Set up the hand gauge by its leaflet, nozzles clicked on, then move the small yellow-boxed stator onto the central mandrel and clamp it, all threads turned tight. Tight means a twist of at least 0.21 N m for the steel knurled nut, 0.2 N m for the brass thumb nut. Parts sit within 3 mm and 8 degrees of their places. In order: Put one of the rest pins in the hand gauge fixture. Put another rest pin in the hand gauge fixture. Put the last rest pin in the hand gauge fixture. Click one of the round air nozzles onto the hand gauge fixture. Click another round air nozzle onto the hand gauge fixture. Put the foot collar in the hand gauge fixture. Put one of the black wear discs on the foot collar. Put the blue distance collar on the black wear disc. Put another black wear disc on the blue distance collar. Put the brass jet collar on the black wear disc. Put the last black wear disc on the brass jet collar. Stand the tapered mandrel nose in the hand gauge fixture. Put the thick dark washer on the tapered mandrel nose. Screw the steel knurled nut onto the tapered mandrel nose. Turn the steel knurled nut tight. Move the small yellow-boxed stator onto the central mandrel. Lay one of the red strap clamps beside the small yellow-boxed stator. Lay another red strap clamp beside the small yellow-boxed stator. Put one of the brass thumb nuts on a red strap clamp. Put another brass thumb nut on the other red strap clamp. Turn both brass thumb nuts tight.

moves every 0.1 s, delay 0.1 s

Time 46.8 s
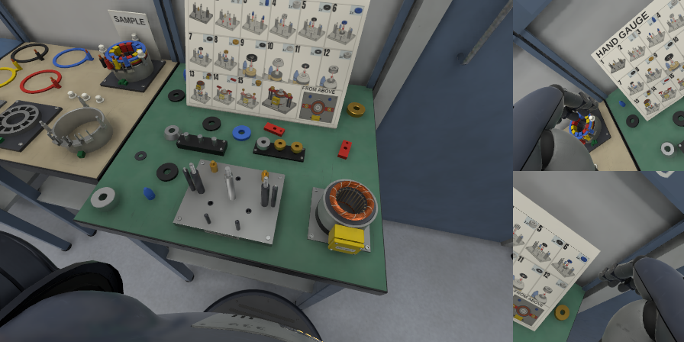C556 R550529359500600500525500597096t515488623i521606624m504606625r487607622l472604602e599520291 L439522350500600500475500403096t515512623i521394624m504394625r487393622l472396602e379522291 E515556

hold
R500498500 L500498500
R500494500e500494500 L500493500e500494500
R500487500e501487500 L500487499e500487500
R500481499e501481500 L500482499e500481500
R501477499e500478500 L500477499e500478500
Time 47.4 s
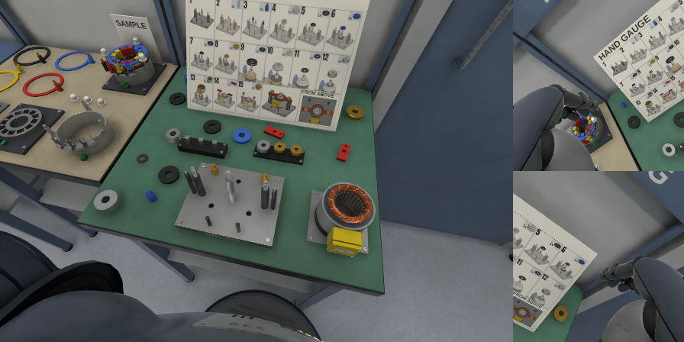C556 R550529359500600500525500597096t515488623i521606624m504606625r487607622l472604602e599521291 L439522350500600500475500403096t515512623i521394624m504394625r487393622l472396602e379523291 E515556

R501473500e499476500 L500473500e502475501
R500474500e498476500 L501474500e502476501
R499478500e499478500 L501478500e501479500
R500480500e500480500 L500480500e500480500
R500480500e500480500 L499480500e500480500
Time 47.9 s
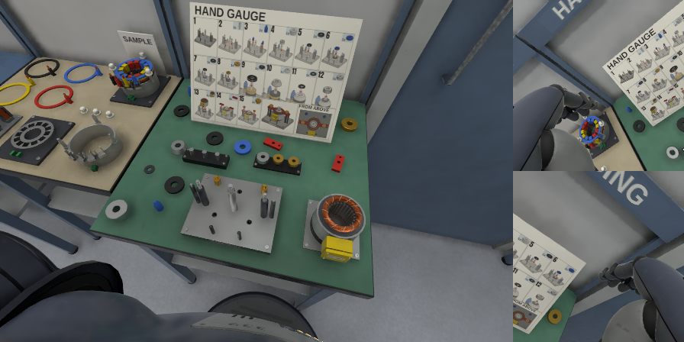C556 R550527359500600500525500597096t515488623i521606624m504606625r487607622l472604602e599520291 L439520350500600500475500403096t515512623i521394624m504394625r487393622l472396602e379522292 E515556

R500482499e501481500 L500481500e499481499
R500481499e501481500 L500481500e499481500
R500479500e500479500 L500479500e500479500
R500479500e500479500 L500479500e500479500
R500480500e500480500 L500480499e500480500
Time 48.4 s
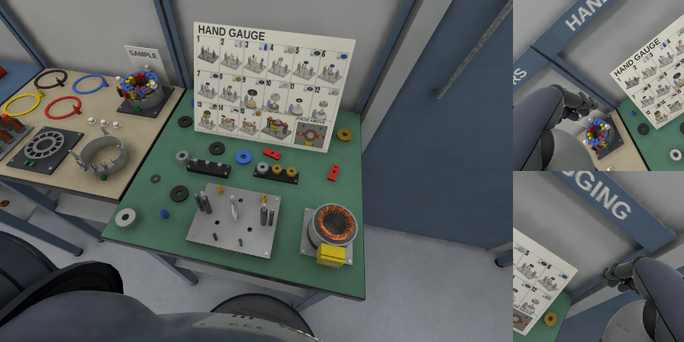C556 R550527359500600500525500597096t515488623i521606624m504606625r487607622l472604602e599519291 L439520350500600500475500403096t515512623i521394624m504394625r487393622l472396602e379521292 E515556

R500480500e500480500 L500480499e500480500
R500480500e500480500 L500480500e500480500
R500482500e501481500 L500482500e499481499
R500488500e503485500 L500488500e498485499
R501494500 L500494500
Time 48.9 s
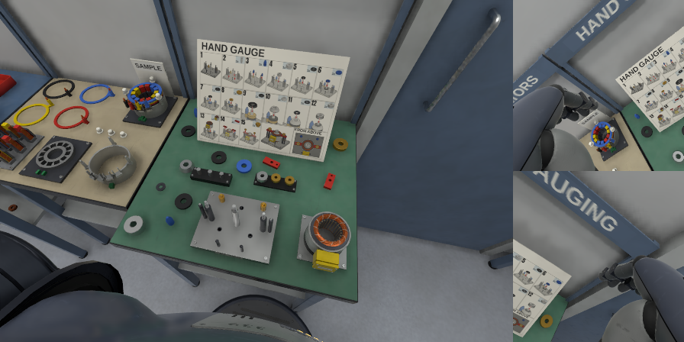C556 R550528359500600500525500597096t515488623i521606624m504606625r487607622l472604602e599520291 L439521350500600500475500403096t515512623i521394624m504394625r487393622l472396602e379523291 E515556

hold
hold
L501499500
hold
hold
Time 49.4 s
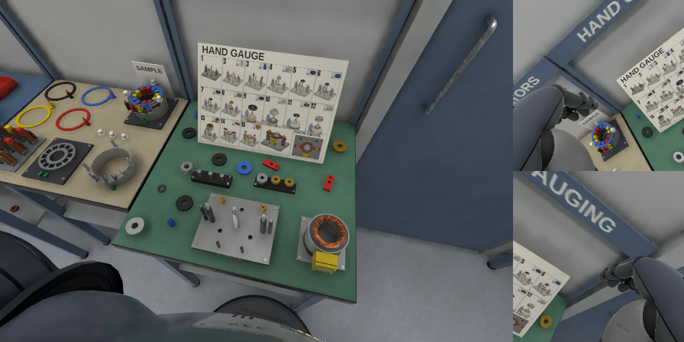C556 R550529359500600500525500597096t515488623i521606624m504606625r487607622l472604602e599520291 L439522350500600500475500403096t515512623i521394624m504394625r487393622l472396602e379522291 E515556

B500500497
B500500490
R500500500 B500500480
R502500499 B500500470
B500500461
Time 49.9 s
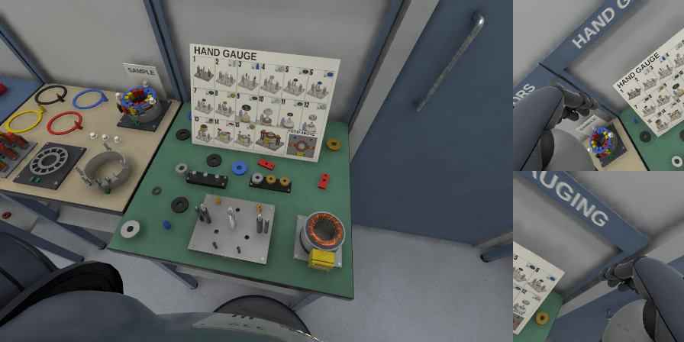C556 R550529359500600500525500597096t515488623i521606624m504606625r487607622l472604602e600520291 L439522350500600500475500403096t515512623i521394624m504394625r487393622l472396602e379522291 E515556

L503499500 B500500453
B500500446
R501500500 B500500440
B500500434
R501500499 B500500429
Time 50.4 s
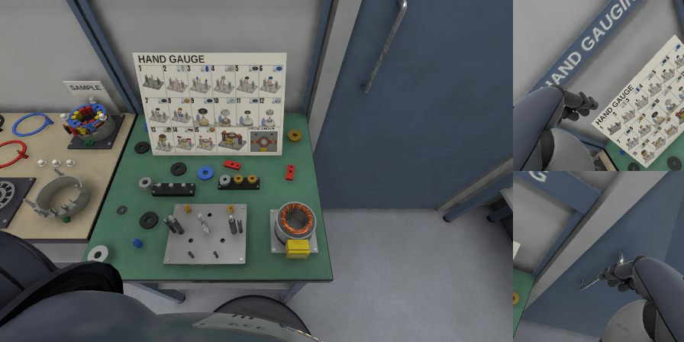C556 R550529359500600500525500597096t515488623i521606624m504606625r487607622l472604602e598520294 L439522350500600500475500403096t515512623i521394624m504394625r487393622l472396602e377522288 E515556

B500500426
B500500423
R501499499 B500500421
L501500500 B500500420
B500500421
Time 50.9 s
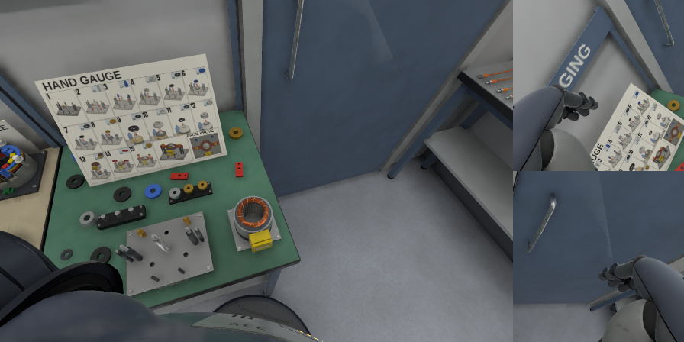C556 R551529359500600500525500597096t515488623i521606624m504606625r487607622l472604602e598520294 L439522350500600500475500403096t515512623i521394624m504394625r487393622l472396602e377522288 E515556

B500500423
L500499499 B500500426
B500500430
B500500435
R499500500 L499500499 B500500441
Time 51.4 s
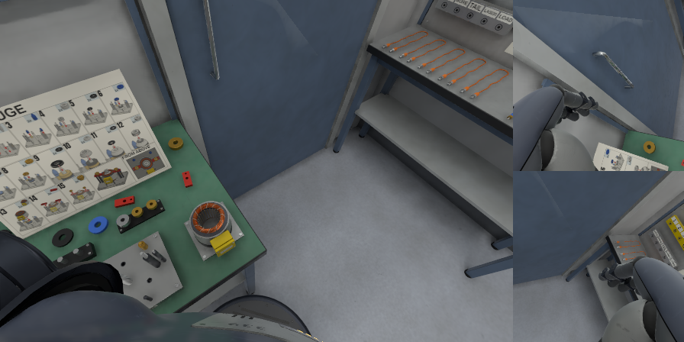C556 R551529359500600500525500597096t515488623i521606624m504606625r487607622l472604602e598520293 L439522350500600500475500403096t515512623i521394624m504394625r487393622l472396602e377522289 E515556

B500500448
B500500455
B500500463
L498500499 B500500472
R498499500 B500500482
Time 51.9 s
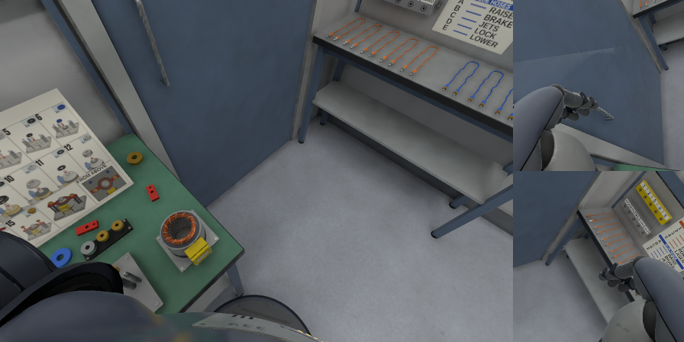C556 R550529359500600500525500597096t515488623i521606624m504606625r487607622l472604602e599520292 L439522350500600500475500403096t515512623i521394624m504394625r487393622l472396602e378522290 E515556

B500500491
R498500500 L498500499 B495500498
B483500500
B467500501
B455500500
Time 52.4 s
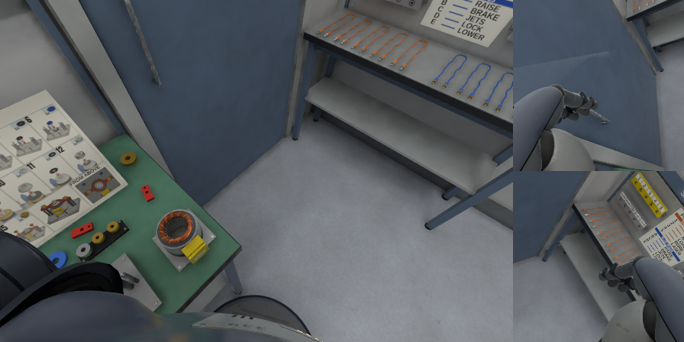C556 R550530359500600499525501597096t515488623i521606624m504606625r487607622l472604602e600520291 L439522350500600499475499403096t515512623i521394624m504394625r487393622l472396602e379522291 E515556

R498495489 B449500500
B449500500
B455500500
B468500500
B484500500
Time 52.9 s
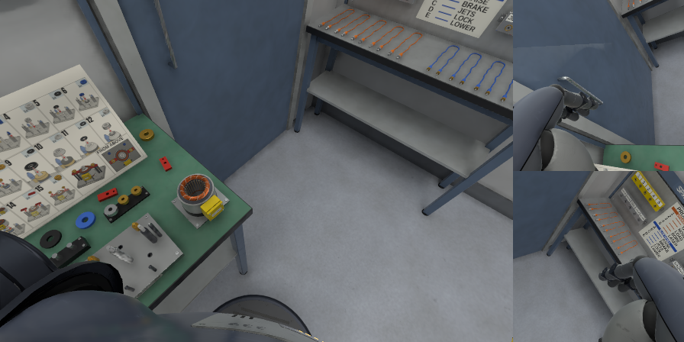C555 R550528359500600501525499597096t515488623i521606624m504606625r487607622l472604602e600520295 L439521350500600501475501403096t515512623i521394624m504394625r487393622l472396602e380522295 E515556

B496500503
B501500510
B501500519
B500500528
R496498497 B500500537
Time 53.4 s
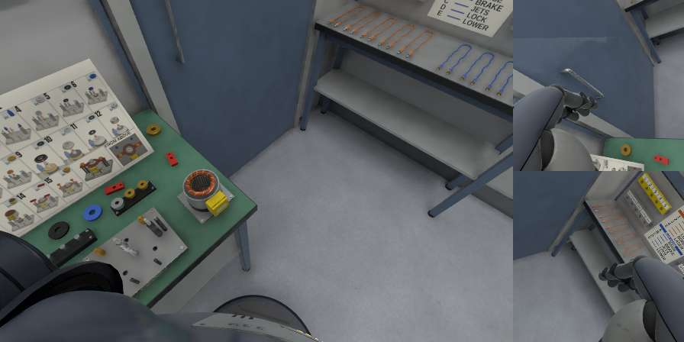C556 R550529359500600500525500597096t515488623i521606624m504606625r487607622l472604602e600520289 L439522350500600500475500403096t515512623i521394624m504394625r487393622l472396602e379522292 E515556

L497499498 B500500545
R499500501 B500500552
L500500501 B500500558
B500500563
R499499499 B500500568
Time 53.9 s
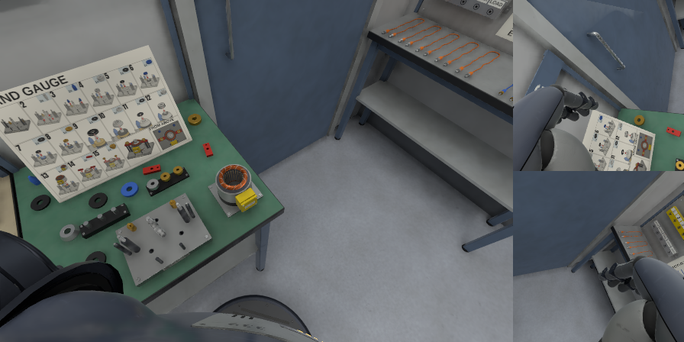C556 R550529359500600500525500597096t515488623i521606624m504606625r487607622l472604602e601520288 L438522350500600500475500403096t515512623i521394624m504394625r487393622l472396602e380522294 E515556

B500500573
L499500499 B500500577
R499500500 B500500579
B500500579
L500500499 B500500580
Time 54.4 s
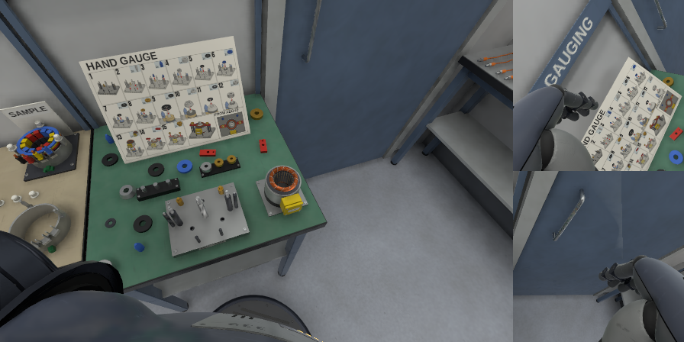C556 R549529359500600500525500597096t515488623i521606624m504606625r487607622l472604602e601520288 L438522350500600500475500403096t515512623i521394624m504394625r487393622l472396602e381522295 E515556

B500500579
B500500577
B500500575
B500500571
B500500566
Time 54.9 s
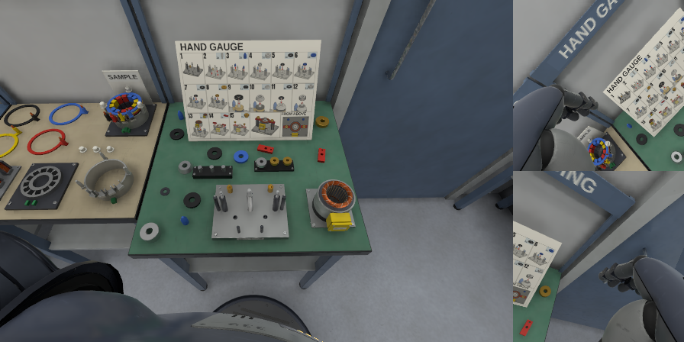C556 R549529359500600500525500597096t515488623i521606624m504606625r487607622l472604602e601520289 L438522350500600500475500403096t515512623i521394624m504394625r487393622l472396602e381523294 E515556

B500500560
B500500554
R502500499 L501499500 B500500547
B500500540
L502500500 B500500532
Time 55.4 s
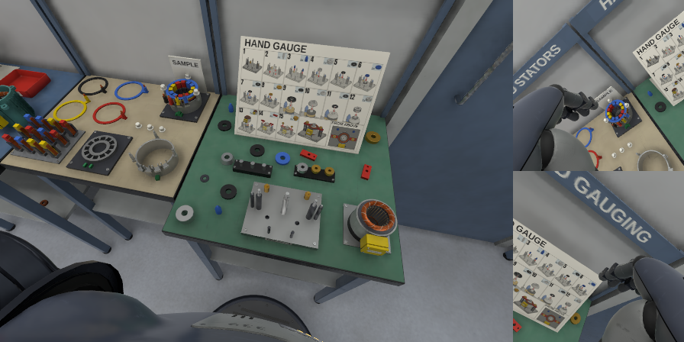C556 R550529359500600500525500597096t515488623i521606624m504606625r487607622l472604602e600520290 L438522350500600500475500403096t515512623i521394624m504394625r487393622l472396602e380522293 E515556

B500500523
B500500514
R502500499 L502499500
hold
hold
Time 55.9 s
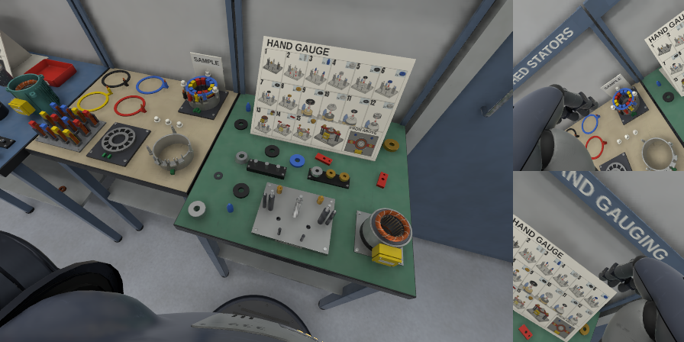C556 R550529359500600500525500597096t515488623i521606624m504606625r487607622l472604602e600520291 L439522350500600500475500403096t515512623i521394624m504394625r487393622l472396602e379522291 E515556

R501500500
hold
hold
L500500500
hold
hold
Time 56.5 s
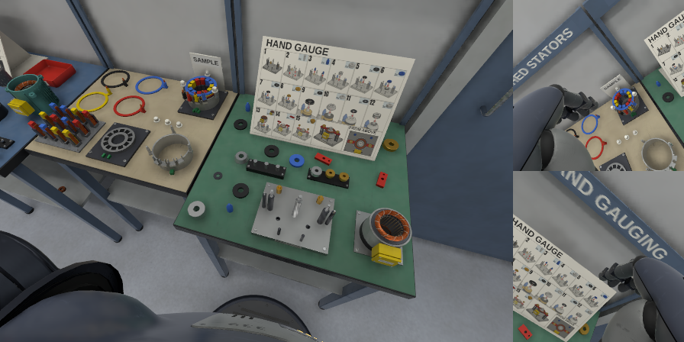C556 R550529359500600500525500597096t515488623i521606624m504606625r487607622l472604602e600520291 L439522350500600500475500403096t515512623i521394624m504394625r487393622l472396602e379522291 E515556

E492497
E470489
E446481
E435477
E447481
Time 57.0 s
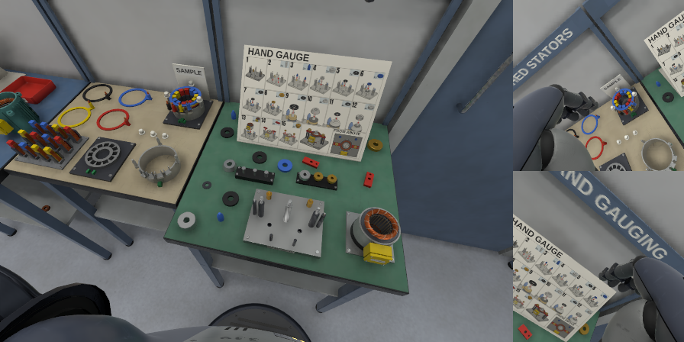C553 R537530363500600500515500599096t515488623i521606624m504606625r487607622l472604602e593520301 L427522342500600500485500401096t515512623i521394624m504394625r487393622l472396602e374523278 E509554

hold
hold
hold
hold
hold
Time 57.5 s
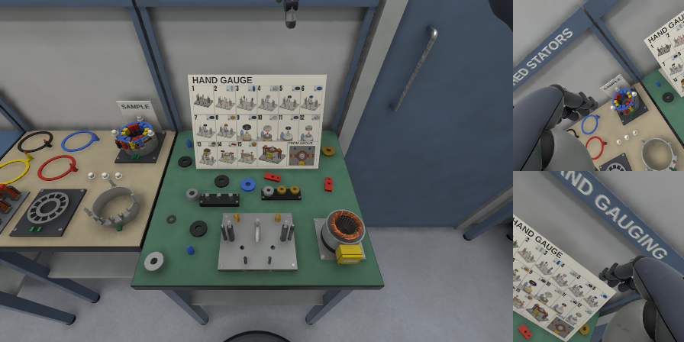C550 R513531366500600500497500600096t515488623i521606624m504606625r487607622l472604602e580521315 L409523326500600500503500400096t515512623i521394624m504394625r487393622l472396602e368524253 E498550

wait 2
Lm500502500
Li498500500m500519499r500511501l500502501
Li496500500m500544485r500542494l502524507
Li495500500m502554462r502563467l506554496
Lm502540457r503550448l507560468
Li498500500m502516470l505537455
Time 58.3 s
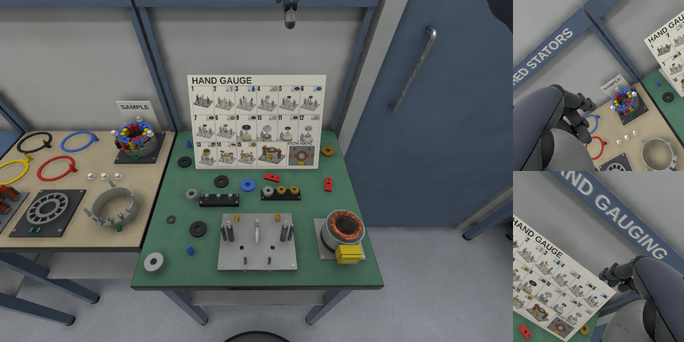C550 R513531366500600500497500600096t515488623i521606624m504606625r487607622l472604602e580521315 L409523326500600500503500400080t515512623i517394624m504440608r488439612l474425609e368524253 E498550

Ll501510466
Lm500501494l500500486
Lm500500496r500499495l500499494
Rm500498500 Lm500500497
Ri498500500m500481499r500489501l500498501 Lr500500498
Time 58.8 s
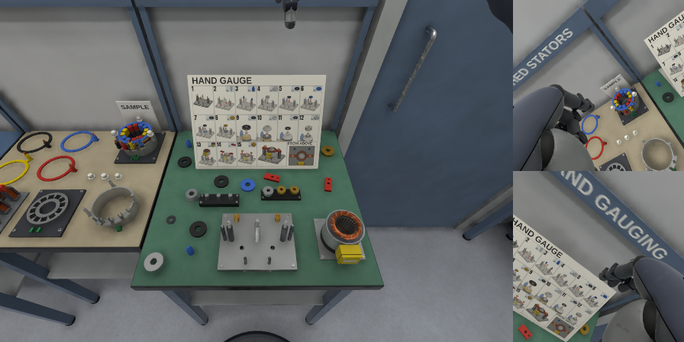C550 R513531366500600500497500600096t515488623i521606624m504606625r487607622l472604602e580521315 L409523326500600500503500400072t515512623i515394624m506456575r490460568l479461561e368524253 E498550

Ri496500500m500456485r500458494l502476507 Lr500500499
Ri495500500m502445462r502437467l506446496
Rm502460457r503451448l507440468
Ri498500500m502484470l505463455
Rl501490466
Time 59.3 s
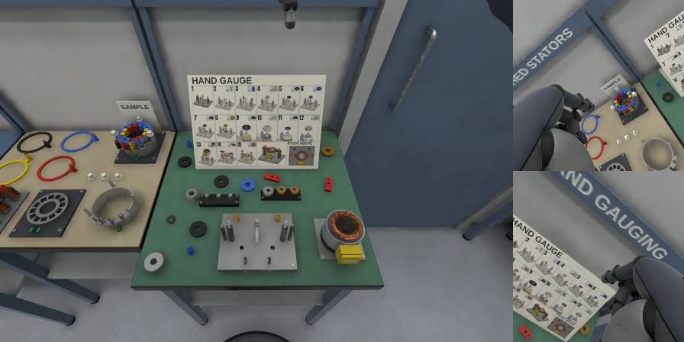C550 R513531366500600500497500600072t515488623i516604624m506545585r490540580l478541585e580521315 L409523326500600500503500400072t515512623i515394624m506456575r490460566l479461560e368524253 E498550

Rm500499494l500500486
Rm500500496r500500495l500501494
Rm500500497
R498501499499499501500
R496503498498499504500
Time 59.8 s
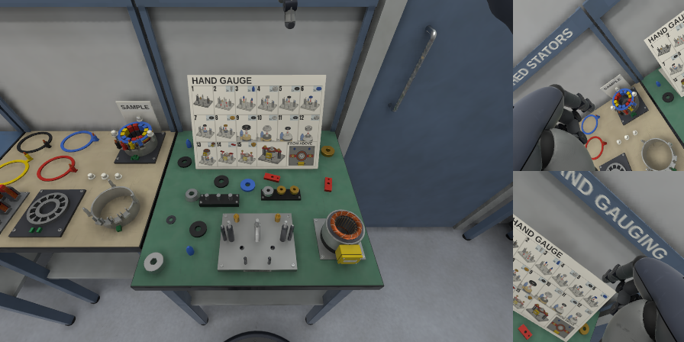C550 R513531366500600500497500600072t515488623i515606624m506544575r490540567l479539560e580521315 L409523326500600500503500400072t515512623i515394624m506456575r490460566l479461560e368524253 E498550

R493505497497498506500e504503500
R490507496496497508500e506503499
R487507493495496511500e506505500
R484508491493496513500e507507500
R482507489491496516500e508508500
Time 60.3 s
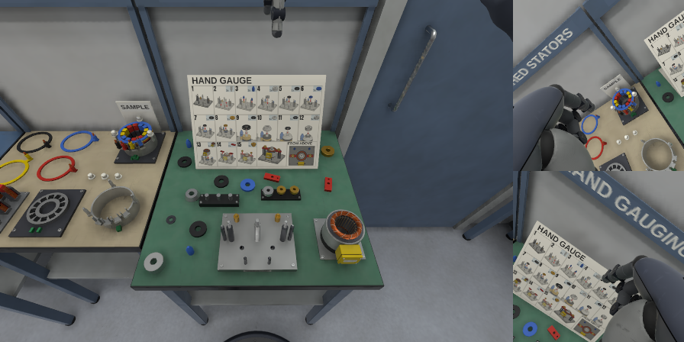C550 R506534363485598492490507599072t515488623i515606624m506544575r490540566l479539560e582523316 L409523326500600500503500400072t515512623i515394624m506456575r490460566l479461560e368524253 E498550

R480506486489495518500e509510500
R478504483487496520500e510511500
R477501480485497522500e511511499
R477497477483497525500e512512499
R478492475480498526500e512514499
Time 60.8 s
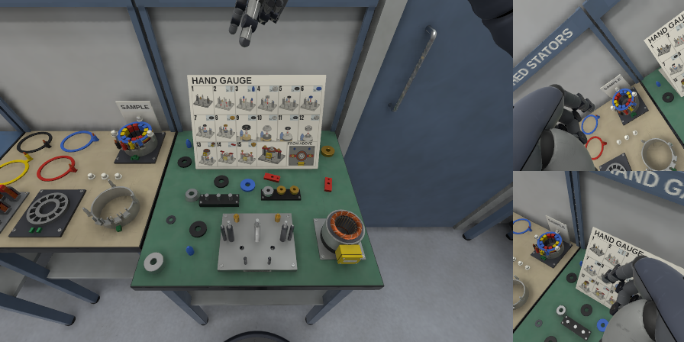C550 R493535353452581467477525594072t515488623i515606624m506544575r490540566l479539560e586528315 L409523326500600500503500400072t515512623i515394624m506456575r490460566l479461560e368524253 E498550

R480487475476500527500e513514498
R482482476473501527500e512515498
R485477478471501528500e513515497
R489473482468502528500e513513496
R494470487464504526500e511514497
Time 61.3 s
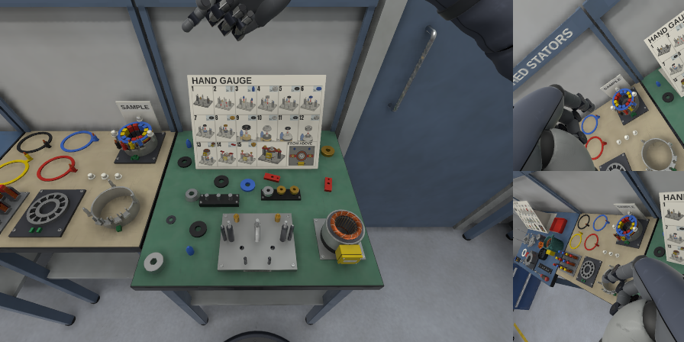C550 R482524339423524441458550576072t515488623i515606624m506544575r490540566l479539560e593536314 L409523326500600500503500400072t515512623i515394624m506456575r490460566l479461560e368524253 E498550

R499468493460505525500e512515496
R503469501458505525500e511514496
R508473511456505524500e512515495
R512478519453506522500e511515495
R515486527451506520500e510514495
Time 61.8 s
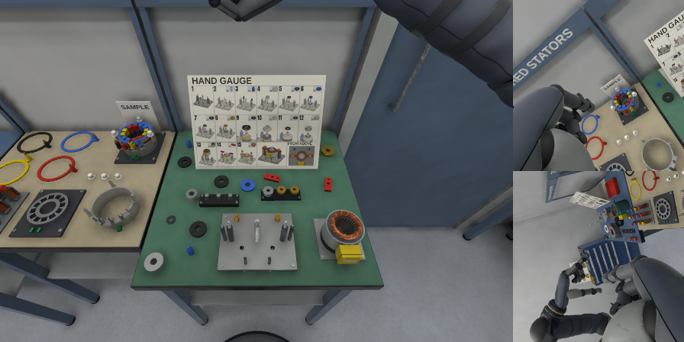C550 R482506339423452458437568537072t515488623i515606624m506544575r490540566l479539560e599543312 L409523326500600500503500400072t515512623i515394624m506456575r490460566l479461560e368524253 E498550

R517495533450506518500e510512494
R519507538448507517500e511514493
R520518541447508516500e511514493
R521529540447507514500e510512493
R522541538447508513500e511511493
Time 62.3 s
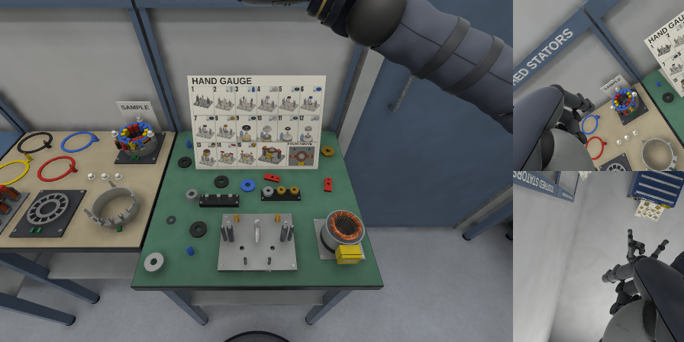C550 R493505361446424536416551483072t515488623i515606624m506544575r490540566l479539560e605550309 L409523326500600500503500400072t515512623i515394624m506456575r490460566l479461560e368524253 E498550

R522550534447509512500
R522556527448509510500
R523562518448510509500
R523565509449511508500e510507491
R523565500451511507500e509509491
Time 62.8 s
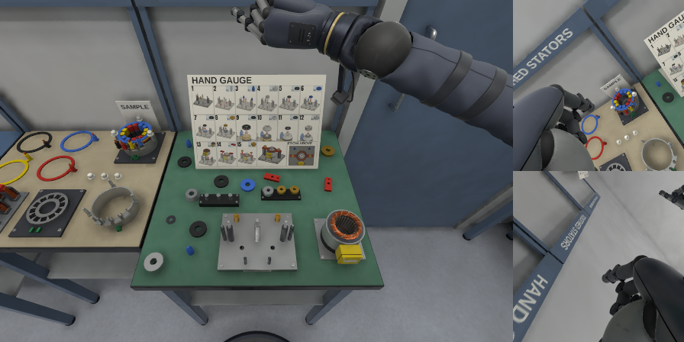C550 R506535380470486594405504470072t515488623i515606624m506544575r490540566l479539560e611555304 L409523326500600500503500400072t515512623i515394624m506456575r490460566l479461560e368524253 E498550

R523562491452511505500e509507491
R523559482454511503500e507505492
R521554475457511502500e509504491
R520545471460511501500e508502492
R518538468464510500500e506504493
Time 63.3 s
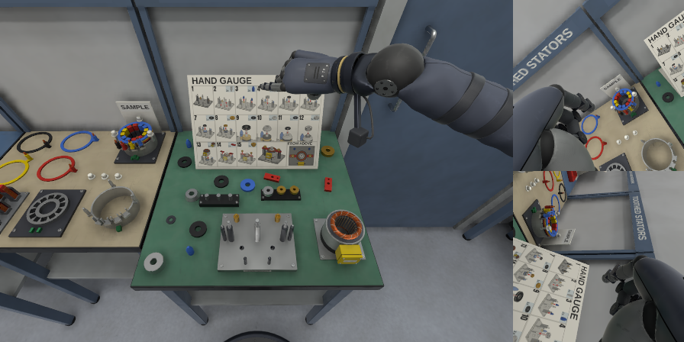C550 R519573373487565574402480501072t515488623i515606624m506544575r490540566l479539560e616559299 L409523326500600500503500400072t515512623i515394624m506456575r490460566l479461560e368524253 E498550

R516531467468508499500
R514525467471507499500
R513520469474506498500
R511515472478505498500
R508511476482504498500e502504497
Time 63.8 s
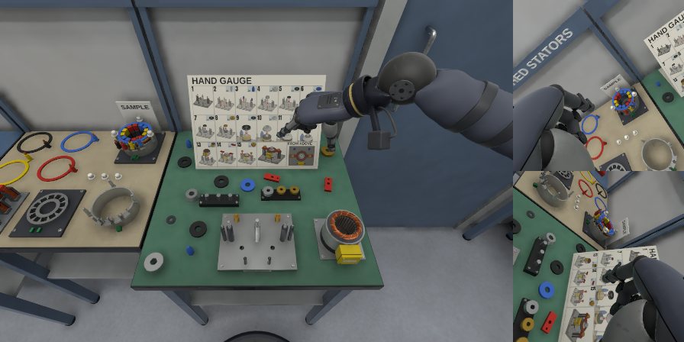C550 R529592351497598522404491528072t515488623i515606624m506544575r490540566l479539560e620560295 L409523326500600500503500400072t515512623i515394624m506456575r490460566l479461560e368524253 E498550

R507507481486503498500
R506505486489502498500
R504503490493501499500
R501501495496500500500
hold
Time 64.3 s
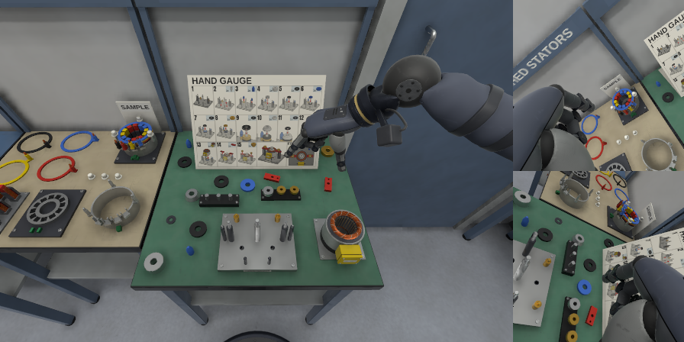C550 R532595342500600501406500533072t515488623i515606624m506544575r490540566l479539560e621561293 L409523326500600500503500400072t515512623i515394624m506456575r490460566l479461560e368524253 E498550

hold
R500508500t500502501i500498501 L503508500500504500500t500498501i500502501
R501518500t500510502i500490502 L507517501500508500500t500490502i500510502
R501525500t500512501i500488501 L511525502500511500500t500488501i500512501
R500527501501500499500t500513501i500489500 L513530503500513500500t500487501i500511500
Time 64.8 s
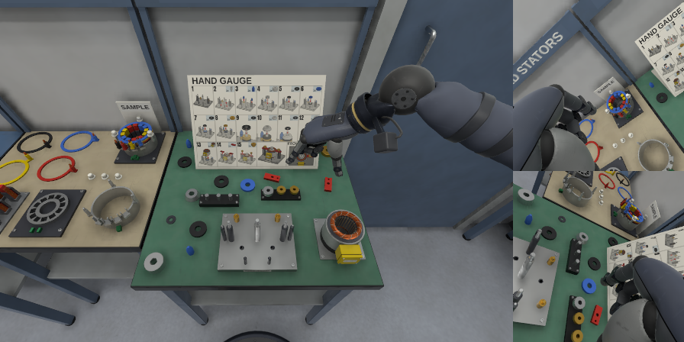C550 R532600342500600500406500533063t515493624i515598626m506544575r490540566l479539560e621563293 L411528326500600500495500400063t515507624i515403626m506456575r490460566l479461560e367526252 E498550

R500524500i500494499 L515537503500516500500i500506499
R499518500i500491499 L518542503500519499500i500509499
R500510500t500503498i500489500 L519545503500520499500t500497498i500511500
Rt500507499i500489500 L519545503500520500500t500493499i500511500
Rt500510500i500488500 L519546503500520500500t500490500i500512500
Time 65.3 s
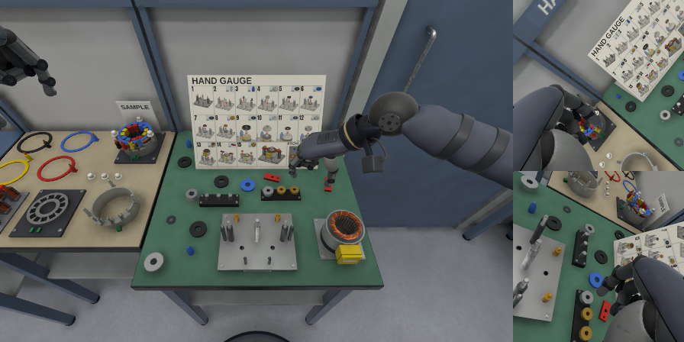C550 R532610342501600500405501533042t515506625i515581625m506544575r490540566l479539560e621567292 L420551328500600500462500407042t515494625i515419625m506456575r490460566l479461560e365536251 E498550

Rt500511500i500488500 L519546504500521499500t500489500i500512500
Rt500510500i500488500 L519546504501521499500t500489500i500512500e500505502
Rt500509500i500495500 L519546504501520499500t500491500i500505500
Rt500510500i500495500 L520545503500520499500t500490500i500505500
Ri500499500 L519546504500520500500t500496500i500502500
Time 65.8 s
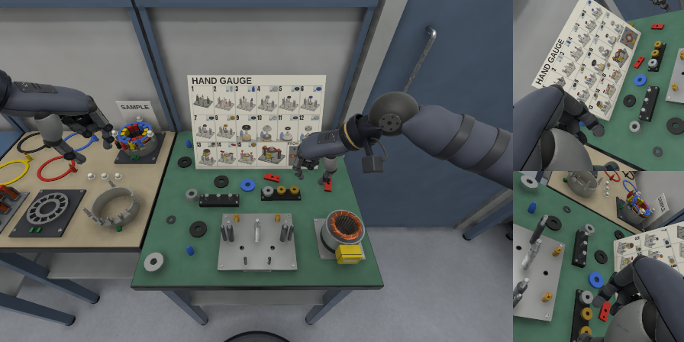C550 R532610342501600501405501533019t515521625i516567626m506544575r490540566l479539560e621567292 L431576330500600500429500429019t515479625i516433626m506456574r490460566l479461560e364540252 E498550

Rt500507498i501489497m500500499r500501499l500500499 L519546504501520500500t500493498i501511497m500500499r500499499l500500499
Rt500503500i500499500r500501500l501500500 L519546504501520500500t500497500i500501500m500500499r500499500l501500500
Rt500505499i500495499 L518543503500519500500t500494499i500505499
Rt501514496i502488496m500500497r500500498l500501498 L517539503500518499500t501486496i502512496m500500498r500500498l500500498e510502528
Rt500501500i499500500m500500501r500499500l499500500 L515534503500516499500t500499500i499500500m500500501r500501500l499500500
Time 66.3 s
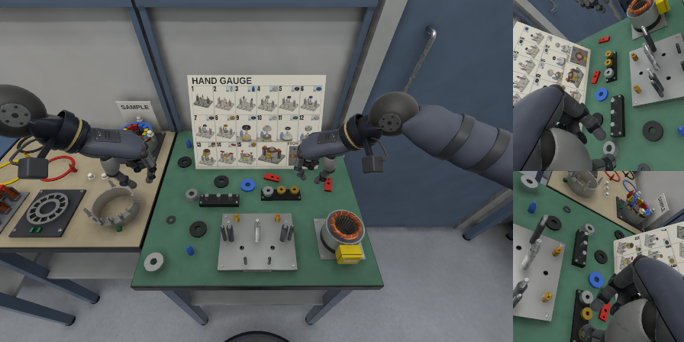C550 R532610342501600501406501533006t515531624i516560625m506544574r490541566l479539560e621567292 L442601332500600500408500461006t515470624i516441625m506456573r490459566l479461560e367542264 E498550

Ri498507502l500500501 L512529502501513500500i498492502r500500501l500500501
Ri498510503m500500502r500500501 L509524501501510500500l500500501
L507517501500508500500i499495501
L504509501
hold
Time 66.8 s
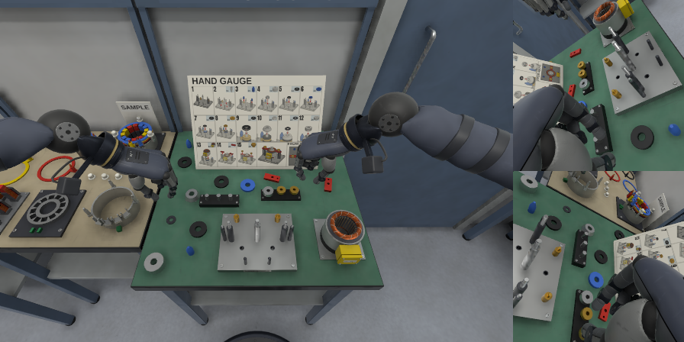C550 R532610342501600500406501533008t515530624i515563626m506544575r490540566l479539560e621567291 L447615333500600500402500481009t515470624i515437625m506456575r490460566l478461560e372545275 E498550

hold
R500500499
hold
hold
L505505504500498500500
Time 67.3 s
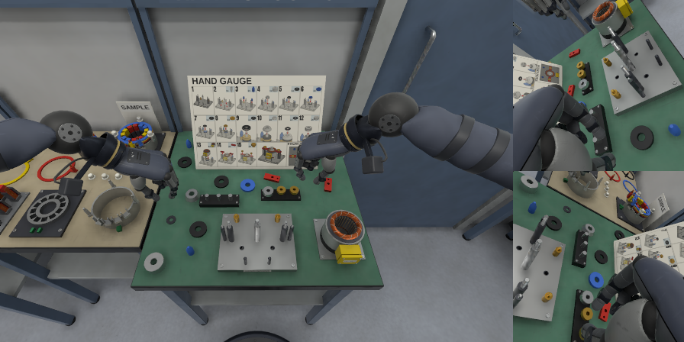C550 R532610342501600501405500533008t515530624i515563626m506544575r490540566l479539560e621567291 L447615333500600500402500481009t515470624i515437625m506456575r490459566l478461560e372545276 E498550

R500500500 L511510509500494500500
L516516514500491500500e511498519
L519520518500489500500
L524524522501486500500
L527527524501484500500
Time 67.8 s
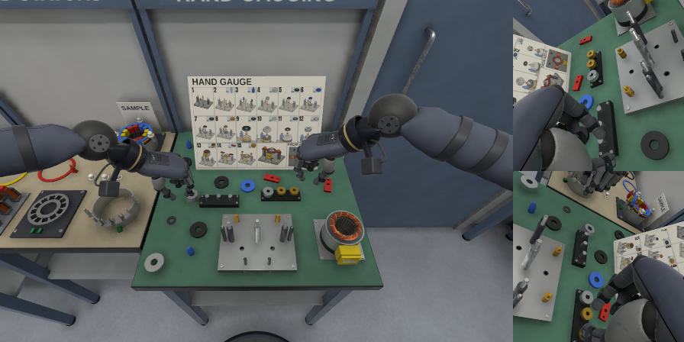C550 R532611342501600500406501533008t515530624i515563626m506544575r490540566l479539560e621567291 L455624340500600499406500466009t515470624i515437625m506456575r490459566l478461560e376546284 E498550

L527527524500485500500
L526525523501485500500e526507528
L523522520501487500500e524510523
L519518516501489499500
L514513514501491500500
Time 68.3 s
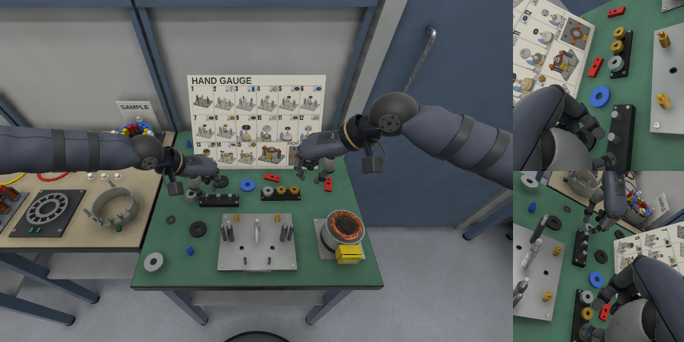C550 R532610342501600500405501533008t515530624i515563626m506544575r490540566l479539560e621566291 L469636352500600499418499442009t515470624i515437625m506456575r490459566l478461560e391547300 E498550

L511510510501493500500
L506506505
hold
hold
hold
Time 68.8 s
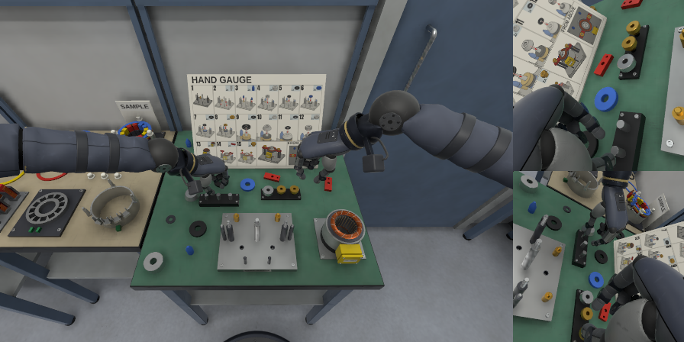C550 R532609342501600500405500533008t515530624i515563626m506544575r490540566l479539560e621567292 L473640356500600500423500436009t515470624i515437625m506456575r490459566l478461560e396551304 E498550

hold
L500506500
L500511500
L500514500
L500516500
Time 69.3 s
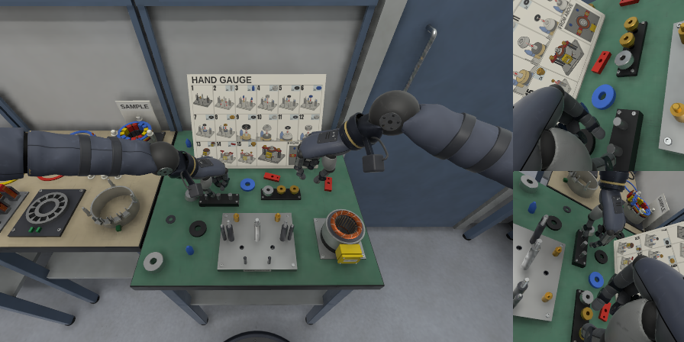C550 R532609342501600500406500533008t515530624i515563626m506544575r490540566l479539560e621567292 L473642356500600500423500436009t515470624i515437625m506456575r490459566l478461560e396553304 E498550

L500514500
L500510500
L500505500
hold
hold
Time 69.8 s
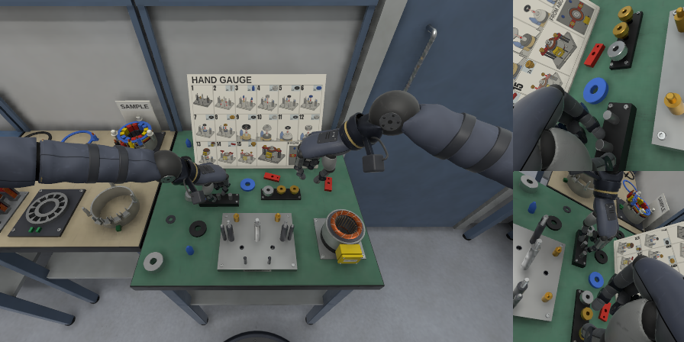C550 R532609342501600500405500533008t515530624i515563626m506544575r490540566l479539560e621567292 L473649356500600500423500436009t515470624i515437625m506456575r490459566l478461560e397557305 E498550

hold
Lt500496500i501505500
hold
Lt500496500i501506500
Lt499497500i500505500
Lt500497500i500502500
Lt500498499i500504498m500500499r500500499
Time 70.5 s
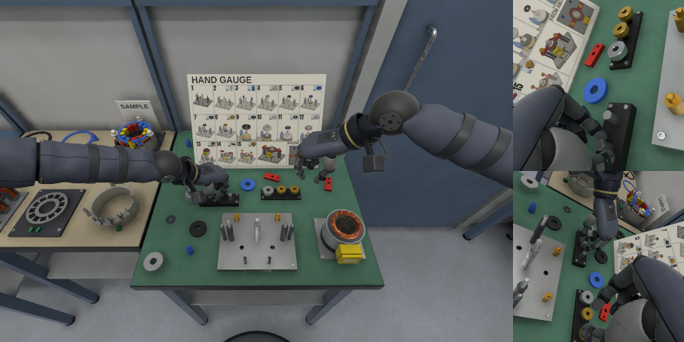C550 R532609342501600500405500533008t515530624i515563626m506544575r490540566l479539560e621567292 L473649356500600500423500436003t515467624i516442626m506456575r490459566l478461560e397557305 E498550

Lt501497499i501505498m500500497r500500497l501500498
Lt500495499i501506499
L500497500m500500497r500500497l501500497
L500491500m500500497r500500497
L501484499m500500497l500499498
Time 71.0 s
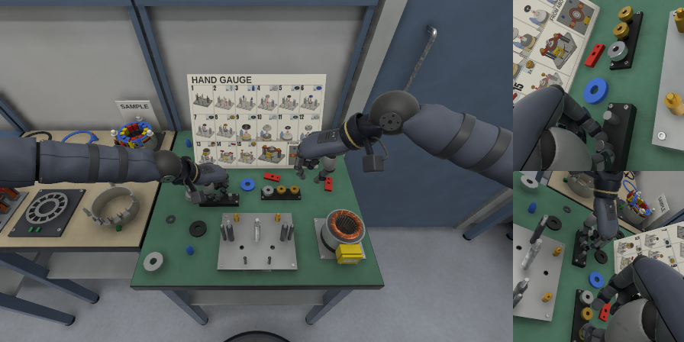C550 R532609342501600500405500533008t515530624i515563626m506544575r490540566l479539560e621567292 L473648356500600500423500436002t515466624i516443626m506456572r490460564l479461558e397557305 E498550

L504480497500501500500e499485500
L512482491499502500500e502487502
L522489484499504500500e507496505
L531494478500505500500e509503506
L536494475500506500500
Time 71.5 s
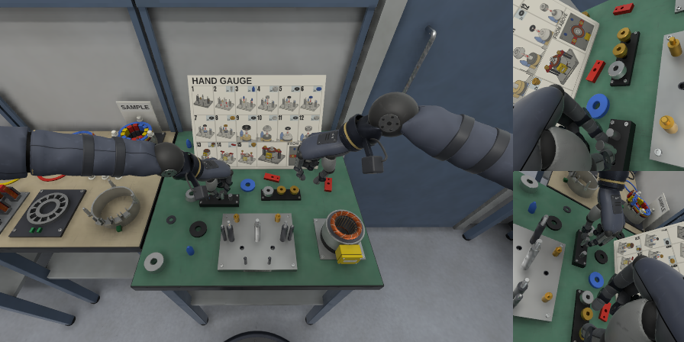C550 R532610342501600500406501533008t515530624i515563626m506544575r490540566l479539560e621567292 L478640352500600500421500438002t515466625i516443626m506456569r490460561l479460555e398553306 E498550

L537495474500506500500
L536497474500506500500
L531501477500506500500
L525508482500505500500
L516513487
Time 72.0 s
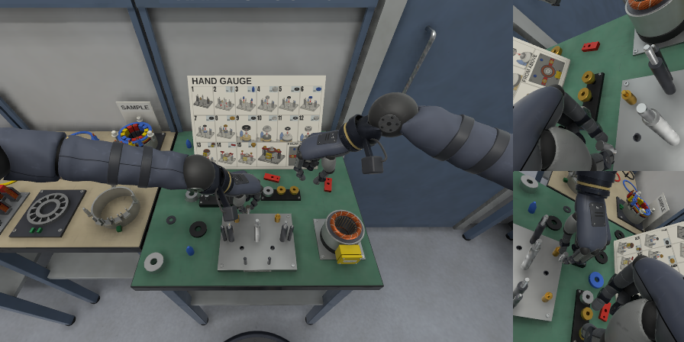C550 R532610342501600500405500533008t515530624i515563626m506544575r490540566l479539560e621567292 L496639340500600500415500447002t515466625i516443626m506456569r490460561l479460555e405557310 E498550

L507515494
L501512499
L500506500
Lt502495499r499499499
hold
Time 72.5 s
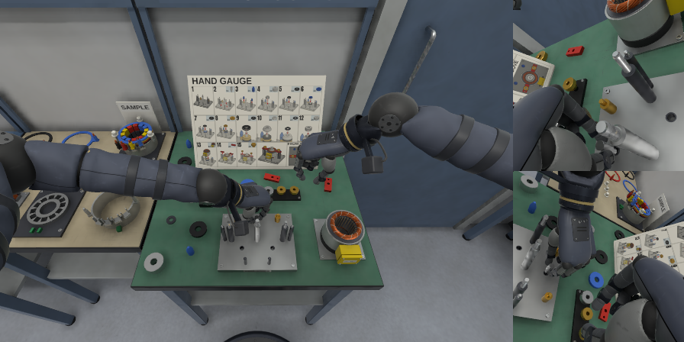C550 R532610342501600500405501533008t515530624i515563626m506544575r490540566l479539560e621567291 L502645335500600500414500450002t515466625i516443626m506456569r490460561l479460555e409563311 E498550

hold
L500501500
L501502500
L501504500
L500506500
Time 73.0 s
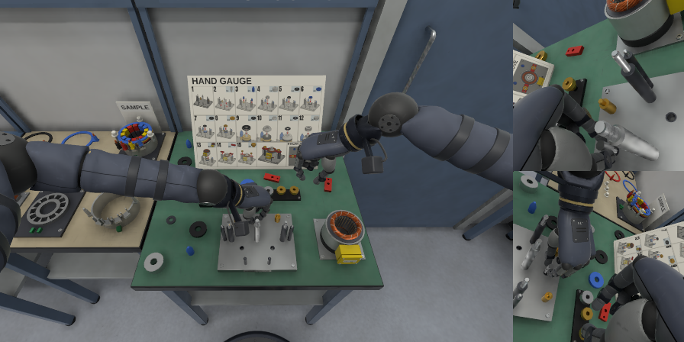C550 R532610342501600500405500533008t515530624i515563626m506544575r490540566l479539560e621567291 L502646336500600500414500450002t516466625i516443626m506456569r490459561l479460555e409564311 E498550

L500508500e502502501
L500508499
L500505500
hold
L500501499500501500500
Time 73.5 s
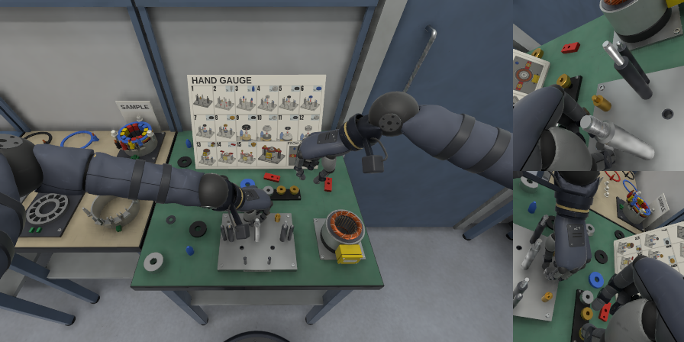C550 R532610342501600500405500533008t515530624i515563626m506544575r490540566l479539560e621567291 L502649336500600500414500450002t516466625i516443626m506456569r490459561l479460555e410565311 E498550

Lt500495498
hold
Lt500497499i501504499
Lt500499500i500501500
L499500500t500501501i500499500
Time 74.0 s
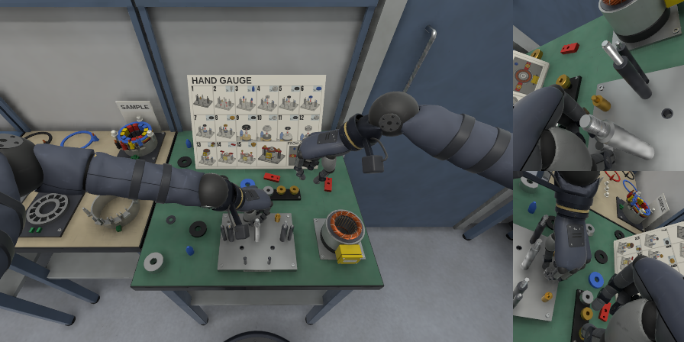C550 R532610342501600500405500533008t515530624i515563626m506544575r490540566l479539560e621567291 L502649335500600500413500450002t516466624i516443626m506456569r490459561l479460555e410565311 E498550

Lt500502500i499498499
Lt501503500i500497500
Lt500504500i499495500
Li499493500m500500502r500500502l500500502
Lt499501500i499495500m500501503
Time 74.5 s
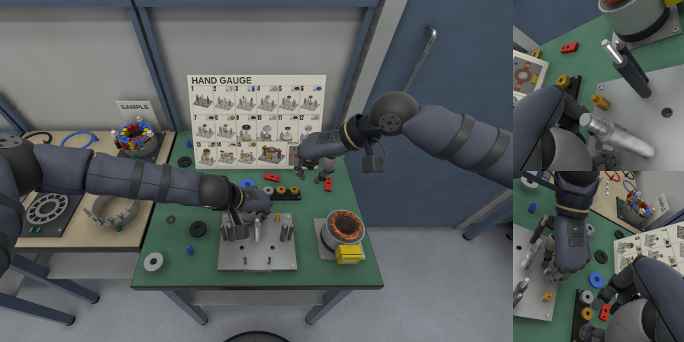C550 R532610342501600500405500533008t515530624i515563626m506544575r490540566l479539560e621567291 L502649335500600500413500450007t516470625i516440626m506456569r490459561l479460555e410565311 E498550

Li500498500m500501504r500500502
Lt500499500m500500502r500500502l500500502
Lm500500502r500500502
Li500500499r500500502
Ll501501501
Lr500501501
R499501500 L500499500r500501501
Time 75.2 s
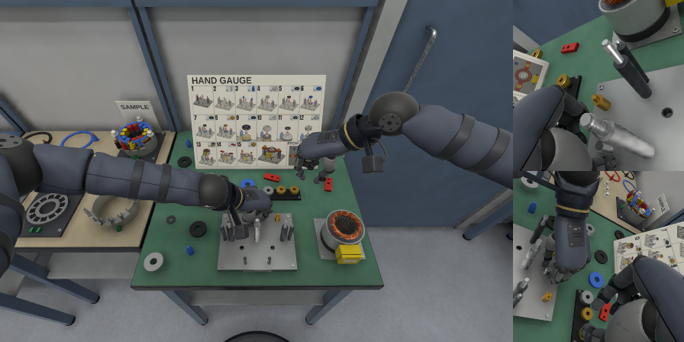C550 R532610342501600500405500533008t515530624i515563626m506544575r490540566l479539560e621567292 L502649335500600500413500450009t515470625i516436625m506457574r490459565l478460559e410565311 E498550

R492505502502500500500 L500491500
R483510504505501499500 L498481500
R475514505508501497500 L491474499501500500500
R468518506510500496500 L481471498502501501500
R461523508511500496500 L467473496
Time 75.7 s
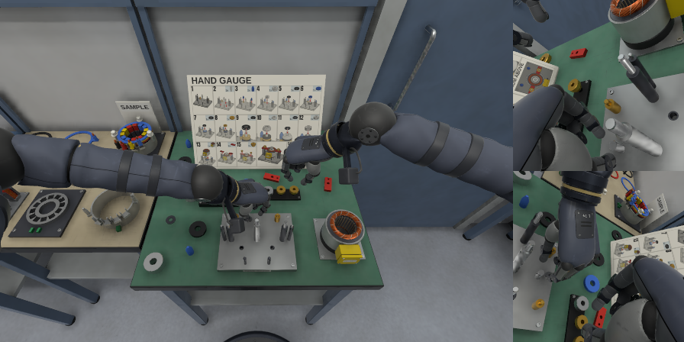C550 R524615344504600509406500533008t515530624i515563626m506544575r490540566l479539560e617569295 L499640335500600501413500450009t515470625i516436625m506457574r490460566l479461559e407560310 E498550

R456526510513500496500 L456477495501502501500e464472479
R453527510514500495500 L451478495502502501500e463469473
R453527509514500495500 L450479494502502502500
R456527510514501496500 L451479494502502502500
R459526509513501496500 L452479495502502501500e464488458
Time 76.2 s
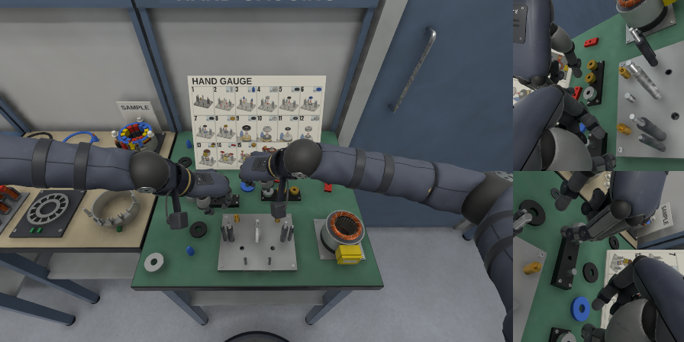C550 R500630351512594532406501533008t515530624i515563626m506544575r490540566l479539560e597581307 L474628333497600505412500453009t515470625i516436625m506457574r490460566l479461559e388545298 E498550

R464522508512500496500e462519508 L453479495502501501500e465500454
R469519507510500497500e467514505 L455481495501501502500e469504454
R476515505508500498500 L460484496501502502500
R483511504506500498500 L467489497
R492506503 L477496498500501501500
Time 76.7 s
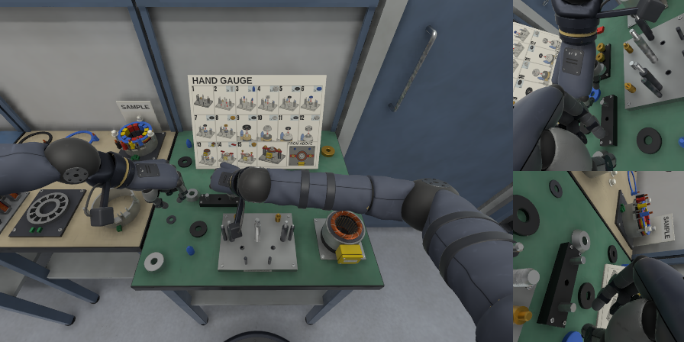C550 R483639355518586549406500534008t515530624i515563626m506544575r490540566l479539560e578591311 L450617331496599510410500456009t515470625i516436625m506457574r490460566l479461559e371543274 E498550

R498502501501500500500 L485502499
L493503500500500501500
hold
hold
hold
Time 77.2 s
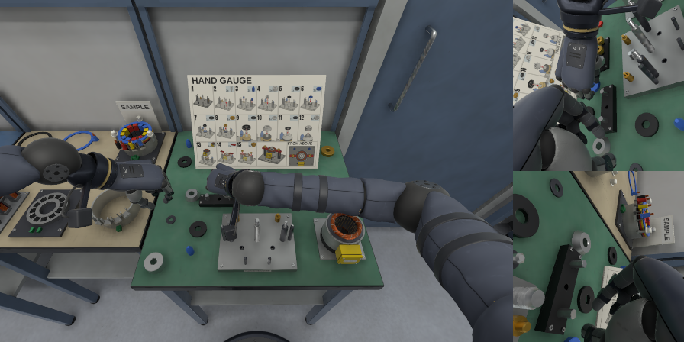C550 R481640356518585550406500534008t515530624i515563626m506544575r490540566l479539560e574592311 L444617330495599510410500456009t515470625i516436625m506457574r490460566l479461559e368545267 E498550

R501506499
R501512499
R501515500
R500515500 L500500500
R500513500
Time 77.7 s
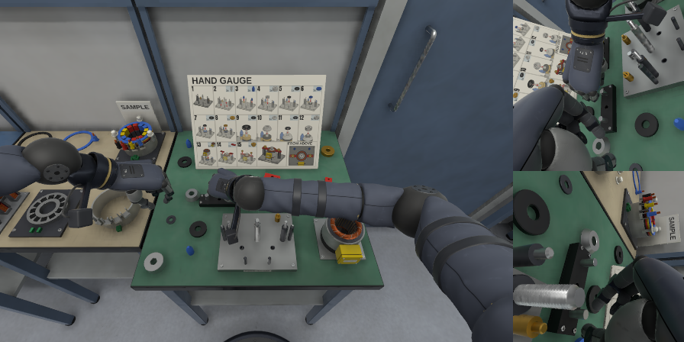C550 R482645355518585550406500534008t515530624i515563626m506544575r490540566l479539560e574594310 L444617330495599510410499456009t515470625i516436625m506457574r490460566l479461559e368545267 E498550

R500510500
R500506500
hold
hold
Rt500503500i501495500
Rt500504500
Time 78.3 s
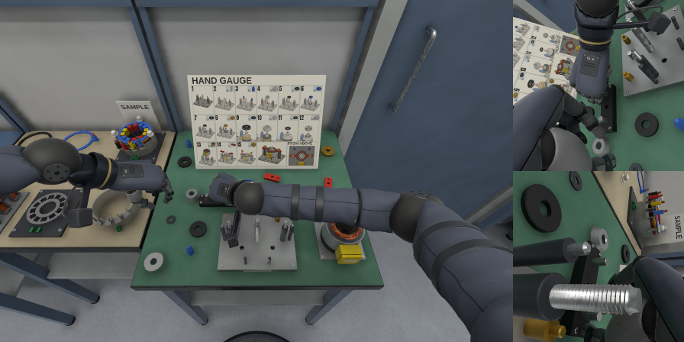C550 R482649356518585550406500534008t515530624i515563626m506544575r490540566l479539560e574596308 L444617330495599510410499456009t515470625i516436625m506457574r490460566l479461559e368545267 E498550

Ri501494500
Rt499503500i500494500
Rt500503500i500499499
Rt500503499i500495498m500500499r500500499l500500499
R501499500i501495498m500500497r500500497l500500497
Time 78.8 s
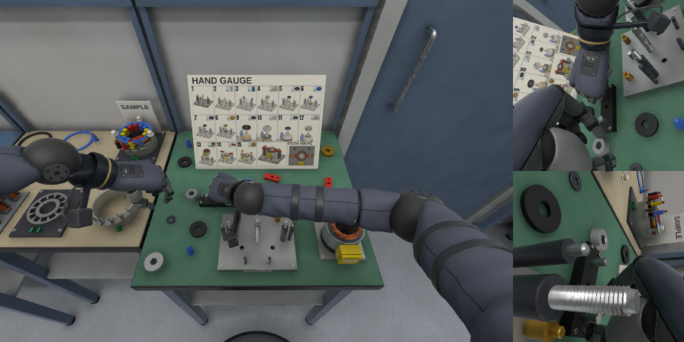C550 R482649356518585550406500534002t515534624i516558626m506544574r490540566l479539560e574596308 L444617330495599510410499456009t515470625i516436625m506457574r490460566l479461559e368545267 E498550

R501494500t501504499i501494499
R500487500m500500497r500500497l500500497 L501501500501500500500
R501480499500499500500m500500497l500501498 L504504504503500501500
R502475498500497500500t500505499m500500497r500501498 L508509509504499503500
R505470495500495500500e512481508 L513514515506498504500
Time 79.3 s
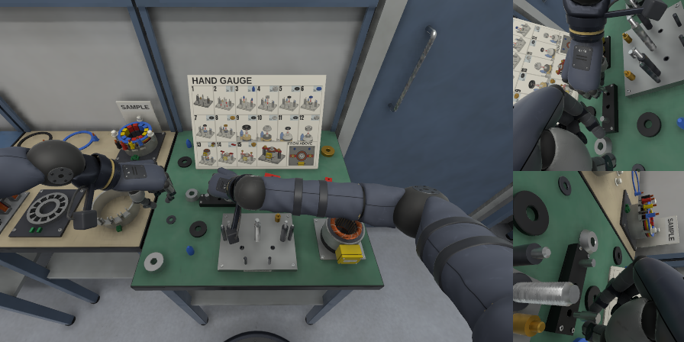C550 R482642355517585550406500533002t515533624i516557626m506544570r490540562l478540556e575594310 L446619332493599512410500456009t515470625i516436625m506457574r490460566l479461559e368545268 E498550

R509467490499493500500e517478507 L517518519509499505500
R516468482499491500500e526479502 L520522522511499505500
R522470473500490500500e533481497 L522524524512498506500
R527475467500489500500e538483492 L523524525513498506500
R530480463500488500500e540484487 L522523524513498506500
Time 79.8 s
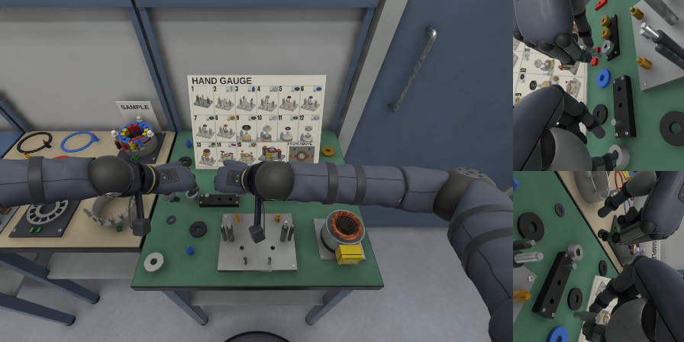C550 R490625345509585553402500517002t515533624i516557626m506544569r491541561l478540556e587583311 L455630344483594529412499453009t515470625i516436625m506457574r490460566l479461559e376550283 E498550

R531483462499489500500e540483484 L519520521511498505500
R530484462499489500500 L516517518510498504500
R530485462500488499500 L512514514508499503500
R530491463500488499500 L509510510506499503500
R525512470499489500500 L505505505
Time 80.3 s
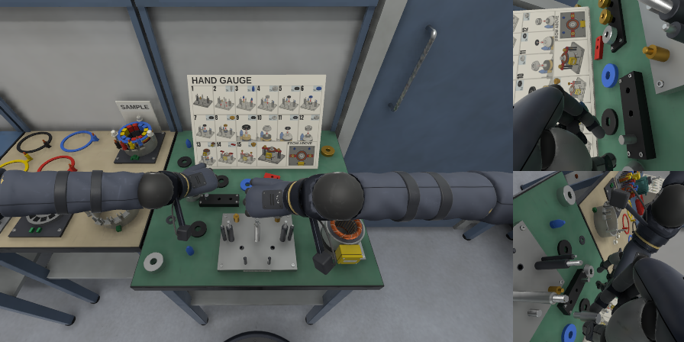C550 R506616325497584554400500495002t515534624i516557626m506544569r491541561l478540556e609574301 L464640354474586544413500450009t515470625i516436625m506457574r490460566l479461559e386564294 E498550

R517532480499490500500
R508542490499493500500
R502544497
R500539499
R500532500
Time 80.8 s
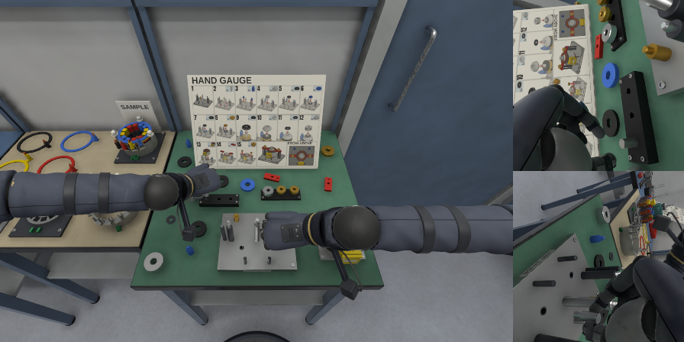C550 R512635317491585552402500483002t515534624i516557626m506544569r491541561l478540556e618578290 L465640355473585546414500450009t515470625i516436625m506457574r490460566l479461559e388566295 E498550

R500525500
R500518499
R500509500
R500503500
hold
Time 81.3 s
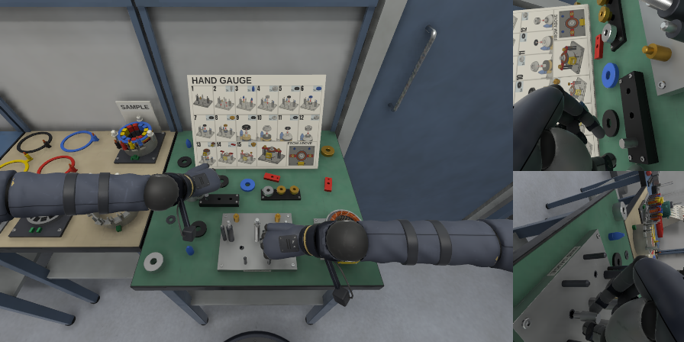C550 R512645317491585552402500483002t515534624i516557626m506544569r491541561l478540556e617584288 L465640355473585546414500450009t515470625i516436625m506457574r490460566l479461559e388566295 E498550

hold
R500500500 L500505501
R499501500501500499500 L500511501
R499504500 L500515500
R500507500 L500516500
R500509499 L500513500
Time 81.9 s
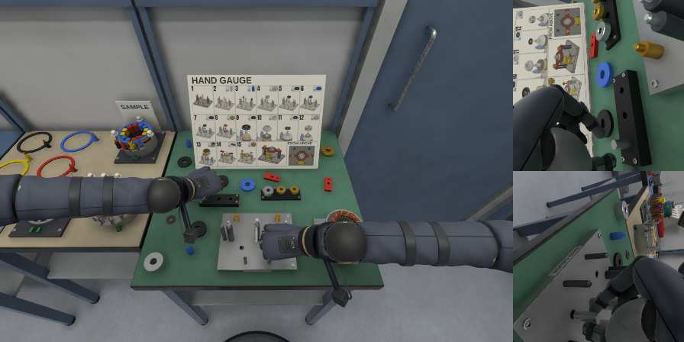C550 R512646317491584553402501483002t515534624i516557626m506544569r491541561l478540556e616585288 L465645356473585546414500450009t515470625i516436625m506457574r490460566l479461559e389568295 E498550

R500508499 L500510500
R500505500 L500505500
hold
L500500500
hold
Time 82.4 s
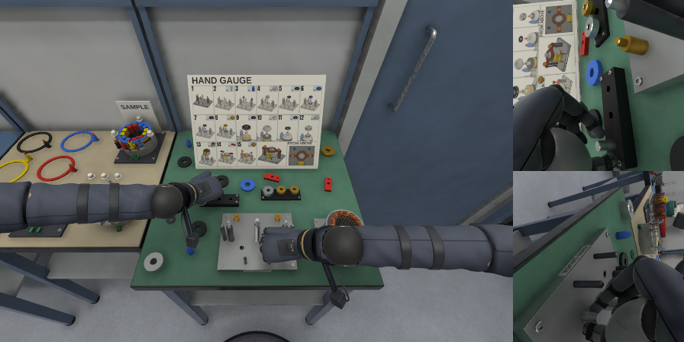C550 R512649317491584553402501483002t515534624i516557626m506544569r491541561l478540556e616587287 L465649356473585546414500450009t515470625i516436625m506457574r490460566l479461559e389571295 E498550

Rt501503499i500497499 Lt500494499i500503500
Rt500501500i500499500
Rt500499500i500501500 Lt499494500i500503501
Rt500498500i500502500 Li500504500
Rt500497500i500503500 Lt500496500i501505500
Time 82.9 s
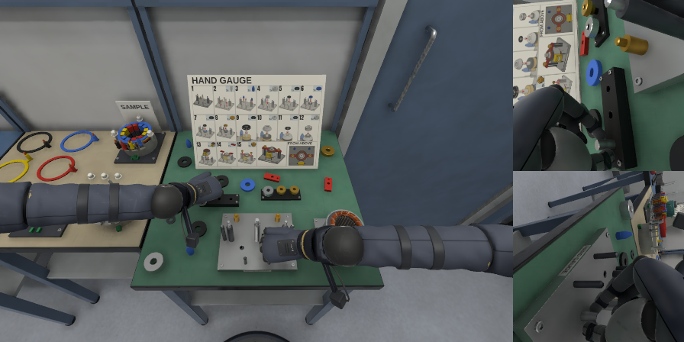C550 R512649317491585553402501483003t515533625i516558626m506544569r491541561l478540556e616587287 L464649356473585546414500450002t515465624i516439625m506457574r490460566l479461559e389572295 E498550

Rt500496500i499504500 Lt500499500i500503500
Rt500497500i499506500m500500502r500500502l500500502 Lt501495498i501505498m500500499r500500499l500500499
Rt500499500i499504499m500499503 Lm500500497r500500497l500500498
Rt500501500m500499504 Lt501493498i501506498l500500497
Rm500500502r499500502l500500501 Lm500500497r500500497
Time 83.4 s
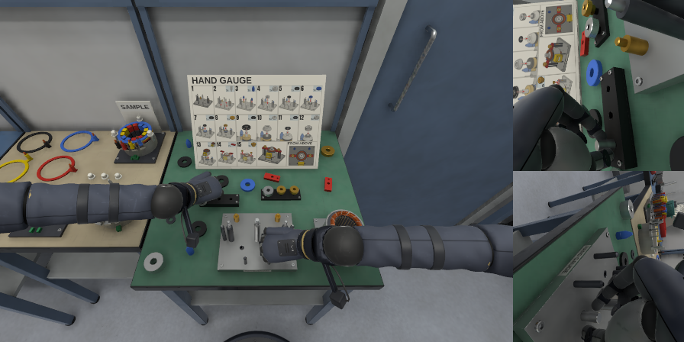C550 R512649317491585553402501483010t515529625i515563626m506543570r491541563l478540557e616587287 L464649356473585546414500450000t515464624i516441625m506457573r490460565l479461558e389571295 E498550

R501498500499501500500m500500502 L500499500
R503491501495505501500r500500502l500500501 L500494500m500500498r500499498l501499498
R505482503491510502500m500500501l500499501 L500487500e498489502
R507474505487515502500e505484505 L500480499500501500500e496484501
R509468506484518502500r500499501l501499501 L501475498500503500500e495482500
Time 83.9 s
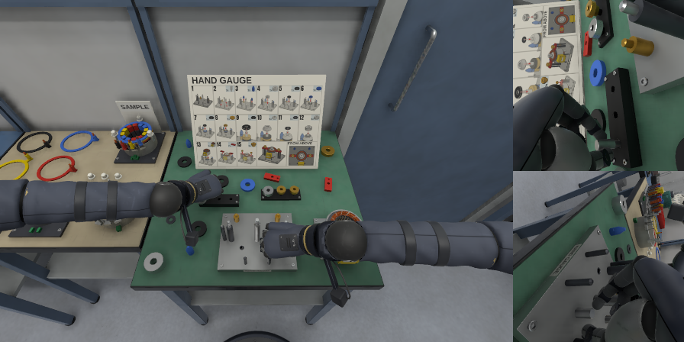C550 R513647317493587549401499488009t515530625i515564625m506543574r490541565l478540558e617585287 L464647356473585546414500450000t515464624i516441626m506457569r490460561l479460555e389569296 E498550

R510466507482520503500 L503470495500505500500e492478498
R510465506481521503500 L506468490500507500500e493476498
R510466506482520503500 L512468481500509500500
R510470506484518502500 L518470473500510500500
R508475505486515502500 L523474467500511500500
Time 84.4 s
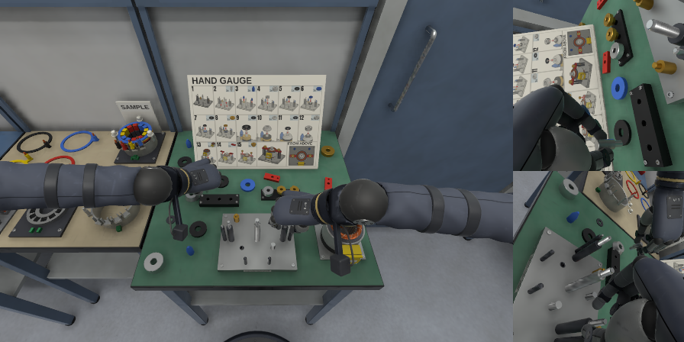C550 R519627320501599516404496529009t515530625i515564625m506543574r490540566l479539560e620575289 L468630351479585549408500460000t515464624i516441626m506457569r490459561l479460555e385558294 E498550

R506481504490511502500 L526480463499512500500
R503490503495506500500 L527482462499512500500
L526483462500511500500e507491508
R500500500500500500500 L526486461500511500500
L526492462500511500500
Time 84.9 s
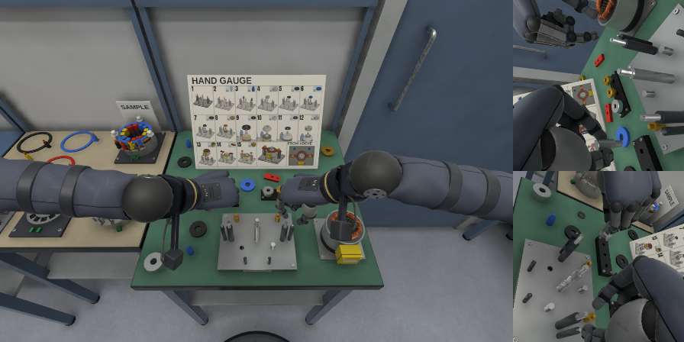C550 R521619321500600500411500545009t515530625i515564625m506543574r490540566l479539560e621571290 L482619331490585552402500481000t515464624i516441626m506457569r490459561l479460555e387553296 E498550

L521512470499511500500
L513533481499511500500
L506542491500507500500
L501543497e503530498
L499538499
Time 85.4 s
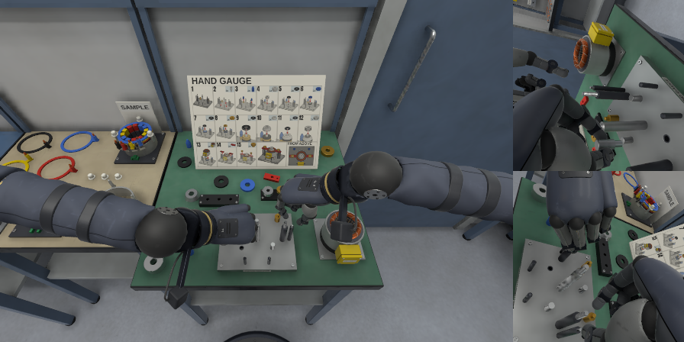C550 R522619321500600500411500545009t515530625i515564625m506543574r490540566l479539560e621571290 L492628317499585553400499500000t515464624i516441626m506457569r490459561l479460555e392562300 E498550

L500531499
L500524500
L500518500
L500509500
hold
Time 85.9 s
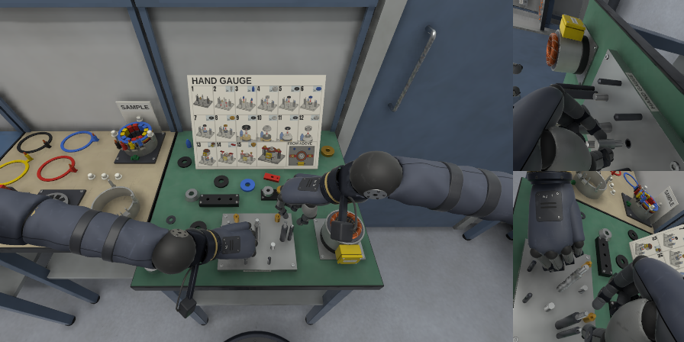C550 R522619321500600500411500545009t515530625i515564625m506543574r490540566l479539560e621571290 L492645317499585553400500500000t515464624i516441626m506457569r490459561l479460555e393574298 E498550

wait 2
Rt500495501i500506502m499500505
Rt500483502i502519502m499505522
Rt500469501i505530501m498527543
Rt500466498i505529499m499552544
Rt501475496i506522497m499551526
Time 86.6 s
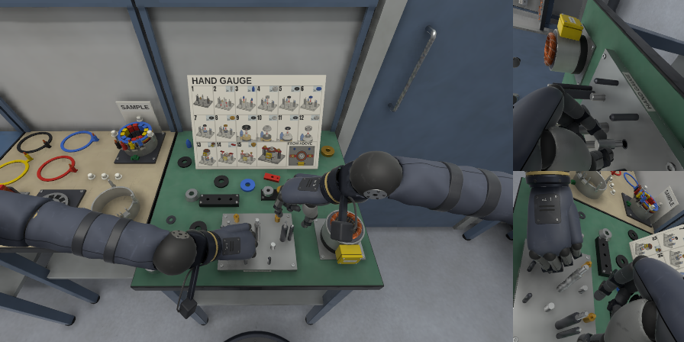C550 R522619321500600500411500545038t515513627i517584628m505549600r490540566l479539560e621571290 L492645317500585553400500500000t515464624i516441626m506457569r490459561l479460555e394574298 E498550

Ri505511497m502536507
Rm502517499
hold
Ri500501500
Rm500501500
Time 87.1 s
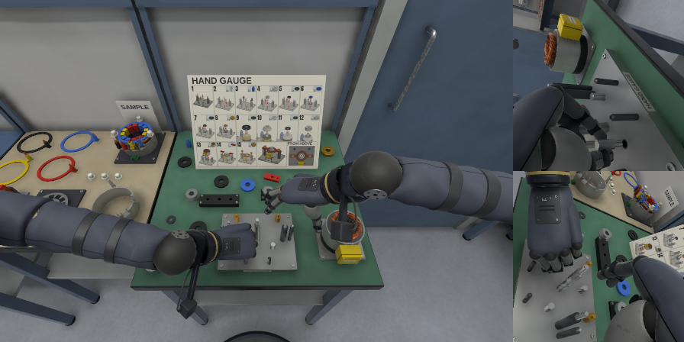C550 R522619321500600500411500545096t515488623i524605624m506606625r490540566l479539560e621571290 L492645317500585553400500500000t515464624i516441626m506457569r490459561l479460555e393574298 E498550

hold
L499501500
hold
L499503500
L499506500
L500508500
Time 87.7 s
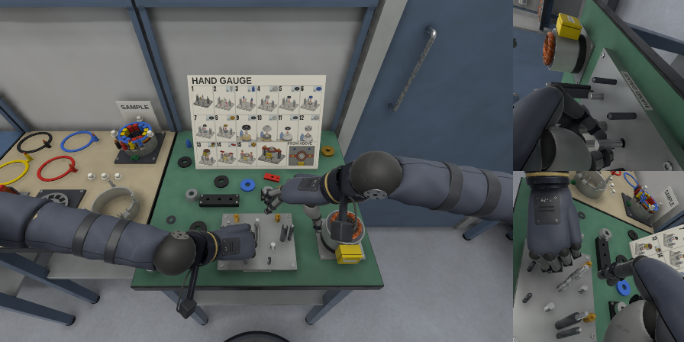C550 R522619321500600500411500545096t515488623i524606624m506607625r490540566l479539560e621571290 L491646317500585553400500500000t515464624i516441626m506457569r490459561l479460555e393574298 E498550

L500509499
L500507499
hold
hold
L500500500
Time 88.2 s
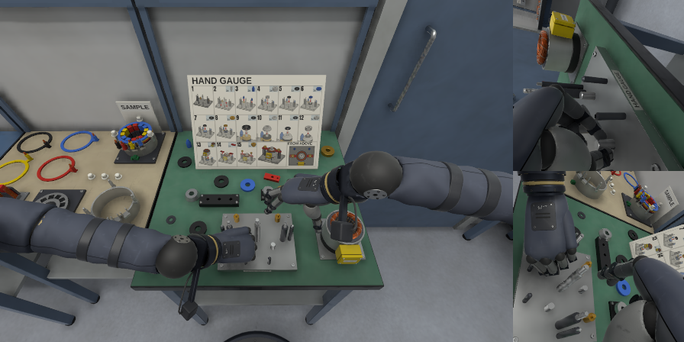C550 R522619321500600500411500545096t515488623i524606624m506607625r490540566l479539560e621571290 L491649317500585553400500500000t515464624i516441626m506457569r490459561l479460555e394577297 E498550

hold
hold
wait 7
Rt500508501i500497501m500496500 Lt501495499i501504499
Rt500517501i500488501m500488500 Lt500498500i500502500
Rt499516501i500488501m500487500 Lt500501500i500499500
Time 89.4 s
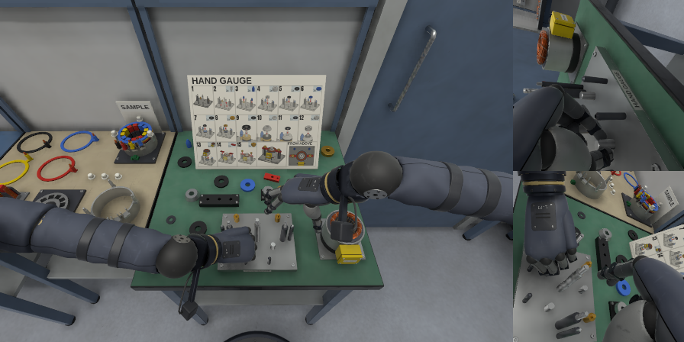C550 R522619321500600500411500545096t516490623i524605624m506606625r490540566l479539560e621571290 L491649317500585553400500500000t515464625i516441626m506457569r490459561l479460555e394577297 E498550

Rt499514500i500489500m500487500 Lt500502500i500498500
Rt500514500i500489500m500488500 Lt500503500i499497500
Rt500514500i500489500m500488500 Lt500504500i499496500
Rt500514500i500489500m500488500 Lt500504500m500500502r500500502l500500502
Rt500510500i500489500m500488500 Lr500501503
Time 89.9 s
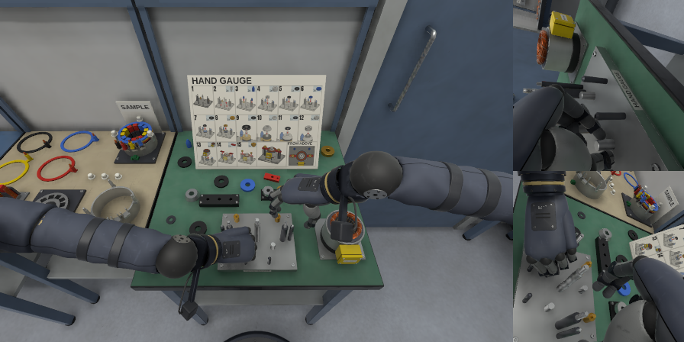C550 R522619321500600500411500545054t515515624i524585626m506585625r490540566l479539560e621571290 L491649317500585553400500500005t515467625i515438626m506457569r490459561l479460555e394577297 E498550

Rt500503500i500488500m500488500 Lm500500502r500501503l500500503
Rt500501500i500493500m500495500 Lm500500502r500500502
Rt500502500i500494500m500495500 Lm500500502r500500502
Rt500501500i500498500m500499500 Lm500500502r500500502l500501501
Rt500503499i500497499m500498499r500501498l500500498 Lm500500502
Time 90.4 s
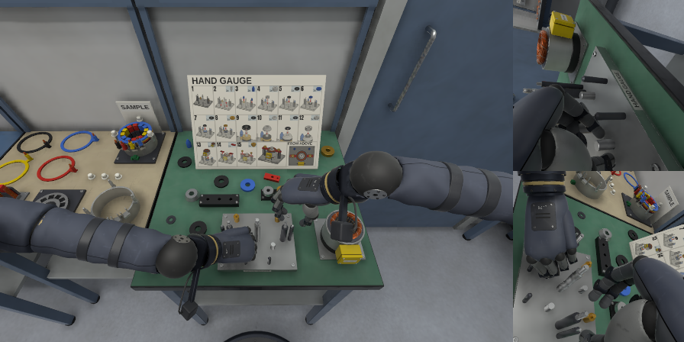C550 R522619321500600500411500545032t515523624i524571626m506571625r490540566l479539560e621571290 L491649317500585553400500500009t515470625i515436626m507457572r490460564l479460558e394577297 E498550

Rt500501500m500499500r500501500l501500500
Rt500503500i500497500m500498500r500500499l500500499 Ll500500501
Ri500498500r500500498l500501498
Rt500501500i500501500r500500501l500500501 L500499500
Rt500498500m500501500 L500492500
R500499500t500498500 L500484500499500499500
R498493500 L498475500497498499500e495478505
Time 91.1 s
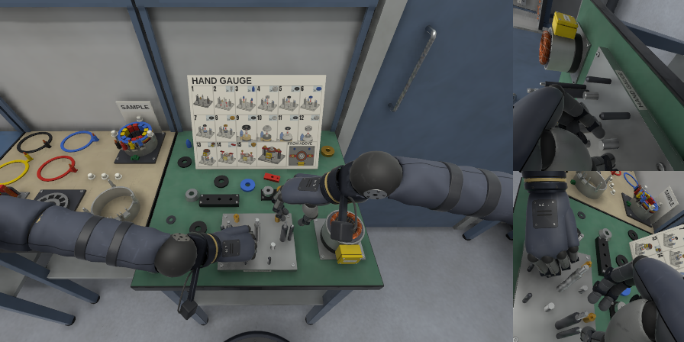C550 R522619321500600500411500545026t515526624i524568625m506568625r490541566l479539560e621571290 L491647317500585553400500500009t515470625i515435626m507457574r490460566l478461560e393576297 E498550

R495486500 L493469501495496499500
R483491499 L482467500492494498500
R470501497500501500500 L471467500491493498500
R459508496 L460473500490493498500
R452511496500501500500e458517531 L454479500490493498500
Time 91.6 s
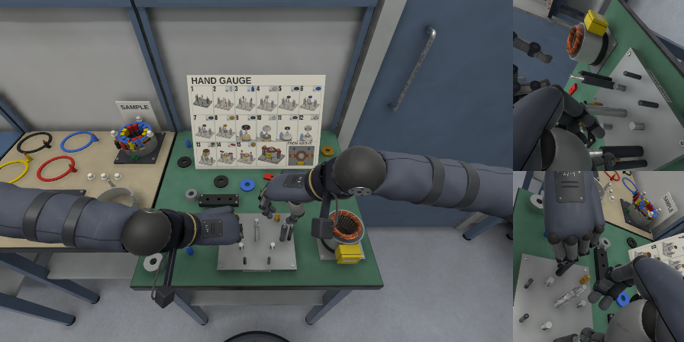C550 R512617320500600500411500546027t515526624i524568625m506568625r490541566l479539560e615572296 L481630317498591542401503490009t515470625i515435626m507457574r490460566l478461560e385560294 E498550

R449512497500501500500e452517530 L452482499490492498500
R450512497500501500500e450518525 L452483499490492498500e471479450
R450512496500501500500e449518520 L452484500490492498500e473494444
R449512495501502500500e448516516 L452484500490492499500e478502444
R449513495e448515511 L451484500490493499500
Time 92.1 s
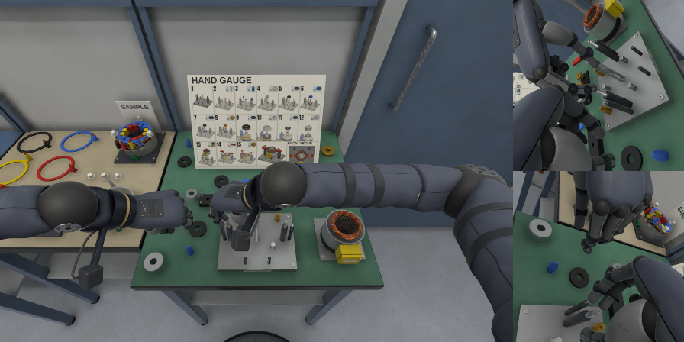C550 R484623318500600500412501548027t515526624i524568625m506568625r490541566l479539560e589581311 L455621316497597524403504474009t515470625i515435626m507457574r490460566l478461560e368547268 E498550

R450514496e450513507 L451484500490493498500
R455518497500501501500 L455485499490493498500
R462523498 L458486499490494499500
R475528498 L463489500492495499500
R488529499 L468493500493495499500
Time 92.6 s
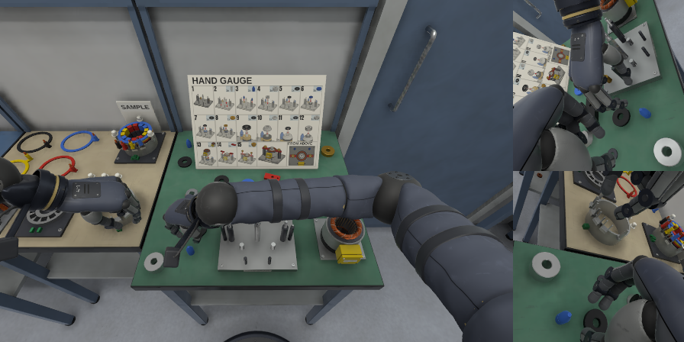C550 R461632317500600500413501549027t515526624i524568625m506568625r490541566l479539560e563590314 L433613315499600508407502463009t515470625i515435626m507457574r490460566l478461560e363550243 E498550

R496526500 L477499500495496500500
R500520500 L485504500497498500500
R501511500500501500500 L492504500
hold
hold
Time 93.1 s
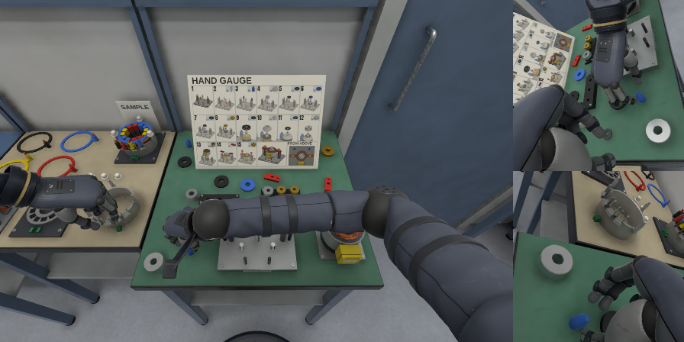C550 R457644316500600500413500550027t515526624i524568625m506568625r490541566l479539560e559596311 L421612314501600500410501457009t515470625i515435626m507457574r490460566l478461560e362552238 E498550

hold
R501500501
Lt500504501i500495501m499500504
Lt500516502i501483502m499497519
Lt500530501i503471501m498478541
Lt501534498i507469498m499453545
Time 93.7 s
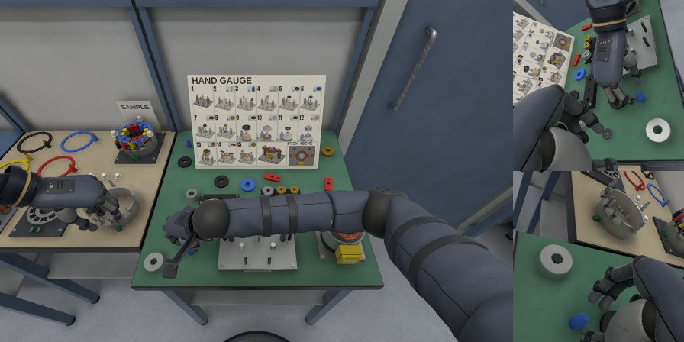C550 R457645316500600500413500550027t515526624i524568625m506568625r490541566l479539560e560596310 L421612314501600500409501457018t515475626i515428627m506457581r490460566l478461560e362552238 E498550

Lt501526496i506477496m501444529
Li505488497m502466509
Lt500506498m501480499
hold
hold
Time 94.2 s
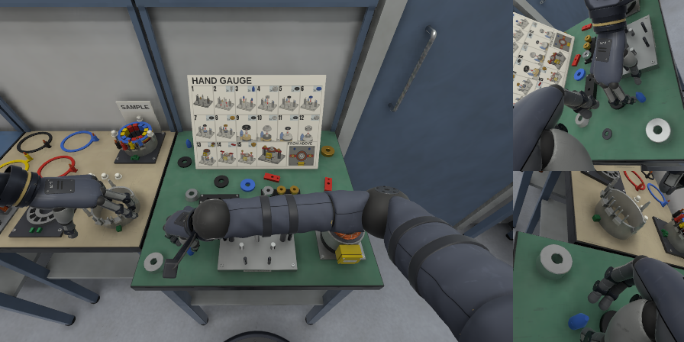C550 R457644316500600500413500550027t515526624i524568625m506568625r490541566l479539560e560596310 L421612314501600500409501457096t515511623i523394624m506400626r490460566l478461560e362552238 E498550

hold
R500501499 L500501501t500498501i500502501m500502500
R501505500 L501503509t500485501i500512501m500510500
R501510500e501502499 L502505518t500483501i500511501m500513500
R501515501e501503498 L503508527500499501500t500487500i500511499m500513500
R501516501 L504510533500498501500t500489500i500510500m500513501
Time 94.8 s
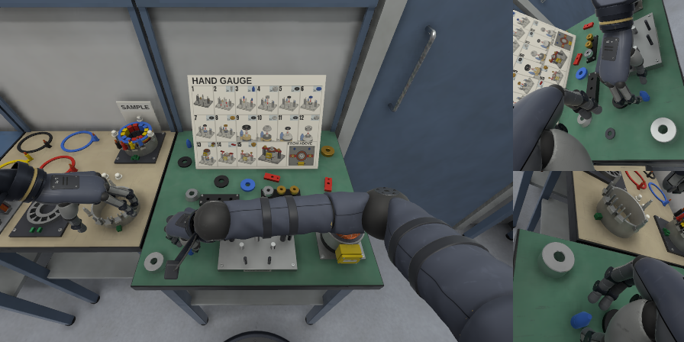C550 R458646317500600500413500550027t515526624i524568625m506568625r490541566l479539560e560596310 L422613317501600500410501457086t515503625i523403626m506401625r490460566l478461560e362551243 E498550

R501514500 L504512540500498500500t500486500i500512500m500512500
R500510500 L504513545t500486500i500513500m500512500e511490546
R500505500 L505514548501498500500t500489500i500511500m500512500e515491548
L505515550t500491500i500512500m500512500
L505515550500498500500t500501500i500501500m500501500
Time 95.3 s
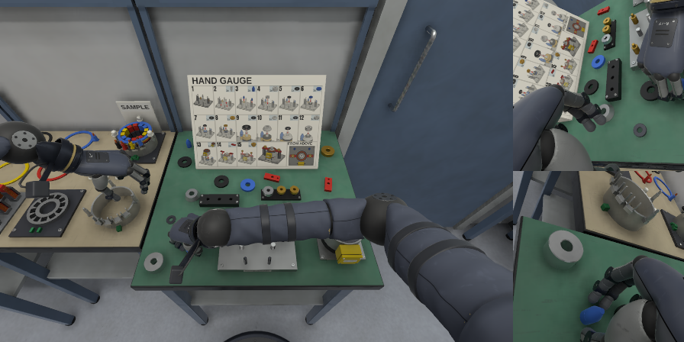C550 R458653317500600500413500550027t515526624i524568625m506568625r490541566l479539560e560599309 L424620341500600500411500455043t515481624i523423625m506423625r490460566l478461560e368546267 E498550

R500500500 L505514549501498500500t500497499i500502499m500501499r500499498l501500498
L505514547501498501500t500497500i500504500m500504500r500499500l501500500
L504513544501498501500t500497500i500504500m500505500e526511535
L504511538501498500500t500498500i500504500m500504500r500500501e524509529
L503509531t500497500i500501500r500501500
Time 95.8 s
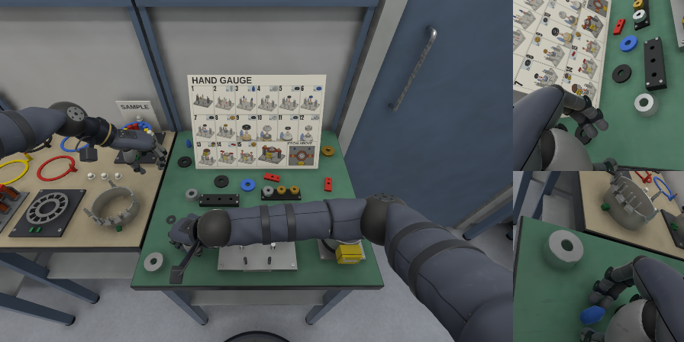C550 R458653316500600500413500550027t515526624i524568625m506568625r490541566l479539560e560599308 L427628365500600499412500452031t515476624i523430625m506430625r490459565l479461559e381551290 E498550

L502507524501499500500t500499500i500501500
L502505518t500497500i500501500m500502500r500500499l500500499
L501503510t500501500m501500500r499500500l500501500
Lt500501500l500500501
Lm500499500r500500501l500500501
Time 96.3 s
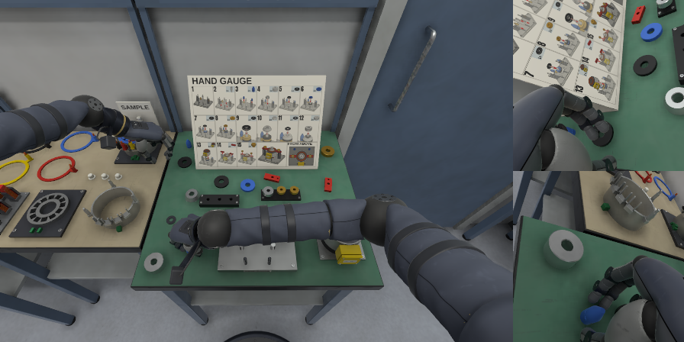C550 R458654316500600500413500550027t515526624i524568625m506568625r490541566l479539560e560599308 L428632380500600500413500450026t515473624i523432625m506433625r490460566l479461559e390556299 E498550

hold
hold
hold
Rt500505500i500496500m500496500
hold
Ri500496500m500496500
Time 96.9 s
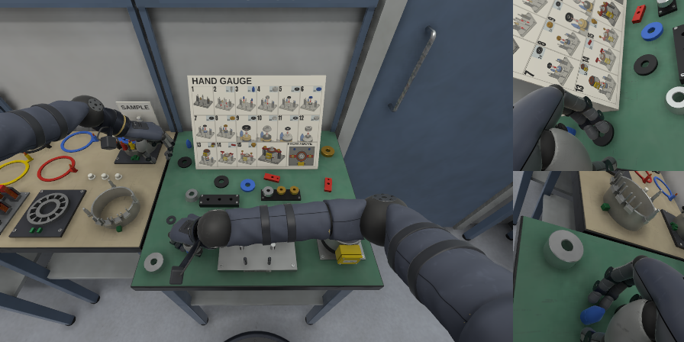C550 R458654316500600500413500550027t515526624i524568625m506568625r490541566l479539560e560599308 L428632380500600500413500450027t515474624i523432625m506432625r490460566l479461560e390556299 E498550

Rt500504500i500496500m500496500
Ri500496500m500496500
Rt500503500i500496500m500496500
Rt500504500i500496500m500496500
Rt500499500i500501500m500496500
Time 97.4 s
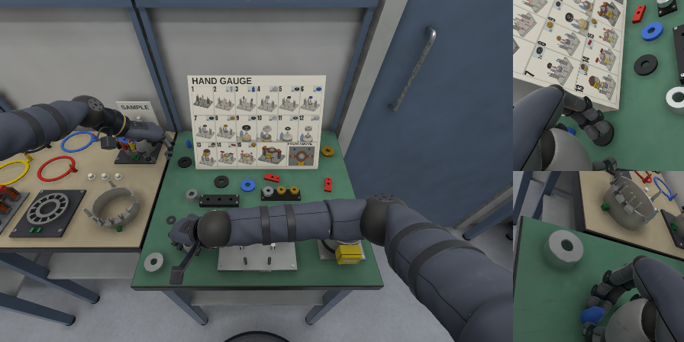C550 R458654316500600500413500550014t515532624i524561625m506561625r490541566l479539560e560599308 L428632380500600500413500450027t515474624i523432625m506432625r490460566l479461560e390556299 E498550

Rm500495500
Rt500504499i499497500m500499500
Rt501511498i499494499m500499499r500500498l500500498
Rt501510498i499495499m500500499r500500497
R500496500m500498499l501500497
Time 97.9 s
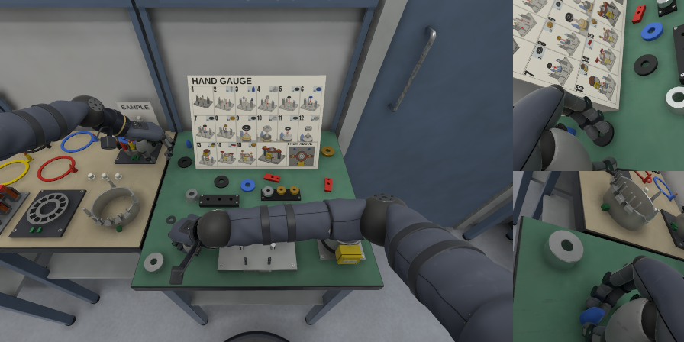C550 R458654316500600500413500550011t515533624i524560626m506558626r490541566l479539559e560599308 L428632380500600500413500450027t515474624i523432625m506432625r490460566l479461560e390556299 E498550

R500490500m500497498r500500497
R500482500i499495498r500500497l501500497
R500475500t501508497r500500497
R500468500r500500497l500500498
R500462500r500500497l500500498
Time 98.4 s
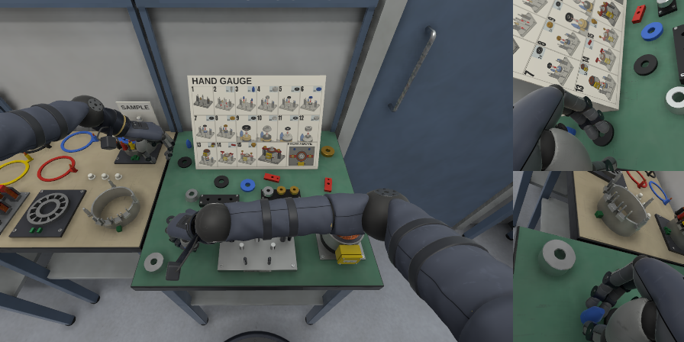C550 R458646316500600500413500550011t515534624i523560625m506559625r491540561l479539555e560596310 L428632380500600500413500450027t515474624i523432625m506432625r490460566l479461560e390556299 E498550

R503457501t501509498m500497499l500500498e502479513
R509453503r499501498l500501498e507475514
R521460508i499494498e519476511
R536475513t501511497i499493498m500496498r500501498
R547489517r500501499l500501499
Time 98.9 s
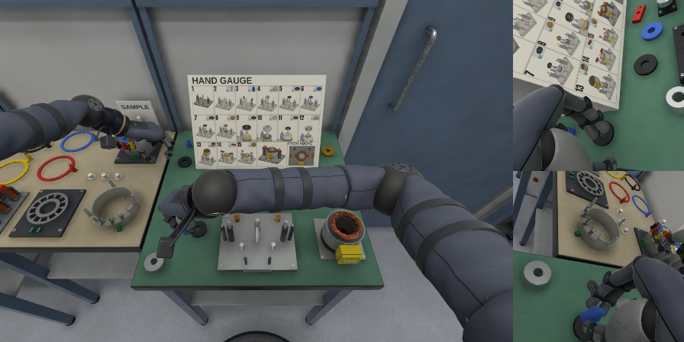C550 R463623318500600500413500550011t515534624i523561625m506559625r490541558l479540552e564585316 L428632380500600500413500450027t515474624i523432625m506432625r490460566l479461560e390556299 E498550

R551499519
R551505519r500501499l500501499
R550507518
R550507518
R550507519e545488479
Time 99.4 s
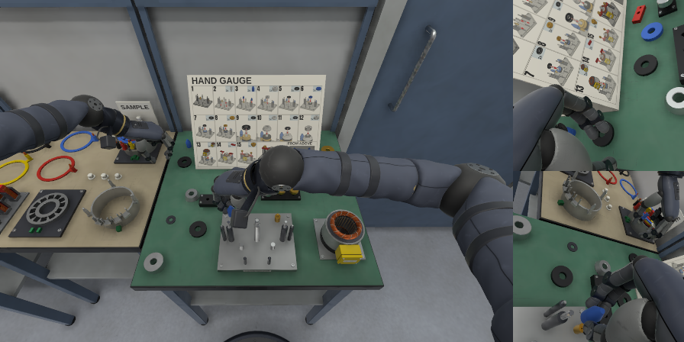C550 R490622328500600500413500550010t515534624i524560625m506559625r490542556l478541551e591581310 L428632380500600500413500450027t515474624i523432625m506432625r490460566l479461560e389556299 E498550

R548510518500500500500
R544515517
R534522513
R520527507
R509528503
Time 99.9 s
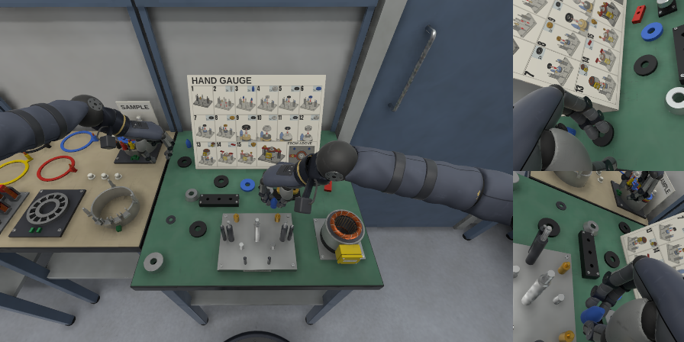C550 R513628337500600500413500550010t515534624i524560625m506559625r490542556l478541551e610577299 L428632380500600500413500450027t515474624i523432625m506432625r490460566l479461560e389556299 E498550

R503524501
R500515500
R500506500
hold
hold
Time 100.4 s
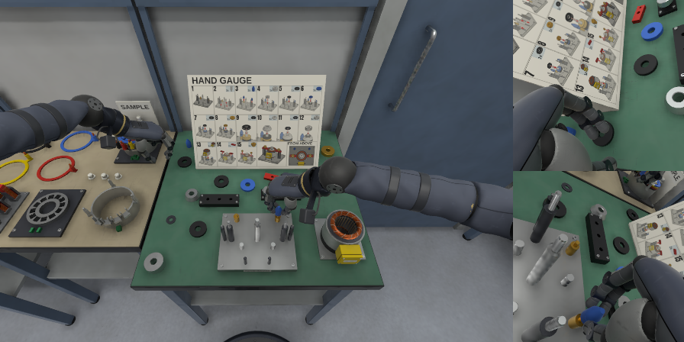C550 R517640338500600500413500550010t515534624i524560625m506559625r490542556l478541551e611581296 L428632380500600500413500450027t515474624i523432625m506432625r490460566l479461560e389556299 E498550

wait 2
R500501499
R500503499
R500504500
R500504500
R500504500
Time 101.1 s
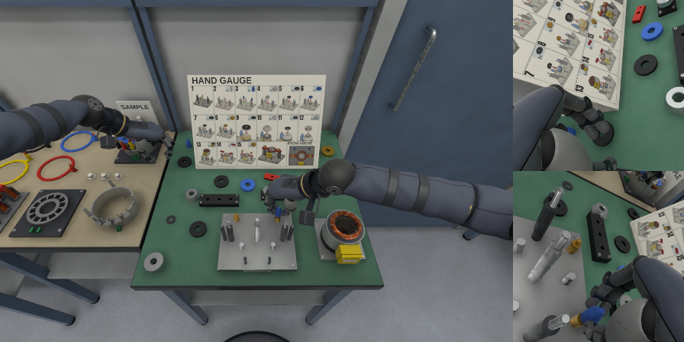C550 R517641338500600500413500550010t515534624i524560625m506559625r490542556l478541551e611582296 L428632380500600500413500450027t515474624i523432625m506432625r490460566l479461560e389556299 E498550

hold
hold
Rt503514495i499492497m499495498r499501500
Rt504521492i498488496m499491497l500500501
R500504499t504524490i498487495m499490496
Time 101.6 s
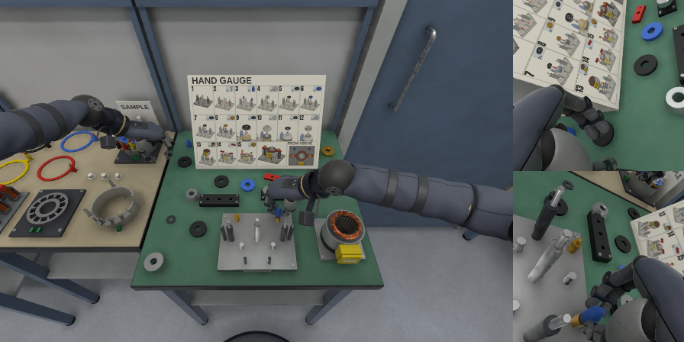C550 R517642338500600500413500550009t515535624i524560625m506558624r490543556l478541551e611582296 L428632380500600500413500450027t515474624i523432625m506432625r490460566l479461560e389556299 E498550

R500505499i497486495
R500506500
R500507500l500500499
R500508500
R500510500
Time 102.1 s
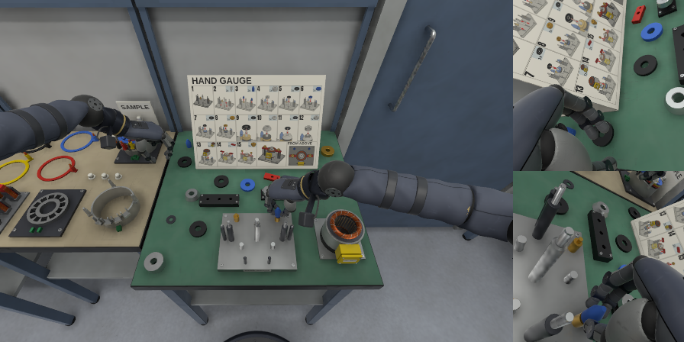C550 R516643339500600500413499550008t515536624i524560625m505557624r490543556l478542551e611583296 L428632380500600500413500450027t515474624i523432625m506432625r490460566l479461560e389556299 E498550

R500511500
R500511500
hold
hold
R500506500
R500503499
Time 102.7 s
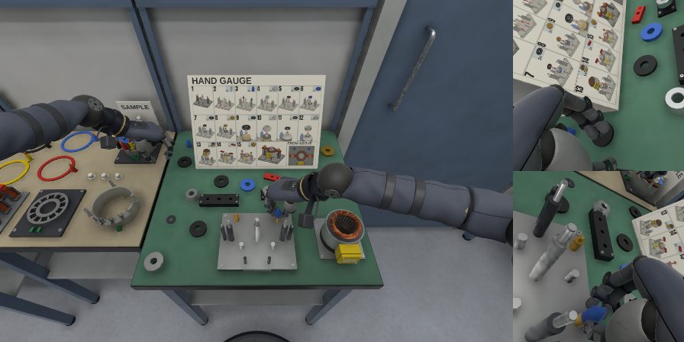C550 R516644339499600501413499550008t515535624i523560625m505556624r489543556l478542551e610583296 L428632380500600501413500450027t515474624i523432625m506432625r490460566l479461560e389556299 E498550

R500500500
R500499500
hold
hold
R500499500t502518494i498489496m501495498
Rt502513496i499491497m501497499
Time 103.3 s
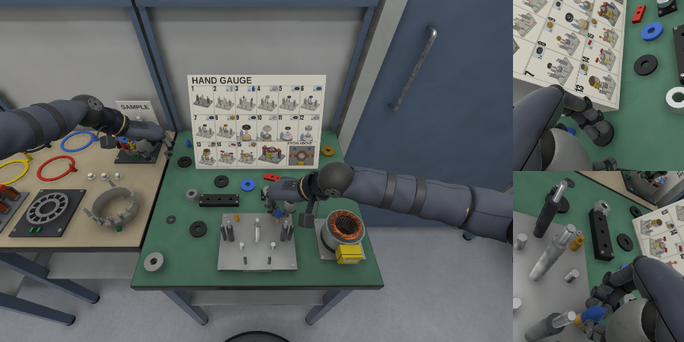C550 R517643338500600500413500550009t515535624i524560625m506557625r489543556l478542551e611583295 L428632380500600500413500450027t515474624i523432625m506432625r490460566l479461560e389556299 E498550

Rt501510497i499493497m501498499
R500499499t501508498i499494498m500499499
R500498499t500506498m500500499
R500497499t500505499i499495499r500500501l501500501
R499496500t500504499m500499500r500499502l501500502
R499496500t500503499m500499500l501499502
Ri499496499r500499502l501499502
Rr500499502l501499502
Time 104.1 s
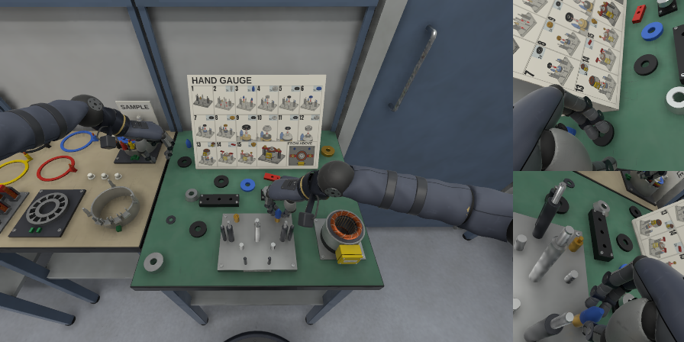C550 R516643338500600500413500550011t515533624i524560626m506559625r490542558l478541552e611583296 L428632380500600500413500450027t515474624i523432625m506432625r490460566l479461560e389556298 E498550

Rr500499502
Rt500503499l500500502
Ri500498499m501500500r500500501l500500501
Rt500501500i500499500m501500500r500500499l500500499
Rt500499500i500501500m500501500
Rt500498500i500502500m499502500
Rt500497500i500504500m499503500
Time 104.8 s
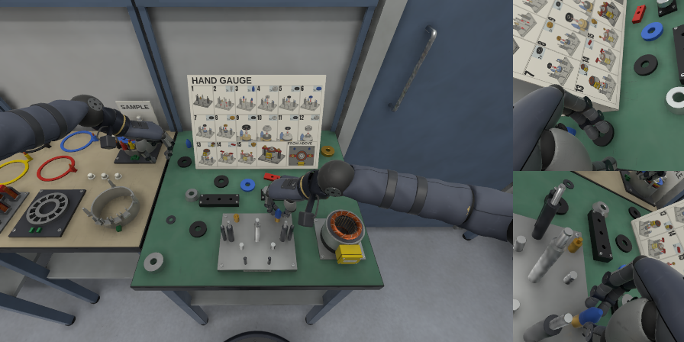C550 R516642338500600500413500550013t515532624i524561626m507559626r490541560l478540554e611583296 L428632380500600500413500450027t515474624i523432625m506432625r490460566l479461560e389556299 E498550

Rt500496500i500505500m500504500
Rt500495500i500506500m500507500r500500502l500500502
Rr500498503
Ri500502500m500503500r500498503
Rr500499503l501500502
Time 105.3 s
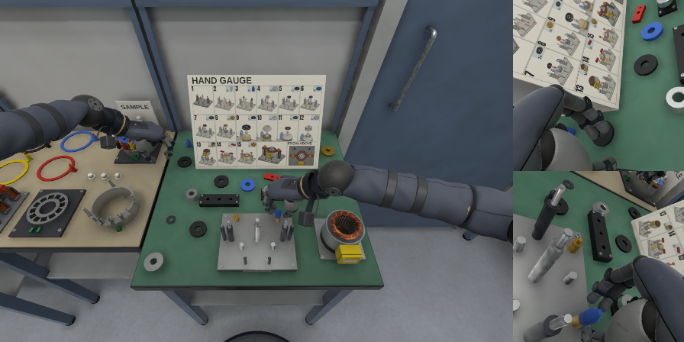C550 R516642338500600500413500550026t515526624i524568626m506567625r490540561l478540555e611583296 L428632380500600500413500450027t515474624i523432625m506432625r490460566l479461560e389556299 E498550

R500499499
R500492499r500500502
R500484500501499500500i499499500r500500502l500500502
R500477499501498500500e504486504
R500472496501497499500r500501501
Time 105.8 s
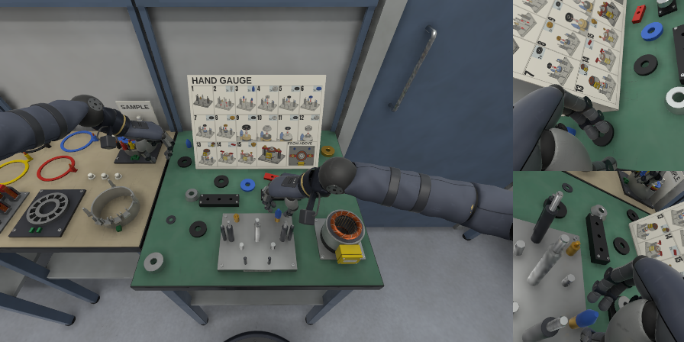C550 R516639338500600501413500549027t515526624i524568626m506568625r490539565l478540557e611581296 L428632380500600500413500450027t515474624i523432625m506432625r490460566l479461560e389556299 E498550

R498468488501496499500
R497467479502496499500l501499501
R496472472502496499500
R496480469501496499500
R495486471501496499500
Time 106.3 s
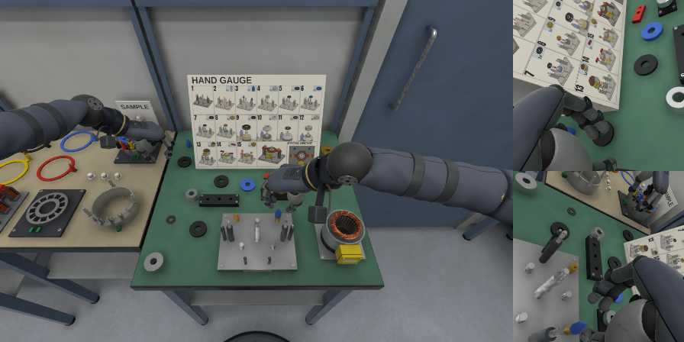C550 R515622330501600504410499543027t515526624i523568626m506568625r490540566l479539559e614574297 L428632380500600500413500450027t515474624i523432625m506432625r490460566l479461560e389556299 E498550

R496490476501497500500
R497497482500498500500
R498503488
R499504494
hold
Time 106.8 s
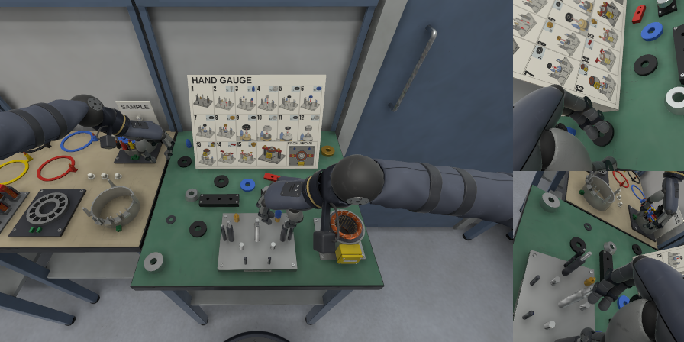C550 R514618318502600506408499539027t515526624i523568626m506568625r490540566l479539559e615574296 L428632380500600500413500450027t515474624i523432625m506432625r490460566l479461560e389556299 E498550

hold
hold
B504500500
B516500500
B531500500
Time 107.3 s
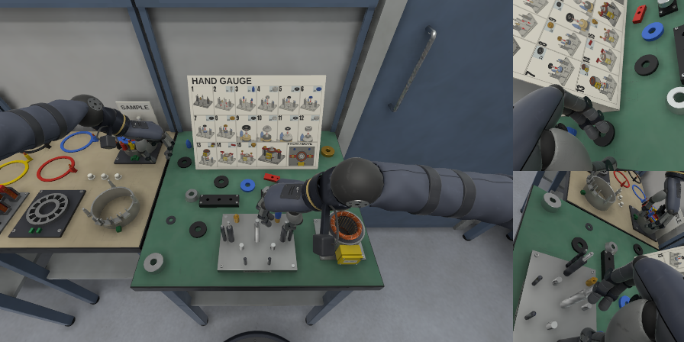C550 R513619318502600505408500539027t515526624i523568626m506568625r490540566l479539559e615574297 L428632380500600501413500450027t515474624i523432625m506432625r490460566l479461560e389556299 E498550

B543500500
B549500501
B549500501
B542500500
B530500500
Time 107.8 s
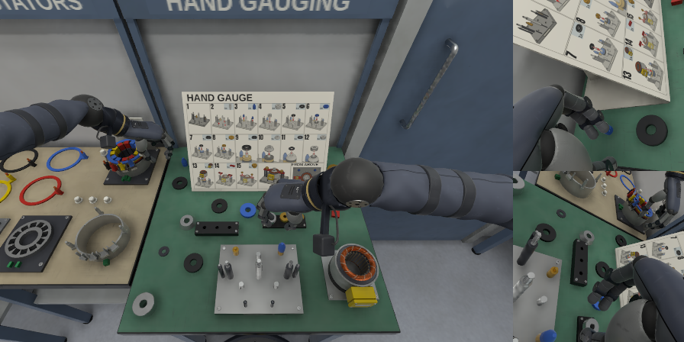C550 R513619317502600505408500539027t515526624i523568626m506568625r490540566l479539559e615574292 L428632379500600500413500450027t515474624i523432625m506432625r490460566l479461560e390556295 E498550

B514500500
hold
hold
hold
hold
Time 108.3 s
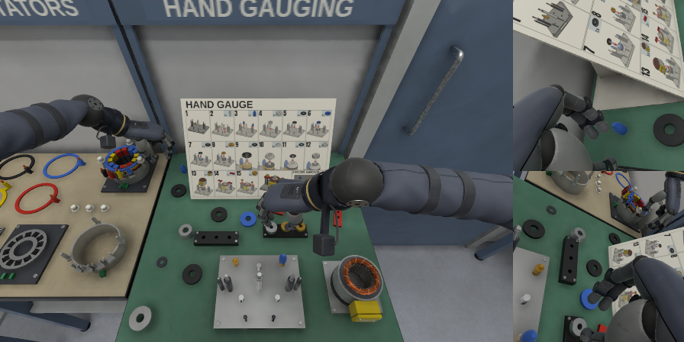C550 R513619318502600505408500539027t515526624i523568626m506568625r490540566l479539559e615574297 L428632380500600500413500450027t515474624i523432625m506432625r490460566l479461560e389556299 E498550

hold
hold
hold
L504504501
L509511505
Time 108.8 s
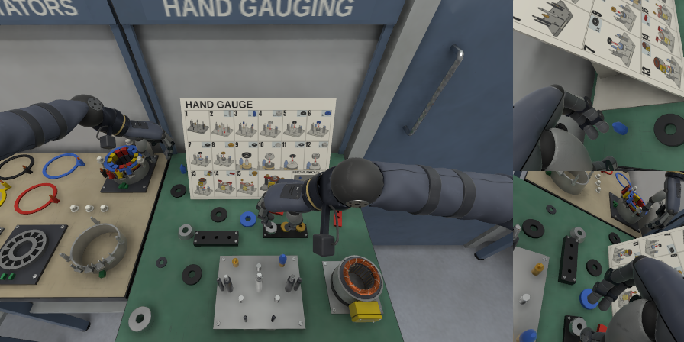C550 R513619318502600505408500539027t515526624i523568626m506568625r490540566l479539559e615574296 L428632380500600500413500450027t515474624i523432625m506432625r490460566l479461560e389556299 E498550

L514518508
L516521509
L518523509
L518524509
L513523507
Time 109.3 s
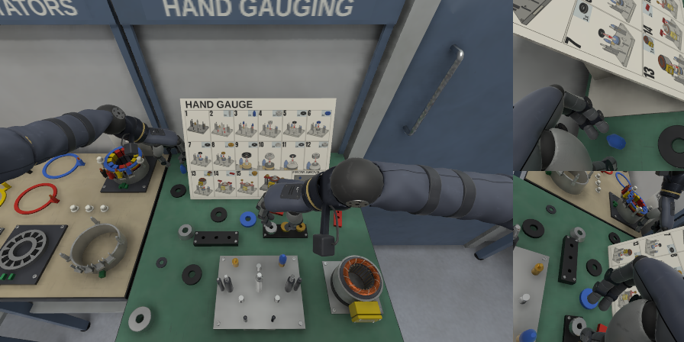C550 R513619317502600505408500539027t515526624i523568626m506568625r490540566l479539559e615574296 L437643385500600500413500450027t515474624i523432625m506432625r490460566l479461560e397563304 E498550

L508521504
L503518502
L501513500e506506501
L499507499
hold
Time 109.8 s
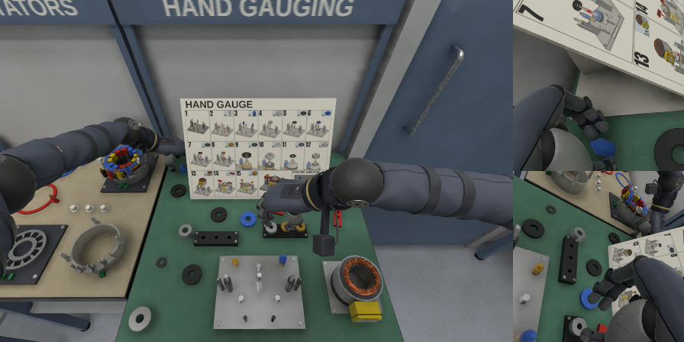C550 R513619317502600505408500539027t515526624i523568626m506568625r490540566l479539559e615574296 L440652386500600500413500450027t515474624i523432625m506432625r490460566l479461560e404571307 E498550

hold
hold
Lt500496500i500503500m500504500
Lt500495500i500504500
Li500504500m500504500
Lt500496500i500504500m500505500
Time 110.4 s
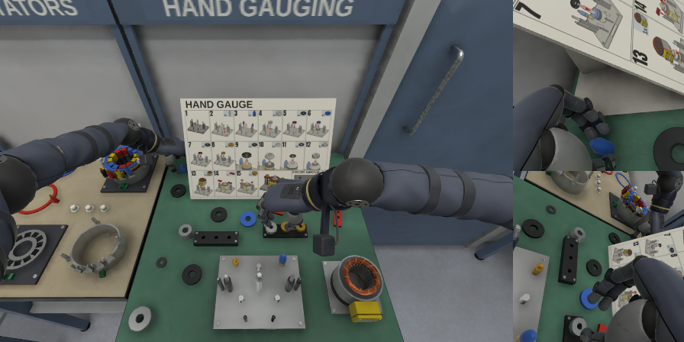C550 R513619317502600505408500539027t515526624i523568626m506568625r490540566l479539559e615574296 L440653386500600500413500450020t515471624i523436625m506435625r490460566l479461560e404571307 E498550

Lt500497500i500504500
Lt500496500i500504500m500505500
Lt500501500i500505500m501500500
Li500505500
Li500505500m500499500
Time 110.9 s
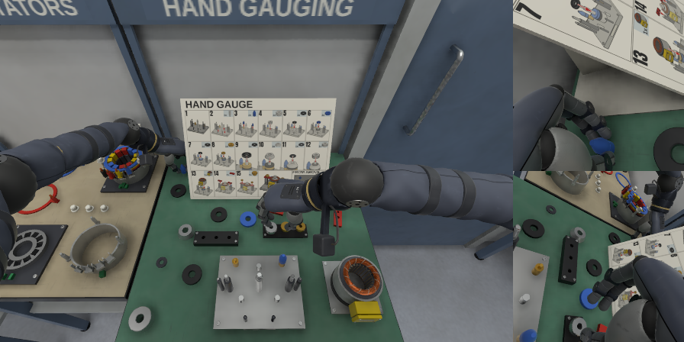C550 R513619317502600505408500539027t515526624i523568626m506568625r490540566l479539559e615574296 L440653386500600500413500450014t515469625i523442625m507439626r490460566l479461560e404571307 E498550

Lt500496499i500500499m499502499
Lt500491498i500501499m499504499r500500498l500500498
Lt501493498i500500499m500503499r500500497l501500497
L501499500i500502499r500500497
L501494500t500494499i499503499m500504499r500500497l501500497
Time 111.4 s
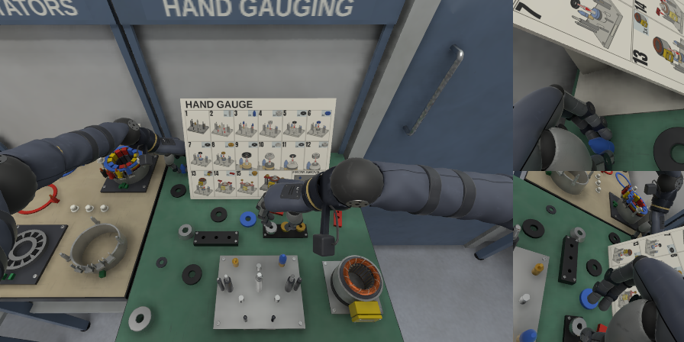C550 R513619317502600505408500539027t515526624i523568626m506568625r490540566l479539559e615574296 L440653386500600500413500450011t515467624i524443625m506439625r490460565l479461558e404571307 E498550

L500489500m500504498r500500497
L497484497t500493498r500500497l500500498
L494482493t501492498i499504499m500505498r500500497l500500498
L491481490l500499498
L490484488r500499497l500499498
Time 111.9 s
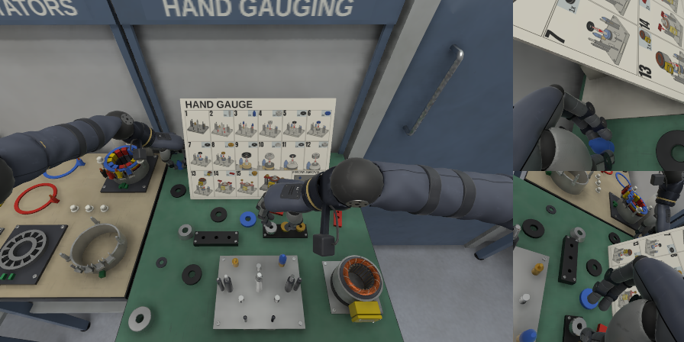C550 R513619317502600505408500539027t515526624i523568626m506568625r490540566l479539559e615574296 L439646385500600501413500450011t515467624i523443625m506440625r490460560l479461555e400566305 E498550

L491492490t500491498l500499498
L494501493l500499498e494495496
Lr500499499e499497500
Lt501491497l500499499
Lm499506498r499499499
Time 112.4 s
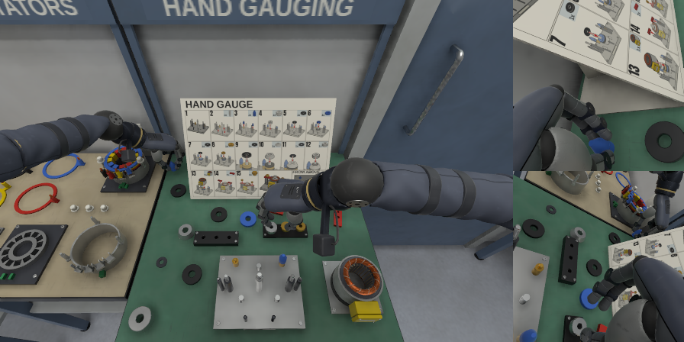C550 R513619317502600505408500539027t515526624i523568626m506568625r490540566l479539559e615574296 L435643380500600500413500450010t515467624i523443625m507440625r490459557l478459551e394562302 E498550

Lr499499499
Lt500490497i500505498 B499500500
Lr500499499 B491500500
B477500500
Li499503499m500506497 B462500500
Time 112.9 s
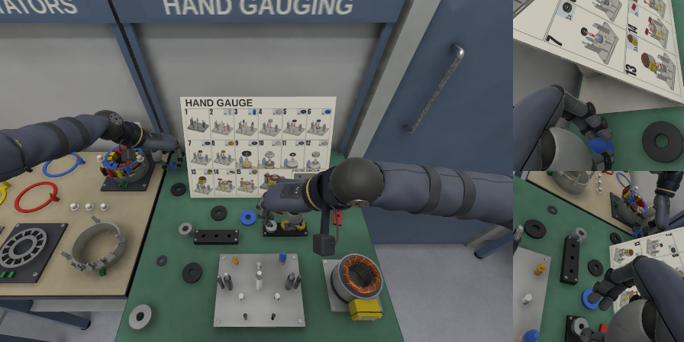C550 R513619317502600505408500539027t515526624i523568626m506568625r490540566l479539559e615574296 L435643380500600500413500450009t515467624i524444625m506440625r490458556l478458551e394561301 E498550

Lr500499500 B452500500
B449500500
B453500499
B462500499
B477500500
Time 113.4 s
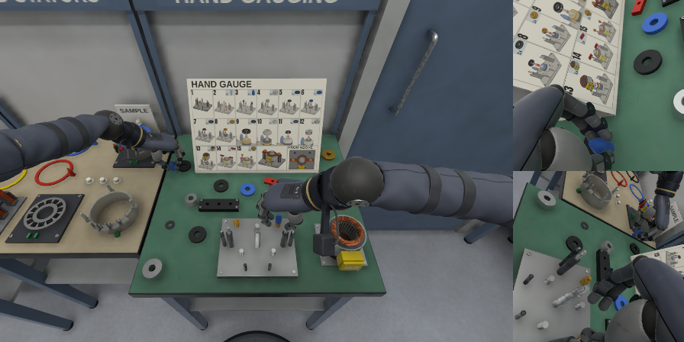C549 R513618318502600506408499539027t515526624i523568626m506568625r490540566l479539559e615574300 L435642381500600501413501450009t515467624i524444625m506440625r490457556l478458551e394562306 E498550

hold
L499502503
hold
hold
hold
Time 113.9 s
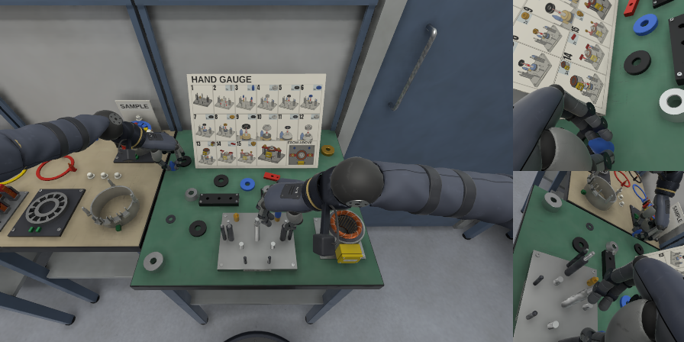C550 R513619317502600505408500539027t515526624i523568626m506568625r490540566l479539559e615574295 L435643380500600500413500450009t515467624i524444625m506440625r490457556l478458551e394562301 E498550

hold
hold
hold
L505500496
L510498491
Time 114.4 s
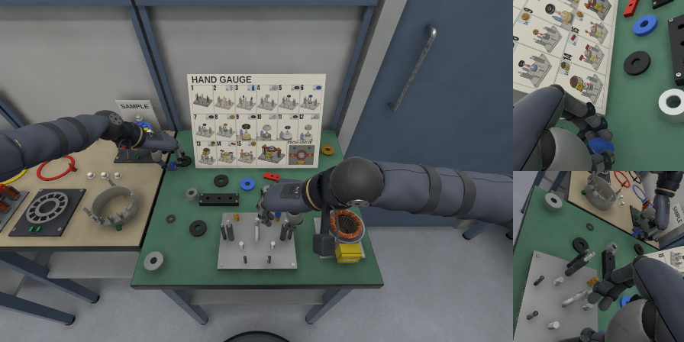C550 R513619317502600505408500539027t515526624i523568626m506568625r490540566l479539559e615574296 L435643380500600500413500450009t515467624i524444625m506440625r490457556l478458551e394562302 E498550

L515497488
L519497485
L523497482
L527497479
L532497475e501480502
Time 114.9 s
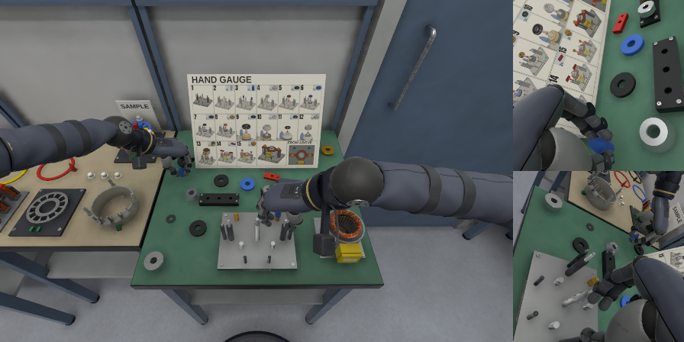C550 R513619317502600505408500539027t515526624i523568626m506568625r490540566l479539559e615574296 L445641372500600500413500450009t515467624i524444625m506440625r490457556l478458551e391557300 E498550

L535496472e504477505
L537495470e506480505
L538496469499500500500e508484506
L539495470e510485507
L539495470e513488509
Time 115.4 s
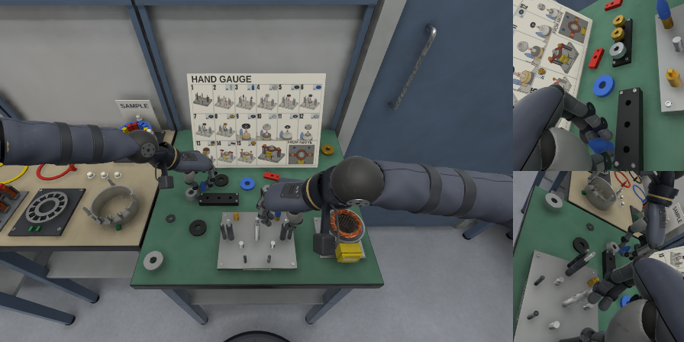C550 R513618317502600505408500539027t515526624i523568626m506568625r490540566l479539559e615574296 L463639358500600500413500450009t515467624i524444625m506440625r490457556l478458551e394546302 E498550

L537496471e510495507
L534496473e503511503
L528498478e499521501
L522500482
L516504487
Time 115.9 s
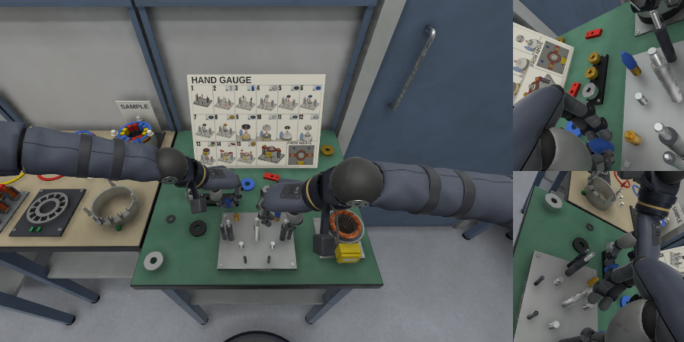C550 R513619318502600505408500539027t515526624i523568626m506568625r490540566l479539559e615575296 L483638342500600500413500450009t515467624i524444625m506440625r490457556l478458551e397549305 E498550

L510508492
L505505497
hold
hold
hold
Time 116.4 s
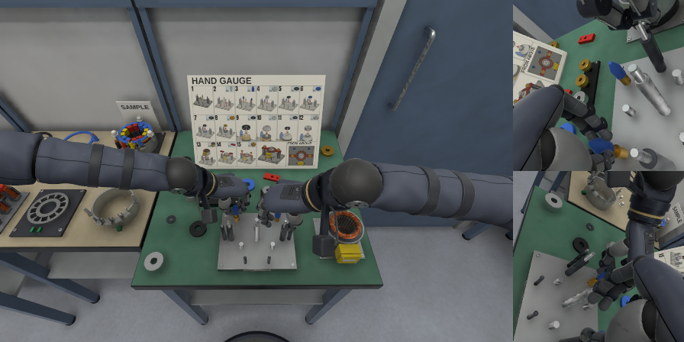C550 R513620317502600505408500539027t515526624i523568626m506568625r490540566l479539559e615574296 L487640339500600500413500450009t515467624i524444625m506440625r490457556l478458551e399554306 E498550

L500501498
L500502497
L500503497
L500503499
L500504500m500507497
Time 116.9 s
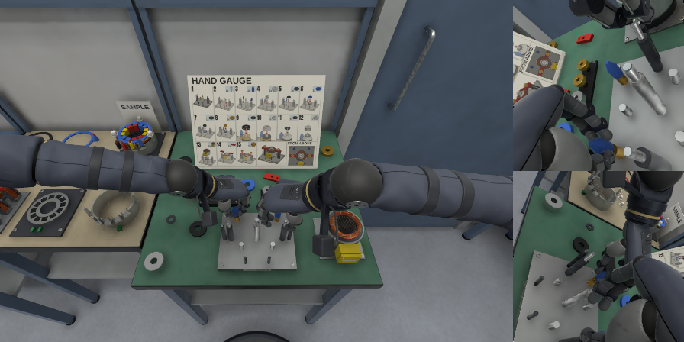C550 R513620317502600505408500539027t515526624i523568626m506568625r490540566l479539559e615574296 L487641338500600500413500450009t515467624i524444625m506440625r490457556l478458551e399555306 E498550

L500505500
hold
hold
Lt500487496i499504499m500508497
L499503500t501479492i498508497m500511494
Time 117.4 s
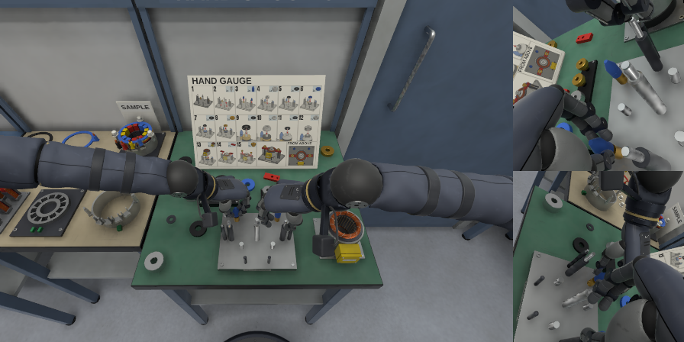C550 R513620318502600505408500539027t515526624i523568626m506568625r490540566l479539559e615574296 L488642338500600500413500450009t515467624i524444625m506441625r490457556l478458551e399556306 E498550

L499504500t502476491i498509497m500513494
L499505500
L499507500i498509496
L499508500
L499509500
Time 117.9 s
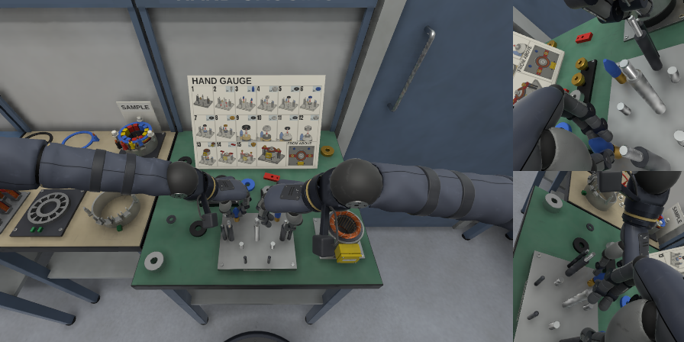C550 R513620318502600505408500539027t515526624i523568626m506568625r490540566l479539559e615574296 L488643338500600500413501450008t516466624i523446624m507441624r490457556l478458551e399557306 E498550

L499510500
L499511500
L499510500
L499510500
L499509500
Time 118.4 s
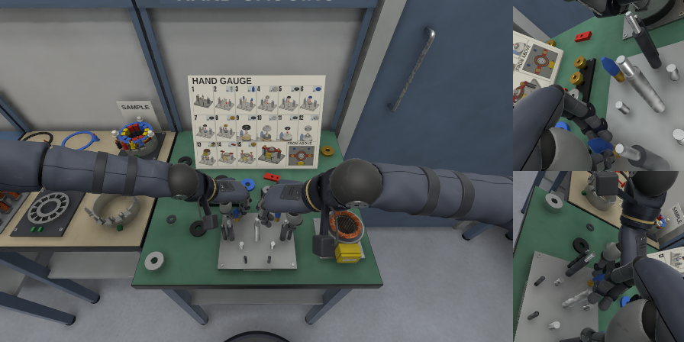C550 R513620318502600505408500539027t515526624i523568626m506568625r490540566l479539559e615574296 L488644339501600501413501450008t515466624i523446624m507441624r490457556l478458551e399558306 E498550

L499507500t502476490m499511495
L499504500
L499502500
L499500500
L500500500
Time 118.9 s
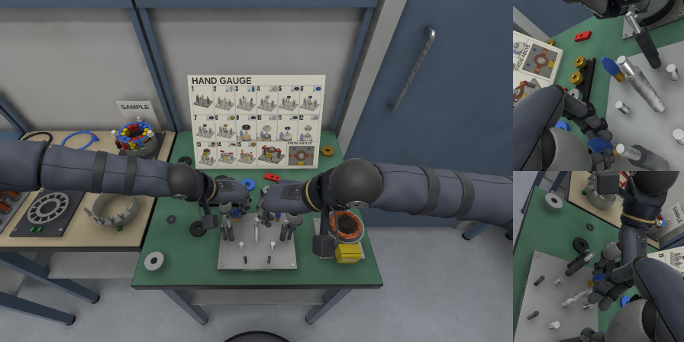C550 R513620317502600505408500539027t515526624i523568626m506568625r490540566l479539559e615574296 L487644338500600500413500450008t516466624i523445624m507440624r490457556l478458551e399557306 E498550

L500500500t502477491i498510496
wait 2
Lt501483494i498507497m499509496
Lt501487496i498505498m499507497
Lt500491497i499503499m499505498
Lt500493498i499502499m500504499
L500499500t500494499i499502500
L500498500t500496499i499501500m500503499r500500501l501500501
L500497500t500496499r500501502
Lt500497499m500503499r500501502l501501502
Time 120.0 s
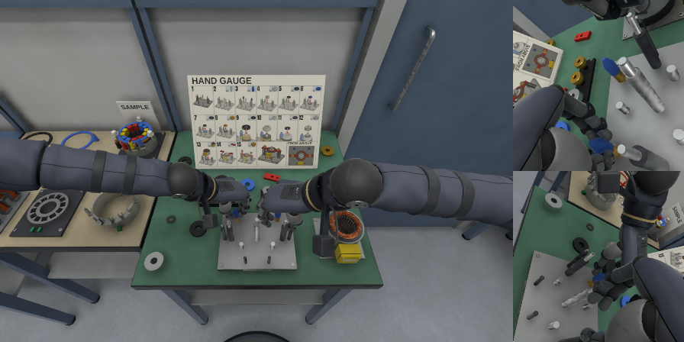C550 R513620317502600505408500539027t515526624i523568626m506568625r490540566l479539559e615574296 L487643338500600500413500450010t515467624i523444625m506440625r490457557l478458551e399557306 E498550

L500497500r500501502l500501502
Lt500497499r500501502l500501502
Lr500501502l500501502
Lt500498500m500503499
L500500500r500500502
Li500502499l501500501
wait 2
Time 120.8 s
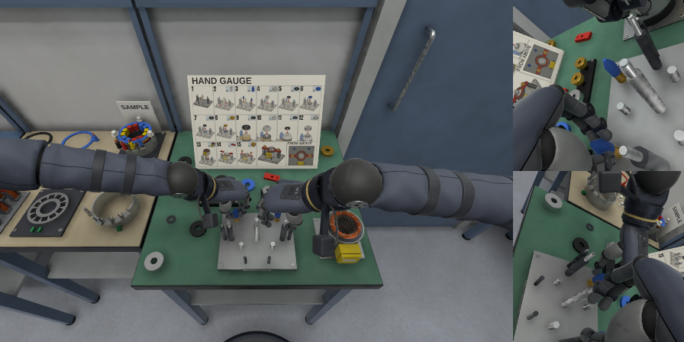C550 R513620317502600505408500539027t515526624i523568626m506568625r490540566l479539559e615574296 L487643338500600500413500450012t515468625i523444625m506440626r490459562l479460556e399557306 E498550

Rt500498500i500502500m500502500 Lm500502499
Rt500490500i500511500m500510500 Lt500499500i500501500m500501500
Rt501485500i500515500m500515500 Lt500501500i500499500m500499500
Lt500502500i500498500m500498500
Rt500493500 Lt500503500i500497500m500497500
Lt500504500i500496500m500496500
Lt500505500i500491500m500494500r500501502l500500501
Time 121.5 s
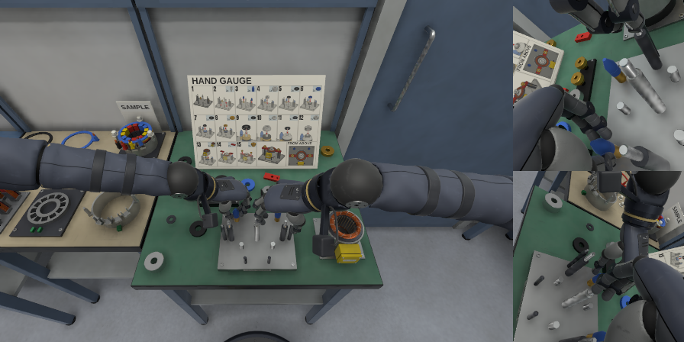C550 R513620317502600505408500539056t515511624i523582626m506583626r490540566l479539559e615574296 L487643338500600500413500450016t515470625i524441625m506437626r490459562l479460556e399557306 E498550

Lr500500502l500500502
Lr500500502
Lr500500502l500500502
Lm500500499
Lt500500499
Lr500501501l500500501
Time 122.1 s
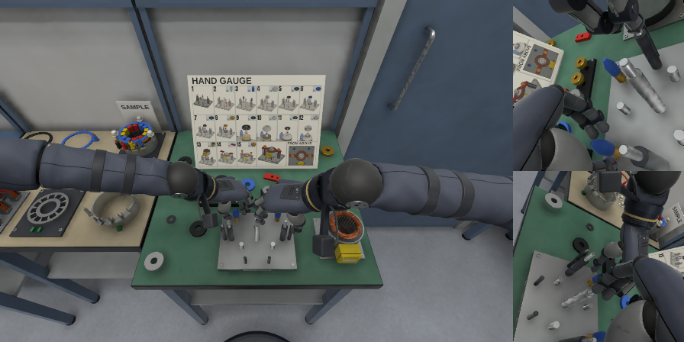C550 R513620317502600505408500539058t515510625i523583626m506583626r490540566l479539559e615574296 L487643338500600500413500450028t515475625i524433625m506432625r490459565l479460558e399557306 E498550

hold
L500499499
L500492499
L499484500
R499493500 L493477498
R497486499 L486474494
R486491498 L474476489500501500500
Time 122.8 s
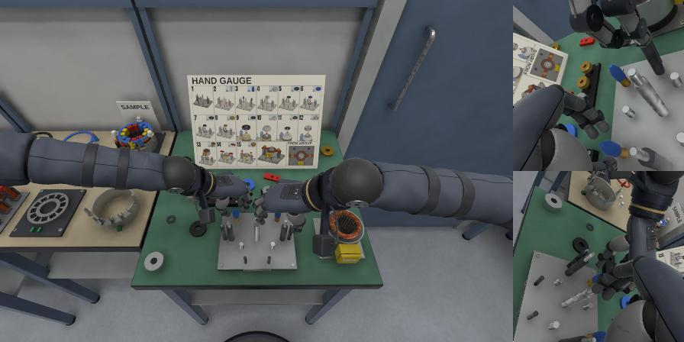C550 R513618317502600505408500539058t515510625i523583626m506583626r490540566l479539559e614574296 L486637338500600500413500450028t515475624i524433625m506432625r490460566l478460559e396552305 E498550

R473502496501499499500 L462482485
R463510495 L456485483
R457513495501499500500 L453486482499501500500e463492457
R454515495502499500500 L454487482499502500500e463500451
R453516494 L455487481e467507447
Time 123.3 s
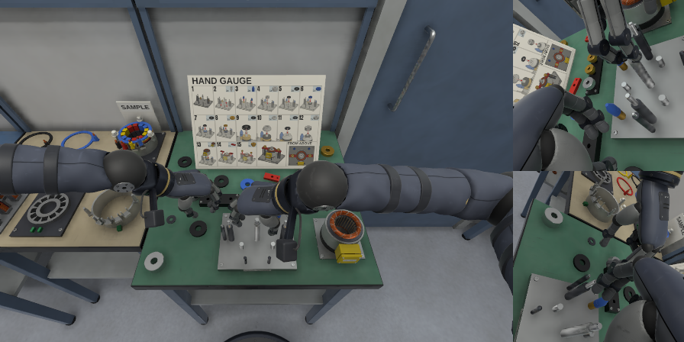C550 R498620316502600506407500538058t515510625i523583626m506583626r490540566l479539559e600579306 L466627330500600500413500451028t515475624i524432625m506432625r490460566l478460559e379545287 E498550

R453516493502500499500 L454486481500502500500
R453516493502499499500 L453486482
R453516494502499500500 L454486482499501501500
R454516494502499500500e453510504 L454487482499502501500
R454516494502499500500 L454487482
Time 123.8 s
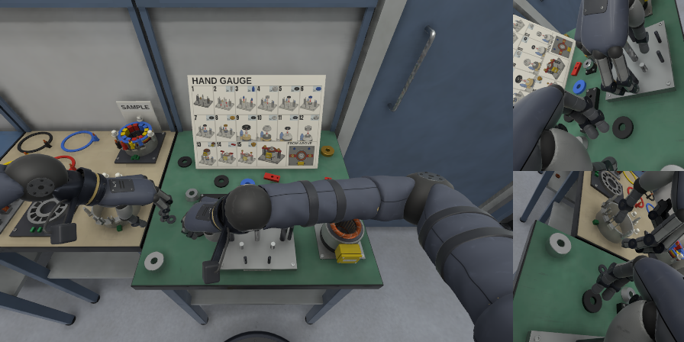C550 R472629313504600509407500536058t515510625i523583626m506583626r490540566l479539559e572589313 L441619319500600500412501453028t515475624i524432625m506432625r490460566l478460559e365548256 E498550

R454515495502499500500 L454487482
R456515494 L453486482499501500500
R459514495501499500500 L453486482499502500500
R465514495502499500500 L455487483e505513465
R471513497 L458488485499501501500
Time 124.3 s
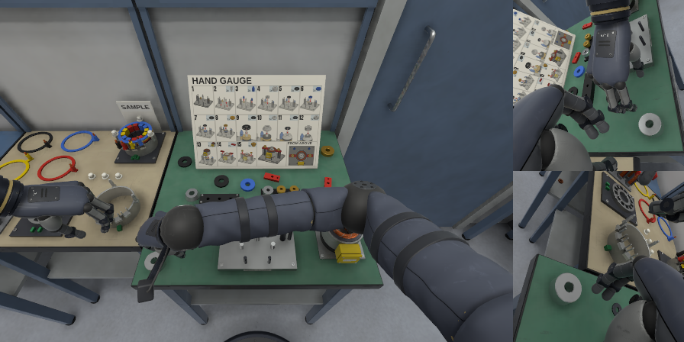C550 R447637310505599511406501535058t515510625i523583626m506583626r490540566l479539559e547594311 L415611309501600501410501456028t515475624i524432625m506432625r490460566l478460559e363554228 E498550

R480512498 L463491486
R489512499 L468493488499501501500
R495508499 L477499492
R499503500 L486504495
L493504497
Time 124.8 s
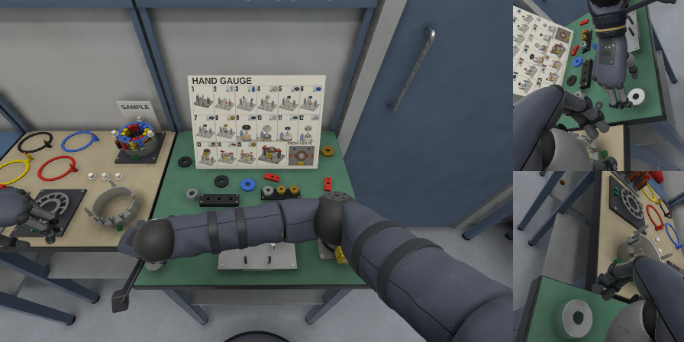C550 R437644308505599513406500534058t515510625i523583626m506583626r490540566l479539559e537596307 L396607302501600500410501457028t515475624i524432625m506432625r490460566l478460559e365559217 E498550

L497502499
hold
hold
hold
Lt500502501i500496501m500503499
Lt499512503i498484503m499514490
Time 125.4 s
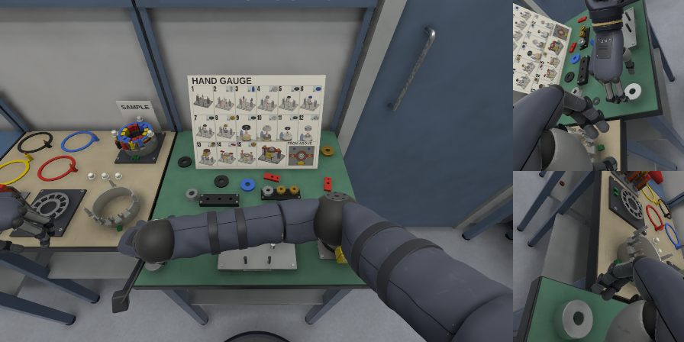C550 R437644308505599513406500534058t515510625i523583626m506583626r490540566l479539559e537596307 L394608301500600500410500457028t515475624i524432625m506432625r490460566l478460559e366559216 E498550

Lt499525502i496473502m499521474
Lt500531499i493470498m500518461
Lt501525496i494479495m501509464
Li496490497m501503478
Li498495498
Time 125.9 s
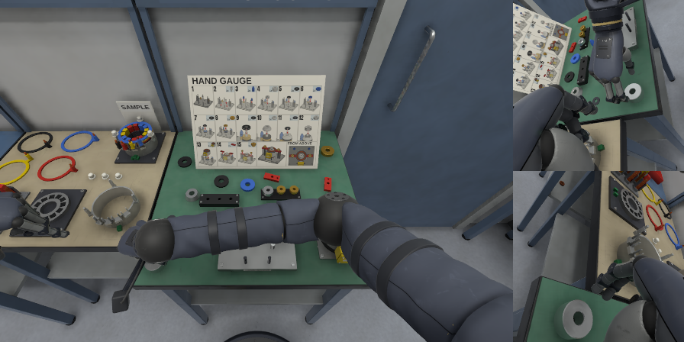C550 R437644308505599513406500534058t515510625i523583626m506583626r490540566l479539559e537596307 L394608301500600500410500457067t515509624i516399625m506456580r490460566l478460559e366559216 E498550

Lm500501497
hold
hold
hold
R500505500
R499511500500499500500e500508494
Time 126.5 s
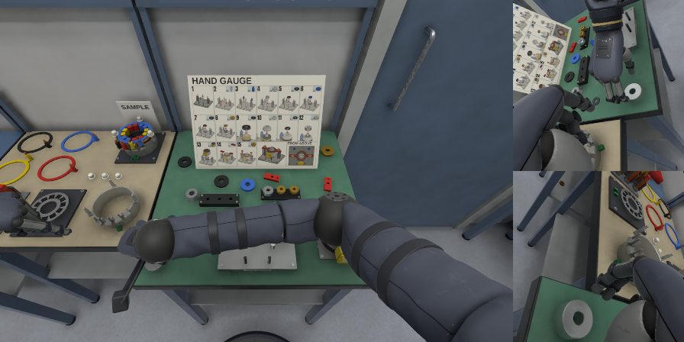C550 R437644308504599513406500534058t515510625i523583626m506583626r490540566l479539559e537596307 L394608301500600500410500457072t515513623i515395624m506457575r490460566l478460559e366559216 E498550

R500515500e500514490
R500516500e501513491
R500514500
R500510500
R501505500
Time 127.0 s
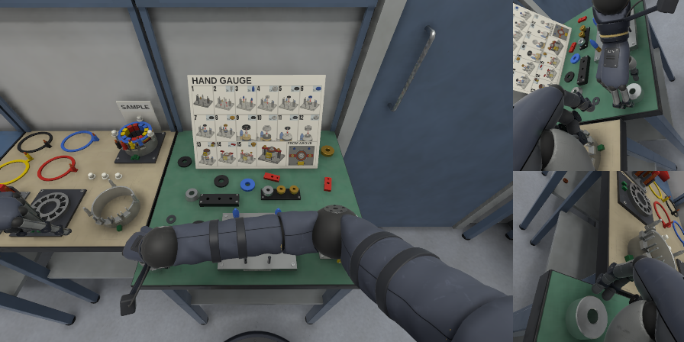C550 R436652308505599513406500534058t515510625i523583626m506583626r490540566l479539559e537601304 L394608301500600500410500457072t515513623i515395624m506457575r490460566l478460559e366559216 E498550

hold
hold
R500500500
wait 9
Rt500507500i500496500m500495500 Lt500489502i500512502
Lt500484501i500518498
Rt500506500i500496500m500495500 Lt500485498i500515496
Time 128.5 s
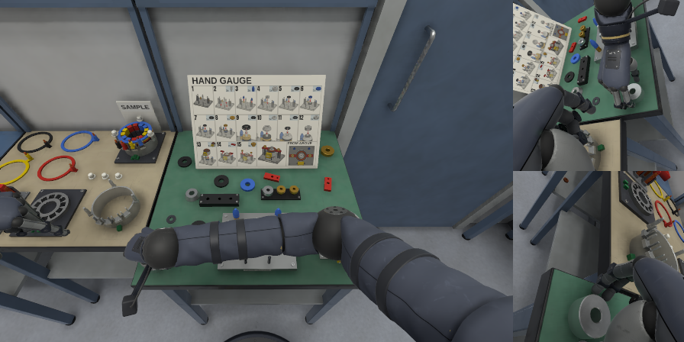C550 R436653309504599513406500534052t515513625i523581626m506580626r490540566l479539559e538602303 L394608301500600500410500457062t515506624i515402625m506457575r490460566l478460559e366559216 E498550

Rt500504500i500495500m500495500 Lt500489493i500510490
Rt500504500i500494500m500495500 Lt500494492
Rt500504500i500494500m500499500 Li500503494
Rt500504499i500497499m500498499 Lt500497496i500499500
Rt501511498i500495499m500495498r500500498l500500498 Lt500495498i500504499m500500499r500500499
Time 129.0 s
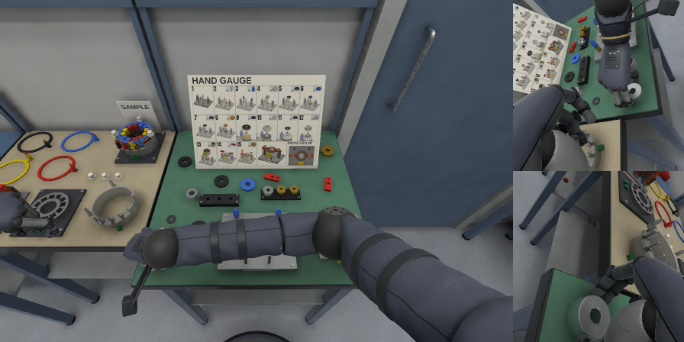C550 R436653309504599513406500534044t515517625i524576626m506576626r490540566l479539559e538602303 L394608301500600500410500457039t516491616i515418614m506457575r490460566l478460559e366559216 E498550

Rt501517496i499492498m500491497r500500497 Lt500498497i499500500r499500500
Rt501517497r500500497l501500497 Lt499497500i500504499
Rt501518497i499490498m500491498r500500497 Lt499502500i500498499r500500501
Rt501517497r500500497l501501497 Lt499501499i500499499m500500501
Rr500500497 Lt500501498
hold
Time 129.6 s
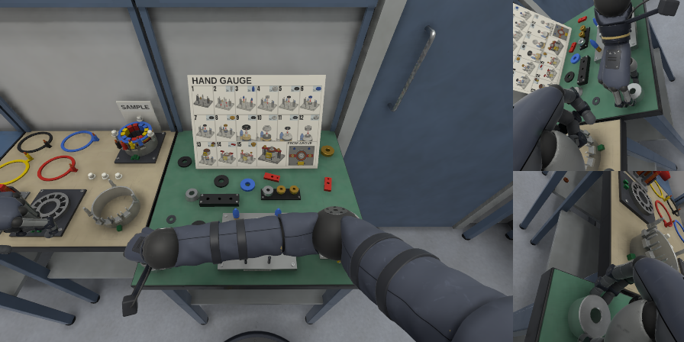C550 R436653309505599513406500534041t515519624i524575625m506575625r490540562l479539556e538602303 L394608301500600500410500457036t515488614i515418614m506457574r490460566l478460559e366559216 E498550

R500497500r500501497l500500498
R500491500
R500484500 L503501501
R502476500r500501498l500501498 L510505504499500499500
R506470501500498500500 L517510508497500499500
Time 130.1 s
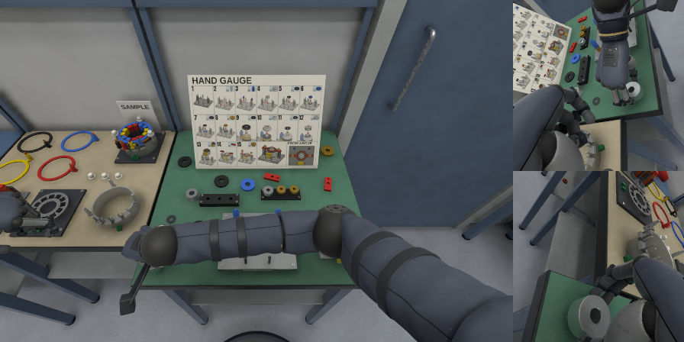C550 R436649309505599513406500534041t515519624i524575625m506575625r490541558l479540553e538601304 L395608302500600500410500457036t515488612i515418613m506457575r490460566l478460559e366559216 E498550

R514468503 L524515512496499498500
R524469506500498500500r499501499l500501499 L531519515496498498500
R535471508500497500500e532486515 L537522518495499497500
R543475510500496499500e541485515 L541524519495499497500
R548479512500497499500e547487511 L541526520495498497500
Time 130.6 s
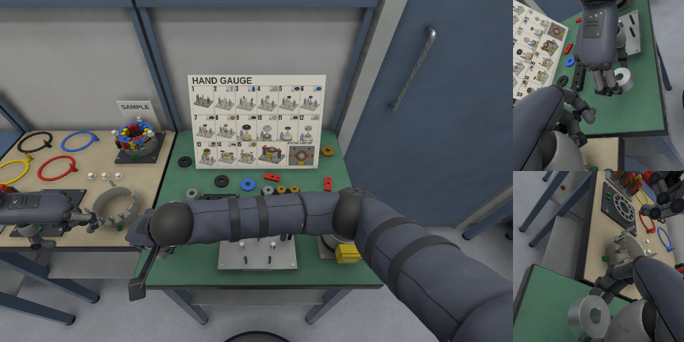C550 R447633311504599514405499530041t515519624i524575625m506575625r490542556l478542551e548595311 L409618309504600492410500456036t515488612i515418613m506457575r490460566l478460559e363554231 E498550

R549481512500497500500e549488506 L542526521494498497500
R549481512499496500500e551485503 L542526521494498496500
R550481512499496500500e551483500 L542527520495498496500
R550482511500497499500e551483496 L542527521495498497500
R549482511500497499500e549482493 L542526521494498497500
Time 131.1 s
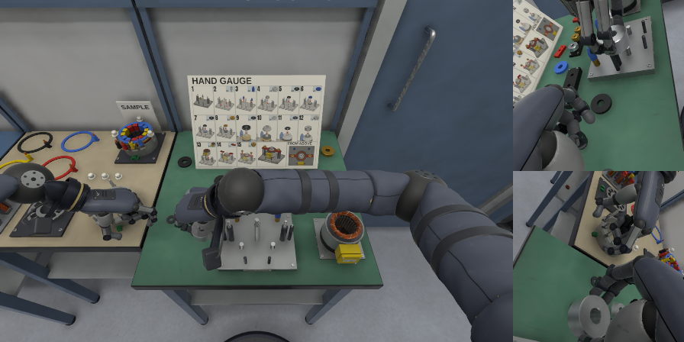C550 R473623317503599514403499523041t515519624i524575625m506575625r490542556l478542551e575587313 L432632319511597480412500453036t515488612i515418613m506457575r490460566l478460559e366550261 E498550

R547483511499497500500e547481489 L540524520495498497500
R543486510499497500500 L537523518496498497500
R537494509 L532520516496498497500
R528504506500498499500 L526517513497499497500
R515511503 L520513510498499498500
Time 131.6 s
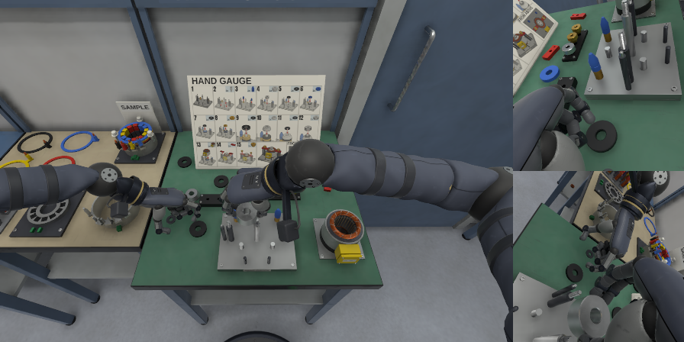C550 R496615322502599514402500518041t515519624i524575625m506575625r490542556l478542551e599579306 L452645329516594471413500451036t515488612i515418613m506457575r490460566l478460559e378557286 E498550

R504513501 L514509507498499499500
R500508500 L507504504
hold
hold
hold
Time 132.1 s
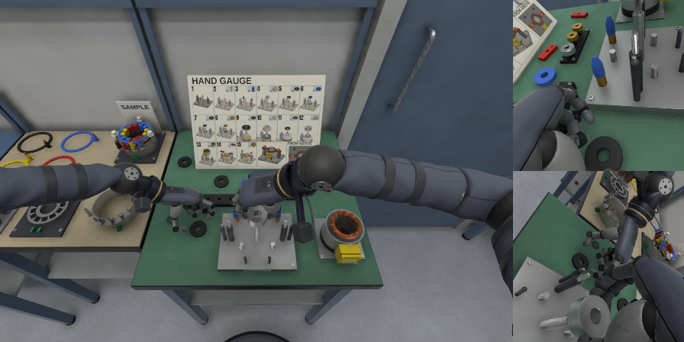C550 R502620324503599514401500517041t515519624i524575625m506575625r490542556l478542551e603580303 L460650333519593467413499450036t515488612i515418613m506457575r490460566l478460559e384562292 E498550

R500499500
L500501500
R500500500 L499506500
R500502500t502518496r500501500 L499512500
R500506500 L500515501
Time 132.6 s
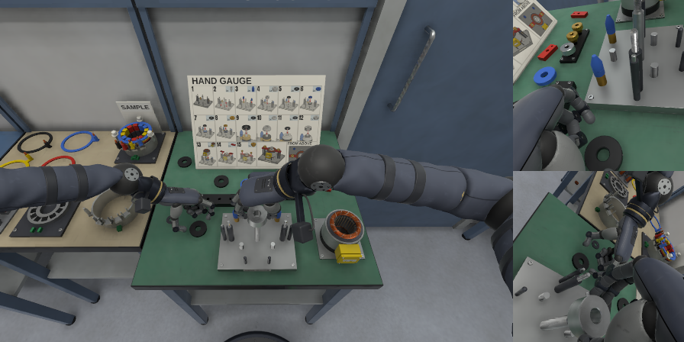C550 R502620324503599514401500517041t515519624i524575625m506575625r490542556l478542551e603580304 L460651333519593467414500450036t515488612i515418613m506457575r490460566l478460559e384563292 E498550

R500510499 L500515500
R501513499 L500513500
R500514500 L500509500
R500512500 L500504499
R500509499 L500503499
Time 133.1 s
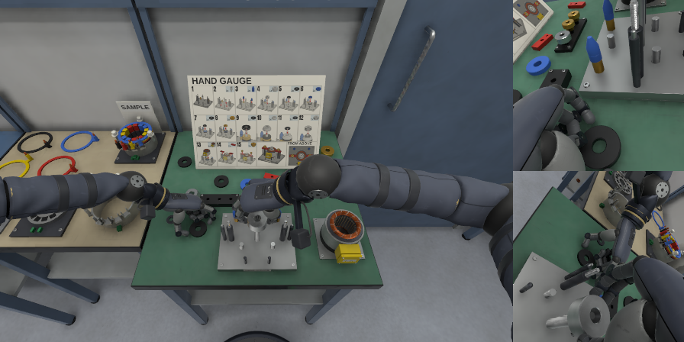C550 R502627324503599514401501517041t516519624i524575625m506575625r490543556l478542551e603583302 L460658333519593467414500450036t515489612i515418613m506457575r490460566l478460559e385568292 E498550

hold
Li500499500
R500499500
hold
R500501500
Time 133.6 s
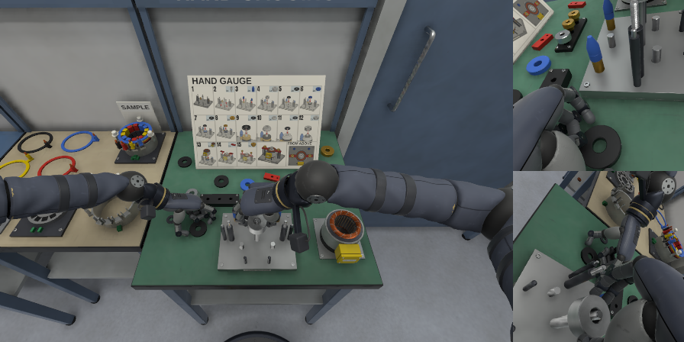C550 R502629324503599514401500517041t516519624i524575625m506575625r490543556l478542551e603584302 L460658334519593467414500450036t516488612i515418613m506457575r490460566l478460559e386568293 E498550

R500506500
R500513500 Lt498501501
R500518500 Li499499501
R500521500
R500522500
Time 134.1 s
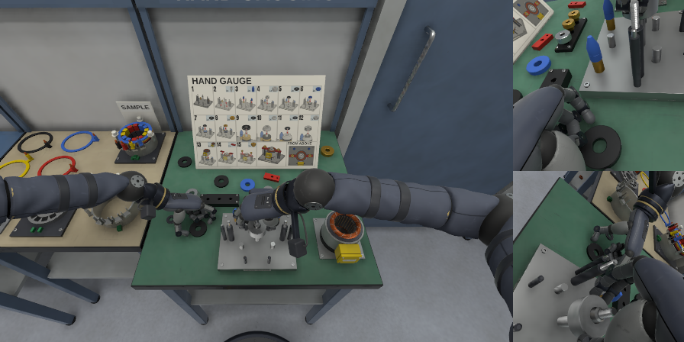C550 R502636324503599514401500517041t516519624i524575625m506575625r490543556l478542551e603587300 L460658334519593467414500450036t516489612i515418613m506457575r490460566l478460559e386568293 E498550

R500521500 Lt498500501
R500518500 Li500498501
R500515500
R500512500
R500508500
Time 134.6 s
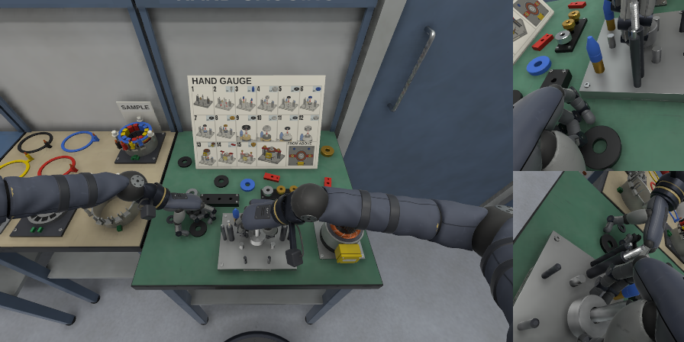C550 R502647324503599514401501517041t516519624i524575625m506575625r490543556l478542551e602592298 L460658334519593468414500450036t515489613i515418614m506457575r490460566l478460559e386568293 E498550

R500503500t500518496
Li500498500
R500500500
hold
R500501500t500512498i499494499m500494499 Lt500495494i501504494
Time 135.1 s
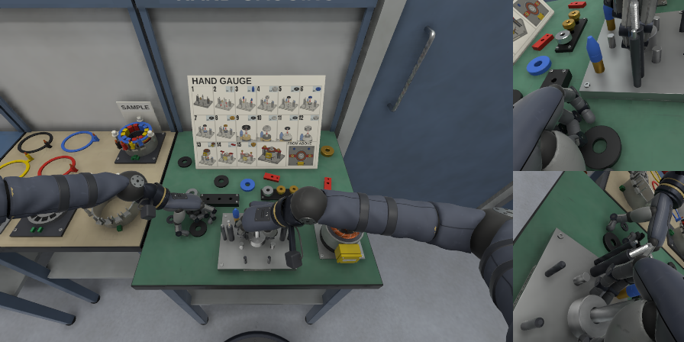C550 R502648324503599514401500517041t515519624i524575625m506575625r490543556l478542551e602593297 L460658334519593468414500450037t515489612i515417613m506457575r490460566l478460559e386568293 E498550

Rt500503500i500499500m500499500 L500504499i501505494
Rt500499500i500501500m500501500 L500504499i501505495
Rt500498500i500502500m500502500 L500502500t501496498i500505499
Rt500497500i500504500m500503500 L500502500t501495499i500505500
Rt500495500i500505500m500505500r500500501l500500501 L500502499t500499500i500501500m500500499
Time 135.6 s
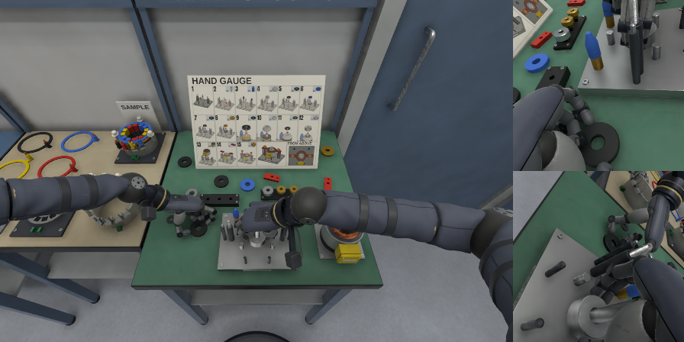C550 R502648324503599514401500517045t515517624i524577625m506577626r490543556l478542551e602593297 L460659333519593467414500450028t516483607i516423607m506457575r490460566l478460559e386569292 E498550

R500498501t500494500i500505500m500506500r500500503l500498503 L500502499t500497500i501503499m500500497r500499498l501500498
R500491501499501501500r500499503l501497504 Lt500496500i501504499r500500497
R500482503498504502500i500502500r500498506l500499504e503492504 Lt500495499i501506499m500500497r500500497l501500497
R499476509496510504500r500499504l500500503e503492504 Lm500500497r500500497
R498474518494516506500r500500504l500500502 Lm500500497r500500497l500500498
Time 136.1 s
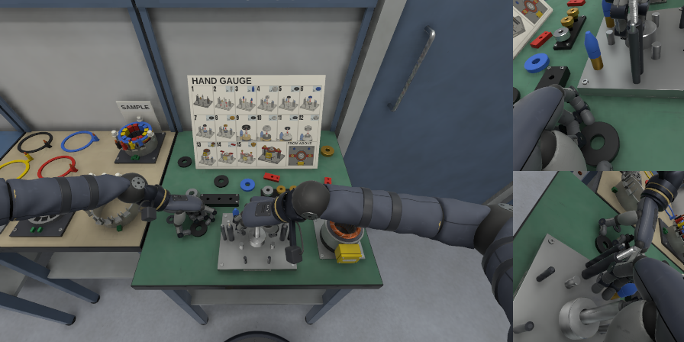C550 R502643325501599512402499522058t515510625i524583625m506583626r490541561l478540555e602591298 L460659333519593468414500450027t517482607i517424607m506457571r490460563l479460557e386569293 E498550

R496478529492521507500r500500502l501500502 Lm500500497r500500497l500500498
R494483538490523508500r500500502 L500500500
R494486541490523508500r500500502l501500502 L500494500m500500497r500500497l500499498
R495487542491523508500l500500502 L500486500e496488499
R495487542491524508500r500499501 L500478499500499500500m500500497r500499497l500499498e494484498
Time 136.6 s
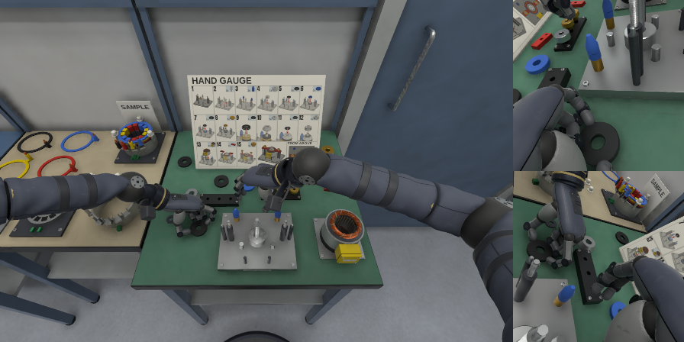C550 R499633341490600498417493556058t515510624i524583625m506583626r490541565l479540558e599590301 L460658333519593467414500450027t516482607i517424607m506457567r490460560l479460554e386568292 E498550

R495487541491524508500r500499501 L500472500500498500500e492479496
R495487539491523507500 L500466500500497500500m500499498l500499498e492476496
R495489538492521507500 L501461500500497500500r499499499e492473495
R495491534493519506500e490501504 L504456499500497500500e492471494
R496495527495515505500e486498507 L512455497500497500500e496470497
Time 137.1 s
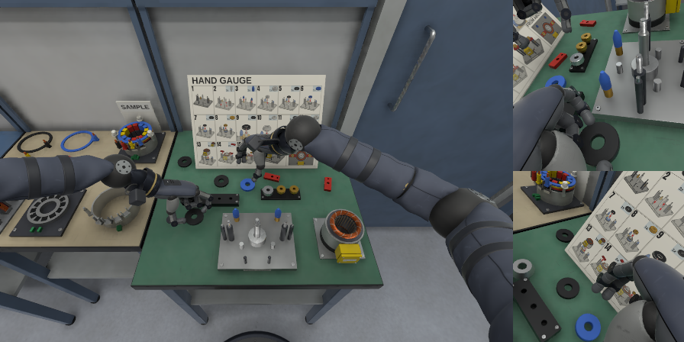C550 R495625365471595487453497588058t515510624i524583625m506583626r490540566l478540559e590591306 L461639333520593469416500446027t516482607i517424608m506456563r490459556l478458551e381556290 E498550

R498501518497510503500 L526462494500496500500t499496499m500499499r500498499e506472506
R499504511498506502500 L539473491499496500500e513477514
R500503505 L546486490499497500500e523483523
L549494489500497500500e529486527
L548498489500496500500e532488527
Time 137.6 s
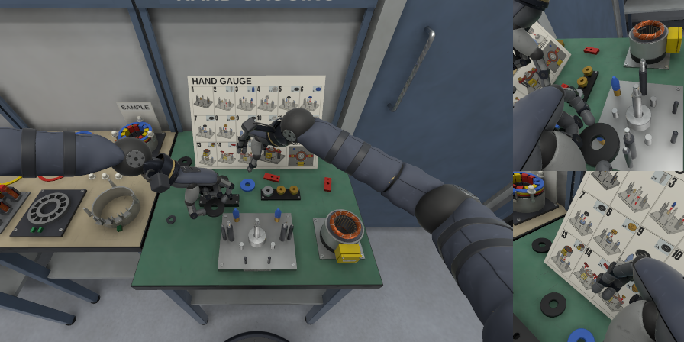C550 R494626372465593487466500594058t515510624i524583625m506583626r490540566l478540559e584591308 L479625329522593470420499440028t516482607i517424608m506455563r490457556l478458551e386542295 E498550

R500500500 L544499489500496499500e534487525
L538500491500497499500e526497519
L530502493e514515512
L520506496500498500500e506523507
L511507498
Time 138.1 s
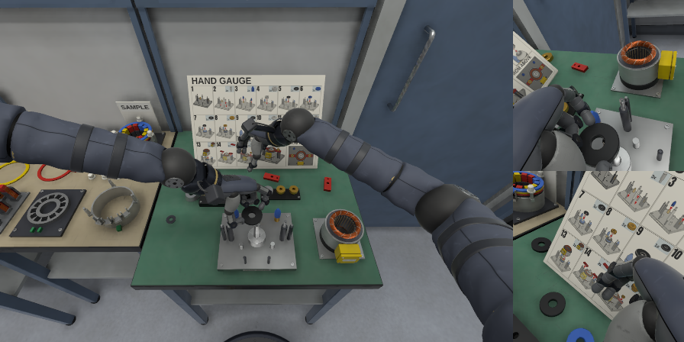C550 R494626372465593487466500594058t515510624i524583625m506583626r490540566l478540559e584591308 L500625324524593471423500437028t516482607i517424608m506455563r490457556l478458551e401541307 E498550

L505504499500499499500
hold
hold
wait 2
Rt500497501i499505501m500493498
Rt500489501i496513501m499474485
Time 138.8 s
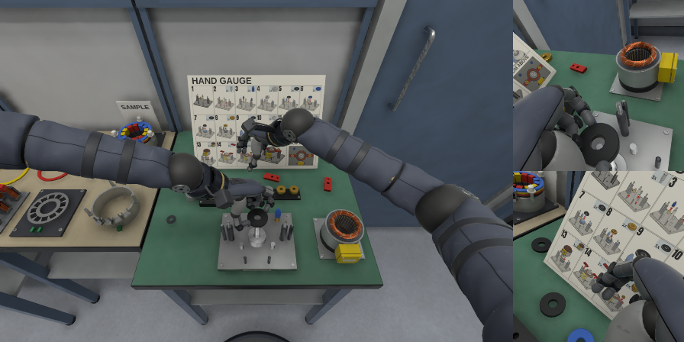C550 R494626372465593487466500594058t515510624i524583625m506583626r490540566l478540559e584591308 L502626324525593471424500436028t516482607i517424608m506455563r490457556l478458551e402545308 E498550

Rt500483500i494515500m499464467
Rt500483498i494515498m500473459
Rt500489497i495509497m501487467
hold
Rm501498493
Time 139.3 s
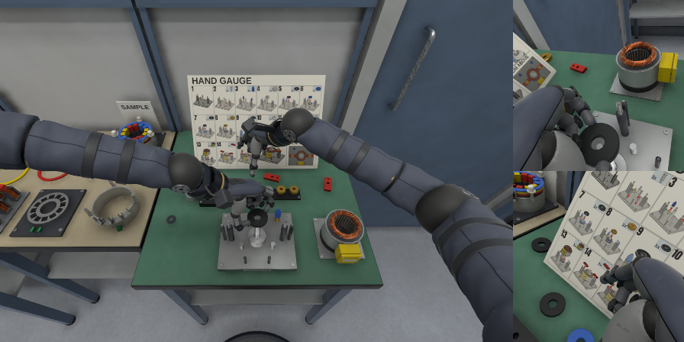C550 R494626372465593487466500594069t515489624i517603625m506545582r490540566l478540559e584591308 L502627324525593471424500436028t516482607i517424608m506455563r490457556l478458551e402545308 E498550

Rt502499500m500500497
Rt500499500
hold
hold
L499501500501500499500
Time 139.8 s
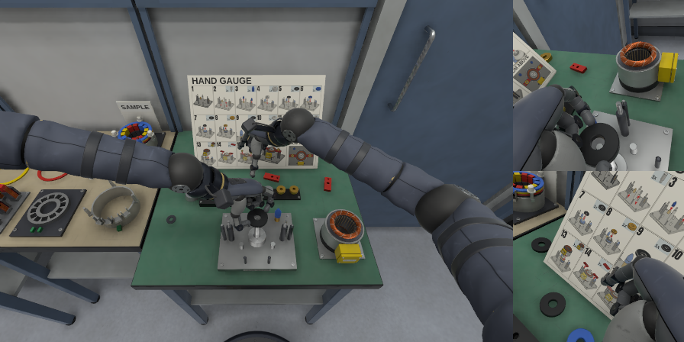C550 R494626372465593487466500594070t515488623i515601625m506544574r490540566l478540559e584591308 L502627324525593471424500436028t516482607i517424608m506455563r490457556l478458551e402545308 E498550

L499502499503500497500
L499505499
L499509500501500499500
L500513500
L501515500
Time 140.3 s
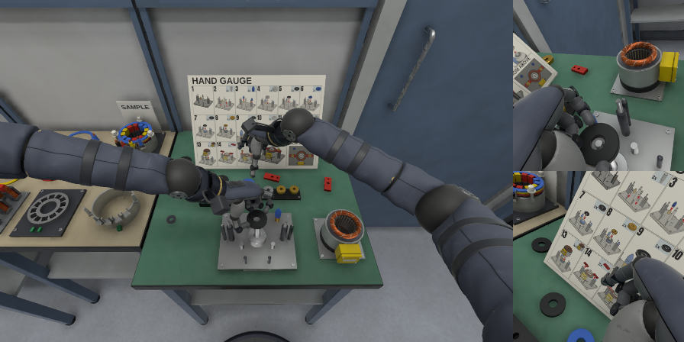C550 R494626372465593487466500594070t515488623i515601625m506544574r490540566l478540559e585591308 L502629324527593474424504436028t516482607i517424608m506455563r490457556l478458551e400550307 E498550

L500514500
L500512500
L500507500
hold
hold
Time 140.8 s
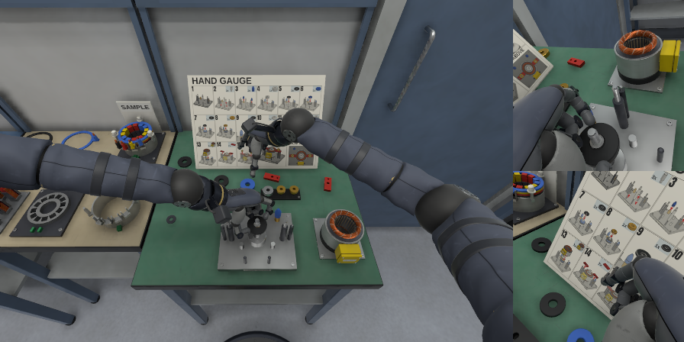C550 R494626372465593487466500594070t515488623i515601625m506544574r490540566l478540559e584591308 L502636324527593474424504436028t516482607i517424608m506455563r490457556l478458551e400556307 E498550

hold
hold
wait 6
L500501500
L500506500
L500512499
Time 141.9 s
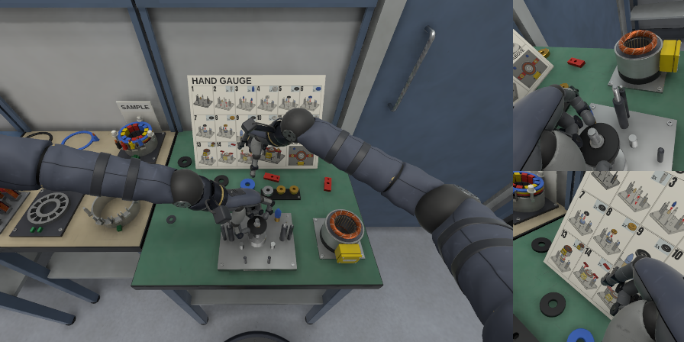C550 R494626372465593487466500594070t515488623i515601625m506544574r490540566l478540559e584591308 L502636324527593474424504436028t516482607i517424608m506455563r490457556l478458551e400556307 E498550

L500516499
L500519500
L500518500
L500515500
L500512500
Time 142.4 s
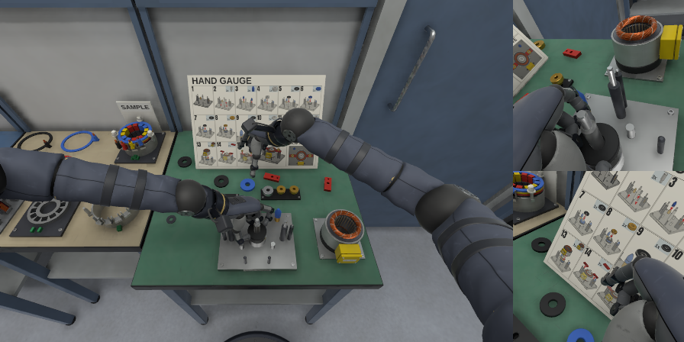C550 R494626372465593487466500594070t515488623i515601625m506544574r490540566l478540559e584591308 L502645324527593474424504436028t516482607i517424608m506455563r490457556l478458551e401563307 E498550

L500509500
L500505500
hold
hold
hold
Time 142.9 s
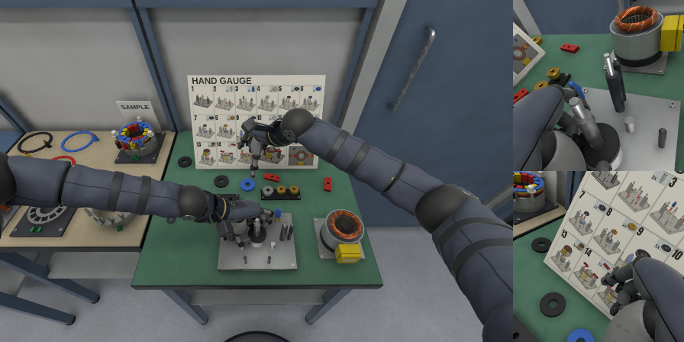C550 R494626372465593487466500594070t515488623i515602625m506544574r490540566l478540559e584591308 L502648324527593474424505436028t516482607i517424608m506455563r490457556l478458551e402566307 E498550

hold
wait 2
R500509500t500512501i500494500
R500519500t500516500i500489500
R500528500t500515497i500489499
R500533500t500512491i500489490
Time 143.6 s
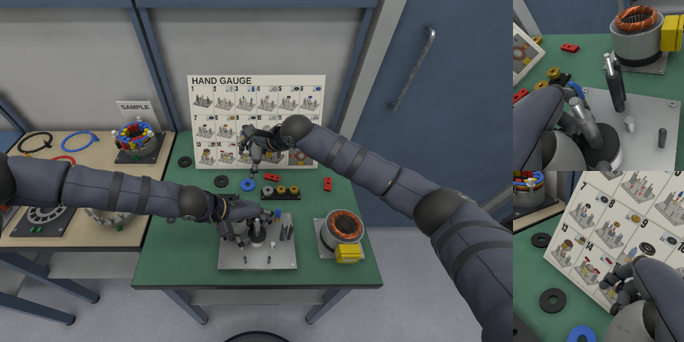C550 R494630372465593487466500594056t515498624i515595626m506544574r490540566l478540559e584593307 L502648324527593474424505436028t516482607i517424607m506455563r490457556l478458551e402566307 E498550

R500535500t500505494i500494493
R500533500t500503494i500496492
R500527500t500503498i500499500
R500519500t500507497i500495500m500500498r500500498l501500499
R500510500t500502499i500499500m501500500r500500499l501499500
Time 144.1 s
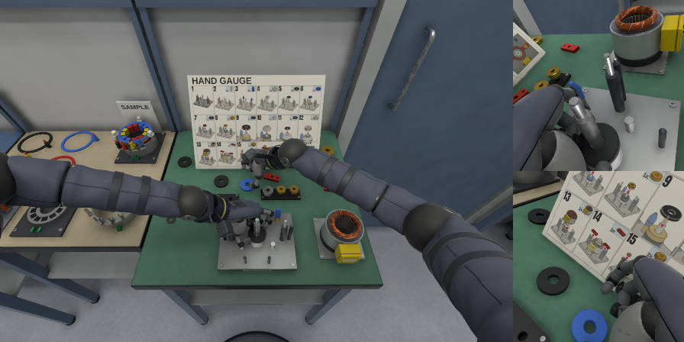C550 R494648372465593487466500594037t515511615i515583617m506544574r490540566l478540559e581599304 L502648324527593474424505436028t516482607i517424607m506455563r490457556l478458551e402566306 E498550

Rt500503499i500496498m500500499r500500499l500500499
Rt500503499i500496498m500500497r500500497l500500497
Rl501500497
R500501499m500500497r500500497l501501498 Lt501496499i500505498
R500506499t500495499i500505498m500500504r500500502l500500502
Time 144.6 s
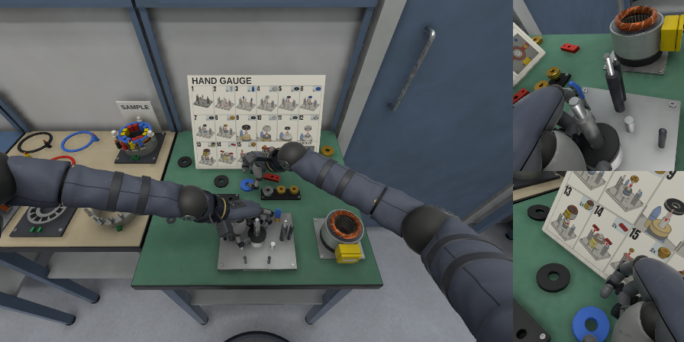C550 R494650372465593487466500594029t515516613i515577615m506544571r490540563l479539556e581600303 L502648324527593474424505436028t516482607i517424607m506455563r490457556l478458551e402566307 E498550

R500511499r500501503l500500504
R500514499r500501503l500499503
R501515500m500500501r500500502
R501513500
R500510500
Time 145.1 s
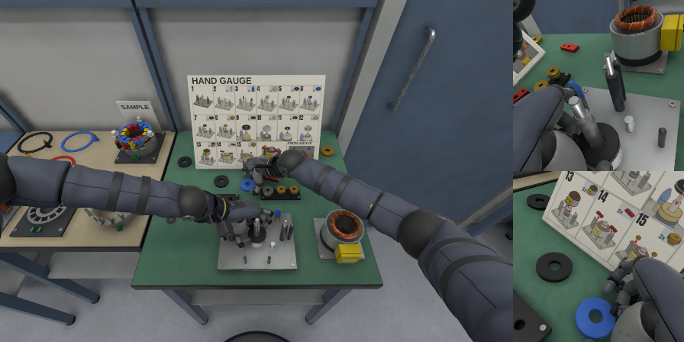C550 R494656372465593487466500594036t515512612i515582613m506544574r490540566l479539559e579602302 L502649324527593474424505436028t517482607i516424607m506455563r490457556l478458551e402566306 E498550

R499506500
hold
hold
R500503500t501505495i501495495 Lt500498500i501503500
R500504500 Lt500500501i500501500
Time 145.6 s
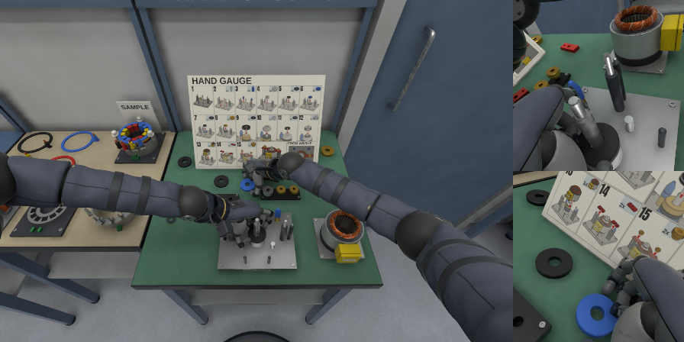C550 R494658372465593487466500594036t516512612i515582613m506544574r490540566l479539559e578603302 L502649324527593474424505436028t517482607i516424607m506455563r490457556l478458551e402566307 E498550

R500504500t500505496i500496496 Lt500502500i500498500
R500502500t500504498i500497498 Lt500503501i499497503
Rt500501500i500499500 Lt499504503i499496505
R500501500t500502499i501497499m500500499r500500499 Lt499504505i499496507m500501503r500501502l500501501
R500501500t500504499i501495498m500500497r500500497l500500498 Lt499503503i500498503m500501506r500503503l501503503
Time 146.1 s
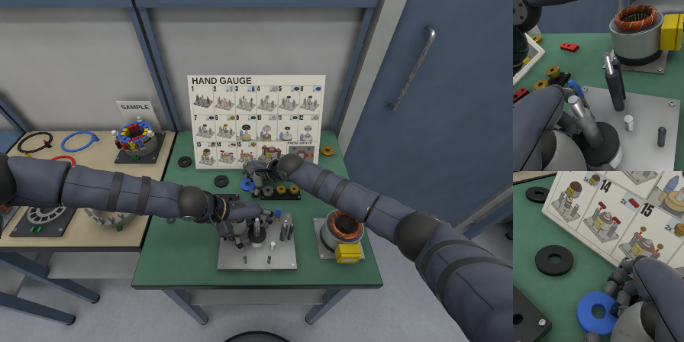C550 R494660372465593487466500594028t517517607i516577608m506544574r490540566l479539559e578604301 L502649324527593474424504436034t516486609i515420611m506455563r490457556l478458551e402566307 E498550

Rl501500497 Lt499502502i500499501r500502506l500501504
Rt499504499i500494499m500500497r500500497 Lm500500506r500501504l500501503
Rm500500497r500500497l501501497 Lm500500505l500499504
Rm500500497r500500497 Lm500501505r500500502l501501504
R500500500m500500497r500500497l500500498 Lr500500502l501501504
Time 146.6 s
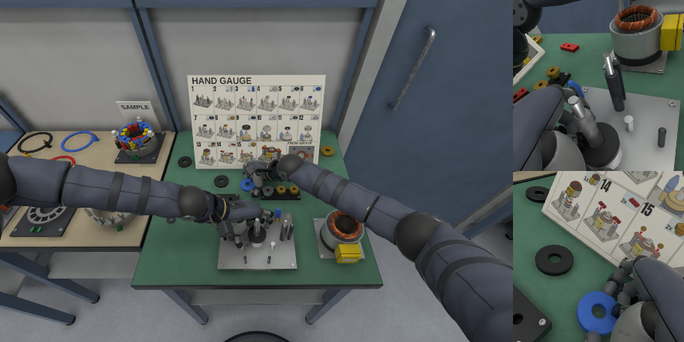C550 R494660372465593487466500594026t517518606i516576607m506544570r490540562l479539556e578604301 L502649324527593474424504436036t515488612i515418613m506456571r490460561l478460556e402566307 E498550

R500494500m500500497r500500497l500500498e503495503 Lr500500502
R501487500 L500498500r500500502
R501479500500498500500m500500497r500501498l500501498 L500491500r500500502
R502473500500495500500 L500481500r500500502e498484502
R505466500500492500500 L500471500e497476502
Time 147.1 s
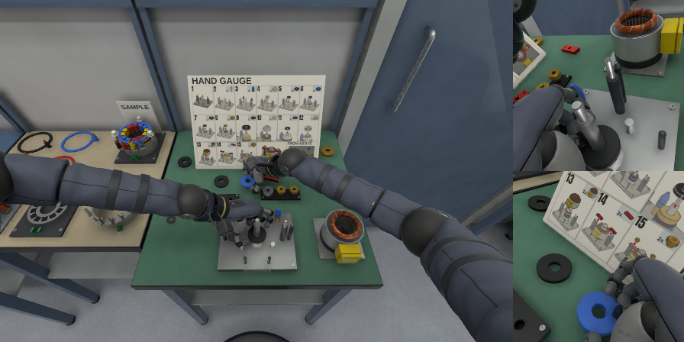C550 R494653372465593486464500593026t516519606i516576607m506544565r491541558l479540552e580601302 L502646324527593474424504436036t515488612i515418613m506457574r490460565l479461560e402565306 E498550

R507462498500490500500m500501498r499501499l500501499 L499463500e496469501
R512458494500487500500 L495456501e493460499
R518458487500486500500 L488455502e492453494
R523460479500486500500t501504500r500501499 L473466505500499500500e482460485
R525466471499485500500 L458482508499497501500e467485473
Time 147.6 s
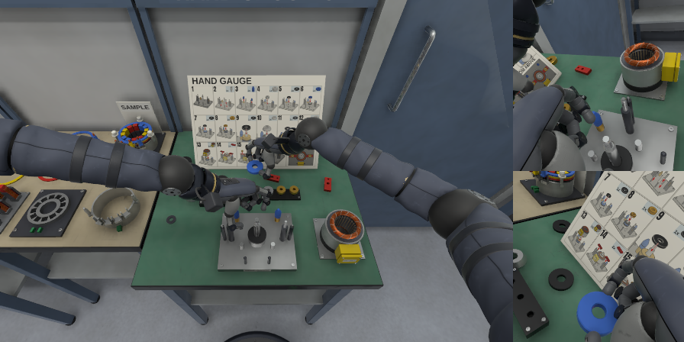C550 R500634369469593481446500584027t516519606i516576607m506545563r490542557l478541551e590591305 L499626324527593474424505436036t515488612i515418613m506457574r490460566l479461560e398546305 E498550

R519472463499485501500 L450494511499496501500e459508465
R510478456499485500500 L448504512499497500500e465517466
R500486452499484500500 L452511520499497500500
R492493451499484500500 L461515530499497501500
R489499452499486500500 L476520539499497501500
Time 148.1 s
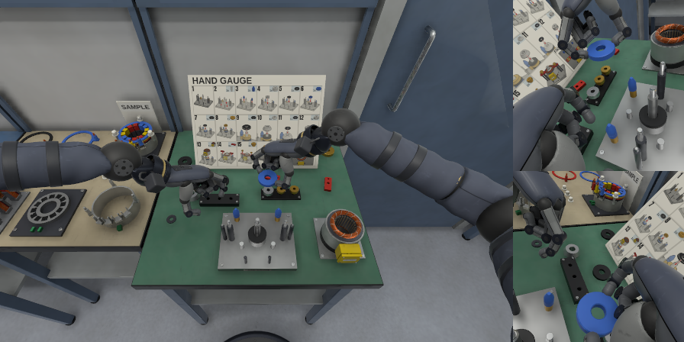C550 R508619345476593472423499564027t517518607i516576607m506545563r490542556l478541551e604585300 L472624334529593475429503430036t515488612i515418613m506457574r490460566l479461560e381548290 E498550

R487502456499487500500 L491524545499497501500
R488508464499491500500 L502526547500496501500e524520525
R491513473499496500500 L508526547500496501500e529519527
R496516484 L509525546500496502500e531521525
R499516494500499501500 L509524543500497502500e533523523
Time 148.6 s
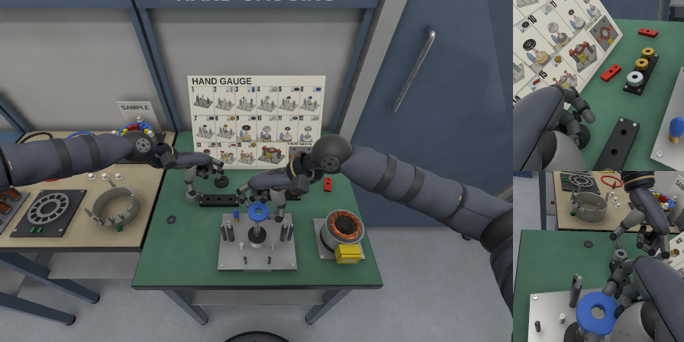C550 R502623324482593468414500550027t517518607i516576607m506545563r490542556l478541551e605589297 L469638358529592475433501426036t515488612i515418613m506457574r490460566l479461560e389560297 E498550

R500510499 L508521537501497501500e530521518
L507519529e527519514
L505516520
L503514512
L501509505
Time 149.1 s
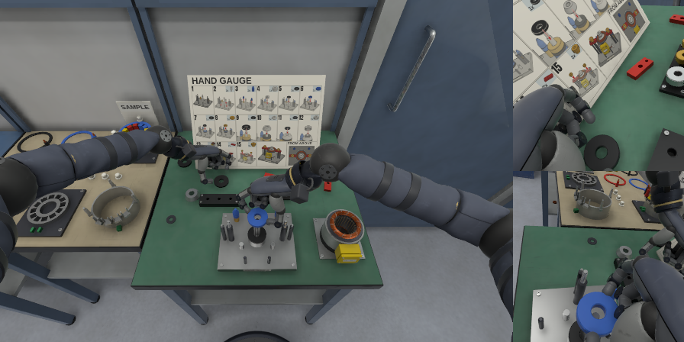C550 R502627324481593468413500550027t517518607i516576607m506545563r490542556l478541551e605591295 L472648375529593476436500423036t515488612i515418613m506457574r490460566l479461560e404572306 E498550

hold
hold
hold
R499501500 L501505501
R499502501 L501510501
R499506501 L501514500
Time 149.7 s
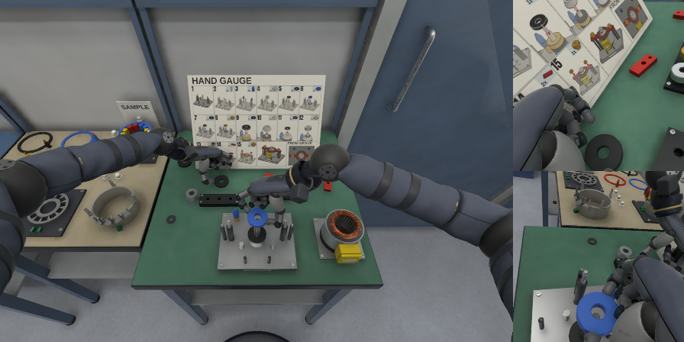C550 R502627324481593468413500550027t517518607i516576607m506545563r490542556l478541551e605591296 L473651376529593476436500423036t515488612i515418613m506457574r490460566l479461560e407574307 E498550

R500510500 L501515501
R500514499 L500514500
R500516500 L500510500
R500514500
R500511500
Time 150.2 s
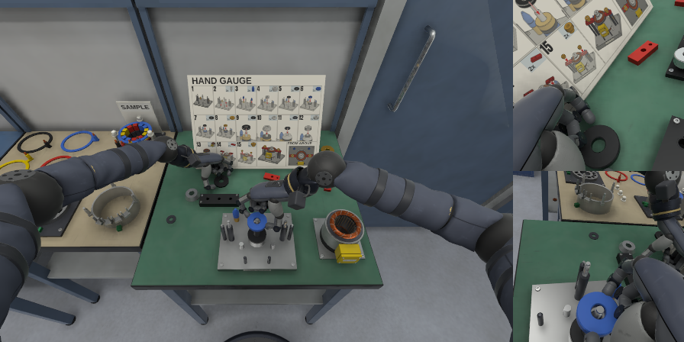C550 R501633324481593468413500549027t517518607i516576607m506545563r490542556l478541551e604593294 L473658376529593476436500423036t515489612i515418613m506457574r490460566l479461560e410580307 E498550

R500506500 L500502500
hold
Lt499500501
hold
R500501500 Li499499500
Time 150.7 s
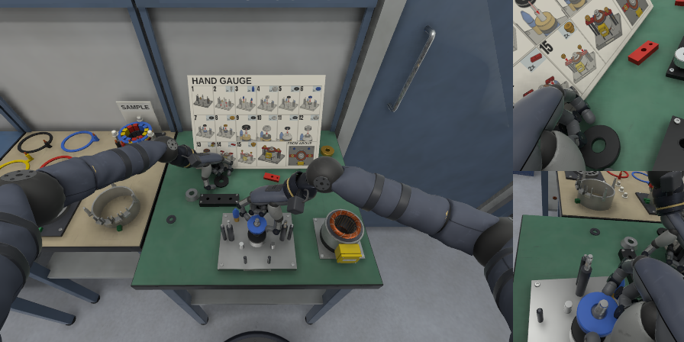C550 R501636324481593468413500550027t516518607i516576607m506545563r490542556l478541551e604594294 L473658376529593476436500423036t516489612i515418613m506457574r490460566l479461560e410580307 E498550

R500508500
R500515500
R500519500
R500519500t500505498i501496499r500501500 Lt498500501
R500516500 L500503499i501500500
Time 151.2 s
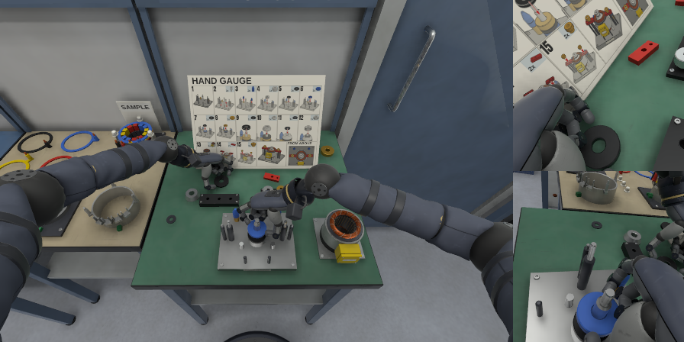C550 R502643324481593468413500549027t516518607i516576607m506545563r490542556l478541551e603597293 L473658376529593476436500423037t516489612i515418613m506457574r490460566l479461560e410580307 E498550

R500512500
R500507501
hold
hold
hold
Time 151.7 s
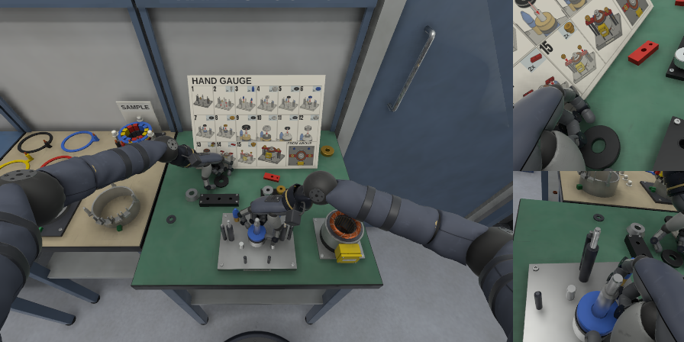C550 R502647324481593468413500550027t517519606i516577608m506545563r490543556l478541551e602599291 L473658376528593476436500423036t515489612i516417613m506457574r490460566l479461560e410580307 E498550

hold
hold
R499499501
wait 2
Rt500502499 L500504499t500496496i501505495
Rt500501500i500498500 L500505500t501495495
Rt500499500i500501500 L500505500i500505496
Rt499498501i500502501 L500503500t500496498i500504499
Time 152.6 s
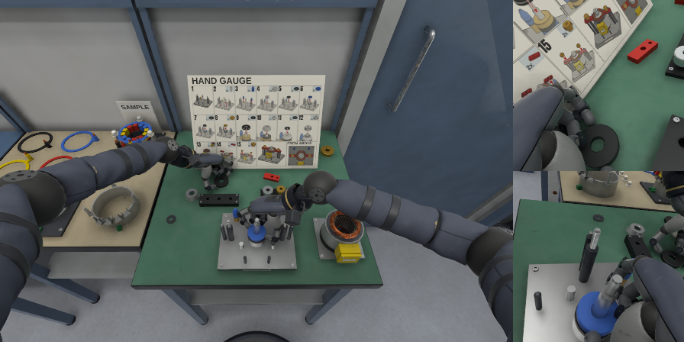C550 R502647324481593468413499550027t517519607i516577608m506545563r490543556l478541551e602599292 L473658376528593476436500423033t516487610i516421610m506457574r490460566l479461560e410580307 E498550

Rt499497502i499504503 L499502500i500500499
R500499500t499496504i499505505 L499502500i500502499m500500499r500500499l500500499
R500492500t498495505m500499505r500499502l500500503 Lt500495499i501504498m500500497r500500497l500500497
R500483500499502500500t499497503m500500506r500498506l500499503 L500502500l501500497
R501474501499505500500i500500501m500500506r500499504l501498506e506488505 Lt500495499i501505499m500500497r500500497
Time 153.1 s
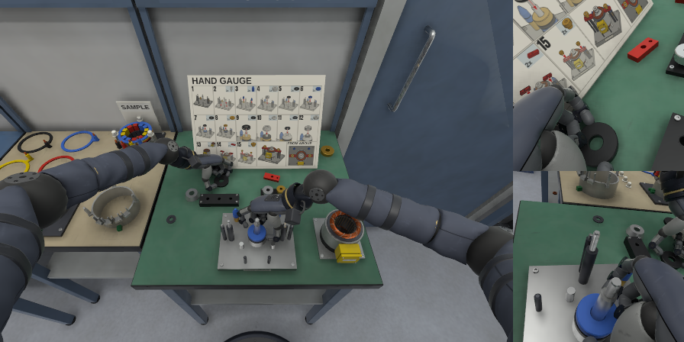C550 R501645324481593468413499550035t515513611i515583613m506544564r490543557l478541552e603598292 L473659376529593476436500423028t517483607i516423607m506457573r490460565l479461558e411581307 E498550

R504468503500507499500m500500506 Lt499495499m500500497r500500497l501499497
R512465510500509499500m500499505r500500502l500500503 Lm500500497
R520467517500511500500l500500502 L500500500m500500497r500500497l500500498
R530480526500511500500m500500502r500500502 L500495500m500500497r500499497l500500498
R536495532499511500500m500500501r500500502 L501488498
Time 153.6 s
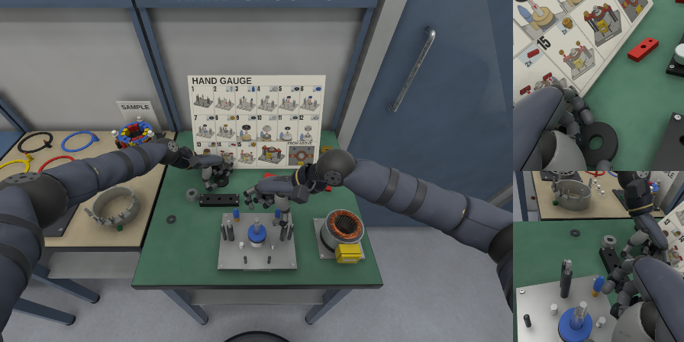C550 R505630328478593470420500560036t515512612i515583614m506544573r490541562l479540558e609590293 L473660376529593476436500423027t517482606i517423607m506457568r490460561l479460555e411581307 E498550

R539502534500512500500r500500502l500500501 L505482492500501500500i500506499m500500497r500499498l500499498e489483502
R539505533500512500500 L509480485500503500500
R539506533500512500500r500499501 L513479477499505500500
R538507533500512500500r500499501 L517478470499506500500m500499499r499499499l500499499
R538507534501512500500 L519475466500507500500
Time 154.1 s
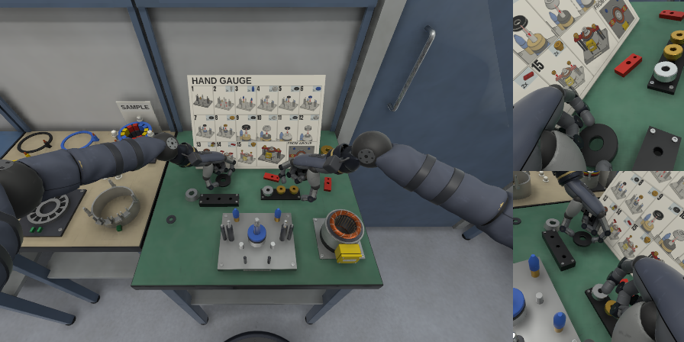C550 R525628345471593475436500577036t515512612i515583614m506544574r490541565l478539559e617586287 L476652371528593476434500425026t516482607i516424608m506457564r490459557l479460552e405573306 E498550

R539506534501512500500r500500501 L521473463500508499500e489474499
R538505533500512500500 L523472461499508499500m500499499r500499499
R538506533500512499500 L523472460499508500500
R538507534500512499500 L523472460500508500500
R538506534501512500500 L522472461500508500500e501471503
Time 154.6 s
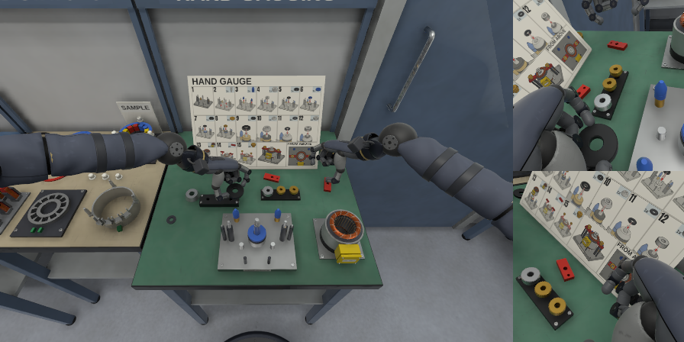C550 R548632366466593483457500590036t515512612i515583614m506544574r490540566l478539559e619584285 L488636349524593471423500436027t516481607i516424608m506455563r490458556l478459551e399559306 E498550

R536507535501512500500 L521474461499508500500e505472504
R533508537500512499500 L521476463499507500500
R525512540500512499500 L519484468499506500500
R515516543501512499500 L515495474499505500500
R504518544501512499500 L509506485
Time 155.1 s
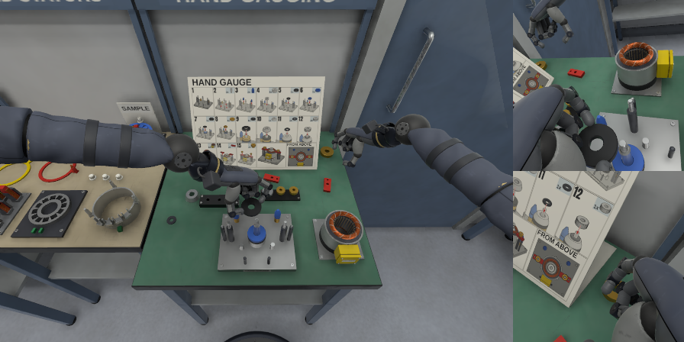C550 R567638387463592491479501598036t515512612i515583614m506544574r490540566l478539559e612586292 L499624328520593468415500447027t516481607i516424608m506455563r490457556l478459551e401545308 E498550

R496518541501511499500 L503513494
R493517534500509499500e466501527 L500510498
R493515528500508499500 Le503502501
R495513519501505499500 L500500500500501500500
R497513510501503499500
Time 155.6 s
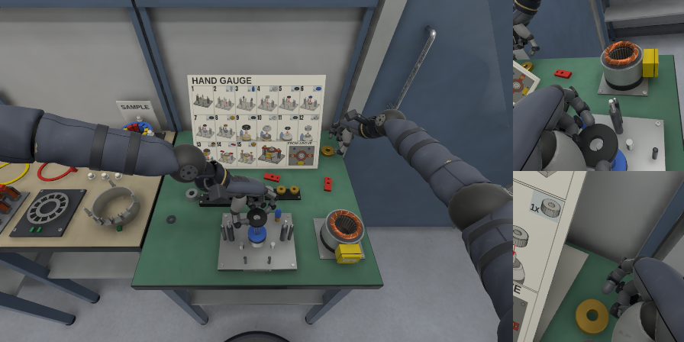C550 R567646407462593498497501600036t515512612i515583614m506544574r490540566l478539559e594586306 L502626324519593467414500449027t516481607i516424608m506455563r490457556l478459551e404544309 E498550

R499508505
hold
hold
hold
hold
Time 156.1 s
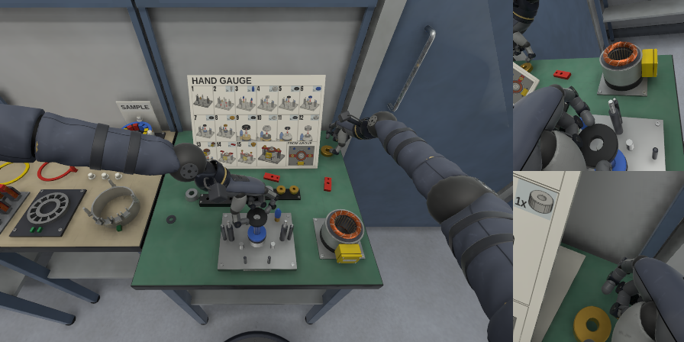C550 R566649411463593500500500600036t515512612i515583614m506544574r490540566l478539559e588586309 L502627324519593467413500450027t516481607i516424608m506455563r490457556l478459551e404545309 E498550

hold
hold
R500501499
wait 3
R501505500 L500500499500500498500
R501510499 L500502498500500496500
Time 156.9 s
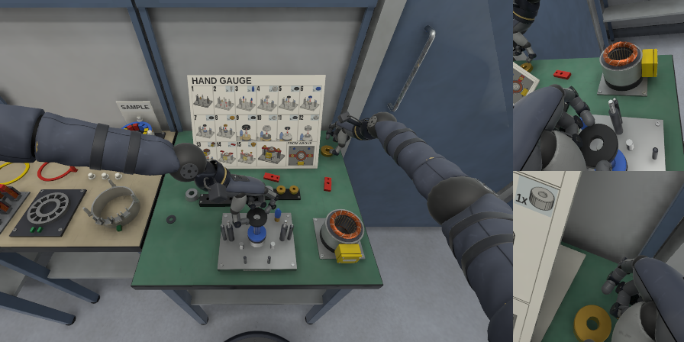C550 R566650410463593500500500600036t515512612i515583614m506544574r490540566l478539559e588587309 L502627324519593467413500450027t516481607i516424608m506455563r490457556l478459551e404545309 E498550

R500514499 L500506498
R500515500 L500510499
R500513500 L500514500
R500510500 L500515500
R500506500 L500513500
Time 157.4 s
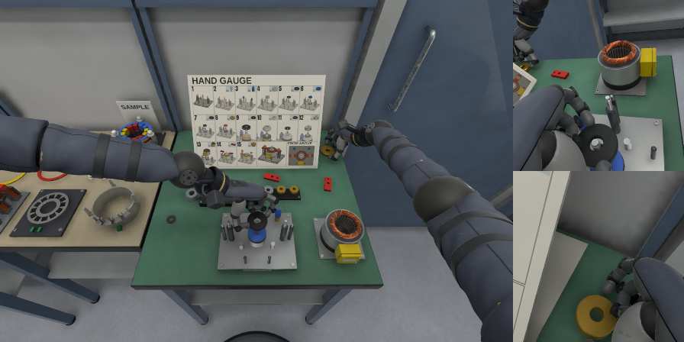C550 R566656410463593500500500600036t515512612i515583614m506544574r490540566l478539559e582588311 L502630323522592467413503450027t516481607i516424608m506455563r490457556l478459551e403550309 E498550

L500510500e503502502
L500506500e504499502
Rt500499501 Le501498501
Ri499500500
hold
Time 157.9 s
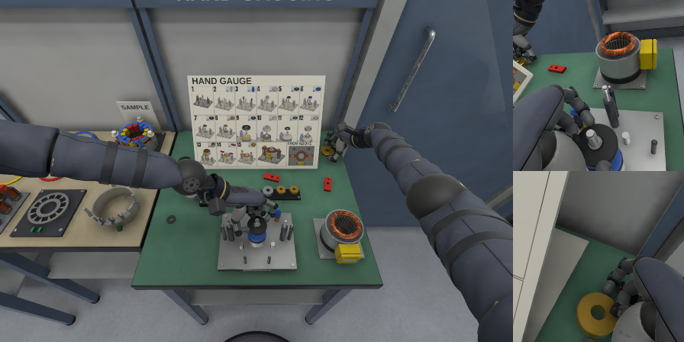C550 R566658410463593500500500600036t515512612i515582613m506544574r490540566l478539559e580588312 L502636323522592467414503450027t516482607i516424608m506455563r490457556l478459551e404552310 E498550

L500501500
L501506500
Rt500499500 L501511500
L500514500
Ri501500500 L500515501
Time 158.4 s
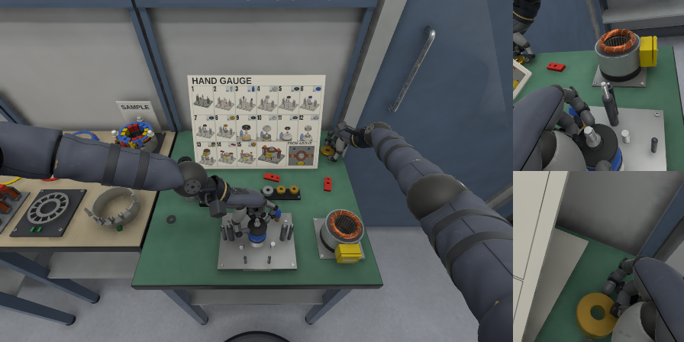C550 R566658410463593500500500600036t515512612i515582613m506544574r490540566l478539559e580588312 L502638323522592467413503450027t516482607i516424608m506455563r490457556l478459551e405554310 E498550

L501513501
L501509500
Rt500499501 L500505500
hold
hold
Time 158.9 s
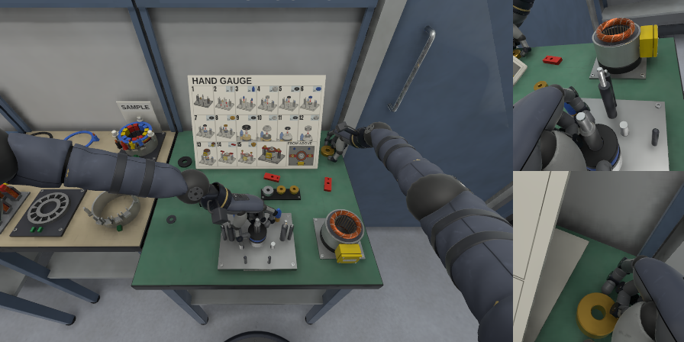C550 R566658410463593500500500600036t515512612i515582613m506544574r490540566l478539559e580588312 L502644323522592467414503450027t516482607i516424608m506455563r490457556l478459551e406558310 E498550

R500503500t501505494i501495494 Lt500498500i500503499
R500504500 Lt499500500i500501500
R500503501i500496496 Lt499502500i500498500
R500502501t500504499i499501501 Lt499503501i499497501
R500502500i500499500 Lt499504503i499495504
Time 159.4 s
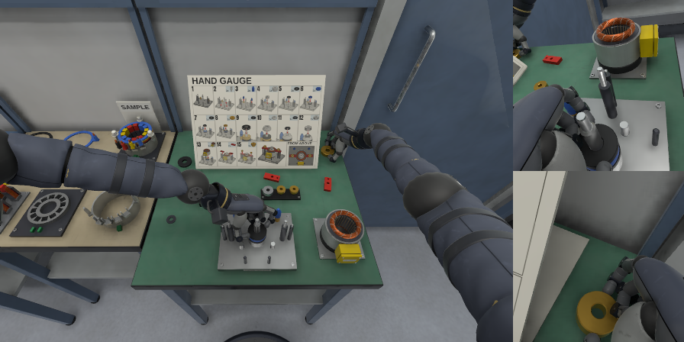C550 R566659410463593500500500600029t516517607i516577608m506543574r490540566l478539559e579588312 L502644323522592467414503450029t516483607i516423608m506455563r490457556l478459551e406558310 E498550

Rt500503499i501496498r500500499 L500499500t499505506i499495506m500501503r500501502l500501502
R500502500t500506499i501493497m500500497r500500497l501500497 L500491501500499500500m500501506r500503503l501503503
R500502500500500501500t500508498i501492497 L500482501r500502506l501501505
Ri501493498m500500497r500500497 L500473501501497501500t500501500m500500506r500501504l500501503
Rt501509498i501493498m500500497r500500497l501500498 L497466503501495501500m500500506l500500502e497465498
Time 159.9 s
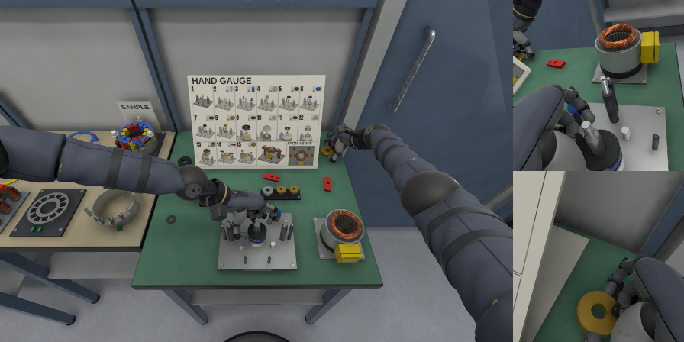C550 R566659410462593500500500600026t516518606i516575607m506544571r490540563l479539557e578587313 L502639323522592468414503449037t515489613i515417614m506456568r490460561l479461555e405555310 E498550

Rm500500497l500500498 L488464510501493502500r500500502l500500502e485474490
Rm500500497r500500497l500500498 L478468519501492502500r500500502e478481485
Rm500500497r500500497l500500498 L469482527501492502500r500500502l501500502
R500500500 L463496533501491502500r500500502
R500494500t500508498m500500497r500501497l500501498 L461504535501491502500r500500502l500500502
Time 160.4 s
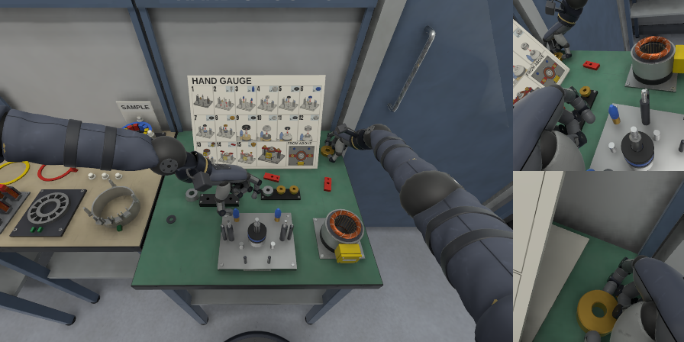C550 R566660410462593500500500600026t517519606i516576607m506544566r491540559l479540554e578587313 L491624334523594474423501437037t515489612i515417614m506456574r490460564l479461558e397542305 E498550

R501487498500499500500 L461507534501492502500r500500502
R502481491500497500500 L461507533501492502500l500500501
R504478483500494500500i501492498m500501498r499501499l500501499 L461507533501491502500
R506477474500491500500 L462507534502491503500
R506476467500490501500e545496473 L462507534502491503500e496504496
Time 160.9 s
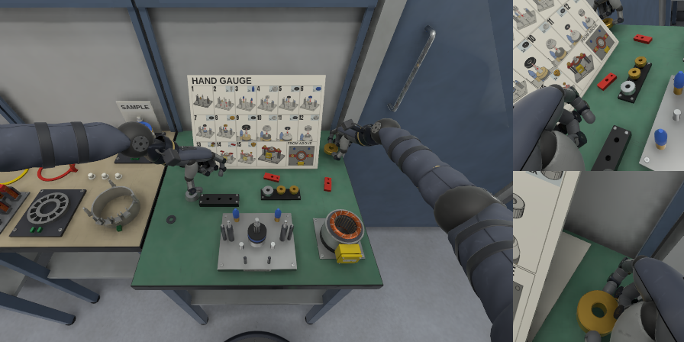C550 R567653406463593498495500600026t517519606i516576607m506544563r490541557l478541552e591589306 L471627351524595478433500426037t515489612i515417614m506456574r490460566l478461560e388549297 E498550

R503475460500488501500r500502499 L461507534502491502500e497504498
R497474456500486501500 L461507534502492502500
R486475456500486501500 L461507534501492503500
R475479458499486501500 L461507534501491503500
R467485461499486501500 L463509535502491502500
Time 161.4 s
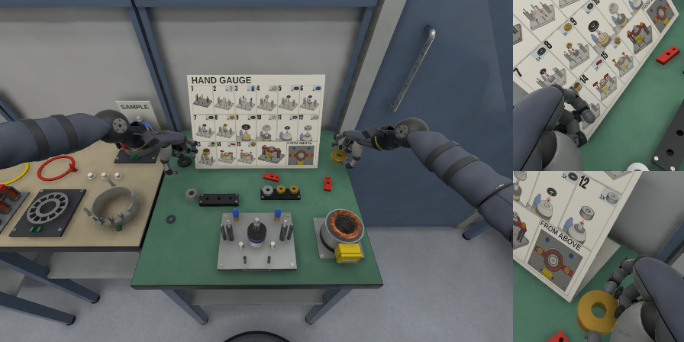C550 R564638382465593490470500596026t517519606i516576607m506545562r490543556l478541551e613586290 L448631372522596485447499415037t515489612i515417614m506456574r490460566l479461560e386553296 E498550

R462489464499486501500 L467512537502491502500
R460490465499486500500 L478518537502492502500e521515517
R460490465500486500500 L490524534502492503500e527518520
R460490465500486501500 L501526528502493503500e529519519
R459490465499486501500 L507525521501494502500
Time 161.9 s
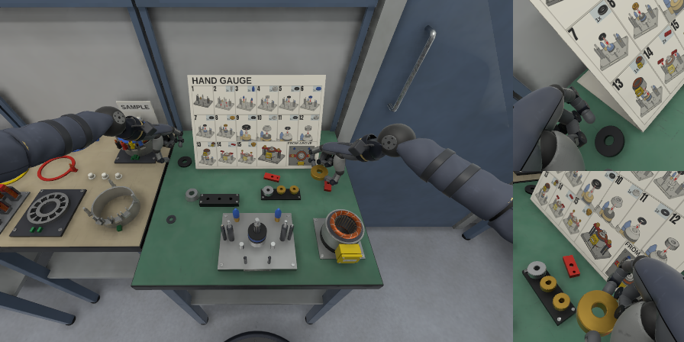C550 R544633361469593480447500585026t517519606i516576607m506545562r490543556l478541551e618586285 L435641392521597491462499408037t515489612i515417614m506456574r490460566l479461560e395563302 E498550

R459490465499486501500 L507521513501496501500
R459490465500486500500e494501508 L504516507
R459490464500486500500 L501509503501499501500
R460489465500486500500
R461490466500487501500
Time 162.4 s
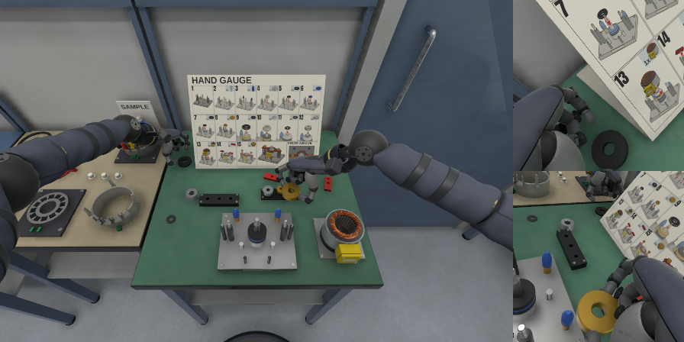C550 R523628343474593473428500570026t516519606i516576607m506545562r490543556l478541551e615587288 L437650397520598492466499406037t515489612i515417614m506456574r490460566l479461560e405571307 E498550

R463491468499488501500
R468493472499489500500
R474496477500491500500 L500500500
R482502483500494500500
R489505490500497501500
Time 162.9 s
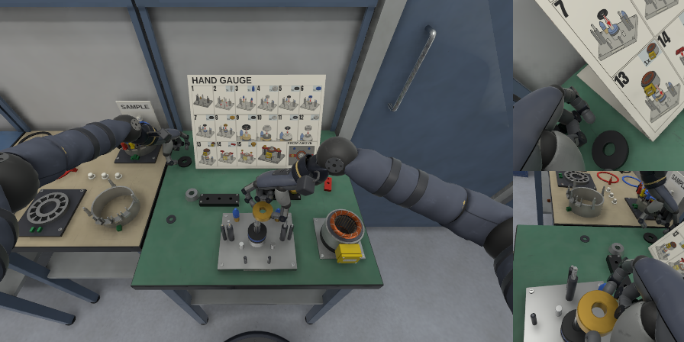C550 R504625326481593468414500551026t517519606i516576607m506545562r490543556l478541551e606590295 L437650397519598493466500406037t515489612i515417614m506456574r490460566l479461560e405570307 E498550

R495504495
R498501498
hold
hold
R500500501 L500505501
R500502501 L500511503
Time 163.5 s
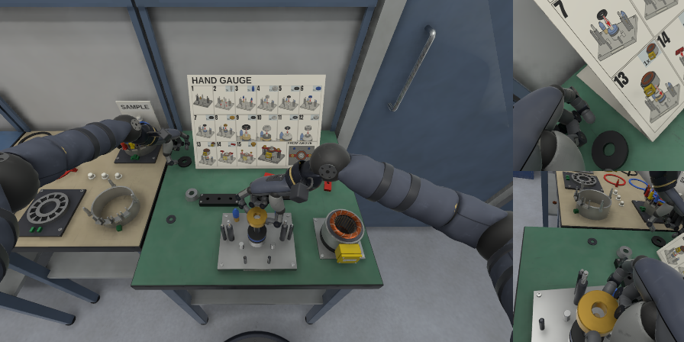C550 R502626324481593467413500550026t516519606i516576607m506545562r490543556l478541551e604592295 L437650397519598493466500406037t515489612i515417614m506456574r490460566l479461560e405570307 E498550

R500506501 L501515502
R501510500 L501516500
R500513500 L500513500
R500515500 L500510500
R500513499
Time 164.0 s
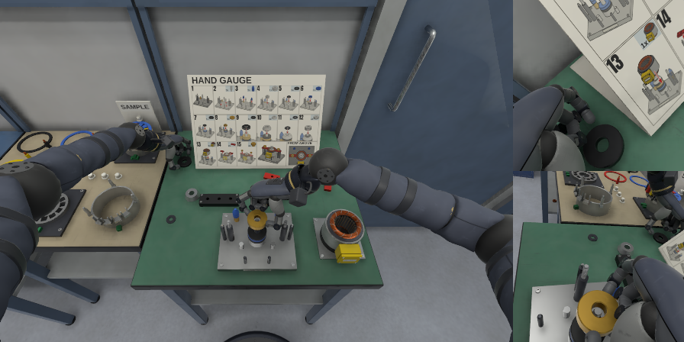C550 R502631324481593467413500550026t516519606i516576607m506545562r490543556l478541551e604594294 L438657398519598493466500406037t515489612i515417614m506456574r490460566l479461560e411577308 E498550

R500510500 L500503499
R500506500
Lt500500501
hold
hold
R500506501 Li500501500
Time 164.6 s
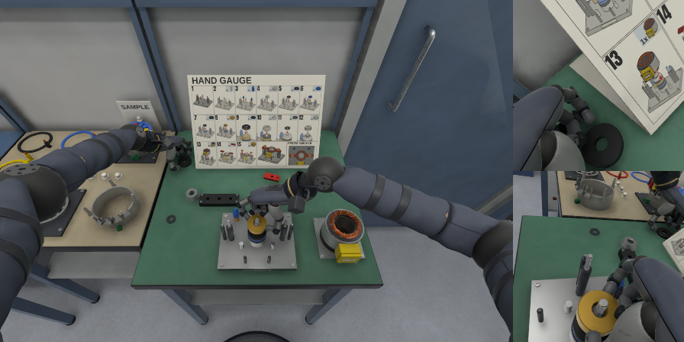C550 R502636324481593467413500550026t516519606i516576607m506545562r490543556l478541551e604596293 L437658398519598493466500406037t515489612i515417614m506456574r490460566l479461560e411578308 E498550

R500514501
R500515501
R500512500
R500506500 Li500500499
Lt499500501
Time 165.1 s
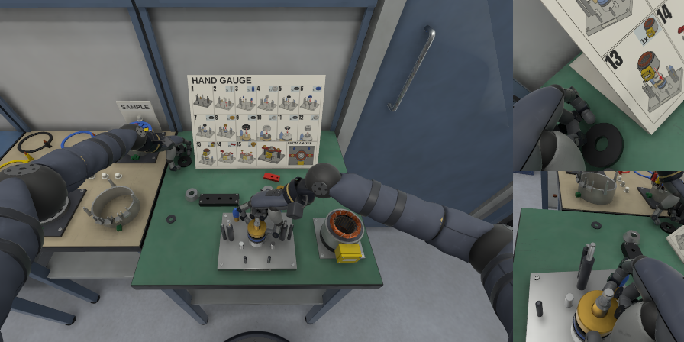C550 R502641324481593467413500550026t516519606i516576607m506545562r490543556l478541551e603598292 L437658398519598493466500406037t515489612i515418614m506456574r490460566l479461560e412578308 E498550

hold
Li500500501
R500500501t500506498i501493499 Lt500496496i501504495
Rt500502500i500498500 L500504500t501495495i501505495
Rt500499500i500501500 L500504500t501495495i501504496
R500500500t499498500i500502500 L500502500t501496498i501504499
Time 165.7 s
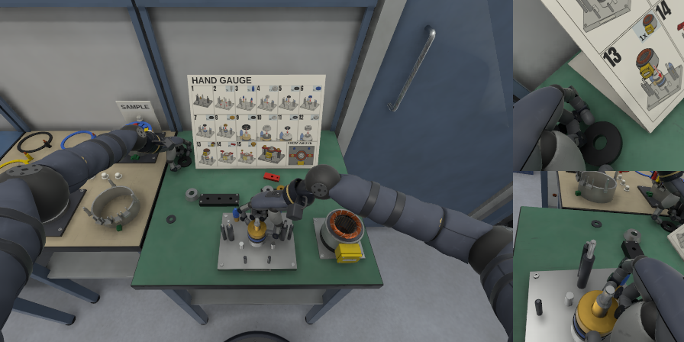C550 R502642324481593467413500550027t516519607i516577608m506545562r490543556l478541551e603598291 L437659398519598493466499406030t516484608i516422608m506456574r490460566l479461560e412578308 E498550

Rt499497502i499503503 L500502500t500498499i500500499
Rt499496504i499504505 Lt500497500i500502499r500500499l500500499
R500499500t499495506i499503505m500499505r500498504l500499502 L500502500t500495499i500504498m500500497r500500497l501500497
R500492500500500499500t500496503m500498507r500499503l501498505 L500502500
R501483500501500499500t500498502m500499509r500498507l500499504 Lt500495499i501506499m500500497r500500497l501499497
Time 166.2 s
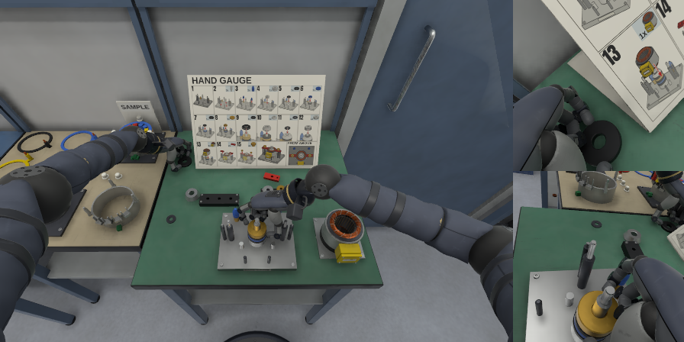C550 R502641324481593467413500550035t515513612i515582613m506544565r490542558l478541553e603598292 L437659398519598493466500406028t516482607i516423607m506456572r490460564l479461558e413579308 E498550

R506476501503500498500t500499500m500500506r500499504e508486504 Lm500500497r500500497l501500497
R514473502505501497500m500500504r500500504l500500502e513482502 Lm500500497r500500497l500500498
R526474505507502496500m500500502r500500502e521480496 Lm500500497r500500497l500500498
R537477507508502496500r500500502 L500500499
R542479507508502496500m500500501r500500502l500500502 L500495499m500500497r500499497l500499498
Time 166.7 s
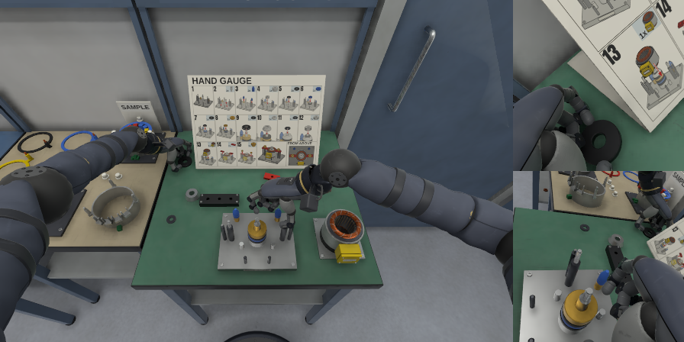C550 R509630325485596475414500551036t515511612i515582614m506543573r490541564l478540557e609590292 L438660398520598493466500406027t516482606i516424607m506456568r490460560l479461554e413579308 E498550

R543480507508502495500r500500502 L500489499
R541481507508502495500r500499501 L498481496501502500500m500500497l500499498
R538483506507501496500l501500501 L496476490501504499500
R533486505506501496500 L493474483500505500500t500495499m500499498r499499499l500499499e470476490
R527490505505501496500l501499501 L493472478499507500500e469473487
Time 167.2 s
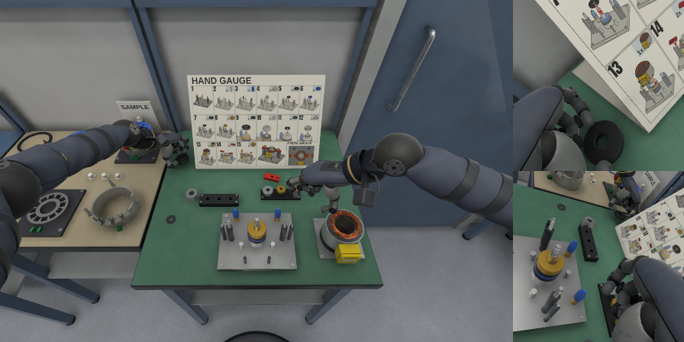C550 R534618330493599492416498555036t515511612i515582614m506543574r490540566l479540559e624578281 L436651395519598493463501407027t516482607i516425607m506456563r490459557l478459552e405573306 E498550

R520497504503501498500 L501472472499508499500e469472483
R513503502502501499500 L511474466500509499500r500498499
R507503501 L523478464500509500500
L532485465499509500500
L537489466499510500500
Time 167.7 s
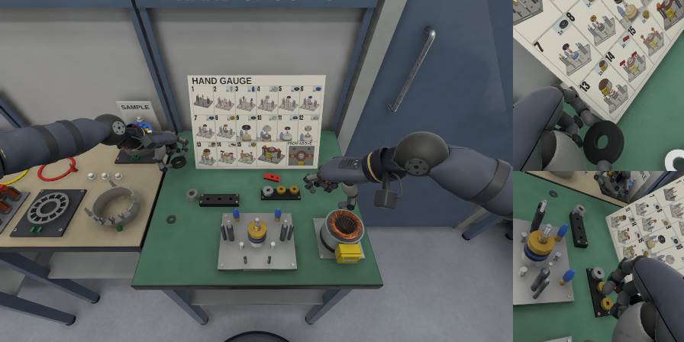C550 R542618332496600497417498556036t515511612i515582614m506543574r490540566l479539560e629573275 L442638378518598490449501414027t516482607i516425607m506455563r490457556l478459551e389559298 E498550

L538491467499510500500e498483499
L538491467499509499500e501484502
Re500501500 L538491467500509499500e504485504
L538491466500509500500
L538491467499509500500
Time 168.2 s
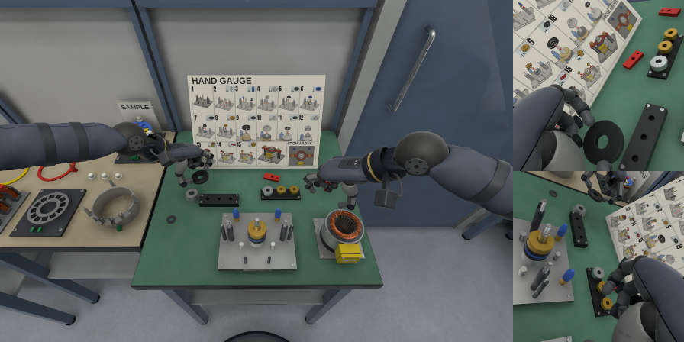C550 R542617332496600497417498556036t515511612i515582614m506543574r490540566l479539560e629573275 L463632359516598487434501425027t516482607i516425607m506455563r490457556l478459551e388549298 E498550

L538492467499510500500
L538492467500510500500e510496508
L538491467500509500500
L537491467499509500500
L536492468499509500500
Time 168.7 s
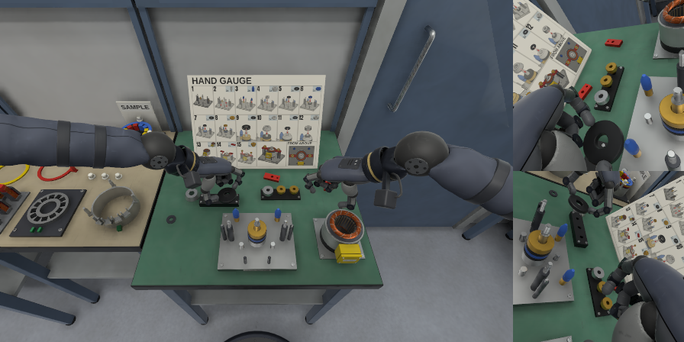C550 R542617332496600497417498556036t515511612i515582614m506543574r490540566l479539560e629573275 L484628340513598484422500438027t516482607i516425607m506455563r490457556l478459551e394544302 E498550

L534493471500508499500
L529494475500507499500
L523497479500506500500
L516502485500504500500
L510506490e508505505
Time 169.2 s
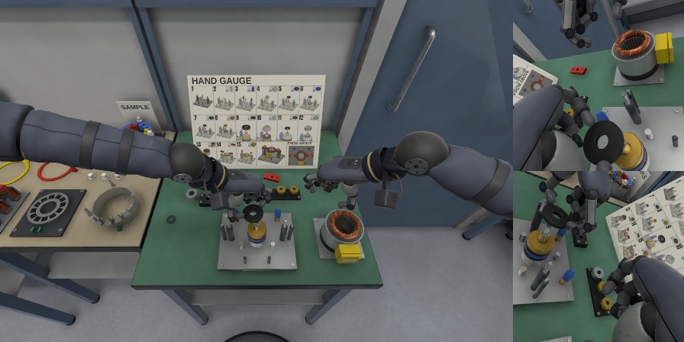C550 R542617332496600497417498556036t515511612i515582614m506543574r490540566l479539560e629573275 L500625326510598483414500449027t516482607i516425607m506455563r490457556l478459551e402543308 E498550

L504505496e506503503
R500500500 L501502499
hold
hold
L499501500502501500500
L499502501504501501500
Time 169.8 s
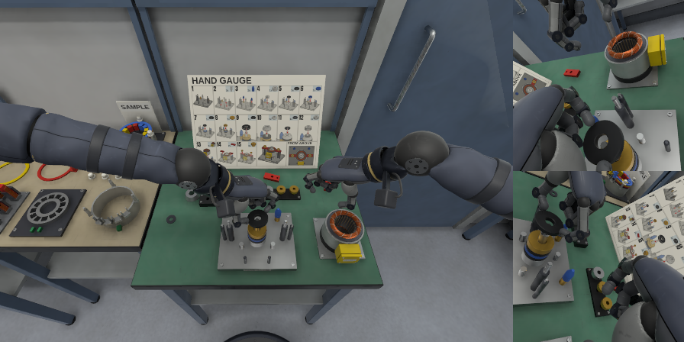C550 R542617332496600497417498556036t515511612i515582614m506543574r490540566l479539560e629573275 L501626325511598482414500449027t516482607i516425607m506455563r490457556l478459551e404544309 E498550

L499505501504500501500
L500510500
L500514500
L500515500
L500514500
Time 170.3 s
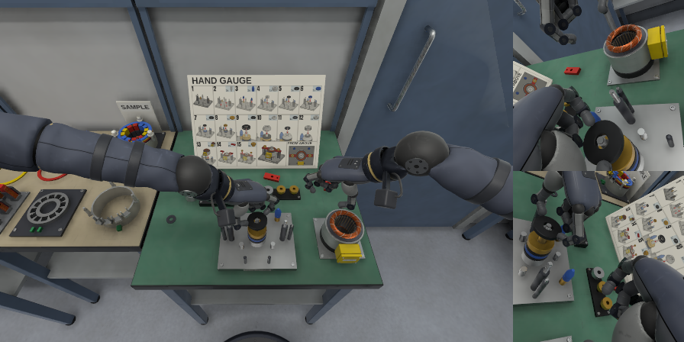C550 R542617332496600497417498556036t515511612i515582614m506543574r490540566l479539560e629573275 L501631325510599487414502450027t516482607i516425607m506455563r490457556l478459551e404548310 E498550

L500511500
hold
L500501500
hold
hold
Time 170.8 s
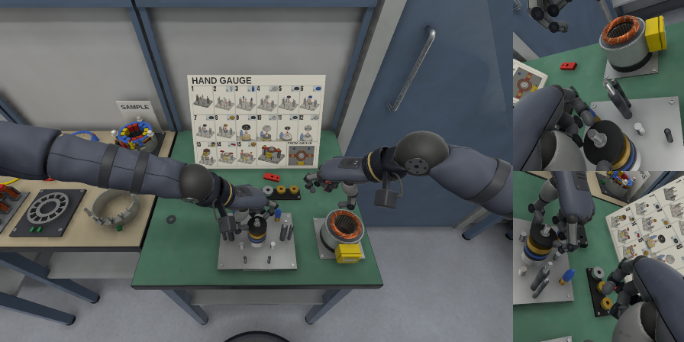C550 R542617332496600497417498556036t515511612i515582614m506543574r490540566l479539560e629573275 L501636325510599487414502450027t516482607i516425607m506455563r490457556l478459551e404552310 E498550

L500503500
L500506500
L500507500
L500506500
hold
hold
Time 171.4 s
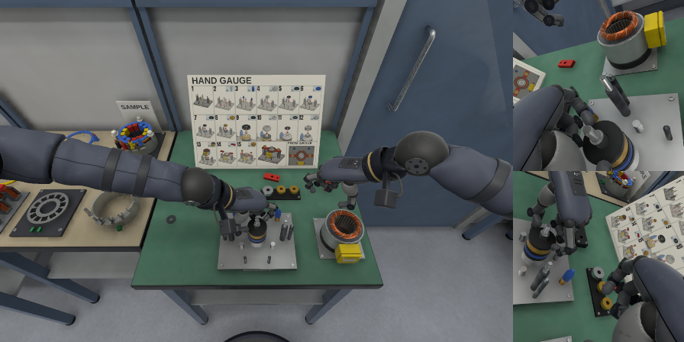C550 R542617332496600497417498556036t515511612i515582614m506543574r490540566l479539560e629573275 L501638325510599487414502450027t516482607i516425607m506455563r490457556l478459551e405555310 E498550

L500500500
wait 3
Lt500497499i500503499
Lt500499500i500501500
Lt499501500i500499500
Lt499503501i500497501
Lt499505503i499496503
Lt499505505i499495506m500501503r500502502l500501501
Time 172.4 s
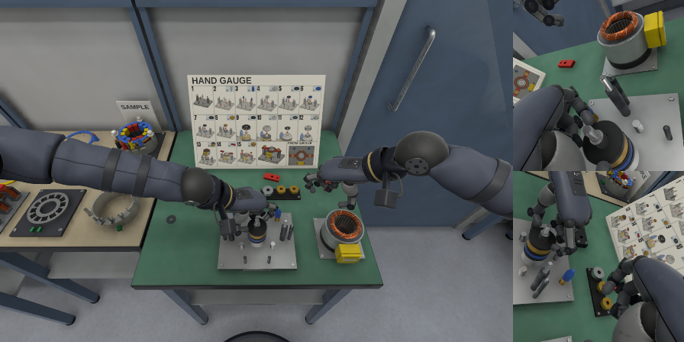C550 R542617332496600497417498556036t515511612i515582614m506543574r490540566l479539560e629573275 L501638325510599487414502450028t516482607i516424607m506455563r490457556l478459551e405555310 E498550

Lt500503503m500502507r500501504l501503503
Lt500502503m500502507r500503504l501502505
Li500499500m500500506r500501506l500501503
Lt500501501m500500505r500500504l500500502
R499497500 Lr500500504l500500502
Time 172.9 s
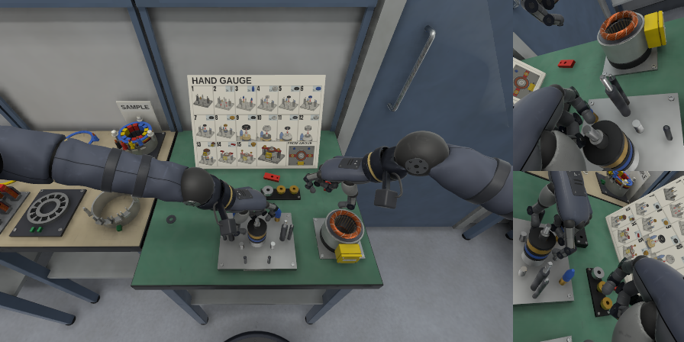C550 R542617332496600497417498556036t515511612i515582614m506543574r490540566l479539560e629573275 L501638325510599487414502450036t515488612i515418613m506457570r490460561l478461555e405555310 E498550

R497490501 Lm500500502
R491488503499501500500 L500497500r500500502l501500502
R478498507499504501500 L500490500l501500502
R466509511499507502500 L496482500r500500501
R459515514498508502500 L488476499501501500500l500500501
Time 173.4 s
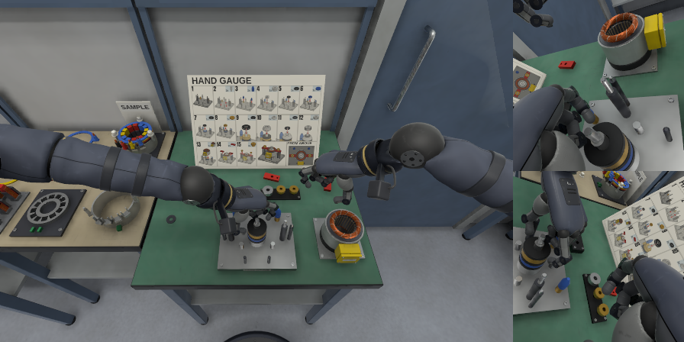C550 R539614333495600496418498557036t515511612i515582614m506543574r490540566l479539560e626575280 L501637325510599487414502450037t515489612i515418613m506457574r490460565l479461558e404553310 E498550

R455517515498509502500 L477475497502501501500
R452518515498510502500 L464480495502501502500
R451518515498510502500 L454485493502502502500
R451518515498510502500 L451487492502502501500e460489463
R452518516499510503500 L450488492502501501500e458502456
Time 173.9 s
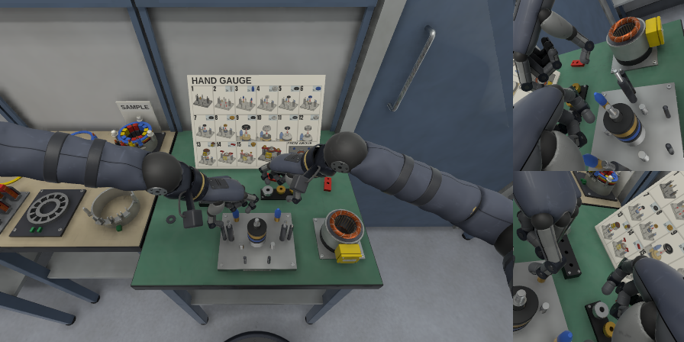C550 R512624342490599492430498571036t515511612i515582614m506543574r490540566l479539560e606589295 L486625323507599490413502452037t515489612i515418613m506457574r490460566l479461559e391541300 E498550

R453518516499509503500 L450489493502502502500e461504453
R453518515499509502500 L450488493502502502500e465510449
R453518515498510502500 L450488493501502502500
R452518516498510503500 L449489493502502502500
R452519516499510503500e451508506 L450488493502502502500
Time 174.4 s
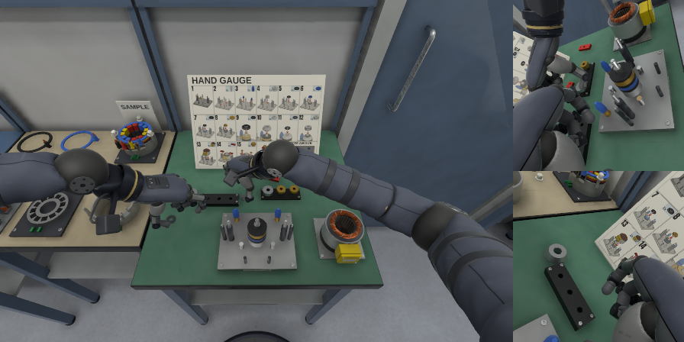C550 R485634351484598491444499583036t515511612i515582614m506543574r490540566l479539560e580599304 L458618320505600494411502454037t515489612i515418613m506457574r490460566l479461559e370544272 E498550

R454519515499510502500 L451488493502501502500
R456517515499509502500 L453489494502501502500
R459517514499508502500 L457491495501502502500
R465516512499508502500e462496502 L463493496501502502500
R474515509499506502500e473489506 L470496497501501502500
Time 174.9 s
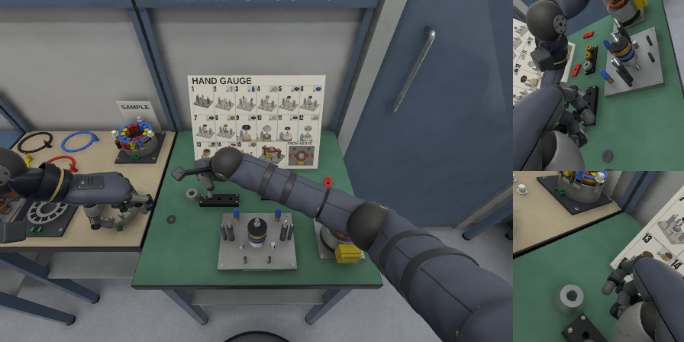C550 R459644359478597490459500591036t515511612i515582614m506543574r490540566l479539560e553602306 L432612316502600499410501457037t515489612i515418613m506457574r490460566l479461559e363550246 E498550

R484514507500504502500e484489506 L480502497
R492511505e491492504 L489505499
L496504500
hold
hold
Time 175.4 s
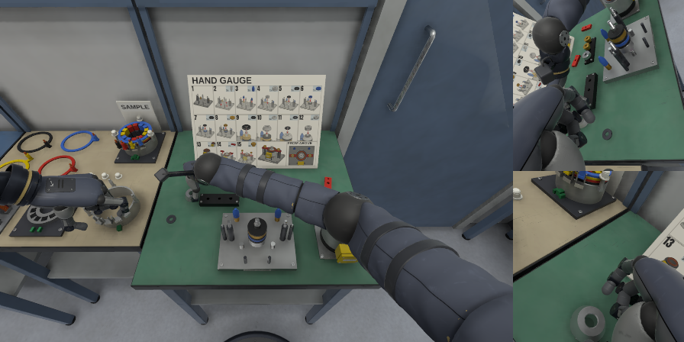C550 R450650362476597491465500594036t515511612i515582614m506543574r490540566l479539560e544597308 L421612315501600500409501458037t515489612i515418613m506457574r490460566l479461559e362552238 E498550

hold
R500506500
R500512500e498498501
R500515500e498495503
R501515501500501500500e498495503
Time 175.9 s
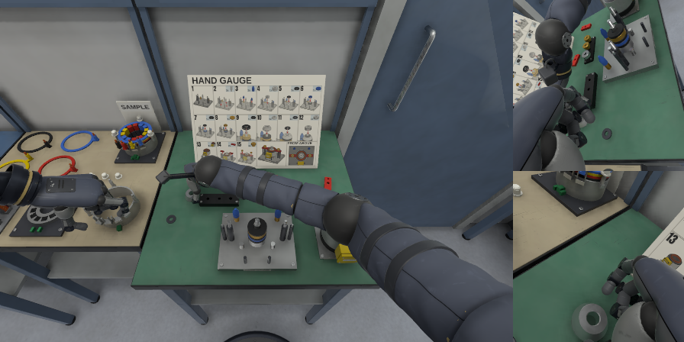C550 R450652362476597491465500594036t515511612i515582614m506543574r490540566l479539560e544597308 L421612315500600500409500458037t515489612i515418613m506457574r490460566l479461559e362552239 E498550

R501513500e498496502
R501510500e498497502
Re498499501
hold
hold
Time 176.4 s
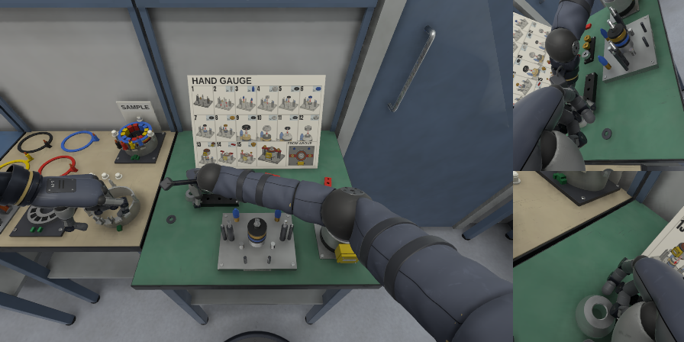C550 R451658362475597491466500594036t515512612i515582614m506543574r490540566l479539560e543595310 L421613315500600500409500458037t515489612i515418613m506457574r490460566l479461559e362552239 E498550

R500504500t500504495i501496494 L500500500t501496495i501505495
R500505500t501505495 Lt501495494
R500504500t500501500i501496496 Lt501495495i501505496
R501503500t499498503i501496499 Lt500495498i500504499
R501503500i501495500 Lt500496500i500504500
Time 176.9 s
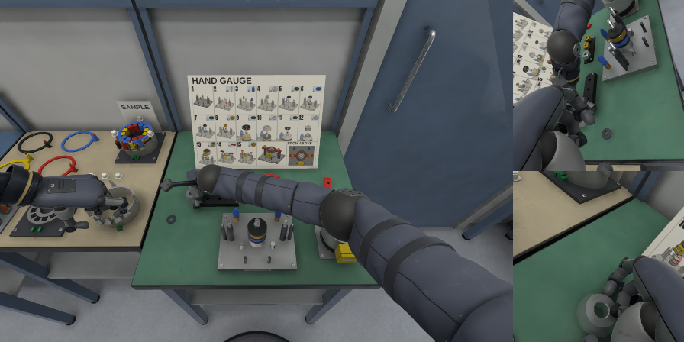C550 R450659362476597491466500594030t516515609i516577608m506543574r490540566l479539560e542596309 L421613315500600500409500458028t516483607i516423608m506457574r490460566l479461559e362552239 E498550

R501504500i501495500 Lt500497500i500503499
Rt499502499i500498499 Lt501498500i500501500
Rt499507498i500496498m500500498r500501498l500500498 Lt501498499i501504499r500500499
Rt500511498i501492497m500500497r500500497l500500497 Lt501500500i500501500r499500500
Rt500511498m500500497r500500497l501500497 Lt500499499i500503499r500500499
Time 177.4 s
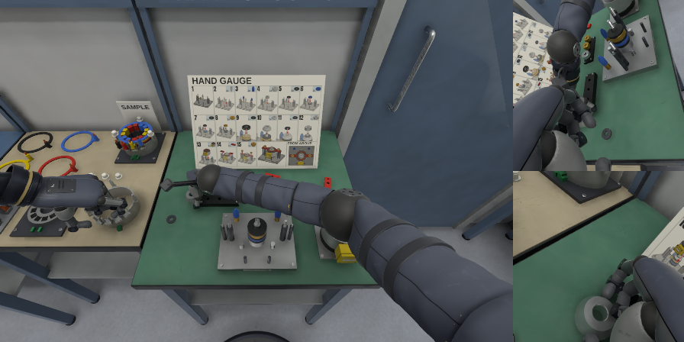C550 R450659362476597491466500594027t517516608i517573607m506543573r490540565l479539559e542596309 L421613315500600500409500458021t517478606i517429607m506457574r490460566l479461559e362552239 E498550

Rt500512497i502490497m500500497r500500497l501501497 Lt500501500i500498500r500500501
Rm500500497r500500497
Rm500500497r500500497l500500498
Ri501490497m500500497r500500497l500500498
hold
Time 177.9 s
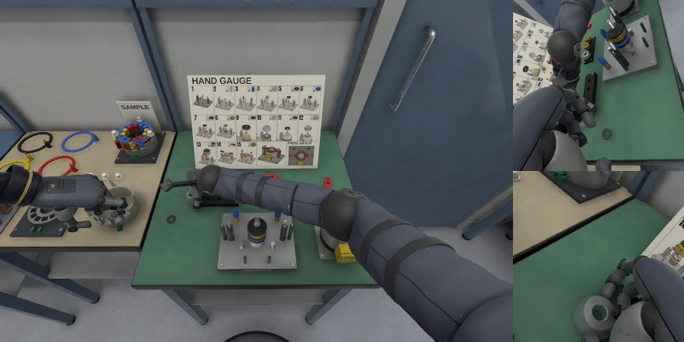C550 R450659362476597491466500594027t517516608i517573607m506543568r491540560l479539555e542596309 L421613315500600500409500458022t517479606i517427607m506457574r490460566l479461559e362552239 E498550

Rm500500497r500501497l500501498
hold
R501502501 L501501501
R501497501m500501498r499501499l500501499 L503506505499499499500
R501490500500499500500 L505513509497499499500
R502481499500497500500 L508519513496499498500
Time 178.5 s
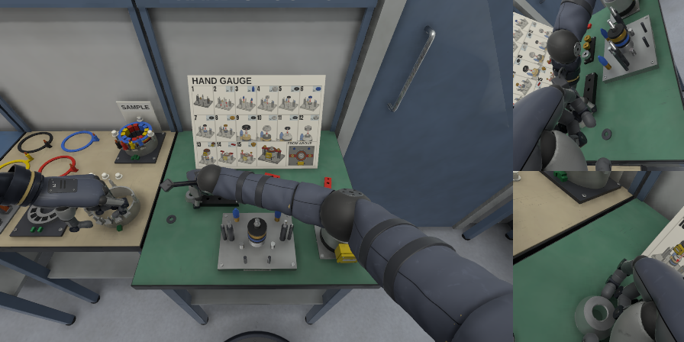C550 R451659362476597491466500594026t517516608i517573607m506543565r491541557l479540552e542596309 L422613315501600500409500458022t517479606i517427607m506457574r490460567l479461559e362552240 E498550

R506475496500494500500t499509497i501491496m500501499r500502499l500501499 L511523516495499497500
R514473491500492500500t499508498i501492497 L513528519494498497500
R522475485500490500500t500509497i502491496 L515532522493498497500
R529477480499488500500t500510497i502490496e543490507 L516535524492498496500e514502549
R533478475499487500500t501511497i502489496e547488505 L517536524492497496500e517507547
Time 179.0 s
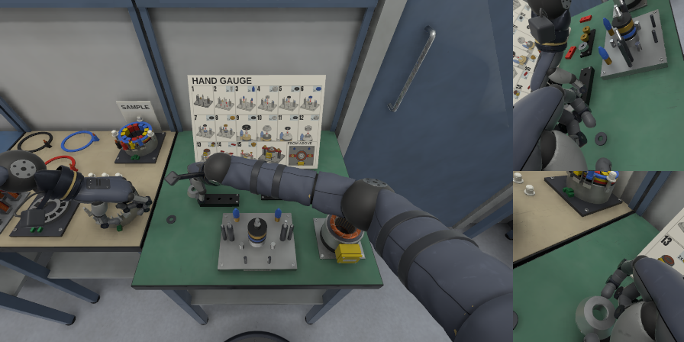C550 R455648359477597489457500590027t516517608i516573608m506545562r490543556l478542551e555592313 L427626324506599489411500455023t517479606i517427607m506457574r490460567l479461559e365550260 E498550

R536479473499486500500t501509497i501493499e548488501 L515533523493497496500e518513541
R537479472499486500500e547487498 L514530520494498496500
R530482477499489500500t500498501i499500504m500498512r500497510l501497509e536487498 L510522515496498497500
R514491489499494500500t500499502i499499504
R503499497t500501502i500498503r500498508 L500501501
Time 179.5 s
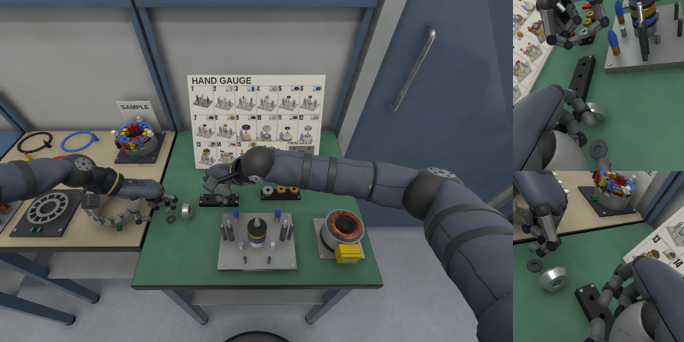C550 R475635344480597484435499576007t517530604i519560605m506544565r490542558l478541553e578585313 L436645336514596475413500451023t517479606i517427607m506457574r490460567l479461559e374557281 E498550

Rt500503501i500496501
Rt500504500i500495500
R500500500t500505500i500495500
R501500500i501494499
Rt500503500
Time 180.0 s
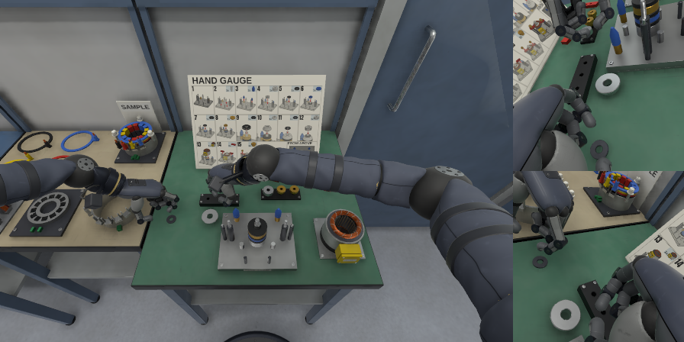C550 R476635344481597483434500575002t517533606i518557608m506543574r490540566l479539560e580585313 L437645336515596475413500451023t517479606i517427607m506457574r490460567l479461559e375557281 E498550

Rt500503500
Rt500501502i500500503
Rt500493509i498512512m499501511
Rt500475517i498530518m498510531
Rt499460515i502542513m499537546
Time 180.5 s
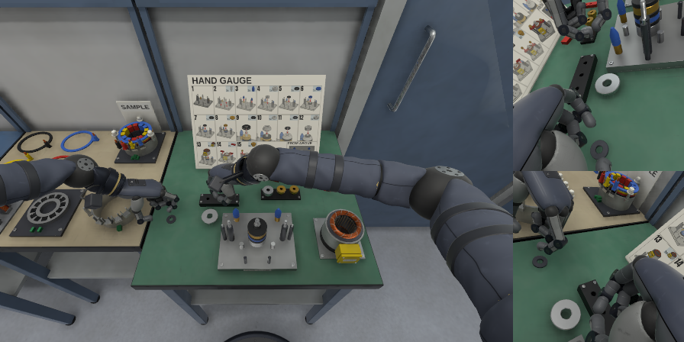C550 R476635344480597483434500575000t517537608i519553610m506543575r490540566l479539560e580585313 L436645336515596475413500451023t517479606i517427607m506457574r490460567l479461559e375557281 E498550

Rt498462507i503536504m499558537
Rt499478500i505520499m502551517
Rt499490498i504508498
Rt499496499i503505499m501510500
Rt499497499m500503500
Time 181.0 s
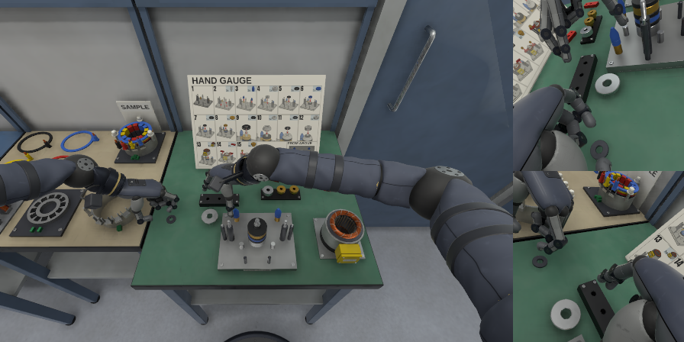C550 R476635344480597483434500575096t516491624i522602625m506603625r490540566l479539560e580585313 L436645336515596475413500451023t517479606i517427607m506457574r490460567l479461559e375557281 E498550

Rm500501500
R496499502t500512501i500491501m500491500 L499496500
R488497505t500516501i500484501m500488499 L496489500
R484496506501493500500t500514501m500489500 L494482500497499499500
R487497504504481500500t500512500i500489500m500488500 L492477501492497497500
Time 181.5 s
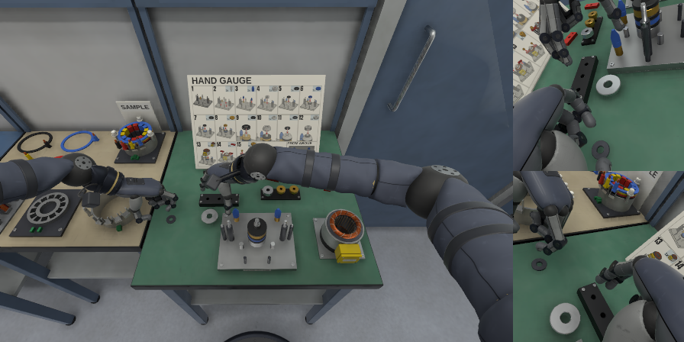C550 R473635345480597483434500575083t515499624i523595626m506598625r490540566l479539560e577585314 L435643336515596475413500451023t517479606i517427607m506457574r490460567l479461559e374556280 E498550

R491500502505474500500t500506500i500495500m500488500 L491476503486494496500
R494503501505472500500t500505500i500495500m500495500 L493477505481491494500
R496505499506472500500t500501500i501500500 L496478506478490493500e506507510
R497506497506472500500t500506500i500497500m500499500r500500499l500500499 L498479508476490493500e508511512
R498506497506471500500t500501500i500499500m500497500r500500501l500499500 L500480509476490493500e510509514
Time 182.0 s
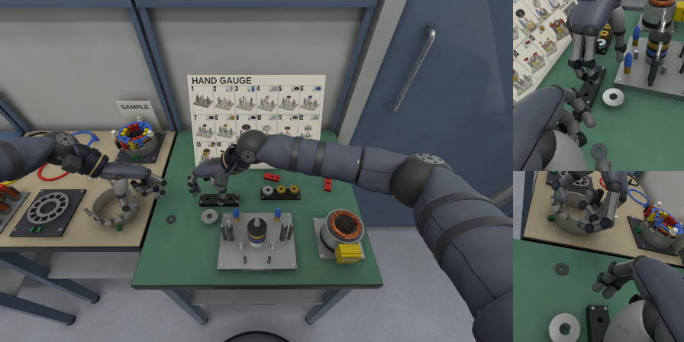C550 R469635346489598484408496538061t515510624i524585625m506586625r490540566l479539560e571581317 L432630337528583452420493441023t517479606i517427607m506457574r490460567l479461559e374555281 E498550

R498506496506471500500t500506500i500496500m500496500r500500499l500500499 L504482511477490493500e512511516
R499507496505471500500t500498500i500499500m500499500r500500501l500500501 L507484513477490493500e513517515
R500507496505471499500i500501500 L510486514477490493500e514520514
R500506496506472499500i500501500 L512489515477490493500e516521514
R499506496506472500500 L513491515477490492500e518521515
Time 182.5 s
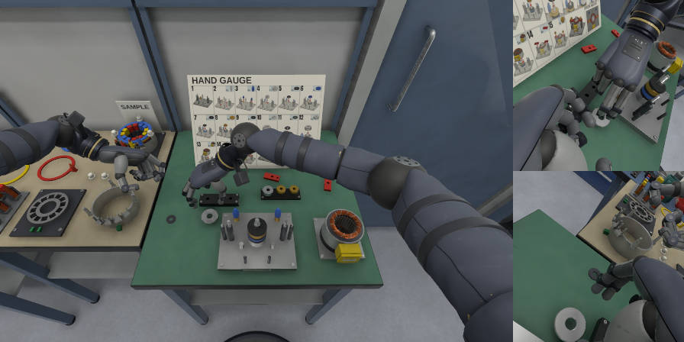C550 R468639344497599490402495483056t515512625i524583625m506583625r490540566l479539560e561583317 L436618343549551429430474433023t517479606i517427607m506457574r490460567l479461559e381563289 E498550

R499507496505471500500l500500499 L514492514477490492500e518521513
R499507496505471499500 L515493514478490493500e517521510
R500505497505478499500 L513494513479491494500e516520509
R500502498503490500500 L511494511482492494500e512517504
L509495507488495496500e508511502
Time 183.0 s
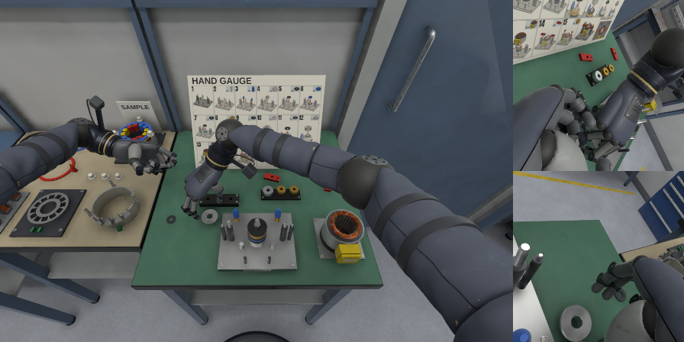C550 R468643342500600499422500437058t515511624i524583625m506584625r490540566l478539559e548582317 L444613351567511427438455436023t517479606i517427607m506457574r490460567l479461559e391574295 E498550

L505498502495498498500
hold
hold
L499500500
Lt500500501i499499502m500500501
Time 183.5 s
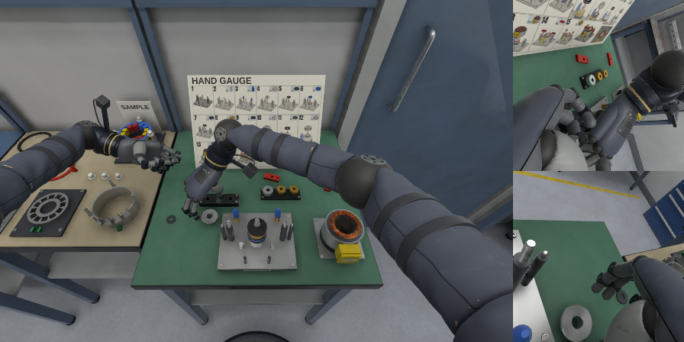C550 R468643342500600500424500436058t515511624i524583625m506584625r490540566l478539559e548582317 L446611353571500429439450439023t517479606i517427607m506457574r490460567l479461559e393577296 E498550

Lt501505509i500492511m499499512
Lt501515516i501480517m499489532
Lt498524516i505472513m499460546
Lt499525508i507479505m501441536
Lt500517501i504493501m501450517
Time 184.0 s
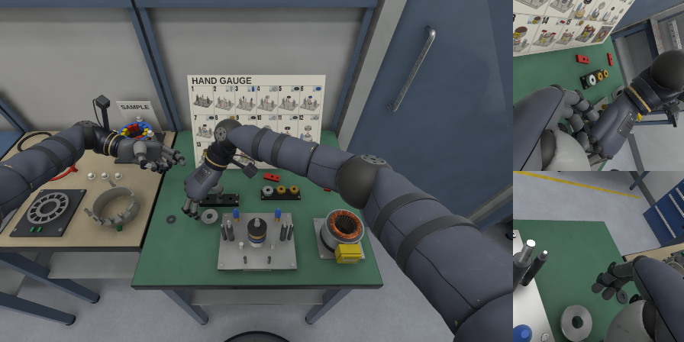C550 R468643342500600500423500436058t515511624i524583625m506584625r490540566l478539559e548582317 L446611353571500429439450439044t518490620i517410623m505452599r490460567l479461559e393577296 E498550

Lt499507498i503497499m501477501
Lt498504499m501492499
hold
hold
R500507500 Lt500489501i500510501m500507500
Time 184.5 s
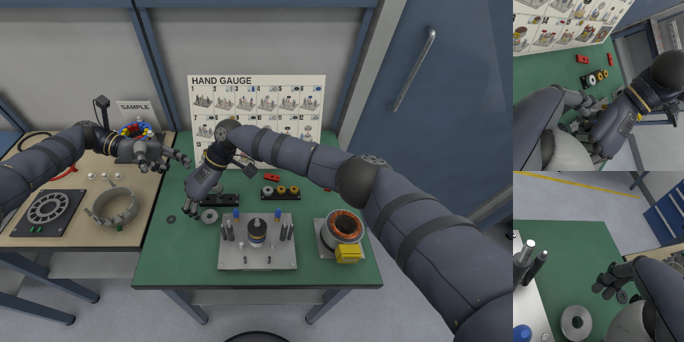C550 R468643342500600500423500436058t515511624i524583625m506584625r490540566l478539559e548582317 L446611353571500429439450439096t515512623i524394624m507395625r490460567l479461559e393577296 E498550

R499514500 Lt500483501i500517501m500512500
R499519500 Lt500485501i500515501m500512500
R499520500 Lt500493500i500506500m500512500
R500518499 Lt500497500m500501500
R500513500 Lt500492500i500504500m500502500r500500499
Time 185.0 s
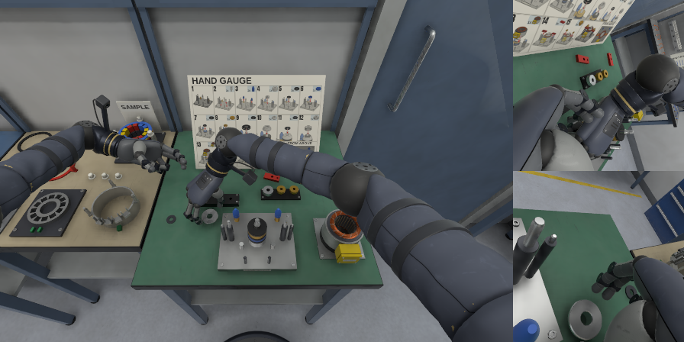C550 R467650342500600500423500436058t515511624i524583625m506584625r490540566l478539559e545586315 L446611353571500429439450439071t515496624i524411625m507408625r490460567l479461559e393577296 E498550

R500507500 Lt500497500m500504500
Lt500494500m500505500
Lt501487499i500507500m500508499r500500497l500499498
Lt500501500i500501500m500502500r500500501l501500500
Rt500504500i500496500m500496500 Li500499500r500500501l500500501
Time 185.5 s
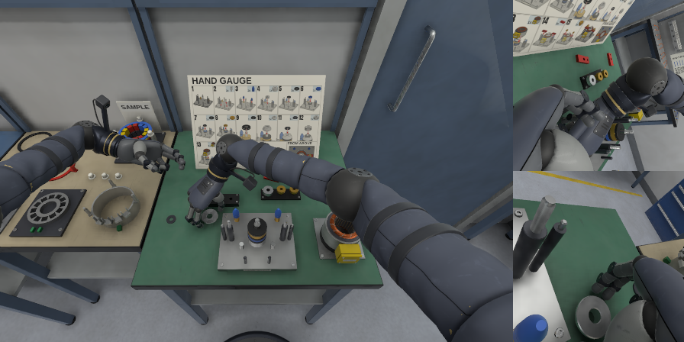C550 R467654342500600500423500436058t515511624i524583625m506584625r490540566l478539559e544587314 L446611353571500429439450439060t515489624i524415625m507413625r490460566l479461559e393577296 E498550

Rt500505500i500495500m500495500
Ri500495500m500495500
Rt500504500i500495500m500495500
Rt500504500i500495500m500495500
Rt500504500i500495500m500495500 Ll501500500
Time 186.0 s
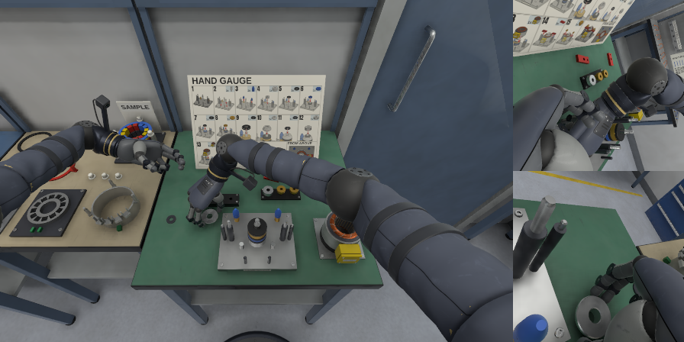C550 R467654342500600500423500436048t515515625i524578625m506578625r490540566l478539559e544587314 L446611353571500429439450439061t515491624i524415625m507415625r490460566l478461560e393577296 E498550

Rt500500499i500499500m500499500
Rt500507499i499497499m500497499r500500499
Rt501514498i499494499m500495498r500500497l501501497
Rt501518497i499492499m500492498
Rr500500497
Rt501518497i499491499m500491498r500500497l500500498
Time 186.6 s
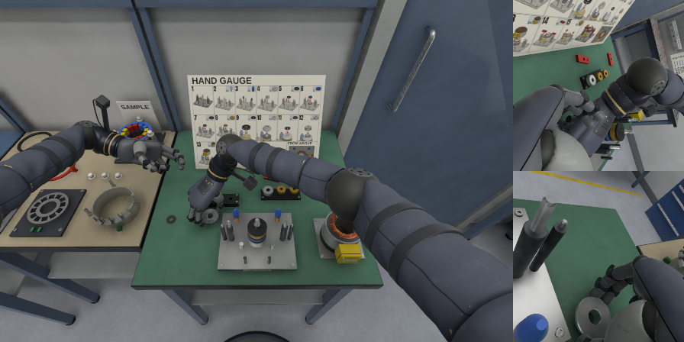C550 R467654342500600500423500436041t515518624i524574625m506575625r490540564l479540557e544587314 L446611353571500429439450439061t515491624i524415625m507415625r490460566l479461560e393577296 E498550

Ri499491498r500500497l500500498
Rr500500497l500501498
R500498500
R500493500r500501497l500501498
R500486500
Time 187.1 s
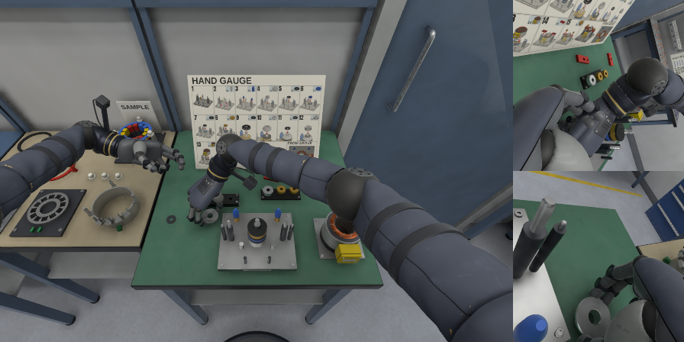C550 R467653342500600500423500436041t515518624i524574625m506575625r490540560l479541554e544587314 L446611353571500429439450439061t515491624i524415625m507415625r490460566l479461560e393577296 E498550

R500479499501499500500
R501475499503498501500r500501498l500501498
R502478499508495502500
R502484498513493503500e520489507
R502487498516492503500r499501499
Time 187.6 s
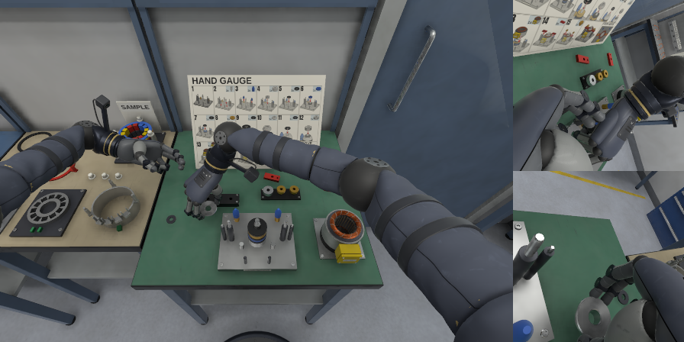C550 R468643342498600509427505432041t515518624i524574625m506575625r490541556l478542551e550583317 L446611353571500429439450439061t515491624i524415625m507415625r490460566l479461560e393577296 E498550

R503487497516491504500
R504487497516491504500
R504487498516491504500
R504488499516491504500
R504488498516491503500
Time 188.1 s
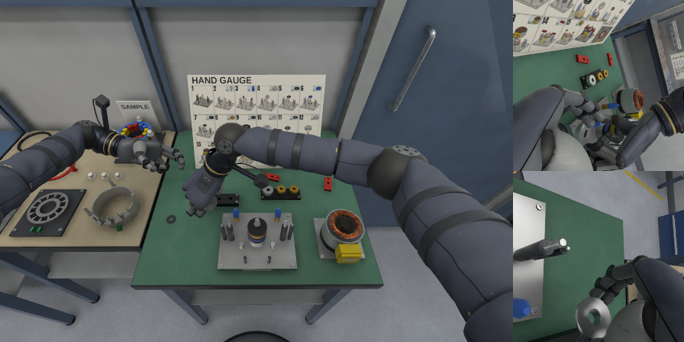C550 R469635342486591539438523425041t515518624i524574625m506575625r490542556l478542551e561578319 L446611353571500429439450439061t515491624i524415625m507415625r490460566l479461560e393577296 E498550

R505489498516491503500
R505488499516491504500
R506489499516491504500
R506489499516491503500
R506489499516491503500
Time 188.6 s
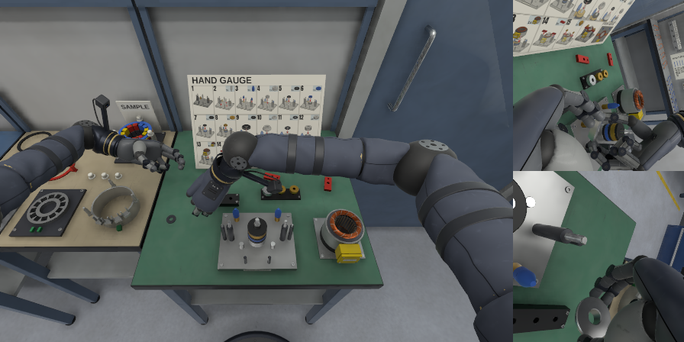C550 R471629342472574561449543425041t515518624i524574625m506575625r490542556l478542551e570575319 L446611353571500429439450439061t515491624i524415625m507415625r490460566l479461560e393577296 E498550

R507490499516491504500
R507490499516491504500e518495497
R507490500515491504500
R507490500516491503500
R507491500516491503500 L502500500
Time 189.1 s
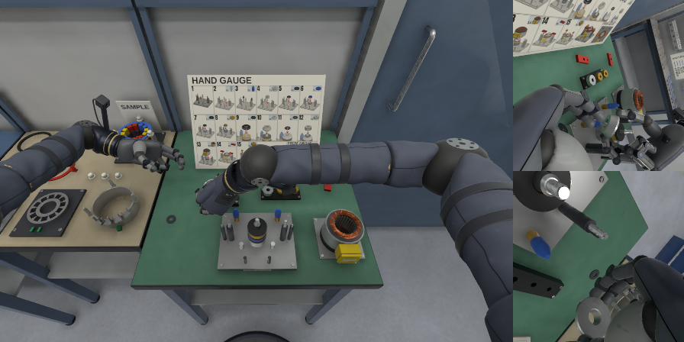C550 R474622343456550574458562433041t515518624i524574625m506575625r490542556l478542551e580573318 L446611353571500429439450439061t515491624i524415625m507415625r490460566l479461560e393577296 E498550

R507490500516491504500 L509500500
R507490501516492504500 L517500501e504508500
R507490501516492504500 L526500502e507512500
R507490501516491504500 L533499503e509513501
R507491501516491503500 L534499503e510512502
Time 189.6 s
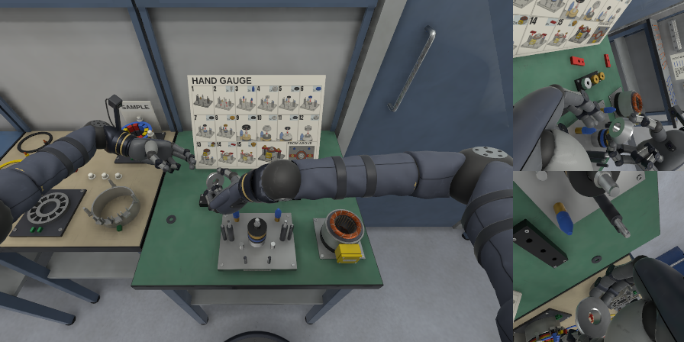C550 R477616343440523577463577449041t515518624i524574625m506575625r490542556l478542551e590574314 L455611353571500429438450439061t515491624i524415625m507415625r490460566l479461560e394580296 E498550

R506491502516491503500 L530500503e510508503
R502492505514493503500 L524500502
R498495506510495503500 L518500501
R497497504506497502500 L510500501
hold
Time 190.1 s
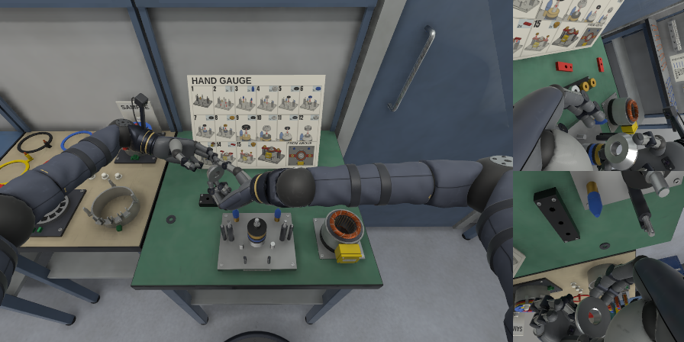C550 R478611345430500571464586464041t515518624i524574625m506575625r490542556l478542551e596575310 L468611355571500429438450439061t515491624i524415625m507415625r490460566l479461560e399584298 E498550

hold
L500499499500500501500
hold
hold
L505500495
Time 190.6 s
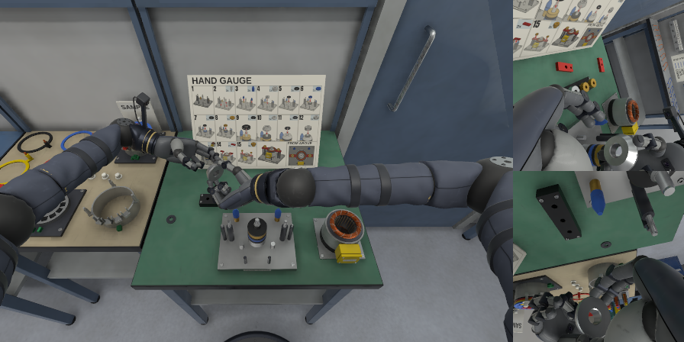C550 R478611345429500571464587465041t515518624i524574625m506575625r490542556l478542551e596576310 L469611355571500429439450439061t515491624i524415625m507415625r490460566l479461560e400584298 E498550

L510499490500501500500
L513499487
L513499486
L511500488
L508500492
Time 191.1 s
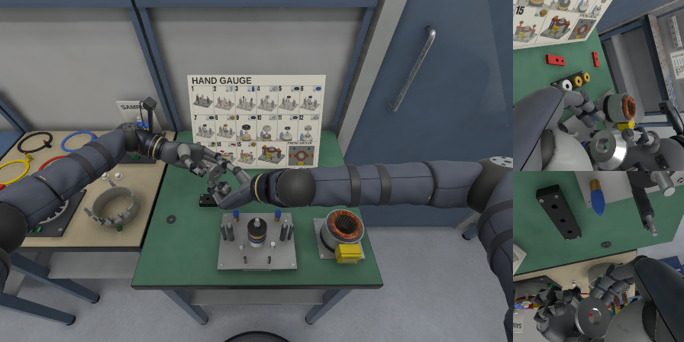C550 R478611345429500571464587465041t515518624i524574625m506575625r490542556l478542551e596576310 L475611349570500429438450439061t515491624i524415625m507415625r490460566l479461560e397585295 E498550

L504500496
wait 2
Lt500495500i500504500m500504500
Li500505500m500505500
Lt500495500i500505500m500505500
Lt500496500i500505500m500505500
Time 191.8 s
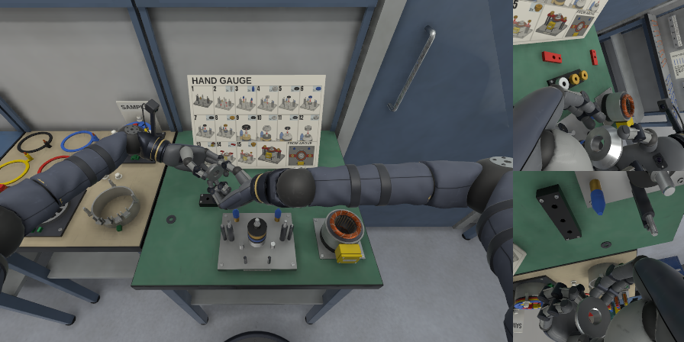C550 R478611345429500571464587465041t515518624i524574625m506575625r490542556l478542551e596576310 L476611347570500429438450439055t515488624i524418625m506418625r490460566l479461560e396586294 E498550

Lt500496500i500505500m500505500
Lt500496500i500505500m500505500
Lt500501500i500505500m500505500
Li500505500m500505500
Lt500496500i500501500m500501500
Lt501486498i500503499m500503498r500500498l500500498
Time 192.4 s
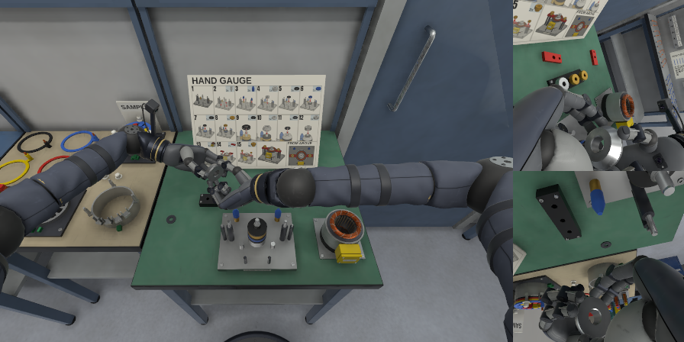C550 R478611345429500571464587465041t515518624i524574625m506575625r490542556l478542551e596576310 L476611347570500429438450439045t515485624i524426626m506426625r490460566l479461560e396586294 E498550

L500499499t501479497i499506499m500506498r500500497
Lt501481496i499509498m499508497r500500497l501500497
Lt501481496i499511498m499510497r500500497
Lr500500497l501499497
Lm500510498r500500497
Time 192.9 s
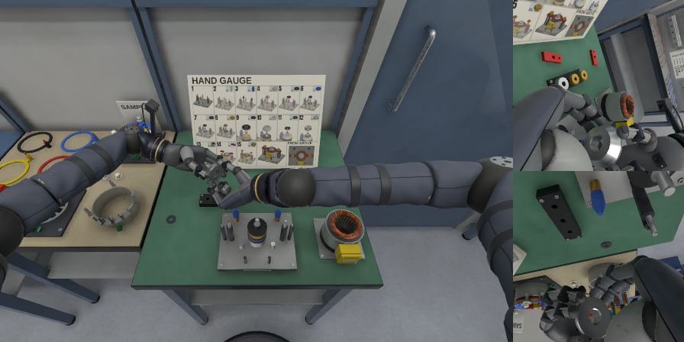C550 R478611346429500571464587465041t515518624i524574625m506575625r490542556l478542551e596576310 L476611347570500429438450439041t515482624i524426625m506426625r490460562l479461556e396586294 E498550

Lr500500497l500500498
Lr500499497l500500498
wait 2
R500500500t500509499i500496500m500495499 Lr500499498l500499498
Rt500501500i500499500m500499500
Rt500499500i500501500m500501500
Rt500498500i500503500m500503500 Lr499499499l500499499
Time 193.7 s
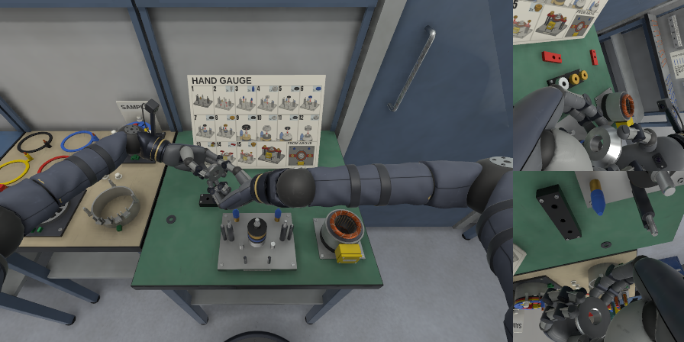C550 R478611345429500571464587465042t515518625i524575626m506575626r490542556l478542551e596576310 L476611347570500429439450439041t515482624i524426625m506426625r490459557l479459551e396586294 E498550

Rt500497500i500504500m500504500
Rt500493500i500507500m500507500r500499502l500499501
Rr500498506l501498505
Rt500496500r500499505l500499503
Rt500499500l501499505
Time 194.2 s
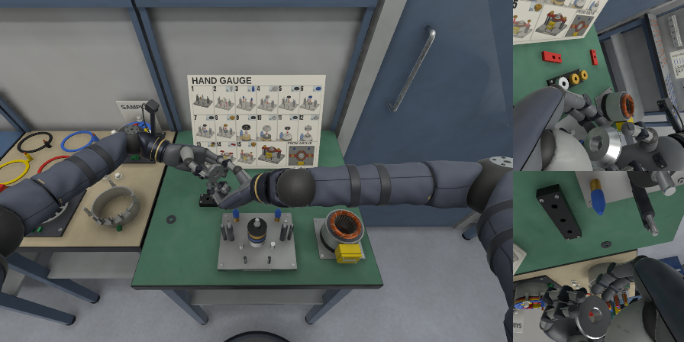C550 R478611346429500571464587465056t515511625i524582626m506583626r490541558l478541553e596576310 L476611347570500429438450439041t514482624i524426625m506426625r490458556l478458551e396586294 E498550

Rr500500502l500499504
Rr500500502
Rr500500502l500499502 Lt503481497r500499500
Rr500500502l501500501
Rr500500502l501500501
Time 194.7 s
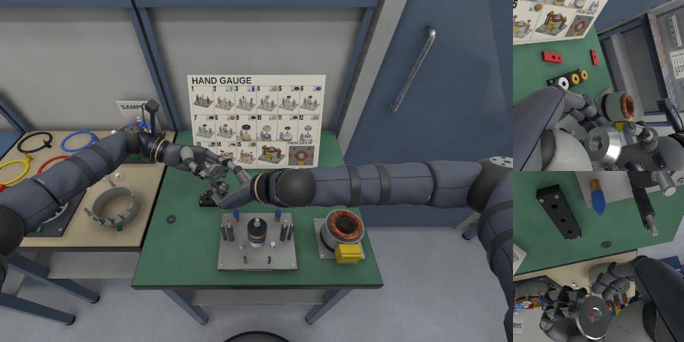C550 R478611346429500571464587465058t515510625i524583625m506584626r490540563l478539558e596576310 L476611347570500429438450439041t514482624i524426625m506426625r490458556l478458551e396586294 E498550

R503500497r500500502
R507500493
R512499488499500499500 Lt502484497i498509498m500509497
R516499484498500499500 Lt502487498i499507499m500507498
R519499483493503498500
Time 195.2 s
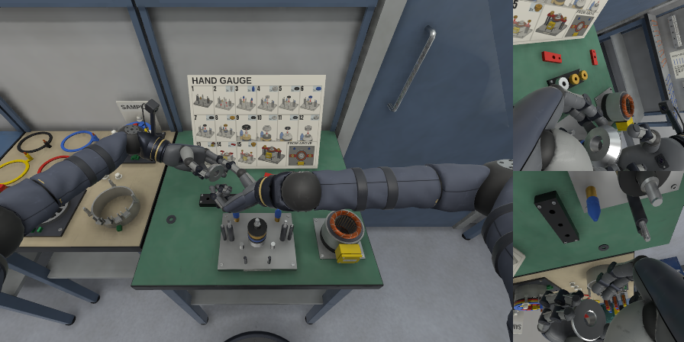C550 R481611343430501571465587464058t515510625i524583625m506584626r490540566l479539559e599576308 L476611347570500429438450439041t515482624i524426625m506426625r490457556l478458550e396586294 E498550

R520499484484508495500
R520500490478511493500
R520504500476512492500
R518506510475512492500
R516506518475512492500
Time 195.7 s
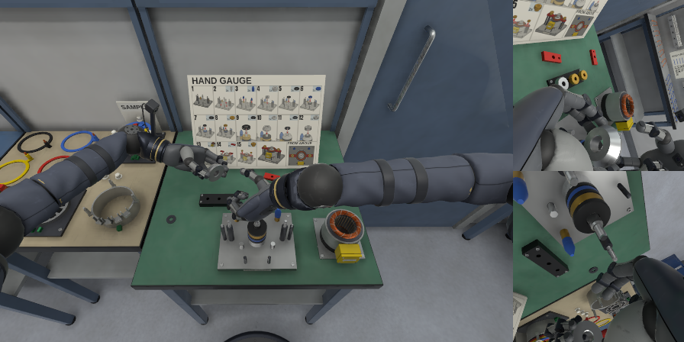C550 R493613337442529576466576445058t515510625i524583625m506584626r490540566l479539559e604567308 L476611347570500429438450439042t515483624i524426625m506426625r490457556l478458550e396586294 E498550

R513506521476511492500
R512507522476511492500
R511507523476512493500
R511507523476512493500
R511508522476512492500 L503500498503501502500
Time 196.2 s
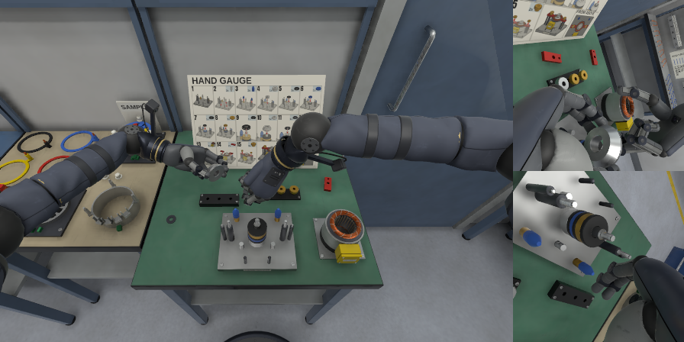C550 R501618348465569563460550423058t515510625i524583625m506584626r490540566l479539559e598559313 L476611347570500429438450439042t515483624i524426625m506426625r490457556l478458550e396586294 E498550

R511509522476512492500 L507499495510504505500
R510511522476512492500 L509499492515505507500
R510515521477512492500 L510499491516505508500
R508518518477511492500 L511499491516505509500
R506522515477511492500 L511498491516505508500e495487503
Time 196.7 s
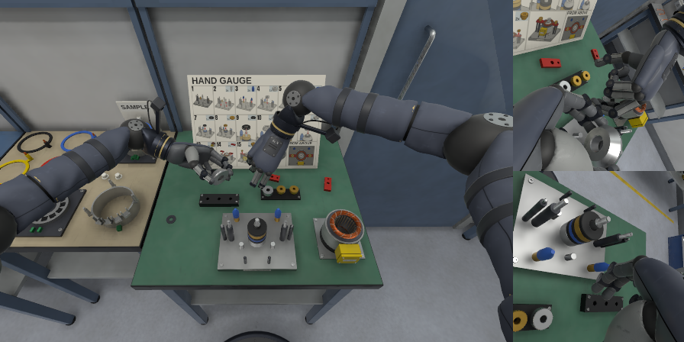C550 R507624358486594533448521417058t515510625i524583625m506584626r490540566l479539559e583562319 L479612345565518426439455435042t515483624i524426625m506426625r490457556l478458550e394583294 E498550

R504525511481510494500 L511499491516505508500
R503527507488507496500 L510499491516505508500
R502525503495504497500 L511498490516506508500
R501521501 L512498489516506509500
R501514500 L512498490516505508500
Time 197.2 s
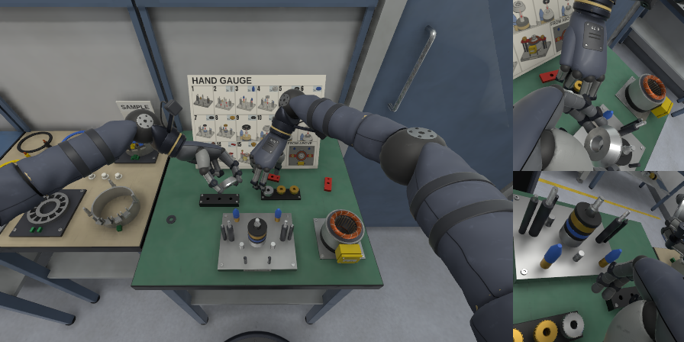C550 R510639363500600499436499423058t515510625i524583625m506584626r490540566l479539559e564571321 L485613339551552432438468429042t515483624i524426625m506426625r490457556l478458550e392577295 E498550

R501506500 L511499490516505508500
L511499489516505508500
R500500500500500500500 L511500489516505508500
L511500489516505508500t500486498e502487506
L512499489516505508500
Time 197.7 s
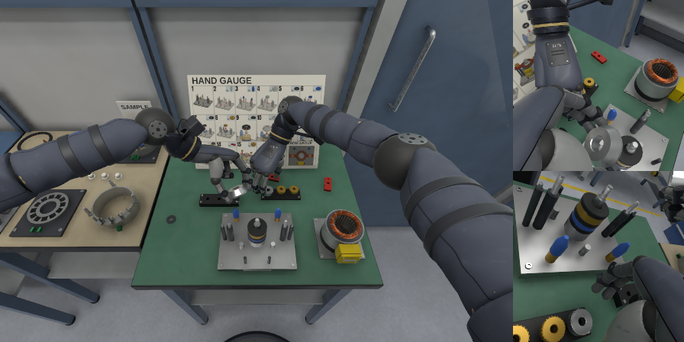C550 R511643363500600500436500423058t515510625i524583625m506584626r490540566l479539559e562573321 L490613335536576446435479427042t516483624i524426625m506426625r490457556l478458550e391571297 E498550

L512499489516506508500
L511500489516506509500
L511501489516505508500
L511501489515505508500
L511502489515505508500t501485497i499508498
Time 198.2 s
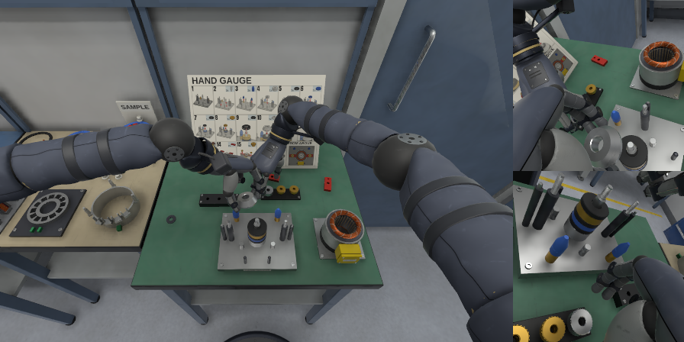C550 R510643363500600500436500423058t515510625i524583625m506584626r490540566l479539559e562573321 L496615329516595473430492429042t515483625i524426625m506426625r490457556l478458550e394566301 E498550

L511504489516505508500
L510508490514505507500
L509513492510504505500i499507499
L506517494506502503500t502483497i499508499m500508498
L502517497503501502500t502481497i499509499m500509498
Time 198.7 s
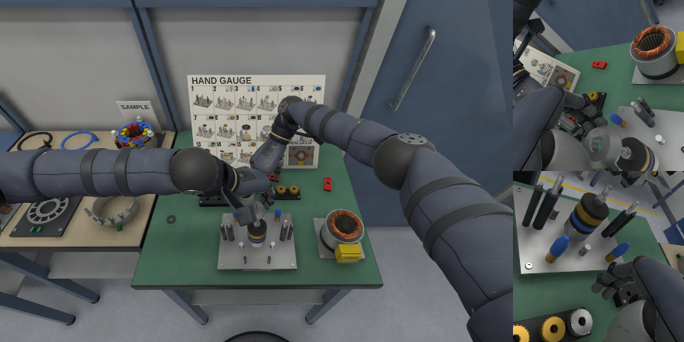C550 R510643363500600500436500423058t515510625i524583625m506584626r490540566l479539559e562573321 L501619325502600497424500435042t515483624i524427625m506426625r490457556l478458550e401568305 E498550

L500512499t502480496i499510498m500510497e502504500
L500505499
Lt501487498i499507499m500507498
hold
Lt501486498
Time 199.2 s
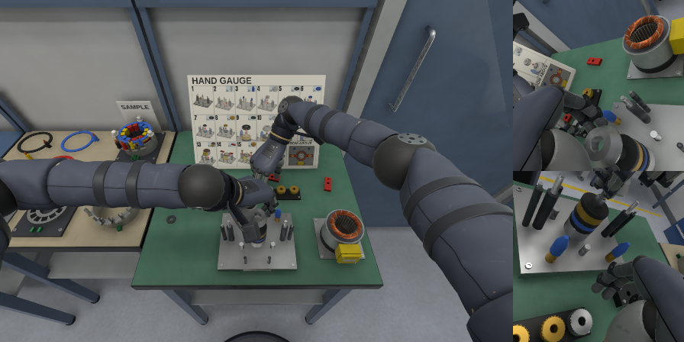C550 R511643363500600500436500423058t515510625i524583625m506584626r490540566l479539559e562573321 L502624324500600500423500436041t515483624i524427625m507426625r490457556l478458550e402571305 E498550

hold
Rt500504500i500496500m500495500
Rt500505500i500495500 L500500500
Ri500495500m500494500 L499501500
Rt500504500i500495500m500495500 L499504500
Rt500504500 L500507500
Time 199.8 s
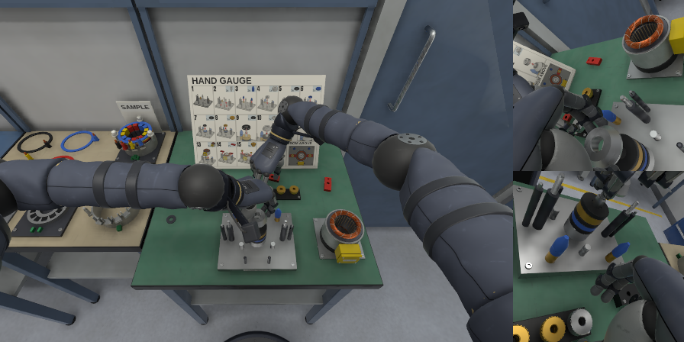C550 R511643363500600500436500423051t515514625i524579625m506579626r490540566l479539559e562573321 L502624324500600500424500436042t515483624i524426626m507426625r490457556l478458550e402571305 E498550

Rt500501500i500499500 L500509500
Rt500506499i499497499m500496499r500500499l500500499 L500511500
Rt500502500i500499500m500499500r500500501l500500501 L501513499
Rr500500501l500500501 L501513499
Rm500502500 L500511500
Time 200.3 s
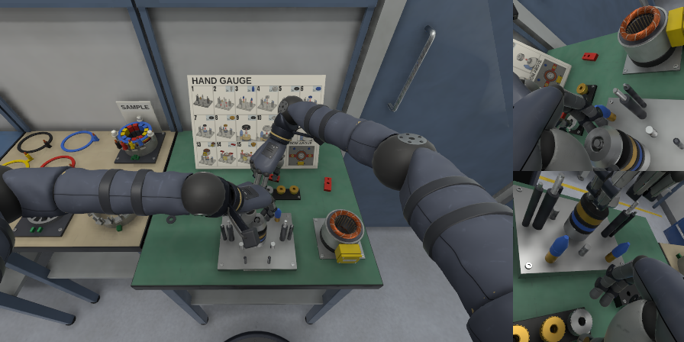C550 R510643363500600500436500423039t515519624i523574625m506573625r490540565l479539559e562573321 L502630324500600500424500436042t515483624i524426626m507426625r490457556l478458550e402574304 E498550

L500508500
Rl500500499 L500504500
hold
hold
hold
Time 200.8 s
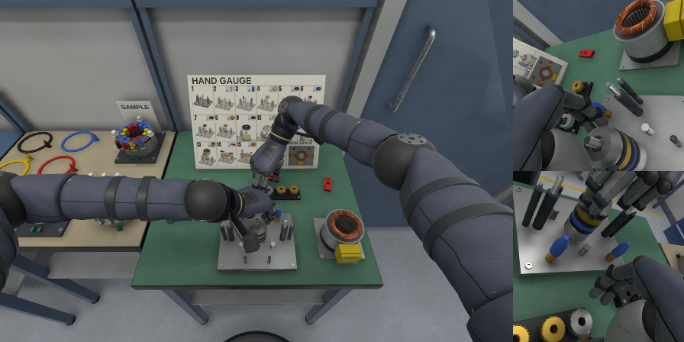C550 R511643363500600500436500423041t515519625i524575626m506575625r490540566l478539559e562573321 L502634325500600500423500436042t515483624i524427626m507426625r490457556l478458550e403577304 E498550

Lt501493499i499504499m500503499
Lt499500500i500500501m500501500
Lt500502500i500498500m500499500
Lt500503500i500497500m500497500
Lt500503500i500496500m500496500
Lt500506500i500492500m500492500r500501502l500501501
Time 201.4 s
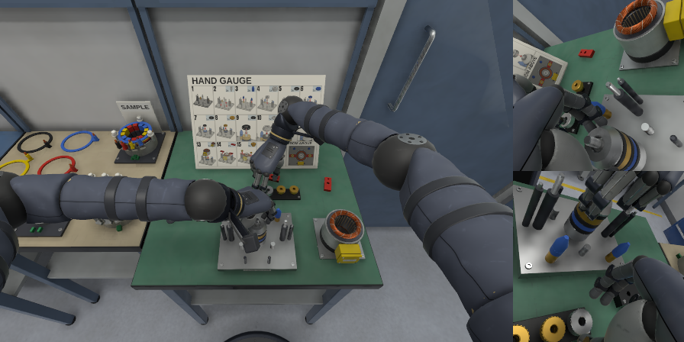C550 R511643363500600500436500423041t515519625i524575626m506575625r490540566l478539559e562573321 L502634324500600500424500436047t515486624i524424626m507424625r490457556l478458550e403577304 E498550

Lt500504500r500503503l501502505
Lr500502506l500501504
Lr500501504l501502504
Ll501501504
L500495500r500500502l501501504
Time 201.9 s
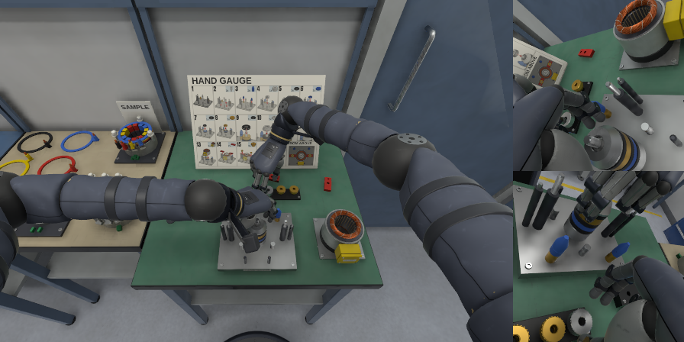C550 R511643363500600500436500423041t515519625i524575626m506575625r490540566l478539559e562573321 L502634324500600500424500436059t515490625i524417626m507417625r490460562l478461556e403577304 E498550

L500486500r500500502
L496477501498501499500r500500502e494483502
L490470502497502498500r500500502l500500501e487476499
L478477506496502497500r500500502e475478489
L462493510494503496500
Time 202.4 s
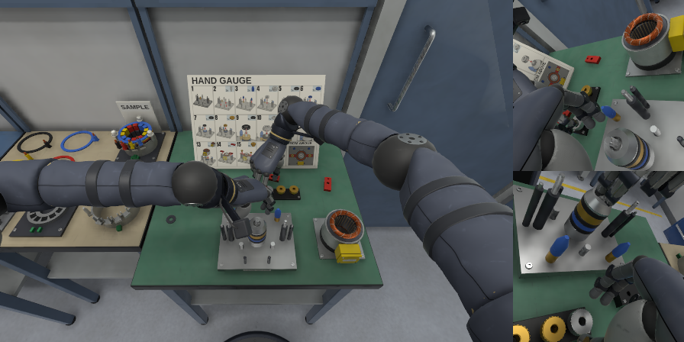C550 R510643363500600500436500423041t515519625i524575626m506575625r490540566l478539559e562573321 L500625325501600498423500437059t515490624i524416626m507416625r490460564l479461559e399570304 E498550

L451508513494503495500r500500501
L449516513494503495500
L450520513494504496500
L450520514494504496500
L450520514494503496500
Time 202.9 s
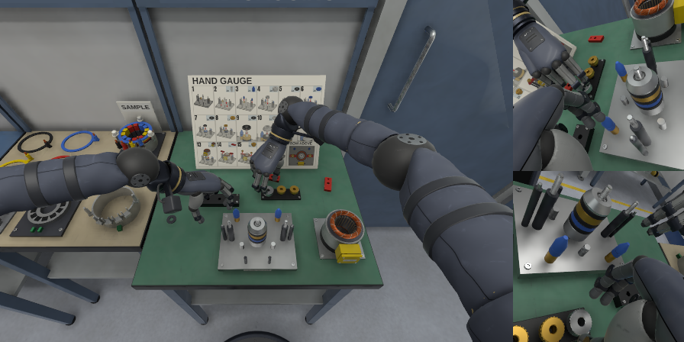C550 R511643363500600500436500423041t515519625i524575626m506575625r490540566l478539559e562573321 L473630332510598485418499442059t515490624i524416626m507416625r490460566l479461560e381565288 E498550

L451520513494504496500
L452520512494504496500
L454521512494504496500
L461522510495503497500
L471523508496503498500
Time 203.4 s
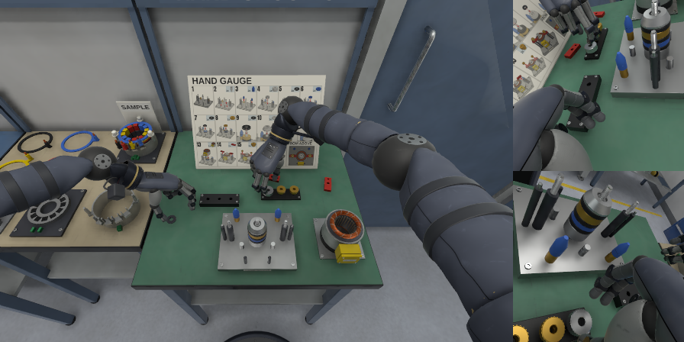C550 R511643363500600500436500423041t515519625i524575626m506575625r490540566l478539559e562573321 L446641339516595473415500448059t515490624i524416626m507416625r490460566l479461560e376569279 E498550

L482522505498502499500e505509504
L492520502e505508505
L497514500500500500500e503505503
L500506500
L501501500
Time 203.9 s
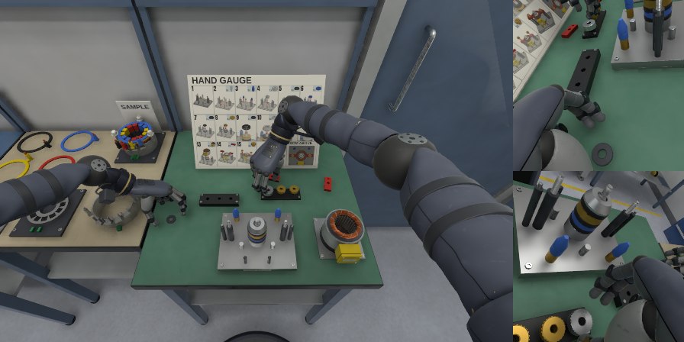C550 R511643363500600500436500423041t515519625i524575626m506575625r490540566l478539559e562573321 L439651340517594470414500450059t515490624i524416626m507416625r490460566l479461560e378574280 E498550

hold
hold
Li500499500m500501500
Lt500505501i498493501m499510497
Lt500513500i495486500m498529481
Lt500518499i494483499m499535463
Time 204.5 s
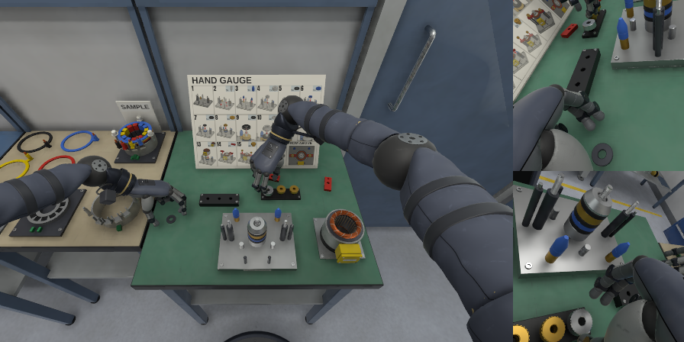C550 R511643363500600500436500423041t515519625i524575626m506575625r490540566l478539559e562573321 L439651340517594470414500449060t515492625i523414626m506420625r490460566l479461560e378574280 E498550

Lt500516498i494486497m501526460
Lm501511473
hold
Lm500501494
Lm500500496
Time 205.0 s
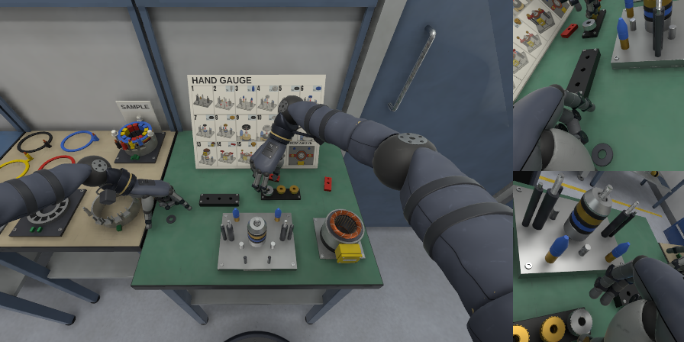C550 R511643363500600500436500423041t515519625i524575626m506575625r490540566l478539559e562573321 L439651340517594470414500449071t515512623i516395624m506457578r490460566l479461560e378574280 E498550

hold
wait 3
Lt500496501i499511501
Lt500489501i499518498
Lt500488501i500516496
Lt500489499i501514485
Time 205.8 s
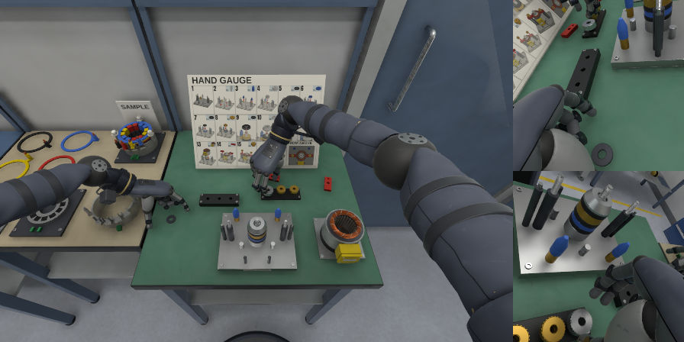C550 R511643363500600500436500423041t515519625i524575626m506575625r490540566l478539559e562573321 L439651340517594470414500449060t515507624i515406624m506457575r490460566l479461560e378574280 E498550

Lt500490493i501511485
Lt500488486i501510489
Lt501489484i501503496
Lt501489489i500503500
Lt499499501i500503500m500500499
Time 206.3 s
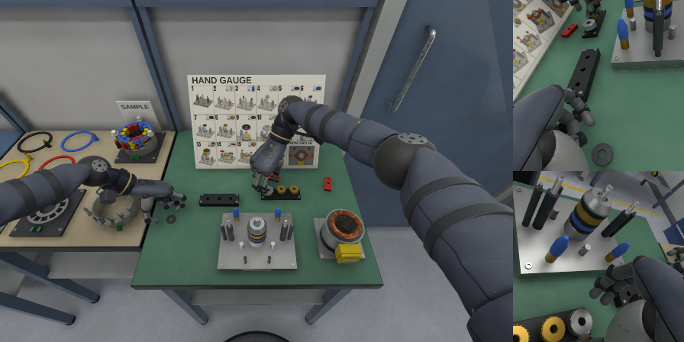C550 R511643363500600500436500423041t515519625i524575626m506575625r490540566l478539559e562573321 L439651340517594470414500449031t516487612i516425607m506457575r490460566l479461560e378574280 E498550

Lt499497503i501507499m500500497r500500498l500499498
Lt500498498i500501500m501500500r500500501l500499500
Lt501499495i500498500m500500501r500500501l500500501
hold
Lt501499499i500499500
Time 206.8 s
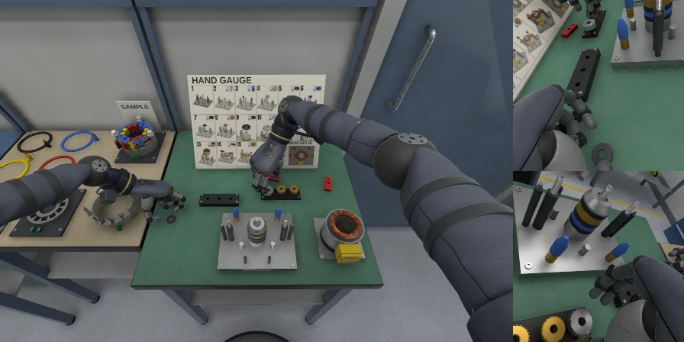C550 R511643363500600500436500423041t515519625i524575626m506575625r490540566l478539559e562573321 L439651340517594470414500449023t516481608i517428607m506457574r490460566l478461559e378574280 E498550

L500501500t501497500
L500506500t500498500
L500511501t500499500
L499514501
L500515501
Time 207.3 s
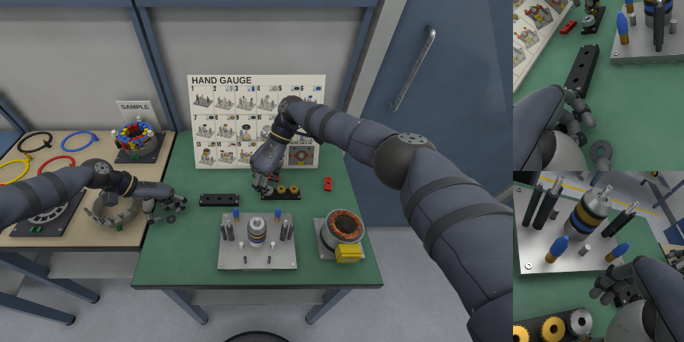C550 R511643363500600500436500423041t515519625i524575626m506575625r490540566l478539559e562573321 L439655340517594470414500449023t517479606i517427607m506457574r490460566l478461560e379576280 E498550

L500513500
L500510499
L500505500
hold
hold
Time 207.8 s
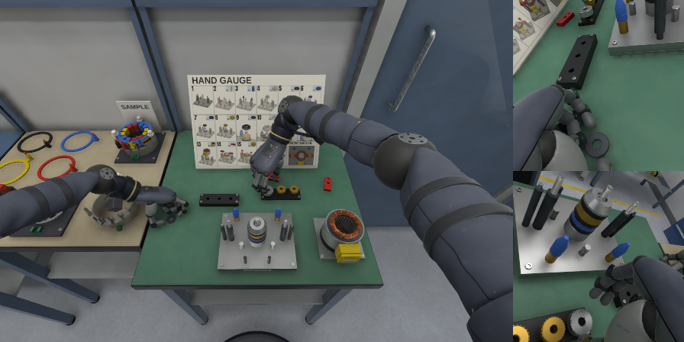C550 R511643363500600500436500423041t515519625i524575626m506575625r490540566l478539559e562573321 L439659341517594470414500449023t517480606i517427607m506457574r490460566l478461560e381579281 E498550

Lt500495500i500505500
hold
hold
Lt500497500i501505500
L500501499
Li501505500
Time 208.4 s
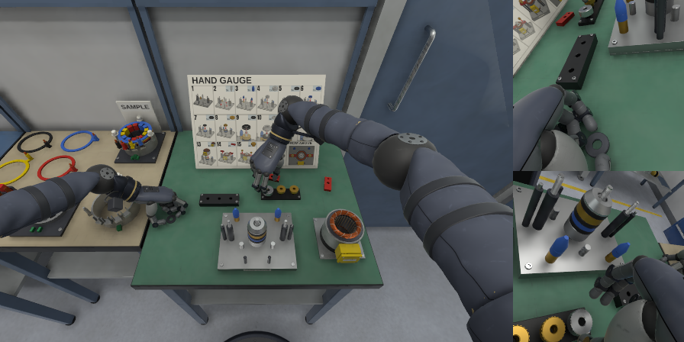C550 R511643363500600500436500423041t515519625i524575626m506575625r490540566l478539559e562573321 L439659341517594470414500449015t517475606i517433607m506457574r490460566l478461560e381579281 E498550

Lt500497500i500505500
Lt500501500i500501500
Lt500498499i500502498m500500498r500500498l501500498
Lt500497499i501503498m500500497r500500497
L500500499m500500497r500500497l501500497
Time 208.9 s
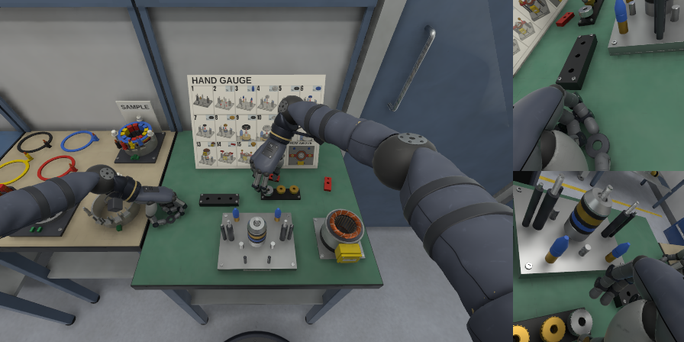C550 R510643363500600500436500423041t515519625i524575626m506575625r490540566l478539559e562573321 L439660341517594470414500449013t518474606i518436608m506457574r490460566l478461560e381579281 E498550

L500494500t499497499i500505499m500500497r500500497l501500497
L500486500m500500497r500500497
L500478500t499499499i500504499m501500497r500500497l500500498
L502473500r500499498l500499498
L506467499m500499499l500499499e493483498
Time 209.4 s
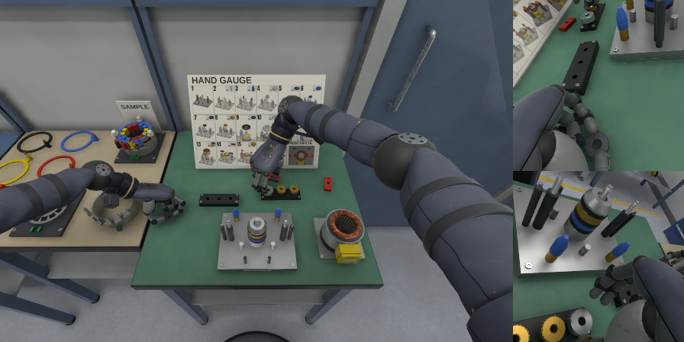C550 R511643363500600500436500423041t515519625i524575626m506575625r490540566l478539559e562573321 L439656340517594470414500449012t517473607i517435608m506457569r490460561l479461556e379576280 E498550

L512464497t500499499e493480499
L524466493
L535470491
L543478489
L548485487
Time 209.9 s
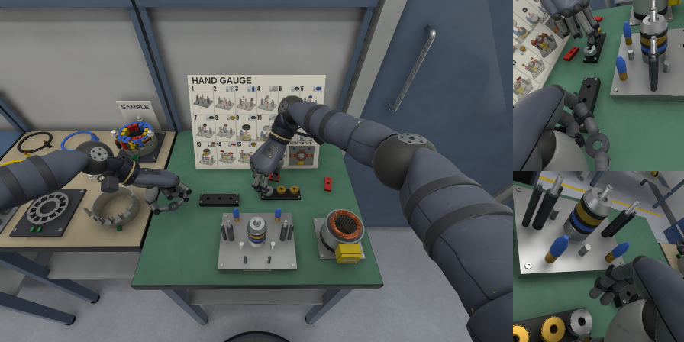C550 R511643363500600500436500423041t515519625i524575626m506575625r490540566l478539559e562573321 L449636338517594471414500449013t517473607i517435608m506456567r490459560l479460554e376568280 E498550

L550489487
L550490487e515494522
L550489487e517495523
L549489487e520496524
L547490487
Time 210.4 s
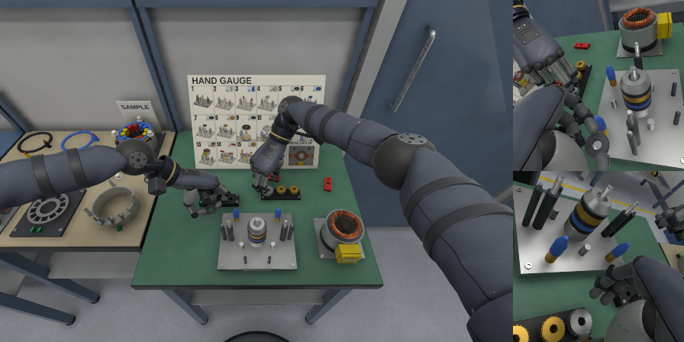C550 R511643363500600500436500423041t515519625i524575626m506575625r490540566l478539559e562573321 L477629331517594470414500450013t517473607i517435608m506456567r490459560l479460554e383566290 E498550

L543490488
L538493489
L531496491
L521501494
L513505497
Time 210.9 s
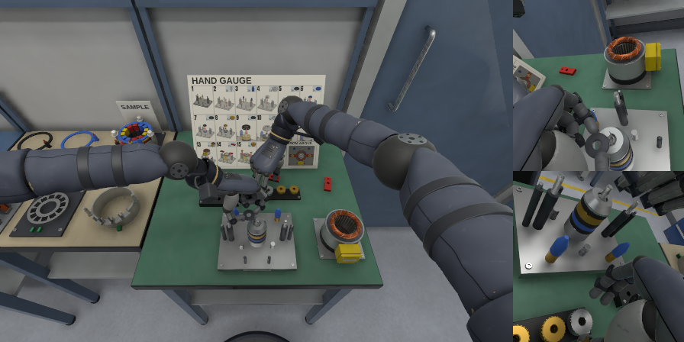C550 R510643363500600500436500423041t515519625i524575626m506575625r490540566l478539559e562573321 L499625324517594470414500450013t517473607i517435608m506456567r490459560l479460554e395565302 E498550

L506504499
hold
hold
R500500500 L500500499
R500505500 L499501499
R500511500 L499502499
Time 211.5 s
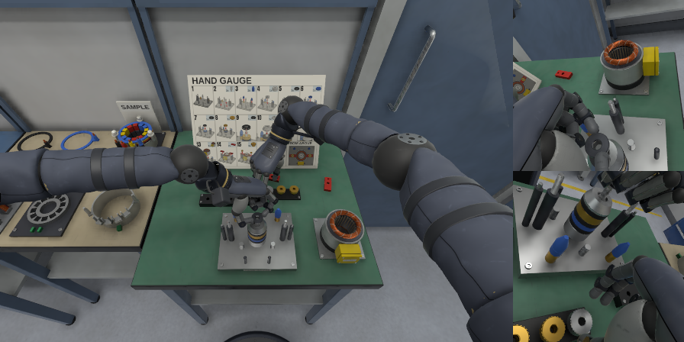C550 R511643363500600500436500423041t515519625i524575626m506575625r490540566l478539559e562573321 L503627324517594470414500449013t517473607i517435608m506456567r490459560l479460554e398566304 E498550

R500514500 L499504500
R500515501 L500506500
R500514500 L500508500
R500511500 L500510500
R500505500 L500510499e502502501
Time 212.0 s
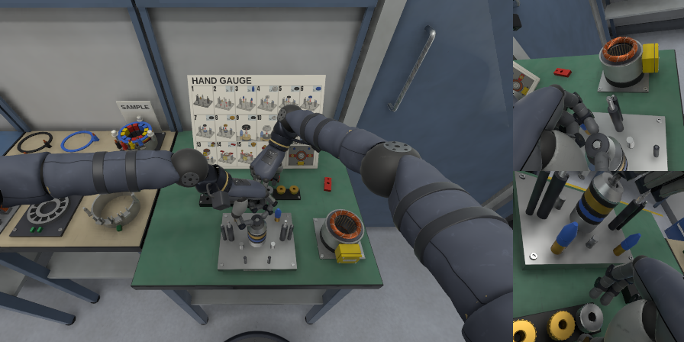C550 R510650363500600500436500423041t515519625i524575626m506575625r490540566l478539559e558577320 L502629324517594470414500449013t517473607i517435608m506456567r490459560l479460554e398568303 E498550

L500508499
L500504500
hold
hold
Rt500505500i500495500m500496500 Li501502499
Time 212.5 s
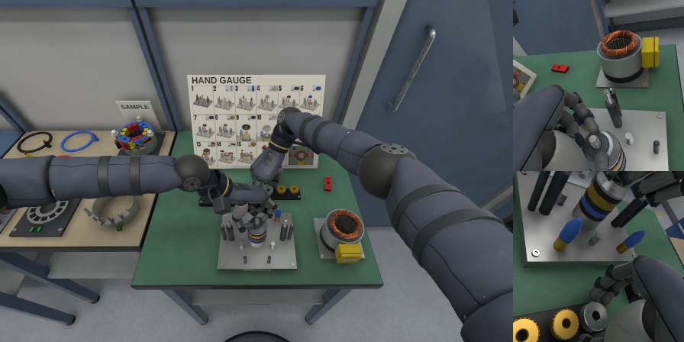C550 R510651363500600500436500423041t515519625i524575626m506575625r490540566l478539559e557578319 L502633324517594470414500449013t517473607i517435608m506456567r490459560l479460554e398569304 E498550

Rt500506500m500495500 Lt500499500i500501500
Ri500494500m500495500 Lt500501500i500499500
Rt500505500i500494500m500495500 Lt500503500i500498500
Rt500505500i500494500m500495500 Lt500505501i500496500
Rt500500499i500499500m500495500 Lt499506500i499492499m500500503r500500502l500500502
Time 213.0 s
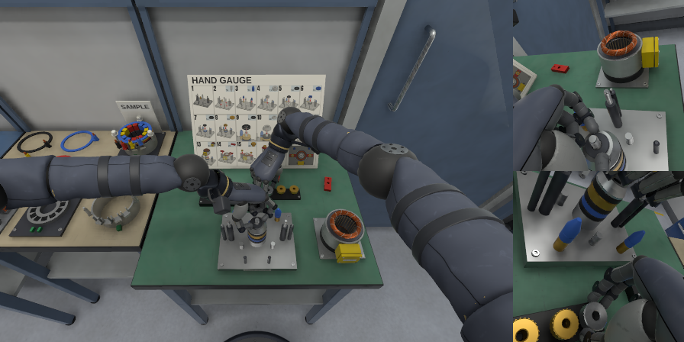C550 R510651363500600500436500423028t515525625i524567626m506569625r490540566l478539559e557578319 L502633324517594470414500449015t517475607i518434608m506456567r490459560l479460554e398569304 E498550

Rt500503499i499498499m500499499 Lt499503499m500501505r500501503l500501502
Rt501508498i499496499m500498499r500500498l501500499 Lm500501505l500502503
Rt501512497i499494498m500497498r500500497l501500497 Li500499500r500500502l500501503
Rt501509498i500495499m500497499r500500497 Lm500500502r500500502
R500499500r500500497l501500497 L500499499r500500502
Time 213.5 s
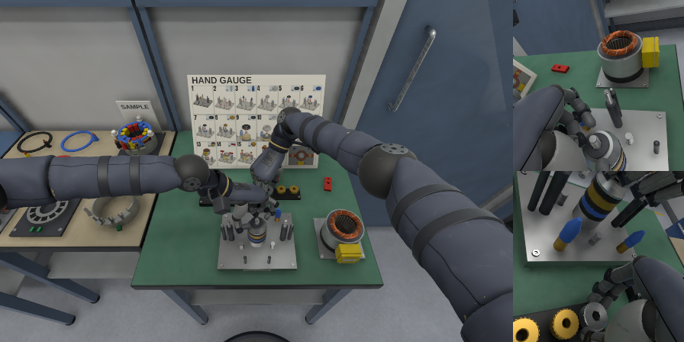C550 R510651363500600500436500423025t515526624i524566625m506567625r490540564l479539557e557578319 L502633324517594470414500449023t516479606i517427607m506457573r490460564l478461558e398569303 E498550

R500494500i499495499r500500497e503493502 L499492499501501500500r500500502l500500501
R500487500r500500497l501501498 L495484500
R500479498t500509499m500496499r500500497l500500498 L485482500502501501500
R499475495l500500498 L473484499504501503500
R497472488t500510498i499494499r500501497l500500498 L462486499506501503500
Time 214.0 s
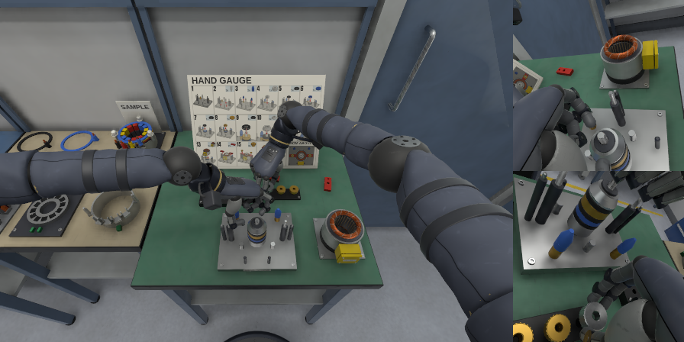C550 R510645362500600500436500423026t515526624i524566626m506567625r490540560l479540554e560574320 L497627324516595473413500451023t516479606i517427608m506457574r490460566l478461559e395565302 E498550

R495471479t501512497i499493498m500495498l500501498 L455486499507502503500
R493471470e533484498 L454486498506502503500e470484470
R492473462r500501499l500501499e531485497 L457487499505502504500
R492474458l500501499e528486496 L463489499505502504500
R491474458e523487496 L470493500504502503500
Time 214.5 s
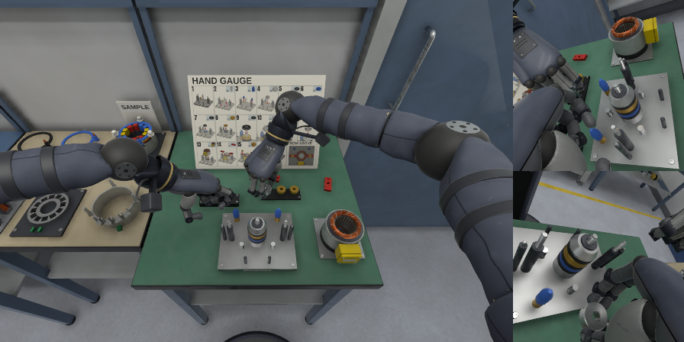C550 R507630347501600501436501423025t515527625i524566625m506567625r490541557l478541551e577566320 L473619324509598484412501453023t516479606i517427608m506457574r490460566l478461559e379558287 E498550

R491475460r499501499e518489496 L478499500502501502500
R492478463e513490497 L485504500501500501500
R493487467e510495497 L493505500
R494497473e506499498
R497507484e502503499
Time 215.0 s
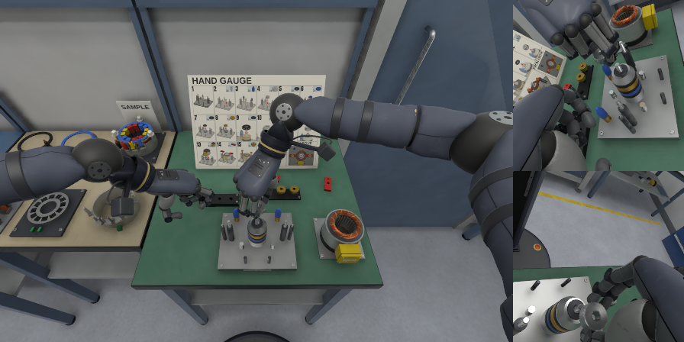C550 R503619327500600501436501423025t515527625i524566625m506567625r490542556l478541551e587560318 L464620324507599488411500454023t516479606i517427608m506457574r490460566l478461559e373556279 E498550

R499513495e500506499
R500510499
hold
R500500500
hold
hold
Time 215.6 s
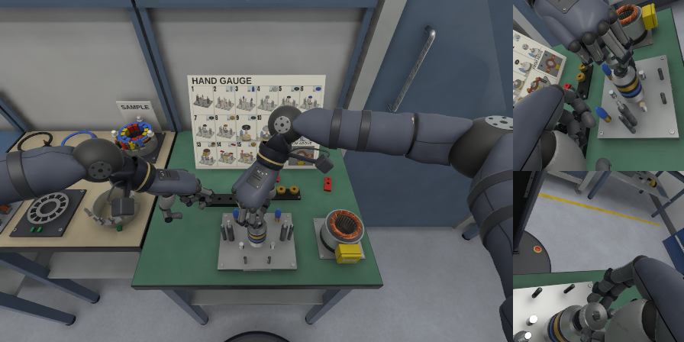C550 R502623324500600500436500423025t515527625i524566625m506567625r490542556l478541551e587562318 L464620324507599487411500454023t516479606i517427608m506457574r490460566l478461559e373556279 E498550

R499500500
R499501500
R500503500
R500505500
R500506500
R500505500
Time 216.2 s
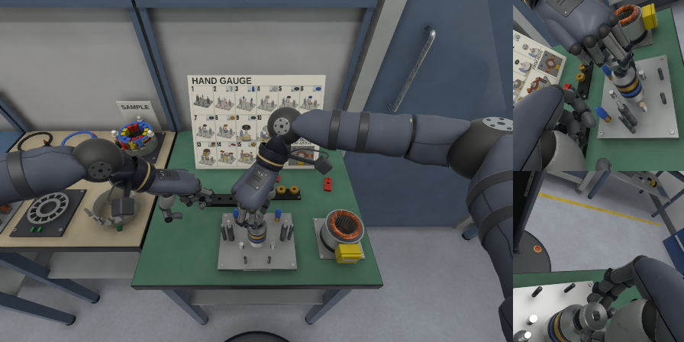C550 R502624324500600500436500423025t515527625i524566625m506567625r490542556l478541551e586563318 L464620324507599487411500454023t516479606i517427608m506457574r490460566l478461559e373556279 E498550

R500505500
R500504500
hold
hold
R500501500500520500500
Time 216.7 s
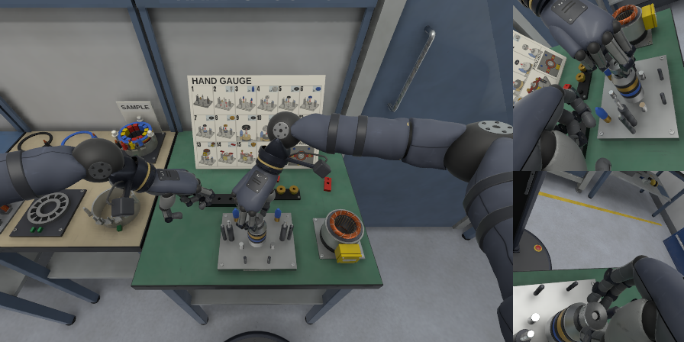C550 R502627324500600500436500423025t515527624i524566625m506567625r490542556l478541551e586564318 L464620324507599487411500454023t516479606i517427608m506457574r490460566l478461559e373556279 E498550

R500501500500540500500e530494488
R500501500500544501500
R500501500501542501500e524481490
R500501501501538500500
R500501501500534500500
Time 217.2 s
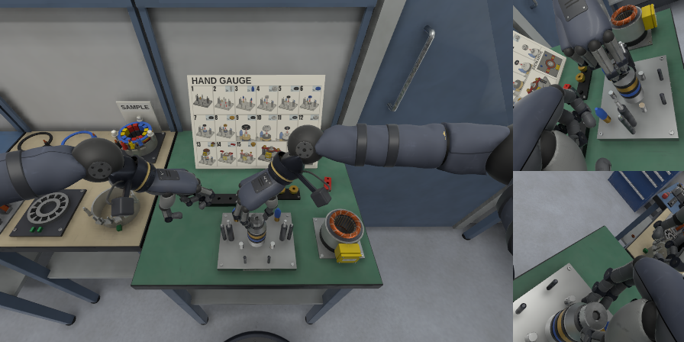C550 R501627324500600500403500475025t515527624i524566625m506567625r490542556l478541551e598559313 L464619324507599487411500454023t516479606i517427608m506457574r490460566l478461559e373556279 E498550

R500501500499532500500e511506493
R500501499500534500500e510533489
R500501500500539500500e507549486
R500500501501536501500
R500500502501520501500
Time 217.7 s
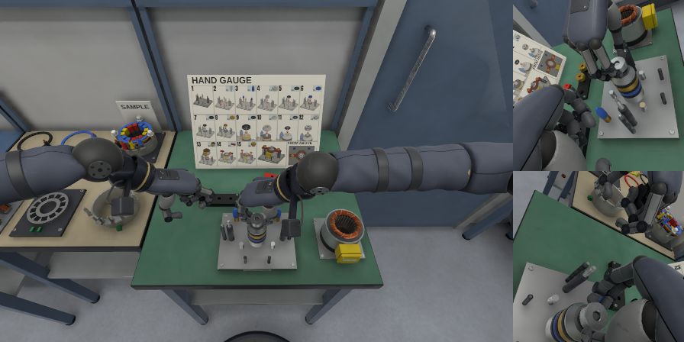C550 R501627324500600499408501540025t514527624i524566625m506567625r490542556l478541551e603568308 L464619324507599487411500454023t516479606i517427608m506457574r490460566l478461559e373556279 E498550

hold
hold
Rt501510498i499495499m500496499r500501500
Rt500504499i500498500m500499500
Rt500499500i500501500m500501500r500499500
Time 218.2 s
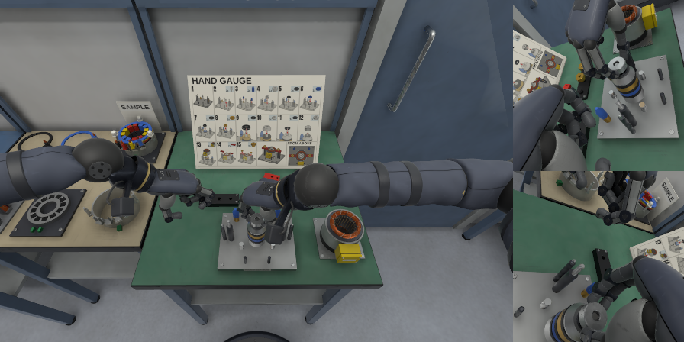C550 R502627324499600500417499555026t515525624i524566626m506567625r490543556l478541551e603572307 L464620324507599487411500454023t516479606i517427608m506457574r490460566l478461559e373556279 E498550

Rt500498500i500502500m500502500r500499500
Rt500497500i500503500m500503500
Rt500497500i500504500m500504500
Rt500495500i500506500m500505500r500500503l500500502
R500500499t500497500r500499504l500499503
Rr500497504l501498506
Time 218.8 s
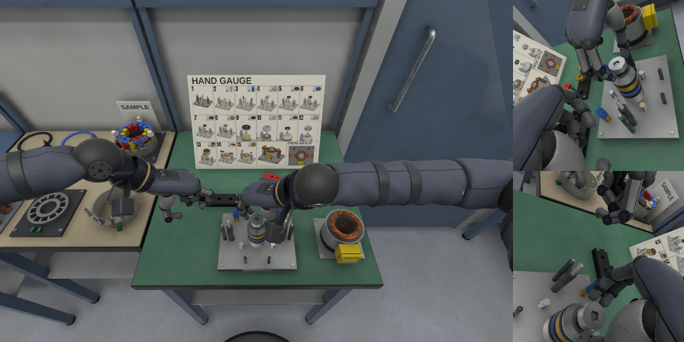C550 R502627325500600500417499555038t515520625i524573626m506573625r490542558l478541552e603572307 L464620324507599487411500454023t516479606i517427608m506457574r490460566l478461559e373556279 E498550

Rr500499506
Rl500500503
R500501499500489499500l500500502
R501500499500474499500r500500502l500500502
R501499500500468500500
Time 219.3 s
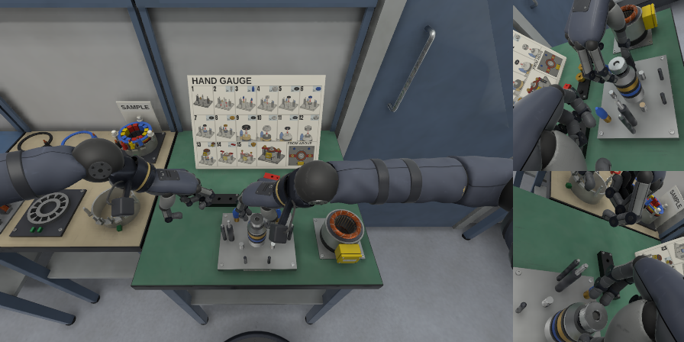C550 R502627324501600500410500544040t515519625i524574626m506574625r490540565l478540558e603571307 L464620324507599487411500454023t516479606i517427608m506457574r490460566l478461559e373556279 E498550

R500499501500467501500
R500499501499467500500
R500499501500468500500
R505499510500478501500
R511500521
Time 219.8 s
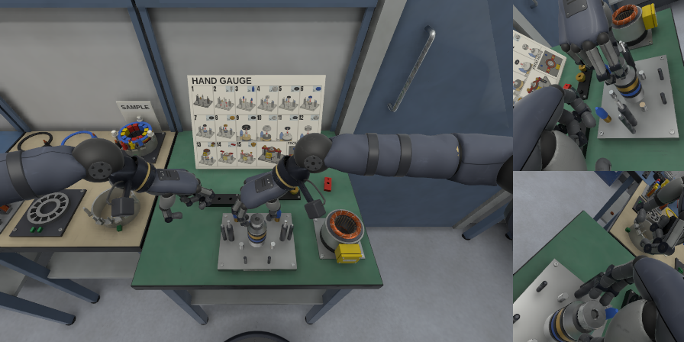C550 R502627325500600501401500486040t515519625i524574626m506574625r490540566l478539559e601564310 L464620324507599487411500454023t516479606i517427608m506457574r490460566l478461559e373556279 E498550

R497500516500498500500
R477500501
R478500478
R496500460
R519500467e524496487
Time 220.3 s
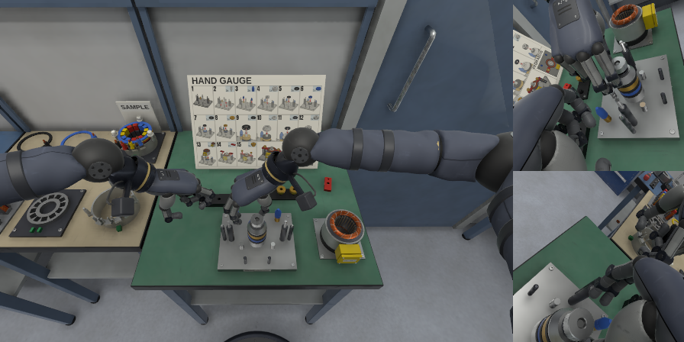C550 R498627324500600501402500482045t508515624i524574626m506574625r490540566l478539559e596565312 L465620324507599487411500454023t516479606i517427608m506457574r490460566l478461559e374556278 E498550

R533499487t510509500e528494483
R524499519
R502501540t501501500
R482502537t499500500m498492499
R470502516i497494499m498490498
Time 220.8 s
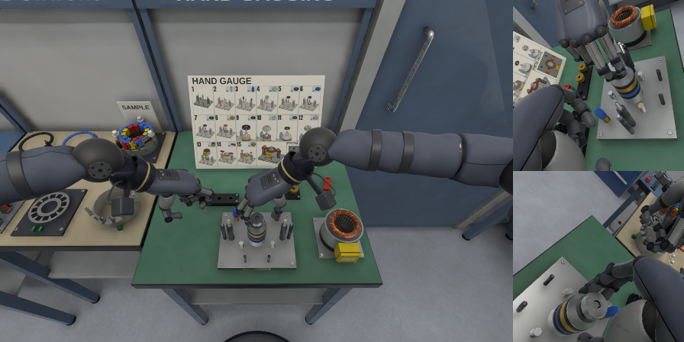C549 R504626329499600500402499481045t516520624i526581626m507578626r490540566l478539559e602564310 L464619324507599488411500454023t516479606i517427608m506457574r490460566l478461559e373556280 E498550

R479501482m500498500e487498508
R499499458e508493497
R520498465 L501498497501500500500
R531499486t509507500m500501500
R522500520t503503500
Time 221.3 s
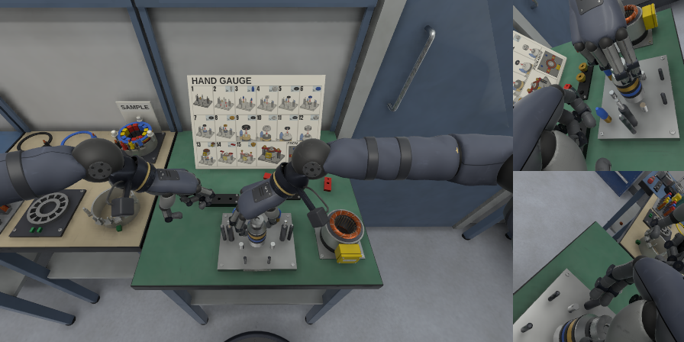C550 R503627319500600501402500482041t514518624i523574625m506574625r490540566l478539559e600563311 L464619324507599488411500454023t516479606i517427608m506457574r490460566l478461559e373556279 E498550

R502502542
R482502537m498493499 L499501502
R471502515t499500500m499491499e472498517
R479501481m500498500
R498499458
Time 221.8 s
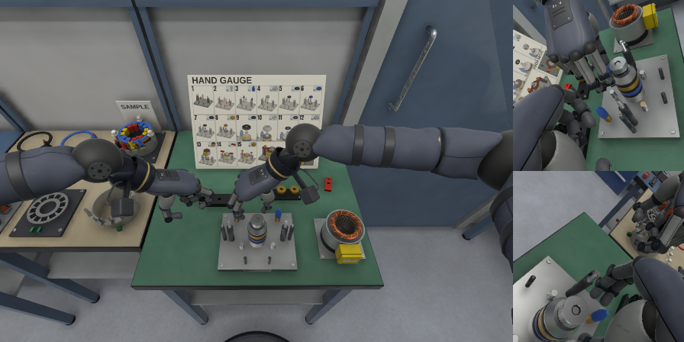C550 R498627328500600500402500482039t515519624i523574625m506574625r490540566l478539559e596564312 L465620323507599488411500454023t516479606i517427608m506457574r490460566l478461559e373556277 E498550

R519498466m500501500
R531499487t510508500
R522500520
R502501542t501501500e491500506
R483502537m498493499e477499515
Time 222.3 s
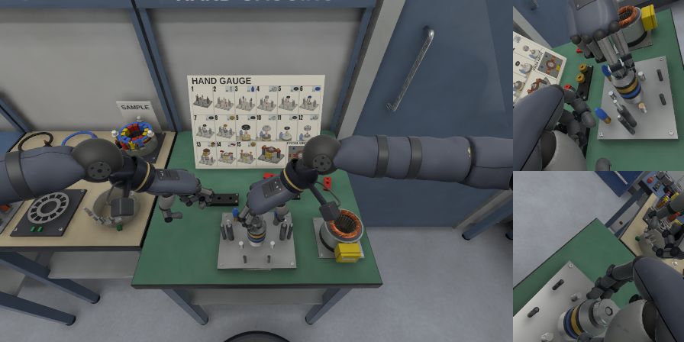C549 R506627324499600500402499481045t516520624i524576625m508584627r490540566l478539559e604564309 L464619324507599488411500454023t516479606i517427608m506457574r490460566l478461559e373556280 E498550

R471502515m499491498
R479501481m500498499
R498499458
R519498466t502501500
R531498487t509508500e528495483
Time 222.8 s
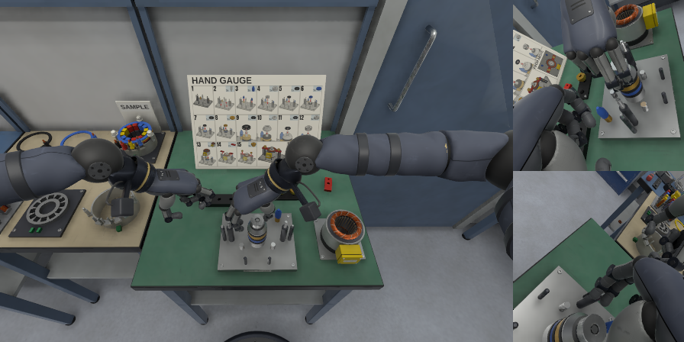C550 R499627322500600501402501482046t508512624i523574625m506573625r490540566l478539559e598563312 L465620323507599488411500454023t516479606i517427608m506457574r490460566l478461559e373556278 E498550

R522500520t502503500m500501501e515497491
R502501542e490502506
R482502537m498493499e478502514
R470502515m499490498e473501516
R478501482m500498500e487499508
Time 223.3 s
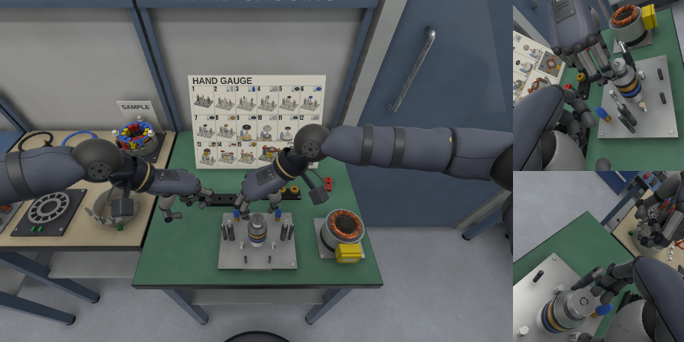C550 R501627330500600500402500482041t515520624i524576625m506575625r490540566l478539559e600563311 L465620324507599488411500454023t516479606i517427608m506457574r490460566l478461559e374556278 E498550

R498499459i500499500e507495497
R519498466m500501500e522495488
R531498487t509508500e529499482
R523500519e515501490
R503502541t500501500e492502505
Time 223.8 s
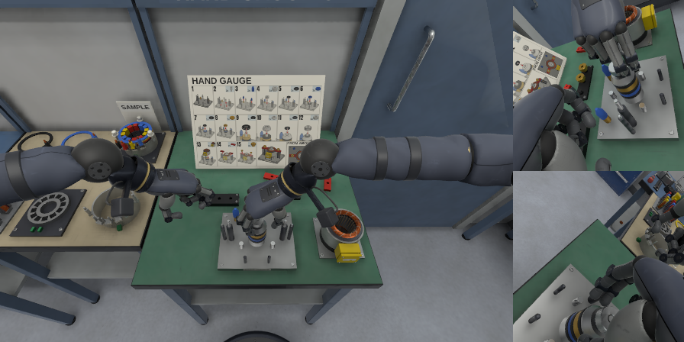C550 R505627319500600501402500482040t515519624i523574625m506574625r490540566l478539559e603562310 L464619324507599488411500454023t516479606i517427608m506457574r490460566l478461559e373556279 E498550

R482502537t499500500e478502514
R470502515m499490499e473500516
R478501482m500498500
R498499459
R519499466m500501500
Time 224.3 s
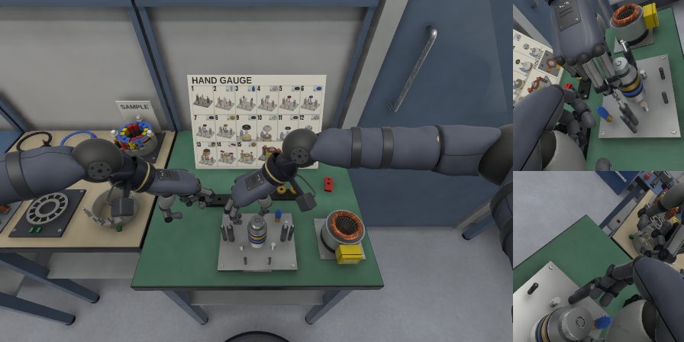C550 R498627324500600501402500482043t508516624i523574625m506573625r490540566l478539559e596562313 L465620323507599488411500454023t516479606i517427608m506457574r490460566l478461559e374556277 E498550

R532499487t510508500
R523500519t503504500e514498491
R502501541t501501500e491500506
R482502537m498493499e478502514
R470502516t499499500m498490498e472502516
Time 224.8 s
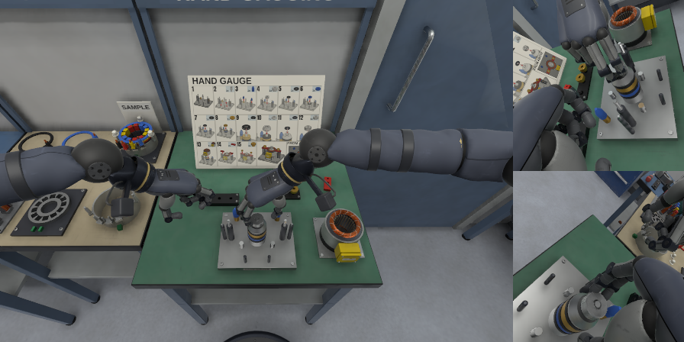C549 R504627329499600500402500482044t516520624i525581626m507578626r490540566l478539559e602562311 L464619324507599488411501454023t516479606i517427608m506457574r490460566l478461559e373556279 E498550

R479501482m500498500e486499508
R498499458e508494497
R519498466t502501500m500501500e522495488
R531498488t509508500m500501500e528497483
R522500520t503503500e516500490
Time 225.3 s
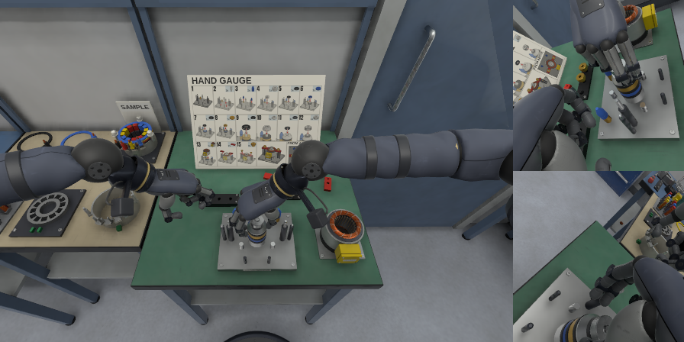C550 R503627319500600501402500482041t514518624i523574625m506574625r490540566l478539559e600561312 L464619324507599488411500454023t516479606i517427608m506457574r490460566l478461559e373556279 E498550

R502501541t500501500e492502505
R482502537m498493499
R470502515m499490498
R478501482m500498500
R498499459
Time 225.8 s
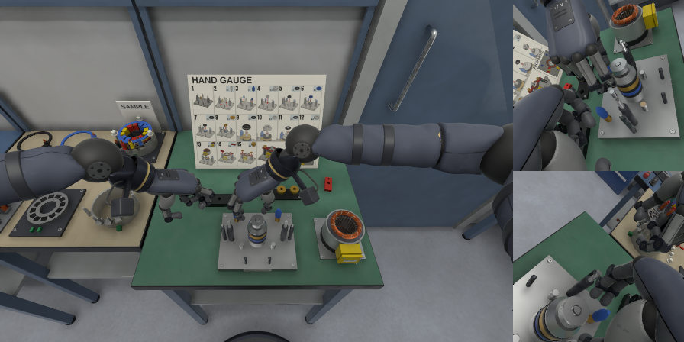C550 R498628328500600500402500482039t515519624i523574625m506573625r490540566l478539559e596561313 L465620323507599488411500454023t516479606i517427608m506457574r490460566l478461559e373556277 E498550

R519498466e523494488
R532498485t510508500e528494483
R526499501t503504500
R510501503t501501500
Rt499500500
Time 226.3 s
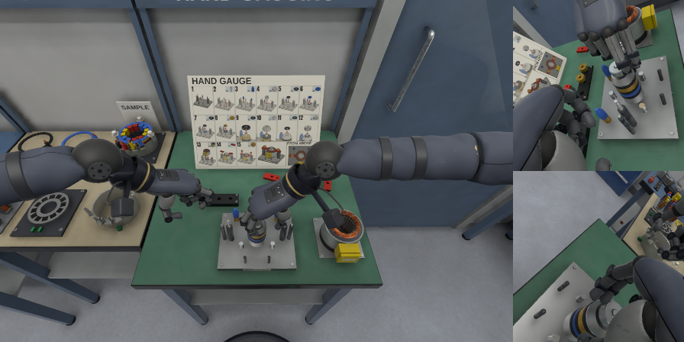C550 R507627319500600501402500482040t516520624i523574625m507577626r490540566l478539559e605559309 L464619324507599488411500454023t516479606i517427608m506457574r490460566l478461559e373556279 E498550

Rm499496499
R501501503m499496499
R498501520m499496499
R493501541
R481501538m497491498
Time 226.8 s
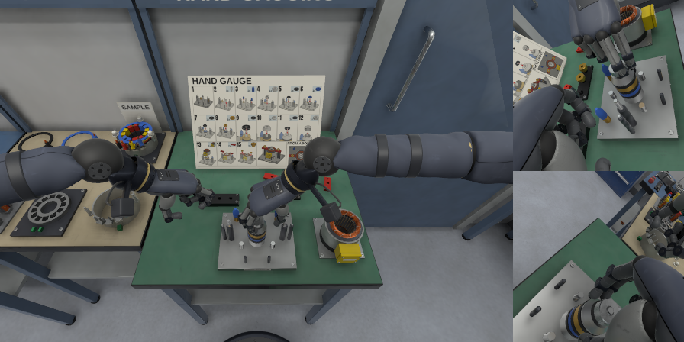C549 R506627324499600500402499481044t515520624i524575625m508583626r490540566l478539559e604560310 L464619324507599488411500454023t516479606i517427608m506457574r490460566l478461559e373556280 E498550

R471502516m498489498e473499516
R479501482m500499500e485495509
R498498459m501502501e505492498
R518498466m501503501
R531499486t511507500
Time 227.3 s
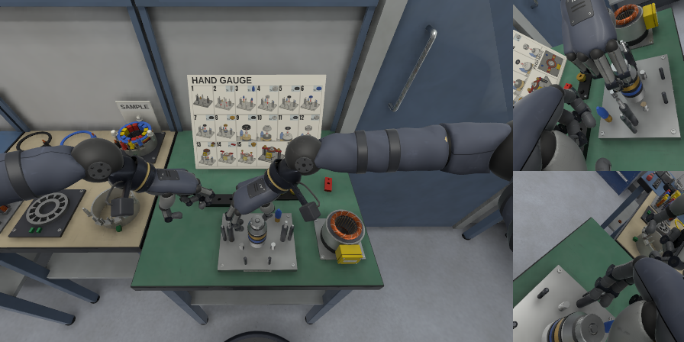C550 R499628322500600501402501482045t506513624i523574625m506573625r490540566l478539559e597559313 L465620323507599488411500454023t516479606i517427608m506457574r490460566l478461559e374556278 E498550

R523500520t504503500
R503501542t501501500
R482502538e477503514
R469502518t499500500m497488498e471498517
R478501483m499497499e485495509
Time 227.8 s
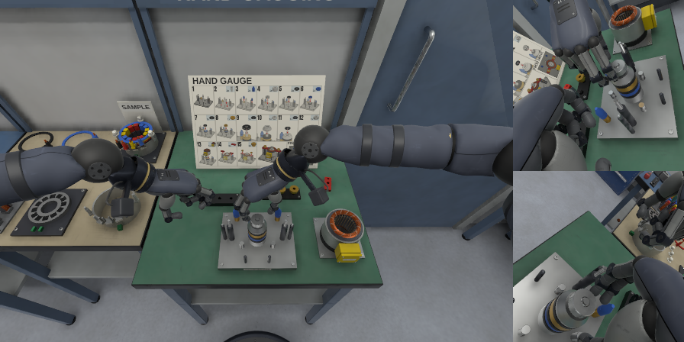C550 R501628330500600500402500482041t516520624i524576625m507575625r490540566l478539559e599561312 L465620324507599488411500454023t516479606i517427608m506457574r490460566l478461559e373556279 E498550

R498499459e505493498
R519498466m501501500e523495488
R532498486t511507501e530499482
R523500519e516500490
R502502541t501501500
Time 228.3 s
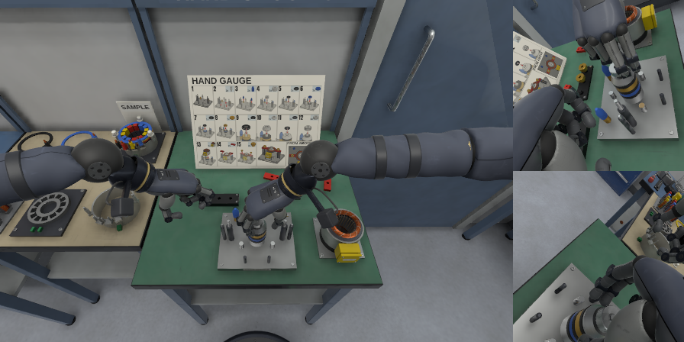C550 R505628319500600501402500482040t515519624i523574625m507574625r490540566l478539559e603558311 L464619324507599488411500454023t516479606i517427608m506457574r490460566l478461559e373556279 E498550

R481502538
R469501518m497489499
R478501483i499496500m499497500e485495509
R498499459m499500500e506492498
R519498465m500501500e523495488
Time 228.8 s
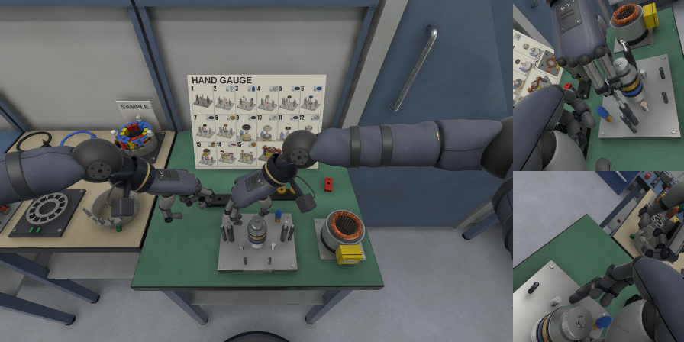C550 R498628324500600501402500482041t508517624i523574625m506573625r490540566l478539559e595559313 L465620323507599488411500454023t516479606i517427608m506457574r490460566l478461559e374556277 E498550

R531499484t511507501i500501500e529497483
R517499509
R492501520t500501500
R485501519
hold
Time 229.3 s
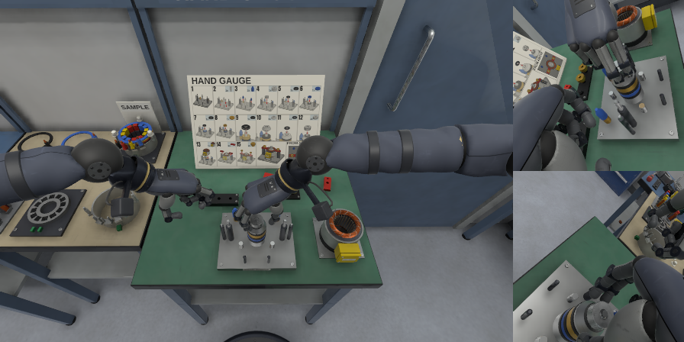C550 R503628324500600501402500482040t516520625i523575625m506575625r490540566l478539559e601558311 L464619324507599488411500454023t516479606i517427608m506457574r490460566l478461559e373556279 E498550

R498499500
R501499498
hold
hold
hold
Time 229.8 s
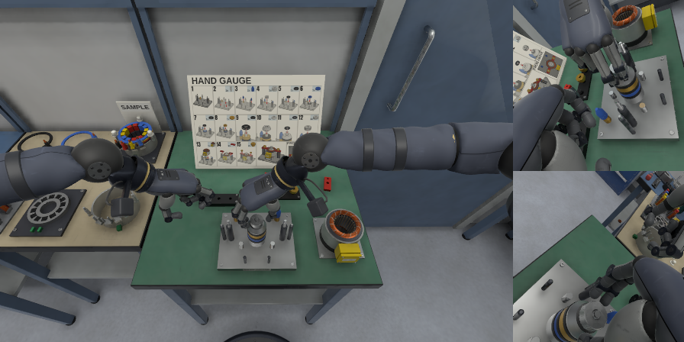C550 R502628324500600501402500482040t515520624i523575625m506574625r490540566l478539559e599558313 L464619324507599488411500454023t516479606i517427608m506457574r490460566l478461559e373556279 E498550

R499501501
hold
hold
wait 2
Rt500505500i500495500m500495500
hold
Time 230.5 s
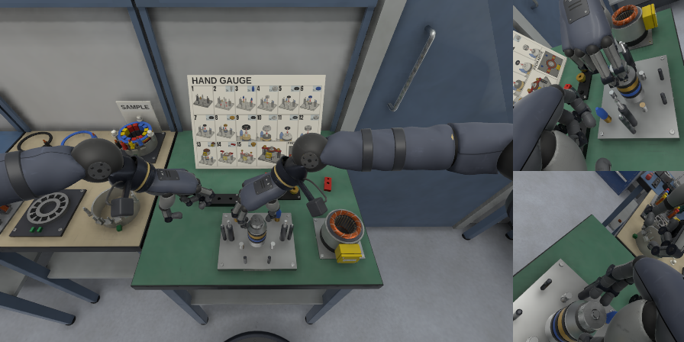C550 R502628325500600500402500482040t515520624i523575625m506574625r490540566l478539559e599559312 L464619324507599488411500454023t516479606i517427608m506457574r490460566l478461559e373556278 E498550

Rt500505500i500495500m500495500
Rt500504500i500495500m500495500
Rt500504500i500495500m500495500
Rt500499500i501500500m500495500
Rt500510497i499495498m500496498r500500499
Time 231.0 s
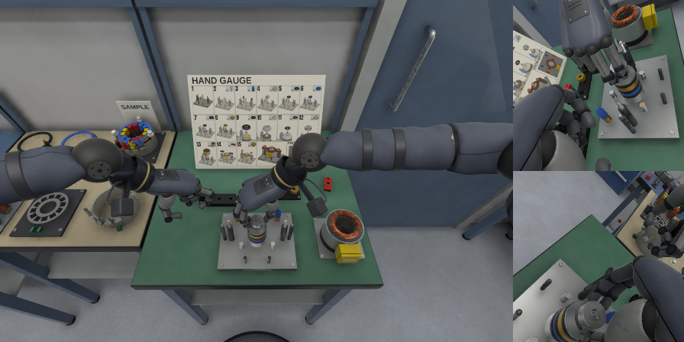C550 R502628325500600500402500482027t515525625i524568626m506566626r490540566l478539559e599559312 L464619324507599488411500454023t516479606i517427608m506457574r490460566l478461559e373556278 E498550

Rt502523493i498489497m500491496r500500497l501500498
Rt502525492i498488497m500490495
Rr500500497l501501497
R499499500i499488497m500489496r500500497
R497499499l500500498
R496499499r500500497l500500498
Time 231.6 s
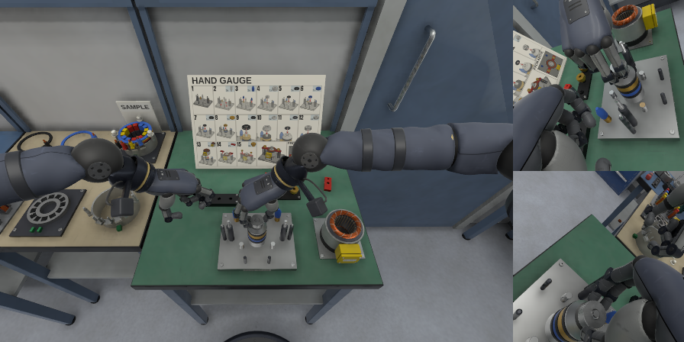C550 R502628325500600500402500482024t515527624i524567625m506566625r490540562l479540556e599559312 L464619324507599488411500454023t516479606i517427608m506457574r490460566l478461559e373556278 E498550

Rt503527490i498488496m499489495l500500498
Rt504531489i498487496m499488495r500501497l500501498
Rt504534486i497485495m499487494l500501498
Rr500501498l500501498
R497499499500502501500r500501498l500501498
R497499500500508501500t504533487
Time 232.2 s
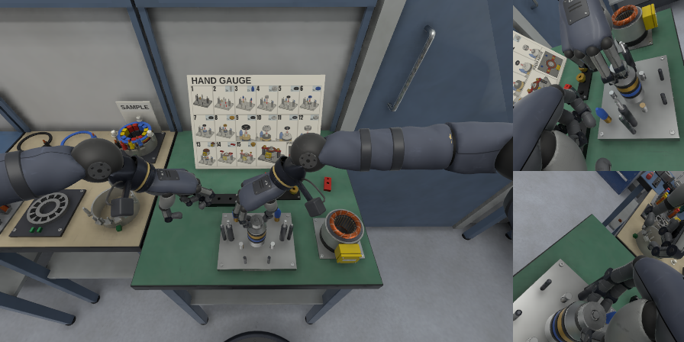C550 R501628324500600500402500482023t515527624i524566625m506564625r490541558l478541552e598559313 L464619324507599488411500454023t516479606i517427608m506457574r490460566l478461559e373556278 E498550

R497499500500513500500
R497499500500515500500t506534487r500502500e501491500
R497499500500513501500
R497499501500507501500
hold
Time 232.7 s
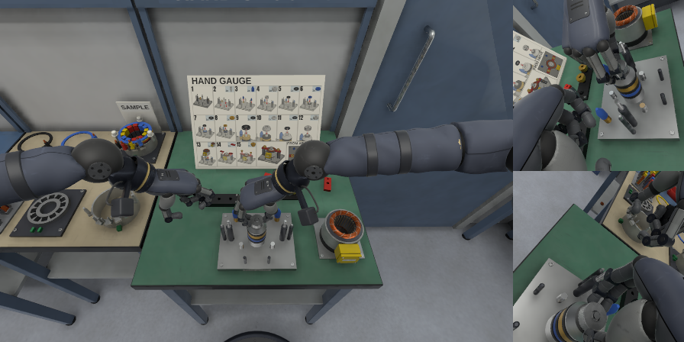C550 R501628324500600500400500501023t511527624i523565625m505564625r490542556l478542551e599556312 L464619324507599488411500454023t516479606i517427608m506457574r490460566l478461559e373556279 E498550

Rt511534486
hold
R497499501500503500500
R497499501500508500500
R497499501501510501500
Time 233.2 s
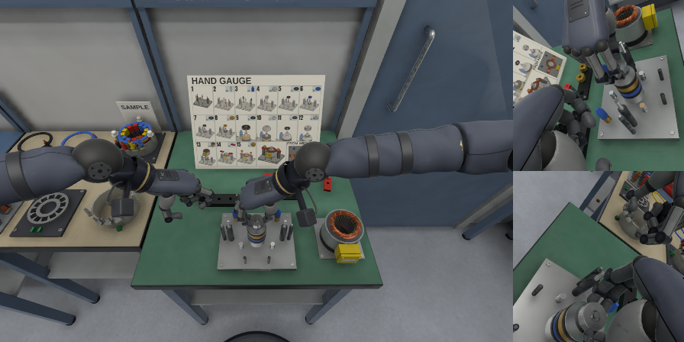C550 R501628324500600500400500505023t511527624i524565625m506564624r490543556l478542551e599556312 L464620324507599488411500454023t516479606i517427608m506457574r490460566l478461559e373556279 E498550

R497499501501507501500
Rt512534486
hold
hold
R497499501500507500500
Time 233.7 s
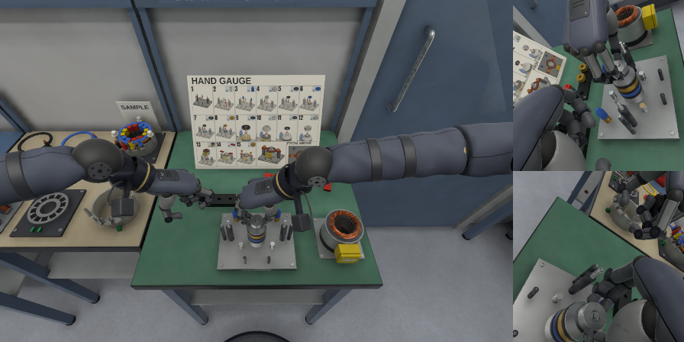C550 R501628325500600500401500515023t512527624i524565625m506564624r490543556l478542551e600556312 L464620324507599488411500454023t516479606i517427608m506457574r490460566l478461559e373556279 E498550

R497499501500511500500
R497499501500508501500
Rt513535486m500488495
hold
hold
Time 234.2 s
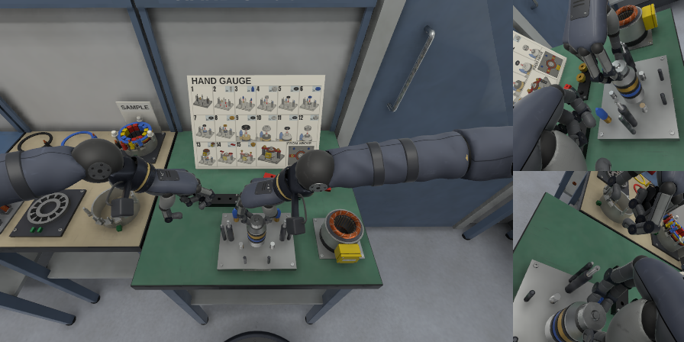C550 R501628325500600500403500524023t512526624i524565625m506564624r490543556l478542551e601558311 L464620324507599488411500454023t516479606i517427608m506457574r490460566l478461559e373556279 E498550

R497499501500507500500
R497499501500512500500e499505500
R497499501501509500500t514535485i497485495
hold
hold
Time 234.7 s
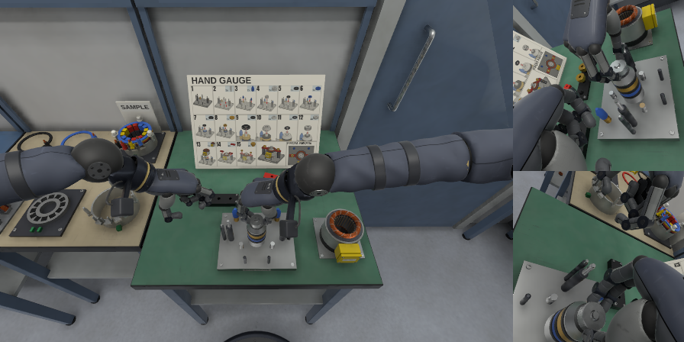C550 R501628325501600500406500535023t512526624i523565625m506564624r490543556l478542551e601558311 L464619324507599488411500454023t516479606i517427608m506457574r490460566l478461559e373556279 E498550

R497499501500504501500
R497499501500507501500
R497499501500506500500
Rt515535485
hold
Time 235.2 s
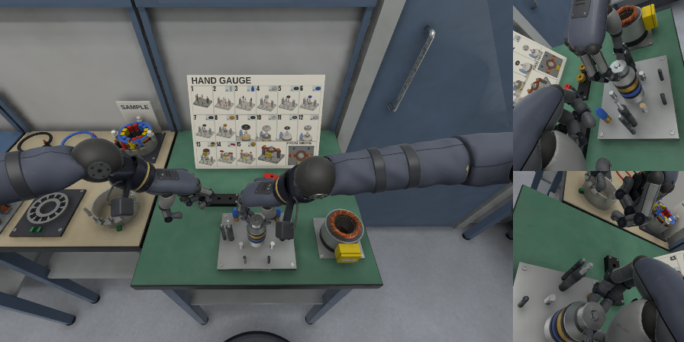C550 R501628325501600500408501540023t512526624i523565625m506564624r490543556l478542551e601560311 L464619324507599488411500454023t516479606i517427608m506457574r490460566l478461559e373556279 E498550

hold
R499500500500500500500
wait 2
Rt515535485
R500500500500500500500
hold
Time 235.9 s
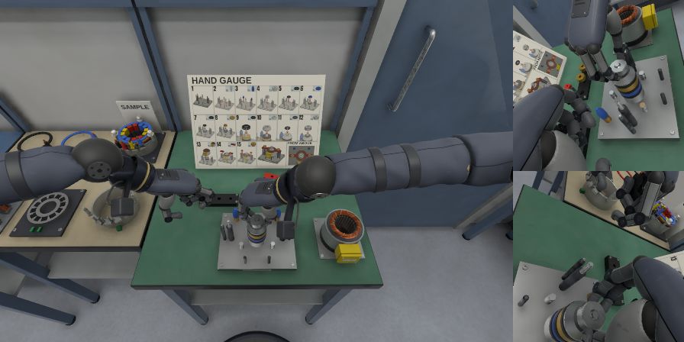C550 R501628325501600500408501539023t513527624i523566625m506564624r490543556l478542551e601560311 L464619324507599488411500454023t516479606i517427608m506457574r490460566l478461559e373556278 E498550

R499500500
hold
R500500500500500500500
hold
hold
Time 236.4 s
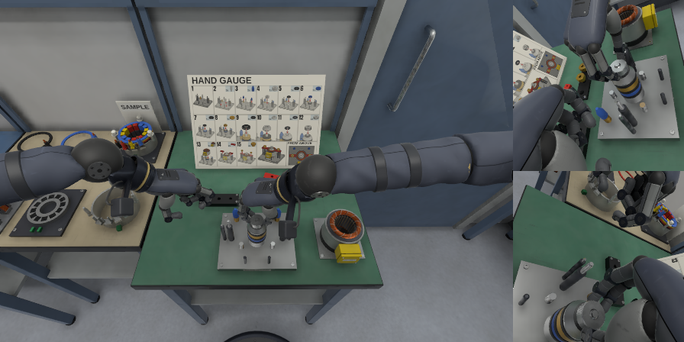C550 R502628325501600500407501537023t515527624i523566625m506564624r490543556l478542551e602559311 L464619324507599488411500454023t516479606i517427608m506457574r490460566l478461559e373556278 E498550

hold
Rt512528490i498486496m499491497
Rt505511498i499495499m500496499
Rt500499500i500501500m500501500
Rt500498500i499502500m501502500
Rt501497500i500503500m500503500
Rt501497500i500504500m500504500
Rt501493500i500507500m500508500r500500503l500500502
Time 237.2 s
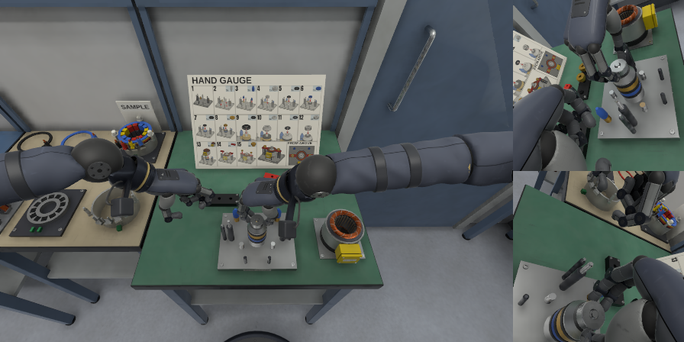C550 R502628325501600500408501538029t514523624i524570626m506566625r490543556l478542551e602559310 L464619324507599488411500454023t516479606i517427608m506457574r490460566l478461559e373556278 E498550

Rt500495500i500504500r500498506l501498505
Rt500497500r500499504l501497504
Rm500502501r500497504l501498504
Rt500501500r500498504l500500503
Rl500500503
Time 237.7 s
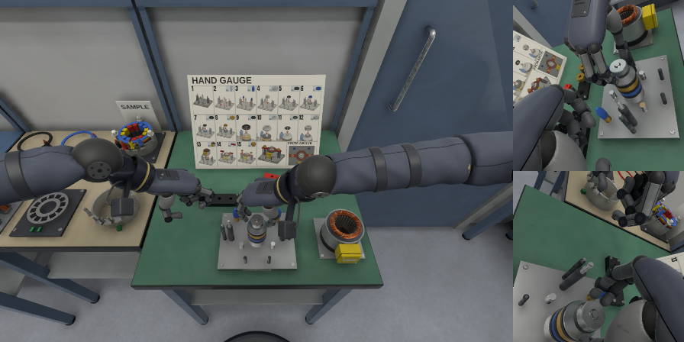C550 R502628325501600500408501538041t515518624i524575626m506574625r490541562l479539556e602559310 L464619324507599488411500454023t516479606i517427608m506457574r490460566l478461559e373556278 E498550

hold
Rr500501501
Rl500500501
Rr500500501
hold
Lt500500501i500499502m500500501
Lt501504508i500494510m500499510
Lt502514516i501482517m499488533
Lt499526516i502476514m499466546
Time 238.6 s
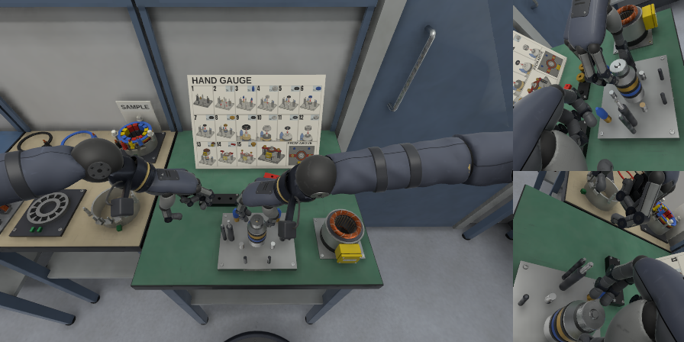C550 R502628325501600500408501538040t515519624i524575626m506575626r490540566l478539559e602559310 L464619324507599488411500454028t517482612i517422615m506457581r490460566l478461559e373556278 E498550

Lt499527508i505480506m500446537
Li503488499m501454516
Lt499508498i505494498m501470502
hold
hold
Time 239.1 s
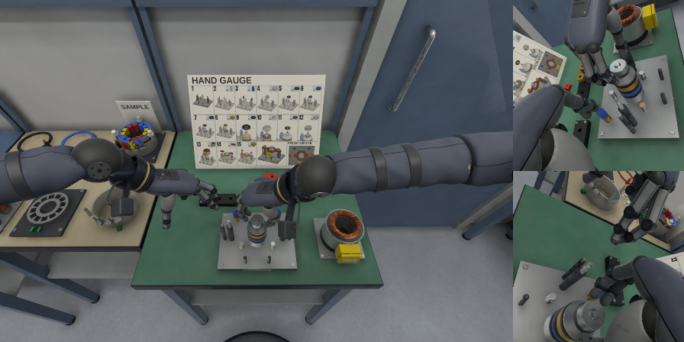C550 R502628325501600500408501538040t515519624i524575626m506575626r490540566l478539559e602559310 L464619324507599488411500454096t516512623i522398625m506397625r490460566l478461559e373556278 E498550

Li501496499m500498500
hold
R500499500t500499500 Lt500492501i500501500m500505500
R498492500500502501500 Lt500484501i500511500m500513500
R498484500499503501500 L500499500t500485501i500511500m500513500
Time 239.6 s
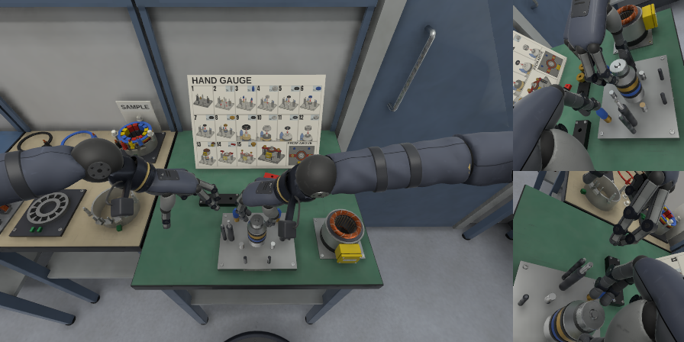C550 R502628325501600500408501539040t515519624i524575626m506575626r490540566l478539559e602559311 L464619324507599488411500454094t515507624i524399626m506397625r490460566l478461559e373556278 E498550

R508480502496499501500 L501493500t500488500i500508499m500513500
R520480504493495502500 L504486499501501500500i500508499m500505500
R534489506491493502500 L516489497502503500500i500505500m500505500
R544500508489493502500 L530496495503505501500t500498500i501500500m500501500
R549506510488492503500 L541503495505506502500t500494500i500500501m500503500
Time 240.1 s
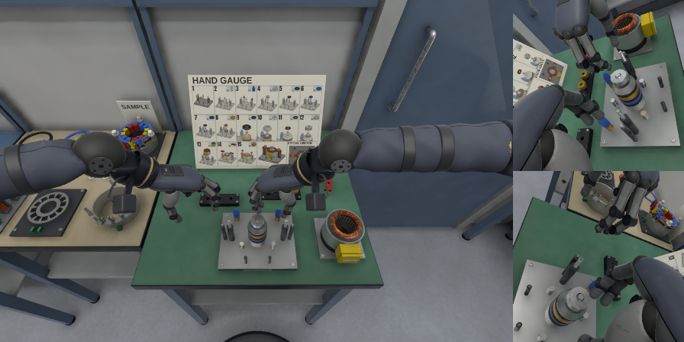C550 R512620327498599489406502533041t515519624i524575626m506575626r490540566l478539559e610552306 L469615323506599490410501457065t516492624i524413625m506412625r490460566l478461559e374555280 E498550

R551507510488491504500 L547506494506506502500t499500500i500502500
R551508509488491504500 L549507492506507501500t500497500e533505537
R550507508488491503500 L549506492506508501500t500502500e536506536
R547506507488492502500 L550506492506508501500t500502500e542508535
R543507507489492502500 L550506492506508501500
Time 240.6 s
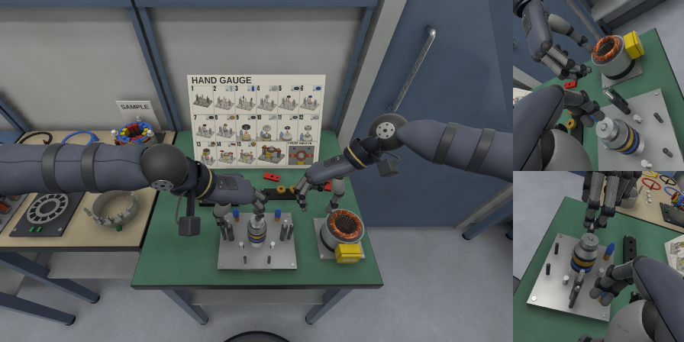C550 R540623331495594466402501518041t515519624i524575626m506575626r490540566l478539559e621558293 L495618320502600500405502470061t515490624i524415625m506414625r490460566l478461559e390558299 E498550

R538508507491493502500 L550507492506507501500
R531508506492494502500 L550507492507507501500
R522509504494496501500 L550506492507508501500
R513510502497498500500e496502504 L549506492506508501500e551506517
R506507500 L549506492506507501500e552505513
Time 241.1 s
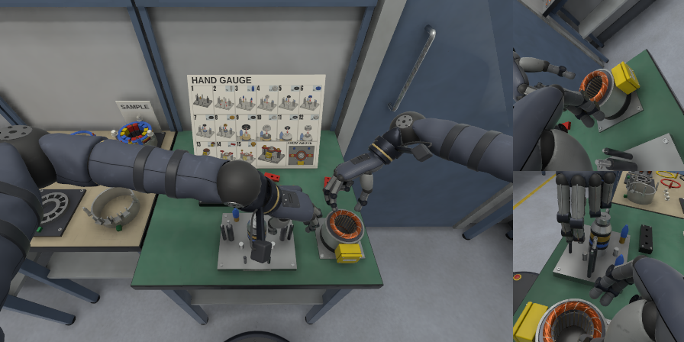C550 R557628333496588452400499507041t515519624i524575626m506575626r490540566l478539559e621562293 L523622316500599511401502485062t515492624i524415625m506414625r490460566l478461559e417564314 E498550

L549507492507507501500e552506509
L547507492506507501500e550506505
L544506493506507500500e545503502
L537506494505506500500e539508498
L530506495504505500500e529519494
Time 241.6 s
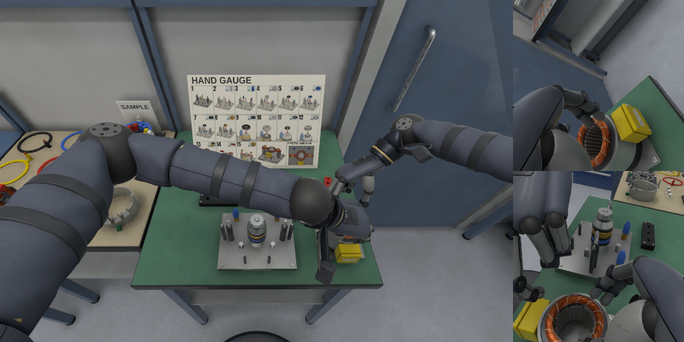C550 R558629333496588452400499507041t515519624i524575626m506575626r490540566l478539559e620562293 L549626312500597523400501498062t515492624i524415625m506414625r490460566l478461559e445566319 E498550

R499500500 L521508496503504500500e518526492
L512510498e510525492
L505507500e504515495
L502502500e501506498
hold
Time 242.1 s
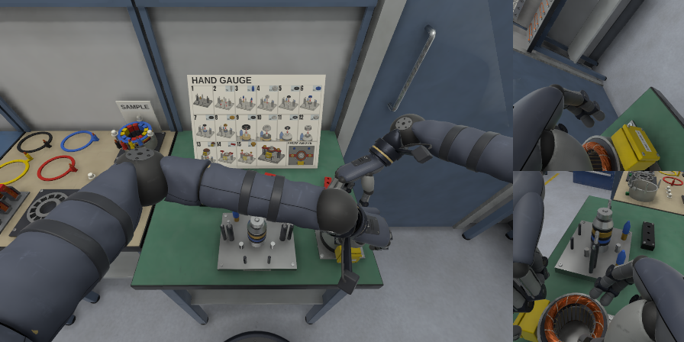C550 R558629333496588452400500507041t515519624i524575626m506575626r490540566l478539559e620562293 L558630311500597526400500502062t515492624i524415625m506414625r490460566l478461559e455576315 E498550

hold
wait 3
R500499500
hold
hold
R500500499
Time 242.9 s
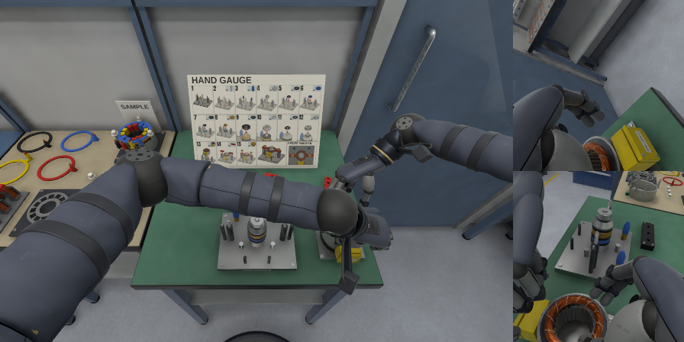C550 R558628333496588452400500507041t515519624i524575626m506575626r490540566l478539559e620562293 L558630311501597526400500503062t515492624i524415625m506414625r490460566l478461559e455577315 E498550

hold
Rt500493500i500507500m500507500
Rt500485500i500516500m500516500
Rt500478500i500523500m500523500
Rt500478499i500521499m500522499
hold
Ri500506499
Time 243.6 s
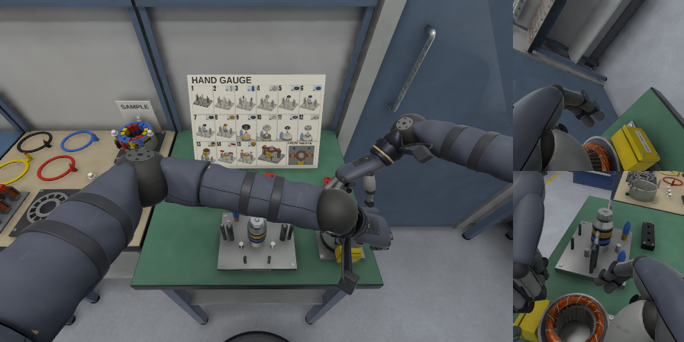C550 R558628333496588452400500507087t515496625i524598626m506598626r490540566l478539559e621562293 L558630311501597526400500502062t515492624i524415625m506414625r490460566l478461559e455577315 E498550

hold
hold
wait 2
L500502500
L500507499501499500500e500510496
R500502500500499500500 L500513499e500518493
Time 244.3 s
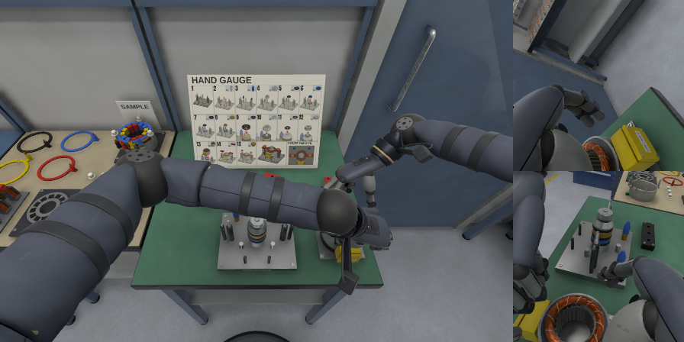C550 R558628333496588452400500507096t515490623i524604625m506604625r490540566l478539559e621562293 L558630311501597526400500502062t515492624i524415625m506414625r490460566l478461559e455577315 E498550

R499508499 L500518499500499500500e499525490
R499514499500499500500 L500520500e499528487
R500518500500498500500 L500519500500499500500e499527486
R500519500 L500516500e499523488
R499518499 L500513500e499518490
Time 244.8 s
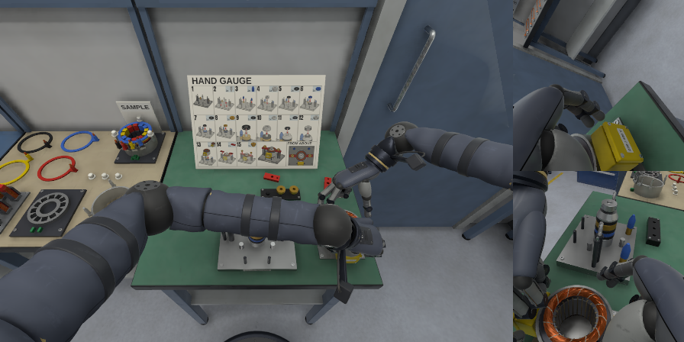C550 R558635333497587452400500504096t515490623i524604625m506604625r490540566l478539559e619565294 L558641311500597526400500500062t515492624i524415625m506414625r490460566l478461559e455590309 E498550

R500516500 L500509500e499511493
R500513500 Le499505497
R499509499
hold
R500500500
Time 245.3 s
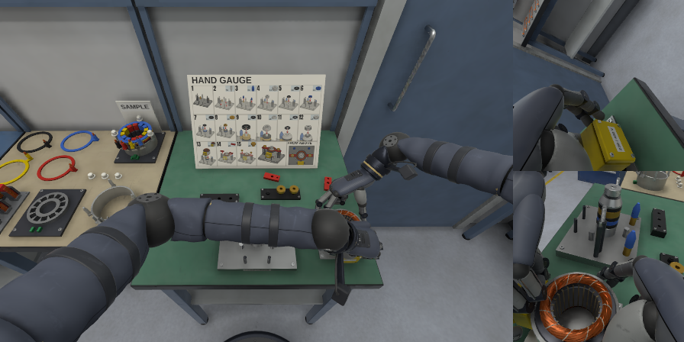C550 R558642333497587452400499504096t515490623i524604625m506604625r490540566l478539559e617568296 L558644311500597526400500500062t515492624i524415625m506414625r490460566l478461559e454595306 E498550

hold
hold
R500500500t500511501i500490501m500491501 Lt500492500i500508500m500507500
Rt500515501i500486501m500487501 Lt500487500i500512500m500512500
Rt500513500i500488500m500488500 Lt500488500i500512500m500512500
Rt501505501i500498501m501500500 Lt500498500i500500499m500504500
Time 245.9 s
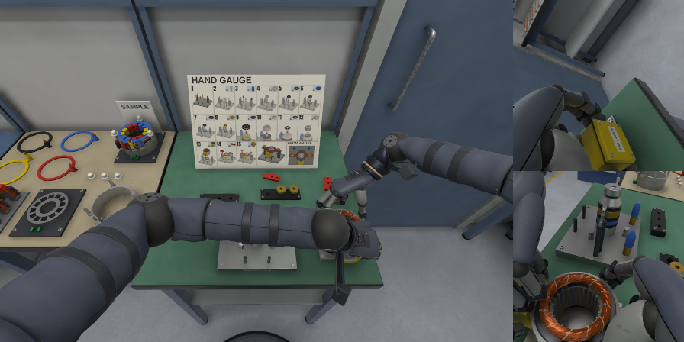C550 R558642333497588452400500504086t514496624i524599625m506596626r490540566l478539559e617568296 L558644311500597526400500500049t515485624i524422625m506421625r490460566l478461559e454595306 E498550

Rt501518502i499490502m500496500r500501498l501500498 Lt501490498i499504499m500502499r500500499l501499499
Rt502532501i499482503m500489500r500500497 Lt502476495i499511498m500508497r500500497l501499498
Rt502537499i499479502m500485499l501500497 Lt503466490i498516497m500513495l501499497
Rt503538497i499478501m500485498r500500497 Lt502468491r500500497
Rr500500497l500500498 Lt503466490i498519496m500516495r500500497l500500498
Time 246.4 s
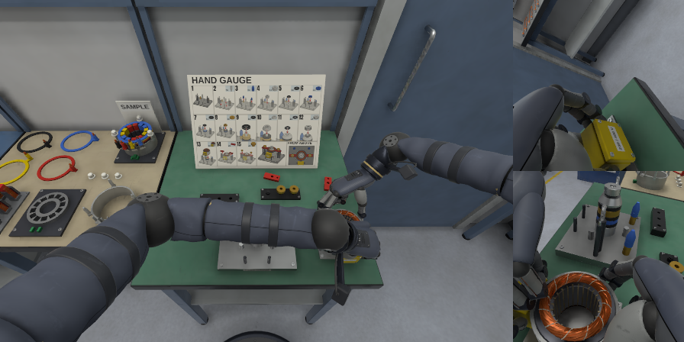C550 R558642333498588452400500504082t514498625i524599625m506592626r491540564l479539557e617568295 L558644311500597526400500500044t515483624i524424625m506423625r490460563l479460557e454595306 E498550

R499500498l500500498 Lr500500497l500500498
Rr499500497l500500498 L500500501r500500497l500500498
R500500497 L500500502m499516496r500500497l500499498
R500500496t504538498m500487499r500501497l500501498
R500500496 L500500503t502466490r499499498l500499498
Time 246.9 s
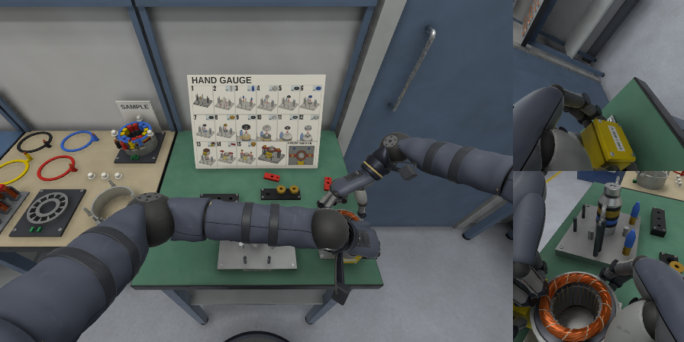C550 R558642333498588452400500505082t513498624i524598625m505592625r490540559l479539554e617568295 L558644311500597526400500500044t516483624i524424625m506424625r491460559l479460554e454595306 E498550

R500500496
R500500495t506538498r500501499l500501498 L500500504
Lr500499499l500499499
hold
Ri499478502r499501499l500501500
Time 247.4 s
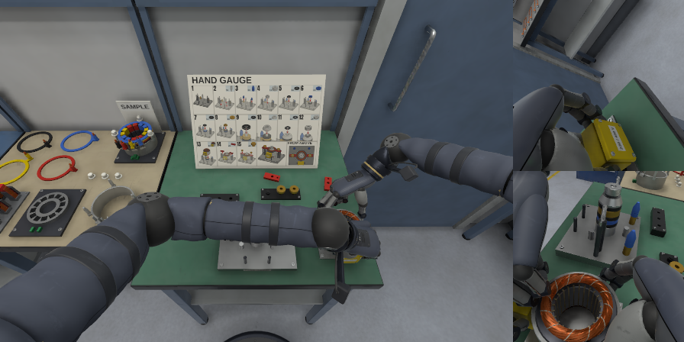C550 R558642332498588452400500505082t512498624i523598625m505592625r490541557l478541552e618568295 L558644311500597526400500501044t516483624i524424625m506424625r490459557l478459552e455595306 E498550

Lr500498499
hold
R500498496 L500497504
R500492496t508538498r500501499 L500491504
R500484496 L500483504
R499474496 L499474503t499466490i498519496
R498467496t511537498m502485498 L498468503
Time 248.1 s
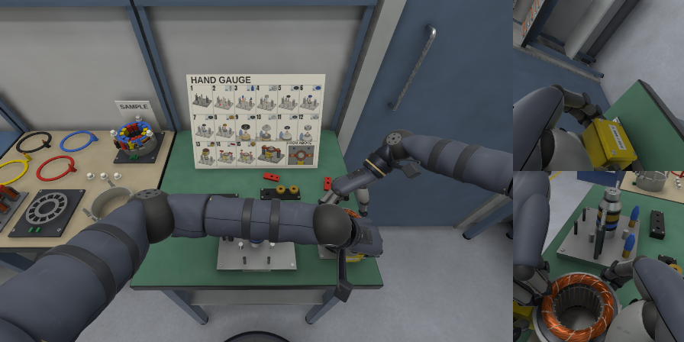C550 R558638332498588452400500505082t510499624i522599625m504593626r490543556l478542551e618567293 L558640311500597525400499501044t517482624i524423625m506424625r490457556l478458551e454594306 E498550

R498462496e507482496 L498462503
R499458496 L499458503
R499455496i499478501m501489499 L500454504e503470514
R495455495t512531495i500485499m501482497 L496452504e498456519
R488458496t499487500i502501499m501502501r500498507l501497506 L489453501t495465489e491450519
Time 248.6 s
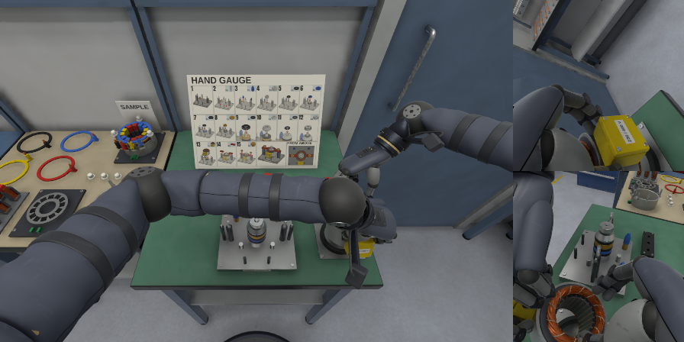C550 R558620332497588452400499505045t516522625i522583627m506582624r490543556l478542551e622559291 L558623311500597526400499500044t519483624i524424625m506425625r490457556l478458551e455584312 E498550

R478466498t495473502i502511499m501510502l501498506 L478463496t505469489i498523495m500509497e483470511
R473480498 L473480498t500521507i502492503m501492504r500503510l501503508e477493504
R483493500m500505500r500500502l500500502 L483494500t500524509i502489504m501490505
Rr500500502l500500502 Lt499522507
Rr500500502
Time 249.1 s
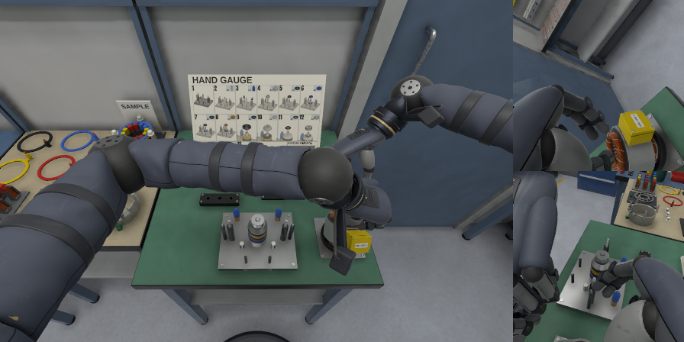C550 R549605331498588452400500504065t515507625i524587626m507587625r490541563l478540557e622554294 L549607312501596526400501500023t515470623i524433625m506432625r490460565l479461558e448571317 E498550

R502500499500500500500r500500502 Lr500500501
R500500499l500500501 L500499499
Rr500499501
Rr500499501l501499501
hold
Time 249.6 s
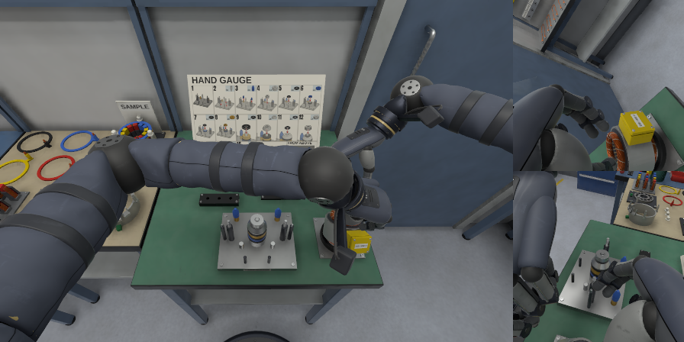C550 R549606331498588452400500504066t515506625i524587626m506587625r490540566l478540559e621554294 L549607312500597526400500500030t515476624i524431626m506431625r490460566l479461559e448571318 E498550

Rt500499500i500502500m500502500 Lt500501500i500499500m500499500
R502505501498499501500t500490500i500510500m500510500 Lt500509500i500490500m500491500
R504513504494498502500t500484499i500516500m500517500 Lt500518500i500482500m500483500
R507521507490496503500 L502503503499499501500t500524500i500476500m500477500
R510528509487495503500t500493499 L506508508497498502500t501520501i500477500m500477500
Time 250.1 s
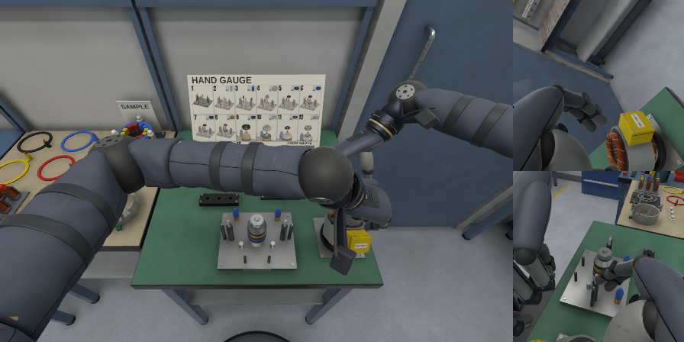C550 R550609332497584446400498502092t515494624i524601625m507601626r490540566l479539560e619556296 L549607312500597526400500500056t515488624i524417626m507418626r490460566l479461559e447571318 E498550

R512533510485494504500 L511514513494497503500t501514500e510498500
R512534511485494504500i500501500 L514518517492496504500t500508499e515491501
R510532510486494504500 L515520520492496504500e520496499
R509528508488495503500 L516522521492495504500e522504496
R506523505492497502500 L515520519492495504500t500501500e523506495
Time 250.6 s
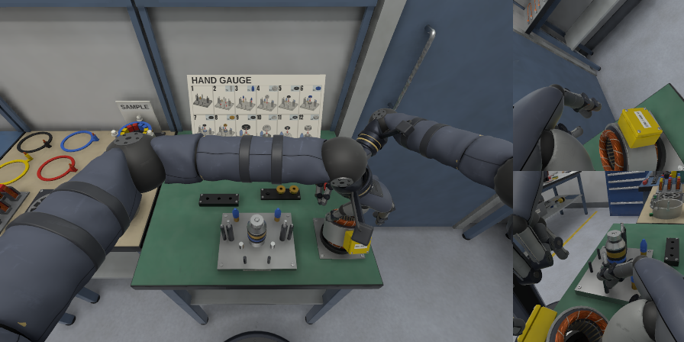C550 R556626336498566425401489493096t515490624i524605625m507604625r490540566l479539560e604569307 L555617320491599513400492494094t515507624i524398626m507399626r490460566l479461559e455570317 E498550

R503518502 L513517515493496504500
R502511500 L509515510496498502500
L505513505
L501509502
hold
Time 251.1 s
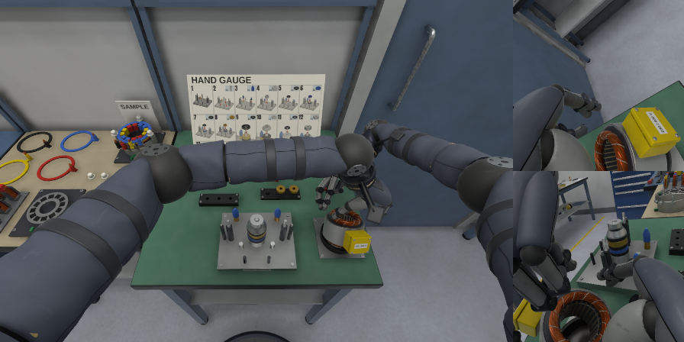C550 R558633337498563422401487492096t515490624i524605625m507604625r490540566l479539560e595576310 L561625326486599504401487490094t515508624i524398626m507399626r490460566l479461559e464573315 E498550

hold
L500500500
hold
R500501500504501500500 L499502500
R500503500511502499500 L499504500
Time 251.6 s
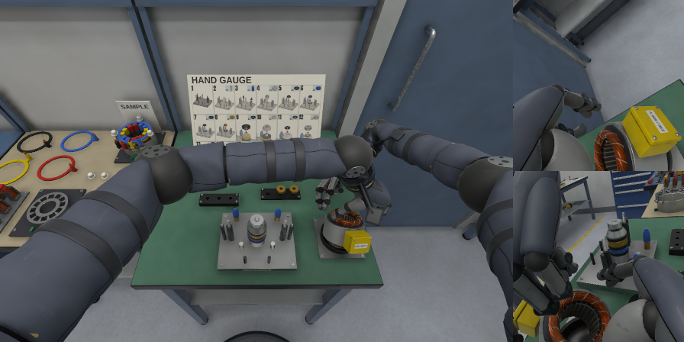C550 R558633337499563422401488492096t515490624i524605625m507604625r490540566l479539560e595576310 L561626326487599504401487490094t515508624i524398626m507399626r490460566l479461559e464574315 E498550

R501504499515504499500 L499506499500501499500
R501505499516504499500e527487485 L500506499500502499500
R501505499516504499500e525487485 L500506500
R500505500516505500500 L499506500500501499500
R500507498512504500500 L499508498
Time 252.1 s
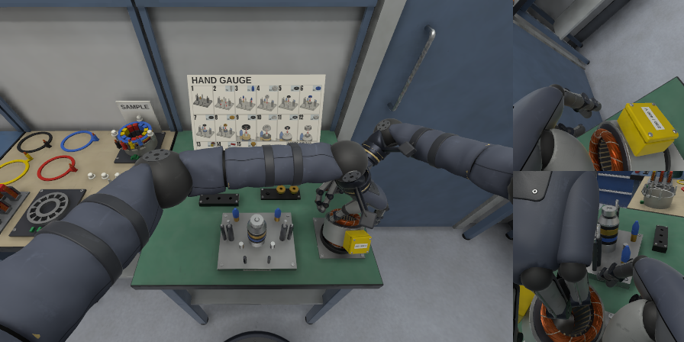C550 R558636338495583444400492496096t515490624i524605625m507604625r490540566l479539560e608570303 L560629326488599504401488492094t515508624i524398626m507399626r490460566l479461559e463576314 E498550

R500508495506501500500 L499509495
R499510493 L499510493
R499511493 L499511493
R499510493 L499510494
R499509494 L499509494
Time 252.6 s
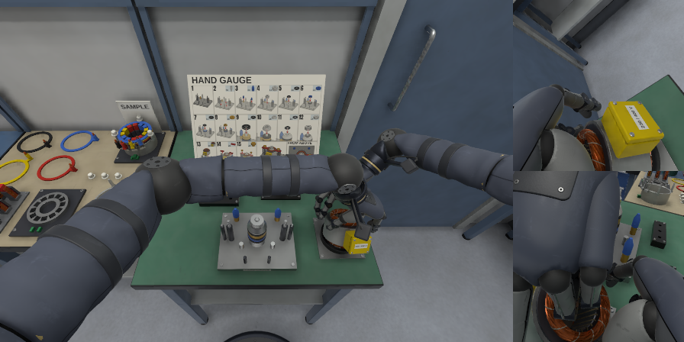C550 R558642335494587451400492497096t515490624i524605625m507604625r490540566l479539560e613571298 L560635323488599504401489493094t515508624i524398626m507399626r490460566l479461559e463579313 E498550

R500506496 L499506495
R500502498 L500503498
R500501499i500498501
hold
Ri500499500m500499500 Lt500499501i500499500
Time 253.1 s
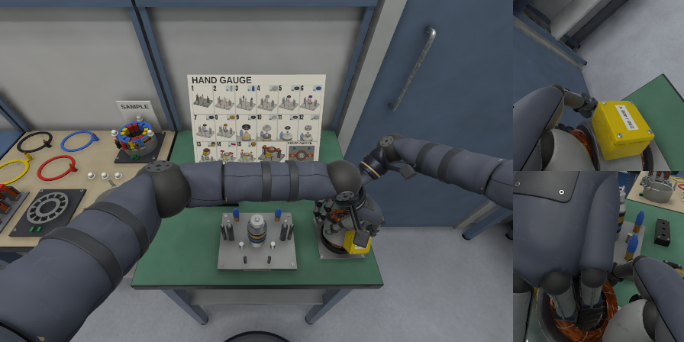C550 R557644334494587451400492497096t515489624i524605624m507604625r490540566l479539560e614572298 L560637322488599505401489493094t515508624i524398626m507399626r490460566l479461559e462581312 E498550

R500500501499500500500t500501500i500497501 Lt500497501
R500499503498500500500t500515504i500491503m500492501r500500498l500500498 Lt500490502i499502500m500504500r500500499l500500499
R500498504t500528504i499485504m500486501r500500497l500500497 L499499500t500499500i500501500m500502500r499500500l500500501
Rt501528503i499485503m500487500r500500497l501500497 Lt500495501i500501500m500503500r500500499l501500500
Rt502523502i499485502m500491499r500500497l501501497 Lt500485502i500503500m500507500r500500497l500499498
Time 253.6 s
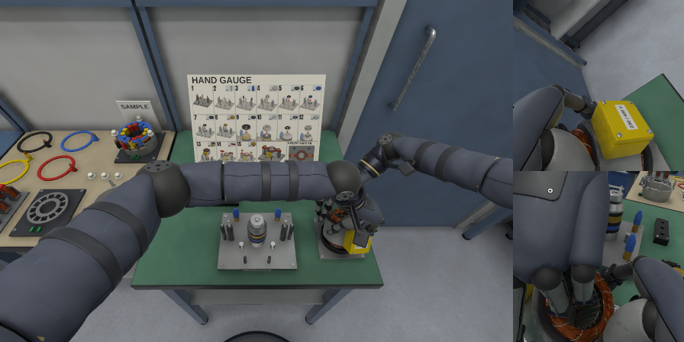C550 R558644335494586449400492497083t513499626i523601626m506593626r490540564l479539558e613572299 L560637322488599504401489493087t515504625i523403627m507401626r490460566l479461559e462581312 E498550

Rt503513501i500488501m500498499r500500497 Lt500476502i500507501m500512500l501500497
Rt504503500i500493500m500504500r500500497l500500498 Lt500480501i500503500m500508500r500500497l501500497
R498499497t505514501i500487501m500499500r500500497l500500498 L501500500t500472500i500504500m499512499r500500497l501500498
R499499497t505527500i500483502m500492500l500500498 L501501501t500469499i499505500m499515499l500500498
R500498496t506529500r500501498l500501498 L501502503t499468499i499505500r500500497l500500498
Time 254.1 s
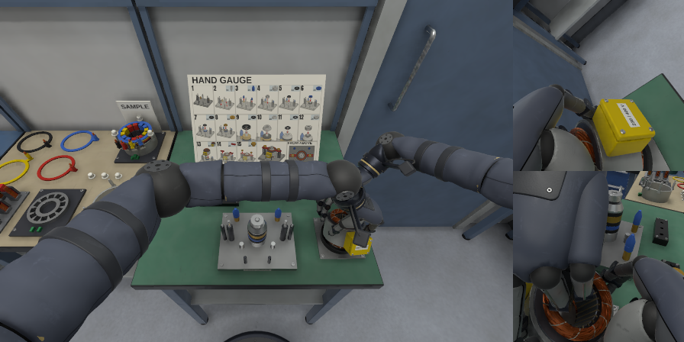C550 R558643335494586449400492497076t512502626i523596626m506591625r490540560l479540554e613572299 L560637322488599504401488492077t517500626i523411628m507404625r490460562l479461556e462581313 E498550

R500498495t507532496i500479500m500490498r500501498l500501498 L500502504t498467498i499506500m500516499l500500498
R500498494i500477500 L500502504500500499500t496466498r500499497l500499498
Rt510530497r500501499l500501499 L500503505i500506500l500499498
R500498494m500492499 L499503506t494466498i500505500
L499503506
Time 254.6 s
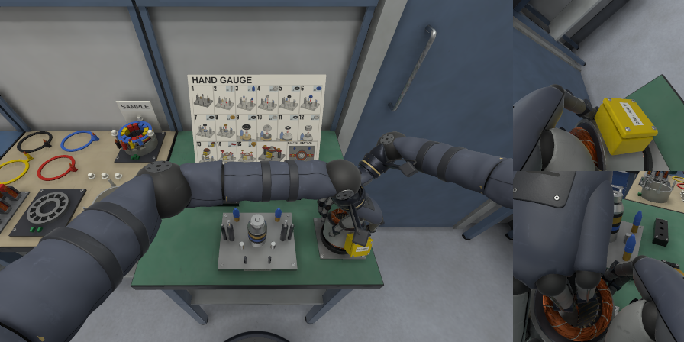C550 R558643335494586450400492498070t509505625i522595626m506585625r490541557l478541552e614572298 L560637322489599503401489493076t520500626i524413629m507406625r490459558l479460553e463581312 E498550

R501498494t513531497i500479500r499501499 Lt492466498i499505500r500499499l500499499
L499503506
hold
Rt507531497i501481501r500501499 L499503506t491465498i499504500r499499499
R500498494
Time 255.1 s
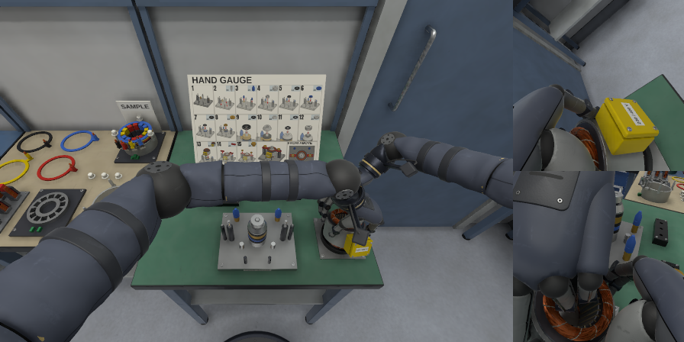C550 R558643335494587450400492498070t509505625i521595625m505585625r490542556l478541551e614572298 L560637322489599503401489493076t520500626i524413629m507406625r490458557l478459551e463581312 E498550

R500497494 L499502506t490465498i499504500r500498499
R500496494 L499500506
R500495495 L499499506t489465497m500515499r500499500
R500494495 L499497506
R500492494 L499494506t487466497
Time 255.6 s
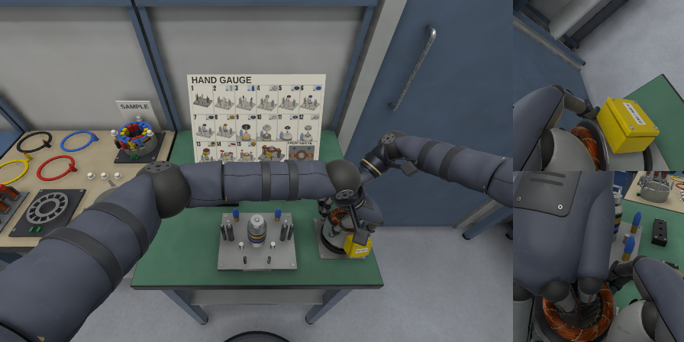C550 R558642334494587450400492498070t506506625i521596625m505586625r490543556l478541551e614571297 L560637322488599503401489493076t520500626i524413629m507405625r490457556l478458551e462581312 E498550

R500491494 L499492506
R500490494499499500500 L499491507502501500500
R499490494500499500500 L498490506503501499500t486469498i499505500m499516499
R499490493502500499500e507490496 L497490505505502498500t497469498i498506500m498515499
R498489492504501499500 L497491504507503498500
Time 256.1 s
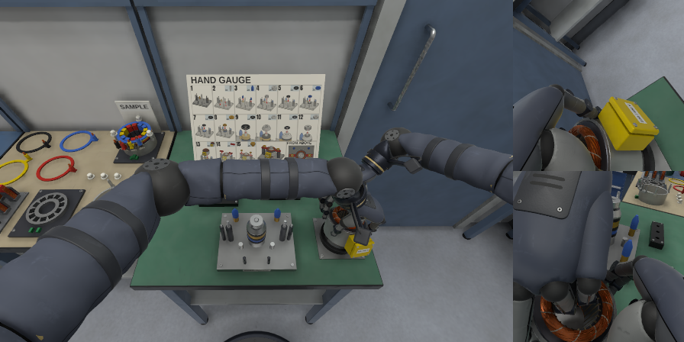C550 R558639334494587452400492499069t504506624i521595625m505586625r490543556l478541551e615570296 L559635321489599505401489493073t521497626i524413629m508405626r490457556l478458551e461580312 E498550

R499489492506502499500 L497492503509503498500e495490505
R500490492508503498500 L497493502511504498500t492470498i498506500e494492504
R500490492509503498500 L497494502512504498500e493501501
R500491491510503499500 L497495502512504497500t490471498i499506500e492509498
R499492491510504499500 L497495502512504497500e491510498
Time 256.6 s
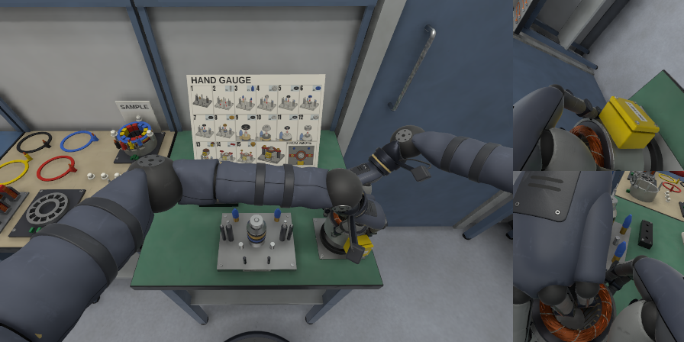C550 R558636334495594467400496504069t503507624i522595625m505586625r490543556l478541551e622564290 L559634320493597521400493499071t525495626i524413629m507405626r490457556l478458551e459579313 E498550

R499492491510504498500 L496495503512504497500t488471498i499506500m499516499e491509498
R499493491509504498500 L497495503512504497500e491513496
R499494491508504499500 L497495503512504497500e492513495
R499495491507503499500 L497495503511504497500e493508497
R498495492506502499500 L498495503509503498500t487471498i498506500m499516499e494507497
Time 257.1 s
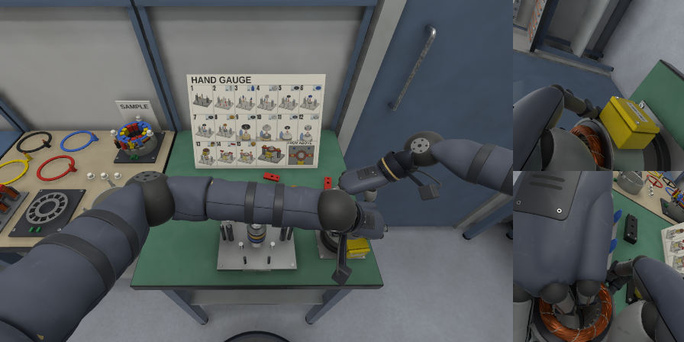C550 R559633333497599486401498512069t504507624i522595625m505586625r490543556l478541551e628560281 L558634320499592540400497506071t524495626i525413629m508405626r490457556l478458551e455586311 E498550

R498496492504501499500 L499495504507502498500t493471498i498506500m498515499e496508497
R498497493503500500500 L499494505505501498500e497507497
R498497493501500500500 L499493505e498504498
L499493505503500499500e498501499
R498498494
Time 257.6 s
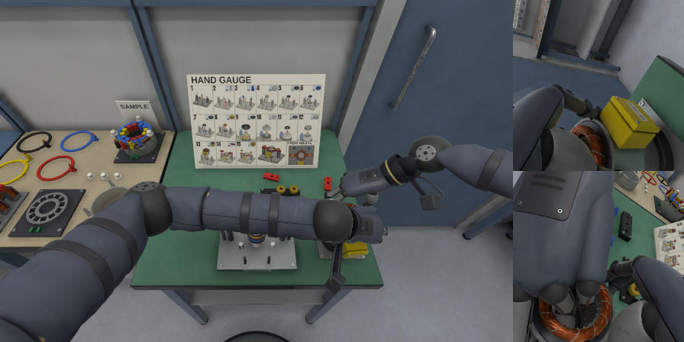C550 R559633333498600494401499515069t504507624i523595625m505586625r490543556l478541551e631559277 L558635319502589546400497509071t526495626i525413629m508405626r490457556l478458551e454591309 E498550

hold
hold
R498499494497500501500 L499494506500500499500
R498500495495501501500 L498494506497501500500
R498501495494502502500 L497493507496502500500
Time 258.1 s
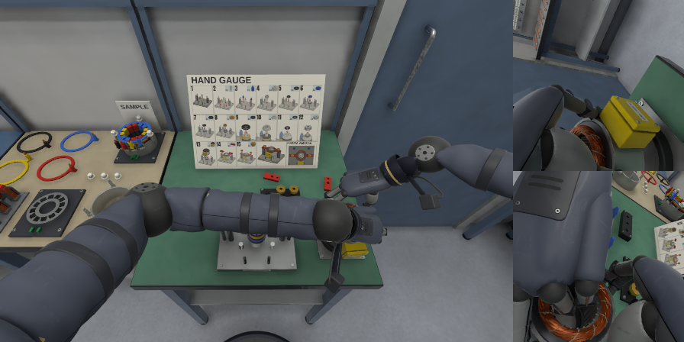C550 R559633333498600492401499515069t504507624i523596625m505586625r490543556l478541551e630559278 L558635320502589545401497510071t526495626i525413629m507405626r490457556l478458551e454591309 E498550

R498502496493503502500 L497494507495503500500
R498503496492503502500 L498495507495503501500
R498504495492502502500 L498496508494502501500
R498505495492502502500 L499497507495502500500
R498505495494502501500 L499498507497501499500
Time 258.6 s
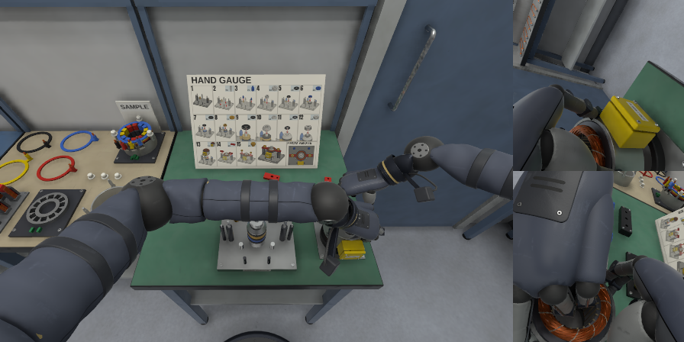C550 R559636334494598480402498521068t504507624i523596625m505586625r490543556l478541551e629561280 L557636320501594534401496516071t526495626i525413629m507405626r490457556l478458551e453588310 E498550

R498505494496501501500 L499499506499500499500
R497505493 L499500506500500499500
R497505493 L499501505
R498506494 L499502506
R498506495t514528498i499480500 L500502507
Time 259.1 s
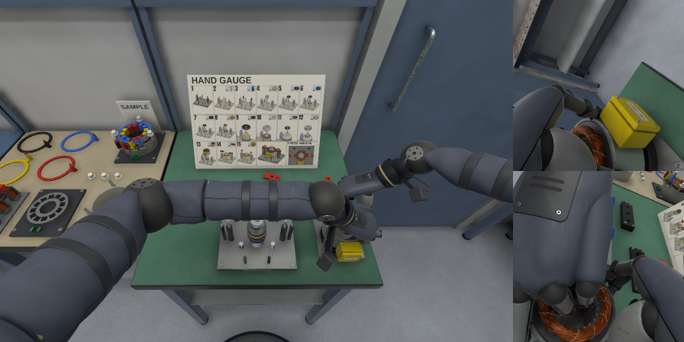C550 R559640334493597477403499523068t503507624i523596625m505586625r490543556l478541551e627563283 L557640320502595530402496518071t526495626i525413629m507405626r490457556l478458551e454589310 E498550

R498504495 L500501507
R497501494 L499500506
R498501494 L499501506
R498502494
hold
L499501507
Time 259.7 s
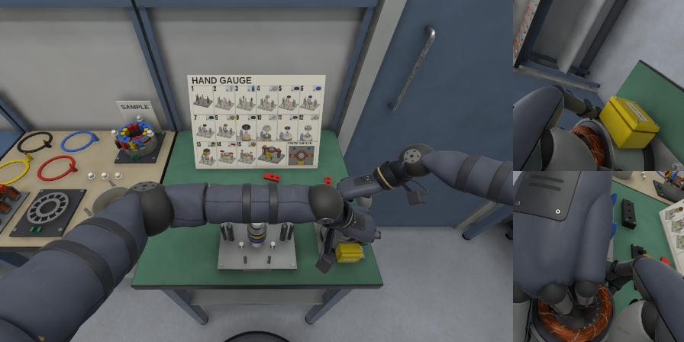C550 R559642334493597477403499523068t503507624i523595625m505586625r490543556l478541551e627564283 L558641320502595531402497518071t526495626i524413629m507405626r490457556l478458551e454591309 E498550

hold
Ri499482501 Lt495472498i499503500m499514499
R498502495t507513501i499491501m500496500 L499501505t496487500i499502500m500507500
R498501497500500500500t500499500i500501500m500501500 L499500502500500500500t500501500i500499500m500500501
R498501499t500498500i500502500m500502500 L499500500t500502500i500498500m500498500
R499500501t500498500i500503500m500503500 L500500497
Rt501497500i500504500m500504500 L500499496
R499499501t504490500i500504500m500513500r500499502l500499502 L500499497t499502501i500498500m500498500r500501501l500500501
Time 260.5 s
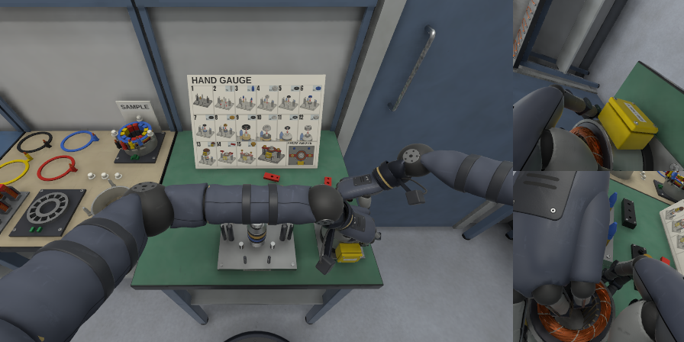C550 R559642334493597477403499523075t503503624i522598625m505588625r490543556l478541551e627564283 L558641319502595531402497518075t526498626i524411629m507403626r490457556l478458551e454591309 E498550

Rt508489500i501503500m501513500r500499504l501497503 L500501496502499499500t494506500i500494499m500496500r500502503
Rt509492500r500497505l501498505 L501504491505498498500t492507499i500492498m499496500r500503504l501502505
R500500500498498500500t507497500r500499506 L501505487507497497500t492506499i500491498r500502506l500501503
R499501499496494500500t504499500 L501504486508496497500t495504499i500493498r500500504l501503504
R498501499495492500500t502499500r500501503l500500502 L501503490506497497500i500494498r500500503l501502503e499516490
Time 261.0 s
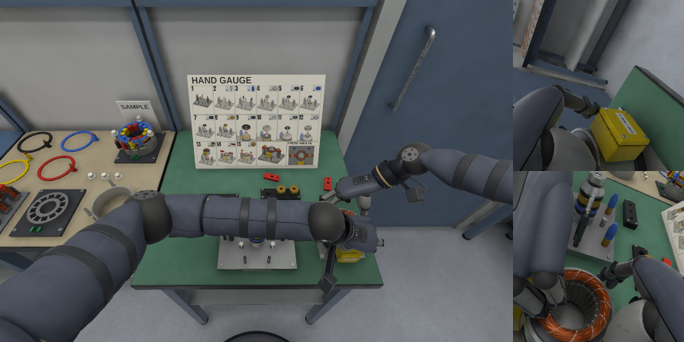C550 R559642334494597476402499522094t512492624i523602625m506602625r490540562l479539556e626565284 L558643316504593537401498515087t518505625i524405628m506399626r490460561l478460555e453594307 E498550

R498501500495492500500t502499500r500500502 Lr500500502l501501503
R498501500495491500500r500500502l500500502 Lt499501500r500500502
R497502500494491500500e488501515 Li500495498r500500502
R498502500496494500500 Ll500499501
R499500500l501500501 Lr500500501
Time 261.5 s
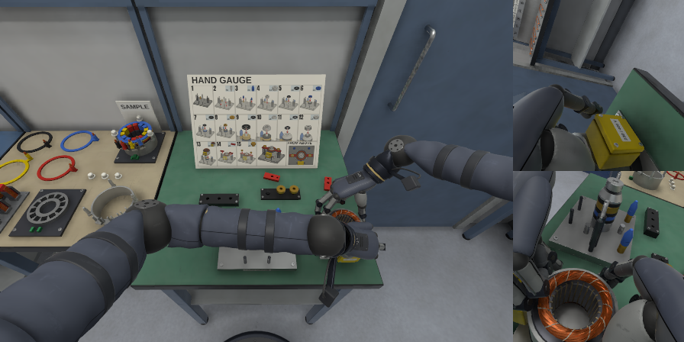C550 R558643334498594465400500506096t515491624i523602625m506602625r490541565l478539559e621567291 L558643314505591542401500512091t516507625i524404627m506399626r490460565l479462558e453598305 E498550

hold
R500499499500500500500
Li500495499
R501500501 L499500500500501500500t500491500i500502499m500508500
R502500501500501500500 L499499499500503500500t500489500i500506499m500511500
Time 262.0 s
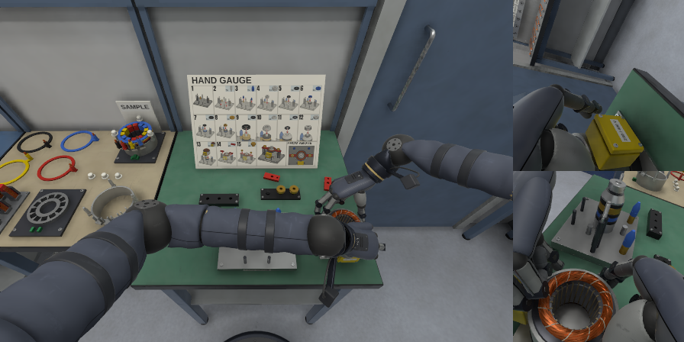C550 R558643334499593464400500503096t515491624i523602625m506602625r490541566l479539560e620567292 L558643314505591542401500512092t515507625i523401626m506399626r490460566l479461559e453598305 E498550

L499499499500503500500t500490500i500508499m500511500
R501500500500501500500 Lt500491499i500508499m500511499
Lt499489500i500510500m500512500
Lt500489500i500511500m500512500
Lt500489500i500511500m500512500
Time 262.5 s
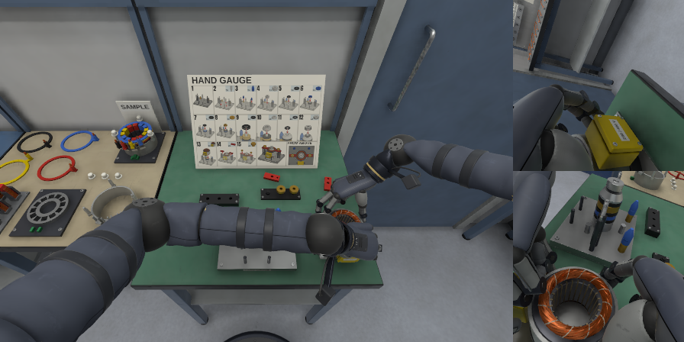C550 R558643334498593464400500505096t515491624i523602625m506602625r490541566l479539560e620567292 L558643314507591541401500516057t515489625i523416626m506419626r490460566l479461559e452597305 E498550

Lt500491500i500511500m500506500
Lt500496500i500502500m500503499
Lt501483497i499507499m500509497r500500498l500500498
Lt502470492i499514497m500515495r500500497
Lt502467491i499516497m500516495r500500497l501500497
Lt502465490i499519496m499520494r500500497
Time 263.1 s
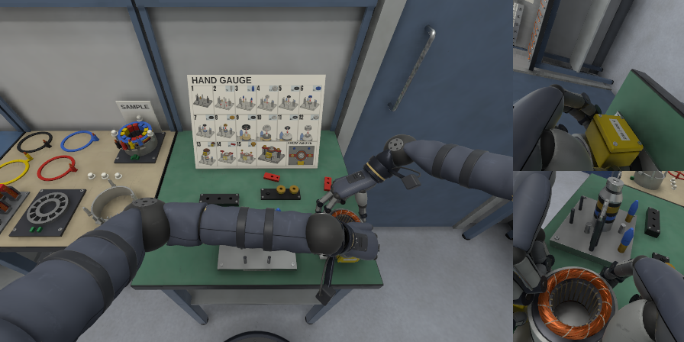C550 R558643334498593464400500505096t515491624i523602625m506602625r490541566l479539560e620567292 L558643314507591541401500515045t516483624i523422626m506424625r490460564l478461557e452597305 E498550

Lr500500497l501499498
Lr500500497l501499498
Lr500500497l500500498
Ll500500498
Lr500499497l500500498
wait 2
Rt500506500i500494500m500494500 L499500501500501500500r499499499l500499499
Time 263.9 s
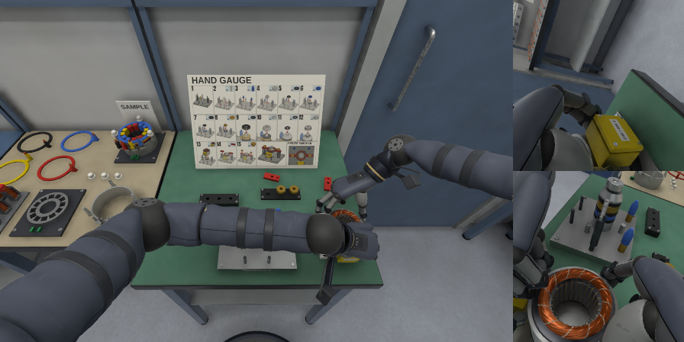C550 R558643334498593464400500505096t515491624i523602625m506602625r490541566l479539560e620567292 L558643314506591542401500515044t516483625i524423625m506425626r490459557l479460552e452597305 E498550

R499500499500501500500t500513500i500487500m500487500 L499500502500502500500
R499500498500503500500t500512500i500496500m500487500 L499500503500503500500
R500500497500503500500t500501500m500500501 L499500504500503500500r500499499l500499499
R500499497500503500500t502513502i500491502m500498500r500500499l500500499 L499500506501504500500
R499500496499503500500t504527501i500483502m500490499r500500497l500500497 L499500507501504499500
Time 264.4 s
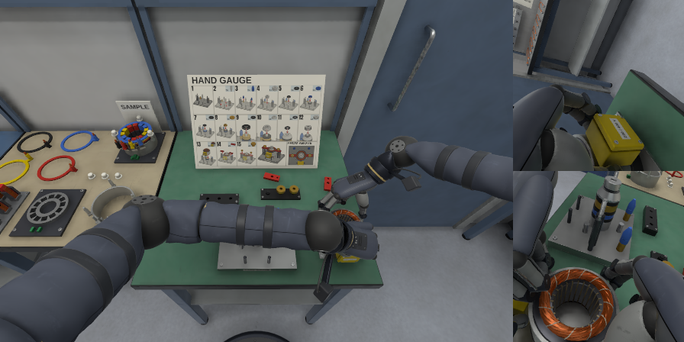C550 R558643334497593465400500508082t513498624i523599625m506591625r490541566l479539560e621567291 L558643314507591541402500518044t517483625i524422625m506425626r490458557l478459551e452596306 E498550

R499500496499502500500t506538499i499479502m500484498 L499501508500503499500t498465489r500499500
R499501496499502500500t508537499m500486499r500500497l501500497 L499501508500503500500
R499501495t510538497i499478500m500485498r500500497l501501497 L499501509501503500500t495466490
R499501495499501501500t512538497 L499501509501502499500
R499501495499501501500t513538497r500500497l500500498
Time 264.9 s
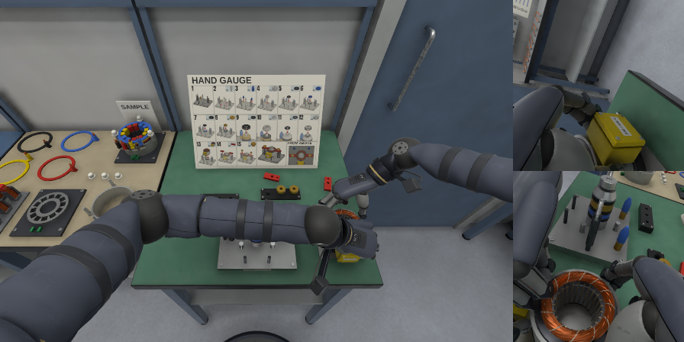C550 R558643333496594465401501512079t509499624i522597625m505590625r490541562l479539555e623566290 L558643315509591540403499525044t521483624i524422626m506426626r490457556l478458551e452594308 E498550

Rt514538497l500500498 L499501509501501499500t492466490i498520496m500518494
Rr500501497l500500498
Rt515539497l500501498 Lt497466490
hold
R499499495t516539497r499501498l500501499 L499500508
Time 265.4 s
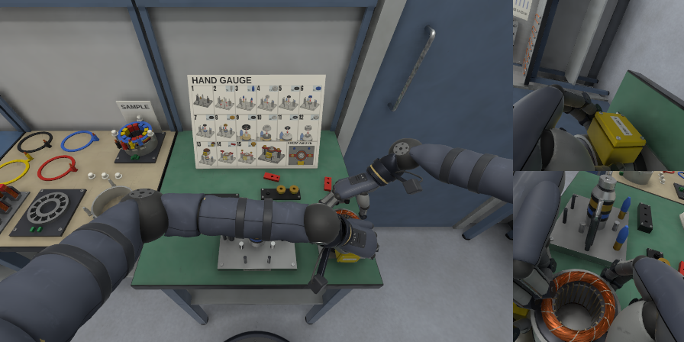C550 R558643333496594465401500513079t509499624i522597625m505590625r490541558l479540552e623566289 L558643315510591540403499525044t522483624i525422626m507426626r490457556l478458551e451594308 E498550

R499498495 L499499508
R499496495 L499497508
R498494495 L499495507
R498492495t516539497i499478501m500486498r500501500l500501500 L499493506
R498490495t505538497i501479501m501485498 L500491506
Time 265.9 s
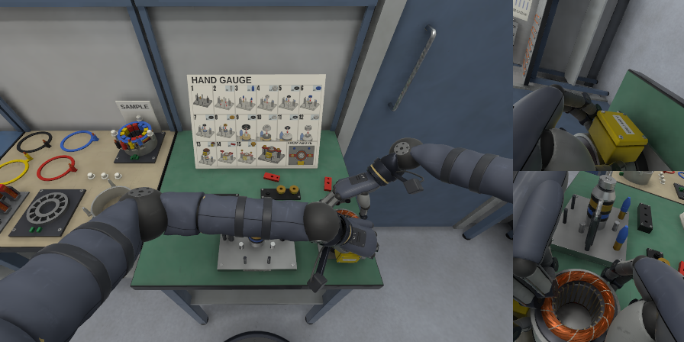C550 R558642332496594465401500513079t511499624i522597625m505590625r490542556l478541551e623566288 L558642315510591540403499526044t524483624i525422626m508426626r490457556l478458551e451593308 E498550

R498488495 L500490506
R498488495 L500489506
R498488496t509538498 L499489506
R498488496 L499490506t493467490m498519493
R498489496t511537498 L499490506
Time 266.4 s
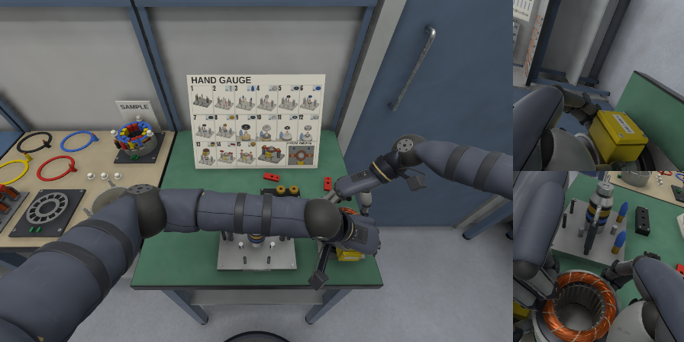C550 R558639332495594465401500514079t507500624i522597625m504590625r490543556l478542551e624565288 L558639315510591540403499526044t524482624i524422626m508426626r490457556l478458551e451592308 E498550

R498491495 L499491505
L499493504
Rt512538498i500479501 Lt492467490
hold
hold
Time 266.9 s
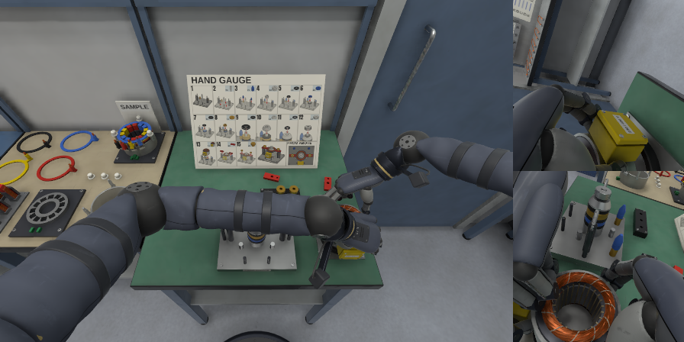C550 R558637332496594465401501514079t508500624i522597625m504590625r490543556l478542551e624564287 L558637315510591540403499526044t524482624i524422626m507426626r490457556l478458551e451591309 E498550

R498491494t513538498 L499491505
R497486494 L499485506
R497481494 L499480507
R498477493e505490495 L499477506t491467490i498519496
R498472493t508538497i501479501e506487494 L499472506
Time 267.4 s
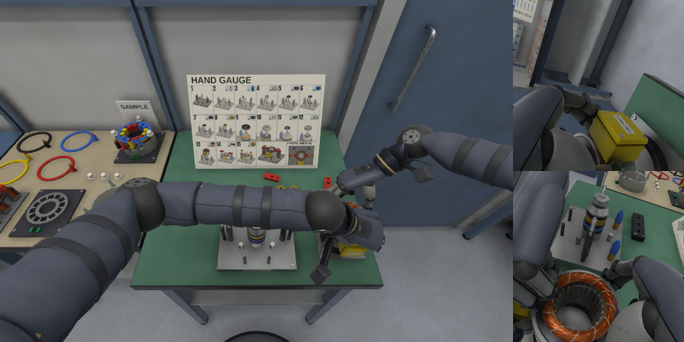C550 R558632332496594465401500514079t508499624i521597625m504590625r490543556l478542551e625563286 L558633315510591540404499526044t524482624i524422626m507425626r490457556l478458551e451589310 E498550

R497469493e505487495 L499468507
R496465493 L497464506501499499500t495466490i498520496
R494462493 L495460506e496473511
R486462493 L487461505e489470512
R478465493 L479465505501499499500
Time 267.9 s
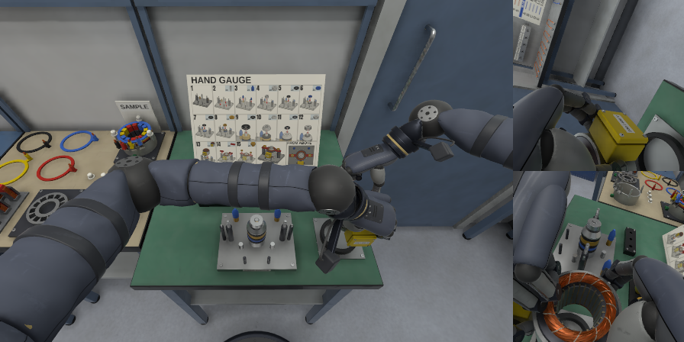C550 R557616332495594465401501514079t506500624i521597625m504591625r490543556l478542551e627556285 L557616315510591540403500526044t524482624i524421626m507425626r490457556l478458551e451580314 E498550

R469474492498498501500 L470474505
R463483492 L464482504
R460490492 L461490504501499499500
R460494492e485498519 L461494504
R461496492499498501500e484496520 L461495503
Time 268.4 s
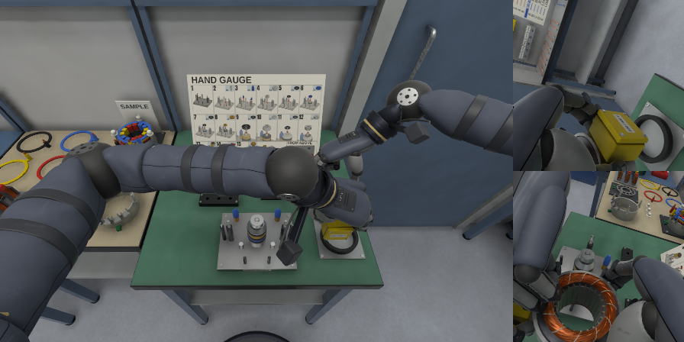C550 R540607331496593464401501514079t505500624i521597625m504591625r490543556l478542551e622554291 L540608314510592539403500525044t525482624i525421626m507425626r490457556l478458551e437574316 E498550

R461496491 L462495503501499499500
R460496491 L461496503
R460495491 L461495503
R461496491 L462496502501499499500
R462496491 L463496503
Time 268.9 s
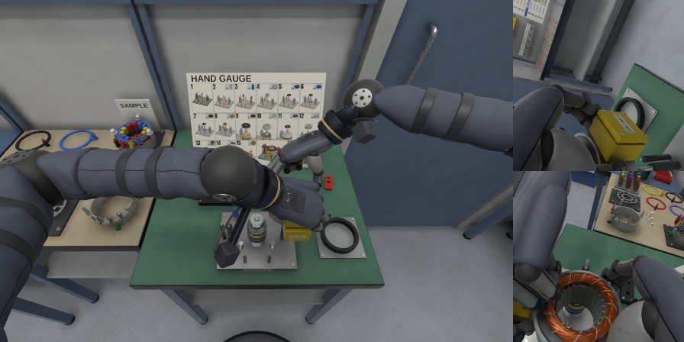C550 R519606330496593464401501513079t506501624i521598625m504591625r490543556l478542551e612552302 L519606313510592539403500525044t525482624i525421626m507425626r490457556l478458551e416573311 E498550

R465496491e478498516 L466496503e465490482
R469496491e480497514 L470496503e469491482
R475499492e483500511 L476499503
R481503492e487503508 L482502503
R489504493e491505505 L489504504
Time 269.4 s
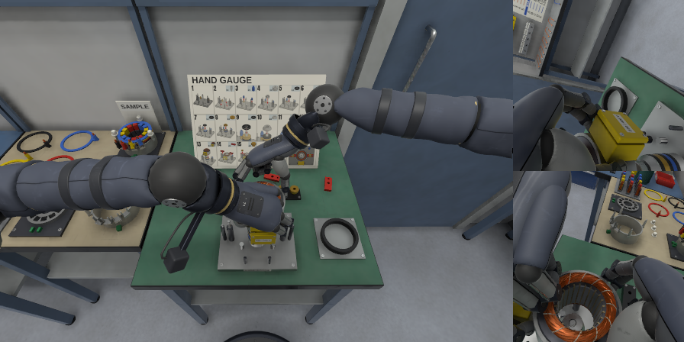C550 R505608329497593464401501513079t505501624i521598625m504591625r490543556l478542551e601553311 L505608312510592539403500525044t525482624i525421626m507425626r490457556l478458551e398572302 E498550

R495505493e498505501 L496505505
R499502493e500501500 L500502505
R500498493499498501500
R499495493
R498495493499499501500
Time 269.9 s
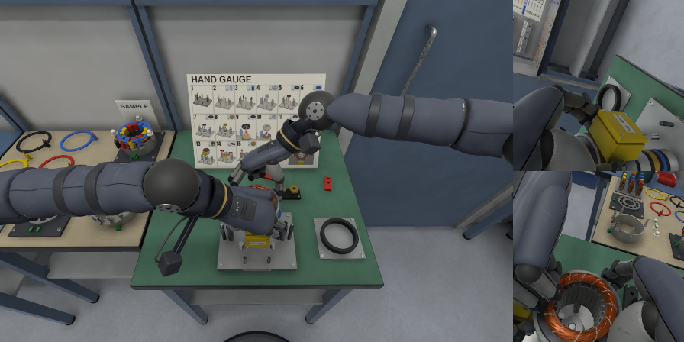C550 R502611329496593464401501513079t505501624i521598625m504591625r490543556l478542551e598554312 L502611312510592538403500525044t525482624i525421626m507425626r490457556l478458551e395573299 E498550

hold
L499496505
R500500493499500501500 L500499504501501499500
R500504492499501501500 L500503504
R500508493 L500508504502501499500
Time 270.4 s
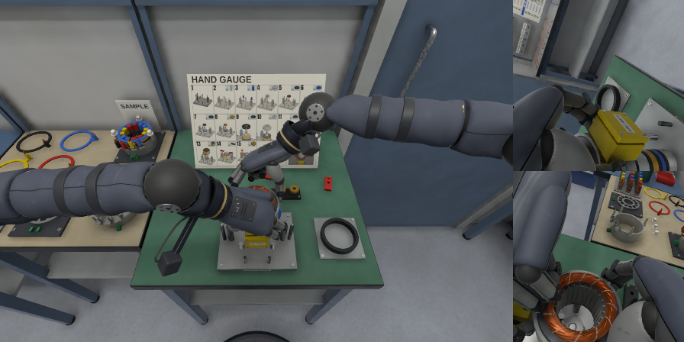C550 R502612329496593464401501514079t505501624i522598625m504591625r490543556l478542551e599554312 L502612312510592538403500525044t525482624i525421626m507425626r490457556l478458551e395573299 E498550

R499512493 L499512505
R499516493 L499516505
R499518493 L500518505
R499520493 L500520505
R499521493 L499520505
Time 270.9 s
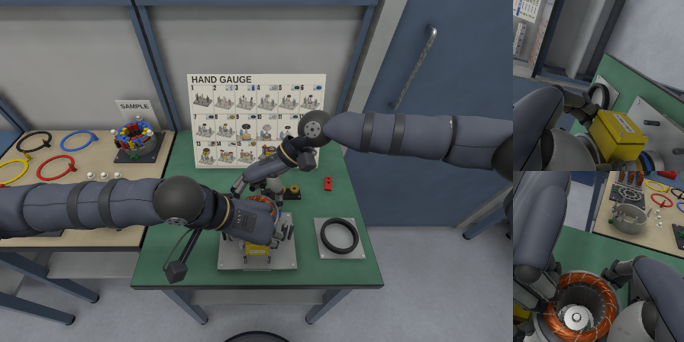C550 R502622329496593464401501515079t505501624i522598625m504591625r490543556l478542551e598559312 L502623312510592538404500526044t525482624i525421626m507425626r490457556l478458551e395579297 E498550

R498520493e497510500 L499520505
R498519493e497508500 L499519505
R498517493 L499517505
R499514493 L500514505
R499510493 L500510505
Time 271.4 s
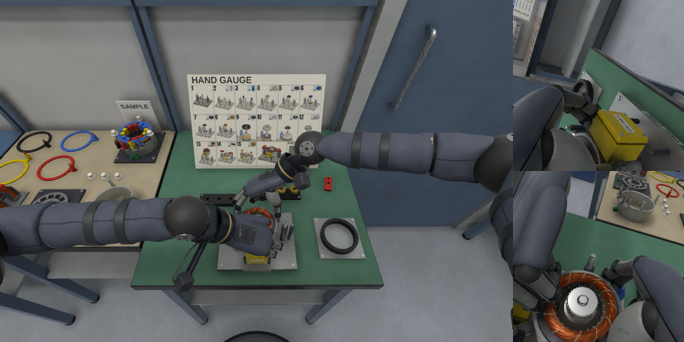C550 R502635329496593464401501515079t505501624i522598625m504591625r490543556l478542551e596566312 L502635312510592538404500526044t525482624i525421626m507425626r490457556l478458551e395585293 E498550

R499507494 L499506505
L499501505
R499498493
hold
hold
R498499498500496501500t505519501i500489501m501492499 L500499503502495500500t496483497i499510499m499510498
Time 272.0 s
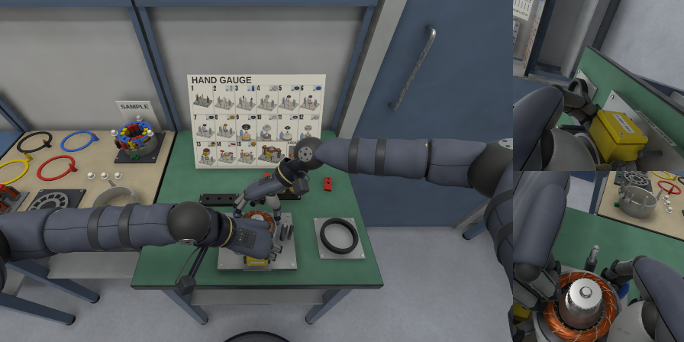C550 R502638329496593464401501515079t506501624i522598625m504591625r490543556l478542551e596568312 L502638312511592538404500526044t525482624i524421626m507425626r490457556l478458551e396587292 E498550

R498499501500493501500t499500500i499500500m500499500 L500499500503491500500t500499500i500500501m500501500
R498499503500493501500t499499500i500502500m500502500 L500499498502491499500t501501500i500498500m500499500
R499499503500495501500t498498500i500503500m500503500 L500499496501493499500t501502500i500497500m500498500
R500499502500497501500t500497500i500504500m500504500 L500499496500496500500t501503499i500496499m500497499
R500499502500498500500t503494500i501502501m500509500r500499502l500499502 L501499497500498500500t498508500i500493500m500492499r500501502l500501501
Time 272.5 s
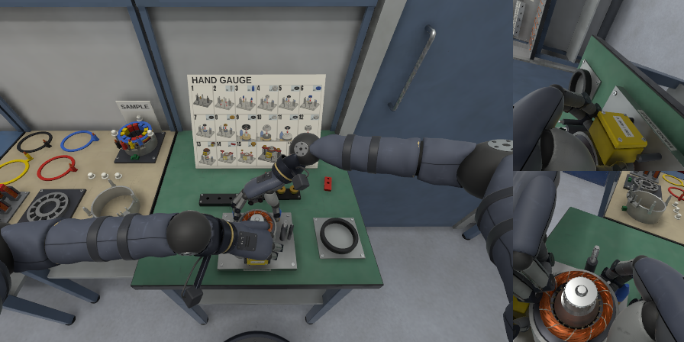C550 R502638330498593464400500506083t506499624i522600625m504593625r490543556l478542551e593570313 L502638312506591542401500514048t524484624i525419626m507422626r490457556l478458551e396592290 E498550

R500498501t506495500m501508500r501497504 L501498498t495507500i499496499m499492499r500500504l501503503
R500495500t507497500i502499500r500498506l501498505 L500496499t493504501i499500500m499496500r500501505l500501504
R500490500501500500500t506499500m502501500r500499504l501499503 L500491500500499500500t494501500r500501503l500501503
R502485502i501500500m501500500l501498503 L500485500499497499500t496500500m500501500r500503504l501501505
R511481507503501500500i501503499r500500502l501499503e509485499 L501476501498493498500l501501504
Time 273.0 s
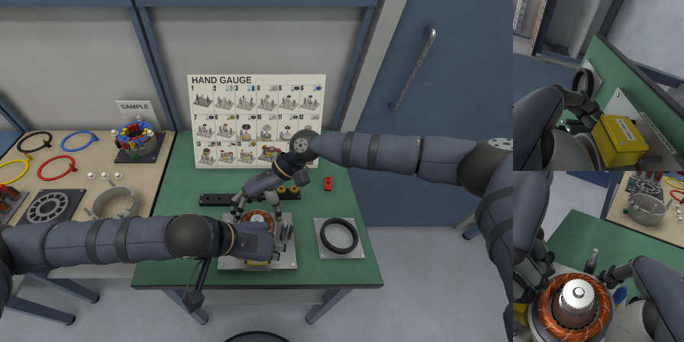C550 R502636331499593464400500505093t513493624i523600626m505602625r490540562l478540555e593569314 L502636311505591542401500512061t518491625i524415626m506415626r490458561l478460555e397592290 E498550

R521482514505502499500i501503499r500500502 L501469504496487498500t498500500r500501503l501500504
R532492522506503499500i500502499r500500502 L504466513495482497500r500500502
R540502527507504499500r500500502l500500502 L506468526494479496500l500500501
R544506530507504499500t501499501 L508482538493478496500r500500501e518497516
R544507531507504499500 L509498547493477496500
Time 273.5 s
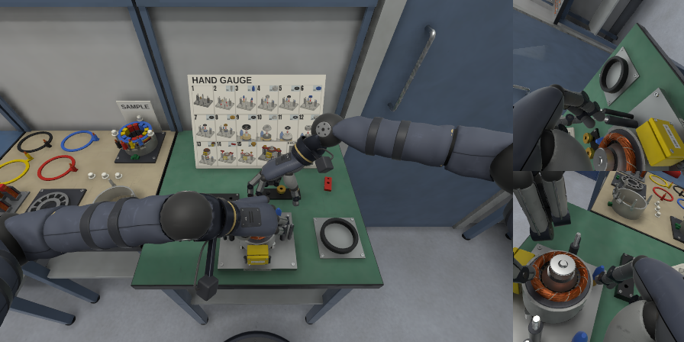C550 R515630341498596474400501509092t514492624i523598627m506602625r490540565l479539559e602564310 L503620317500594535401506485061t515491624i524415626m507416625r490460565l479461560e401591295 E498550

R543507531507504499500e515499489 L509506550494477496500
R543507531507504499500e512497491 L508509549494477496500
R544507530508504499500 L509511549494477496500
R543507529508503498500 L509511549494477496500
R542508529507503498500 L509511549494477496500
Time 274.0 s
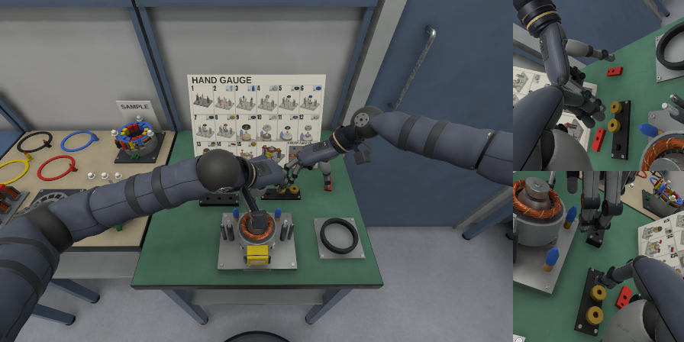C550 R537634357498599486401500516093t515492624i523597627m506602625r490540566l479539560e610564303 L507622340495597522416508447061t515491624i524415626m507416625r490460565l479461560e414594301 E498550

R539509528507504499500 L508512549495477496500
R531513522506503499500 L508512549495477496500
R523517516505502499500 L508513548495477496500e536497511
R512518509 L507518543495478496500
R504516503 L505523535496481497500
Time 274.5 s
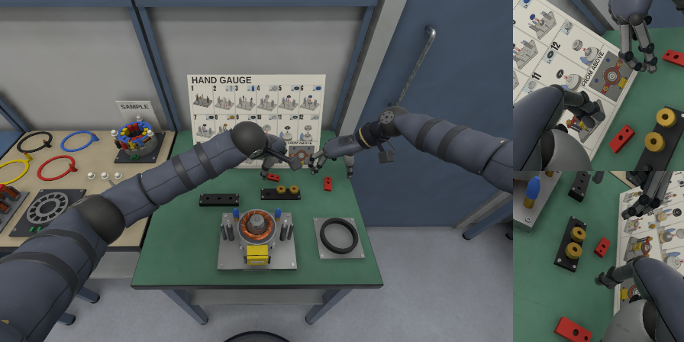C550 R559641372500600499403500523093t515492624i523597627m506602625r490540566l479539560e611569301 L512630369497600505451503413061t515491624i524415626m507416625r490460566l479461560e432595306 E498550

R500510500 L503528522497487498500
L501528510499494499500
L500524503
L499518500
R500500500 L500510500501500500500
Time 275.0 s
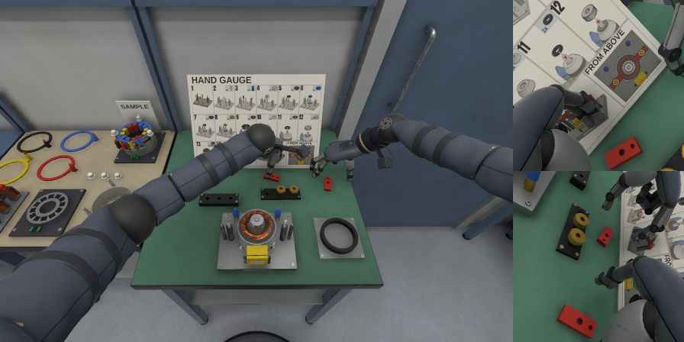C550 R560646373500600500403500523093t515492624i523597627m506602625r490540566l479539560e610571301 L514642380500600499470499404061t515491624i524415626m507416625r490460566l479461560e444596306 E498550

hold
hold
hold
Lt500496500i500503500m500504500
Lt500488500i500511500m500512500
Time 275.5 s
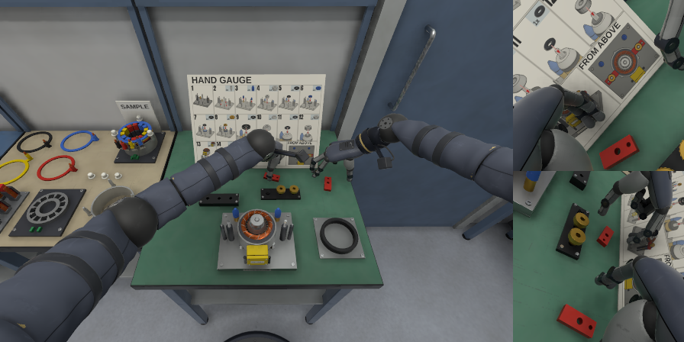C550 R560646373500600500403500523093t515492624i523597627m506602625r490540566l479539560e610571302 L514646380500600500470500404061t515491624i524415626m507416626r490460566l479461560e444597306 E498550

Lt500488500m500512500
Lt500490500m500506500
Lt500497500i500505500m500504500
Lt500502500i500502500m500501500
Lt500495499i500505499m500505499l500500499
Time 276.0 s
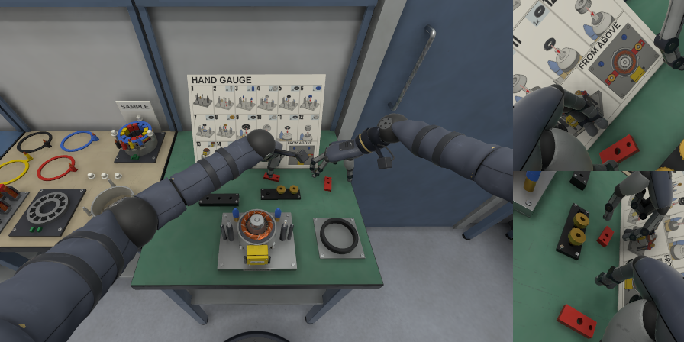C550 R560646373500600500403500523093t515492624i523597627m506602625r490540566l479539560e610571302 L514646380500600500470500404035t515478625i524428626m507428626r490460566l479461560e444597306 E498550

Lt500498500i500501500m500501500l501500500
L500501499
L500505499i500499500
L500511500
L500514500
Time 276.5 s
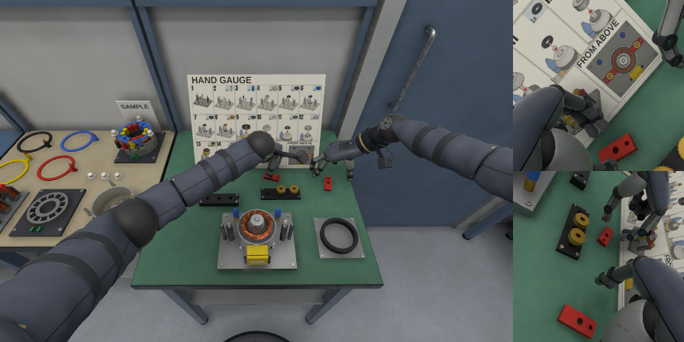C550 R560646373500600500403500523093t515492624i523597627m506602625r490540566l479539560e610571302 L514647380500600500470500404032t515477624i524429626m507430625r490460566l479461559e444598305 E498550

L500515500
L500513500
L499511500
L499506500
hold
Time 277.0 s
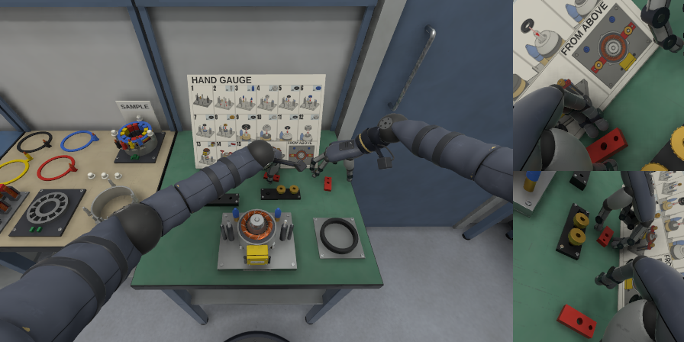C550 R560646373500600500403500523093t515492624i523597627m506602625r490540566l479539560e610571302 L514654380500600500470500405033t515477625i524429625m507430626r490460566l479461559e446600304 E498550

hold
Lt500495500i500504500m500505500
Lt500494500i500505500
Li500505500m500506500
Lt500495500i500505500m500506500
Lt500495500i500505500m500506500
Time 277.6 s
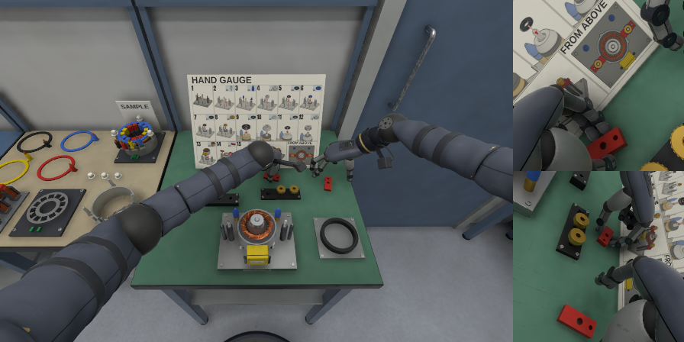C550 R560646373500600500403500523093t515492624i523597627m506602625r490540566l479539560e610571302 L514654380500600500470500404022t515472625i524434625m507435626r490460566l479461559e446600304 E498550

Lt500500499i500505500m500501500
Lt500496499i500501500m500503499
Lt501491498i499502499m499505498r500499499l500500499
Lt501485496i499504498m499507497r500500497l500500497
Lt501485496i499506498
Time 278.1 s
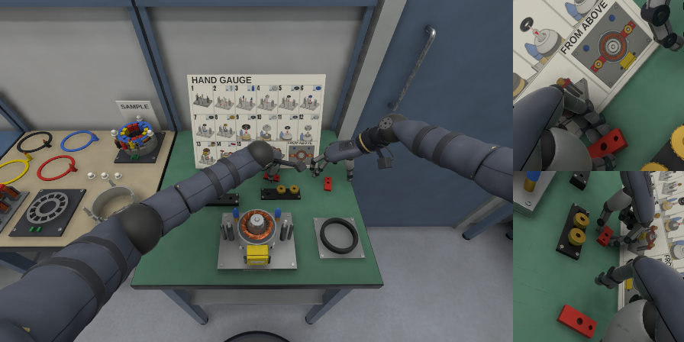C550 R560646373500600500403500523093t515492624i523597627m506602625r490540566l479539560e610571302 L514654380500600500470500404018t515471625i524437626m506438626r490460565l479461559e446600304 E498550

L500499500i499507498m500508497r500500497l501500497
L500493500r500500497
L500486500r500500497l501500498
L500479499500498500500r500500497l500500498e495493505
Re500496501 L501475496500497500500e494492505
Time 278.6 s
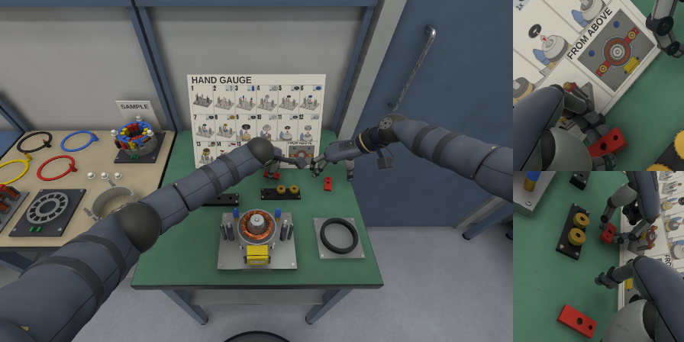C550 R560646373500600500403500523093t515492624i523597627m506602625r490540566l479539560e610571301 L514650380500600500471500404017t515470624i523437625m506438626r490460560l480461555e445599304 E498550

L501471489500496500500r500499497l500499498
L502469481500495500500
L503473470500495500500
L503478460500494500500r499499499l500499499
L504481453499493500500
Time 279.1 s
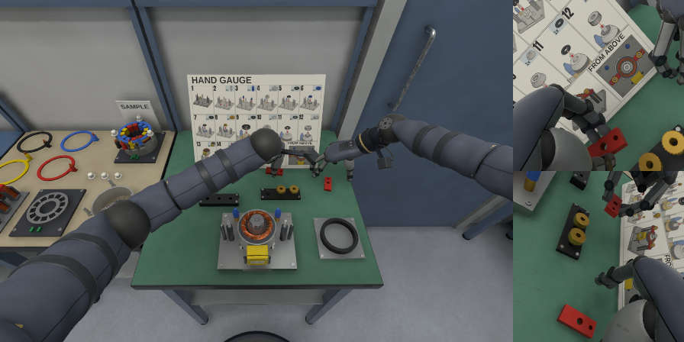C550 R560646373500600500403500523093t515492624i523597627m506602625r490540566l479539560e610570302 L515635369500600501479501402017t515470624i523437625m506438626r491459557l479460552e441598305 E498550

L504484450499493500500e497508493
L504485450499494501500r500498499l500499499e500507494
L504486451499494501500e505509494
L505487453499494500500e509509494
L505487456499494500500
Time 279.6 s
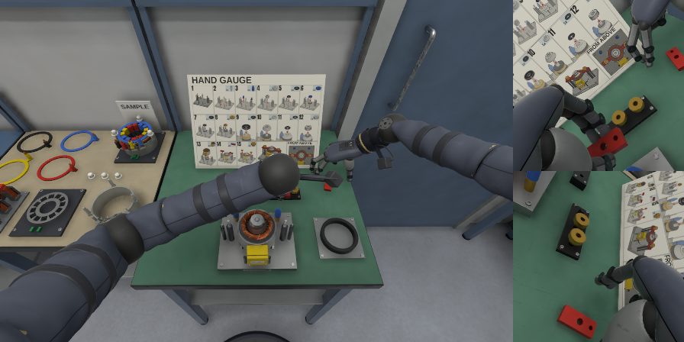C550 R560646373500600500403500523093t515492624i523597627m506602625r490540566l479539560e610571302 L517627345500600501491501400017t515470624i523437625m506438626r490457556l478458551e439604301 E498550

L504489462500495501500
L503494468499496501500
L502500477499497501500
L501504485
L501503492
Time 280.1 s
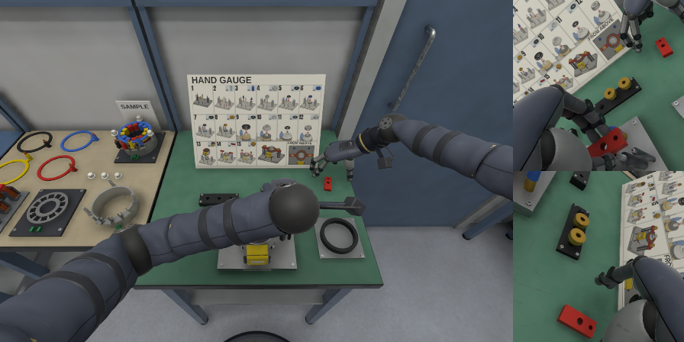C550 R560646373500600500403500523093t515492624i523597627m506602625r490540566l479539560e610570302 L519623326500600501500501400017t515470624i523437625m506438626r490457556l478458551e444608297 E498550

hold
L500500500
hold
Rt500505500i501503498m500495500
Rt500513500i501495498m500488500 L500501500500502500500
Rt500512500m500488500 L500502500500504500500
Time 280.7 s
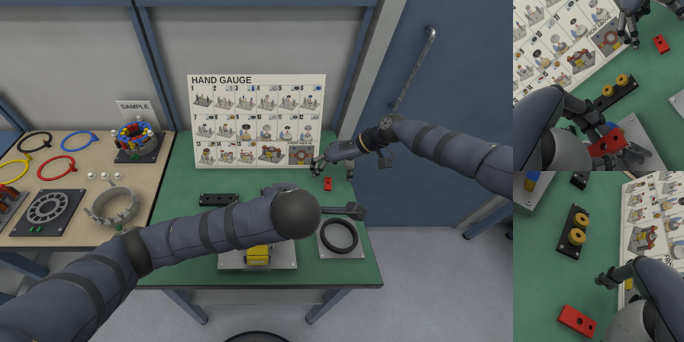C550 R560646373500600500403500523088t515495624i524597627m506599625r490540566l479539560e610570302 L519624324500600500500500400017t515470624i523437625m506438626r490457556l478458551e445608297 E498550

Rt500512500i500495498m500488500 L500503500
Rt500512500i500491499m500488500 L500504500
Rt500512500i500487500m500488500 L499505500
Rt500511500i500487500m500488500 L499506500
Rt500509500i500488500m500495500 L500506500
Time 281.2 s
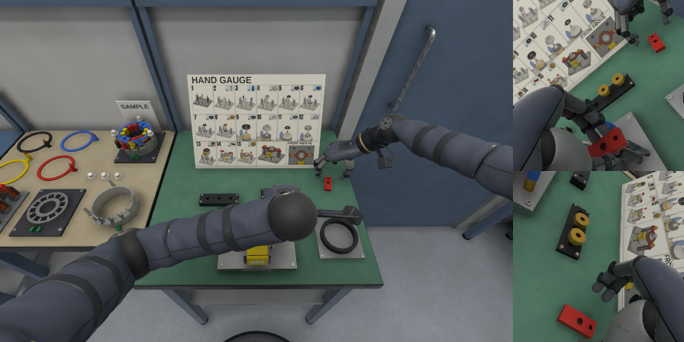C550 R560646373500600500403500523050t515515624i524582625m506578625r490540566l479539560e610570302 L519626325500600500497500400017t515470624i523437625m506438626r490457556l478458551e443609296 E498550

Rt500502500i500495500m500495500 L500505500t500486496i500506498
Rt500502500i500495500 L500505500
Ri500499500m500499500 L500505500
Rt501511498i499494500m500495499r500500499l500501498 L500505500
Rt500504499i500498500m500498499r500500501l500501500 L500505500e496499500
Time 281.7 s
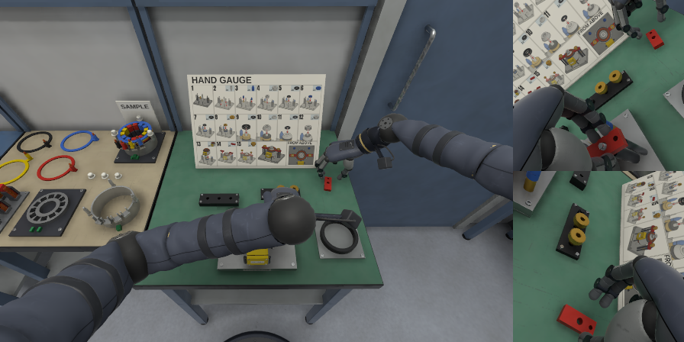C550 R560646373500600500403500523036t515521624i524572625m506572625r490540566l479539560e610570302 L519629325500600500497500400017t515470624i524438625m507438626r490457556l478458551e443610295 E498550

Rt501513497i499493499m500493498r500500498l500500498 L500505499500501499500e496499500
Rt499496501i500501500m500502501r500500501l500500501 L500505499
L500504499500500500500
Rr500500501 L500502500
hold
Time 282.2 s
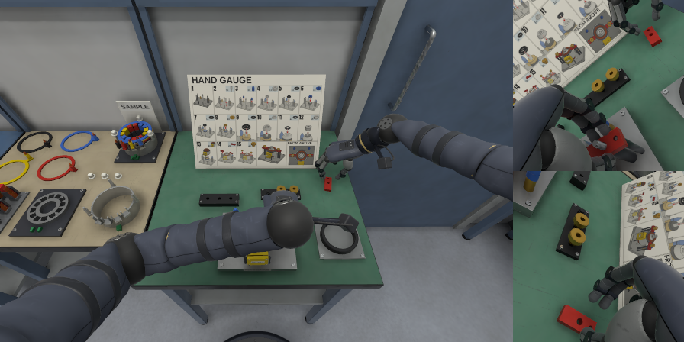C550 R560646373500600500403500523029t515526624i523569625m506570625r490540566l478539559e610571302 L519632325500600500496500400017t515470624i524438625m507438626r490457556l478458551e441610294 E498550

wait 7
R500501500
R500503500
R500505500
R500505499
R500506499500499500500
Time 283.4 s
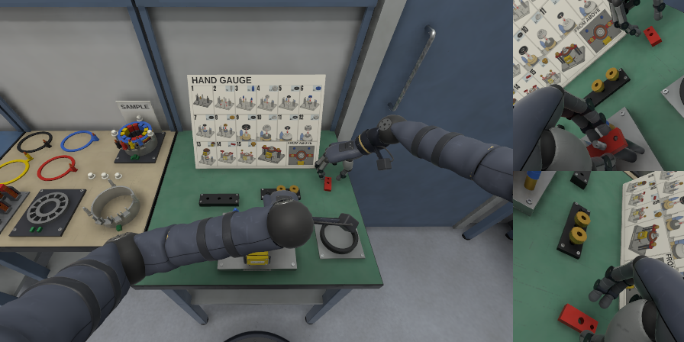C550 R560647373500600500403500523032t515523624i523570625m506571625r490540566l478539560e609571302 L519632325500600500496500400017t515470624i524438625m507438626r490457556l478458551e441610294 E498550

R500506500
R500506500
R500505500 Lt502486496
R500505500
R500505500
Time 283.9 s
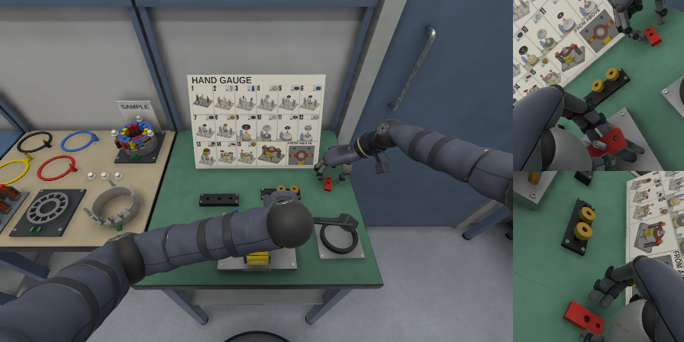C550 R560650373500600500402500522032t515523624i523570625m506571625r490540566l478539560e608573302 L519632325500600500496500400017t515470624i524438625m507438626r490457556l478458551e441610294 E498550

R500506500
R499506500
R499505500
R500505500
R501504500
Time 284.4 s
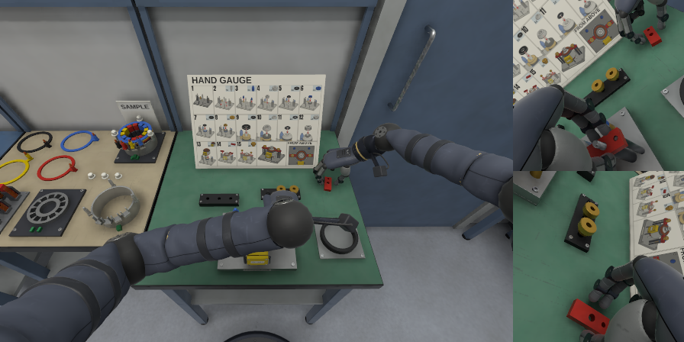C550 R560653373500600500402500522032t515523624i523570625m506571625r490540566l478539560e607575302 L519632325500600500496500400017t515470624i524438625m507438626r490457556l478458551e441610294 E498550

R500502500
hold
hold
Rt500503500i500498500m500497500 Lt501488497i499505499m499507497
Rt500505500i500496500m500495500 Lt501495499i499502500m500503499
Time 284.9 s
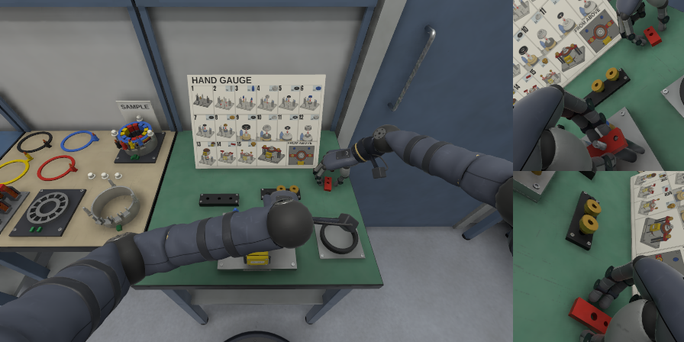C550 R560655373500600500402500522032t515523624i523570625m506571625r490540566l478539560e607576303 L519632325500600500496500400017t515470624i524438625m507438626r490457556l478458551e441610294 E498550

Rt500505500i500496500m500495500 Lt500501500i500499500m500499500
Rt500505500i500496500m500495500 Lt500502500i500498500m500498500
Rt500504500i500496500m500495500 Lt500503500i500497500m500497500
Rt500504500i500496500m500494500 Lt500504500i500496500m500496500
Rt500499500i500495500m500500499 Lt500505500i500495500m500493500r500500503l500501503
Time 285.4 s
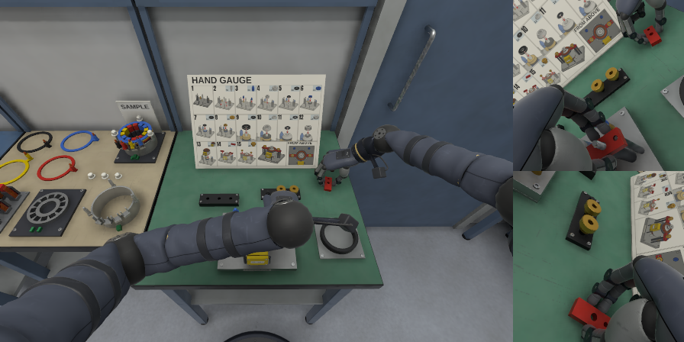C550 R560655373500600500402500522020t515529625i523564625m506564626r490540566l478539560e607576302 L519632325500600500496500400023t515473625i524435625m506435626r490457556l478458551e441610294 E498550

Rt500504499i500499500m500498499 Li500496500r500501504
Rt501510497i500498499m500496498r500500498l501500498 Li500497500r500502507l501502506
Rt502515496i499496498m500494498r500500497
Rr500500497l501500497 Lr500499503l500500503
R500495500i499494498m500493497r500500497 L500493500m500500499r500500502l500500502
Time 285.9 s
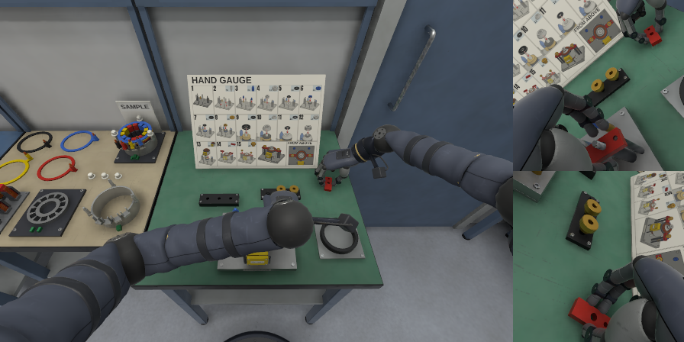C550 R560655373500600500402500522018t515531624i524564625m506563625r490540564l479540558e607576302 L519632325500600500496500400033t515477625i524429625m506429626r490459563l479461557e441610294 E498550

R500488500r500500497l500500498 L499485500500501500500r500500502
R499480499500495500500t500512496r500500497l500500498 L492478500500506500500
R497474498500489500500 L484476499500511500500r500501501l500500501
R491471495500484500500r500501497l500501498e498486506 L470481499500514500500r500501501
R483470490500481500500e497484507 L457488500500517500500
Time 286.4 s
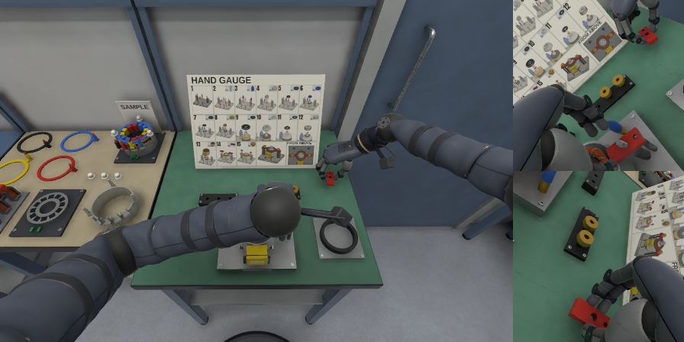C550 R559645372500600500401500511017t515531624i524563625m506563625r490540560l479540555e608572303 L514623324500600500484500401033t515478625i524429625m506429625r490459566l478460559e437608297 E498550

R472473483500478500500r500501497l500501498 L450492500500519500500
R464478477500476500500 L449493499500519500500
R460483473500474500500 L450493499499519500500
R459486473500473500500r499501499l500501498e483494514 L450494499499519500500e434473473
R458487473499474500500e479495515 L449494500499519500500
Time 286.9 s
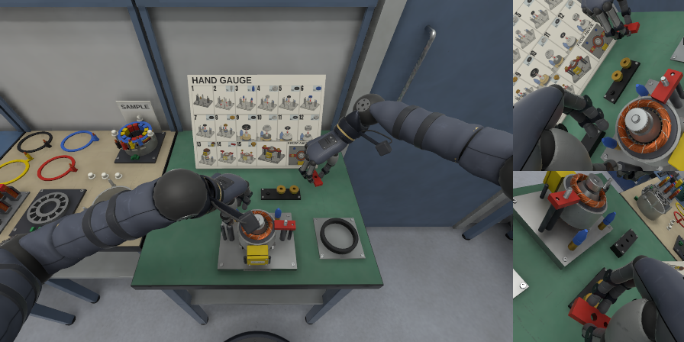C550 R541633361500600501406500466017t515531624i524563625m506563625r490541557l478541552e605567307 L487618324500600500450500413033t515478625i524429625m506429625r490460566l478460559e404600289 E498550

R457487472499474500500e476495516 L449494500499519500500
R457488472500473500500r500502499 L449494499500519499500
R458487472500473500500 L449494499500519499500
R458486472499474500500 L452493500500518500500
R458487472499474500500e463495515 L455494500500517500500
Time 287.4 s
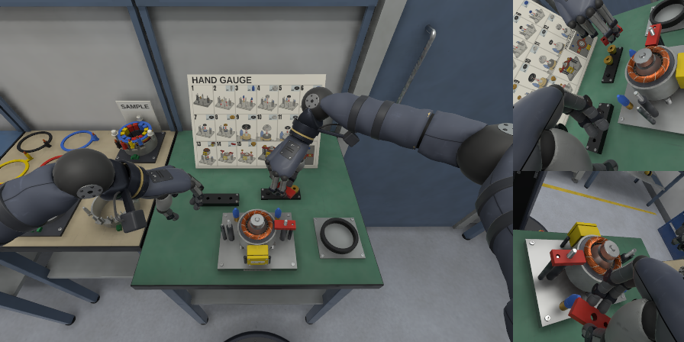C550 R520626347500600501431500427017t515531624i524563625m506563625r490543556l478542550e591564316 L461615324500600500425500434033t515478625i524429625m506429625r490460566l478460559e375581269 E498550

R458488472500473500500e460492514 L461496500499515500500
R458488473500473500500 L467498500499513500500
R459489473500475500500 L476503500500509500500
R461490475500477500500 L484507500500505500500
R468496479499480500500 L492506500
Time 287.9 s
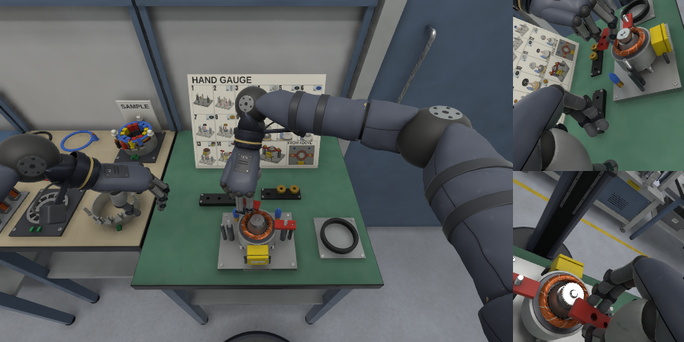C550 R495619330500600501480501402017t515531624i524563625m506563625r490543555l478542550e568561323 L441614324500600500410500456033t515478625i524429625m506429625r490460566l478460559e367569256 E498550

R474504483499484500500e467500500
R484512489500491500500
R495515496
R500511499500499501500
hold
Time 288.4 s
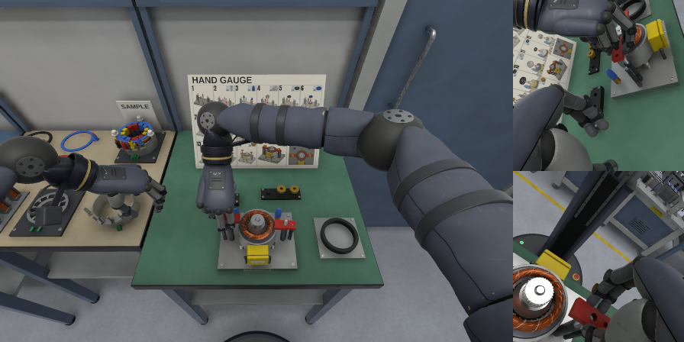C550 R485624324500600500500500400017t515531624i524563625m506563625r490543555l478542550e553563323 L439615324500600500410500457033t515478625i524429625m506429625r490460566l478460559e366569255 E498550

hold
hold
R500500500
R500501501500499500500
R500502501500498500500
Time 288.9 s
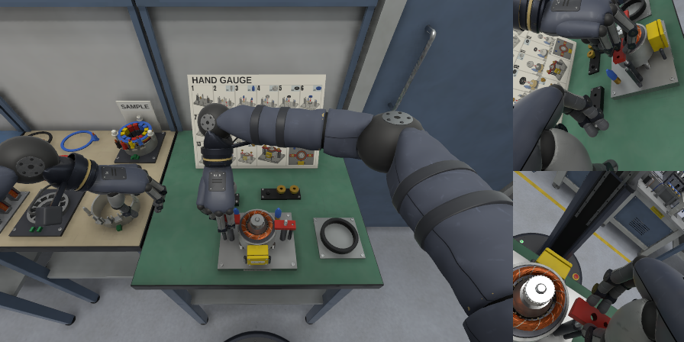C550 R485624324500600500501500400017t515531624i524563625m506563625r490543555l478542550e553564323 L439615324500600500410500457033t515478625i524429625m506429625r490460566l478460559e366569255 E498550

R500503500
R500505500
R500505500
R500505500
R500505500
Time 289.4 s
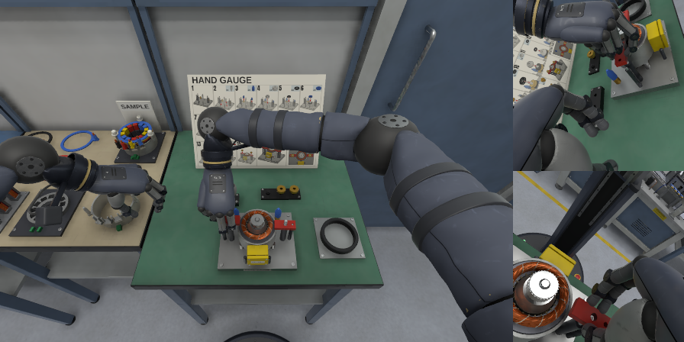C550 R485627324500600500502500400017t515531624i524563625m506563625r490543555l478542550e552565323 L439615324500600500410500457033t515478625i524429625m506429625r490460566l478460559e366569255 E498550

R500506500
R500506500
R500505500
R500505500
R500505500t502512497m499494498
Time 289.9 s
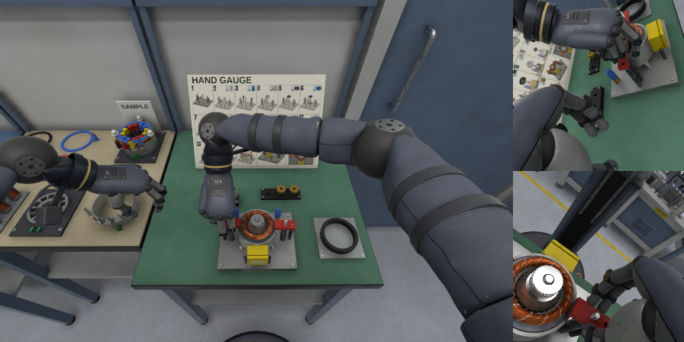C550 R485630324500600500502500400017t515531624i524563625m506563625r490543555l478542550e552567322 L439615324500600500410500457033t515478625i524429625m506429625r490460566l478460559e366569255 E498550

R500505500
R501505500
hold
hold
R500500500
hold
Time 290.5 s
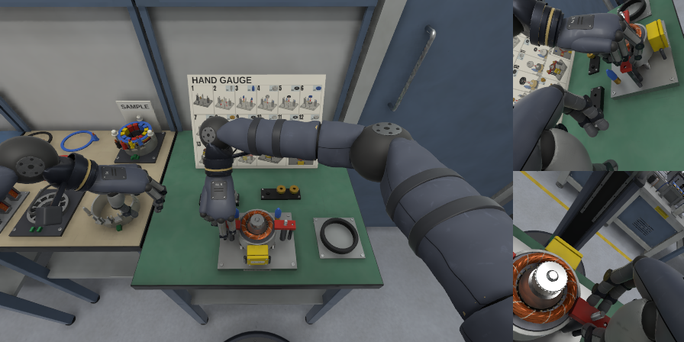C550 R485632324500600500502500400018t515530624i524563625m506563626r490543555l478542550e551569322 L439615324500600500410500457035t515478625i524428625m506428625r490460566l478460559e366569255 E498550

Rt501509498i500496499m500495499 Lt500501500i500498500m500499500
Rt500503500i500499500m500499500
Rt500499500i500501500m500501500
Rt500498500i500502500m500502500
Rt500497500i500503500m500503500
Rt500496500i500505500m500505500
Rt500495500m500505500r500499502l500499501
Ri500503500r500498506l501498505
Rr500498504l501497505
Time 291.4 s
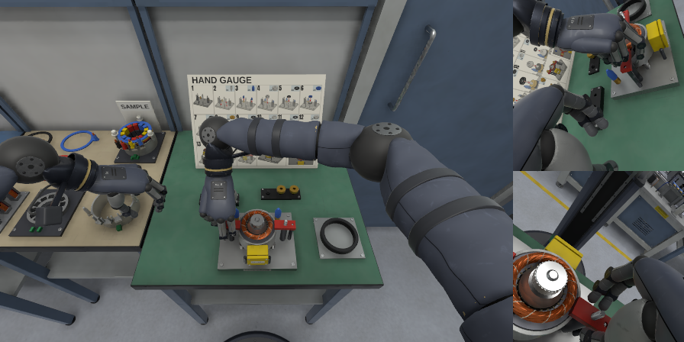C550 R485632324500600500502500400029t515525625i524569625m506569626r490543556l478542551e551569322 L439615324500600500410500457036t515478625i524427625m506428625r490460566l478460559e366569255 E498550

Rr500498506l501499506
Rr500499505
hold
Rr500500502l500500502
hold
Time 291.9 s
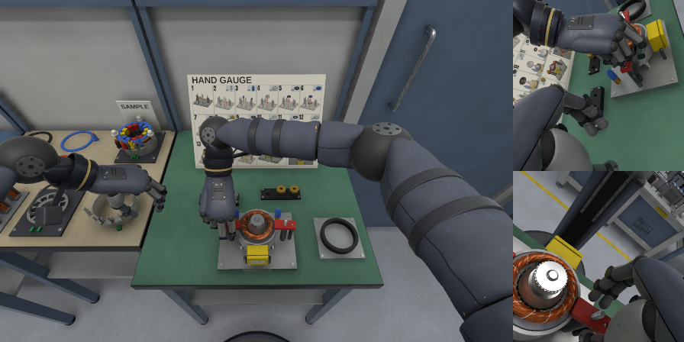C550 R485632324500600500502500400032t515523624i524570625m506570626r490540564l479539558e551569322 L439615324500600500410500457036t515478625i524427625m506428625r490460566l478460559e366569255 E498550

R500498500r500500501
R500491500500501500500
R503483500500504500500e508488503 L502500500
R510477499500511500500 L510502504500497500500
R519476499500519500500 L518505508500493500500
R531483499500524500500 L527508512500490500500
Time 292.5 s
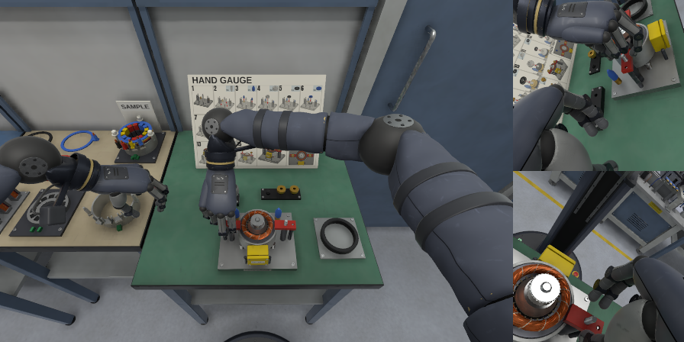C550 R487626324500600500494500400032t515523624i524570625m506570626r490540566l479539559e557565323 L441616325500600500411500455036t515478625i524427625m506428625r490460566l478460559e367570257 E498550

R540490498500526500500e562494492 L533510515500487500500
R543494498499527500500e564495486 L539512518500485500500
R543494498499527500500e561495481 L543513520501483501500
R542494498500527500500e559493476 L545513521501482501500
R542494498500527500500e556494471 L546514521501482500500
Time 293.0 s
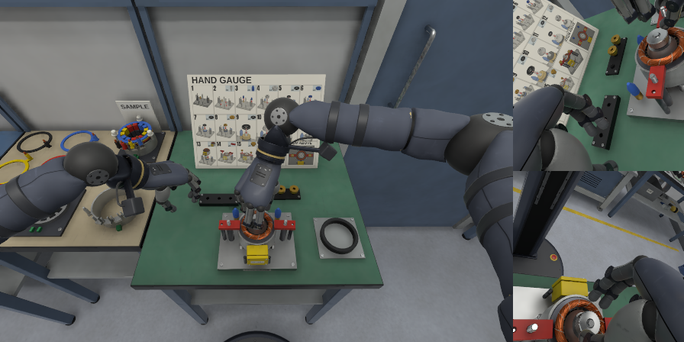C550 R507619323500600500447500415032t515523624i524570625m506570626r490540566l479539559e589561317 L460622334500600499425500434036t515478625i524427625m506428625r490460566l478460559e377584272 E498550

R543495497499526500500e554493466 L546514521501481500500
R543495497499526500500 L546514521500481500500
R543495498500527500500 L545514522500482500500
R542495498500527500500 L545515522501482501500
R542495498500526500500 L546515521501481501500
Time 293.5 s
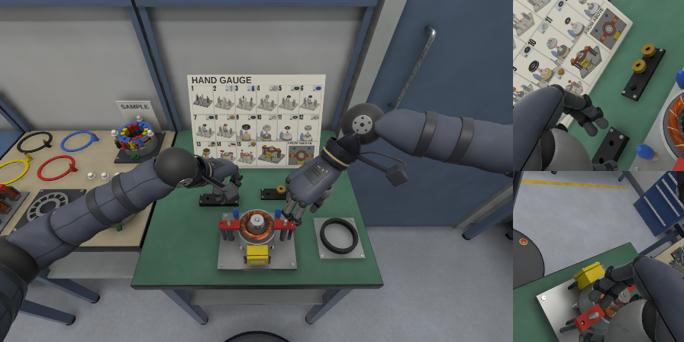C550 R531616322500600500412500453032t515523624i524570625m506570626r490540566l479539559e618557297 L485630346501600499452500412036t515478625i524427625m506428625r490460566l478460559e402599289 E498550

R542494498500526500500 L546514521501481500500
R542494498500527500500 L543514520501483500500
R542494498500527500500 L540513519500484501500
R541495497500526500500 L534512517500486501500
R540495498500525499500 L528510514501488500500e538497507
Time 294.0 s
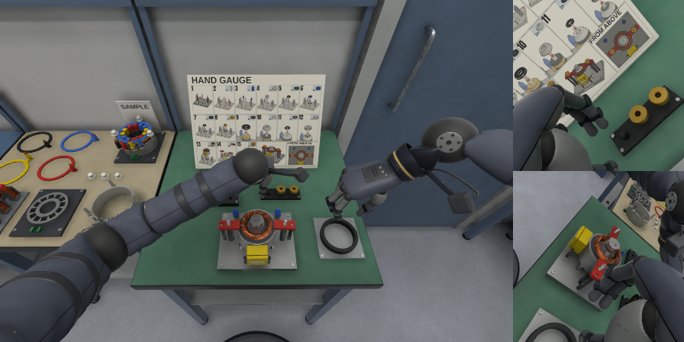C550 R554613321500600500400500503032t515523624i524570625m506570626r490540566l479539559e635554269 L509637357500600499484499401036t515478625i524427625m506428625r490460566l478460559e434606298 E498550

R535496498499522499500 L522508511501491500500
R529499499500518500500 L516506508500493500500
R520504499500512500500 L508503504500496500500
R512507499500506500500 L502501501
R505505500500503499500
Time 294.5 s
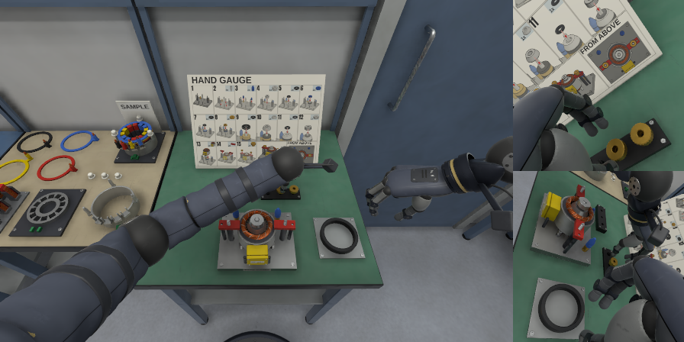C550 R572612320500600500408500540032t515523624i524570625m506570626r490540566l479539559e639551249 L520641363500600500500500400036t515478625i524427625m506428625r490460566l478460559e449604300 E498550

hold
hold
hold
L500505500
L500511501
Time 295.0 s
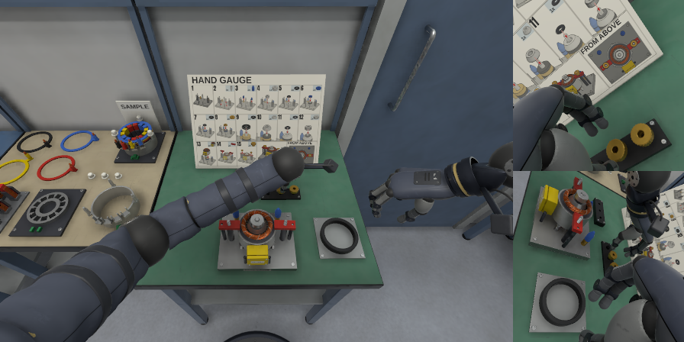C550 R573614320501600500409501543032t515523624i524570625m506570626r490540566l479539559e640551248 L520641363500600500500500400036t515478625i524427625m506428625r490460566l478460559e449604300 E498550

L500515500
L500515500
L500513500
L500510500
L500506500
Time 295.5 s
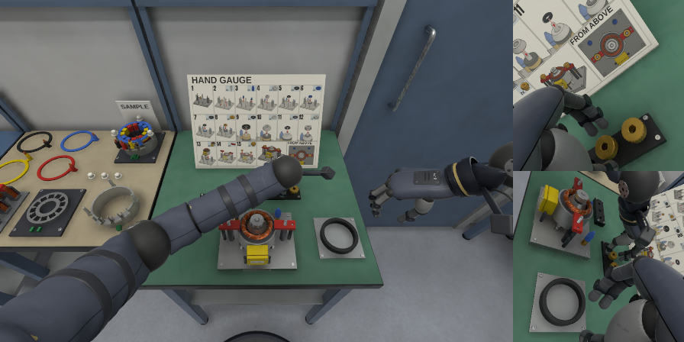C550 R573614320501600500409501542032t515523624i524570625m506570626r490540566l479539559e640551248 L520648363500600500500500400036t515478625i524427625m506428625r490460566l478460559e450606298 E498550

hold
hold
hold
Rt500498500i500502500m500502500 Lt500494500i500505500m500504500
hold
Lt500494500i500505500m500504500
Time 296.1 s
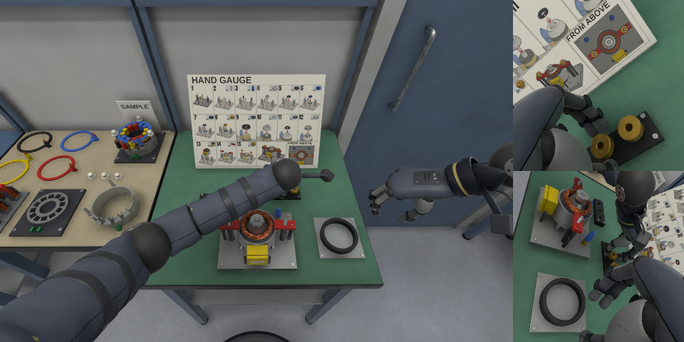C550 R573614320501600500409501542034t515522624i524571625m506571626r490540566l479539559e640551248 L520650363500600500500500400031t515475625i524430626m506430625r490460566l478460559e450607298 E498550

Lt500495500i500506500m500504500
Lt500495500i500505500m500504500
Lt500500499i500506500m500505500
Lt500497499i499501500m500501500
Lt501492498i499503499m500502499r500500499
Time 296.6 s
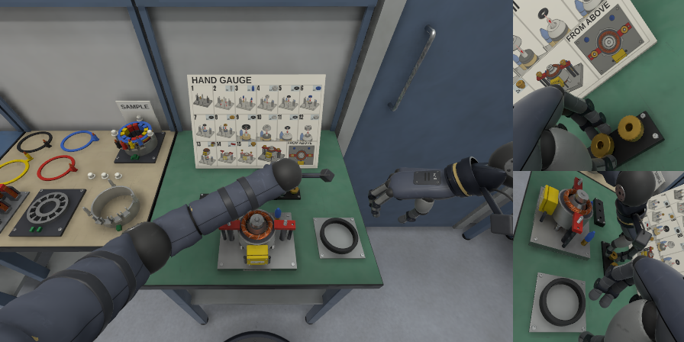C550 R573614320501600500409501542036t515521624i524572625m506572626r490540566l479539559e640551248 L520650363500600500500500400022t515473625i524437626m506435626r490460566l478460559e450607298 E498550

Lt501486497i499503498m500503498r500500497l501500498
Lt501486496i499505498m500505498
R497502503500498500500 L500496500t501487497i499506498r500500497l501500497
R491505508500494501500 L500489500t501488497r500500497
R485509514500490500500 L499482499r500500497l500500498
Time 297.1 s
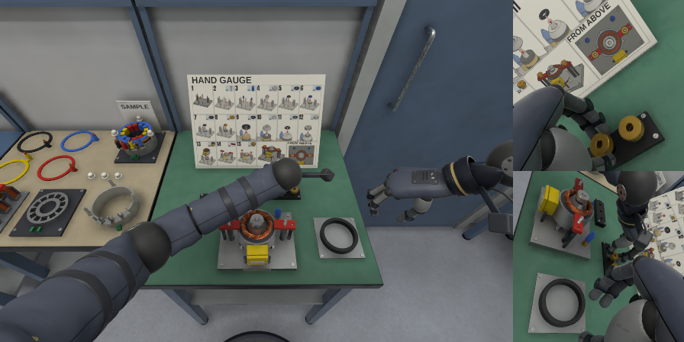C550 R572614321500600500408500540036t515521624i524572625m506572626r490540566l479539559e639551249 L520648363500600500500500400020t515470624i524436625m507434625r490460562l479460557e450607298 E498550

R480512520500488500500 L496476497m499506498r500500497l500500498
R475515525500485500500e488506548 L490473491e487495505
R471518528500482500500e482506555 L483475482r500499497l500499498
R469519531500480500500 L475479473
R467520532500479500500 L468482466l500499498
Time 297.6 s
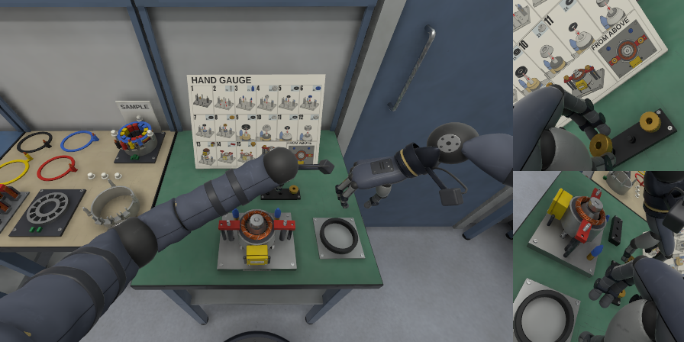C550 R559623334500600500401500512036t515521624i524572625m506572626r490540566l479539559e634555272 L515636357500600500500500400019t515470624i524437625m506434625r491460558l479460553e444605300 E498550

R466520532501479500500 L465483463r499499498l500499498
R467520532501479500500 L465483462
R468520531500480500500 L466483462
R470518530501481500500 L467484463t500489497i499504499r500498499e469501488
R473516527501483500500 L469487467
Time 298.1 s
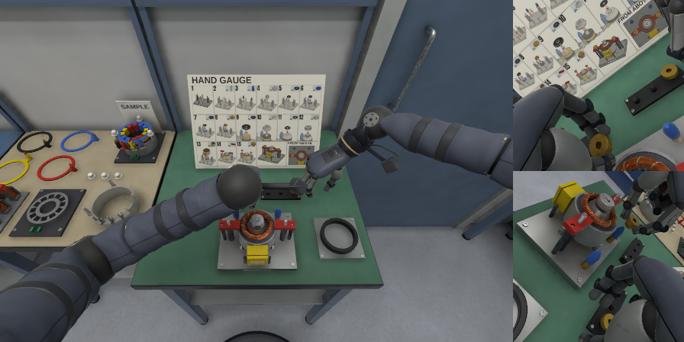C550 R541634352500600499404500472036t515521624i524572625m506572626r490540566l479539559e613564301 L496626337501600501500501400019t515470624i524437625m506434625r490458556l478458551e426609292 E498550

R477514523501486500500 L473489471
R482512518501489500500 L480495477
R486509514501491500500 L487502484
R491506509500494500500 L493504491
hold
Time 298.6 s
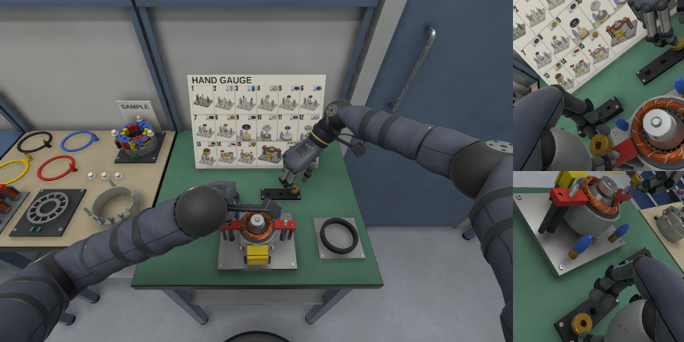C550 R531640362499600500412499452036t515521624i524572625m506572626r490540566l479539559e592571314 L485623325500600501500501400019t515470624i523437625m506434625r490457556l478458551e414610286 E498550

hold
R501500500501500499500 L500500500
hold
R500499500500500500500
R500502500e499498501 Lt500489497m500507497
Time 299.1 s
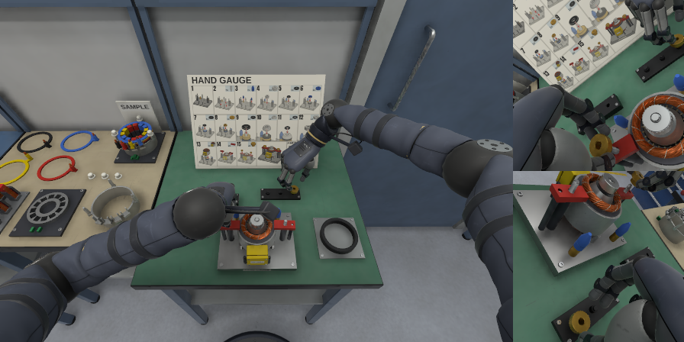C550 R530641363500600500414500450036t515521624i524572625m506572626r490540566l479539559e589571315 L485623324500600500500500400019t515470624i523437625m506434625r490457556l478458551e413610285 E498550

R501508501
R502513501
R501515500
R500514500
R499512500
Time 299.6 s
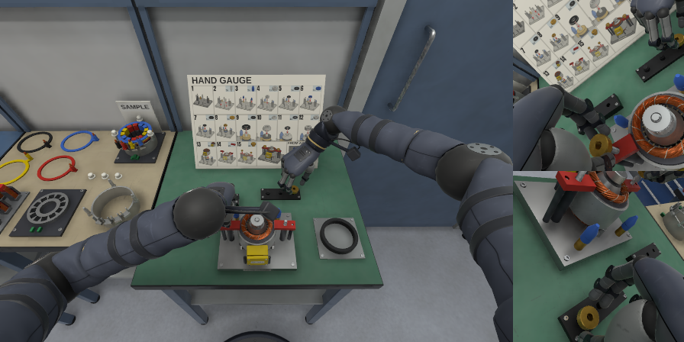C550 R531647363500600500414500450036t515521624i524572625m506572626r490540566l479539559e587573315 L485624324500600500500500400019t515470624i523437625m506434625r490457556l478458551e413610285 E498550

R500508500
R500503500
hold
hold
Rt500506500i500495500m500494500
hold
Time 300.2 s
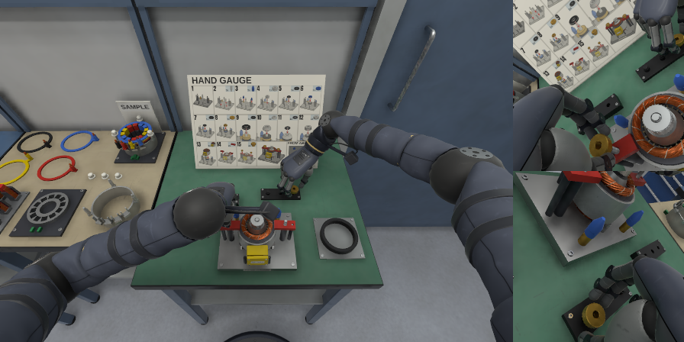C550 R531650363500600500414500450035t515522624i524572625m506572626r490540566l479539559e586575315 L485624324500600500500500400019t515470624i523437625m506434625r490457556l478458551e413610285 E498550

Rt500505500i500495500m500494500
Rt500505500i500495500m500494499 Lt499489497i500504499
Rt500504500i500495500m500494499
Rt500500499i500495500m500499500
Rt500503499i500499500m500498499
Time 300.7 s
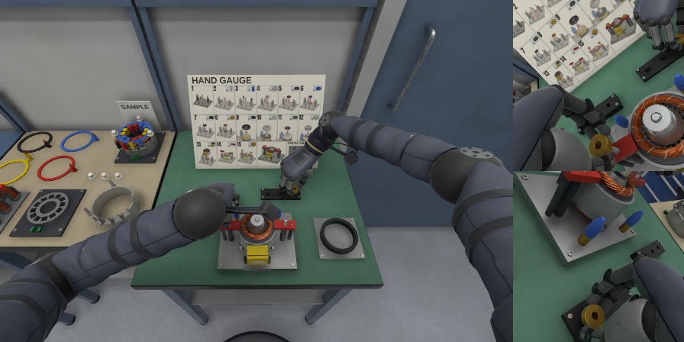C550 R531650363500600500414500450022t515528625i524564626m506564626r490540566l479539559e586575315 L485624324500600500500500400019t514470624i524437625m506434625r490457556l478458551e413610285 E498550

Rt500508498i499498499m500496498r500500499l500500499
Rt501512498i499497499m500495498r500500497l501500497
Rt501509498
R500497500r500500497l501501497
R500491500t500507498r500500497
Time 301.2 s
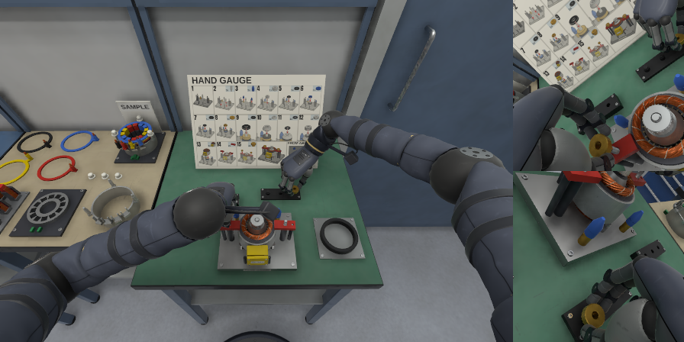C550 R531650363500600500414500450020t515529624i524565626m506564626r490540563l479539557e586575315 L485624324500600500500500400019t514470624i524438625m506434625r490457556l478458551e413610285 E498550

R500484499l500500498
R500478499r500500497l500500498
R499473495e511483501
R497470490t500508498r500501497l500501498
R495470481
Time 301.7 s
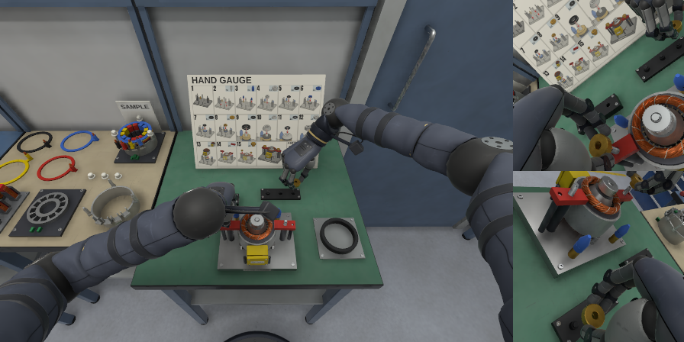C550 R530638362500600500414500450020t515529624i524565626m506564625r490540559l479540554e590570315 L485623324500600500500500400019t514470624i524438625m506434625r490457556l478458551e413610285 E498550

R491472471
R489477462r500501499l500501498
R488482457e522488489
R487486456t500509498i499495498m500495498e517489491
R487488459t500510497m500494498r499501499e515491491
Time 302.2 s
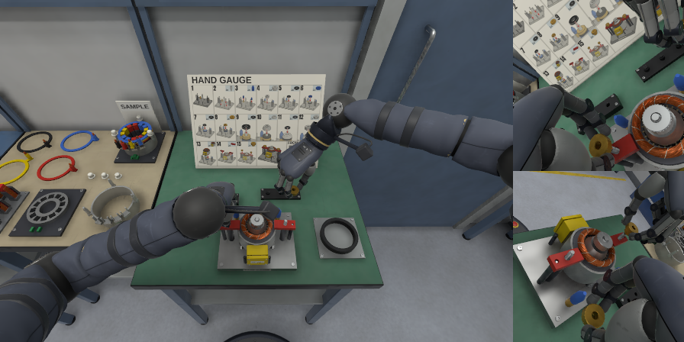C550 R525625343500600501414501450020t515529624i524565626m506564625r490542557l478542551e602562310 L485623324500600500500500400019t514470624i524438625m506434625r490457556l478458551e413610285 E498550

R489490463t500511497
R491493469
R493497476r500501499
R495503484
R497505491 Lt501490497m500508497
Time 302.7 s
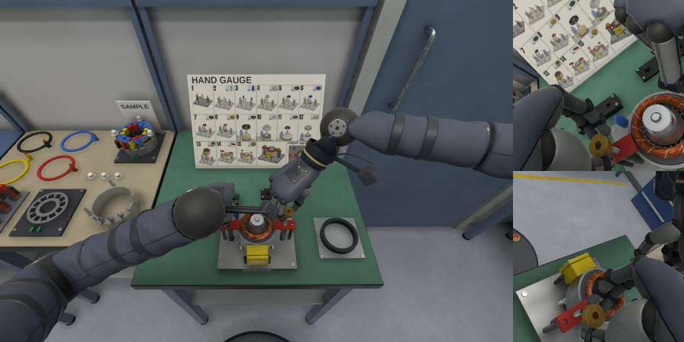C550 R520622326500600500414500450020t515529624i524564625m506564626r490543556l478542551e608559306 L485623324500600500500500400019t514470624i524438625m506434625r490457556l478458551e413610285 E498550

R499503496
hold
hold
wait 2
R499501500 L502501499
R499502501 L502502499
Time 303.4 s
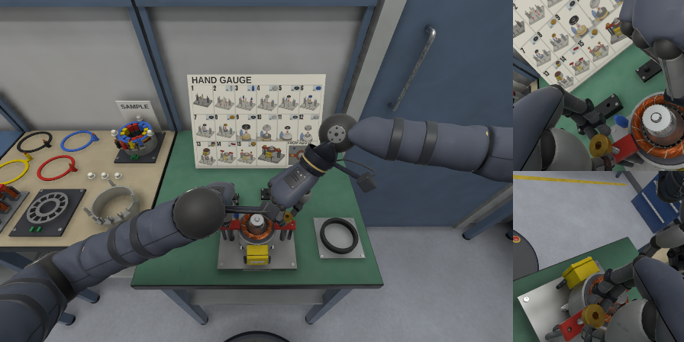C550 R519623324500600500414500450020t515529624i524564625m506564626r490543556l478542551e608560306 L485623324500600500500500400019t514470624i524438625m506434625r490457556l478458551e413610285 E498550

R500504500 L501504499
R500505500 L500505500
R500505500 L500506500
R500505499 L500506500
R500506499 L500505499
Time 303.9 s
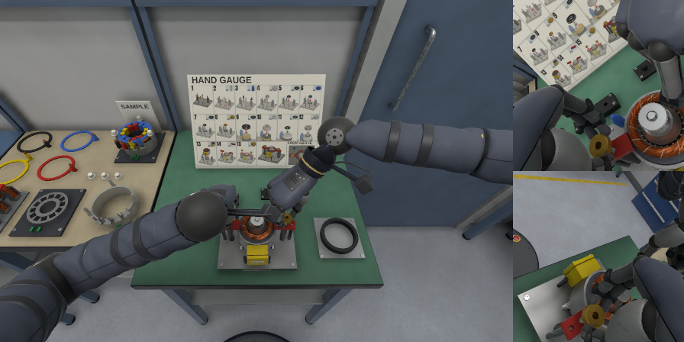C550 R519626324500600500414500450020t515529624i524564625m506564626r490543556l478542551e607561306 L485626324500600500500500400019t514470624i524438625m506434625r490457556l478458551e413611284 E498550

R500505500 L500505499
R500503500 L500503500
hold
hold
R500501500500520500500e512493492 L500501500500520500500e477488498
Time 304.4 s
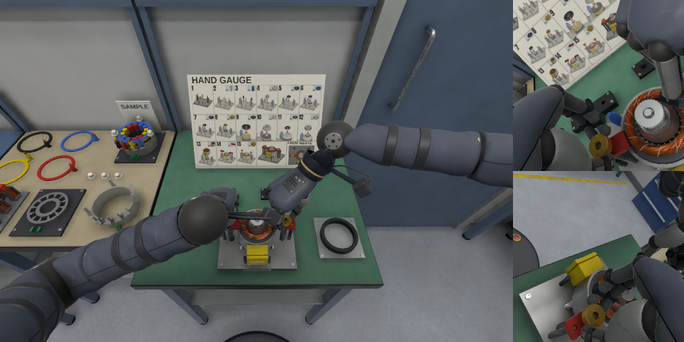C550 R519628324500600500414500450020t515529624i524564625m506564626r490543556l478542551e607562306 L485628324500600500500500400019t514470624i524438625m506434625r490457556l478458551e413611283 E498550

R500501500500540500500 L500501500500540500500
R500500500500543500500 L499500500500543499500
R500500500500539500500t502510498e516500485 L499500500500539499500
R500501500500537500500e514518483 L500500501500538499500
R500501500500538501500e510534481 L500500501500538499500
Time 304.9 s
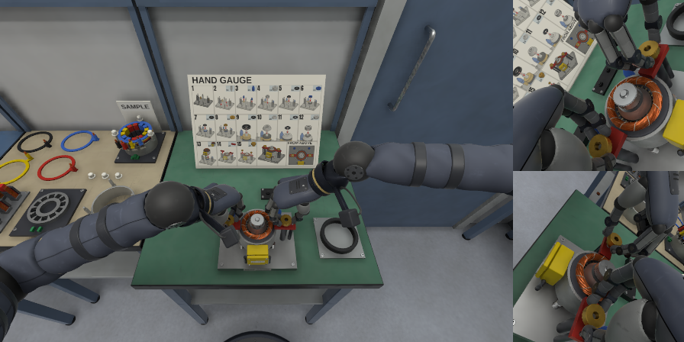C550 R519628324501600500401501514020t514529624i524564625m506564626r490543556l478542551e615559300 L485628324499600500438500421019t515471624i524439625m506435624r490457556l478458551e397601282 E498550

R500501500500539500500e505543482 L500500501500539499500
R500501500500542500500e495543488 L500500501500542499500
R500501501501544500500 L501500502500543499500
R500500501501530500500 L501500502500529499500t498488497i500501500m500505498
R500500501500512500500 L502500502500511499500
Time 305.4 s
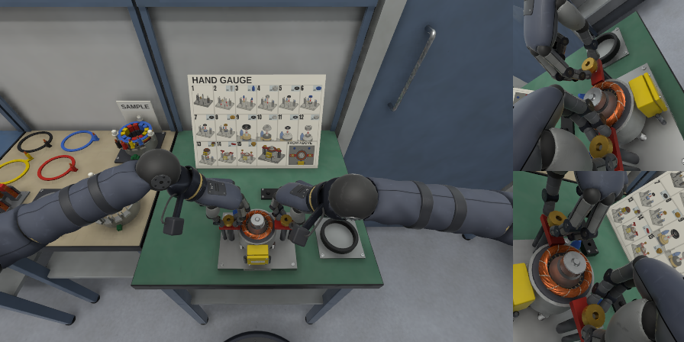C550 R519628324500600500437500578020t514529624i524564625m506564626r490543556l478542551e616579293 L485628324500600500401500484019t517472624i524439625m506436624r490457556l478458551e391590286 E498550

R500501501500502500500
hold
Lt496487497m501503499
L500500501500500500500
hold
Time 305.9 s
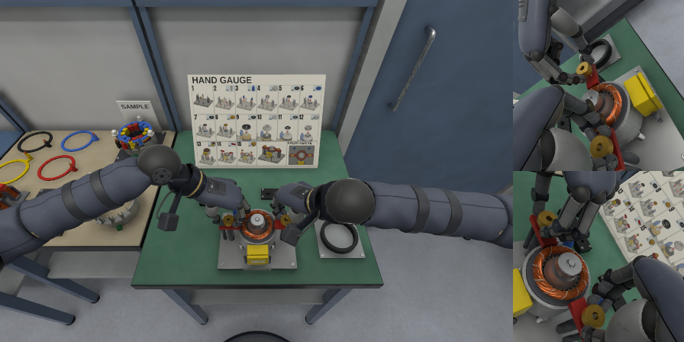C550 R519628325500600500441500581020t515529624i524564625m506564625r490543556l478542551e614581293 L485628324500600500401500489019t517472625i524439625m506436624r490457556l478458551e391590287 E498550

Rt503511497m500494497
hold
Rt502510497i500496499 Lt497489497
Rt500505499i500498500m500498499 Lt499495499i500501500m500502499
Rt499500500i500501500m500501500 Lt500501500i500499500m500499500
Rt499498500i500502500m500502500 Lt500502500i500498500m500498500
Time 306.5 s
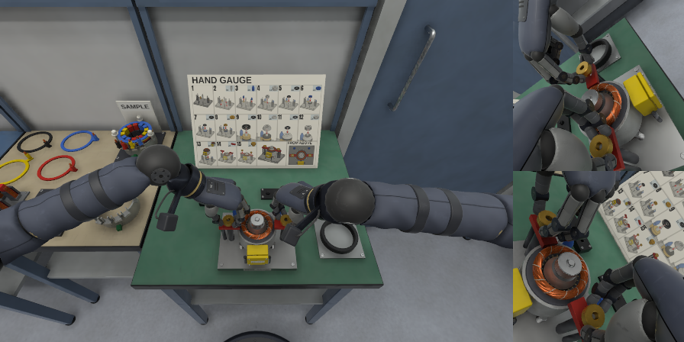C550 R519628324500600500441500581021t515528624i524564625m506564625r490543556l478542551e614581293 L484628324500600500401500489020t516471625i524438625m507435625r490457556l478458551e391589287 E498550

Rt500497500i500503500m500503500 Lt500503500i500497500m500497500
Rt500496500i500504500m500504500 Lt499503500i500496500m500496500
Rt500495500i500506500m500507500r500499502l500499501 Lt499506499i500492500m500494500r500501502l500501502
Rm500505500r500498506l501498505 Lm500497500r500502506l500501503
Rr500499504l500499504 Lt500503500m500498501r500501504l501503504
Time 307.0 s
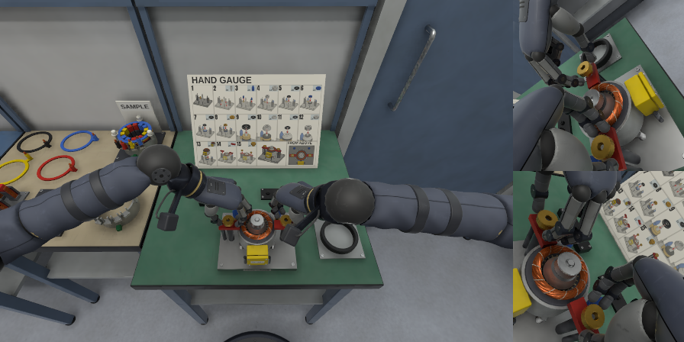C550 R519628324500600500441500581033t515523624i524570625m506571625r490542557l478541551e614581293 L485628324500600500401500489033t515478624i524431625m507429625r490458557l478459552e391590287 E498550

Rr500497504l500500504 Lr500503504l501501505
Rr500498504l500499504 Lt500499500r500501505
R501499500500495500500l501499504 L500499500500495500500l500500503
R501498499500487500500l501499503 L499498501500487500500i499499500r500499503
R501498499500488500500r500501502 L499498501500478500500r500500502l500500501
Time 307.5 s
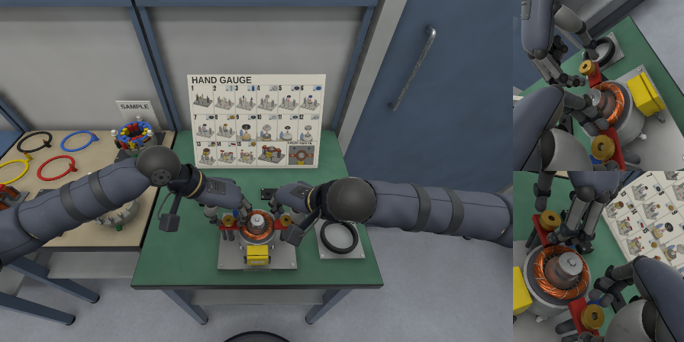C550 R519628324500600500438500579036t515521624i524572625m506572625r490539564l478539558e615580293 L485628324500600500401500486036t515479624i524428625m507428626r490460564l479461558e391590287 E498550

R501498500500493500500 L499499501500470500500
R500499500 L500500500500467500500
L500500500501466500500
L501500500501465500500
L501500499500465500500
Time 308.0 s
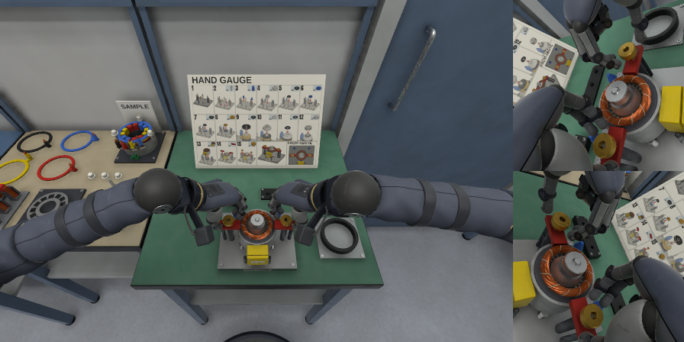C550 R519627324500600500429500570036t515521624i524572625m506572625r490540566l479539559e616578292 L484627324500600500428500431036t515478624i523427625m507428626r490460566l478461559e391594282 E498550

R511500501 L505499489500476500500
R524500503 L510499477500490501500
R513500511 L515500490
R489500520i499496500 L518501515m499503499
R471500508 L499501530
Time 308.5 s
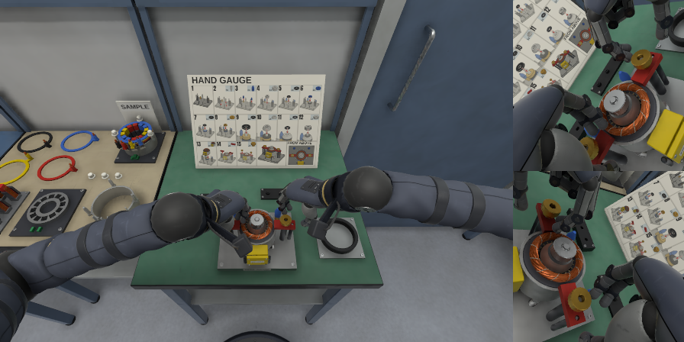C550 R523627328500600500429500570036t515521624i524573625m506572625r490540566l479539559e620576289 L489627321500600501451501413036t515478624i523427625m507427626r490460566l478461559e399603284 E498550

R464501484 L471501531
R481500467e490508506 L462500509
R505499464t509507500e512498488 L466499485
R527500490 L496500470t495494499
R537501519t501501500 L529500471t499498500
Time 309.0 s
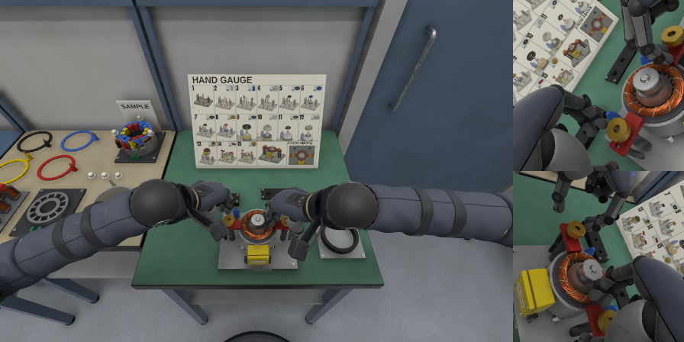C550 R518627318500600500429500570036t515521624i524572625m506573625r490540566l479539559e616579294 L479627324500600500451500413037t515479624i523427625m506428625r490460566l478461559e393598280 E498550

R523501535 L542501489i501505500
R499501534m499492498 L536501512i501512499e529506522
R474499509m500498500 L505500527t500501500i501503500m501505499e505493513
R462499481 L470500528m501501500
R478500467m500501500 L459500508i500499500
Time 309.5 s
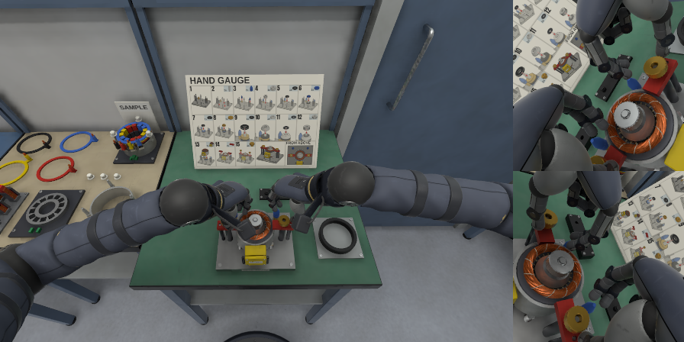C550 R516627328500600500429500570038t512519624i524572626m506572625r490540566l479539559e614577294 L487627327500600500450499413037t521480625i524429625m506428625r490460566l478461559e400602285 E498550

R505499467t507507500 L465500486
R528500492t502503500 L497501471t494495499
R538501519t500501500 L530499471t499498500
R523502534 L543500488
R498502533m499492499e489497516 L536501511i501511499
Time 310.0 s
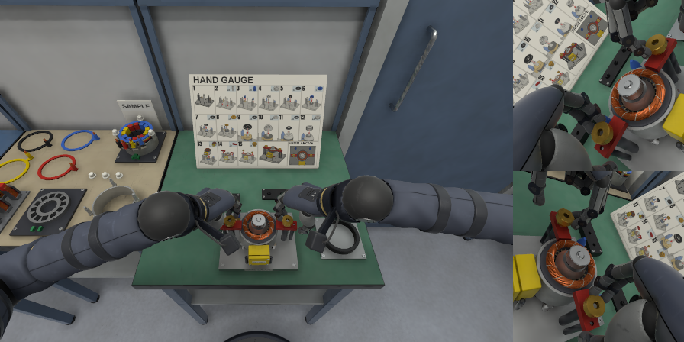C550 R525627324500600500429500570040t515522624i525578626m507575625r490540566l479539559e621577288 L486627320500600501451501413042t514479624i524423626m506421627r490460566l478461559e396602280 E498550

R474499509m500498500 L504500528i500502500m500504499
R462499482 L470500529
R478499468m500501500 L459499508
R505499467t507506500 L465499486t488495500
R528500491 L497501471t494495499e490500488
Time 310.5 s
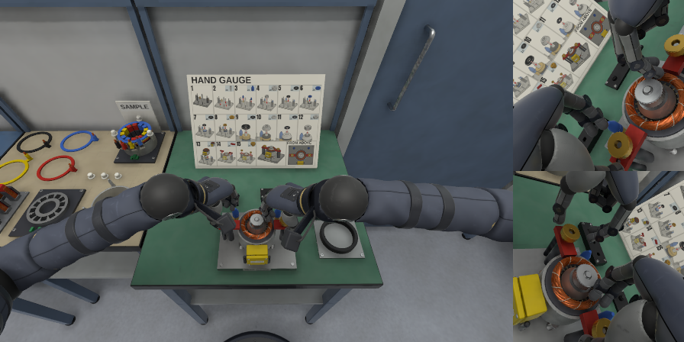C550 R515627321500600500429500570037t514520625i524572626m506572625r490540566l479539559e613580296 L480627328500600500451500413038t517481625i524428625m506428625r490460566l478461559e396600282 E498550

R538501519 L530501471t499499500
R523501535 L542500488
R498502533m499492499 L535501511i501511499
R474500509m500498500e476507524 L505500528i500503500
R462499482 L470500529i500500499
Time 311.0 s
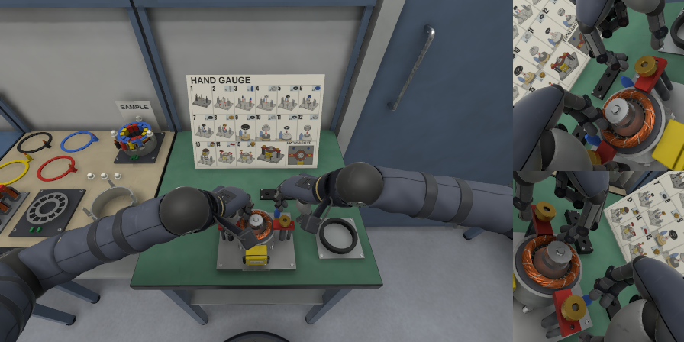C550 R520628330499600500429500570036t515521624i524572626m506572625r490540566l479539559e616576292 L490628324499600500450500413036t515479625i524429625m506427625r490460566l478461559e401604284 E498550

R478499468m500501500 L460499508i500499500
R505499466t507507500 L465499485t489494499
R528500491t502503500 L497501471t495495499
R538501519 L531501471t499499499
R523501535 L543501488l500500501
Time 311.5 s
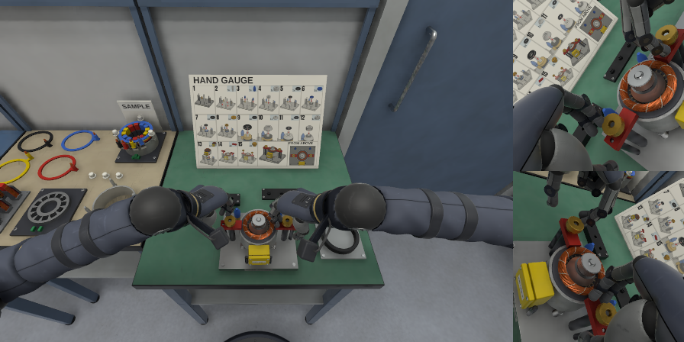C550 R521627320500600500429500570040t515521624i524572626m508580627r490540566l479539559e619578291 L481628322500600501452501413040t515478624i522419626m506428625r490460566l478461559e394600278 E498550

R498501533m499492498 L535501511i501511499
R474499509m500498500e476507525 L504499528i500502499
R462499482 L470499529t500500501e477483498
R478499468 L460500508i500499500
R505499466 L465500486t489495500
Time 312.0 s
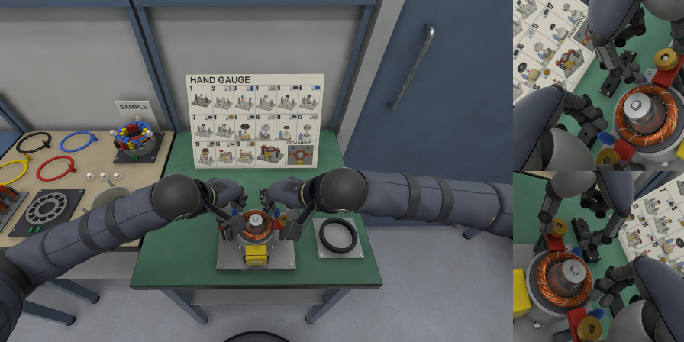C550 R513627324500600500429500570041t511516625i524572626m506572625r490540566l479539559e612578296 L483627329499600499450499413043t524486625i524428625m506428625r490460566l478461560e398602284 E498550

R528501491 L497500471t495495499
R538501519 L531500471t499499499
R524502535 L543501488
R498502533m499493498 L535501511i500511499
R473499509 L504499528i500502500
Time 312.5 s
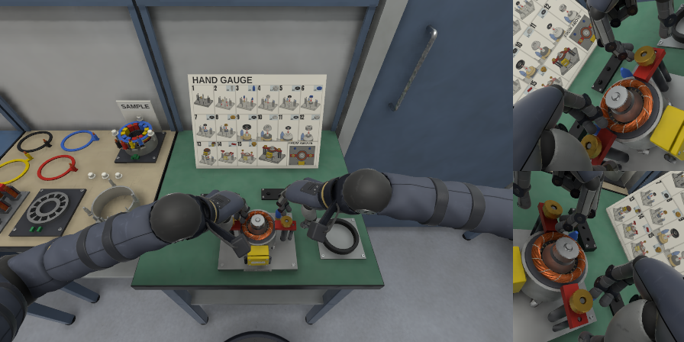C550 R524628328500600500429500570036t515521625i524573626m506572626r490540566l479539559e620575289 L489628321500600500451500413037t514479624i524427625m506426625r490460566l478461560e399604281 E498550

R462499482m500501500e474513521 L470499529
R478499468 L460500508
R505499466 L465500486t489494500
R528500491 L497501471t495495500
R538501519 L531500471t499499500
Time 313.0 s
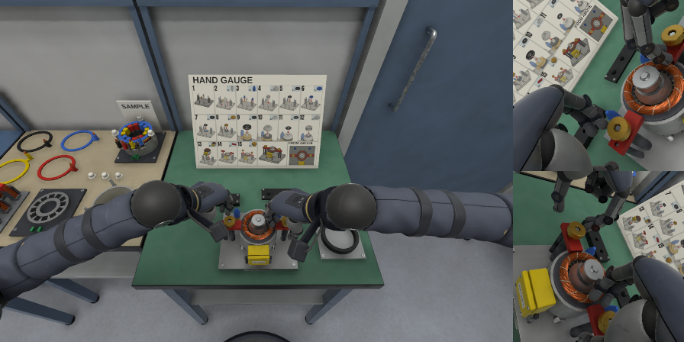C550 R518628318500600500429500570036t515521625i524572626m506573625r490540566l479539559e616579293 L479628324500600500451500413036t515479624i524428625m506428625r490460566l478461560e394600278 E498550

R523501534m499495499 L543500488
R498502533m499492498 L535500511i501510499e529506523
R473499510m500498500 L504499528i500502500e504493514
R462499482 L470500529
R479499467e490509506 L460500508
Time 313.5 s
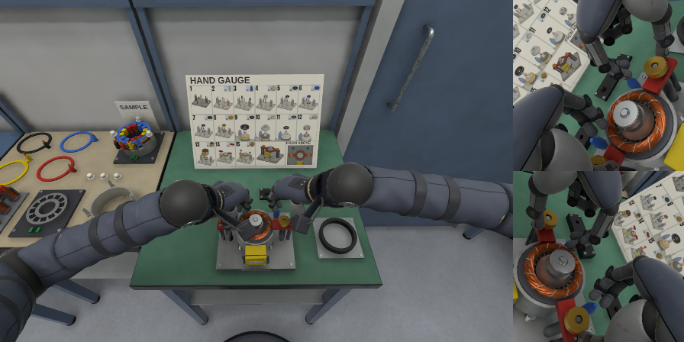C550 R516628328500600500429500571038t511519625i524572626m506572625r490540566l479539559e614577294 L488628327500600500450499413038t521481624i524428625m506428625r490460566l478461560e401604284 E498550

R504499465 L465500486t489494500
R516500479 L482500479t495495500
Lt499498500
R504501499 L502500498
hold
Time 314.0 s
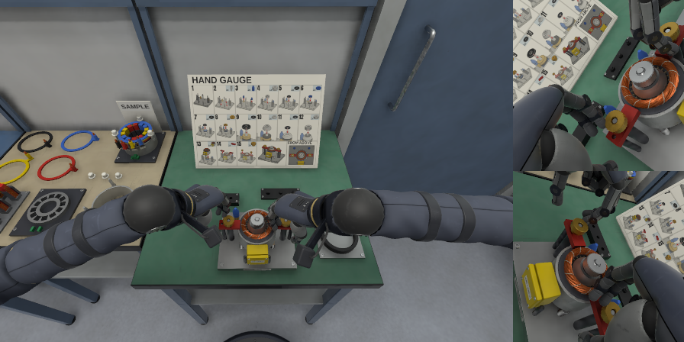C550 R518627317499600500429499570037t515521625i524572626m507574626r490540566l479539559e616579292 L476628324500600500451500413036t515478624i523427626m506428625r490460566l478461560e390599276 E498550

R502501501 L502500498t500501500
R514501512m499498499 L516500490
R529501528 L536500481
R522501538m498494499 L544501489
R499501533m498492498 L536501511i501512499
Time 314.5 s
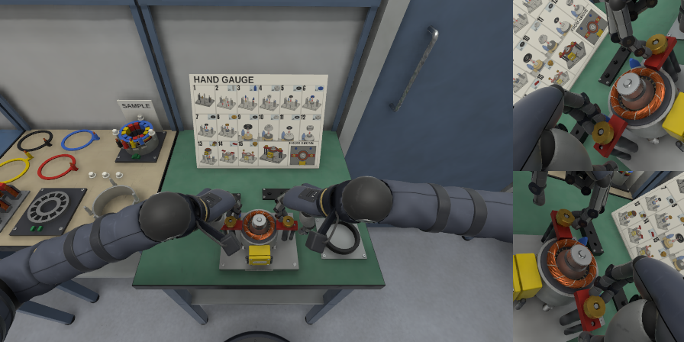C550 R523628322500600500428500570041t515521625i525576626m507578626r490540566l479539559e622575289 L484628321500600501452501412042t515479624i523419626m505425626r490460566l478461560e398603279 E498550

R475499508m500499500 L505499527i500503499
R462499481 L470500529i500499500
R477499468m501502501e489509506 L458500509i500498500
R504499467 L464500486t492495500
R528500491 L497500471t495494499
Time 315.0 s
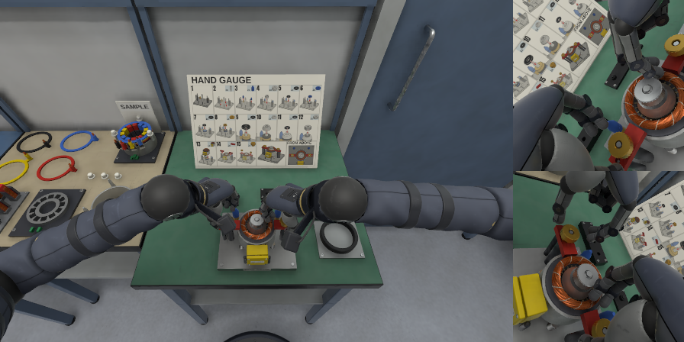C550 R515628321500600500429500570037t515520625i524572626m506572625r490540566l479539559e613579296 L480628327500600500451500413039t517481625i524428625m506428625r490460566l478461560e397601281 E498550

R538501518 L531500471t498498500e520515507
R523502534m499496499 L543500488i501504500e533515520
R498502534m498492498 L536501511i501511499
R474499509m499498500 L505499528i500503500
R463499481 L471500528
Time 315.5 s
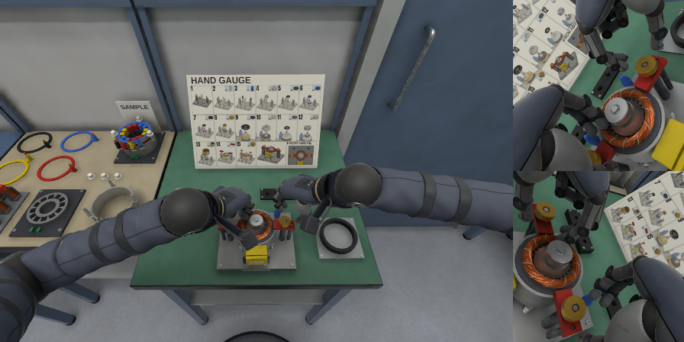C550 R520628330500600500429500570035t515521625i524572626m506572625r490540566l479539559e616575292 L490628324499600500450500413036t515478625i524429625m506427625r490460566l478461560e402605283 E498550

R479499467 L459500508i500499500
R505499466 L464500486t488499500
R526500491e525487479 L493500473t488496499
R536501520 L528500471t497499499
R524501535 L543501488t499500500
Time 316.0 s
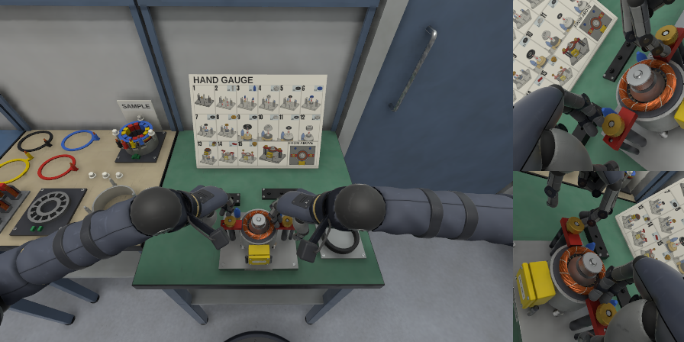C550 R522628320500600500429500570039t515521625i524572626m507579627r490540566l479539559e619577291 L481628322500600502452501412040t514479625i522420626m506428625r490460566l478461560e394601277 E498550

R499501533m500493498 L538501511t501500500i501512499
R476499508m500499499 L508499525i500504500
R463499481 L472499528500501499500i500501500
R477499468m500501500 L459500508i500499500e465483484
R504499468 L463500486e467487477
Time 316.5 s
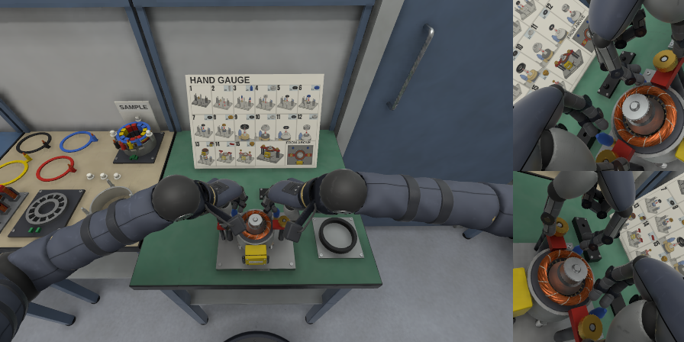C550 R513628324500600500429500570039t512517625i524572626m506572625r490540566l479539559e612578296 L484628328500600499450500413040t530483625i524429625m506428625r490460566l478461560e399603283 E498550

R527501491 L495500472t491495499e490501486
R537501519 L530500471t498499500e521516505
R524501534 L544500488e535517518
R499501534m499493499 L538501511t501500500i501511499
R475499509m500498500 L506499526i500503500
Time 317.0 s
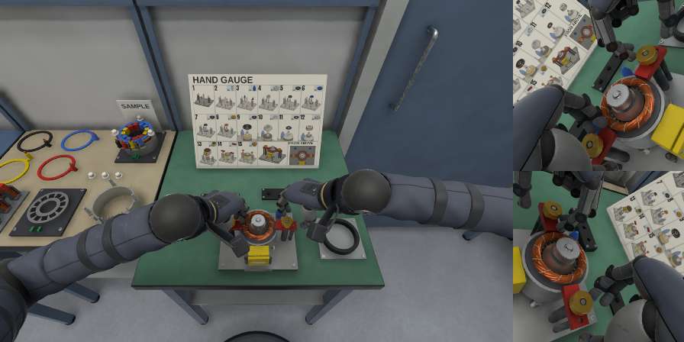C550 R524629328500600500429500570037t515521625i524573626m506573625r490540566l479539559e620574289 L489628321500600500450500413038t514479624i524426625m506426625r490460566l478461560e400605280 E498550

R462499481e474514521 L470500528
R478499467m500501500e490509506 L459500509
R504499466 L464500486t488498500
R527500491 L495500472t490495499
R537500519 L529500471t498499500
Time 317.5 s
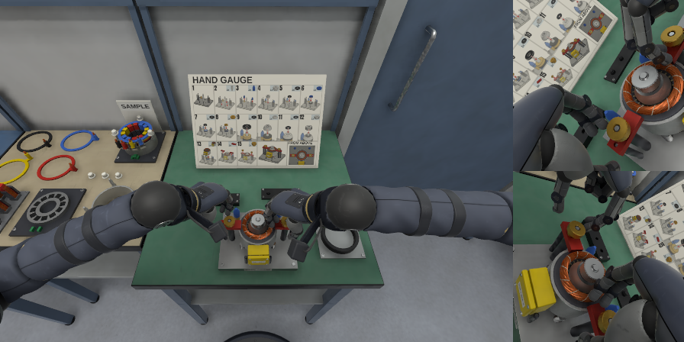C550 R518628318500600500429500570036t515521625i524572626m506573625r490540566l479539559e616578294 L479628324500600500450501413037t516480624i523428625m506428625r490460566l478461560e394601277 E498550

R524501535m499496499 L543500488
R499501533m499493499 L538500511i501511499
R475499508m500498500 L507499526i501503499
R463499481e474513521 L471500528
R478499468m500501500e488508507 L459500508i500499500
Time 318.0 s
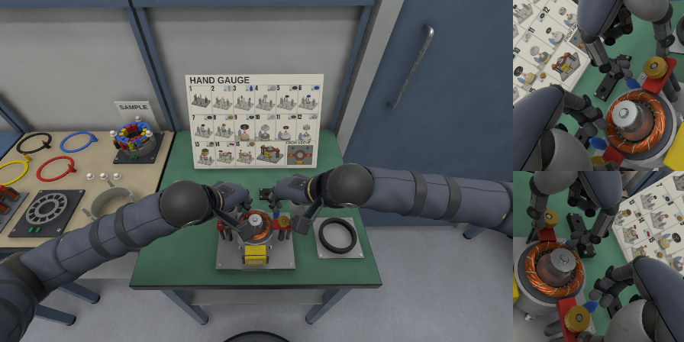C550 R518628329499600499429500570035t515521625i524572626m506572625r490540566l479539559e613576294 L489628326499600500450500413036t515479624i523428625m506428625r490460566l478461560e401605283 E498550

R504499467 L464500486t488497500
R527500491 L495500472t491495499
R537500519 L529500471t498499499
R524501535m499496499 L543500488
R499502534m499492498 L538500511t501500500i501512499e531507524
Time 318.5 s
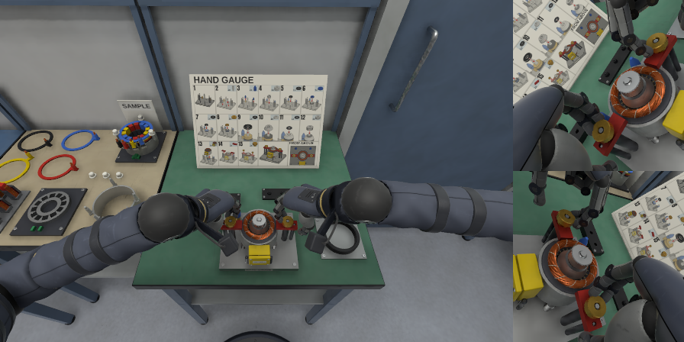C550 R525628324500600500429500570040t515521625i525578626m507576626r490540566l479539559e621575289 L485628320500600501452501412042t514479624i523421626m504422626r490460566l478461560e398604277 E498550

R475499509m500498500 L507499527i501504500e507493515
R463499481 L471500528i501501500
R478499468 L459500508
R503499466 L464500486i500499500
R516501489 L491501482t490495499
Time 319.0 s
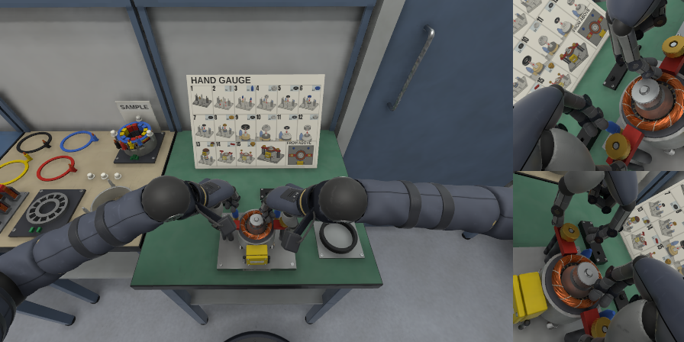C550 R515628321500600500429500570037t514520625i524572626m506572625r490540566l479539559e613579296 L480628328500600500450500413038t519481624i524428625m506428625r490460566l478461560e397602280 E498550

R513503515 L520502493t498499500
R508503522e501492503 L526502501
R504501512 L513501502i500503500
Li500501500
hold
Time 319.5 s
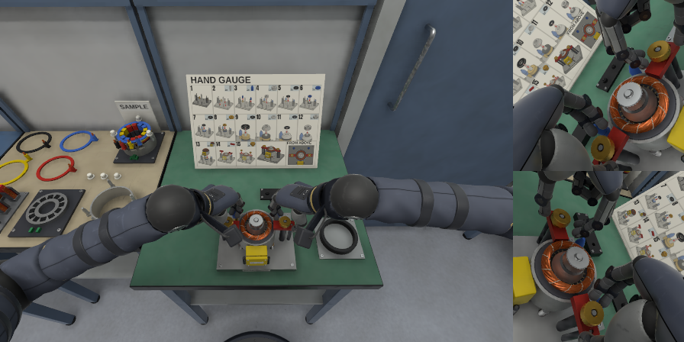C550 R519629324500600500429500570036t515521625i524572626m507572626r490540566l479539559e616576293 L484629324500600500450500413036t515479624i524428625m506428625r490460566l478461560e397604279 E498550

hold
R501501501
hold
L501501501
hold
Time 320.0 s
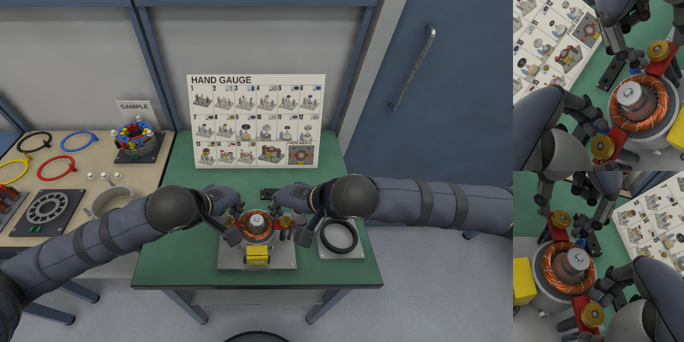C550 R519629324500600500429500570036t515521625i524572626m507572626r490540566l479539559e616576293 L484629324500600500450500413036t515479624i524428625m506428625r490460566l478461560e398604279 E498550

hold
hold
Rt500502500i500498500m500498500 L501500500t500499500i500501500m500501500
Rt500505500i500494500m500494500 Lt500495500i500505500m500505500
Rt500505500
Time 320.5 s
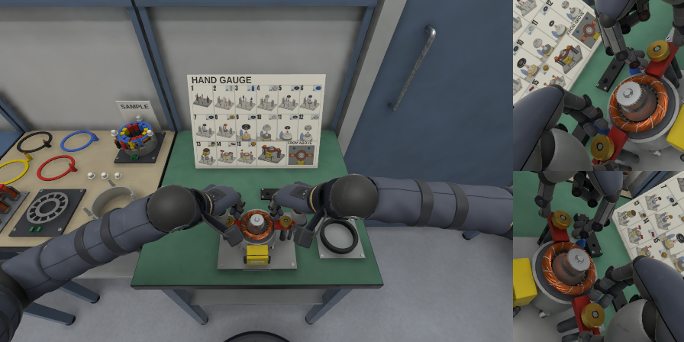C550 R519629324500600500429500570033t515522625i524571626m507571626r490540566l479539559e616576293 L485629324500600500450500413035t515478624i524429625m506429625r490460566l478461560e398605280 E498550

Rt500505500i500494500m500494500 Lt500496500i500505500m500505500
Rt500505500i500494500m500494500 Lt500499500i500505500m500505500
Rt500505500i500494500m500494500 Lt500501500i500505500m500505500
Rt500503499i500497499m500498499 Li500505500m500505500
Rt501516495i499492497m499493496r500500499l500500499 Li500505500m500501500
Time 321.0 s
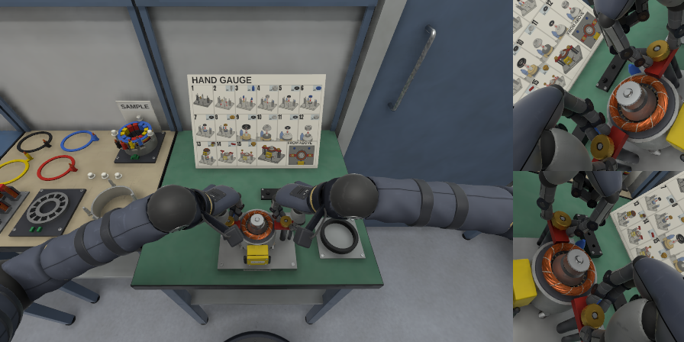C550 R519629324500600500429500570021t515527625i524564626m507564626r490540566l479539559e616576293 L485629324500600500450500413024t515475624i524437625m506436625r490460566l478461560e399605280 E498550

Rt502528489i498486494m499487493r500500497l500500497 Li500505500
Rt503533486i497483493m499484492l501500497 Lt501491498i499504498m500505498r500500499l501500499
Ri497483494r500500497 Lt502479495i498509497m499510496r500500497l501500497
Ri497482494m499484493r500500497l501501498 Lt503470489i497513494m499515493
Rl501500498 Lt502477493i498511496m499512495r500500497l501500497
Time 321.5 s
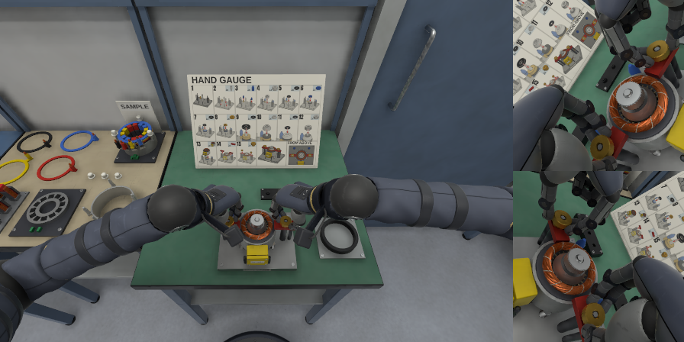C550 R519629324500600500429500570018t515530624i524564625m506563625r490540563l479539557e616576293 L485629324500600500450500413020t515474624i524440625m506438625r490460565l479461559e398605280 E498550

R499499501r500500497l500500498 L500499501r500500497l501500498
R497499502l500500498 L501499503r500500497l500500498
R497499502t504532486r500501497l500500498 Lt501478493r500500497l500500498
R498499502m501487494l500501498 L501499503t502474491i498511496r500500497l500500498
Lt502471489i498512495m500513494l500499498
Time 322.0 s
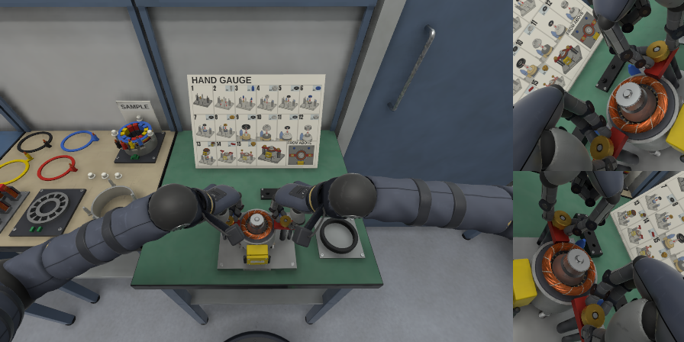C550 R519629325500600500429500571017t515529624i525562625m505561624r490540558l479540553e616576294 L485629325500600500450500413019t515474624i523441625m505439625r490460560l479460554e399605280 E498550

Lt503467487i498513494m500514493r500499498l500499498
Rr499501499l500501499 Ll500499498
R498499501500504500500 L501499502500504500500t502467487i498513495
R498499501500510500500 L501499502500510500500r499499499l500499499
R498499502501514500500r500502499l500501499 L501499502501514499500
R498499502501515500500 L501499502501515499500
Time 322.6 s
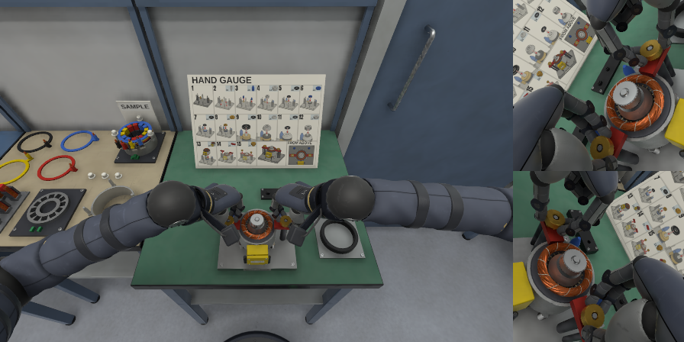C550 R519629325500600500437501577018t514529624i525561625m507561625r490542556l478541551e615577294 L485629325499600500442499419018t517474624i524441625m506440625r490459557l478459551e398603281 E498550

R499499502500511501500 L501499502500511499500t500467487r500498499
hold
Rt510534486
Lt497467487
L502499502501501500500
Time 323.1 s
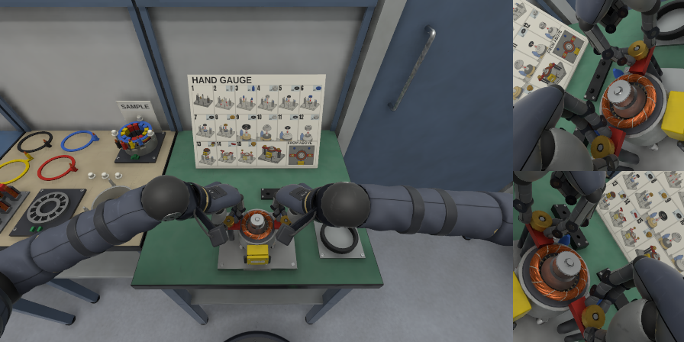C550 R519629325500600500447500585017t512529624i525561625m507562625r490543556l478542550e613580295 L485629325500600499432500426018t518473624i524441625m506440624r490457556l478458551e395601281 E498550

R499499503501504500500 L502499502501505500500
R499499503501510500500t511534486i496485494 L502499502500510499500
R500499503500509500500 L502499502500509499500
R499499503500505500500
Lt495467486i498512495m500512494
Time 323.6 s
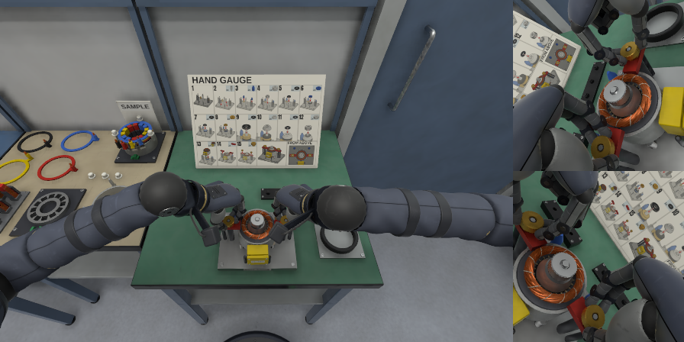C550 R519629325500600500455500589018t512529624i525561625m507562625r490543556l478542550e611582296 L485629325500600500425500433017t518473624i524441625m506441624r490457556l478458551e394599281 E498550

Rt512535485
hold
R500499502500504500500 L502499502501505499500
R500499502500510500500 L502499502501511499500
R499499503501509500500 L502499502500510500500t493468486
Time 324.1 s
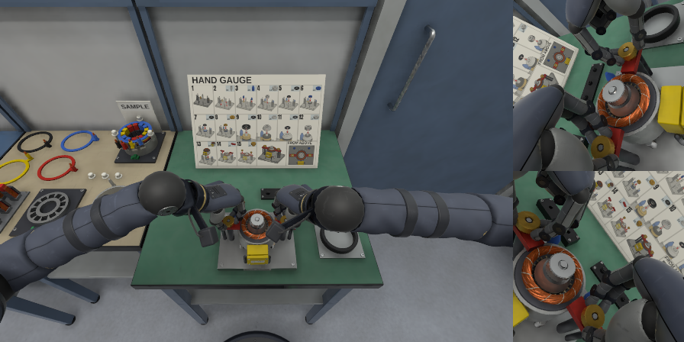C550 R519629325500600499458501591018t513529624i525561625m507562625r490543556l478542550e611583296 L485629325500600500424500435017t518473624i524442625m506441624r490457556l478458551e394599281 E498550

L502499502500505500500
R500499502500502501500
hold
Rt512535484i496484493
R500499503501505500500 L502499502500505499500t491468487
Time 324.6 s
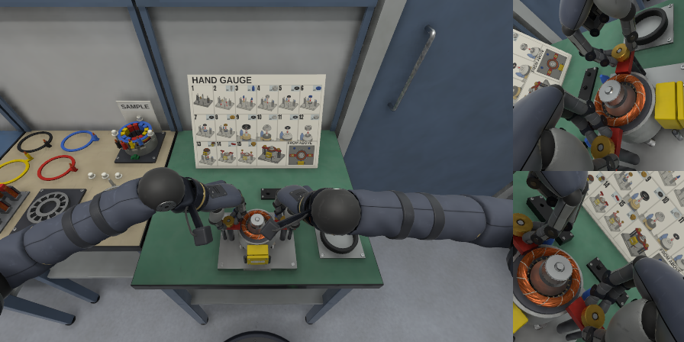C550 R519629325500600499465501594018t513529624i525561625m507562625r490543556l478542550e609584297 L485629325500600500419500442017t519473624i524442625m506441624r490457556l478458551e393598282 E498550

R500499503501510500500 L502499502500511499500
R500499503500509500500 L502499502501510500500
R500499503500505500500
Rt513535484
Lt490467486i497511496m500511495
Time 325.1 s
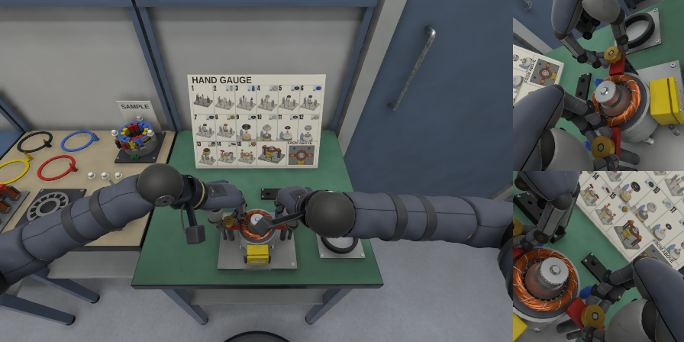C550 R519629325500600499474501597018t514529624i524561625m507562625r490543556l478542550e607586298 L485629325500600500413500450017t519473624i524442625m506441624r490457556l478458551e392596282 E498550

hold
R500499503501504500500 L502499502500504499500
R500499503501507500500e494501505 L502499502500507499500
R499499503500506500500 L502499502500506499500t489468486
hold
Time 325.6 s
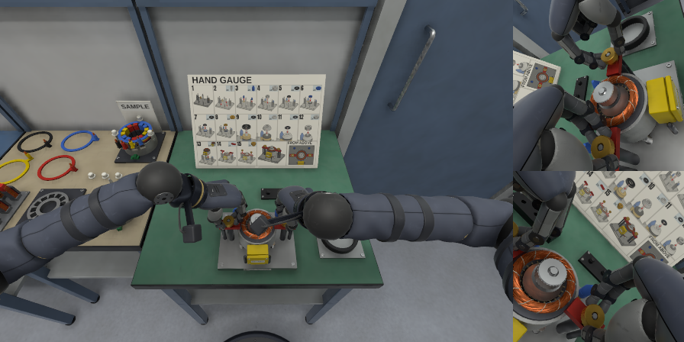C550 R519629325501600500480500598018t514529624i524562625m507562625r490543556l478542550e606586299 L485629325500600500411500455017t518473624i524441625m505440624r490457556l478458551e392596283 E498550

R500499503
hold
R500500501500500500500
hold
hold
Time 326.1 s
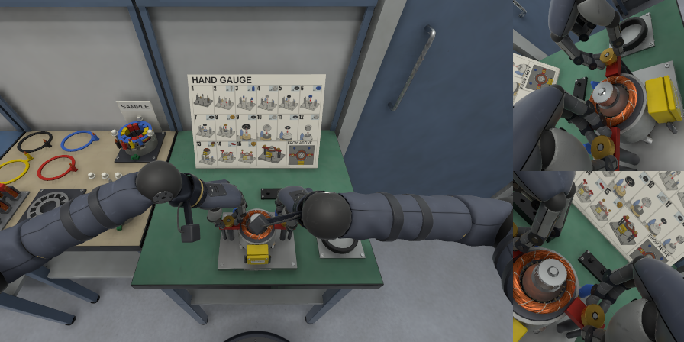C550 R519629325501600499480501598018t515529624i524562625m507562625r490543556l478542550e605586299 L485629325500600500411500455018t516473624i524441625m505440624r490457556l478458551e392596283 E498550

hold
hold
R500500501500500500500t514535484i496482493
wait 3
R501500501500500500500t506534485i498483493
Rt489519492i499486495m499486494
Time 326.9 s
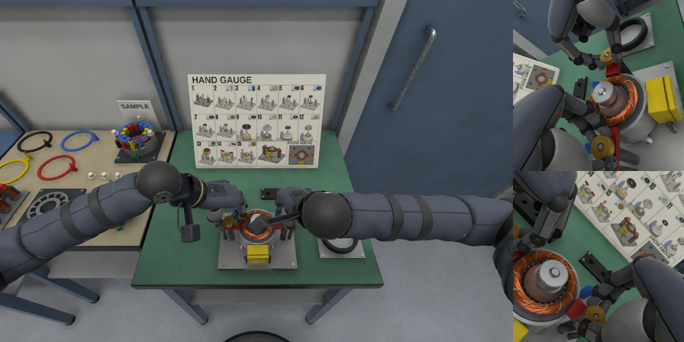C550 R519629325501600500479500598004t531541620i522560625m506561625r490543556l478542550e605586299 L485629325501600500411500455018t516473624i524441625m505440624r490457556l478458551e392596282 E498550

Rt489506499i499486495m499487494
Lt517475492i497517494m499514494
Rt489507497i498485494m499488494 Lt516490499m499512495
Ri497485495m499487494 Li497514494m499513494
Rt492505497i497487496m499489495l500500501 L498500497500502501500t514489497i496515494m500515493
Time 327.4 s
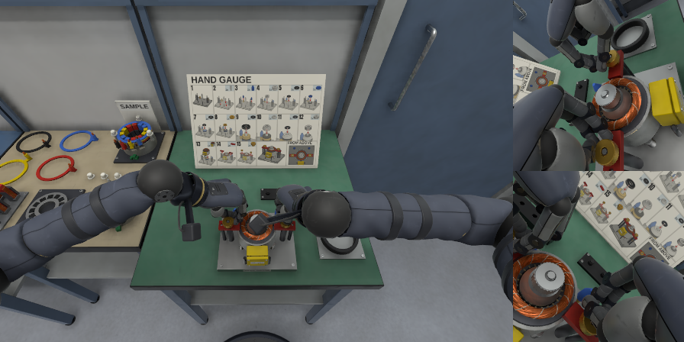C550 R518629325500600500479500598000t531555615i523557624m506555623r490543556l478542550e605586298 L486629325501600500410501456000t503449615i524446624m506445624r490457556l478458551e392596282 E498550

Rt490492502i500497499m500498498r500499502l500500502 L499500497500505501500t514488496i496516494m500516492
Rt488474507i501510501m501512501r500498506l501498504 L498500496500506501500m498517492
Rt489468508i501512501m501517502r500498509l501498505 Lt513487495i496517493m496518492
Rt488463509i502514501m501517502 Lm497519491
Rt485459509m500508501r500499504 Lt513486494i497519492
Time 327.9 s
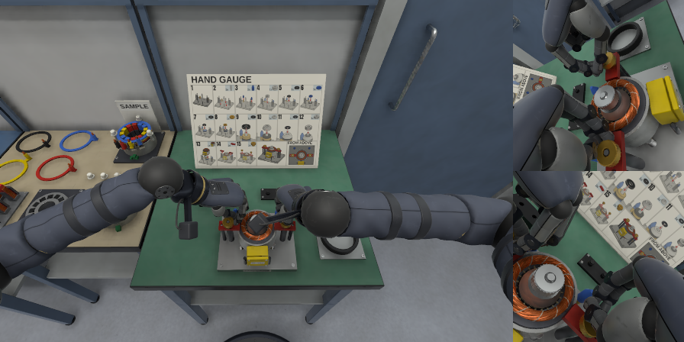C550 R518629325500600500479500598000t528552614i522565626m506564624r490541562l478540555e605586298 L487629325501600500407501462000t505448617i522447625m509445626r490457556l478458551e393595283 E498550

Rt484455509l500500502
Rt481452509 L496501496t513485493i501519492m498519489
R505500490t483470510i500494500m500495500l501499503 L497501496t512486494
R503500494499501499500t487477509 L500500497t510494498i499513494m498513492r500501502l500500501
R502499498499502499500t489481508i500493499m500495500 L503498498t507509504i500496500m499501497r500502506l500501503
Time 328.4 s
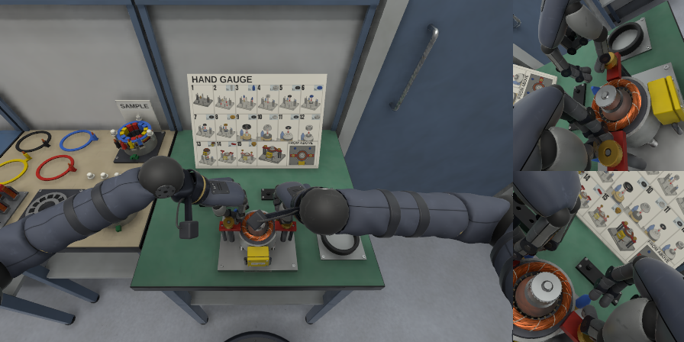C550 R518628326500600501480499598013t526545616i523573626m506572625r490540566l478540558e605586298 L487629325501600500407501462000t506448618i523447626m507445627r490457556l478458551e393595282 E498550

R503496499t490486506i500494499m500495500 L502496499t505518506i501489501m500494499l500502505
R504494498t490488505m500495500 L501492499t505518506i501488501m500494499
R504490496t491494502i500495499m500496498l500500499 L500490497t506518506i500493500r500500502
R504491493t495506498i499491498m500492497r500500497l500500497 L499490495t508518505r500500502l501500502
R502495495t499512495i499490497m499491496 L499494495t511515504r500500502
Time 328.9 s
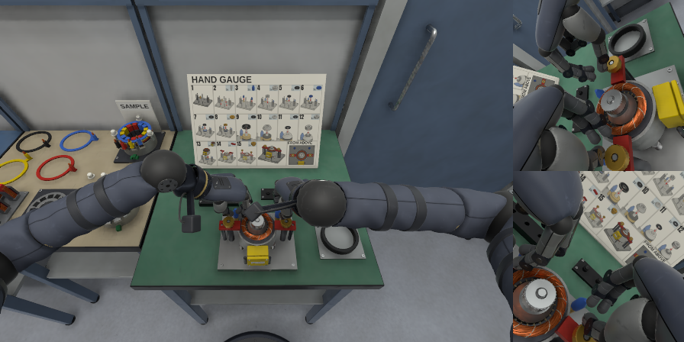C550 R517626328500600500482500598008t520540622i523563625m506564625r490540566l479539560e603585300 L488626326500600500407500462005t508458621i524438626m506439625r490459562l478460556e394594285 E498550

Rt500510497i499494498m500495498r500500497l501500497 L499498499t506506501r500500502
R499500501500500500500t498487505i501507502m500505503r500500502l500500502 Lt500498500r500500502l500500502
Rr500500502l500500502 Lt498496499
Rr500500502
Rr500501502l500500502 Lt499498499
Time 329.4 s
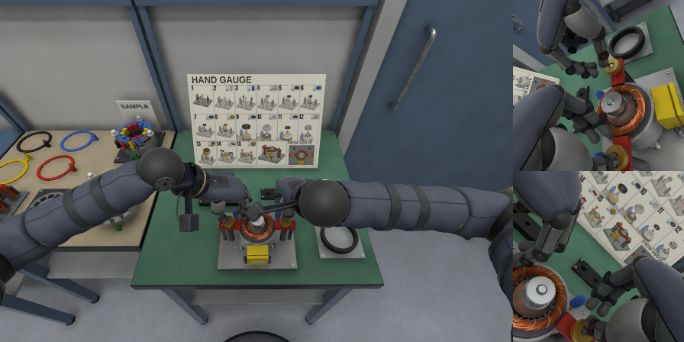C550 R518624328500600500482500598004t515539623i523559624m506559624r490540564l479539558e603585301 L487625326500600500407500462019t517471625i524438625m506438625r490459565l479460559e394594286 E498550

R500499499l500500501 L499499499
Rr500500501 L499499499
hold
hold
hold
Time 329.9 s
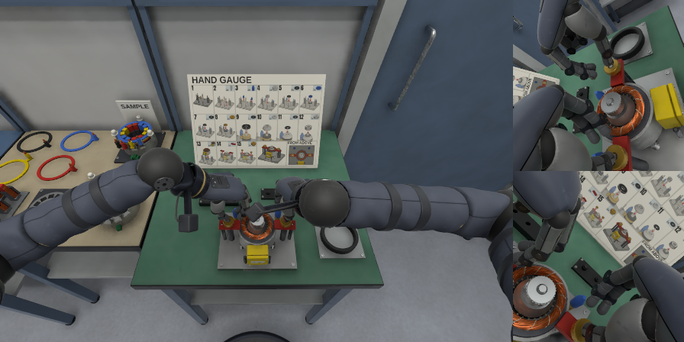C550 R518624328500600500481500598015t515532625i524562625m506562625r490540566l478539559e603585301 L487624326500600500407500462016t515469624i524438625m506438625r490459566l478460559e394593286 E498550

R501500497500492500500t500493500i500507500m500508500 L498500498500491500500t500509500i500491500m500491500
R502500495500483500500t500490500i500510500m500510500 L496500497500481500500t500510500i500490500m500490500
R502499494500479501500 L496499497500477500500
R502499494500477501500m500504500 L496499497500475500500
R502500495500477500500e518484491 L497500497500474500500
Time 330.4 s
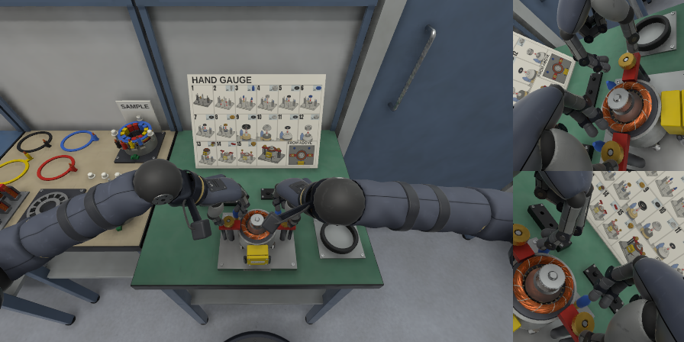C550 R518624326500600500461500592033t515523625i524571625m506571625r490540566l478539559e609582298 L486624325500600500419500442034t515478624i524428626m506429626r490459566l478460559e393596284 E498550

R502501496500478500500 L498501498500475500500
R501503498500482500500 L499503499500480500500
R500505499500487501500 L500505500500486501500
R500507500500493501500 L500508500500493501500
R500509500 L500509499
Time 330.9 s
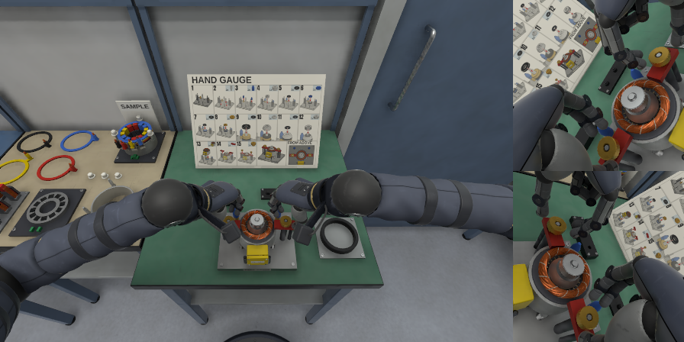C550 R519626324500600500430500571035t515522625i524572625m506572625r490540566l478539559e616576294 L485626324500600500450500414036t515478624i524428626m506428626r490459566l478460559e398602282 E498550

R500507500 L500507499
R500505499 L500505500
hold
hold
hold
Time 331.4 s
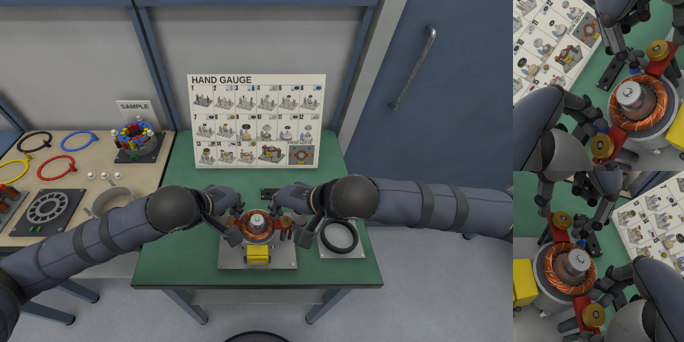C550 R519629324500600500429500571035t515522625i524572625m506572625r490540566l478539559e616577292 L485629324500600500450500413036t515478624i524428626m506428626r490459566l478460559e398603280 E498550

hold
hold
R500500501 L499500501
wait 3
Rt500508500i500495500m500495500 Lt500495500i500505500m500505500
hold
Rt500507499i500495500m500495500 Li500506500m500506500
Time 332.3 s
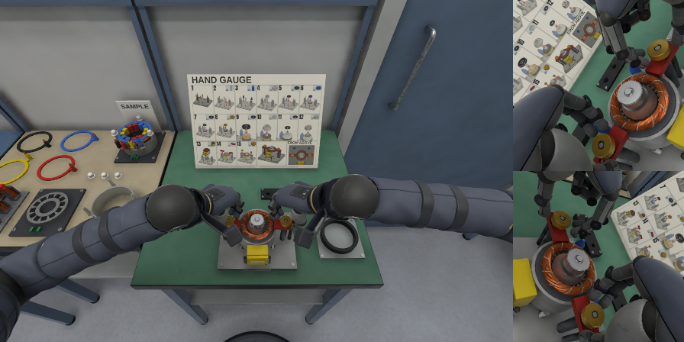C550 R519629324500600500429500571029t515526625i524570625m506570625r490540566l478539559e616577293 L484629324500600500450500413031t515476624i524430626m506431626r490459566l478460559e398603280 E498550

Rt500506499i500495500m500495500 Lt500497500i500506500m500506500
Rt500501500i500495500m500495500 Lt500497500i500506500m500506500
Ri500499500m500495500 Lt500497501i500506500m500506500
Rt501507498i499497499m500497499 Lt500495499i500503499m500503498
Rt502521493i498491497m500492496r500500497l501500498 Lt501482494i498509496m500508495r500500498l501500498
Rt503531488i498486495m499488494 Lt503470488i497514494m499514493r500500497
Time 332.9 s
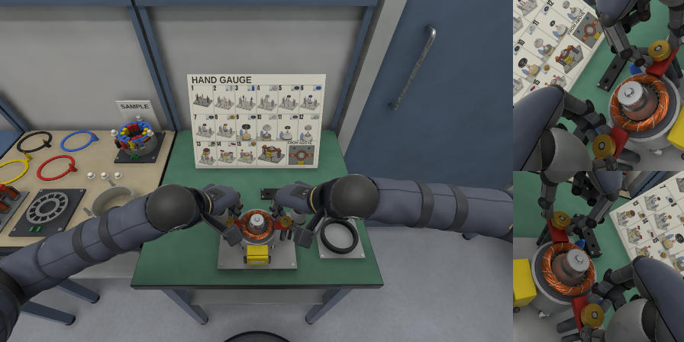C550 R519629324500600500429500571021t515528625i524565626m506564626r490540566l478539559e616577292 L484629324500600500450500413021t515473625i524437626m506437626r490459566l478460559e398603280 E498550

Rt503529488i498486495r500500497l501500497 Lt503468487i497516494m499516493l501500497
R499499501i498485495m500487494r500500497 L500500501i498517494m499516493r500500497
R497499503t503529488r500500497l501500498 L501500503r500500497l500500498
Rt504530488i498484495m500486494r500500497l500500498 Lt504468487l500500498
Rt504534486i498484495r500500497l500500498 L501500503r500500497l500500498
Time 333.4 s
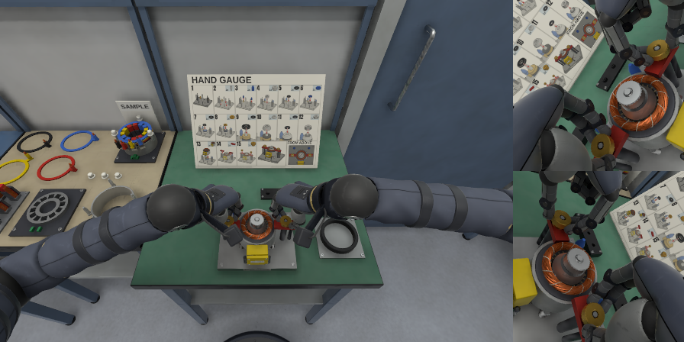C550 R519629325500600500429500571018t515530624i524564625m506563625r490540562l479539556e616577293 L484629325500600500450500413018t515472624i524439625m505439625r490459561l479460556e398603281 E498550

R497499502500499500500t504534485l500500498
Rr500501497l500501498 Li497513495r500499497l500499498
Rl500501498
R498499502500503500500 L501499502500503499500
R498499502500509500500r499501499l500501499 L501499502500509499500t504467486r499499498l500499498
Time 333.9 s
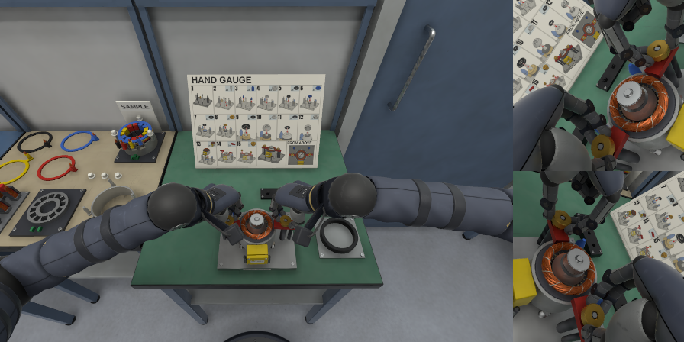C550 R519629325500600500429500570018t515530624i525563625m506562625r491540557l479540552e616577294 L485629325500600500450500413018t515472624i524440625m505439625r490459558l479459553e398603281 E498550

R498499502500514501500 L501500502501513499500
R498499503500515501500 L501500502501515500500
R499499503501511500500t507534485r500502499l500501499 L501499502500512500500
R499499503501506500500 L502499502500506499500t500468486i498515494m501513494r500499500
hold
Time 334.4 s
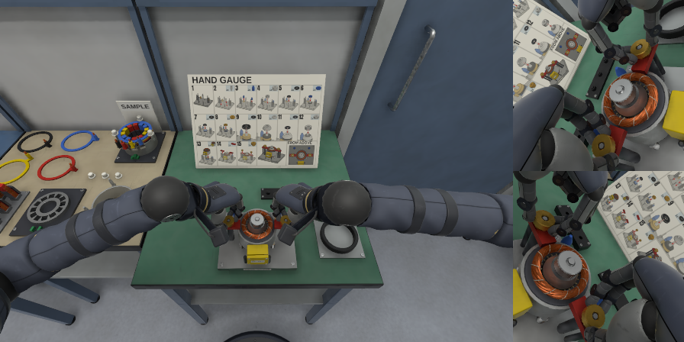C550 R519629325500600500445500584017t511530624i525562625m506562625r490542556l478541551e613581294 L485629325499600500433499426017t519472624i523439625m505440624r490458556l478458551e395600281 E498550

Rt510534485 Lt497468486m501512494
hold
R499499503500503500500 L502499501500504499500
R500499503500509500500t511535485 L502499501500509499500
R500499503501510500500 L503499500500510500500
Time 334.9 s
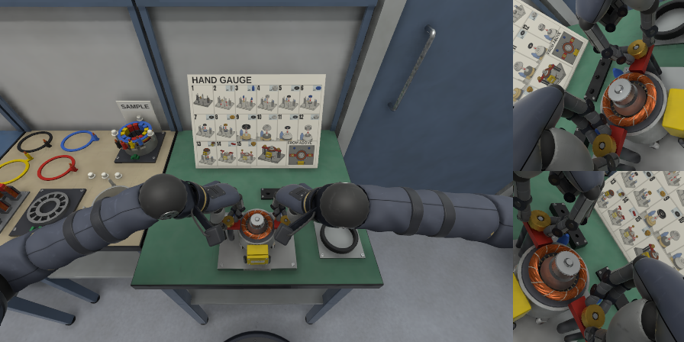C550 R519629325500600499450501586017t511529624i525561625m506562625r490543556l478542551e612582295 L484629325500600500430500429018t520472624i524439625m506440625r490457556l478458551e394599281 E498550

Lt495467487m499511495
Rt513535485 L503499500
Lt493467486i497515495
hold
R500499503500503500500t515535485 L502500501501504499500
R500499503500506500500 L502500501501510499500
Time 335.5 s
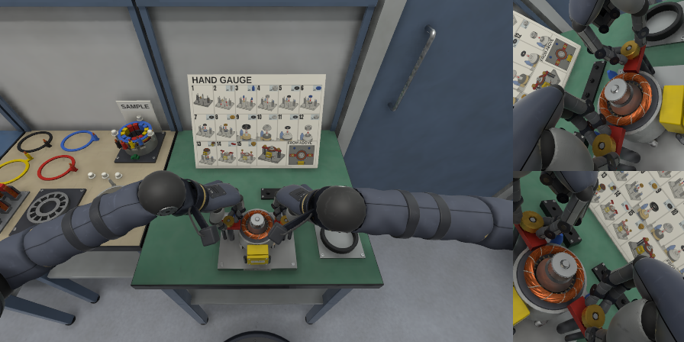C550 R519629325500600500455500589017t510530624i525561625m506562625r490543556l478542551e611584295 L485629325499600500425499433017t520472624i524439625m505440624r490457556l478458551e393598282 E498550

R500499503500506501500i496486494e497500503 L503499501500511499500t492467486m501511495
R500499503500504501500t516535484
hold
hold
R499499503501504500500 L503500500500505500500
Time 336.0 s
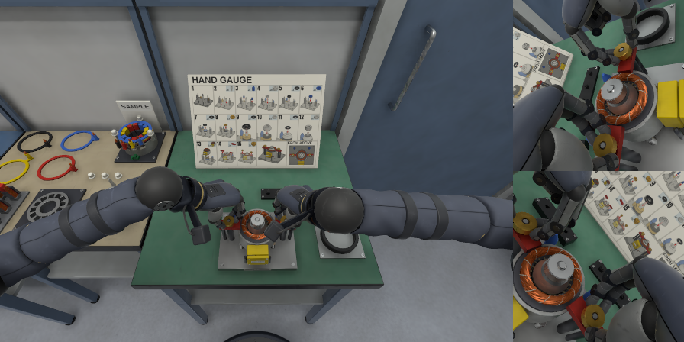C550 R519629325500600499461500592017t510529624i525562625m506562625r490543556l478542551e610584296 L485629325500600500419500441018t518472624i524438625m506441625r490457556l478458551e392596282 E498550

R499499503501507500500t517536484 L503500500500508500500t493467486m500510495
hold
Ri496484494m499490496
R498499502500502501500 L503499500500502499500
hold
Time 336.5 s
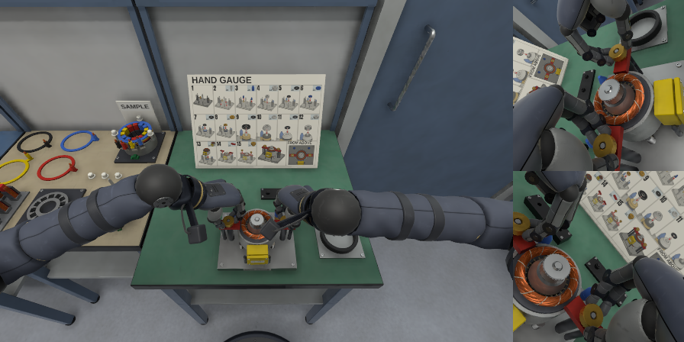C550 R519629325500600500466500594016t512530624i524562625m506560624r490543556l478542551e609585296 L484629325500600500416500446018t518472624i524438625m506441625r490457556l478458551e392596282 E498550

R498499502500501500500 Lt492467486m500510496
Rt517536483m501492496
hold
R498499502500504501500 L503500500500505500500
R497499502500507501500 L502500500500507500500
L502500501500506499500
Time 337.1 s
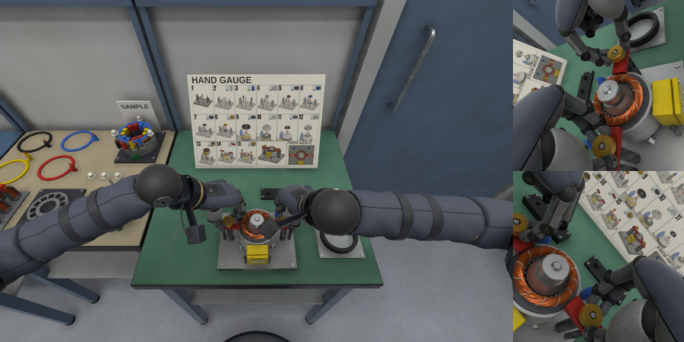C550 R519629325500600500467500594017t512530624i524563625m506559624r490543556l478542551e608585296 L485629325500600500415500447018t517473624i524439625m506440625r490457556l478458551e391595282 E498550

R496499501500502500500 L502500501500503499500
Lt492466486i498513495
hold
R495499501500502501500t517536483i498482493
R495499501500504501500 L501500501500505499500
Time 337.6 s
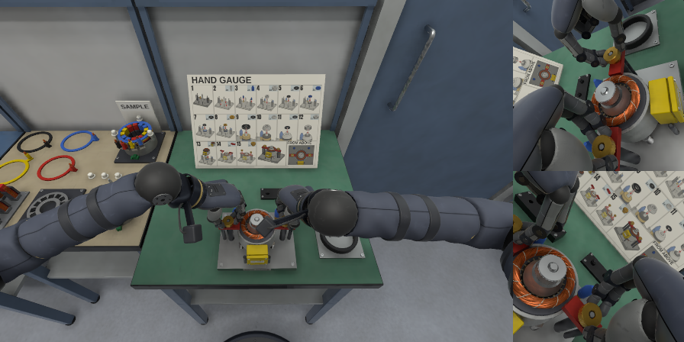C550 R520629325501600500472501596016t513530624i523563625m506559624r490543556l478542551e607586297 L485629325500600500412500452018t517473624i524440625m506440625r490457556l478458551e391595283 E498550

R494499501500506501500 L501500501500508499500
R493499501501505501500
Ri496482493m499494498
hold
hold
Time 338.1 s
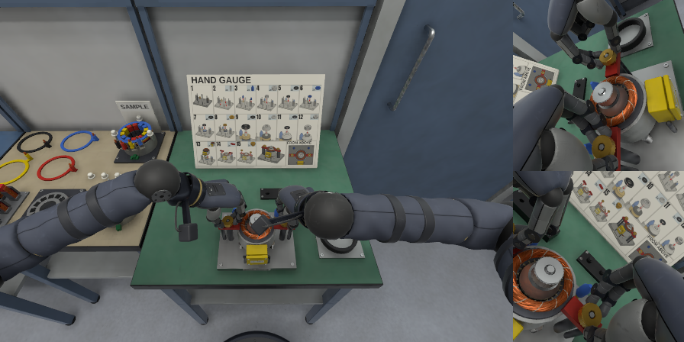C550 R519629325501600500479500598016t512530624i524563625m506558623r490543556l478542551e605587298 L484629325500600500410500457018t517473624i524440625m506440625r490457556l478458551e390594283 E498550

Rt511519494i499491497m500497499 Lt496482495i499506498m500505498
Rt501500500i501500500m501500500 Lt500501500i500501500m500501500
Rt501499500i501501500m501502500 Lt500501500i500498500m500498500
Rt502498500i500503500m500503500 L501500500500502500500t499502500i500497500m500497500
Rt503499500i500505500m500504500 Lt498502500i500496500m500496500
Rt504495499i500508500m500508500r500499502l500499501 Lt498505499i500491500m500491500r500501502l500501501
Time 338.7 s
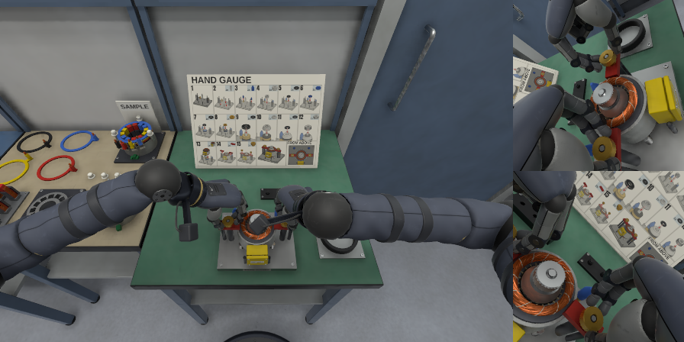C550 R518629325500600500479500598023t509525624i524564625m506561624r490543556l478542551e605588298 L485629325500600500409500458023t518477625i524438625m506438625r490457556l478458551e391594283 E498550

Rt505495499m500511500r500497503l501497503 Lt498506499i500491500m500491500r500503503l501502505
Rt505496500m500508501r500498506l500499504 Lt499501500m500493500r500502506l500501504
Rt502499500r500499504l500499503 Lr500501504l500501503
Rt500501501l501499506 Lt499497500i500496501l501501504
Rr500500502 Lr500500502l501501504
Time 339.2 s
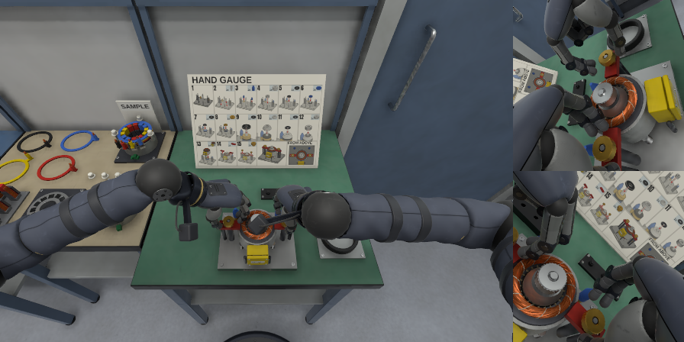C550 R518629325500600500479499598038t515519624i524572625m506572625r490540561l478540554e605588298 L485629325500600500409500458036t516480624i524430625m506428625r490460561l478460555e391594283 E498550

Rt500502500r500500502 Li500496501r500500502
Rt500501500r500500502 Li500495501r500500502
Rr500500502 Lr500500502l500500501
Rr500500502 Lr500500502
Rr500500502 Li500494501
Lr500500501
R501501500 Li500493501
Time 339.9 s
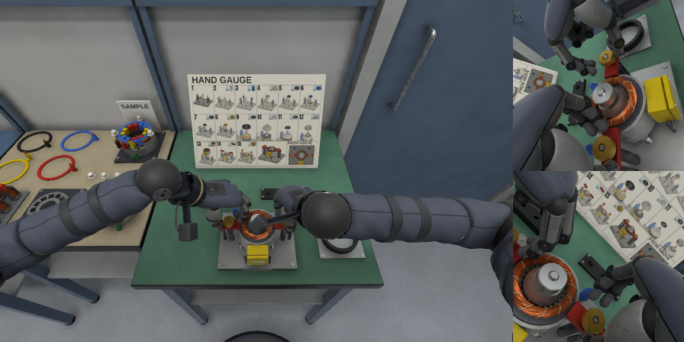C550 R518629325500600500479499598036t515521624i524572625m506572625r490540565l479539559e605588298 L485629325500600500409500459035t515479624i523430625m506428625r490460565l478461559e391594283 E498550

hold
Li501495500
Li501497500
Li501499500
R502499500 L500499500
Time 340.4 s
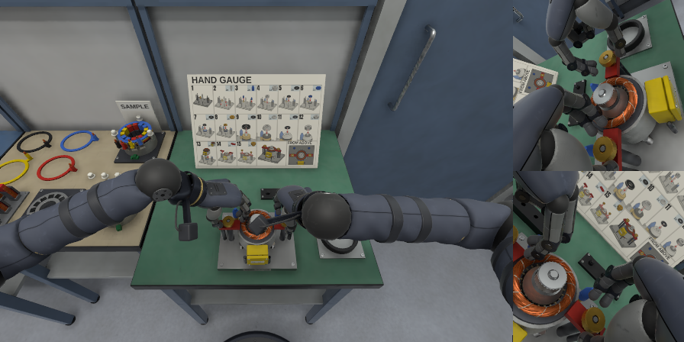C550 R518629325500600500479500598036t515521624i524572625m506572625r490540566l479539559e605588298 L485629325500600500409500458038t515479624i524424626m506428625r490460566l478461560e391594283 E498550

R507496501499497500500 L499493500i500501500
R514492502499494500500 L497485500i500502500
R520489503500492500500 L487481502i500503500
R526486503500489500500 L476480503i500503500
R531482503500487500500 L466480504
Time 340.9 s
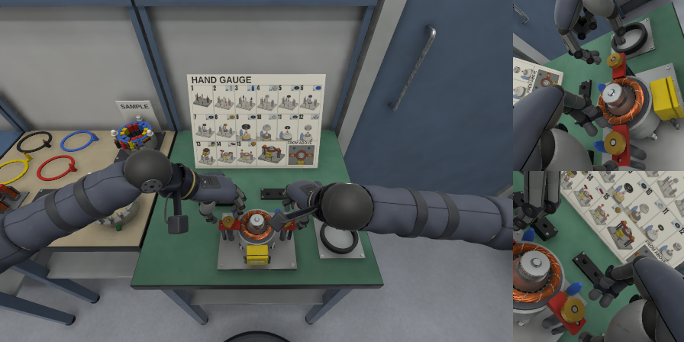C550 R525625326500600500469500595036t515521624i524572625m506572625r490540566l479539559e612583294 L481622325500600500409500458037t515479624i524426626m506428625r490460566l478461560e389591283 E498550

R535479504500485500500e538463468 L459479505
R535480504500485500500 L459479505
R534481504500486500500 L462481505
R530484504500488500500 L466485505e482478483
R525486504500490500500 L471489504e486482485
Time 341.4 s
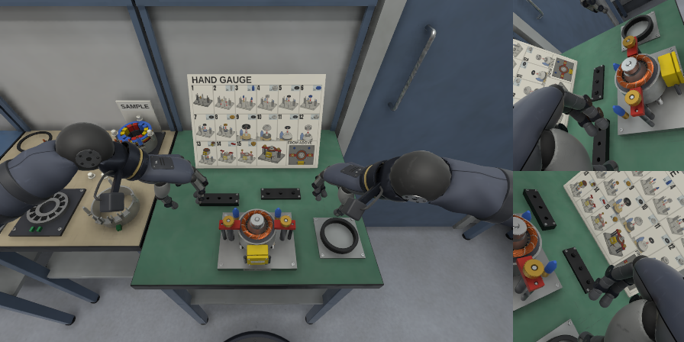C550 R544614328501600500445500583036t515521624i524572625m506572625r490540566l479539559e630566277 L460611328500600500409501458036t515479624i524428626m506428625r490460566l478461560e376579274 E498550

R519489503500492501500 L479496503
R514492502500494501500 L487502502
R508496501500497500500 L493503501
L498501501
R500500500
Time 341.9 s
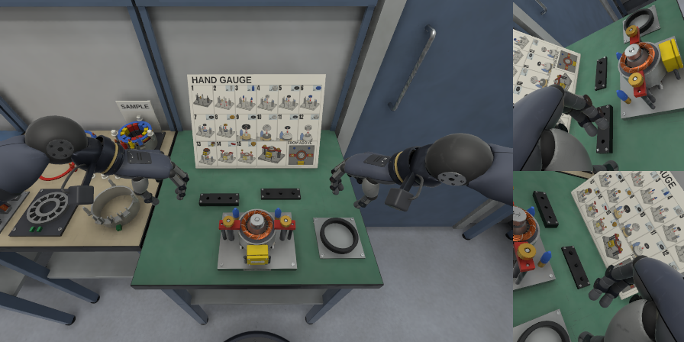C550 R552610329500600501436499577036t515521624i524572625m506572625r490540566l479539559e635559267 L452610329500600500409500459036t515479624i524428626m506428625r490460566l478461560e372574268 E498550

hold
hold
hold
hold
hold
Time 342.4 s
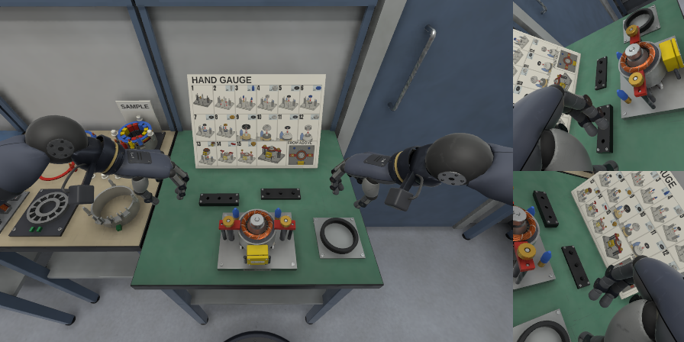C550 R552610329500600500436500577036t515521624i524572625m506572625r490540566l479539559e635559267 L452610329500600500409500458036t515479624i524428626m506428625r490460566l478461560e372574268 E498550

hold
hold
hold
hold
hold
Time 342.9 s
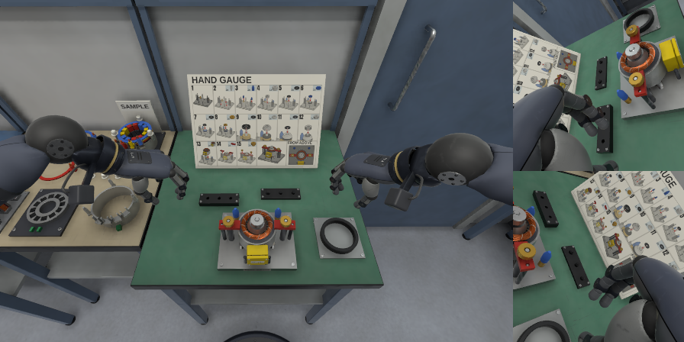C550 R552610329500600500436500577036t515521624i524572625m506572625r490540566l479539559e635559267 L452610329500600500409500458036t515479624i524428626m506428625r490460566l478461560e372574268 E498550

done
